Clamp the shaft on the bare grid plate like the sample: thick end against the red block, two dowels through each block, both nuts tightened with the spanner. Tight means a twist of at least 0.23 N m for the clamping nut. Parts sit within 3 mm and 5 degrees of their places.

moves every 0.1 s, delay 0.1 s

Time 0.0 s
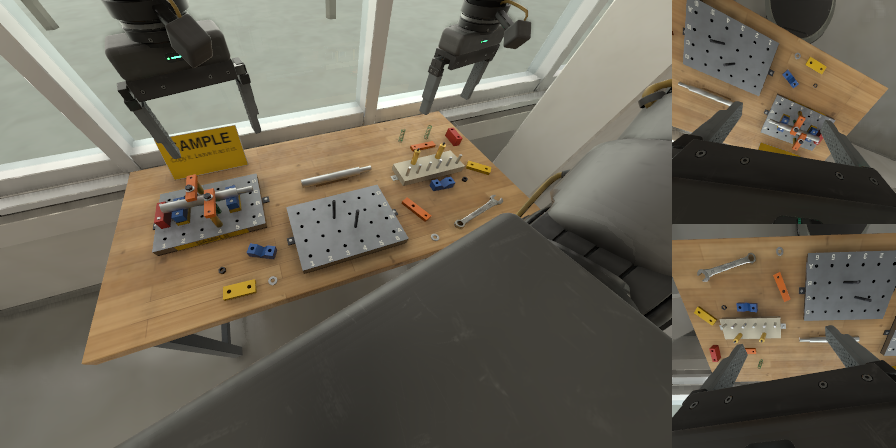C557 R558566374500600500413500450110e597484325 L454554326500600500414500450110e436470258

hold
R500498500 L500498500
R500492500e500493500 L500492500e500493500
R500485500e500484500 L500485499e500484500
R499478499e500478500 L500478499e500478500
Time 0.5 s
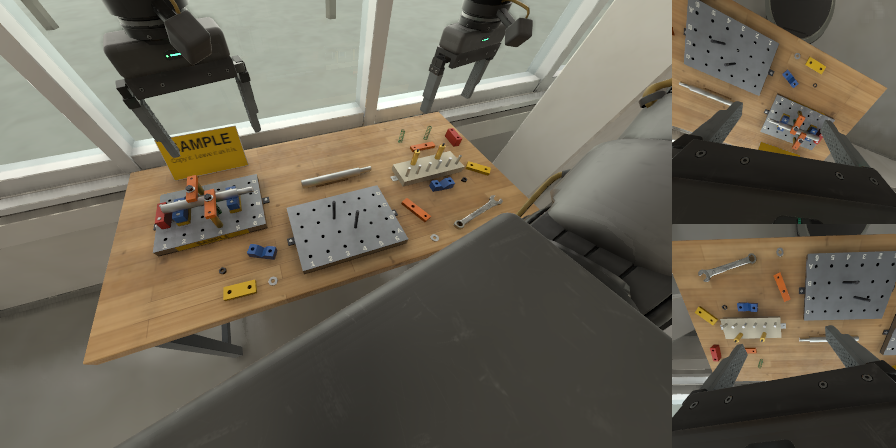C557 R558565374500600500413500450110e597485325 L454554326500600500414500450110e436471258

R500474499e499476499 L499474499e501477499
R500472499e499476498 L500472500e501477498
R500475500e499477499 L500476500e500478499
R499479500e500479500 L500480500e500479500
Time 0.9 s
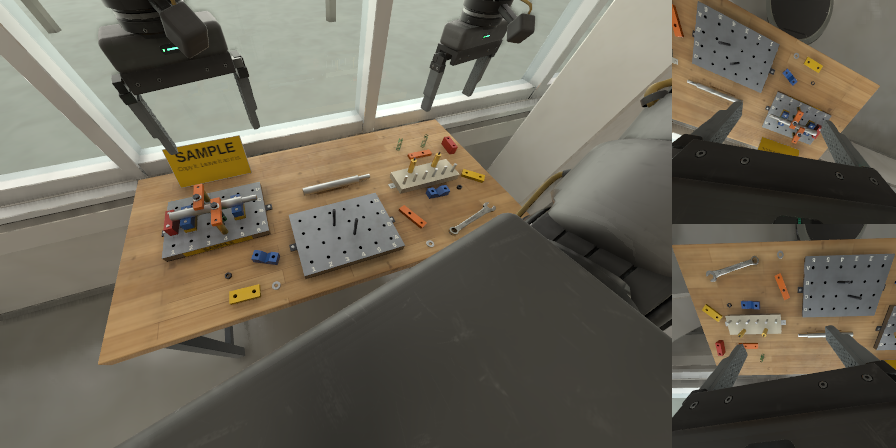C556 R558564374500600500413500450110e596484325 L454552326500600500414500450110e436471258

R500481500e500480501 L500481500e500479501
R500480500e500479500 L500479500e500479500
R500479500e500479500 L500479500e500479500
R500478500e500479500 L499479499e500479500
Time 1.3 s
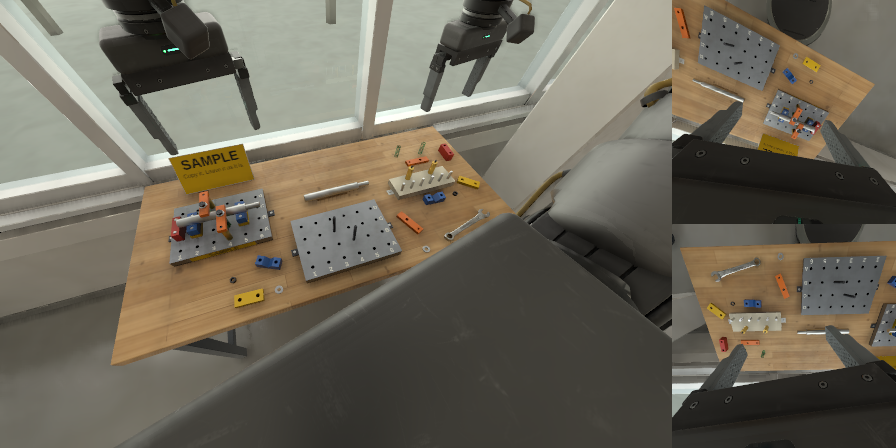C557 R558564374500600500413500450110e596484324 L454553326500600500414500450110e436471258

R500479499e500479500 L499479499e499479500
R500482499e501481501 L500482500e499480501
R499488500e502485503 L500488500e499483503
hold
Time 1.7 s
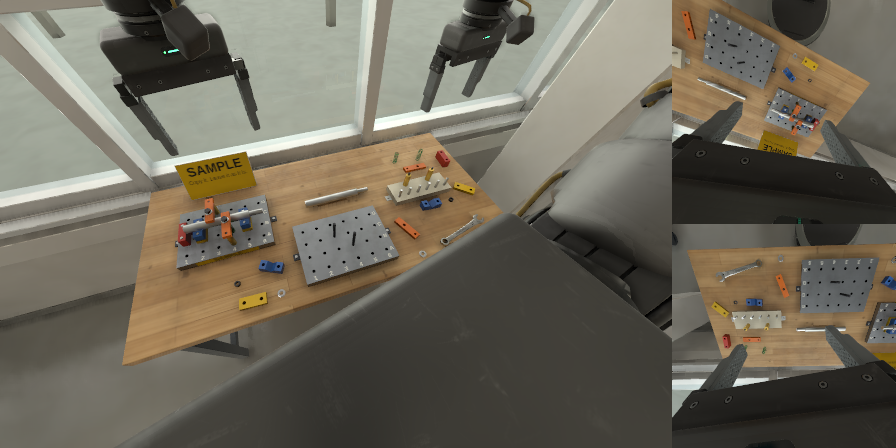C556 R558565374500600500413500450110e596484325 L454553326500600500414500450110e436471258

hold
hold
hold
hold
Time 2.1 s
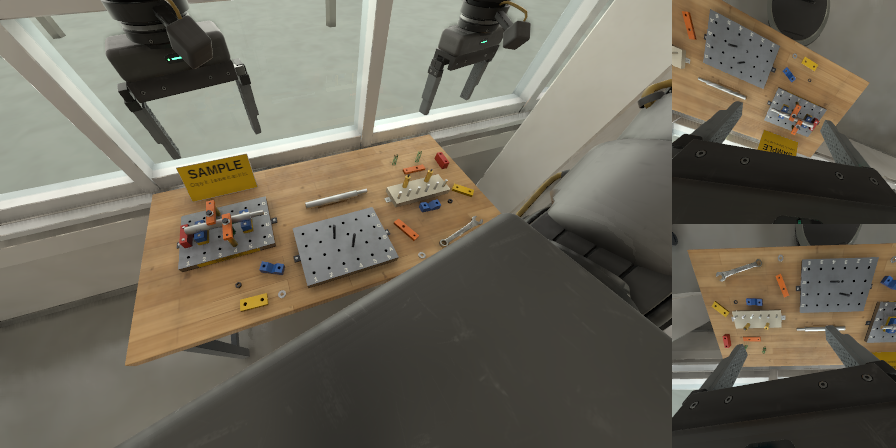C557 R557566374500600500413500450110e597484325 L454554326500600500414500450110e436470258

R500499499 B500500499
B500500494
B500500486
B500500476
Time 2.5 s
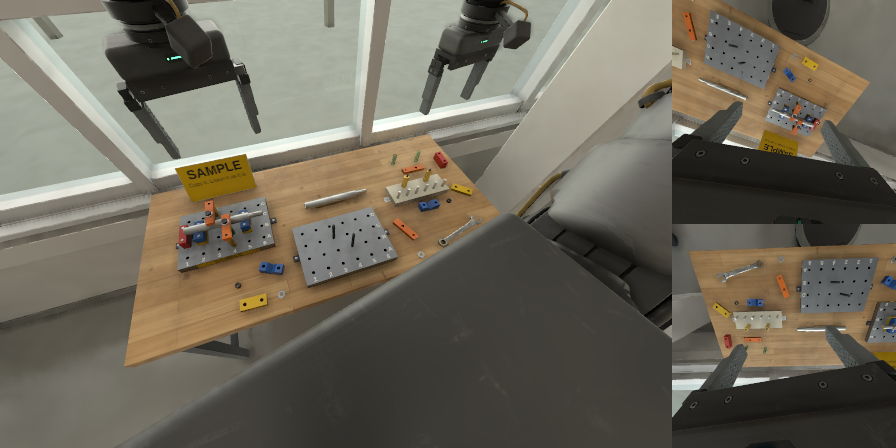C556 R558566374500600500413500450110e597484326 L454554326500600500414500450110e436470258

R502500500 L502500500 B500500467
R503500499 B500500459
L502499500 B500500452
B500500445
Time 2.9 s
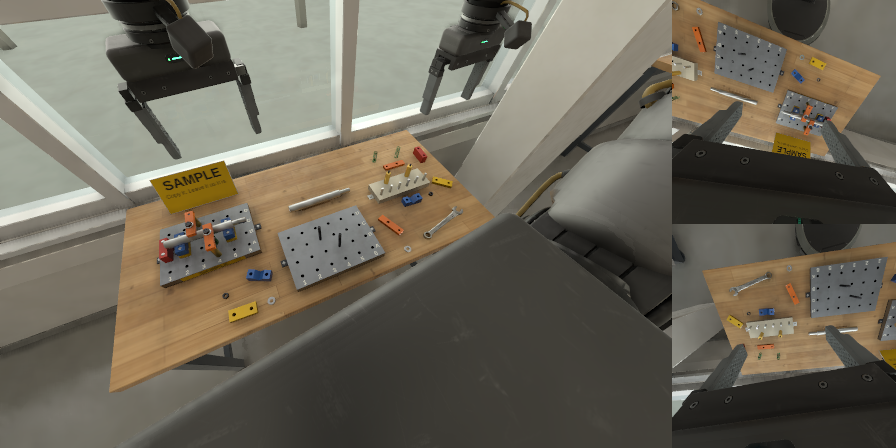C557 R558566374500600500413500450110e595484327 L454554326500600500414500450110e435470257

B500500438
L501500500 B500500432
R501499499 B500500427
B500500422
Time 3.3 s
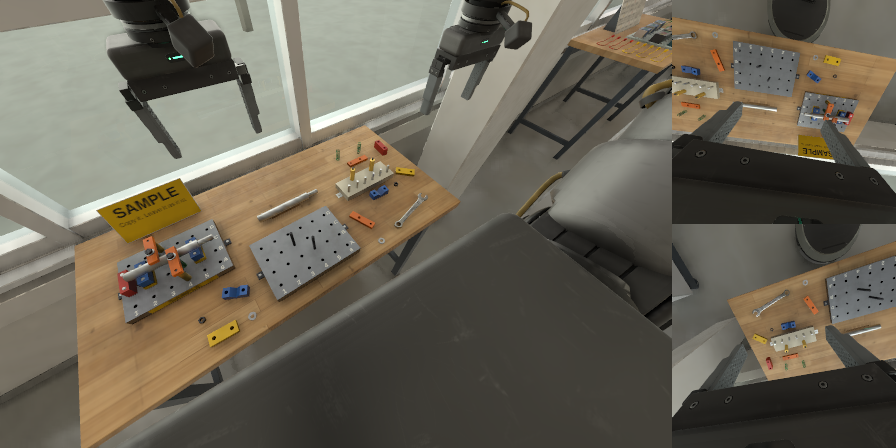C557 R558566374500600500413500450110e594484327 L454554326500600500414500450110e435470256

R502500499 B500500420
B500500419
B500500416
B500500417
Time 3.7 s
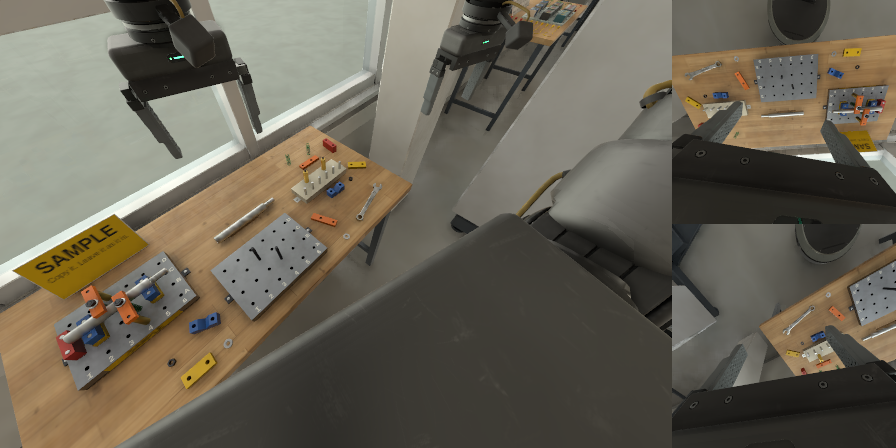C557 R558566374500600500413500450110e594484327 L454554326500600500414500450110e435470256

B500500417
B500500420
B500500422
B500500425
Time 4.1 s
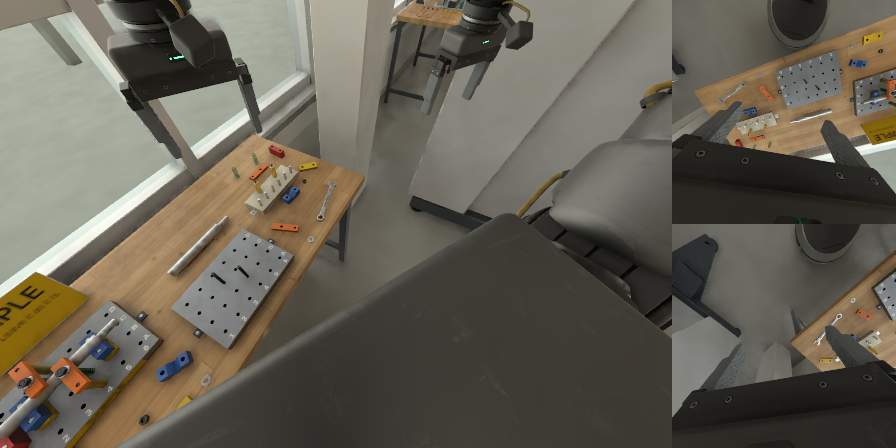C557 R558566374500600500413500450110e594484327 L454554326500600500414500450110e435470256

B500500430
B500500436
B500500443
R498499500 B500500450
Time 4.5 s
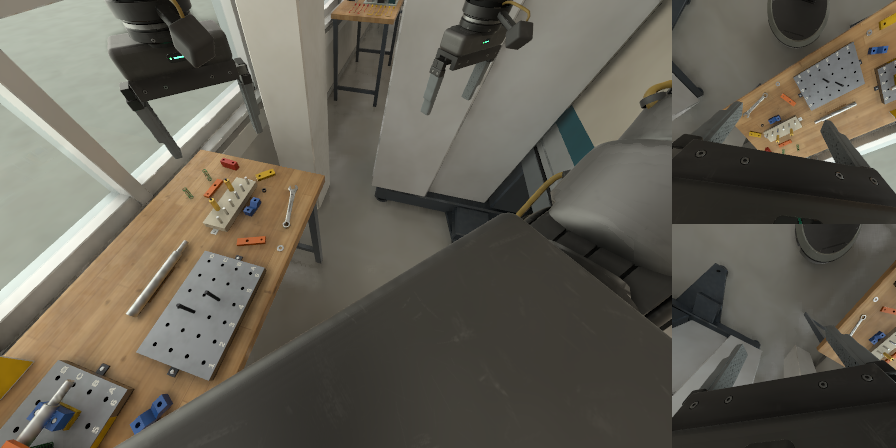C557 R558566374500600500413500450110e595484327 L454554326500600500414500450110e435470257

L498500499 B500500457
B500500465
B500500475
R498500500 B500500484
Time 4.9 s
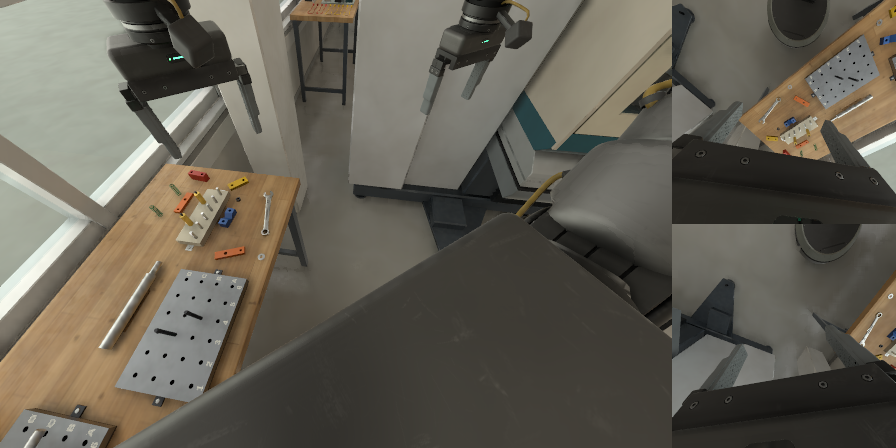C557 R558566374500600500413500450110e596484326 L454554326500600500414500450110e435470258

L498500499 B500500492
B506500498
R498499500 B519500500
B535500501
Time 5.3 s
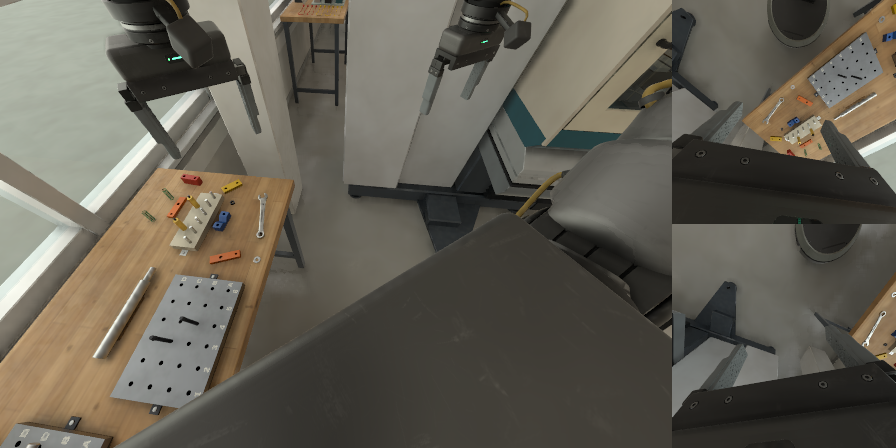C556 R557565374500600500413500450110e597484326 L454554326500600500414500450110e435470259

B547500501
B555500500
B557500500
B554500500
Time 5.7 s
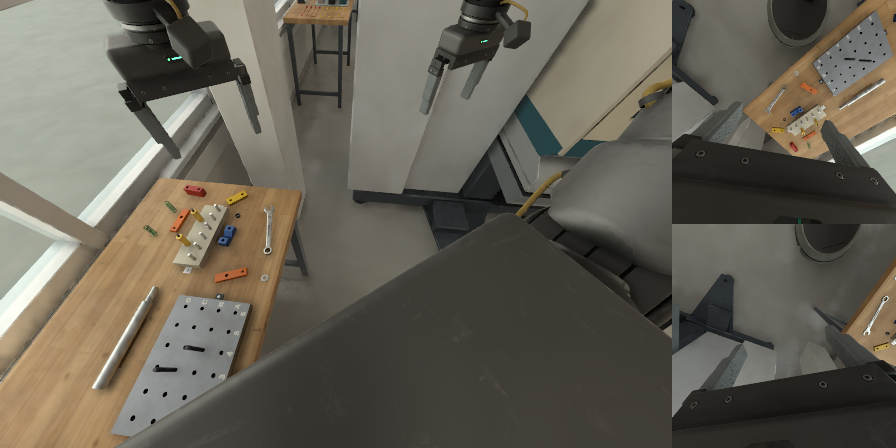C557 R558566374500600500413500450110e599484322 L454555326500600500414500450110e438470255

B546500500
B534500500
B518500500
B505500502
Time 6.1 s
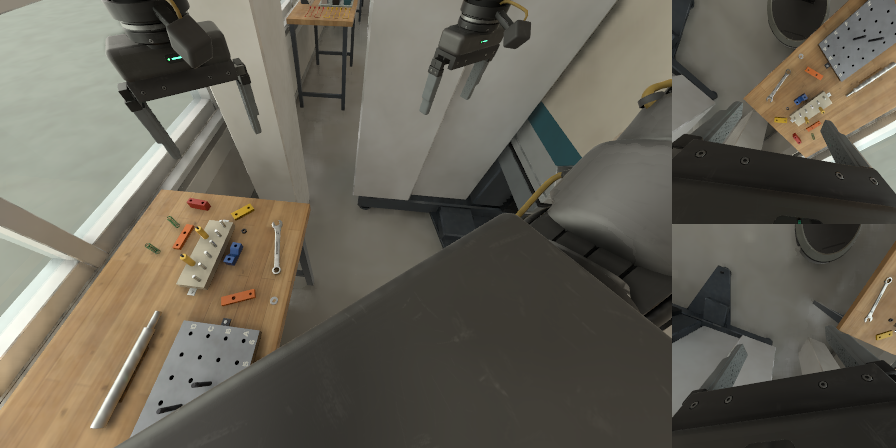C557 R558566374500600499413500450110e598484323 L454555326500600500414500450110e437470256

B500500509
B499500518
L499499499 B500500528
R496501502 B500500537
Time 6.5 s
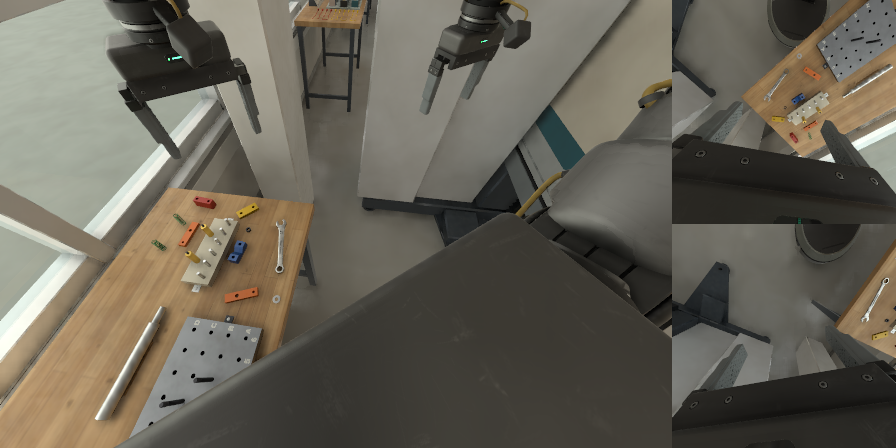C556 R557565374500600500413500450110e597484325 L454554326500600500414500450110e435470260

R495501503 L495501503 B500500545
B500500552
B500500559
R500498497 L500499496 B500500565
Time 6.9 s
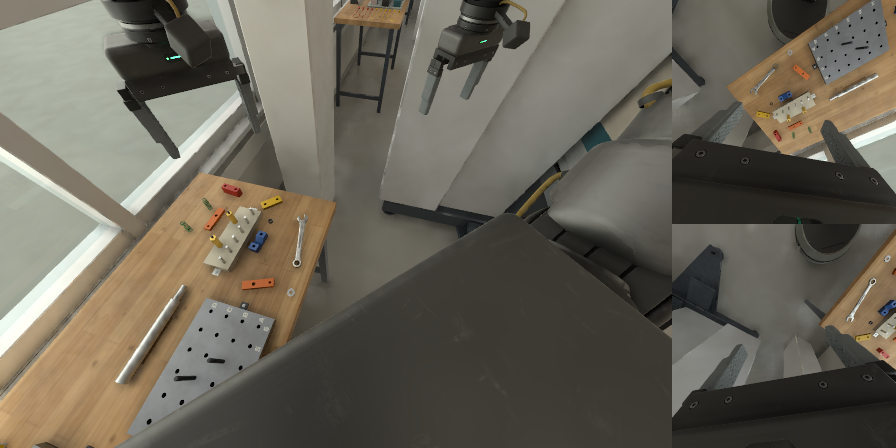C557 R557566374500600500413500450110e599484322 L453554326500600500414500450110e437470259

B500500570
B500500575
B500500579
R498500501 B500500581
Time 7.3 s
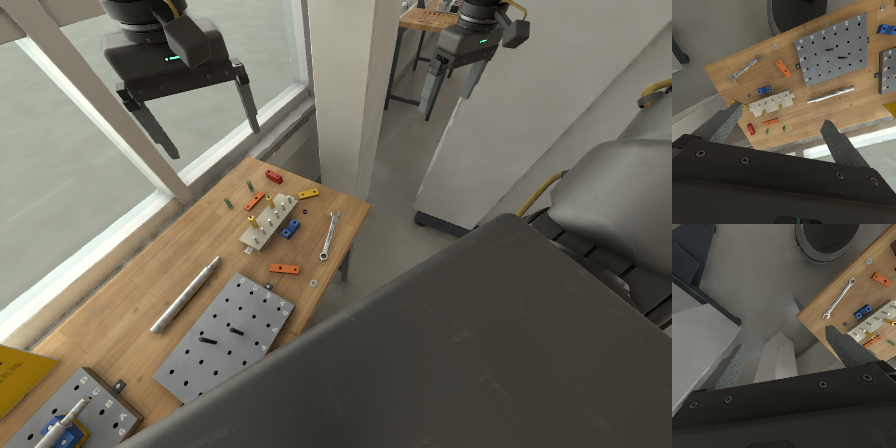C557 R557566374500600500413500450110e599484323 L453554326500600500414500450110e436470260

B500500582
B500500584
B500500582
B500500581
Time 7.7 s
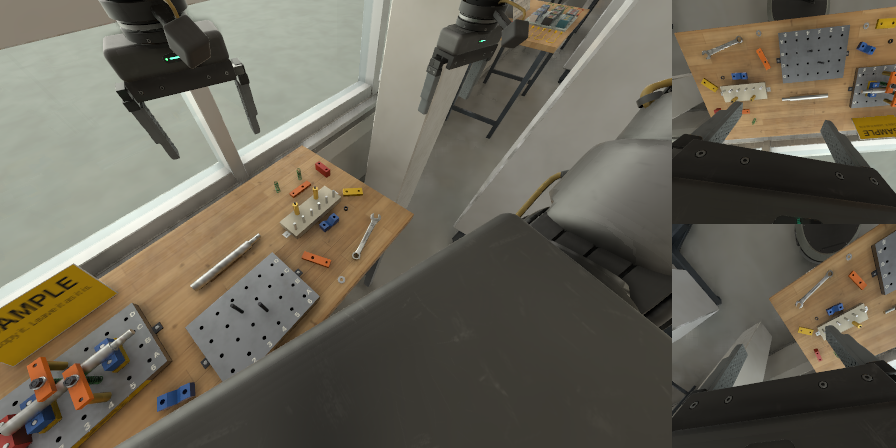C557 R557565374500600500413500450110e599484323 L453554326500600500414500450110e437470260

B500500578
L500500500 B500500575
R501500499 B500500569
B500500564
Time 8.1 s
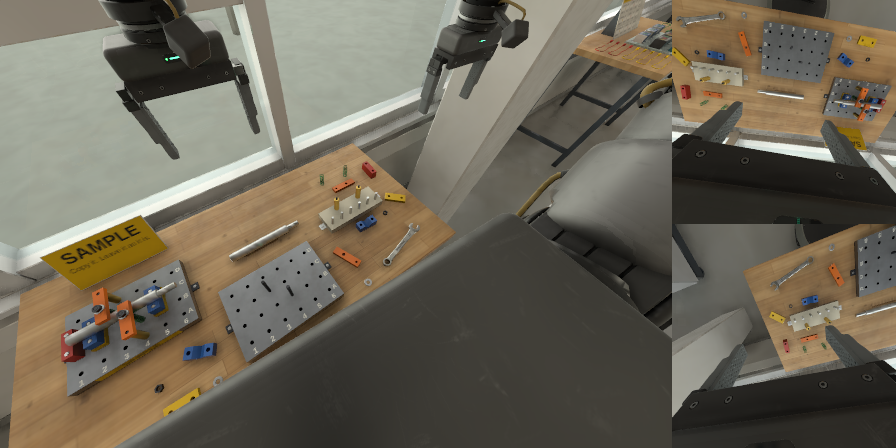C557 R557566374500600500413500450110e599484323 L453554326500600500414500450110e436470260

B500500558
B500500551
B500500543
R501500500 L501500500 B500500534
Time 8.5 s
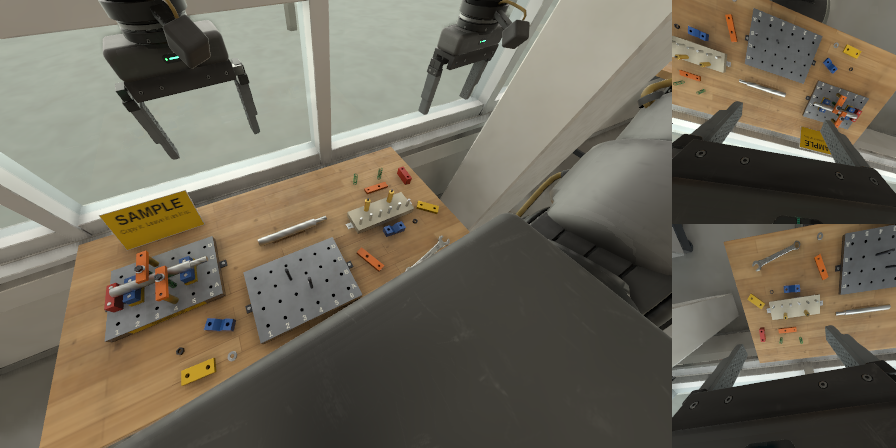C556 R557565374500600500413500450110e598484324 L453554326500600500414500450110e436470259

L502500500 B500500526
R502500499 B500500517
R502500499 L502499500 B500500508
hold
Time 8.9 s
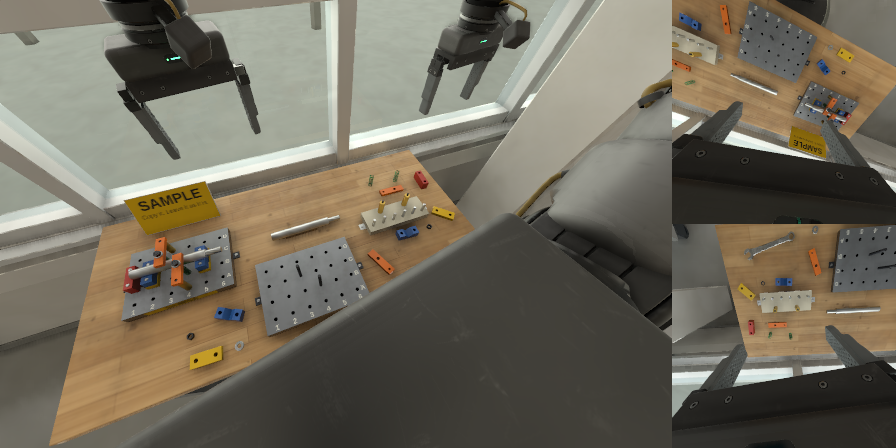C557 R557566374500600500413500450110e597484325 L454554326500600500414500450110e436470258

hold
hold
hold
hold
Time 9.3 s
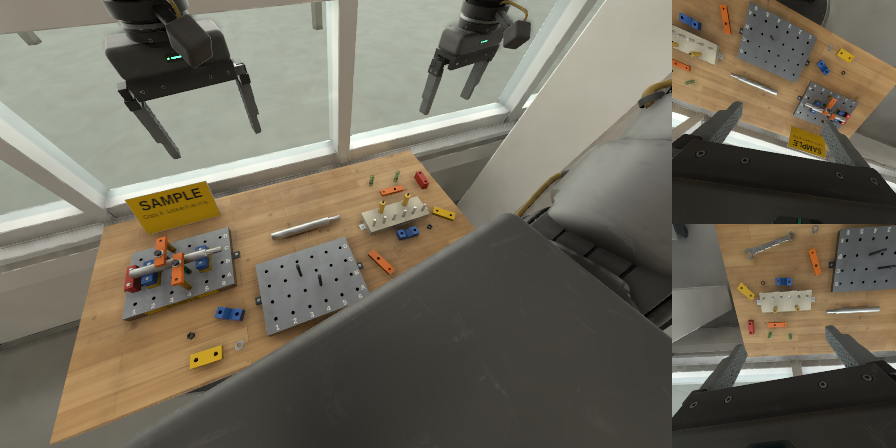C557 R557566374500600500413500450110e596484325 L454554326500600500414500450110e436470258

L494504496500495500500
L487509492500488500500
L477517487500478500500
L468523483500470500500e460506500
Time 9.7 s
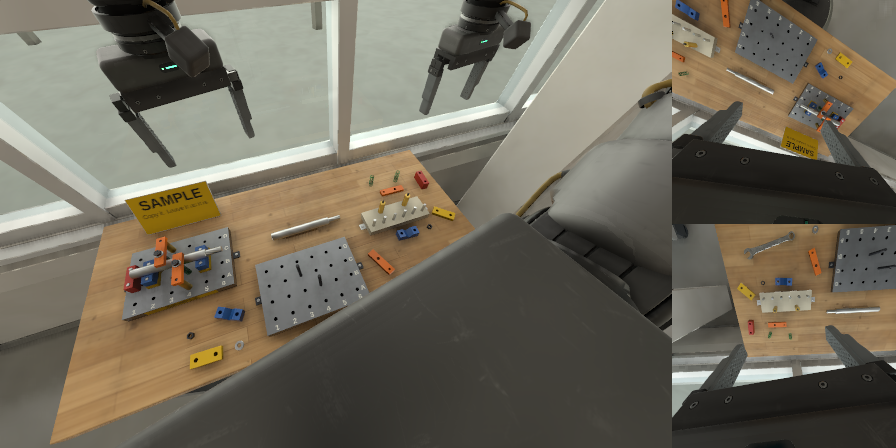C557 R557566374500600500413500450110e596484325 L450557324500600500420500440110e433470258

L461529478500463500500e444513501
L455532476500458500500e441517499
L454533475500457500500
L455533474500456500500
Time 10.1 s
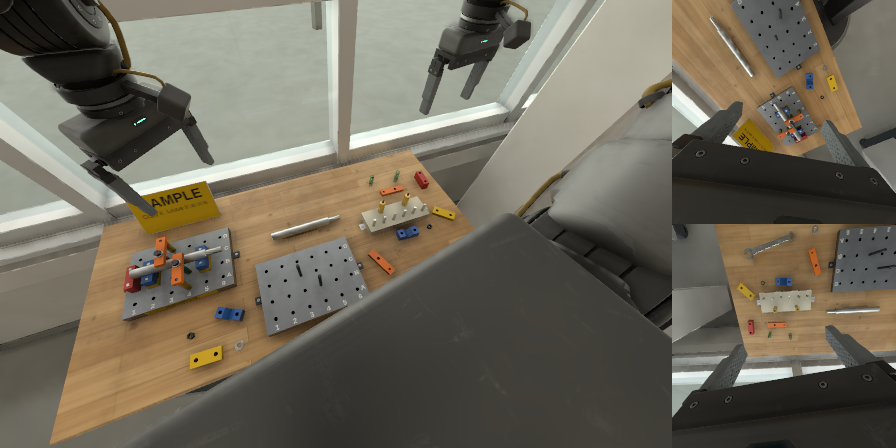C557 R557566374500600500413500450110e597484325 L434569315500600500465500406110e413474257

L456533474500456500500e449523491
L456533474500456500500e449527490
L456532475499457500500e448532489
L454533475499456500500e451534486
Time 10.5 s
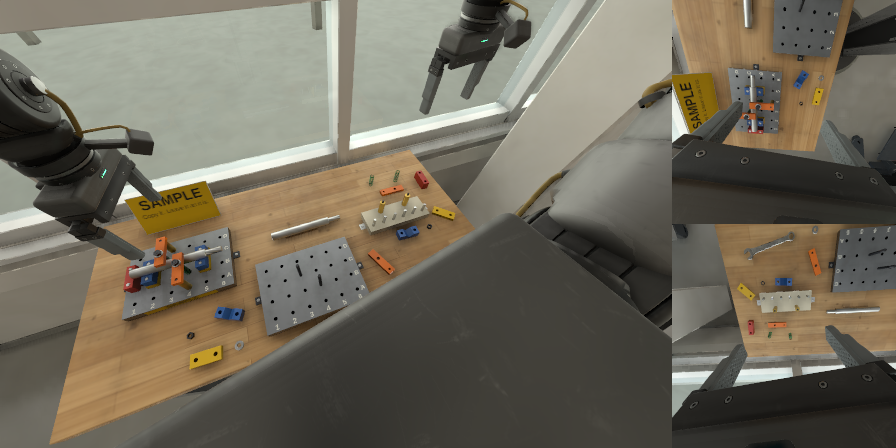C556 R557565374500600500413500450110e596484325 L415583304501600500528500404110e390484253

L454534475500456501500e452538482
L454534474500456501500e456538479
L456532474500457500500e458540474
L456532474500457500500e464540473
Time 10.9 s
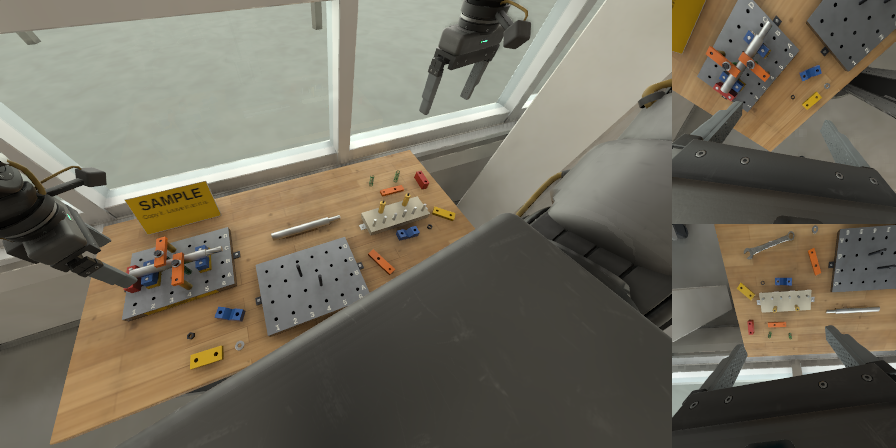C557 R557566374500600500413500450110e597484325 L396598293500600500580500441110e370500245

L456533474500456501500
L455533476500456501500
L456533476500457500500e477537470
L458531477500459500500e479537468
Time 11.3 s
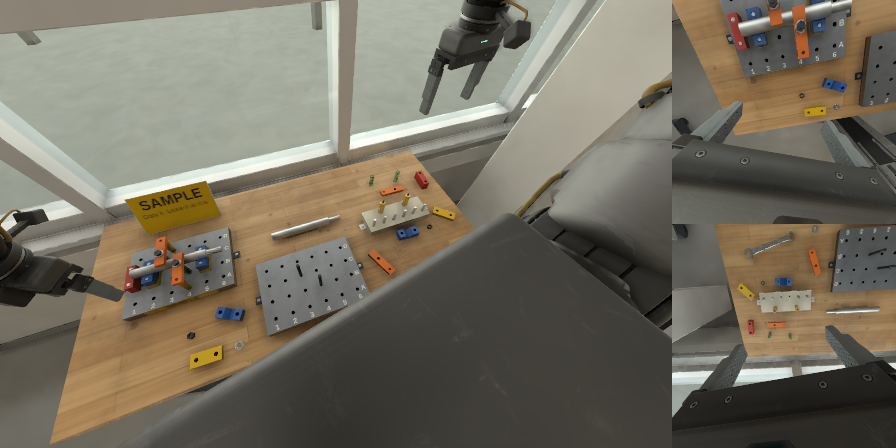C556 R557566374500600500413500450110e597484325 L377612283500600500600500501110e356515233

L464529479500464500500e485530473
L472527484500471501500e491520482
L483526490500483501500
L491523495
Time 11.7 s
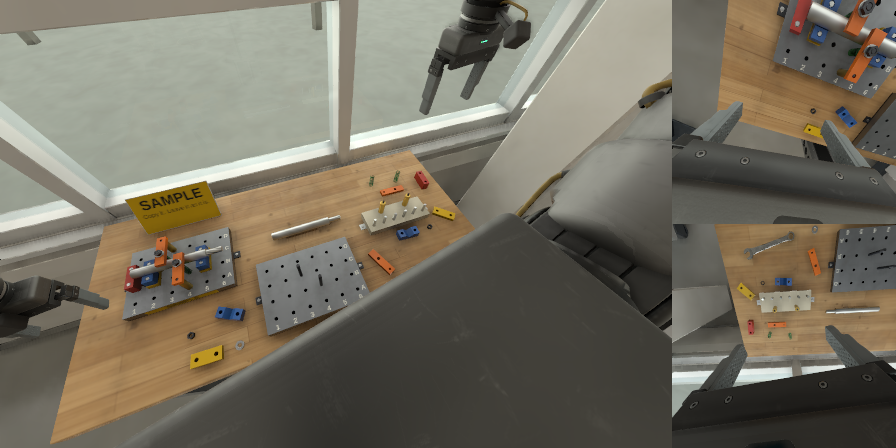C556 R557565374500600500413500450110e597484326 L363624275500600500588500548110e350528222

L497514498500499500500e497514498
L499505500e499507500
Le500500500
hold
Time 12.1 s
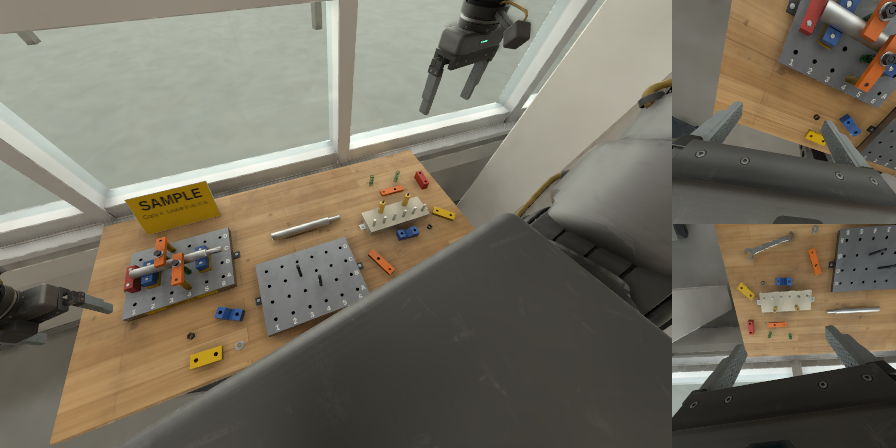C557 R557566374500600500413500450110e597484325 L361630273500600500586500551110e348533220

hold
hold
hold
hold
R503500500
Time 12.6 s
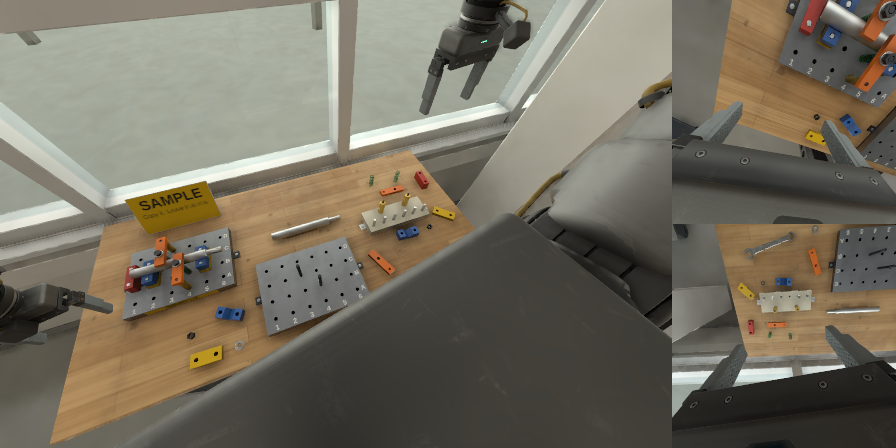C557 R557566374500600500413500450110e597484325 L361630273500600500586500550110e348533221

R507501500500499501500
R512502500501498501500
R517503500501498502500
R522505499501498503500e519507490
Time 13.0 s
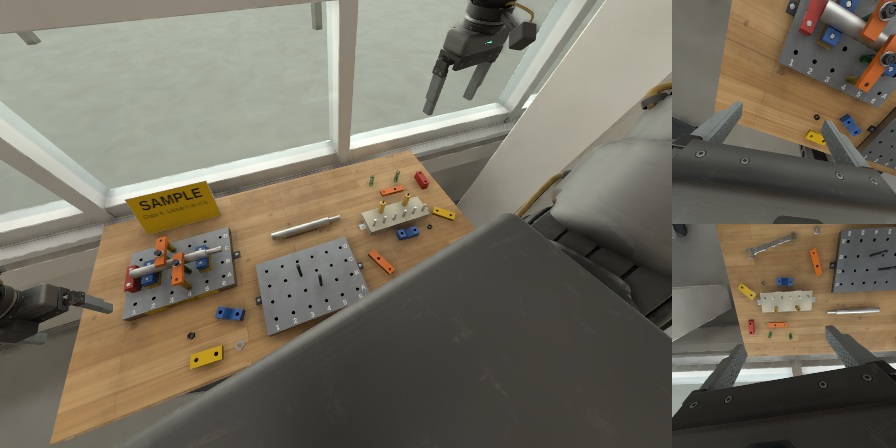C556 R560566374499600500414500449110e599485324 L361630273500600500586500550110e348533221

R525507498501496503500e522508488
R527510497502495503500e525512488
R528514496501494504500e527516487
R529518494501493505500e529520487
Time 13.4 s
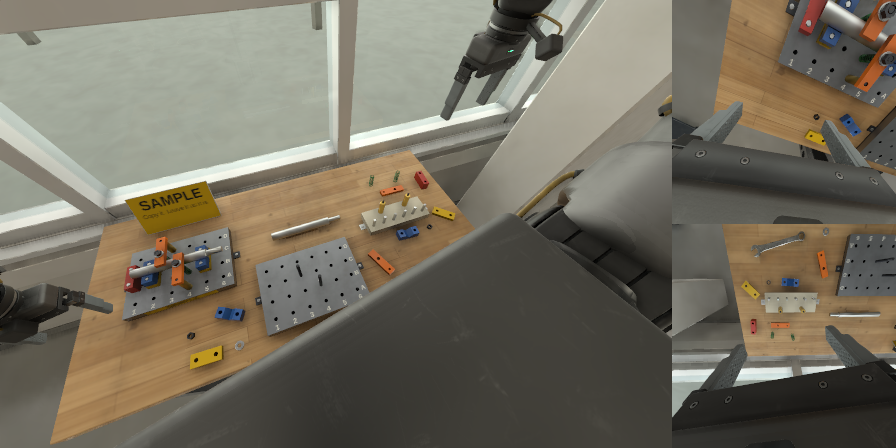C556 R570569373495600502417497444110e609489320 L361630273500600500586500550110e348533221

R528522493501492505500
R526527491501490505500
R522533489501487506500
R515537488501485507500
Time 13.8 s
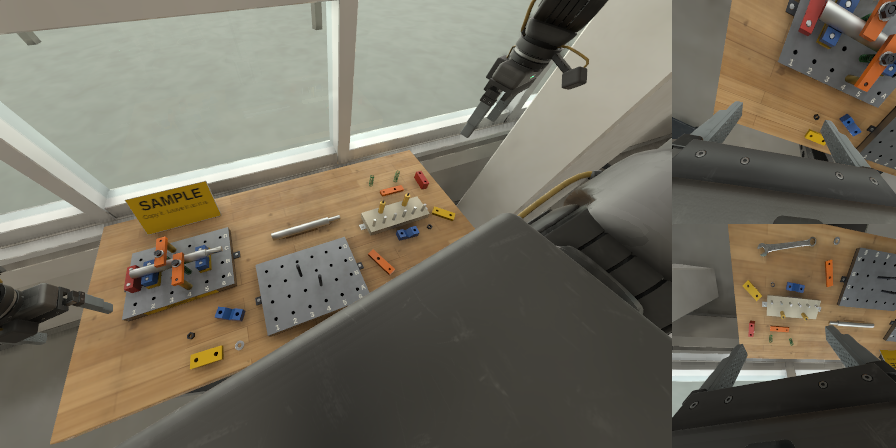C556 R582578371486599502425491434110e622499315 L361630273500600500586500550110e348533221

R508541488501483508500e525541495
R500543488501481508500e522545499
R491546487502479508500e518547502
R483546487503476508500e513548506
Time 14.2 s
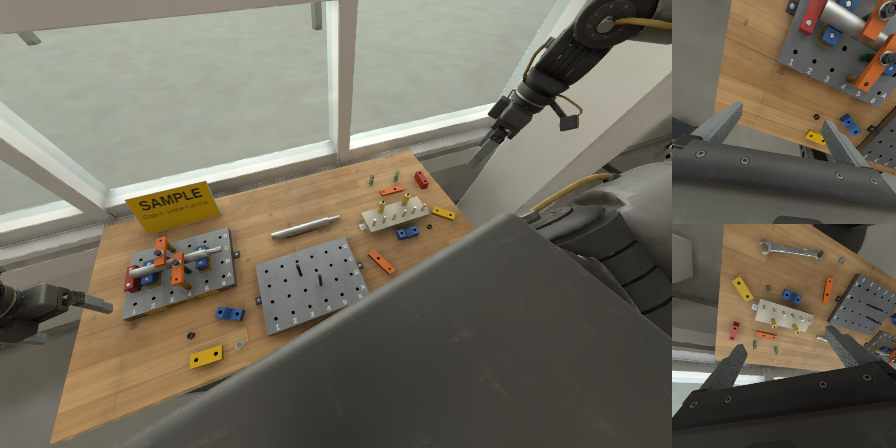C556 R586595366474597499445484418110e632517312 L361630273500600500586500550110e348533221

R474546487503473509500e507548512
R467543488504471509500e501548517
R461540488506469508500e495545521
R455535489507466508500e489540526
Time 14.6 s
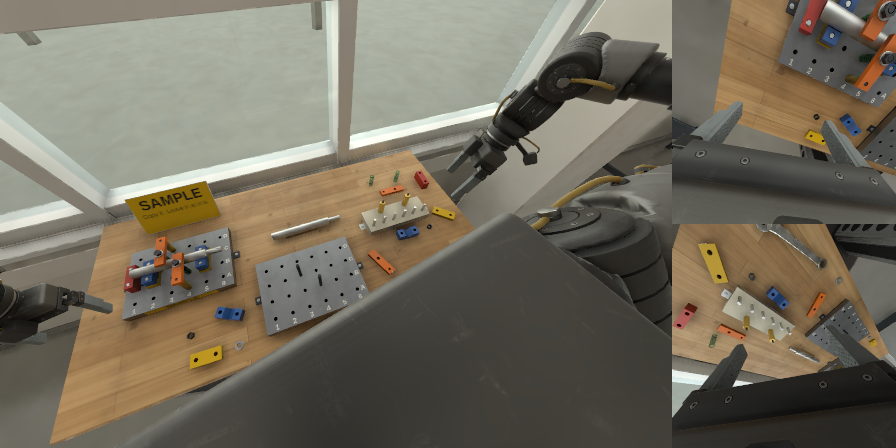C556 R576615360464593491482484403110e636537317 L361629273500600500586500550110e348533221

R453530489508465508500
R453526489509464507500e480533531
R454520490511464506500e476526532
R456516491512463505500e472515534
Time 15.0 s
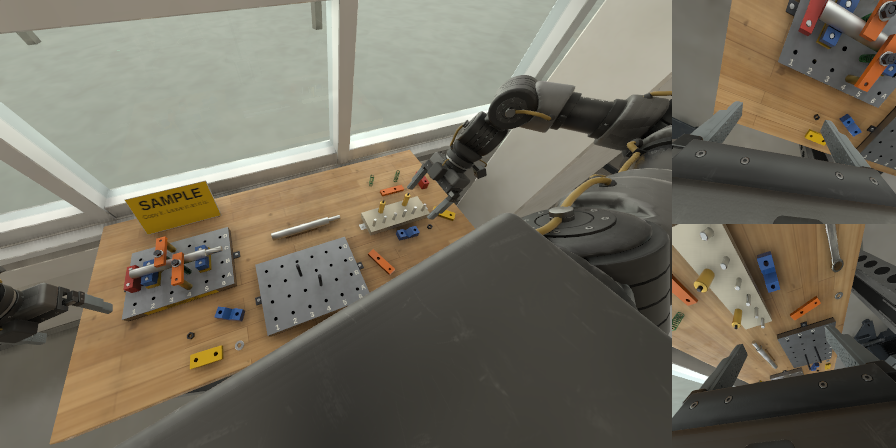C557 R557629355460590481534496406110e629553329 L361630273500600500586500550110e348533221

R460512493512463504500e469506534
R464508495513462502500e466499534
R470506496513464501500e467494530
R476503498513465500500e467490528
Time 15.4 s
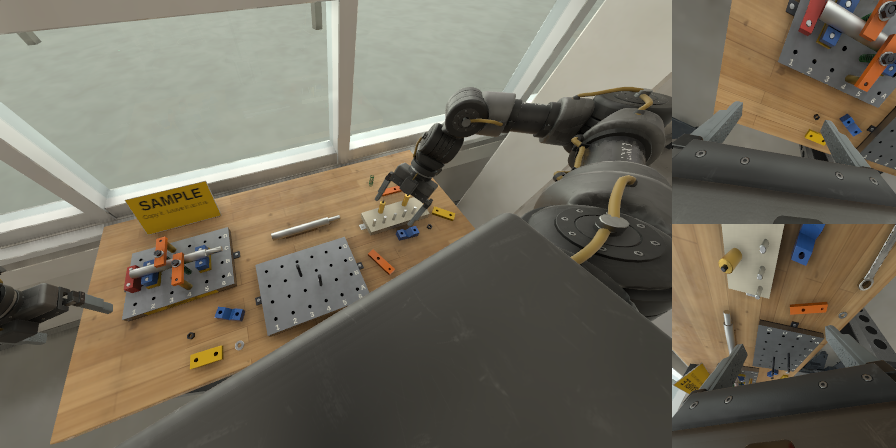C557 R539634352467591477578513439110e616557343 L361630273500600500586500550110e348533221

R481501500513466499500e468487525
R487499503512469498500e470483522
R491497505512471497500e471479518 Le501497501
R494496508511473496500e473477515 Le500502501
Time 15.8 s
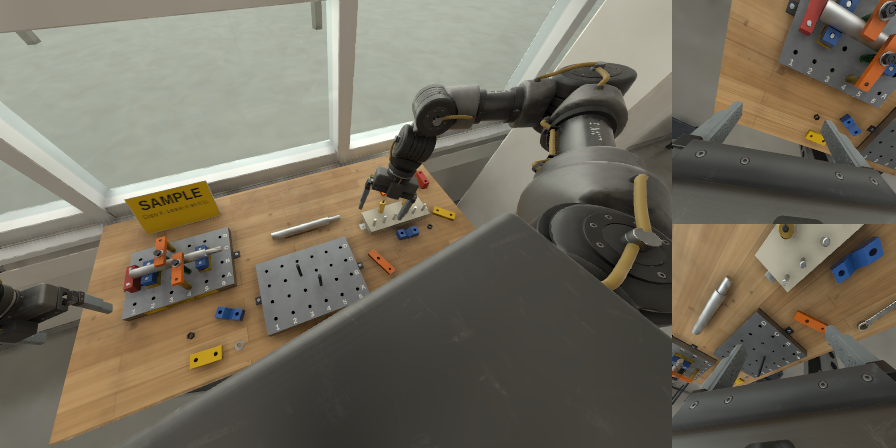C557 R531635352479596480597519488110e603552353 L361630273500600500586500550110e348533221

R498495509510476495500e476478512
R500493510509478495500e478478509
R502494509509481495500e482480506
R502494509508484495500e483481505
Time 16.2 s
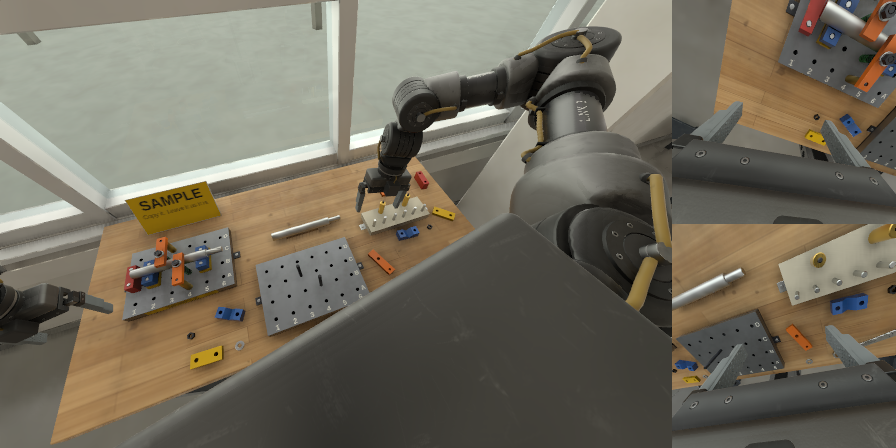C556 R529633356491599490596512527110e592542358 L361630273500600500586500550110e348533220

R503494508506486495500e485483504
R503494508505489496500e489487503
R503496506503493497500e493490502
R502497504502496498500e495493501
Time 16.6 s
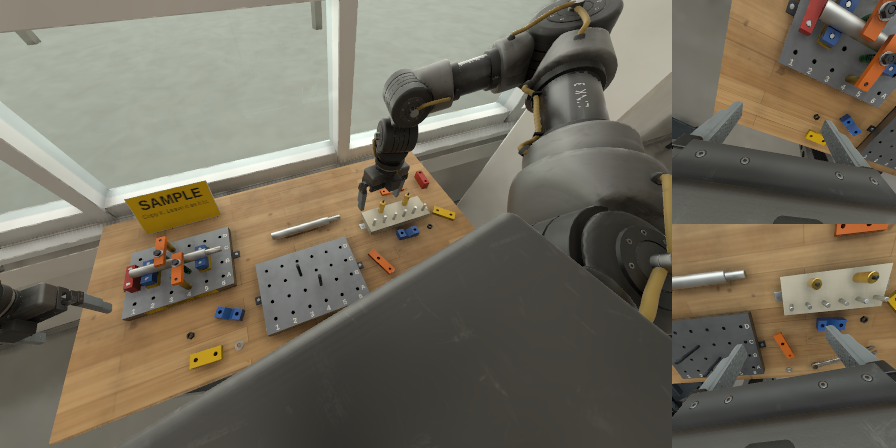C556 R530630360498600498588502547110e586535360 L361629273500600500586500550110e348533220

R501499502501498499500e497497500
hold
hold
hold
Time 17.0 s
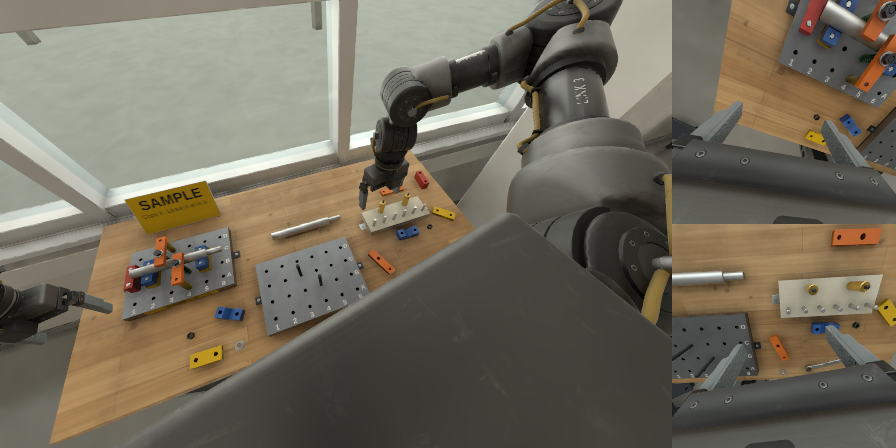C557 R531629361500600500586500550110e585533360 L361629273500600500586500550110e348533220

hold
R502514502500506500500
R504529505500511500460
R505544507500512500460e502535504
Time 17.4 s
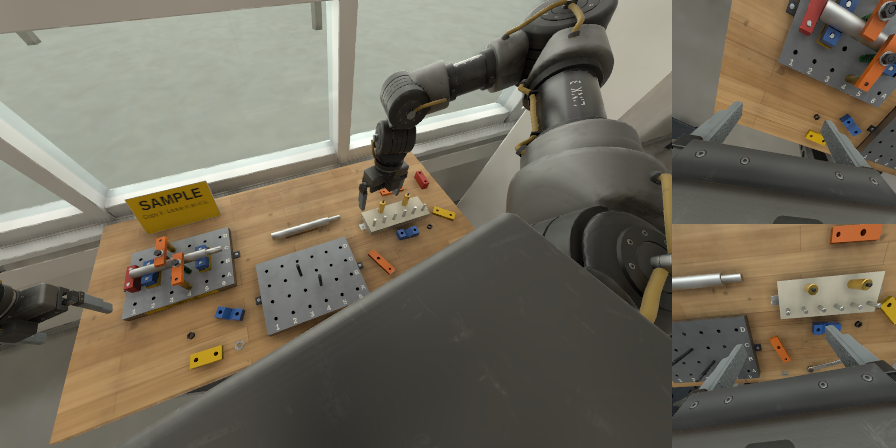C556 R531633361501600500589500545110e585534361 L361629274500600500586500550110e348533221

R505550506500510501460e500539503
R504545503500506500460
R501532501501502500460
R499517500501500501460
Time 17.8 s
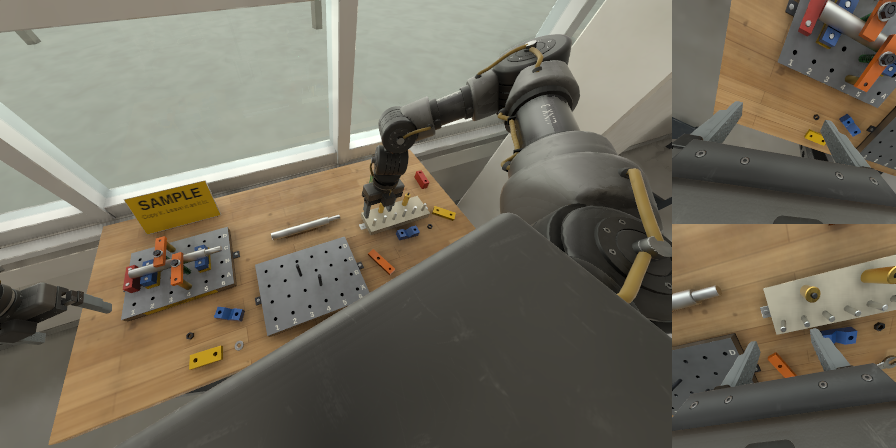C557 R533651363501600499594500535064e583548362 L361629273500600500586500550110e348533220

R500506499501500501464
hold
R500499500500500500500
hold
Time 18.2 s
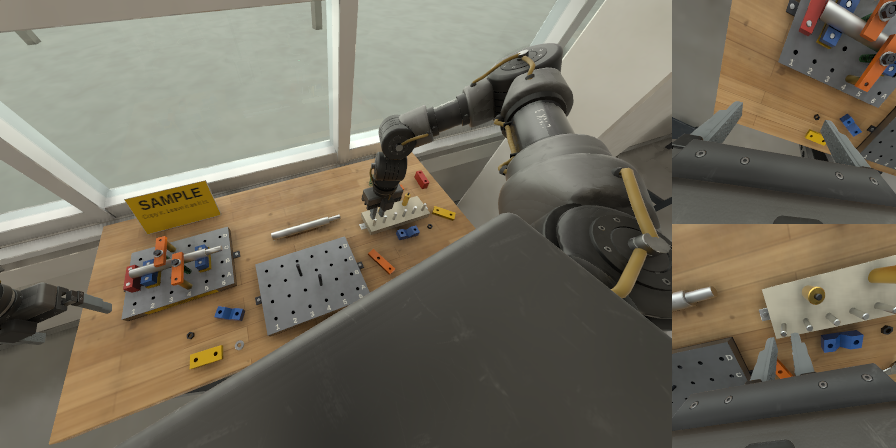C556 R533654363500600500594500534021e583551362 L361629274500600500586500550110e348533220

hold
L500500500
hold
hold
R501511500
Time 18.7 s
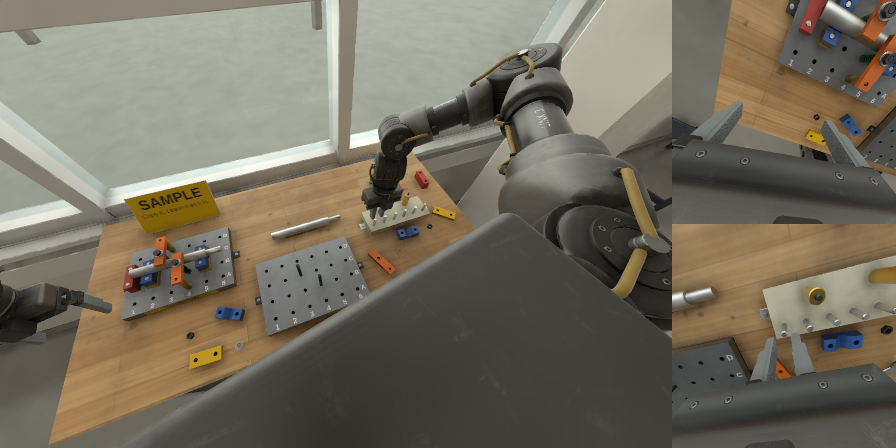C556 R533654363500600500594500534021e583551362 L361629274500600500586500550110e348533220

R501521500
R500524500
R500520500
R500513500
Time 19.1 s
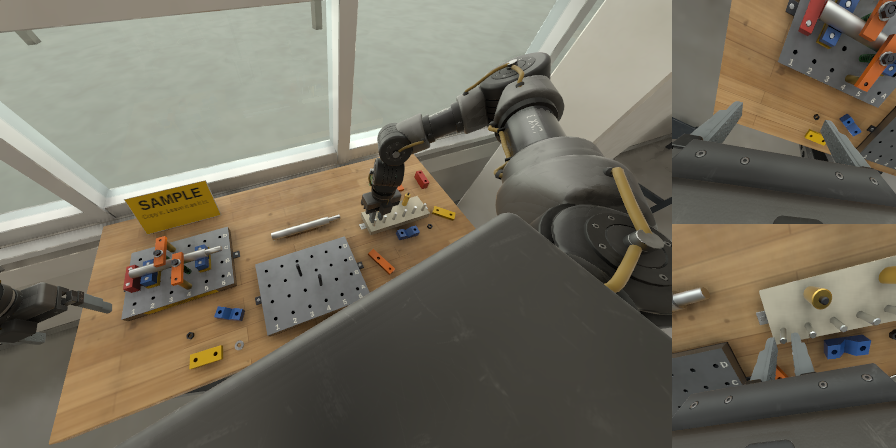C557 R533661363500600500594500535021e582555362 L361629274500600500586500550110e348533220

R500505500500500500486
hold
hold
hold
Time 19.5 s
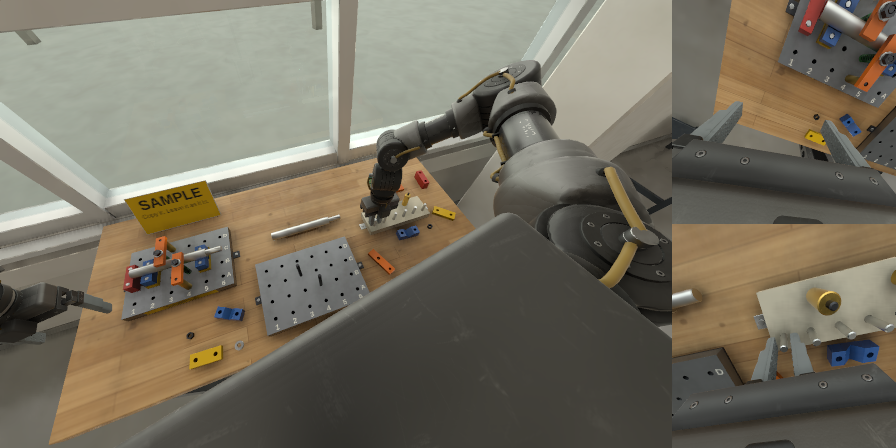C556 R533664363500600500594500535012e581557363 L361629274500600500586500550110e348533220

R500498500
R500487500
R500474499500500500497e506483499
R496464495500500500497e503477500
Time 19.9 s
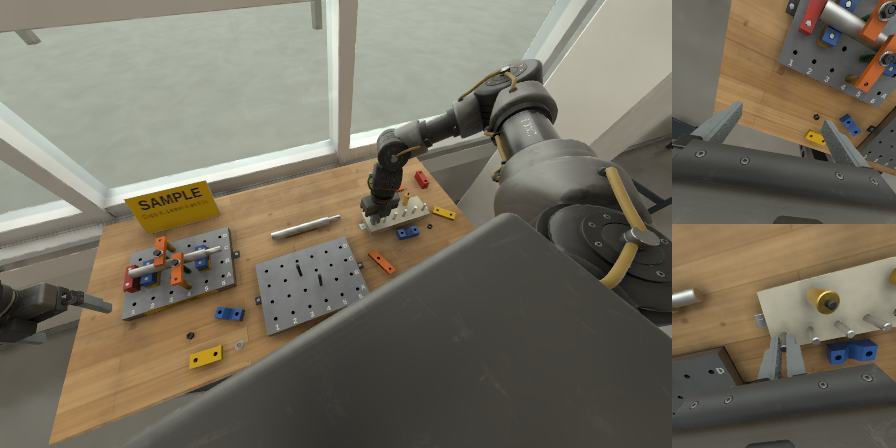C557 R533662363500600500594500534008e582556362 L361629273500600500586500550110e348533220

R489462490500499500497e496476502 Le500500500
R480469483500497500500
R471477477500495500500
R463485469500492499500
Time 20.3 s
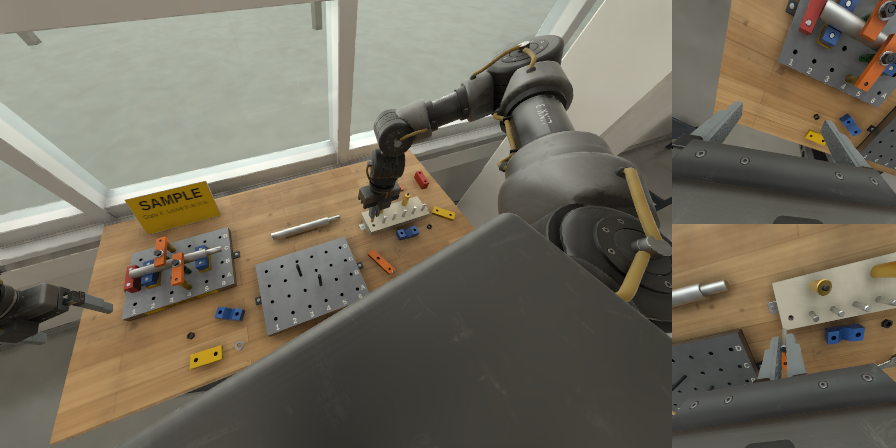C556 R528648360499600500593500536008e580547363 L361629274500600500586500550110e348533221

R457489464500491499500
R454491462500491500500e438494507
R453491461499491500500e435494503
R453491460499491500500e434494499
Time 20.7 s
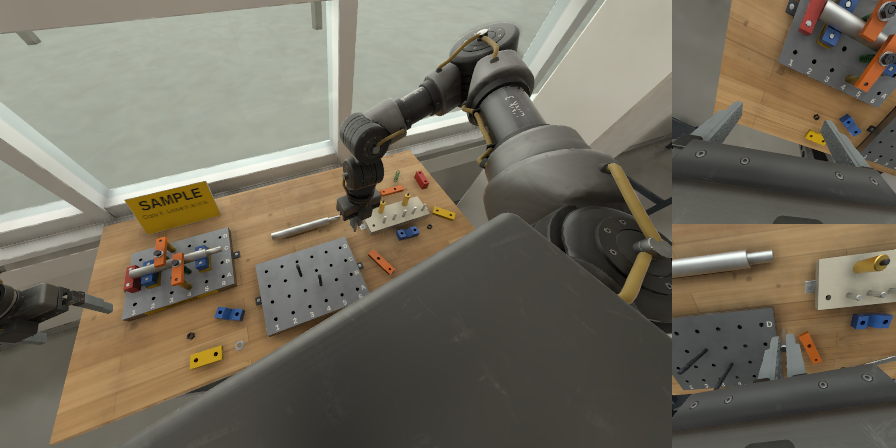C557 R511643345500600501588500547008e560544367 L361629273500600500586500550110e348533220

R453491460499491500500e433494494
R454492461500491500500
R453491461500491500500
R453491461500491500500
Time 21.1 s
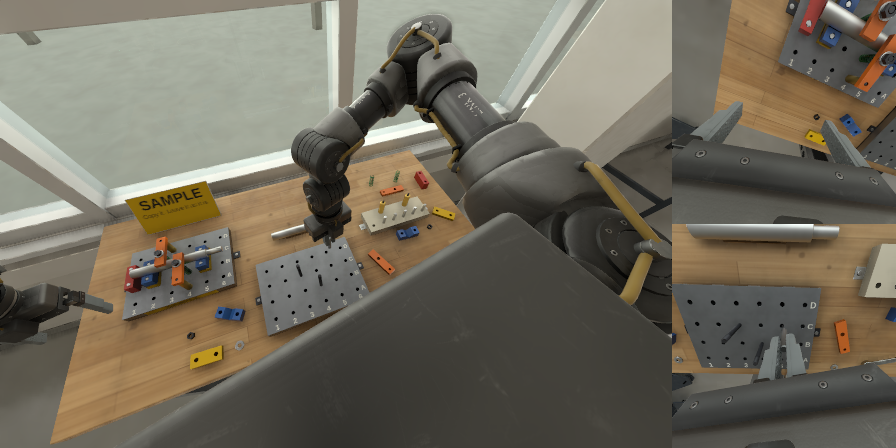C556 R492640329500600500581500558008e531542364 L361630274500600500586500550110e348533221

R453491461500491501500
R453491460499491501500
R455491461499491500500e448493468
R458494465500491500500
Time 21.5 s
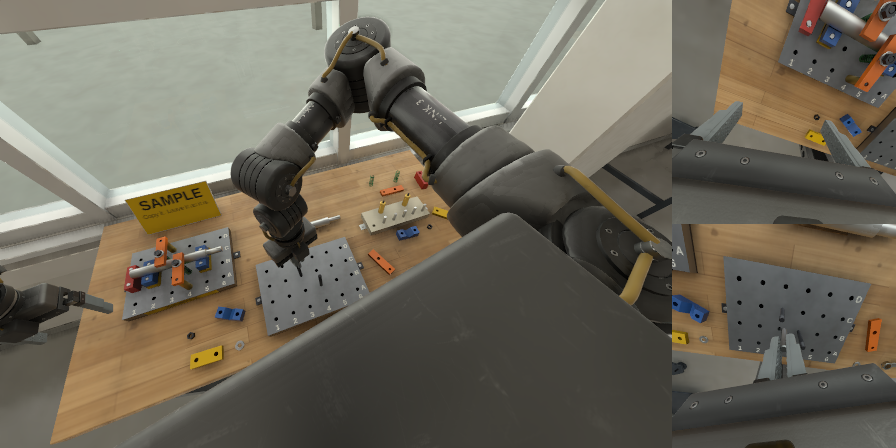C556 R472636312500600500573500569008e506541354 L361630274500600500586500550110e348533221

R463500469500492501500
R471511476500495501500
R480523483500497500500
R489538491
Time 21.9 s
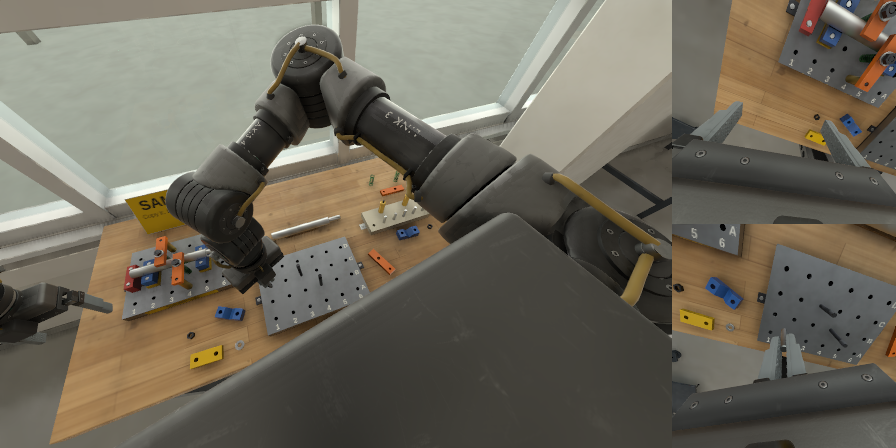C556 R456636299500600500565500576008e489541342 L361629274500600500586500550110e349533221

R496547496
R499544499
R500533501
R501518501
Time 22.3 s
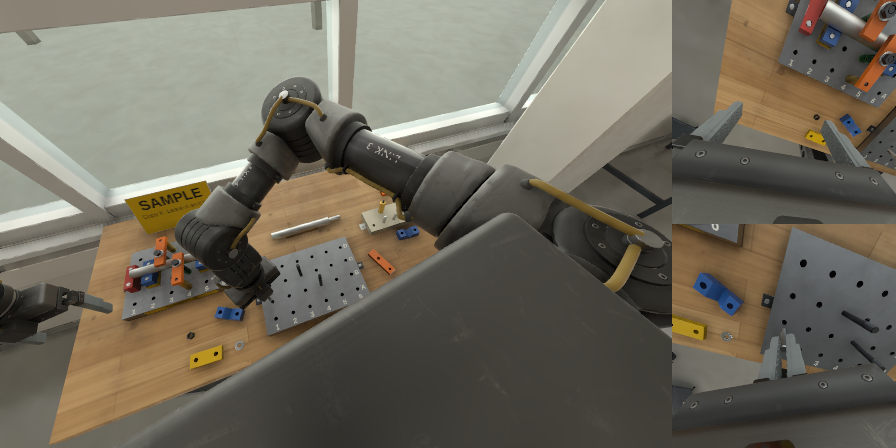C557 R453653296501600500564499577008e485555338 L361629273500600500586500550110e348533220

R501506500
hold
hold
hold
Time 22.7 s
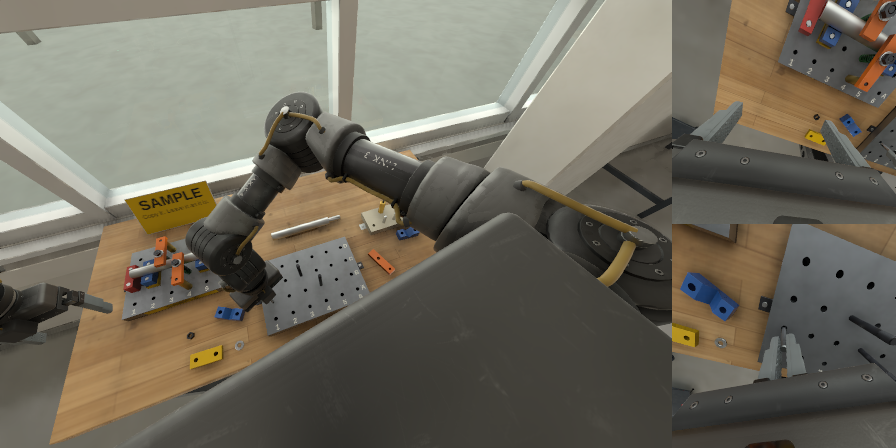C556 R453658296500600500564500577008e485559337 L361629274500600500586500550110e348533221

R500501501
R500503501
R500505501
R500506500
R501509500
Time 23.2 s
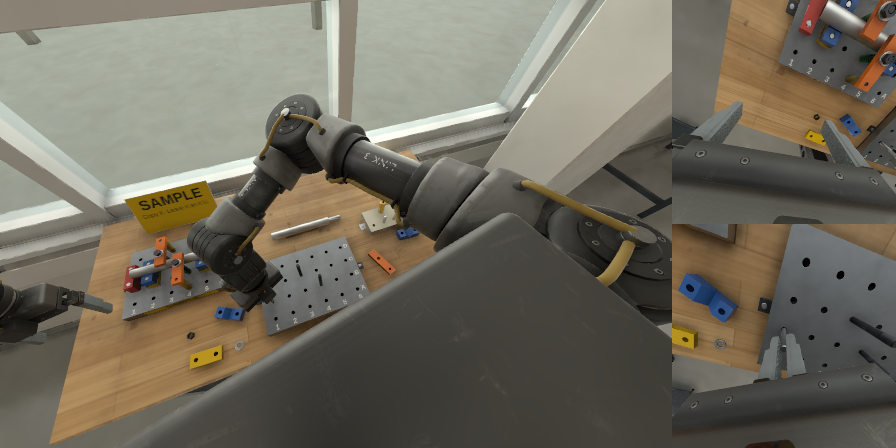C556 R452659296500600500564500577008e485560337 L361629274500600500586500550110e348533220

R501512500e499505498
R500512500e499505498
R500508500
R500504500
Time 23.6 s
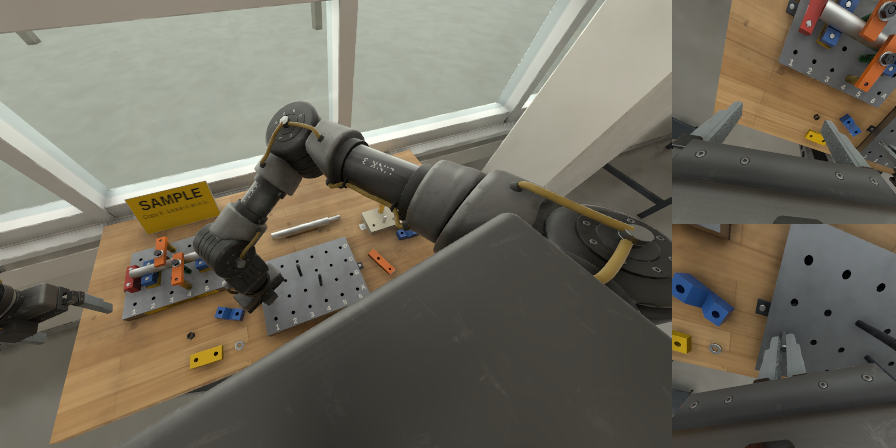C556 R453664296500600500564500577008e485562337 L361629274500600500586500550110e348533221

hold
hold
R500500500500500501510
hold
R501500500500500500500
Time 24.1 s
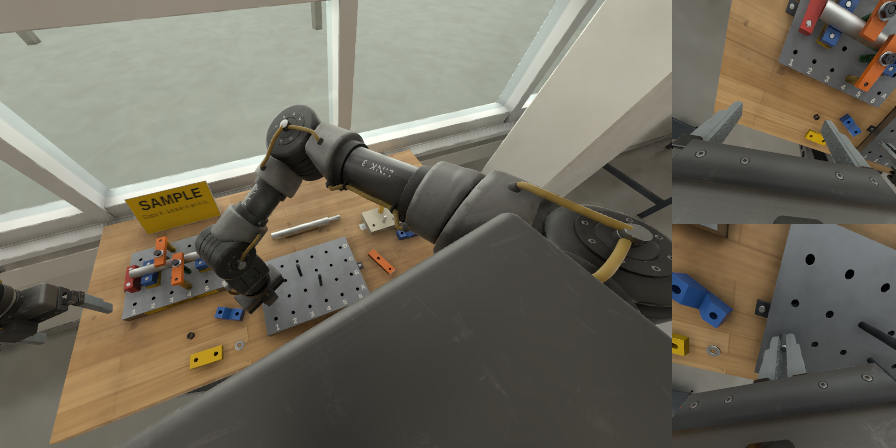C556 R452665296500600500564500577008e485563337 L361629274500600500586500550110e348533221

hold
R500497500
R500484500
R501470500
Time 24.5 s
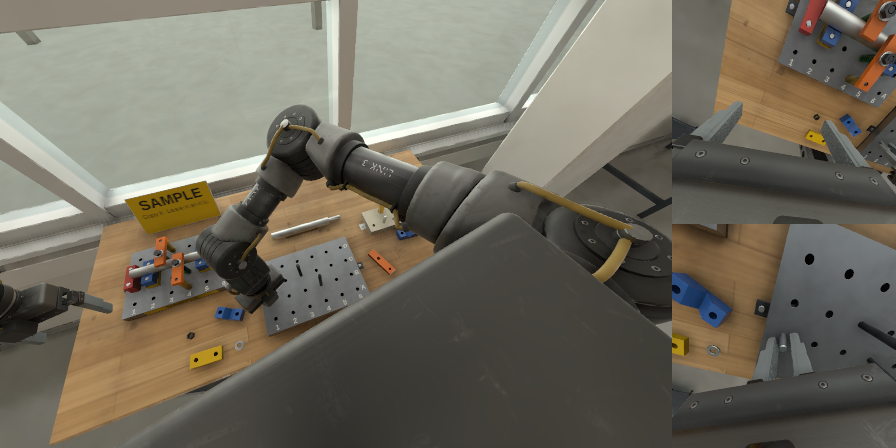C556 R453664296500600500564500577018e485563337 L361629274500600500586500550110e348533220

R504461503
R508459506
R515467512500502500500
R524478518500504500503
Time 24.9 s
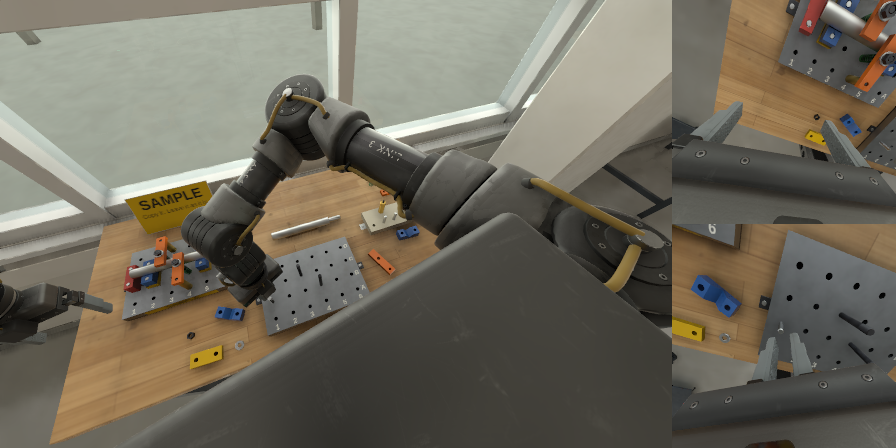C556 R454649297500600500564500577018e487552340 L361629274500600500586500550110e348533221

R533489527500506499500
R540497532500507499500
R545501535500507500500e546496530
R548502537499508500500e553495530
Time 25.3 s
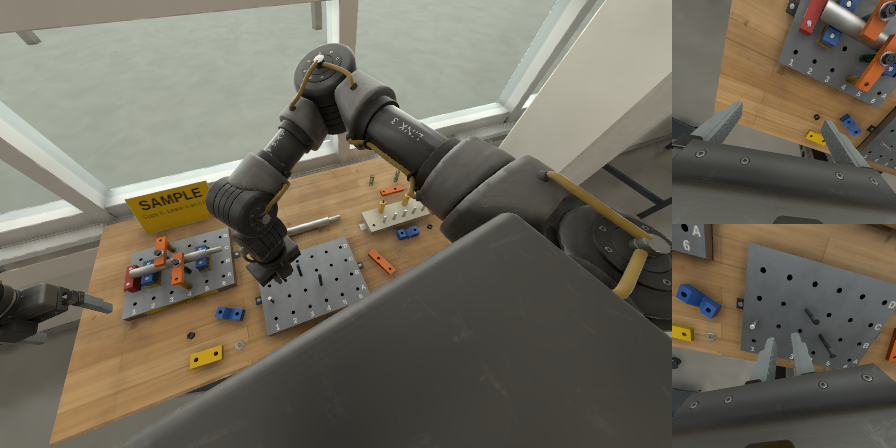C556 R467644308500600500570500572021e499547350 L361629274500600500586500550110e348533221

R547502537499508500500e555497526
R547502536500508500500e558498523
R548502536500508499500e563501520
R548501537500508499500e564499515
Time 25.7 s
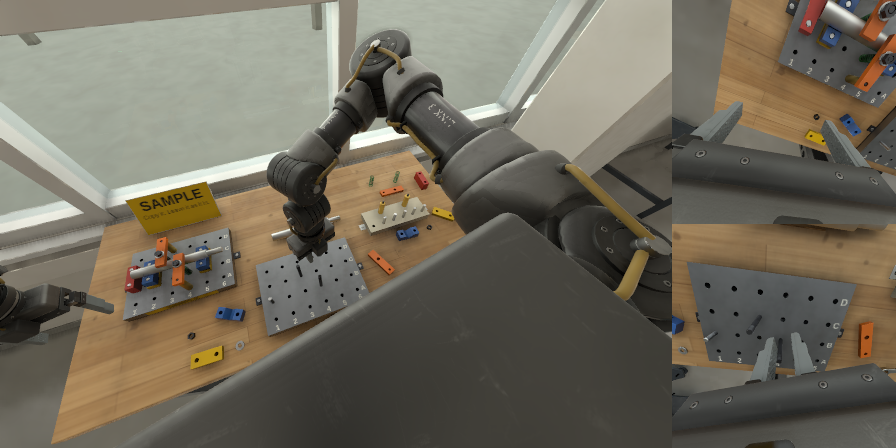C556 R486645323499600500578501563021e523546362 L361630273500600500586500550110e348533221

R547501537500508500500
R547502537501508500500
R547502537501508500500
R547501537500508500500
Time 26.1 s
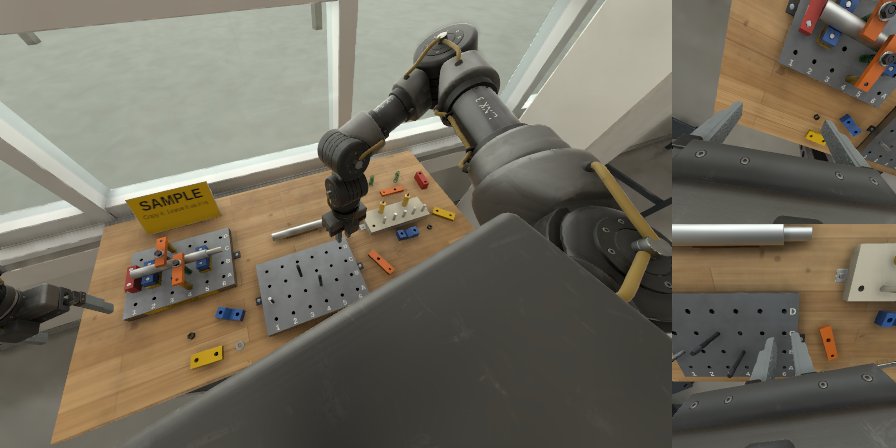C557 R507646339500600500585500553021e551546367 L361630273500600500586500550110e348533221

R548501537500509499500e560498491
R547502536500508499500e556497488
R544501534500508500500e549498486
R539502531501507500500e542504486
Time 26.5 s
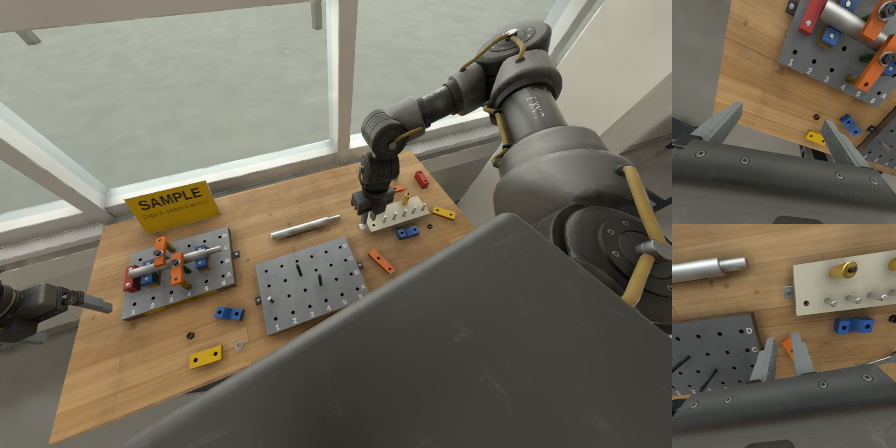C557 R527645355500600500590500543021e577544364 L361629273500600500586500550110e348533220

R532507525501505500500e532511488
R524512519500504500500e521513491
R515517512
R507521506
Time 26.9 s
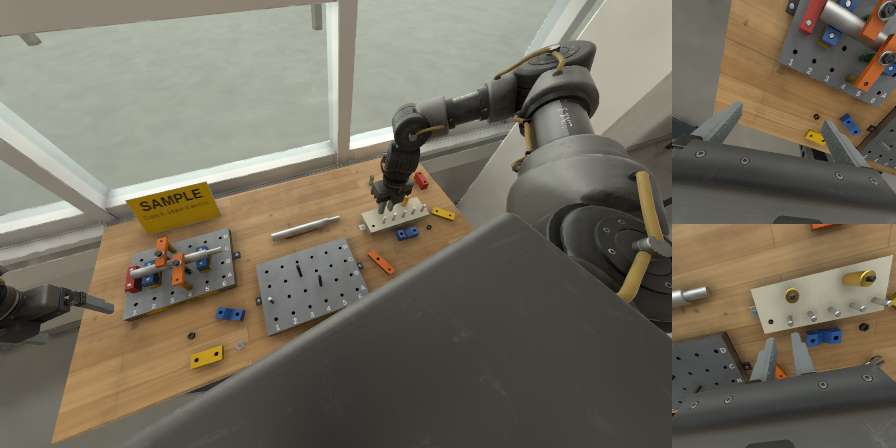C556 R540649366500600500594501535021e592549359 L361630274500600500586500550110e348533221

R502514502
hold
hold
hold
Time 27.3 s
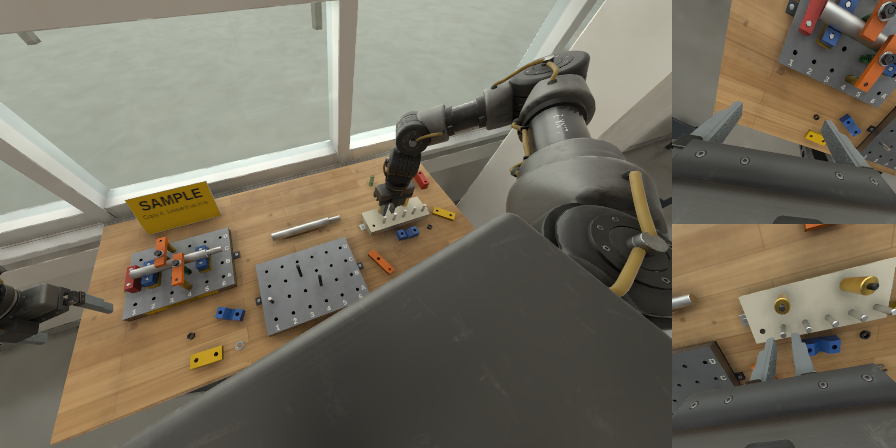C557 R543655367500600500594500535021e593552358 L361630273500600500586500550110e348533220

hold
hold
R499500500
hold
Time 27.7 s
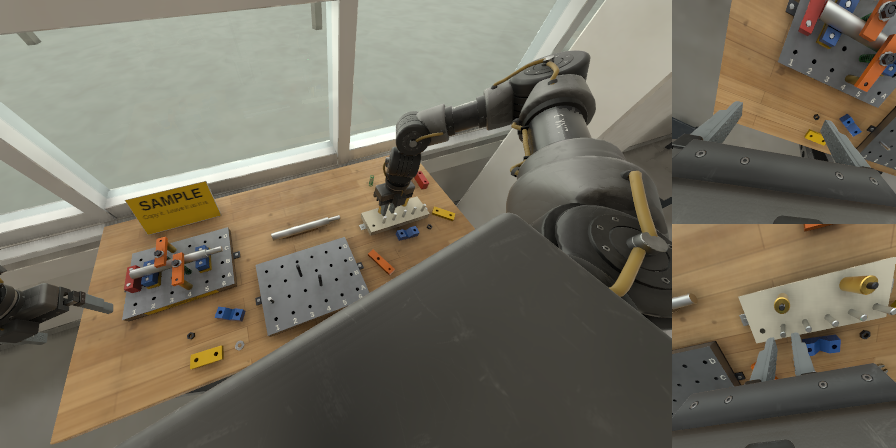C557 R543655367500600500594500534021e593552358 L361630273500600500586500550110e348533221

R499499500
hold
hold
R500511499
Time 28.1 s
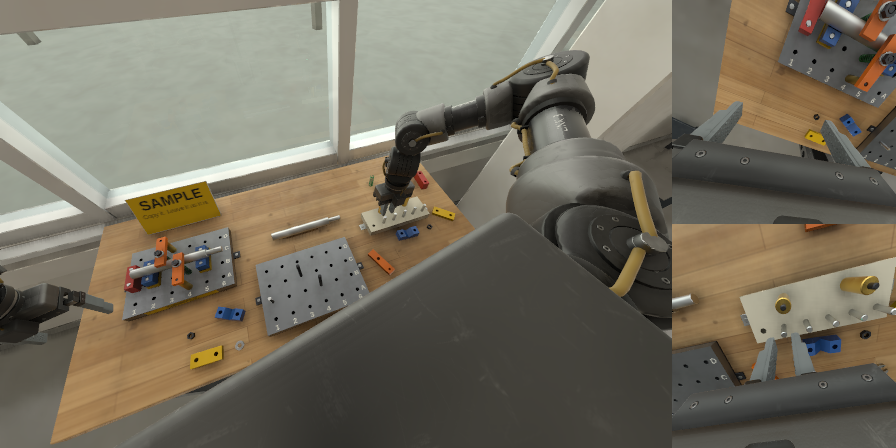C556 R542655367500600500594500534021e592552359 L361630274500600500586500550110e348533221

R500522498
R501525499
R500521500
R500513500
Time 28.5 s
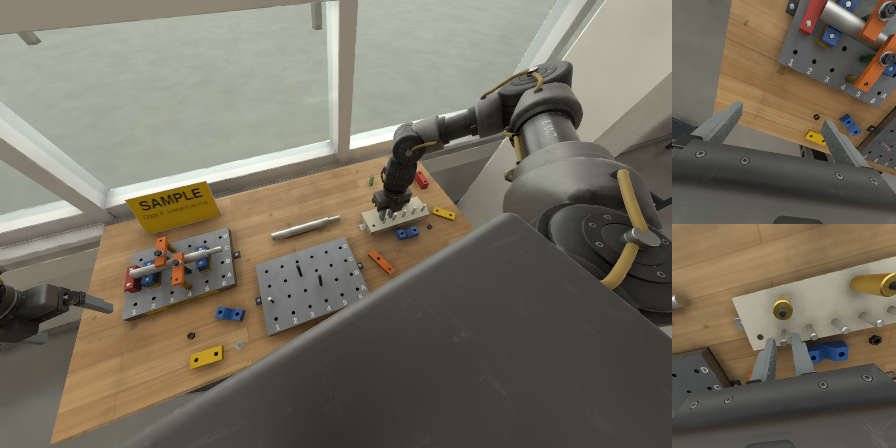C557 R542663367500600500594500534021e591556359 L361630273500600500586500550110e348533221

R500505500501500500485
hold
R500500499500500500500
hold
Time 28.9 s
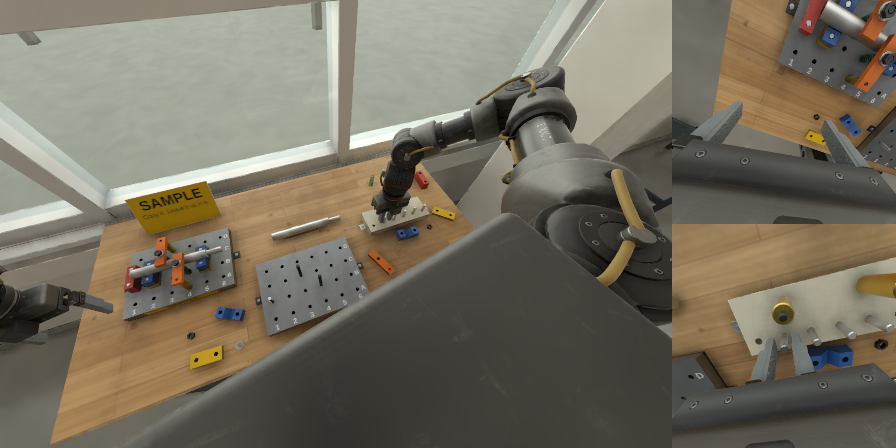C556 R542665367500600500594500535021e590558359 L361630274500600500586500550110e348533221

hold
hold
hold
hold
R500497500500500500497
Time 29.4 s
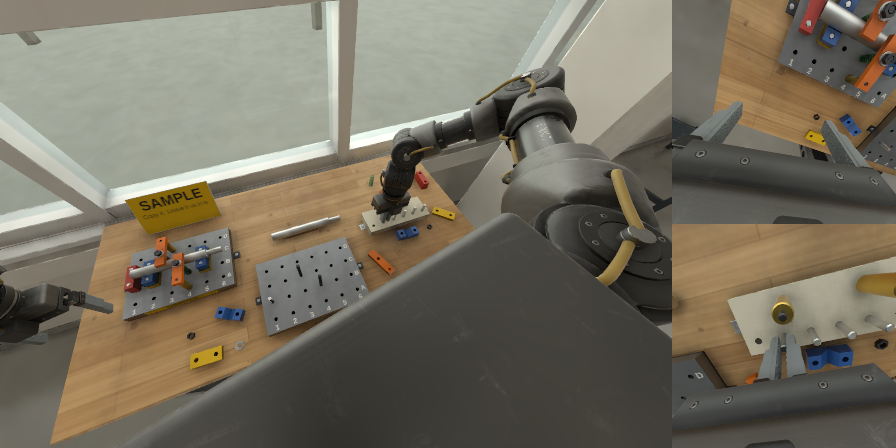C556 R542665367500600500594500535008e590558359 L361630274500600500586500550110e348533221

R500486500500500500497
R498474499500500500497
R492468495e501481501
R484468489e491480505
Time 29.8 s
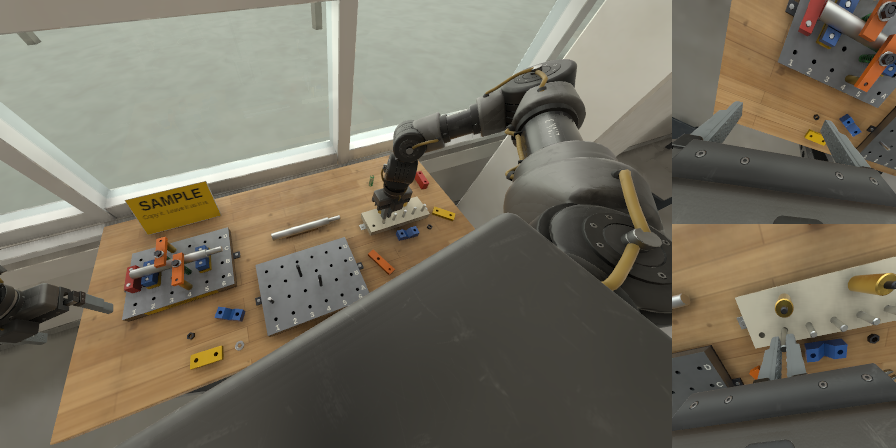C557 R541658366500600500594500534008e591555359 L361630273500600500586500550110e348533220

R473475483500498499500
R463483478500497500500
R455489473499496500500
R450490469499496500500
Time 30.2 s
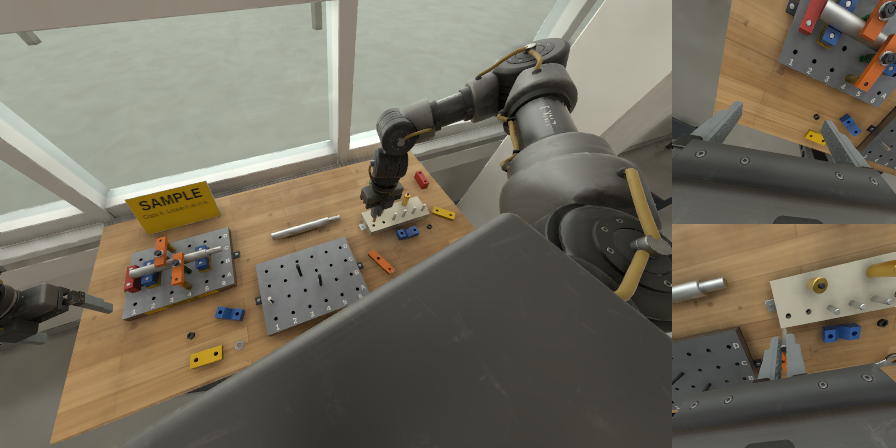C556 R529648359500600500593500537008e584549362 L361629274500600500586500550110e348533221

R447490467500495500500
R447489466500495500500e434494508
R447489466500496500500e431492503
R446489466500496500500e432492499
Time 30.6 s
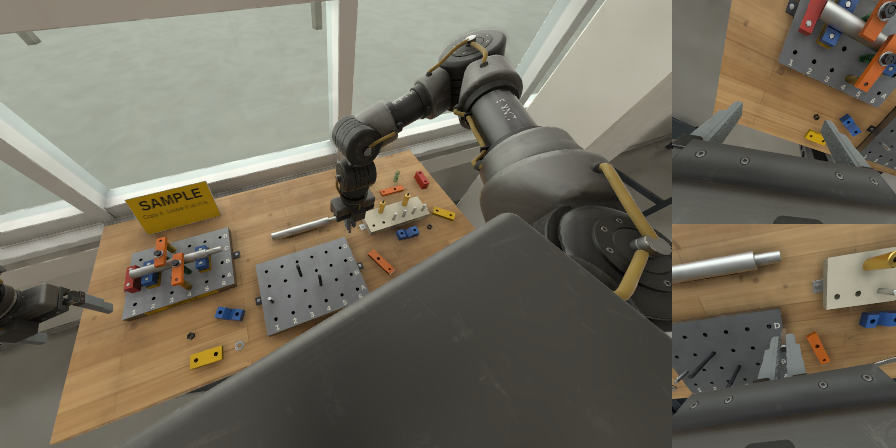C557 R507644345500600500590500543008e559547367 L361630273500600500586500550110e348533220

R447489467499495500500e434495493
R447489467499495500500e435494488
R448490468500496500500e439494485
R448489467500496500500e440494480
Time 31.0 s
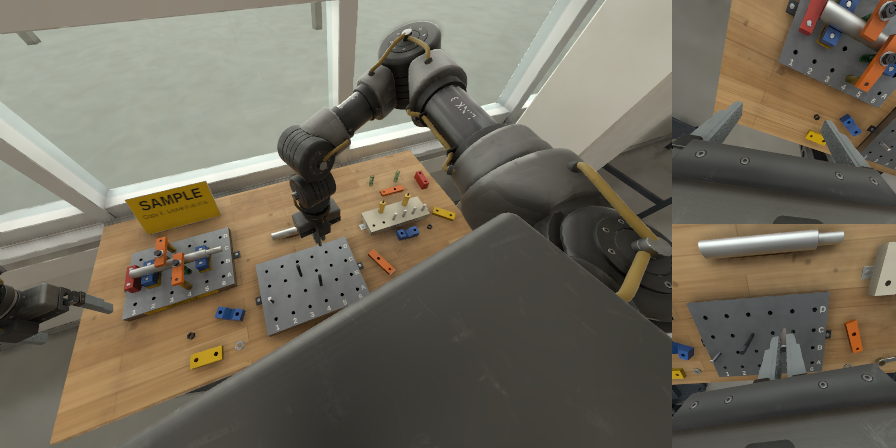C557 R484640331500600500587500549008e531544364 L361630273500600500586500550110e348533220

R448489466500496500500e444493478
R447490467500495501500
R451493469500495501500e451490471
R456497472499496500500e456486469
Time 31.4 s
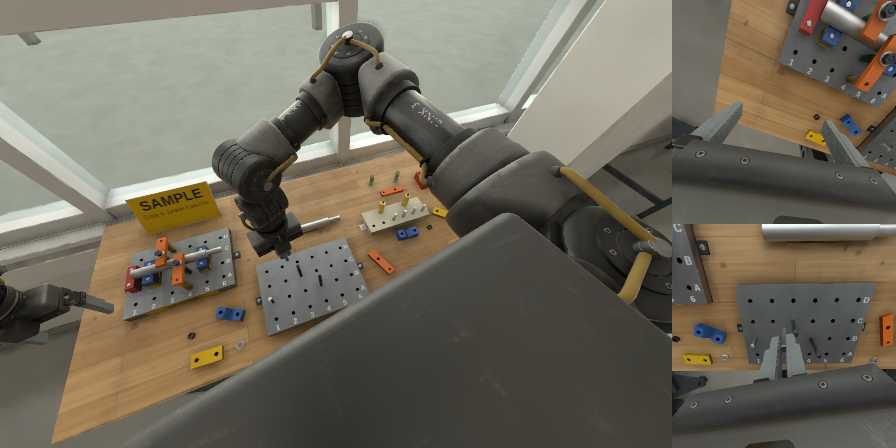C556 R462636317500600500584500555008e506542354 L361630274500600500586500550110e348533221

R466507479
R475520485500499501500
R486536492e486534491
R495548497e492544495
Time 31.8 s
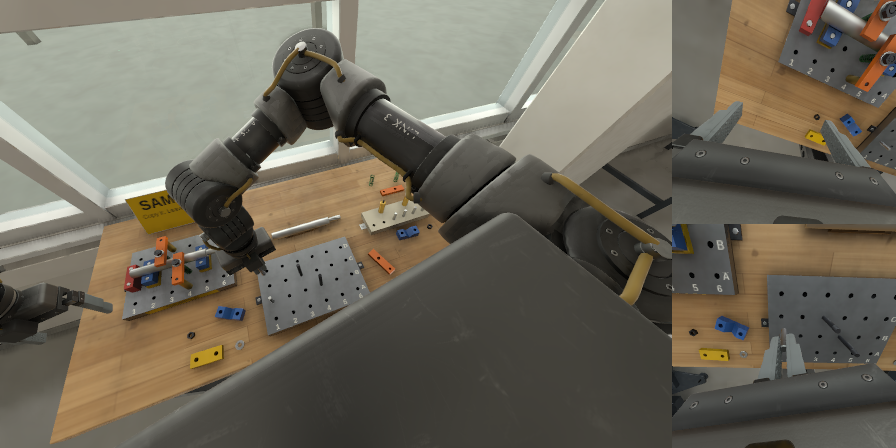C556 R449640309500600500582500557008e491541344 L361629274500600500586500550110e349533221

R500546500
R501536501
R501519500
hold
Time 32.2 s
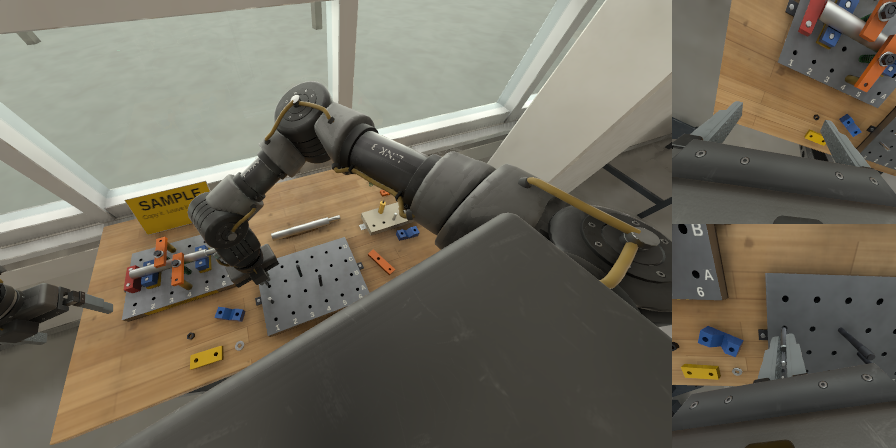C557 R448658308500600500582500557008e489557341 L361630273500600500586500550110e348533220

hold
hold
hold
hold
R500500500
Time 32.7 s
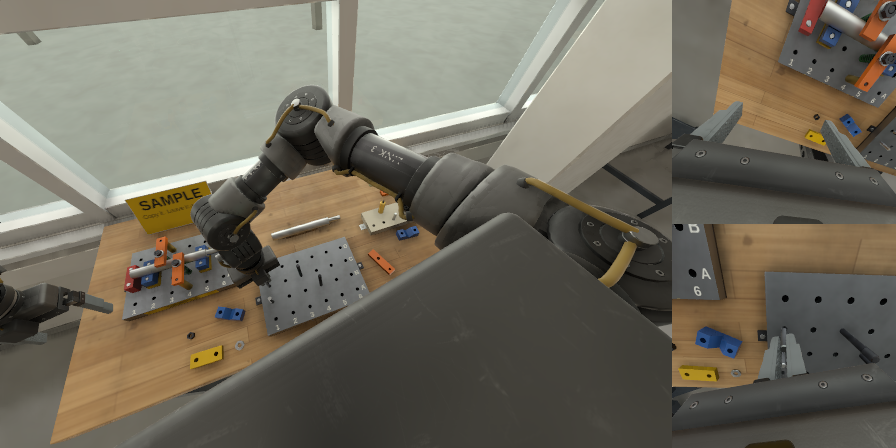C556 R448658308500600500582500557008e489558341 L361630274500600500586500550110e348533221

R500501500
R501503500
R501504500
R501505500
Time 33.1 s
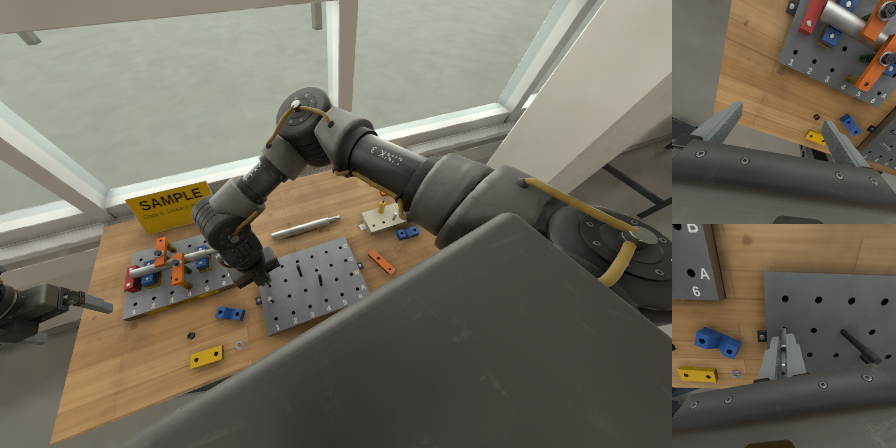C556 R448659308500600500582500557008e489559341 L361630274500600500586500550110e348533221

R500508500
R500511500
R500512500
R500510500
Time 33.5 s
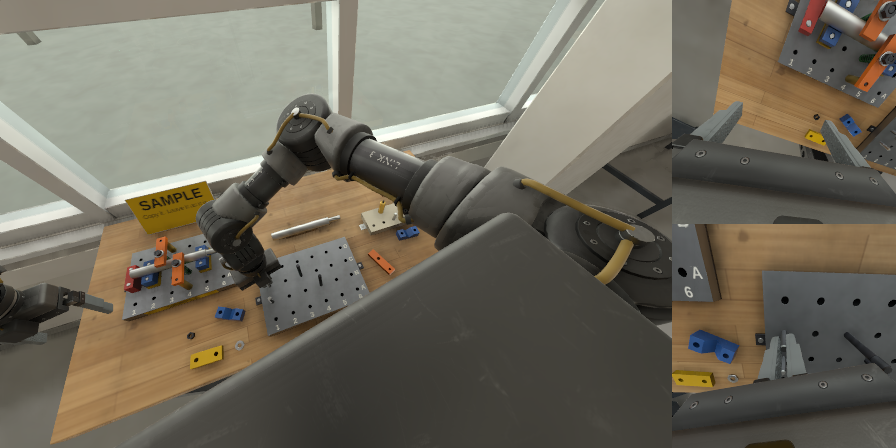C556 R448663308500600500582500557008e489561341 L361630274500600500586500550110e348533221

R500506500
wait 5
R501500500
hold
hold
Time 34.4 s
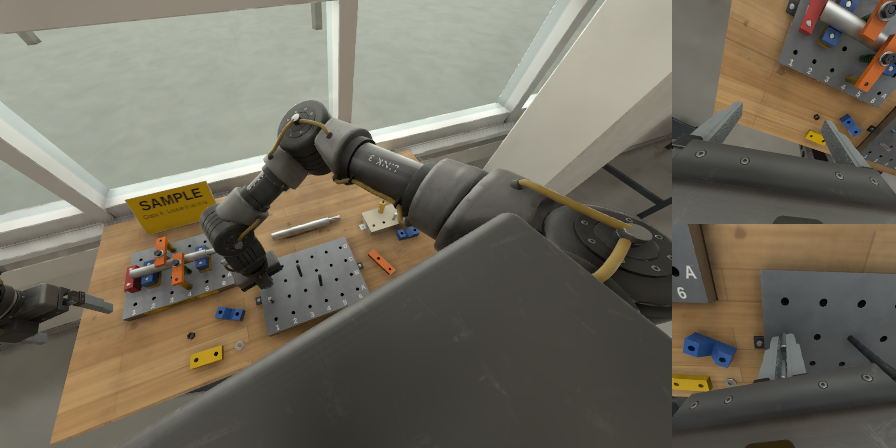C556 R448665308500600500582500557008e489564340 L361630274500600500586500550110e348533221

hold
R500500500500500500510
hold
hold
hold
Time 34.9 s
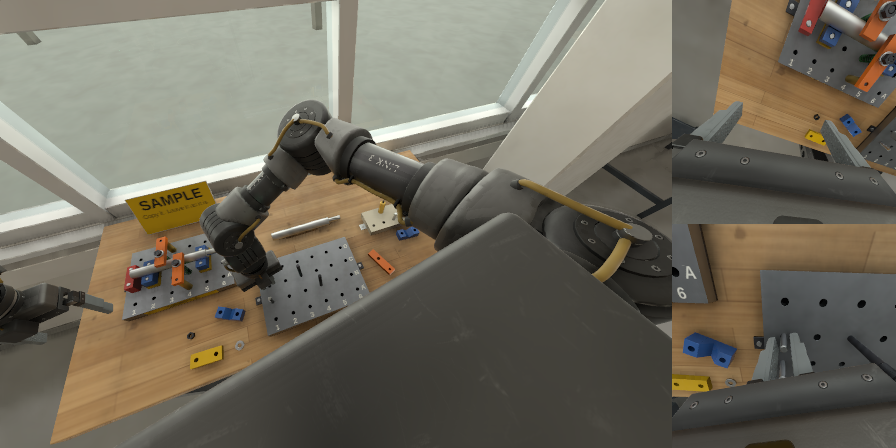C556 R448665308500600500582500557018e489564340 L361630274500600500586500550110e348533221

R501492500
R501476500
R502463502
R506457504
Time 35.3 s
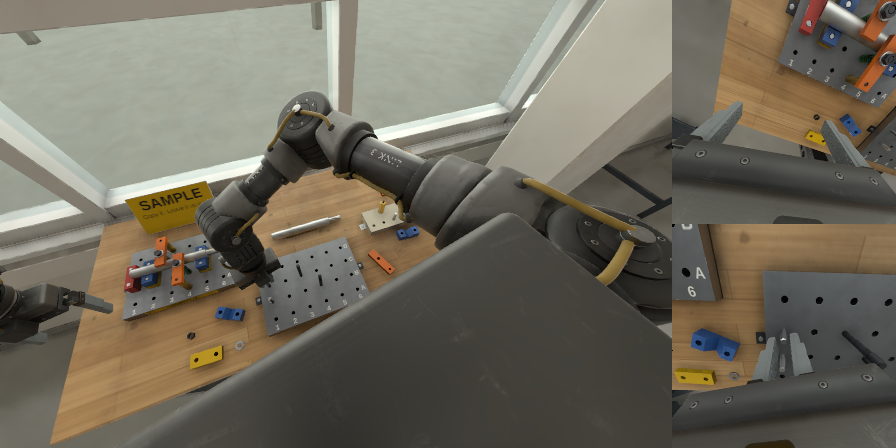C557 R449659308500600500582500557018e489560341 L361630273500600500586500550110e348533220

R514462508e513468513
R524473514500501499500
R535485520500502499503
R544495526500503500500
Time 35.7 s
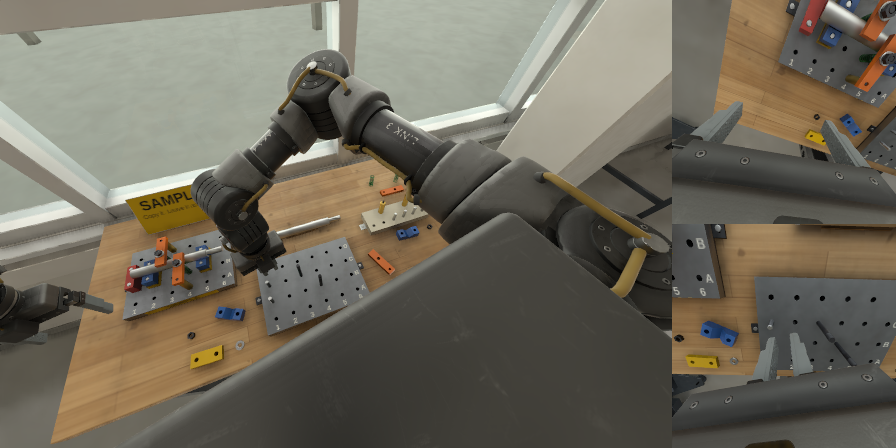C556 R456645312500600500583500556018e495548347 L361630274500600500586500550110e348533221

R550500531500504500500
R553502532499504500500
R554502532500504499500e555495524
R554502532500504499500
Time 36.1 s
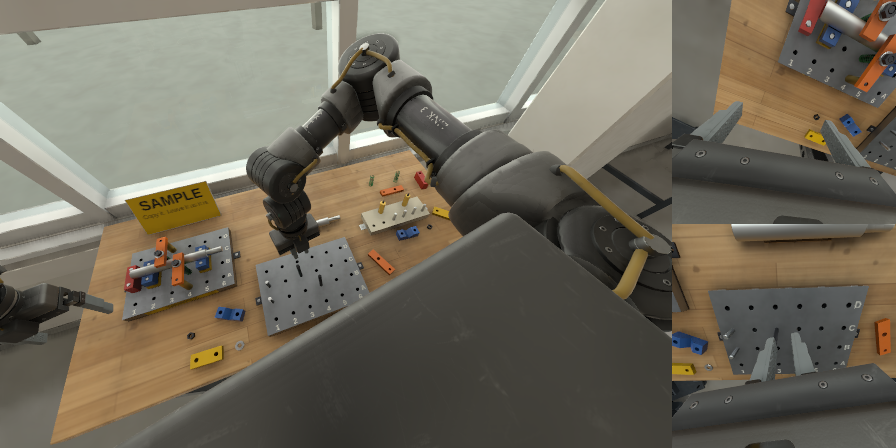C557 R477645325499600500585501552021e514547359 L361630273500600500586500550110e348533220

R553501532500504500500
R553501532500504500500
R554502532500504499500
R554502532500504500500e566498502
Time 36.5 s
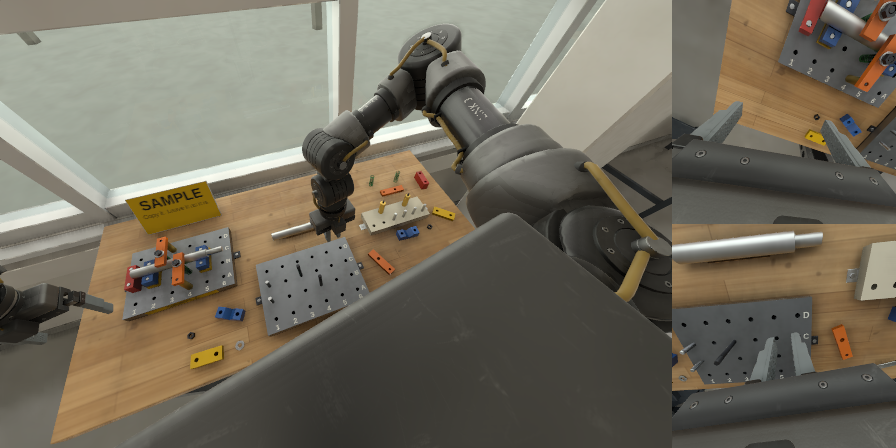C556 R499645339500600500588500547021e541546366 L361630274500600500586500550110e348533221

R554502532500504500500e565497497
R553501531500504500500e564498492
R553501532500504499500e562499489
R552501532500504500500
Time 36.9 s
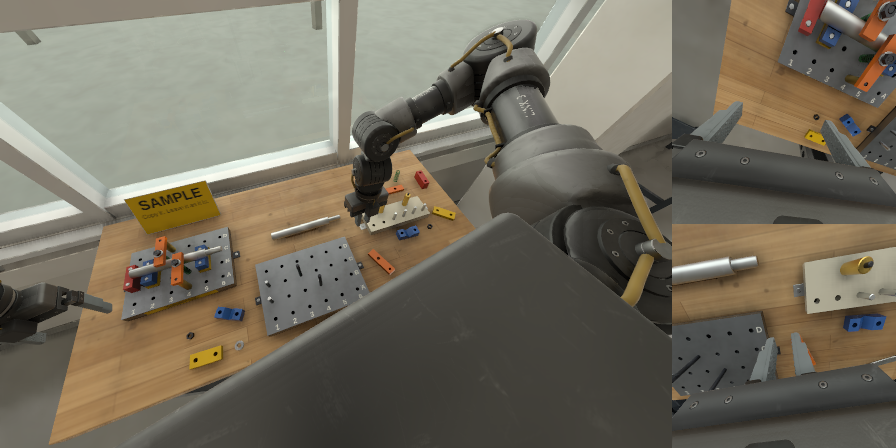C557 R522645352500600500591501541021e569544366 L361629274500600500586500550110e348533220

R551502531501504500500e556508481
R550503529501504499500
R543503526500503499500
R533507521500502500500
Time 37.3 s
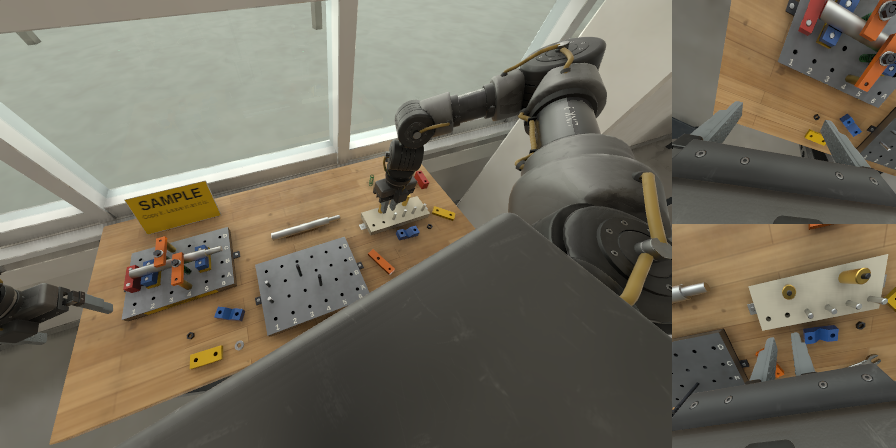C557 R543646365500600500593500536021e593547358 L361629274500600500586500550110e348533220

R523515513
R513521508501501500500
R505519503
hold
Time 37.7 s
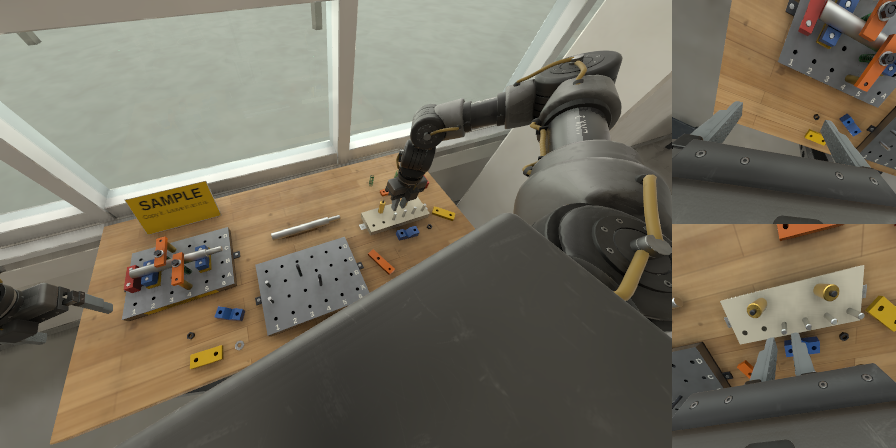C556 R552653371500600500594500535021e600550355 L361629274500600500586500550110e348533221

R500501500
R500499500
hold
R500506500
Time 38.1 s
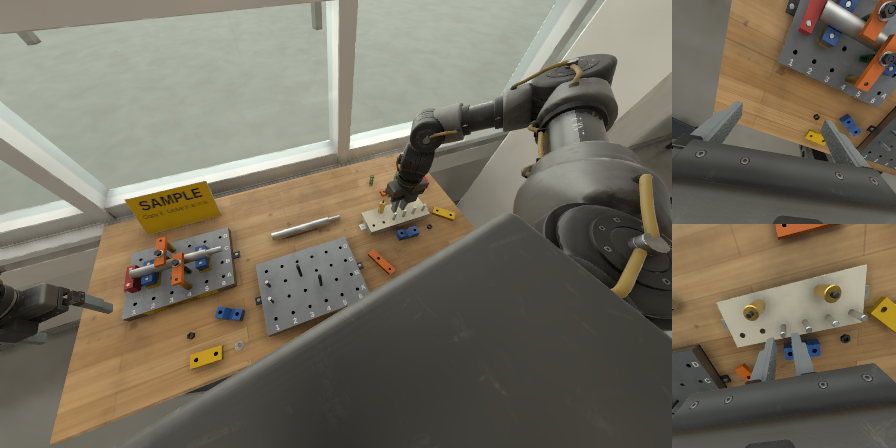C556 R552655371500600500594500535021e600551355 L361629274500600500586500550110e348533221

R500516499
R500523498
R499523499
R499517500
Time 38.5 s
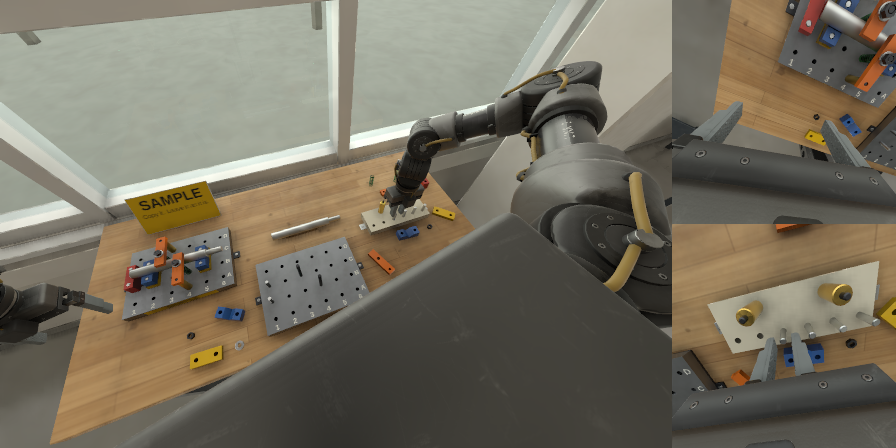C557 R552662370500600500594500535021e599554355 L361629273500600500586500550110e348533220

R500508500
R500502500500500500485e503505498
hold
hold
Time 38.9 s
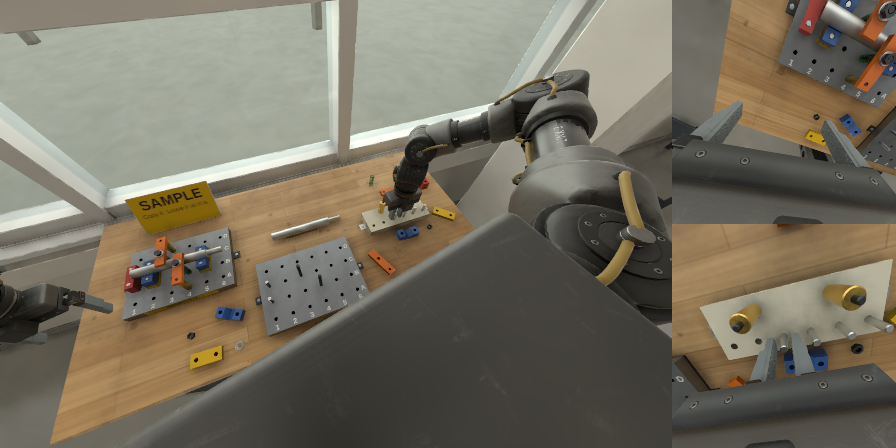C556 R552665370500600500594500535021e597558356 L361630274500600500586500550110e348533221

hold
hold
hold
R500493499500500500497
R499480499500500500497
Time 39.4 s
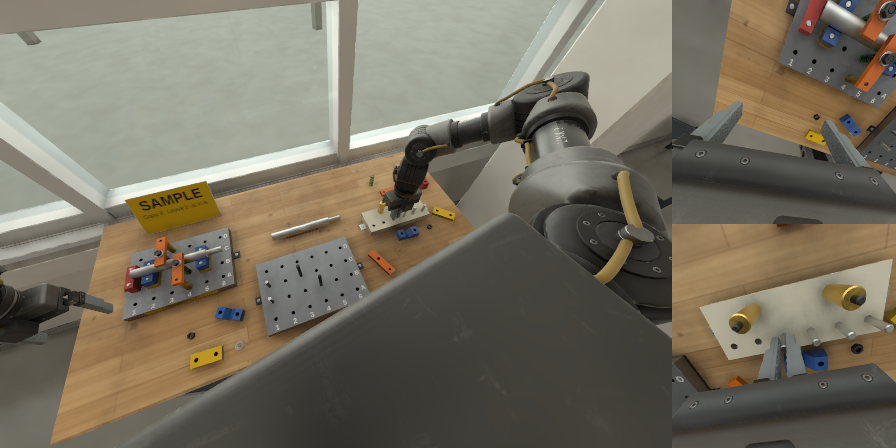C557 R552665370500600500594500535008e598558355 L361630273500600500586500550110e348533221

R495474496500500500497
R489476491500499500500
R480482483500497500500
R469489476500495500500
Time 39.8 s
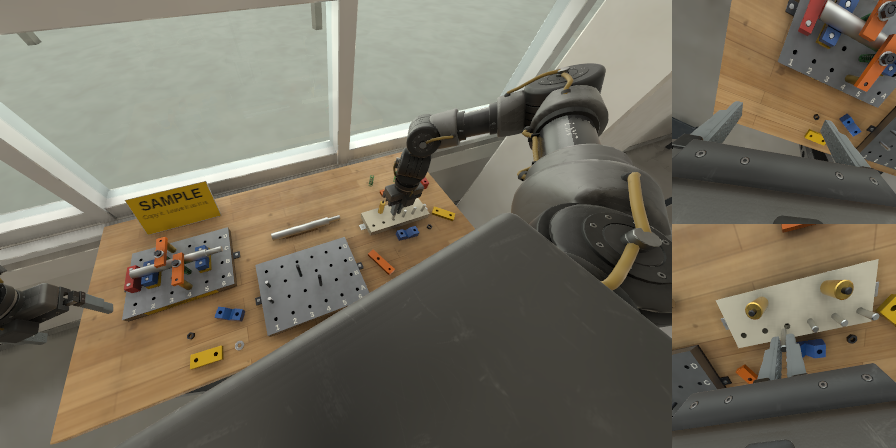C556 R549656368500600500594500535008e599554355 L361630274500600500586500550110e348533221

R460494470500493500500e466499516
R455495465499492499500e456500519
R452494462499491500500e448501518
R451494460500491500500e442502517
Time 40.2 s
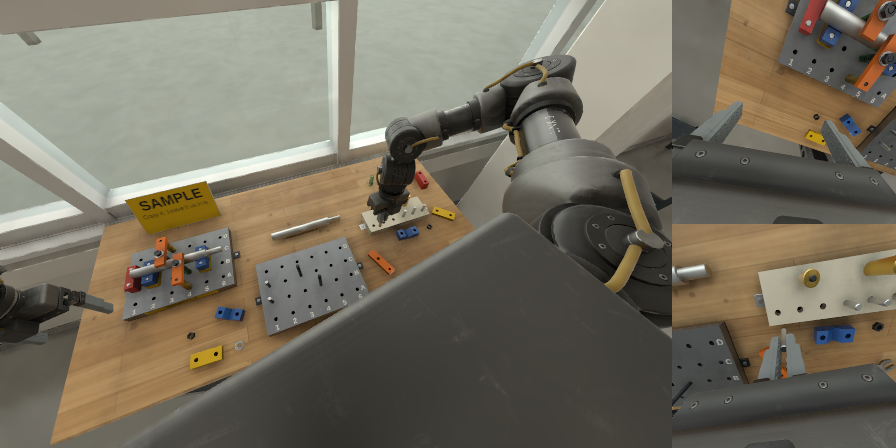C557 R534653356500600500590500544008e586554361 L361630273500600500586500550110e348533221

R451494460500491500500e435501514
R450494461500491500500e432500511
R451494461499491500500e431501505
R451494461499492500500e429501499
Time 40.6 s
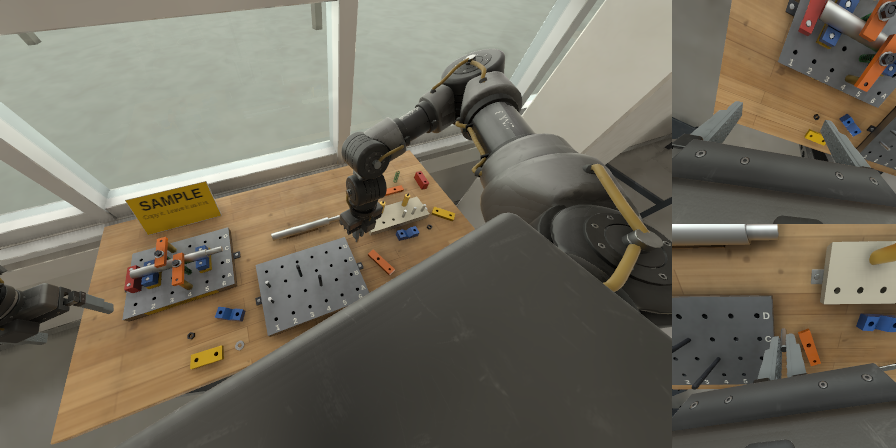C556 R513650340500600501583500555008e560554367 L361630274500600500586500550110e348533221

R452494461500492500500e428500493
R451494461500491500500e425493486
R450493460500491500500e426486480 Le500499500
R451494461500491500500e431489475
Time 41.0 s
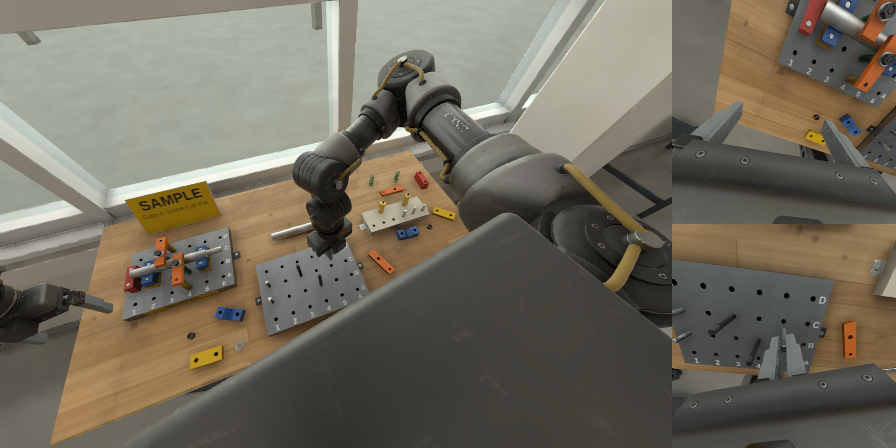C557 R492648323500600500576500565008e528553364 L361630274500600500586500550110e348533220

R453495463499492501500e440494473
R457498465499492501500e451500473
R465506472500494500500
R474517478500496500500
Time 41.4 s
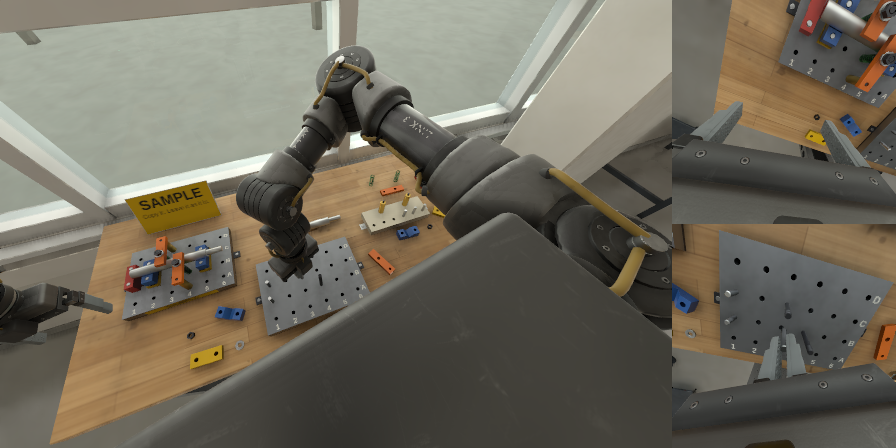C556 R473646308500600500567500574008e503550353 L361629274500600500586500550110e349533221

R483525487
R492529494500499501500
R498523498
R500511500
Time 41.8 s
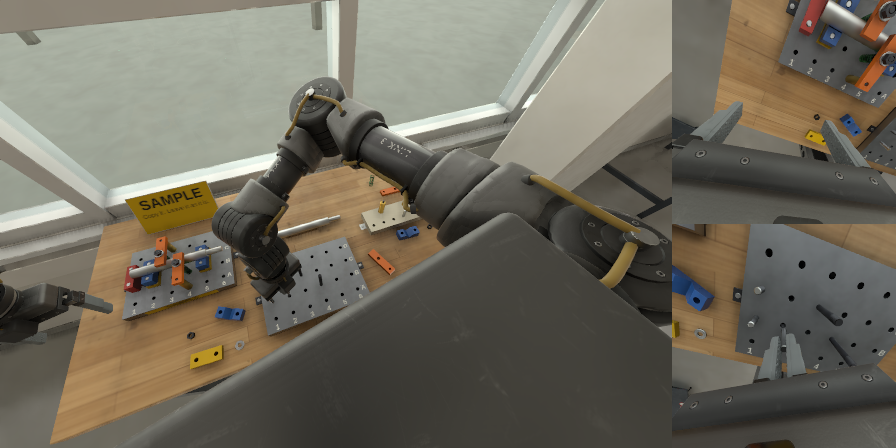C556 R465655301501600500564499577008e494559346 L361630274500600500586500550110e349533221

hold
hold
hold
hold
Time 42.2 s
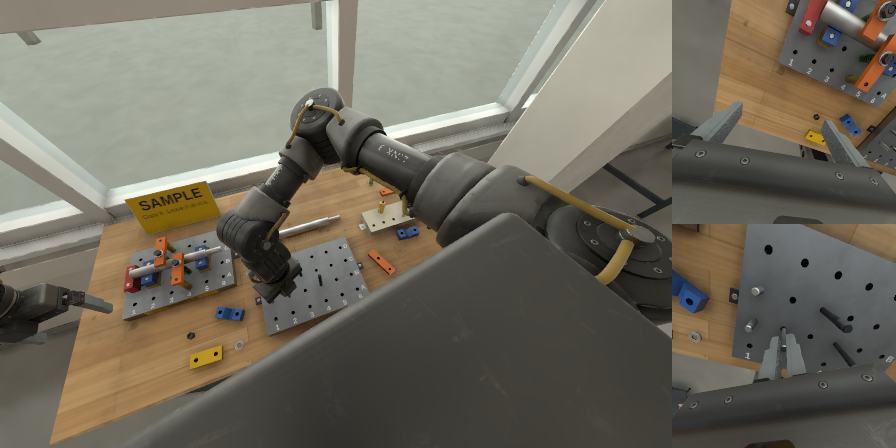C556 R464658301500600500564500577008e494561345 L361629274500600500586500550110e348533221

R500500500
R500501500
R500503499
R500505499
R500506500
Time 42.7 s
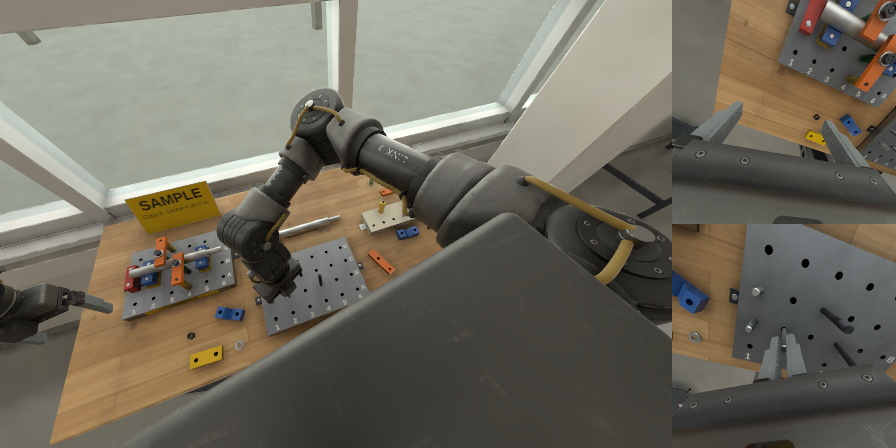C556 R464659300500600500564500577008e494561345 L361629274500600500586500550110e348533221

R500507500
R500510500
R500512500
R500510500
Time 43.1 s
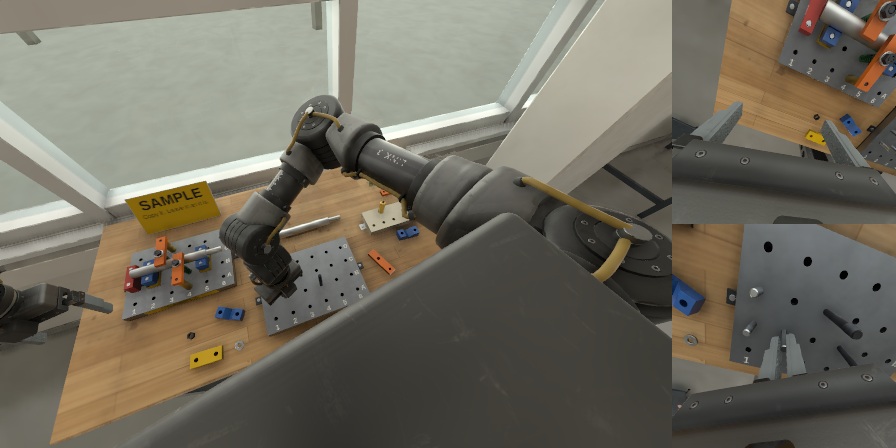C556 R464662300500600500564500577008e494564345 L361629274500600500586500550110e348533221

R500506500
hold
hold
R500501500500500500510
hold
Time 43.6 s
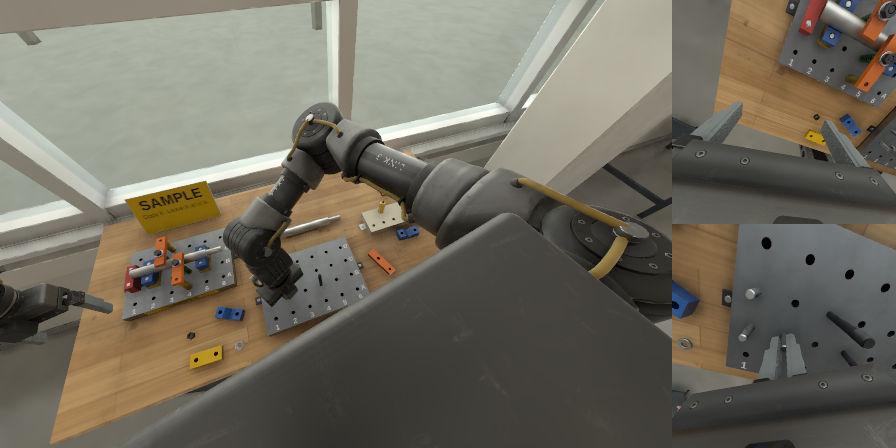C556 R464665300500600500564500577008e494567344 L361629274500600500586500550110e348533221

hold
hold
R501497500
R501483500
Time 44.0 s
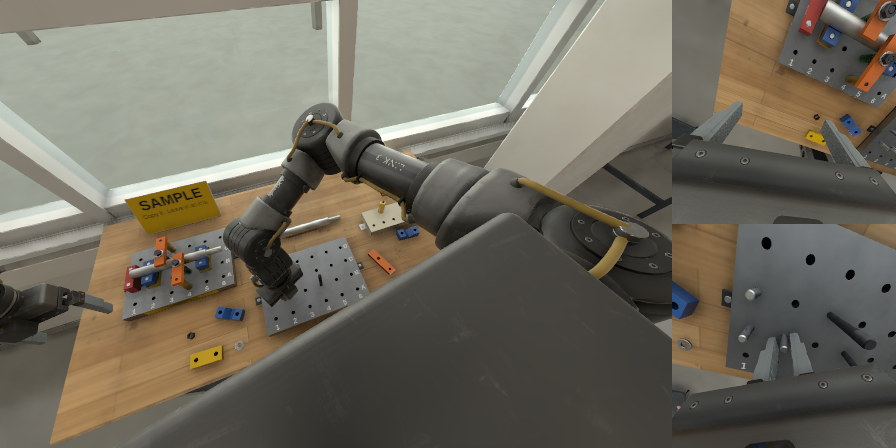C556 R464665300500600500564500577018e494567344 L361629274500600500586500550110e348533221

R501468500
R504459503
R509458507e507463509
R518467513500502500500
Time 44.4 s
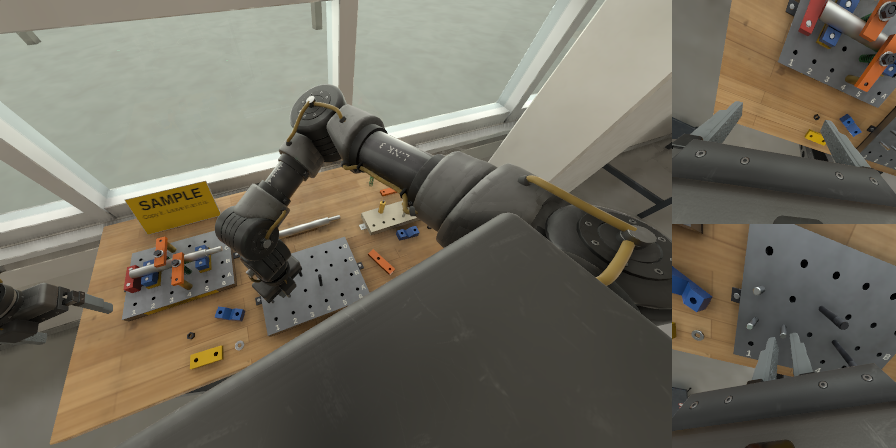C556 R465654301500600500564500577018e494558346 L361629274500600500586500550110e348533221

R527479520500504500503
R537491528499506499500
R544498534499507499500
R549502537500508500500
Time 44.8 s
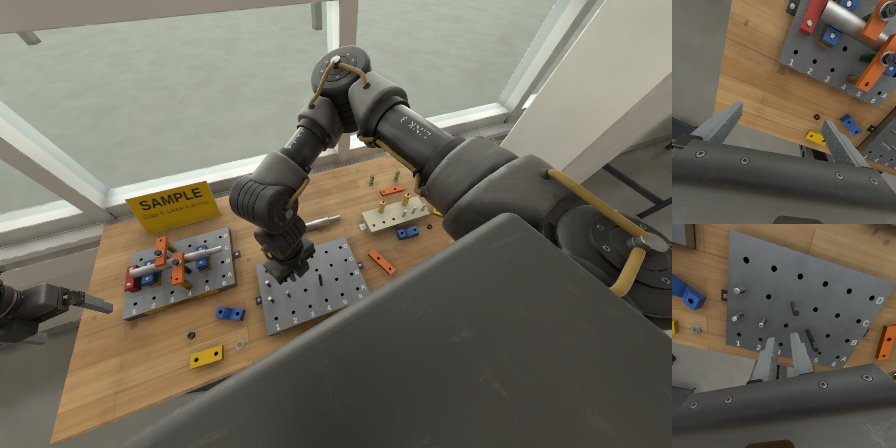C556 R475644309500600500568500573021e506549355 L361630274500600500586500550110e348533221

R550502537500508500500e564496524
R551502537500508500500
R550501537500508500500
R550502538500508499500
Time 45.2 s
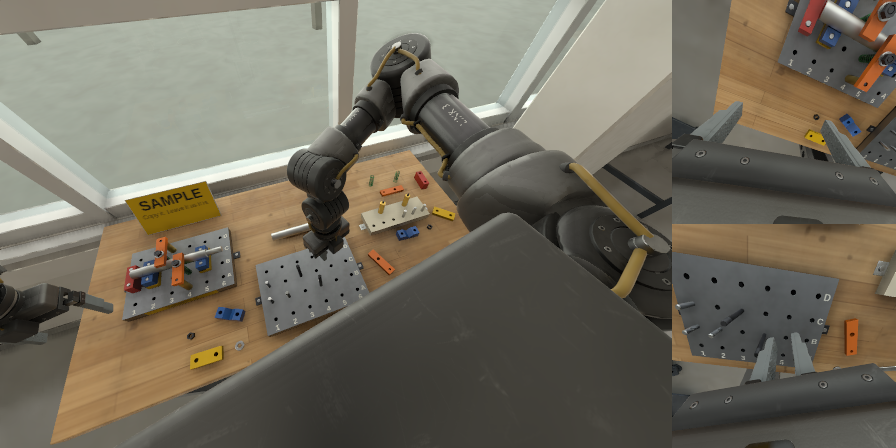C557 R496645325499600500576501565021e532548365 L361630274500600500586500550110e348533221

R549502538500507499500
R551502538501508499500
R550501537501508500500e569495491
R550501537500508500500 Le500502500
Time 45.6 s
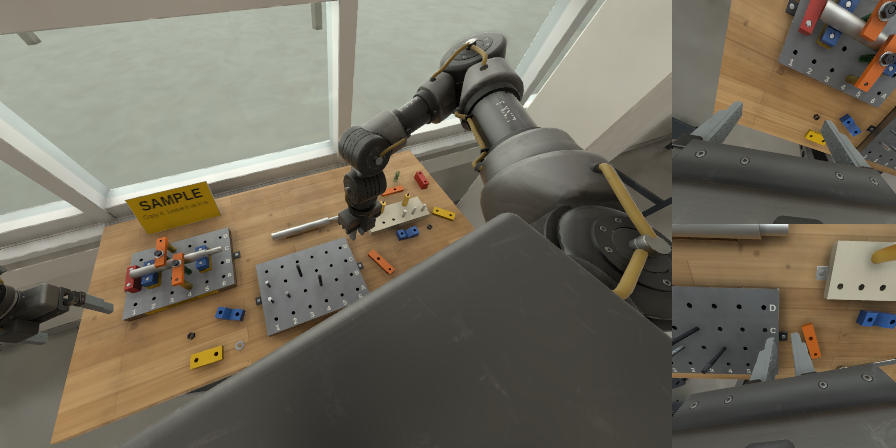C557 R517646341500600500583500556021e564548366 L361630273500600500586500550110e348533220

R550502538500508500500
R550502538500508500500
R548500537501508500500e546496479
R547502535501508499500e539499480
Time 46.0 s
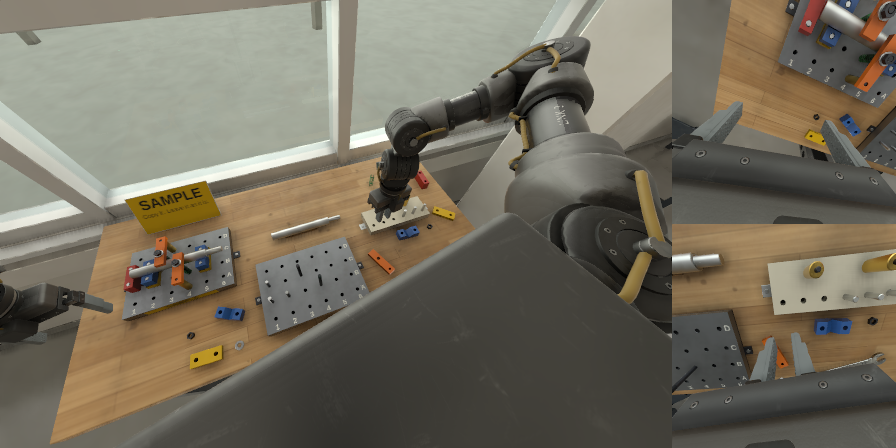C557 R538646357500600499589501546021e592547359 L361629274500600500586500550110e348533220

R543502533501507499500e532502482
R536506527500506500500e522503486
R526510520500504500500e513504492
R516518512e505510497 Le500500500
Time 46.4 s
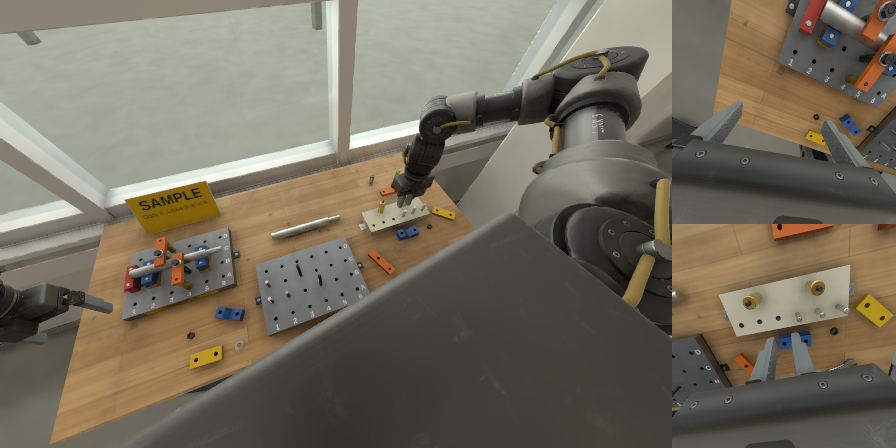C556 R556647371500600500593500536021e605548351 L361629274500600500586500550110e348533220

R508521506e500513499
R503514503e500509500
hold
hold
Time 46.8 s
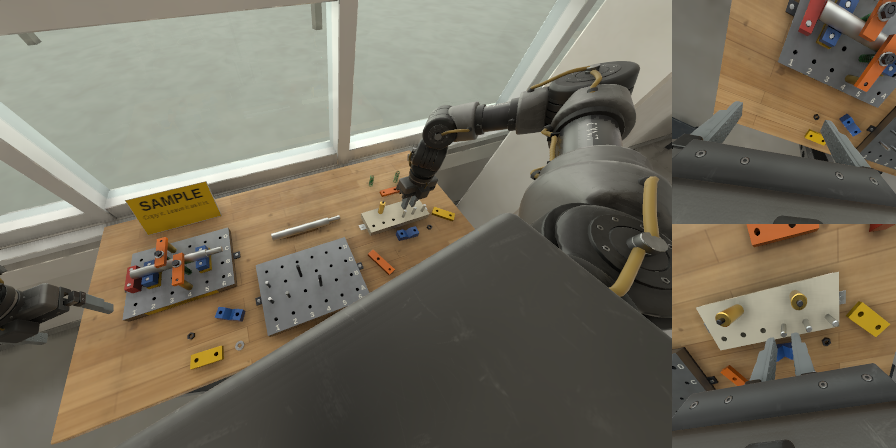C556 R561655374500600499594500535021e606552351 L361630273500600500586500550110e348533220

R499499500
R500502499
R499511499
R499520498500501500500
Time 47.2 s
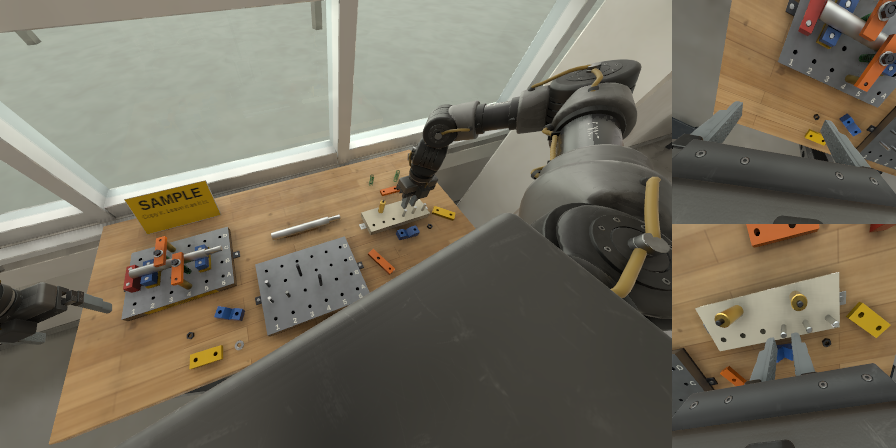C556 R561654374500600500594500535021e606552351 L361629274500600500586500550110e348533220

R500523498
R500521499
R500513500
R500505500500500500485
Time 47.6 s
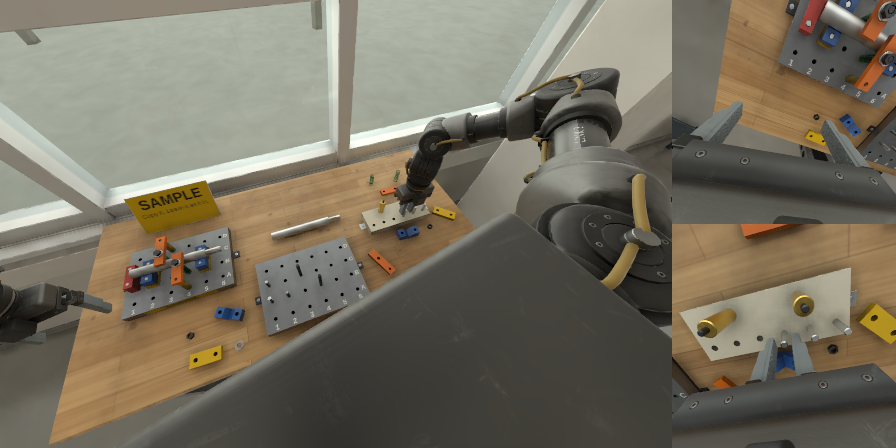C557 R561663373500600500594500534021e604556352 L361629273500600500586500550110e348533220

hold
R500500499
hold
hold
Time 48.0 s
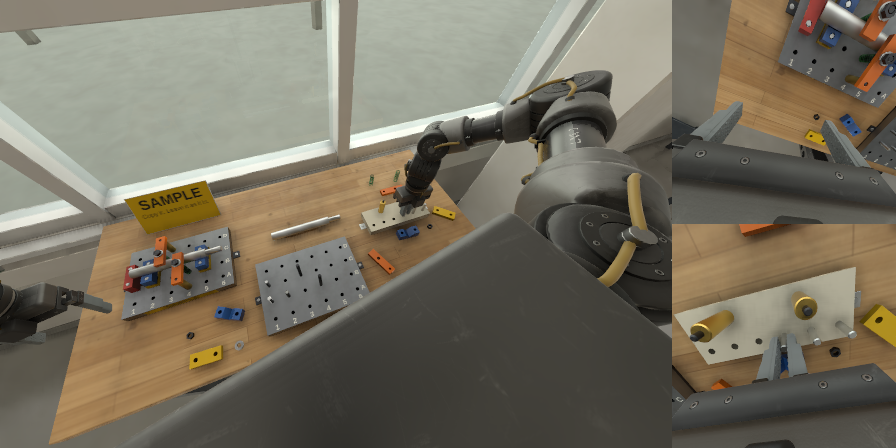C556 R561664374500600500594500534009e603556352 L361629274500600500586500550110e348533220

R500500500
R500498500500500500497
R500487500500500500497
R499475499500500500497
R494466496
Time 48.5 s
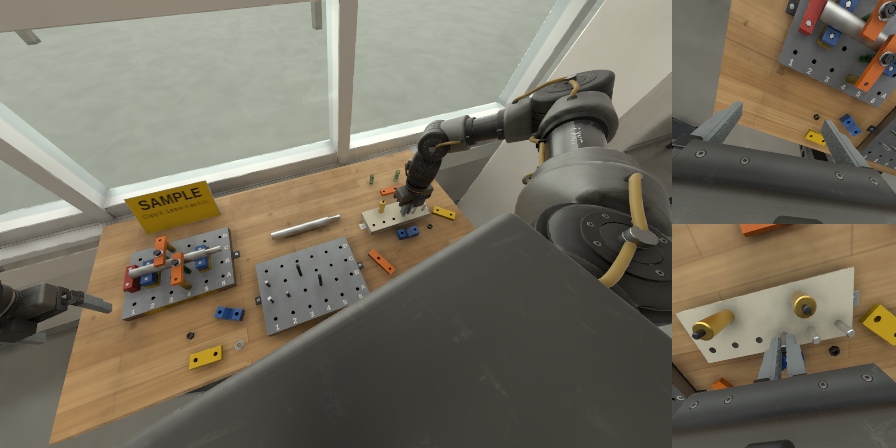C557 R561662373500600500594500534008e604556352 L361629273500600500586500550110e348533220

R488463492
R479469487500499500500
R470478482500497500500e486488509
R460487477500496500500e473491517 Le500499501
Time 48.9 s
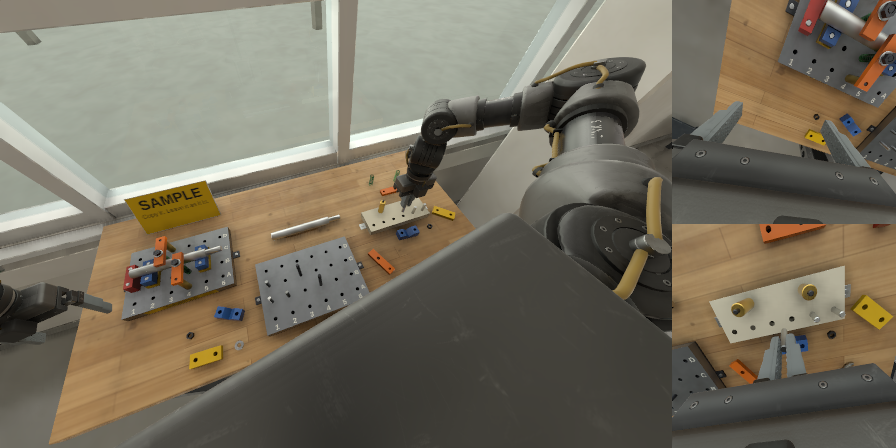C556 R556648371500600500594500534008e606550351 L361629274500600500586500550110e348533221

R453492473500496500500
R449494469499496500500
R447493468499496500500
R448494469500496500500
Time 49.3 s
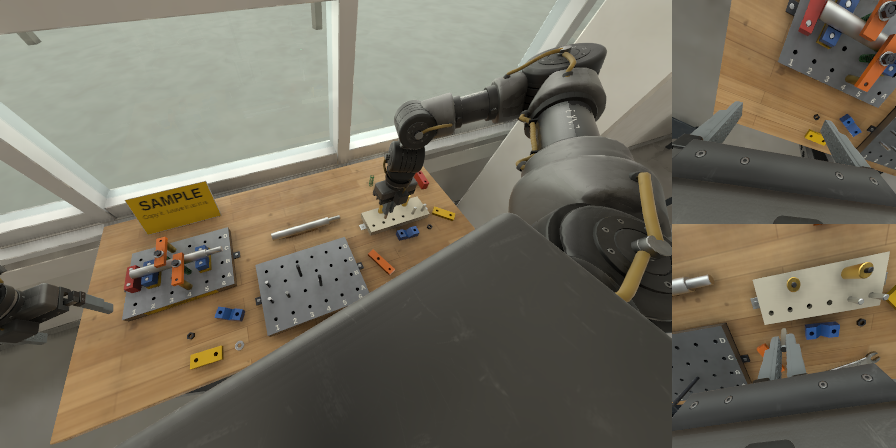C557 R537644359500600500592500540008e591548359 L361630273500600500586500550110e348533220

R449494469500496500500e440495517
R449494468499496500500
R448493468499496500500
R448494469500496500500
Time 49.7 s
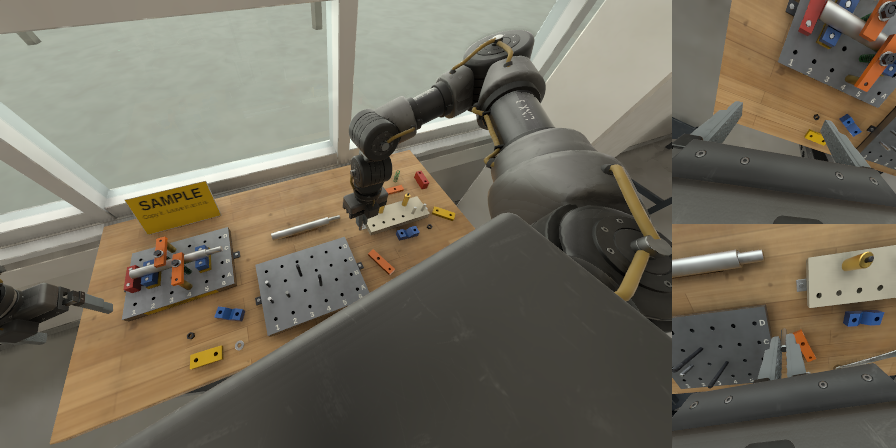C557 R515642346500600500589500545008e566547366 L361629273500600500586500550110e348533220

R449494469500496500500
R449494468499496500500e432486493
R449493468499496500500e432482487
R449493470500496500500e437488483
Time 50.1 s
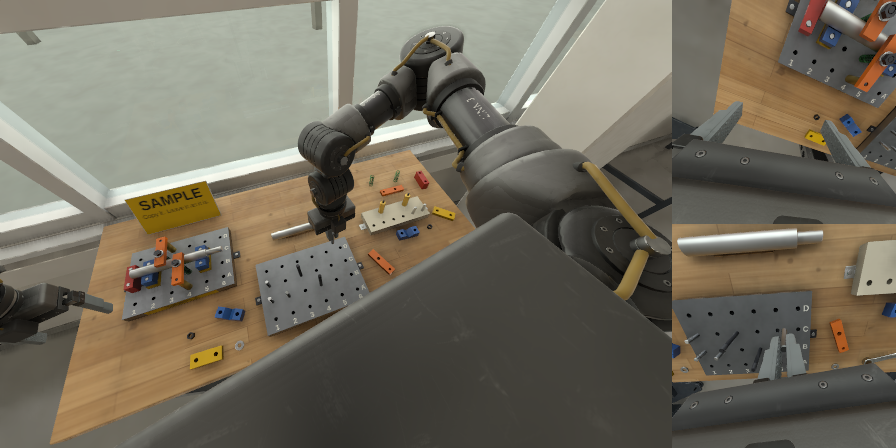C557 R494639332500600500587500550008e537545365 L361629273500600500586500550110e348533220

R449494469500496501500e441495479
R452495471500496501500
R456499473500497501500
R465508479500498500500
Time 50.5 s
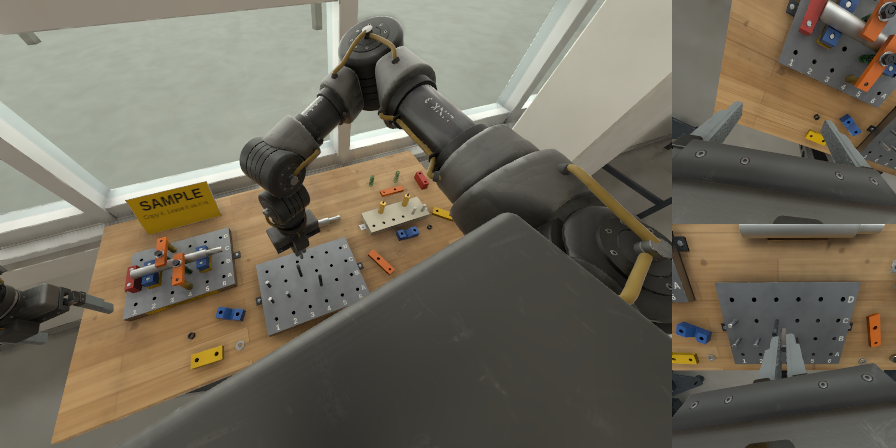C556 R472638320500600500583500555008e512542357 L361630274500600500586500550110e348533221

R474518484500498500500
R485533491
R493542496
R498541499
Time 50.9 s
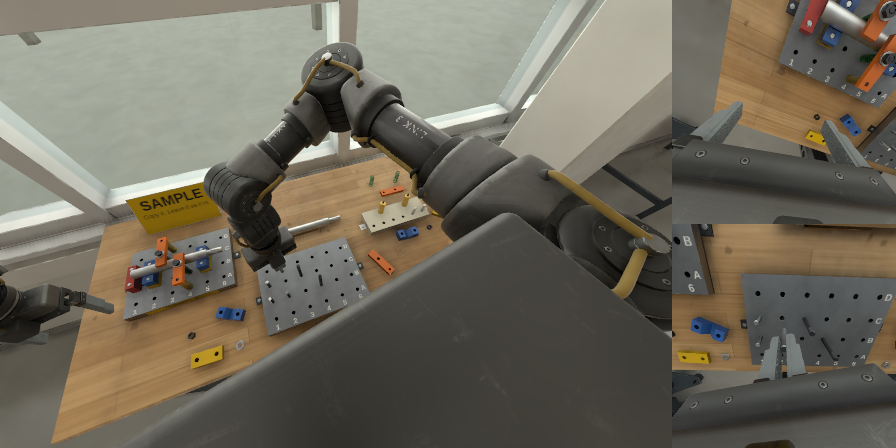C556 R461645313501600500582499557008e499549350 L361630274500600500586500550110e348533221

R500532500
R500517500
R500506500
hold
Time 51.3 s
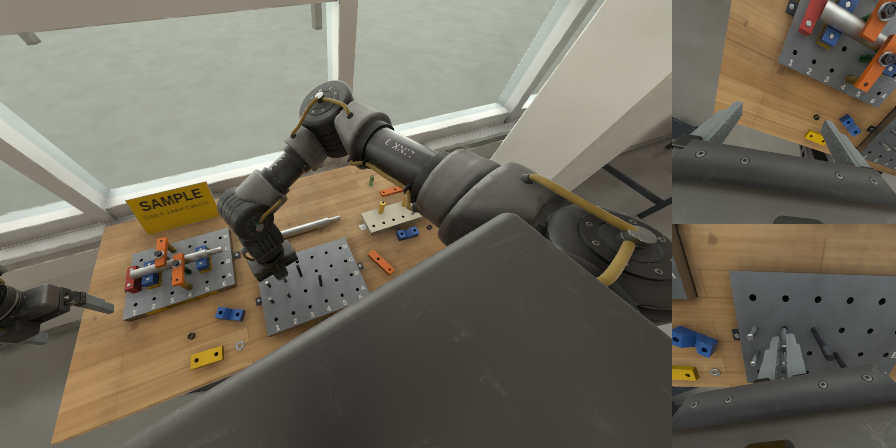C557 R460659312500600500582500557008e497560348 L361630273500600500586500550110e348533220

hold
R501499500
hold
hold
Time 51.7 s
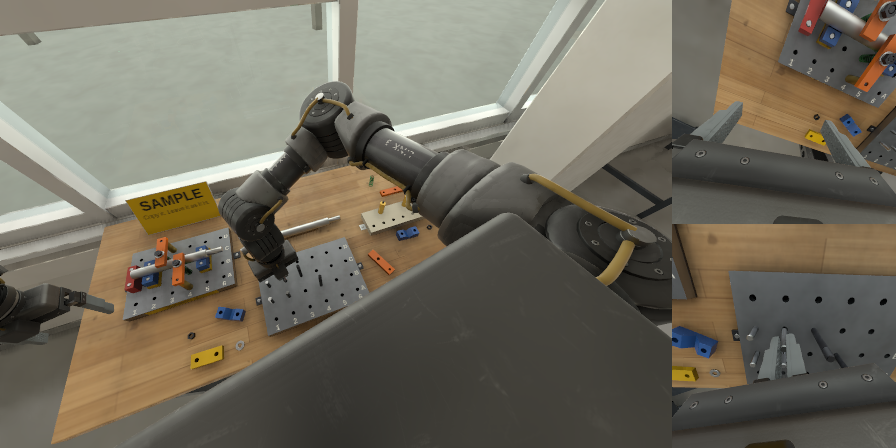C557 R460659312500600500582500557008e498560349 L361630273500600500586500550110e348533221

R501502500
R501503500
R501505500
R501506500
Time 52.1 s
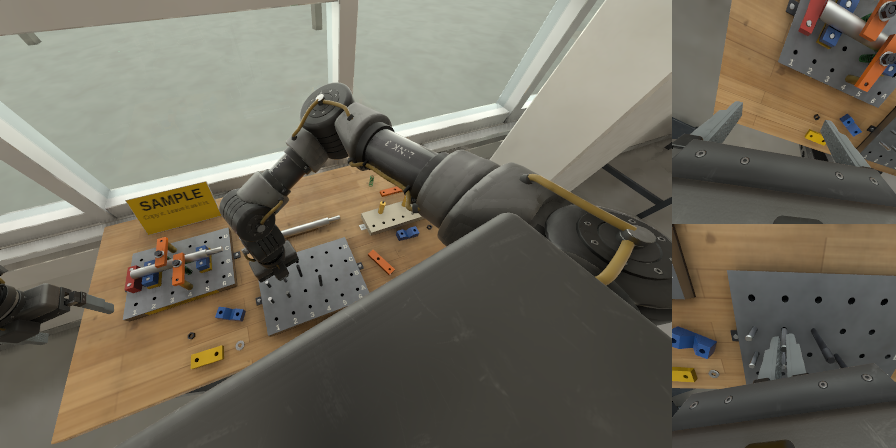C556 R460660312500600500582500557008e498561349 L361630274500600500586500550110e348534221

R501510499
R500512499
R500511500
R500508500
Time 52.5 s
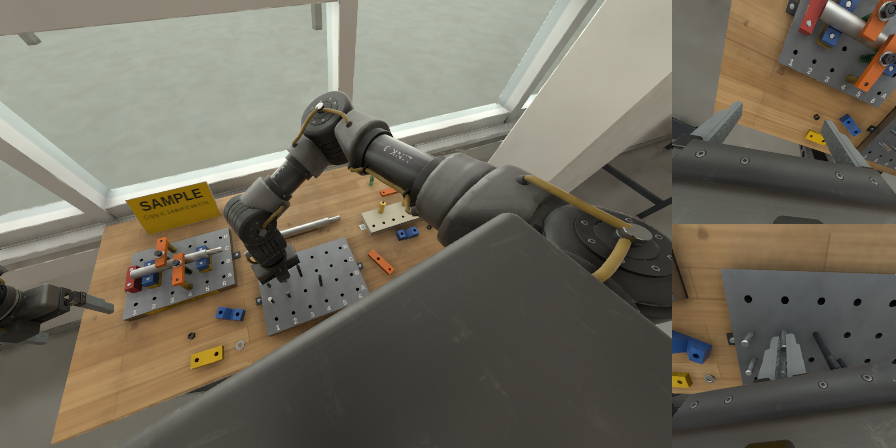C556 R460664312500600500582500557008e498564348 L361630274500600500586500550110e348533221

R501504500
hold
hold
R500500500500500500510
hold
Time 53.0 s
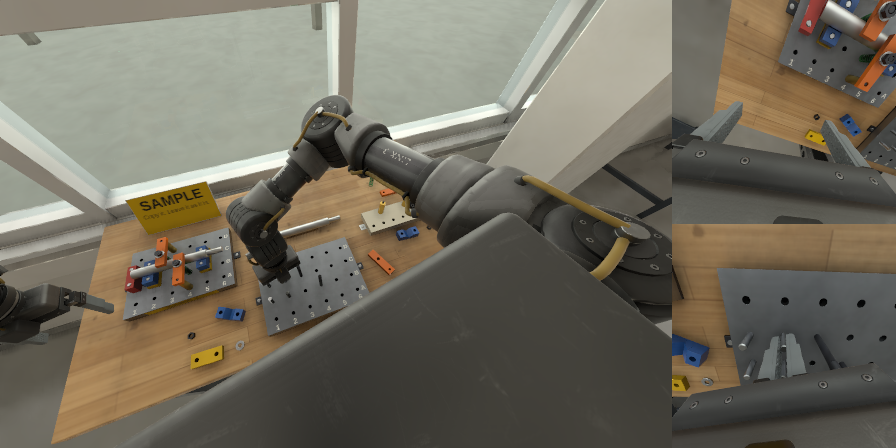C556 R460666312500600500582500557008e498565348 L361630274500600500586500550110e348534221

hold
hold
R500498500
R500485500
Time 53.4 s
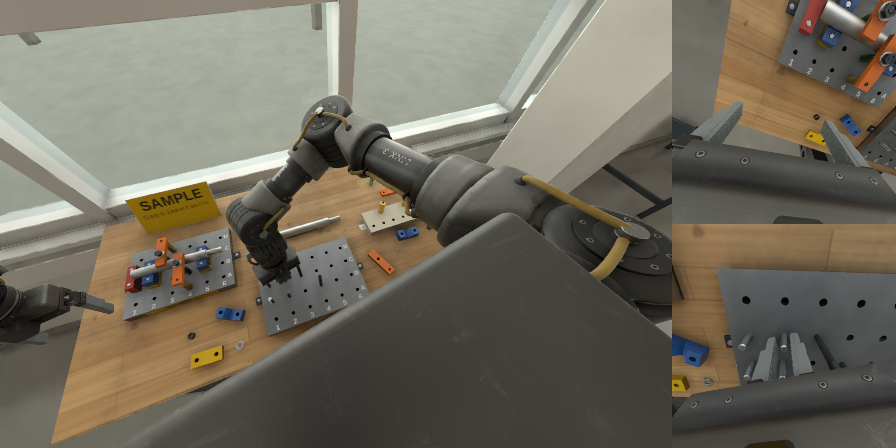C556 R460666312500600500582500557018e498565348 L361630274500600500586500550110e348533221

R501469501
R504459502
R509458505
R518467510500501500500
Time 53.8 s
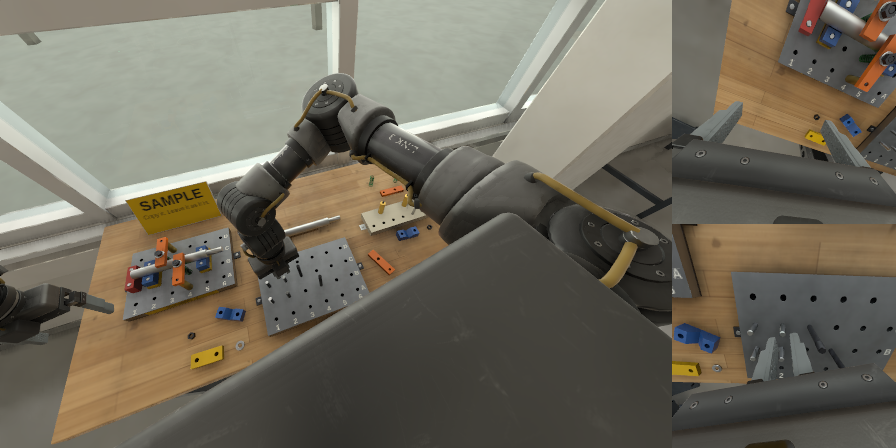C556 R461653313500600500582500557018e499557350 L361630274500600500586500550110e348534221

R527478515500502500503
R538490522
R545497527499503500500
R550501529499504500500
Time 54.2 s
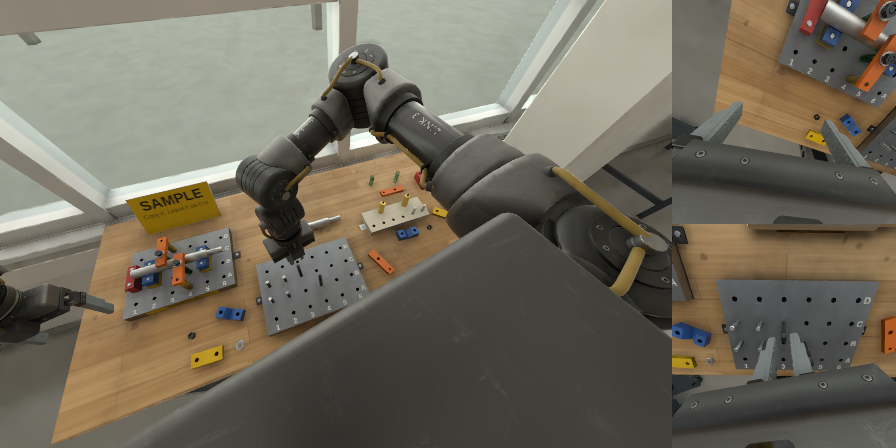C556 R474644320500600500583500556021e510549357 L361630274500600500586500550110e348533221

R552502530500504499500
R552502530500503499500e559495515
R552501530500503500500e564497511
R552501530500504500500e567497507
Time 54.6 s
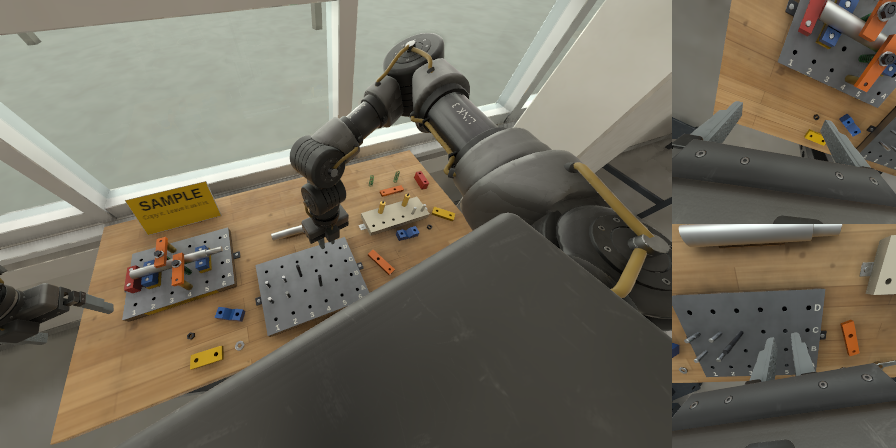C557 R495645333500600500586500551021e534548365 L361630274500600500586500550110e348533220

R552501530500504499500
R553502531500504499500
R552502531500504500500
R552501531501504500500
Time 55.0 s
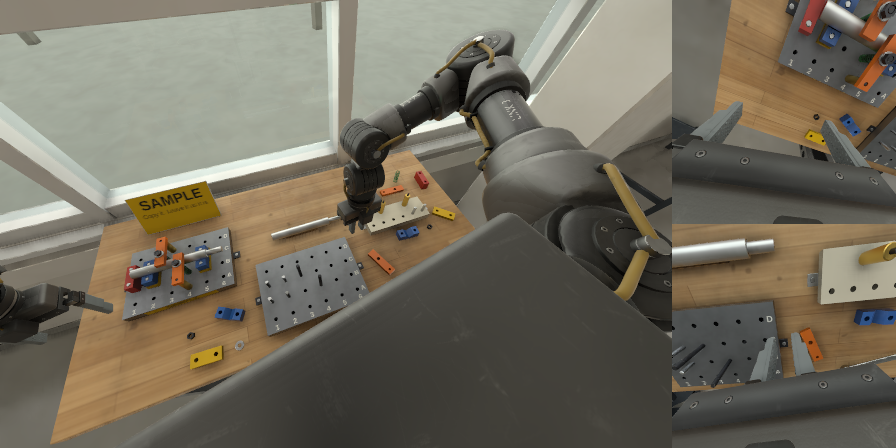C557 R517645346500600499589500546021e563548367 L361630273500600500586500550110e348533220

R552501530501503500500
R551501530500503500500e556497480
R552502530500504500500e550497478
R552502531501504500500
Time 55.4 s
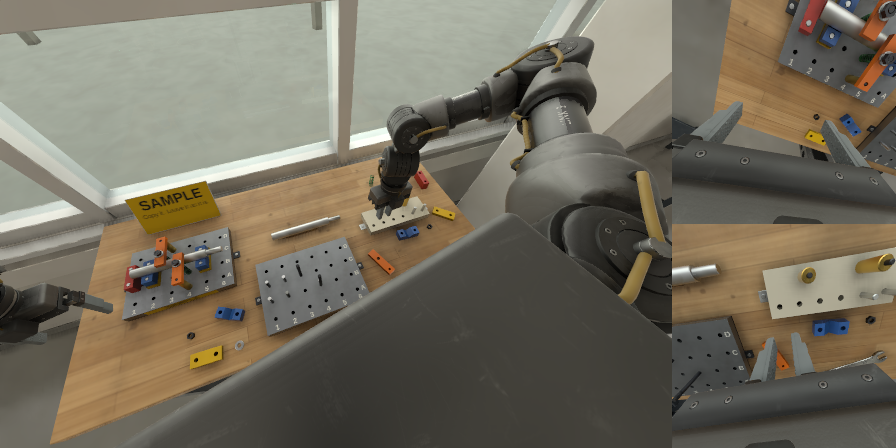C556 R539645359499600500591501541021e590547360 L361629274500600500586500550110e348533220

R551501530500503499500
R548501528500503499500
R544502526500503500500
R536506521501503500500
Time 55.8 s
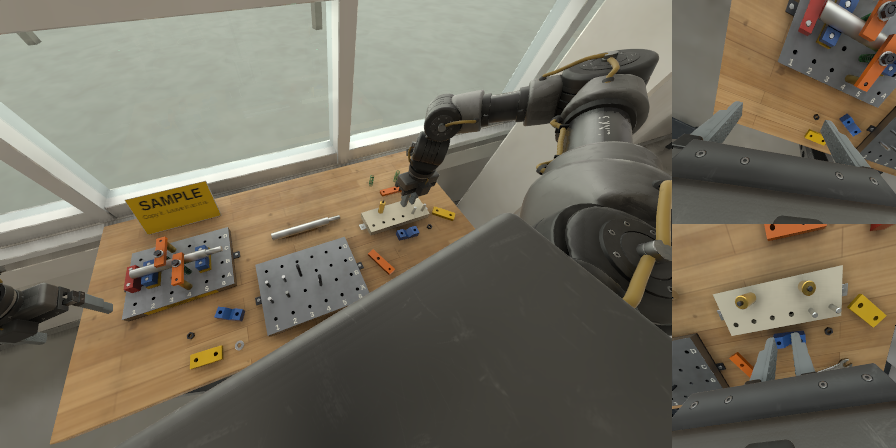C556 R560646371500600499593500537021e607548350 L361629274500600500586500550110e348533220

R526511516
R516517509
R508521505
R503515502
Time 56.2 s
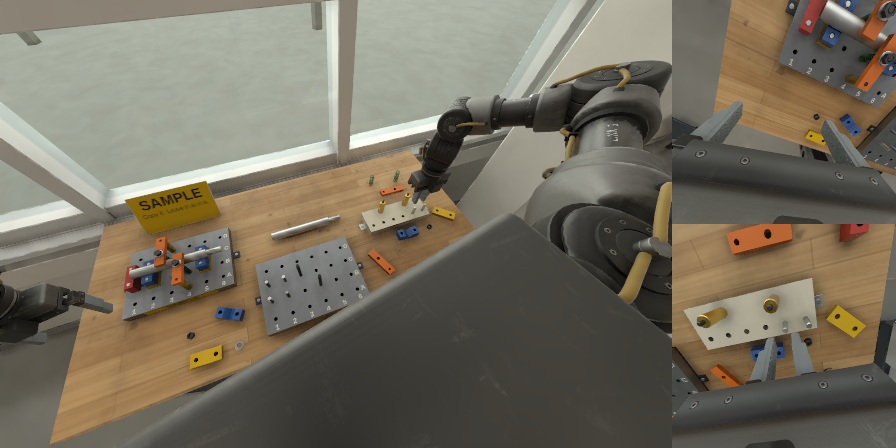C556 R570652377500600500594500535021e612550347 L361629274500600500586500550110e348533220

hold
hold
hold
hold
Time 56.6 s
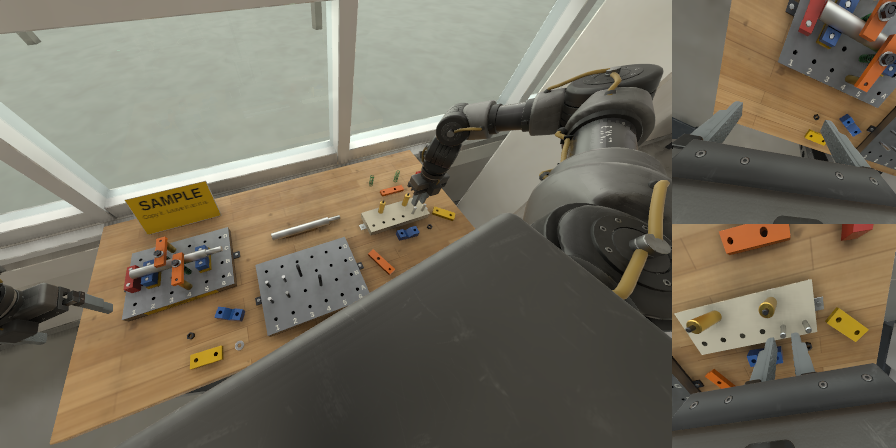C556 R571655378500600500594500535021e611552347 L361629274500600500586500550110e348533220

hold
R499500500
hold
hold
hold
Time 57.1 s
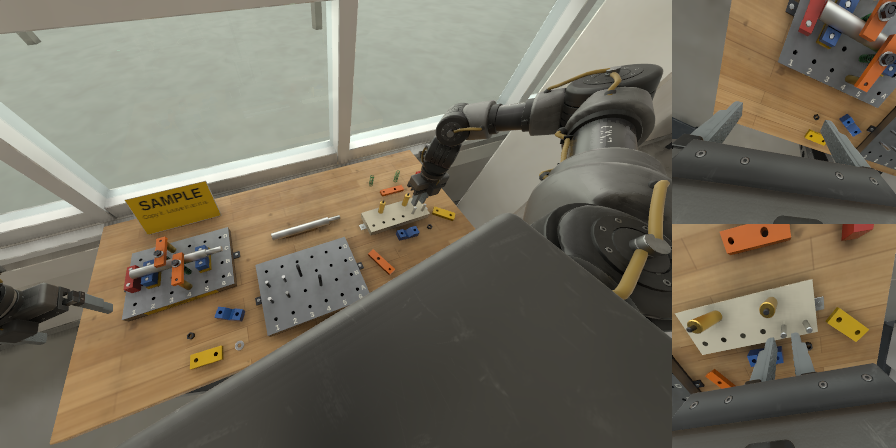C557 R570655378500600500594500535021e611551347 L361629273500600500586500550110e348533220

R500510499500501500500
R500521498
R500525499
R500521500
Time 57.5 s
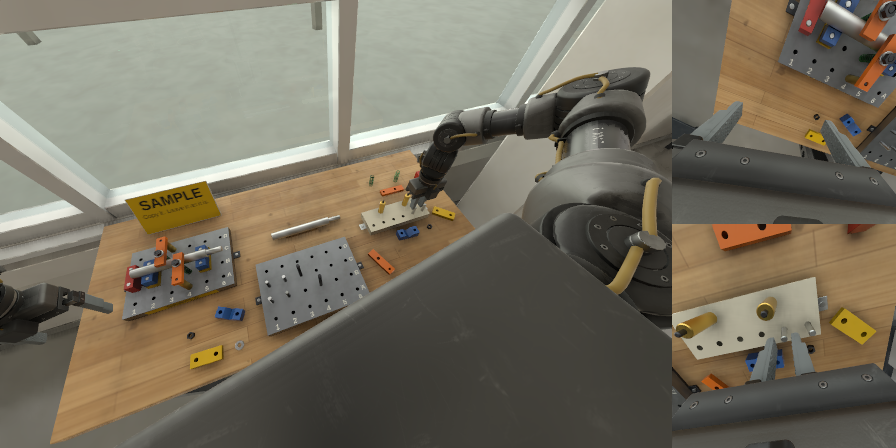C556 R570660377500600500594500534021e610553348 L361629274500600500586500550110e348533221

R500513500
R500505500500500500485
hold
hold
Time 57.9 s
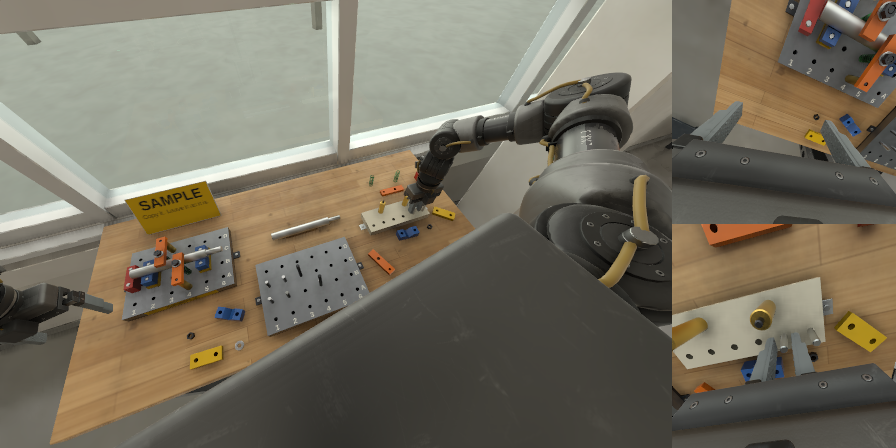C557 R570665377500600500594500534021e608556349 L361629274500600500586500550110e348533220

hold
hold
hold
R500498499500500500497
R500488499500500500497
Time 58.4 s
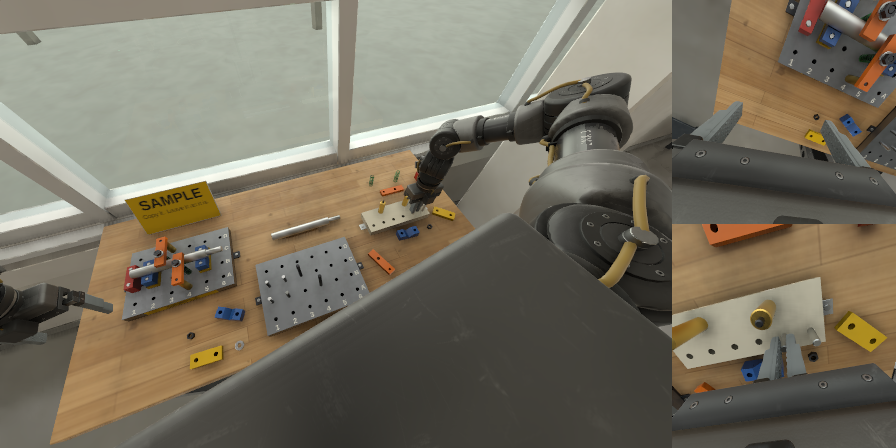C557 R570665377500600500594500534008e608556349 L361629273500600500586500550110e348533220

R499477498500500500497
R494475494
R487480488500499500500
R478488481500498500500
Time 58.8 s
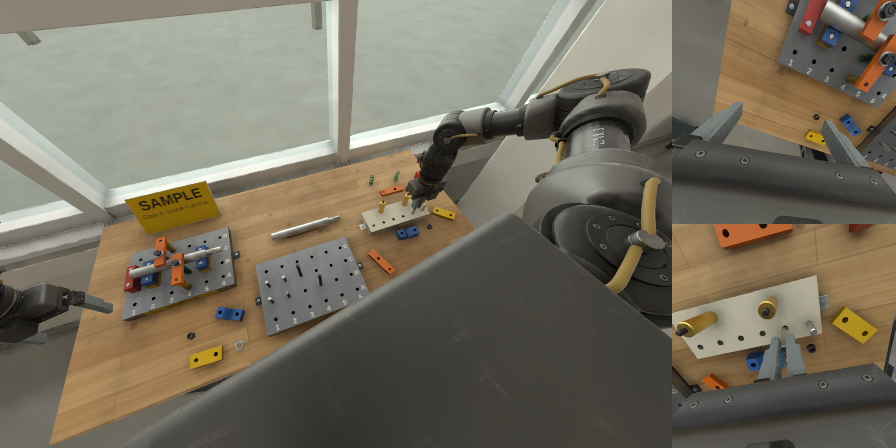C557 R569658376500600500594500534008e610553348 L361629273500600500586500550110e348533220

R471495475500497500500
R463499468499496500500
R458499463499495500500
R456499461500495500500e467503520
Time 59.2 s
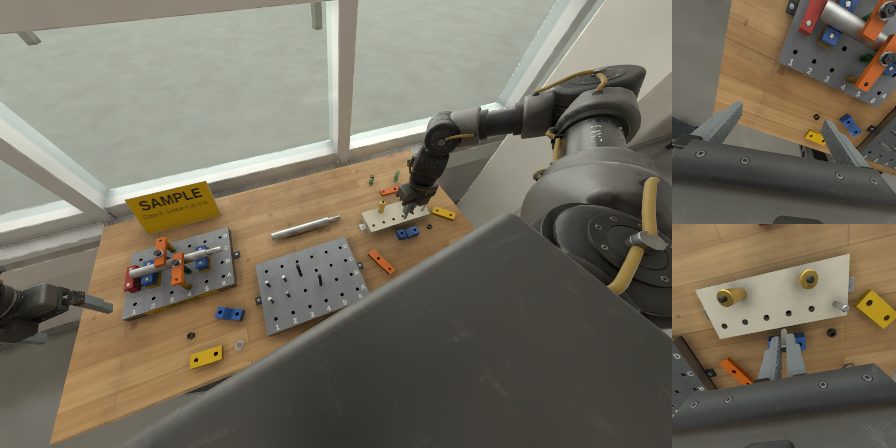C557 R558654366500600500593500538008e607553350 L361629274500600500586500550110e348533220

R455499460500495500500e460501523
R455499460500495500500
R456499460499495500500
R456499460499495500500
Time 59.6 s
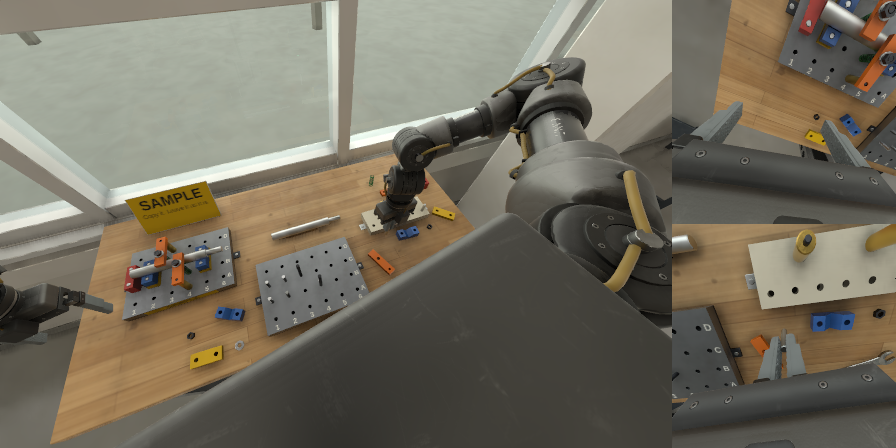C556 R539654349500600501589500545008e590554359 L361630274500600500586500550110e348533221

R455499460499495500500
R455499460500496500500e425506513
R455498460500496500500
R457498462500495500500
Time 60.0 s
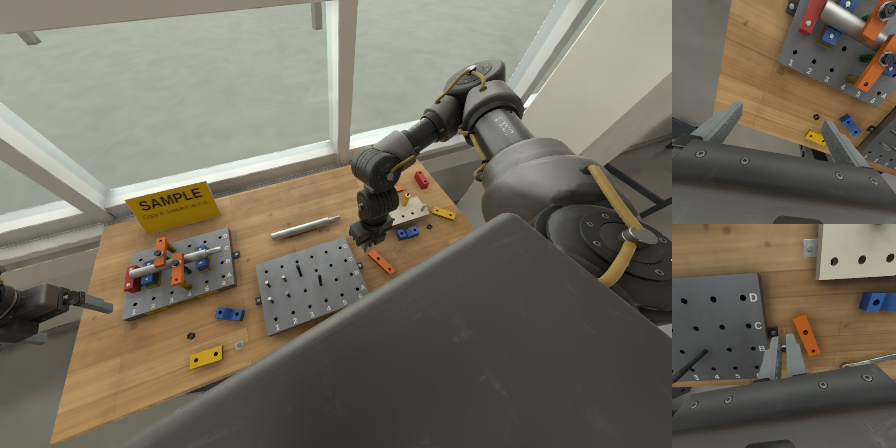C557 R520654332500600500586500551008e562558366 L361630273500600500586500550110e348533220

R461499464499495500500
R468501470
R476503478500498500500
R486510487500498500500
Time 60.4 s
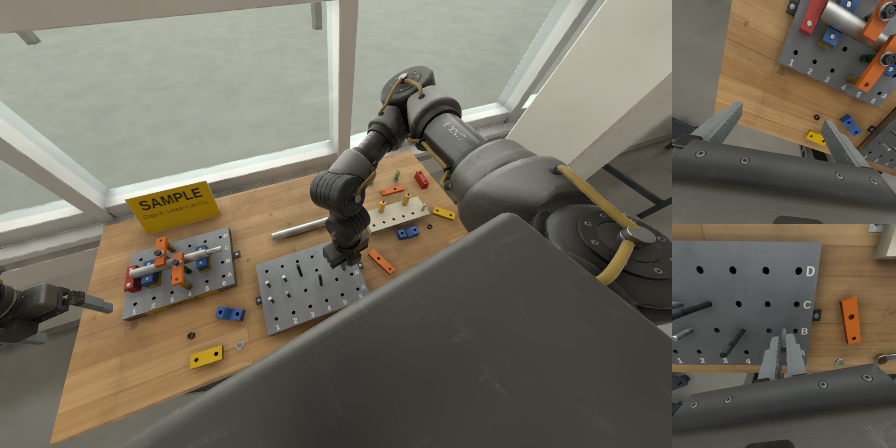C556 R504653317500600500583500556008e534561364 L361630274500600500586500550110e349533221

R492515493
R497511497
R500504499
R500500500500500501500
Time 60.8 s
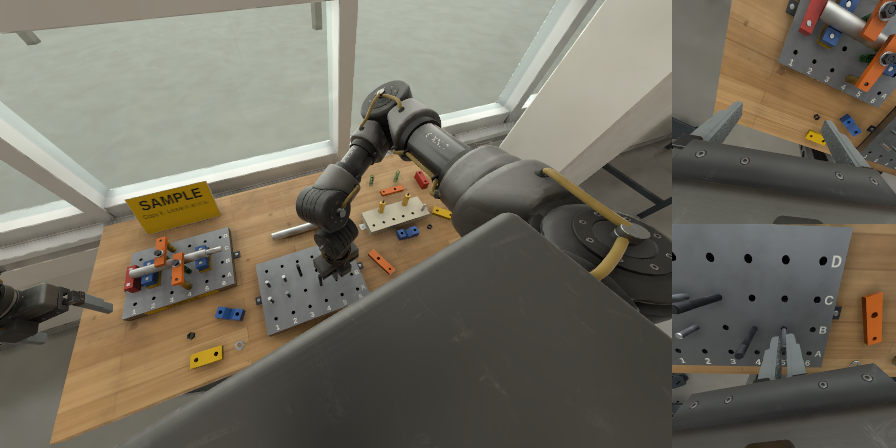C557 R499658313501600500582500557008e526566362 L361630274500600500586500550110e348533220

hold
hold
hold
R501502500
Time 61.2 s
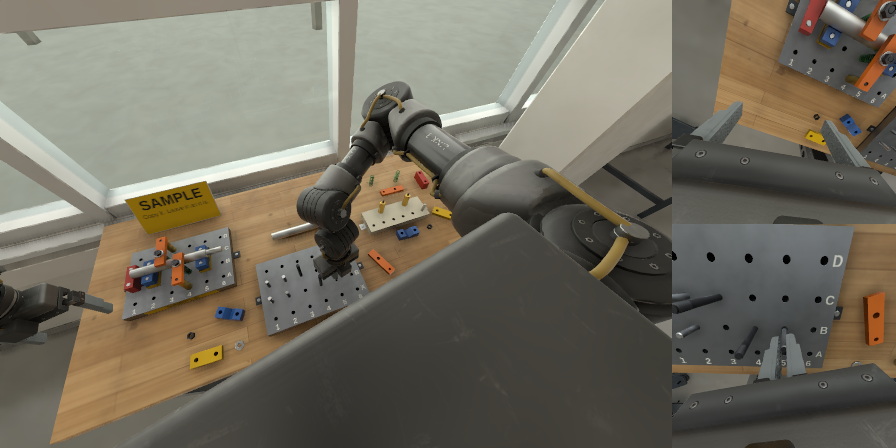C556 R499658313500600500582500557008e527566362 L361629274500600500586500550110e348533221

R501504500
R501506500
R501507500
R500510500e499504499
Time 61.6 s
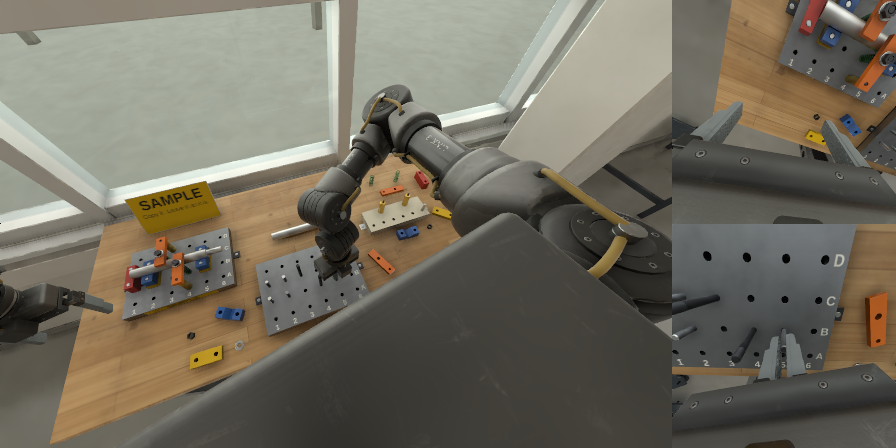C556 R499660313500600500582500557008e527567362 L361629274500600500586500550110e348533220

R500512500e499507498
R500511500
R501508500
R501504500
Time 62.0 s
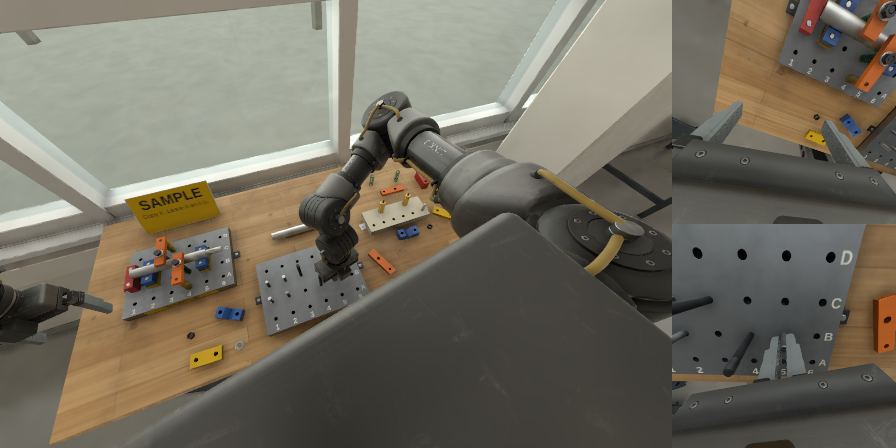C556 R499664313500600500582500557008e528570361 L361629274500600500586500550110e348533220

hold
hold
R500501500500500500510
hold
hold
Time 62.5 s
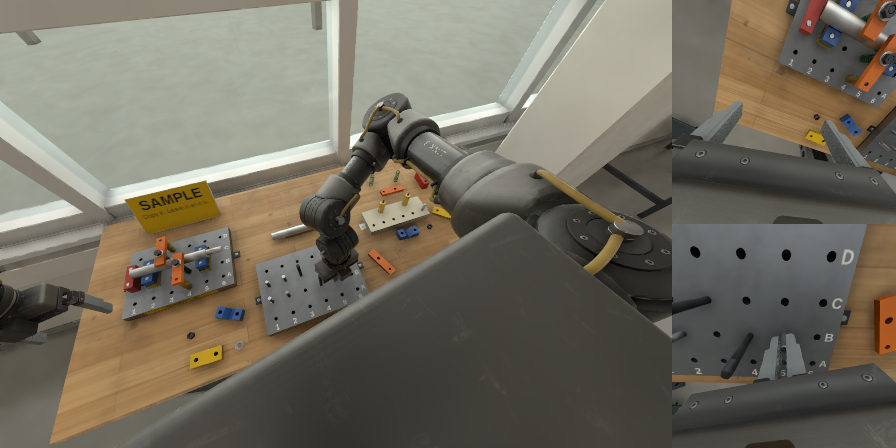C556 R500665313500600500582500557011e528571361 L361629274500600500586500550110e348533220

hold
R501492501
R503479502
R508473507500501500500
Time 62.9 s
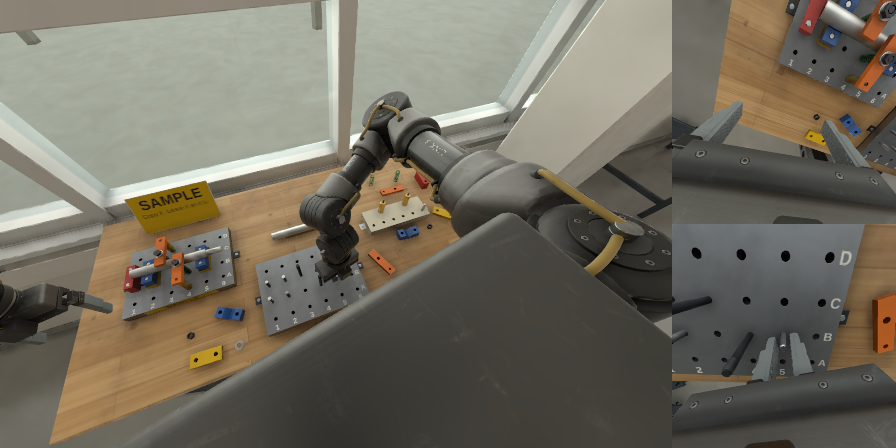C557 R500663314500600500582500557018e528570361 L361629273500600500586500550110e348533220

R516477513500503500500
R525485521500504500508
R535492529500506499500
R542496535500508499500
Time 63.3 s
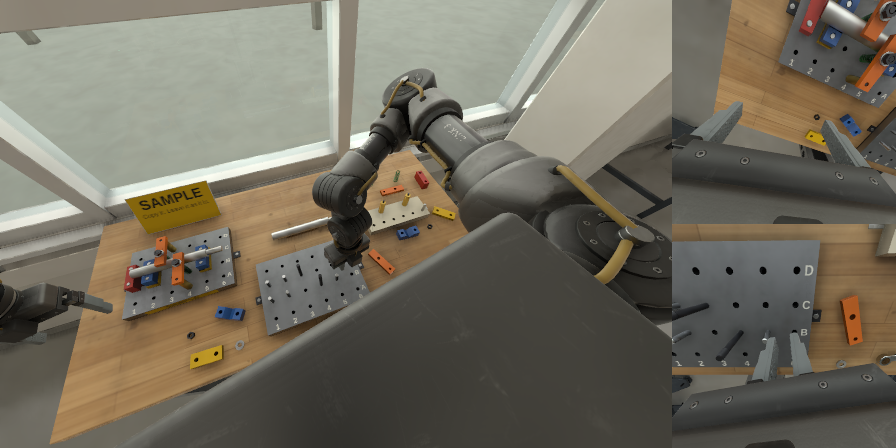C556 R508654321500600500584500554021e537561365 L361629274500600500586500550110e349533221

R546497537500509500500e577488500
R548497539500509500500e581488493
R547497539500509500500e577487487
R548497539500509500500
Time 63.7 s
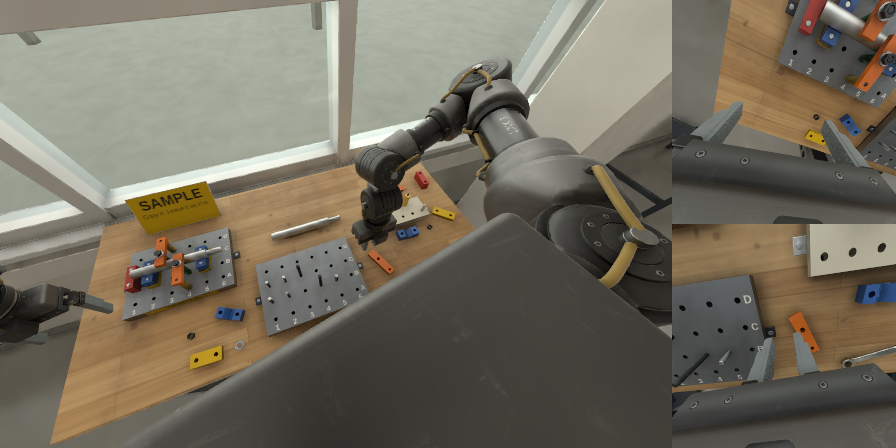C557 R527653336500600500591500542026e569557365 L361630273500600500586500550110e348533220

R547497540501509500500
R548497540501509500500
R548497540500509500500
R548497540500509500500
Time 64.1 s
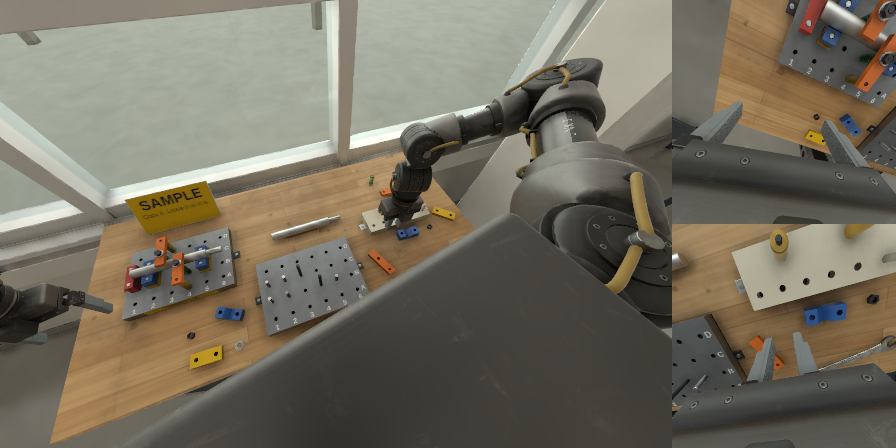C556 R547652353500600500596500530026e597553356 L361630273500600500586500550110e348533220

R547497539500509499500
R546497539501509499500e525493482
R544497538501508500500
R539498533501507500500
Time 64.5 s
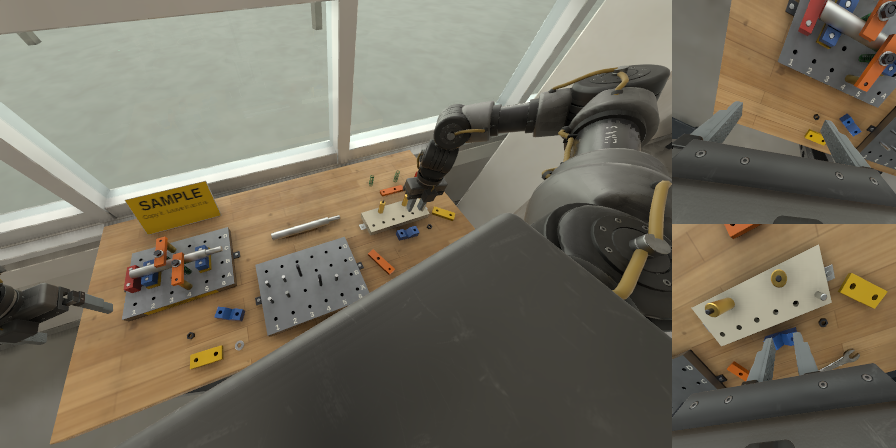C556 R567651370500600500599500517026e612551346 L361629274500600500586500550110e348533220

R532499526500506499500
R522505518500504499500
R512513511
R506514505501501500500
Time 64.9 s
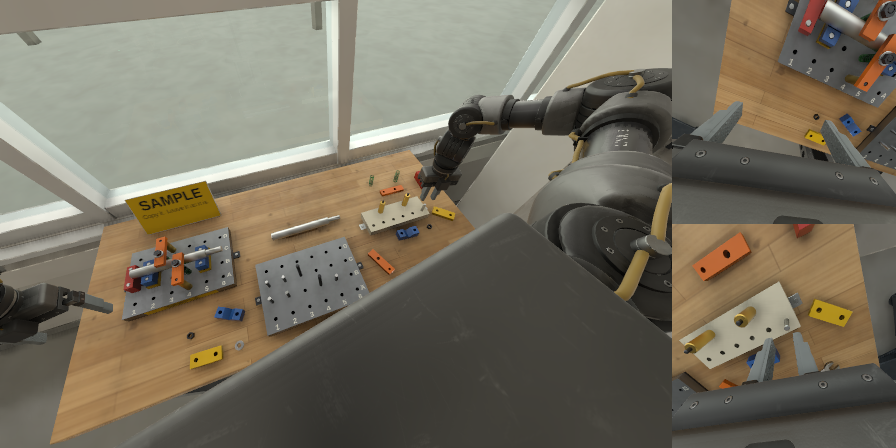C556 R579652380500600499600500510026e616551343 L361629274500600500586500550110e348533220

R502507502
hold
hold
R499500499
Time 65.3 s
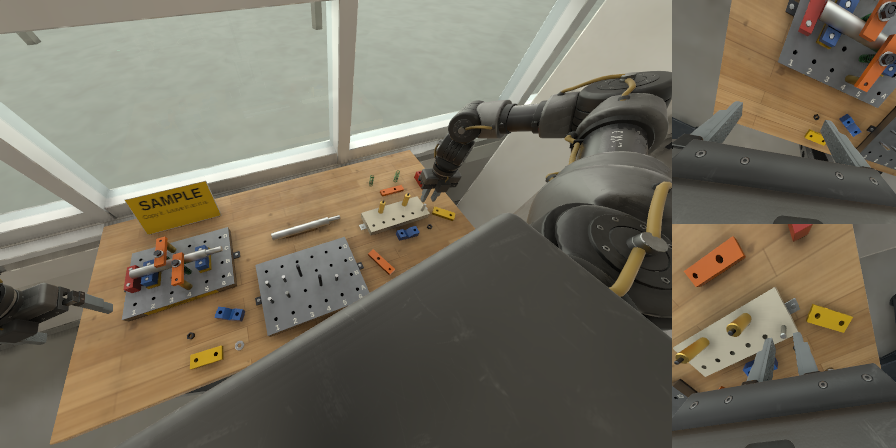C556 R580655381500600500600500509026e615552344 L361629274500600500586500550110e348533220

R499506499
R499515498
R499522498
R499523498
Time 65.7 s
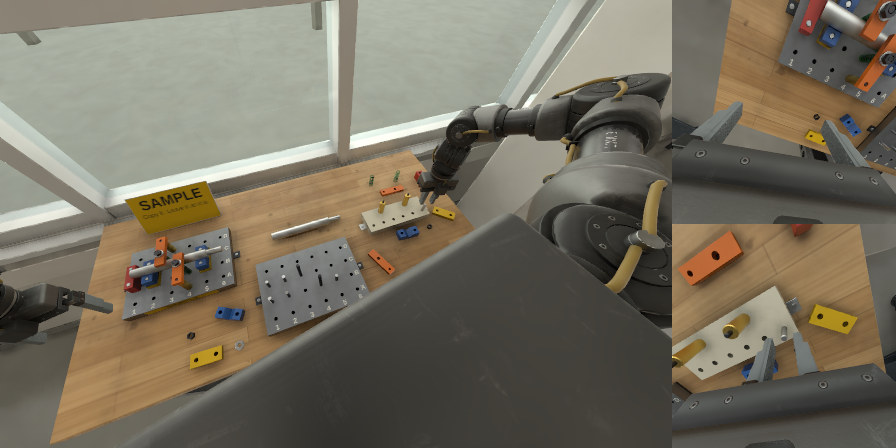C556 R580659381500600500600500509026e615553344 L361629274500600500586500550110e348533220

R500518499
R500509500500500500500
R501502500500500500480
hold
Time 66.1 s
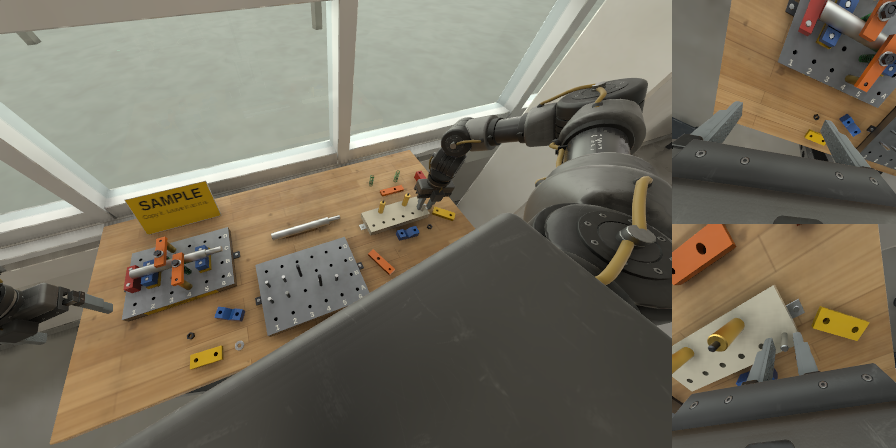C557 R579665380500600500600500509026e612556346 L361629273500600500586500550110e348533220

hold
hold
hold
hold
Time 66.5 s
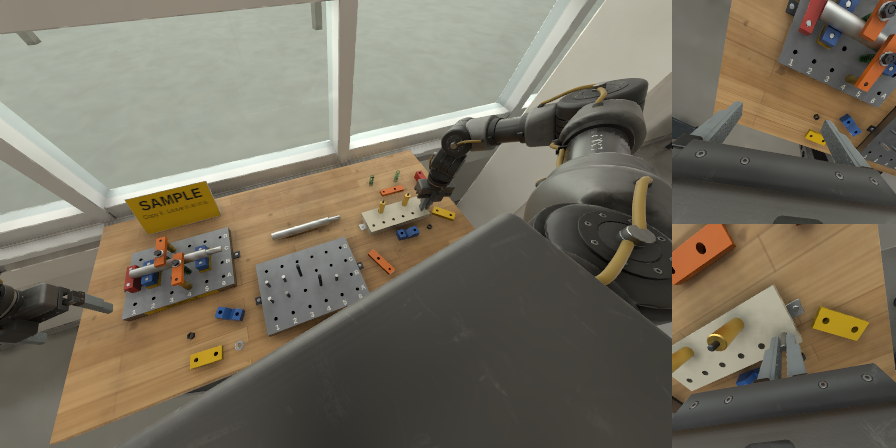C556 R580665380500600500600500509009e612556346 L361629274500600500586500550110e348533220

R499493500500500500497
R499481500500500500497
R495475497500499500497
R488477492500498500497
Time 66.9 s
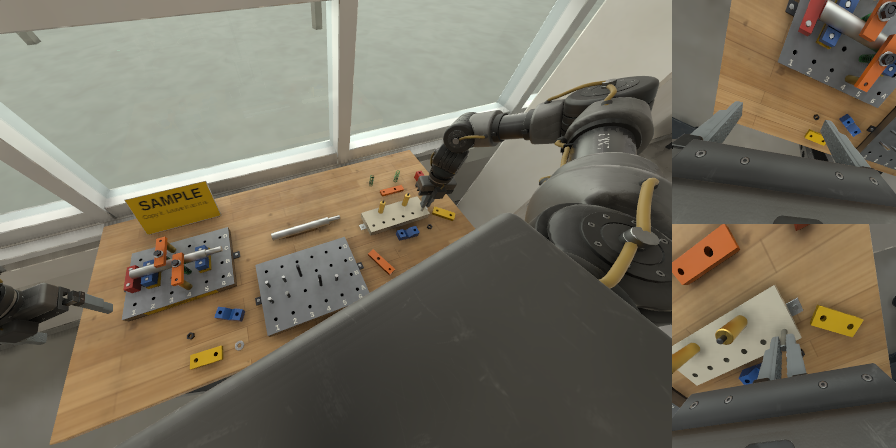C557 R579660380500600500600500509008e613555345 L361629273500600500586500550110e348533220

R478484485500497500497
R468492480500495500497e491496508
R460498475500493500497e483497514
R452499469499491500497
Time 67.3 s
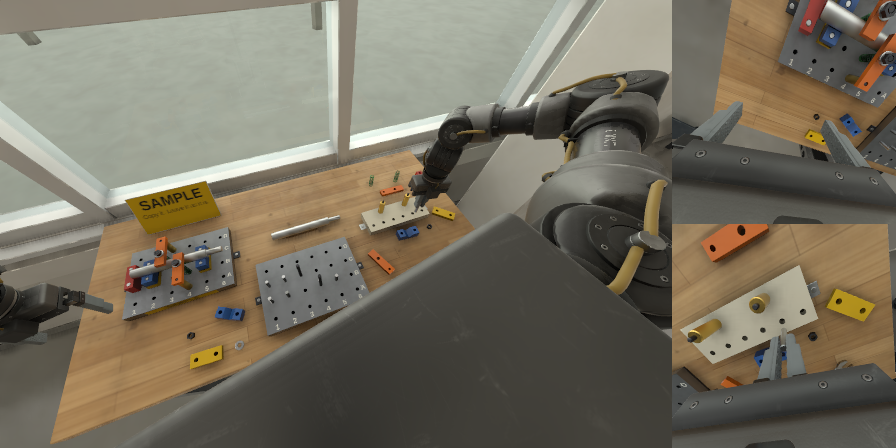C556 R569655374500600501599500515008e613553346 L361630274500600500586500550110e348533221

R448499466499491500497
R448499466500491500497
R447499466500490500497
R448499466499490500497e452503525
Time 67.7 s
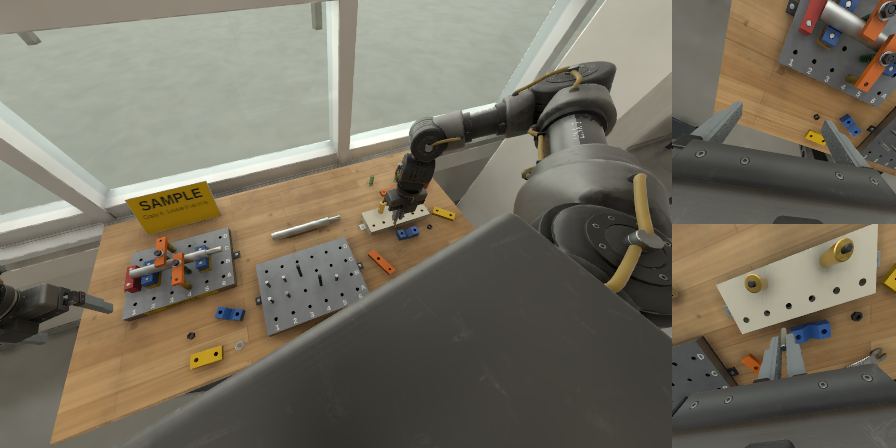C556 R547654359500600501596500528008e601553354 L361630274500600500586500550110e348533221

R448499466499491500497e444502524
R448499466500491500497e438504521
R447498465500491500497e435505518
R448499465499490500497e430505512
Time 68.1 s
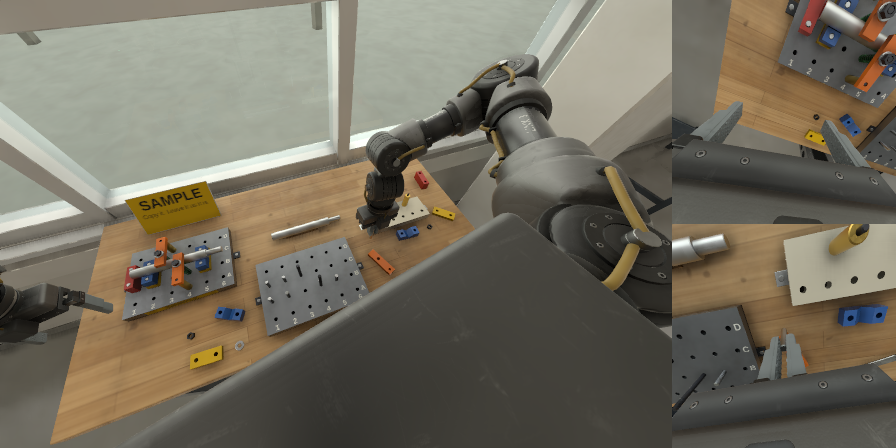C557 R525654345500600501591499541008e578555364 L361630273500600500586500550110e348533220

R449499466499491501497
R451499468500491501497
R457499472500492500497
R466501478500494500497
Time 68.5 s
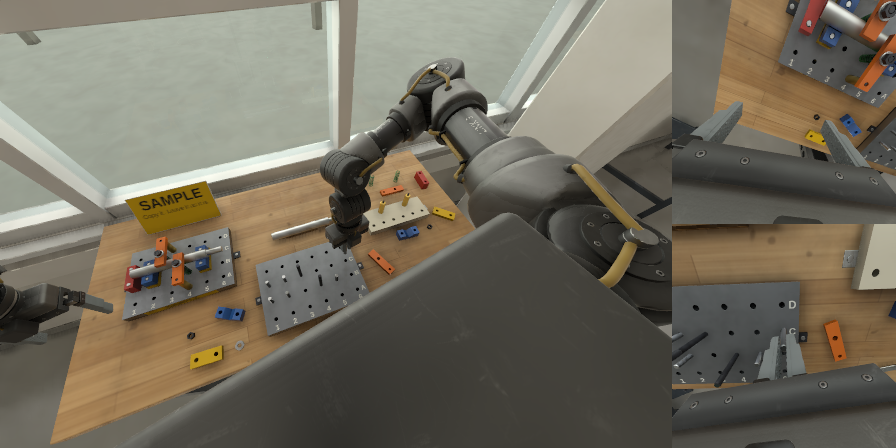C556 R504654331500600500585500553008e548558367 L361630273500600500586500550110e348533220

R476506484500496500497
R487513490500498500497
R494514496500499501497
R499508499500500501497
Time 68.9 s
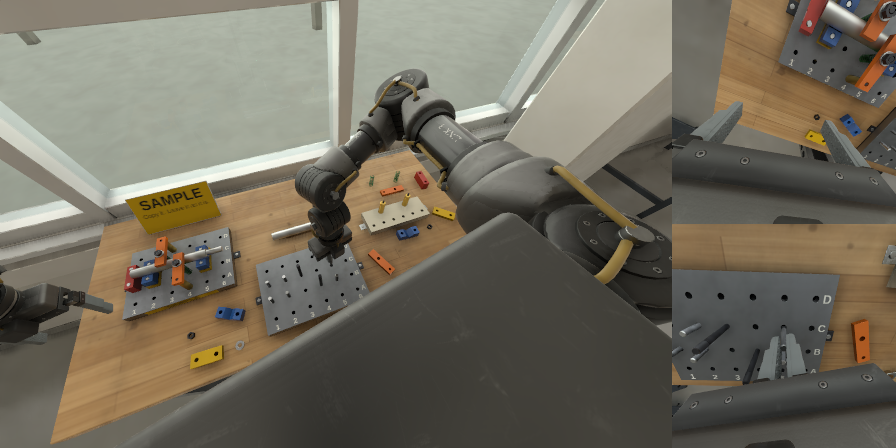C556 R495657325501600500582499557008e533561364 L361630274500600500586500550110e348533221

R500502500500500500497
R500500500500500500497
hold
R500499500500500500497
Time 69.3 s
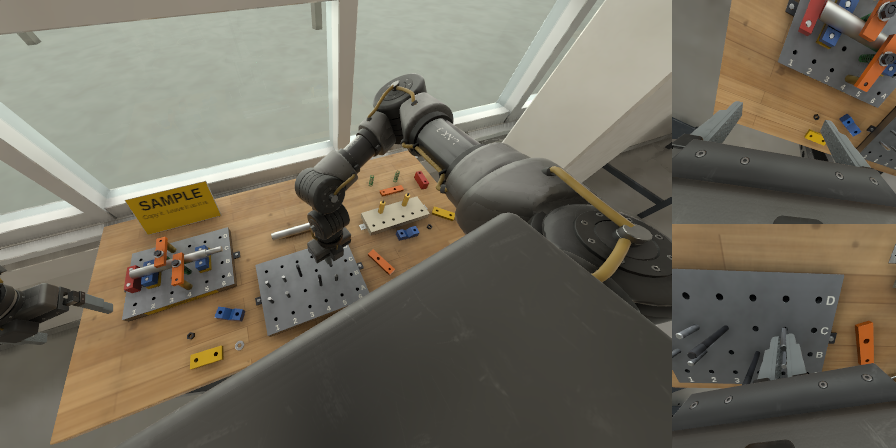C556 R495658325500600500582500557008e533563364 L361630274500600500586500550110e348533220

R500499500500500500497
R501501500500500500497
R502503499500500500497
R502504499500500500497
R501505499500500500497
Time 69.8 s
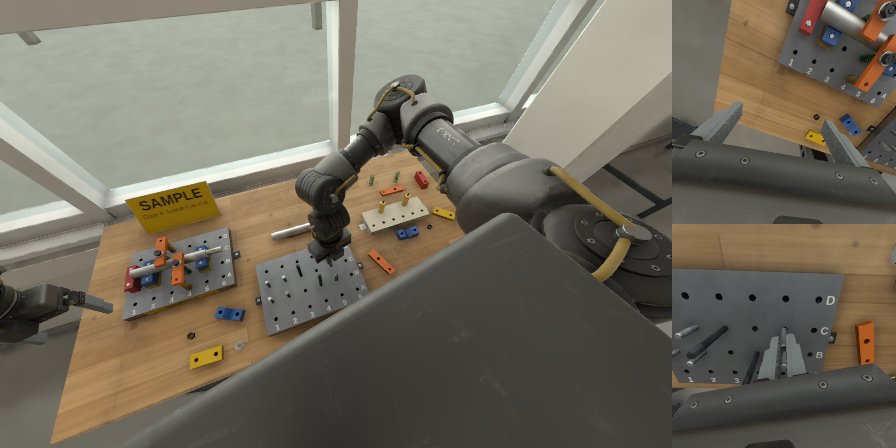C557 R495659325500600500582500557008e533564364 L361630273500600500586500550110e348533220

R501508500500500500497e500503500
R500511500500500500497
R500511500
R500510500
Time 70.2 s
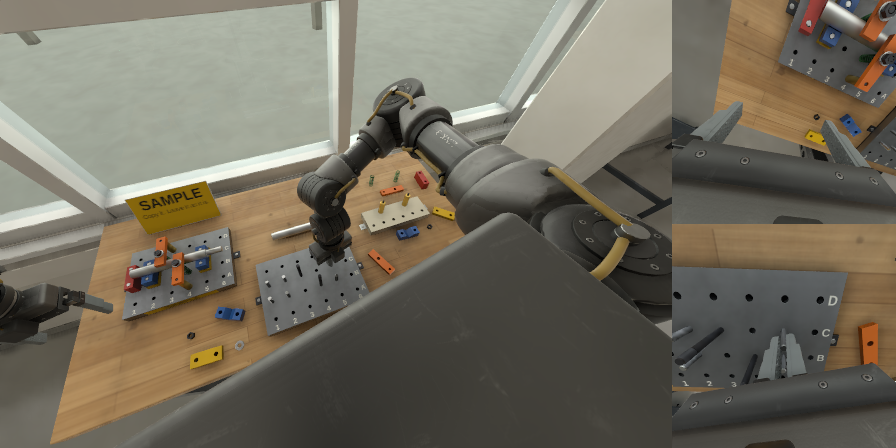C556 R495662325500600500582500557008e533565364 L361630274500600500586500550110e348533221

R500506500500500500497
R500503500500500500497
R500500500500500500497
hold
hold
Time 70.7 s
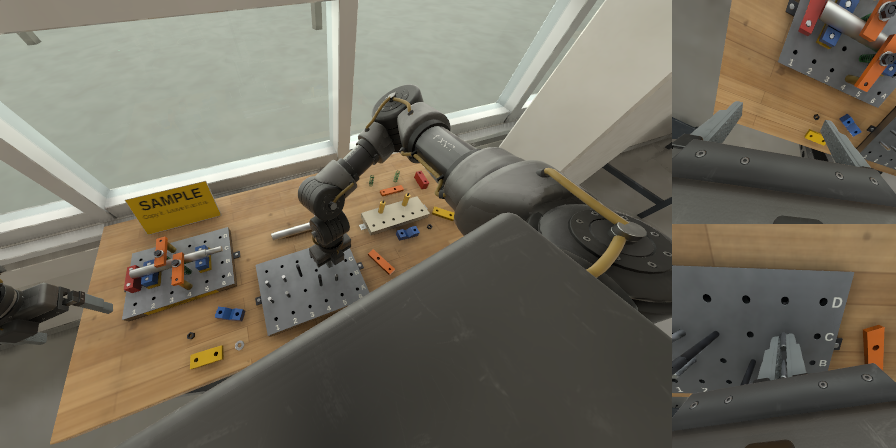C556 R495665325500600500582500557008e533568363 L361630274500600500586500550110e348533221

R500500500500500500510
hold
hold
hold
R501493501
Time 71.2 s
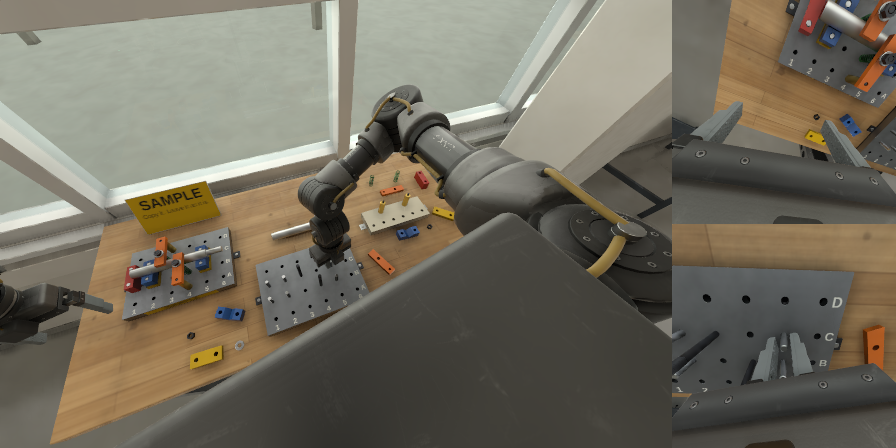C556 R495665325500600500582500557018e533568363 L361630274500600500586500550110e348533220

R502480502
R506473506500501500500
R512475513500503500500
R518480521500506500517
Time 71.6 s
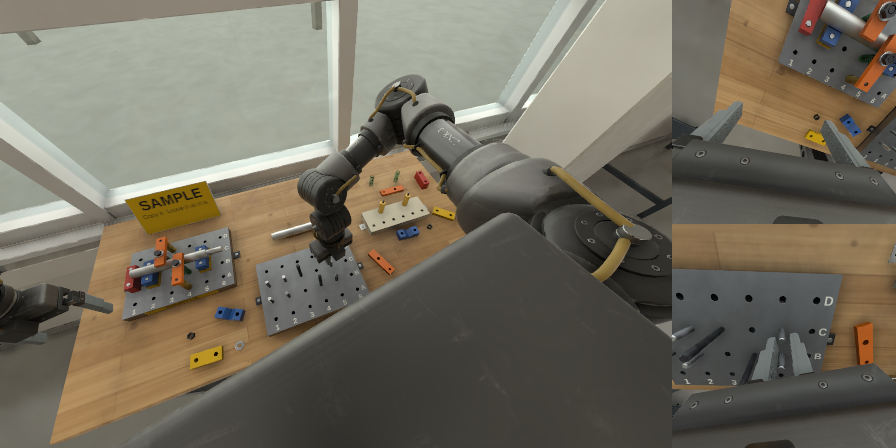C556 R496658326500600500582500557018e534562364 L361630274500600500586500550110e348533220

R525486530500508500500
R532490537500510500500
R536491542500512500500e558486501
R537490543500512500500e556485497
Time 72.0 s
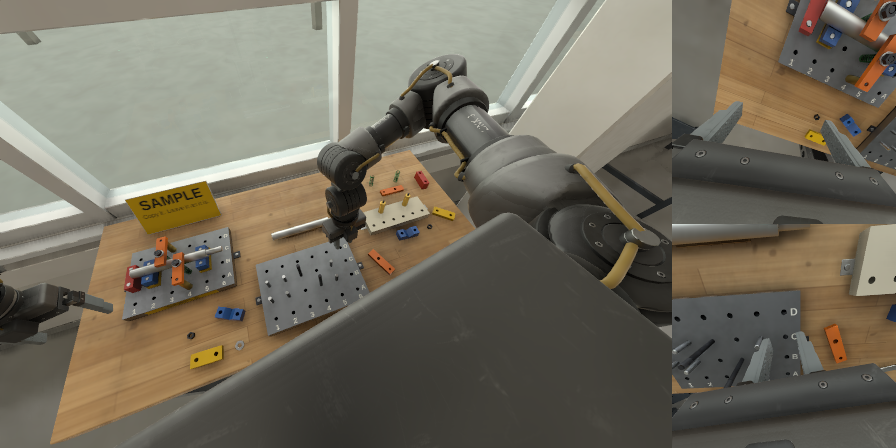C556 R506652338500600500588500547035e552556367 L361630274500600500586500550110e348533220

R537490543500512500500e554485494
R536490543500512500500
R536490544500513500500
R536490543500512500500
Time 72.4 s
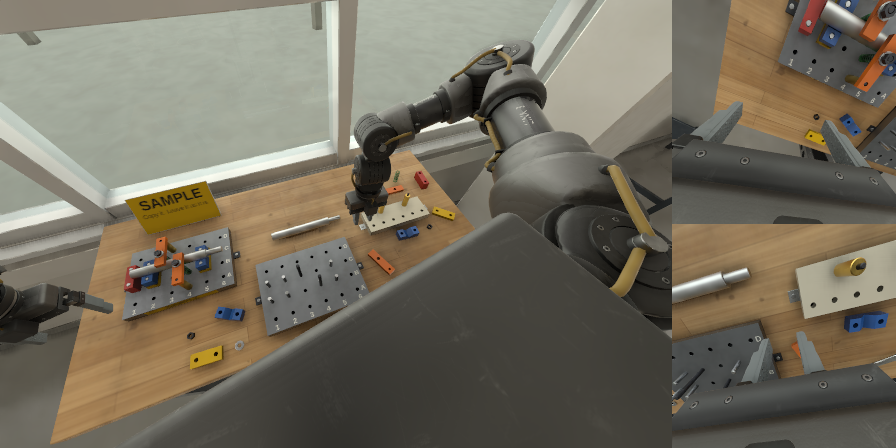C556 R522647356500600500595500531035e575550365 L361630274500600500586500550110e348533221

R534491541500511500500
R530493534501510499500
R523496527501508499500
R515502519500505500500
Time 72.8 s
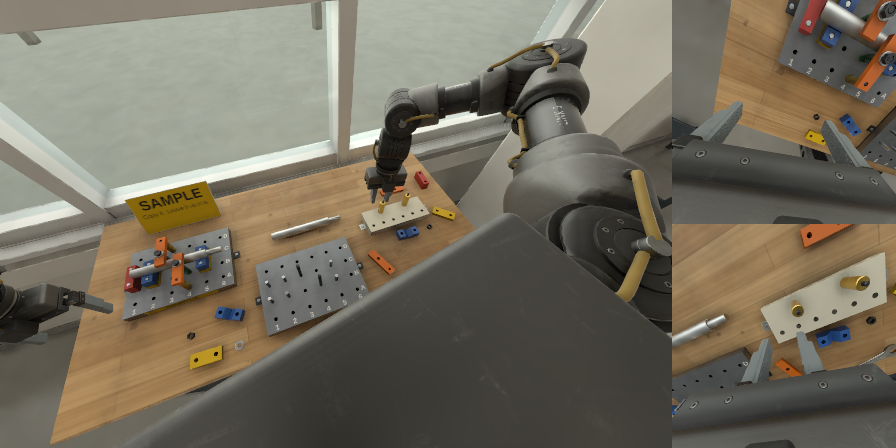C557 R536644373500600500599500515035e588548360 L361630273500600500586500550110e348533220

R509511511500503500500
R505513505
R502507502
hold
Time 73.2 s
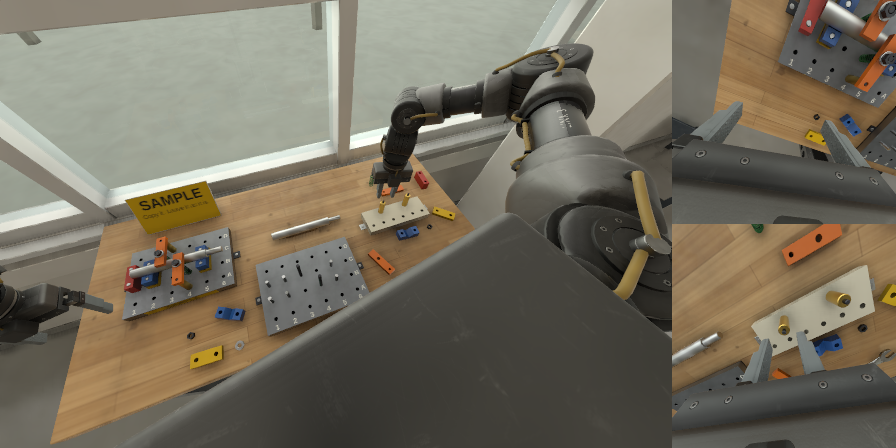C556 R541647379500600499600500509035e591549359 L361630273500600500586500550110e348533220

hold
hold
hold
R499510500e496502502
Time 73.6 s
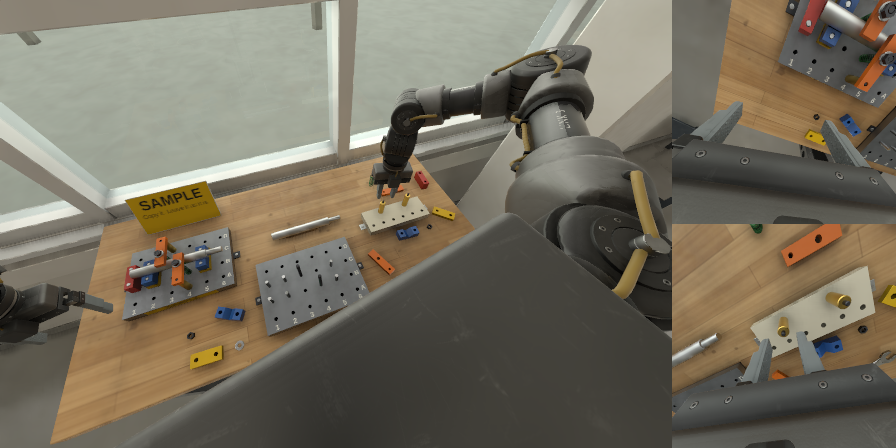C556 R541647379500600500600500509035e591550359 L361630274500600500586500550110e348533221

R499520499e493506503
R500524499
R500524500
R500522500
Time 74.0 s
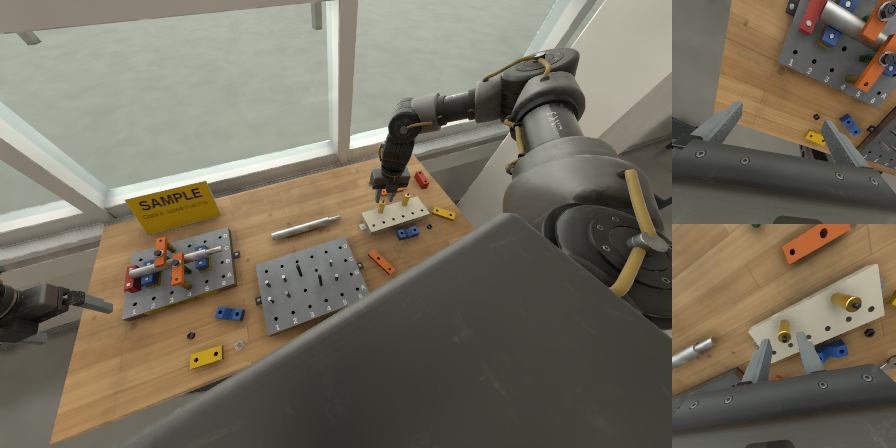C557 R540654379500600500600500509035e588552360 L361630274500600500586500550110e348533220

R500518500
R501510500
R500504500500500500477
hold
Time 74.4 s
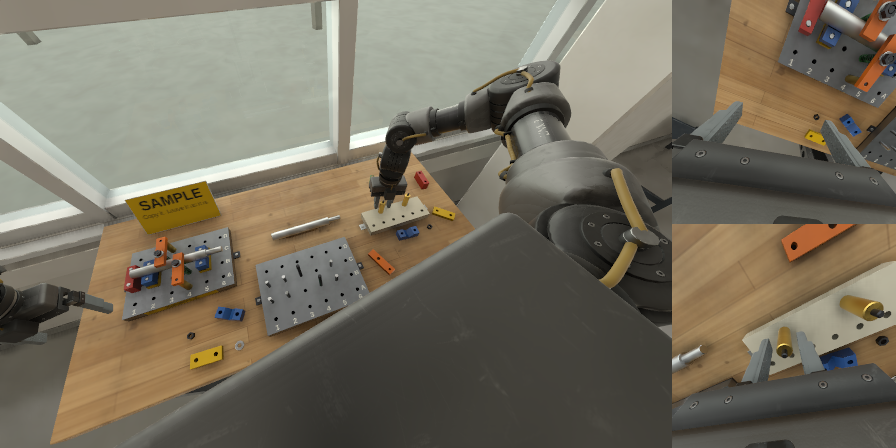C557 R540661379500600500600500509035e586556361 L361630273500600500586500550110e348533220

R500500499
hold
R500498499
R500487499
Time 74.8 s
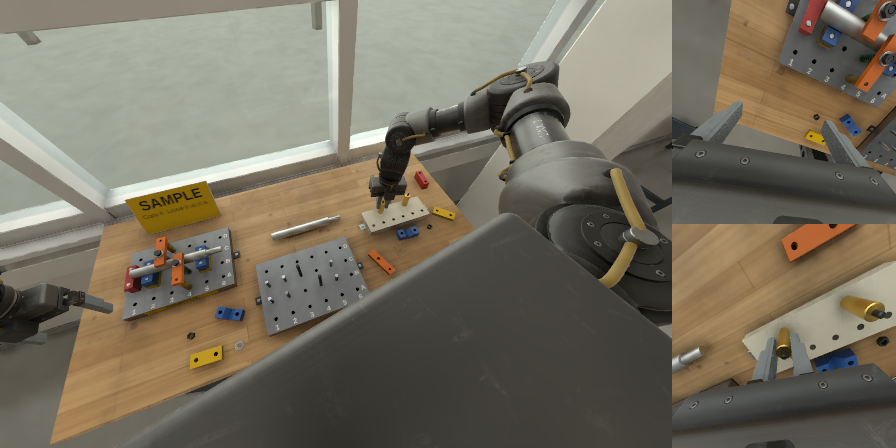C557 R540662379500600500600500509019e586556361 L361630273500600500586500550110e348533220

R498476498500500500490
R491475494500499500500
R482481488500497500500
R471489481500494500500
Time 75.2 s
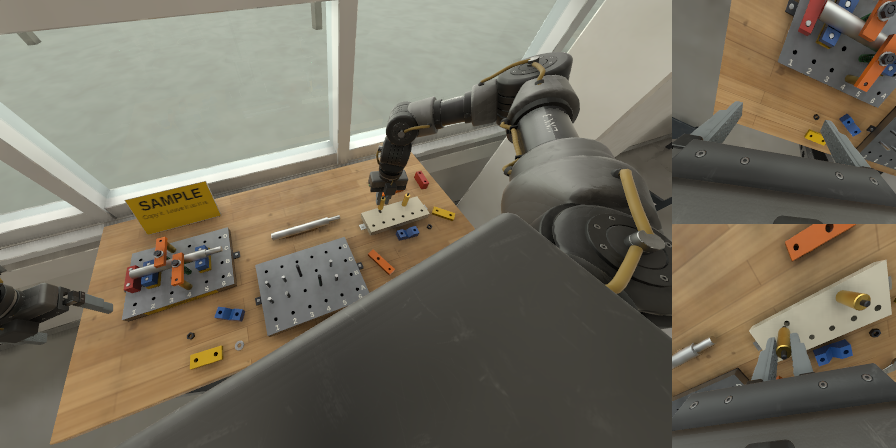C556 R538654377500600500599500510019e587553361 L361629274500600500586500550110e348533221

R462495475500492500500
R456498470500491500500e461499512
R451499467500490500500
R449498464500490500500
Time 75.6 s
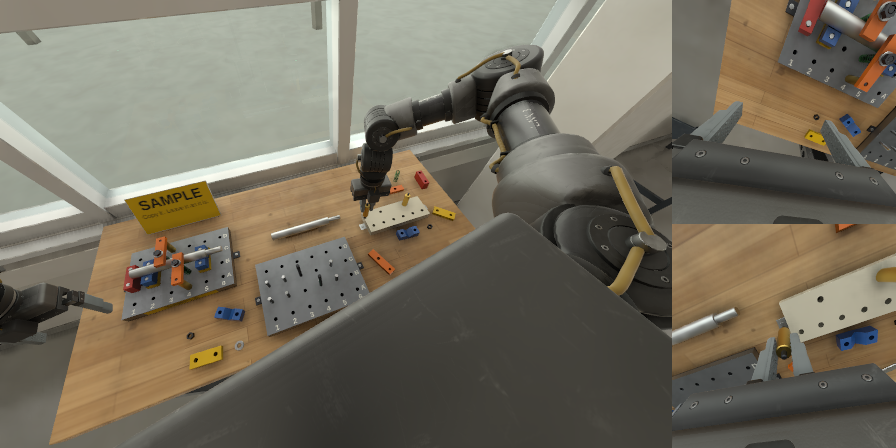C557 R522651366500600500598500522019e576551364 L361629273500600500586500550110e348533220

R448498463499489500500
R448498465499489500500
R448499465500489500500e440502500
R449499465500489501500e441501496
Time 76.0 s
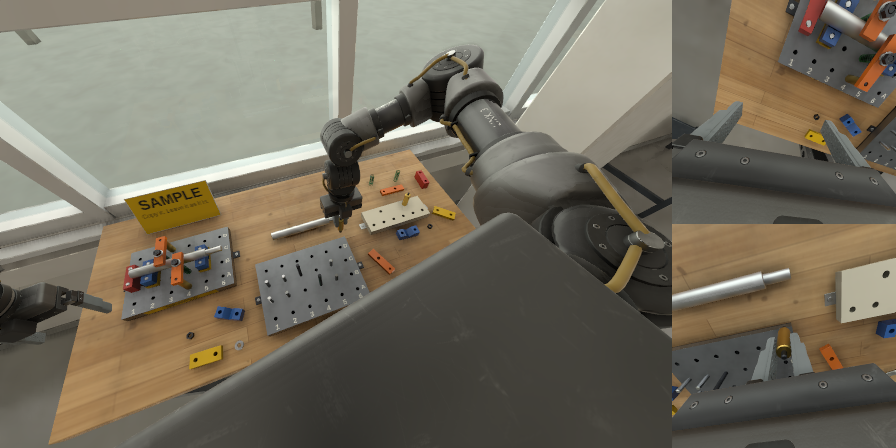C557 R500650351500600500593500537019e554553367 L361629274500600500586500550110e348533220

R450498465500490501500e442501492
R451498465500490500500
R454498468500490500500
R461500473500492501500
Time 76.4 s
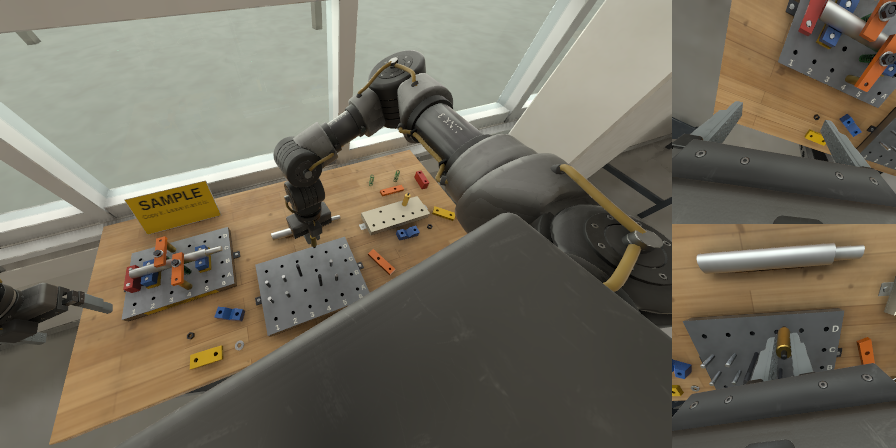C556 R479650336500600500586500551019e528554364 L361629273500600500586500550110e348533220

R471502480500494501500
R482509487500496500500
R491515493
R497511498
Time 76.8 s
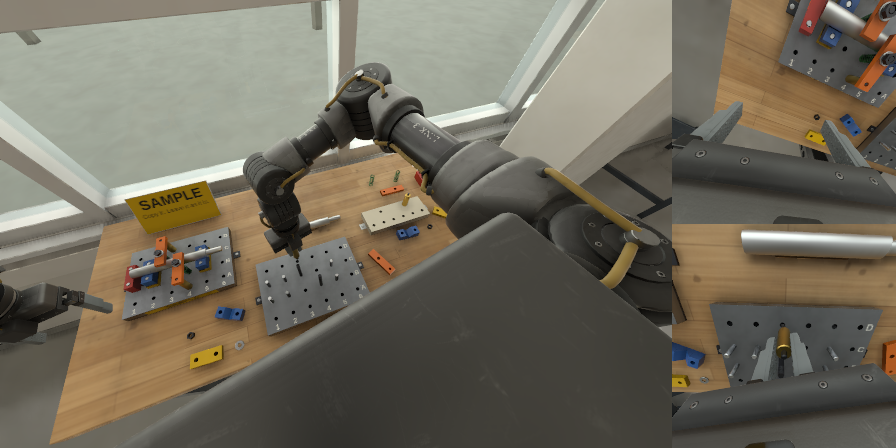C556 R468653328500600500582500558019e514556358 L361629274500600500586500550110e348533221

hold
hold
hold
hold
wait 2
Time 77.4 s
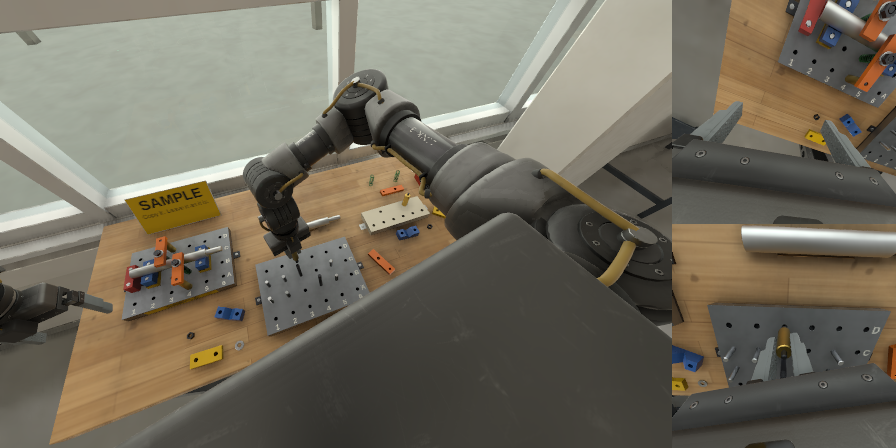C557 R467655328500600500582500558019e512559357 L361629274500600500586500550110e348533220

R501500500
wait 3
R500501499
R500503499
R500504500
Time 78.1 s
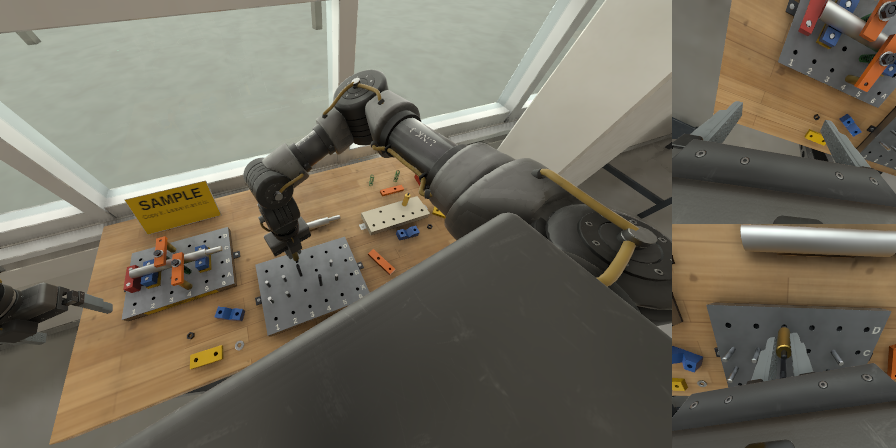C556 R467656328500600500582500558019e512559357 L361629274500600500586500550110e348533220

R500503500
R500503500
R500503500
R500502500
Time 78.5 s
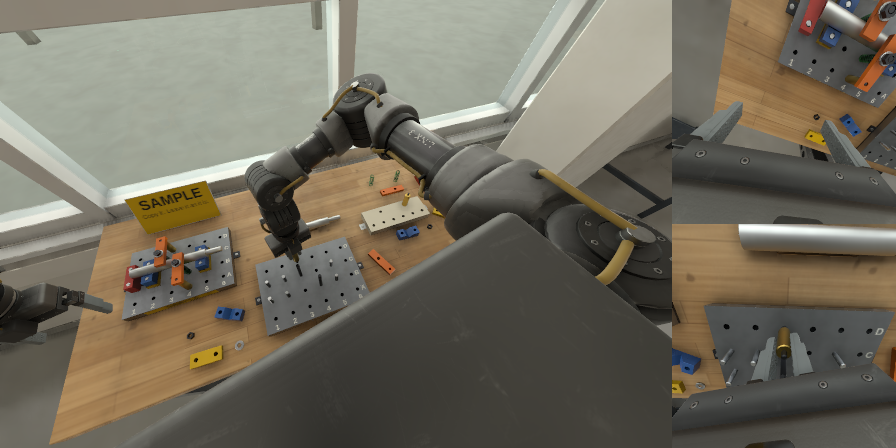C556 R467657328500600500582500558019e512560357 L361629274500600500586500550110e348533220

hold
hold
hold
R501505499
R501509499
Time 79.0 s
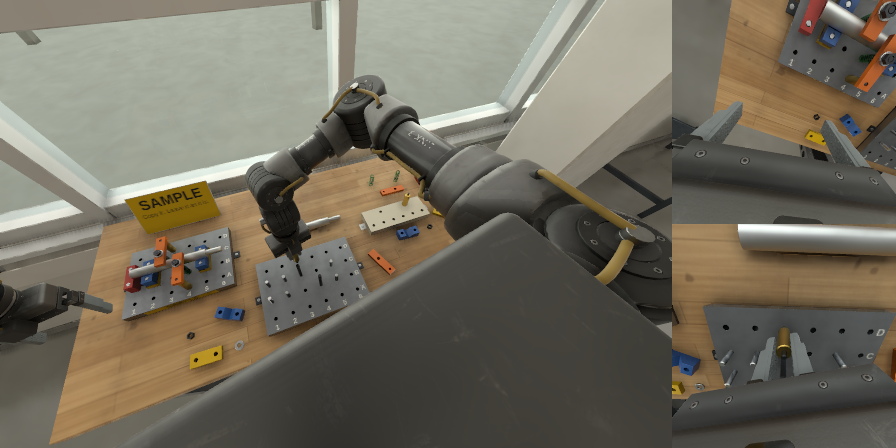C556 R467658328500600500582500558019e512561357 L361629274500600500586500550110e348533220

R500509500
R500506500
hold
hold
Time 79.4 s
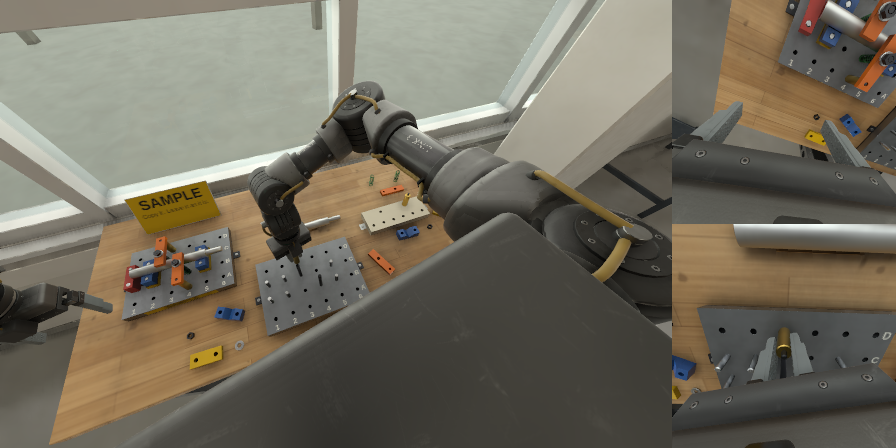C557 R467661328500600500582500558019e512563357 L361629273500600500586500550110e348533220

R500500500500500500510
hold
hold
hold
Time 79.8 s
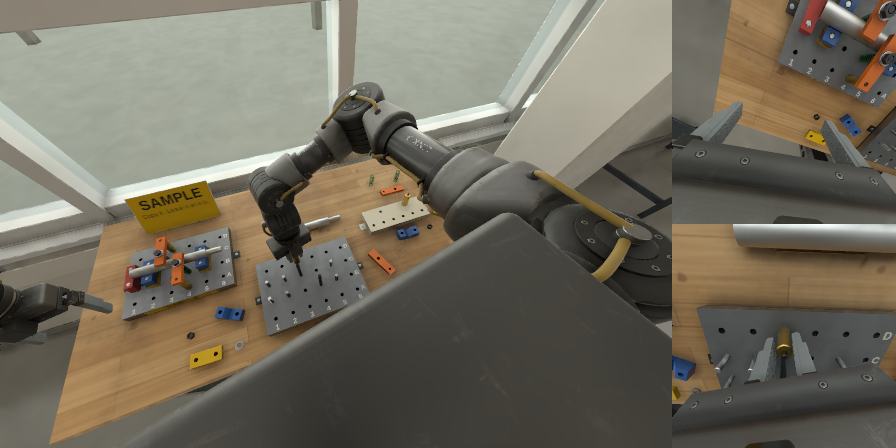C556 R467661328500600500582500558028e512564357 L361629274500600500586500550110e348533220

R501498500
R501484500
R502470500
R506467504e507472506
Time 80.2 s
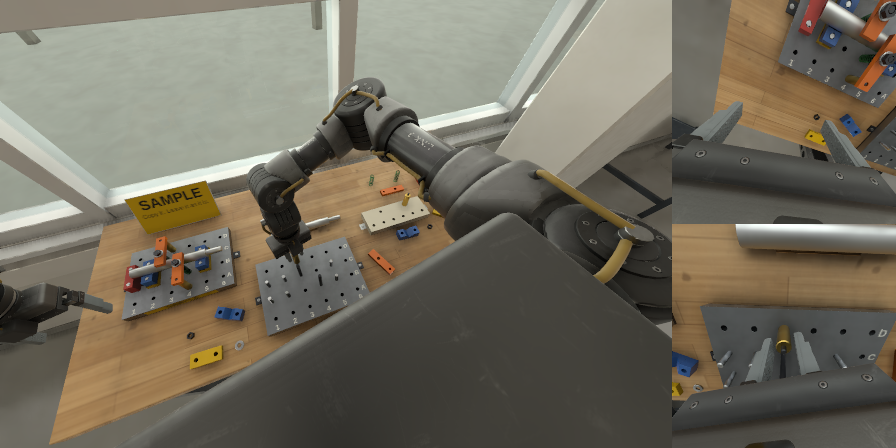C557 R467657328500600500582500558029e512562357 L361629273500600500586500550110e348533220

R513473508500500500507
R524482515
R534491520
R544496527
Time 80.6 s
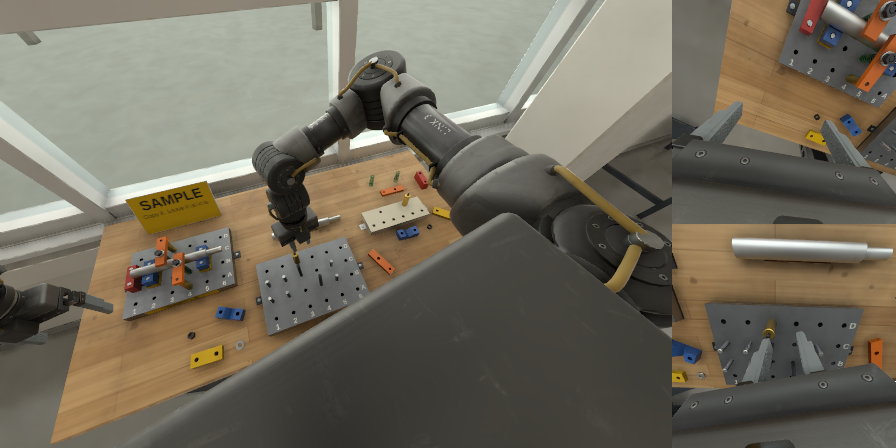C556 R475647333500600500582500558036e519553361 L361630274500600500586500550110e348533221

R551497531
R554497532
R554497532e563492507
R553497532e562492502
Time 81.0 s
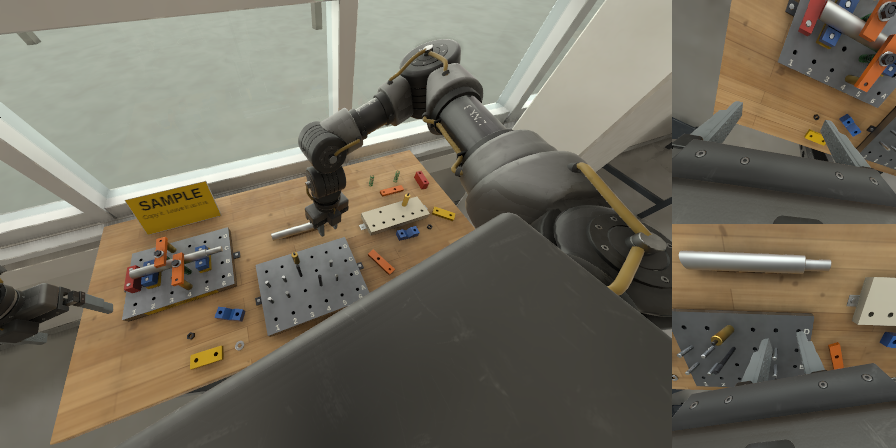C557 R496646345500600500582500558036e542551366 L361630273500600500586500550110e348533220

R554497533e562494497
R554497533e560494493
R554497532e556495489
R554497532e554497486
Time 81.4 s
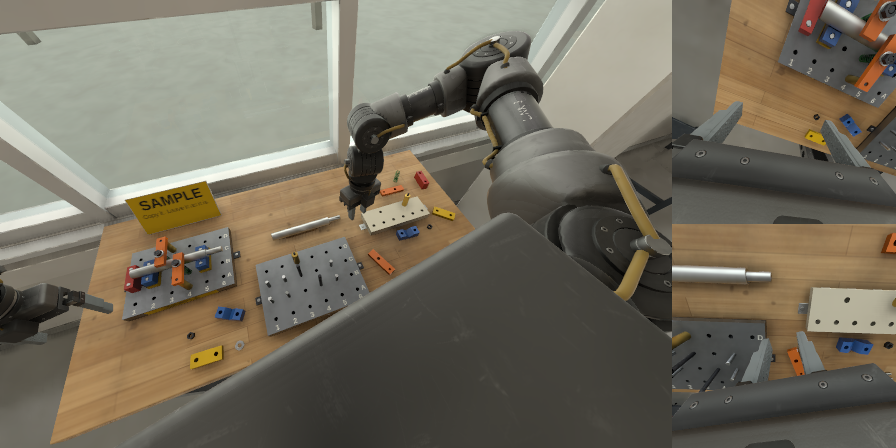C556 R518645359500600500582500558036e569547366 L361630273500600500586500550110e348533220

R554497533e551497484
R554496533e544495483
R554498532
R552498531
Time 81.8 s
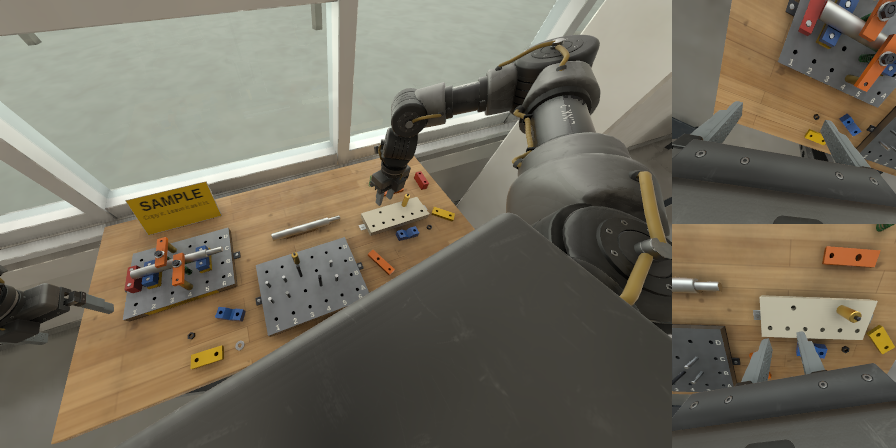C556 R541644373500600500582500558036e590547359 L361631273500600500586500550110e348534221

R548498529
R540498525
R532501519
R520509512
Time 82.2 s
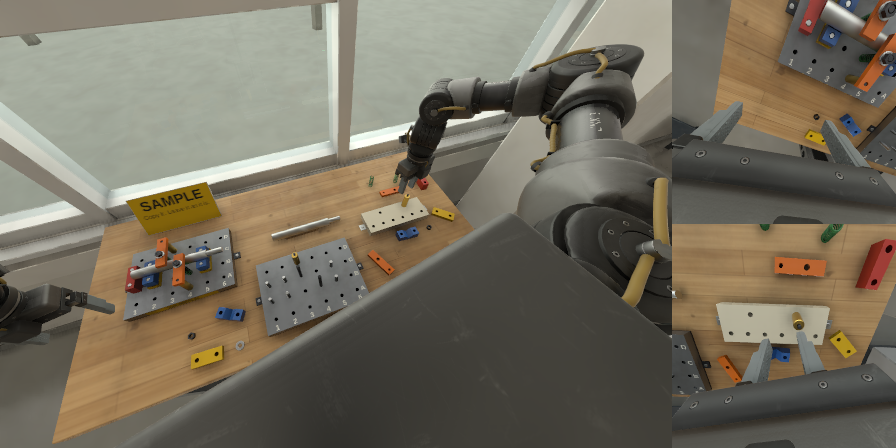C556 R560644385499600500582501558036e603547353 L361631273500600500586500550110e348534221

R510515507
R504511503
R501504501
hold
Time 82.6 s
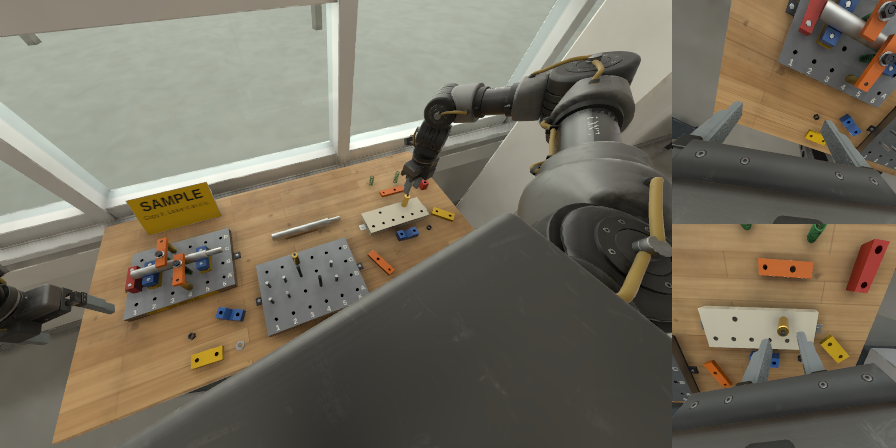C557 R564648387500600500582500558036e604549352 L361631273500600500586500550110e348534221

hold
hold
hold
hold
R499500500
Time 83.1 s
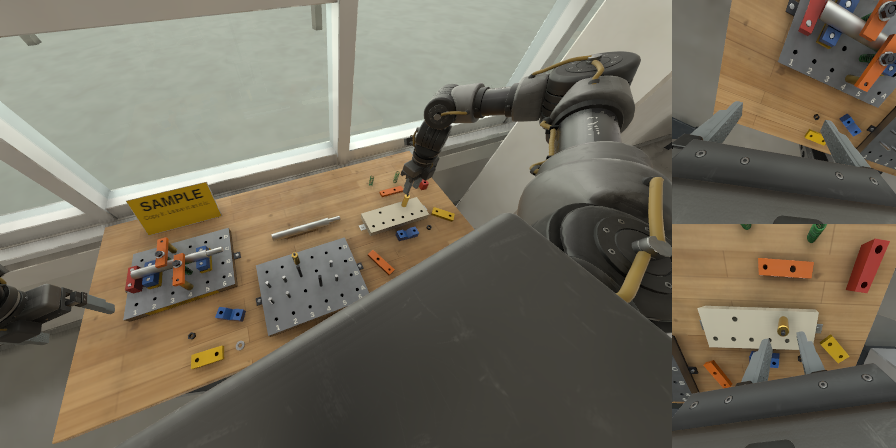C556 R564648387500600500582500558036e604549352 L361631274500600500586500550110e348534221

hold
hold
hold
R500509500
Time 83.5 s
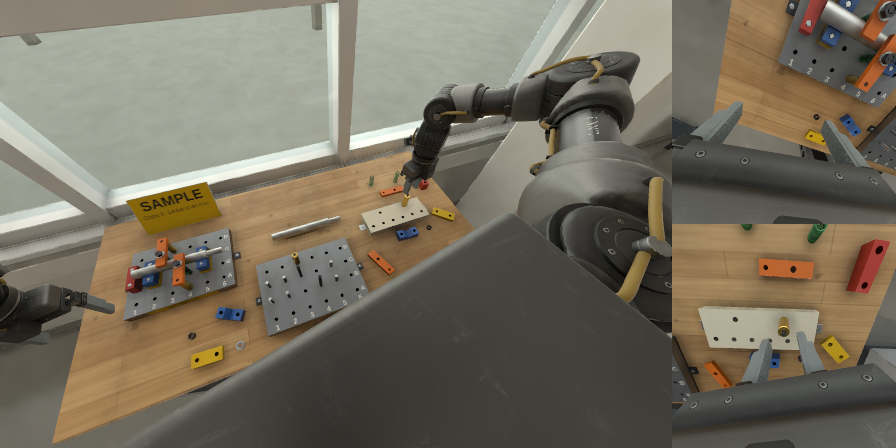C556 R564648387500600500582500558036e604549352 L361631274500600500586500550110e348534221

R500519500
R500524499
R500525500
R500522500
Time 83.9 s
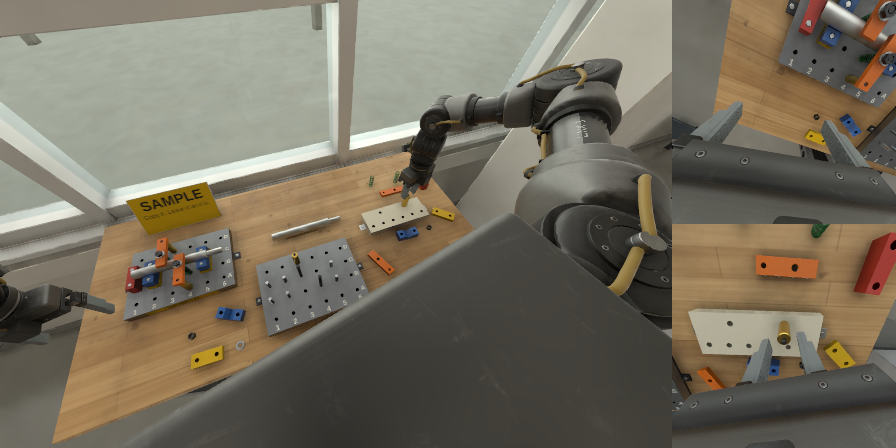C557 R564656387500600500582500558036e602552353 L361631273500600500586500550110e348534221

R500517500
R500510499
R500504500501500500477
hold
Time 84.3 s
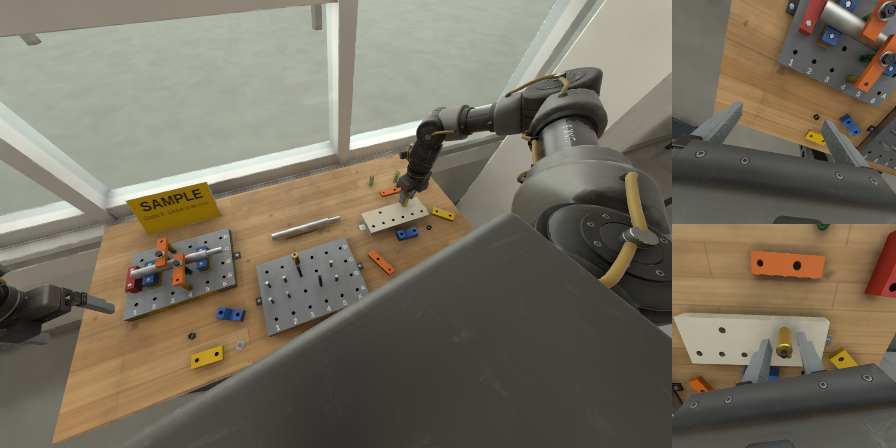C557 R564663387500600500582500558036e600556354 L361631273500600500586500550110e348534221

R501500500500500500500
hold
hold
R500500499
R500498499
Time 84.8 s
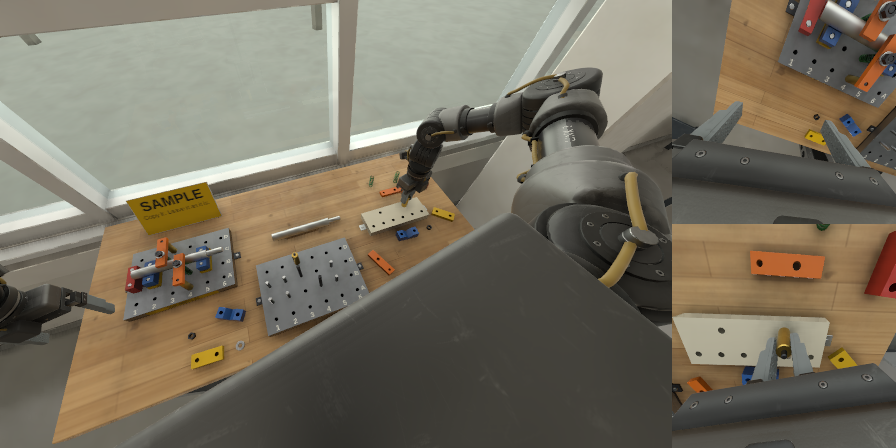C556 R564663387500600500582500558019e600556354 L361631274500600500586500550110e348534221

R500486499500500500490
R498473498
R493468491
R487471483499498500500
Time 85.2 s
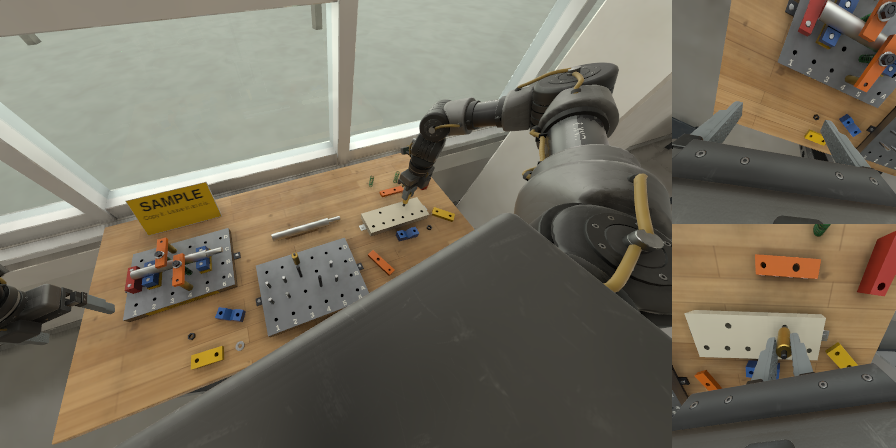C557 R563656386500600501582500558019e602554353 L361631273500600500586500550110e348534220

R479481474499496500500
R471490466500494500500e494494504 Le500501500
R465496458500492500500e488496509
R461497453499492500500e481499512
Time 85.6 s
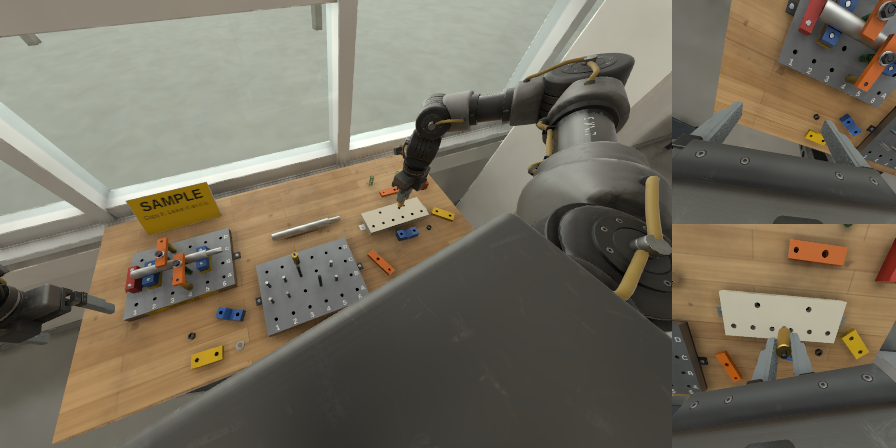C557 R554649375500600501578500563019e603550353 L361631274500600500586500550110e348534221

R460497450499492500500e475502514
R460497450500491500500e468502517
R459498449500491500500e458502520
R460498450499491500500e448503519
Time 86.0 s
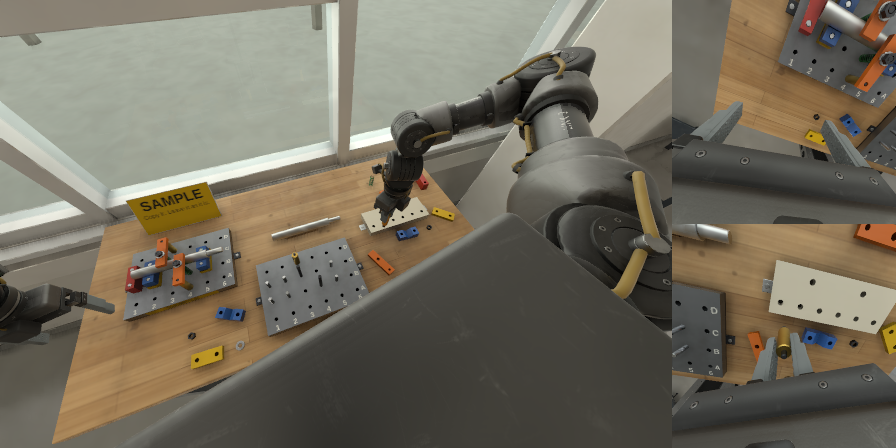C556 R537648354500600501569499572019e592550359 L361631274500600500586500550110e348534221

R460498451499492500500e441505518
R460498451499492500500e431504515
R460497450500491500500
R460497450500491500500
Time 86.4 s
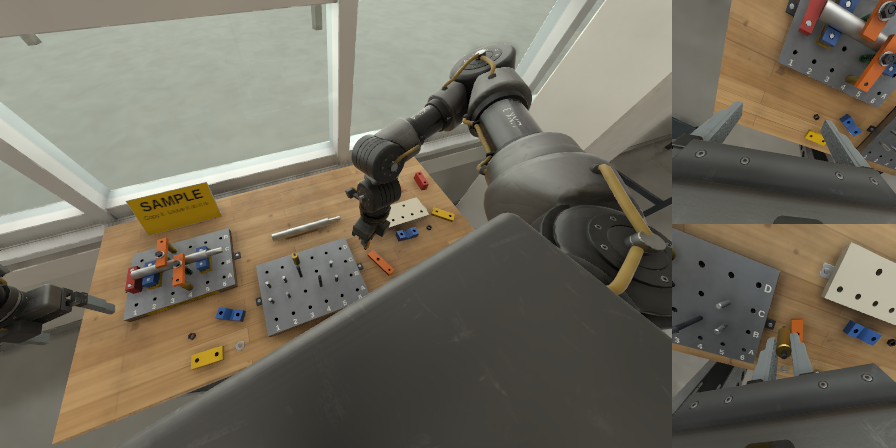C557 R520647333500600500560500580019e567552366 L361631273500600500586500550110e348534221

R459497449499492500500e407497494
R461498451499492500500e407492483
R463498454500492500500e414495477
R467499457500492500500e428503473
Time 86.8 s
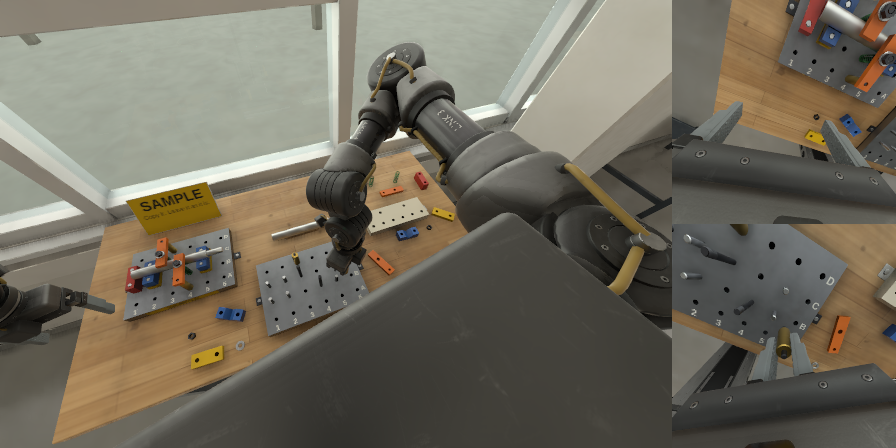C557 R503646312500600500549500587019e528552364 L361631273500600500586500550110e348534221

R473507465500494500500e445510475
R480516475499496500500e466517480
R488523485
R495525493
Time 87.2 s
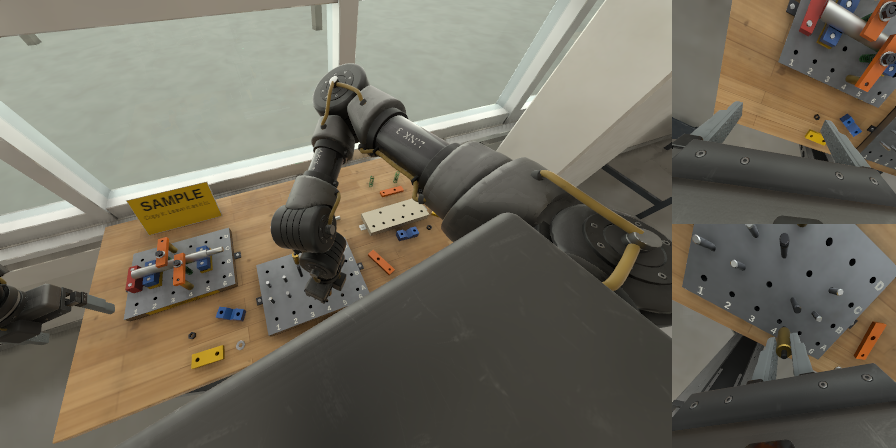C556 R493651299501600500542500591019e504556354 L361631274500600500586500550110e348534221

R499517498500500501500
hold
hold
hold
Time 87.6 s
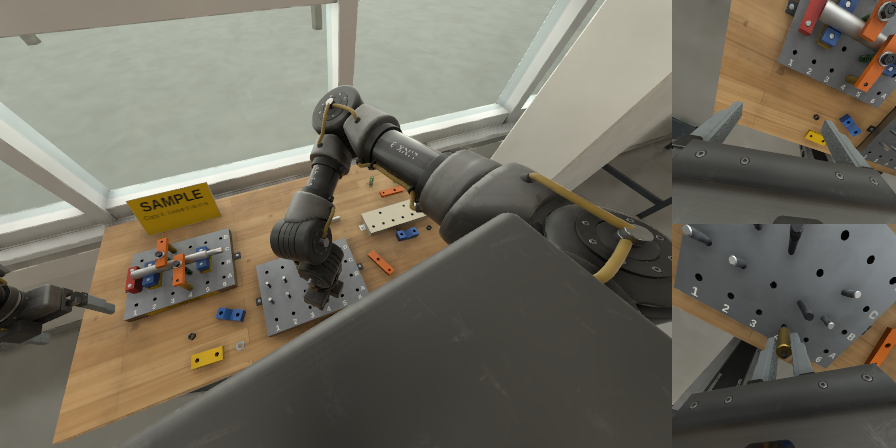C557 R492657297500600500542500591019e503563351 L361631273500600500586500550110e348534221

hold
hold
hold
R501499500
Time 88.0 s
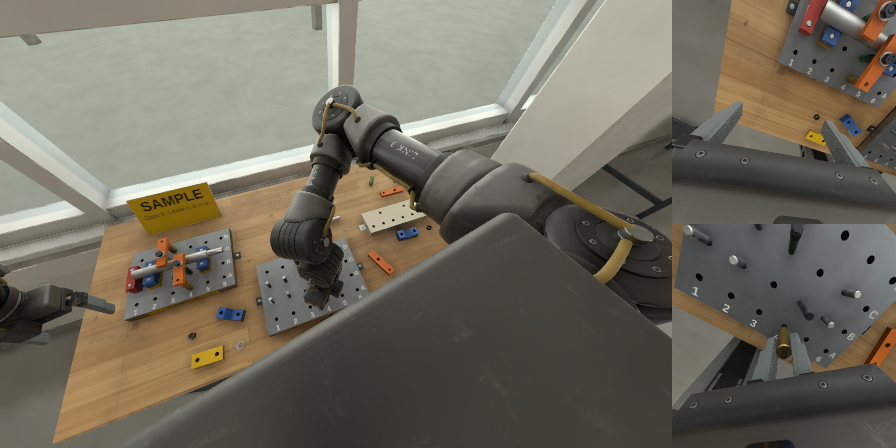C557 R492657297500600500542500591019e503563352 L361631273500600500586500550110e348534221

hold
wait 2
R500502500
R499504500
R499505500
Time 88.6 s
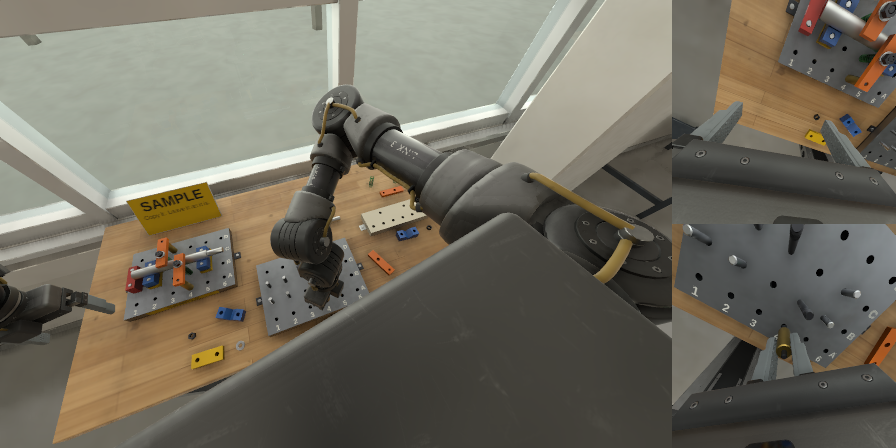C556 R492657297500600500542500591019e503563352 L361631274500600500586500550110e348534221

R500504500
R500504500
R500503500
hold
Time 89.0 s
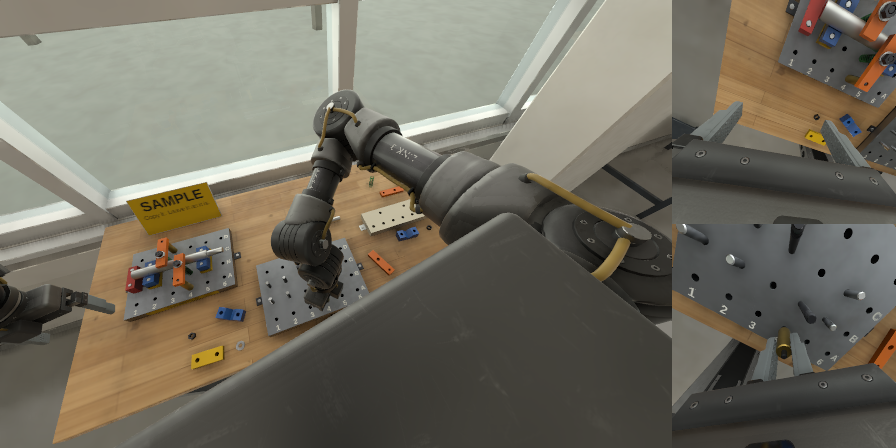C556 R492659297500600500542500591019e503565352 L361631274500600500586500550110e348534221

hold
hold
R500505500
R500510500
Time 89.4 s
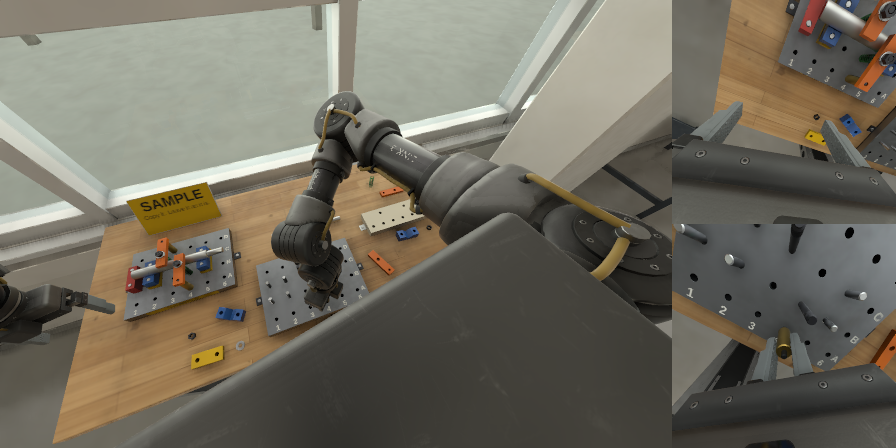C556 R492660297500600500542500591019e504566352 L361631274500600500586500550110e348534221

R501509500
R501506500
hold
R500501500
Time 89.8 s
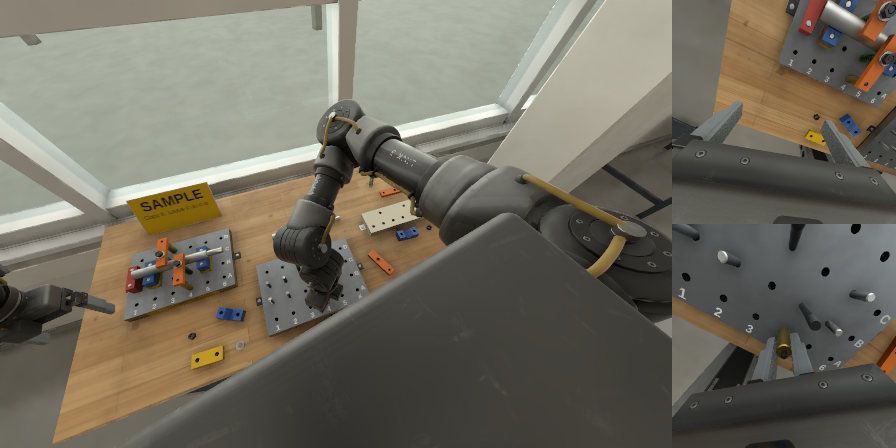C557 R492663297500600500542500591019e505569351 L361631273500600500586500550110e348534221

hold
hold
R500501500500500500510
R500501500500500500509
hold
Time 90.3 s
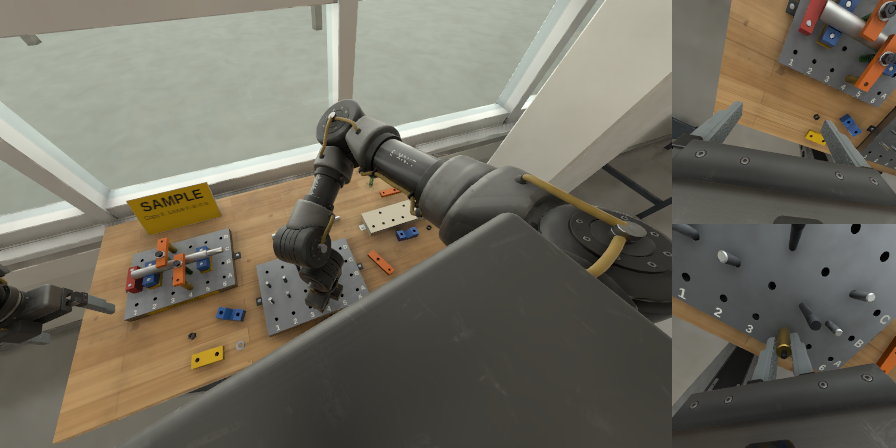C556 R492663297500600500542500591020e504569351 L361631274500600500586500550110e348534221

hold
R500492500
R500477500
R504468502
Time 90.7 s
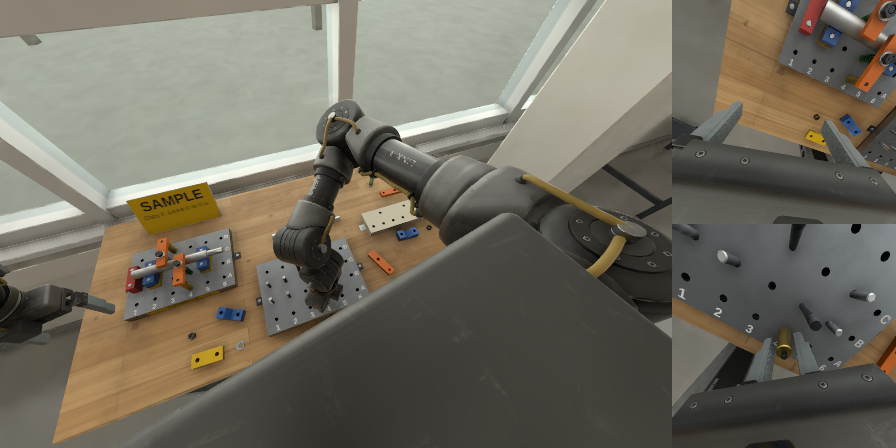C557 R492662297500600500542500591028e504568351 L361631273500600500586500550110e348534221

R509470506
R517480513500500500522
R527491520
R537499528
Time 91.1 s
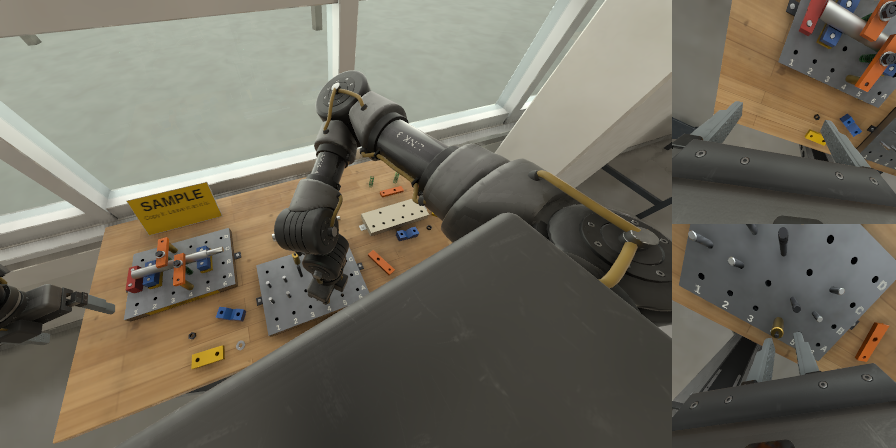C556 R496651300500600500542500591028e507558355 L361631274500600500586500550110e348534221

R544503534
R549505536e582501523
R551506537e591498516
R550505536
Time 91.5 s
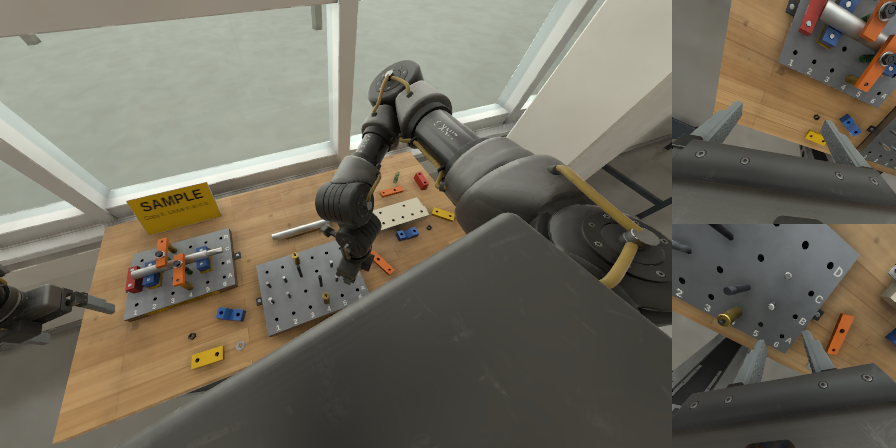C557 R513651313500600500542500591050e534558365 L361631273500600500586500550110e348534220

R550505537
R551505538
R550505538
R550504538
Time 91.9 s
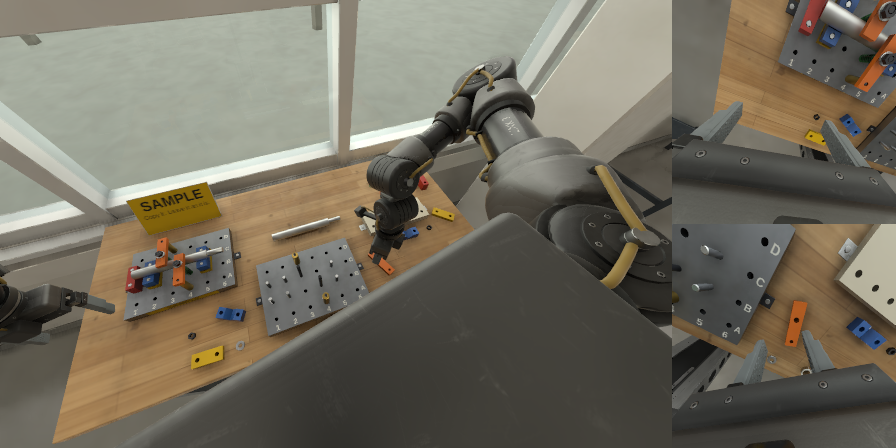C557 R534653329500600500542500591050e576557364 L361631273500600500586500550110e348534221

R550504538e570492466
R550505537e557491466
R550505537e548498465
R550505537e541504466
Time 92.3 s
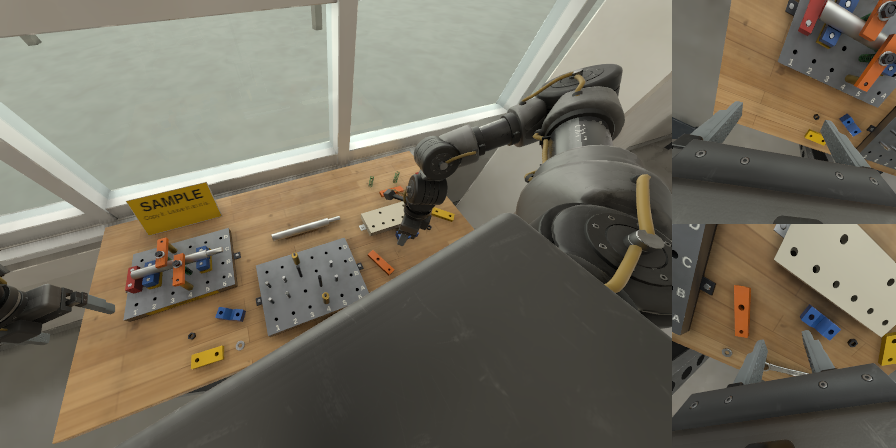C556 R555656346500600499542501591050e607554350 L361631273500600500586500550110e348534221

R550505537e531502472
R550505538
R549505538
R549505536
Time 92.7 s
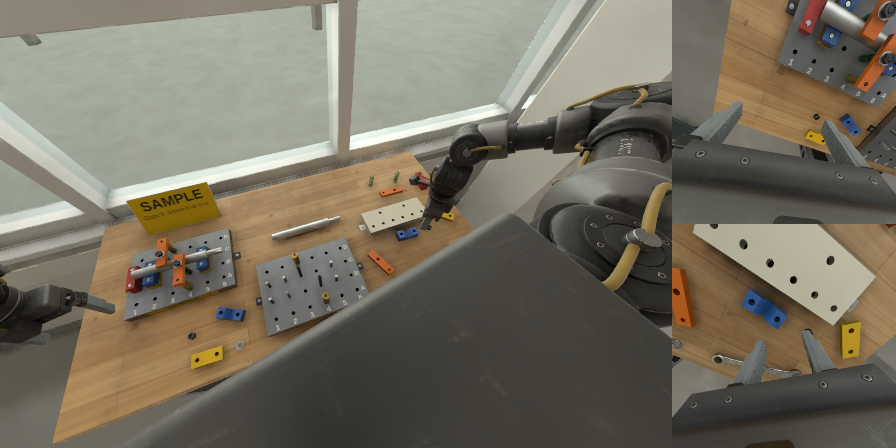C556 R576658361499600499542501591050e621554338 L361631274500600500586500550110e348534221

R546504534
R541506530
R532510524
R521516516
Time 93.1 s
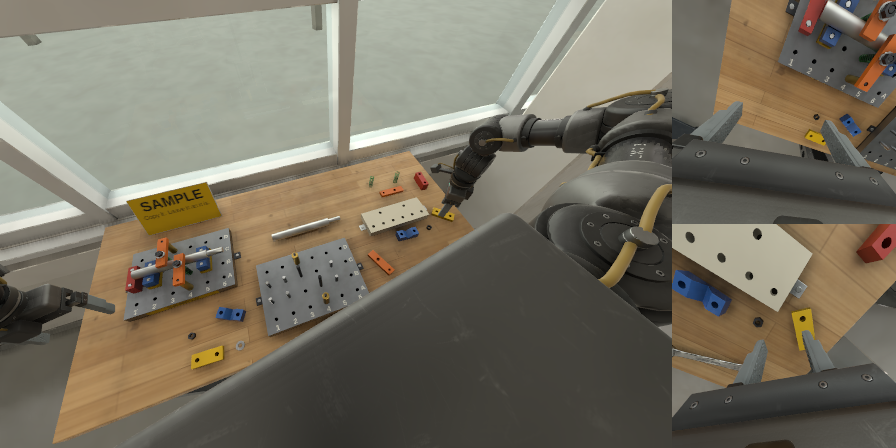C556 R596660376499600499542501591050e624554335 L361631274500600500586500550110e348534221

R511521509
R505519504
R502510501
hold
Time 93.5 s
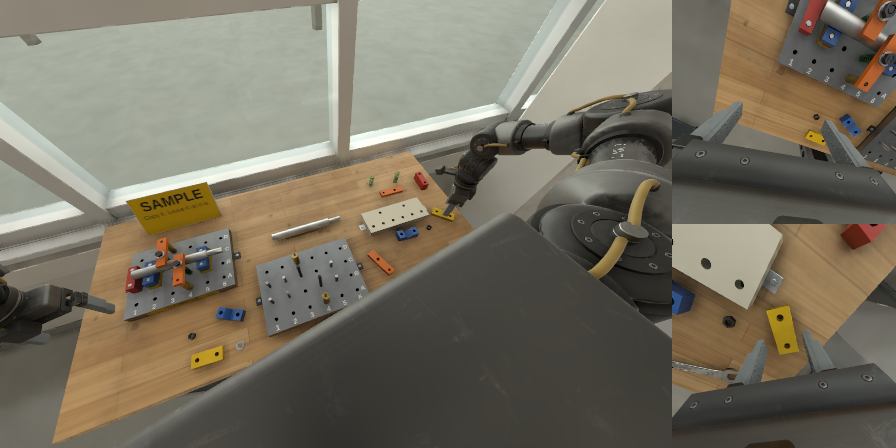C557 R602668380500600499542501591050e620557338 L361631273500600500586500550110e348534221

hold
hold
hold
R499500501
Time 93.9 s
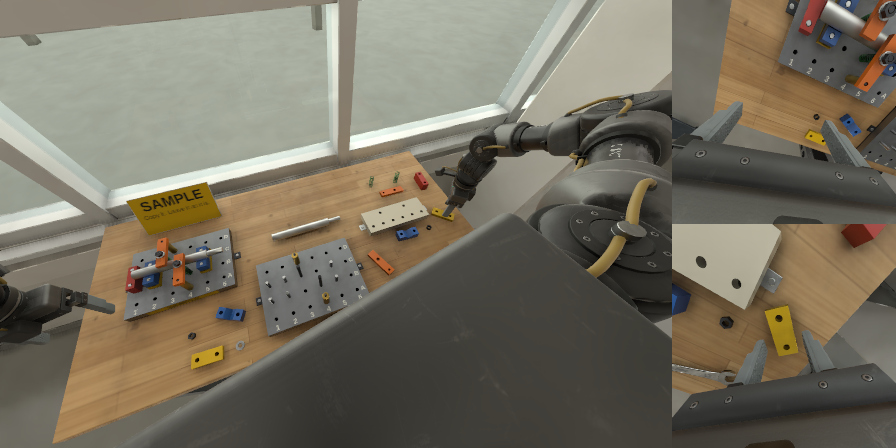C556 R602668381500600500542500591050e620557339 L361631274500600500586500550110e348534221

R498500501
hold
hold
hold
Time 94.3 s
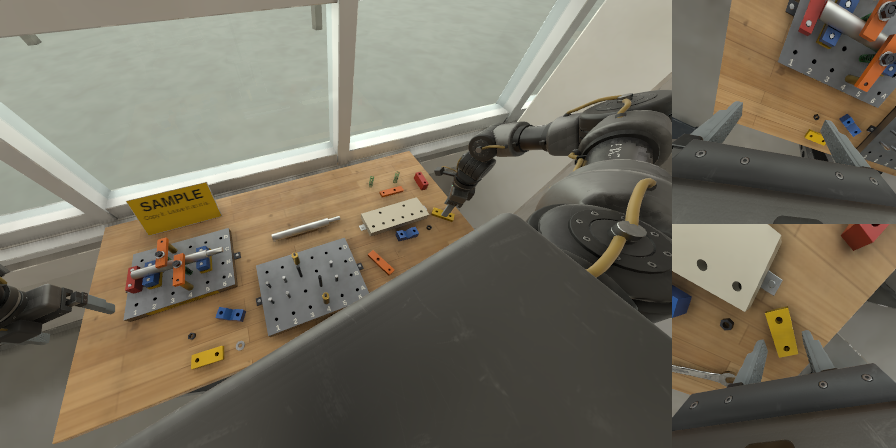C557 R602668381500600500542500591050e620557339 L361631273500600500586500550110e348534221

R501508499
R501516498500499500500
R500518498e492504507
R500516499
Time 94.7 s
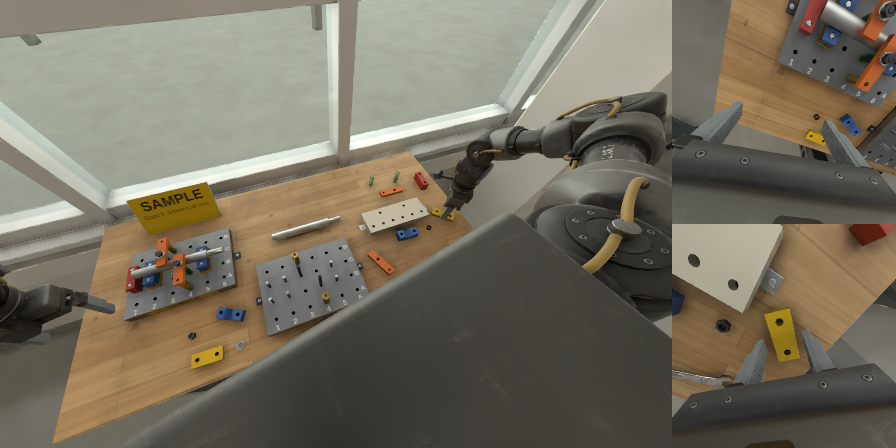C556 R602673380500600500541500591050e619559340 L361631274500600500586500550110e348534221

R500509500
R501504499500500500477
hold
hold
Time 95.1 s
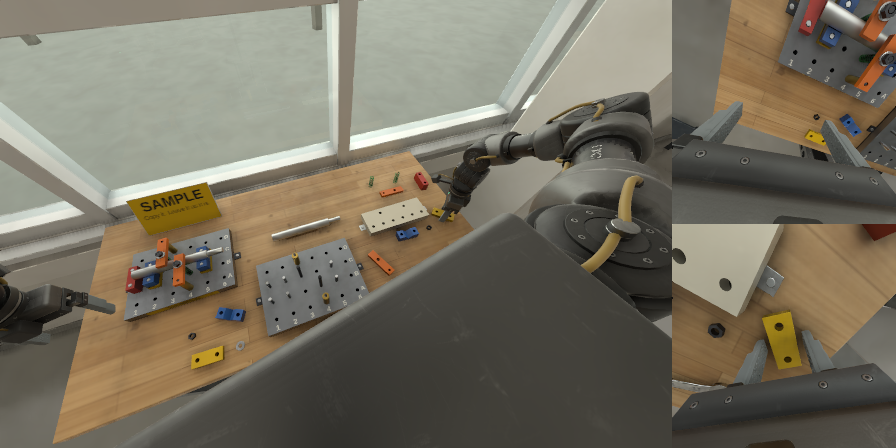C557 R602676380500600499541501591050e617560342 L361631273500600500586500550110e348534221

hold
hold
hold
R499498500
R498486499500500500490
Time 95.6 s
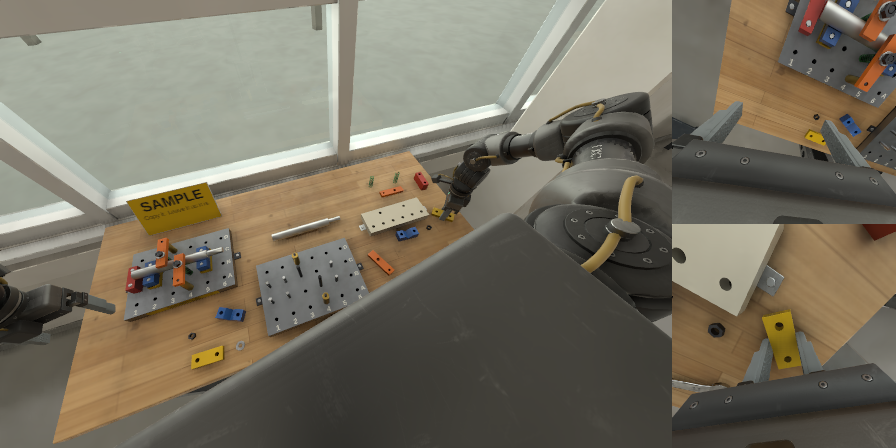C556 R602676380500600500541500591033e617560342 L361631273500600500586500550110e348534221

R494473497
R486471491500503500500
R476477485500505500500
R465485479500507500500
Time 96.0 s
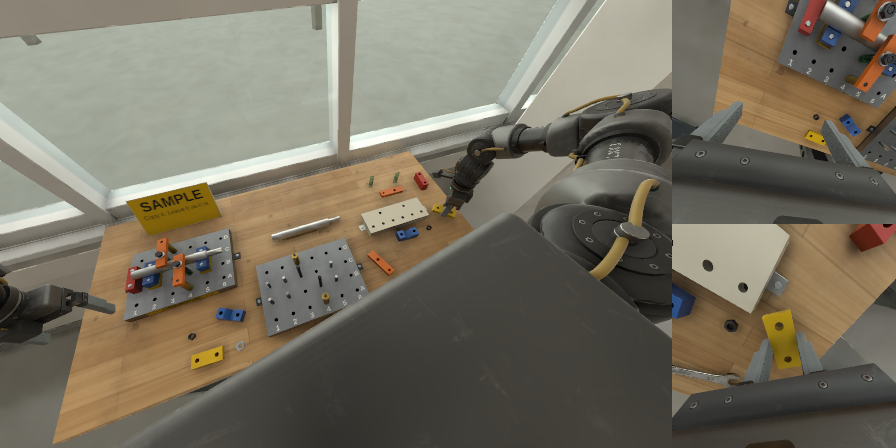C557 R599668378500600500543500590033e620557338 L361631273500600500586500550110e348534221

R455491475500510500500
R449494471500511500500
R446494469500511500500
R445493468499512500500e478500521
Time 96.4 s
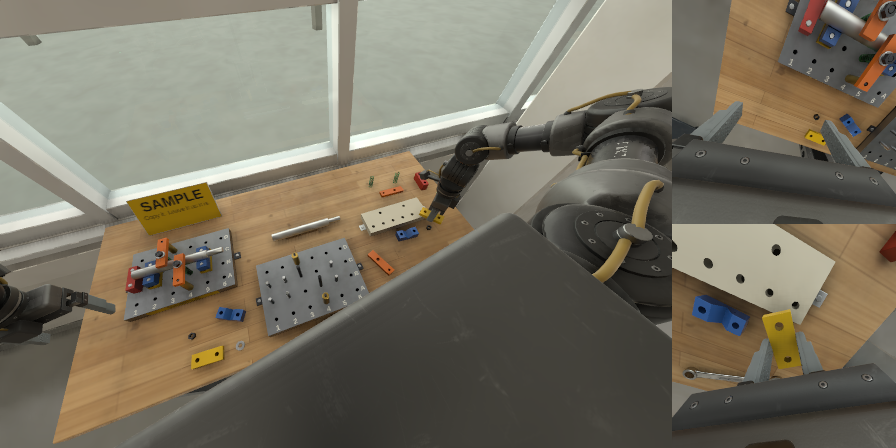C557 R582664368500600501554499584033e620556339 L361631273500600500586500550110e348534221

R445493468499513500500
R444493469500512501500
R445494468499512500500
R446494468499512500500
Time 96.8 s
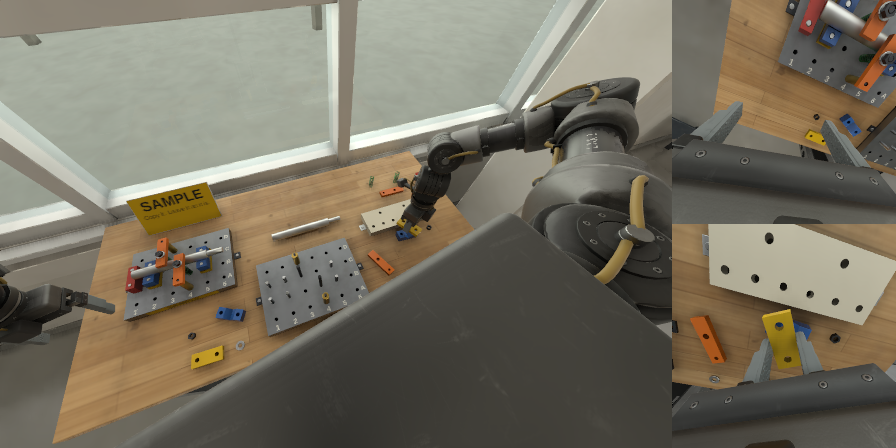C556 R558661355500600501568499573033e608557349 L361631273500600500586500550110e348534221

R445493468500512500500e442506530
R445493467500513500500e436504529
R445493468499513500500e429504524
R444493468499512500500e422505518
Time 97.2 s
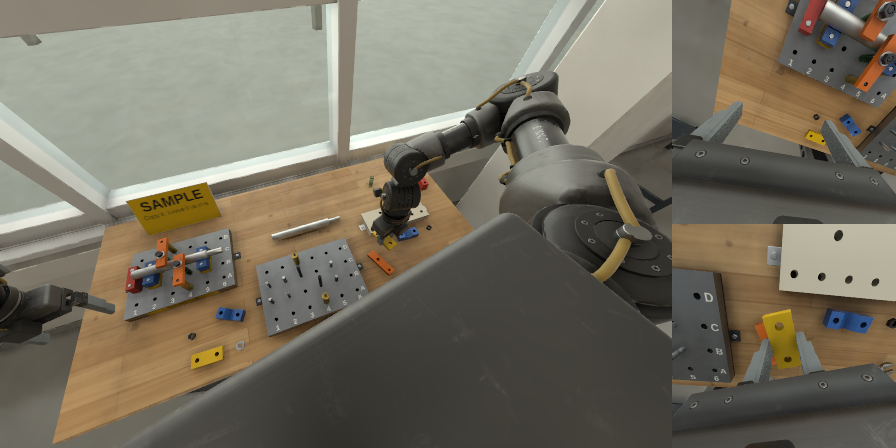C557 R535658341500600500580499560033e585560361 L361631273500600500586500550110e348534221

R446493468500512500500e423504513
R448493469500512500500e423503505
R451494471500511500500e426501498
R459496476500509500500e440500495
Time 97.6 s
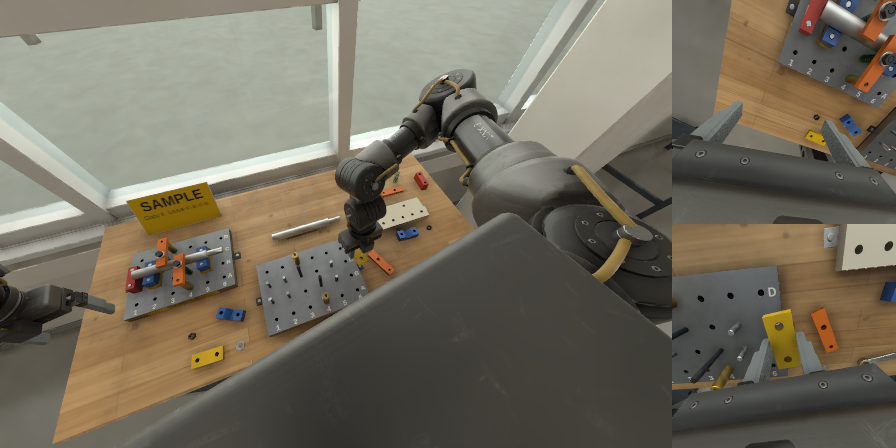C557 R513656328500600500589500545033e552562366 L361631273500600500586500550110e348534221

R468499481500507501500e453496493
R480507488499505501500e469497493
R490513494e483504494
R497510498
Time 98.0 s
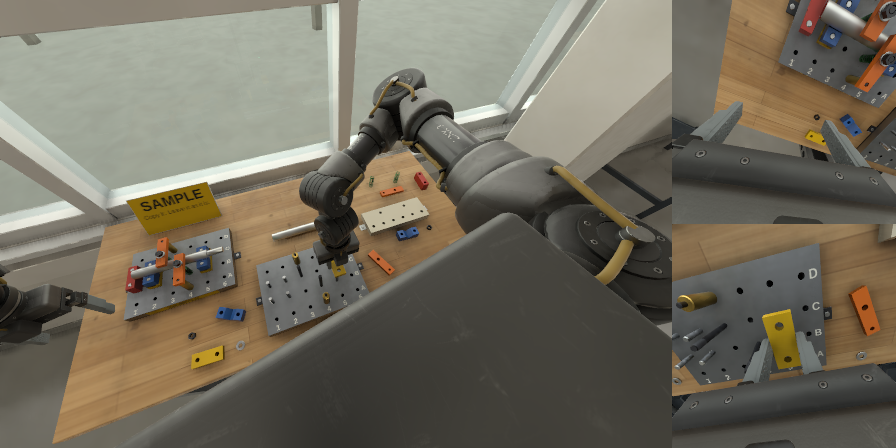C556 R498656320500600500594500535033e531561364 L361631274500600500586500550110e348534221

hold
R500500500
R500499499501500500500
hold
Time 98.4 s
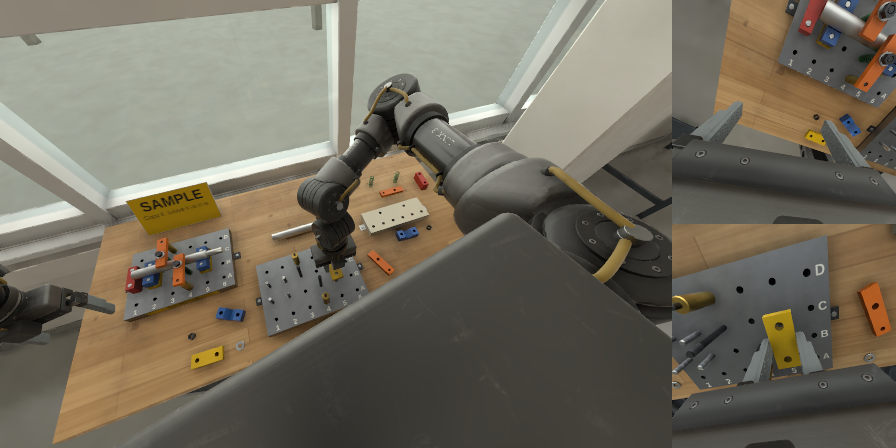C557 R497659319500600499594500535033e530563363 L361631273500600500586500550110e348534221

R500499500
hold
hold
hold
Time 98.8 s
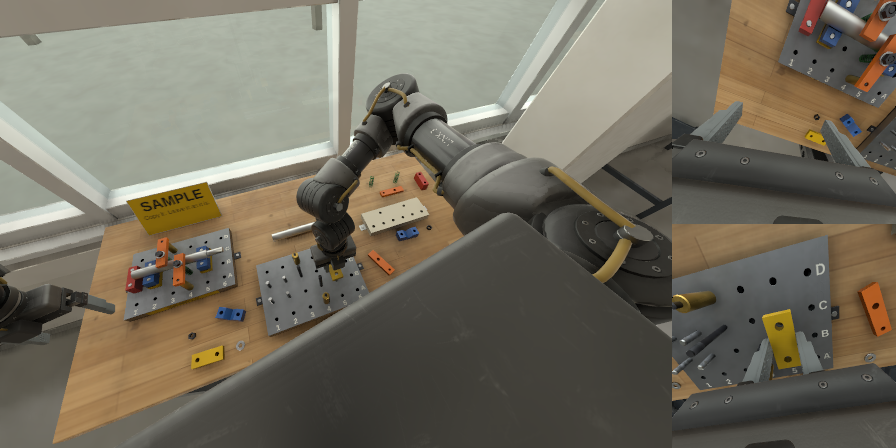C556 R497659319500600500594500535033e529563363 L361631274500600500586500550110e348534221

R501500500
hold
R501499500
hold
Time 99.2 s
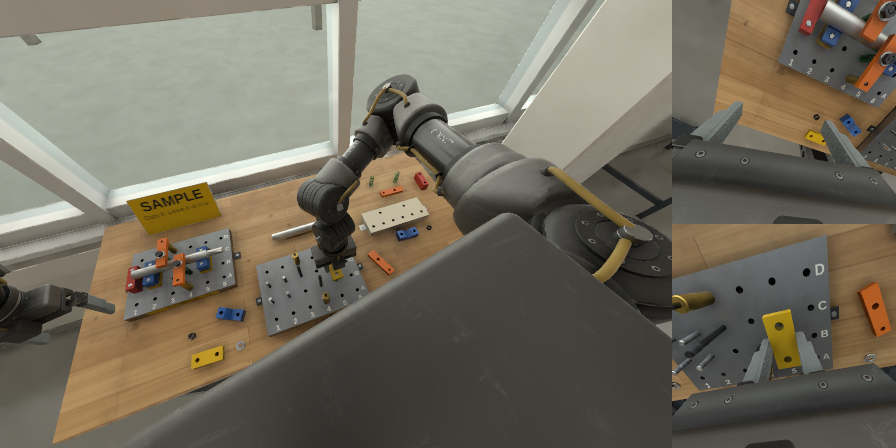C556 R498659319500600500594500535033e529563363 L361631273500600500586500550110e348534221

hold
R500501499
R499502499
R500504499
R500505500
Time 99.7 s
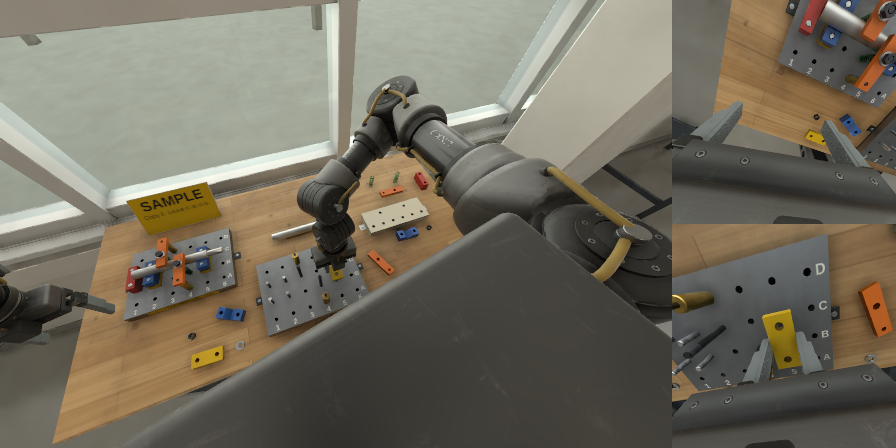C556 R497660319500600500594500535033e529564363 L361631273500600500586500550110e348534221

R501509500
R501512500
R500515500
R500516499
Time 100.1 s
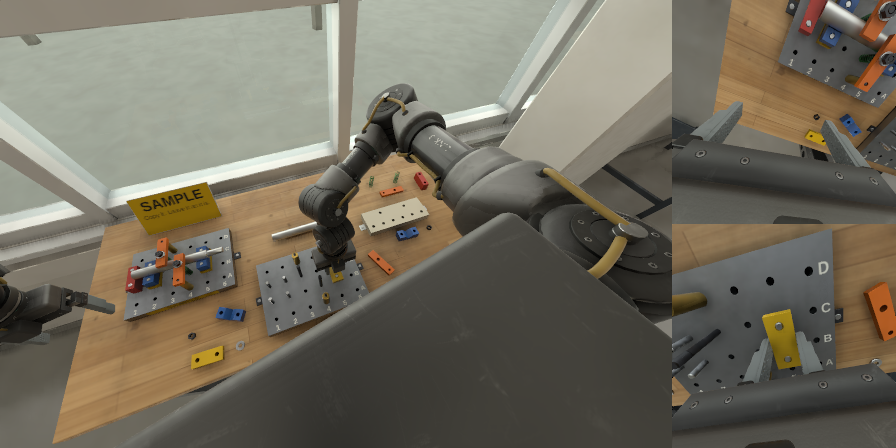C557 R498665319500600500594500535033e530567362 L361631273500600500586500550110e348534221

R500513499
R500508500
R500503500
R500501500
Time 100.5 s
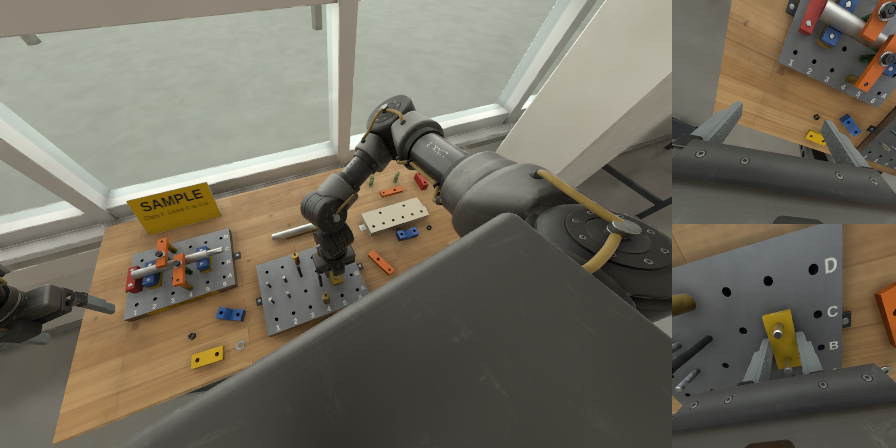C557 R498670319500600500594500535033e531572362 L361631273500600500586500550110e348534221

hold
hold
R500500500500500500510
R500500500500500500509
hold
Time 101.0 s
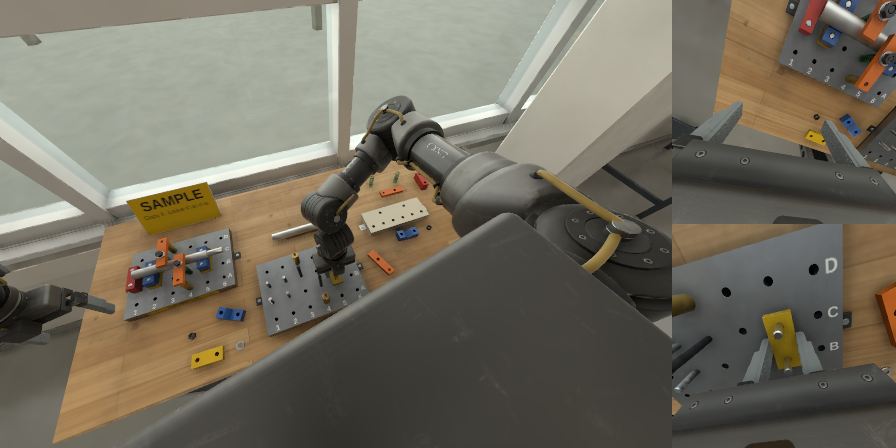C556 R497670319500600500594500535033e531572362 L361631274500600500586500550110e348534221

hold
R501498499
R502485500
R505471503500501500500
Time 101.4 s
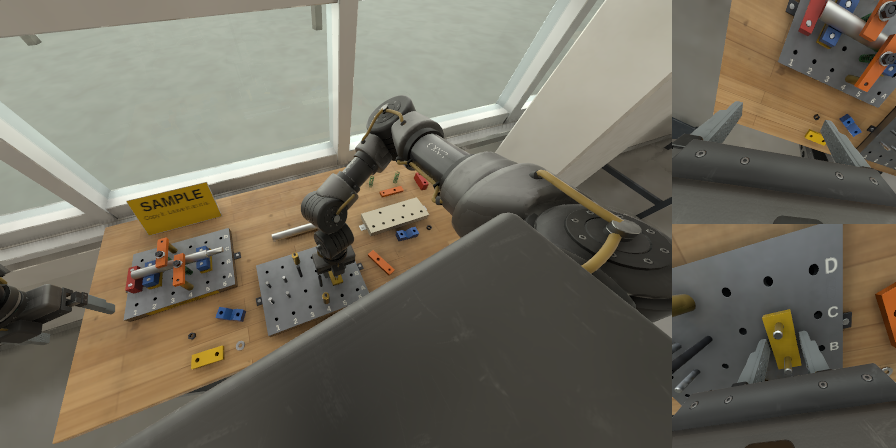C556 R498670319500600500594500535042e531572362 L361631274500600500586500550110e348534221

R512468508500506500500e512471508
R522473512499512499495e524472509
R533484519499521499500
R542493525500530500500
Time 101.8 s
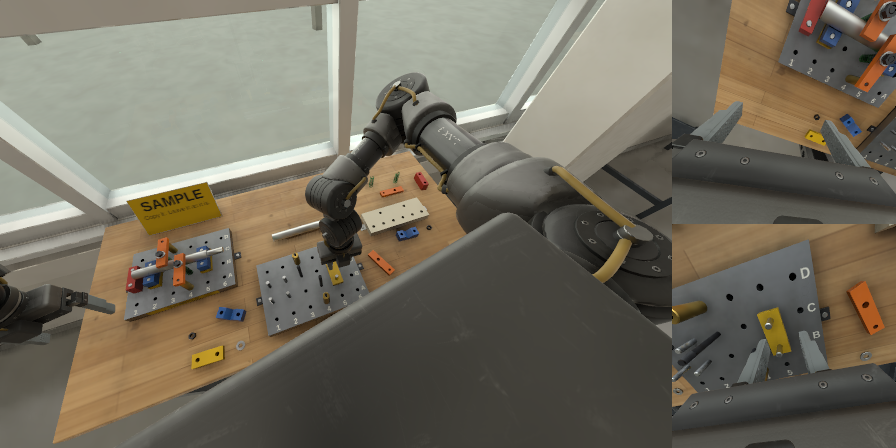C556 R503658322500600500596500527042e536562365 L361631274500600500586500550110e348534221

R549499529500536500500
R553501530500539500500
R554501531500541500500e579493489
R554501531500541500500e575491482
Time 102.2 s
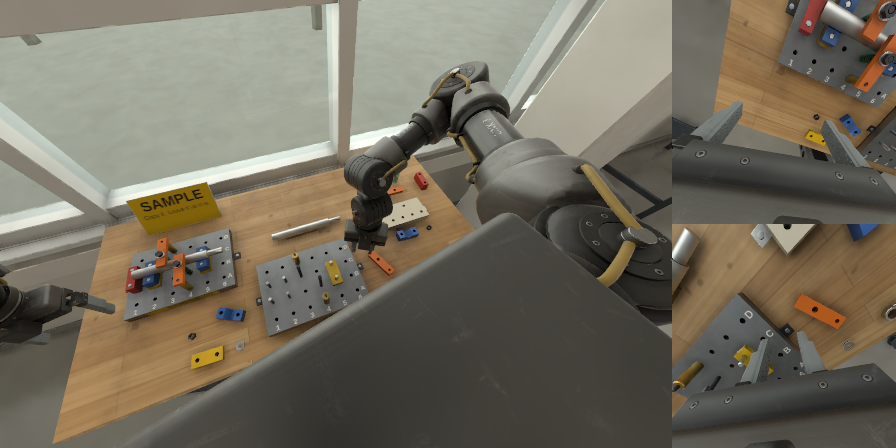C557 R522656333500600500597500477037e565559366 L361631273500600500586500550110e348534221

R553501530500540500500
R552501530500539500500
R551501529500537499500
R547502527500534499500
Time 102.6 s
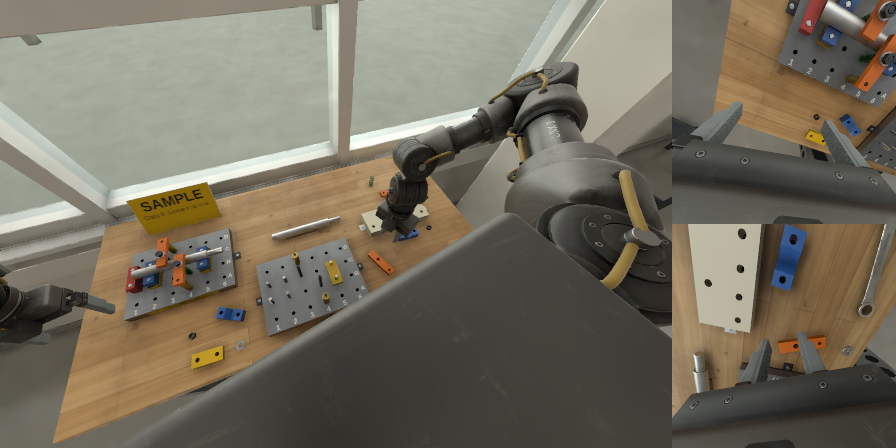C556 R544657346499600500567500426037e596556357 L361631274500600500586500550110e348534221

R538506523501529500500
R528511517501521500500
R517517510500511499500
R508521505e496505503
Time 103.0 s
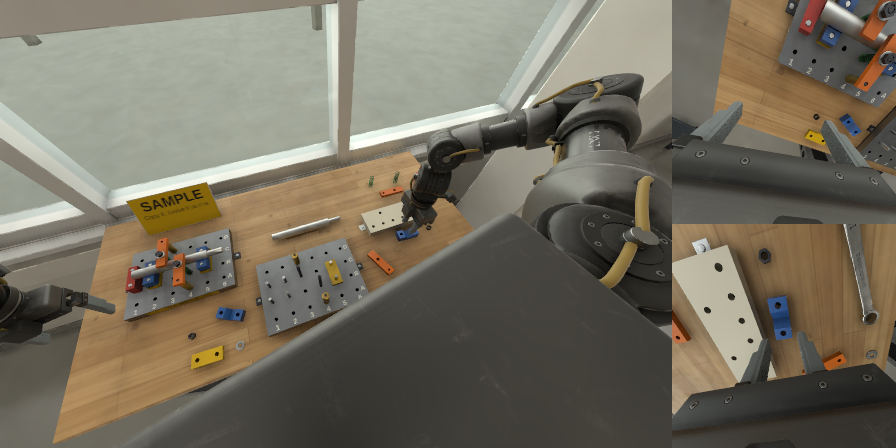C556 R561659356500600500531500405037e611556347 L361631274500600500586500550110e348534221

R503515502500500500500
hold
hold
hold
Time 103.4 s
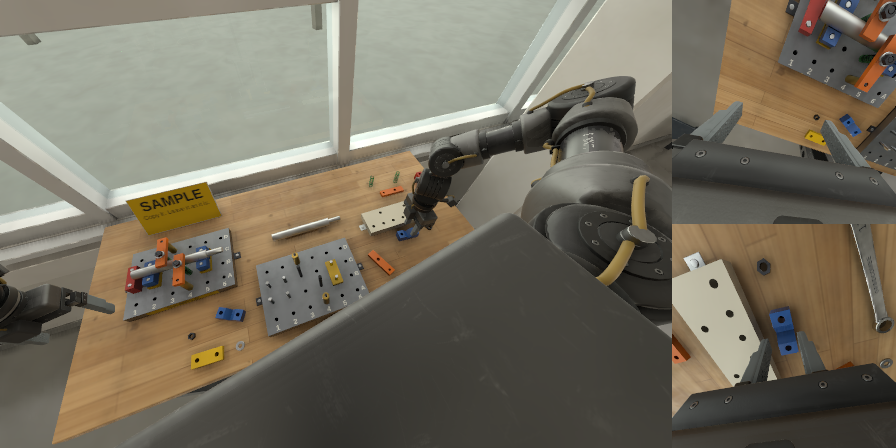C557 R563665357500600500528500404037e610557347 L361631273500600500586500550110e348534220

hold
hold
R499500500
hold
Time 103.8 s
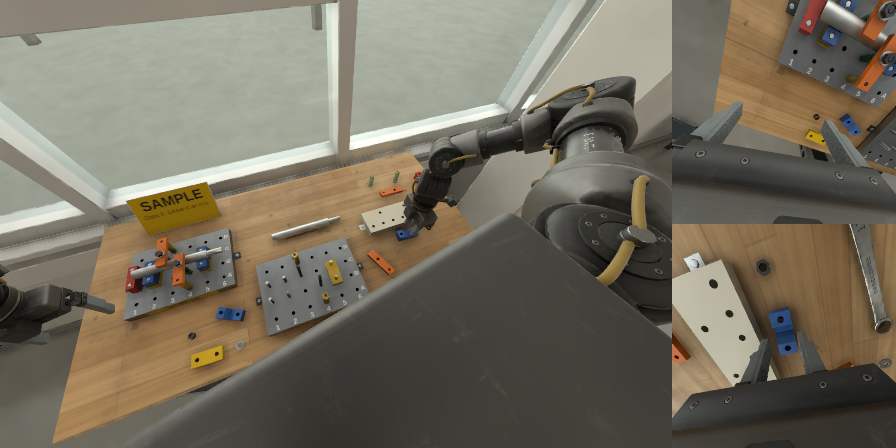C556 R563665358500600500528500404037e610557348 L361631274500600500586500550110e348534221

hold
hold
R500511499
R500523499
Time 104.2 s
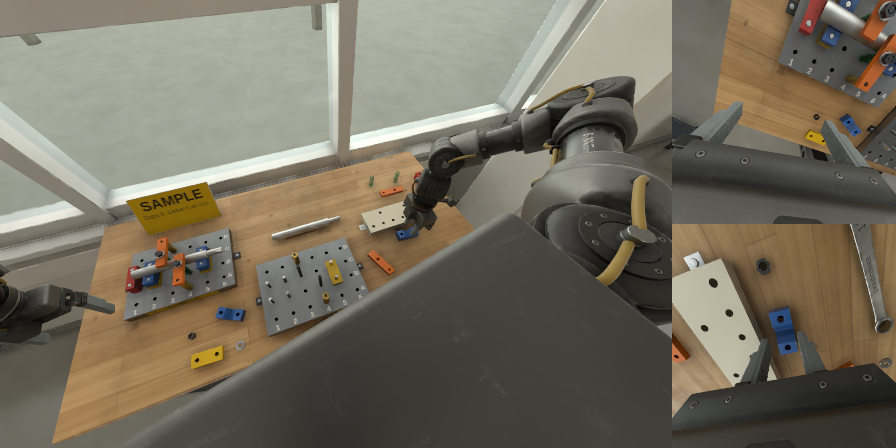C556 R563665357500600500528500404037e610557348 L361631274500600500586500550110e348534221

R500527499e493519502
R500522500
R500513499
R500505499
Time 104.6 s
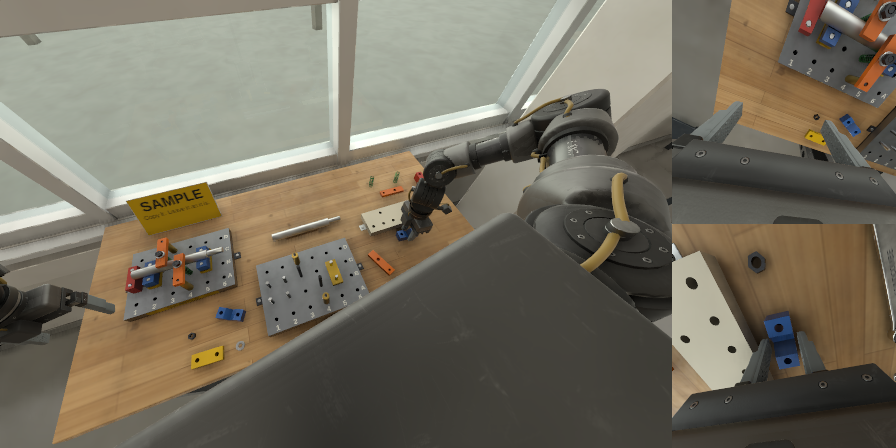C557 R563675357500600499528499404037e607563349 L361631273500600500586500550110e348534220

hold
R500500500500501500486
hold
R500500500500500500500
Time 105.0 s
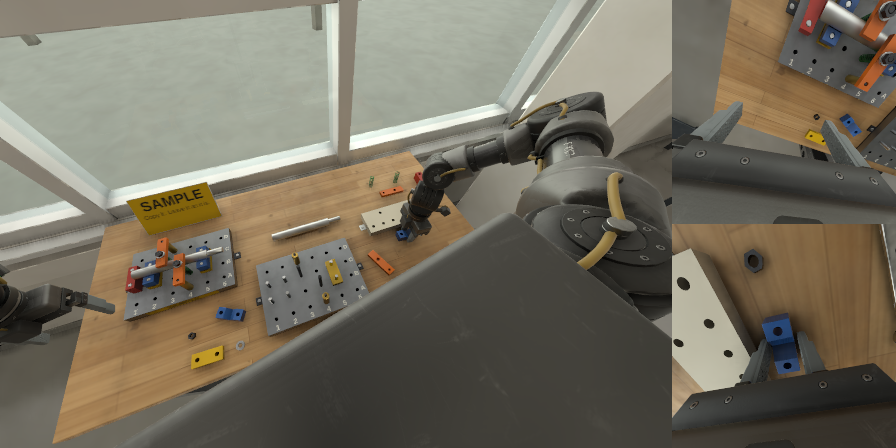C556 R563676357500600500528500404037e607564349 L361631274500600500586500550110e348534221

hold
hold
hold
R500497499
R498486499500500500490
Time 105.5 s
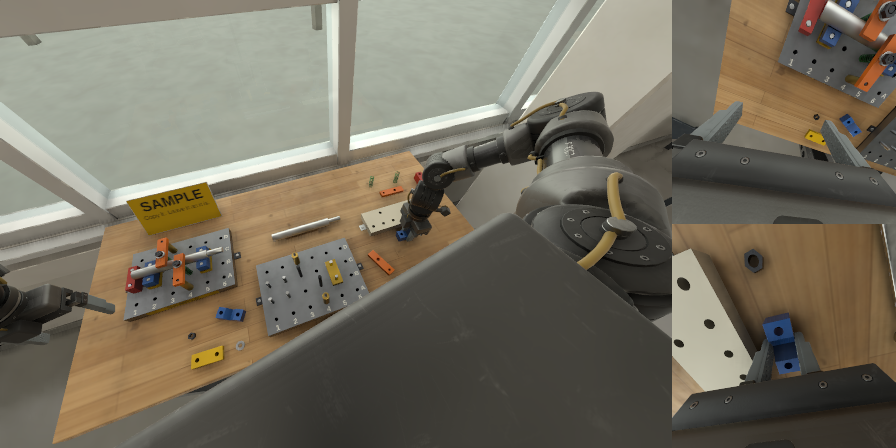C557 R563676357500600500528500404030e607564349 L361631273500600500586500550110e348534221

R494474498500499500500
R487471492500493500500
R478475487500485500500
R467482481500477500500
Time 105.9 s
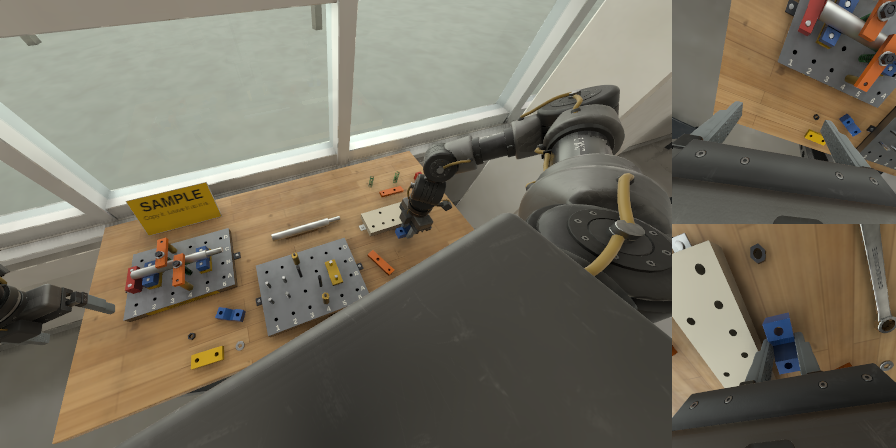C557 R559667355500600500534500406030e608560349 L361631273500600500586500550110e348534221

R458488477500470500500e464500522
R452491473500465500500e452502526
R449491472500463500500e442503526
R447490470500462500500e436503525
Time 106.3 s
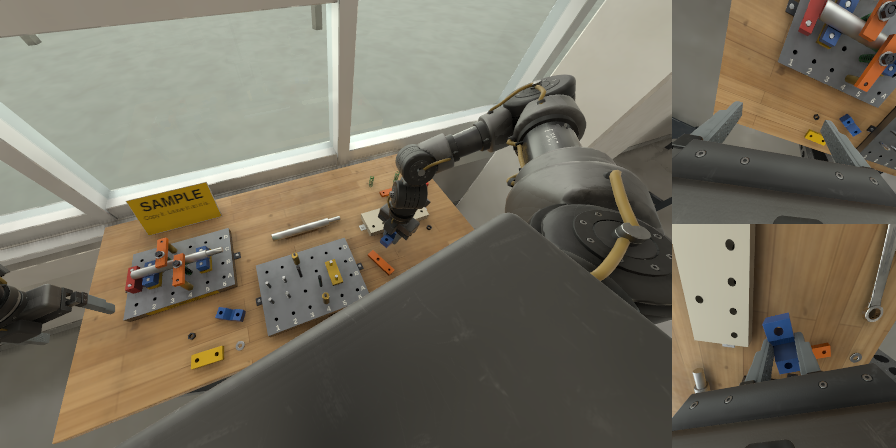C557 R541662344500600500572500431030e595560357 L361631273500600500586500550110e348534220

R448490469500462500500e432503521
R447489469500462500500e426502516
R448490470500462500500e424500510
R450490471500463500500e426499503
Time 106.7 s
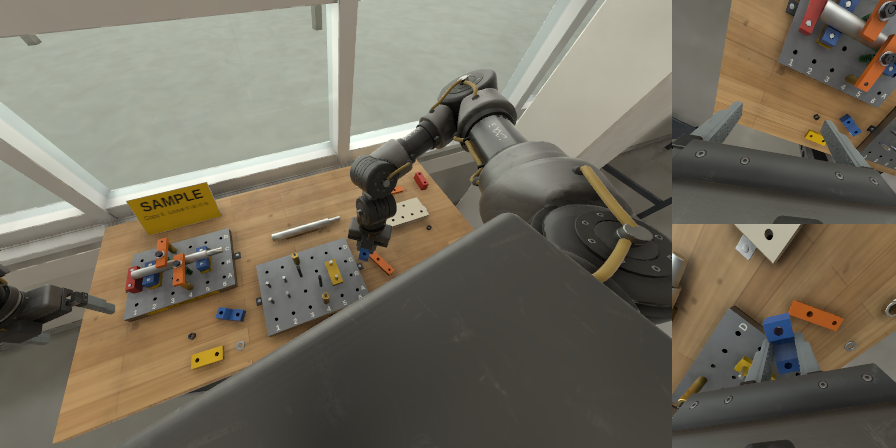C557 R519658332500600500598500480030e565562365 L361631273500600500586500550110e348534221

R453491473500466500500e432498498
R461493477500472500500e444499494
R471498483500479500500e460500494
R482506489499487501500e478506494
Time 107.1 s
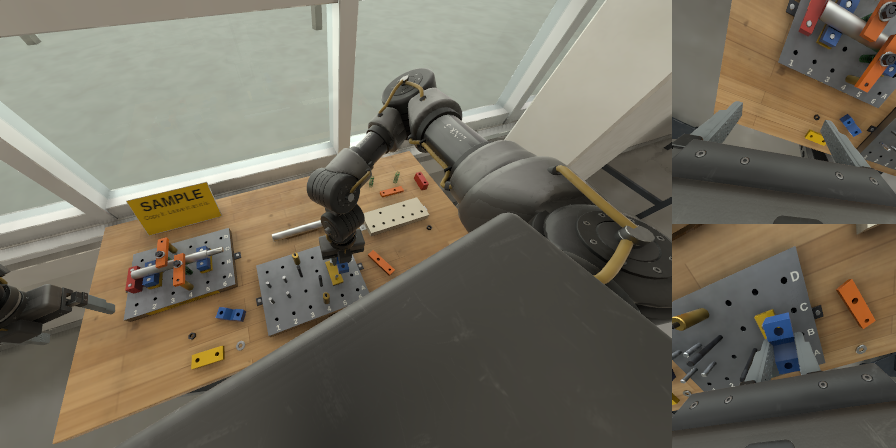C556 R501655321500600501596499526030e537561365 L361631274500600500586500550110e348534221

R491513494
R497510498500499501500
hold
R500499500
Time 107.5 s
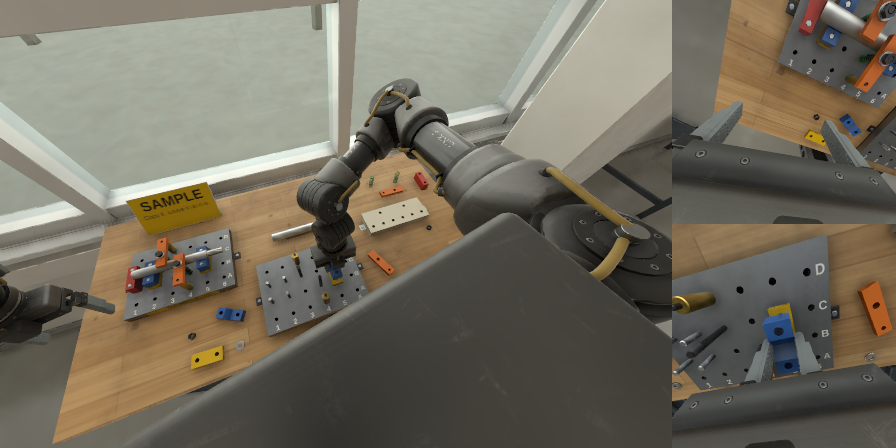C557 R497659319500600500594500534030e530565363 L361631273500600500586500550110e348534220

hold
hold
hold
hold
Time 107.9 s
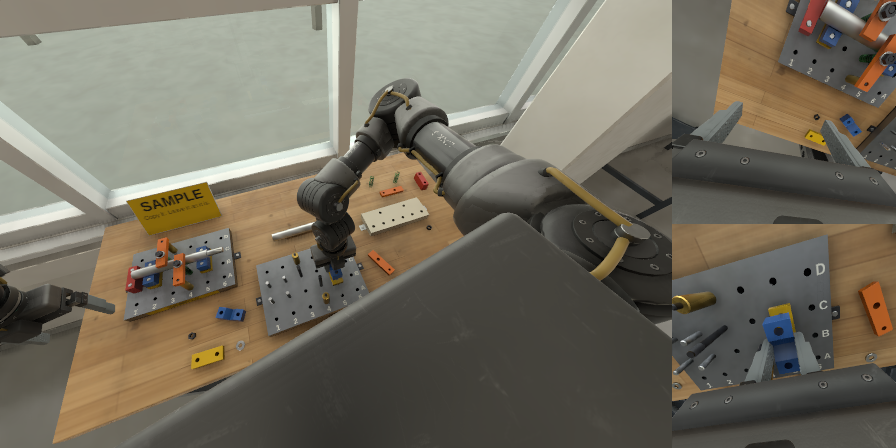C556 R497659319500600500594500534030e531565363 L361631274500600500586500550110e348534221

hold
R500501500
R500503499
R501504499
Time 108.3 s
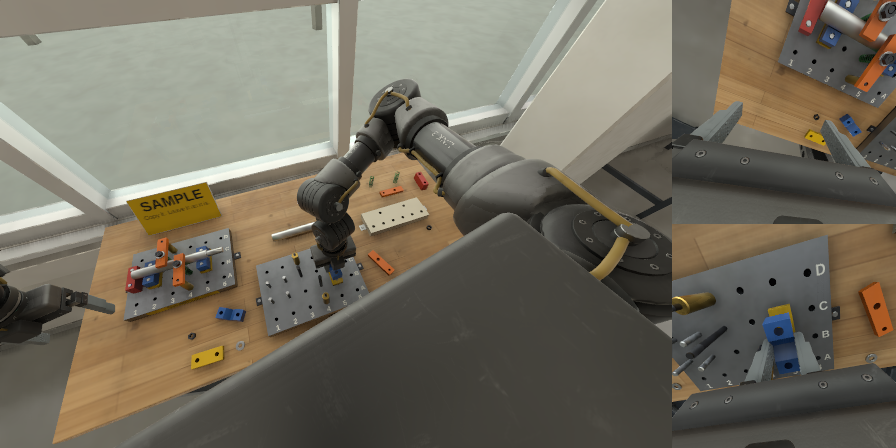C557 R497660319500600500594500534030e531565363 L361631273500600500586500550110e348534221

R501506500
R501510500
R500513500
R500512500
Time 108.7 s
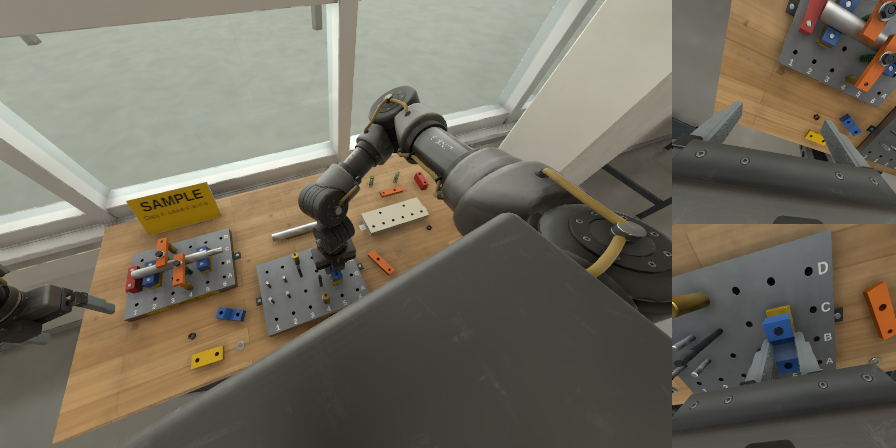C557 R497664319500600500594500534030e531568363 L361631273500600500586500550110e348534221

R500509499
R500504500
R500501500
hold
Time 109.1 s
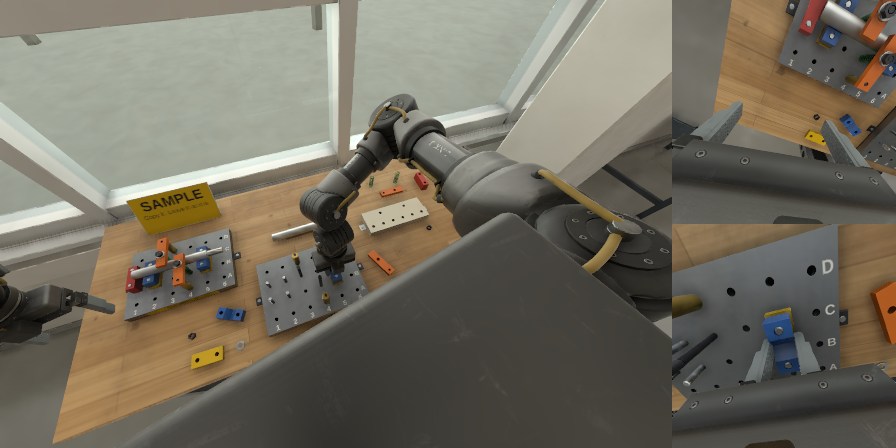C556 R497667319500600500594500534030e532572362 L361631274500600500586500550110e348534221

hold
R500501500500500500510 L510503510500495500500
R501499500500500500508 L521507521500489500460
R502488501 L536513533500480500460
R504476505 L548518539500473500460
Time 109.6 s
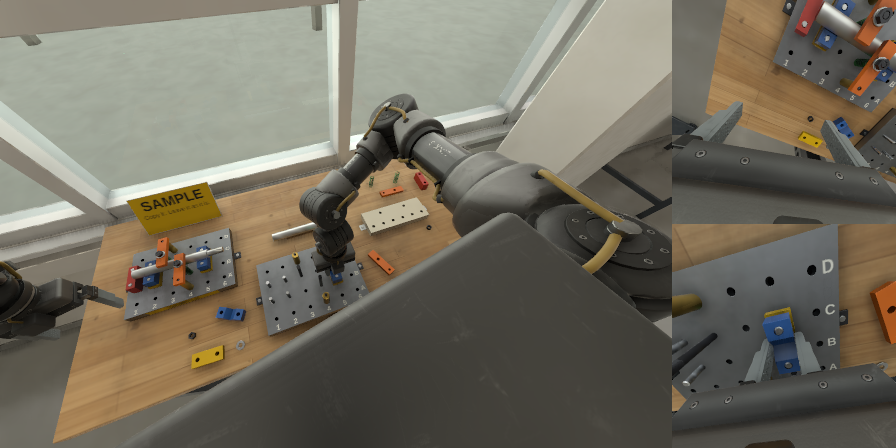C556 R497667319500600500594500534037e532572362 L365633278500600500582500557110e349535227

R510474512 L558523533500466500460e519515557
R517481519500501500504 L561526520500461500463
R525489526 L559526499500459500500
R531495533500501500500e551488505 L553526479500459500500
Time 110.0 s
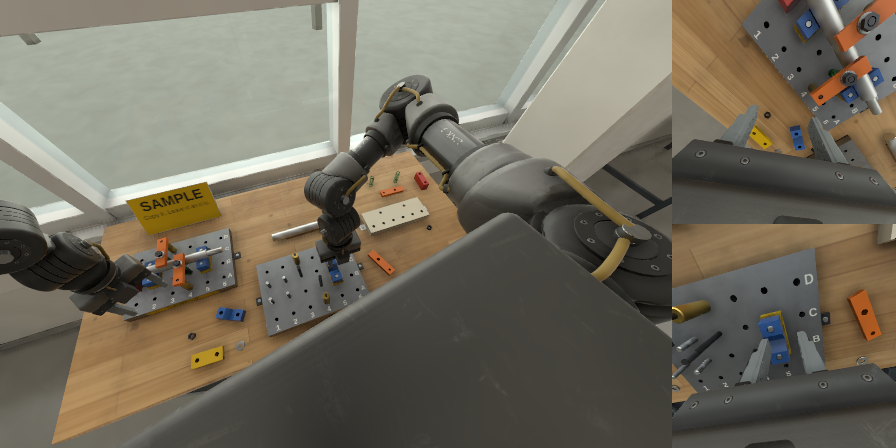C557 R501657323500600500594500534039e538563365 L388642291500600500547500588067e356541249

R536498539e559488502 L545526458500460500500
R538499543500501500500e563489498 L537527444500462500500
R540499545e562489494 L527531442500469500500
R540499545500502500500 L518533450500478499500
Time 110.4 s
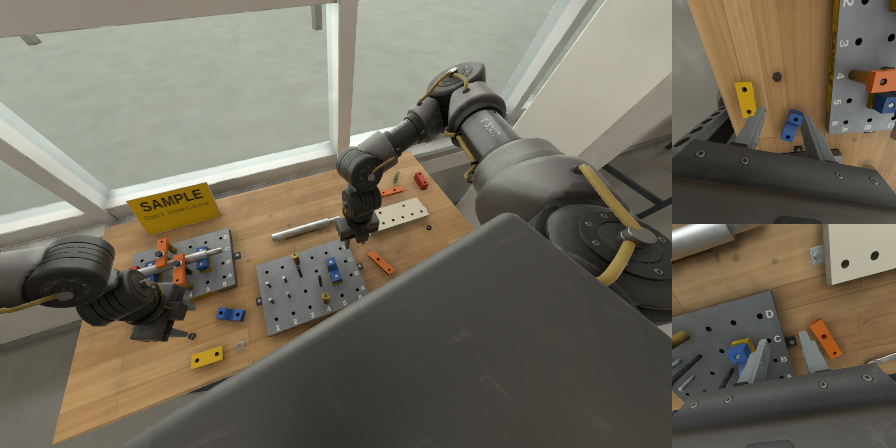C557 R516656340500600500595500532042e562558366 L407653276499600500491500600050e359554255

R540499545 L510532467500488499500
R540499545 L504528484
R540499545501501500500 L501517495
R540499545 L500506499
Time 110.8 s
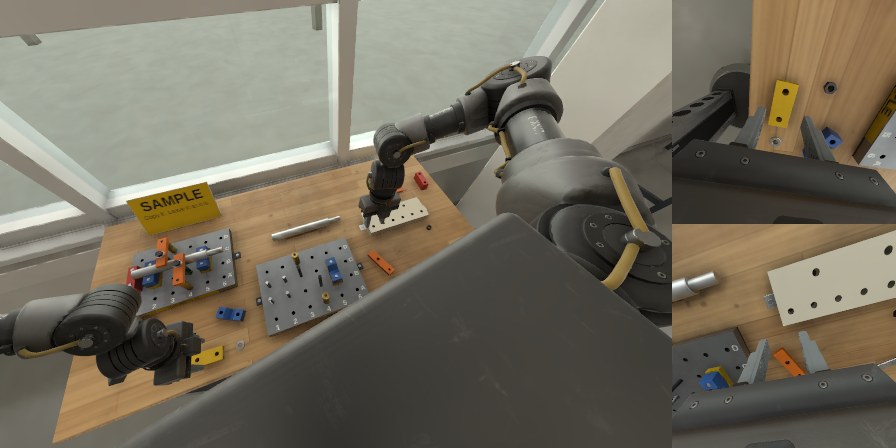C556 R533656359500600499595500531042e585555362 L413666261500600500471500596050e359569251

R540499545500501500500e523493490
R540499545500502499500
R540499544 L500500500
R540499545501501500500
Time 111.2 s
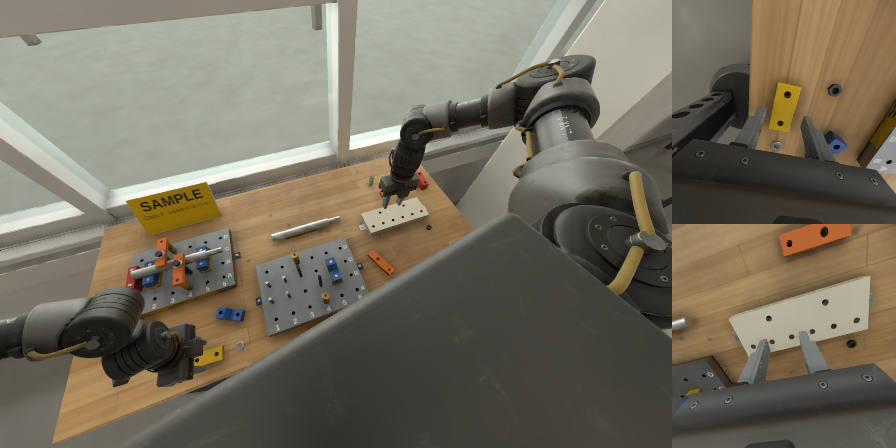C556 R549655378500600499596500529042e595552357 L413668261500600500471500596050e359570250

R540499545501501500500
R540499544
R540499544501501499500
R539499544501502499500e483502509
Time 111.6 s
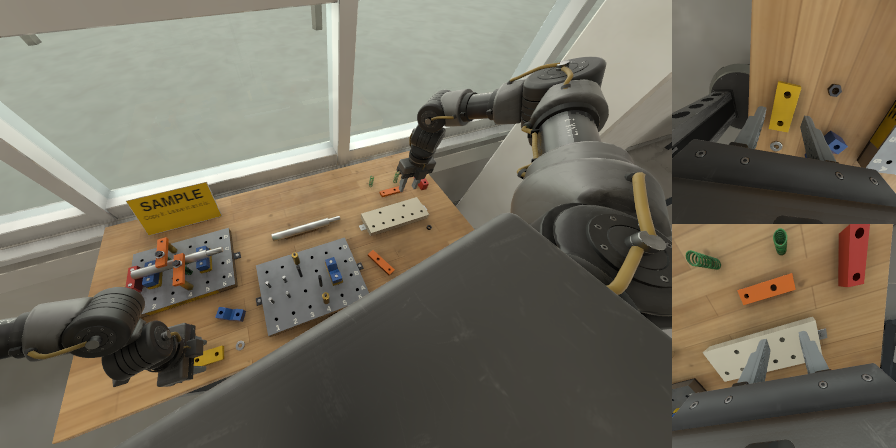C556 R567655397500600499596501527042e597553356 L413668261500600500471500596050e359570251

R537499543e476508511
R533500539500501500500e469516512
R527506530
R520511523
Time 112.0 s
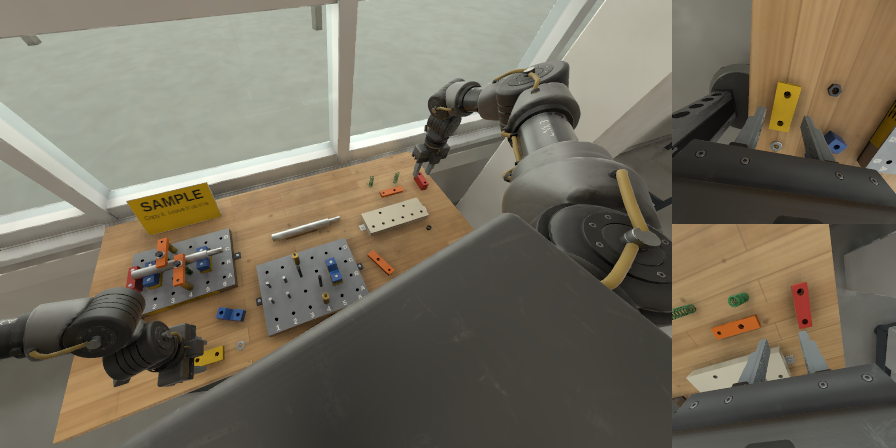C556 R583655415499600499597501525042e588557360 L413668261500600500471500596050e359570251

R512518514
R506521507
R502515503
hold
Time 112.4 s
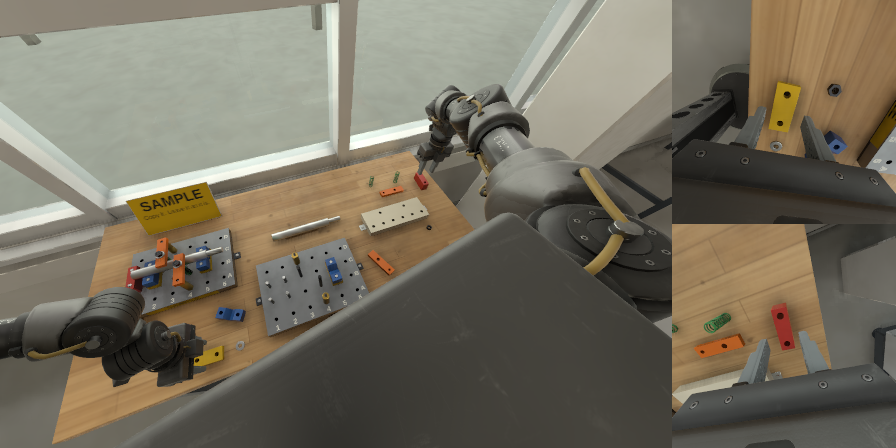C557 R589661422499600499597501525042e574569363 L413668261500600500471500596050e359570250

R500501500
hold
L500501499
L500509499500499500500
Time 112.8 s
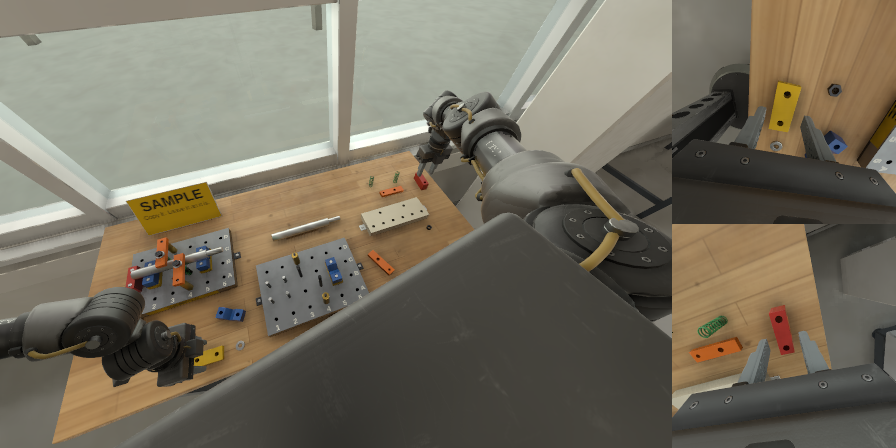C556 R589663422500600500597500525042e573571363 L413668261500600500471500596050e359570251

L500517499
L500519499
L500515500
L500509500
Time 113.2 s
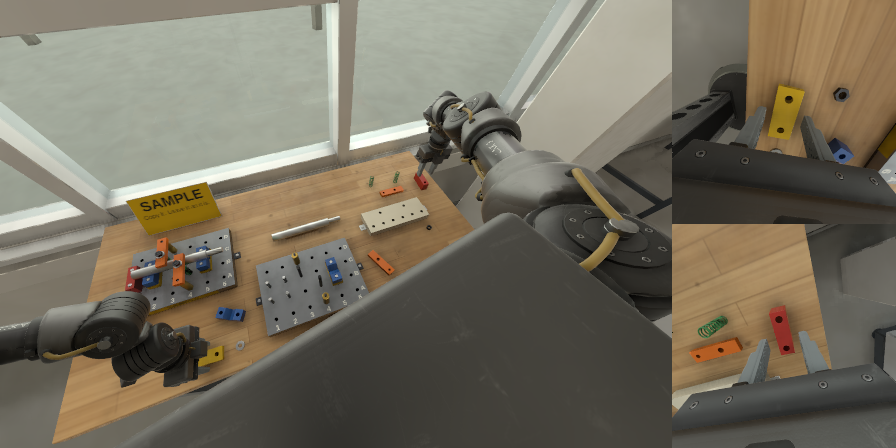C557 R589663422500600500597500525042e573571362 L413674260500600500470500596050e360575249

L500504500500500500477
hold
hold
hold
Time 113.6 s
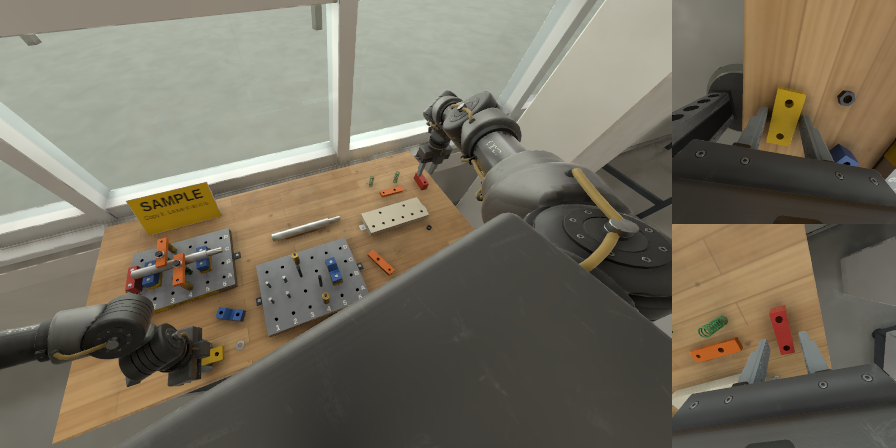C557 R589663422500600500597500525042e573571362 L413676260500600500470500595038e360577248

hold
hold
L500497500e500495503
L501485501500500500490
L505473504500501500500
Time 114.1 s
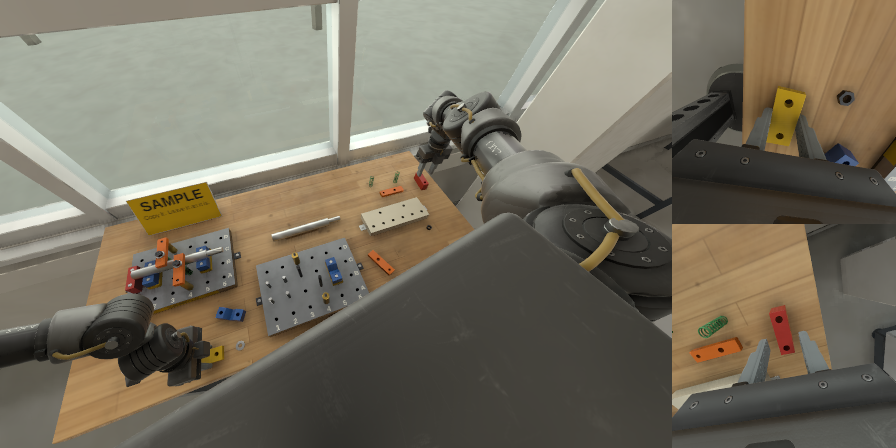C556 R589663422500600500597500525042e573571362 L413675261500600500470500595034e360576249

L512471510500508500500
L520476518500517500500
L530482527500527500500
L538487534500534501500e538489552
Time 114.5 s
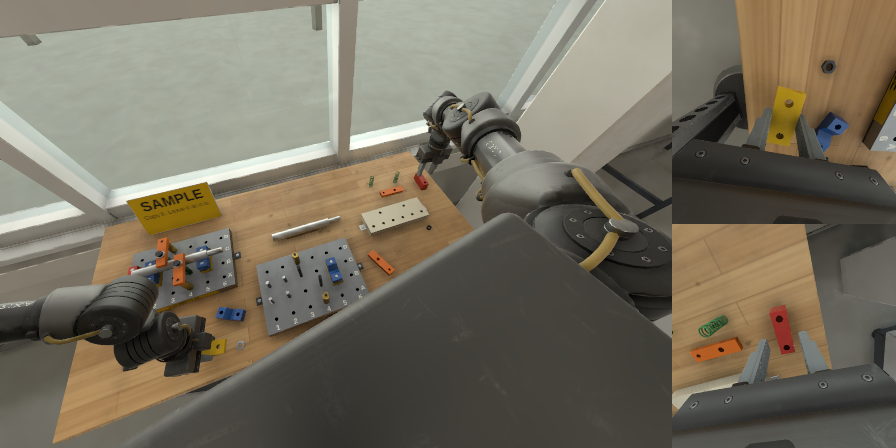C556 R589663422500600500597500525042e573571363 L419665266501600500487500599033e363569258

L543489539500539501500e544490552
L546489542500541500500e547488547
L546489542500541500500e547487541
L546488541501541499500e547488534
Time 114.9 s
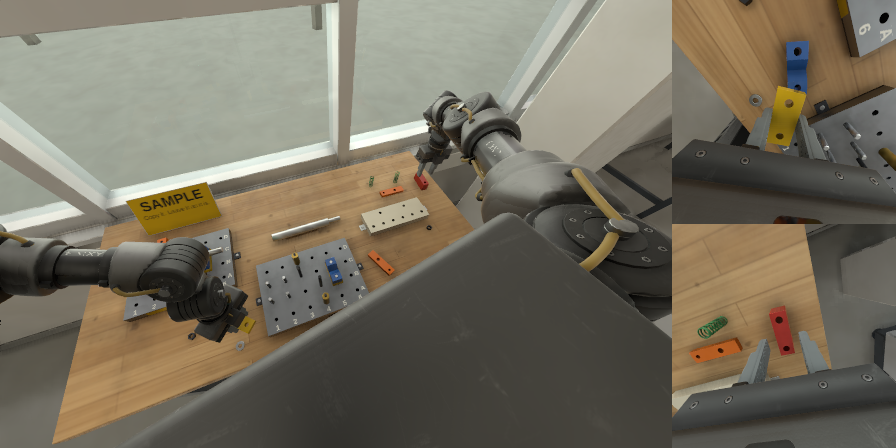C557 R589663422500600500597500525042e573571362 L437660283500600499543501590033e381564279

L544489540501541499500e546487529
L541490538501538500500
L535492532501532500500
L528495525501525500500
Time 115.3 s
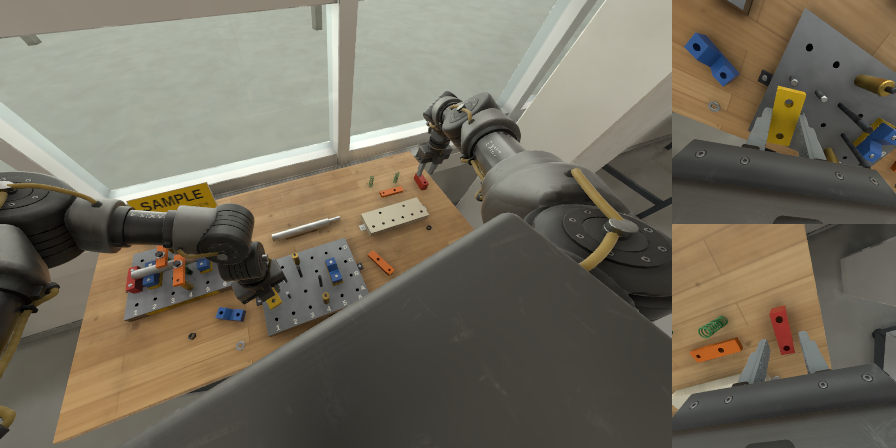C557 R589663422500600500597500525042e573571362 L455656300500600500585500552033e400559292

L517505515500515500500
L508513508500507499500
L502511503
hold
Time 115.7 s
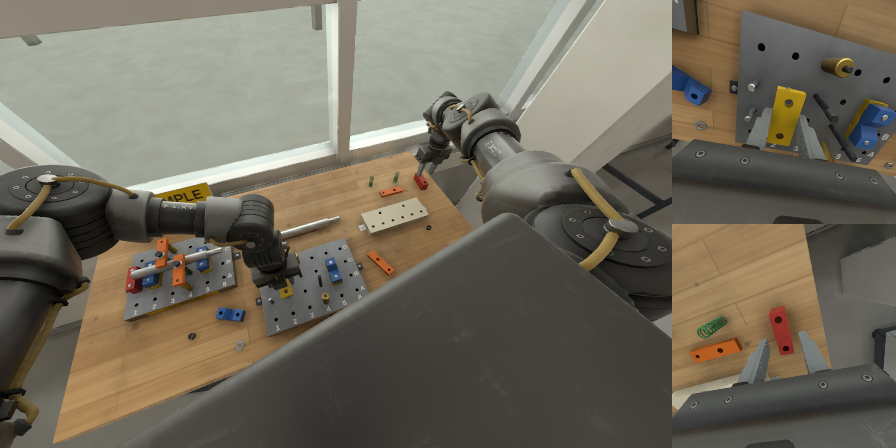C557 R589663422500600500597500525042e572571362 L462659306500600500594500535033e409560296

L500499499
hold
hold
hold
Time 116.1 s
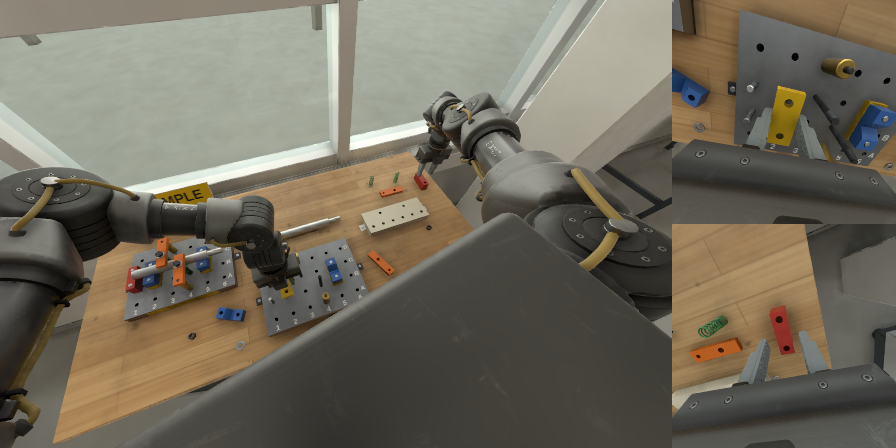C557 R589663422500600500597500525042e573571362 L462659306500600500594500535033e409561296

L499501500
L498503500
L499504500
L500505500
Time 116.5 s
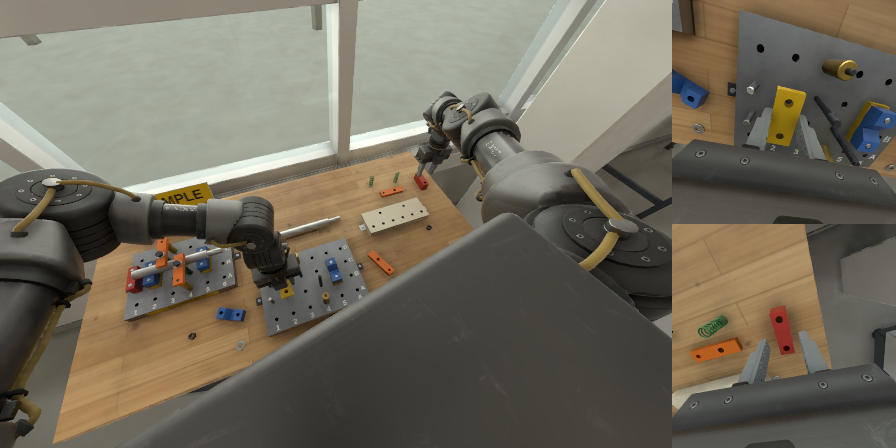C557 R589663422500600500597500525042e573571362 L462661306500600500594500535033e410561296

L500509499
L500512499
L500515500
L500517500
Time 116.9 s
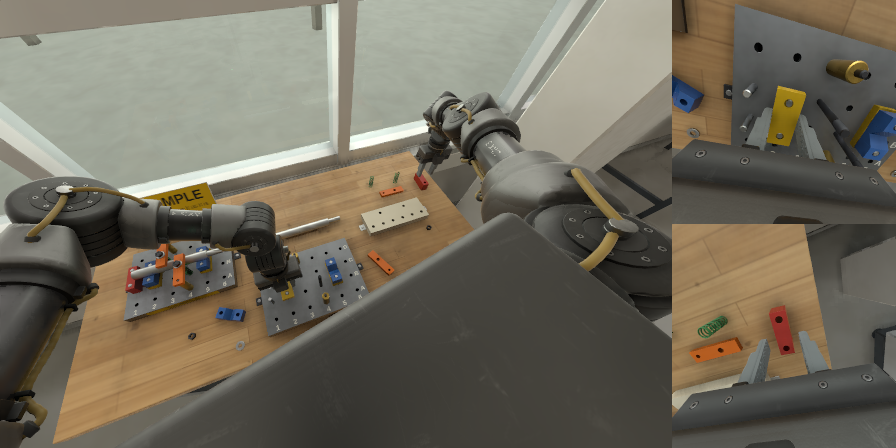C557 R589663422500600500597500525042e573571362 L462665306500600500594500535033e410564295

L500514500
L500508499
L500503500
hold
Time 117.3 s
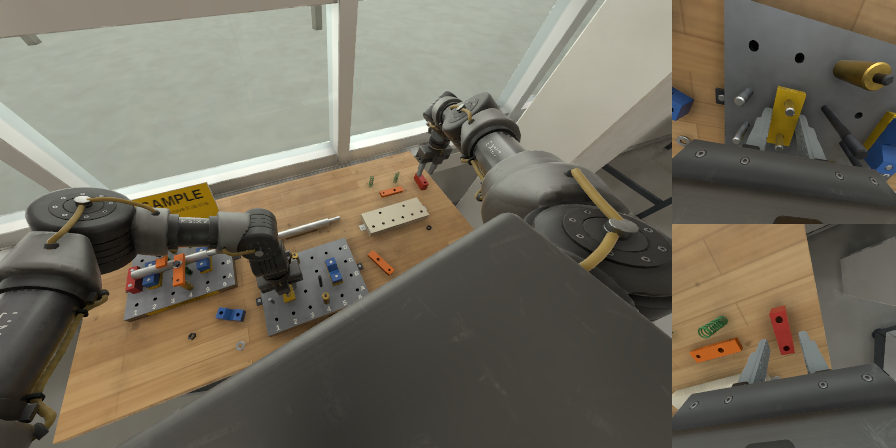C557 R589663422500600500597500525042e573571362 L462670306500600500594500535033e411569295

hold
L500500500500500500510
L500500500500500500509
hold
hold
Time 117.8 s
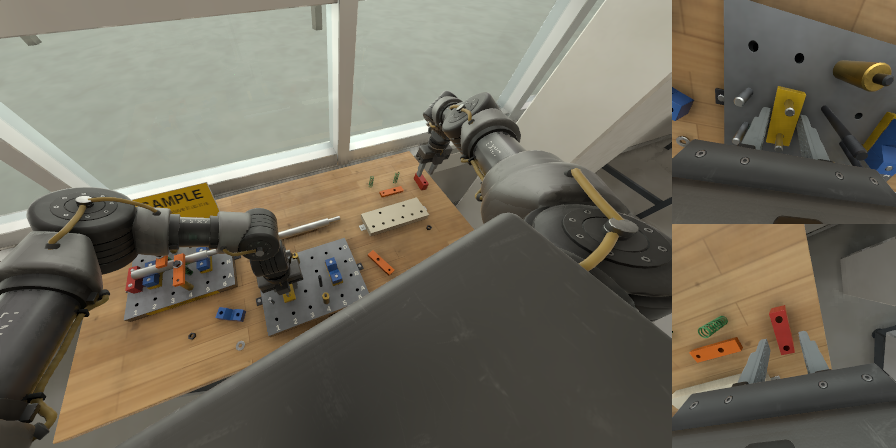C557 R589663422500600500597500525042e573571362 L462670306500600500594500535043e411569295

L500492499
L500477499
L496468498500498500500e495473503
L490470495500495500500e489474500
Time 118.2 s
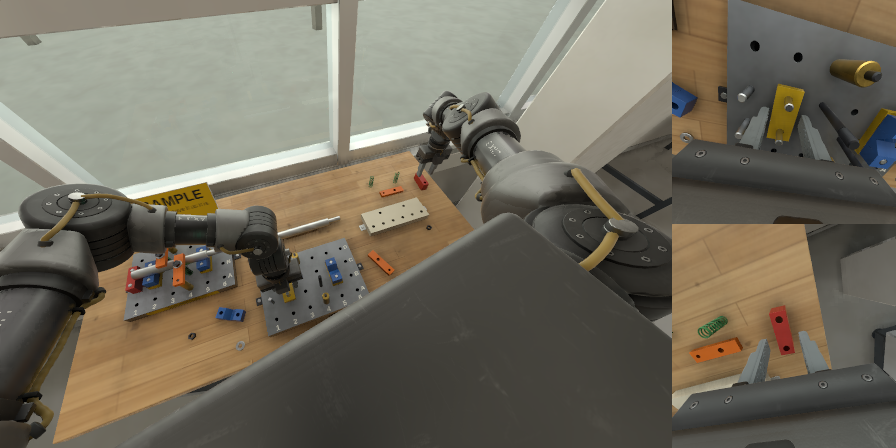C557 R589663422500600500597500525042e573571362 L462666306500600500594500535042e410566295

L481479491500488500504e479484494
L470489487500477500500
L460496483499467500500
L451500478499459500500
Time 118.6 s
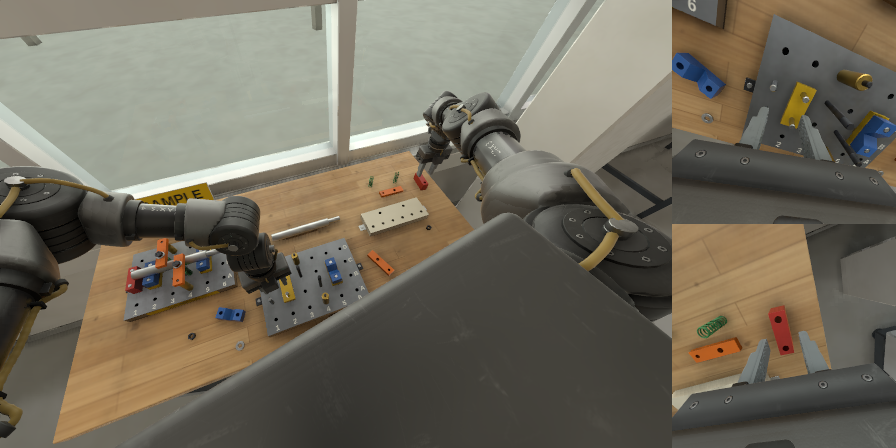C557 R588663422500600500597500525042e572571362 L454657302500600501586500552046e401559293

L447502476500455500500
L449502477500456500500
L456504479500461500500e460503467
L466509483499470500500e471505473
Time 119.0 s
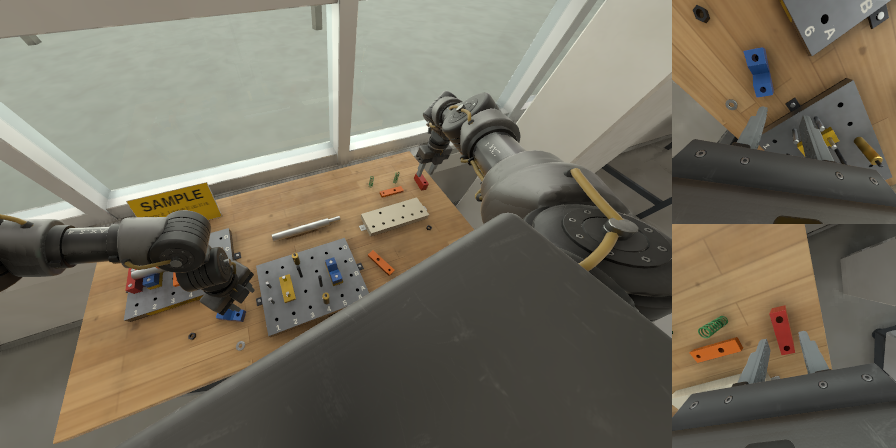C557 R589663422500600500597500525042e573571362 L433657293500600500539499592046e381561279

L476515489499481500500e483509481
L486521495500491501500
L494519498
hold
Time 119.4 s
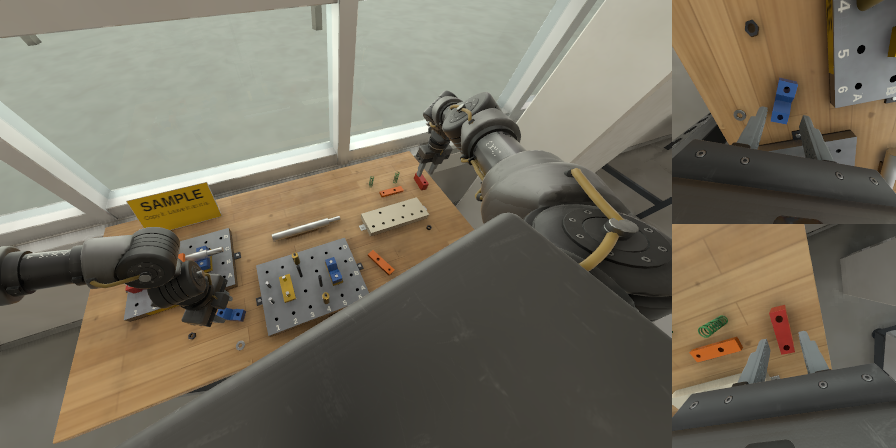C556 R589663422500600500597500525042e573571363 L422663288500600500509500600046e372564271

hold
hold
hold
L500512500
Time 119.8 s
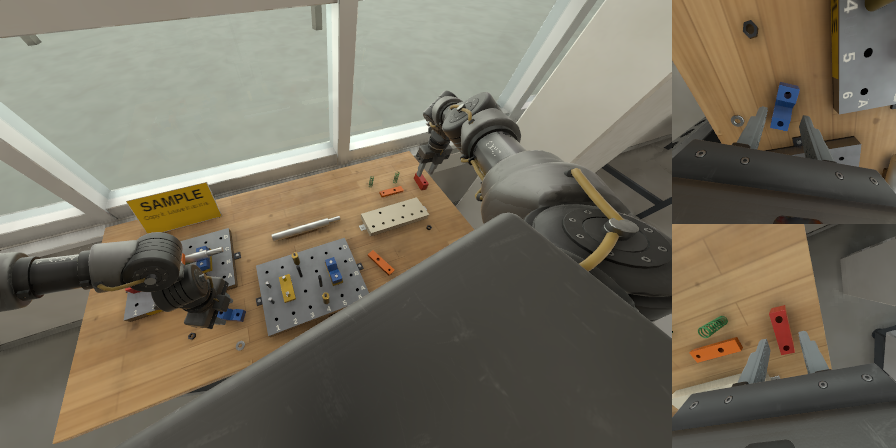C556 R589663422500600500597500525042e573571362 L422665288500600500509500600046e372566270

L500523500
L500526499
L500522499
L500514499
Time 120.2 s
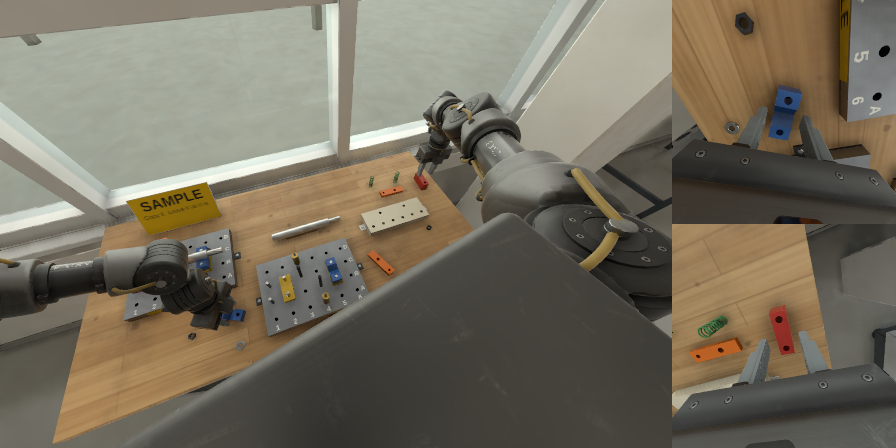C557 R589663422500600500597500525042e573571362 L422673288500600500509500600046e373572269

L500506500500500500477
hold
hold
hold
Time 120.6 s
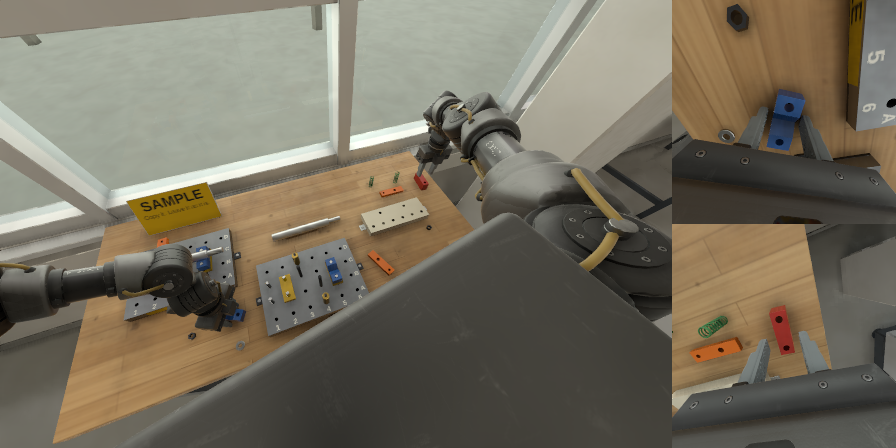C556 R589663422500600500597500525042e573571362 L422676288500600500509500600038e373575269

hold
hold
L500497500
L501485500500500500490
L504471501500501500500
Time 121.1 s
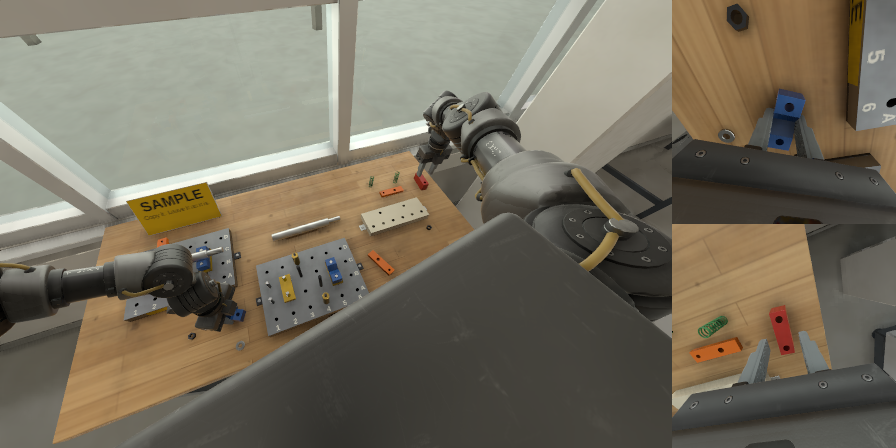C557 R589663422500600500597500525042e573571362 L422676288500600500509500600030e373575269

L511465505500506500500
L520466509500513500500e512473520
L530472513500524500500e525477528
L539479517500533500500e533481532
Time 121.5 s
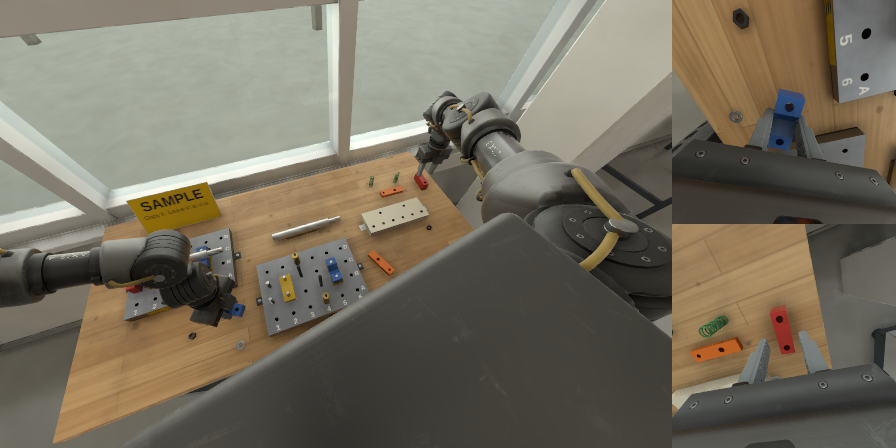C556 R589663422500600500597500525042e573571363 L426664290500600500518500598030e375566274

L546484520500540500500
L549484523500543500500
L548486521500541500500
L543488519500537500500
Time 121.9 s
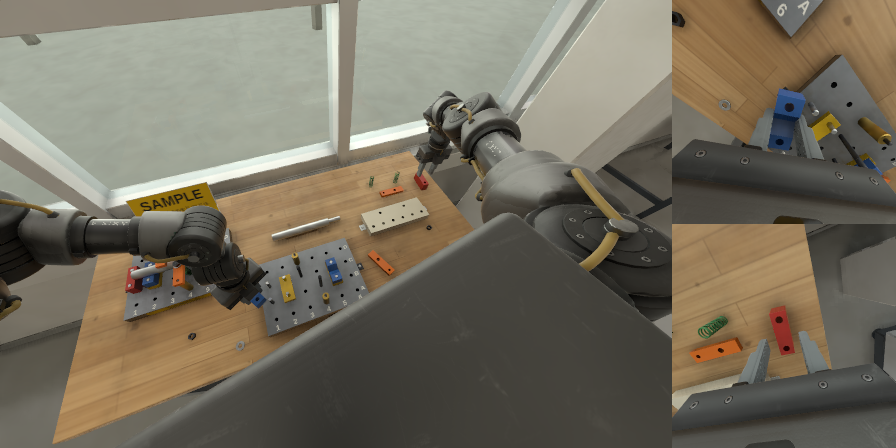C557 R589663422500600500597500525042e573571362 L444656298500600500567500574030e392559287

L535495515500530500500
L526503512501521499500
L516512507501511499500
L507517503
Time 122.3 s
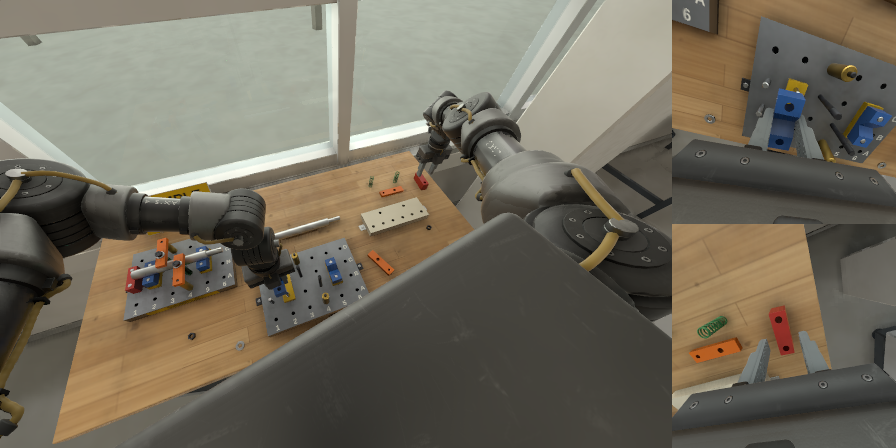C557 R589663422500600500597500525042e572571362 L460654305500600500593500538030e407557295

L502512501500500500500
L500504500
hold
hold
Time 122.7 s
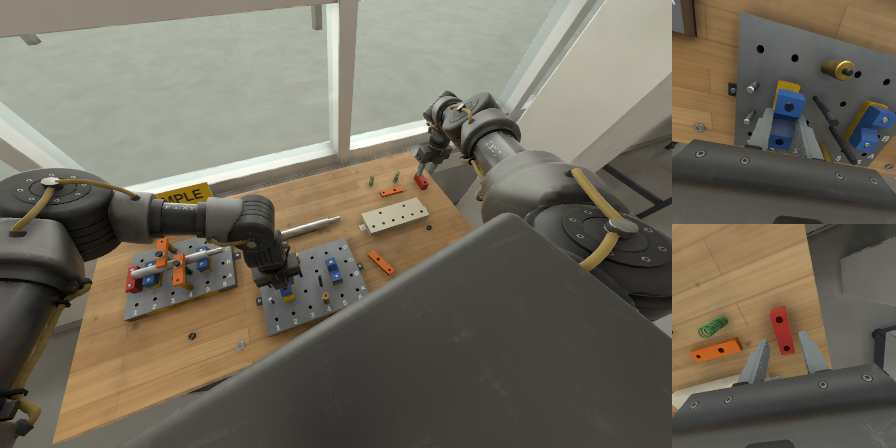C557 R589663422500600500597500525042e573571362 L462659306500600500594500535030e410561296

hold
hold
L500501499
L500503499
L500505499
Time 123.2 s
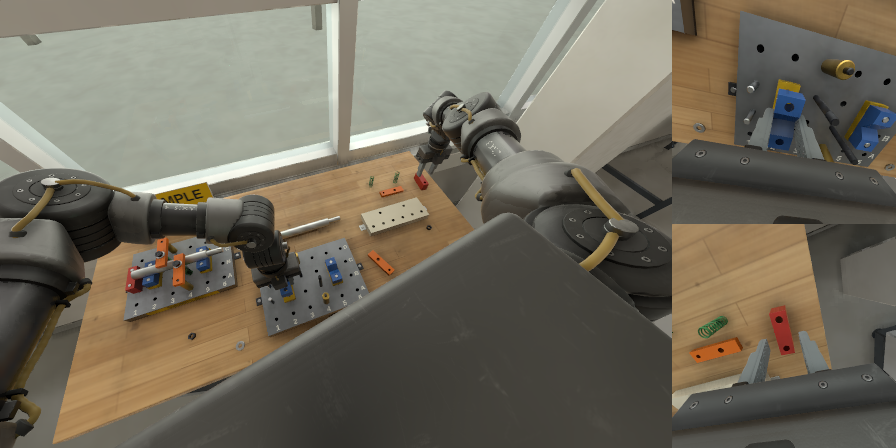C557 R589663422500600500597500525042e573571362 L462660306500600500594500535030e410561295

L500506500
L500509500
L500513500
L499513499
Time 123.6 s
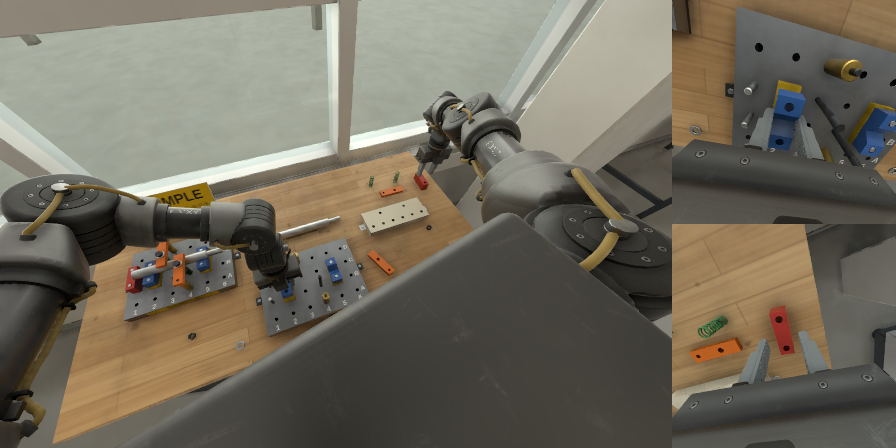C557 R589663422500600500597500525042e573571362 L462663306500600500594500535030e410564295

L499509499e503505500
L500503500e503500501
hold
hold
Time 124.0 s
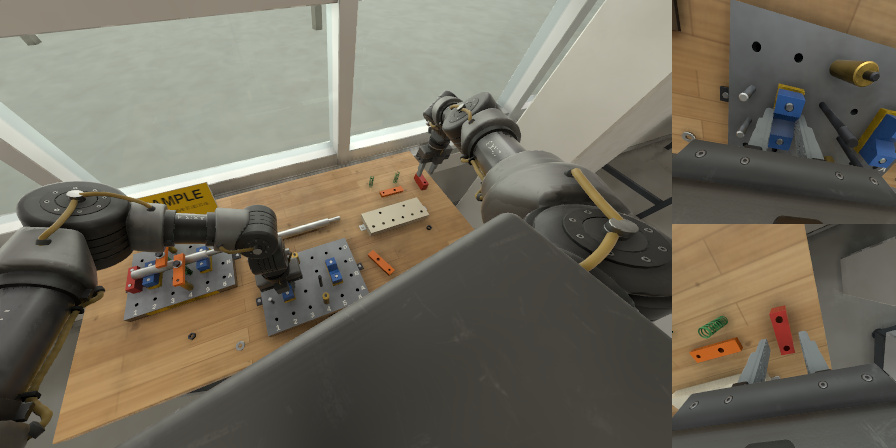C557 R589663422500600500597500525042e573571362 L462667306500600500594500535030e411566295

hold
L500501499500500500510
L500501499500500500508
hold
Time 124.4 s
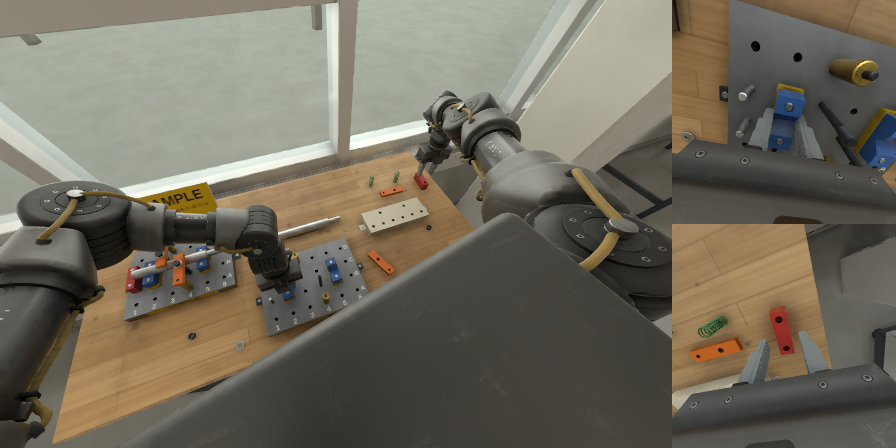C557 R589663422500600500597500525042e573571362 L462667306500600500594500535033e411566295

hold
L499497500
L497486499
L494474498
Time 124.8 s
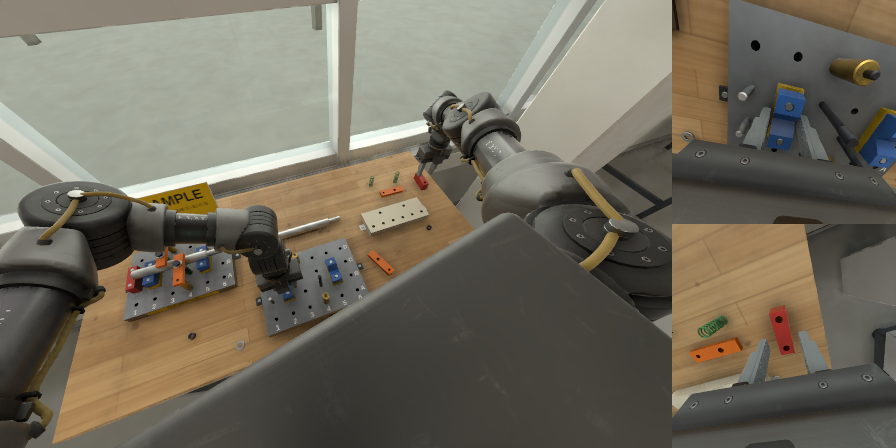C557 R589663422500600500597500525042e573571362 L462667306500600500594500535038e411566295

L486471496
L476475493
L464482489
L455487486
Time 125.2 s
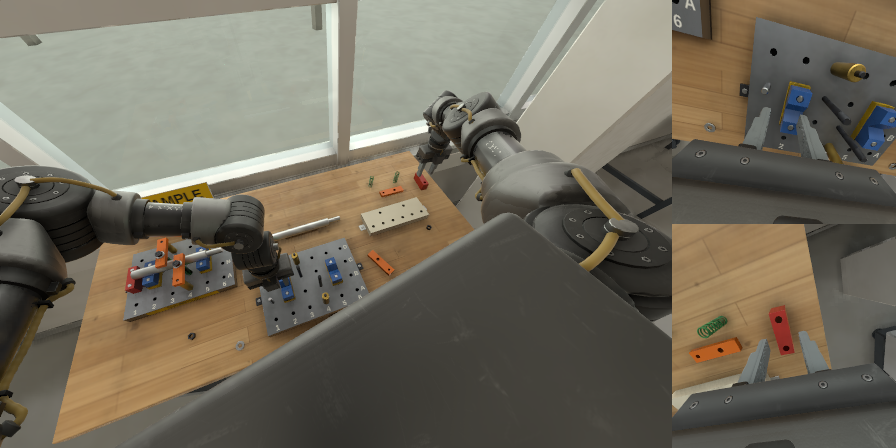C557 R588663422500600500597500525042e572571362 L456656304500600500594500535038e403558294

L447489483e452485474
L444488482e451483469
L443487482e451483463
L443487481e454484460
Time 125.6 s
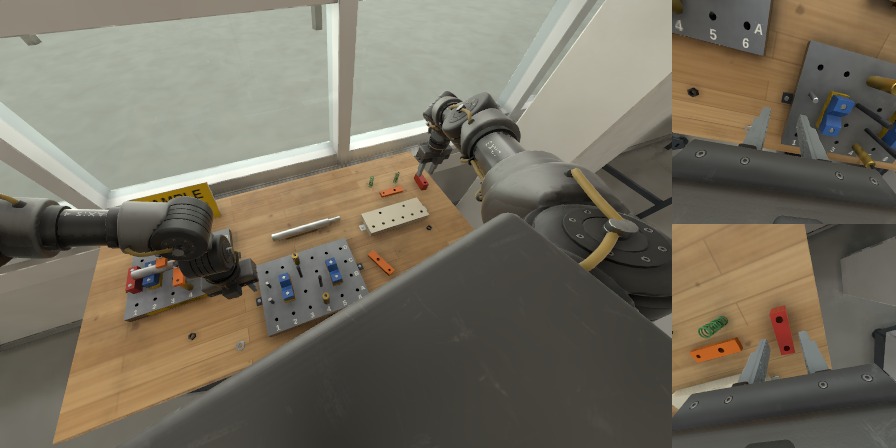C557 R589663422500600500597500525042e573571362 L435651297500600500594500535038e384551283

L444488482e457484457
L443488482
L442488482
L443487482
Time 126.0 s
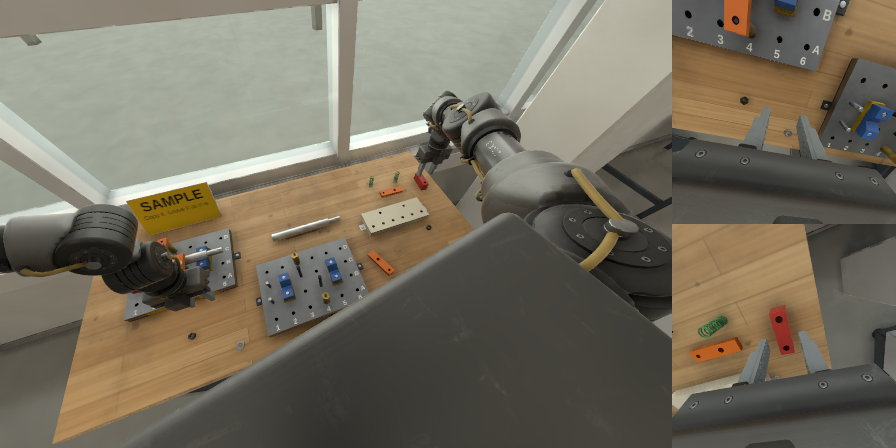C557 R589663422500600500597500525042e573571362 L411646289500600500594500535038e365545264

L444487482
L443487482e478488450
L443488482e482488451
L445488483
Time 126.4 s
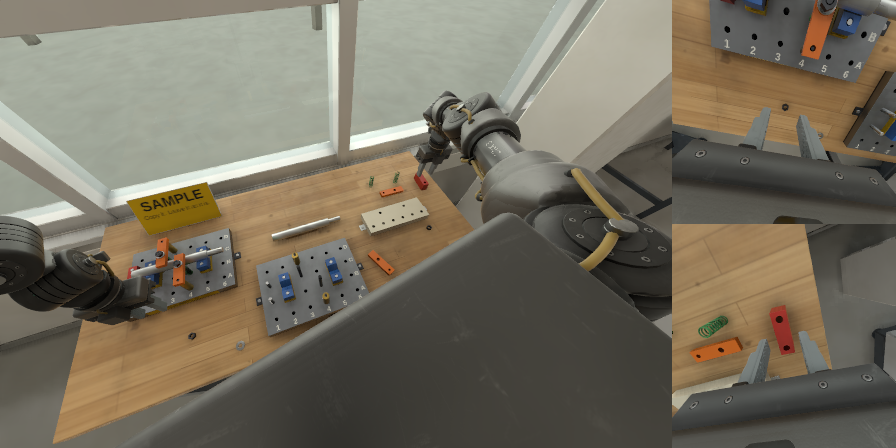C556 R589663422500600500597500525042e573571363 L387640282500600500594500535038e353540242

L452489485
L460491488
L471494491500499501500
L482496494
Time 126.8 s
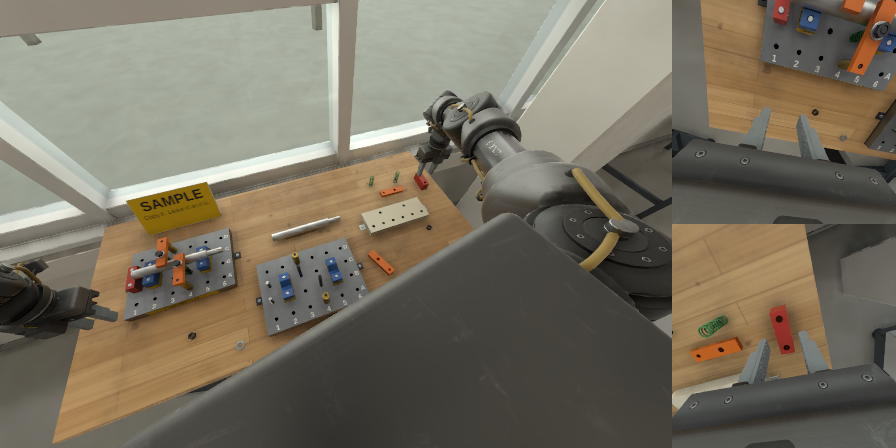C556 R589662422500600500597500525042e573571363 L366635275501600500594499535038e348537225

L491498498
L497499500500500500500
hold
hold
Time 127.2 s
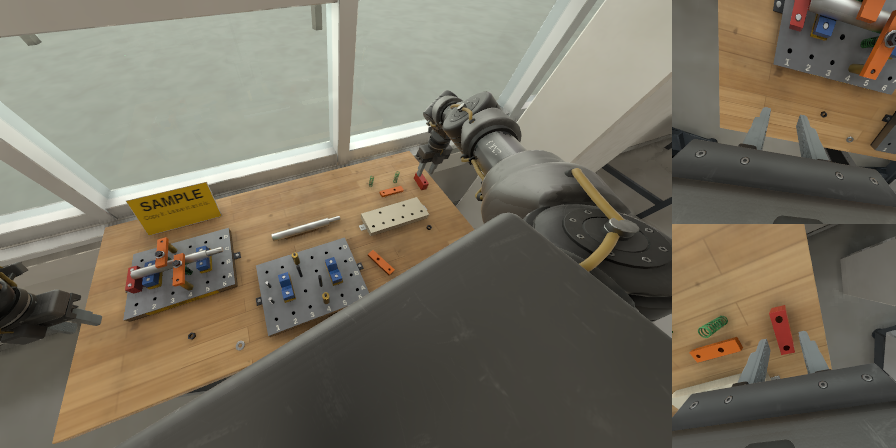C556 R589663422500600500597500525042e573571362 L361634274500600500594500535038e348537221

R499510499
R499520499500501500500
R500523499
R500520501
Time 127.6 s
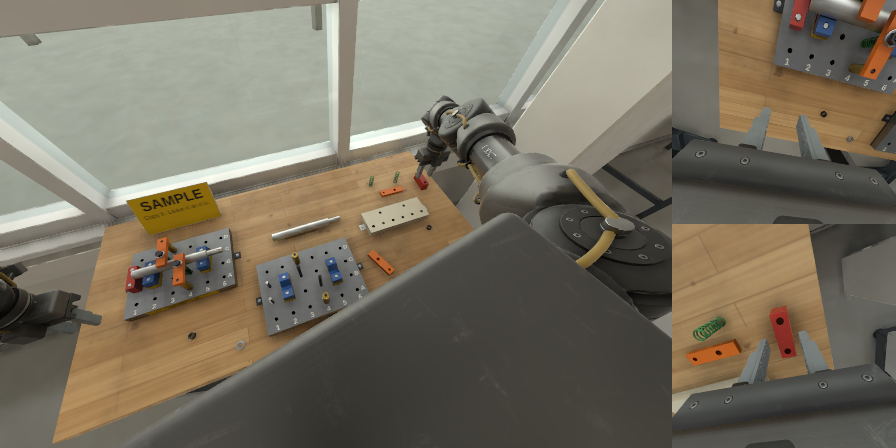C556 R588667422500600500597500525042e571575362 L361634274500600500594500535038e348537221

R500512500
R500505500501500500475
hold
hold
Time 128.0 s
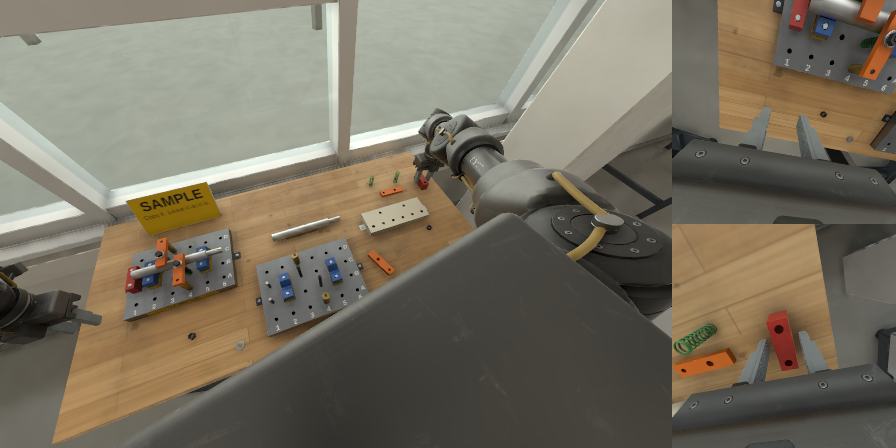C557 R588672422500600500597500524042e569581360 L361634274500600500594500535038e348537221

hold
hold
hold
R500497500
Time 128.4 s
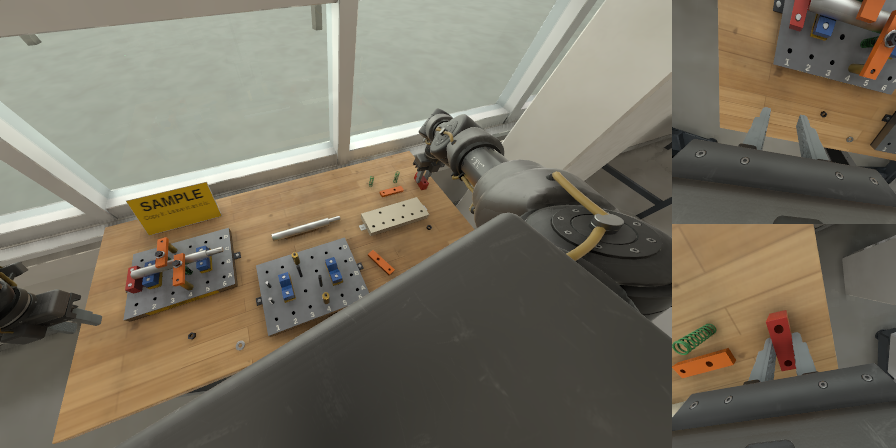C556 R589672422500600500597500524023e569581360 L361634274500600500594500535038e348537221

R499486499500500500490
R496474497
R489471489
R480473481 L500500498
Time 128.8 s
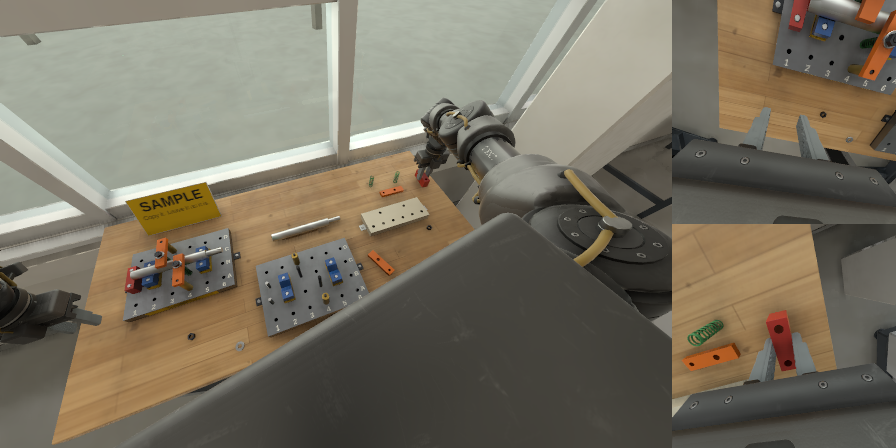C557 R587666421500600500597500524023e572575361 L361634273500600500594500535038e348537221

R471479475
R465486471499499501500
R460490466
R455490463500499501500
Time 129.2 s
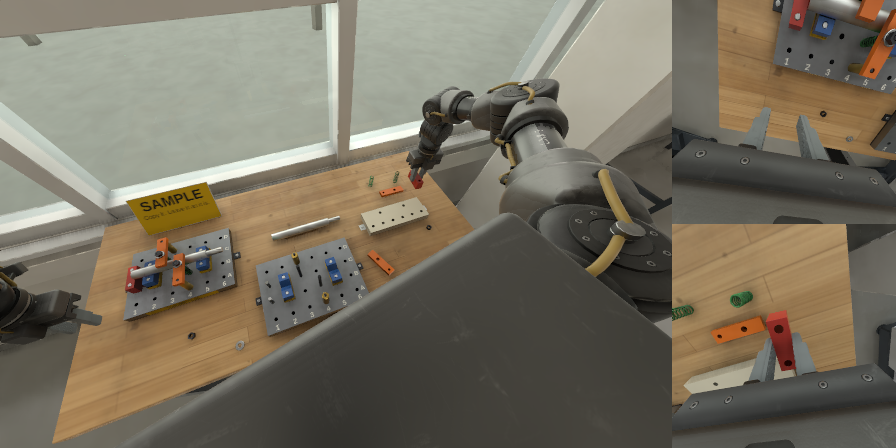C556 R575660410500600500597500525023e589562359 L361634274500600500594500535038e347537221

R453490460500499500500
R452490459
R453491459499499501500
R454491459
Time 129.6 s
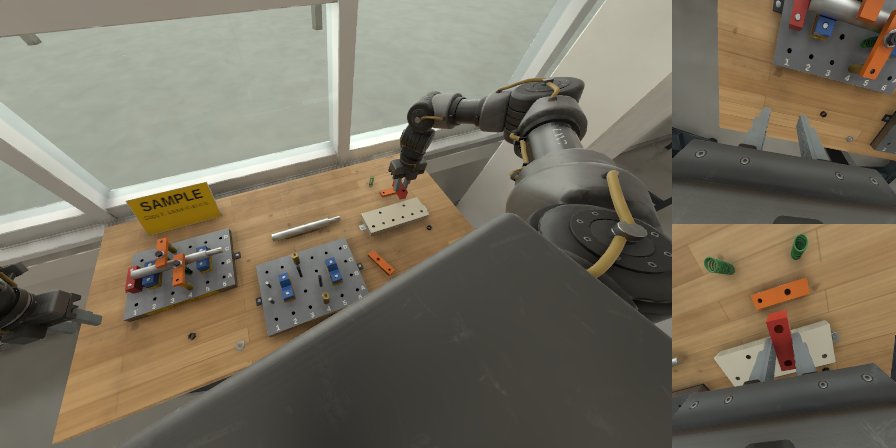C557 R556656394501600501596499526023e595560357 L361634274500600500594500535038e348537221

R454492460499499500500
R453491460499499500500e480500509
R453491460499499500500e474499511
R453491460500499500500e468493513
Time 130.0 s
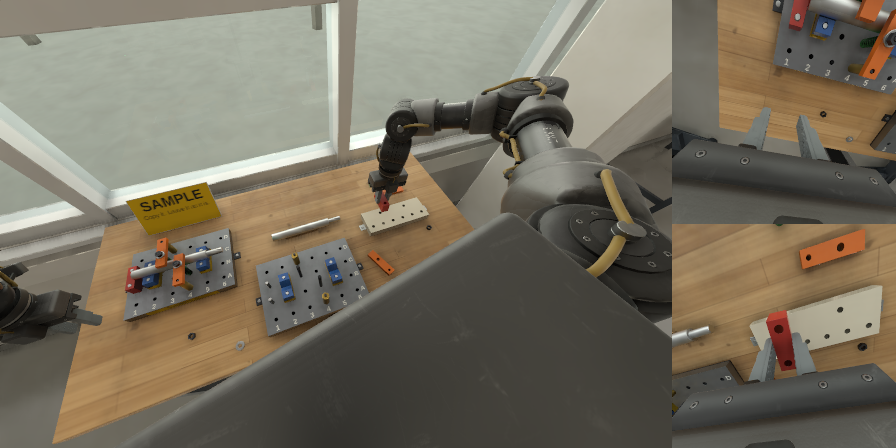C557 R536653377500600500596500528023e590561359 L361635273500600500594500535038e348537221

R454492459500499500500e462490514
R455491460499499500500e455486514
R454491460499499500500e452490512
R454490460e445489509
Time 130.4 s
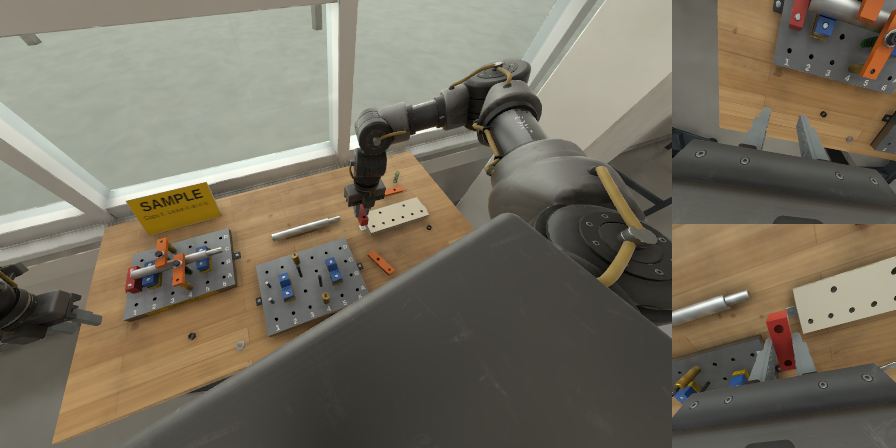C557 R517649360500600500596500529023e574556364 L361634274500600500594500535038e348537221

R454491460500499500500e442490506
R454491460500498500500e441491503
R456491460e437487498
R454490460499499500500e436484494
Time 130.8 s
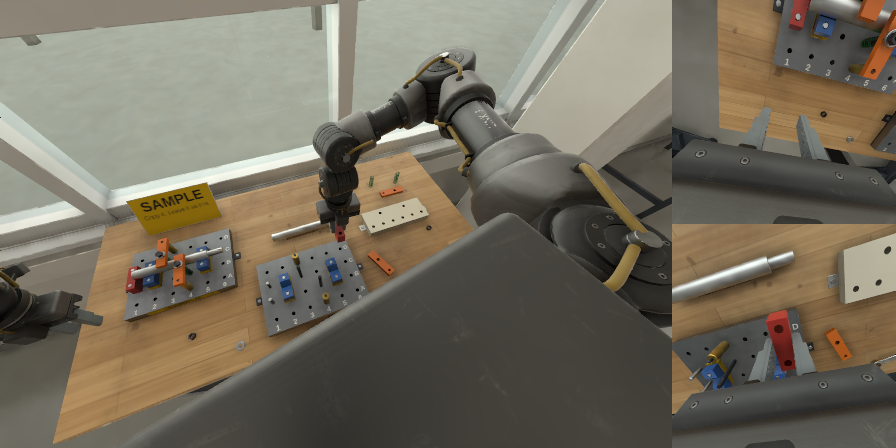C557 R498647343500600501595499531023e550553367 L361635273500600500594500535038e348537221

R454490460e438490489
R454491460500499501500e441495485
R454490460500498501500e440487480
R455491460e440485474
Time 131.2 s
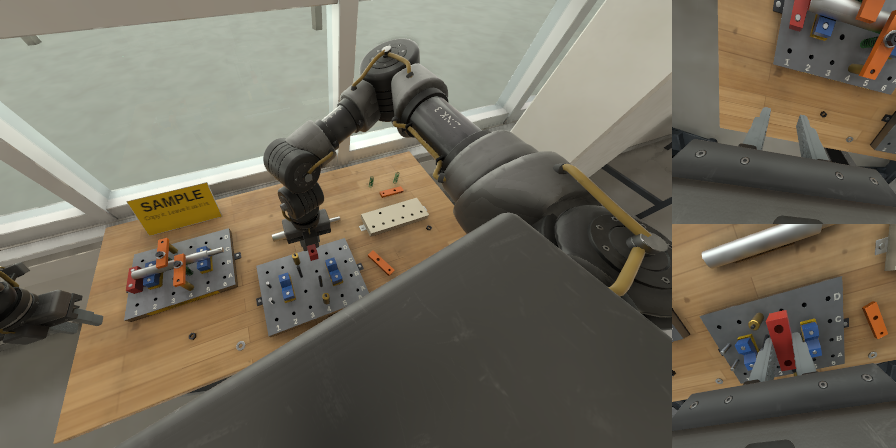C557 R479644326500600500595500532023e524550362 L361635274500600500594500535038e348538221

R456491461e446490473
R456491461500499500500e450496470
R461496466e458500472
R468505471e465505474
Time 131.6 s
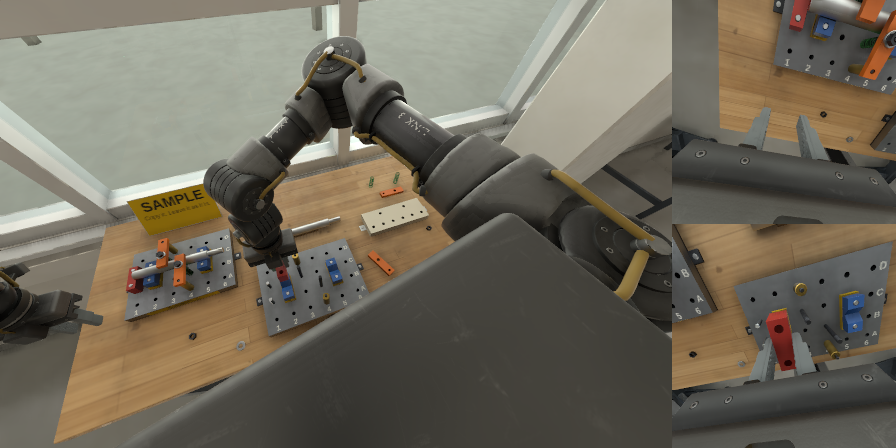C556 R460640310500600500594500534023e500545351 L361635274500600500594500535038e348537222

R476516480
R485527487
R493531494
R498528498e499529497
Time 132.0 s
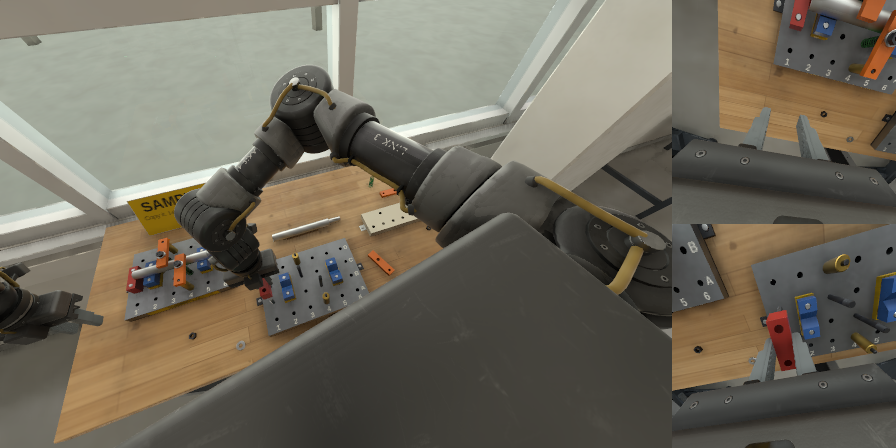C556 R451649302501600500594499534023e488551341 L361635274500600500594500535038e348537222

R501517500e502521500
R501506501e502508501
R500499500e501499501
Re500500500
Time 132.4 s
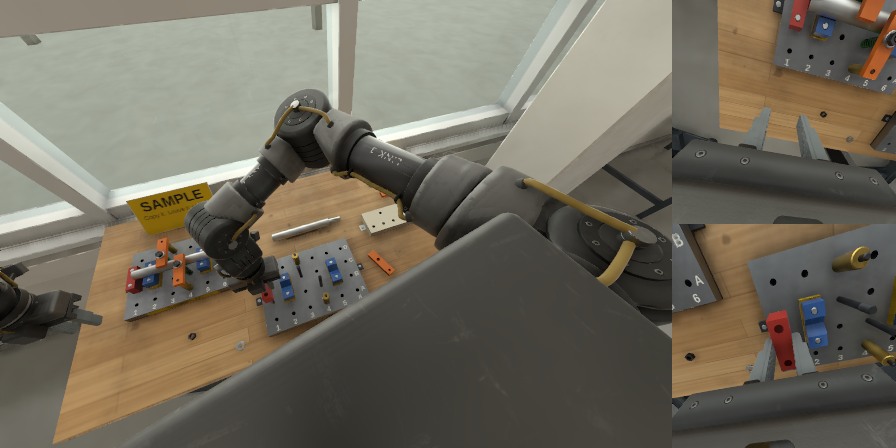C557 R450656302500600500594500534023e488559340 L361635274500600500594500535038e348537221

hold
hold
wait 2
R502498500
hold
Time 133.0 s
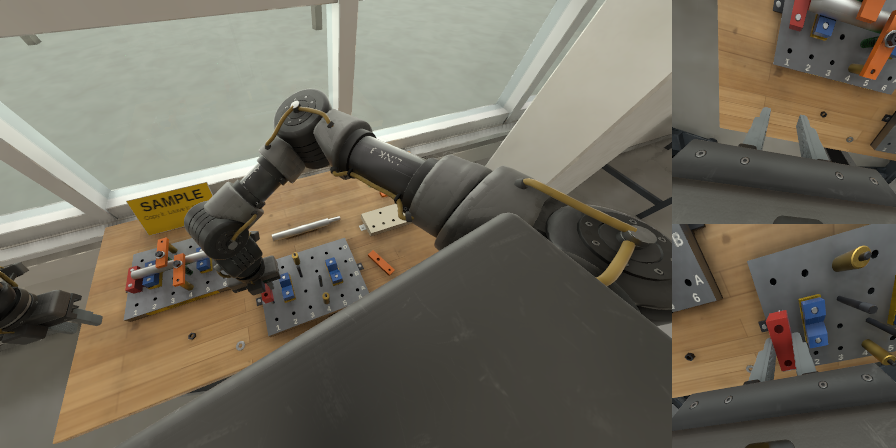C557 R450655302500600500594500534023e488559340 L361635274500600500594500535038e348537221

hold
hold
R500501499500499500500
R500503499
R500504499
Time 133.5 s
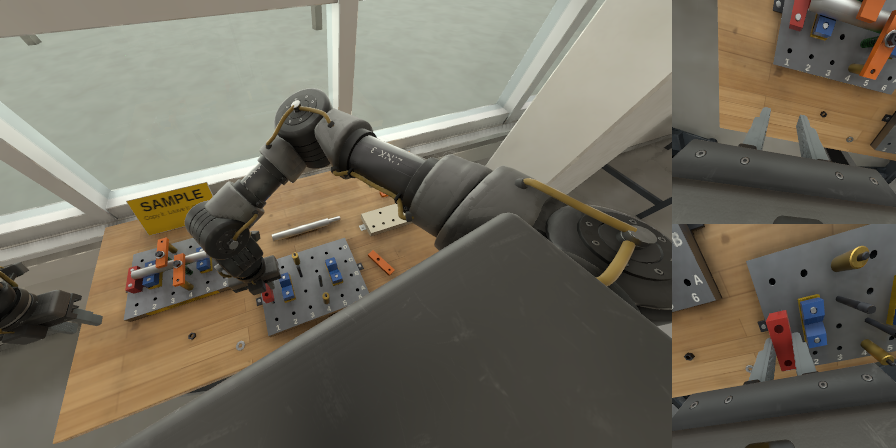C557 R451656302500600500594500534023e488559340 L361635274500600500594500535038e348537221

R500505500
R500508500
R501511500
R501515500
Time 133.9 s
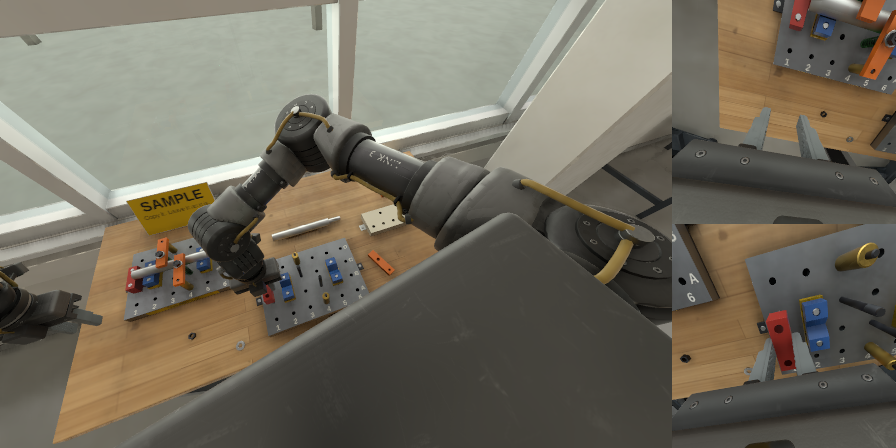C556 R450659302500600500594500535023e488562340 L361635274500600500594500535038e348537221

R501516500
R500513499
R500508500
hold
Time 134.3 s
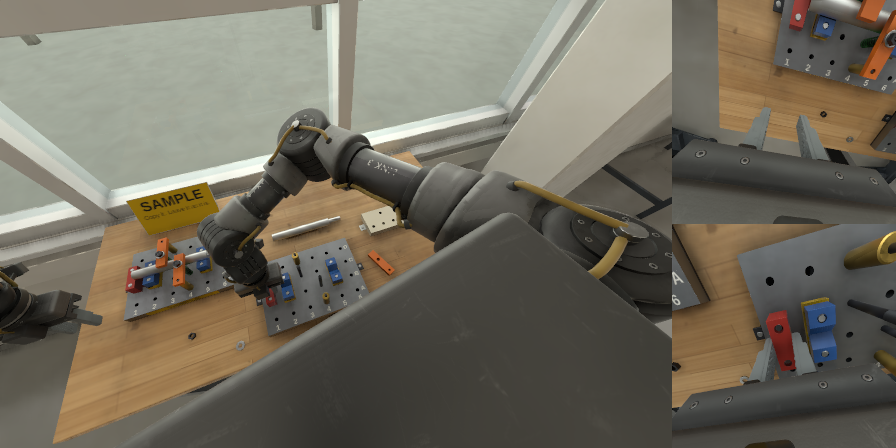C557 R451665302500600500594500535023e488567339 L361635274500600500594500535038e348537221

hold
hold
R500500500500500500510
R500500500500500500509
hold
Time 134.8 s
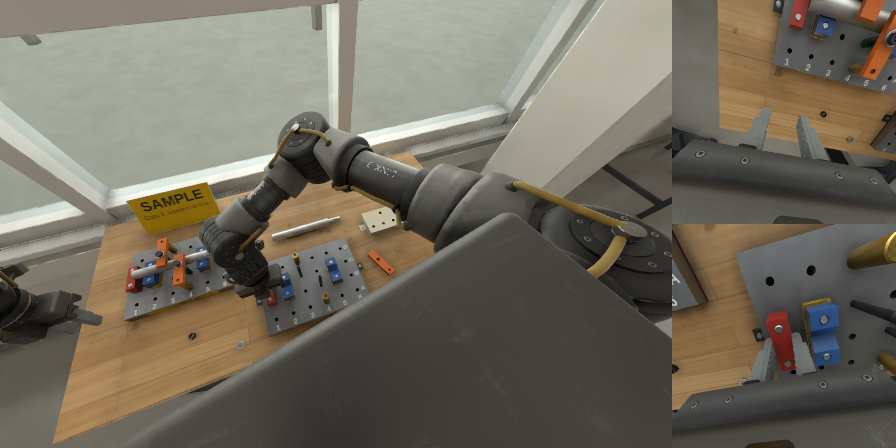C556 R450666302500600500594500535023e488568339 L361635274500600500594500535038e348537221

hold
R501492500
R501478500e500482504
R502468504500499500500e503473508
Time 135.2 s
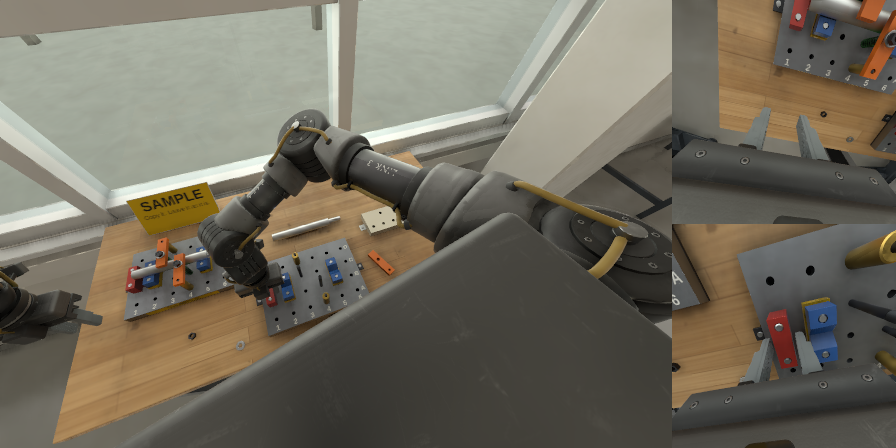C557 R451664302500600500594500535032e488567339 L361635274500600500594500535038e348537221

R503465509e507471511
R506470518500492500514e512473514
R509480528500481500500
R512491538500470500500
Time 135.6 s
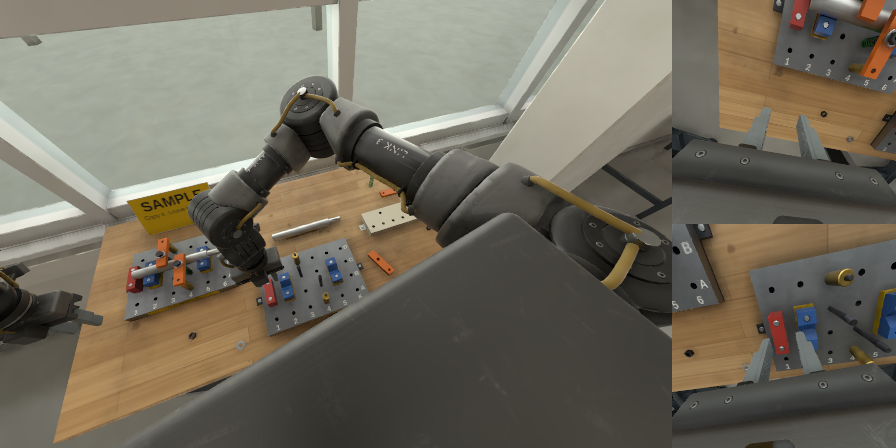C556 R452651308500600500590500543041e491556344 L361635274500600500594500535038e348537222

R515499547500462500500
R517503553500457500500
R518504555500456500500
R518504555500456500500e528486516
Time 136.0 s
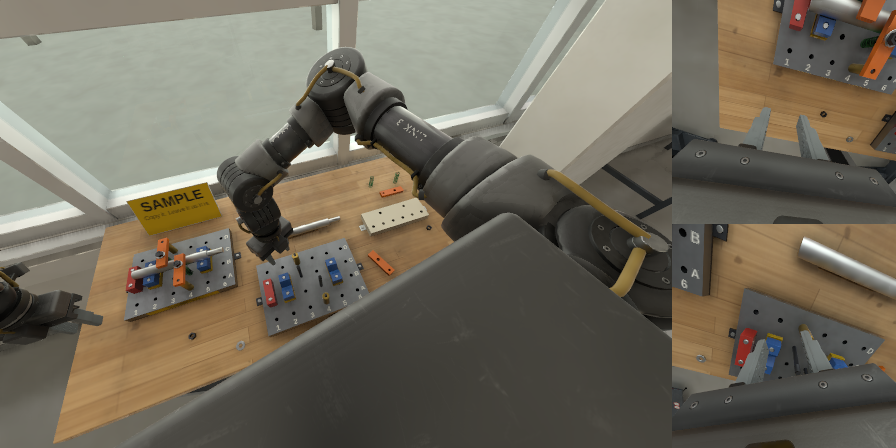C557 R458651327500600500554500584046e502549352 L361635274500600500594500535038e348537221

R518503555500455500500e522485511
R517504552500457500500
R514505548500461500500e520498510
R513511540500468500500e518510509
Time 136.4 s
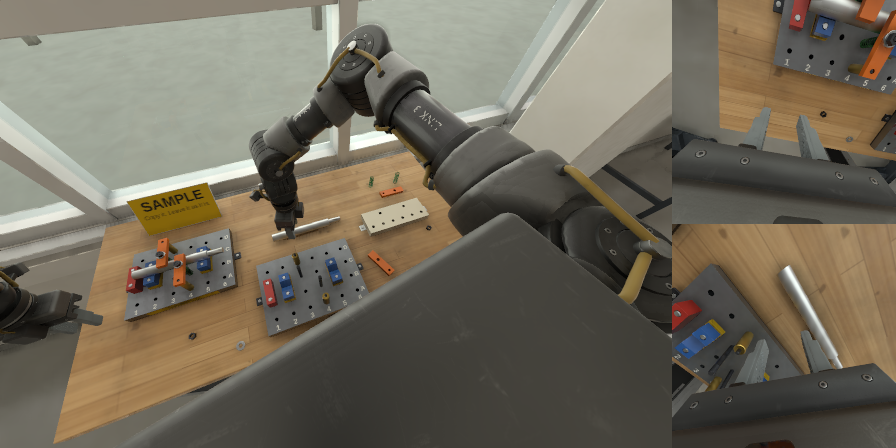C556 R466653350500600500494500600046e512544358 L361635274500600500594500535038e348537221

R510517530501478500500e513520507
R507523520501487500500e507524503
R503525510
R501520503
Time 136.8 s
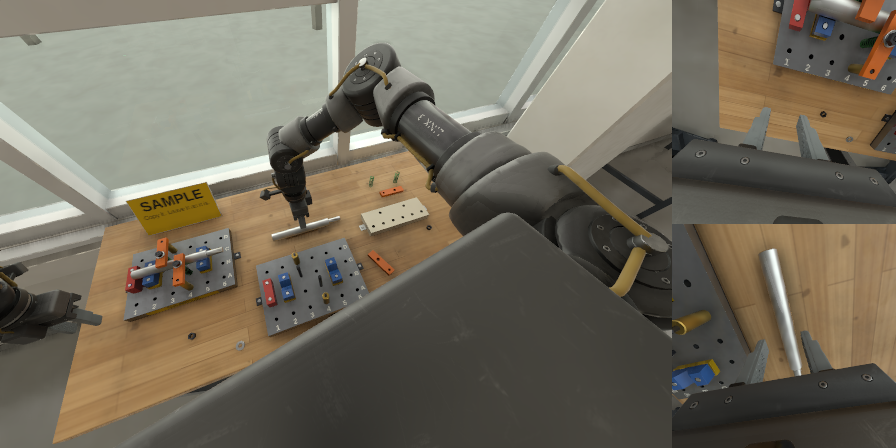C557 R469660362500600500466500594046e517551360 L361635274500600500594500535038e348537221

R500510500
hold
hold
hold
R500510500 Le501503500
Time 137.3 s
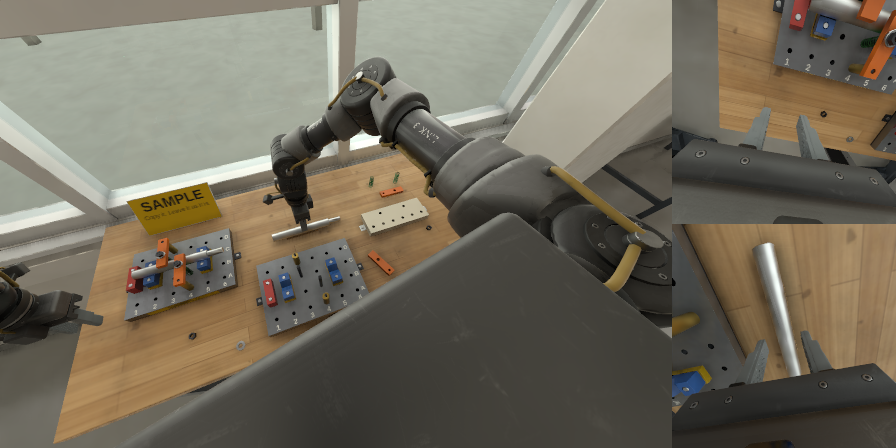C556 R469664362500600500466500594046e517555360 L361635274500600500594500535038e348537221

R500521500
R501526499
R500520500e500518497
R501514500e504517499
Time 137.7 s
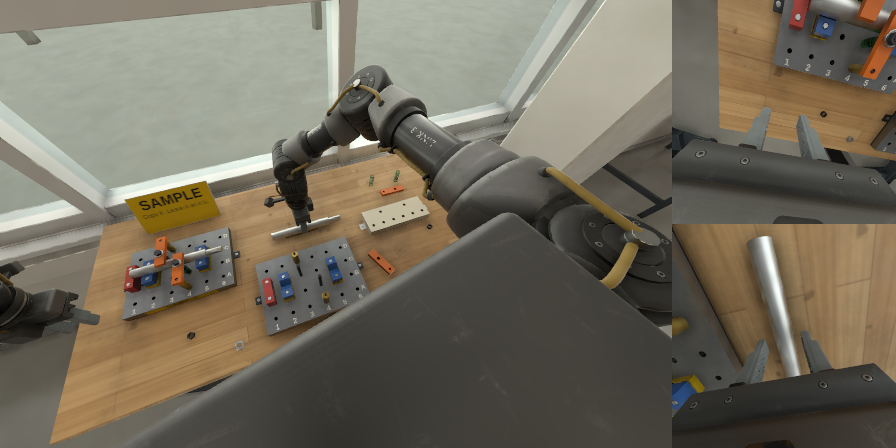C557 R469669362500600500466500594046e516559359 L361633274500600500594500535038e348536221

Re503509500
R500501500
hold
hold
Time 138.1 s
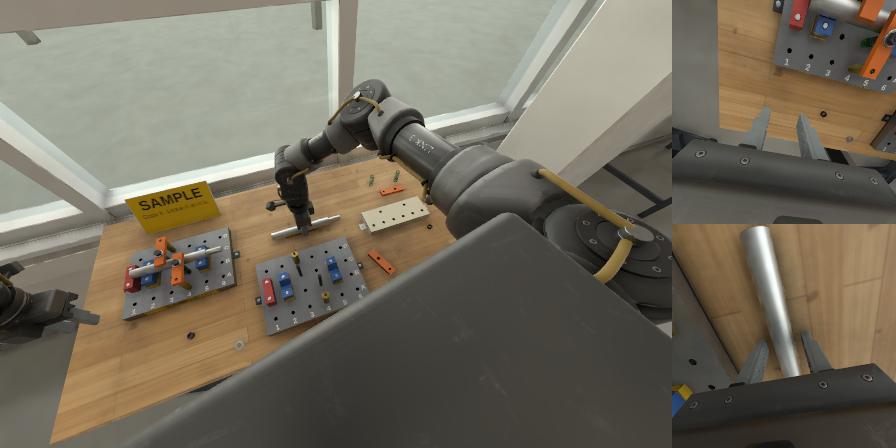C557 R469673362500600500466500594046e516563358 L361633274500600500594500535038e348536221

R500500500500500500473
hold
hold
hold
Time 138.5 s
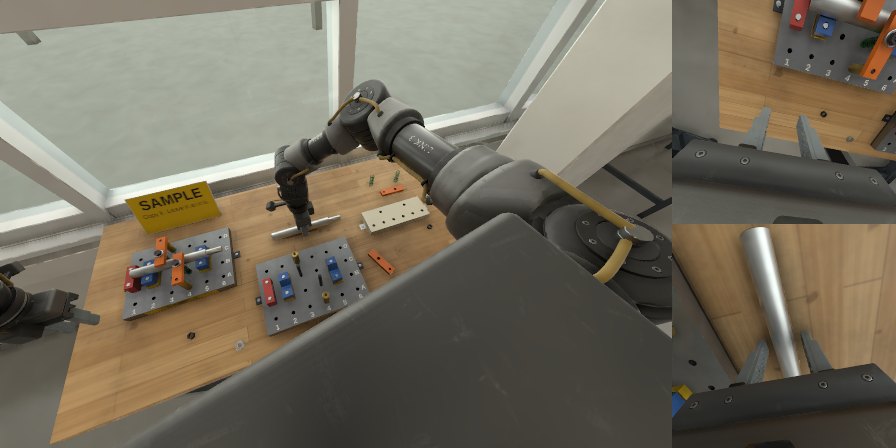C556 R469673362500600500466500594043e516564359 L361633274500600500594500535038e348536221

hold
hold
R500497500
R500485498
R501470496
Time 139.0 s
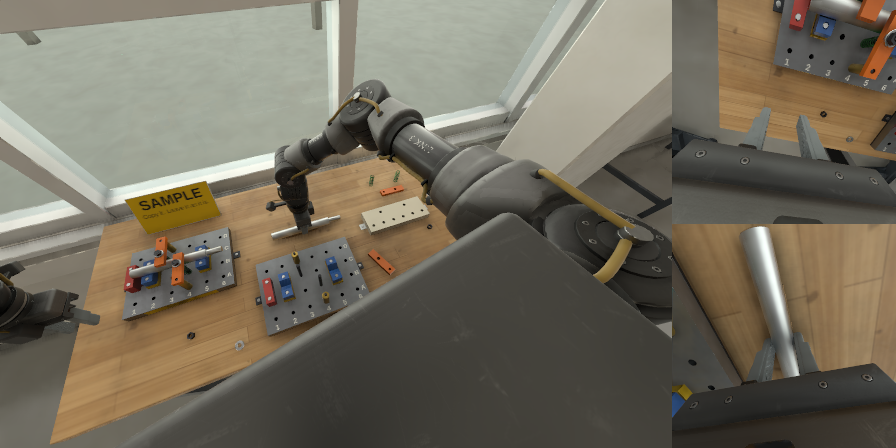C557 R469673362500600500466500594027e516564358 L361633274500600500594500535038e348536221

R502459490
R504454480
R506459469
R508466461
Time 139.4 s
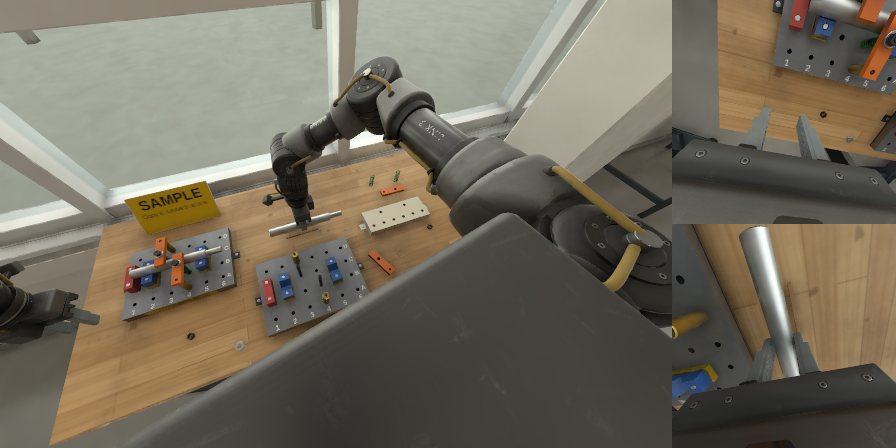C557 R471659357500600500466500594027e520554360 L361633273500600500594500535038e348536221

R509471455
R510472451
R510472449
R510473449
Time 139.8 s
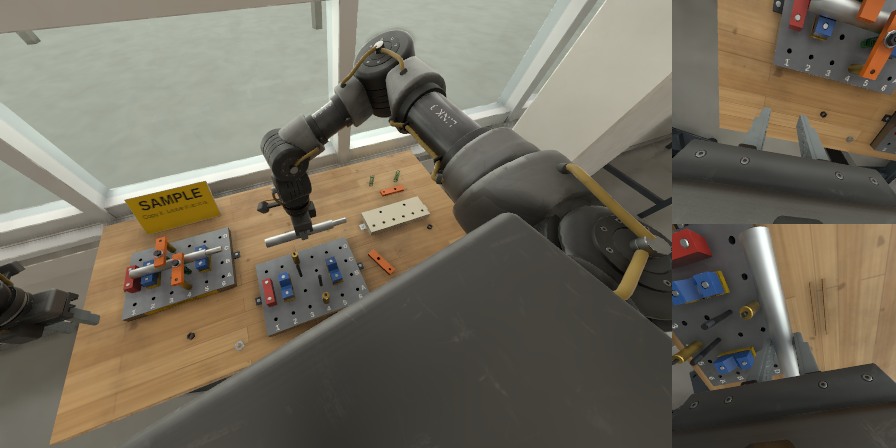C557 R474647340500600501466500594027e521546361 L361633273500600500594500535038e348536221

R510474452e485482493
R509480457e482485491
R507492465e482494492
R505504474499499500500e485504494
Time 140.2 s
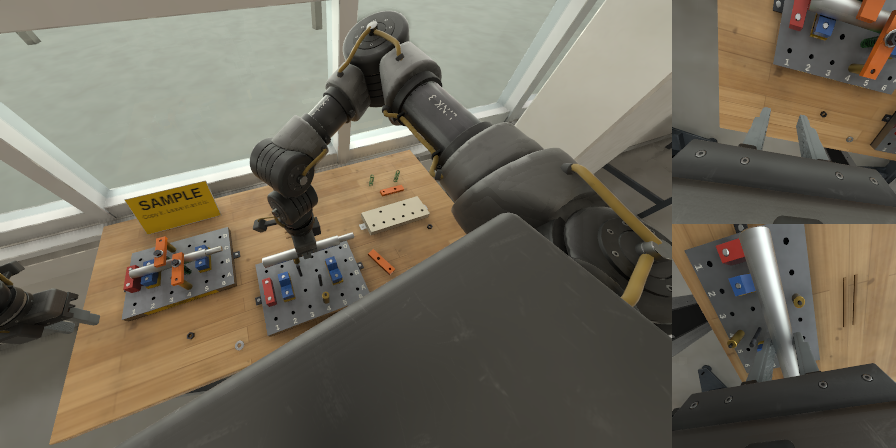C557 R479638320500600501466499594027e515540359 L361633274500600500594500535038e348536221

R503514485
R502517492
R501511497
hold
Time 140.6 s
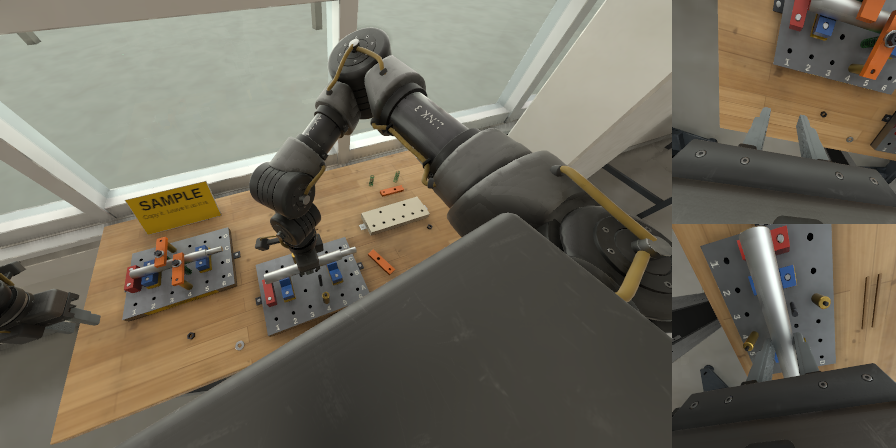C557 R480644313500600500465500594027e510546357 L361633274500600500594500535038e348536221

hold
hold
hold
R503499500
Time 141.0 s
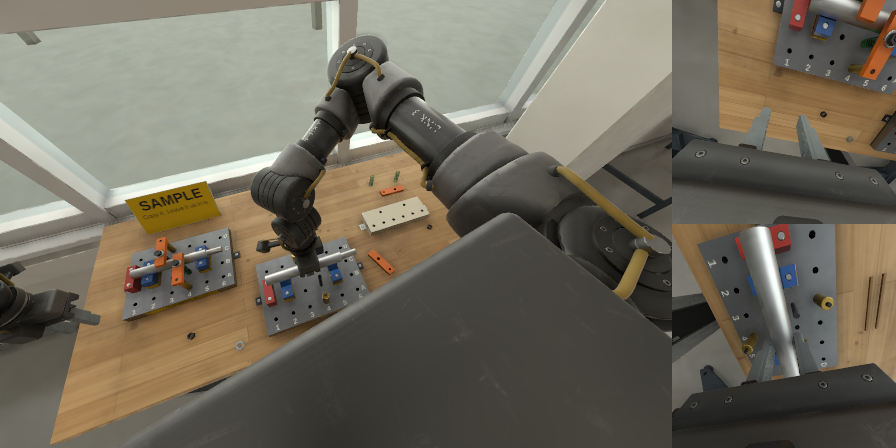C557 R480645313500600500465500594027e510547357 L361633274500600500594500535038e348536221

R505504500500501500500
R504513500
R502521500
R501524499
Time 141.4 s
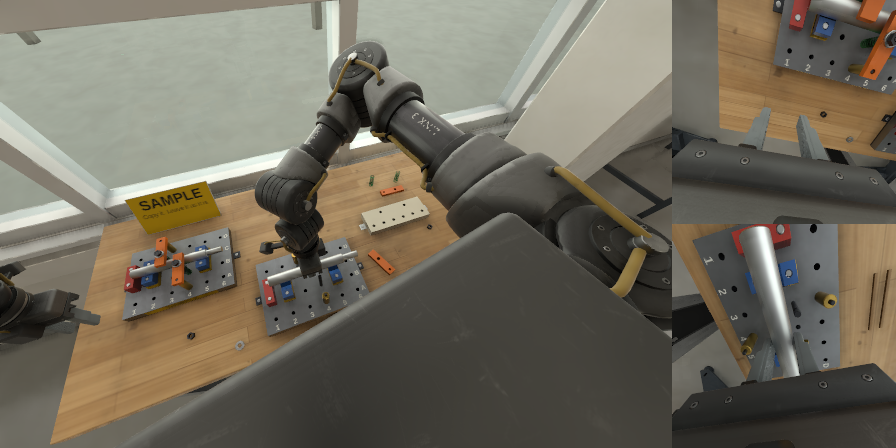C557 R481649313500600500466500594027e511550357 L361633274500600500594500535038e348536221

R500521499
R500514500
R500508499
R498503498
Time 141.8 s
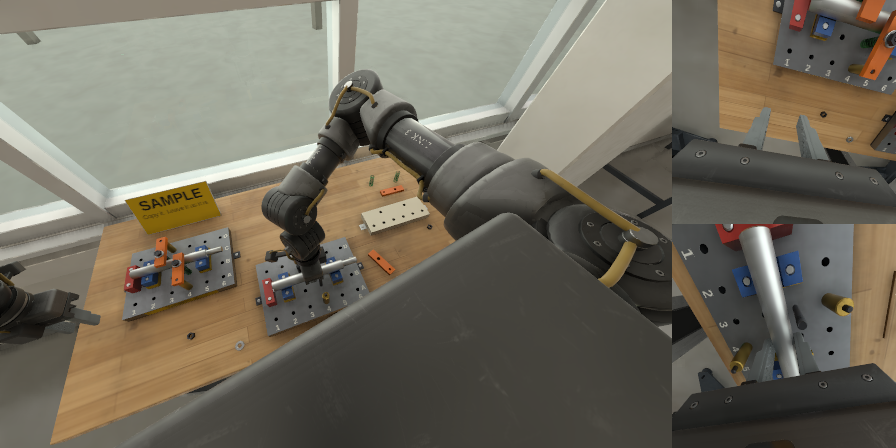C557 R481659313500600500466500594027e511559356 L361633273500600500594500535038e348536221

R496499497
hold
hold
hold
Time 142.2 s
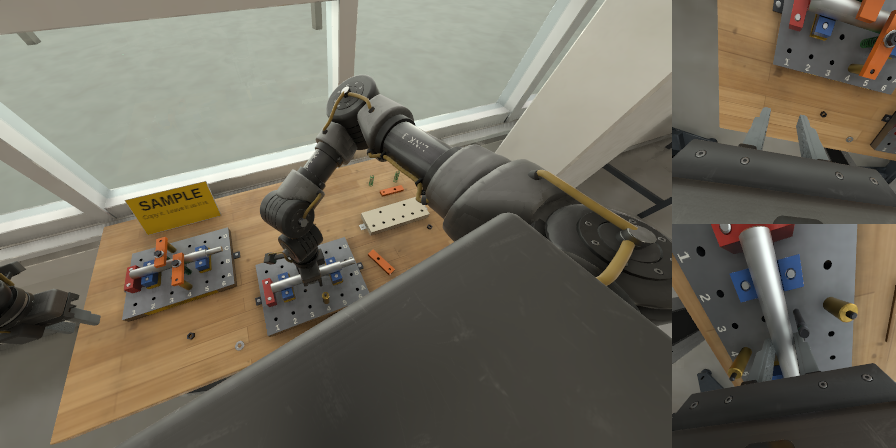C557 R480661312500600500466500594027e510561356 L361633274500600500594500535038e348536221

hold
R500500499500500500510
R500500499500500500508
hold
hold
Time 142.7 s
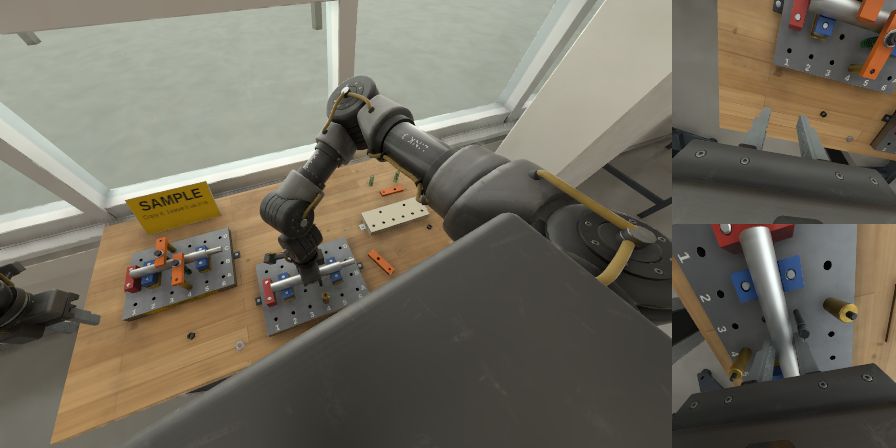C557 R480661313500600500466500594030e509561356 L361633274500600500594500535038e348536221

hold
hold
R501492501
R501477501
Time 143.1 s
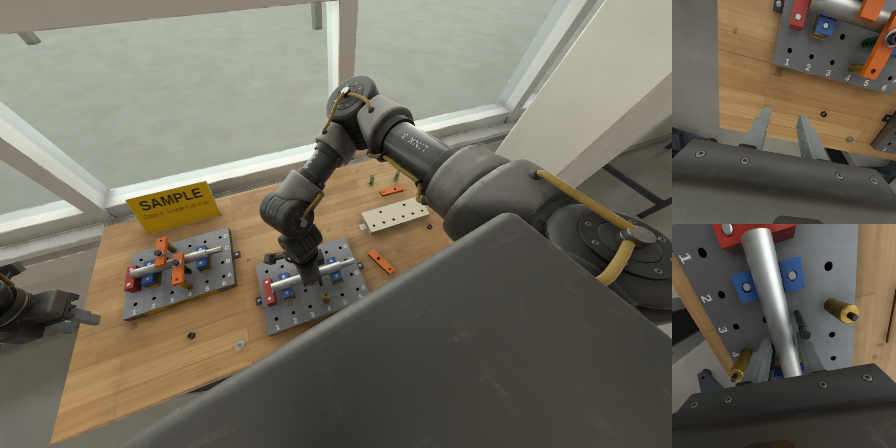C556 R480661312500600500466500594035e510561356 L361633274500600500594500535038e348536221

R502466504
R505464509500501500500
R510471519500503500500e520470509
R516482529500507500500
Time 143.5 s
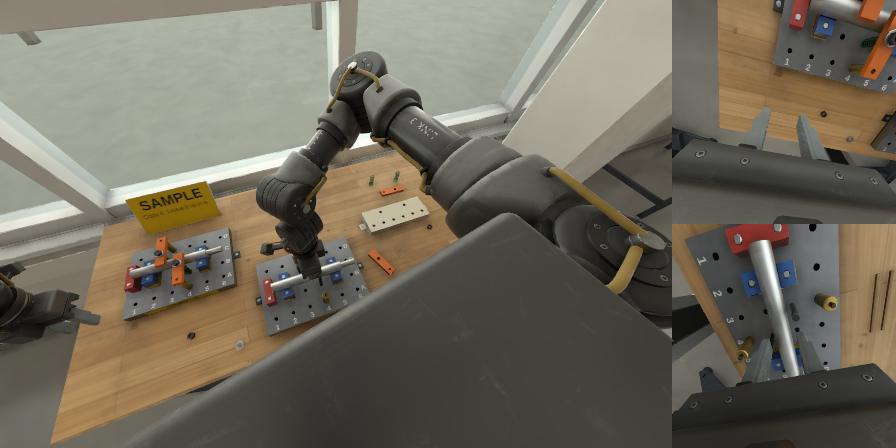C556 R481649314500600500466500594035e512551358 L361633274500600500594500535038e348536221

R521491539500511500500
R525498547500514500500
R527502552500515500500
R528503553500516500500
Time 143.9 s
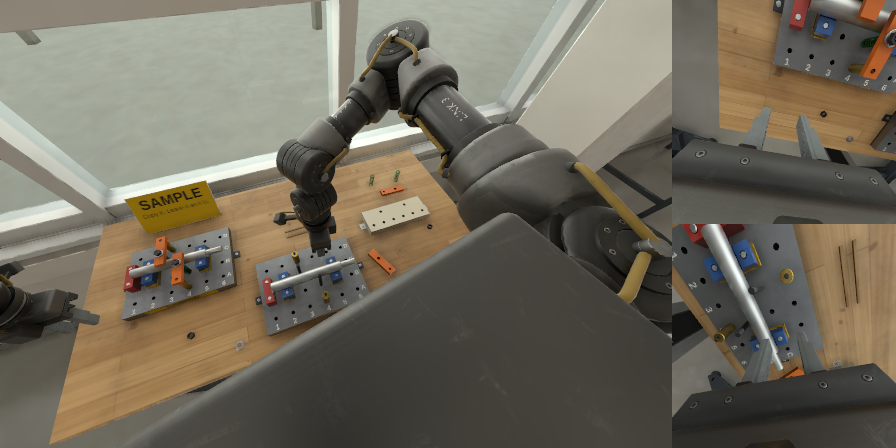C556 R489643330500600500480500598035e529544364 L361633274500600500594500535038e348536221

R528503552500516500500e549496506
R528503553500515500500e542497502
R528502553500515500500
R528502553500516500500
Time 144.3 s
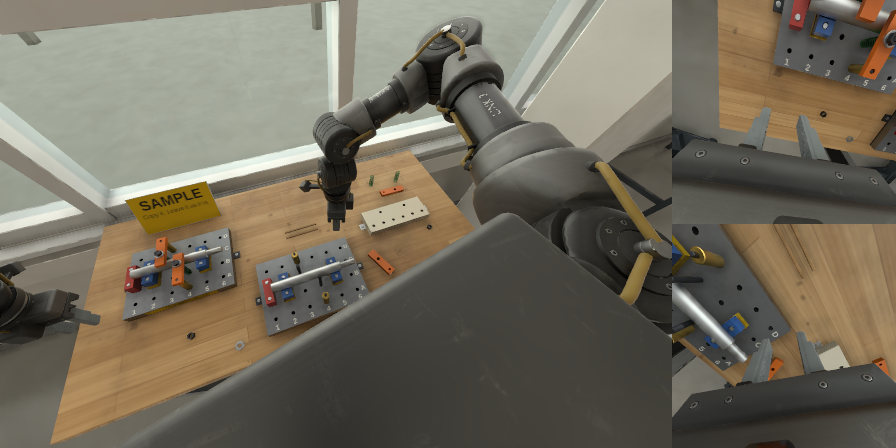C556 R500645352500600500503500600035e550544367 L361633274500600500594500535038e348536221

R528502554501516500500
R528503553501515499500
R528503553501515499500
R528503553500516500500
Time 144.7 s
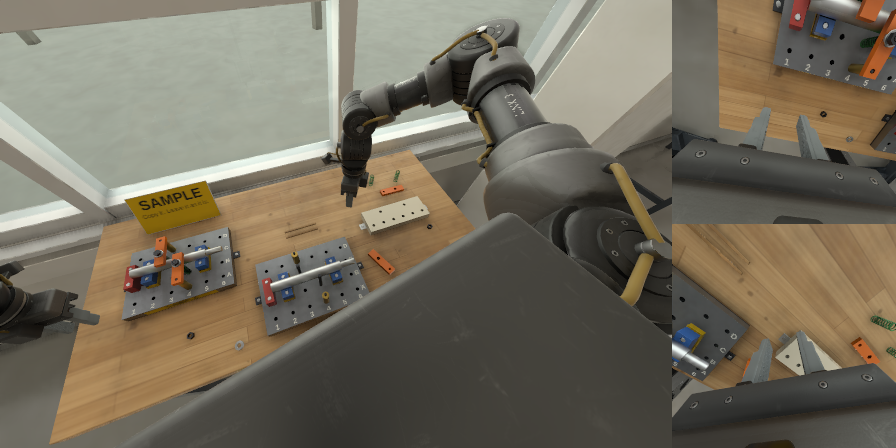C557 R512646375500600500526500597035e563544366 L361633274500600500594500535038e348536221

R527503553500516500500
R528502554501515500500
R527502551501514500500
R525503547501514500500
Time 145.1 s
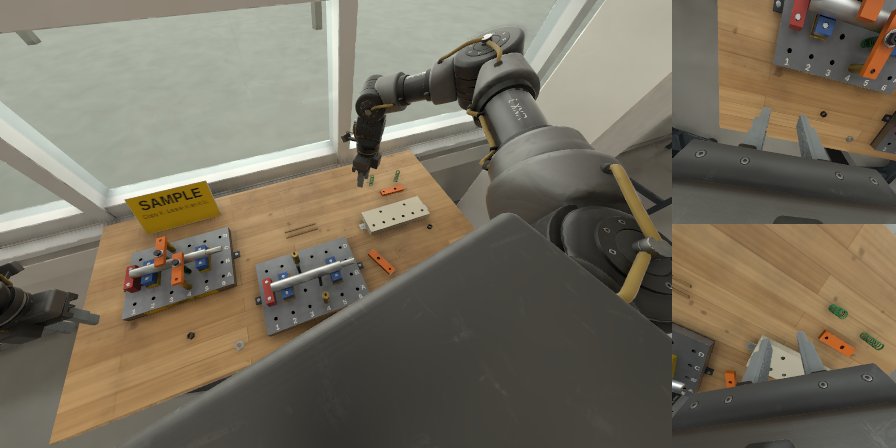C556 R524647398500600499548501588035e566547366 L361633274500600500594500535038e348536221

R521505541501512500500
R516509533501509499500
R510515522501506499500
R505522512
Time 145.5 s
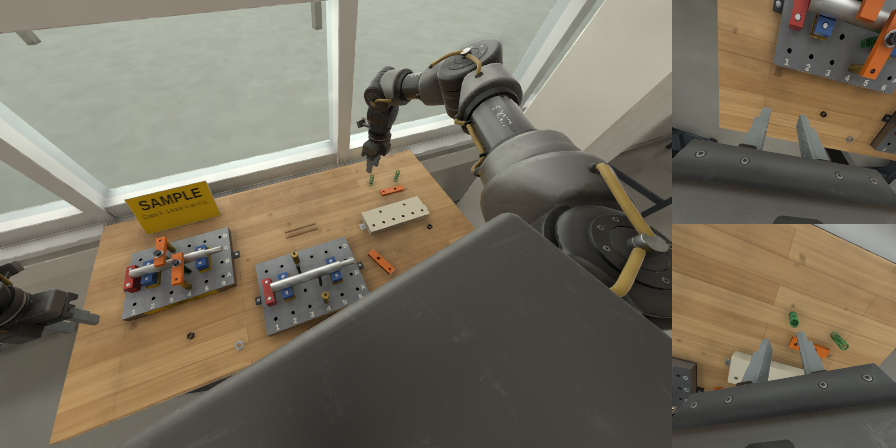C557 R533649415500600499562501578035e560552367 L361633274500600500594500535038e348536221

R502519505
R501510502
hold
hold
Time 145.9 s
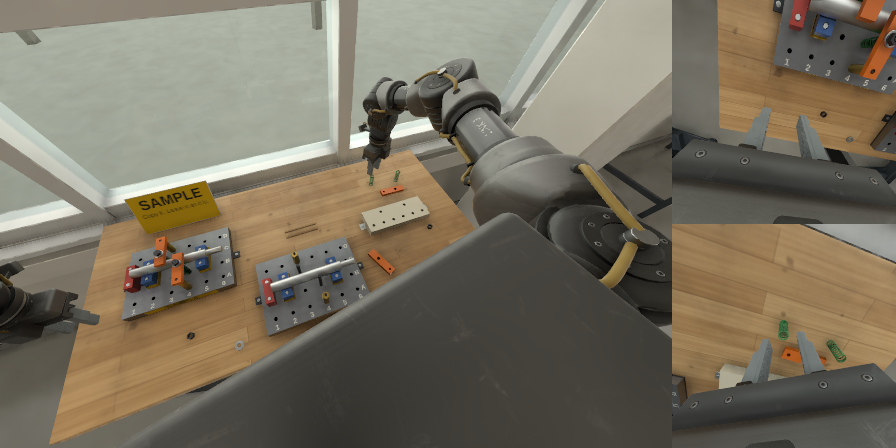C557 R535656419500600500564500577035e555558367 L361633274500600500594500535038e348536221

hold
hold
R499500500
hold
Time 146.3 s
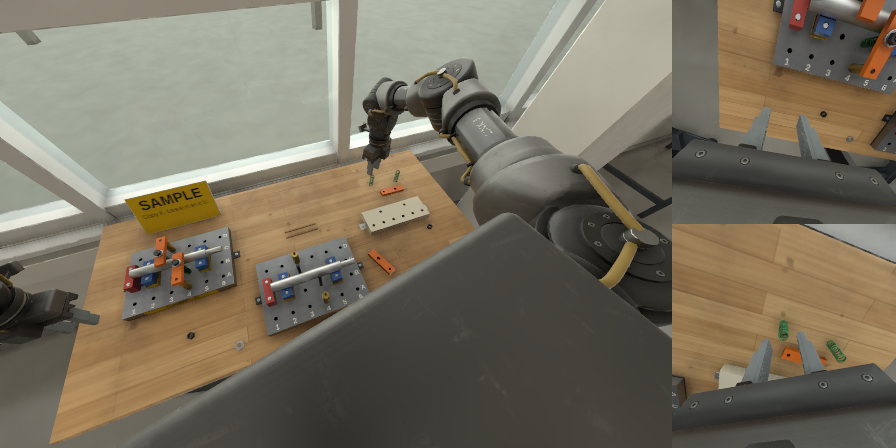C556 R535656419500600500564500577035e556558367 L361633274500600500594500535038e348536221

hold
hold
R500508499
R500516499
R500519499
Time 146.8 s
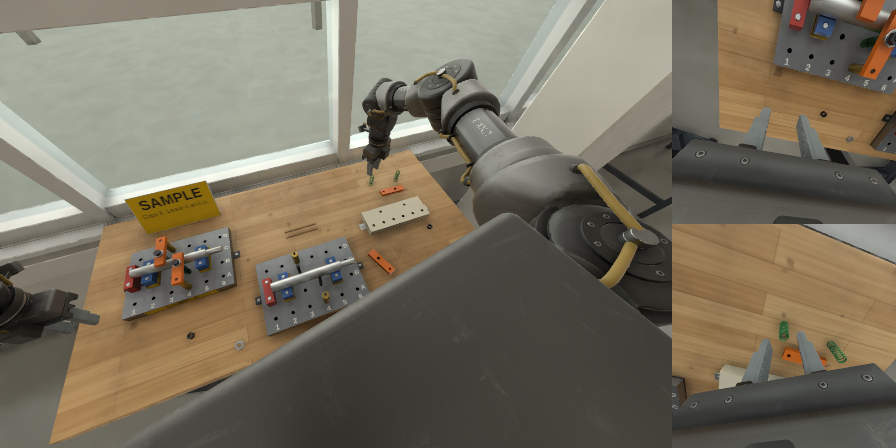C556 R535657419500600500564500577035e555559367 L361633274500600500594500535038e348536221

R499515501
R499510500
R500504500500500500478
hold
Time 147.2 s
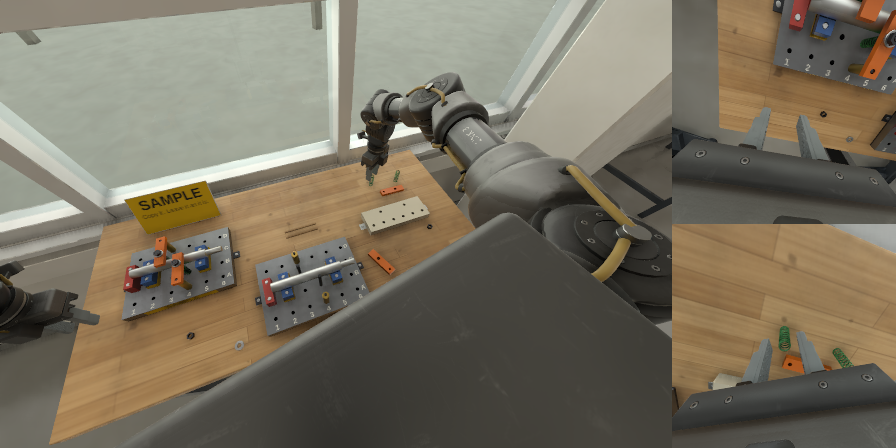C557 R534664419500600500564500577035e552564366 L361633274500600500594500535038e348536221

hold
hold
R500497500
R499485498500500500497
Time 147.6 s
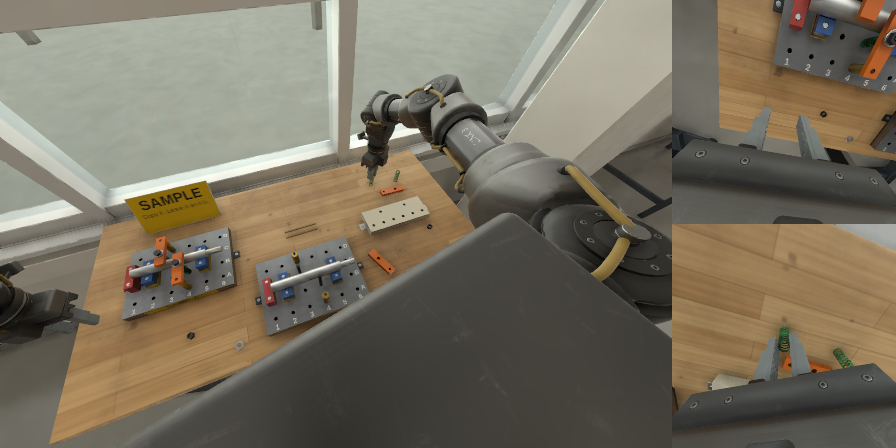C556 R535664419500600500564500577016e552564366 L361633274500600500594500535038e348536221

R497473495500501500497
R492470486500502500500
R485476476500503501500
R478483466500505501500
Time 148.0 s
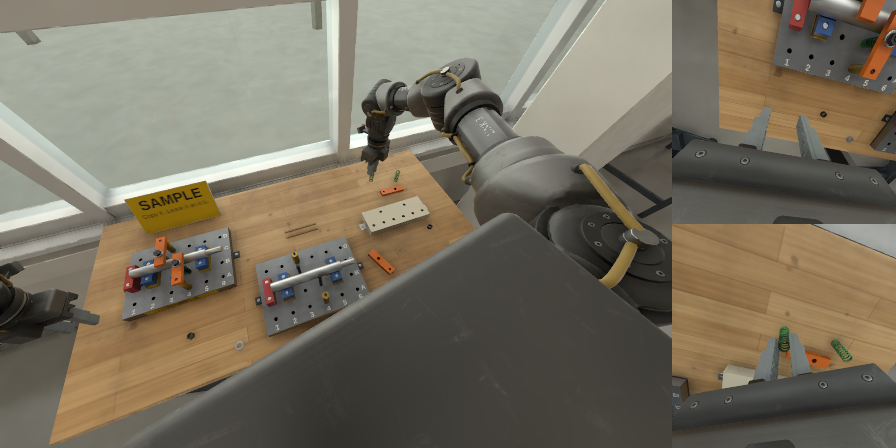C557 R533655416500600500565500576016e558557367 L361633274500600500594500535038e348536221

R473487457499506500500
R469489451499507500500
R467488448499508500500
R467488447499508500500
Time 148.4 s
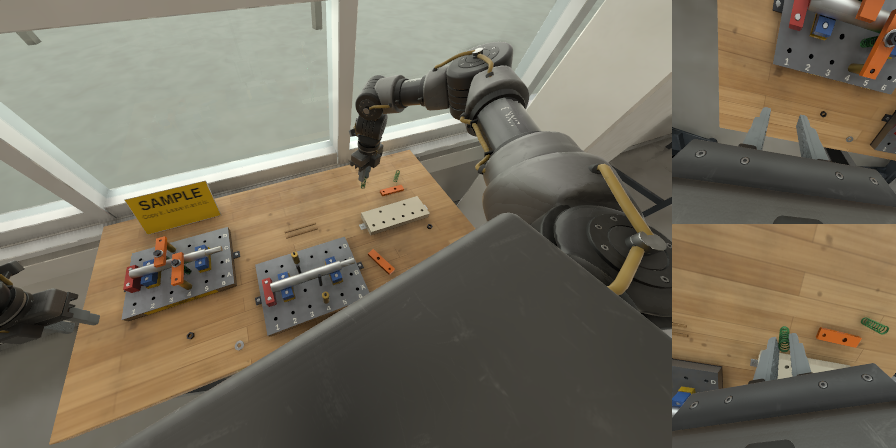C557 R522649399500600500571500570016e565551366 L361633274500600500594500535038e348536221

R467488447499508500500
R467489447499508500500
R466489446499508500500e477495503
R465489446499508500500e467488502 Le500499500
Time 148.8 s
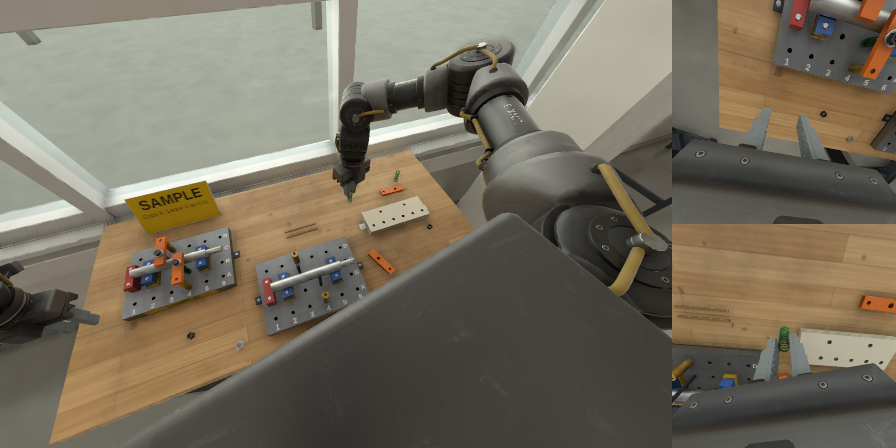C556 R508644377500600501579500561016e563550367 L361633274500600500594500535038e348536221

R467489447499508500500e463487500
R467489446499508499500e456483499
R467489446499508499500e453485497
R466488446499508500500e450487494
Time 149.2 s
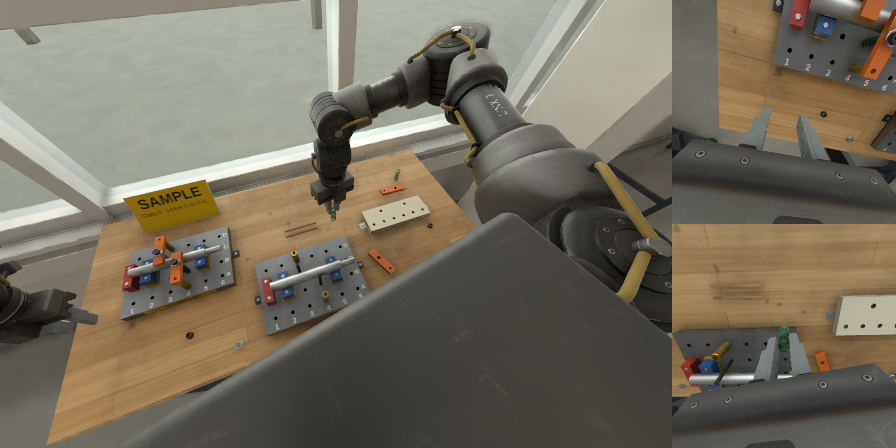C557 R495638354500600501586500551016e548544367 L361632273500600500594500535038e348535221

R467490447499508500500e450493491
R467488449500508500500e446484486
R470490452500507500500e447484482
R475492459499506500500e456490482
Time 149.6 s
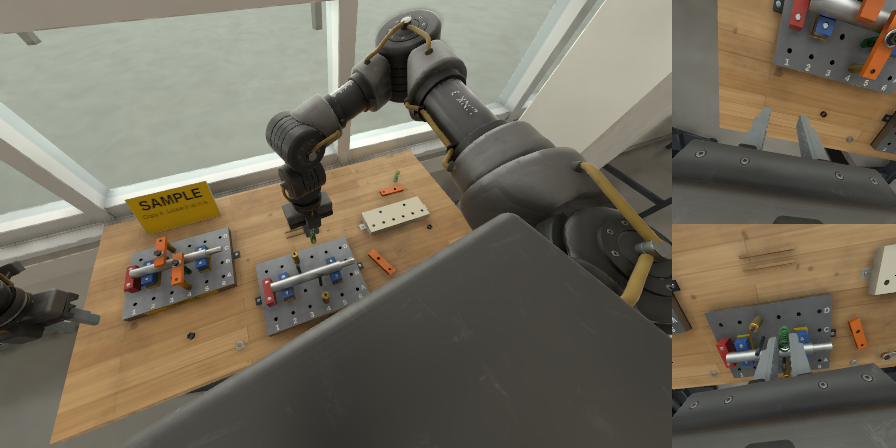C557 R480634332500600500591500541016e525539362 L361633274500600500594500535038e348536221

R481496468499505500500
R489506480
R494513490
R498511497
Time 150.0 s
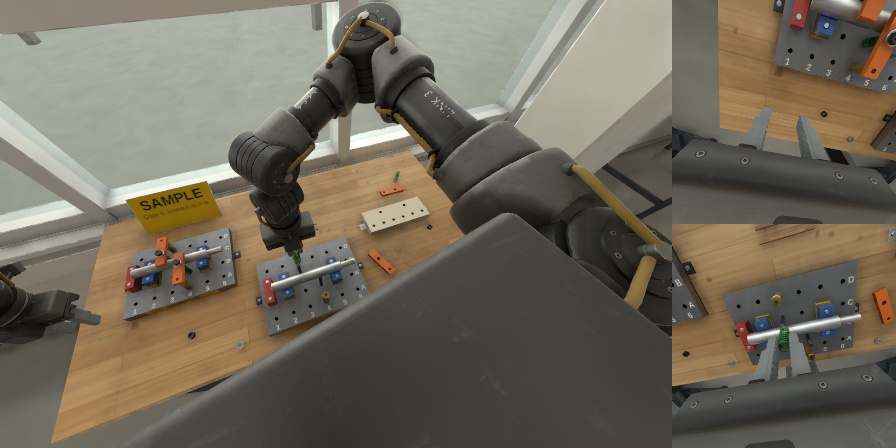C556 R472634318500600500594500535016e511538357 L361634274500600500594500535038e348536222

hold
R500500499500501500500
hold
R500499500500500500500
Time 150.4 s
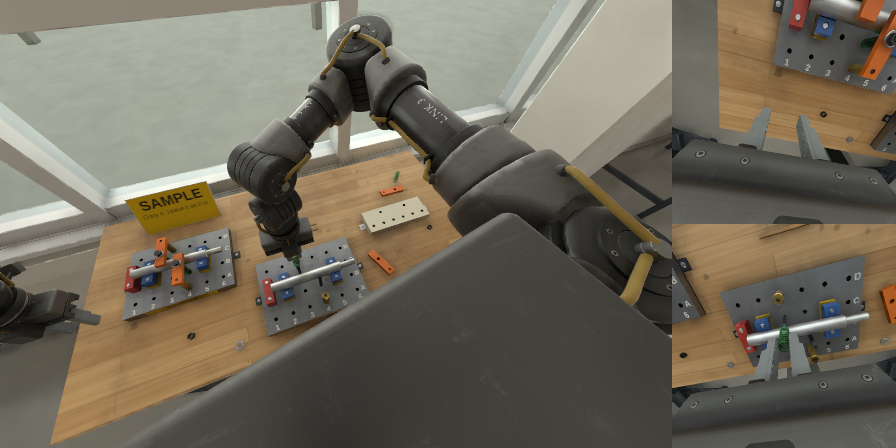C557 R471637317500600500594500534016e509541356 L361633274500600500594500535038e348536221

hold
hold
hold
hold
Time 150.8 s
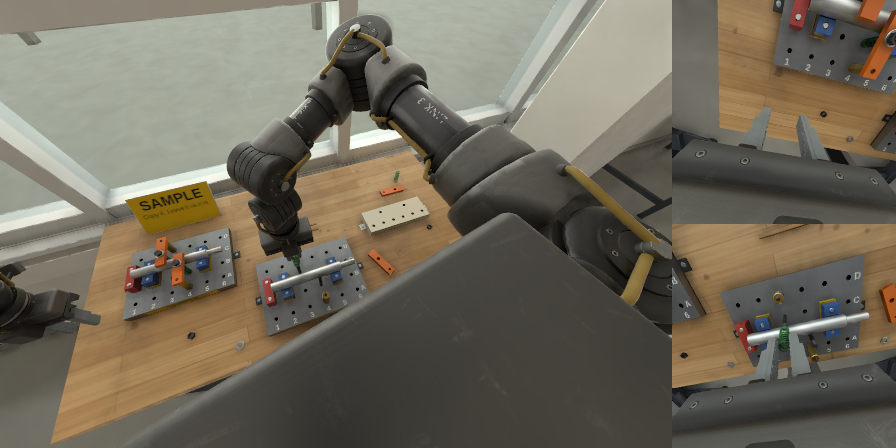C557 R471636317500600500594500534016e509541356 L361633274500600500594500535038e348536221

R501500499
hold
hold
hold
R500502500
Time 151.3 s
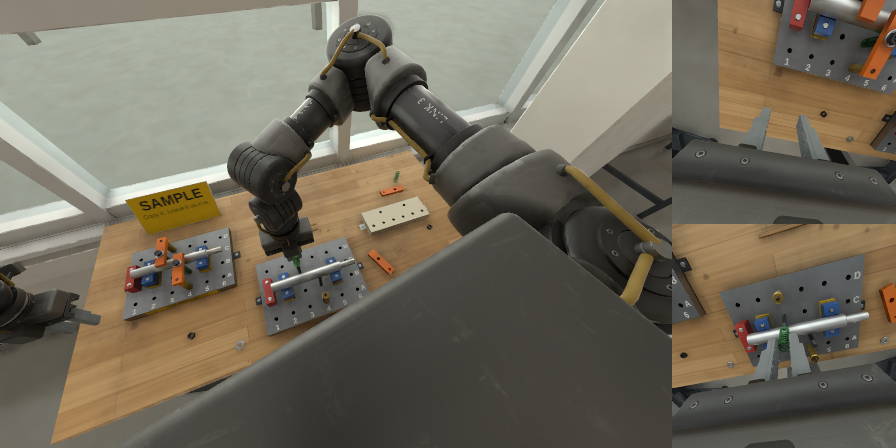C556 R471636317500600500594500534016e509541356 L361633274500600500594500535038e348536221

R501505500
R501507500
R500509500
R500514500
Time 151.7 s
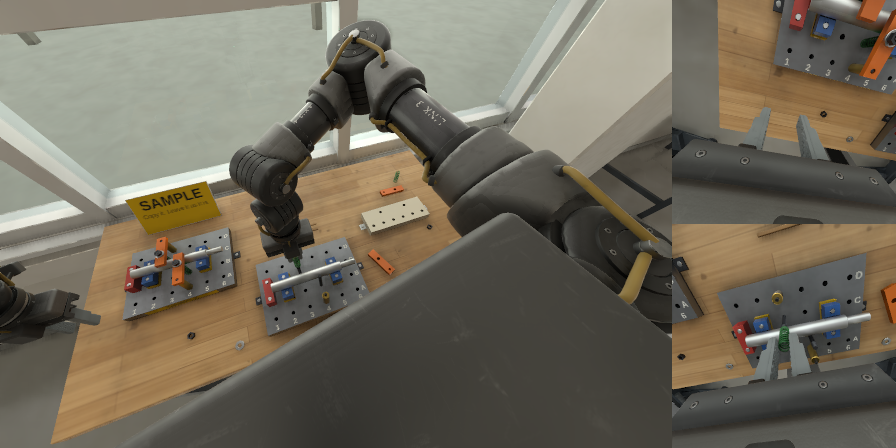C556 R472639317500600500594500534016e509542356 L361633274500600500594500535038e348536221

R500521500
R500525500
R500527500
R501526500
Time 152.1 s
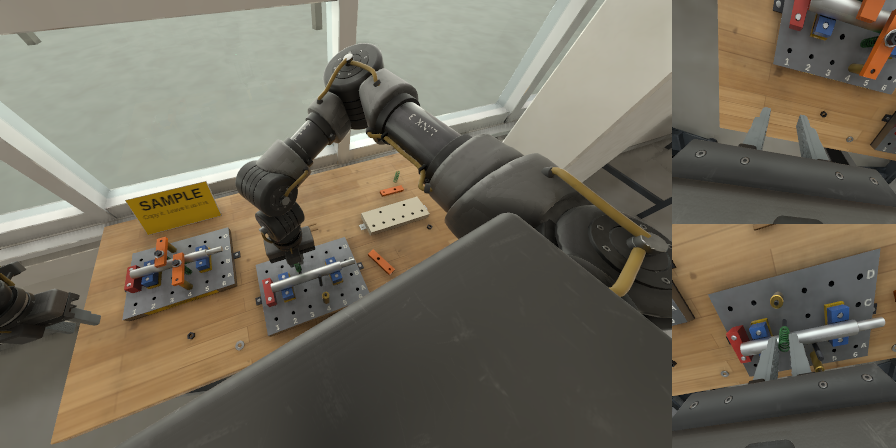C556 R471648317500600500594500534016e508549356 L361633274500600500594500535038e348536221

R501525500
R500520500
R500514500
R500506500
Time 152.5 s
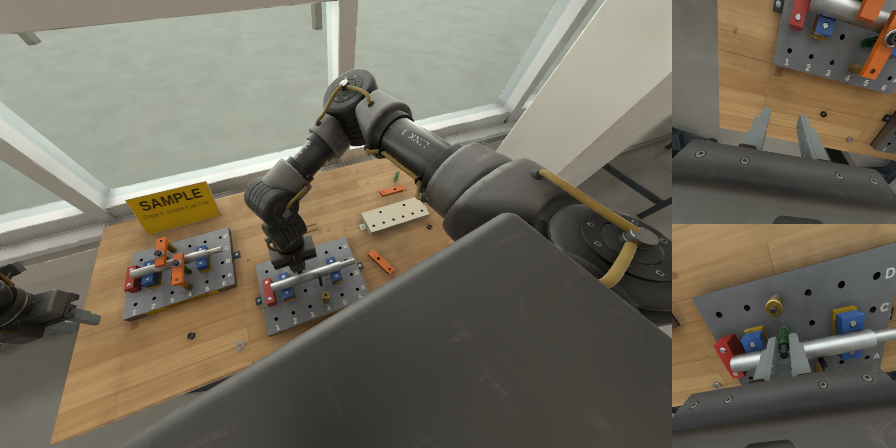C557 R471657317500600500594500534016e508558355 L361633274500600500594500535038e348536221

hold
hold
R500501500500500500509
hold
hold
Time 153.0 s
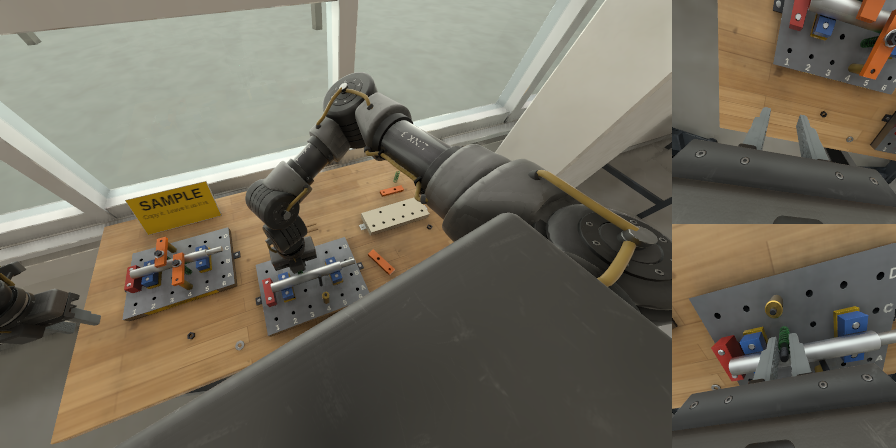C556 R471658317500600500594500534022e508559355 L361633274500600500594500535038e348536221

hold
R501497500
R501483500
R501470501e500473502
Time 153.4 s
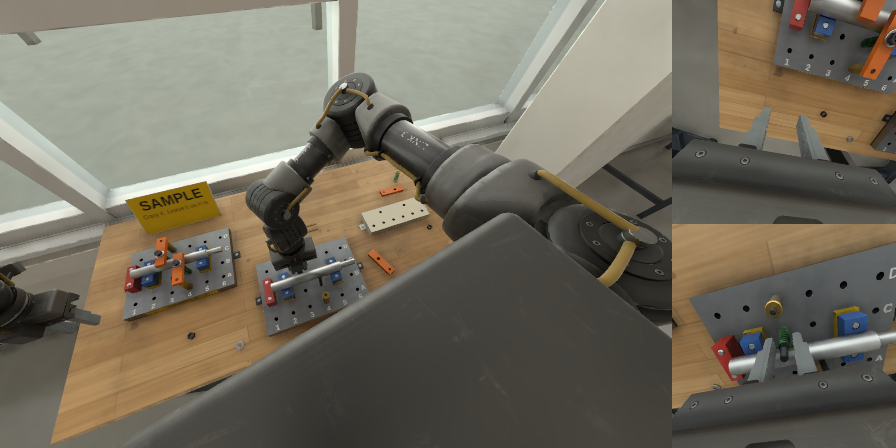C556 R472658317500600500594500534025e508559355 L361633274500600500594500535038e348536221

R505467505
R511474511500501500509
R519484522500503500500
R526494531499504500500
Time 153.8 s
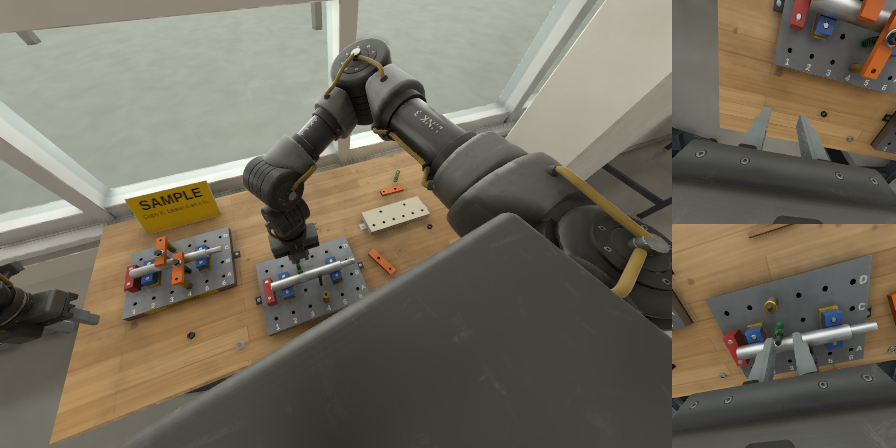C556 R475645321500600500594500533025e512548358 L361633274500600500594500535038e348536221

R533500540499506500500
R539502545500507500500
R542502547500507500500e557494512
R541502547500506500500e556494508
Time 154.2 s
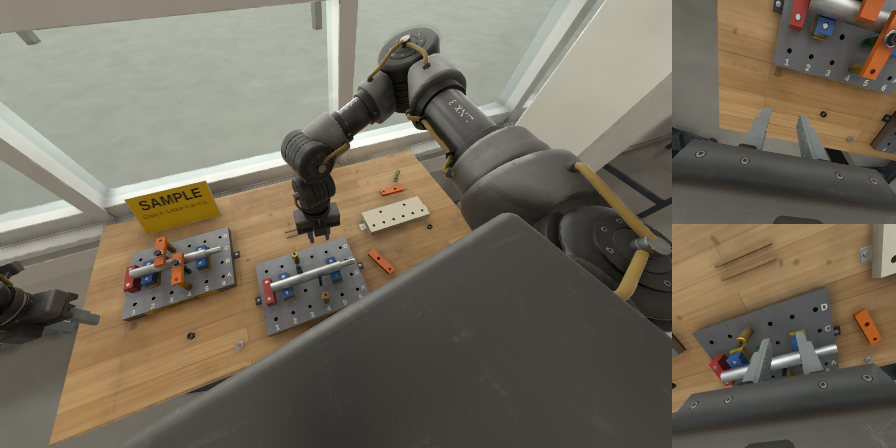C557 R489645337500600500597500525034e531546364 L361633274500600500594500535038e348536221

R541501548501507500500
R541502547500507499500
R541502548500507499500
R542502549500507500500
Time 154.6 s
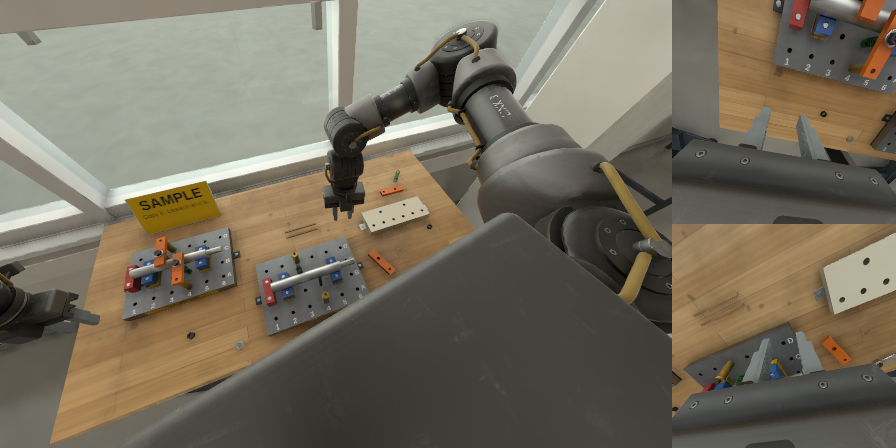C556 R506646358500600499599500515034e555545367 L361633274500600500594500535038e348536221

R541501548501507500500
R542501548501507500500e533497494
R541502548501507500500
R540502548501507500500
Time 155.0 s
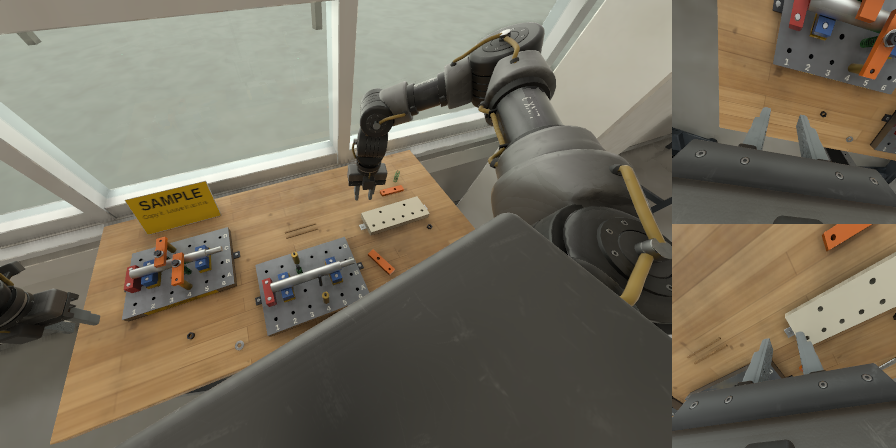C556 R524646379500600500600500505034e572545365 L361633274500600500594500535038e348536221

R541502547500507500500
R541502548500507500500
R541502549501507500500
R541502548501507499500
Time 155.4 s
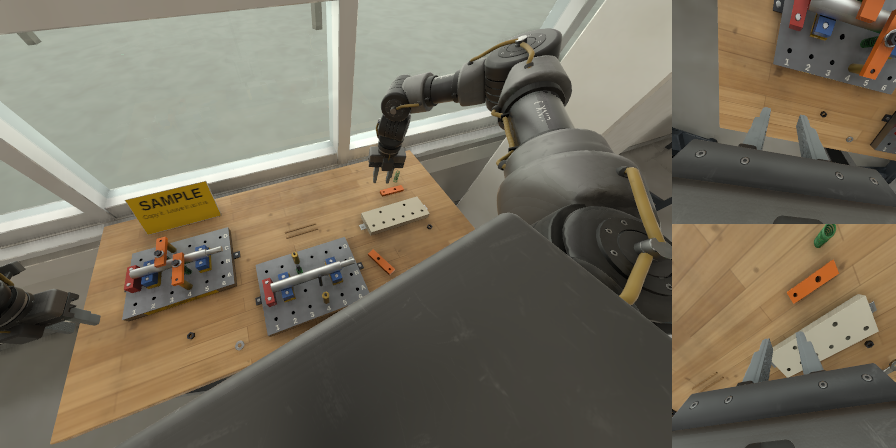C556 R541647399500600499600500494034e580546363 L361633274500600500594500535038e348536221

R539501545501506499500
R535502542501506500500e485515504
R529506535501505500500e480522506
R521512526500504499500e473524504
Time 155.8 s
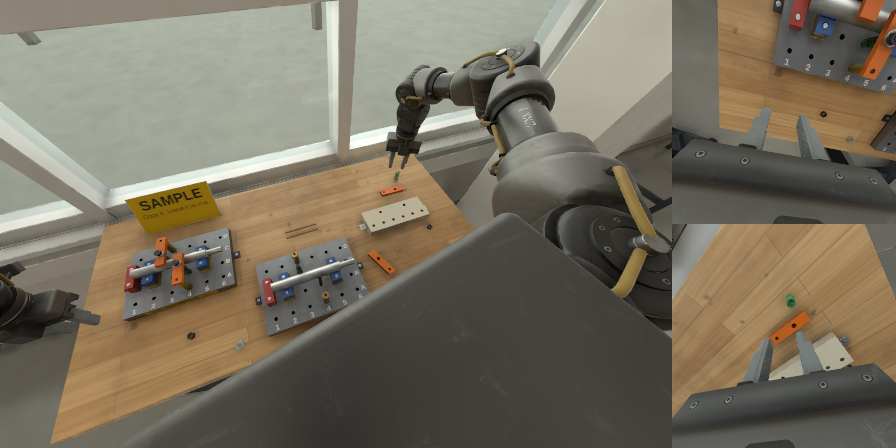C556 R557648418499600500599501485034e576551364 L361633274500600500594500535038e348536221

R513519516e474524502
R505521508e481521501
R502514503e490513500
R501506500e497506499
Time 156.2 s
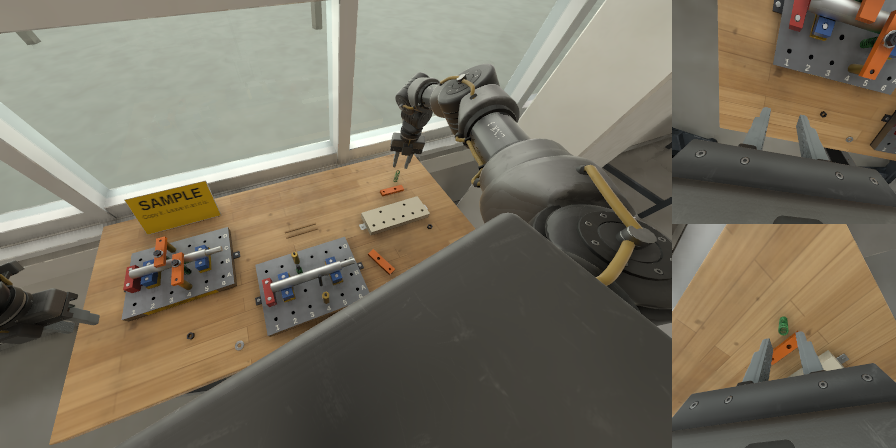C557 R562655424500600499599500483034e566560365 L361633274500600500594500535038e348536221

hold
hold
R499509500
R499517500
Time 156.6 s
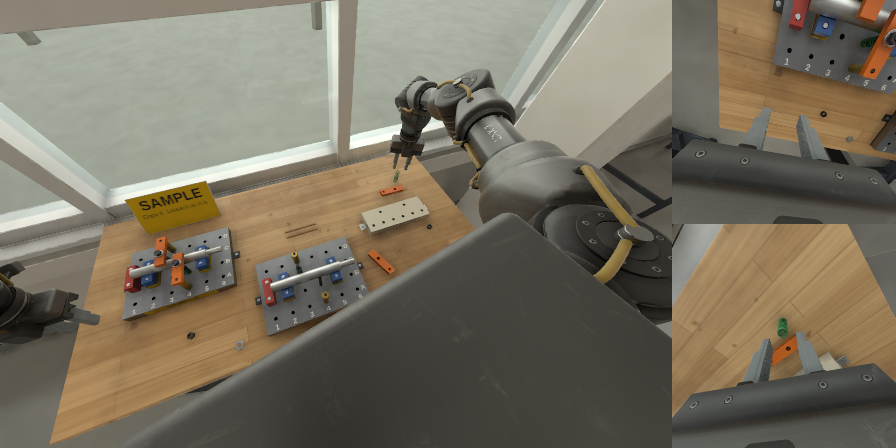C556 R562656424500600500599500483034e565562366 L361633274500600500594500535038e348536221

R499519500
R500516500
R500510499
R500504500501500500480
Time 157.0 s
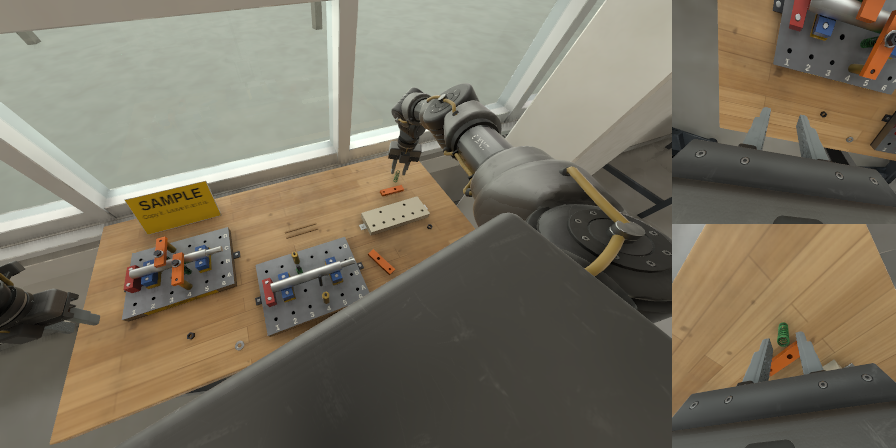C557 R562664424500600500599500483034e561568365 L361633274500600500594500535038e348536221

hold
hold
hold
R500498500500500500496
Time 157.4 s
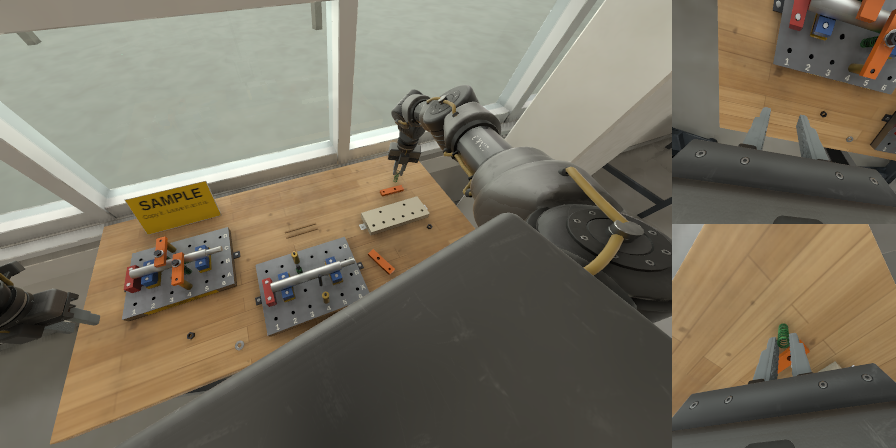C556 R562664424500600500599500483016e561569365 L361633274500600500594500535038e348536221

R499486498
R498474495
R493472488500499501500
R487476479499498501500
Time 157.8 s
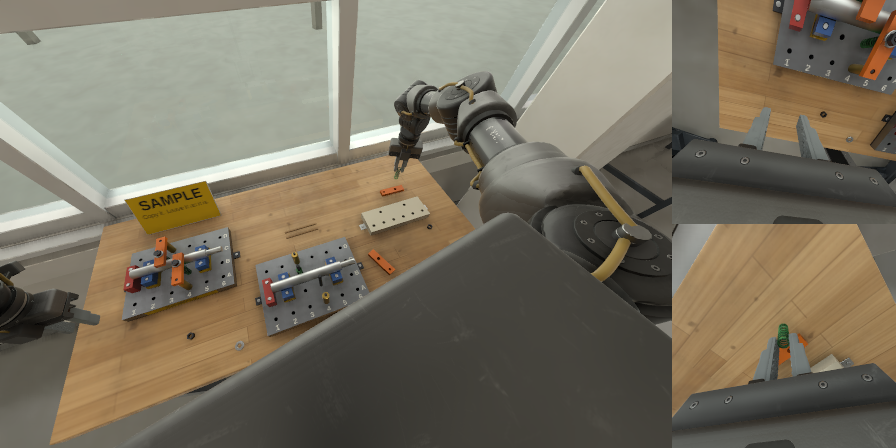C557 R561657422500600501599500483016e566563365 L361633274500600500594500535038e348536221

R480483469499496500500
R475488461499495500500
R471491455499494500500
R468490452500493501500
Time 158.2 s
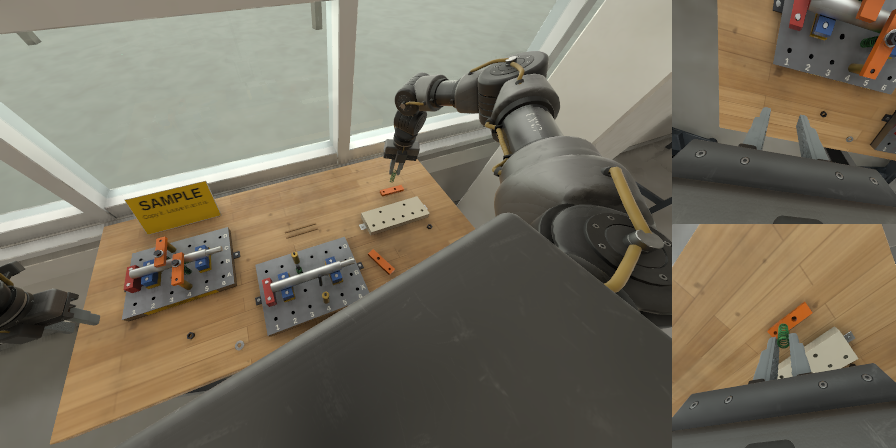C557 R552651409500600500599500489016e580554363 L361633274500600500594500535038e348536221

R467491449499493501500
R467490449499494500500e504493499
R467491450499494500500e497492502
R467491449499493500500
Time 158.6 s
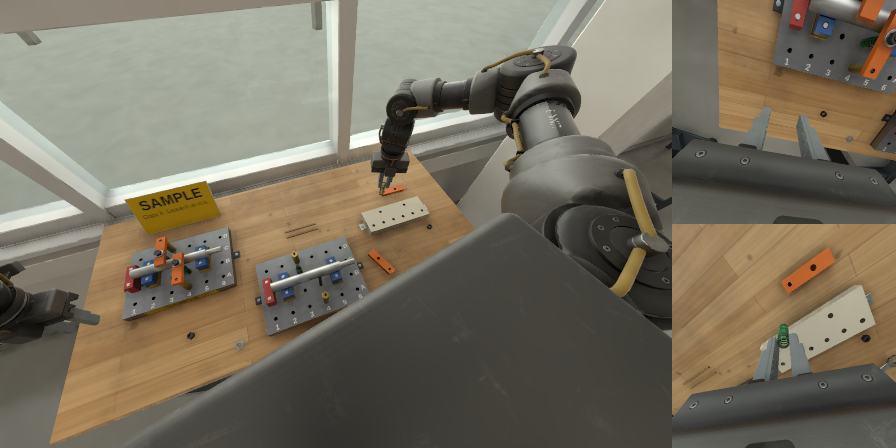C556 R539646388500600501600500499016e586550361 L361633274500600500594500535038e348536221

R467491449499493500500
R467491449499493500500
R468492449499493500500
R467491449498494500500
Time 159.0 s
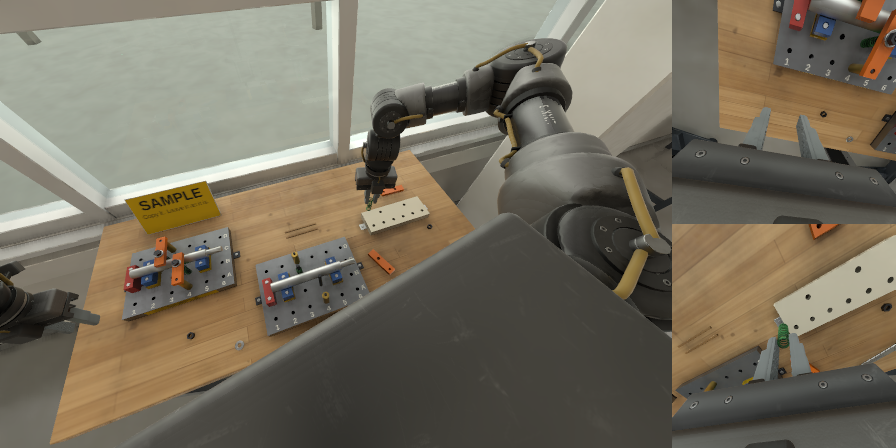C556 R525642367500600501600500509016e581548363 L361633274500600500594500535038e348536221

R467491449499494500500e458488509
R467491449499493500500e449482508
R468491450499493499500
R468491449499494499500
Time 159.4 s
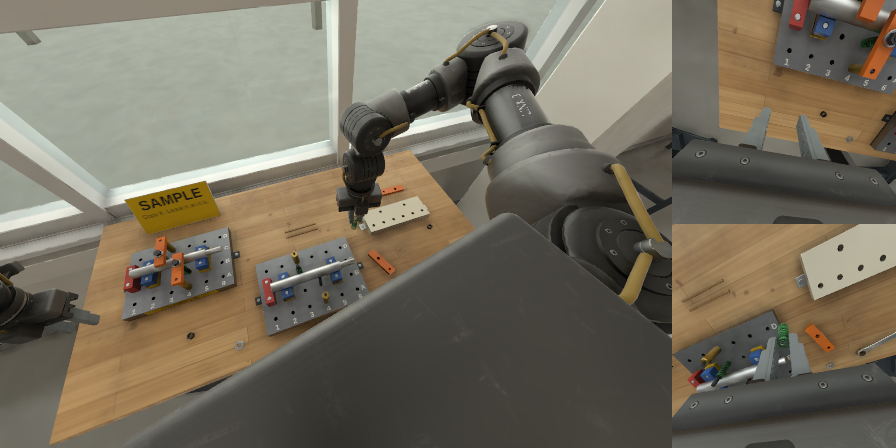C557 R512638345500600501598500519016e565544366 L361633274500600500594500535038e348536221

R467491449499494500500e435488498
R468490450499493500500e431481492
R470490453499493500500e433483486
R472491455500494500500e437489483
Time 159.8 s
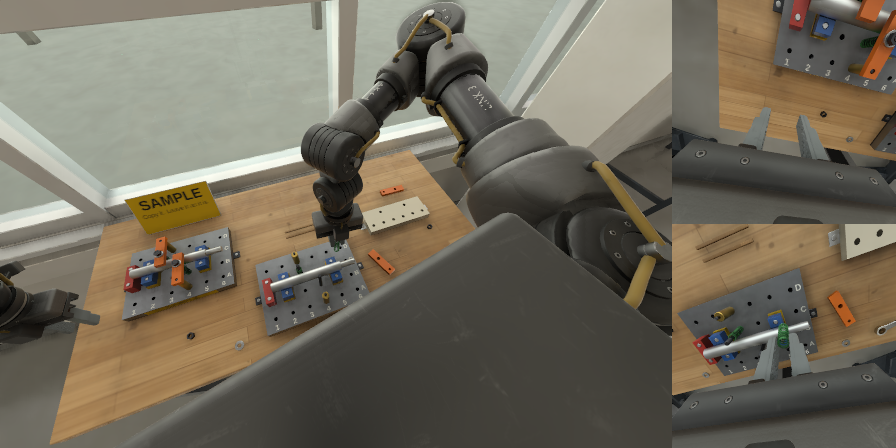C557 R498634324500600500596500528016e537539365 L361633274500600500594500535038e348536221

R477495463500495500500e449495483
R482499472499496500500
R489507483
R494513491
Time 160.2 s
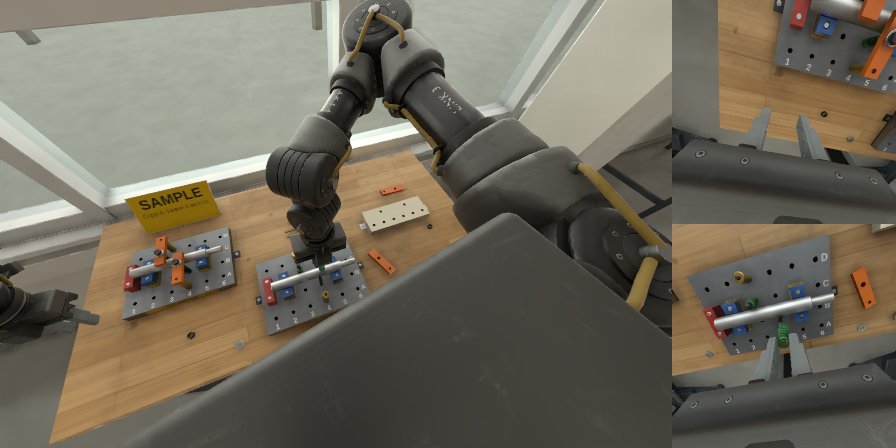C556 R489632310500600500594500534016e516536359 L361633274500600500594500535038e348536221

R499511497
hold
R500500500
hold
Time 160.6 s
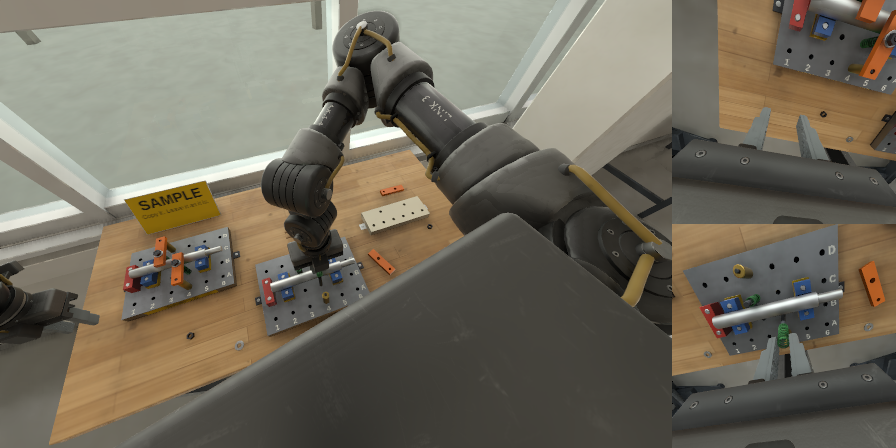C557 R488636308500600500594500534016e512540357 L361633274500600500594500535038e348536221

hold
hold
R500502500
R500504500
R501506500
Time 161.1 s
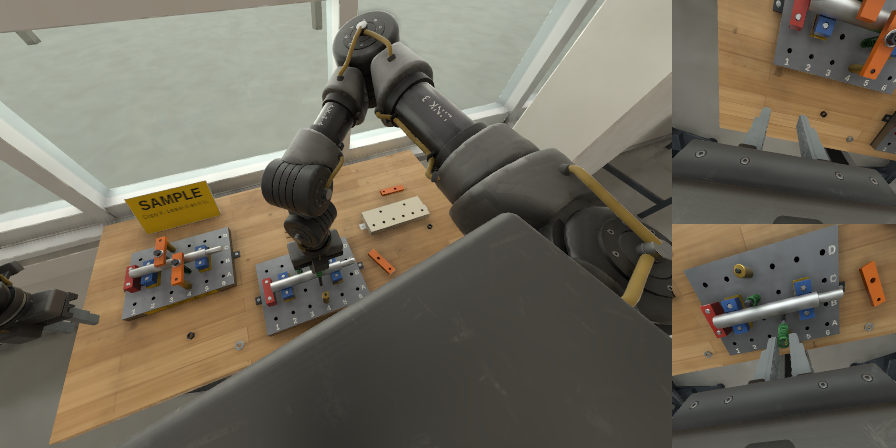C556 R488636308500600500594500534016e512540357 L361633274500600500594500535038e348536221

R501508500
R501515500
R500521500
R500525500
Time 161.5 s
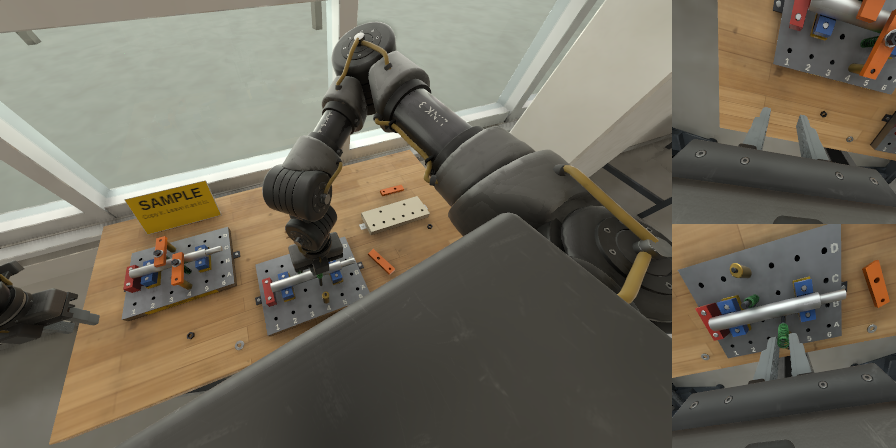C556 R488640309500600500594500534016e512544358 L361633274500600500594500535038e348536221

R500526500
R500527500
R500526500
R501520500
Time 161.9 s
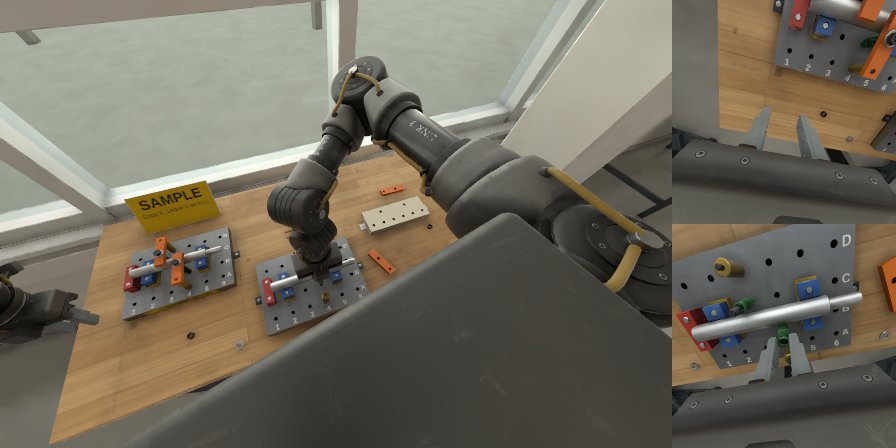C556 R488651308500600500594500534016e512555357 L361633274500600500594500535038e348536221

R500513500
R500507500
hold
hold
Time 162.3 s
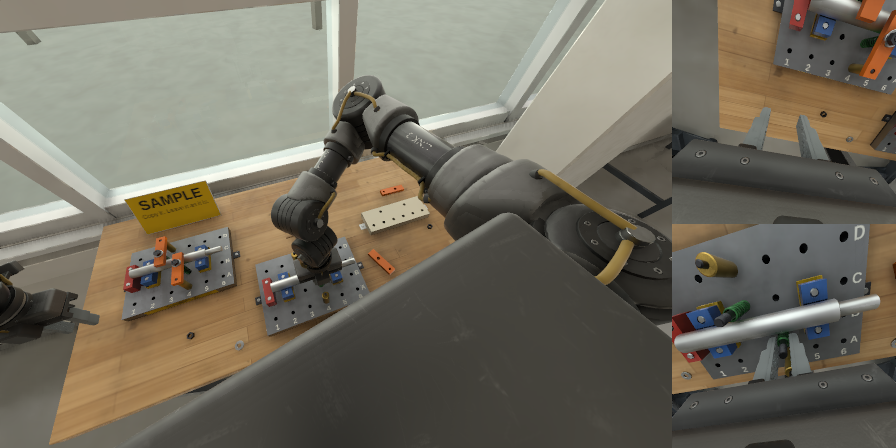C556 R488658308500600500594500534016e512561357 L361633274500600500594500535038e348536221

R501501500500500500510
R501501500500500500509
hold
hold
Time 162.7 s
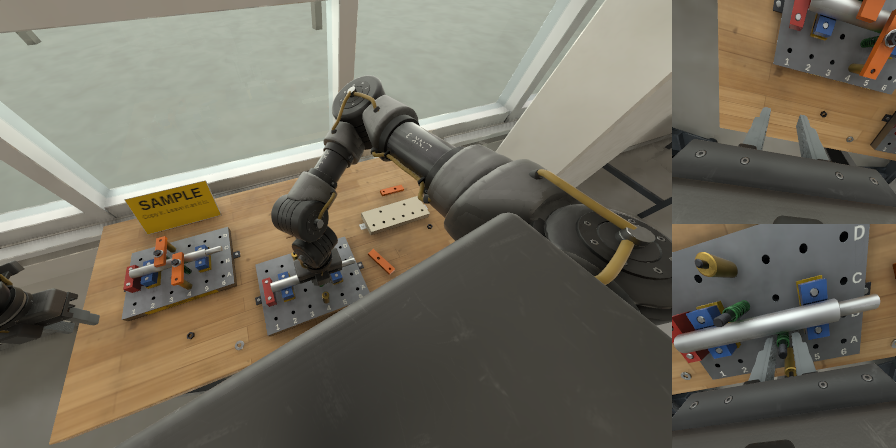C556 R488658309500600500594500534026e512562357 L361633274500600500594500535038e348536221

R500491500e497489499
R500476500e496475500
R503467504500501500500
R508467509500504500500
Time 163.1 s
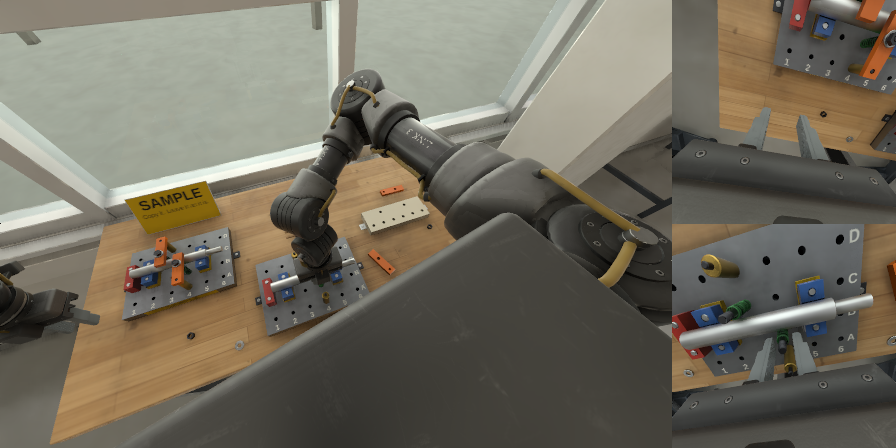C557 R488654309500600500594500534025e511557357 L361633274500600500594500535038e348536221

R514476516500515500517
R519488521500532500500
R523499523499543500500
R524507522500547500500e535502511
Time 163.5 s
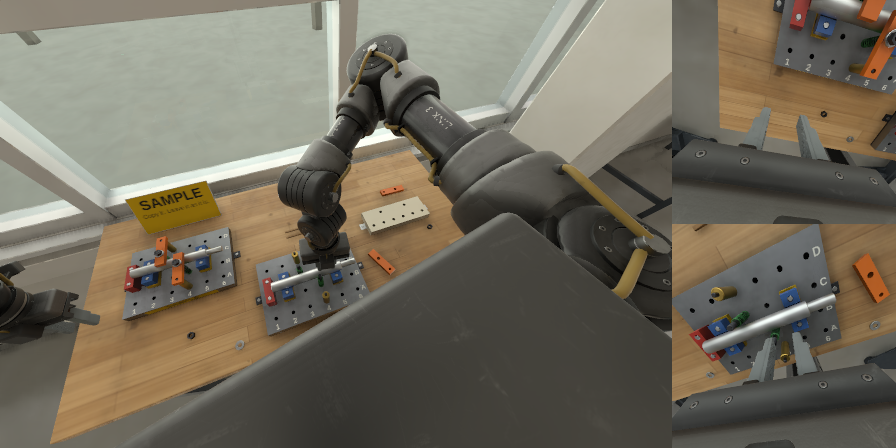C556 R493644315500600500599500511031e520547361 L361633274500600500594500535038e348536221

R524510519500547499500
R524510517500547499500
R525510515500547500500
R526510513500546500500
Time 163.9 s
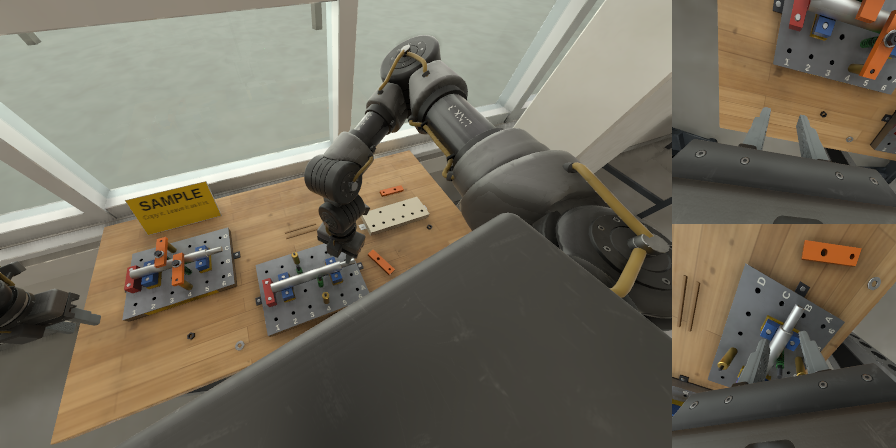C556 R503648323500600500583500445042e536550366 L361634274500600500594500535038e348536221

R527510512500547500500e534507502
R528510511500547500500e535504502
R528509508500546500500
R528510506500547500500
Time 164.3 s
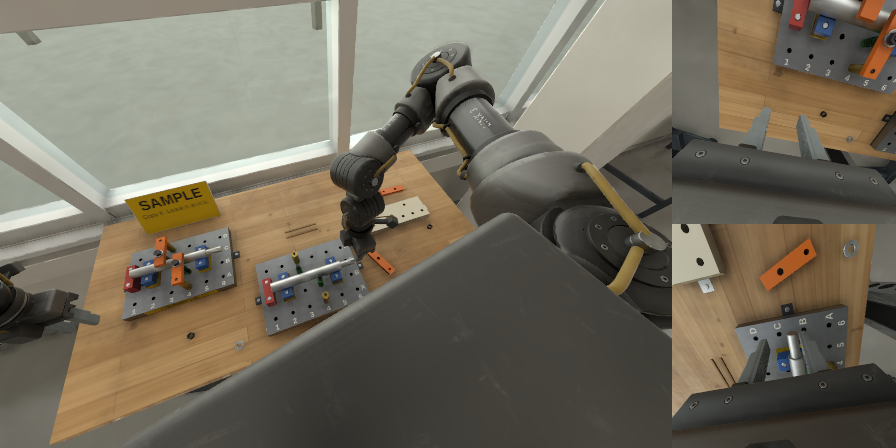C557 R514651328500600500529500404042e551552367 L361633274500600500594500535038e348536221

R529511504500547500500
R531510503500546500500
R530512502500544500500e541516492
R527516500500541500500
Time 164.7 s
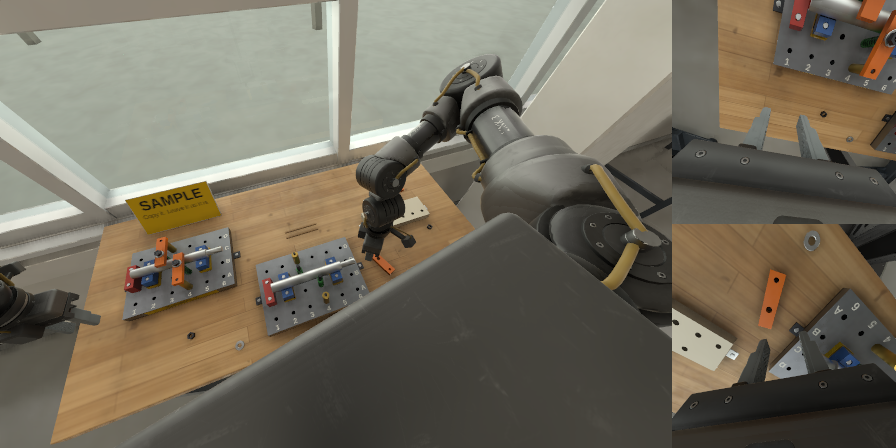C556 R527656330500600500461500408042e567557366 L361633274500600500594500535038e348536221

R522521499500531500500
R513524499500515500500
R506520500
R502510500
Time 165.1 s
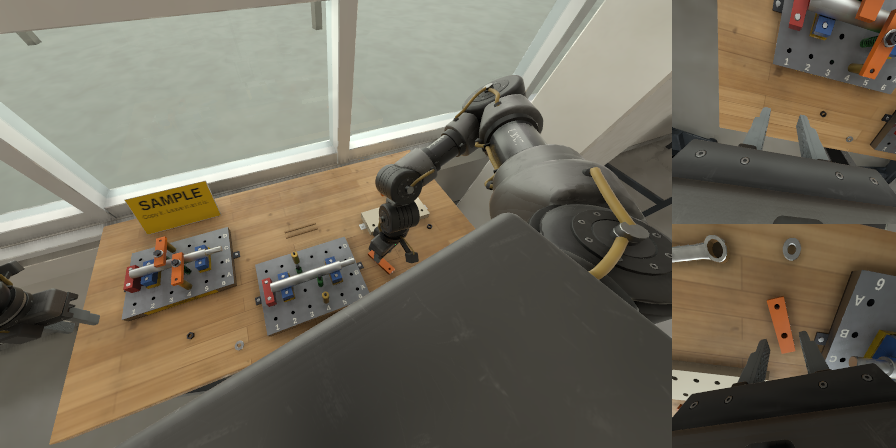C556 R536664330500600500426500433042e579564362 L361633274500600500594500535038e347536221

hold
hold
hold
hold
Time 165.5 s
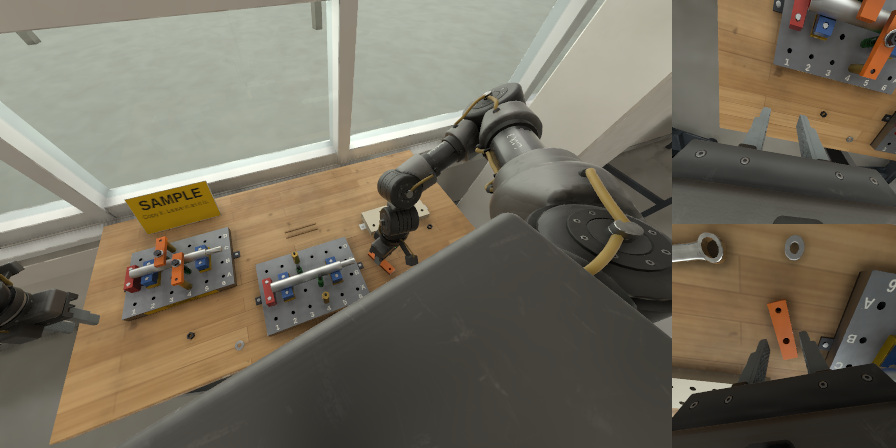C556 R537667330500600500426500433042e580566362 L361633274500600500594500535038e348536221

R500508499
R500516499
R500518499
R500515500
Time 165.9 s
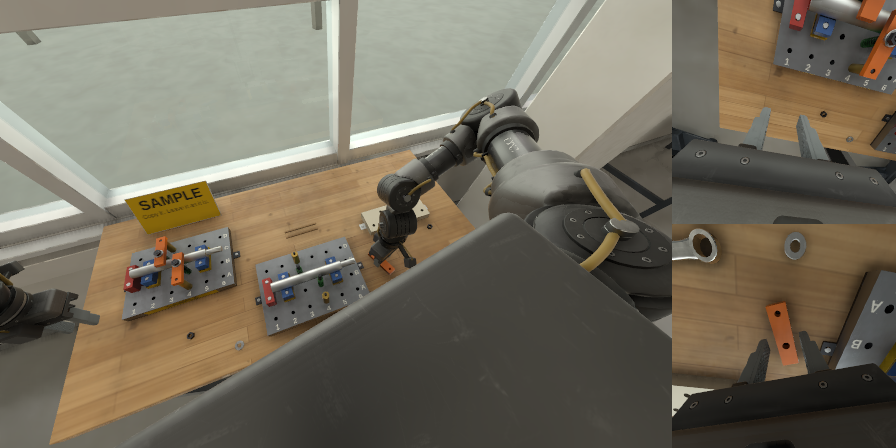C556 R537671330500600500426500433042e580569361 L361633274500600500594500535038e348536221

R500509500
R500504500500500500477
hold
hold
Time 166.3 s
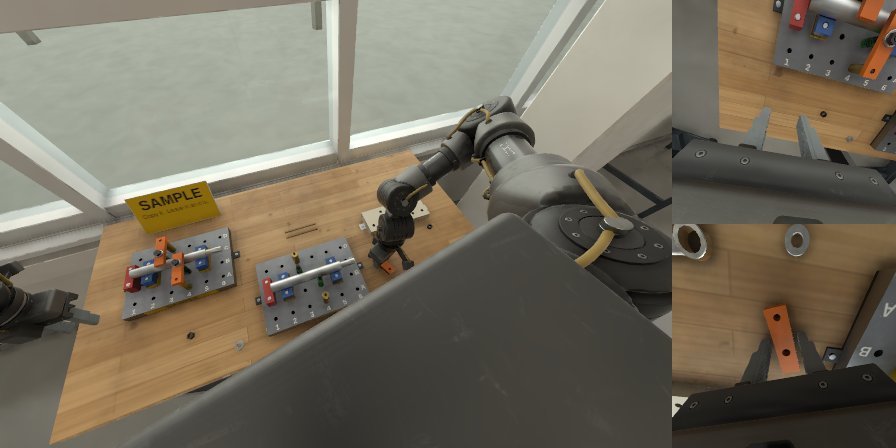C556 R537674330500600500426500433030e580572360 L361633274500600500594500535038e348536221

hold
R499497500
R497485503
R493472507500498500490
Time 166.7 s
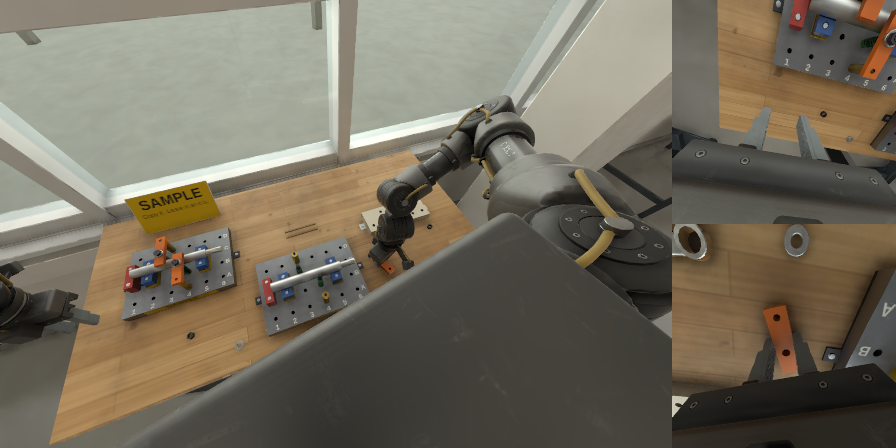C557 R536673330500600500426500433025e580572360 L361633274500600500594500535038e348536221

R482468518500485500500e486472509
R470472527500470500500e476471511
R461479533500460500500
R456484532501454500500
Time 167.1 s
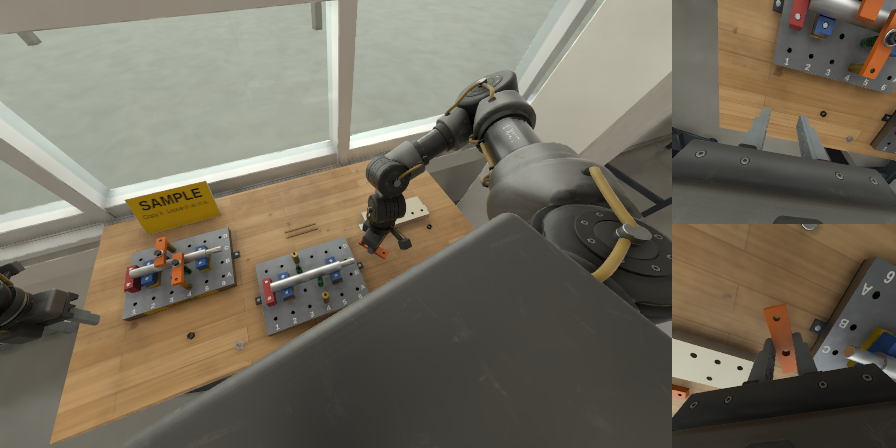C556 R527662339500600500449499414025e575562364 L361633274500600500594500535038e348536221

R455486527501452500500
R457485519501451500500e458484505
R458485511501451500500e460483504
R459485504501451500500e459485501
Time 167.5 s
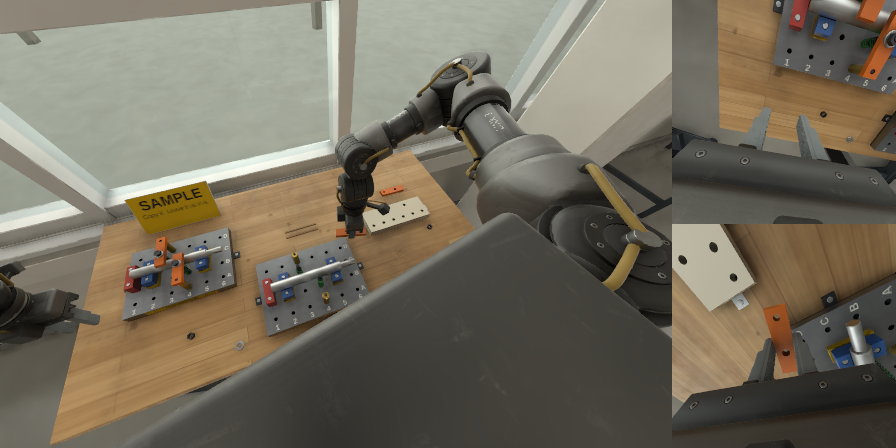C557 R509656349500600500517500401025e559555366 L361633274500600500594500535038e348536221

R460486496500452500500e458486499
R461486489500452500500e458485497
R462486481500451501500e458488494
R464485475500451501500e459488492
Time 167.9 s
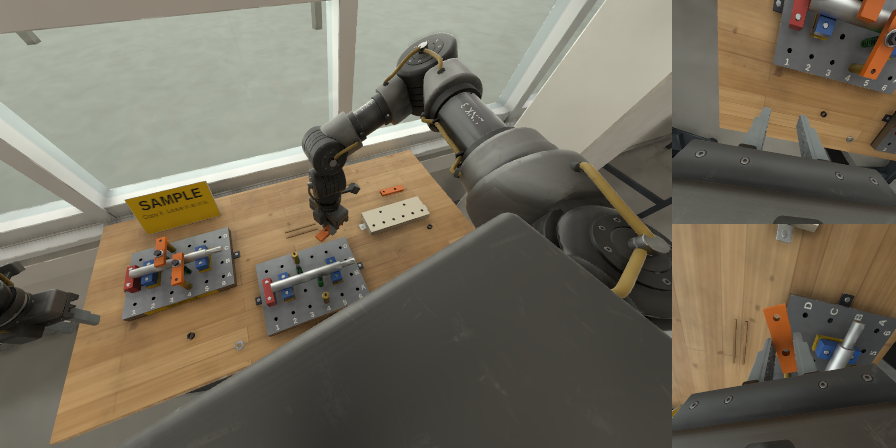C557 R492650346500600500578500437025e541549366 L361633274500600500594500535038e348536221

R466486466500451500500e455488489
R467486460500452500500e451485485
R469488455500455500500
R474492456500461500500
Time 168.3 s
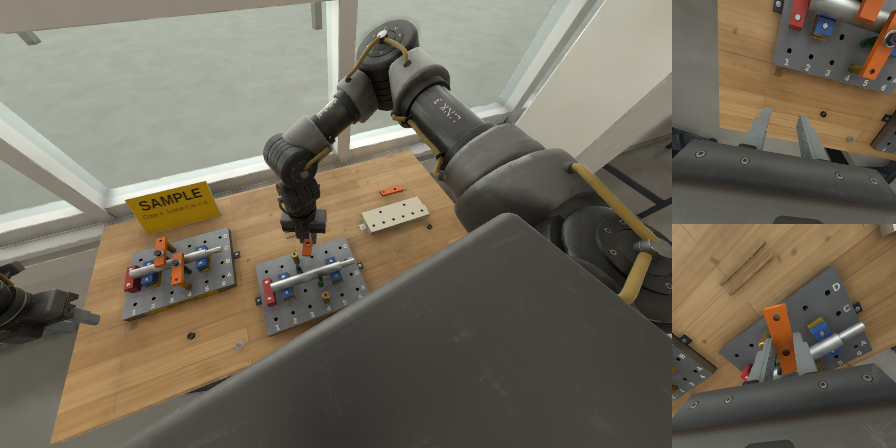C557 R477645331500600500600500503025e522544362 L361633274500600500594500535038e348536221

R483502468500475501500
R491510482500489501500
R497510492
hold
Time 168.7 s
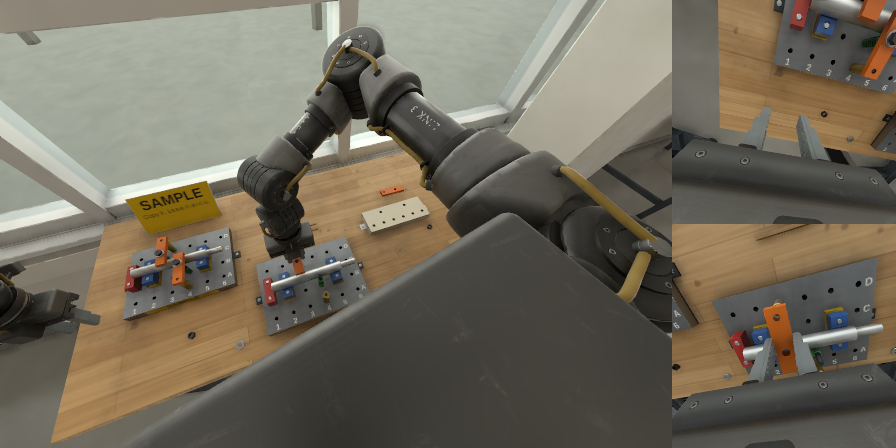C556 R471646320500600500594500534025e508544356 L361633274500600500594500535038e348536221

hold
hold
hold
R500501500500499500500
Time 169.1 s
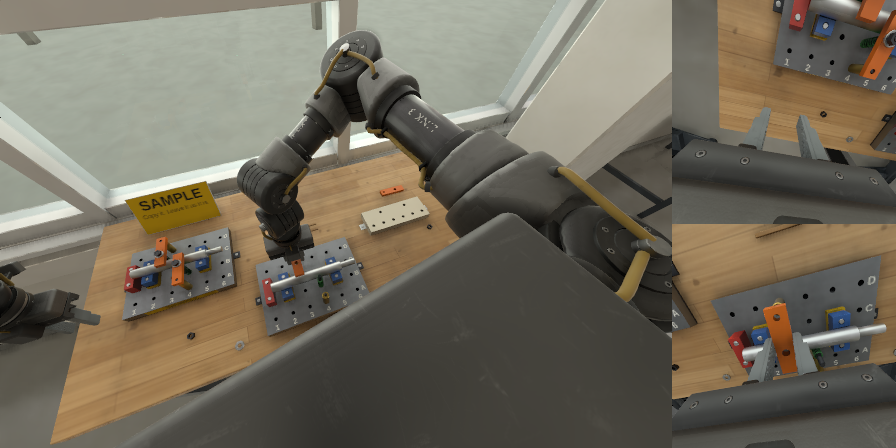C556 R470647319500600500594500534025e507545355 L361633274500600500594500535038e348536221

R501503500
R501505500
R501506500
R500511500
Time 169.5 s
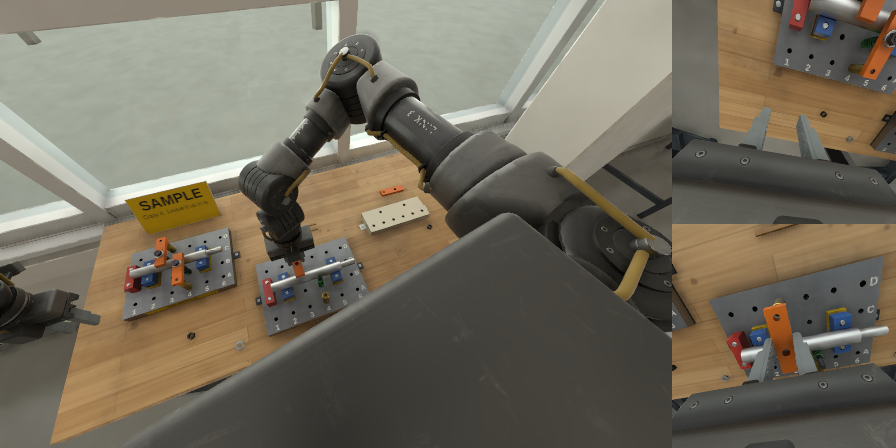C557 R471649319500600500594500535025e507546355 L361633274500600500594500535038e348536221

R500514499
R500513499
R500509500
R500505500
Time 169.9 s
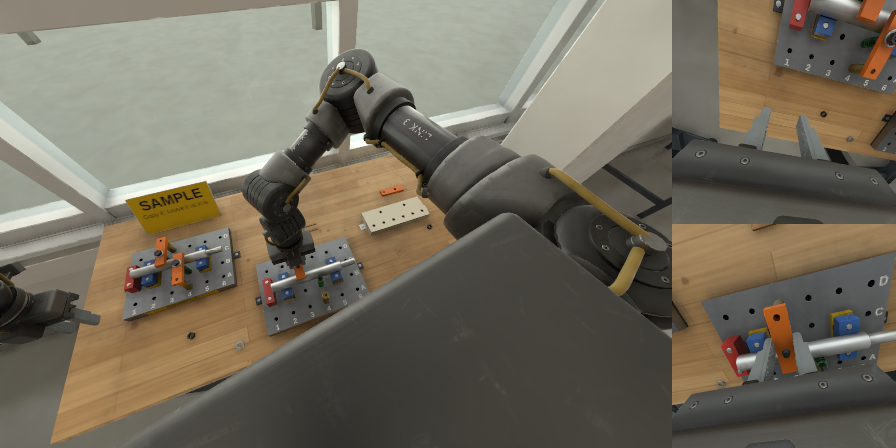C557 R471654319500600500594500535025e507551355 L361633274500600500594500535038e348536221

hold
hold
R501501500500500500510
R500501500500500500509
hold
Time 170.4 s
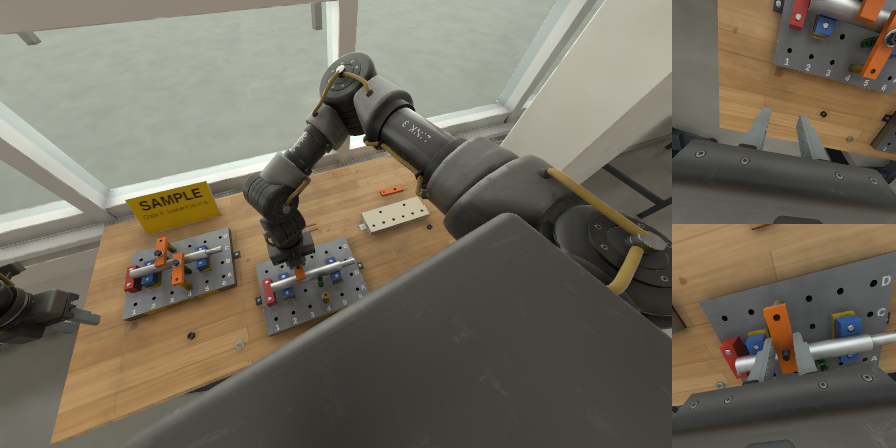C556 R471655319500600500594500535025e507552355 L361633274500600500594500535038e348536221

hold
R502492501
R503480502
R507475507500502500500
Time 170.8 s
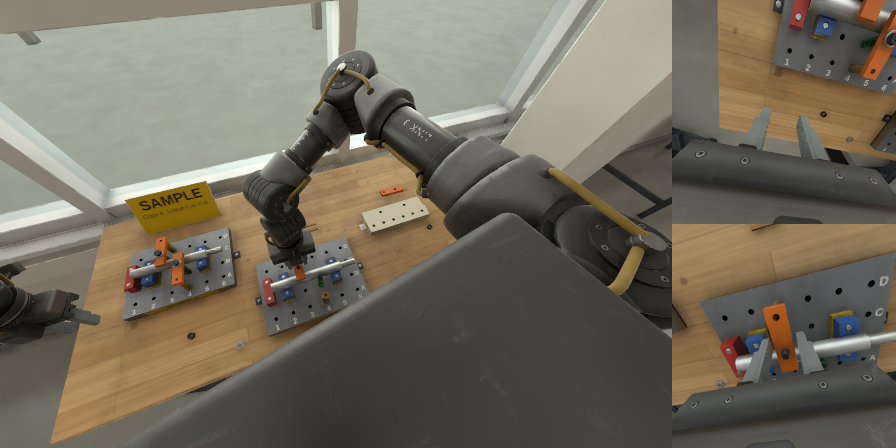C557 R471653319500600500594500535034e507551355 L361633274500600500594500535038e348536221

R514479514500506499500e517478508
R522488523500510500508
R530497531500515500500
R536503538499519500500
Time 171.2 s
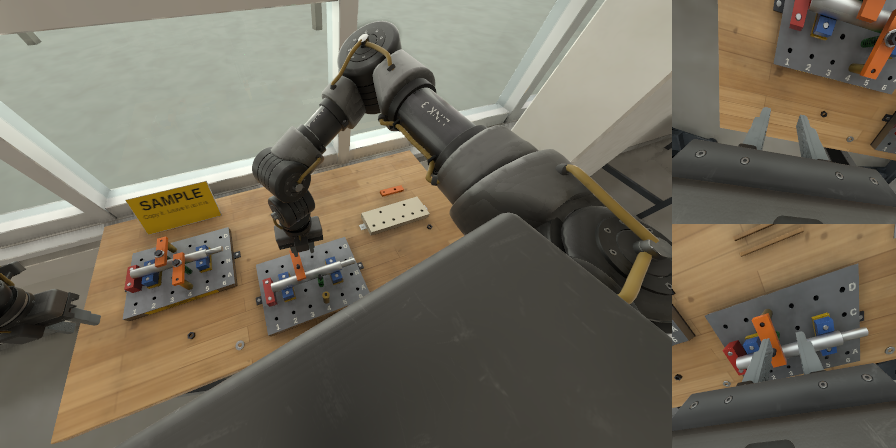C556 R478646327500600501597500525036e515543359 L361633274500600500594500535038e348536222

R540505542499522500500
R542506543500523500500
R542506543500523500500e554500508
R541505543500523500500
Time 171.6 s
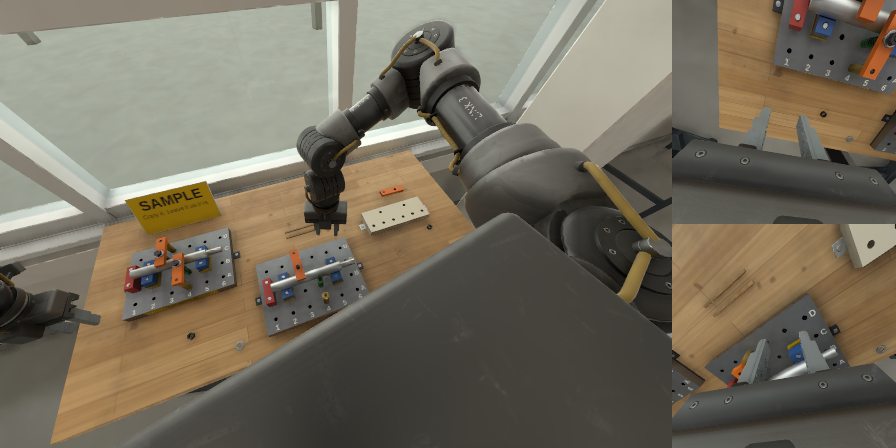C557 R494648344500600500600500492042e537545366 L361633274500600500594500535038e348536221

R541504543500523499500
R542505544501523499500
R542506544501523500500e547511496
R542506543500522500500e546511495
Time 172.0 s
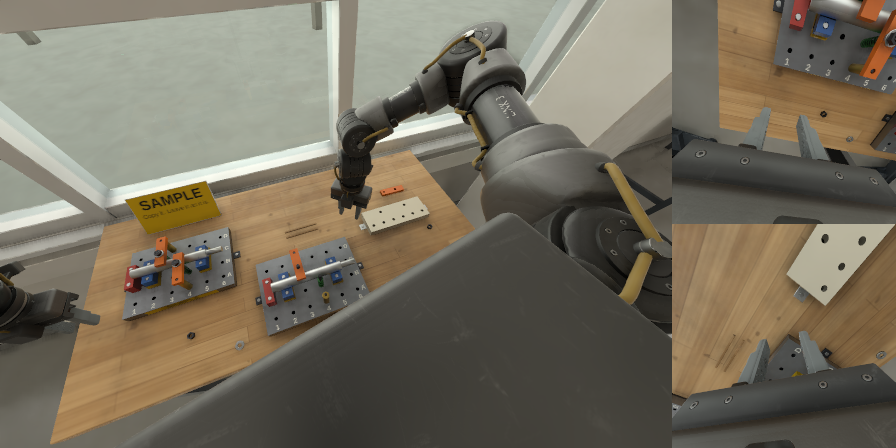C556 R512650363500600500591500459042e559545367 L361633274500600500594500535038e348536221

R543505544500523500500
R542505544500523500500
R541506543501523500500
R541505543501523500500
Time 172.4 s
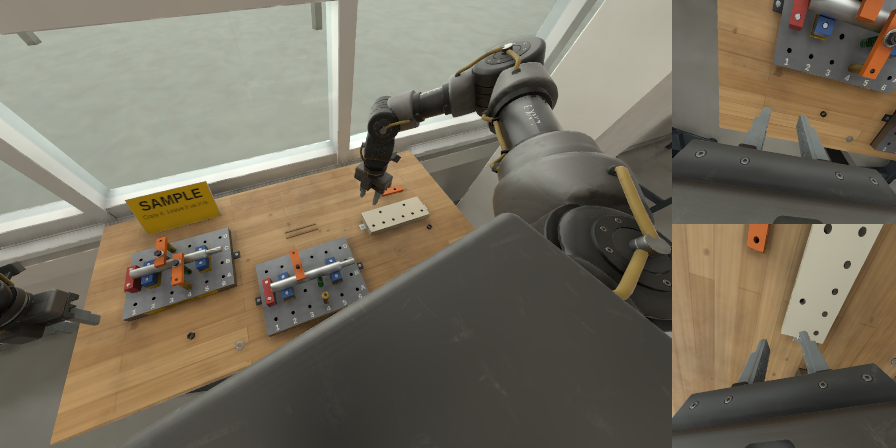C556 R529652382500600499573500431042e576549364 L361633274500600500594500535038e348536221

R542505544500523499500
R540505542500522499500e505505498
R537506538501520500500e502504500
R531510532501516500500
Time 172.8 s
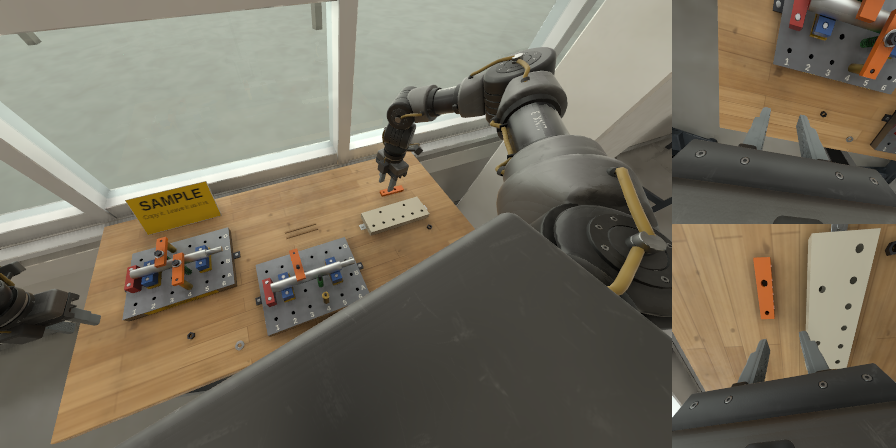C557 R547655400500600499546499411042e582552362 L361633274500600500594500535038e348536221

R523517525501512500500
R515523517501507500500
R508527509
R503521504
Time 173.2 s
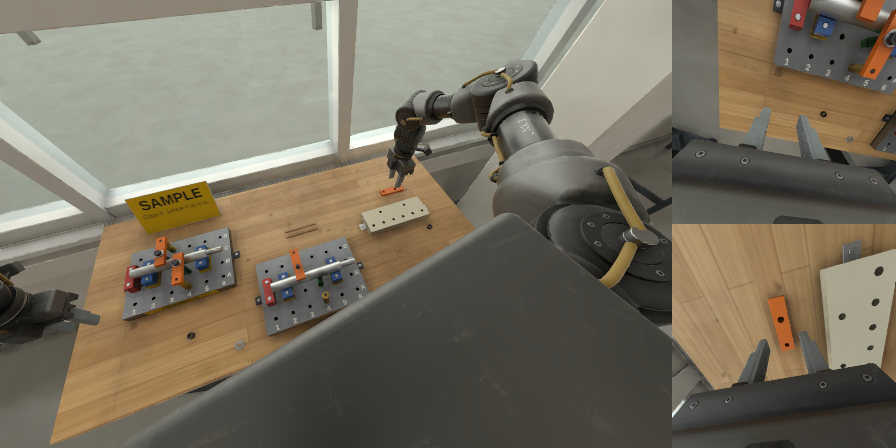C556 R556662409499600500532500405042e580557363 L361633274500600500594500535038e348536221

R501511501500500499500
hold
hold
hold
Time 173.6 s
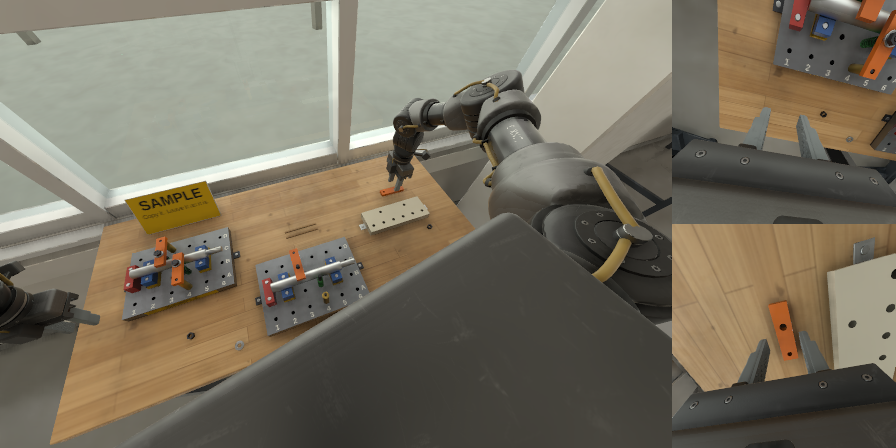C557 R556667410500600500532500405042e577561363 L361633274500600500594500535038e348536221

hold
hold
R499500501
hold
hold
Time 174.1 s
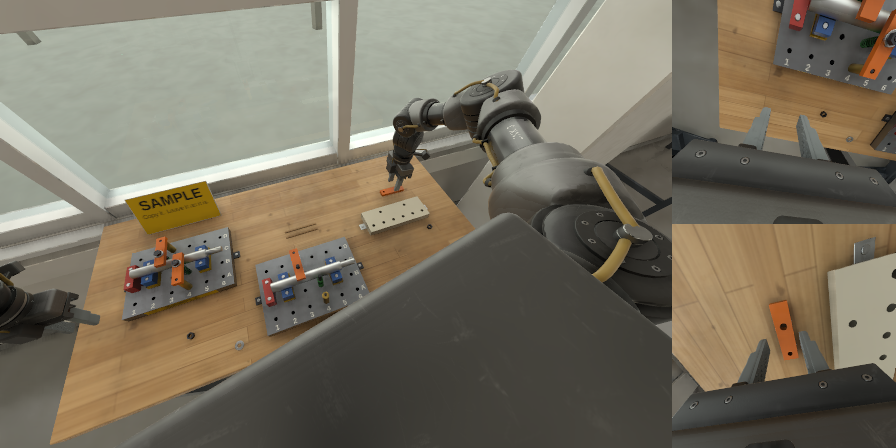C557 R556667410500600500532500405042e577561363 L361633274500600500594500535038e348536221

hold
R501508498
R501516497500501500500
R501519497
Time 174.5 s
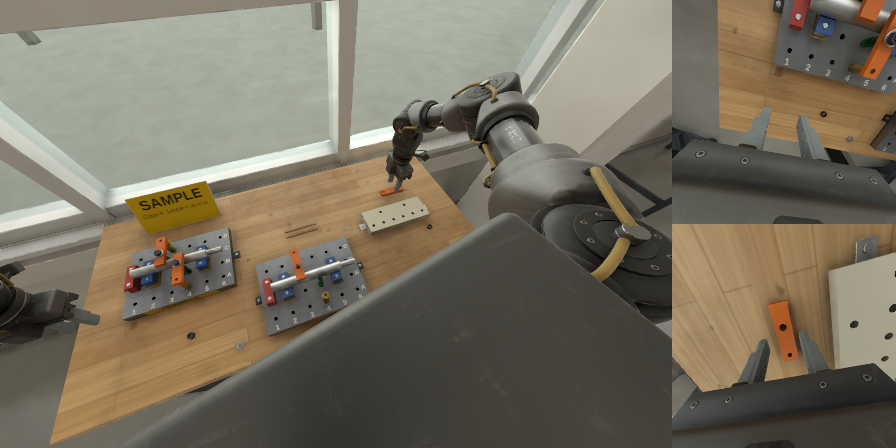C556 R556669410500600500532500405042e576562363 L361633274500600500594500535038e348536221

R500516499
R500511500
R500504500500500500477
hold
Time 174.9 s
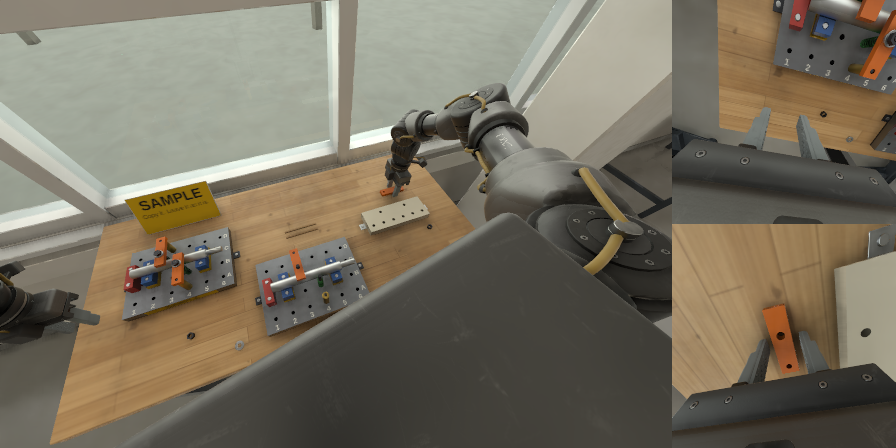C557 R556675409500600500531500405042e574567363 L361633274500600500594500535038e348536221

hold
R500500500
R500498500
R499487498
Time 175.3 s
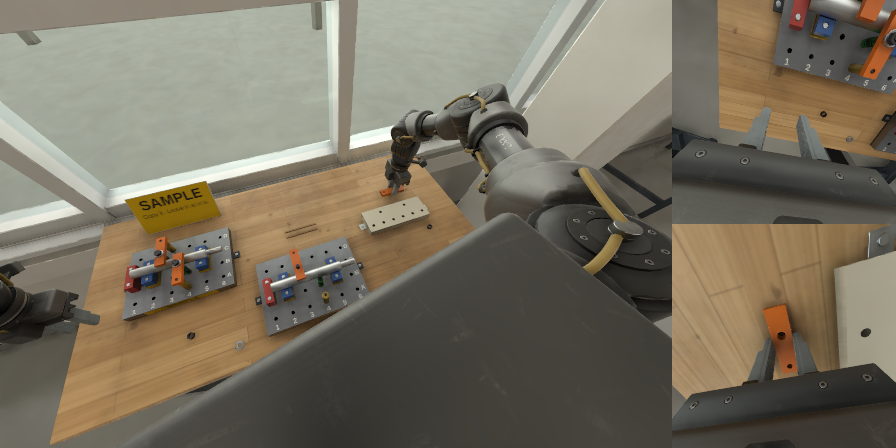C556 R556675409500600500531500405025e574567363 L361633274500600500594500535038e348536221

R497474496501499500500
R492470488500496500490
R487474479500492500500
R480481470500487500500e515481496
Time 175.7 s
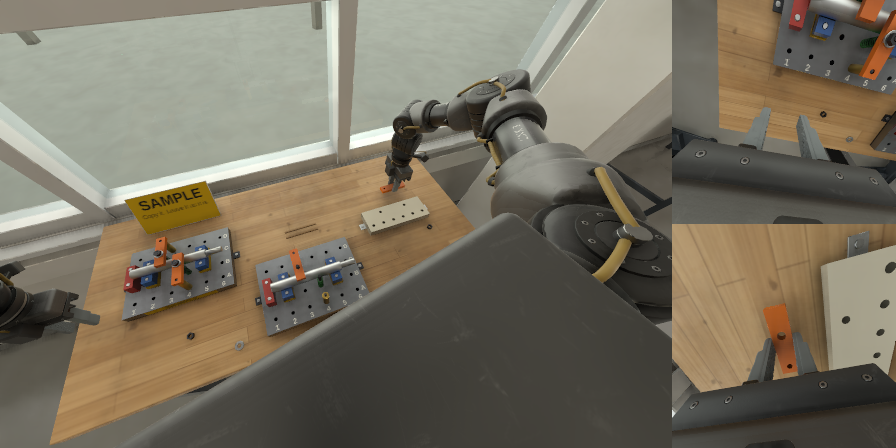C557 R554665406500600500535500406025e579561363 L361633274500600500594500535038e348536221

R475487462499483501500e510483498
R471489456499480500500
R469489452500479500500
R467488451500478500500
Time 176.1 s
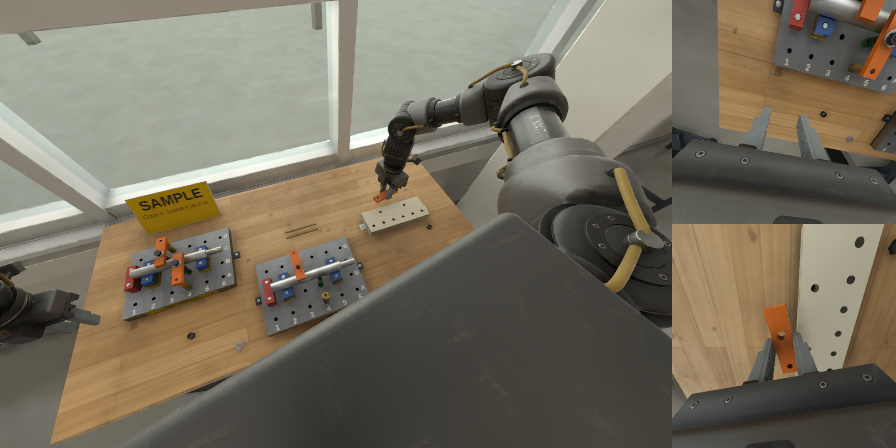C557 R543660389500600501558500419025e584554362 L361633274500600500594500535038e348536221

R467489450499477500500
R467489450499477500500
R467489450499478500500e478494507
R467489451499478500500e471492509
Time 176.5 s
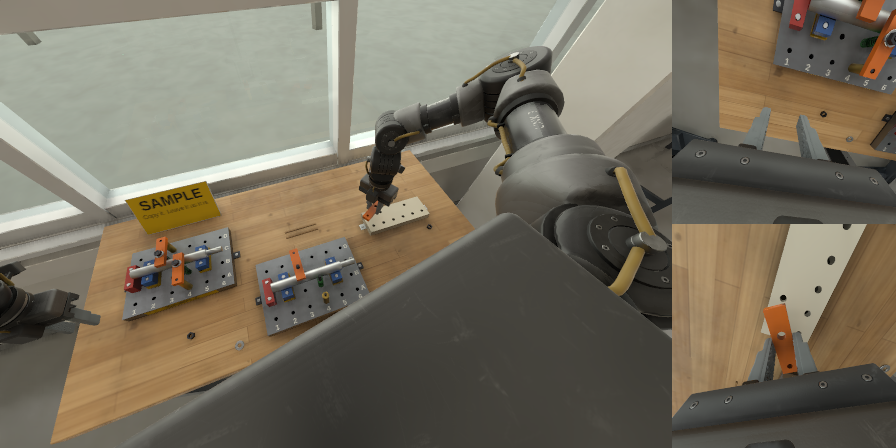C556 R530655368500600501581500442025e581552363 L361633274500600500594500535038e348536221

R467489450499478500500
R468488451500478500500
R468489451500478500500
R468489450499477500500
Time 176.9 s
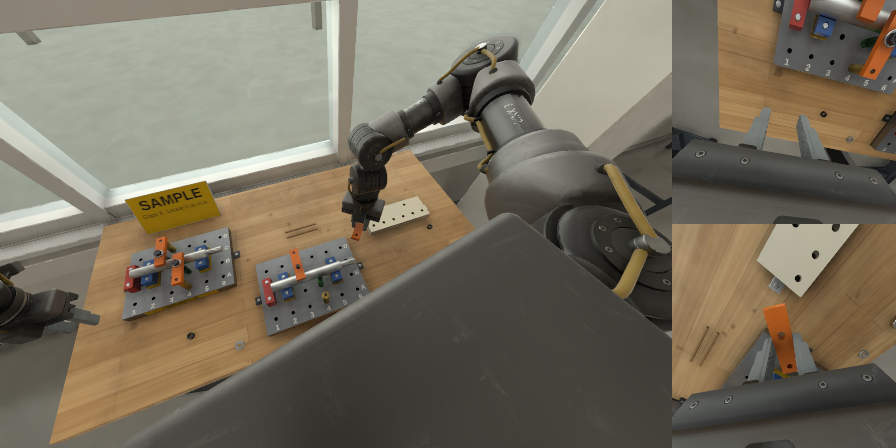C557 R516650347500600501596500471025e566549366 L361633274500600500594500535038e348536221

R468489451499478500500e441496501
R468489451500478500500e435494496
R468489451500478500500e431495491
R469489453499479500500e434495486
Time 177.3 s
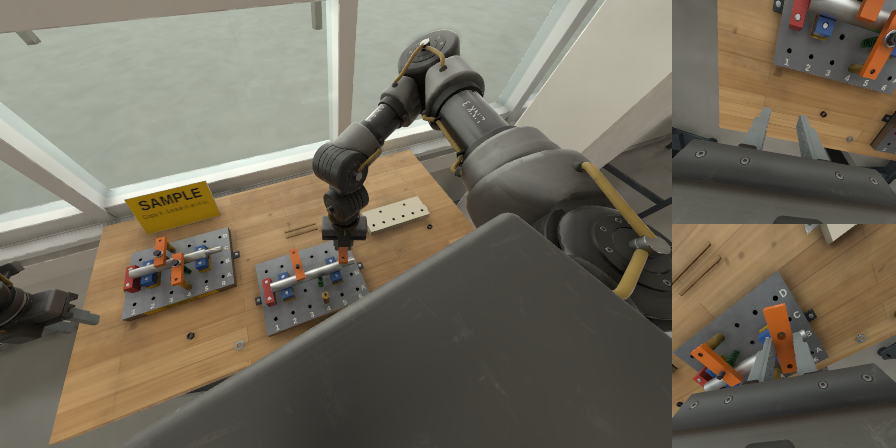C557 R502646326500600501600500504025e541548366 L361633274500600500594500535038e348536221

R471490456499481500500
R477493464500484500500
R483497473500488500500
R490506483499493500500
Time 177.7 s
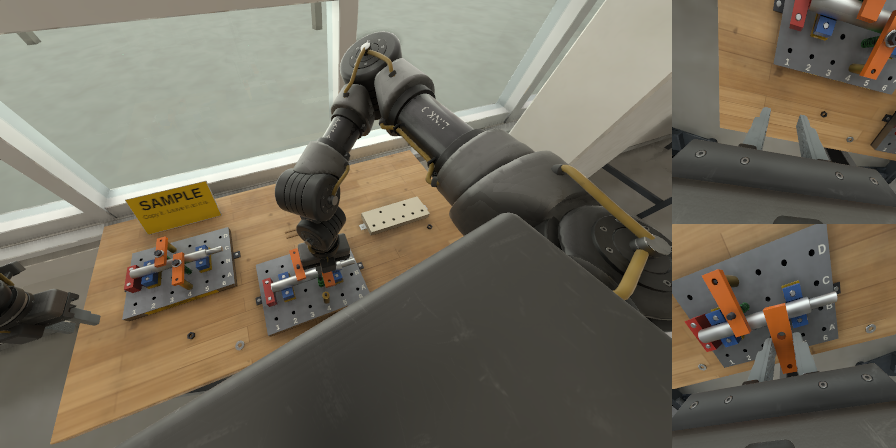C556 R491643310500600501595500530025e516547359 L361633274500600500594500535038e348536221

R494513490
R498510497500499501500
hold
hold
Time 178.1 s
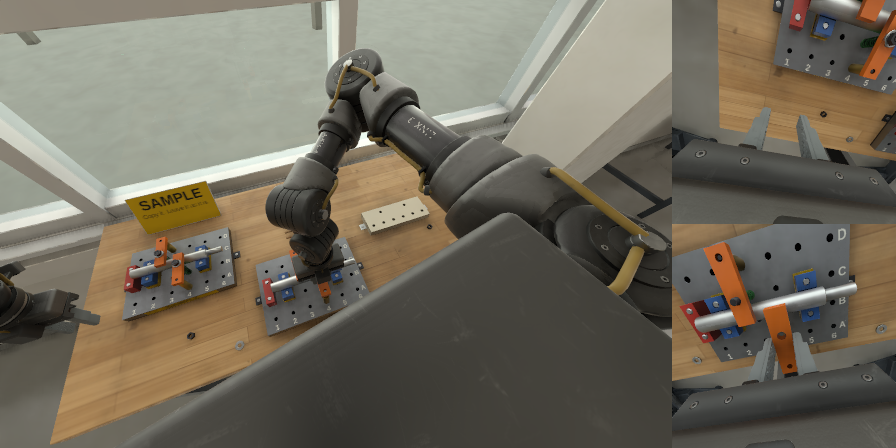C557 R489647306500600500594500534025e509551356 L361633274500600500594500535038e348536221

hold
hold
hold
R500501500
R500504499
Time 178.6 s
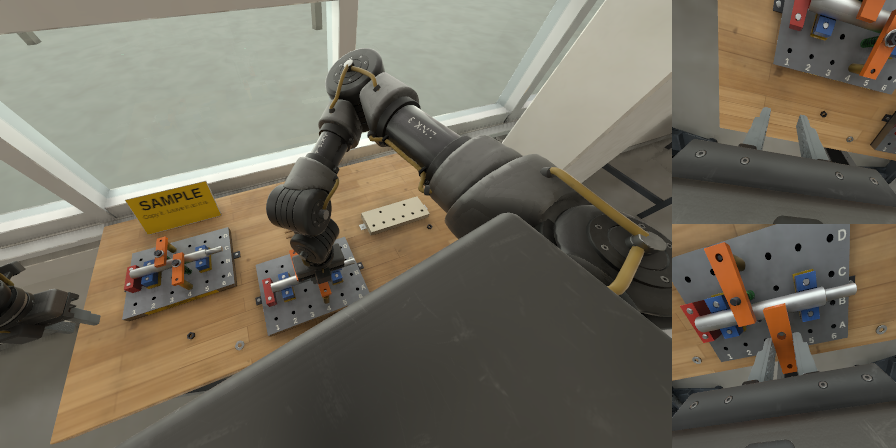C556 R489647306500600500594500534025e509551356 L361633274500600500594500535038e348536221

R500506499
R500507500
R500510500
R500514500
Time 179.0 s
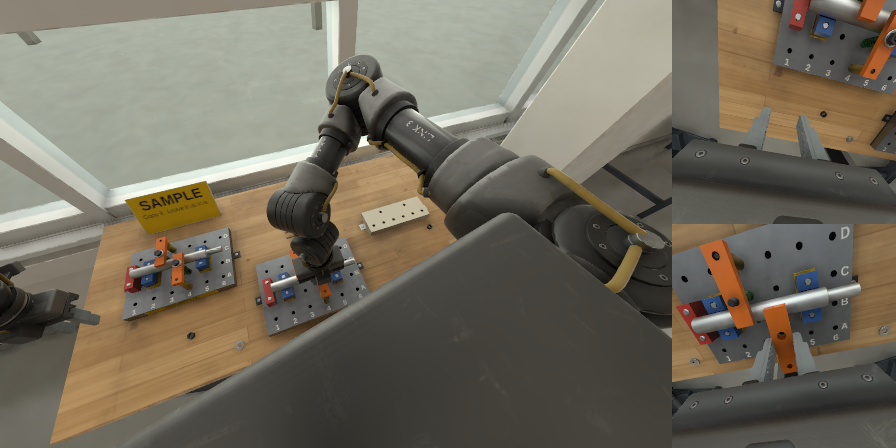C556 R489649306500600500594500534025e509554356 L361633274500600500594500535038e348536221

R500513500
R500509500
R500504500
hold
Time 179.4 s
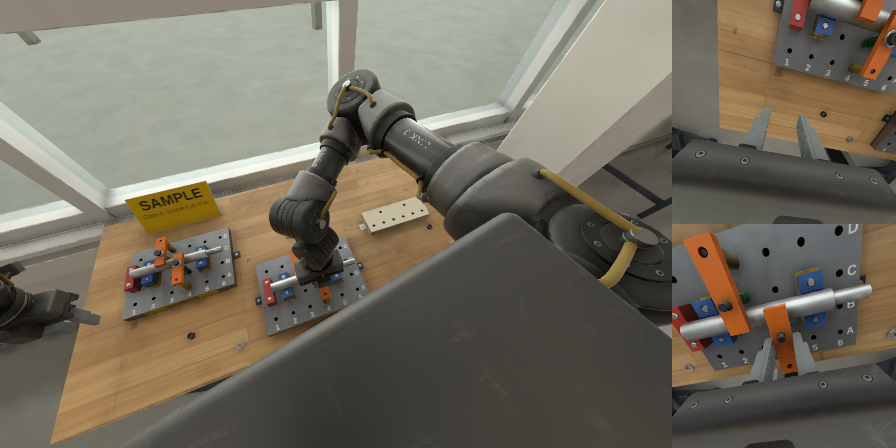C557 R489655306500600500594500534025e510559356 L361633274500600500594500535038e348536221

hold
R501501499500501500510 L507502507
R501499500500501500509 L515504516500500500503
R501487502500500500500 L526508527
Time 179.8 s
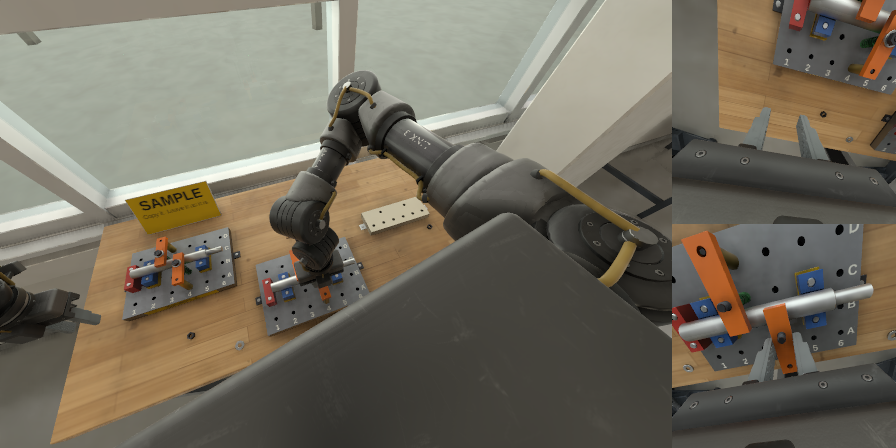C556 R489655306500600500594500534025e510559356 L362634275500600500593500536038e348536223

R502475507e502471502 L536511534
R505472516e513468509 L547514536
R508478526 L553516534
R513485538 L557518526500501500500
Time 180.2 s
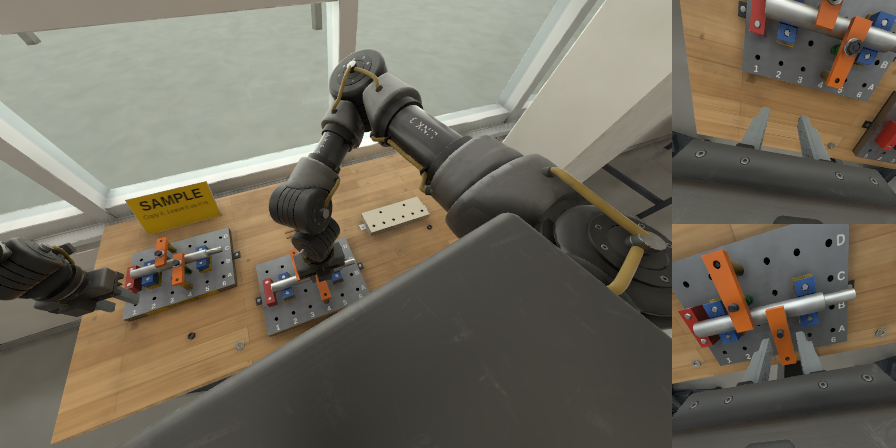C556 R490647309500600500594500534034e512550358 L376638288500600500593500535041e353539241

R518489548 L558518517
R523492553 L557519503e523515538
R526491555 L555518490
R529491553 L553518476
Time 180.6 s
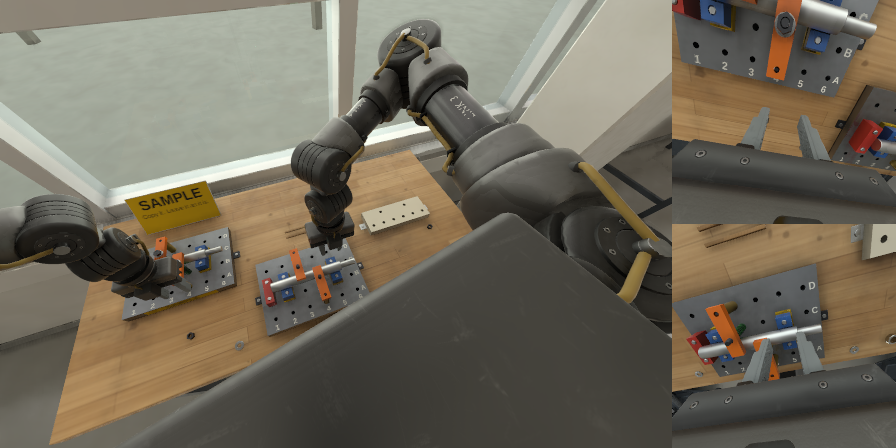C557 R496641327500600500594500534034e535543365 L400646295500600500594500535041e362545259

R531491551e557488501 L550518467
R535491550 L546519458
R537491548 L540519455
R541492546 L532524459
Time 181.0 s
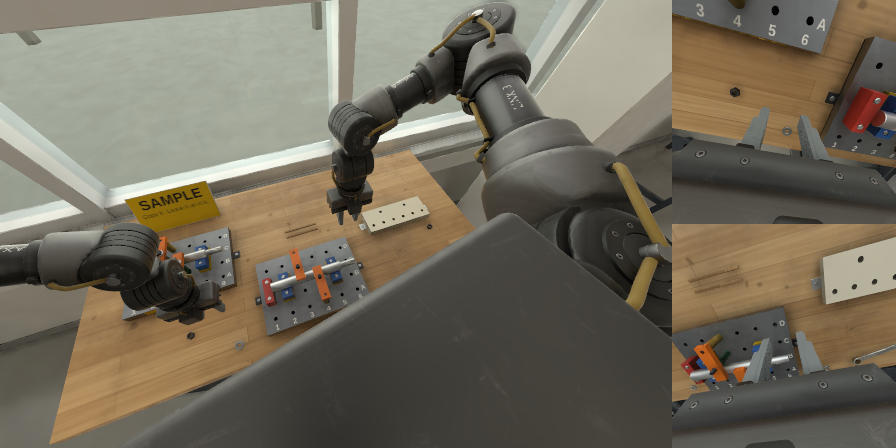C556 R509637350500600499594500534034e560539366 L421654283500600500594500535041e370554270

R542492542 L523528467
R538493536e538493489 L513528480
R533494529e530494490 L505525489
R523495520 L501516496
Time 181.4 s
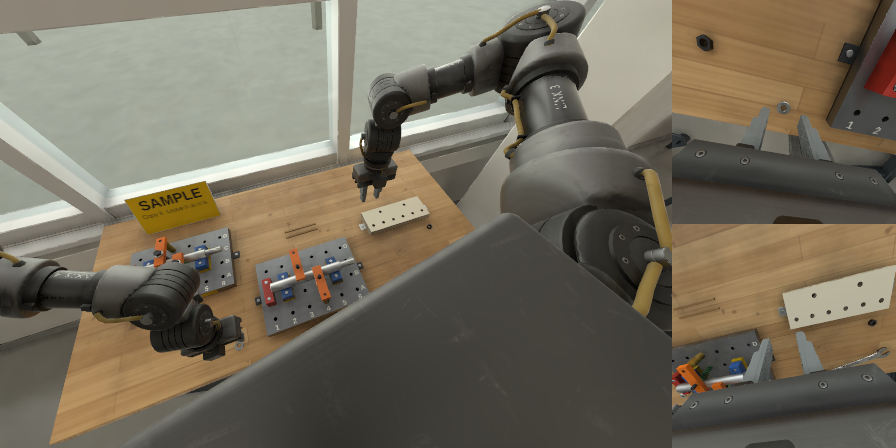C557 R526634368500600499594501534034e580537362 L432664269500600500594500535041e377569274

R515496512
R508499506
hold
R501500500
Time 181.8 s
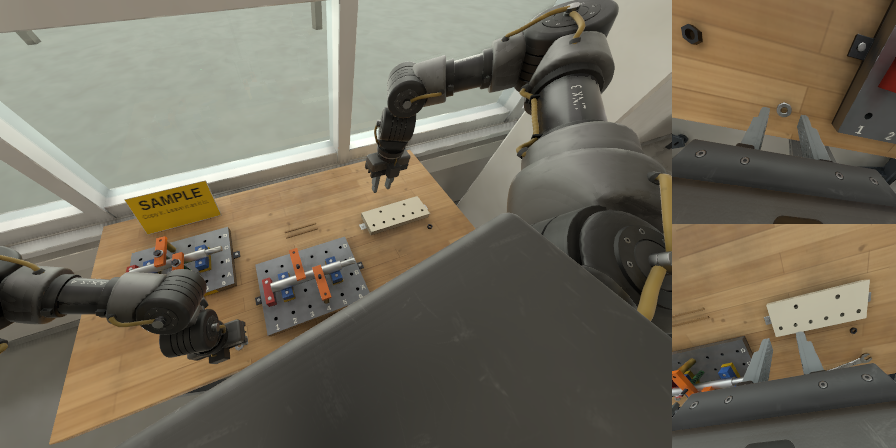C556 R534632374500600499594501534034e587536360 L433669268500600500594500535041e377573274

L499500500
hold
hold
L500507500
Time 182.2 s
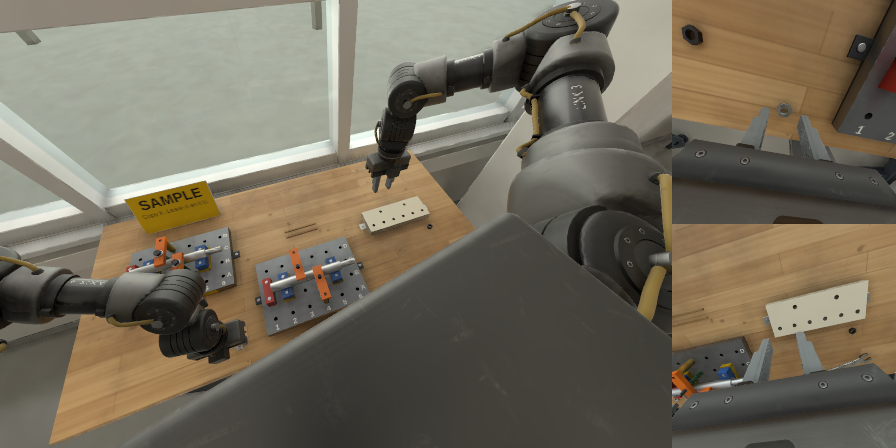C556 R534633374500600500594500534034e587536360 L432668268500600500594500535041e377573273

L500514500500501500500e501509497
L500515500
L500512500
L500508499
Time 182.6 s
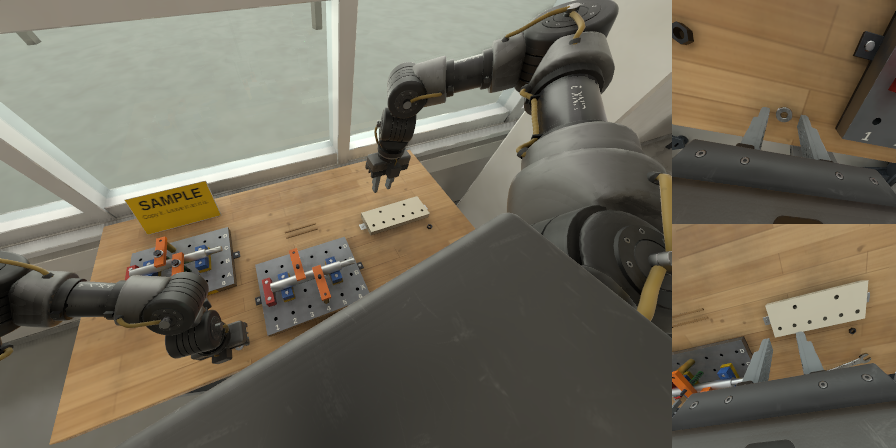C557 R534633374500600500594500534034e587536360 L432673268500600500594500534041e378576273

L500504500
hold
L500501500500500500478
hold
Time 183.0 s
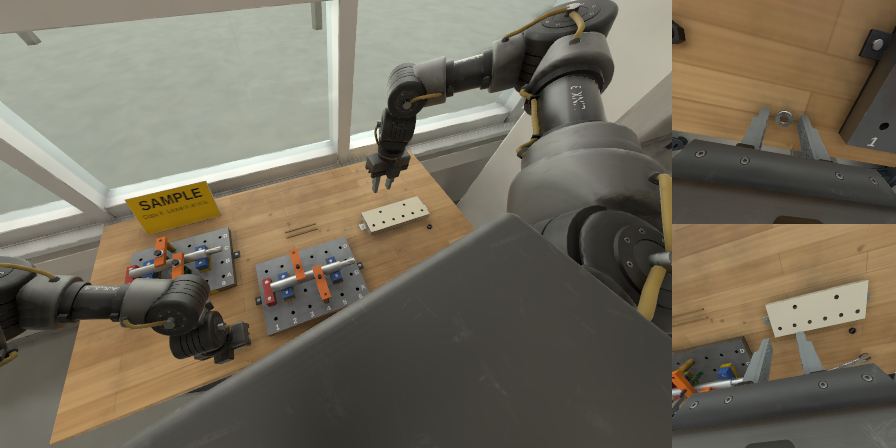C556 R534633374500600500594500534034e587537360 L432675268500600500594500534041e377578272

hold
hold
hold
hold
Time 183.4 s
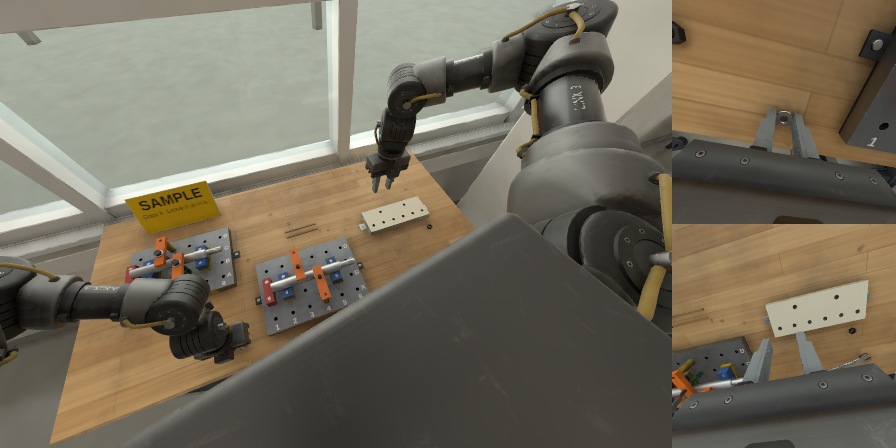C556 R534633374500600500594500534034e587537360 L432675268500600500594500534023e378578272

L500498500500500500494
L500485502
L500471507
L499464518
R500500500 L500465531
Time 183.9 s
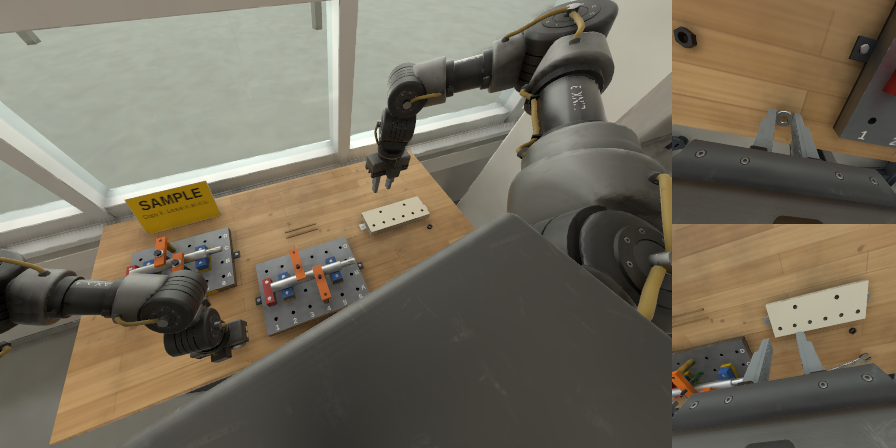C556 R534633374500600500594500534034e587536360 L432669269500600500594500534022e378573274

L503472544
L508477554e514471517
L516481556e522476521
L524482554e530479524
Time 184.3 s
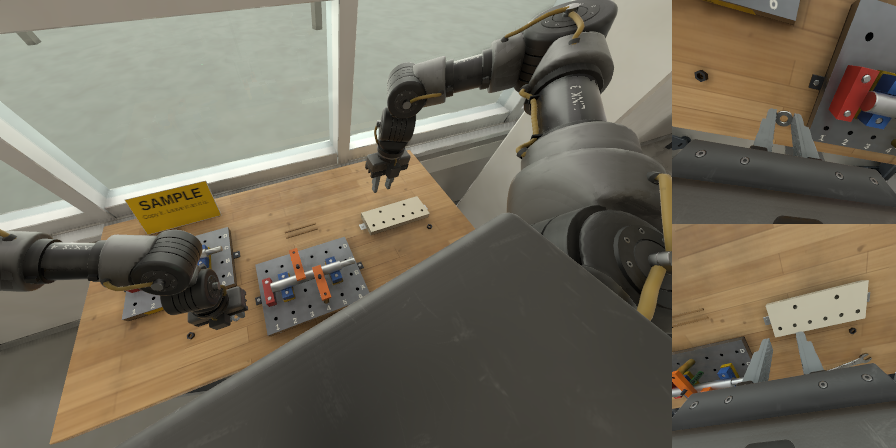C556 R534633374500600500594500534034e587537360 L434657286500600500594500534022e381559280

L534482548
L543481542
L549482533
L552484525
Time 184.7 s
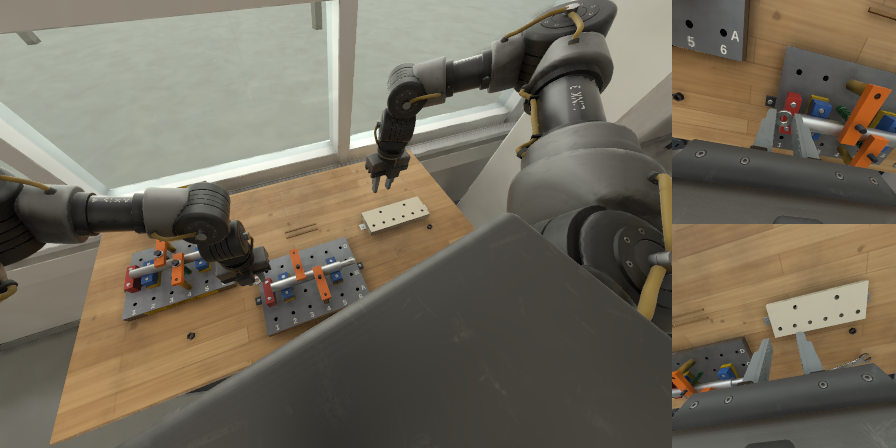C557 R534633374500600500594500534034e587537360 L447649307500600499594500534022e396552291

L549488517
L541493510
L528503505
L515511502
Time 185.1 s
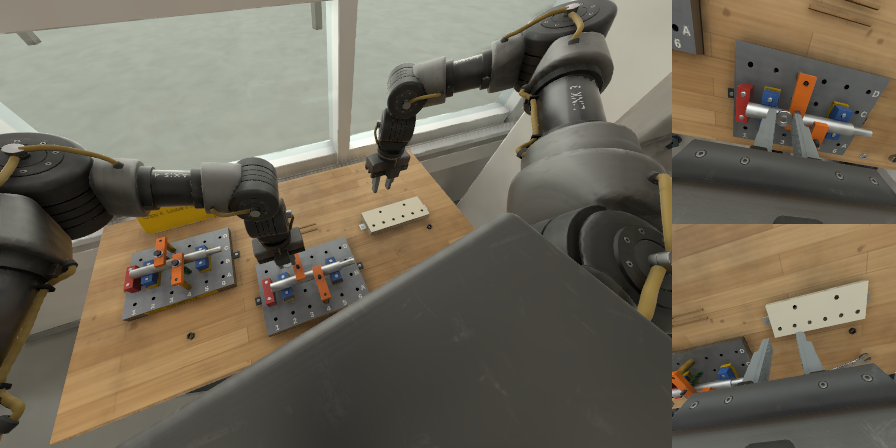C557 R534633374500600500594500534034e586537360 L467644315500600500594501534022e415550298

L505510501
hold
hold
L500500499
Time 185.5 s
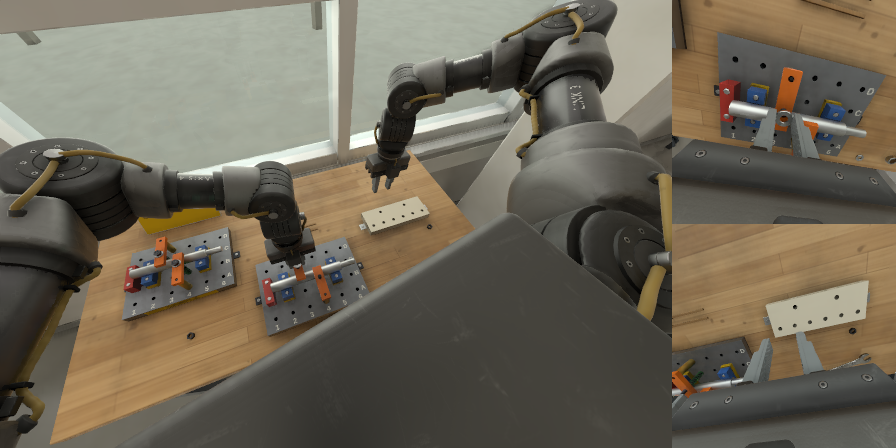C557 R534633374500600500594500534034e587537360 L471647316500600500594500534022e419553299

hold
hold
L500500500502500500500
L500500500504500501500
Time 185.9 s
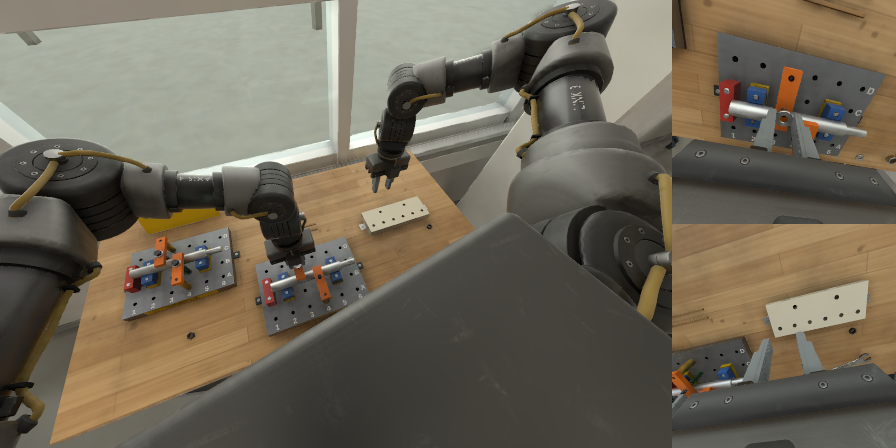C556 R534633374500600500594500534034e586537360 L471647316500600500594500534022e419553299

hold
hold
hold
hold
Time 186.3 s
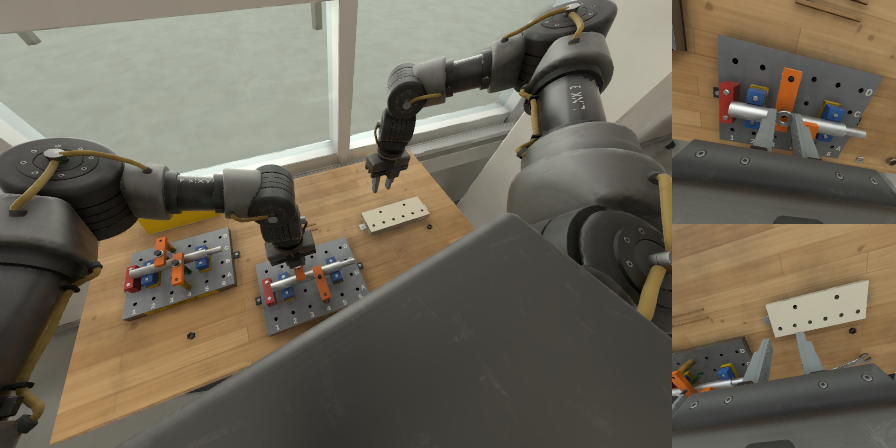C556 R534633374500600500594500534034e586537360 L471647316499600503594500534022e419553299

L499501500
L499503500
L500506500
L500508500
L500510500
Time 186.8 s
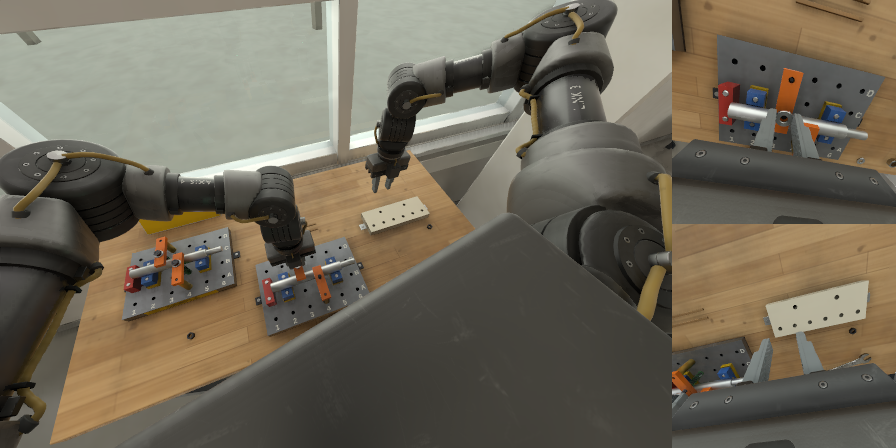C556 R534633374500600500594500534034e587537360 L471649316499600503594500534022e419554299

L500510500
L500506500
L499502500
hold
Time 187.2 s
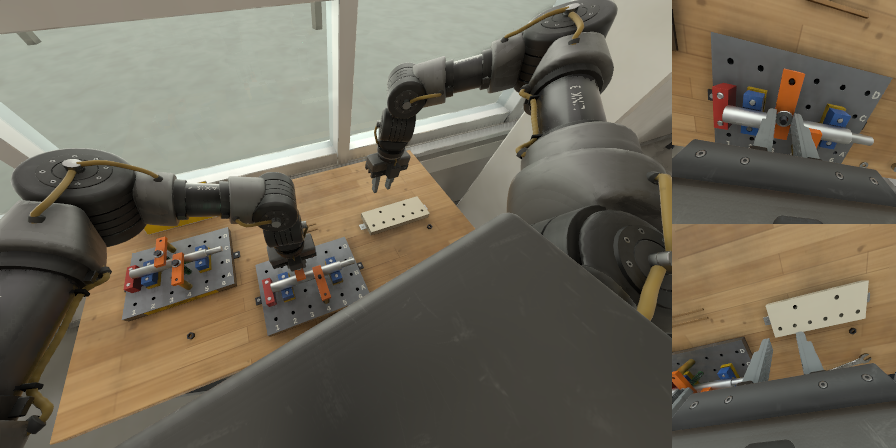C557 R534633374500600500594500534034e587537360 L471652316499600503594500534022e420556299

hold
L500500499500500500510
L500500500500500500509
L500500500
hold
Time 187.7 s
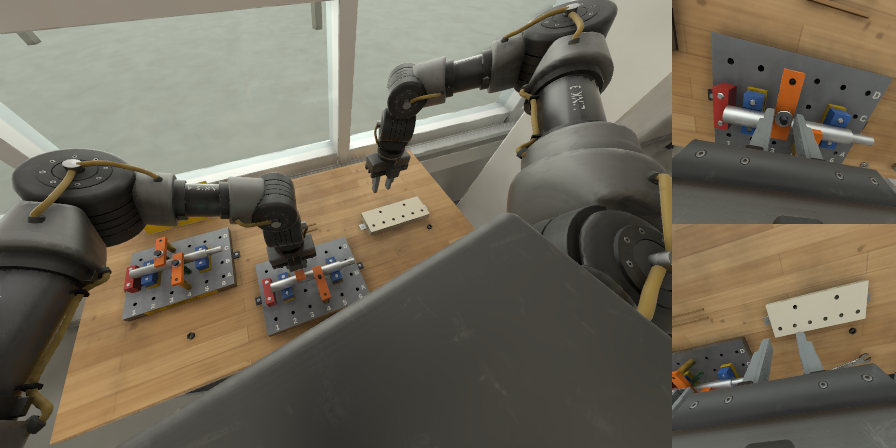C557 R534633374500600500594500534034e587537360 L471652316499600503594500534032e420556299

L500498499
L498487499
L495476497500499500500e494479500
L487477493500496500500
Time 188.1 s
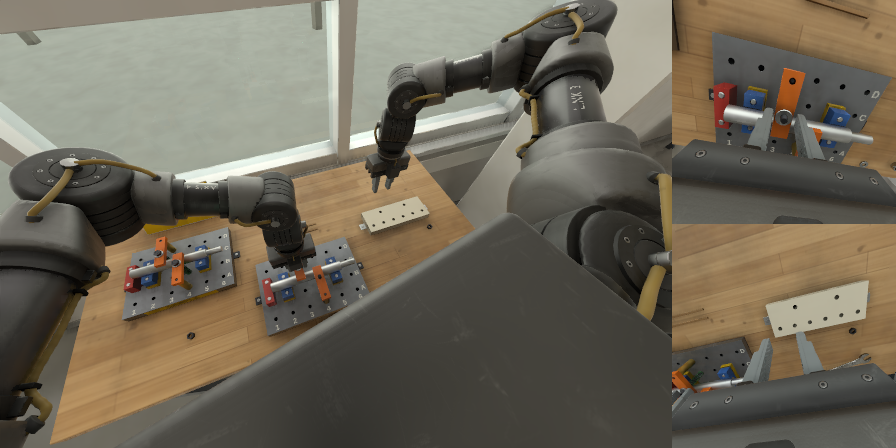C557 R534633374500600500594500534034e586537360 L471650316499600503594500534031e419555299

L479486487500492500503
L468497482500487499500
L459506477500483499500
L452511473499480499500
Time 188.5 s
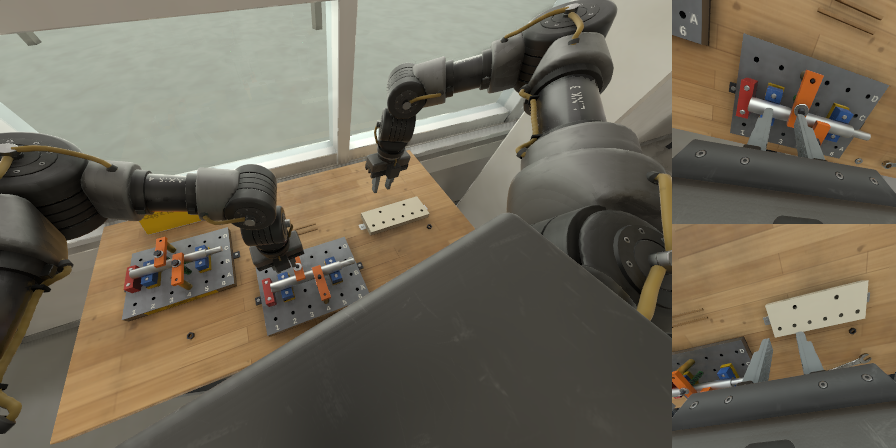C557 R534633374500600500594500534034e586537360 L462644311499600504590499544034e409550296

L449512471499478499500
L448513470499477500500
L449512470499477500500e451507468
L450512470499478499500e454506464
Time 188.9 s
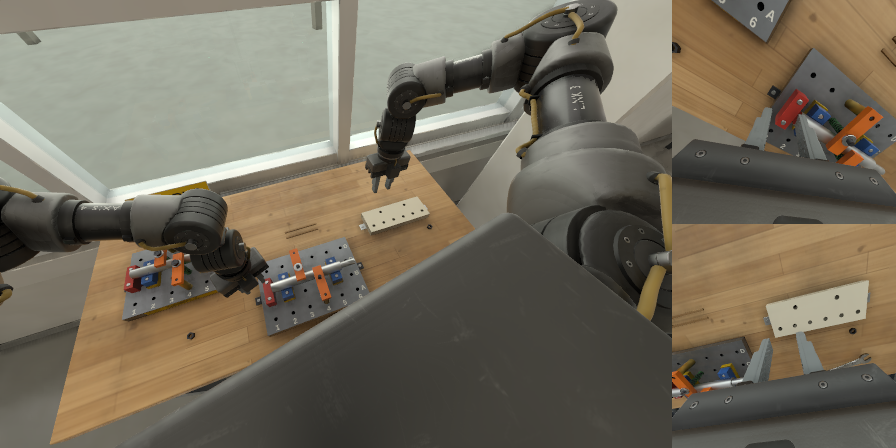C557 R534633374500600500594500534034e587537360 L442649299499600503572499570034e389555286

L449512471499478499500
L448513470499477500500
L449512471499478500500
L452512472499479500500
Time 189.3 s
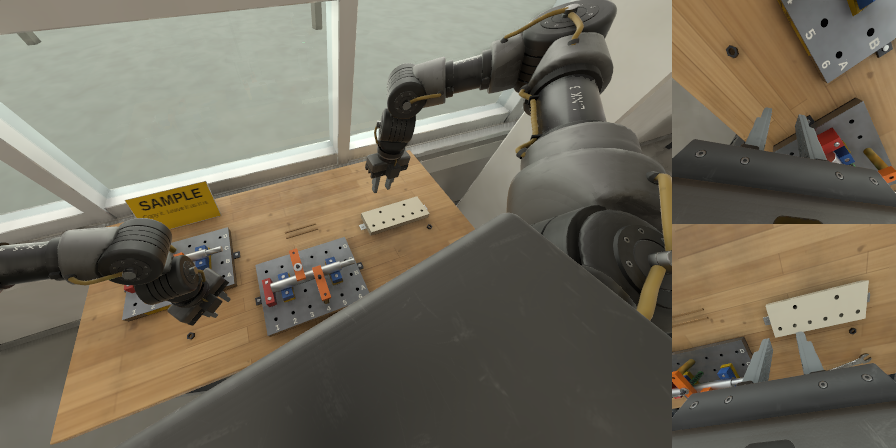C557 R534633374500600500594500534034e587537360 L420654287500600501545499589034e369558269

L457511475499481499500
L464513479499484500500e479504462
L473517485500488500500
L484521491500493500500
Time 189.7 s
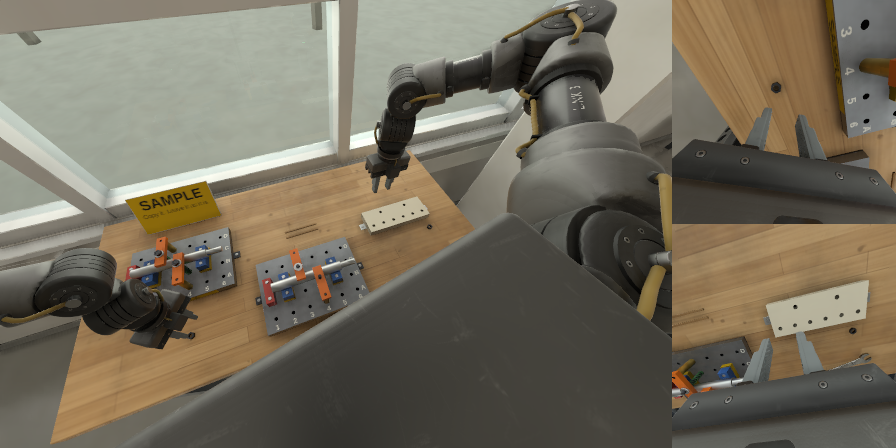C556 R534633374500600500594500534034e587537360 L402660276500600500518500598034e356561249

L492522495
L497515499
hold
hold
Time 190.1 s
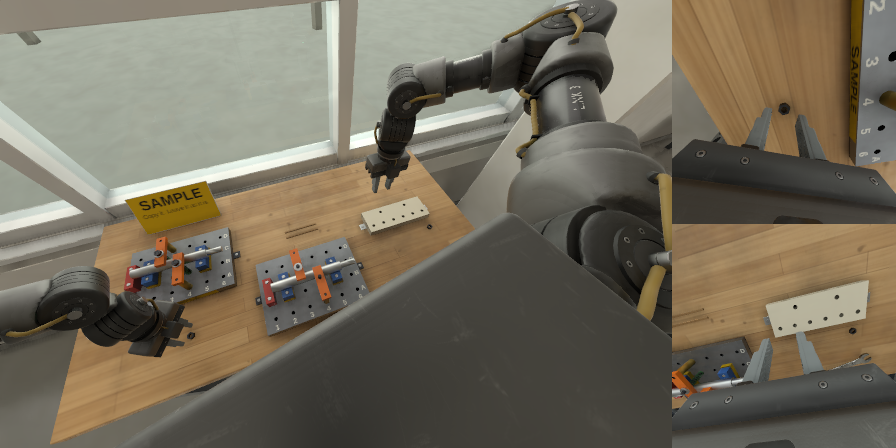C557 R534633374500600500594500534034e587537360 L397668273500600500512500599034e355566243

hold
hold
L500508499500501500500
L500515499
L500517499
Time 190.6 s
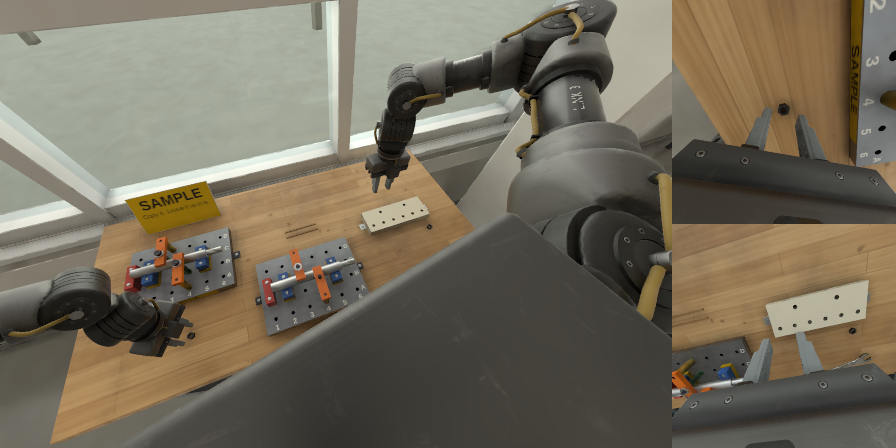C556 R534633374500600500594500534034e587537360 L397669273500600500513500599034e355567244

L500514500
L500508500
L500503500500500500477
hold
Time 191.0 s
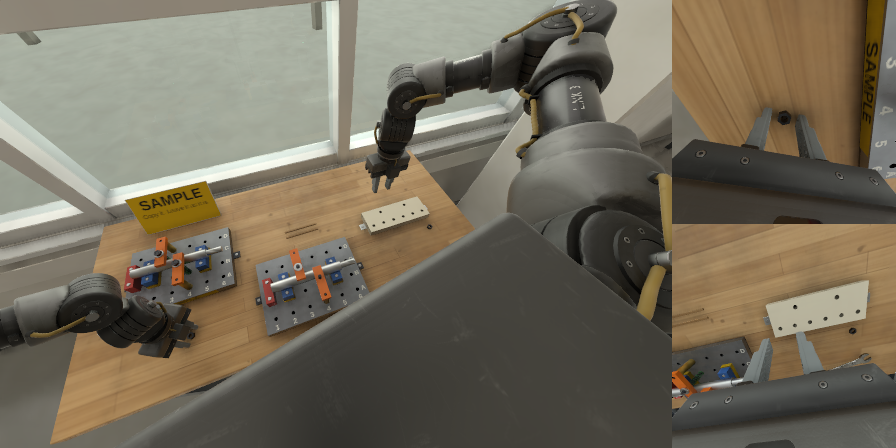C557 R534633374500600500594500534034e587537360 L397675273500600500513500599034e356571243

hold
hold
L501498500
L502486501500500500493
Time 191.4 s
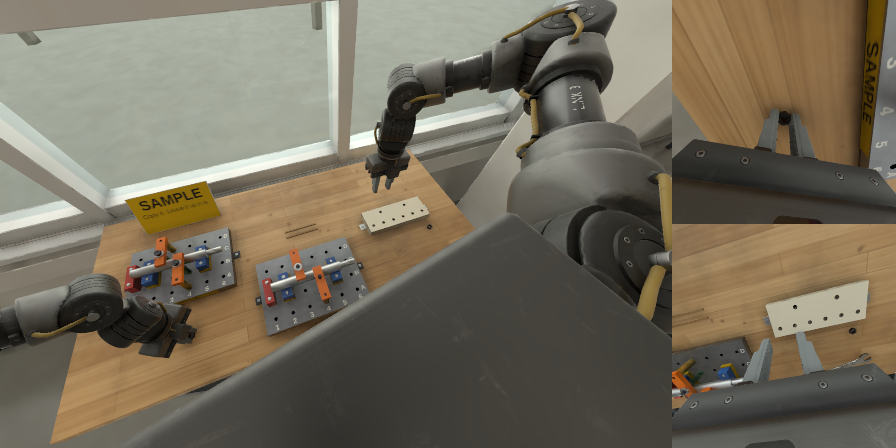C556 R534633374500600500594500534034e587537360 L397675273500600500513500599016e356571243

L505474502500499500500
L512471506500495500500e502480514
L521475512500490500500
L532480518500484500500
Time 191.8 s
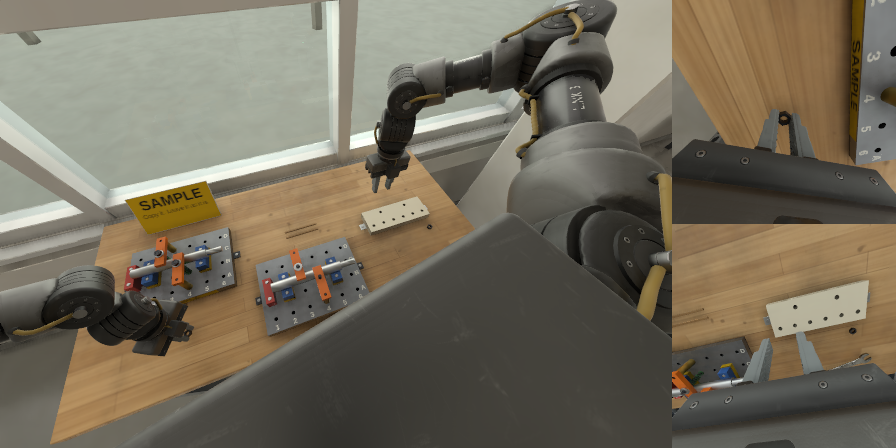C556 R534633374500600500594500534034e587537360 L400666275500600500510500600016e356565246

L540484523499479500500
L546486527499475500500
L550485528500474500500
L551485528500473500500e542488549
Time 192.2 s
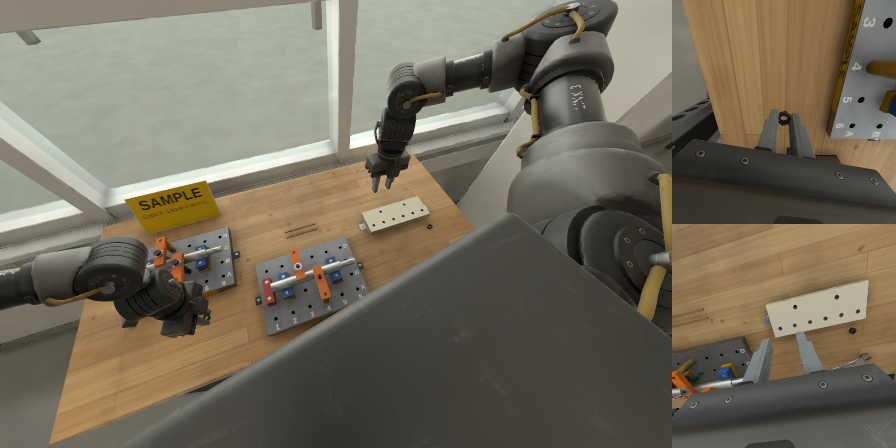C557 R534633374500600500594500534034e587536360 L415659284500600500481500598016e365563263

L551485528500473500500e546480548
L550485529500473500500e548482542
L551484528500473500500e546487535
L551484528500473499500e550483532
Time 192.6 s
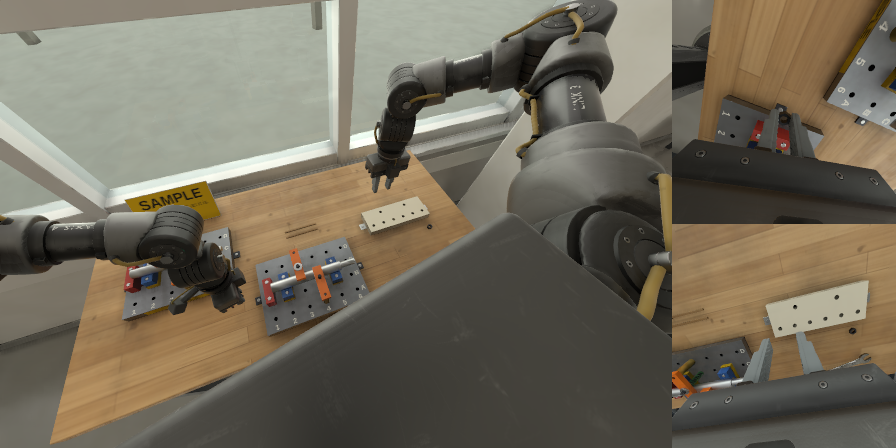C557 R534633374500600500594500534034e586537360 L437653296500600500445500583016e384557283

L550485528500473499500e550484528
L548485527500474500500
L545486525500476500500
L537490521501480500500
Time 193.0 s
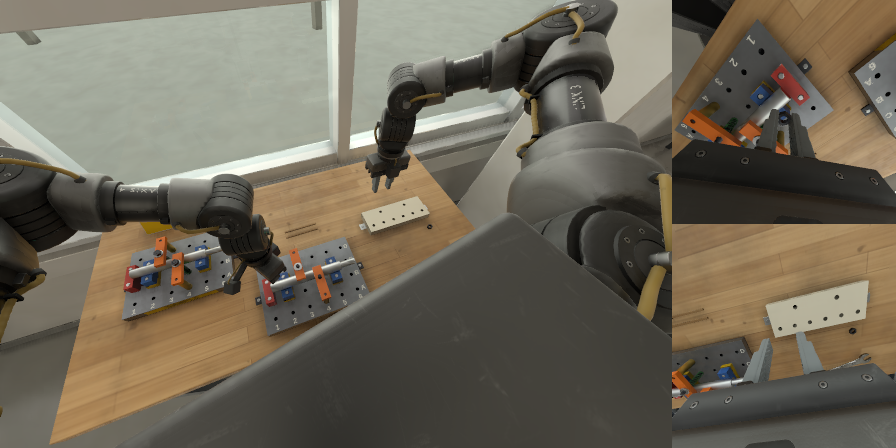C557 R534633374500600500594500534034e587536360 L458646308500600499417500556016e405551295

L528496516501484500500
L518505510501491500500
L509512505
L503510502500499499500
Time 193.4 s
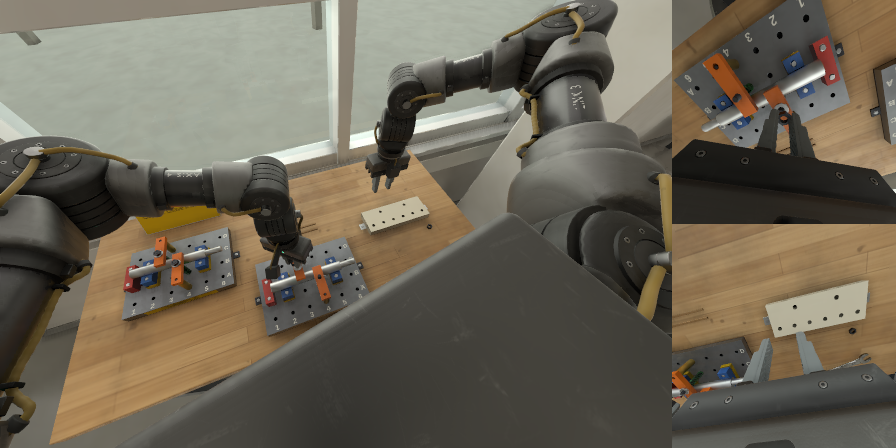C557 R534633374500600500594500534034e586536360 L470644315500600500406500535016e417552299

hold
L500500500500500500500
L500500499
hold
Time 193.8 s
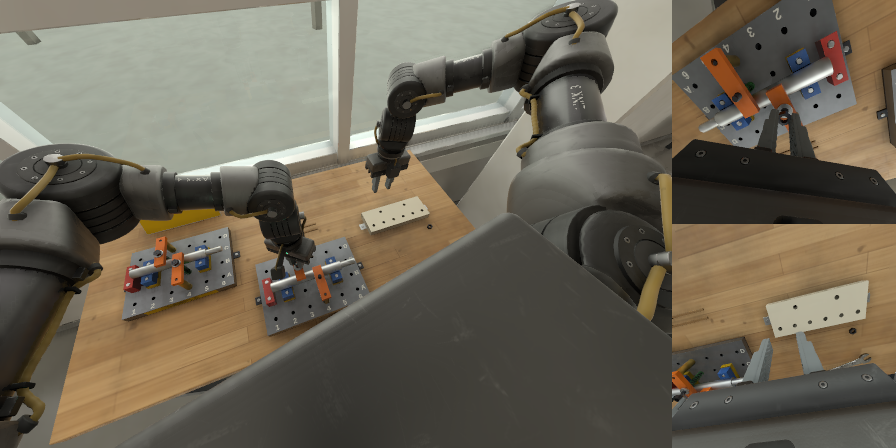C557 R534633374500600500594500534034e587536360 L472647316500600500406500534016e419554299

hold
L499502500
L498504500
L499504500
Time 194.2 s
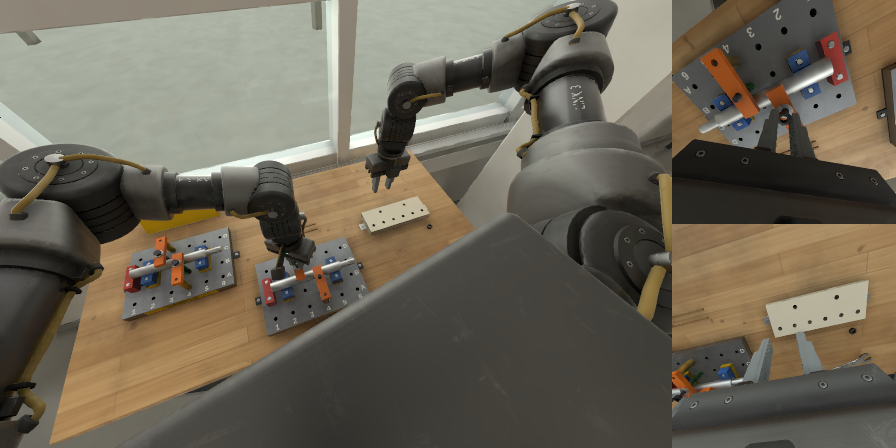C557 R534633374500600500594500534034e586536360 L471647316500600500406500534016e418555299

L500503500
L500503500
L500503500
L500502500
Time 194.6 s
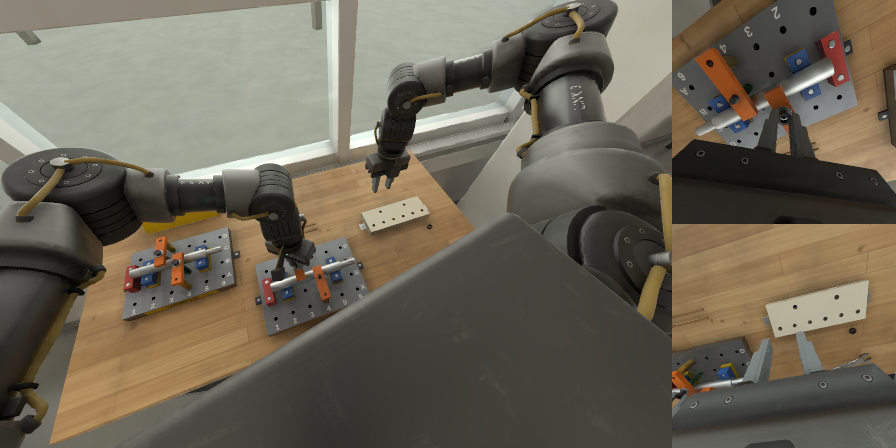C556 R534633374500600500594500534034e587536360 L471649316500600500406500534016e418556299

hold
hold
L500502500500523500500e503492501
L500502500500546500500
L500502500500556500500
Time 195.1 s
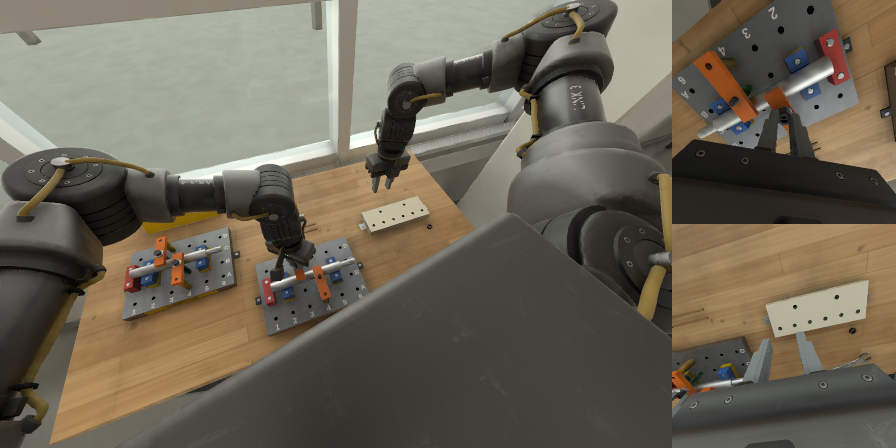C556 R534633374500600500594500534034e587537360 L471649316500600500411500545016e419555299

L500502500500558500500
L500502500500558500500e507485502
L500502500500558500500
L500502500500557500500
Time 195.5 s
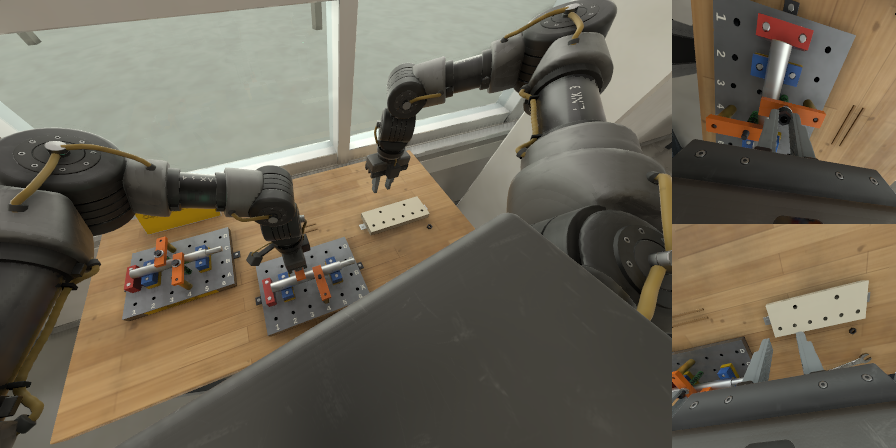C556 R534633374500600500594500534034e587537360 L471649316500600500473500596016e421549300

L500502499500558500500e502495501
L500502499500559500500e501502500
L500502499500558500500e501503500
L500502499500558500500e501503500
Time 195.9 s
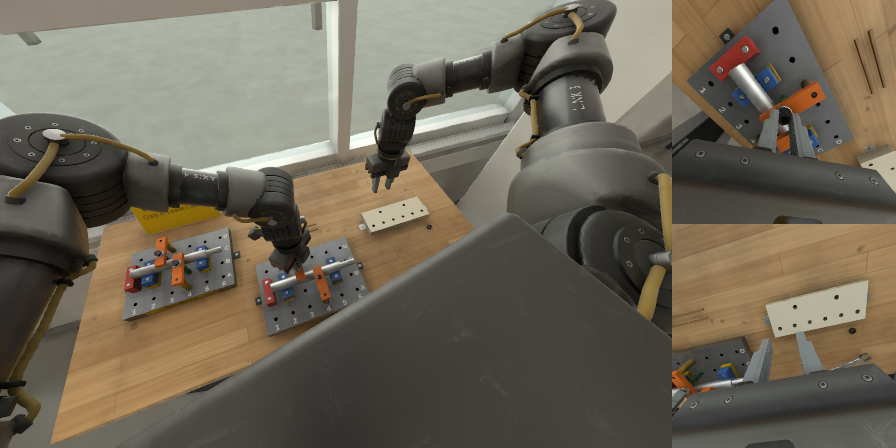C556 R534633374500600500594500534034e586537360 L471649316500600500554500584016e423546300

L500502499500558500500e501502500
L500502499500558500500e501502500
L500502499500558500500e501502500
L500502499500557500500e501502500
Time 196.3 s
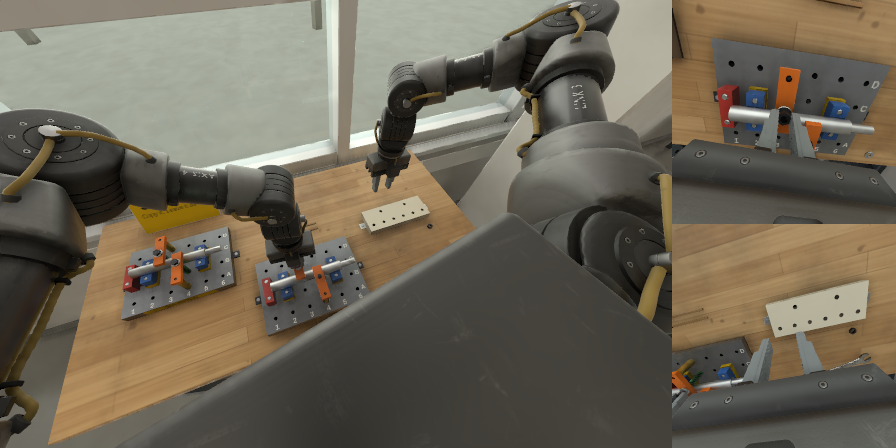C557 R534632374500600500594500534034e587536360 L471648316500600500599500516016e423545300

L500502499500558500500e501502500
L500502499500558500500e501501500
L500502499500558500500e501501500
L500502499500558500500e500502500
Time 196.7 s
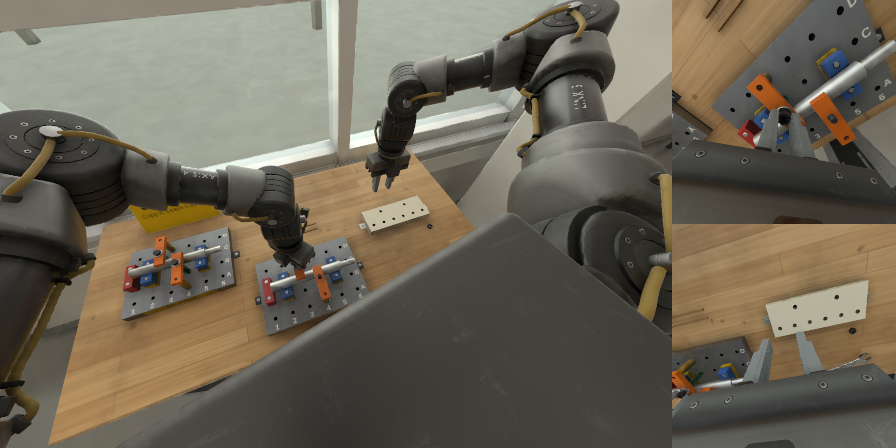C556 R534632374500600500594500534034e587536360 L471648316500600500578501437016e423545300

L499502499499557500500e500502500
L499502499499558500500e501502500
L499502499500558500500e501501500
L499502499500557500500e500502500
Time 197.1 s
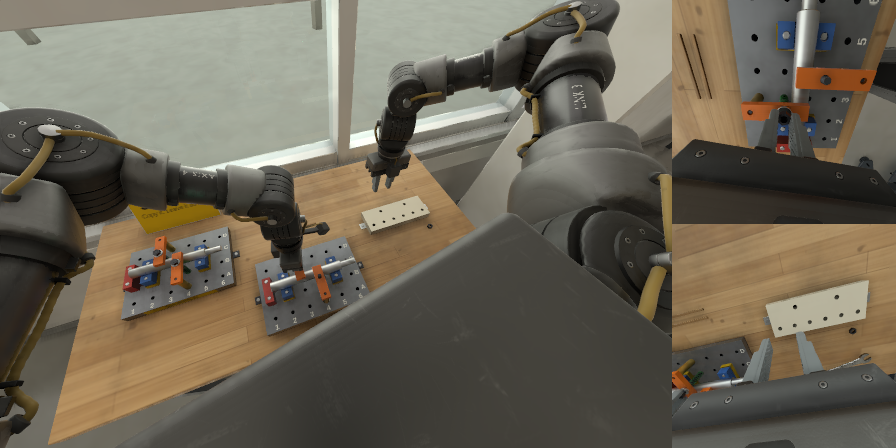C556 R534632374500600500594500534034e587536360 L471648316500600500505500400016e423545300

L499502499500557500500e500501500
L499502499500558500500
L499502500500554500500
L499502500500535500500
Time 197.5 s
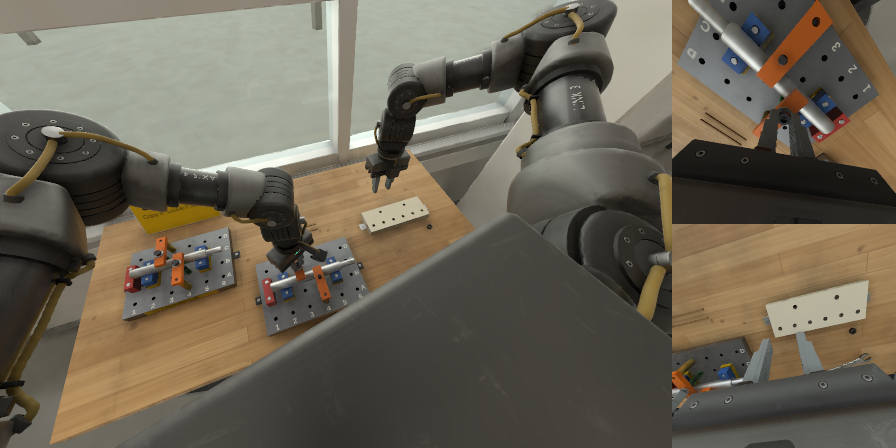C556 R534633374500600500594500534034e587537360 L471649316500600500429501429016e423544300

hold
hold
hold
L499502500500500501510
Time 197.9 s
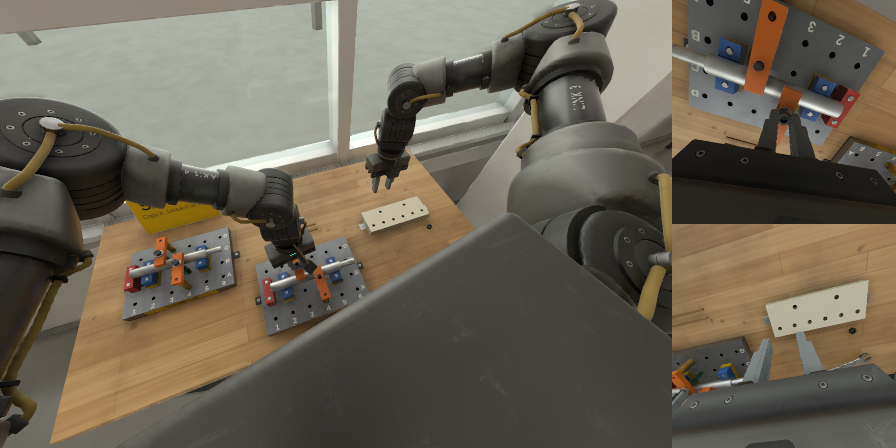C556 R534633374500600500594500534034e586537360 L471649316500600500411501454016e425542300

hold
hold
hold
L500500500500496500500
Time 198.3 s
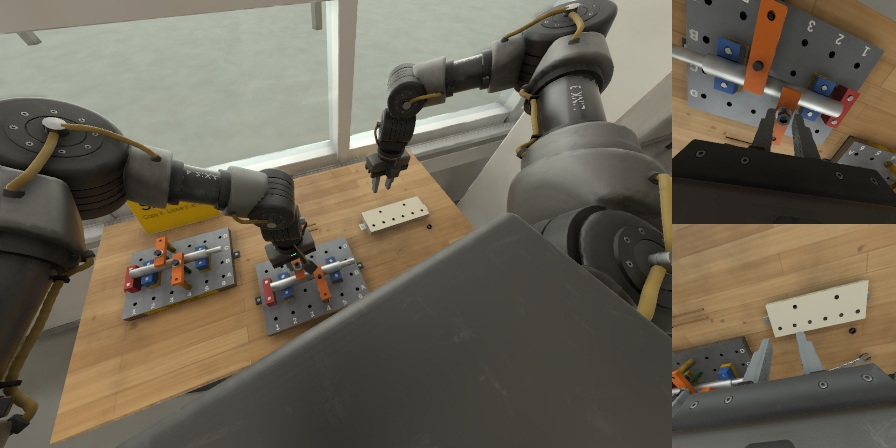C556 R534633374500600500594500534034e586537360 L471650316500600500411500454026e425542300

L500499499500476500500
L500499499500454500500
L500500500500443500500
L500500500500441500500
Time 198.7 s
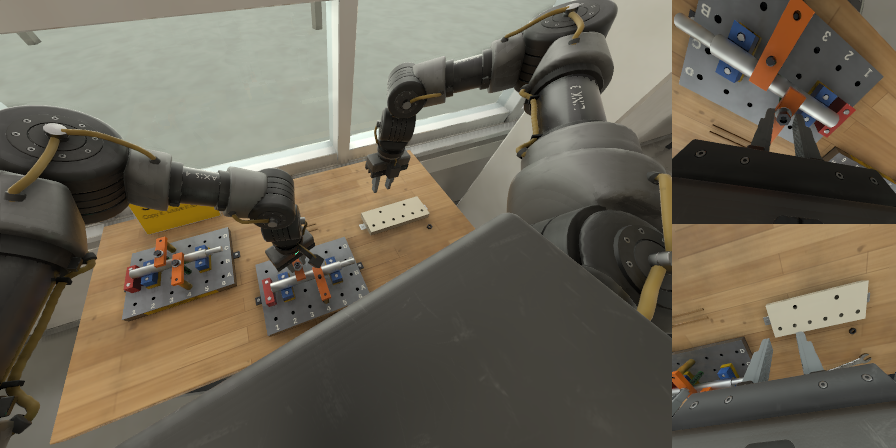C556 R534633374500600500594500534034e586537360 L471650316500600500431500427026e423545300

L499500500500440500500
L499500500500440500500
L500500500500441500500
L500500499500440500500
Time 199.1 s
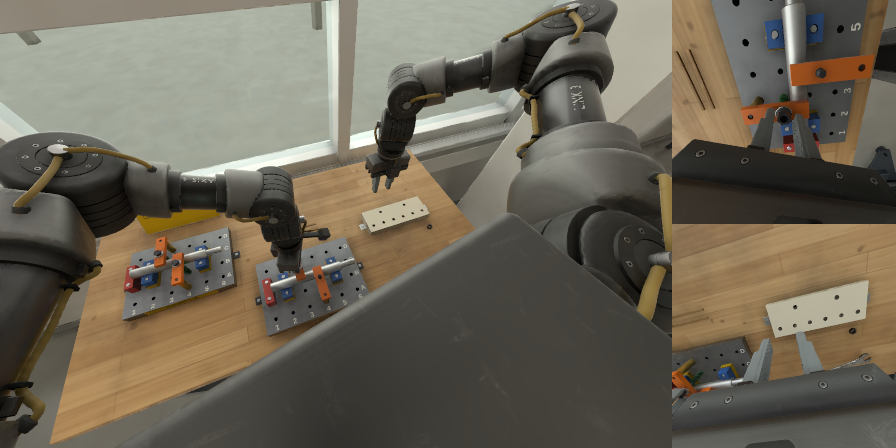C557 R534633374500600500594500534034e587537360 L471650316500600500511500401026e420552299

L500500500500441500500
L501500500500441500500e500502500
L501499500500440500500e500498500
L500499499500441501500e503496501
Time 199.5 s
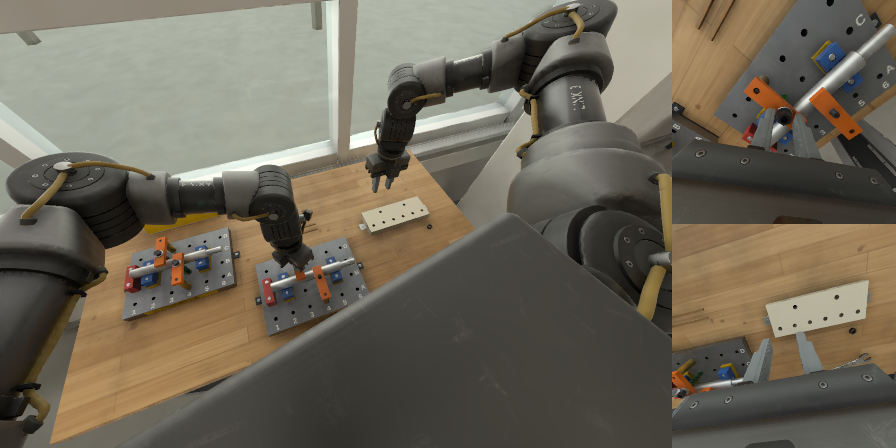C557 R534633374500600500594500534034e587536360 L471649316500600500583499445026e418556299

L500500499500440501500
L500500500500440500500e502498501
L500500500500440500500
L500499500500441500500e502496501
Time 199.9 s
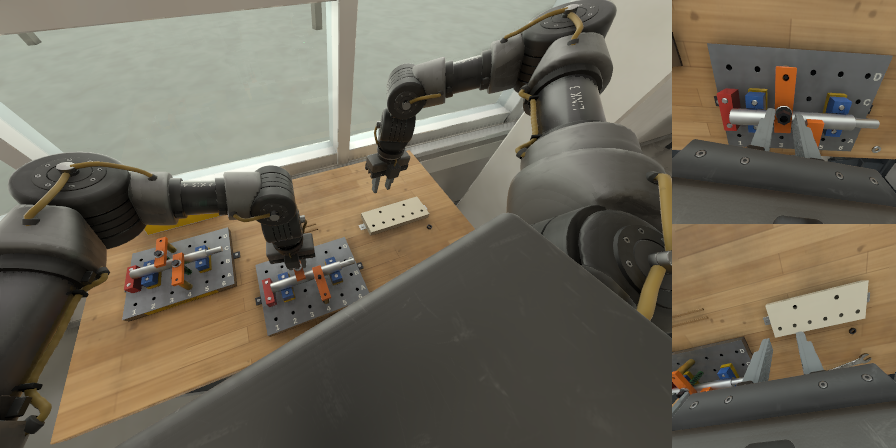C556 R534633374500600500594500534034e586537360 L471650316500600500596500529026e419556299

L500500500500441500500
L500499500500441500500e499500500
L500500499500441500500e500500500
L500500500500441500500e500496500
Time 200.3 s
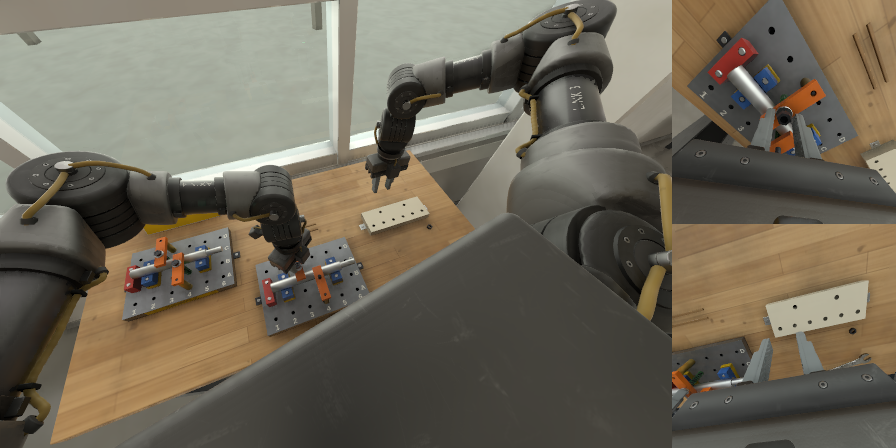C556 R534633374500600500594500534034e586537360 L471649316500600500539500592026e418556299

L500500500500440500500e500498500
L499500499500441500500e499500500
L500499500500441500500e500500500
L500499500500445500500
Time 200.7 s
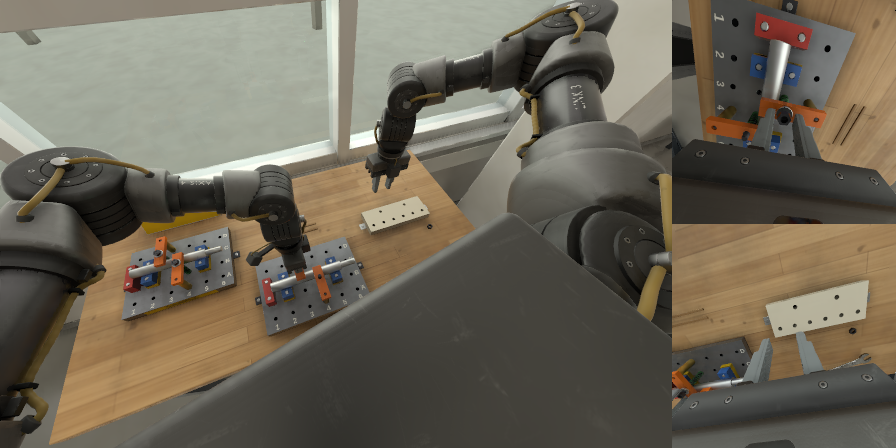C557 R534632374500600500594500534034e587536360 L471649316500600500455500589026e418555299

L500499500500465500500
L500500500500486500500
hold
L500500499
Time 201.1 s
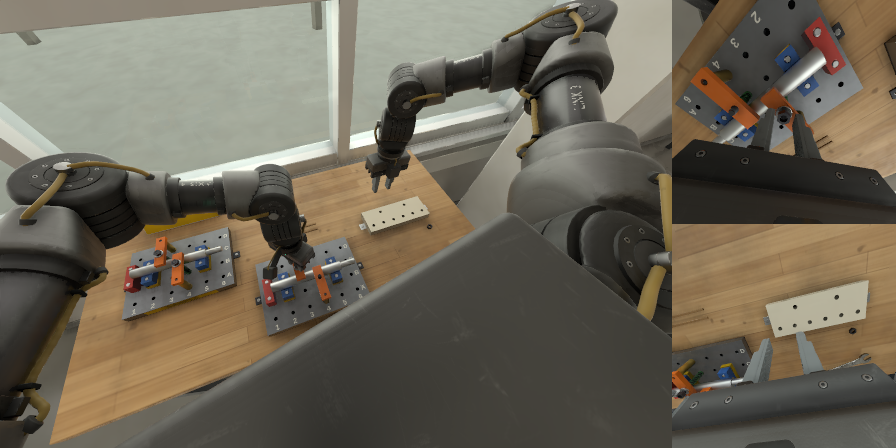C557 R534633374500600500594500534034e587536360 L471649316500600500416500554026e418557299

L500500499500500500488
hold
hold
hold
L500500500500505500496
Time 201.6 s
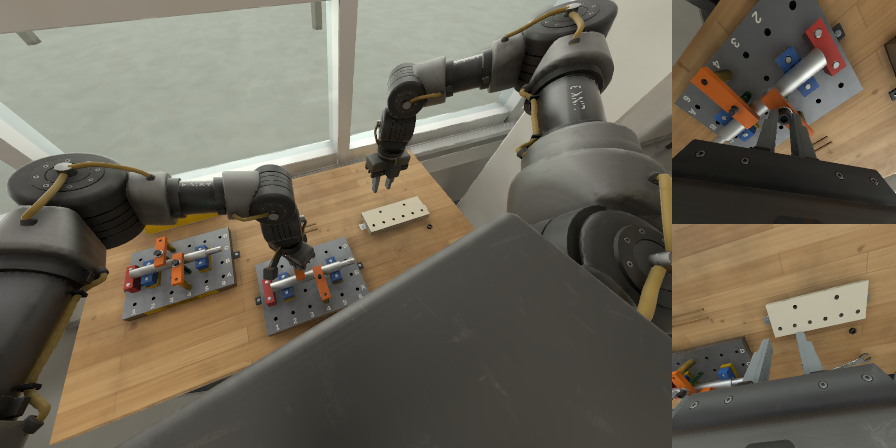C557 R534633374500600500594500534034e587536360 L471649316500600500416500554017e418558299

L500500500500525500500e502491501
L500500500500546500500
L500500500500557500500
L500500500500560500500e506484502
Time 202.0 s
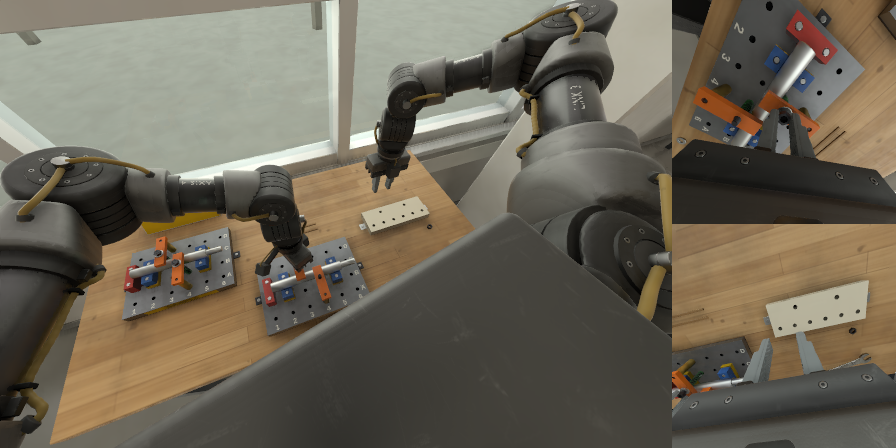C556 R534633374500600500594500534034e587537360 L471649316500600500439500579016e419555299

L500500500500559500500
L500500500500560500500
L500500499500560500500e509485501
L500500499500559500500e505489501
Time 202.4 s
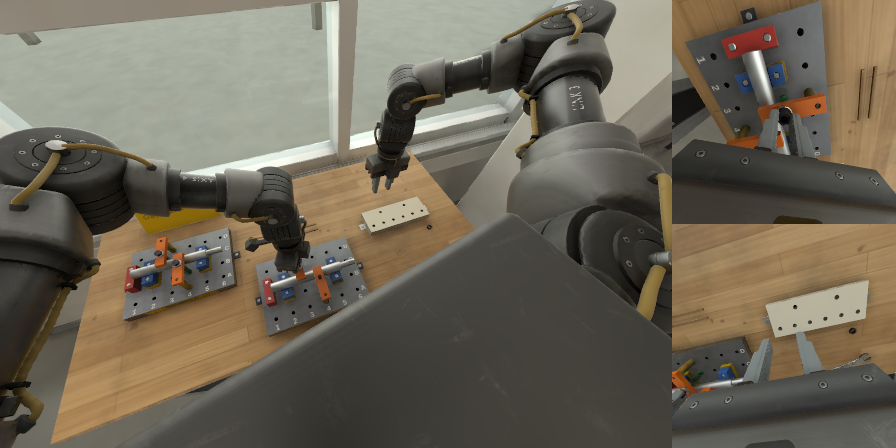C556 R534633374500600500594500534034e586537360 L471650316500600500522500598016e421549300

L500500499500559500500e503496500
L500500499500560500500e502501500
L500500499500559500500
L500500499500559500500e501501500
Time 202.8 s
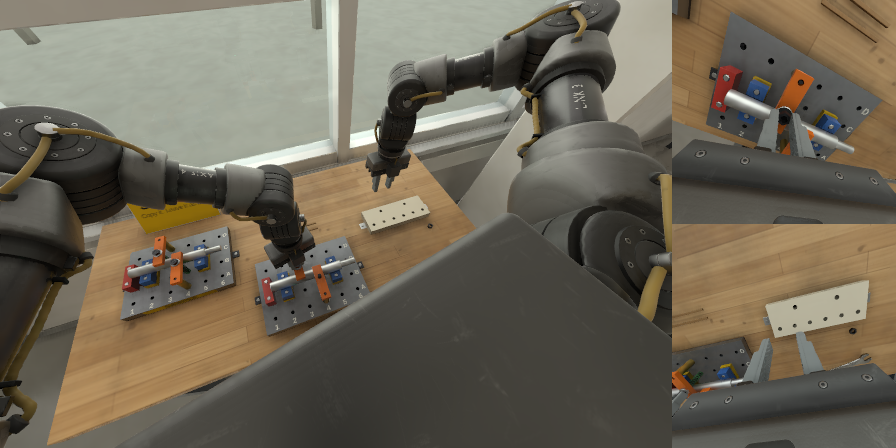C557 R534632374500600499594500534034e587536360 L471648316500600500589500546016e423544300

L500500499500559500500
L500500499500560500500e498504500
L500500499500559500500
L499500499500559499500e498502500
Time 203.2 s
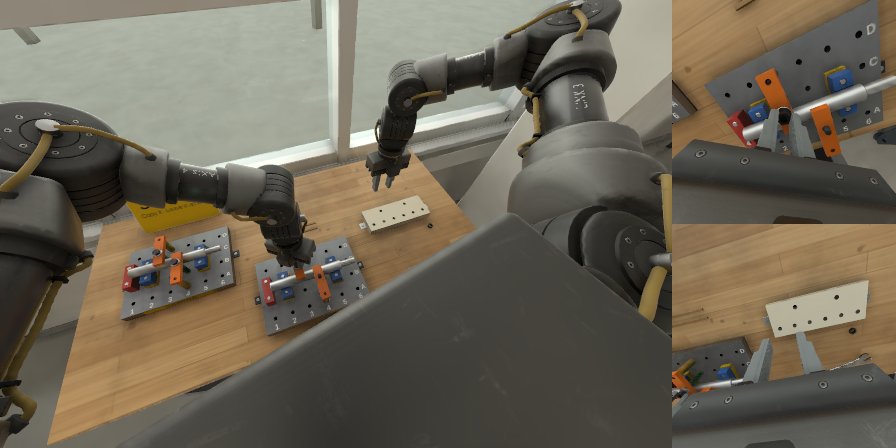C557 R534632374500600500594500534034e587536360 L471648316499600500592501462016e423544300

Re500501500 L499500499500559500500e498501500
L499500499500559500500e497502500
L499500499500560500500e500500499
L499500499499559500500e499500500
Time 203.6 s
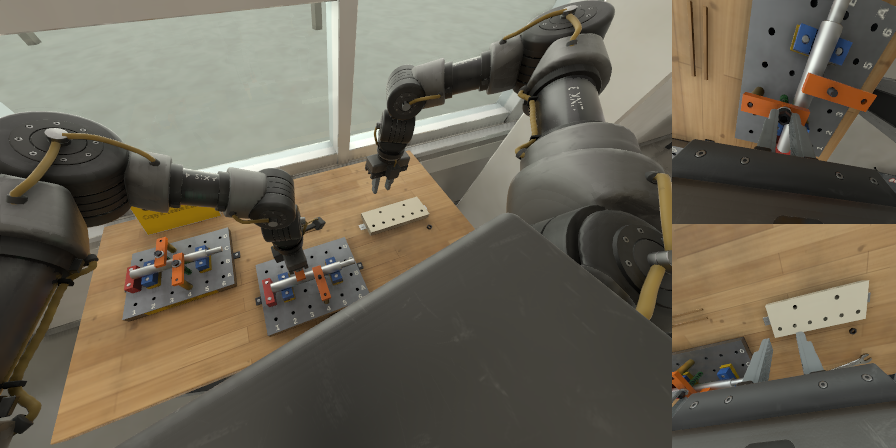C557 R534634374500600499594500534034e586537360 L471650316500600501530501405016e423546300

L499500499500559500500e498502500
L499500500500559500500e498502500
L499500500500560500500
L499500500500556500500
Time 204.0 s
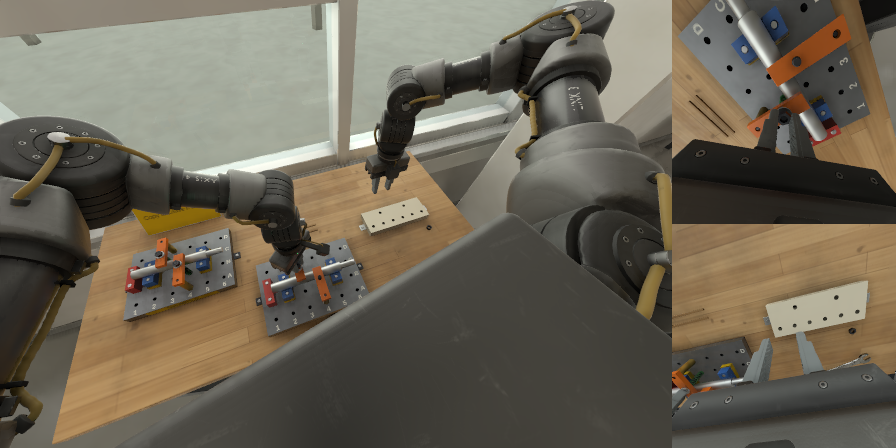C556 R534634374500600500594500534034e586537360 L471651316500600500446500416016e423547300

L499500500500535501500
L499500500500513501500
hold
hold
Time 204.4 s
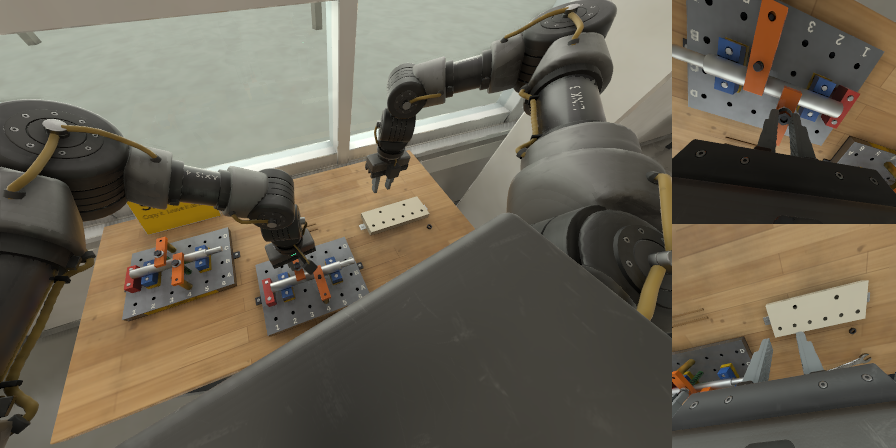C556 R534633374500600500594500534034e586537360 L471650316500600500411500455016e425543300

L499500500500500500510
hold
hold
hold
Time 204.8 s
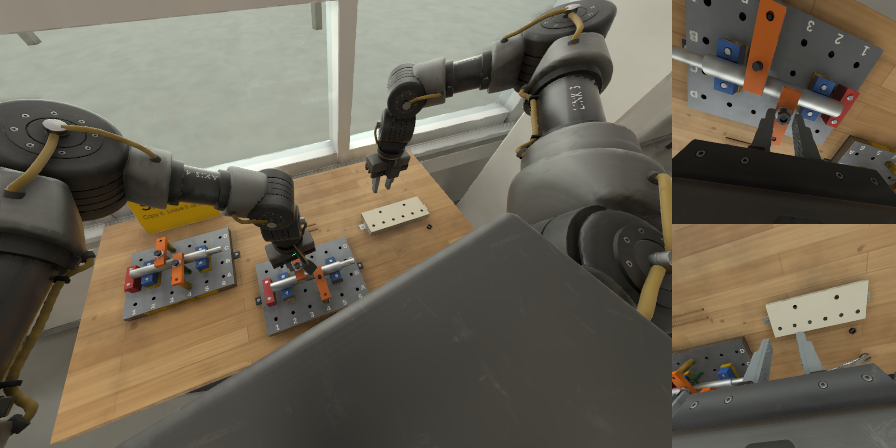C556 R534633374500600500594500534034e586537360 L471650316500600500411500455026e425543300

L500500500500495500500
L501500499500475500500
L501500499500454500500
L500500500500443500500
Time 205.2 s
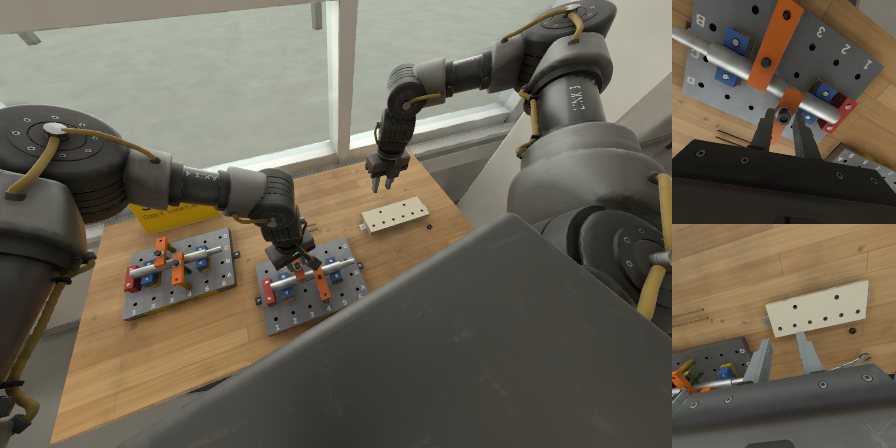C557 R534633374500600500594500534034e586537360 L471650316500600500424500435026e424544300

L499500500500441500500
L499500500500441500500
L500500500500440500500
L501500500500440500500
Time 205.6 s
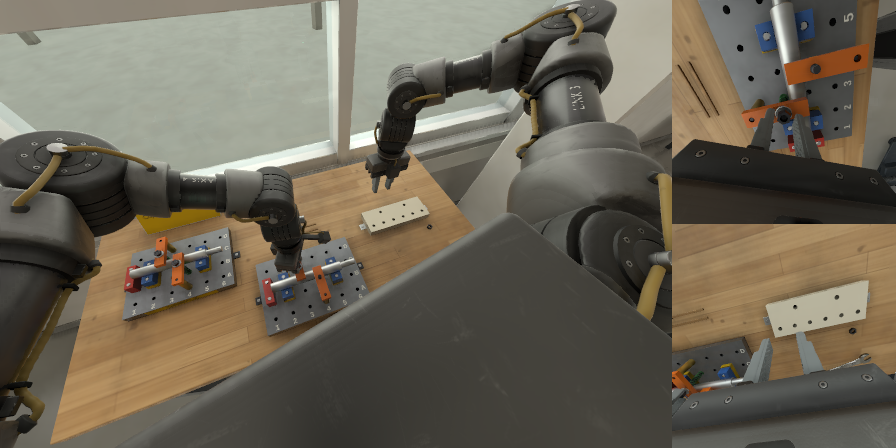C557 R534633374500600500594500534034e587537360 L471650316500600500501500400026e421551299

L500500499500441500500
L500500500500441500500e497511499
L500500500500441500500e500501500
L500500500500441501500
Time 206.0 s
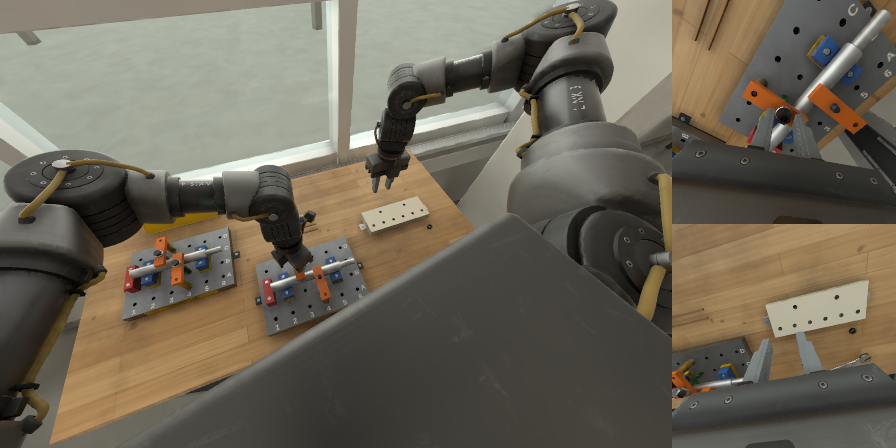C557 R534633374500600500594500534034e587536360 L471649316500600500577499436026e418556299

L500499499500440501500e503497501
L500500499500441500500
L500500500500440500500e500497500
L500500500500440500500
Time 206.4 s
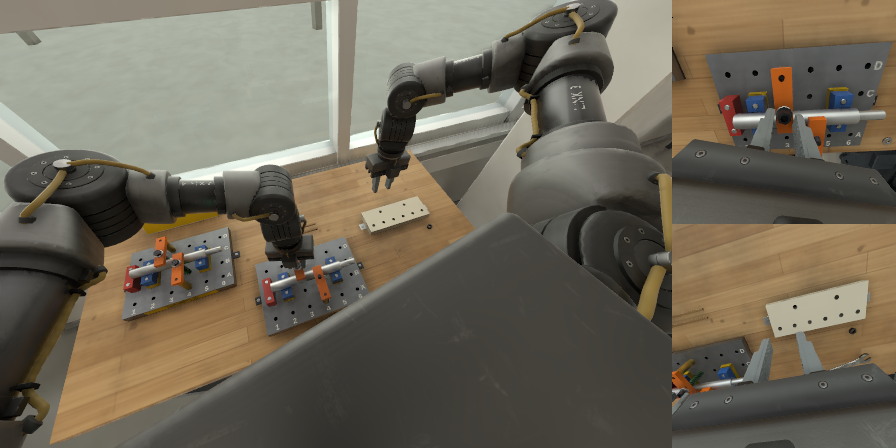C557 R534633374500600500594500534034e586537360 L471649316500600500598500518026e418556299

L500500500500441500500e500496500
L500500500500441500500
L500499500500441500500e502498501
L500500499500440500500e500499500
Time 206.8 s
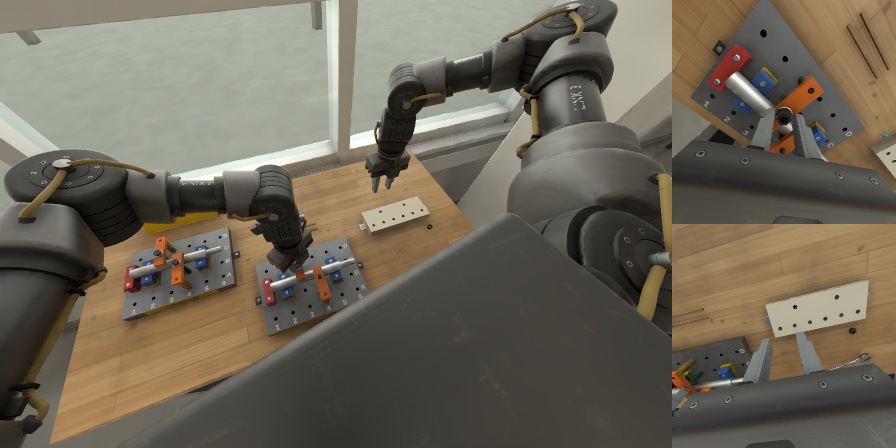C557 R534633374500600500594500534034e587537360 L471649316500600500550500587026e418556299

L500500500500440500500e500497500
L500500500500441500500e500500500
L500499500500441500500e500501500
L500500499500440500500e500501500
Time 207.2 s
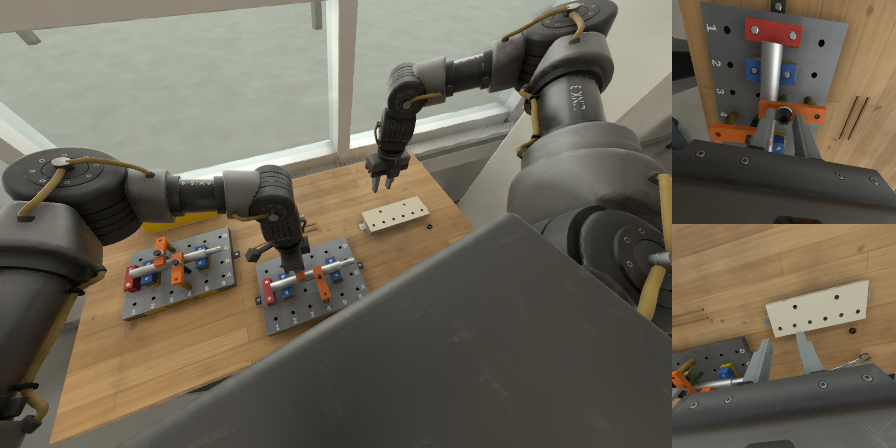C557 R534633374500600500594500534034e587537360 L471649316500600500466500594026e419556299

L500500500500444500500
L500500500500465500500
L500500500500487500500
hold
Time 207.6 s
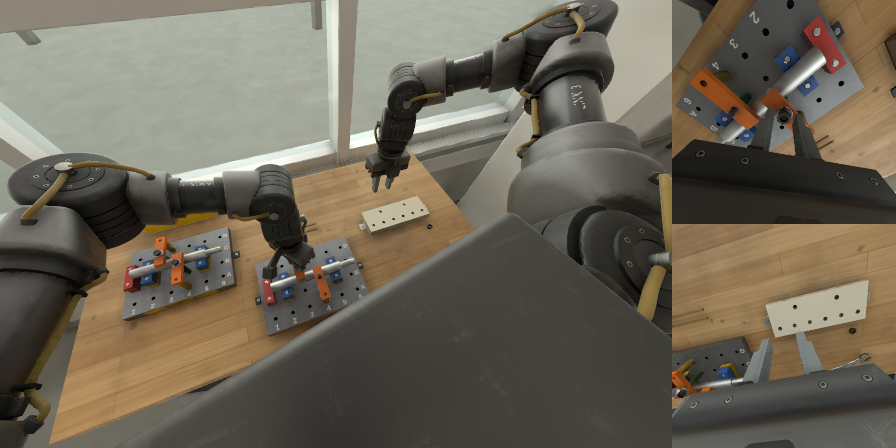C557 R534633374500600500594500534034e587536360 L471649316500600500416500555026e418557299

hold
L500500499500500500487
hold
hold
hold
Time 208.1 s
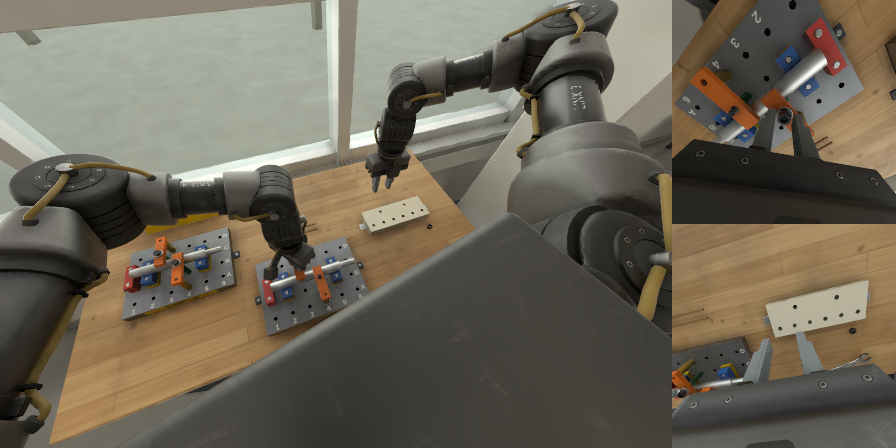C557 R534633374500600500594500534034e587536360 L471649316500600500416499554017e418558299

L500499500500504500500e500495500
L500500500500525500496e502490501
L500500500500547500500
L500500500500557500500
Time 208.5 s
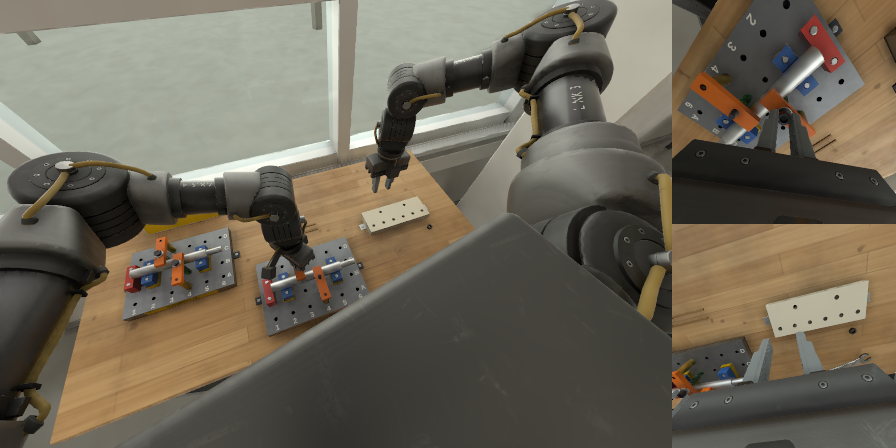C556 R534633374500600500594500534034e587537360 L471650316500600500425500566016e419556299

L500500500500559500500
L500500500500560500500e507483502
L500500500500560500500
L500500499500559500500
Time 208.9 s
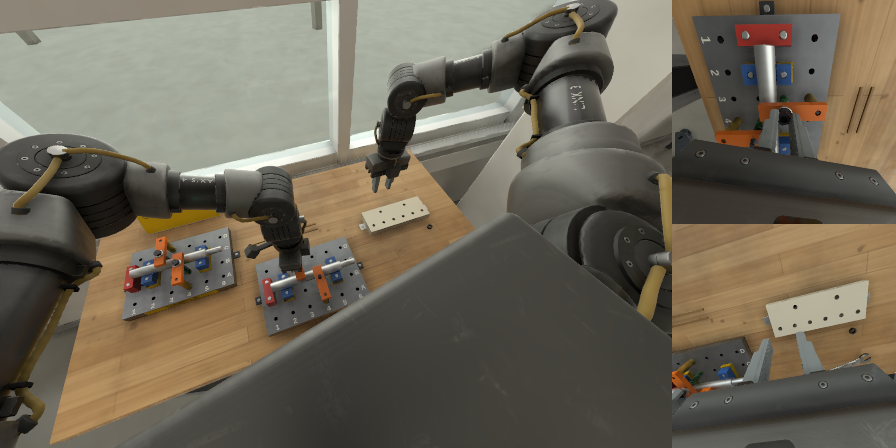C557 R534633374500600500594500534034e587537360 L471649316500600500500500600016e421550300

L500500499500560500500
L500500499500560500500e502494501
L500500499500559500500e501502500
L500500499500559500500
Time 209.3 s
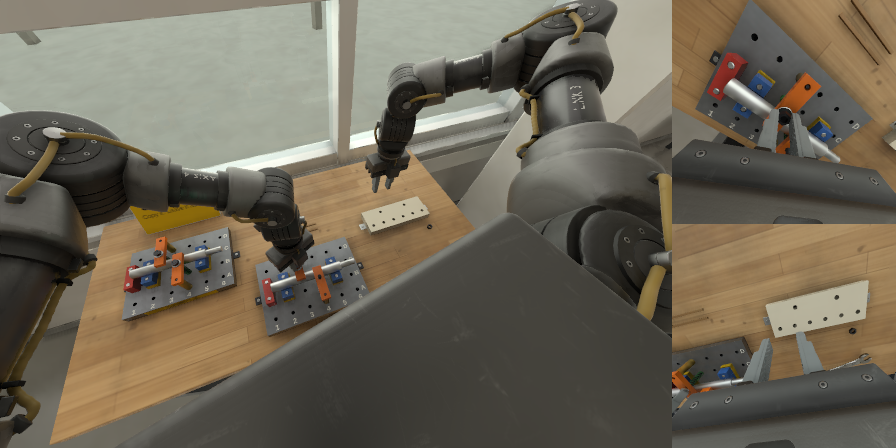C557 R534633374500600499594500534034e586537360 L471650316500600500577500564016e423546300

L500500499500559500500e499502500
L500500499500560500500
L500500499500559500500e498503500
L500500499500559500500
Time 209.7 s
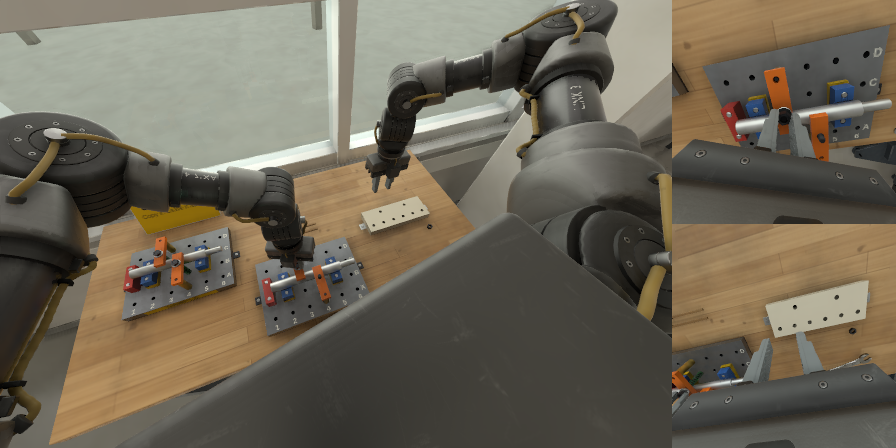C557 R534633374500600499594500534034e587536360 L471649316500600500598500483016e423545300

L499500499500559499500e498502499
Re500500500 L499500499500560500500e498500500
L499500499500560500500e496503500
L499500499500560500500
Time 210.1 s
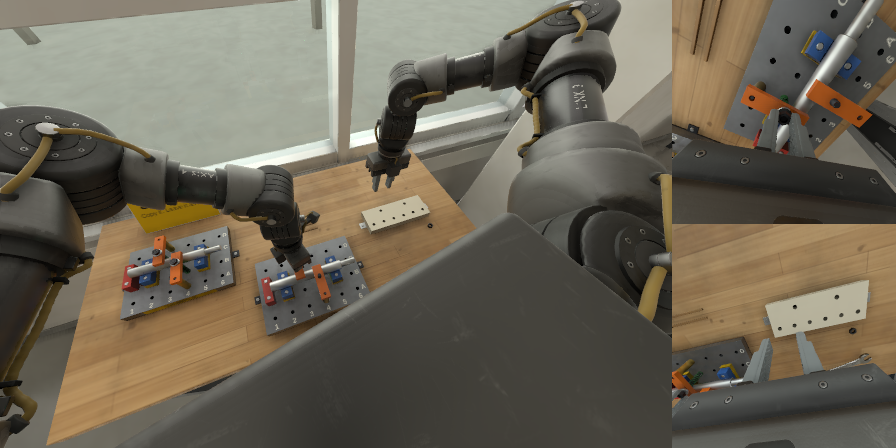C557 R534632374500600499594500534034e587536360 L471648316500600500550500414016e423544300

L499500499500559500500e499500500
L499500499500559500500e497502500
L499500499500559500500e499503499
L499500500500560500500
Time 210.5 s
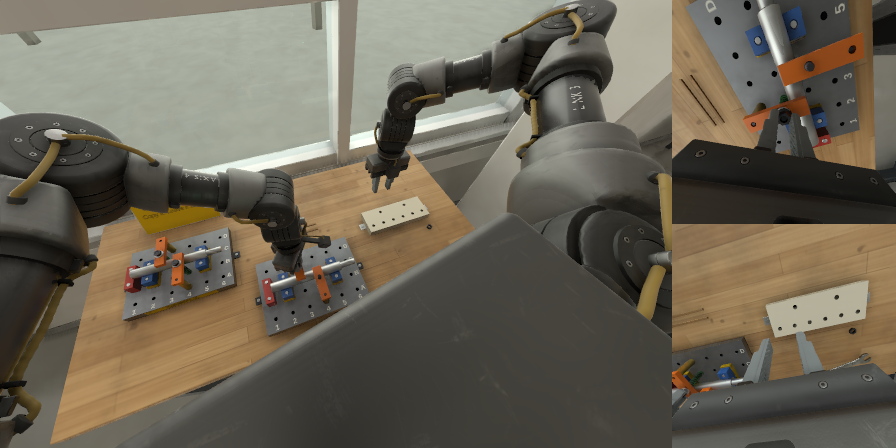C557 R534634374500600500594500534034e586537360 L471650316500600500467500406016e423546300

L499500500500556500500
L499500500500535501500
L499499500500514501500
hold
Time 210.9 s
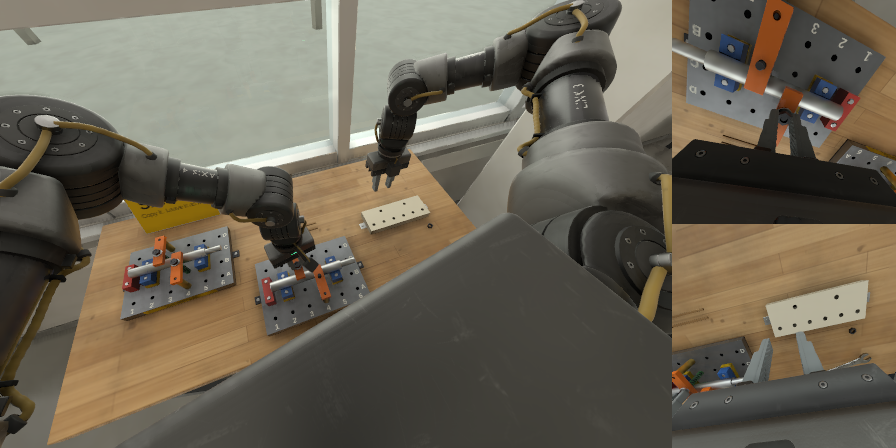C556 R534631374500600500594500534034e587536360 L471648316500600500412500453016e425542300

hold
L499499500500499500510
hold
hold
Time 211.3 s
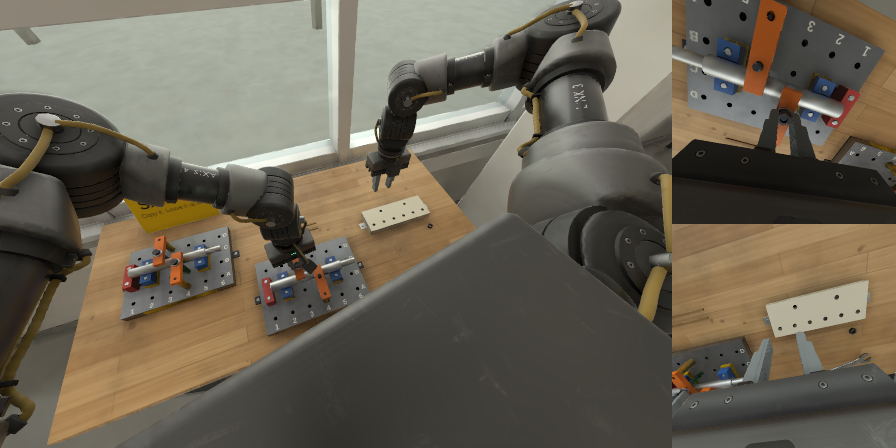C557 R534632374500600500594500534034e587536360 L471648316500600500411500455016e425541300

hold
L500500499500496500500
L501500499500476500500
L501500500500454500500
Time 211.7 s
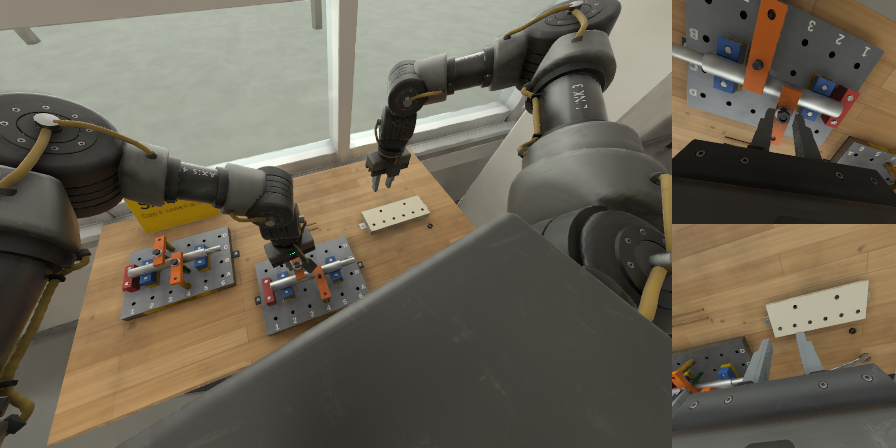C557 R534632374500600500594500534034e587536360 L471648316500600500412500452026e425541300

L500500500500443500500
L499500500500441500500
L499500500500441500500
L500501499500440500500
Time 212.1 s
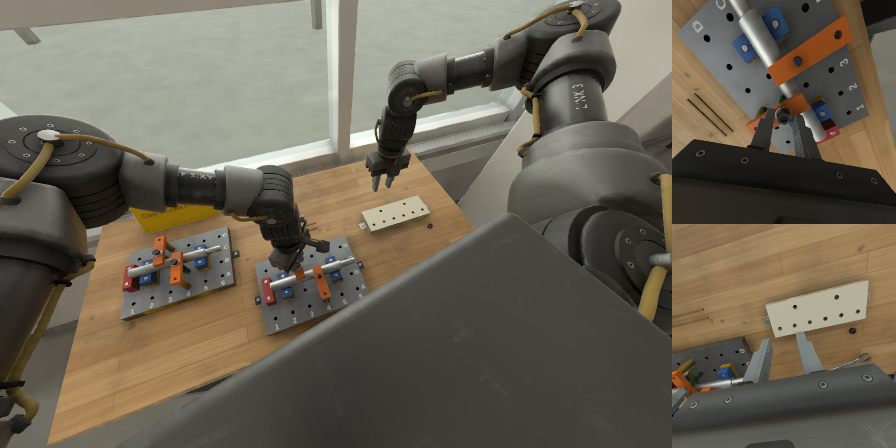C557 R534632374500600500594500534034e587536360 L471648316500600500468500405026e421547300

L500500499500440500500
L500500500500440500500
L500500500500440500500
L500500500500441500500e500503500
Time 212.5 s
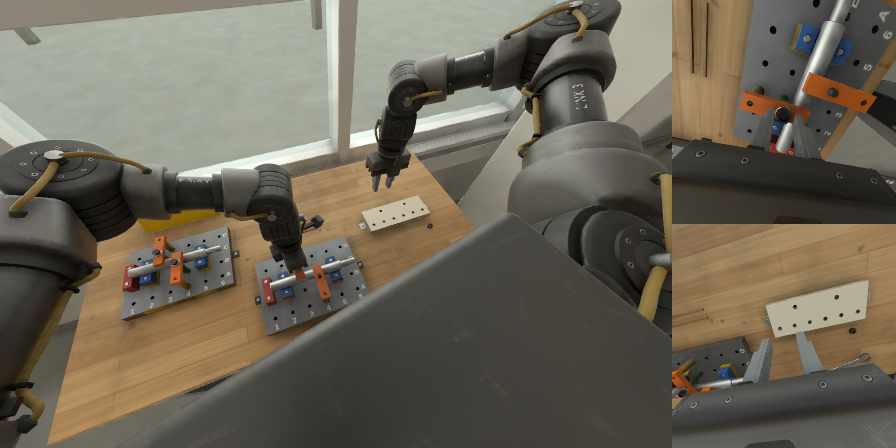C557 R534632374500600500594500534034e587536360 L471648316500600500553500415026e418554299

L500500500500441500500
L500500500500440500500e504496502
L501500499500441500500
L500499500500441500500e502498501
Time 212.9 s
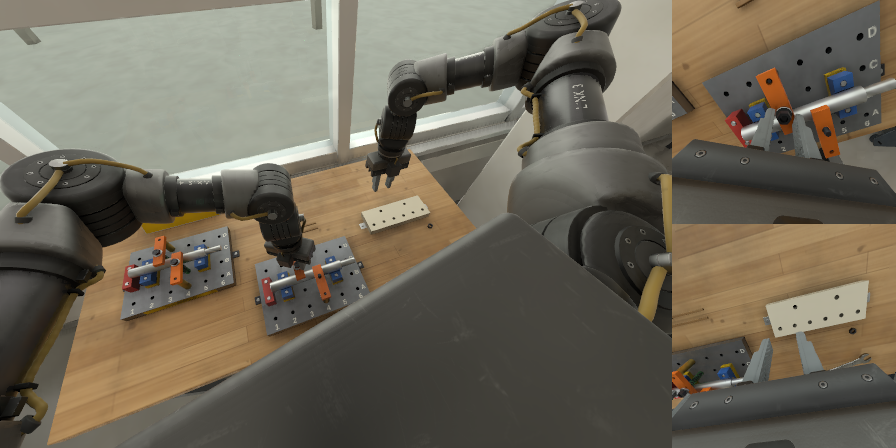C557 R534632374500600500594500534034e587536360 L471648316500600500599500485026e418555299

L500500499499440500500e501499500
L500500500500441500500e503497501
L500500499500440500500e502500501
L499500500500440500500e499502500
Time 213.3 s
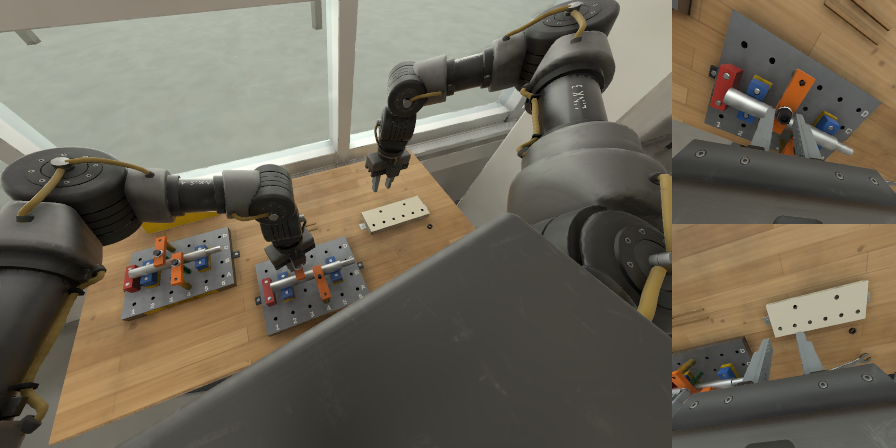C556 R534632374500600500594500534034e587536360 L471649316500600500575500566026e419555299

L499499500500440500500e499500500
L500500500500441500500e500502500
L500500499500441500500e501498500
L500500499500441500500
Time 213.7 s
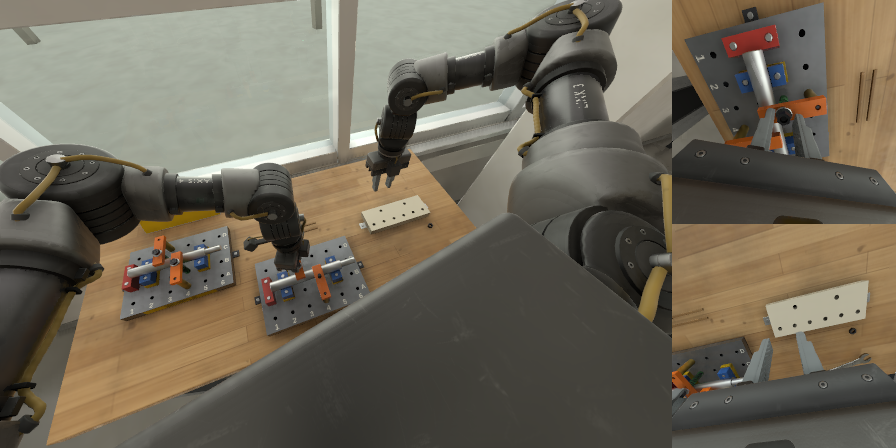C557 R534631374500600500594500534034e587536360 L471648316500600500497500600026e418555299

L500500500500441500500e502497501
L500501500500445499500
L500499500500464500500
hold
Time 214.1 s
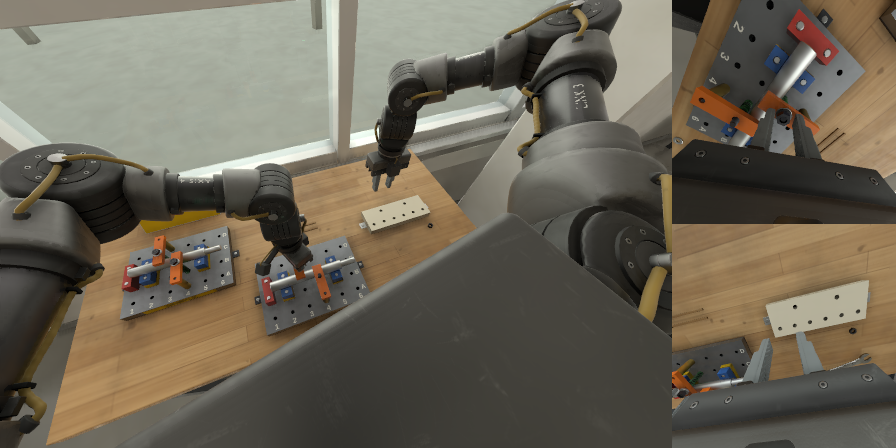C557 R534631374500600500594500534034e587536360 L471648316500600501423500564026e418554299

L500500500500498500500
hold
L500500500500500500487
hold
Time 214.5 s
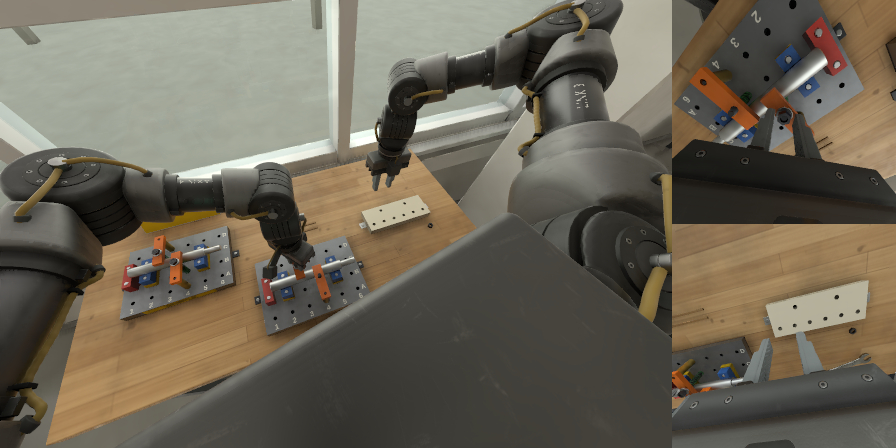C556 R534631374500600500594500534034e587536360 L471648316500600500416500554026e418556299

hold
hold
L500500500500504500500
L500500500500524500496e503490501
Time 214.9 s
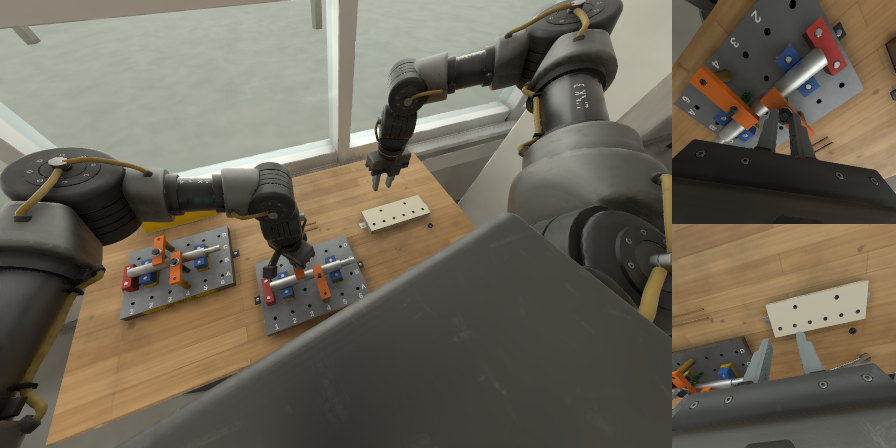C557 R534631374500600500594500534034e587536360 L471648316500600500416500555016e418556299

L500500499500547500500
L500500499500557500500
L500500499500559500500
L500500499500560500500e506484502
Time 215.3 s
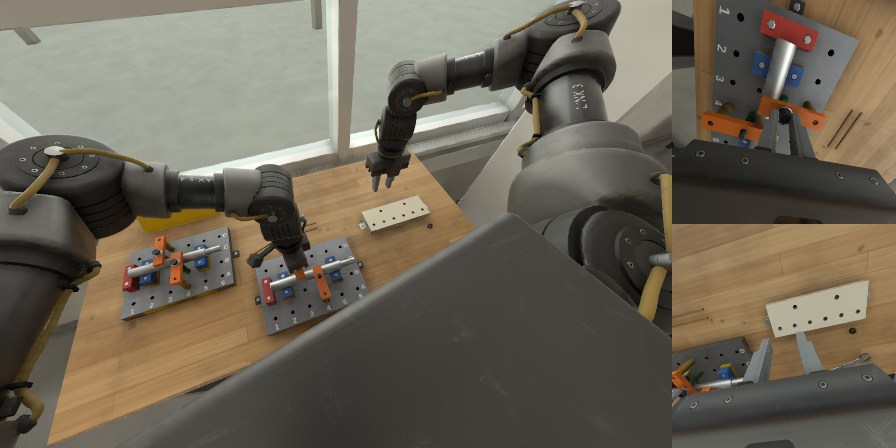C557 R534632374500600500594500534034e587536360 L471648316500600500468500595016e420552299

L500500499500560500500
L500500499500560500500
L500500499500559500500e504494500
L500500499500559500500
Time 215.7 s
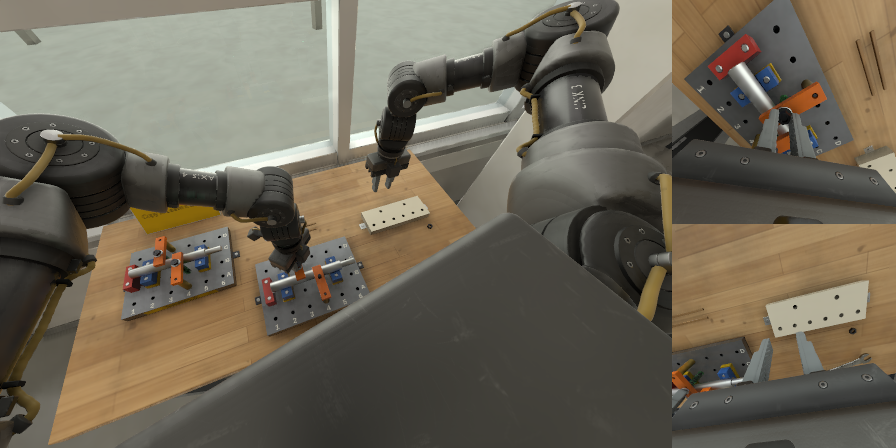C556 R534632374500600500594500534034e587536360 L471649316500600500552500585016e422546300

L500500499500559500500e501499501
L500500499500560500500e500499501
L499500500500560500500e499503500
L500500499500560500500
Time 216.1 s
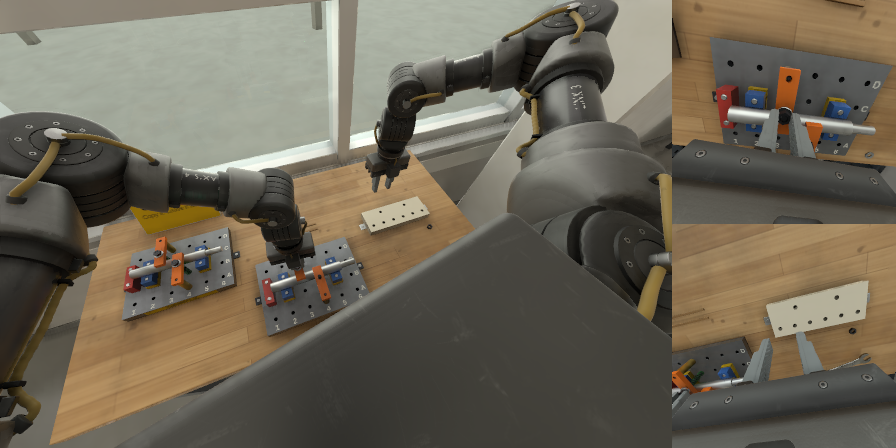C556 R534633374500600500594500534034e587536360 L471650316500600500599500515016e423546300

L500500499500559500500e498500500
L500500499500559500500
L500500499500559500500e498502500
L500500499500559500500e496503500
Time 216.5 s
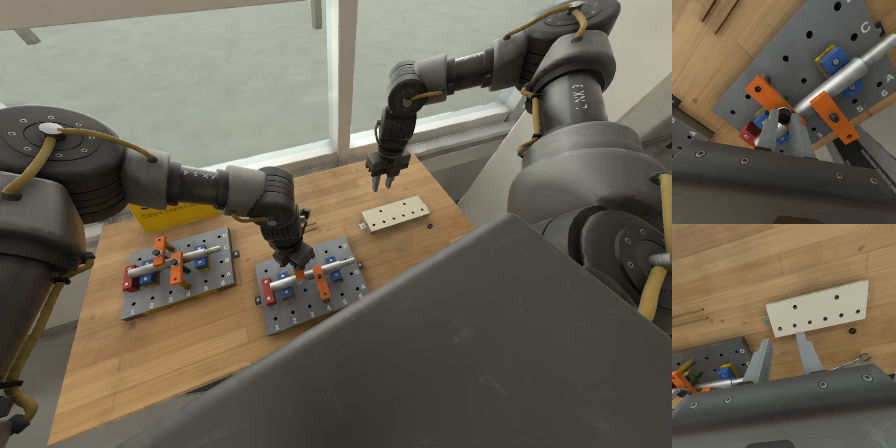C557 R534632374500600500594500534034e587536360 L471649316500600500575500433016e424544300

L500500499500559500500e497501500
L500500499500560500500e499500500
L500500499500560500500e499500500
L500500499500559500500e499499500
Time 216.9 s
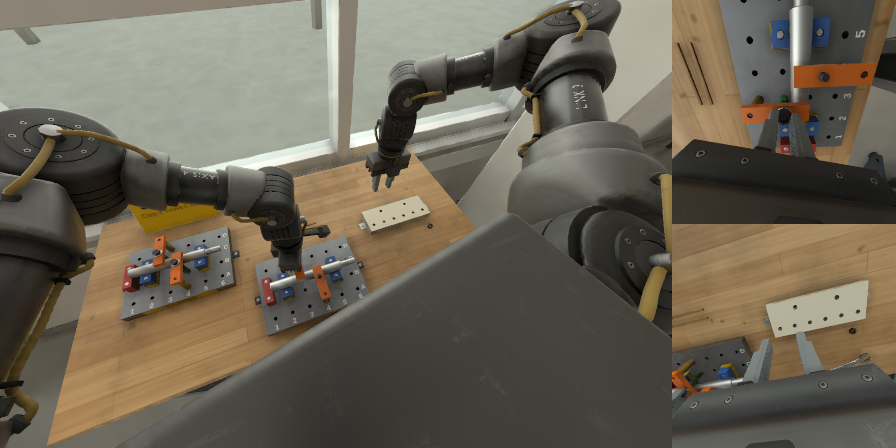C557 R534632374500600500594500534034e587536360 L471648316500600500497500400016e423545300

L500500499500560500500e500499500
L500500499500560500500
L500500499499556500500
L500500499499535500500
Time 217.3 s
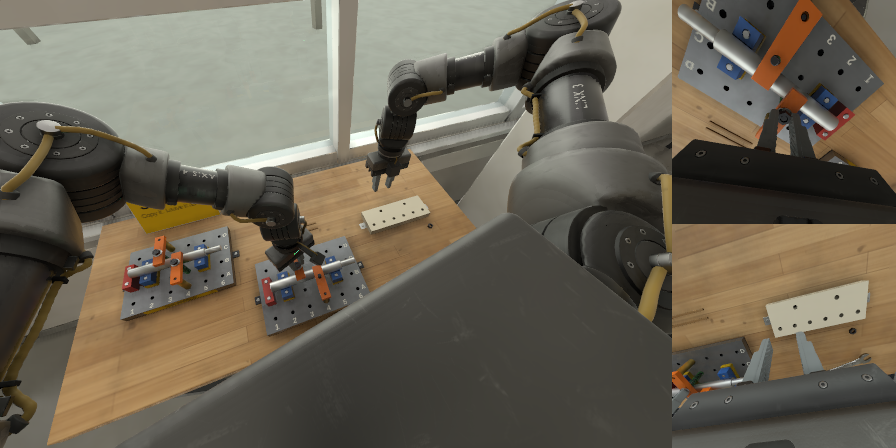C557 R534631374500600500594500534034e587536360 L471649316500600500421500438016e424543300

L500500499500513500500
hold
hold
L499500499500499500510
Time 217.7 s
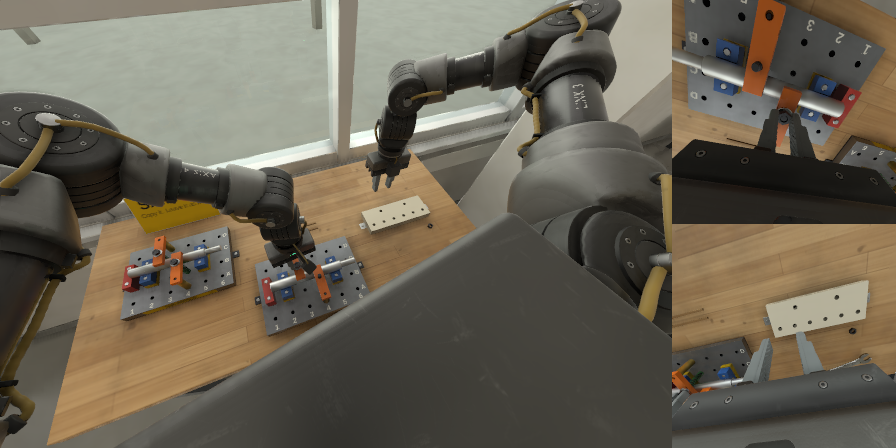C557 R534632374500600500594500534034e587536360 L471649316500600500410500456016e425541300

hold
hold
hold
L500500501500496500500
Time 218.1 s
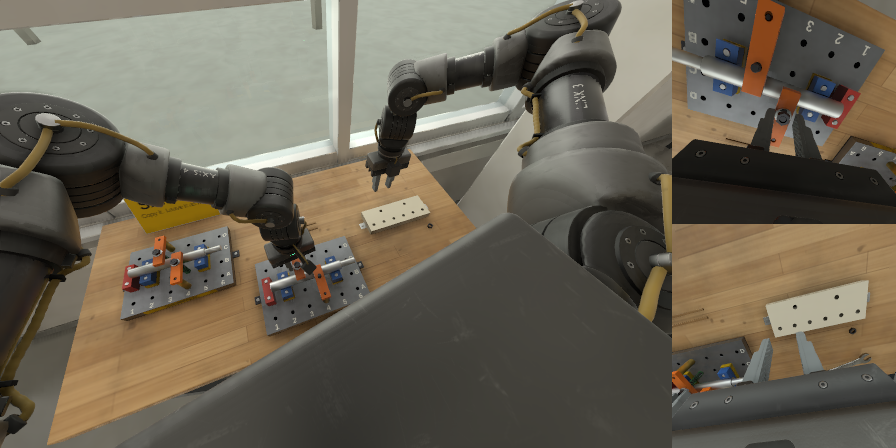C556 R534631374500600500594500534034e587536360 L471649316500600500410500456026e425541300

L500500501500476500500
L500500500500454500500
L500500500500442500500
L500499500500441500500
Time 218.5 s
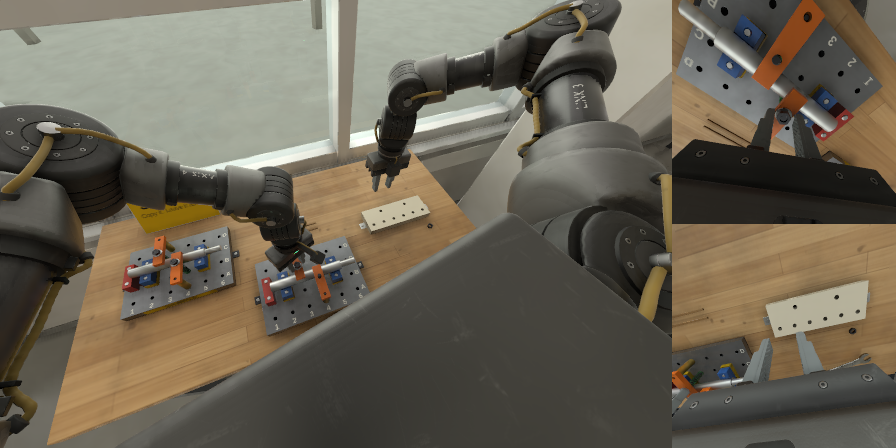C557 R534631374500600500594500534034e587536360 L471649316500600500438500421026e423544300

L500500500500440500500
L500500499500441500500
L500500499500441500500
L500500500500440500500
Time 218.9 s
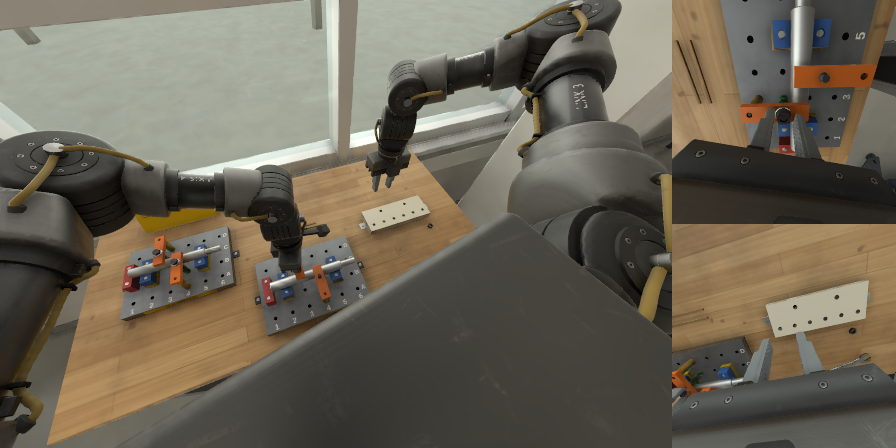C557 R534631374500600500594500534034e587536360 L471648316500600500521500402026e420551299

L500500500500440500500
L500500500500441500500e500503500
L500500499500441500500
L500500500500441500500e502497501
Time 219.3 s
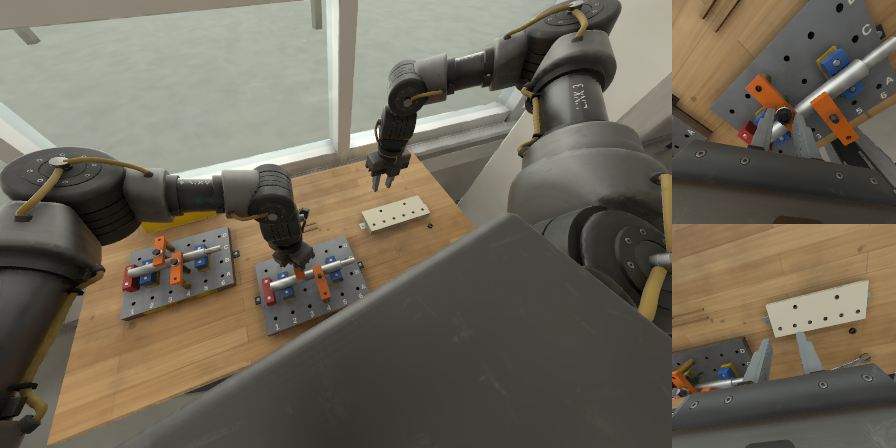C557 R534631374500600500594500534034e587536360 L471649316500600500588500453026e418555299

L500500500500440500500
L500499500500440500500e502498501
L500500499499440500500e501499500
L500500500500441500500e501501500
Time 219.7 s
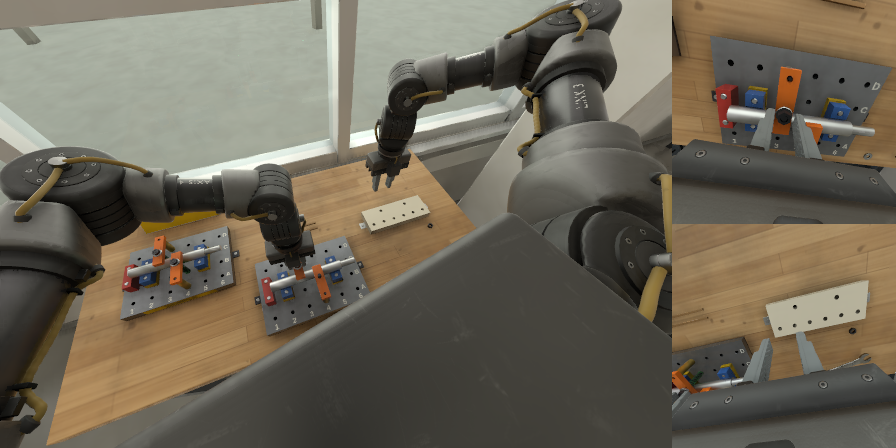C557 R534631374500600500594500534034e587536360 L471648316500600500593500538026e418555299

L500500500500441500500e500500500
L500500500500440500500e500499500
L500499500500440500500e500496500
L500500499500441500500
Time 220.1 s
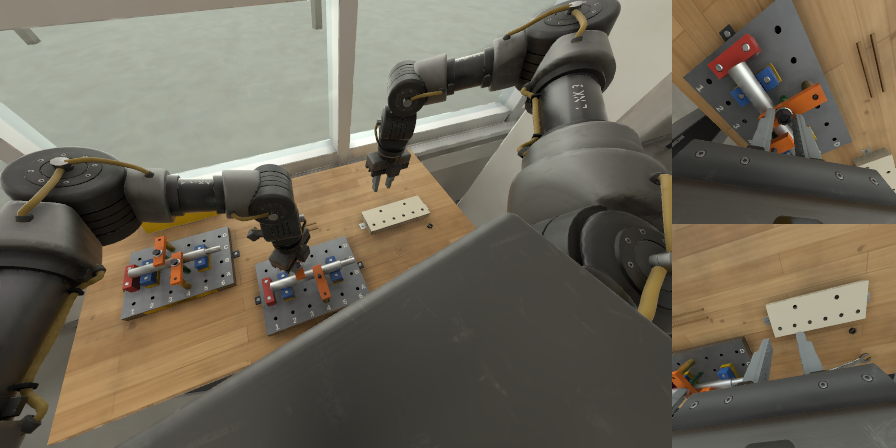C557 R534632374500600500594500534034e587536360 L471649316500600500531500595026e418556299

L500500499499441500500e500501500
L500500500500440500500e501500500
L499500500500440500500e502495501
L500500499500445500500
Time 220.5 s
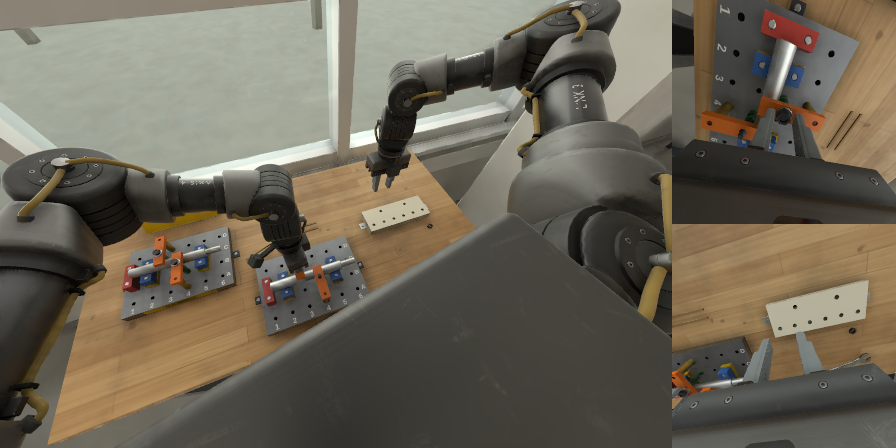C557 R534632374500600500594500534034e587536360 L471649316500600500447500585026e419556299

L500500500500465500500
hold
L499500500500498500500
hold
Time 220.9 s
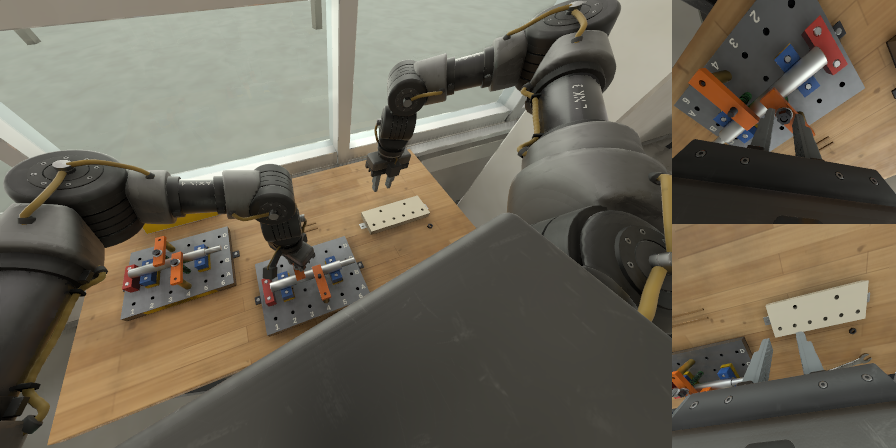C557 R534632374500600500594500534034e587536360 L471649316500600500417500555026e418557299

hold
L500500499500500500487
hold
L500500500
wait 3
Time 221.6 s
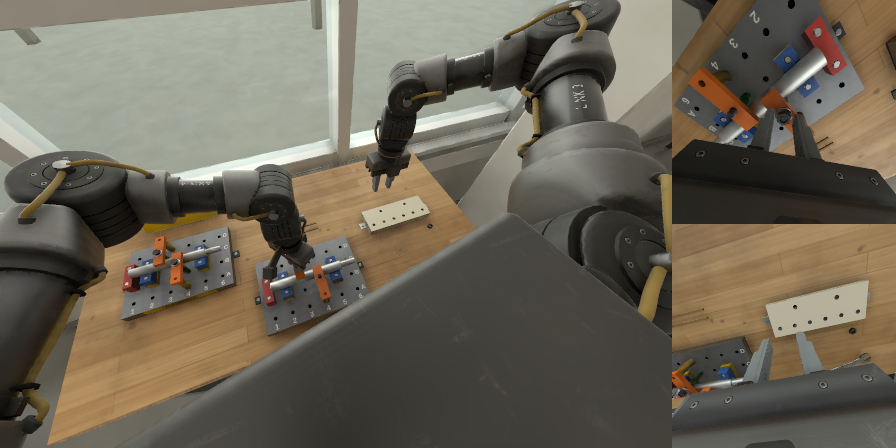C557 R534632374500600500594500534034e587536360 L471649316500600500417500555026e418557299

hold
hold
L500500500500504500500
L500500500500525500496e502492501
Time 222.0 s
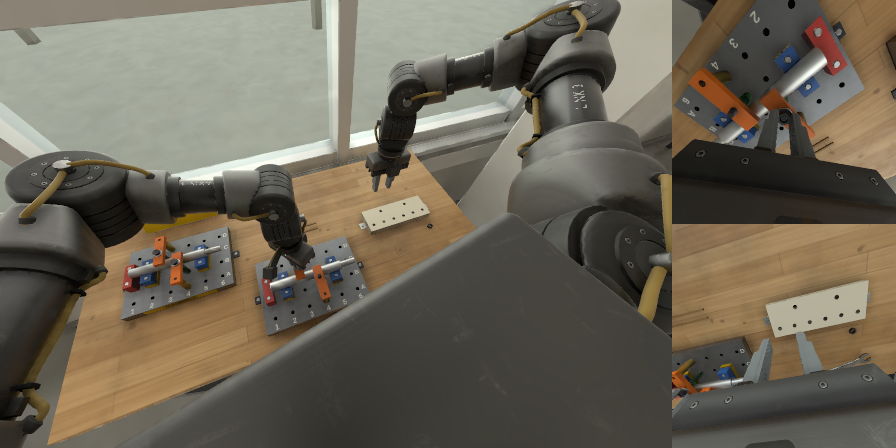C557 R534632374500600500594500534034e587536360 L471649316500600500417500556016e418557299

L500500500500546500500
L500500500500557500500e506483502
L500500500500559500500
L500500500500559500500
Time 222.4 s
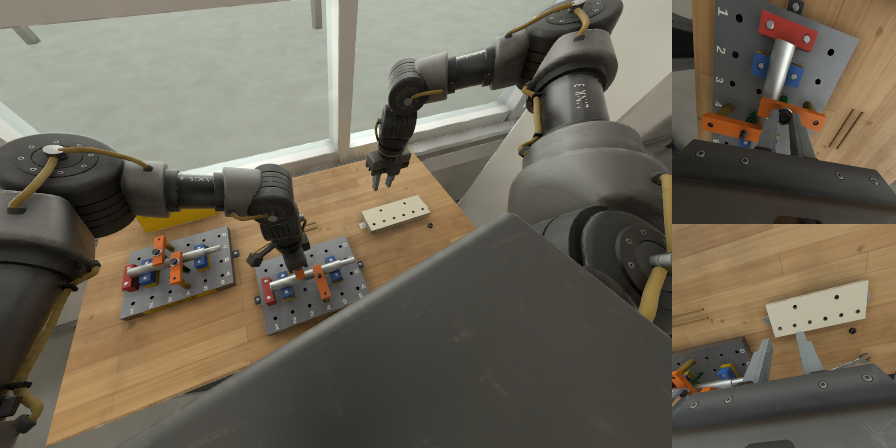C556 R534631374500600500594500534034e587536360 L471648316500600500469500595016e420552299

L500500500500559500500
L500500499500559500500e509485501
L500500499500560500500e504490501
L500500499500559500500
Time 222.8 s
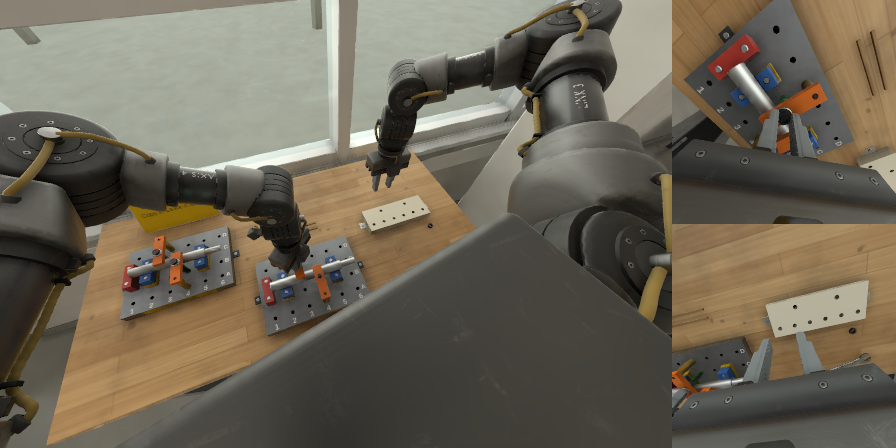C557 R534631374500600500594500534034e587536360 L471648316500600500553500585016e423545300

L500500499500559500500e500502500
L500500499500559500500
L500500499500559500500e497503500
L500500499500559500500
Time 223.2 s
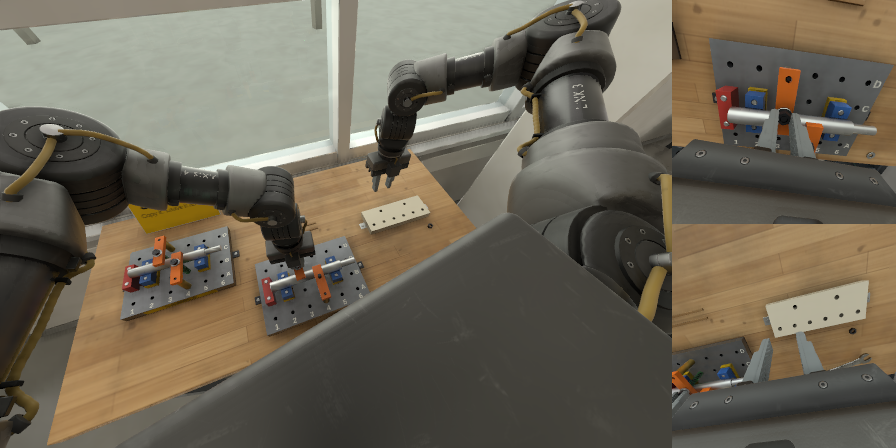C557 R534632374500600500594500534034e587536360 L471649316500600500599500514016e424544300

L500500499500559500500e498502500
L500500499500560500500
L499500499500560500500e497500500
L499500499500559500500e496502500
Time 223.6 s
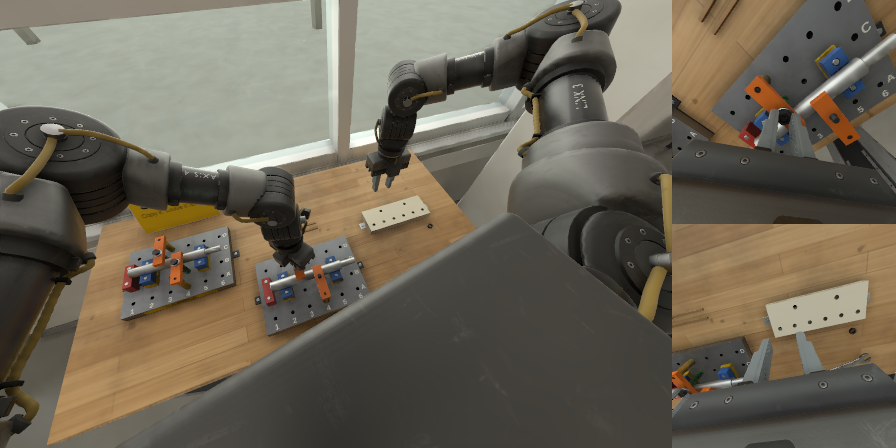C557 R534632374500600500594500534034e587536360 L471649316500600500575500433016e424544300

L499500499500559500500e497502500
L499500499500559500500e500499500
L499500499500559500500e499499500
L499500499500560500500e498504499
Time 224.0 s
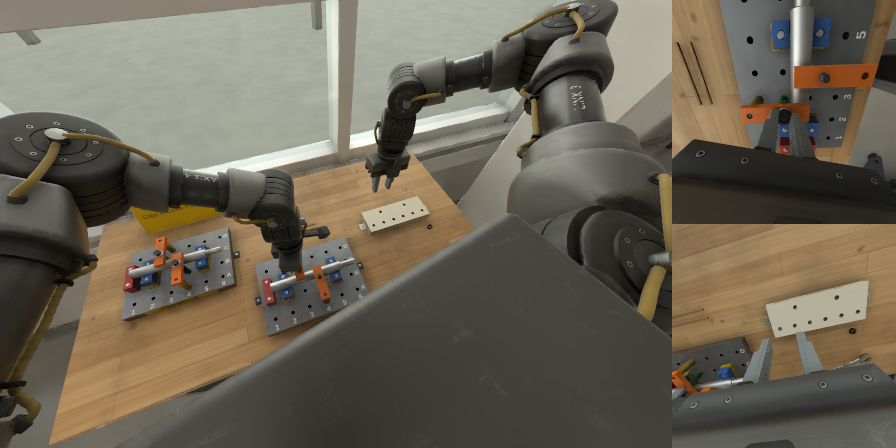C557 R534632374500600500594500534034e587536360 L471650316500600500498500400016e423545300

L499500499500560500500e500501500
L499500500500560500500
L499500500500555501500
L499500500500535501500
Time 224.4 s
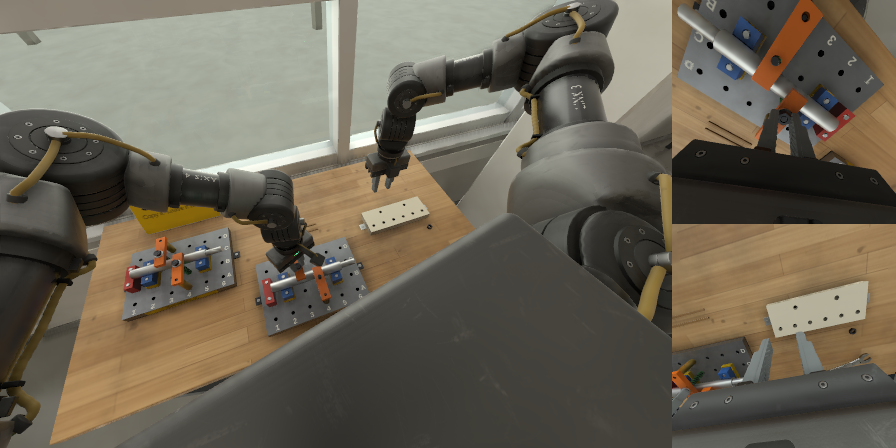C556 R534633374500600500594500534034e587536360 L471650316501600500422501438016e424545300

hold
L499500500500502500500
hold
hold
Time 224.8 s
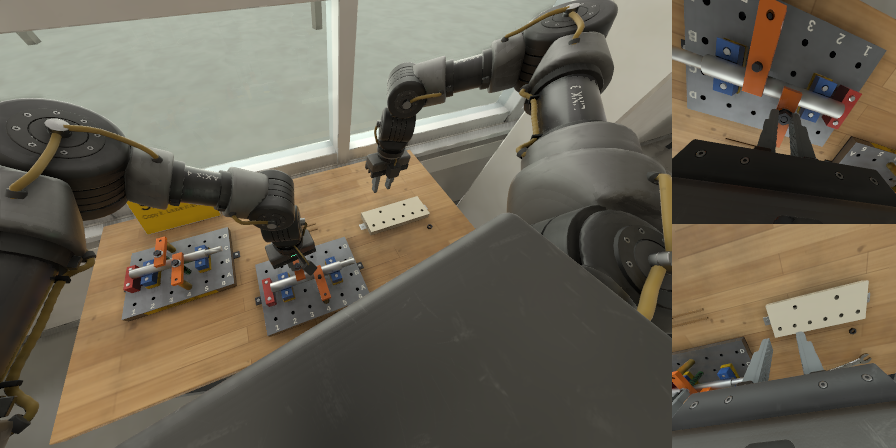C557 R534633374500600500594500534034e586537360 L471650316500600500411500455016e425543300

L499500500500500500510
hold
hold
hold
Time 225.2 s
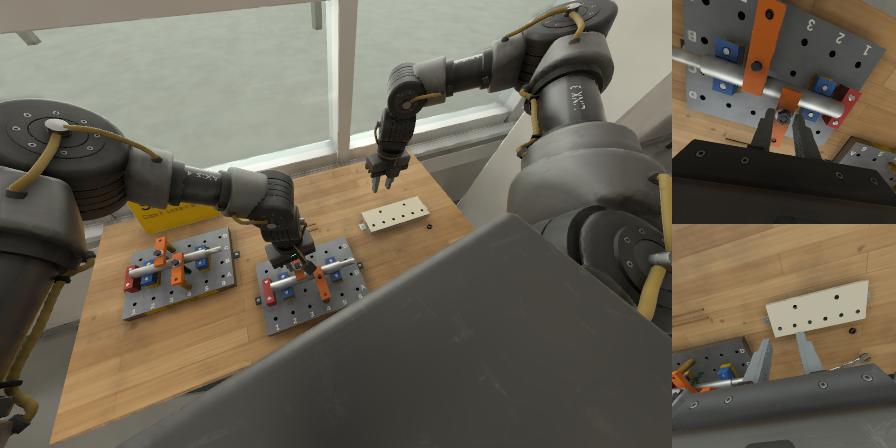C557 R534633374500600500594500534034e587536360 L471650316500600500410500455026e425543300

L501499499500496500500
L501499499500475500500
L500500500500454500500
L500500500500443500500
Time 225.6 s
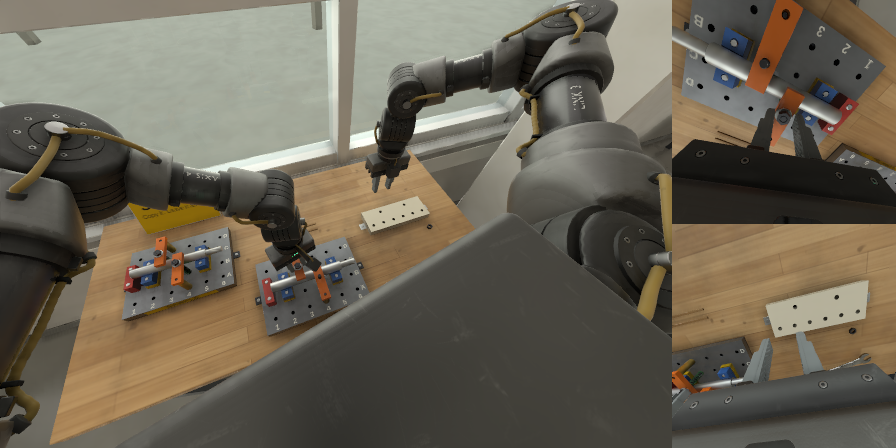C556 R534633374500600500594500534034e586537360 L471650316500600500424500435026e424544300

L500500500500441500500
L500500500500440500500
L500500500500440500500
L500500499500440500500
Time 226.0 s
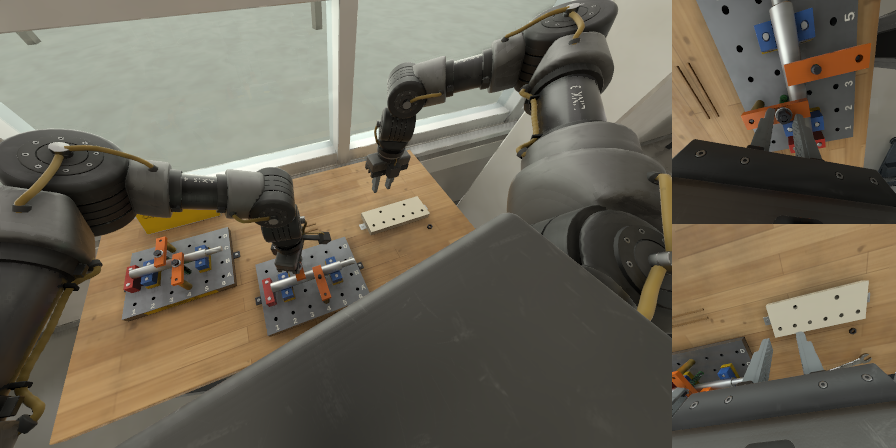C557 R534633374500600500594500534034e587536360 L471650316500600500499500400026e421550300

L500500499500440500500
L500500500500440500500
L500500500500441500500e500503500
L500500500500441500500
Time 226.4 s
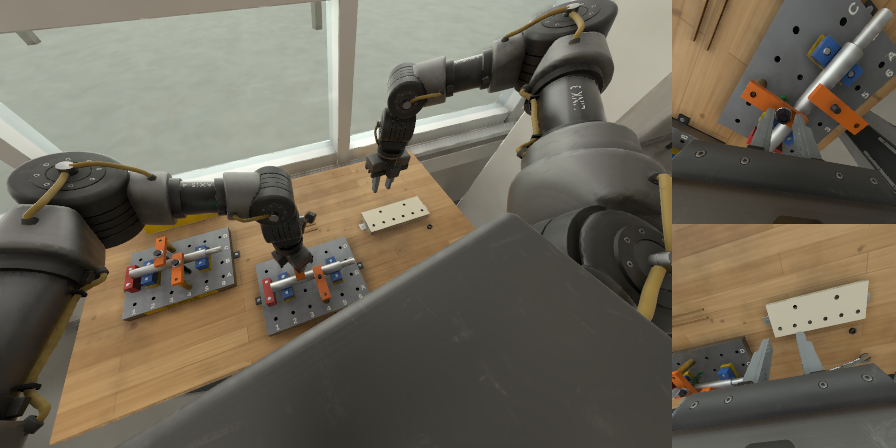C557 R534633374500600500594500534034e587536360 L471650316500600500577500436026e418557299

L500500500500440500500e500500500
L500500500500440500500e500500500
L500500500500440500500e502496501
L500500499500440500500e503499501
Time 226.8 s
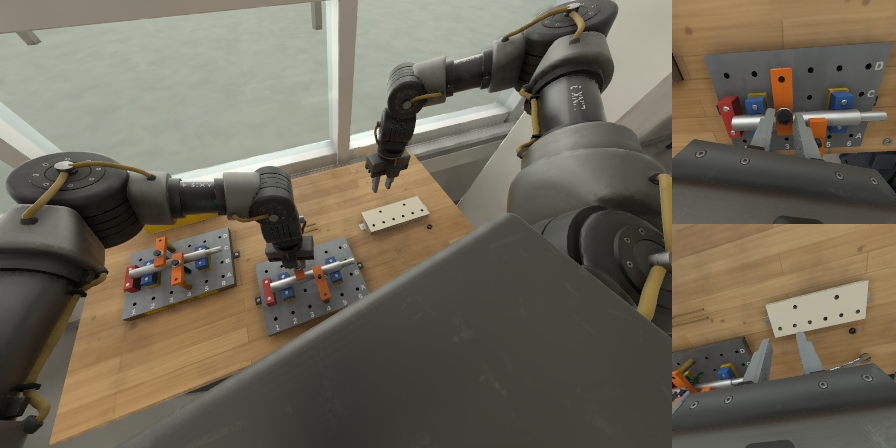C556 R534633374500600500594500534034e587536360 L471650316500600500599500517026e418557299

L500499500500441500500e500501500
L500500500500441500500e500500500
L500501499499441500500e500501500
L500499500499441500500e501498500
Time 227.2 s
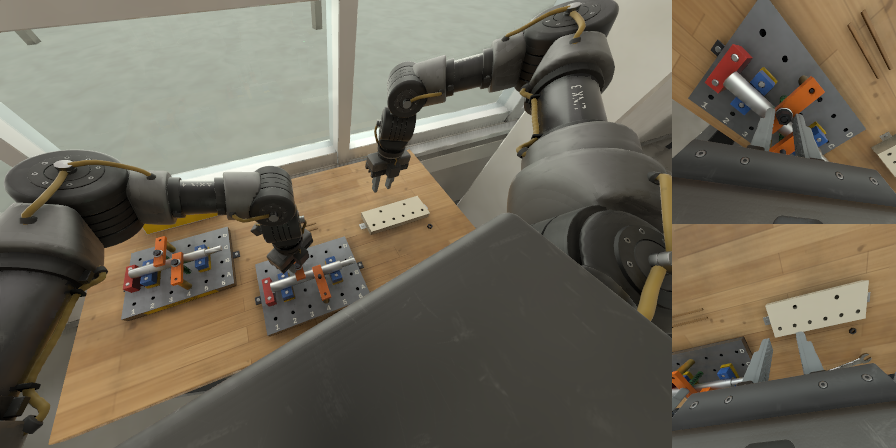C557 R534632374500600500594500534034e587536360 L471650316500600500551500586026e418557299

L500500500500440500500e501501500
L500500500500441500500e500498500
L500500499500440500500
L499499500500440500500e499498500
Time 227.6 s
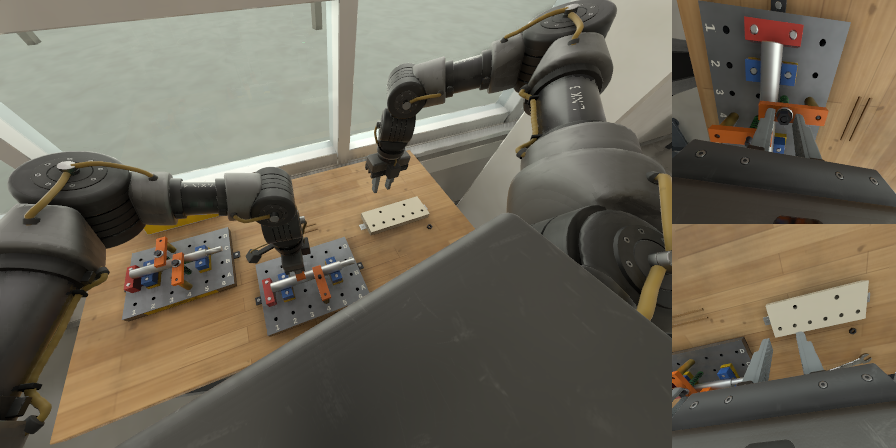C556 R534633374500600500594500534034e586537360 L471650316500600500466500594026e419557299

L500500500500444500500
L500500500500465500500
hold
L499500499500498500500
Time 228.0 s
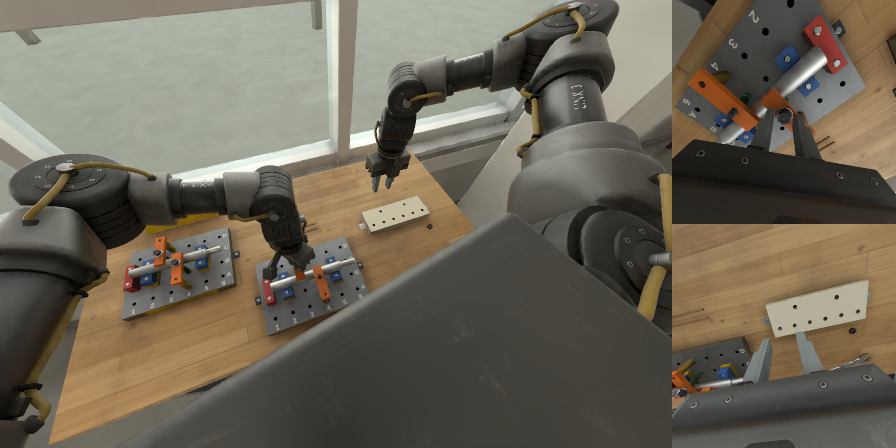C557 R534632374500600500594500534034e587536360 L471650316500600500417500555026e418558299

hold
hold
L500500500500500500487
hold
hold
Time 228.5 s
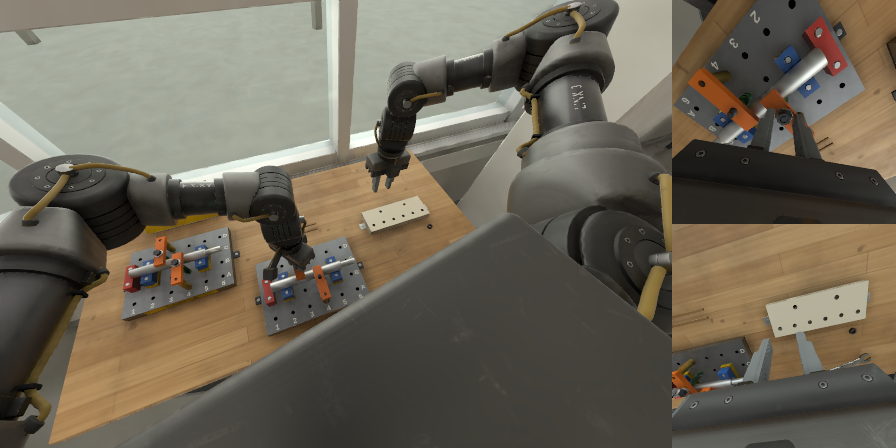C557 R534632374500600500594500534034e587536360 L471650316500600500416500555026e418558299

hold
L500500500500504500500e502494501
L500500500500525500496
L500500500500547500500
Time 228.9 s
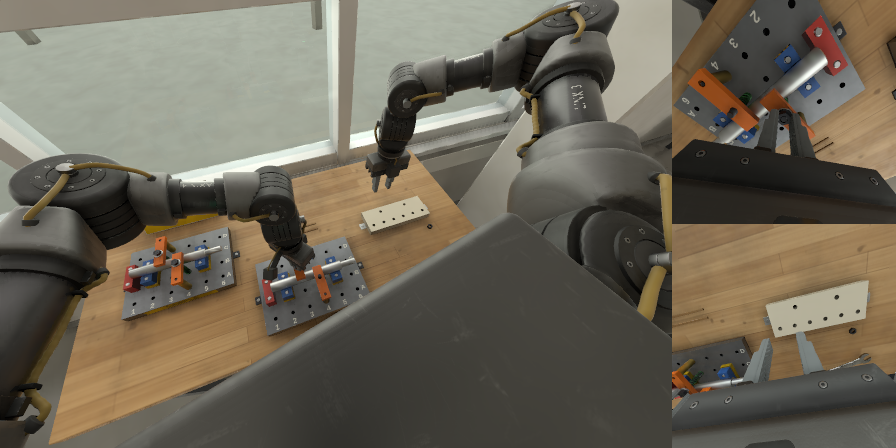C556 R534632374500600500594500534034e587536360 L471650316500600500417500556016e418557299

L500500500500557500500
L500500500500560500500
L500500500500560500500e508482503
L500500500500560500500
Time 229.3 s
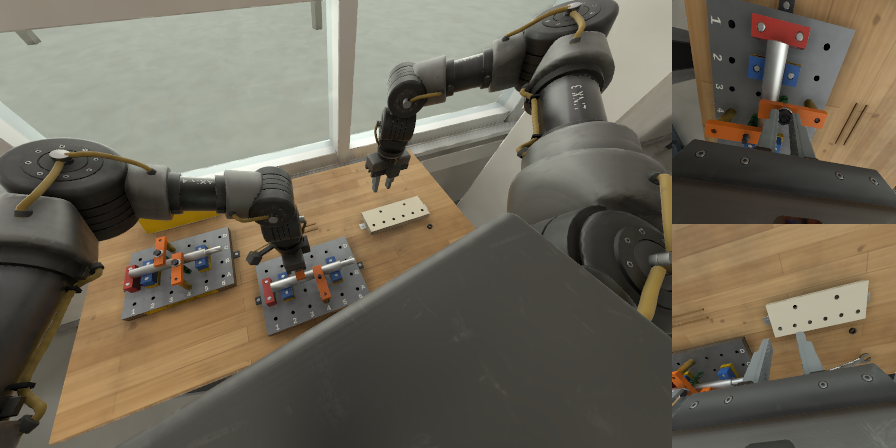C556 R534632374500600500594500534034e587536360 L471650316500600500479500598016e420552299

L500500499500560500500
L500500499501560500500e503492501
L500500499501561500500e503497500
L500500499500560500500e500502500
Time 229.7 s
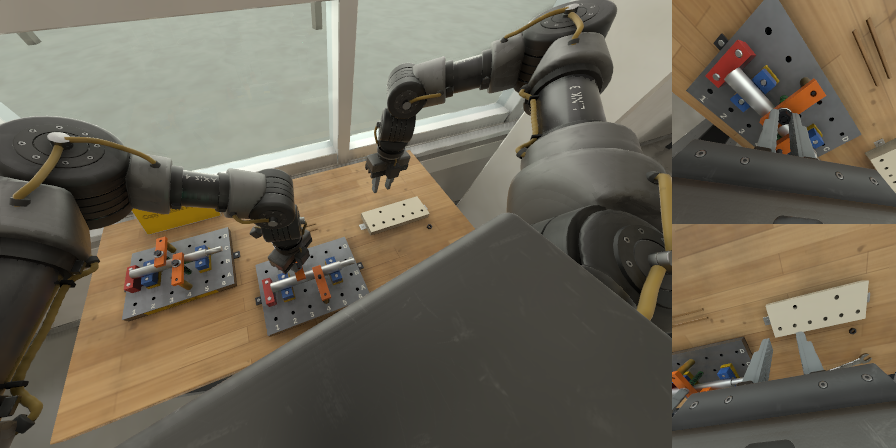C557 R534634374500600500594500534034e586537360 L471651316500600500562500579016e423547300

L500500499500560500500
L500500499500559500500e500501500
L500500499500559500500e498503500
L500500499500560500500e499502500
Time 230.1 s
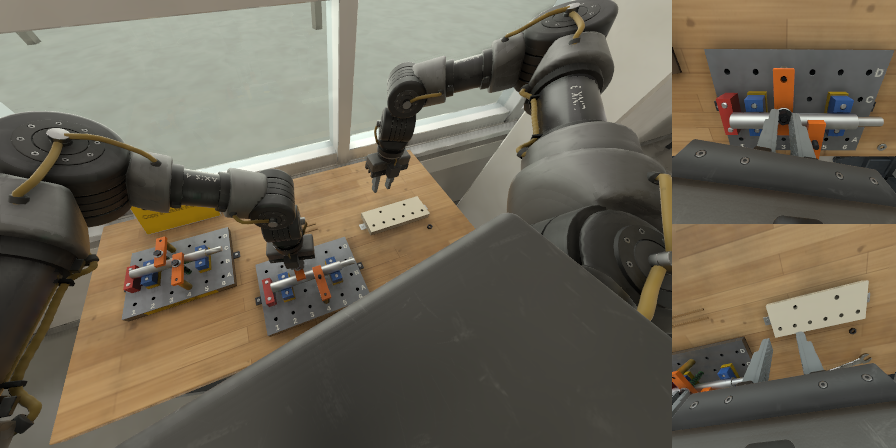C557 R534633374500600500594500534034e587536360 L471650316500600500600500502016e423546300

L499500499500560500500e501499500
L499500499500560500500e499500500
L499500499500560500500e497502500
L499500499500560500500e499500500
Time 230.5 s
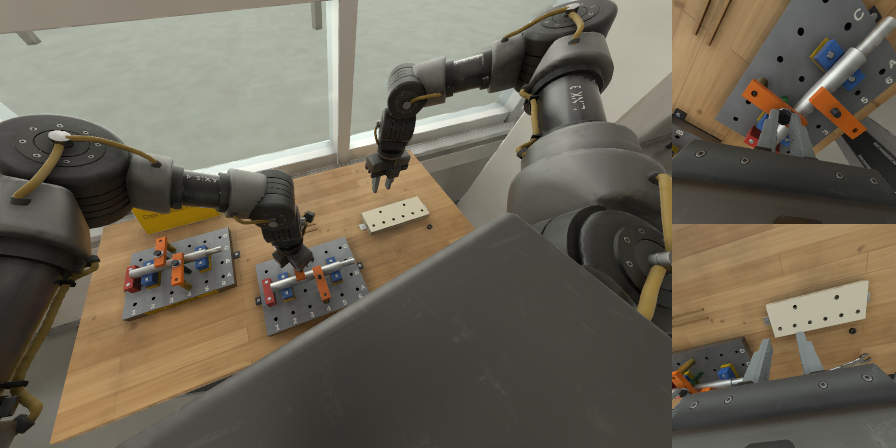C557 R534633374500600500594500534034e586537360 L471651316500600500565500424016e423547300

L499500499500560500500e499501500
L499500499500556500500
L499500499500535500500e501498500
L499500499500513500500
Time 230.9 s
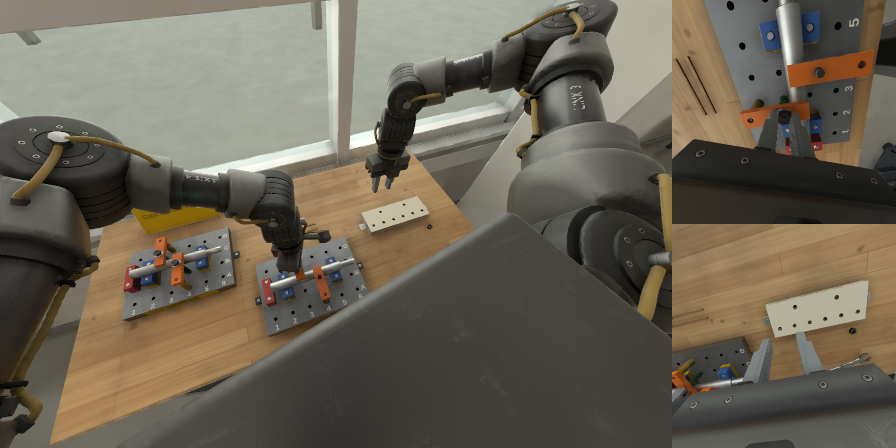C557 R534633374500600500594500534034e587537360 L471651316500600500486500401016e423546300

hold
hold
L499500500500500500510
hold
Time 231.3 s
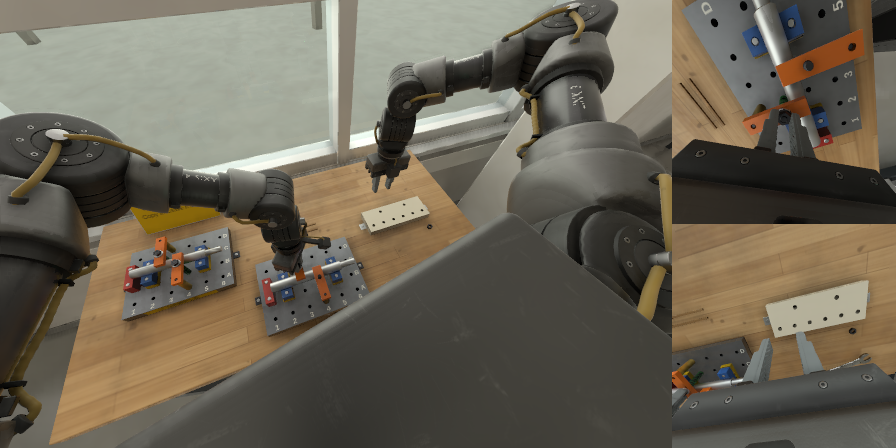C557 R534633374500600500594500534034e587536360 L471650316500600500474500403016e423546300

hold
hold
L500498500
L498488499
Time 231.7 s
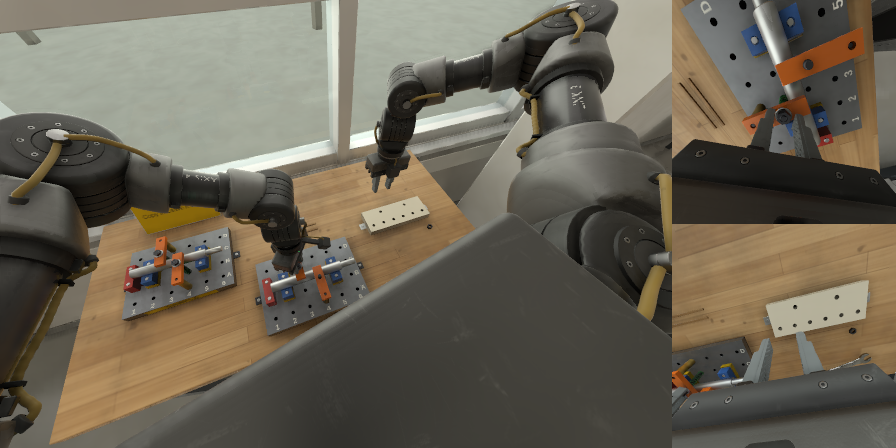C556 R534633374500600500594500534034e587536360 L471650316500600500474500404026e423546300

L494480497500498500500
L486481494500493500500
L477488491500487500500
L465493487500480500500
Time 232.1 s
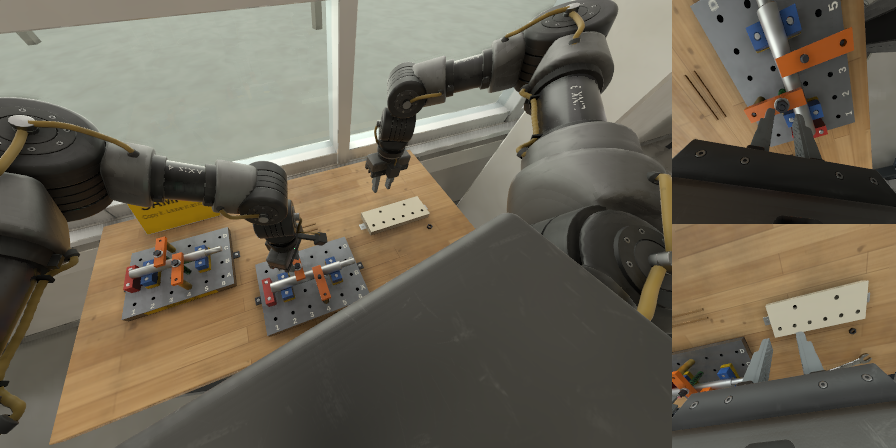C557 R534633374500600500594500534034e586536360 L468644315500600500478500402026e419541299

L455495483500474500500
L448495481499471500500
L445494479499469500500
L445494479500468500500
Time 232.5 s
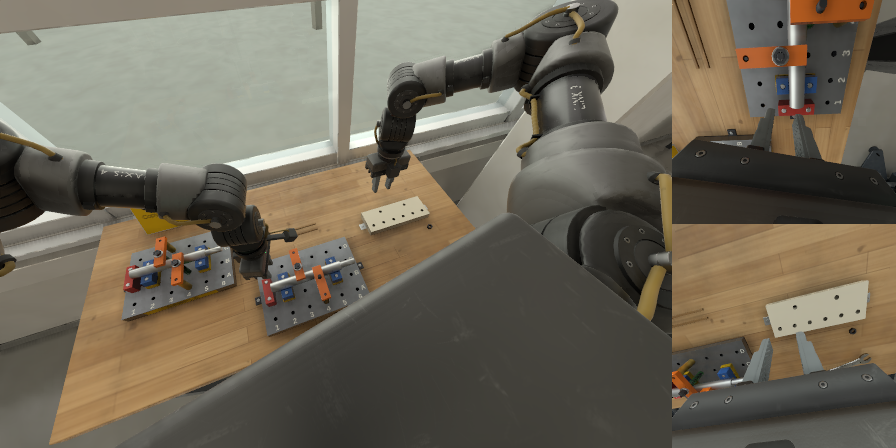C557 R534633374500600499594500534034e587536360 L451642308500600500513500401026e401540292

L444494479500468500500
L443495479500468500500e452493463
L445495479499468500500
L445494479499468500500
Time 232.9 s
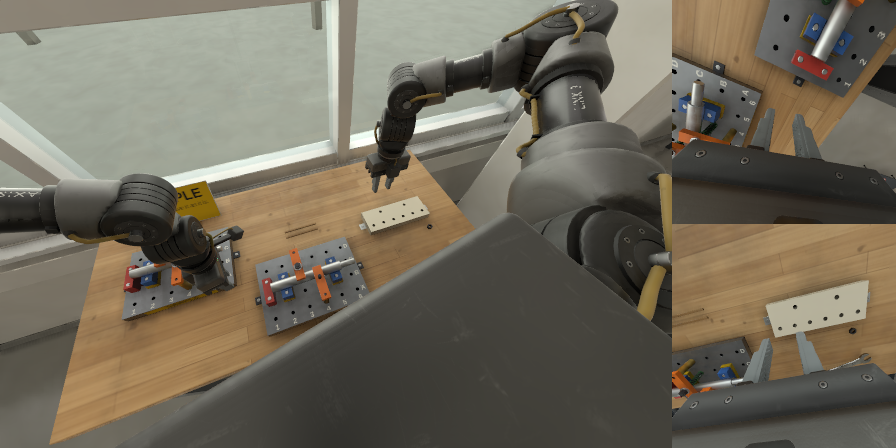C557 R534633374500600500594500534034e587537360 L427639299500600500557500418026e379538278

L444494478500468501500
L444494479500468501500
L444495479500469500500
L444495479500468500500e472496448
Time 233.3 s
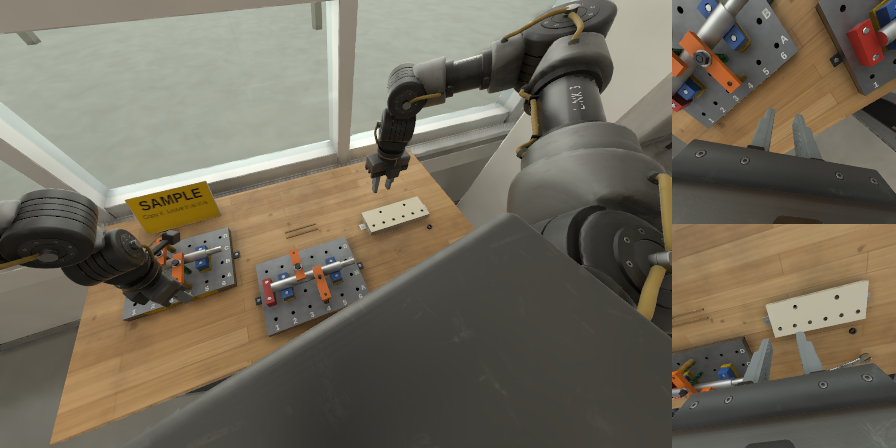C557 R534633374500600500594500534034e587537360 L404637290500600500588500453026e362537258

L444494479499468500500e478495451
L446494480499469500500e482497453
L447495480500470501500
L453495483500473501500
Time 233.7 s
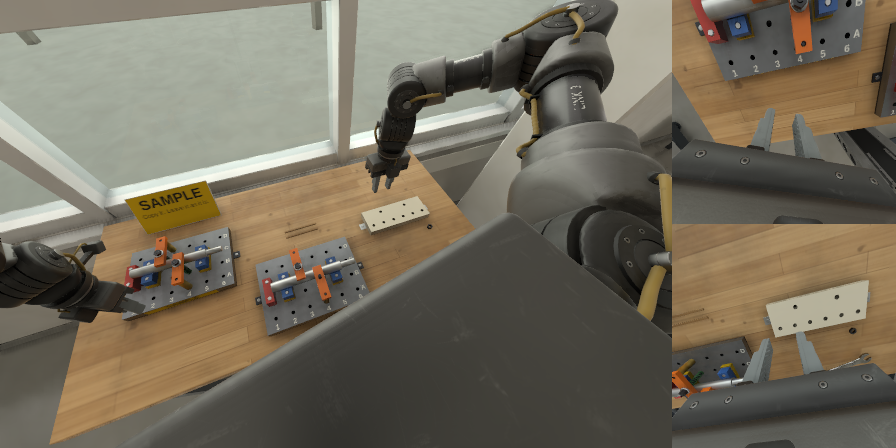C556 R534633374500600500594500534034e587536360 L380634281501600500600499498026e352535236

L462496486500478500500
L473497490500484500500
L483498493500490501500
L492499497
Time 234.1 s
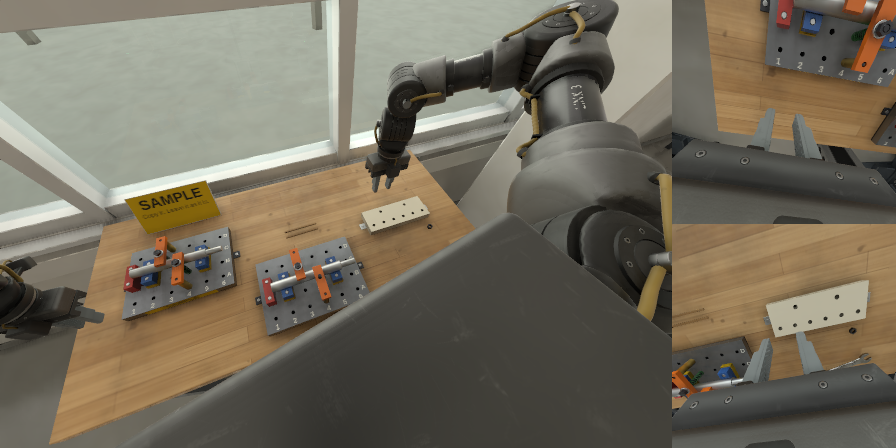C556 R534632374500600500594500534034e587536360 L364633275501600500595499531026e348536223

hold
L500500500499500500500
hold
hold
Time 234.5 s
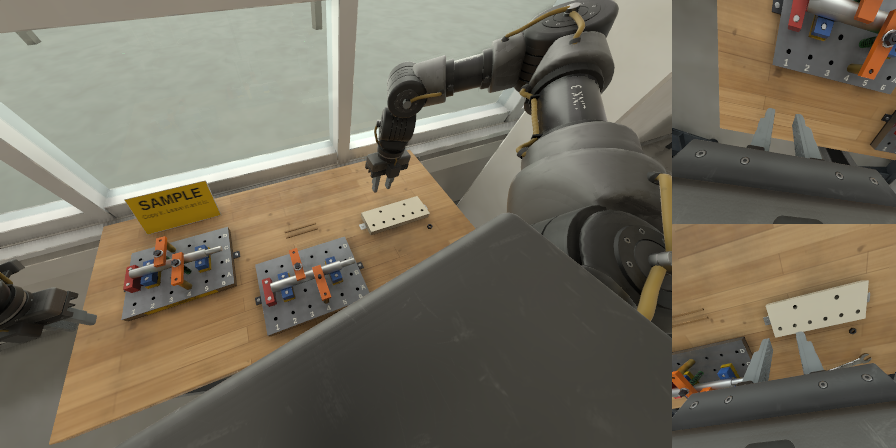C556 R534633374500600500594500534034e587536360 L361632274500600500594500535026e348536221

B499500502
B493500510
B483500526
R500498498 L500499497501499500500 B471499544
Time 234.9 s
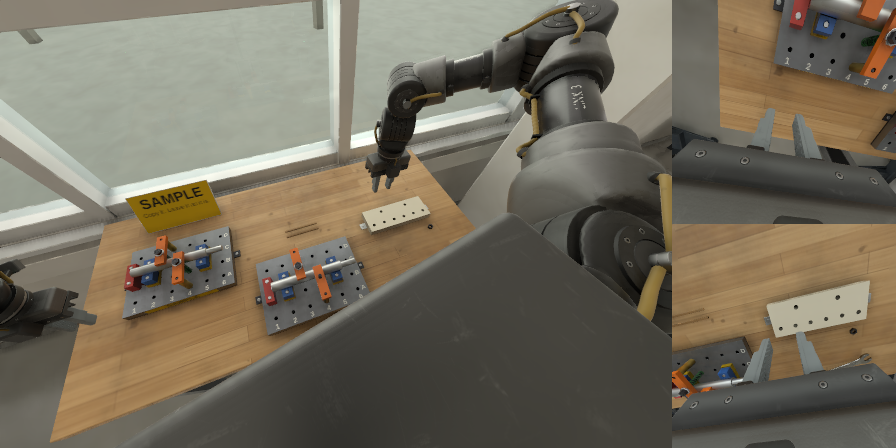C557 R534633374500600499594500534034e587536359 L361632274500600499594500535026e348536221

R499497495 L500498493 B462498557
B457498563
L500499496 B456498563
B461498557
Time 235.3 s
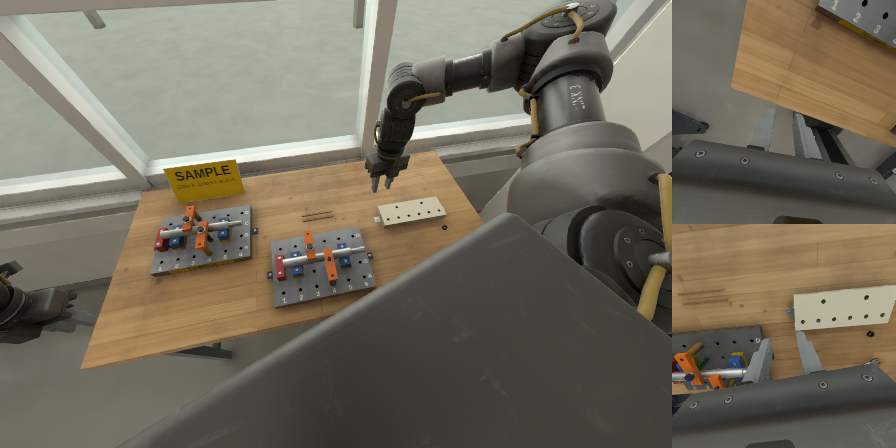C556 R534632374500600500594500534034e587536360 L361632274500600500593500536026e348536221

R502502504 B469499545
B481499527
R501502504500500500500 L500501505 B493500508
R501502503 L500501505 B502500491
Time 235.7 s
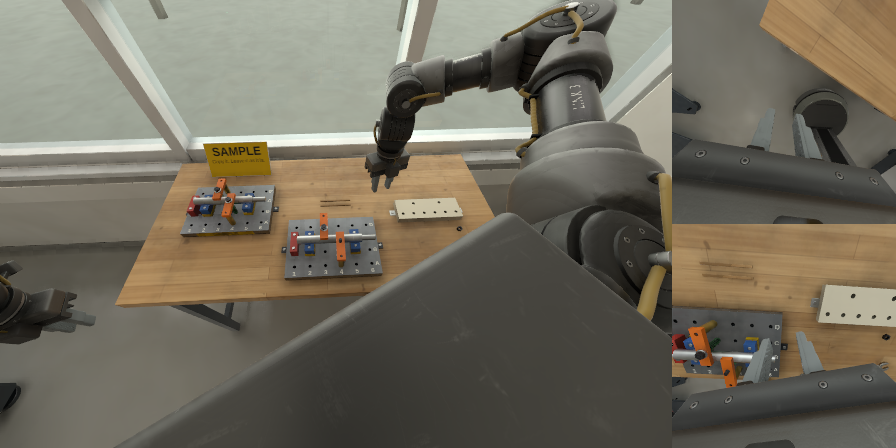C556 R534632375500600500594500534034e586536362 L361632274500600501593500536026e347536222

B507500474
L501500503499501500500 B510499459
R503501500 L502499502 B513499446
L502499501 B515499437
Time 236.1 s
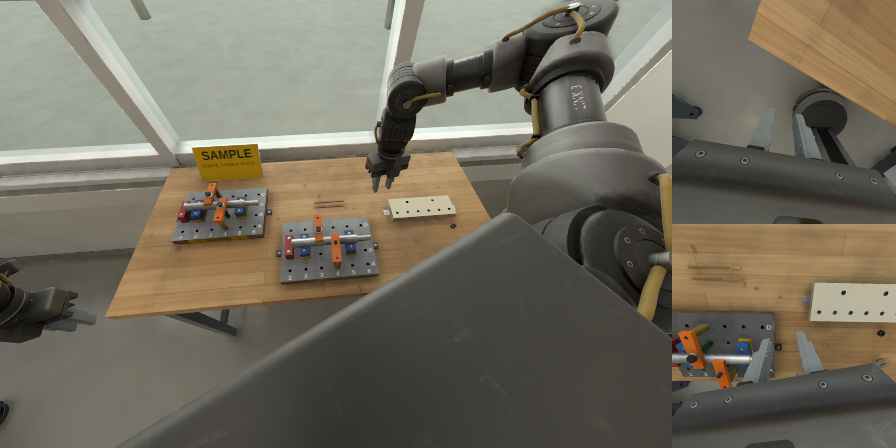C556 R535632374500600500594500534034e587536360 L362633274500600500594500535026e348536221

R502500500 B517499431
B517499430
L500500501 B516499433
B515499438
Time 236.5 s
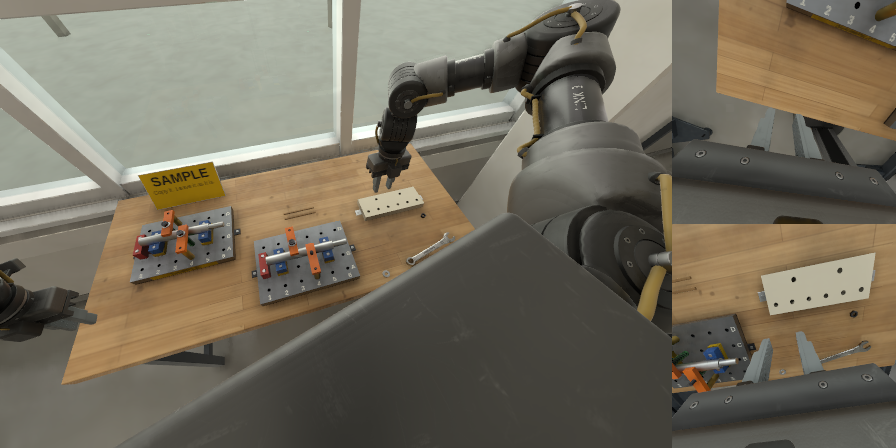C557 R535633374500600500594500534034e587536360 L361632274500600500594500535026e348536222

B512499448
B509499461
R499499499 L500500498 B505500478
L498500497
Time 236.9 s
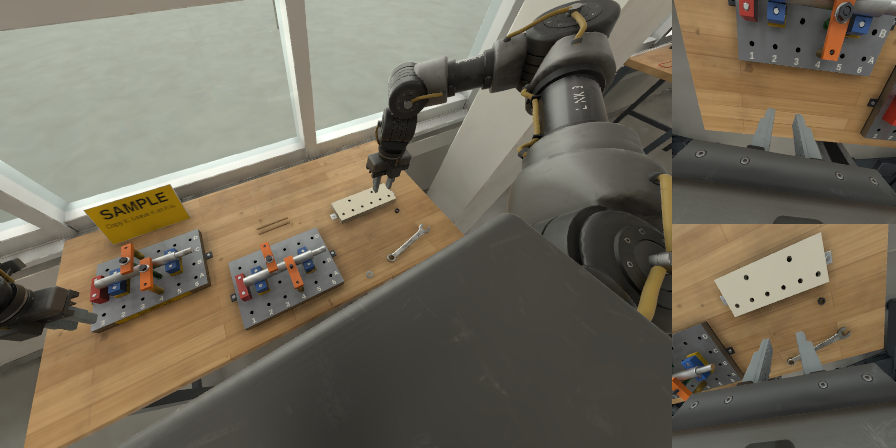C557 R535633374500600500594500534034e587536359 L361632274500600499594500535026e348536221

R497499498 L498501496
hold
hold
hold
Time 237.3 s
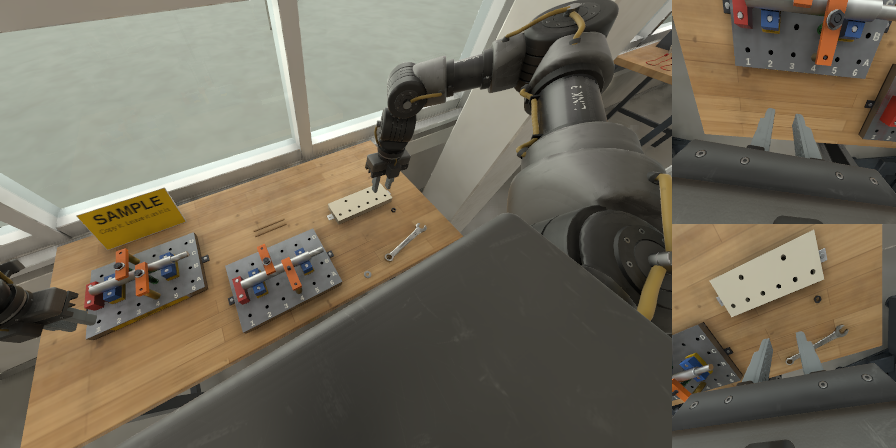C556 R534632374500600500594500534034e587537360 L361633274500600500594500535026e348536222

R488504496
R472507489500499500506
R455512479500497500500
R445516470500497500500
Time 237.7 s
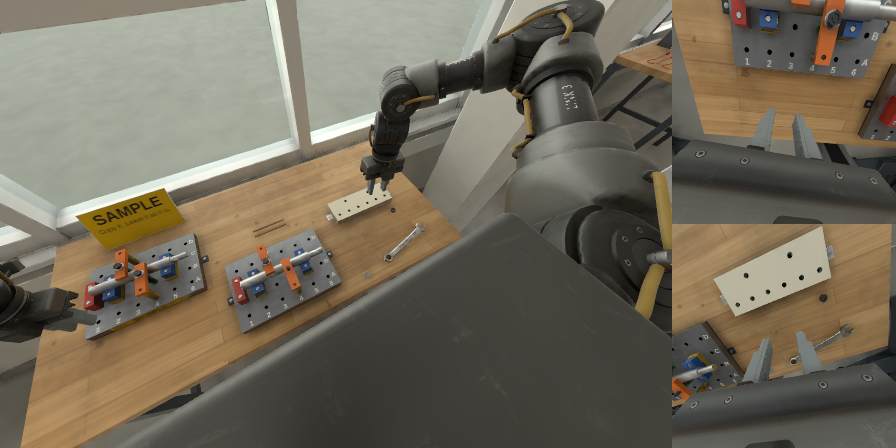C557 R528634372500600500594500534034e581537362 L361632274500600500594500535026e347536221

R446521460500497500500e442512512
R456525453500496500500e444515508
R476526446500495501500
R497526442500496501500
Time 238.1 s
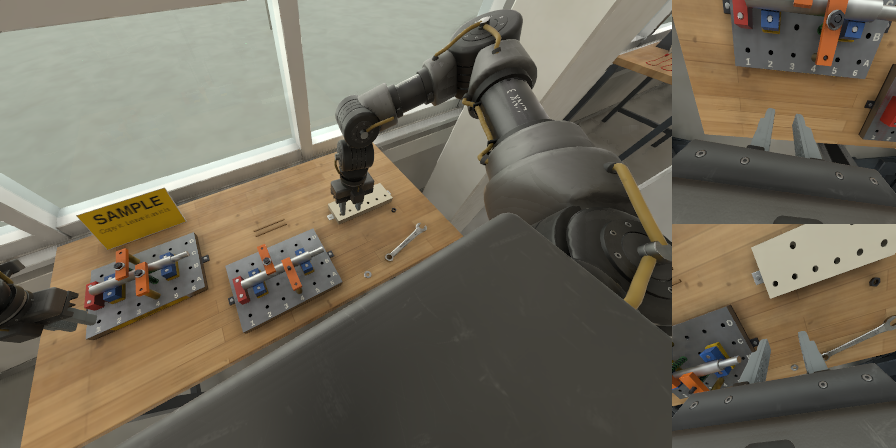C557 R508643356501600500592499539040e559542367 L361633274500600500594500535026e348536221

R520525440500496500500
R536525441500496500500e498531499
R541529450500497501500e506535497
R538533461499498501500e514540495
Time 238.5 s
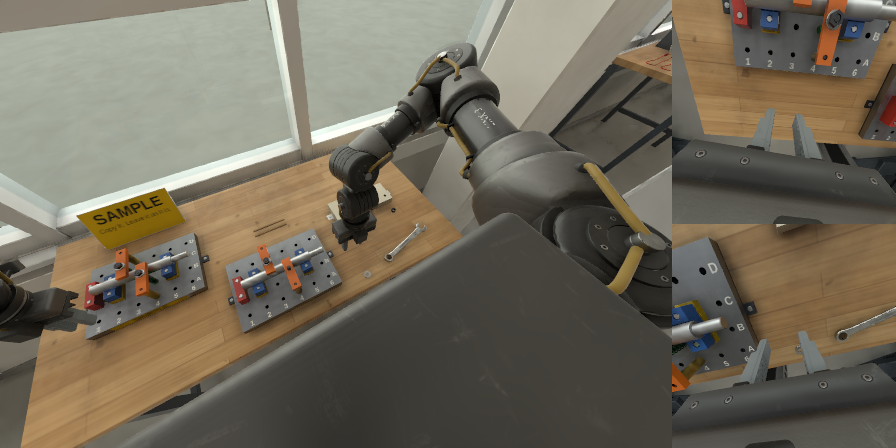C556 R513654332500600501589499545040e552554367 L361632274500600500594500535026e348536222

R526533477e519543492
R513529489e519538491
R505517497e512521494
R501506499e503507497
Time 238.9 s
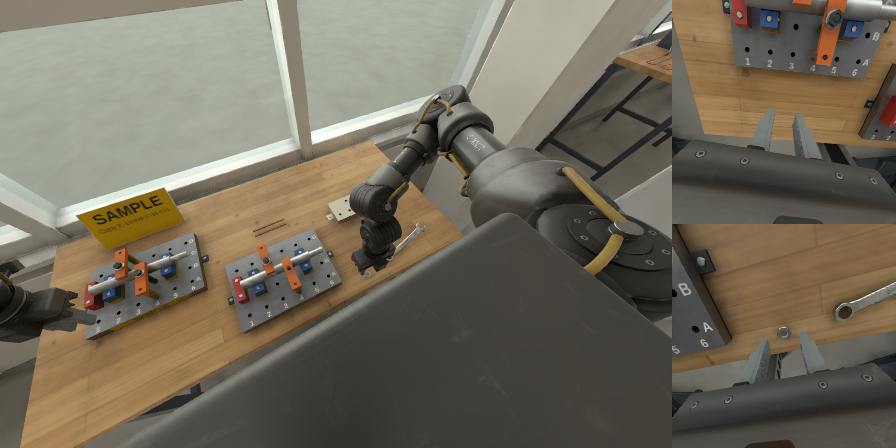C557 R525667320500600500589500546040e558571365 L361632274500600500594500535026e348536221

Re500501499
hold
R500501500
R500506500
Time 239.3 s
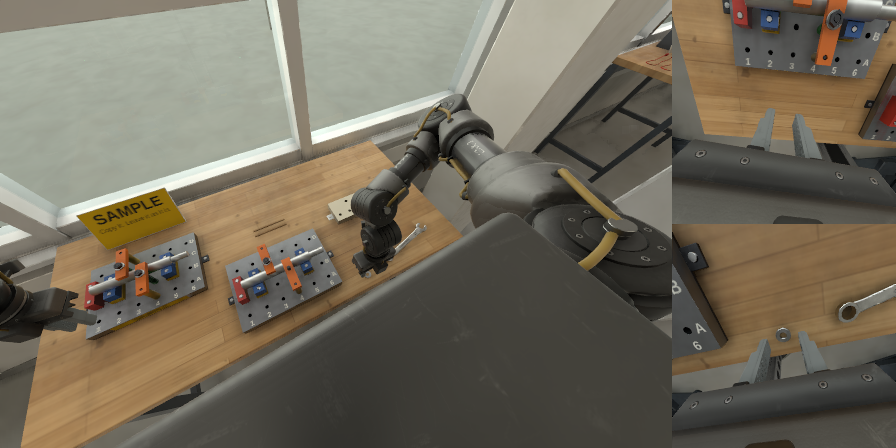C556 R525669320500600500589500546040e560573364 L361632274500600500594500535026e348536222

R500512499
R499514499500499500500
R499512499
R500508499
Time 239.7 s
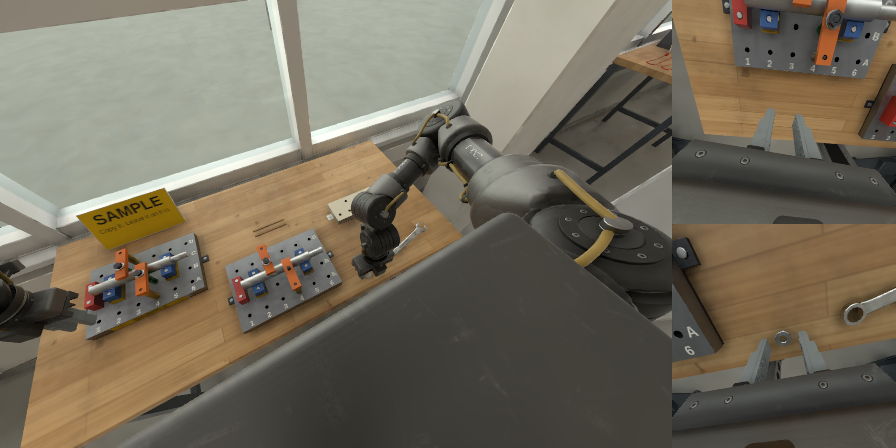C557 R525673320500600500588500547040e560576363 L361632274500600500594500535026e348536221

R500504500
hold
R500500500500500500478
hold
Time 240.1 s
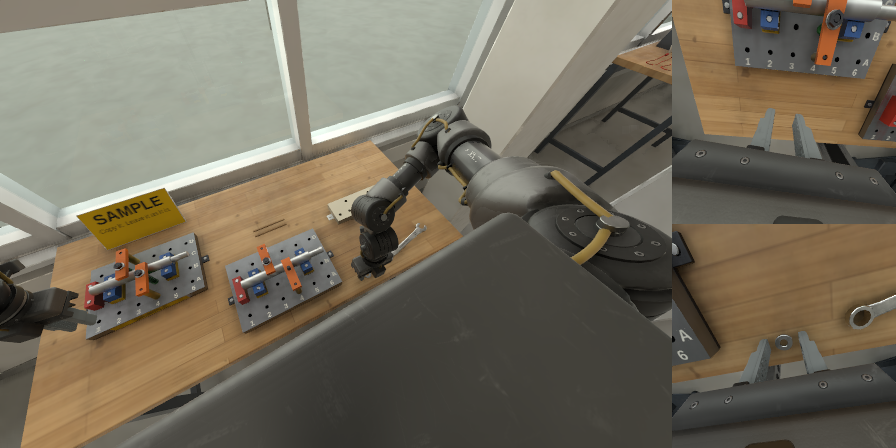C556 R525675320500600500588500547040e560578363 L361632274500600500594500535026e348536222

hold
hold
hold
hold
R500498500500500500494
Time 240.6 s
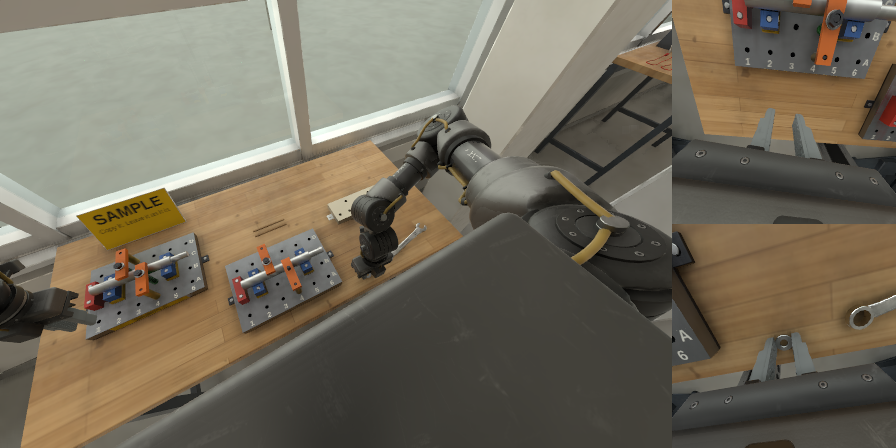C556 R525675319500600500588500547022e560578363 L361632274500600500594500535026e348536221

R499485503
R495471507
R486464519500499500500
R475466530500498499500
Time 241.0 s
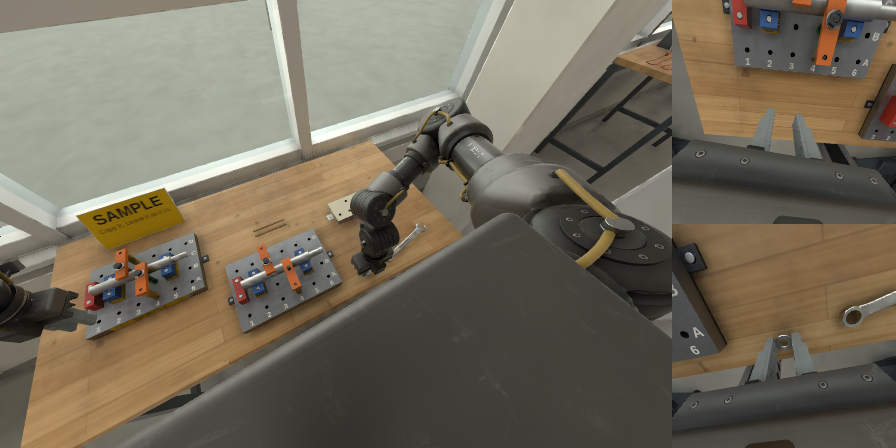C557 R524669321499600500588501547022e559573364 L361632274500600500594500535026e348536221

R462471540500496499500e482463507
R453477543500494500500e475469504
R446480536500493500500
R443481523500492500500
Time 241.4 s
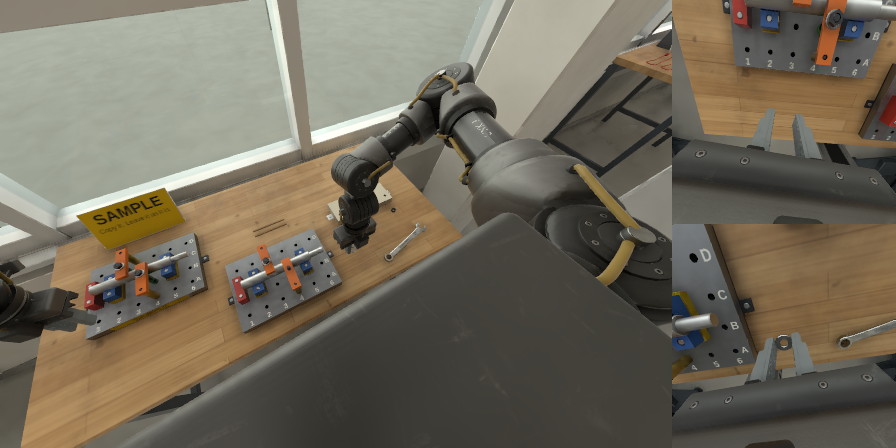C556 R509656336500600500585500552022e553558367 L361632274500600500594500535026e348536221

R443481504501492500500
R444482486501493501500
R447482467501493501500
R452484455500493500500e438490482
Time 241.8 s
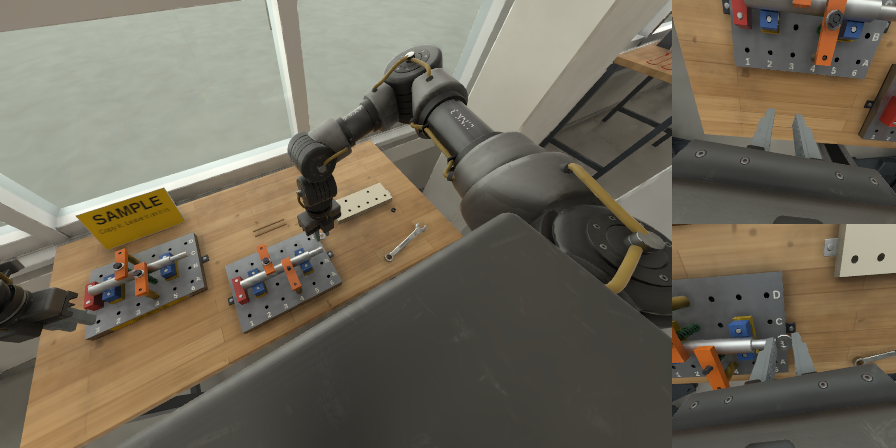C557 R485648339500600500579500561022e532552365 L361632274500600500594500535026e348536221

R461487452500494500500
R470493455500496500500e451490478
R482504468e465495482
R491512482499499500500e480502489
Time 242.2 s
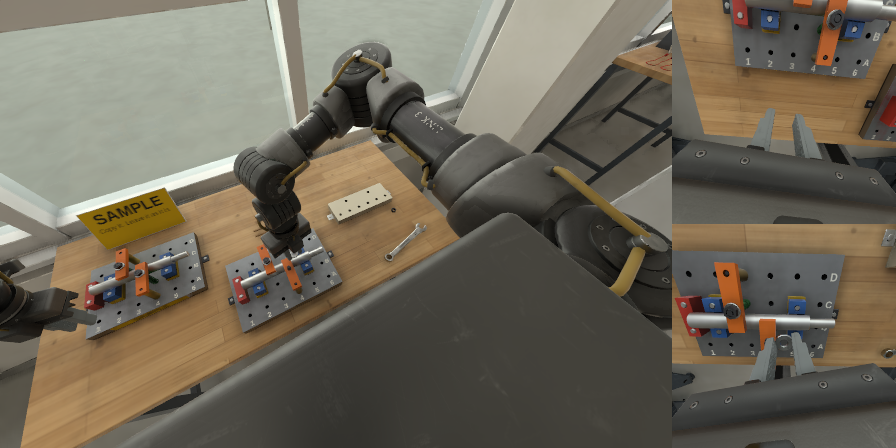C556 R468643320500600501574500568022e509548356 L361633274500600500594500535026e348536222

R497510494
hold
hold
hold
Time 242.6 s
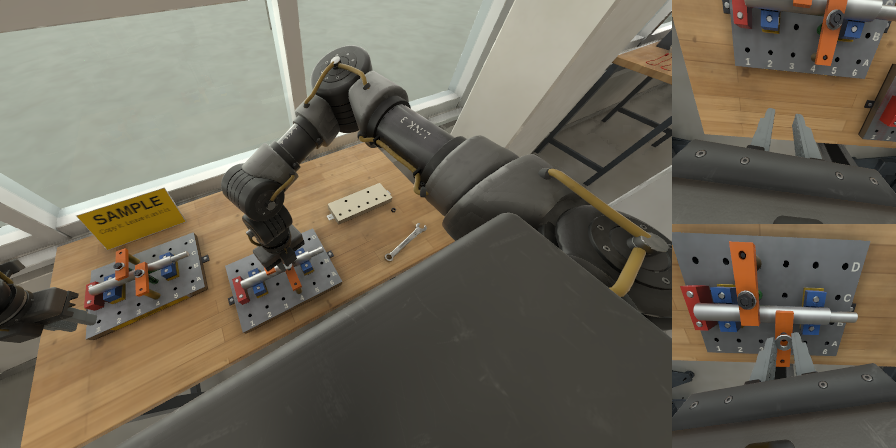C557 R465647315500600500573500568022e503549353 L361632274500600500594500535026e348536221

R500500499
R500500499
hold
hold
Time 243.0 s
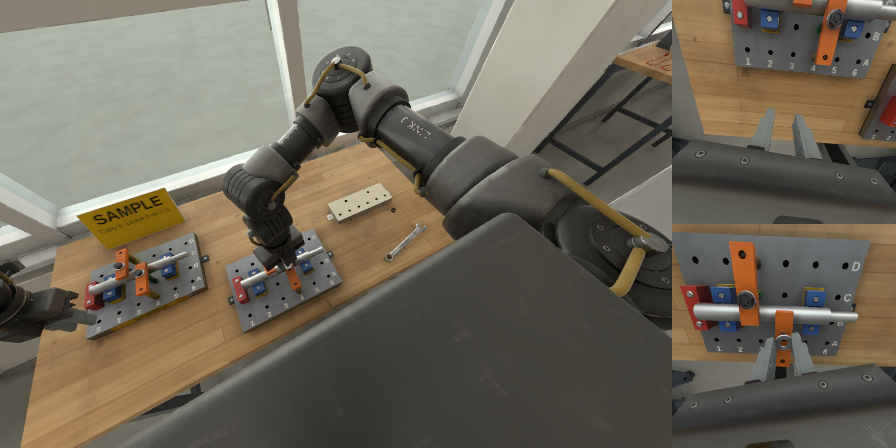C556 R465647315500600500573500568022e503549353 L361632274500600500594500535026e348536222

R501500500
R501500500
R501500500
hold
hold
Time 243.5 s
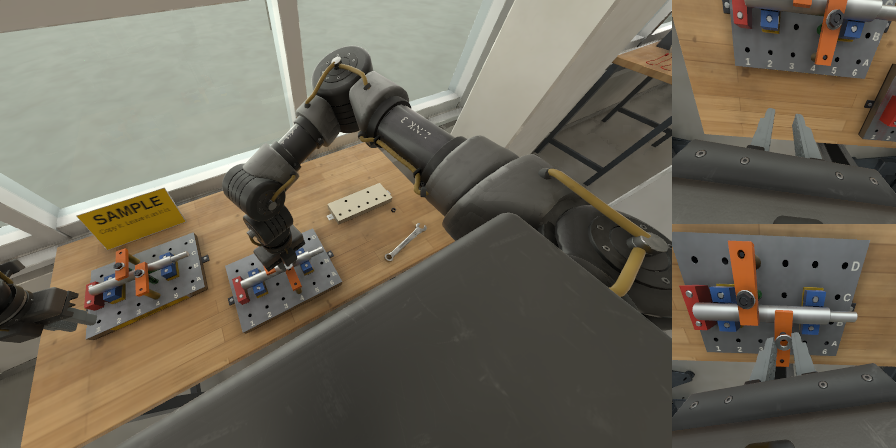C556 R466647315500600500573500568022e504549353 L361632274500600500594500535026e348536222

R500502500
R499505499
R499507499
R500508499
R500509500
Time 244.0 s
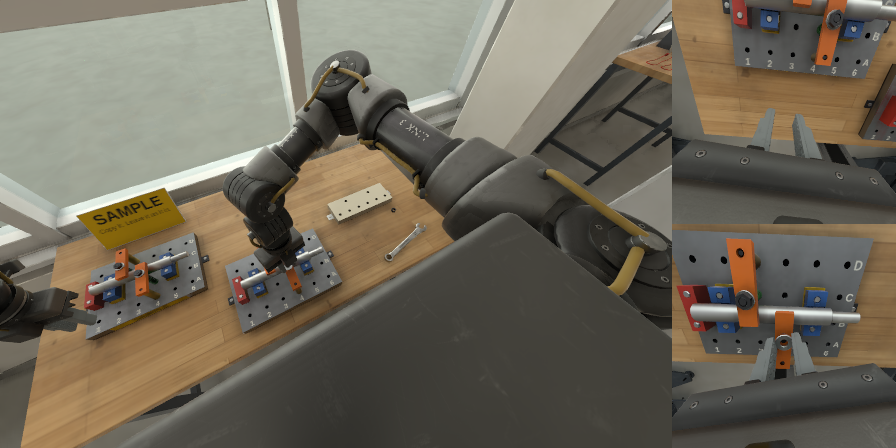C556 R465649315500600500573500568022e503551353 L361632274500600500594500535026e348536221

R501509500
R501506500
hold
hold
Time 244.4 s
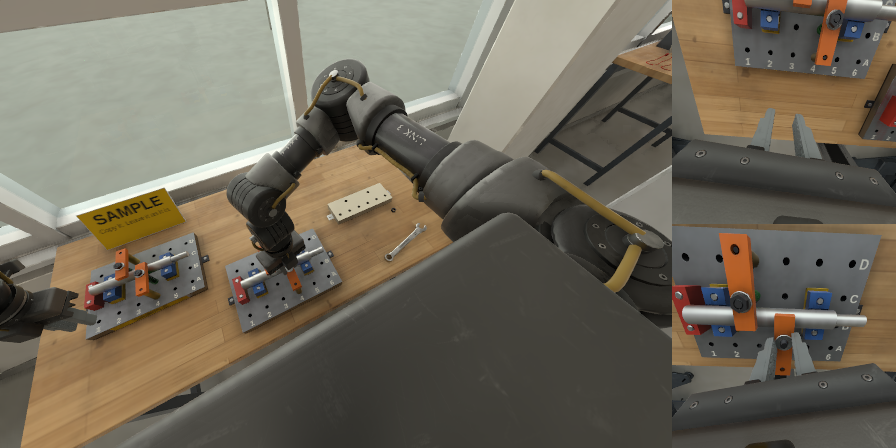C557 R465652315500600500573500568022e503554353 L361632274500600500594500535026e348536221

R501500500500500500510
R501500500500500500509
hold
R500500500
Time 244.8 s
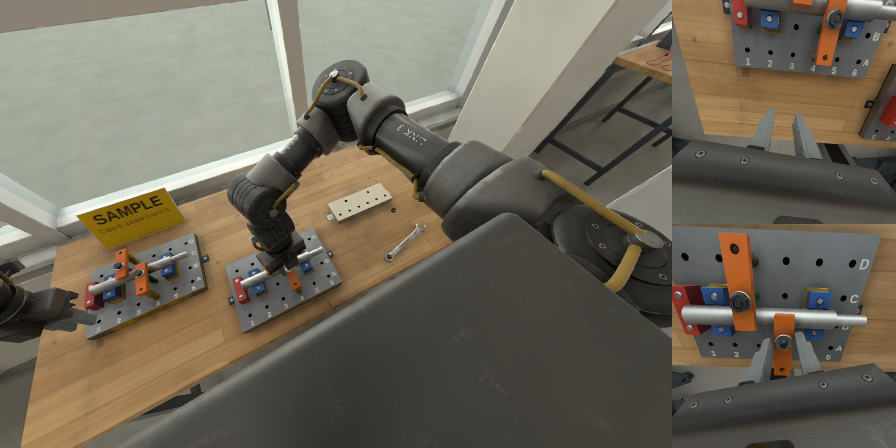C556 R466652315500600500573500568031e503554353 L361632274500600500594500535026e348536221

R500498500
R501487501
R504476504
R512477509
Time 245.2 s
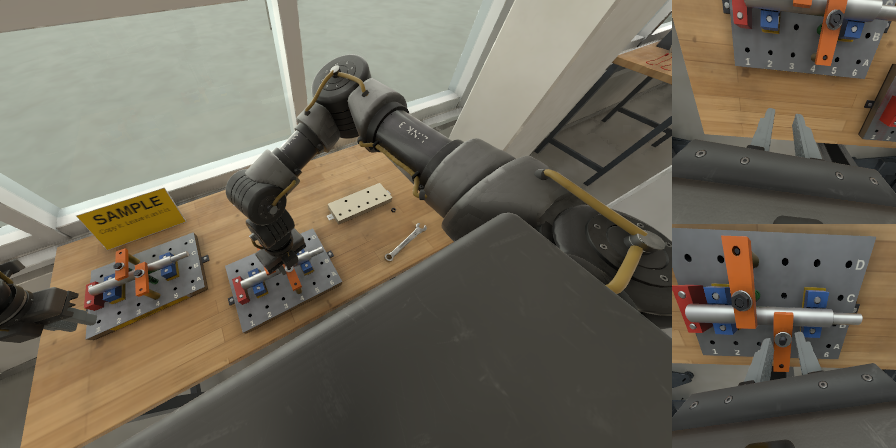C557 R466649315500600500573500568031e504552353 L361633274500600500594500535026e348536221

R521485515500501500503
R530496523500502500500
R538504530500502500500
R544508534500502500500e551500519
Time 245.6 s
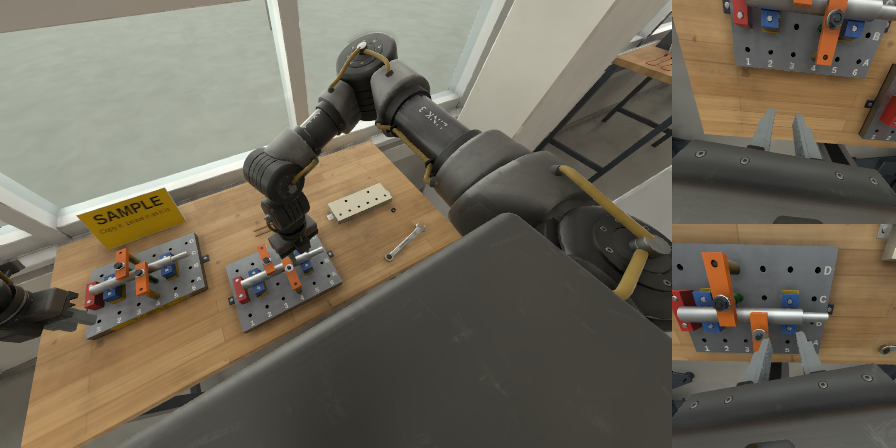C556 R476644323500600500574500567034e513546359 L361632274500600500594500535026e348536222

R547509536500502500500
R548509536500502500500
R548510536500502499500
R548510537500503499500
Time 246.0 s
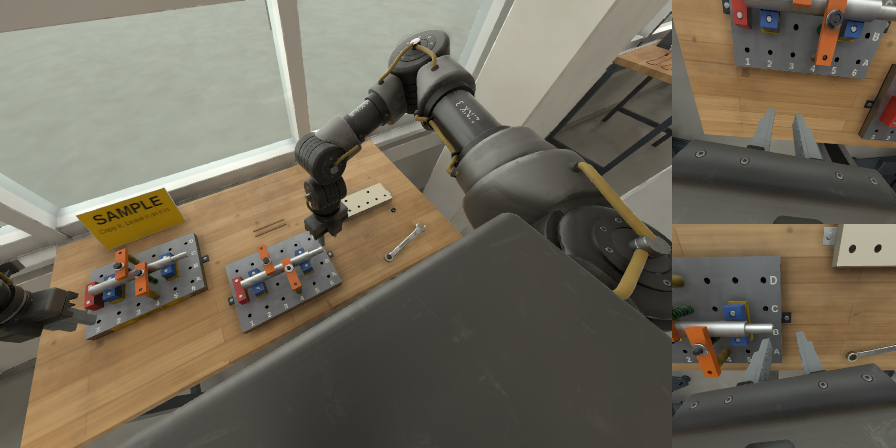C556 R495647338500600500576500565034e537547366 L361632274500600500594500535026e348536221

R548509537500503500500e558501501
R548509537
R547509536501502500500
R548509536501503500500
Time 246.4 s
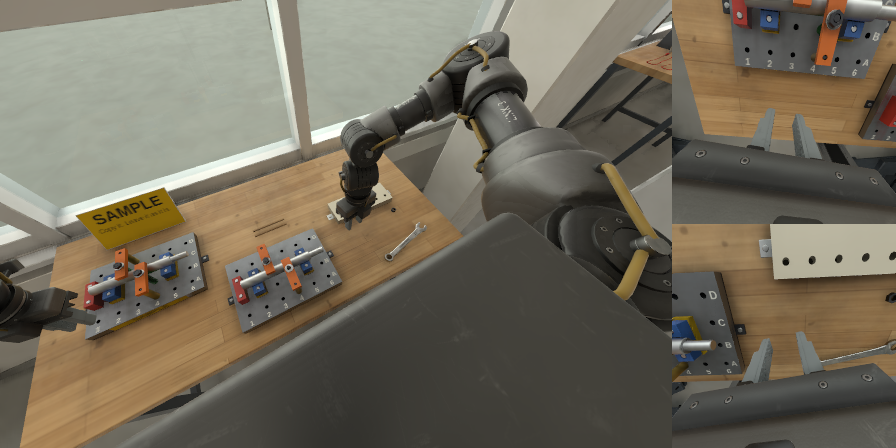C557 R516651354500600500578500562034e562548367 L361632274500600500594500535026e348536221

R547509536500503500500
R548509537500503500500e545509486
R547509537
R545509535501502500500
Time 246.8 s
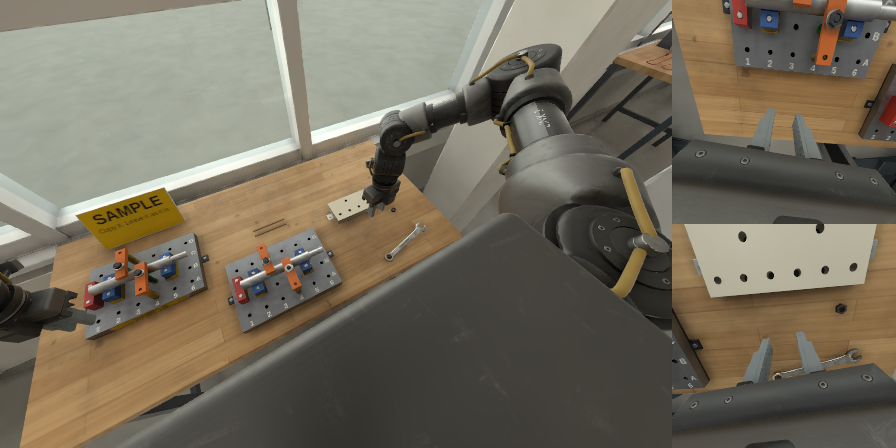C556 R536655370500600500581501559034e583551362 L361632274500600500594500535026e348536221

R541509532501502500500
R534511525500502499500
R525515519
R514520512501501500500
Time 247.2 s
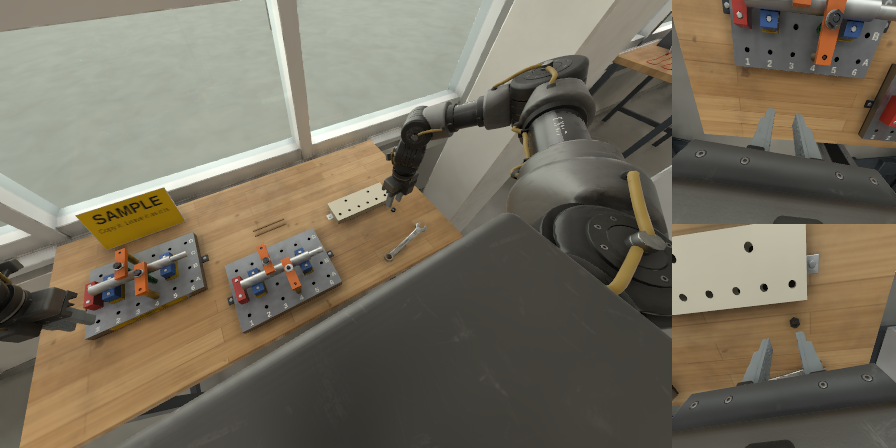C556 R552660382500600499582500557034e593553358 L361632274500600500594500535026e348536221

R507522506
R503515502
hold
R500500500500500500500
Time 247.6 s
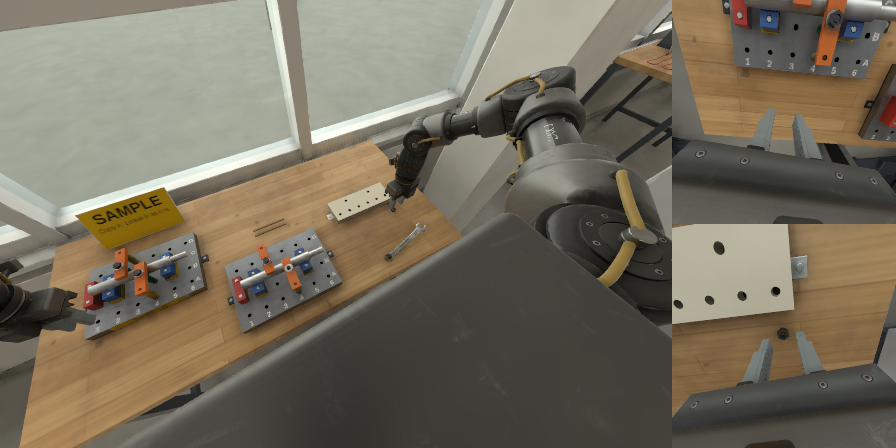C557 R555667384500600500583500556034e593557358 L361632274500600500594500535026e348536221

hold
hold
hold
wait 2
R499499499
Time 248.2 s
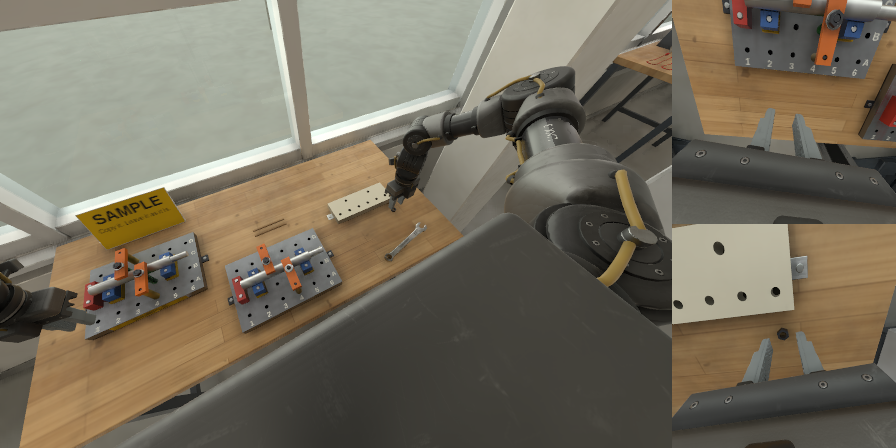C557 R555667385500600500583500556034e593557358 L361632274500600500594500535026e348536221

hold
hold
hold
R500508500
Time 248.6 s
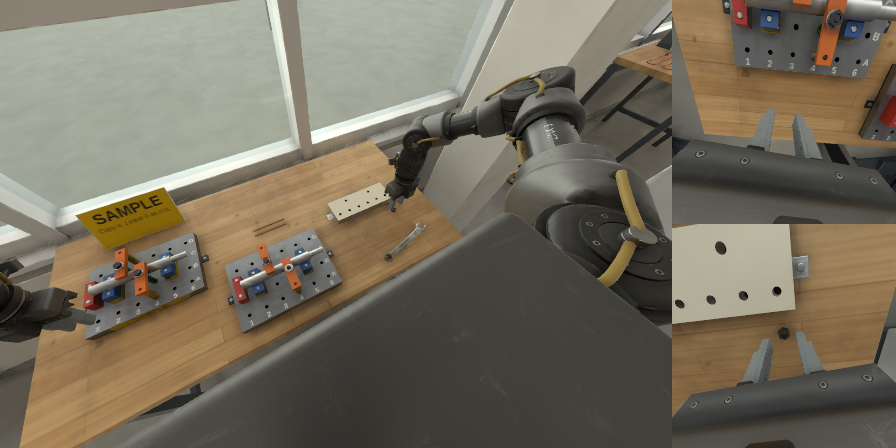C556 R554667385500600500583500556034e593557358 L361632274500600500594500535026e348536221

R500516500500499500500
R500517500
R500514500
R500508499
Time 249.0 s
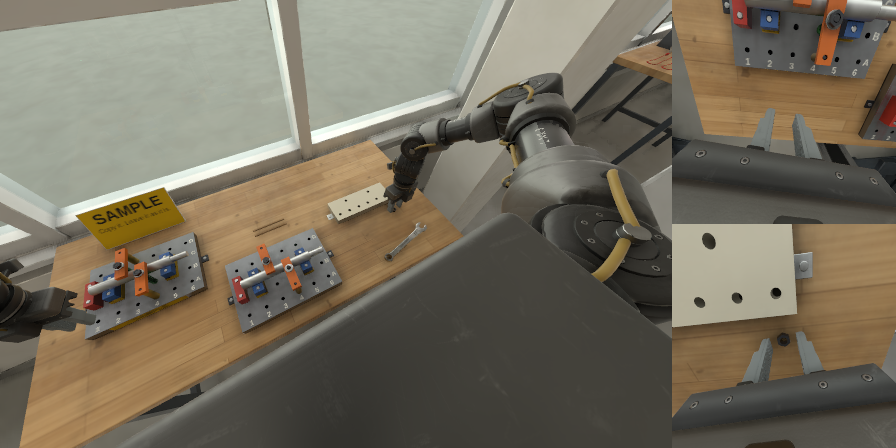C557 R554672385500600500582500557034e591560358 L361632274500600500594500535026e348536221

R500504499500500500477
hold
hold
hold
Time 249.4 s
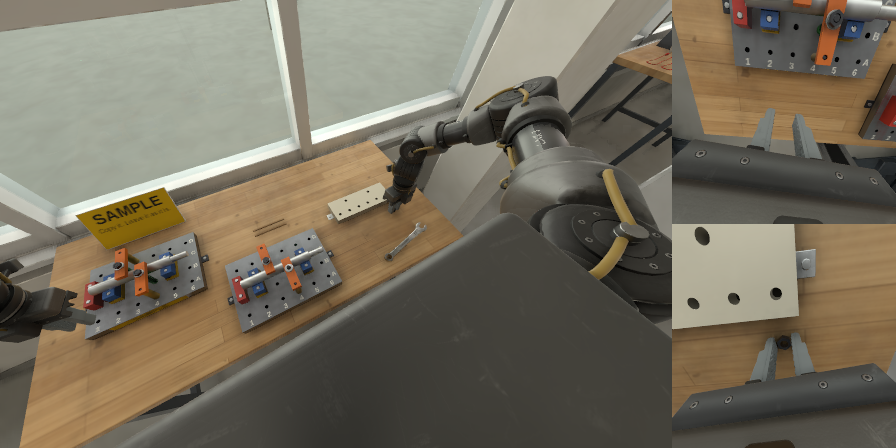C556 R554674384500600500582500557016e590562359 L361632274500600500594500535026e348536221

hold
hold
R500497500500500500493
R499486499
R496474497500499500500
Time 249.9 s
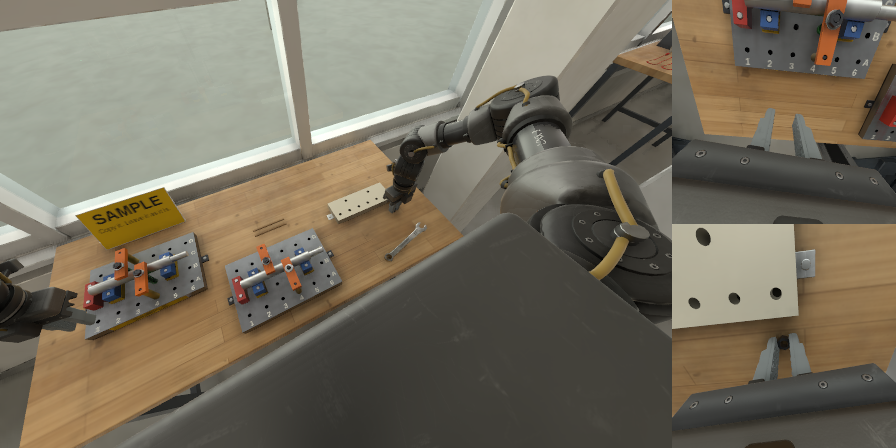C557 R554673384500600500582500557016e591562358 L361632274500600500594500535026e348536221

R488472491500492500500
R480476484500483500500
R471482477500473500500
R463487472500466500500
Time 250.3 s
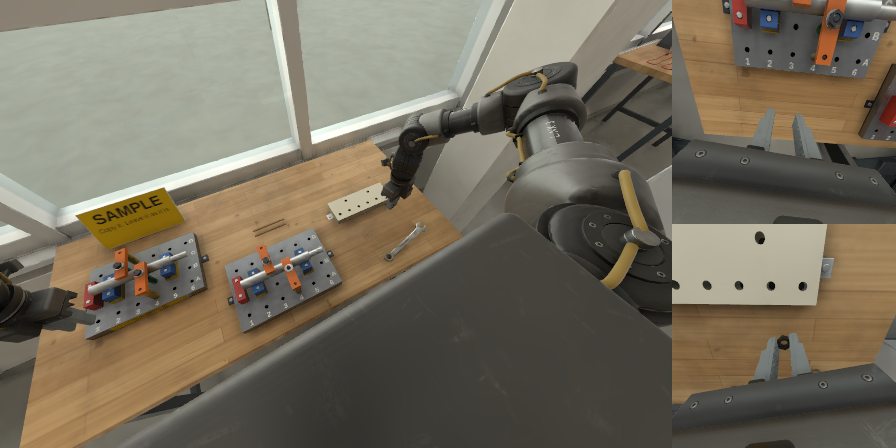C556 R548662380500600500571500570016e592556358 L361632274500600500594500535026e348536221

R457489467500461500500e470492512
R454489465500458500500
R452488463499456500500
R452488463499455500500
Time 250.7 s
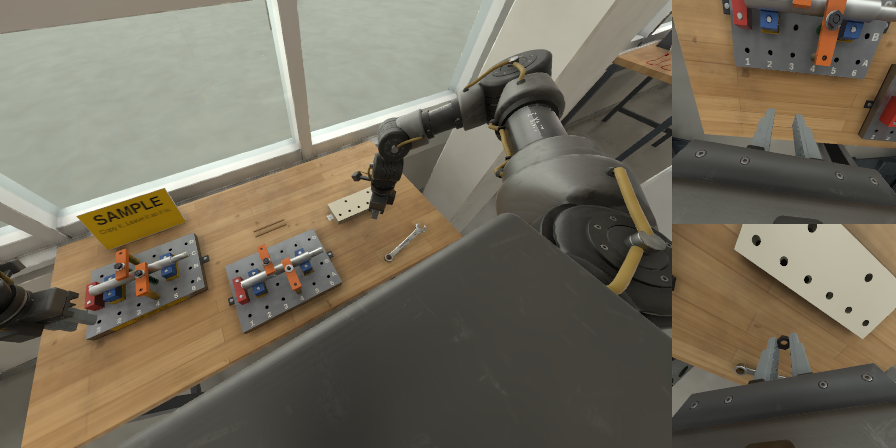C556 R530658365500600500520500598016e582553363 L361633274500600500594500535026e348536221

R453488464500456500500
R453489464500456500500e446492509
R453489464500457500500e440491505
R453488463500457500500
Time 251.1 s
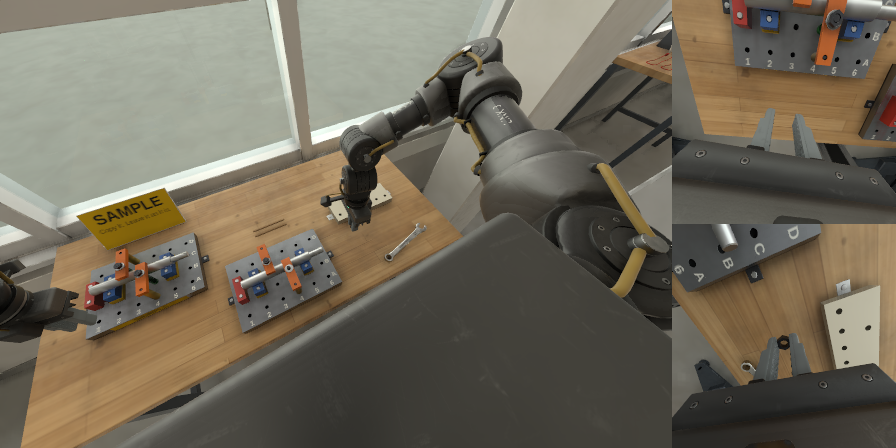C557 R510653350500600500456500590016e561550367 L361632274500600500594500535026e348536221

R453487463500456500500
R453488463499456500500
R453488463499456500500
R454488464500457500500e438489482
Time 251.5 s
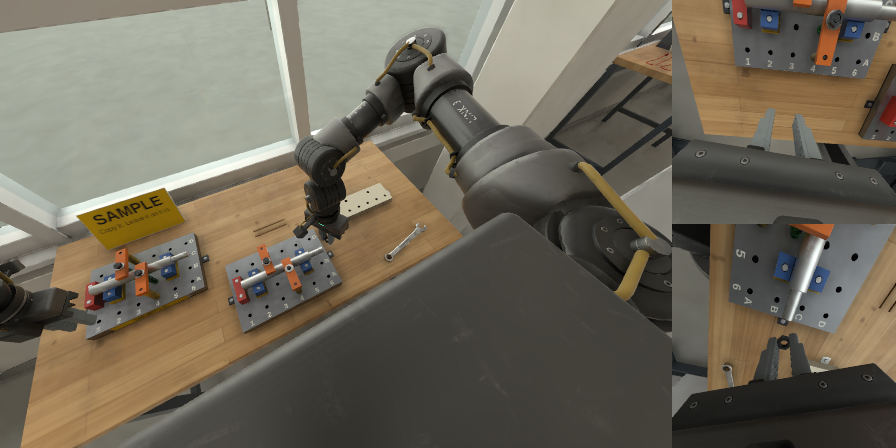C556 R490648335500600500411500545016e535547365 L361632274500600500594500535026e348536222

R455488466500459500500e442487479
R458490468500461500500
R465493472500467501500
R473496479500475501500
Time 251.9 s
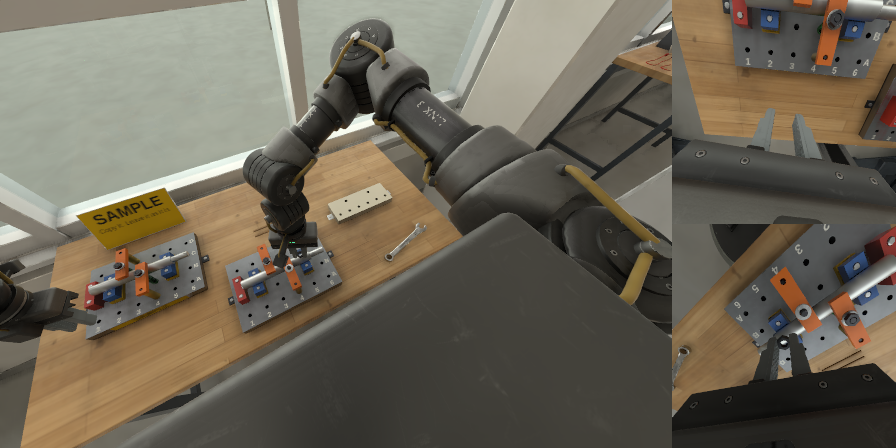C556 R472643320500600500401500487016e511542357 L361632274500600500594500535026e348536222

R484506487499486500500
R492513494499494500500
R497511498
hold
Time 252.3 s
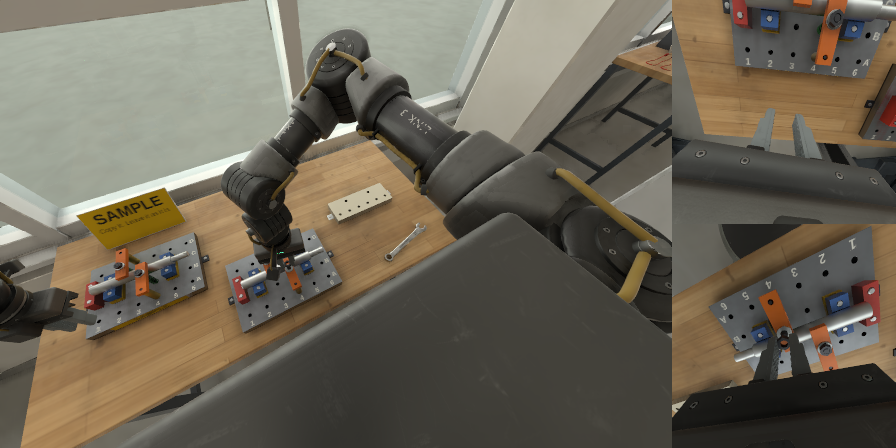C556 R465646315500600499405500469016e502544352 L361632274500600500594500535026e348536222

hold
hold
hold
R501501500
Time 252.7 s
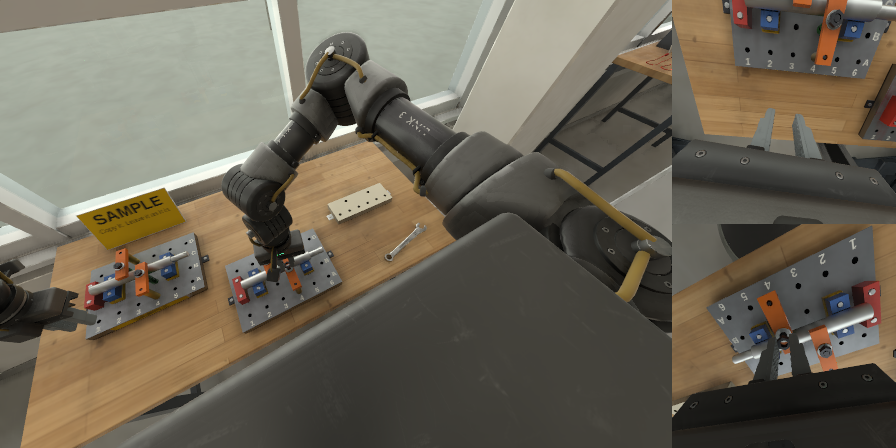C556 R465647315500600500405500469016e502545352 L361632274500600500594500535026e348536222

R501503500
R501503499
R500503499
R500503499
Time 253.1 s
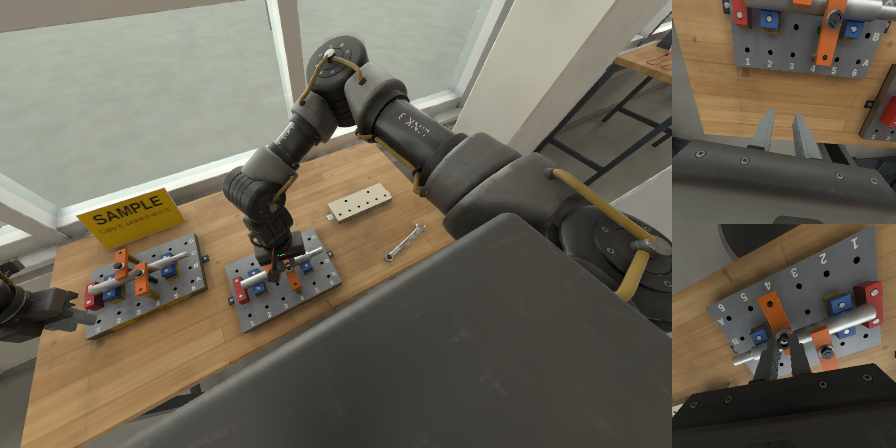C557 R466648315500600499405500469016e502546352 L361632274500600500594500535026e348536221

R500503500
R500502500
hold
hold
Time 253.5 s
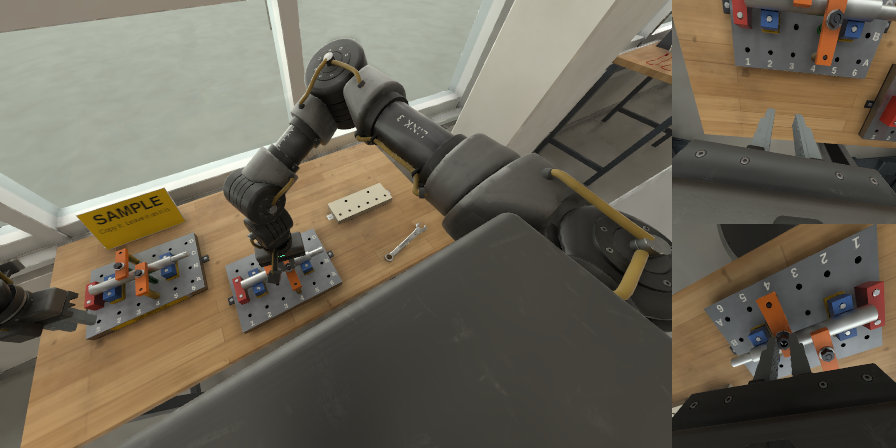C556 R465649315500600500405500469016e501547352 L361632274500600500594500535026e348536221

R500500500500523500500
R500500500500547500500
R500500500500557500500
R500500500500557500500
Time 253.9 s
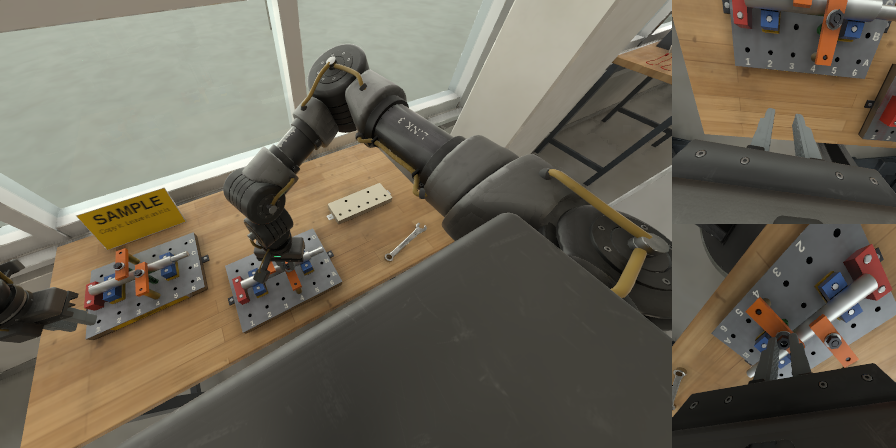C556 R465649315500600500401500512016e502548352 L361632274500600500594500535026e348536221

R500500500500558500500e502508501
R501500500500558500500
R501500500500558500500
R501500500500557500500
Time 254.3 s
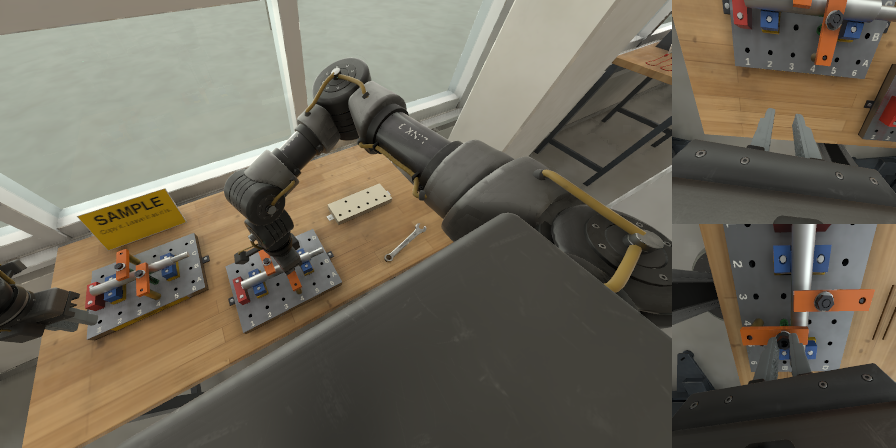C556 R465650315500600500444500583016e504553353 L361633274500600500594500535026e348536222

R501500500500558500500e500502500
R501500500499557500500e496494498
R501500500499557500500
R501500500499557500500
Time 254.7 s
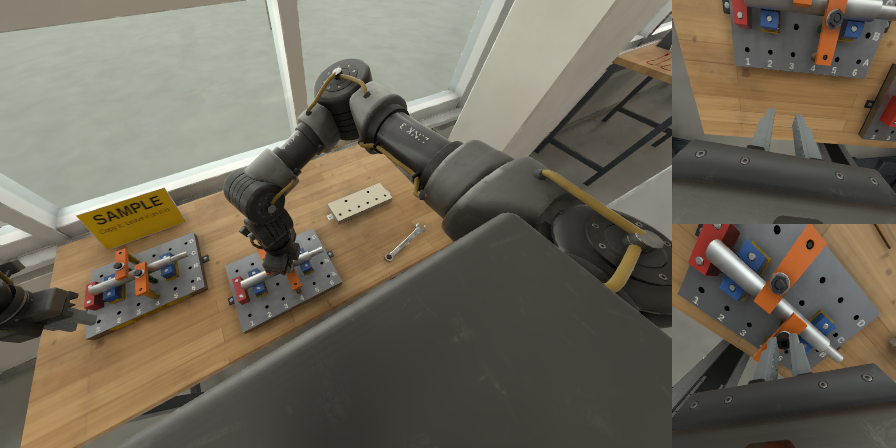C556 R465649315500600500524500597016e504553353 L361632274500600500594500535026e348536222

R501500500499558500500e497497498
R501500500499558499500
R501500500500559499500
R501500500500558500500e502504501
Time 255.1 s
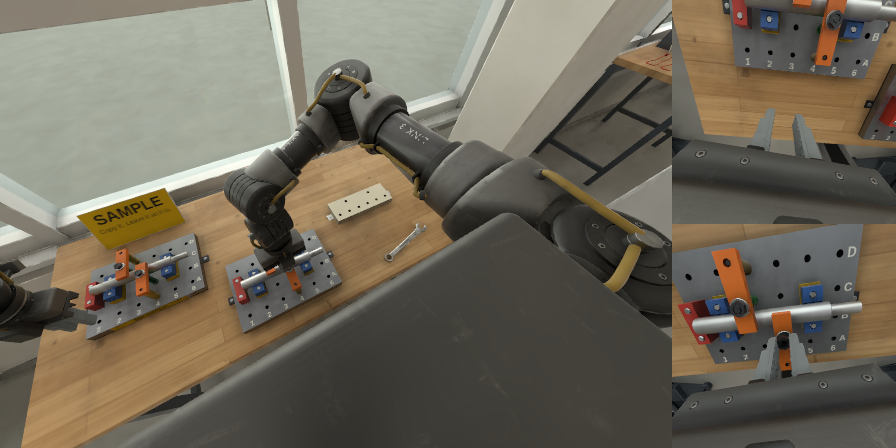C556 R465649315500600500589500546016e504553353 L361633274500600500594500535026e348536222

R501500500500558500500e499494500
R501500500500558500500
R501500500500558500500e502504501
R501500500499558500500e500498500
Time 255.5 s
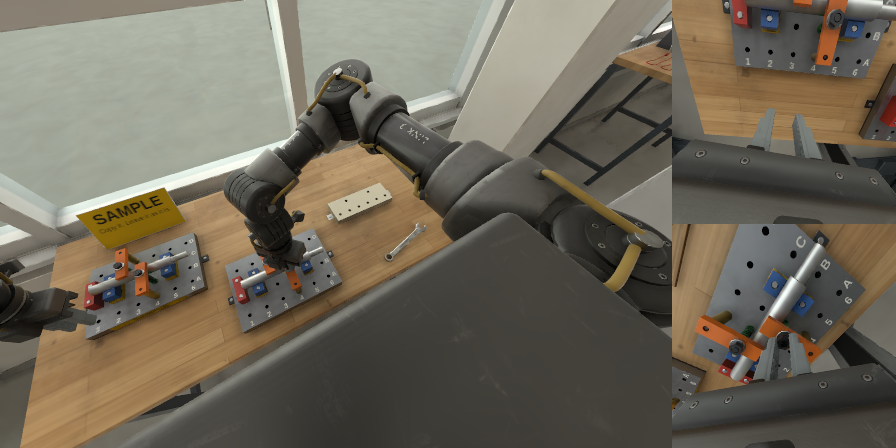C556 R465649315500600501593501464016e504554353 L361632274500600500594500535026e348536222

R501500500499558500500e498495499
R500500500499558500500
R500500500499558499500e502505501
R500500500499558500500e498495499
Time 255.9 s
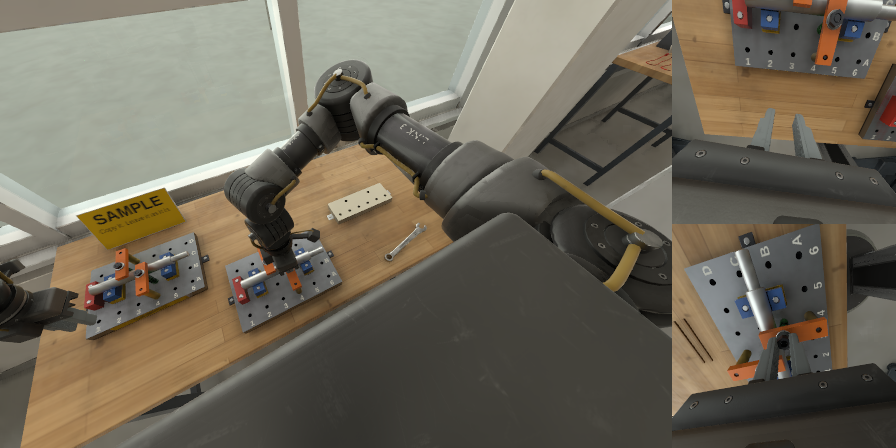C556 R466649315500600500534500406016e504554354 L361632274500600500594500535026e348536222

R500500500500557500500
R500500500500554500500
R500500500500535500500
hold
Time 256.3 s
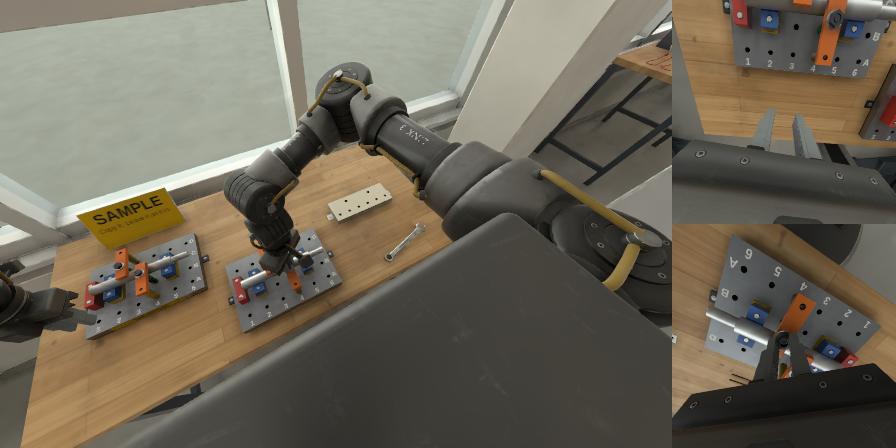C556 R466649315500600500458500409016e504554353 L361632274500600500594500535026e348536221

hold
hold
R500500500500500500510
hold
hold
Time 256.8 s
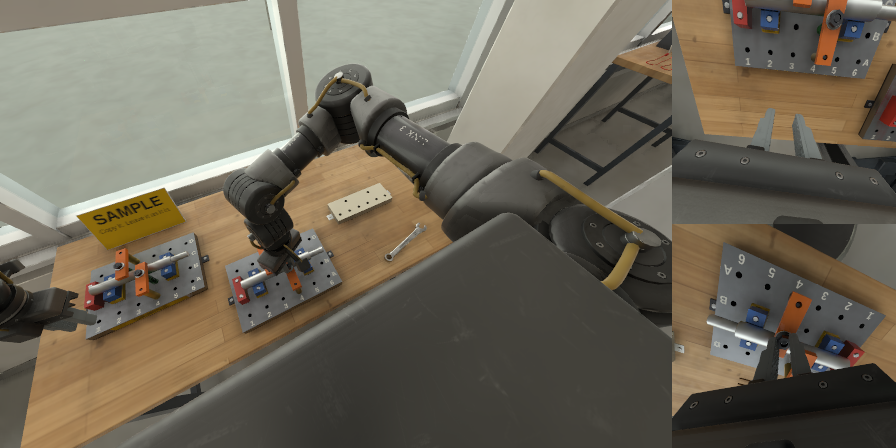C556 R465649315500600500454500411016e504555353 L361632274500600500594500535026e348536221

hold
hold
hold
R501500500500487500500e498495499
R501500500500464500500
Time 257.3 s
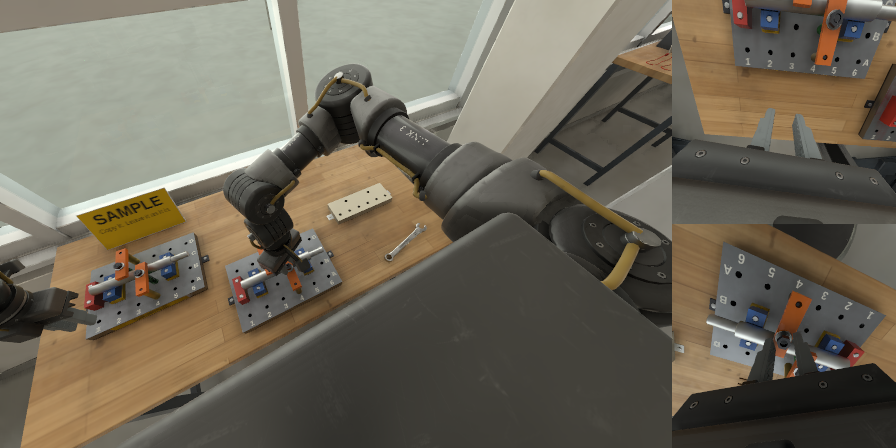C556 R465649315500600500455500411026e504555353 L361632274500600500594500535026e348536221

R500499500500447500500
R500499500500441500500e496490498
R500499500500441500500
R501500500500441500500
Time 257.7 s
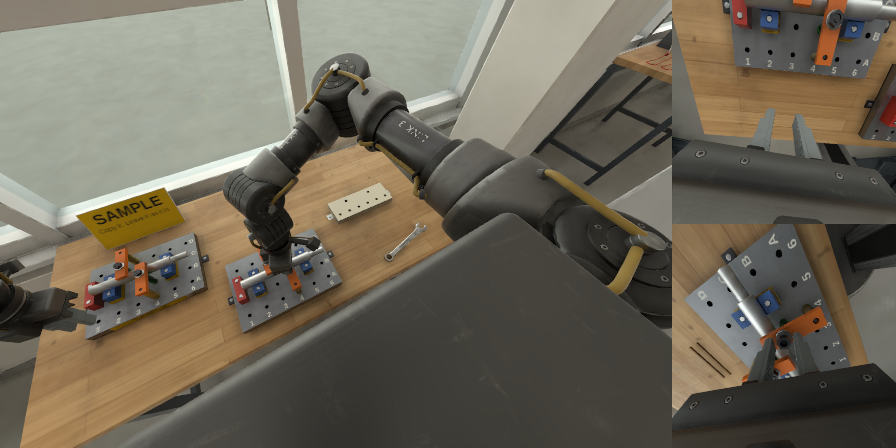C556 R465648315500600500529500404026e503551353 L361632274500600500594500535026e348536221

R500499500500440500500e496488498
R501500500500440500500
R500500500500441500500
R500500499500440500500e495491496
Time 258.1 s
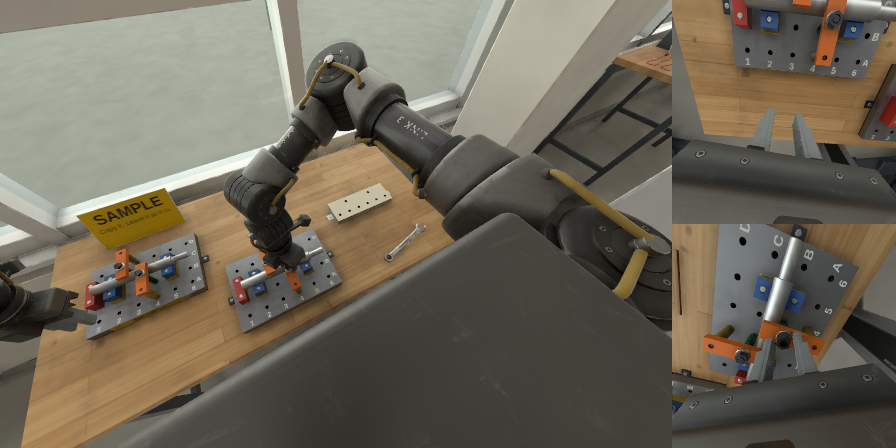C556 R466649315500600500592500460026e501547352 L361633274500600500594500535026e348536222

R500499500500440501500
R500499500500440501500e496489496
R500499500500441500500
R501500500500441500500e494489495
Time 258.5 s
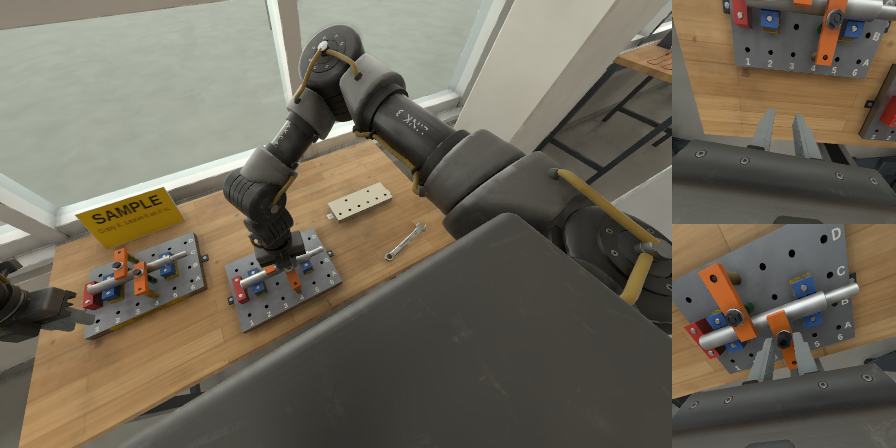C556 R465648315500600500589500545026e500542350 L361631274500600500594500535026e348536221

R500500500500441500500
R500499500500440501500
R500500500500440500500e495490495
R500500500500441500500e499497499
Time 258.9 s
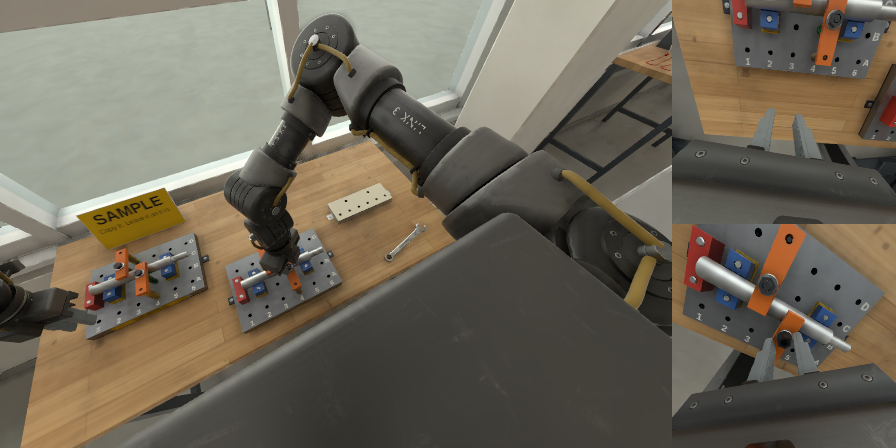C556 R466649315500600500523500597026e498539349 L361632274500600500594500535026e348536221

R500500500500441500500
R501499500500440500500
R501499500500441500500e501500501
R500499500500441500500
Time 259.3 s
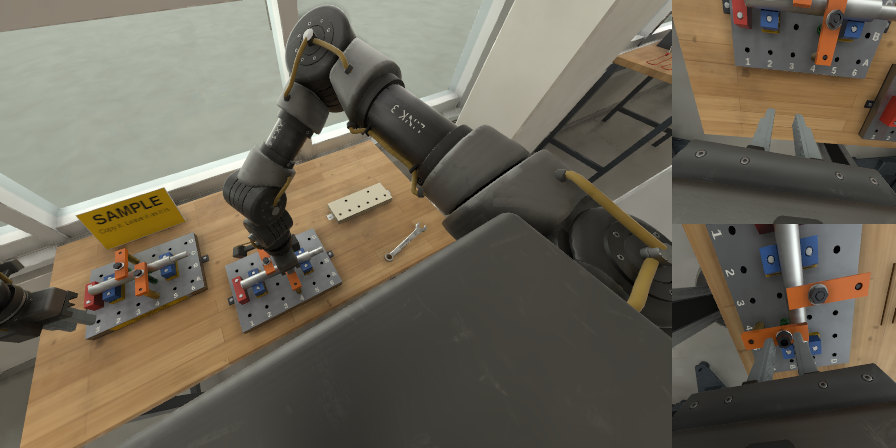C557 R466648315500600500440500580026e496537347 L361632274500600500594500535026e348536221

R500500500500441500500
R500500501500441500500e502502502
R500500500500454500500
R500500500500476500500
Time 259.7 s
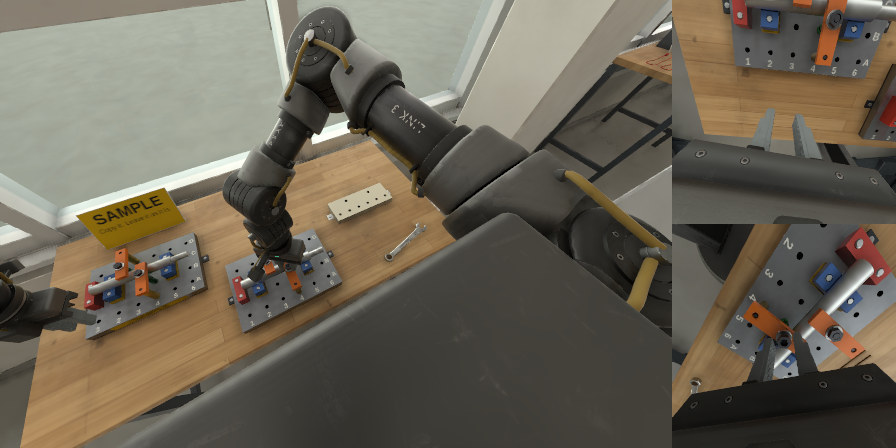C556 R466648315500600500400500508026e497537348 L361632274500600500594500535026e348536222

hold
hold
hold
R501500500500500500488
hold
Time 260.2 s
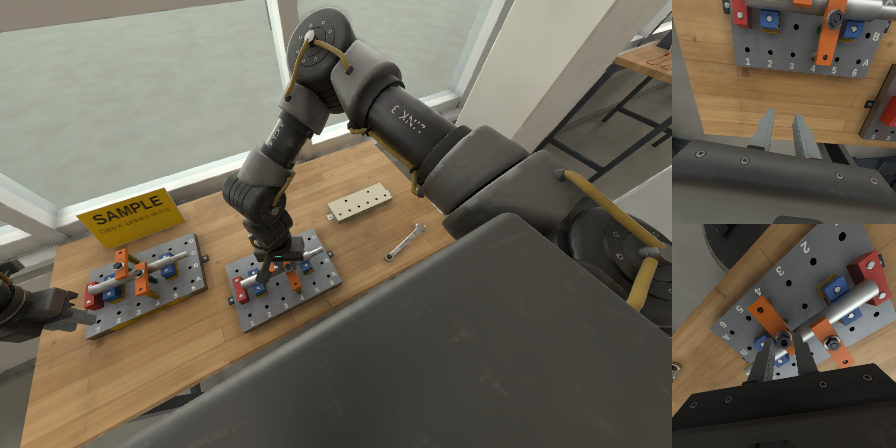C556 R465648315500600500400500496026e497537348 L361632274500600500594500535026e348536221

hold
R501500500500500500496
R501500500500513500500
R501500500499536500500
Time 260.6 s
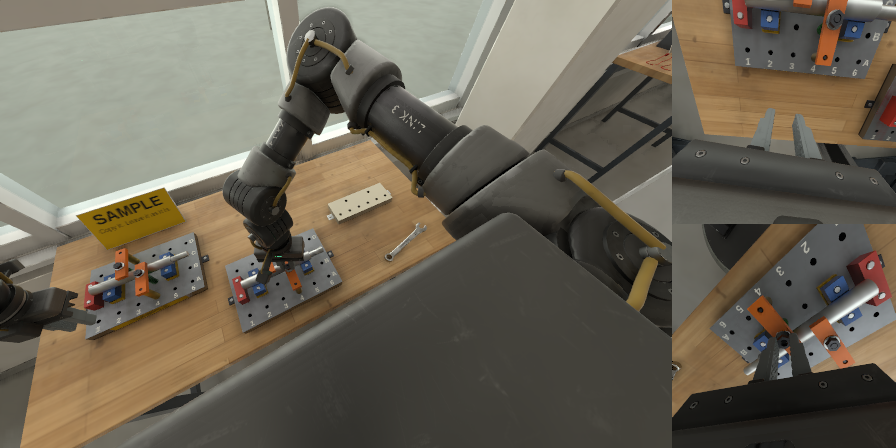C556 R465648315500600500400500496016e497537348 L361632274500600500594500535026e348536221

R501500500499553500500
R501500500500558500500
R501500500500559500500
R501500500500559500500
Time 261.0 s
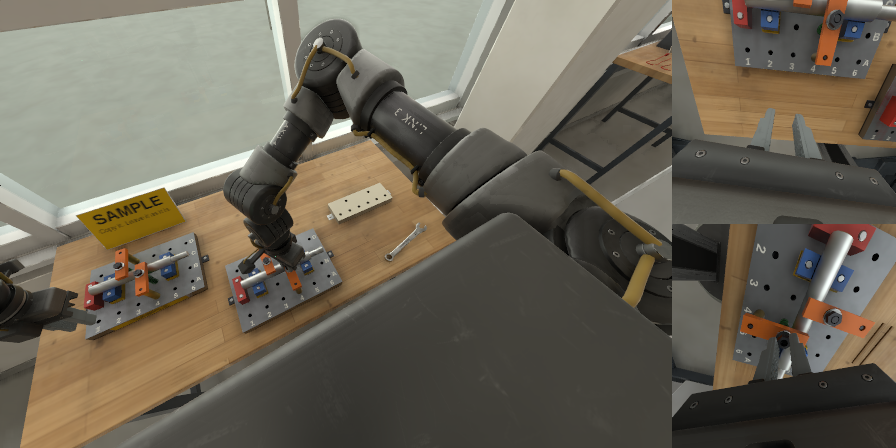C557 R465648315500600500419500558016e499541350 L361632274500600500594500535026e348536221

R501500500500559500500
R501500500500559500500e503509502
R501500500500559499500
R501500500500559500500
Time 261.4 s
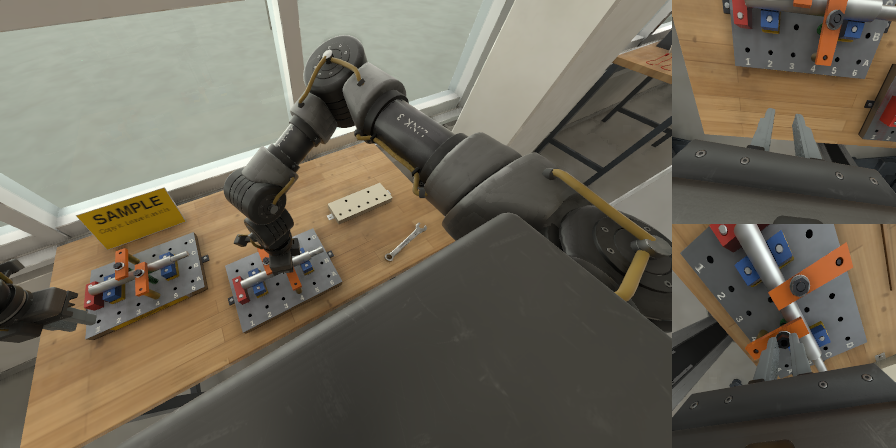C557 R465649315500600500492500600016e501546352 L361632274500600500594500535026e348536221

R501500500500559500500e504508503
R501500500500559500500
R501500500499559500500
R501500500499559500500
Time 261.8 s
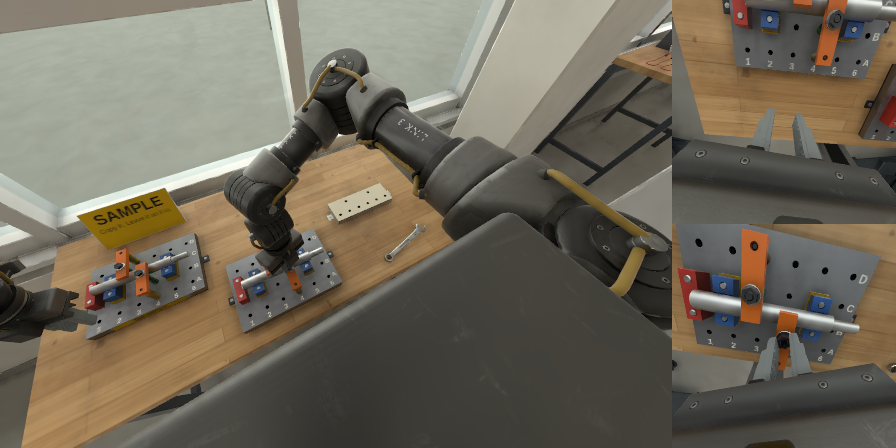C556 R465649315500600500570500571016e503550353 L361633274500600500594500535026e348536222

R501500500500559500500e502508501
R501500500500559499500
R501500500500558499500e500502500
R501500500500558500500e498496499
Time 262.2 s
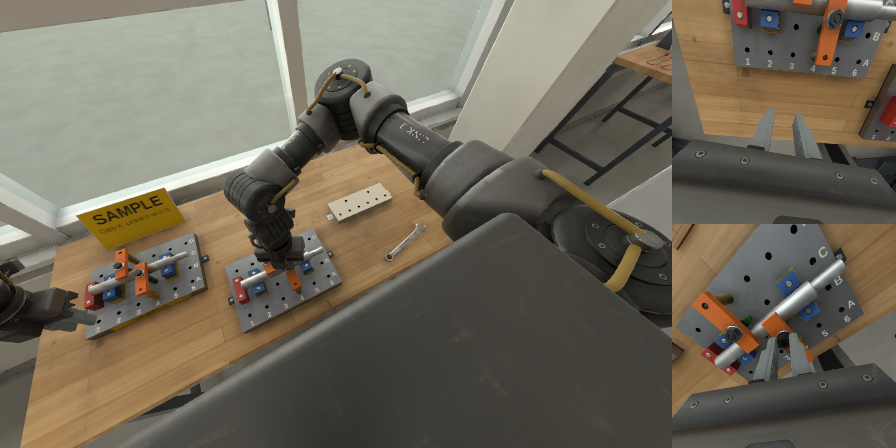C556 R465649315500600500600500492016e504554353 L361632274500600500594500535026e348536221

R501500500500559500500
R501500500500559500500e500502500
R501500500499559500500e498494499
R501500500499559500500
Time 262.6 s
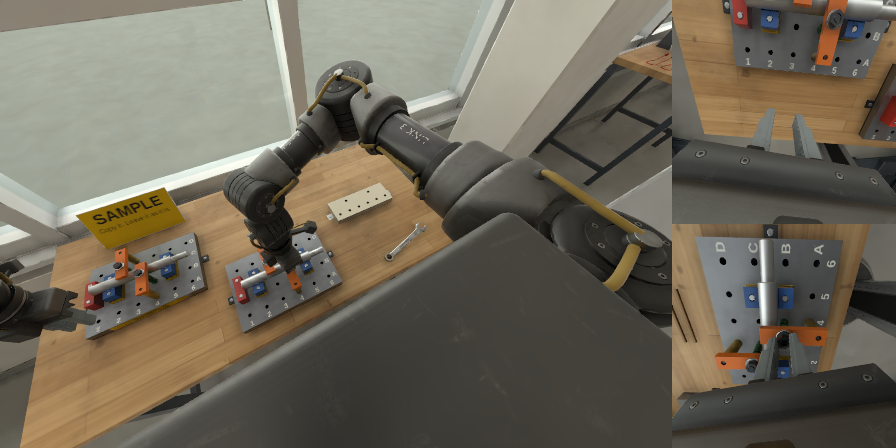C556 R466648315500600500559500419016e504554353 L361632274500600500594500535026e348536221

R500500500500559500500
R500500500500559499500e502507501
R500500500499546500500
R500500500500523500500
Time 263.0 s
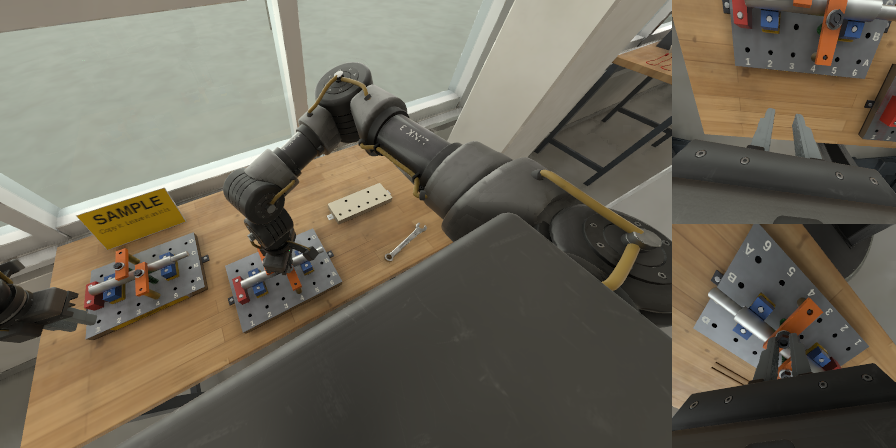C556 R465649315500600500477500403016e504555353 L361632274500600500594500535026e348536221

R500500500500506500500
R501500500500501500500
hold
hold
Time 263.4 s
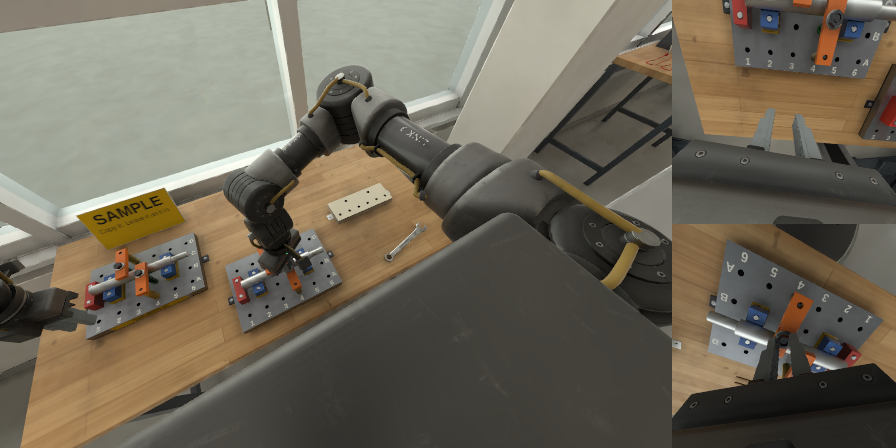C556 R465649315500600500457500410016e505556354 L361632274500600500594500535026e348536221

R500500500500500500510
hold
hold
hold
R500500500500487500500
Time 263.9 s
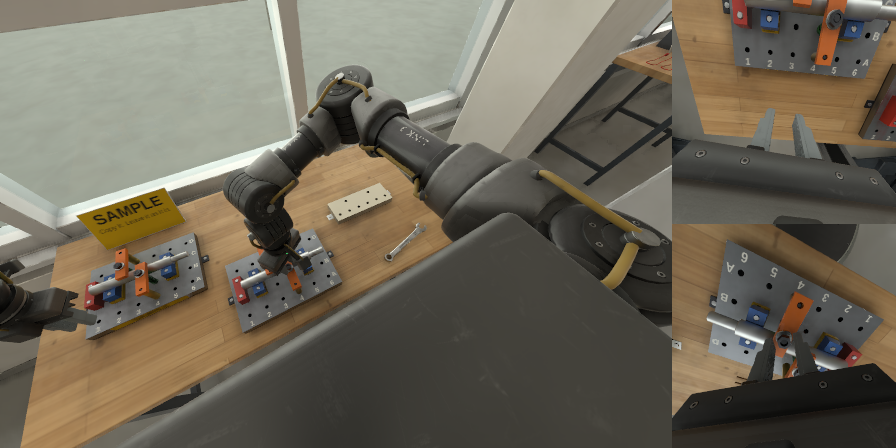C556 R465649315500600500457500410026e505556354 L361632274500600500594500535026e348536221

R500500500500464500500
R501499500500447500500
R501499500500441500500e496488498
R500500499500440500500
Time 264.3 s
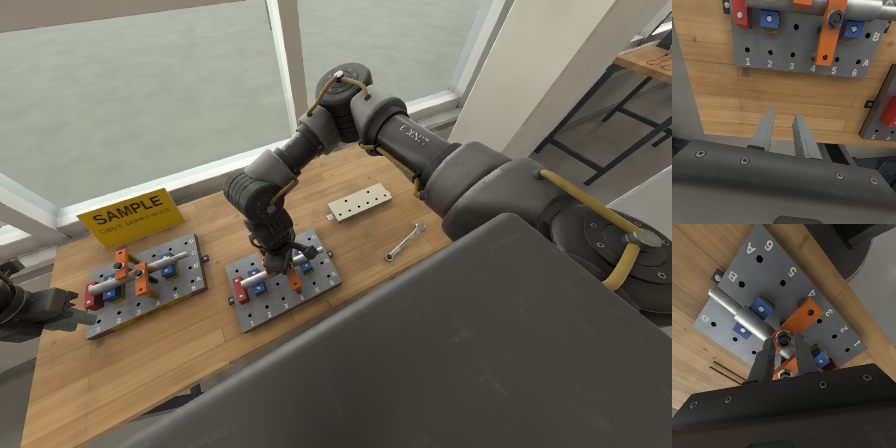C556 R466649315500600500501500400026e504554353 L361632274500600500594500535026e348536221

R500500500500440500500
R500500500500440500500
R500499500500441501500e496489497
R501500500500441501500
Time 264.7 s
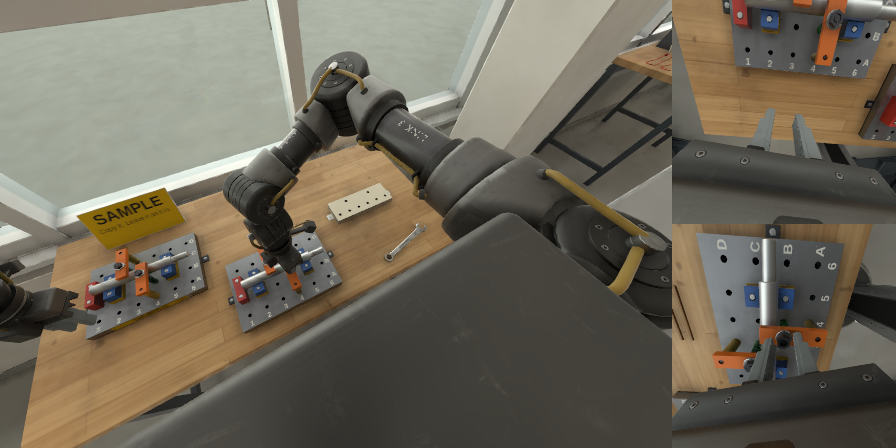C556 R465649315500600500577500437026e503550353 L361632274500600500594500535026e348536222

R501500500500440500500
R500500500500440500500e495490496
R500500500500440500500
R500499500500441500500
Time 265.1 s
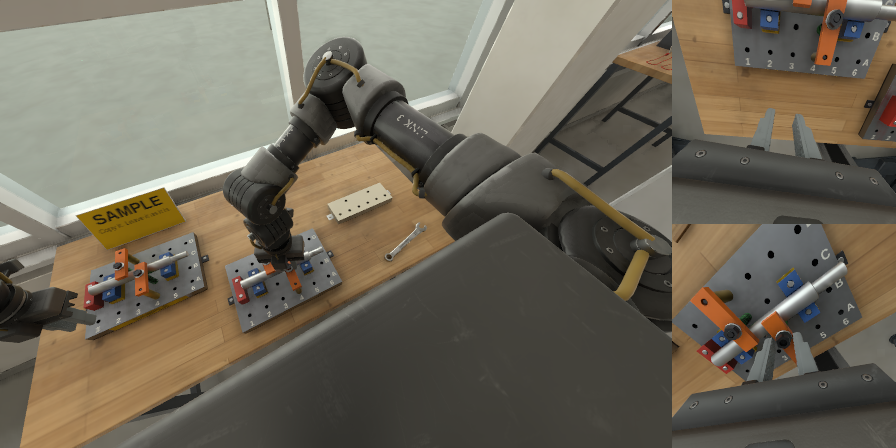C556 R465648315500600500598500518026e501545351 L361632274500600500594500535026e348536221

R500499500500440501500e495487496
R500500500500440501500
R500500500500441500500
R501501500500441500500
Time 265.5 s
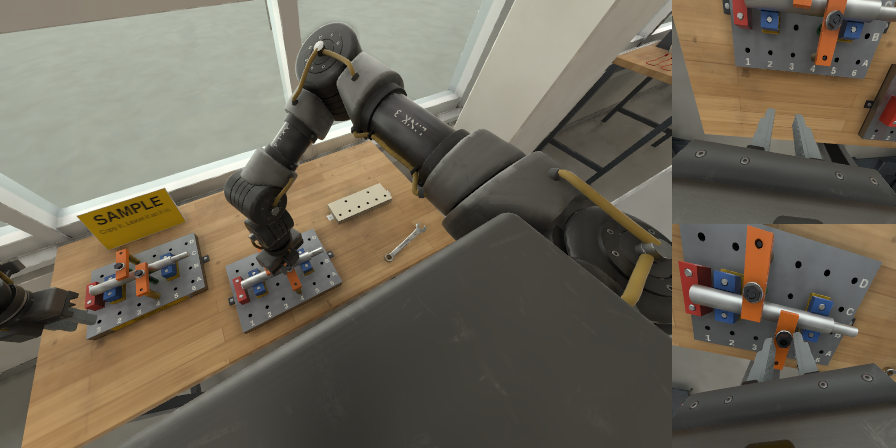C556 R465649315500600500549500587026e499541349 L361633274500600500594500535026e348536222

R500499500500441500500
R500499500500440500500
R500500500500441500500e500499500
R500500500500441500500
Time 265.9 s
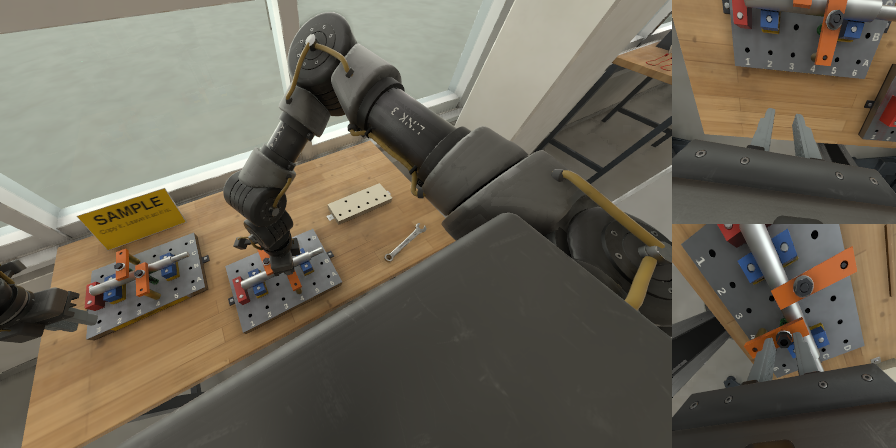C556 R465649315500600500464500593026e497538348 L361633274500600500594500535026e348536222

R500500500500441500500e502501502
R501500500500440500500
R501500500500441500500
R500499500500454500500
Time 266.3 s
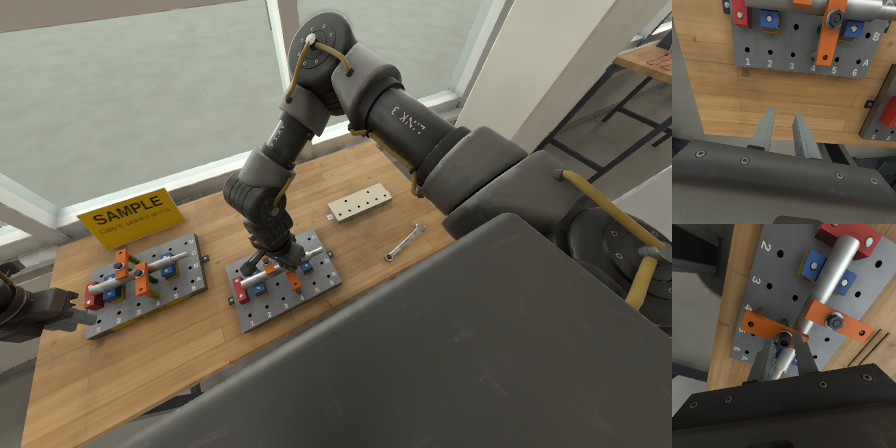C557 R466649315500600500406500533026e497538348 L361632274500600500594500535026e348536221

R500499500500477500500
hold
R500500500499499500500
hold
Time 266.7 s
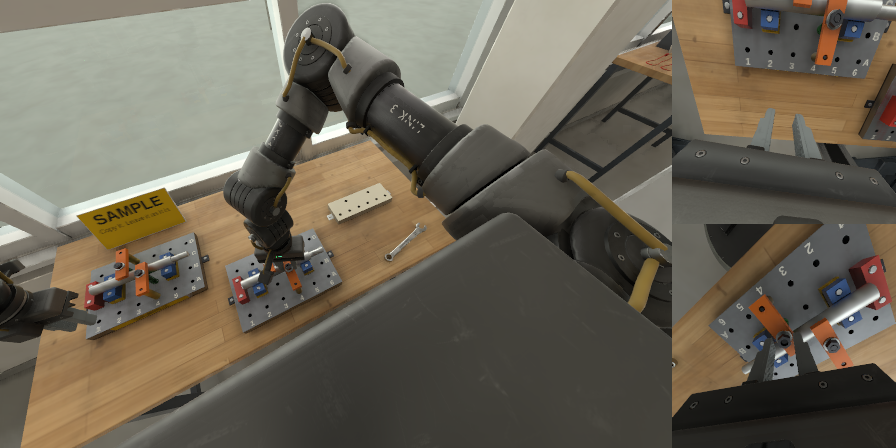C556 R466649315500600500400500491026e496536347 L361632274500600500594500535026e348536222

hold
hold
R500500499501500500487
hold
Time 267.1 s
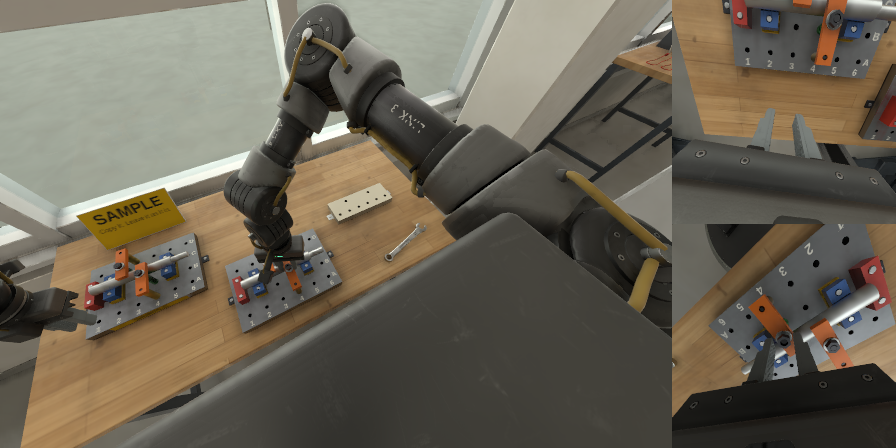C556 R465649315500600500400500491026e496536347 L361632274500600500594500535026e348536221

R501500500
hold
hold
hold
R501500501500513500496
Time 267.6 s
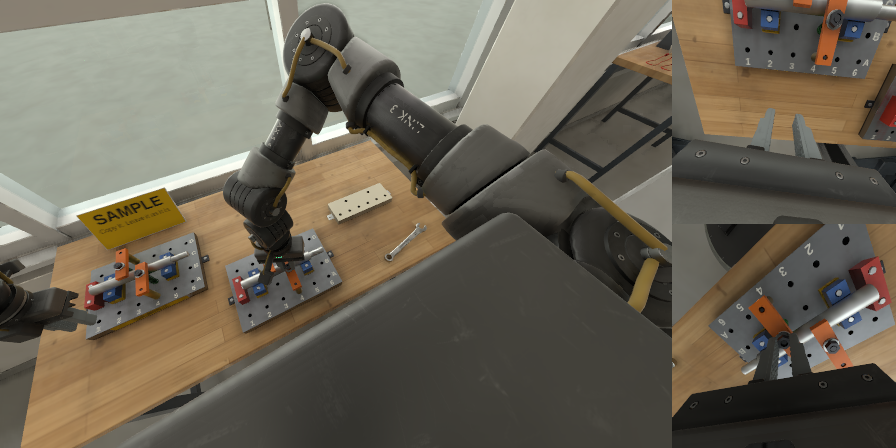C556 R465649315500600500400500491016e496536347 L361632274500600500594500535026e348536222

R501500501500537500500
R501500501500553500500
R501500501500559500500
R501500501500560500500
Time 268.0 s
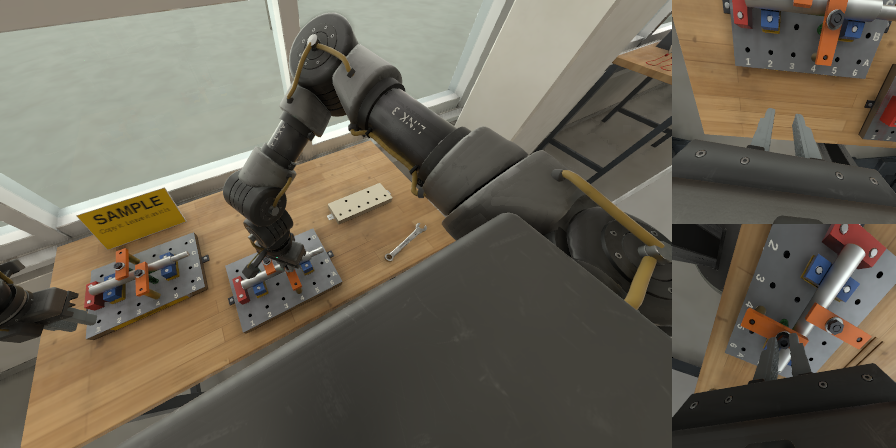C556 R466649315500600500411500545016e497539348 L361633274500600500594500535026e348536221

R501500501500561500500
R501500500500560500500e505510504
R501500500500560500500
R502500500500559500500
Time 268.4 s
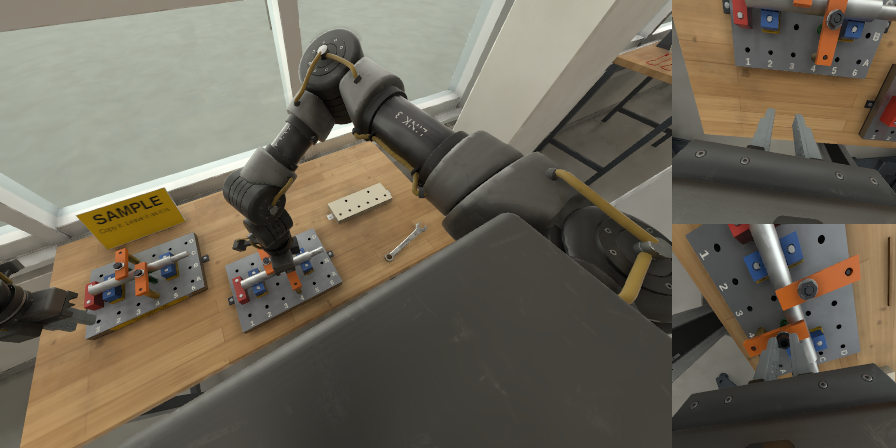C556 R465648315500600500478500597016e500543350 L361632274500600500594500535026e348536221

R502500500500559500500e504508503
R502500500500559500500
R502500500500560500500
R501500499499560500500
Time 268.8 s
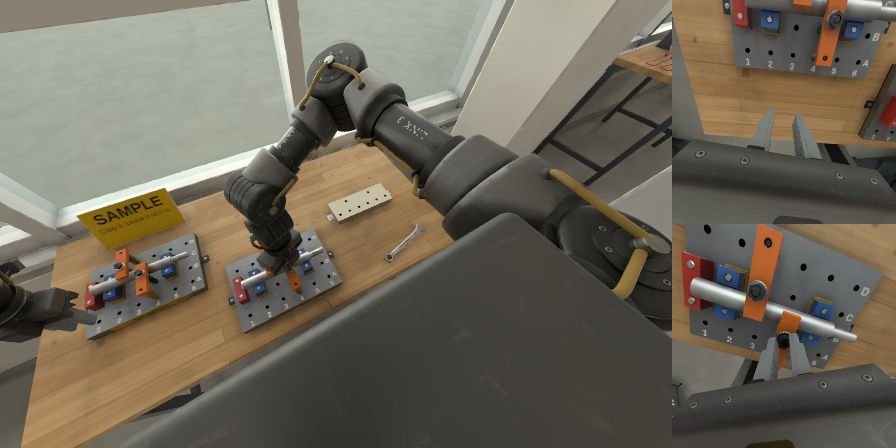C556 R465649315500600500560500580016e502548352 L361633274500600500594500535026e348536221

R501500499499559500500e503508502
R501500499499559500500
R501500499500560500500
R501500499500560500500
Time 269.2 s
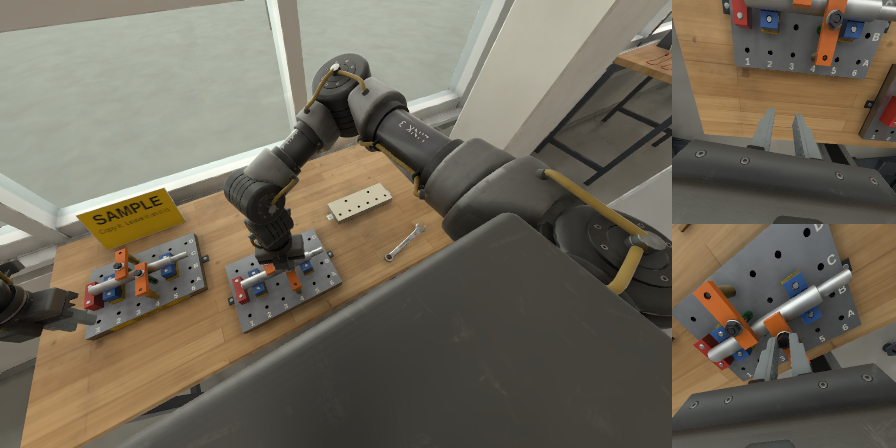C557 R465649315500600500600500505016e503551353 L361632274500600500594500535026e348536221

R501500499499559500500e502504501
R501500499499560500500e498495499
R500500499499560500500
R500500499499559499500
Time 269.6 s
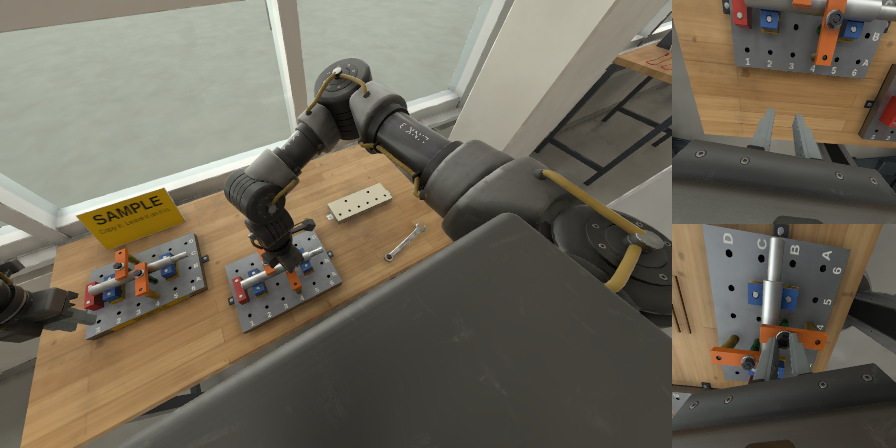C557 R465649315500600500568501427016e504553353 L361632274500600500594500535026e348536221

R500500499499560500500e500500500
R500500499500560500500e499494500
R500500500500559500500
R500500500500546500500
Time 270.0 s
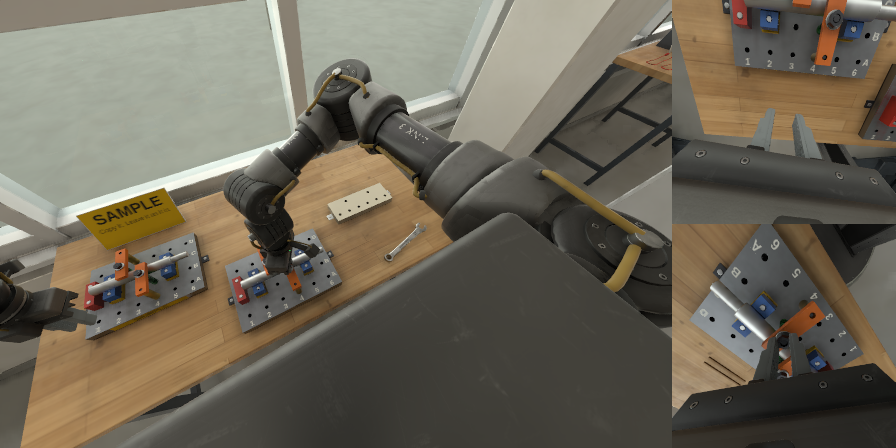C556 R465649315500600500488500401016e504553353 L361632274500600500594500535026e348536221

R500500500500524500500
hold
hold
hold
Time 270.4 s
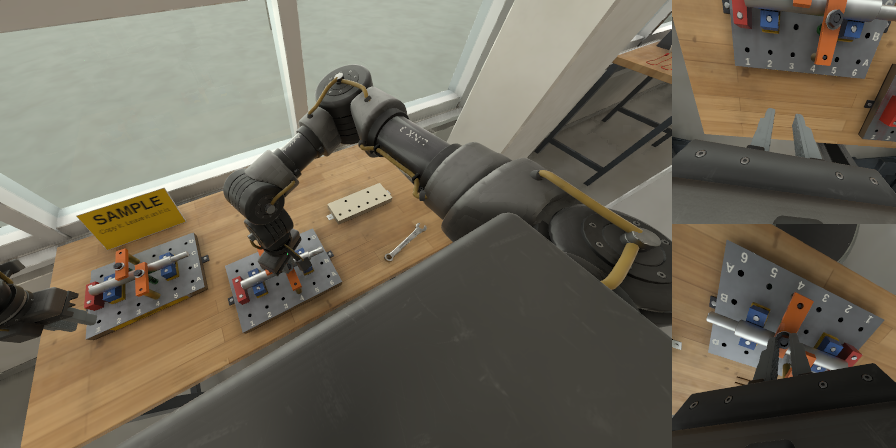C556 R465649315500600500457500410016e504556353 L361632274500600500594500535026e348536221

R500500500500500500510
hold
hold
hold
R500500500500487500500e498496499
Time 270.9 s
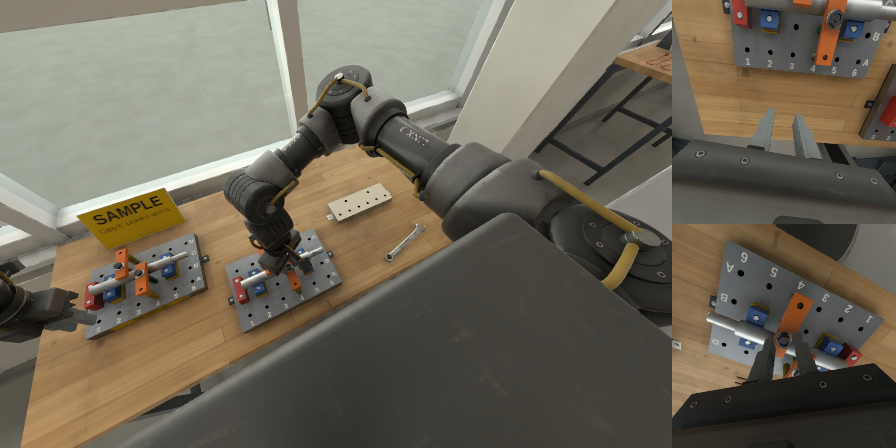C556 R465649315500600500457500410026e504556353 L361632274500600500594500535026e348536221

R500500500500464500500
R500500500500447500500
R500500500500441500500e496489498 Le500501500
R500499500500440500500
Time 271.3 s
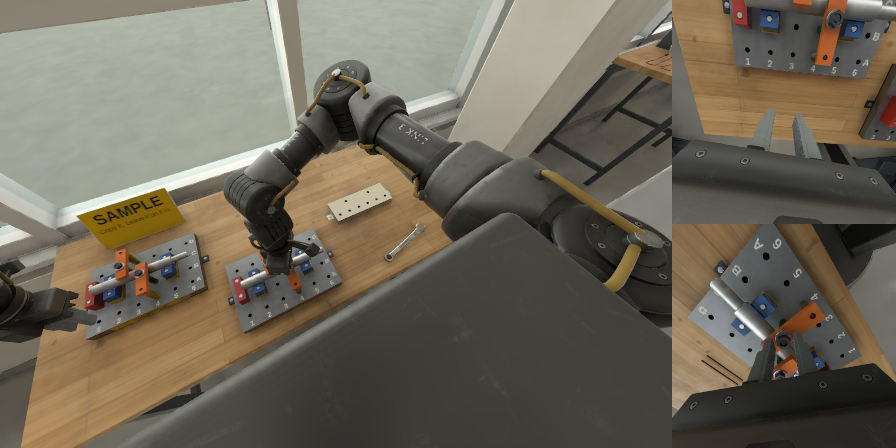C556 R465649315500600500511500401026e504554353 L361633274500600500594500535026e348536222

R500499500500440500500
R501500500500441500500e496489498
R501500500500441500500
R500500499500441500500
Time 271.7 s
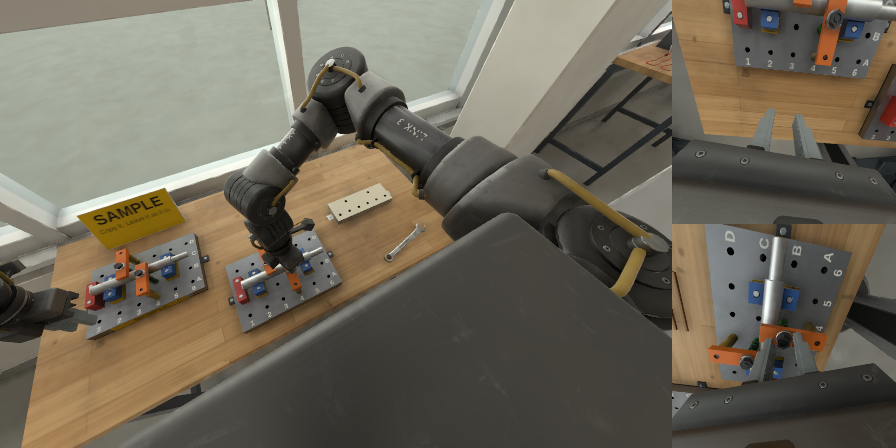C556 R466650315500600500584500445026e502549352 L361633274500600500594500535026e348537221

R500500500500441500500
R500499501500441501500e497489497
R500500500500441501500
R501500500500440500500
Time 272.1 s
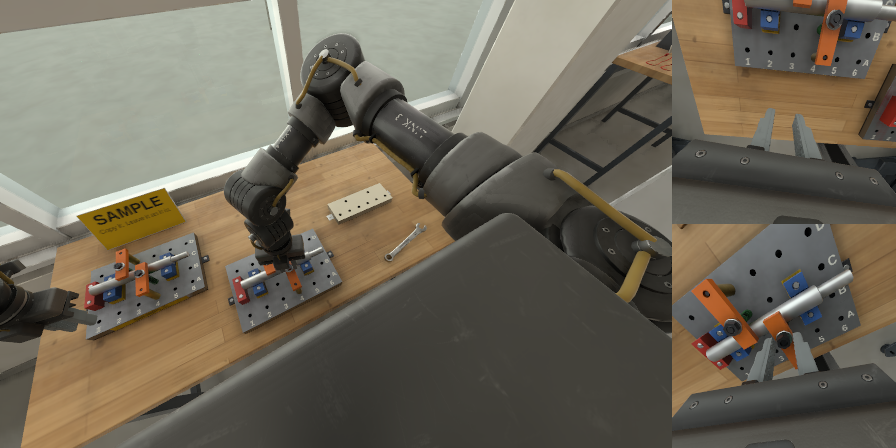C556 R465649315500600500596500528026e500544351 L361632274500600500594500535026e348536221

R500499500500440500500e494487495
R500500500500441500500
R500500500500441500500
R500500499500441500500
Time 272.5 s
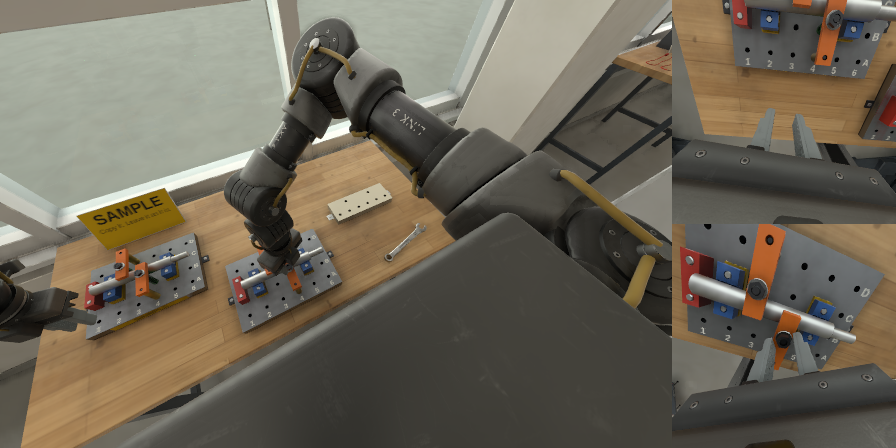C556 R466649315500600500539500592026e498540349 L361633274500600500594500535026e348536221

R500499500500441500500e500498500
R500500500500441500500
R501500500500441501500
R501500500500440500500e501500501
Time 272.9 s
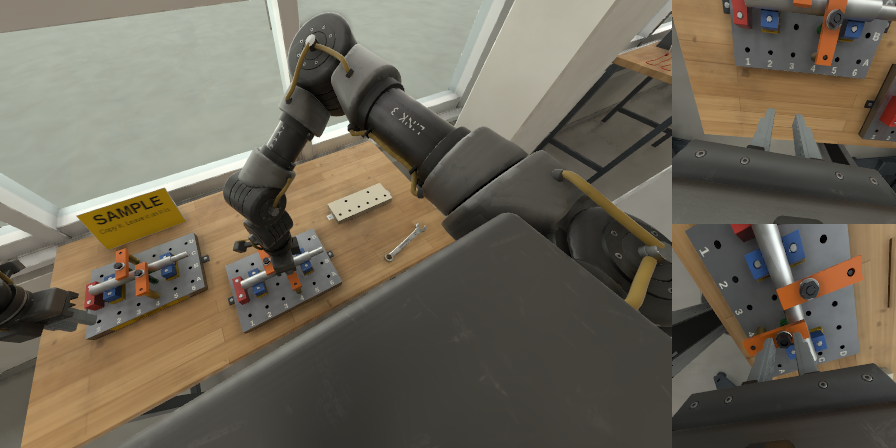C556 R465649315500600500456500590026e497539348 L361632274500600500594500535026e348536221

R500499500500440500500
R500500500500441500500
R500500500500440500500e502502502
R500500500500453500500
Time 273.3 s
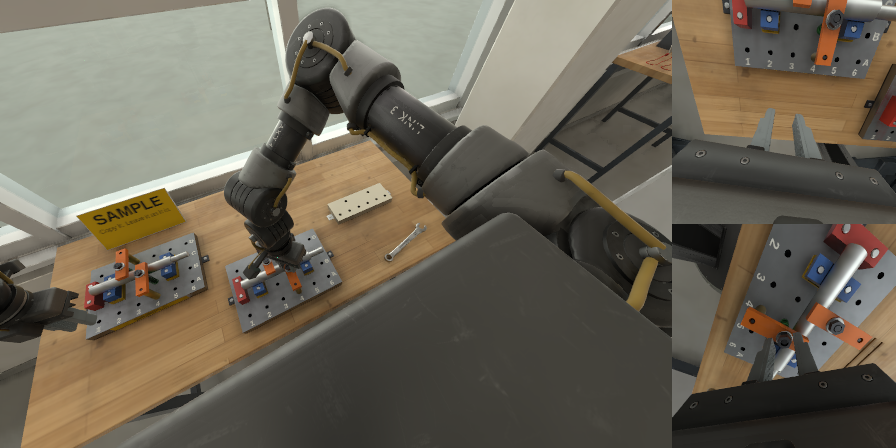C556 R466649315500600500403500523026e496537347 L361633274500600500594500535026e348536221

R500500501500477500500
hold
hold
hold
R501500499500500500487
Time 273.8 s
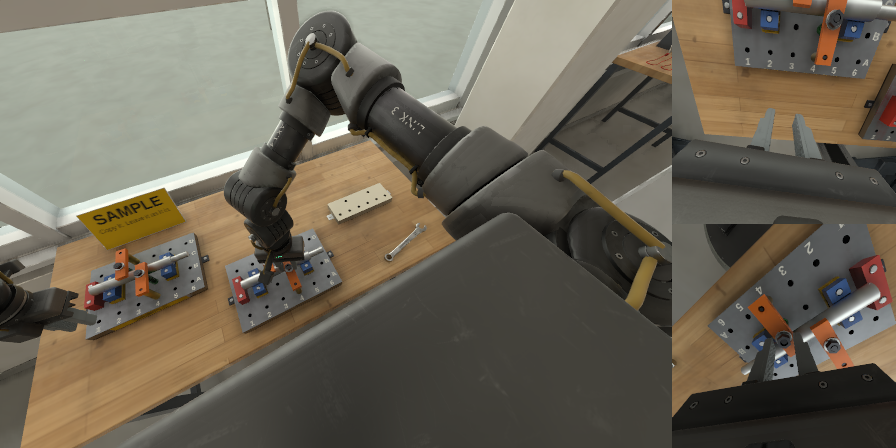C556 R465649315500600500400500491026e497538348 L361632274500600500594500535026e348536221

hold
R500500500
hold
R501500500500513500500
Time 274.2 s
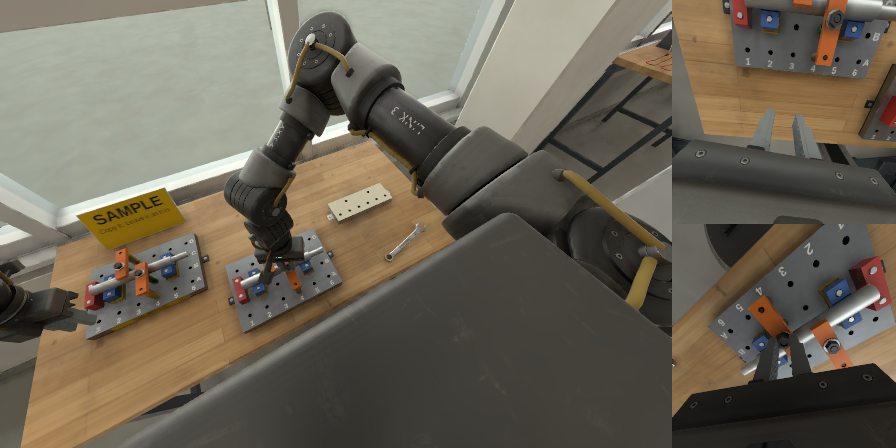C556 R465649315500600500400500491016e497538348 L361632274500600500594500535026e348536221

R501500500500537500496
R501500500500553500500
R501500500500559500500
R501500500499560500500
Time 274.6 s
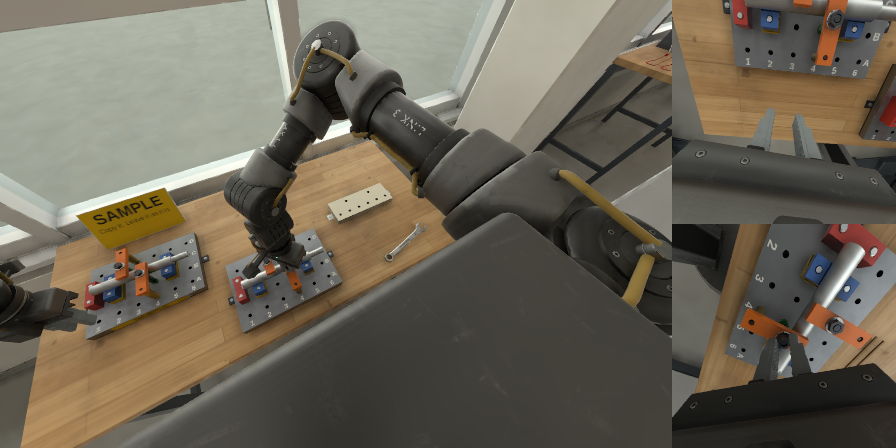C557 R466649315500600500411500545016e498541349 L361633274500600500594500535026e348536221

R501500500499560500500
R501500500500559500500e504509503
R501500500500559499500
R501500500500559499500
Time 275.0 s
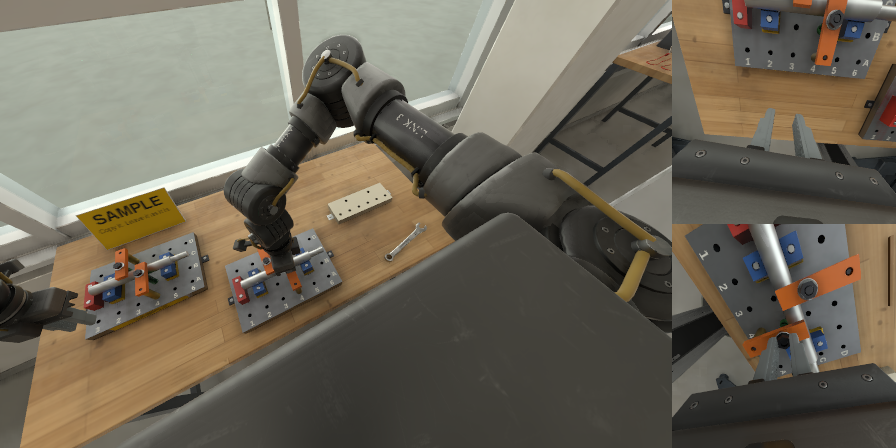C557 R465649315500600500478500598016e501545351 L361632274500600500594500535026e348536221

R501500500500559500500
R501500500500559500500e504509503
R501500500500560500500
R501500499500560500500
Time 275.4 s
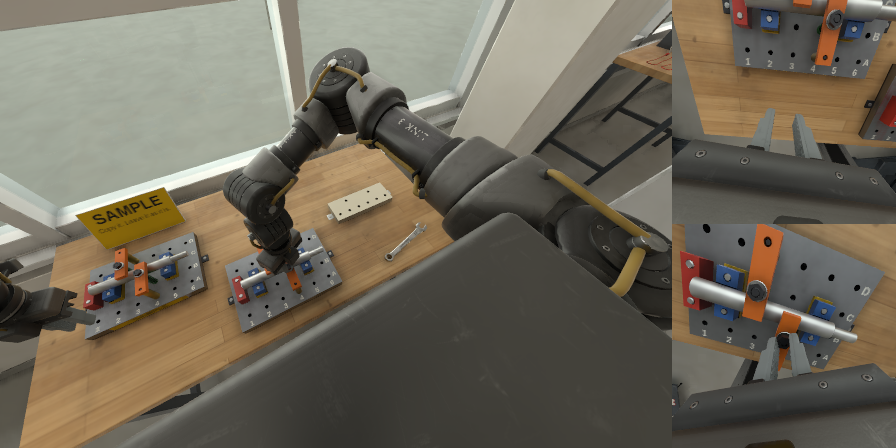C556 R465649315500600500561500580016e502549352 L361632274500600500594500535026e348536221

R501500499500559500500e502508501
R501500499499559500500
R501500499499560500500
R501500499500559500500e500500500
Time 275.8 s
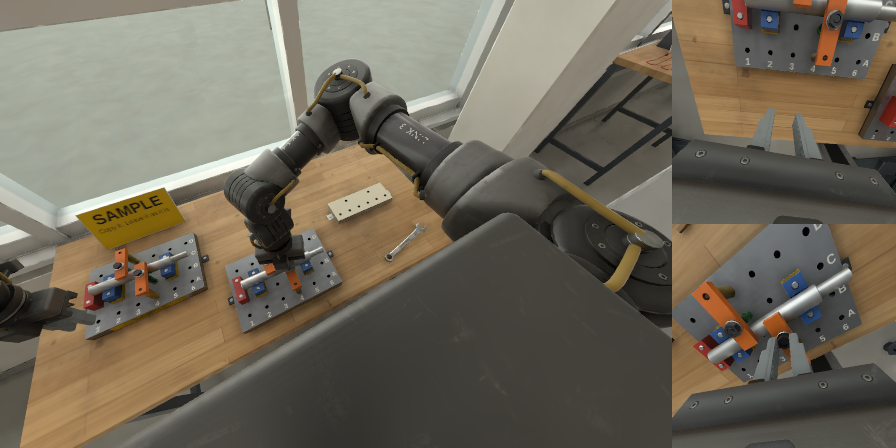C557 R465649315500600500600500505016e504553353 L361632274500600500594500535026e348536221

R501500499500560500500e499494500
R501500499499560500500
R500500499499560500500e500501500
R500500499499559500500e498495499
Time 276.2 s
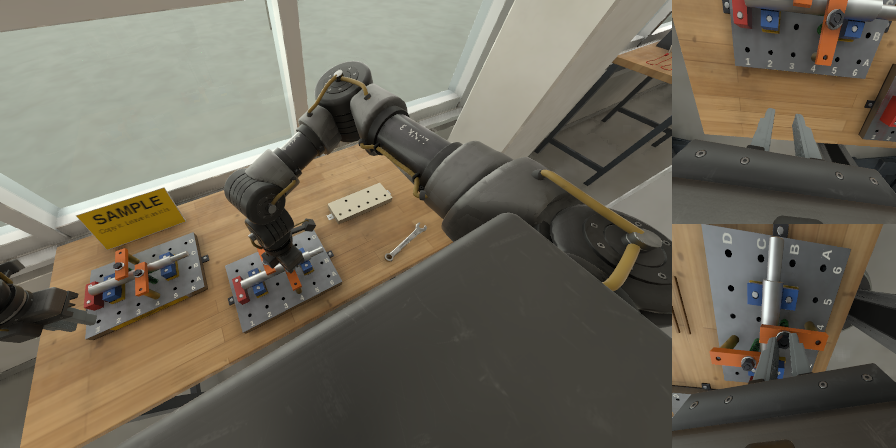C556 R466649315500600500567501426016e504554354 L361632274500600500594500535026e348536221

R500500499499559500500
R500500500500559499500
R500500500500560499500e502507501
R500500500500547500500
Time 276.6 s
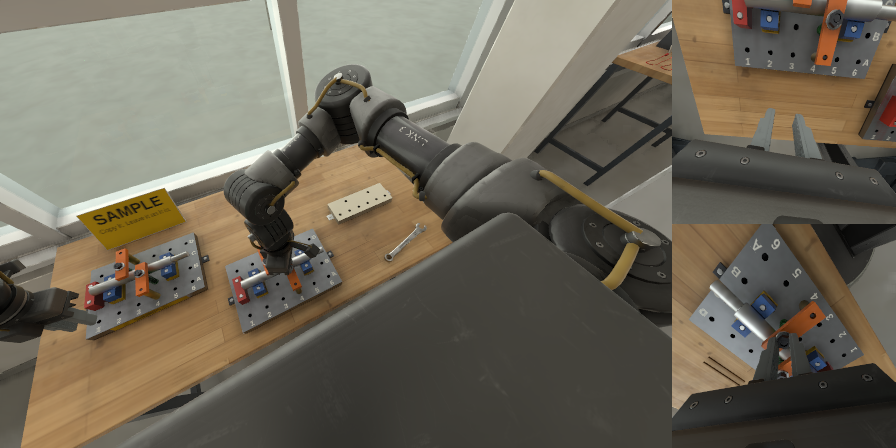C556 R466650315501600500487500401016e504555353 L361633274500600500594500535026e348536221

R500500500500523501500
hold
R500500500500501500500
hold
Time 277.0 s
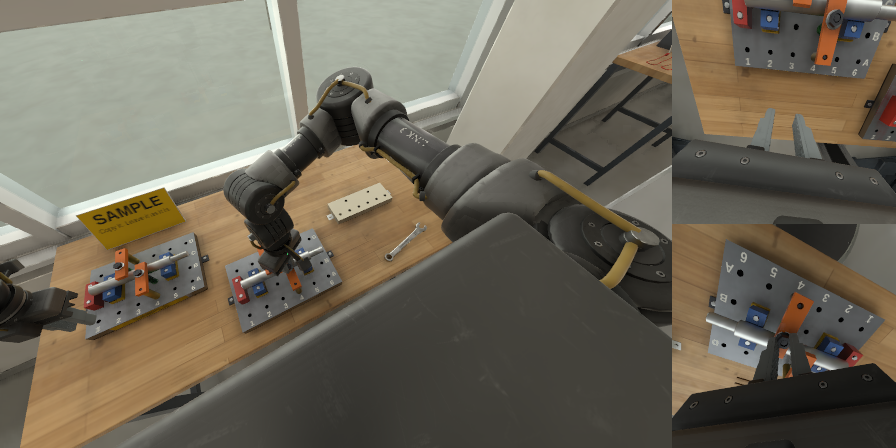C556 R465649315500600500457500410016e505556354 L361632274500600500594500535026e348536221

hold
R500500500500500500510
hold
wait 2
R500500500500487500500
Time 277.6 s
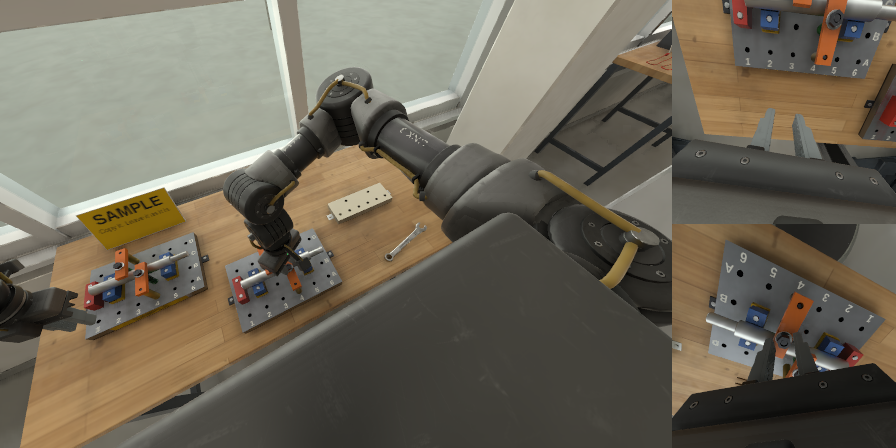C556 R465649315500600500457500410026e505556354 L361632274500600500594500535026e348536221

R500500500500464500500
R500499500500447500500
R501499500500441500500e496489498
R501500500500440500500
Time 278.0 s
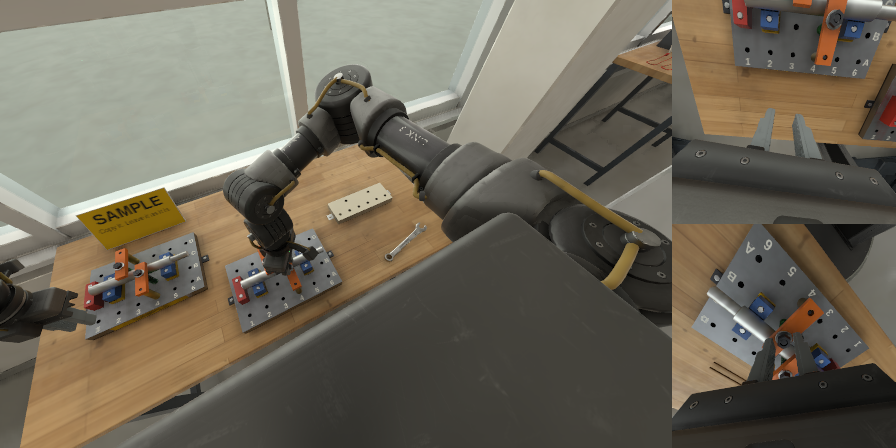C556 R465649315500600500500500400026e504555353 L361632274500600500594500535026e348536221

R500500500500440500500
R500500500500441500500e497490498 Le500500499
R500500500500440500500
R500500500500440500500
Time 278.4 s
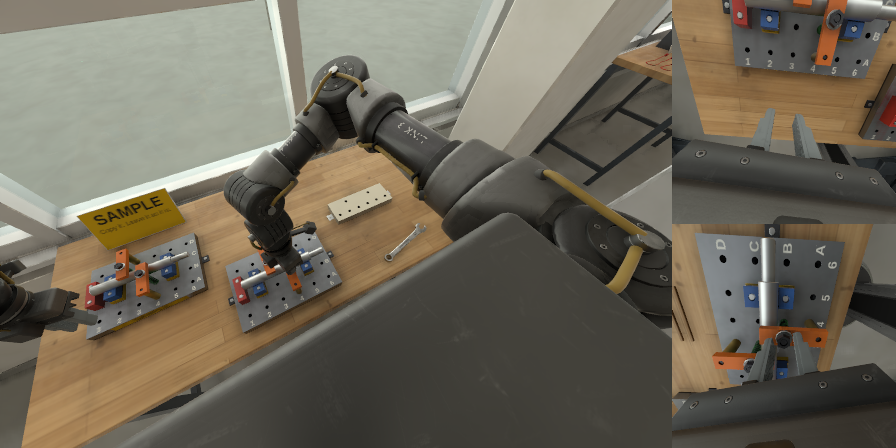C556 R465650315500600500577500436026e502551353 L361633274500600500594500535026e348536221

R500499500500441500500e497489499
R501500499500441500500
R500500500500441501500e496488497
R500500500500440500500
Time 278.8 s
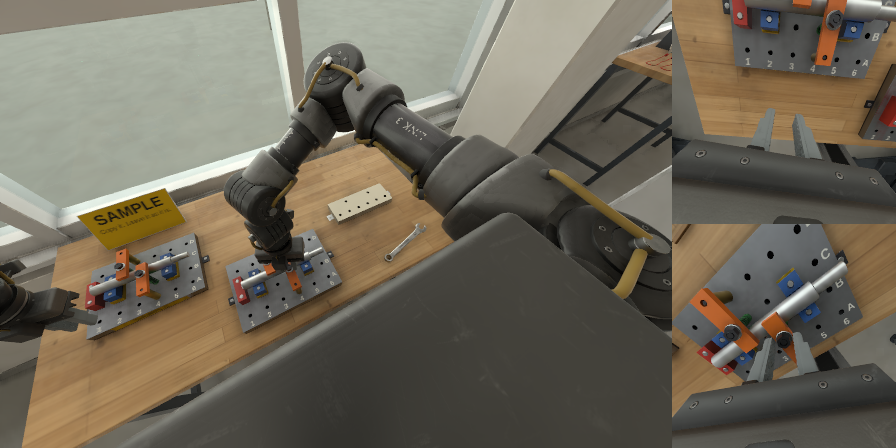C556 R465650315500600500598500517026e501548351 L361633274500600500594500535026e348536222

R500499500500440500500
R501500500500441500500
R501500500500441500500e495490496
R501500500500441500500
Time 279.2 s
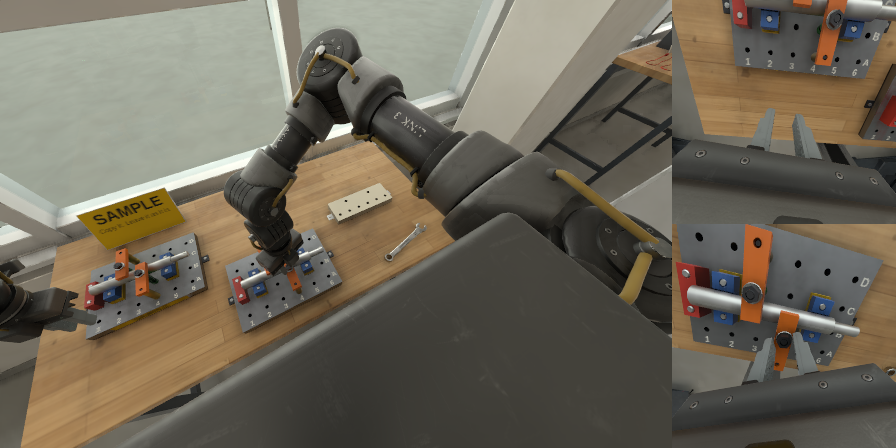C556 R465650315500600500550500587026e499543350 L361632274500600500594500535026e348536222

R500499500500441500500e495488495
R500500500499441500500
R500499500500440500500e500499500
R500500500500440501500
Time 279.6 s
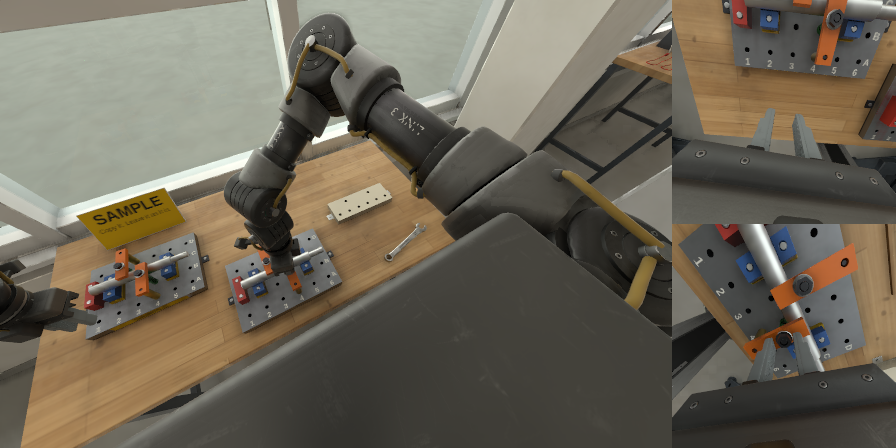C556 R466649315500600500466500594026e497538348 L361632274500600500594500535026e348536222

R500500500500441500500e500499500
R500500500500441500500e500501500
R500500500500441500500
R500500500500453500500
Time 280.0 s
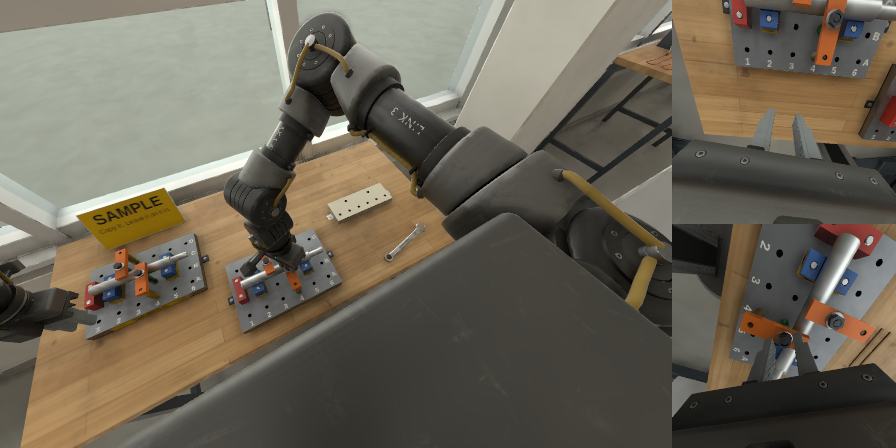C557 R465649315500600500406500534026e497539348 L361632274500600500594500535026e348536221

R500500500500476500500
hold
hold
R501500500500500500487
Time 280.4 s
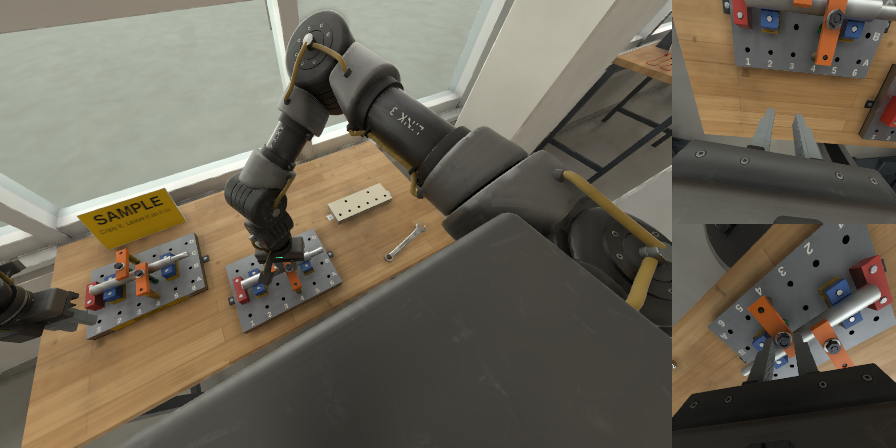C556 R465650315500600500400500492026e496538347 L361633274500600500594500535026e348536222

hold
hold
hold
R501500500500505500500
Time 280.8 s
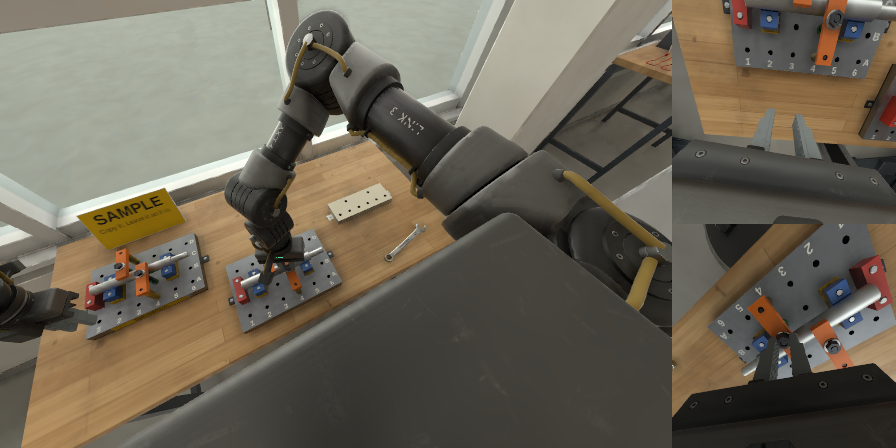C556 R465650315500600500400500492016e496538347 L361633274500600500594500535026e348536222

R501500500500525500496
R501500500500546500500
R501500500500556500500
R501500500500559500500
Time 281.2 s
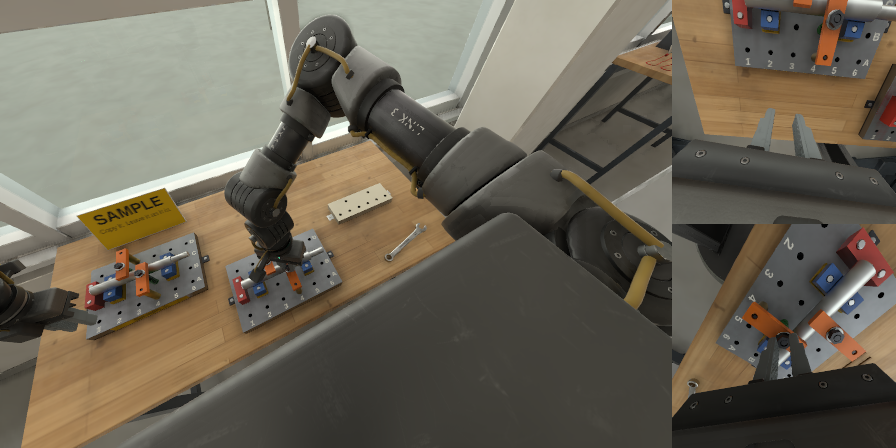C556 R465650315500600500404500526016e497540348 L361633274500600500594500535026e348536222

R501500500500559500500e505510504
R501500500499560500500
R501500500499560500500
R501500500500559500500e504509503
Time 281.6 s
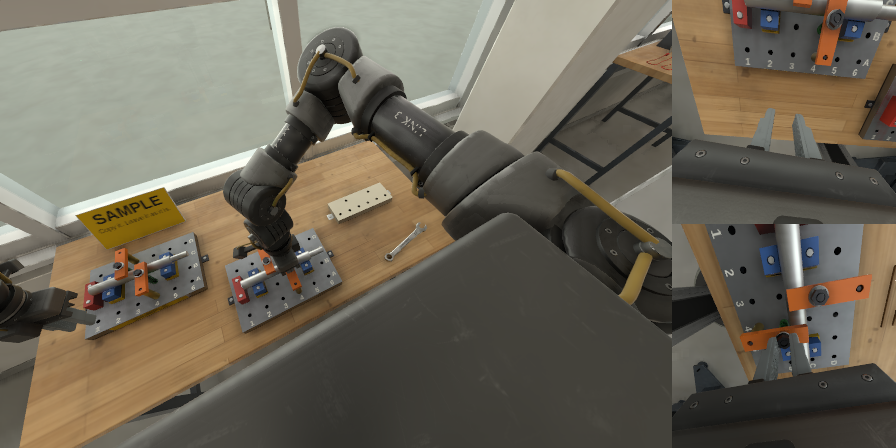C556 R465649315500600500458500591016e500544351 L361632274500600500594500535026e348536221

R501500500500559500500
R501500500500559500500
R501500500500560499500e503509503
R501500500499560500500
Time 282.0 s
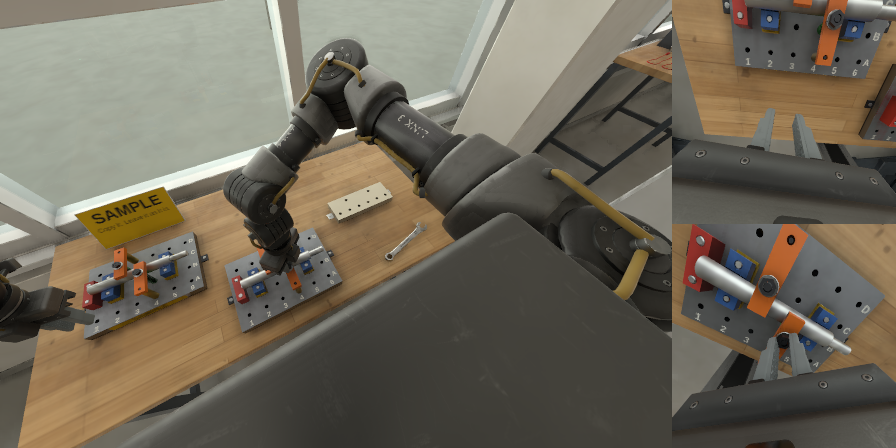C556 R465648315500600500542500591016e502547352 L361631274500600500594500535026e348535221

R501500499500559500500
R501500499500559500500e502508501
R501500499499559500500
R501500499499559500500
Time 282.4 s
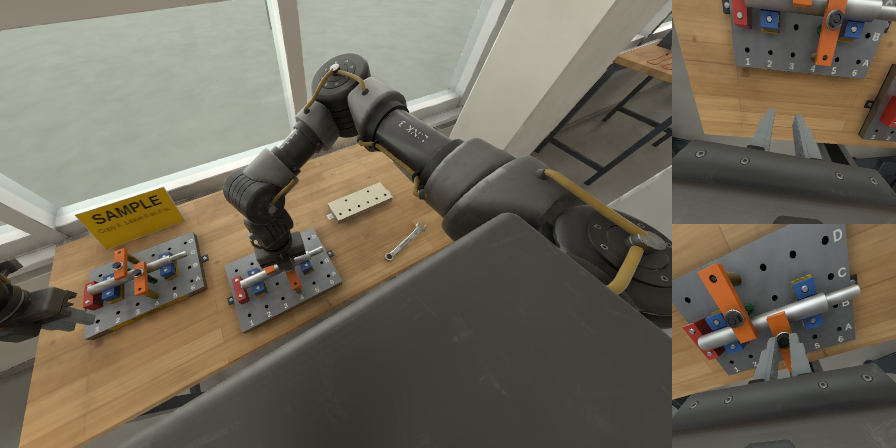C557 R465649315500600501597500526016e503552353 L361632274500600500594500535026e348536221

R501500499499559500500e501507500
R501500499499559500500e498495499
R501500499499559500500
R500500499500559499500
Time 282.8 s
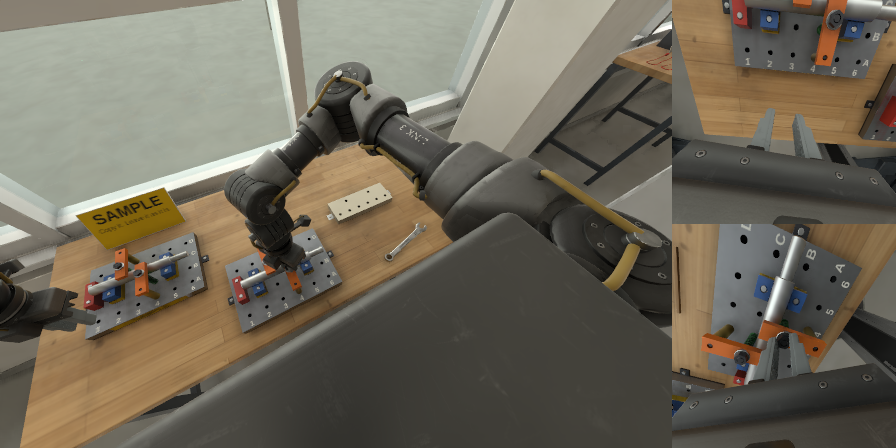C557 R465650315499600500582501443016e504554353 L361632274500600500594500535026e348536221

R500500499499559499500e498498499
R500500500499559500500e498495499
R500500500500560500500
R500500500500556500500
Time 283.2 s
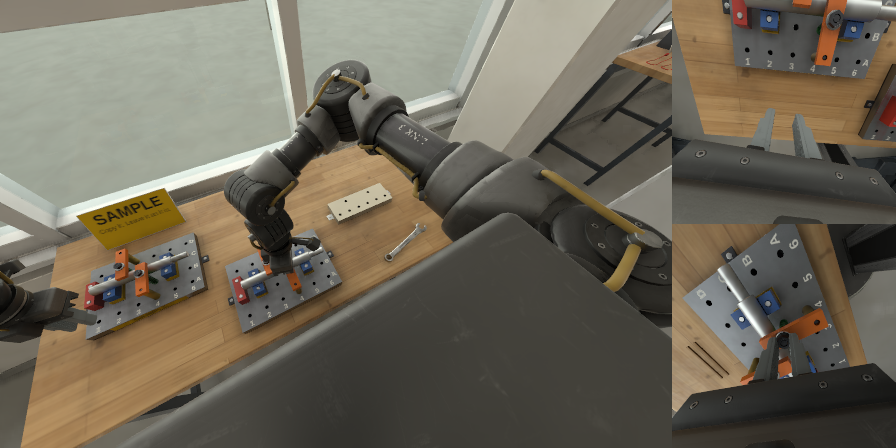C556 R465650315500600500510500400016e503554353 L361632274500600500594500535026e348536221

R500500500500536500500
hold
hold
hold
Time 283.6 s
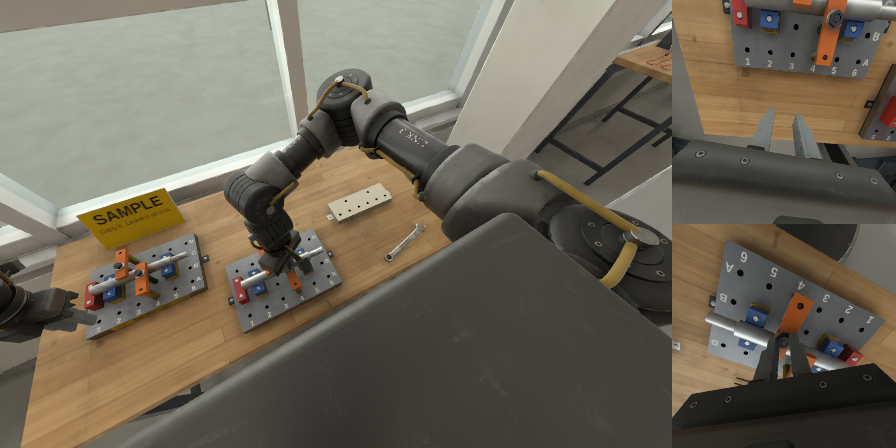C556 R465650315500600500457500410016e504557353 L361632274500600500594500535026e348536221

R500500500500500500510
hold
hold
hold
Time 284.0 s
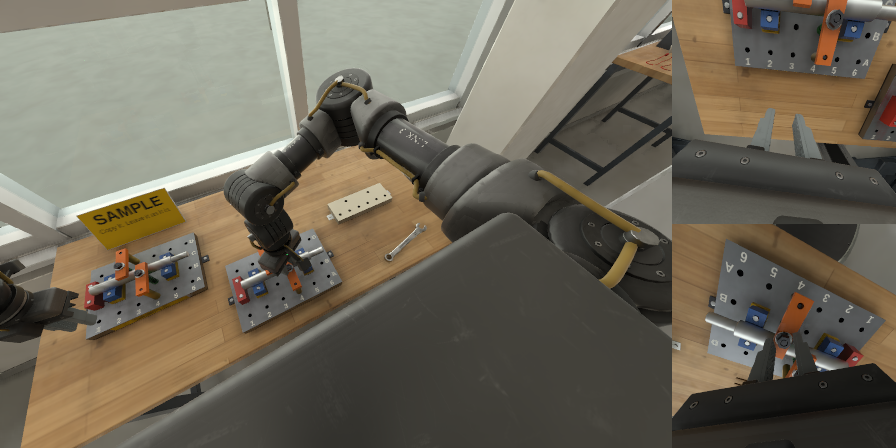C556 R465650315500600500457500410026e505557353 L361632274500600500594500535026e348536221

R501500500500487500500e499494500
R501500500500464500500
R500499500500447500500
R500499499500441500500
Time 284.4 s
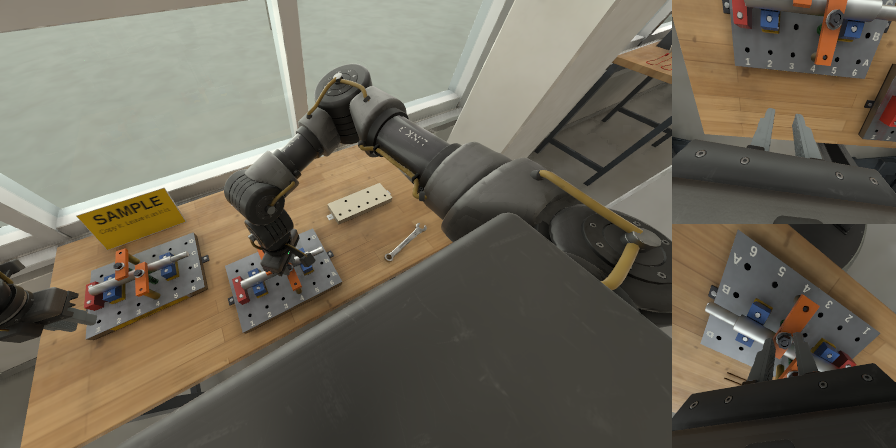C556 R466650315500600500479500402026e504555353 L361632274500600500594500535026e348536222

R500500500500440501500e497489498
R500500500500440501500
R501500501500441500500
R501500500500440500500e496489498
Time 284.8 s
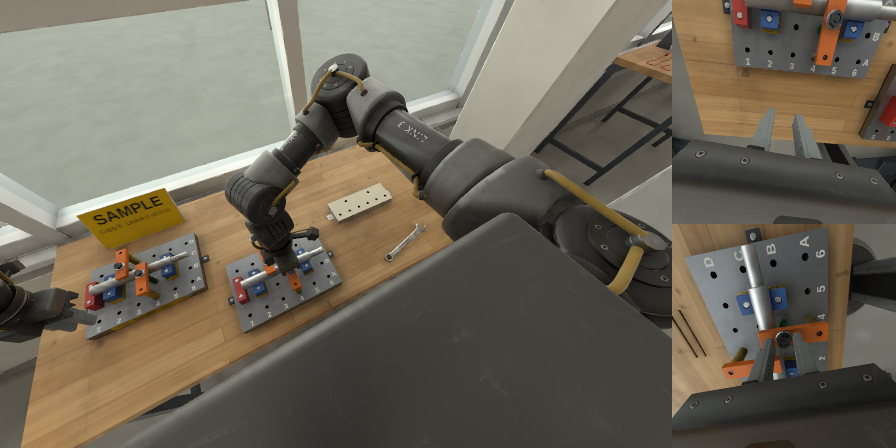C556 R465650315500600500561500421026e503551353 L361633274500600500594500535026e348536222

R500499500500440500500
R500500500500441500500
R500500500500441500500
R500500500500441501500e495488496
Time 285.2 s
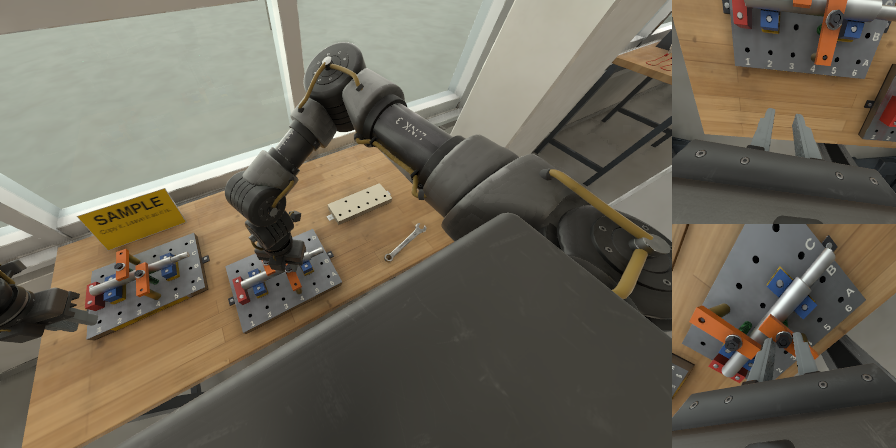C556 R466650315500600500600500497026e501547351 L361633274500600500594500535026e348536222

R500499500500440501500
R500499500500440500500
R501500500500440500500
R500500500500441501500
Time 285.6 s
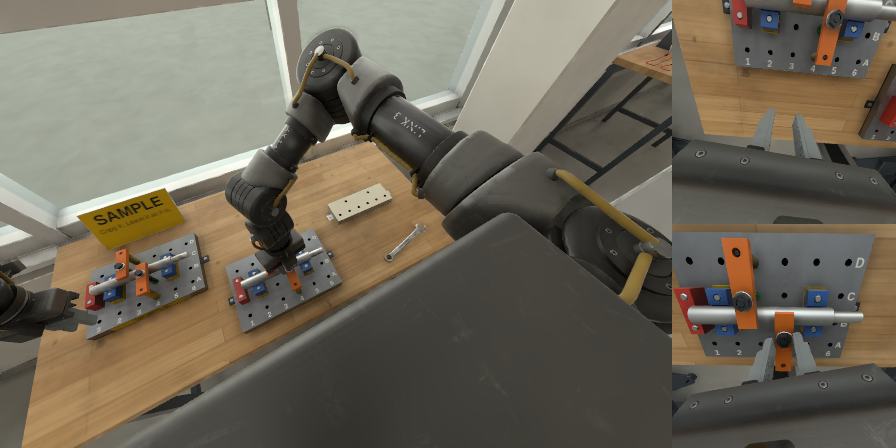C556 R465650315500600500567500574026e499543350 L361633274500600500594500535026e348536222

R501500500500441500500e494488494
R500500500500440500500e496495496
R500499500500441500500
R500499500500441501500
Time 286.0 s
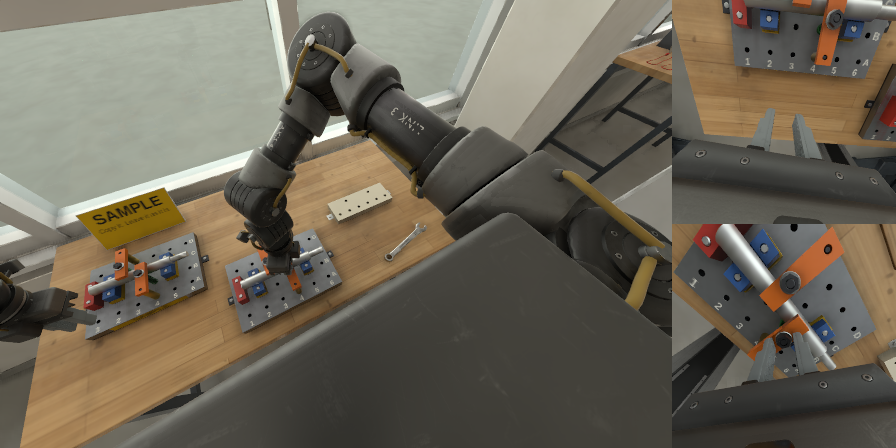C556 R465650315500600500486500599026e497539348 L361632274500600500594500535026e348536221

R501500500500441501500e502503502
R500500500500441500500
R500500500500441500500
R500500500500441500500e501503501
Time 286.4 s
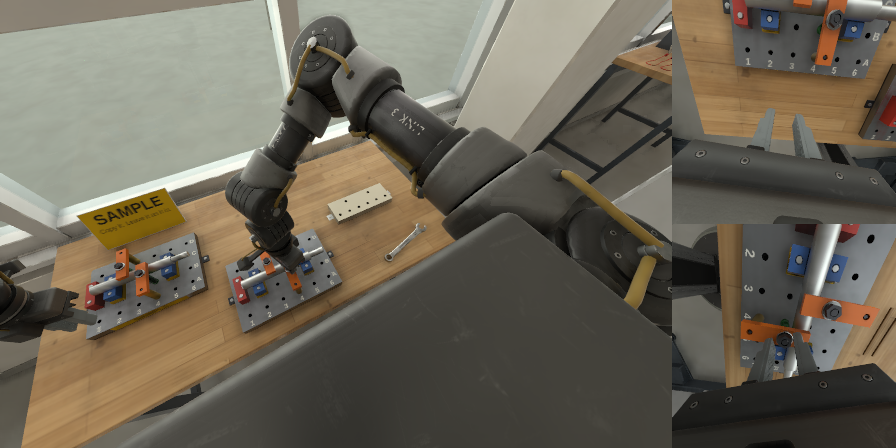C556 R465650315500600500415500553026e497539348 L361633274500600500594500535026e348536222

R500500500500453500500
R500500500500476500500
hold
R501500500
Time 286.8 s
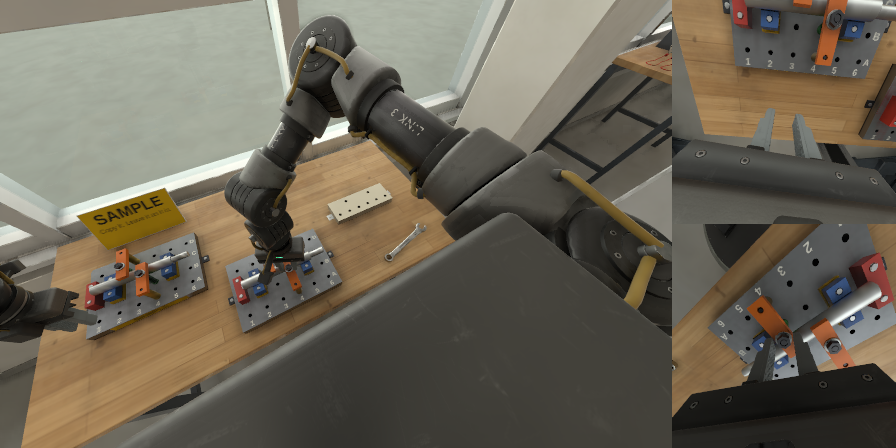C556 R465650315500600500400500492026e497539348 L361633274500600500594500535026e348536222

hold
hold
R500500500500500500487
hold
hold
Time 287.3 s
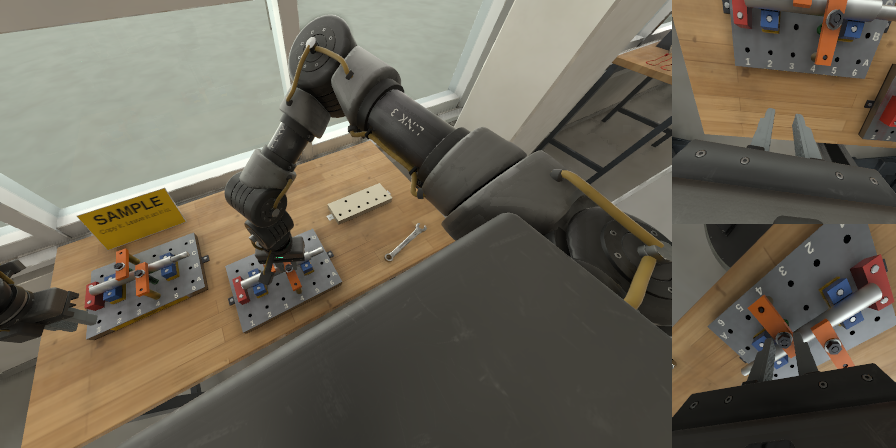C556 R465650315500600500400500492026e497539348 L361633274500600500594500535026e348536222

hold
R501500500500504500500
R501500500500525500496
R501500500500547500500
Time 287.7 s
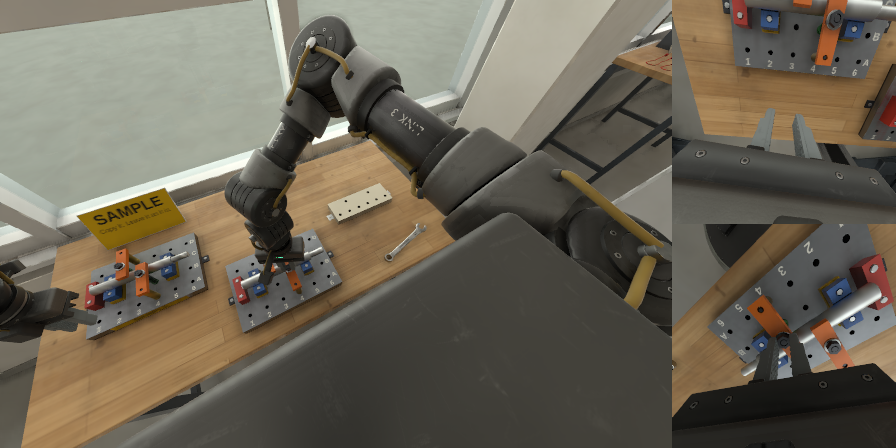C556 R465650315500600500400500494016e497539348 L361633274500600500594500535026e348536222

R501500500500558500500
R501500500500559500500
R501500500500559500500
R501500500500560500500
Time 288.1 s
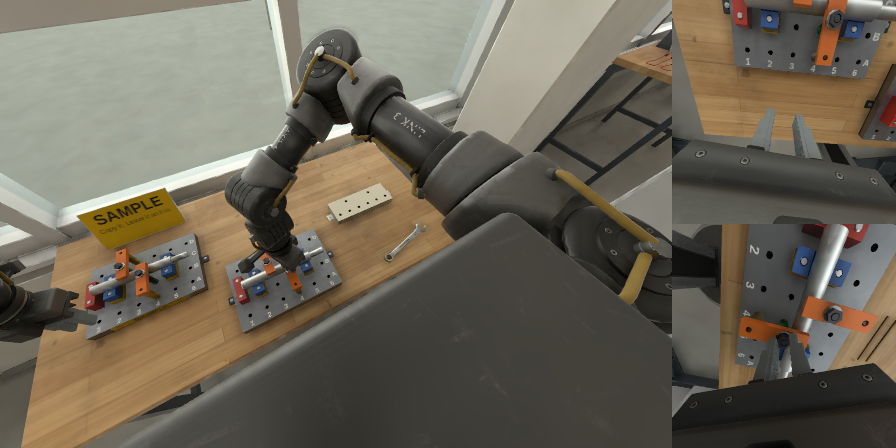C557 R465650315500600500423500564016e499544350 L361633274500600500594500535026e348536221

R501500500500560500500e504509503 Le500501500
R501500500500560500500
R501500500500560500500
R501500500500560500500
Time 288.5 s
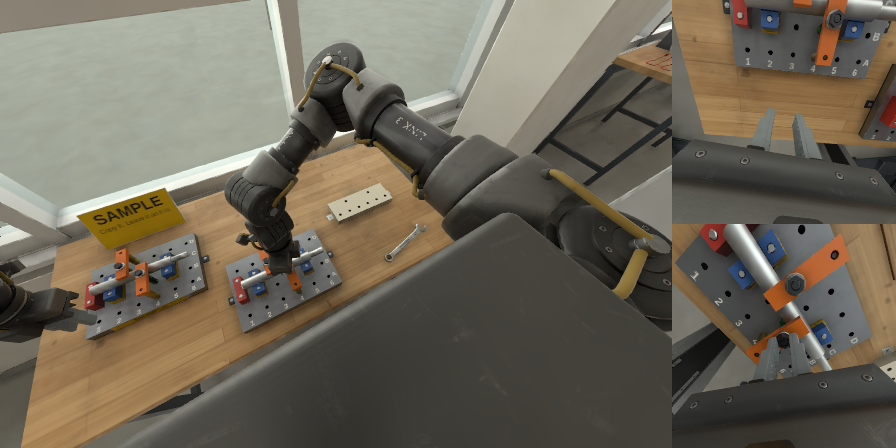C556 R465650315500600500500500600016e501548352 L361633274500600500594500535026e348536221

R501500500499560500500e503507502
R501500500499560500500
R501500500500560500500
R501500500500560500500
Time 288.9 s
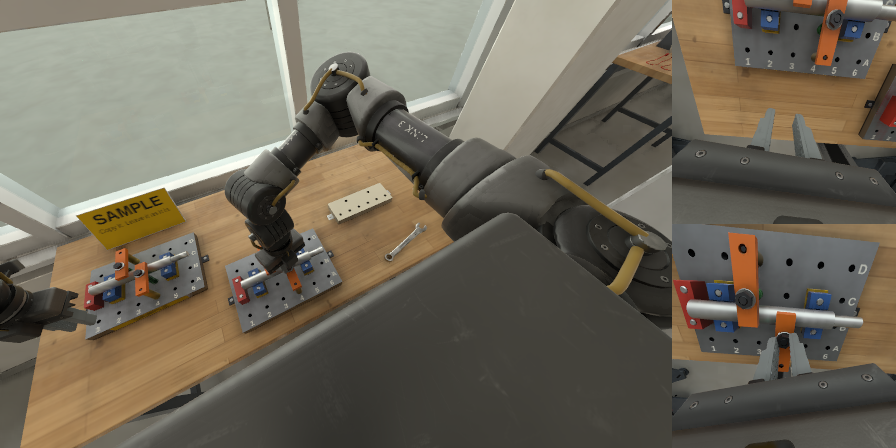C556 R465650315500600500577500563016e503552353 L361632274500600500594500535026e348536221

R501500500500560500500
R501500500500560500500e500499500
R501500500500560500500e499495500
R501500500499560499500
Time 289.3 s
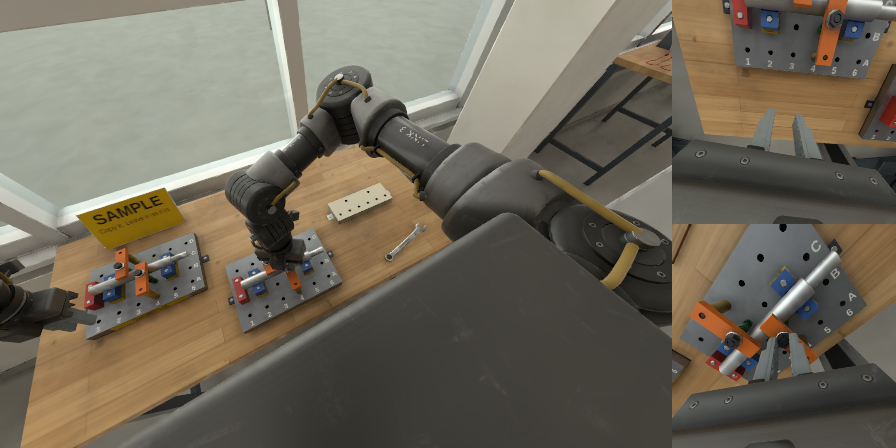C557 R465650315499600500598501481016e504555353 L361633274500600500594500535026e348536221

R501500500499559499500e500501500
R501500500500556500500e498495499
R501500500500536500500
R501500500500514500500
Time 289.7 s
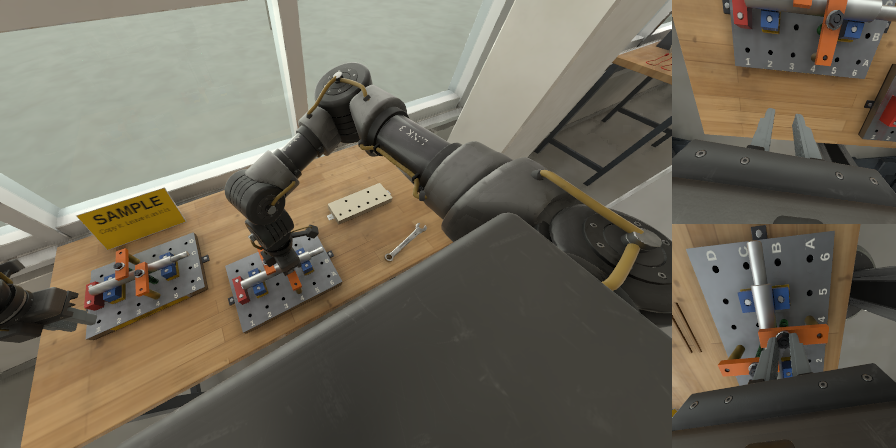C557 R465650315500600500550500413016e504555353 L361633274500600500594500535026e348536221

hold
hold
R501500500500500500510
hold
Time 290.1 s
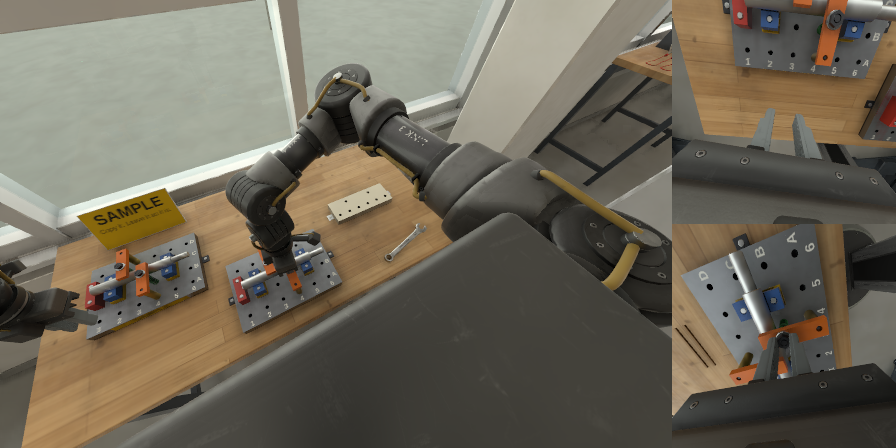C556 R465651315500600500539500408016e504555353 L361633274500600500594500535026e348536222

hold
hold
R500498500
R502489500
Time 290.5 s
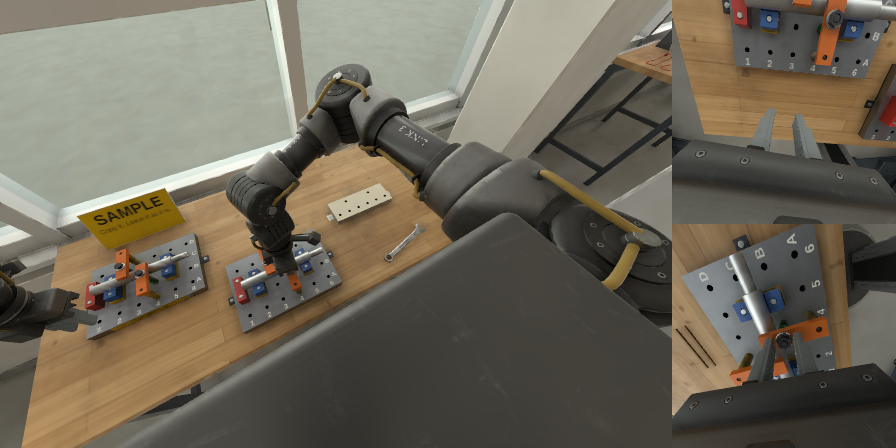C556 R466651315500600500539500408026e504555353 L361633274500600500594500535026e348536222

R506481502
R514485505500499500500e511484507
R523494509500498500510
R534501514500497500500
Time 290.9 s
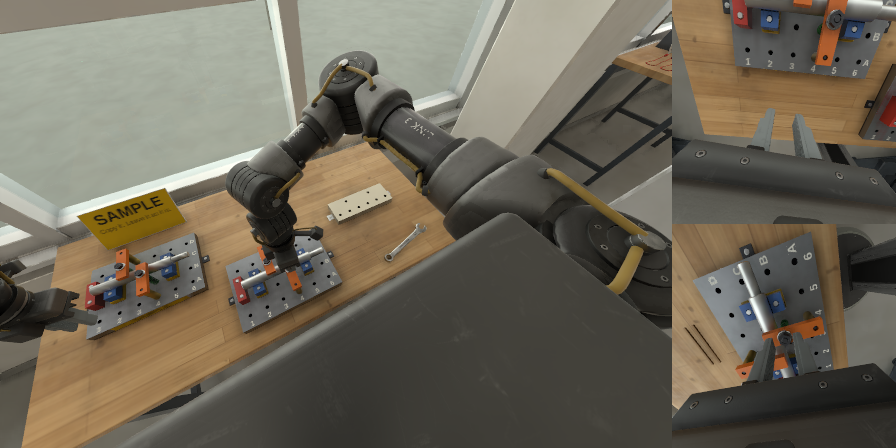C556 R469645316500600500539500408026e507550355 L361633274500600500594500535026e348536222

R543505518500496500500
R550508520500495499500
R554508521500495499500
R555508521500495500500
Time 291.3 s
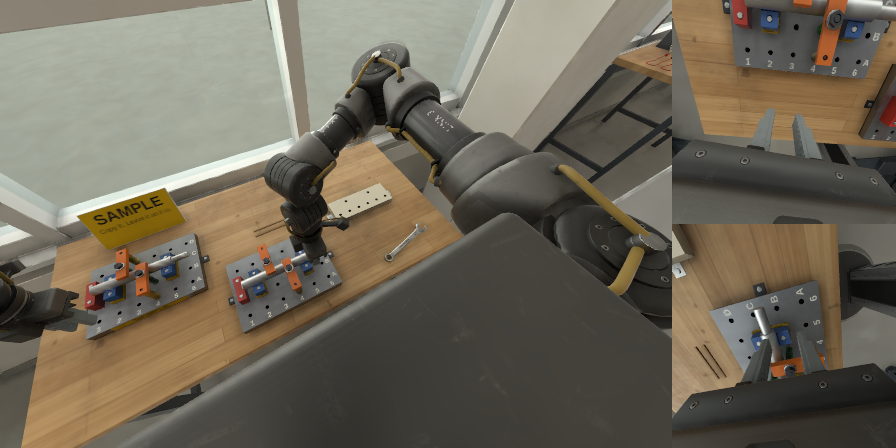C557 R485647323500600500545500411036e523551362 L361633274500600500594500535026e348536221

R554508521500495500500e561503510
R555508521500496500500e565501506
R555508521500496500500
R554508521500495500500
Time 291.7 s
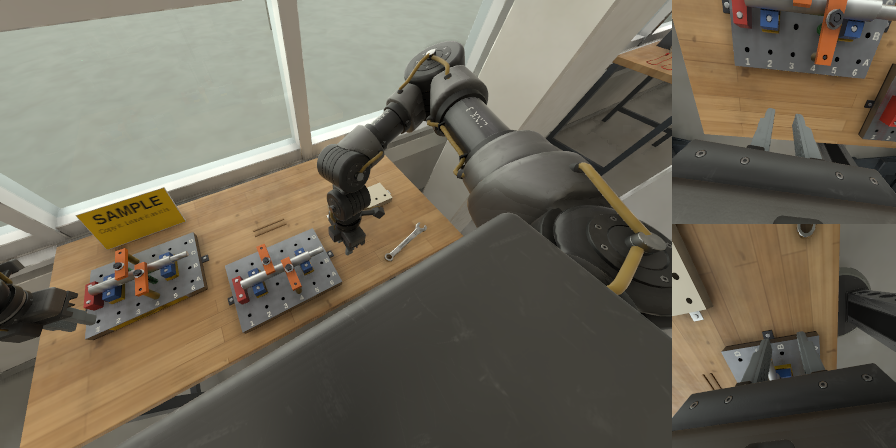C557 R509649332500600500551500414036e549552367 L361632274500600500594500535026e348536221

R556508522500495499500
R555508521500495500500
R555508521500495500500e569500478
R555508522501495500500e564497474
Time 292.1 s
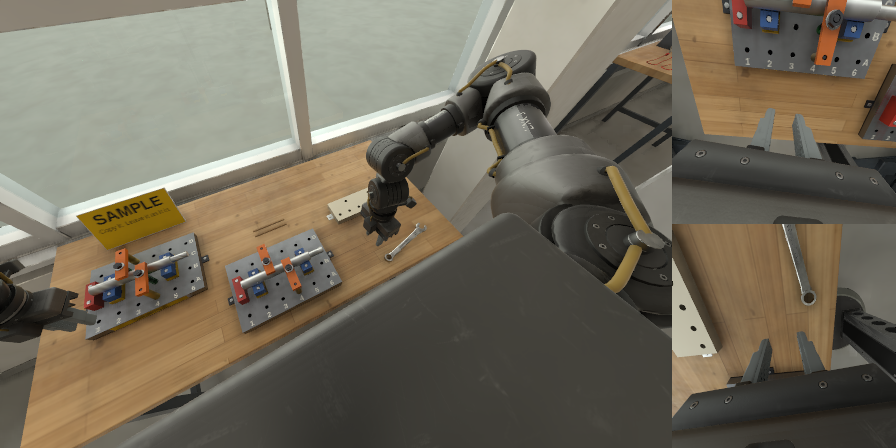C557 R531653341500600500557500418036e580554363 L361632274500600500594500535026e348536221

R553507521501495500500e559498471
R551507520500496500500e554505467
R547508518500496499500e543507470
R539511515501497499500e531504477
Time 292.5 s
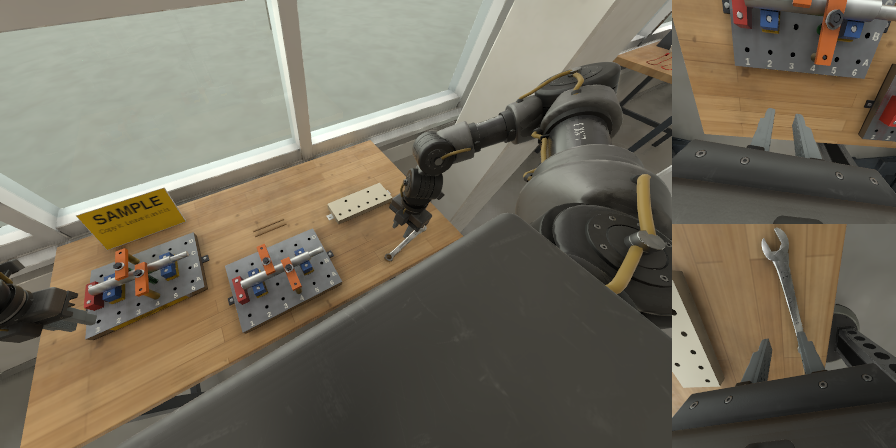C556 R554656350499600500562500422036e606554351 L361632274500600500594500535026e348536221

R528515511501497500500
R516520507
R508521504
R503514501
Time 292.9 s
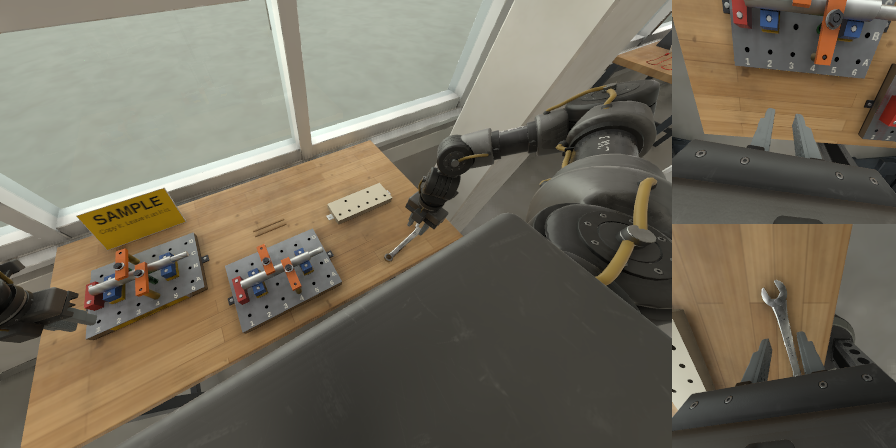C556 R567663355500600500565500424036e614557344 L361632274500600500594500535026e348536221

R501505500
hold
hold
R499508499
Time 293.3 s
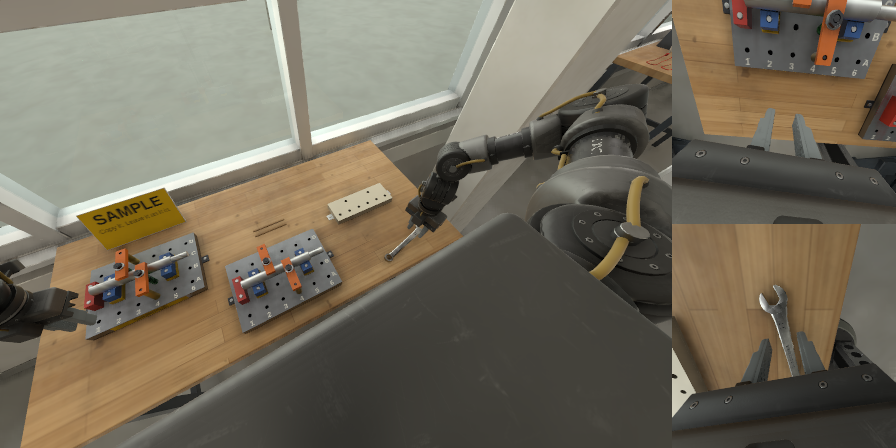C557 R568667355500600500565500424036e614558344 L361632274500600500594500535026e348536221

R498517499500499500500
R499520499
R500517499
R500511499
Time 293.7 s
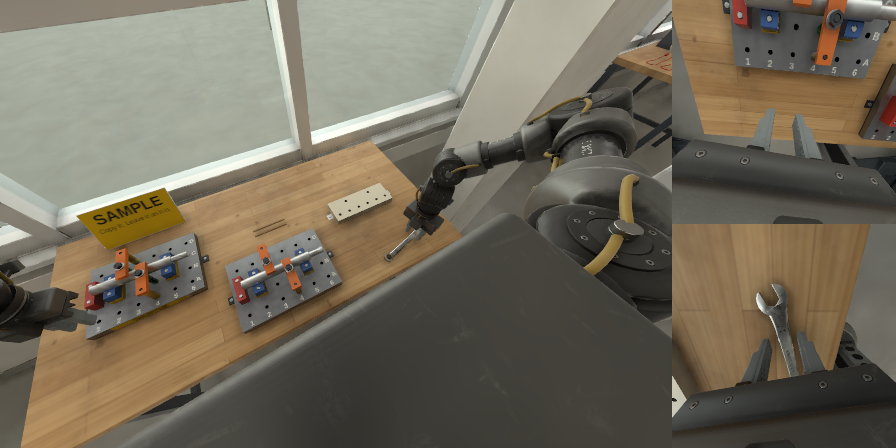C557 R567672355500600500566500425036e612561346 L361632274500600500594500535026e348536221

hold
hold
R500500500500500500473
hold
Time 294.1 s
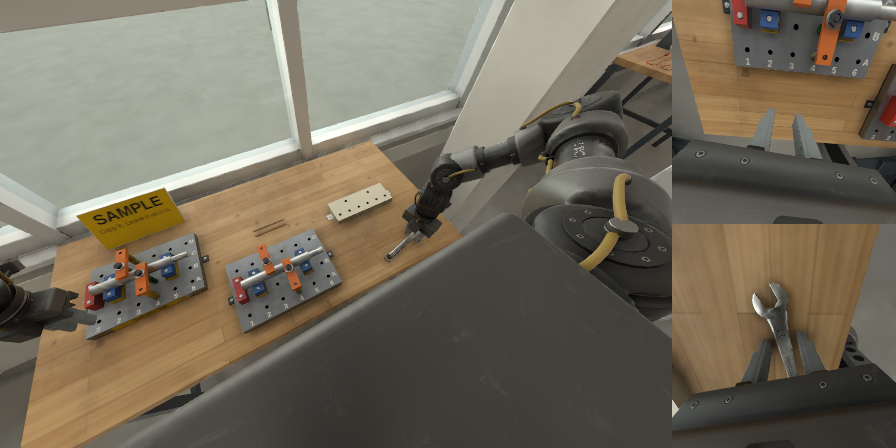C556 R567675355500600500566500425036e611562347 L361632274500600500594500535026e348536222

hold
hold
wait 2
R500498500
R498487499
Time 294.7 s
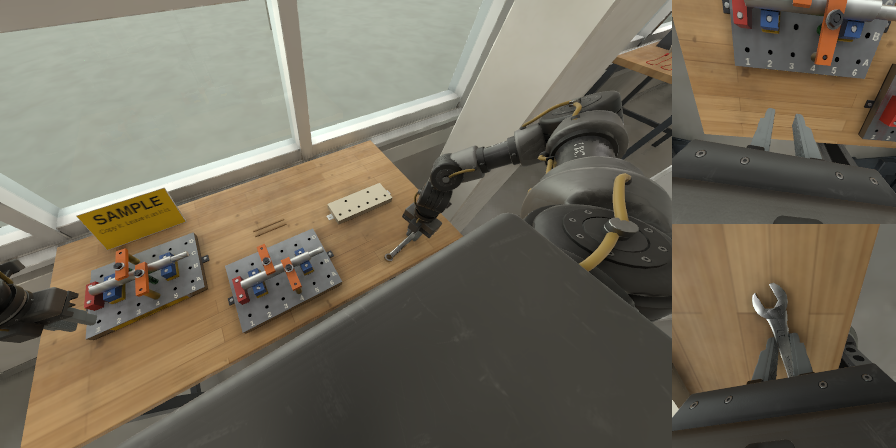C556 R567675355500600500566500425018e611562347 L361632274500600500594500535026e348536221

R495474498
R486471494500497500500
R477475490500494500500e489491509
R465482485500492500500e477495518
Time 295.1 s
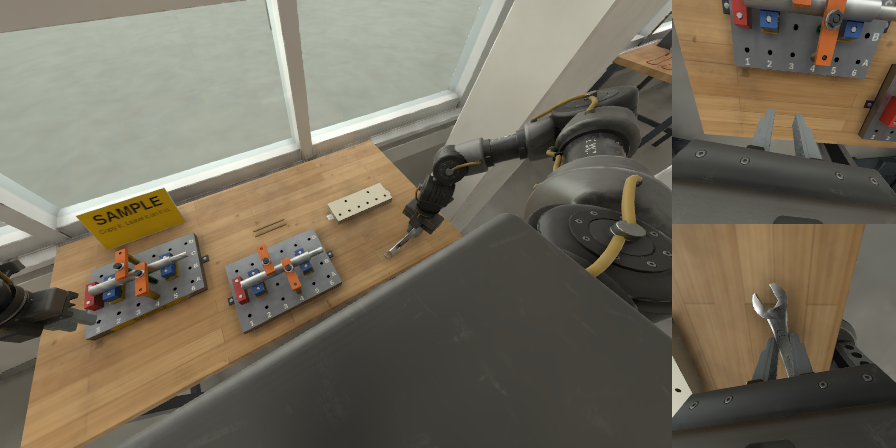C557 R564667354500600500567500426018e612559346 L361632274500600500594500535026e348536221

R456487482499490500500e465498525
R449490479499488500500
R446489477500487500500
R444488475500486500500
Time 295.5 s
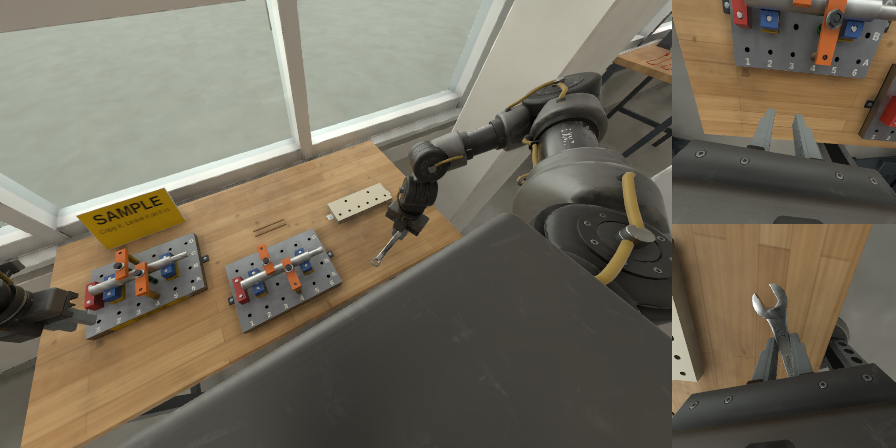C557 R547660347500600500577500436018e598558355 L361632274500600500594500535026e348536221

R444488476500486500500e428499524
R444489476499487500500e426497519
R445489476499487500500e426497512
R445488476499486500500e427496506
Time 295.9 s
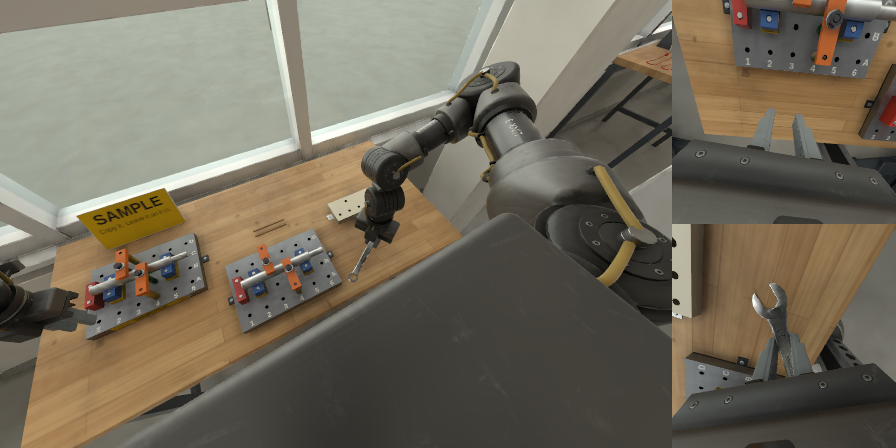C556 R524656337500600500588500453018e569558365 L361632274500600500594500535026e348536221

R445488476500486500500e426494500
R445488477500487501500e431493494
R445488476500487501500e434493489
R445488476499487500500e438492485
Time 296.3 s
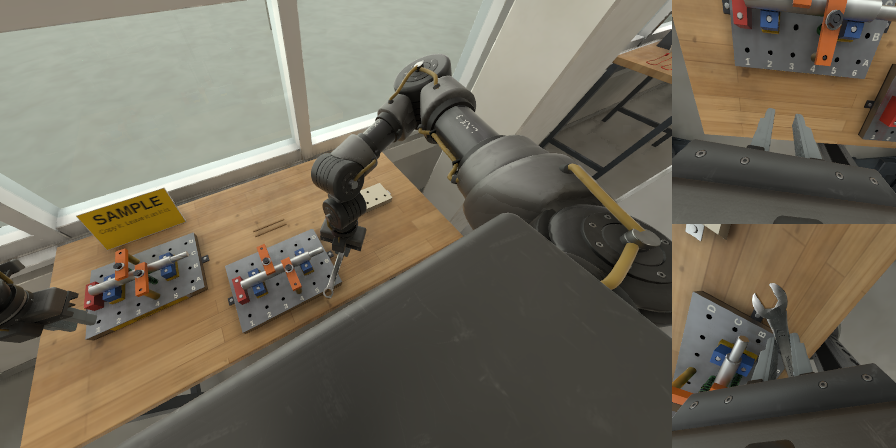C557 R501651327500600500596500471018e538556366 L361632274500600500594500535026e348536221

R444488476499487500500e440490481
R445489477500487501500e444487478
R446488477500486501500e446480474
R448489477500487500500e450481472
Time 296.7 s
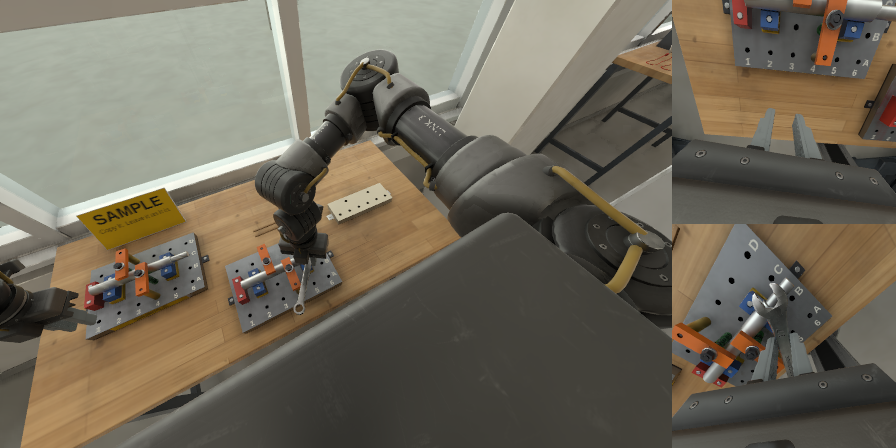C557 R477646316500600500600500490018e512551358 L361632274500600500594500535026e348536221

R451489479500488500500e458487473
R459494482500490501500e468495477
R469500487500493501500
R481510492500496501500
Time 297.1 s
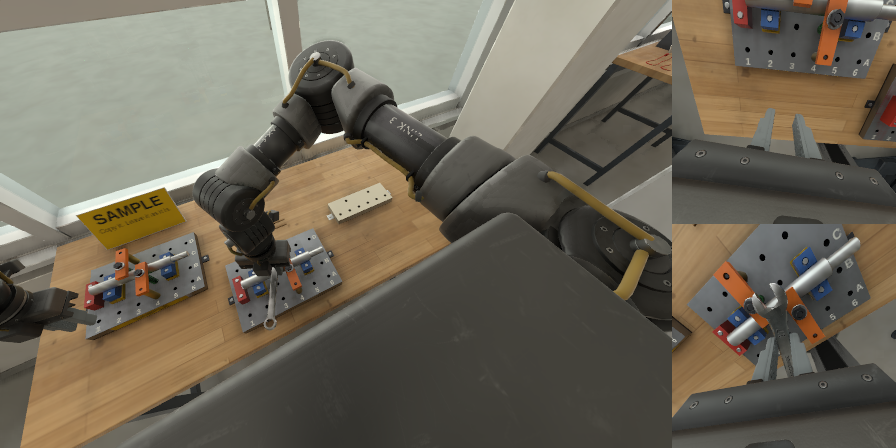C556 R457642308500600500600500508018e494546347 L361633274500600500594500535026e348536222

R491516496
R497512499
hold
hold
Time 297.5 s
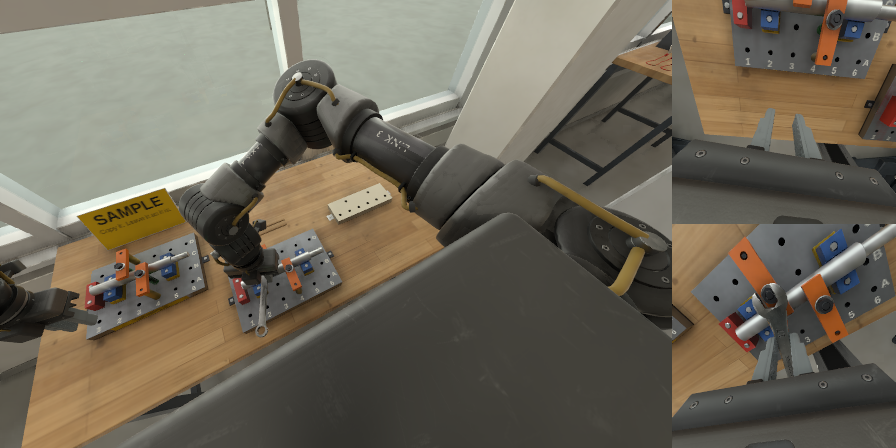C557 R451648305500600500599500512018e489550342 L361633274500600500594500535026e348536221

hold
hold
R503499494
R506499489
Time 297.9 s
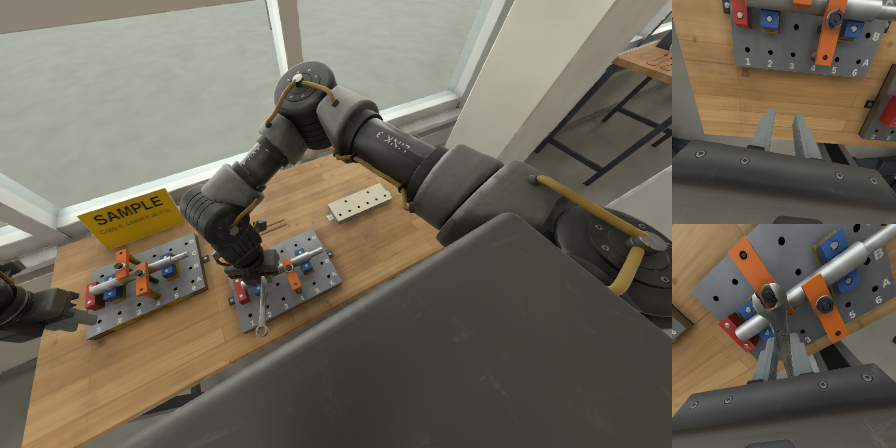C556 R451648305500600500599500512018e489550343 L361633274500600500594500535026e348536222

R506501489
R504502493
R502504497
R501506499
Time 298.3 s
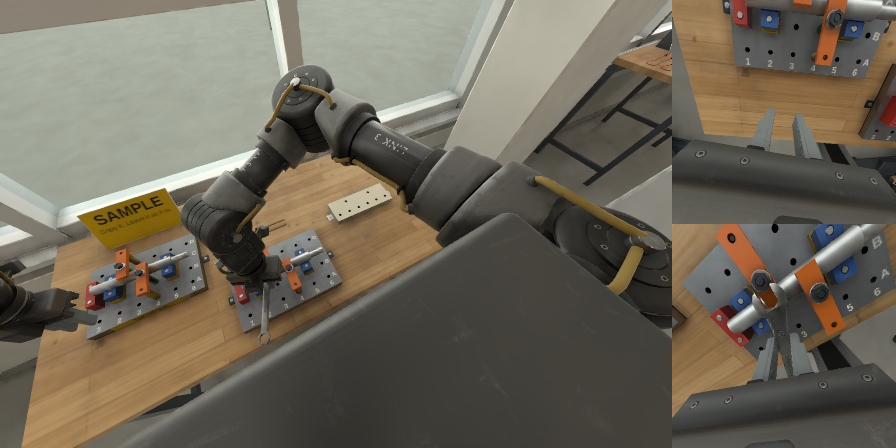C556 R453649301500600500599500512018e488551342 L361633274500600500594500535026e348536222

R500505501
R499503502
R499501503
R499500504
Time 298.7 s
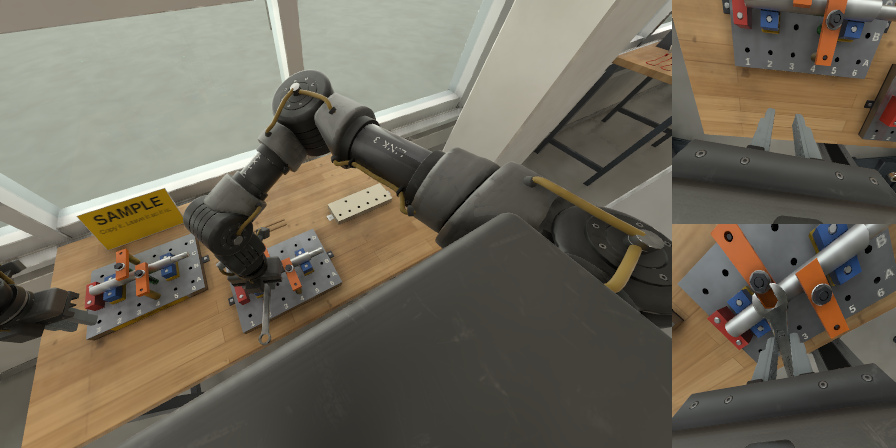C557 R453651302500600500599500512018e488553341 L361633274500600500594500535026e348536221

hold
hold
hold
R499499503
R498499506
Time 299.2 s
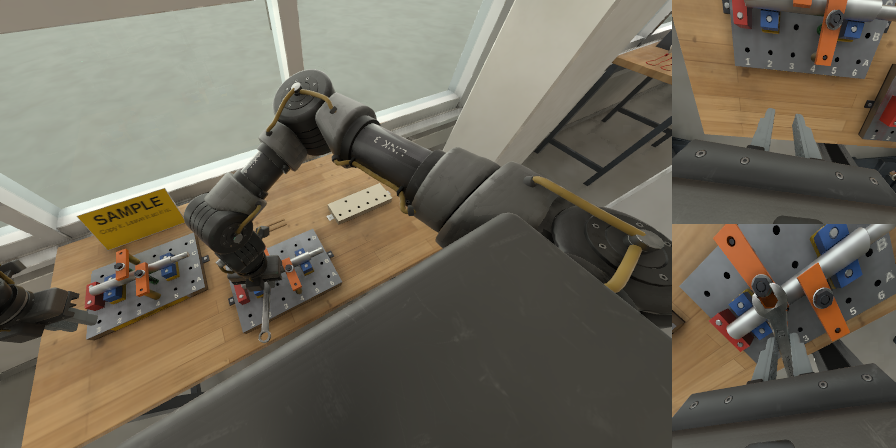C557 R453651303500600500599500512018e489553342 L361633274500600500594500535026e348536221

R497499507
R497500506500502500500
R493500503500512500500
R488500500500523500500
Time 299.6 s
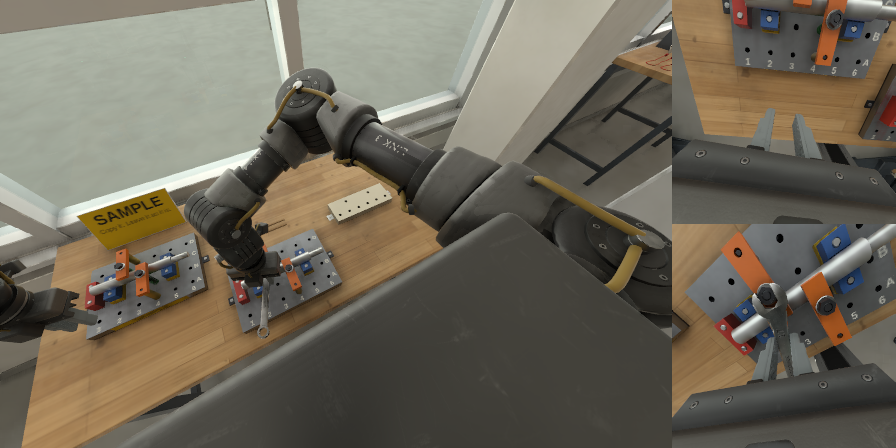C557 R451651305500600500599500511018e489553342 L361633274500600500594500535026e348536221

R486499501500528500500
R485499502499529500500
R485499504500529500500
R486499505500529500500e495503495
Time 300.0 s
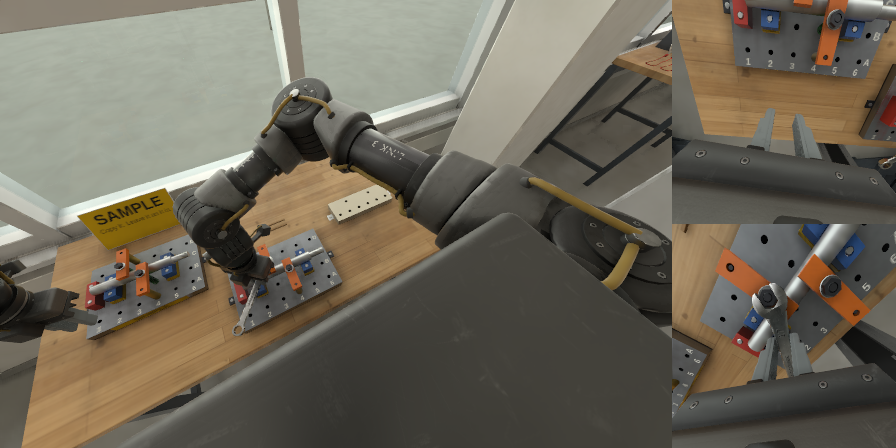C556 R446651306500600500596500473018e488556341 L361633274500600500594500535026e348536222

R486499507500529501500e497503497
R487500508500529500500e496504496
R488500510500529500500
R489500511500529500500
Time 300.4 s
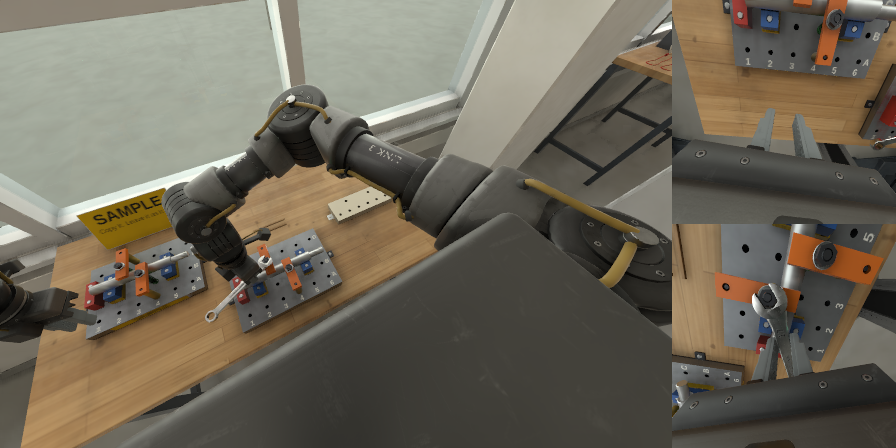C556 R440650308500600500577499436018e486557339 L361633274500600500594500535026e348536222

R490500512500529500500e498498498
R491500513500527500500e497495498
R494499509501518501500e500496500
hold
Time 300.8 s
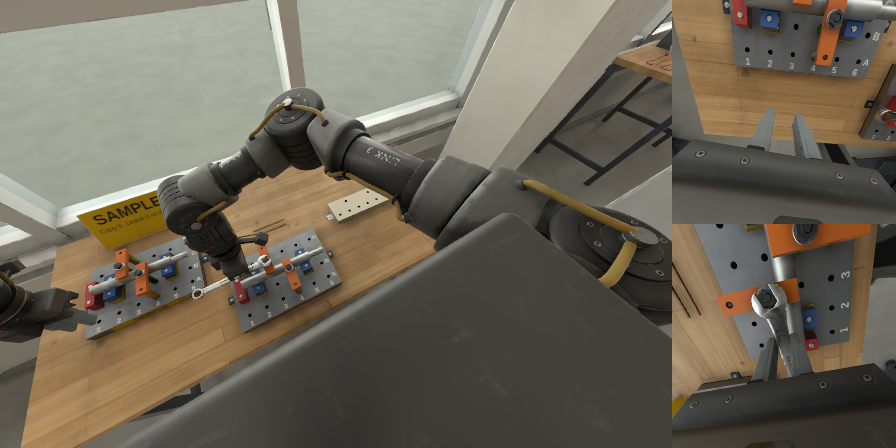C556 R435650312501600499545499411018e484557338 L361632274500600500594500535026e348536222

hold
R499500502501502500500
hold
hold
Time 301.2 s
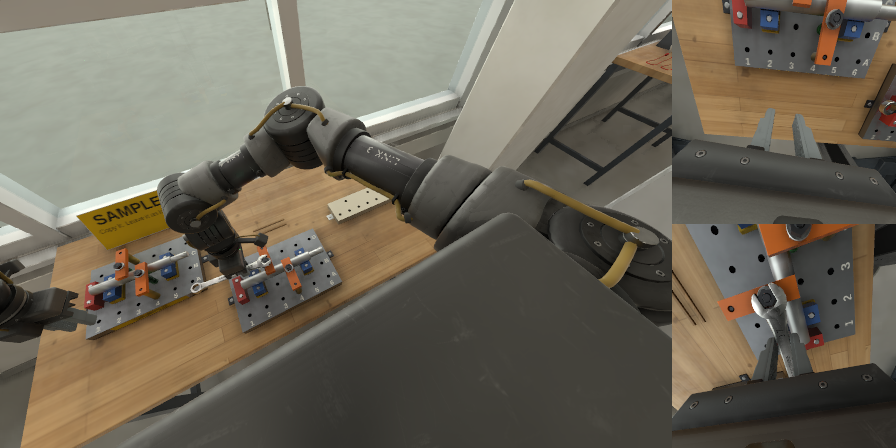C556 R435650313500600499540499408018e484557338 L361632274500600500594500535026e348536222

R500499500501497501500
R501498499501494501500
R501494498500494500500
R501487499
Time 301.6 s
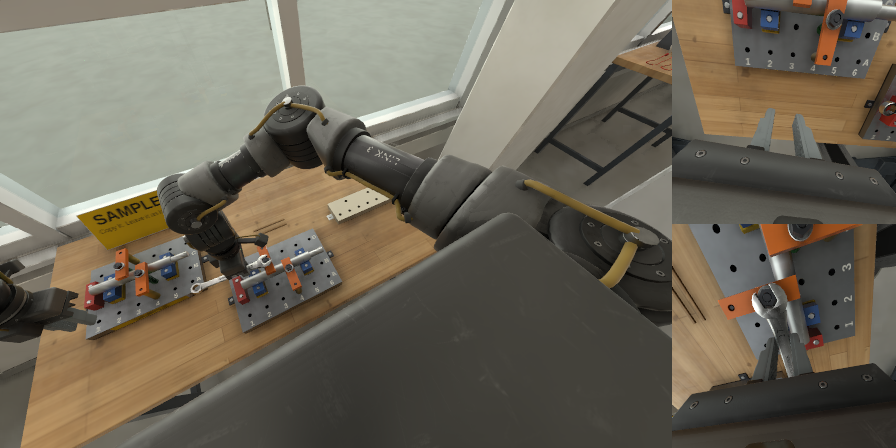C556 R435650313500600500542500409018e485557338 L361632274500600500594500535026e348536221

R504479499500498500500e501477503
R510475498500495500500e505470506 Le500499500
R520480495500480500500e510475510
R528488493500463500500e514482513
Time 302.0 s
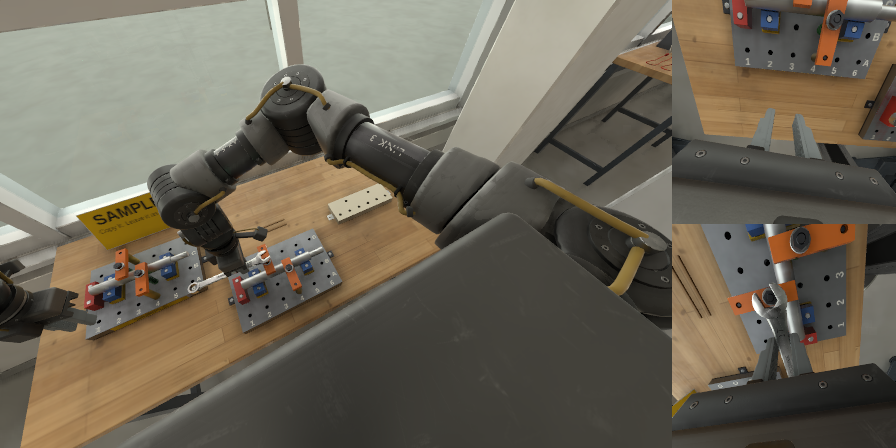C556 R437642312500600500547500412018e486548339 L361633274500600500594500535026e348536221

R534495493500454500500e515485513
R536500492500452500500e513488510
R537502491500452500500e514496511
R536501491500452500500
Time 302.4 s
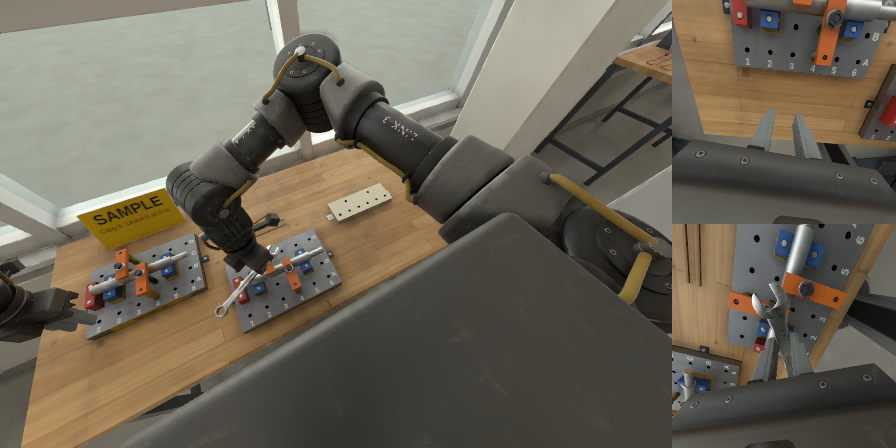C556 R450640309500600501589501455018e491542344 L361632274500600500594500535026e348536221

R535500492499452499500
R536501492500452499500
R534504492500454500500
R530508493500459500500
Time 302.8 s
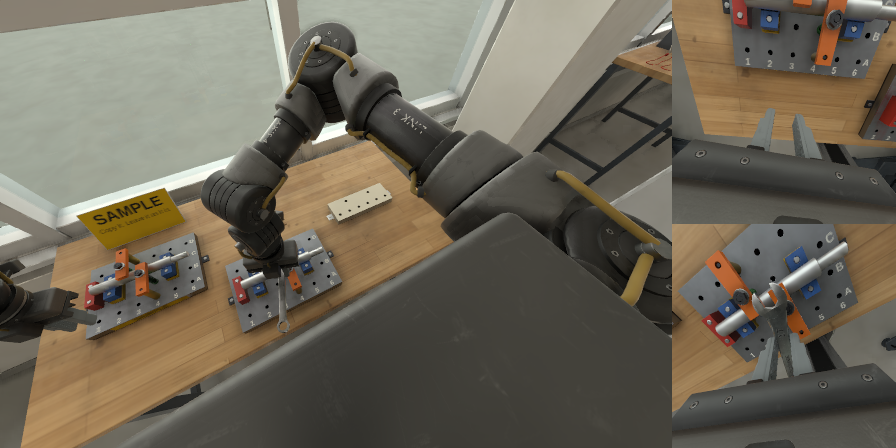C556 R466640306500600500597500525018e497541348 L361632274500600500594500535026e348536221

R521515495499474500500
R512518497
R505513499
hold
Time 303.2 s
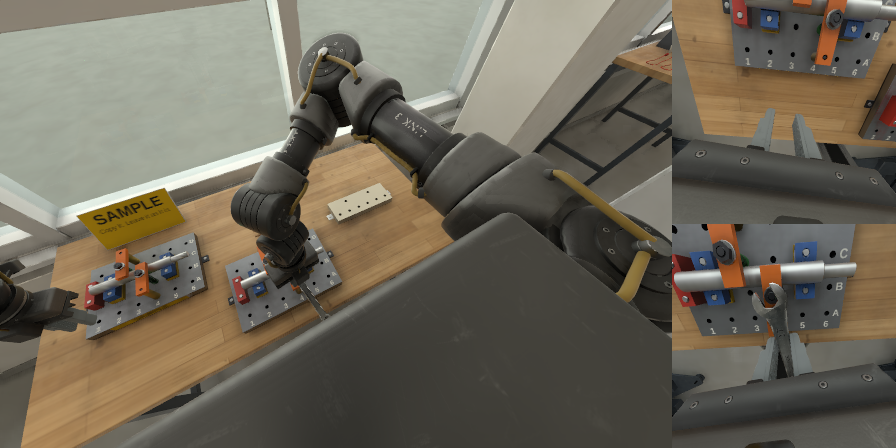C556 R475646304500600500580501560018e499546350 L361632274500600500594500535026e348536222

hold
hold
hold
R506500496
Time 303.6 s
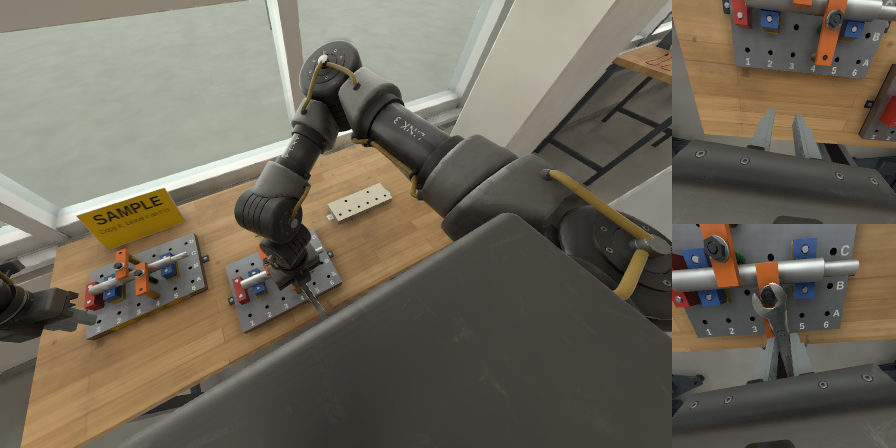C556 R475647304500600500580501560018e499547350 L361632274500600500594500535026e348536222

R510500492
R510501492e495501496
R507502494e494501496
R504504497500500499500
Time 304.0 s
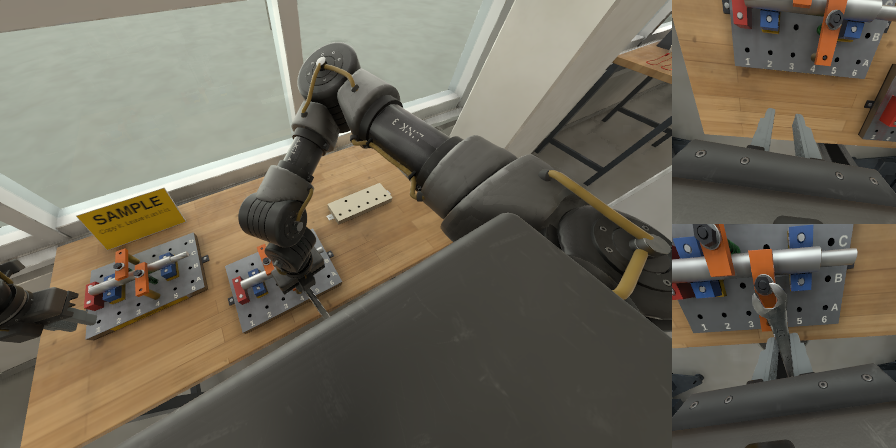C557 R478647301499600500580501560018e498547350 L361632274500600500594500535026e348536221

R501506499
R499505501
R498502502
R497501502
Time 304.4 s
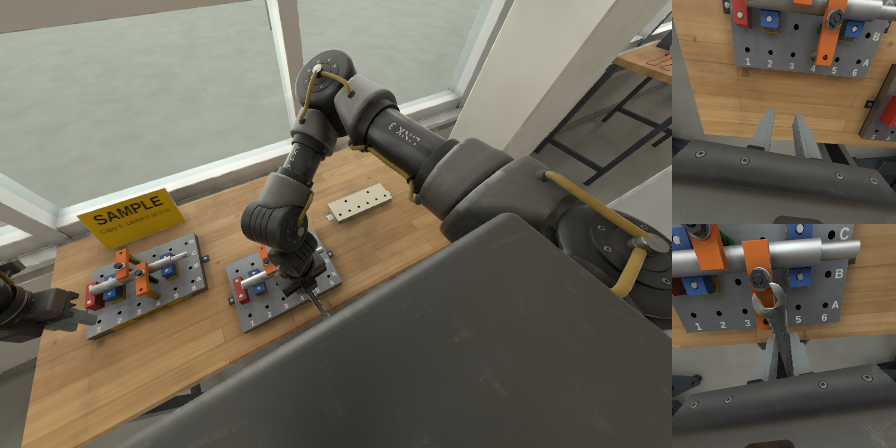C556 R479650301500600500580500560018e498549349 L361633274500600500594500535026e348536222

R497500502
R498499502
hold
hold
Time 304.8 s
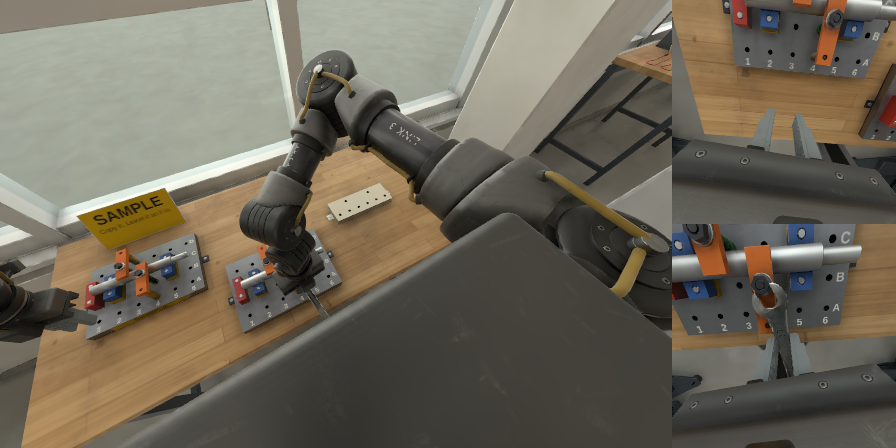C556 R478650302500600500580500560018e498549350 L361633274500600500594500535026e348536222

R500500500
hold
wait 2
R501500499
hold
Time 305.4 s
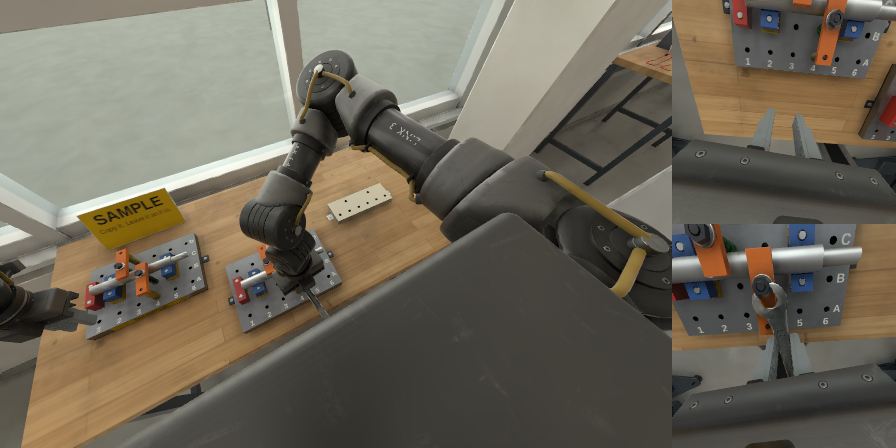C556 R478650302500600500580500560018e498549350 L361633274500600500594500535026e348536222

hold
hold
R498499502
R495499504
R494499504
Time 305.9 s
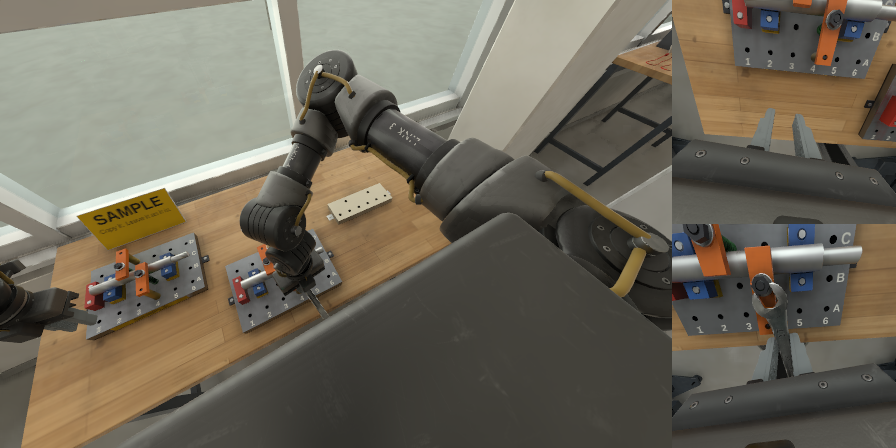C556 R478650302500600500580500560018e498549350 L361633274500600500594500535026e348536222

R494499503500502501500
R491500499500512501500
R489500494500522500500
R487500493500527500500
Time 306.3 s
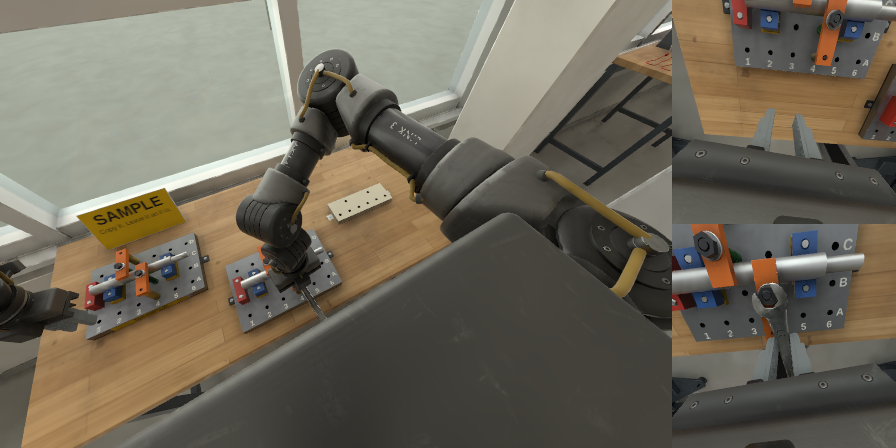C557 R475650303500600500584501554018e498549349 L361633274500600500594500535026e348536221

R486499494500529500500
R486499495499529500500
R485499497500528501500e492502493
R485499499500528501500e493500494
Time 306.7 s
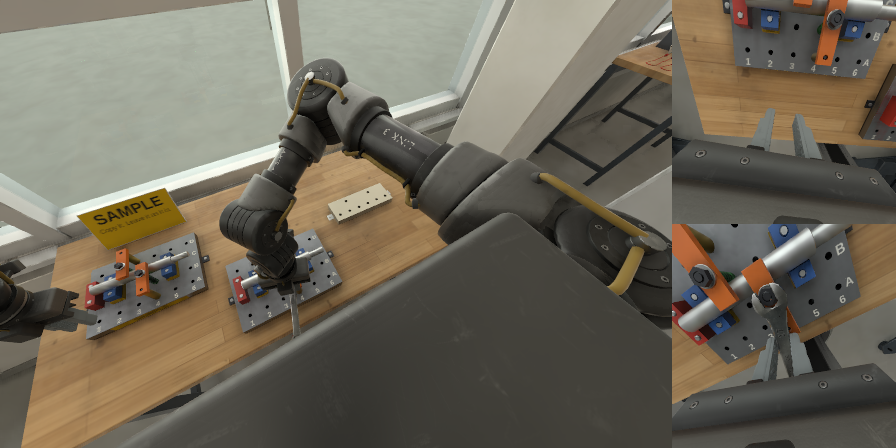C556 R469650300501600500599499514018e494551347 L361633274500600500594500535026e348536222

R485499500500529501500
R485499502500529501500
R485499504500530501500
R485499505500530501500
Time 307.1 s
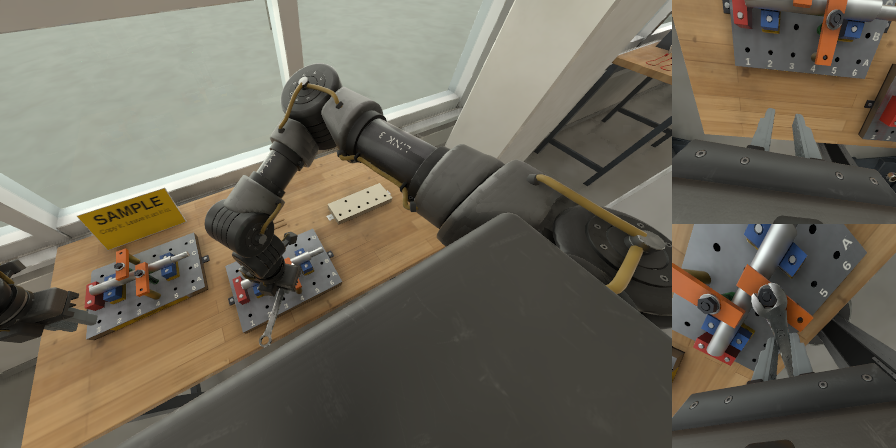C556 R463651300500600500596499473018e492552344 L361633274500600500594500535026e348536222

R487499506500528501500
R492499505500518501500
hold
hold
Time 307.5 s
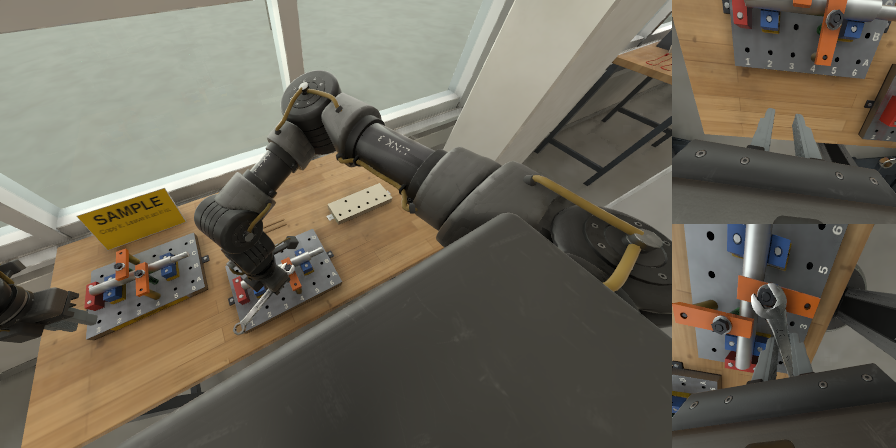C556 R458650302500600499581499442018e491554344 L361633274500600500594500535026e348536222

hold
R501500500501497501500
R503499499501493501500
R503494499500494500500
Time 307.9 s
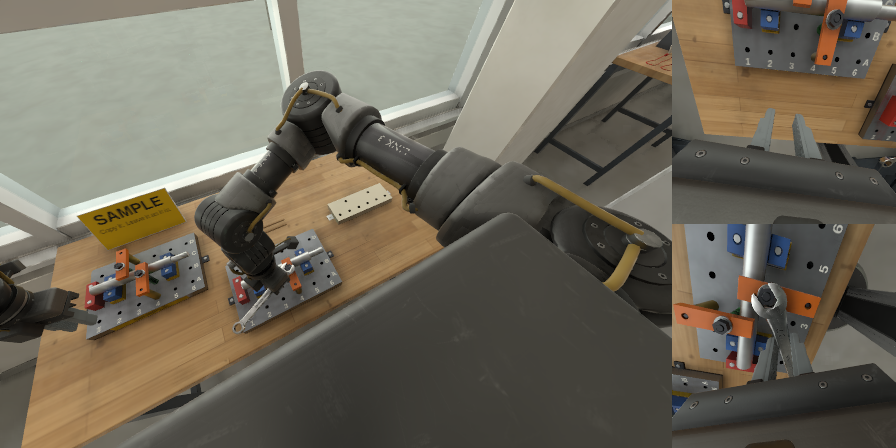C556 R458651302500600500582500443018e491554344 L361633274500600500594500535026e348536222

R502487499
R502478500
R505473503e504474502
R512477509e511478507
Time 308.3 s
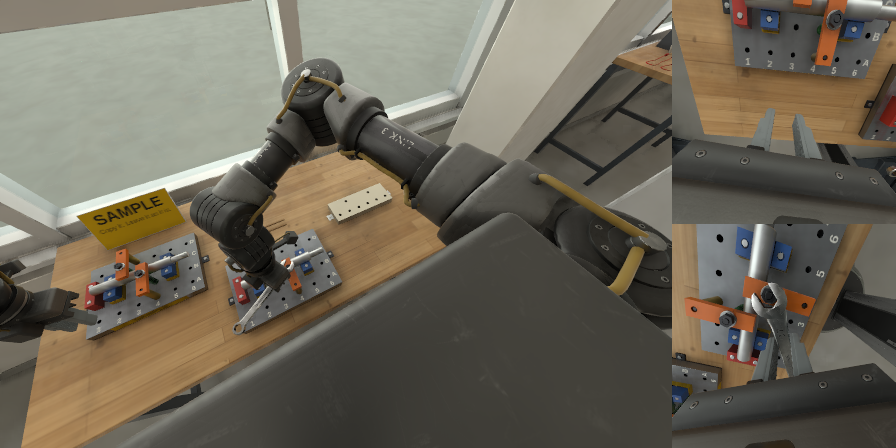C557 R459644302500600500584500446018e492550345 L361633274500600500594500535026e348536222

R520486515500501500500
R530498523500503500500
R537506529500503500500
R545512532500504500500
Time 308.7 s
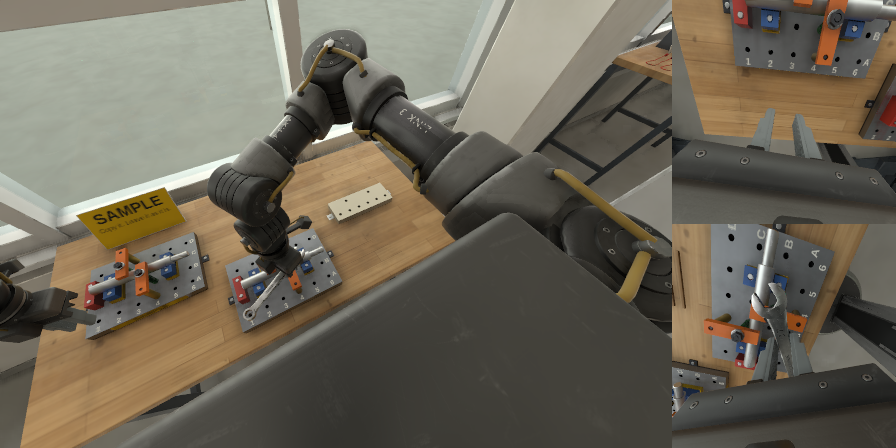C556 R468639310500600500583501444018e500543351 L361632274500600500594500535026e348536222

R547512533500504500500
R550513532500504499500e556507524
R550513530500504499500e556507519
R550512529500504500500e560506516
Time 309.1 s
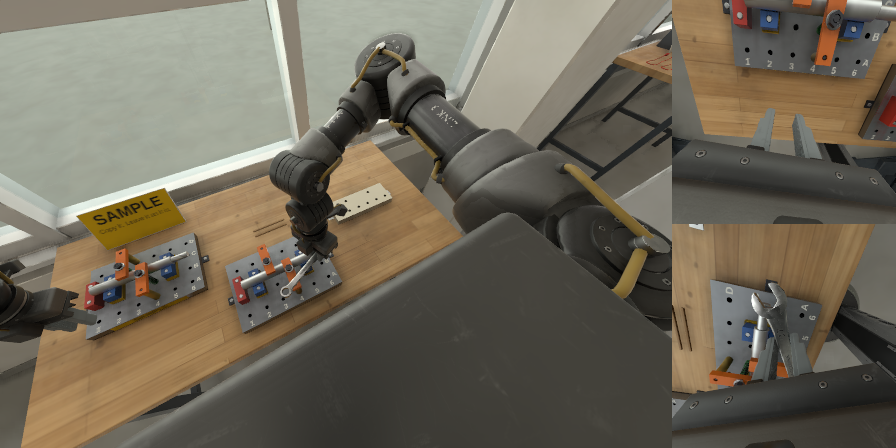C557 R488645323500600500580500440018e521548362 L361633274500600500594500535026e348536221

R551512528500504500500e564507512
R551512527500504500500e566507507 Le500501500
R553513526500504500500e569508502
R553513524500504500500e569507497
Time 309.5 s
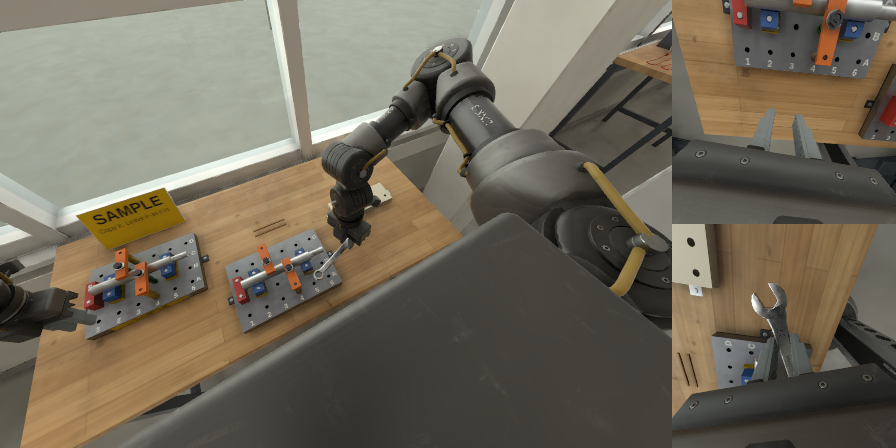C557 R510650335500600500576500435018e548551367 L361632274500600500594500535026e348536221

R554513523500505500500e569506491
R554512521501505500500e568506486
R555512520501504500500
R556512519500504500500e566511473
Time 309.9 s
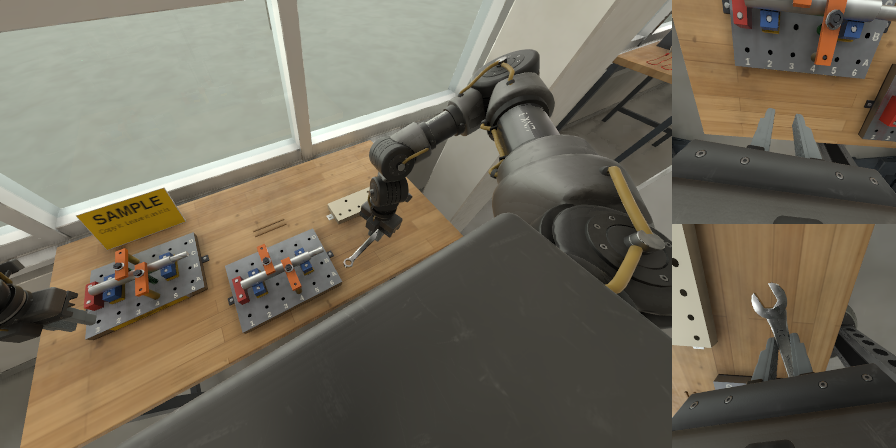C557 R533656345500600500572500430018e578554364 L361632274500600500594500535026e348536221

R556512518500504500500e562508470
R554512516500504500500
R549511513501504500500
R540513510
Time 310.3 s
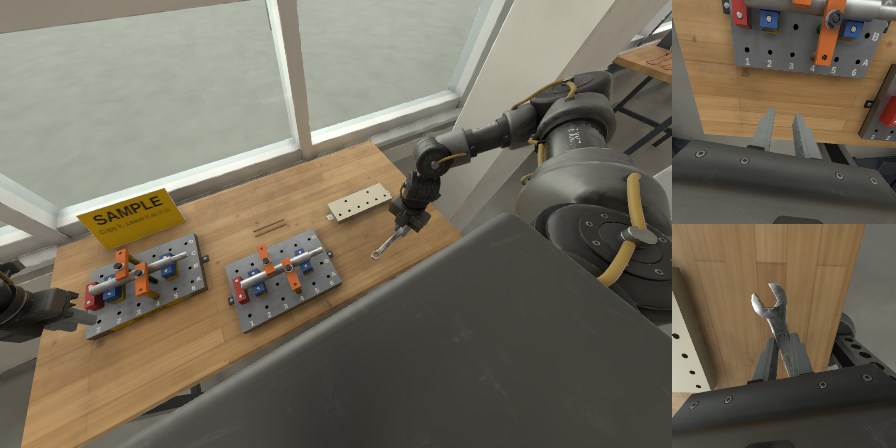C557 R555662352500600500568500426018e603557352 L361632274500600500594500535026e347536221

R530517507500502500500
R518521504
R509522502
R503514501
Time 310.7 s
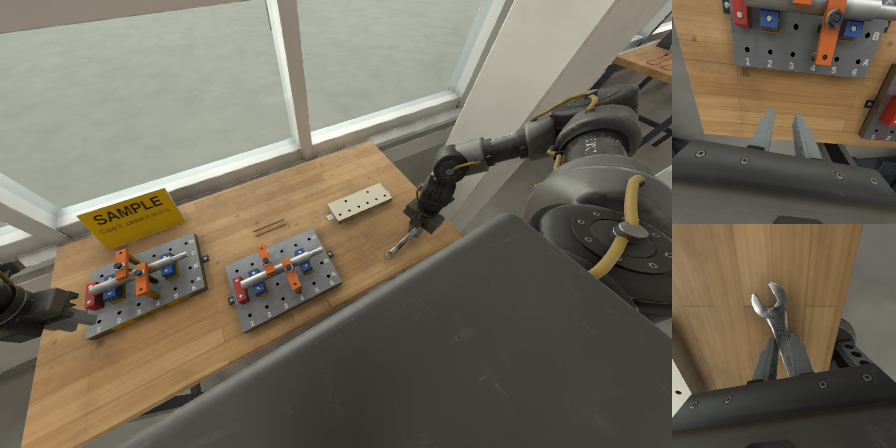C556 R567669355500600500566500425018e612559346 L361632274500600500594500535026e348536221

hold
hold
R500499499
hold
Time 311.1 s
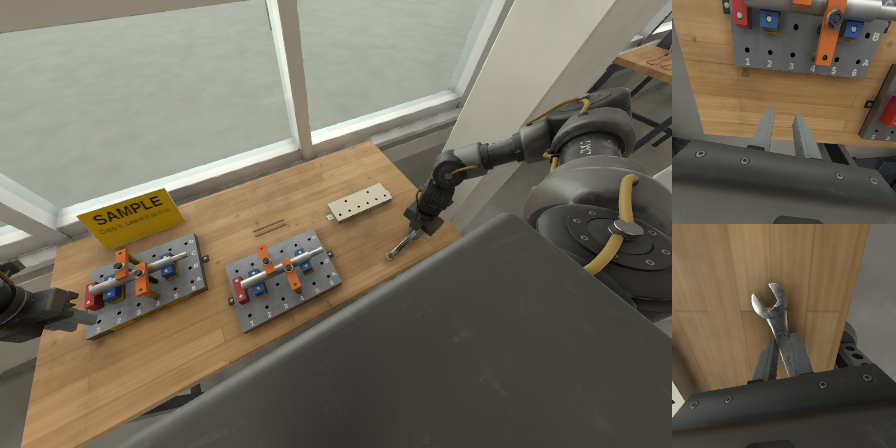C556 R567672355500600500566500425018e612560346 L361633274500600500594500535026e348536221

hold
hold
hold
R499499500
R498499500
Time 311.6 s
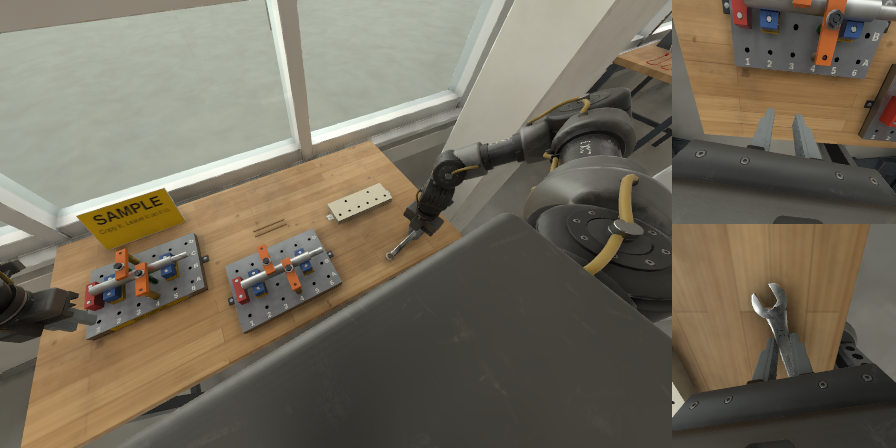C557 R568672355500600500566500425018e612560346 L361633274500600500594500535026e348536221

hold
hold
hold
R500503500500501500500
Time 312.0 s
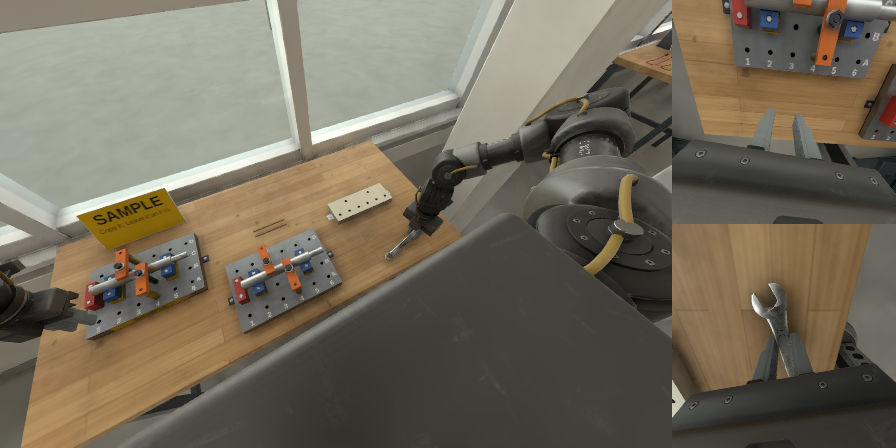C557 R567672355500600500566500425018e612560346 L361633274500600500594500535026e348536221

R500507500
R500507500500501500500
R500504500
R500502500
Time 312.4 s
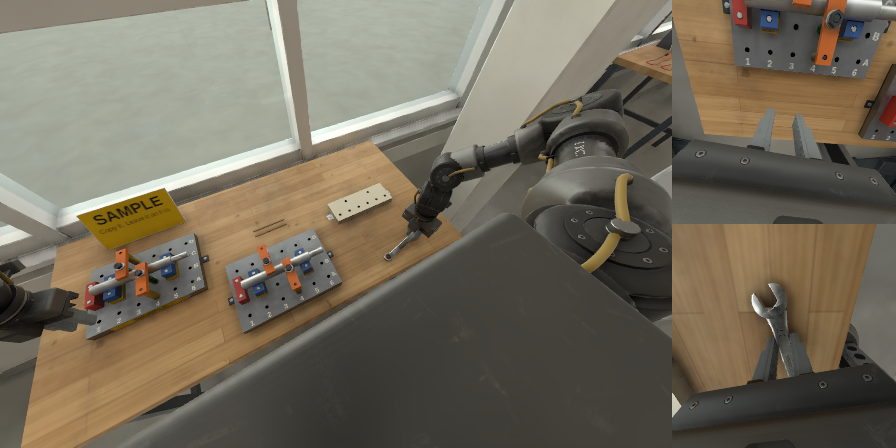C557 R567674355500600500565500424018e611562347 L361633274500600500594500535026e348536221

hold
hold
R500500500500500500514
hold
hold
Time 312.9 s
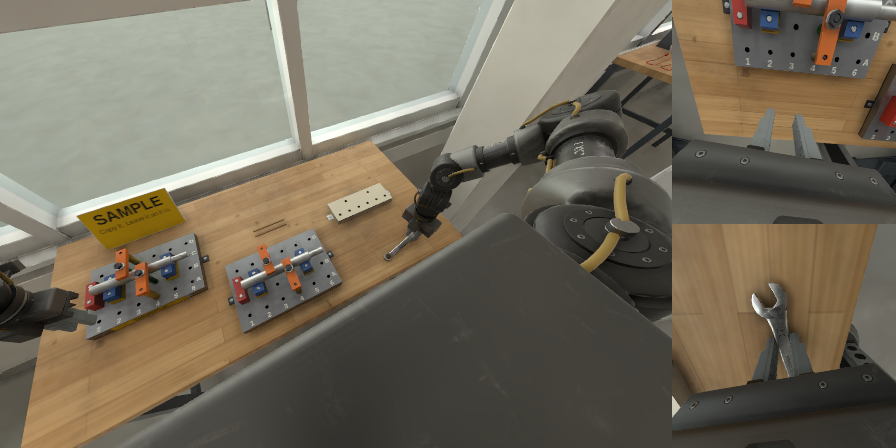C556 R567675355500600500565500424018e610562347 L361633274500600500594500535026e348536221

hold
R500498500
R500487500
R499474500
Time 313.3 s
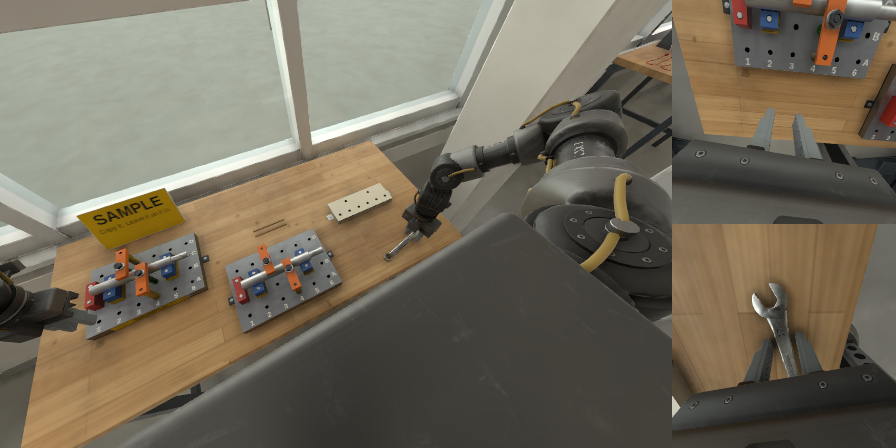C556 R567675355500600500565500424032e611562347 L361633274500600500594500535026e348536221

R496462502
R493454504
R488452507
R484453509
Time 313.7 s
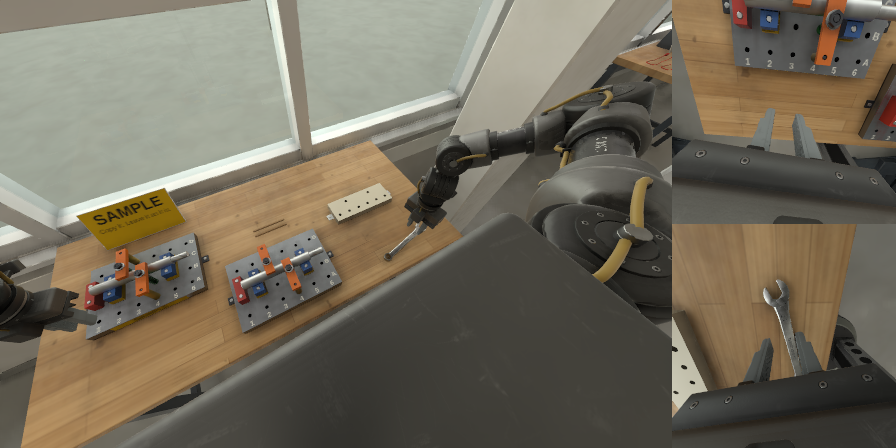C556 R565660356499600500565500424032e615556344 L361633274500600500594500535026e348536221

R481455511500500499500
R482459511e488482510 Le500501500
R485468509
R490479505
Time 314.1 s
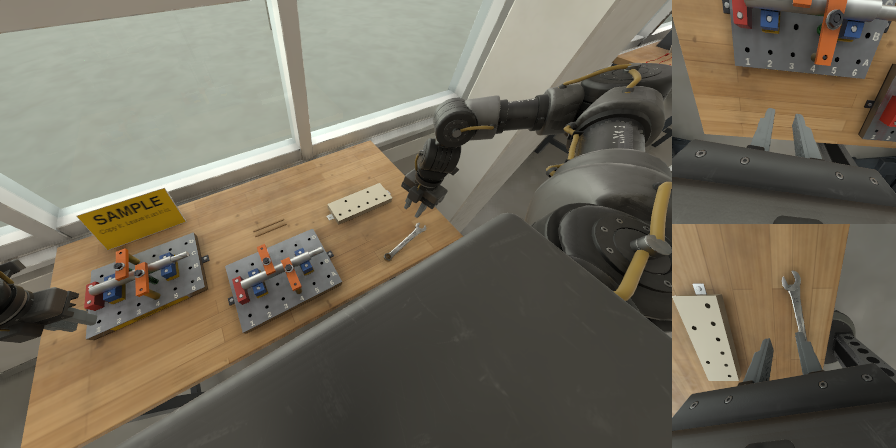C557 R558641360500600501565501424032e612549346 L361633274500600500594500535026e348536221

R495489503
hold
hold
hold
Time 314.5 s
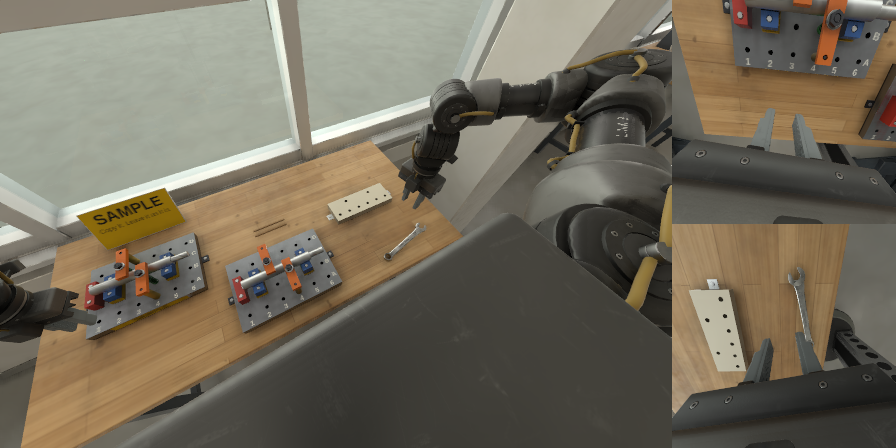C556 R556635362500600500565500424032e610546348 L361633274500600500594500535026e348537221

hold
hold
hold
hold
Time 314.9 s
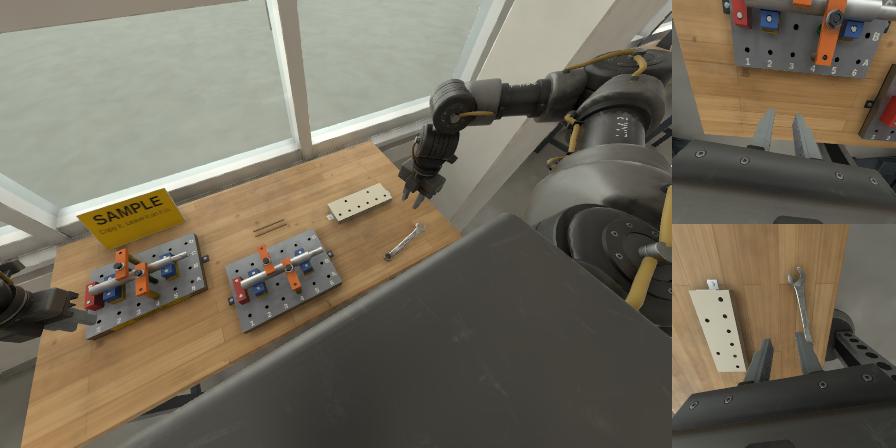C556 R556635362500600500565500424032e610546348 L361633274500600500594500535026e348537221

hold
hold
hold
hold
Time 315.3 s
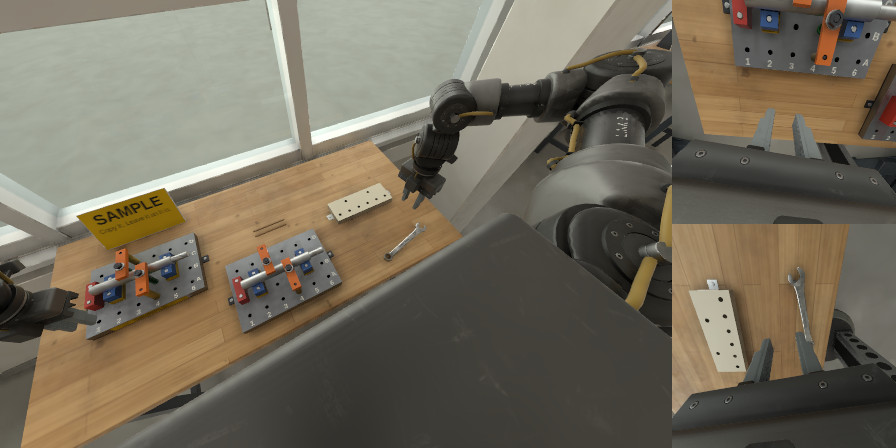C557 R556635362500600500565500424032e610546348 L361632274500600500594500535026e348537221

done
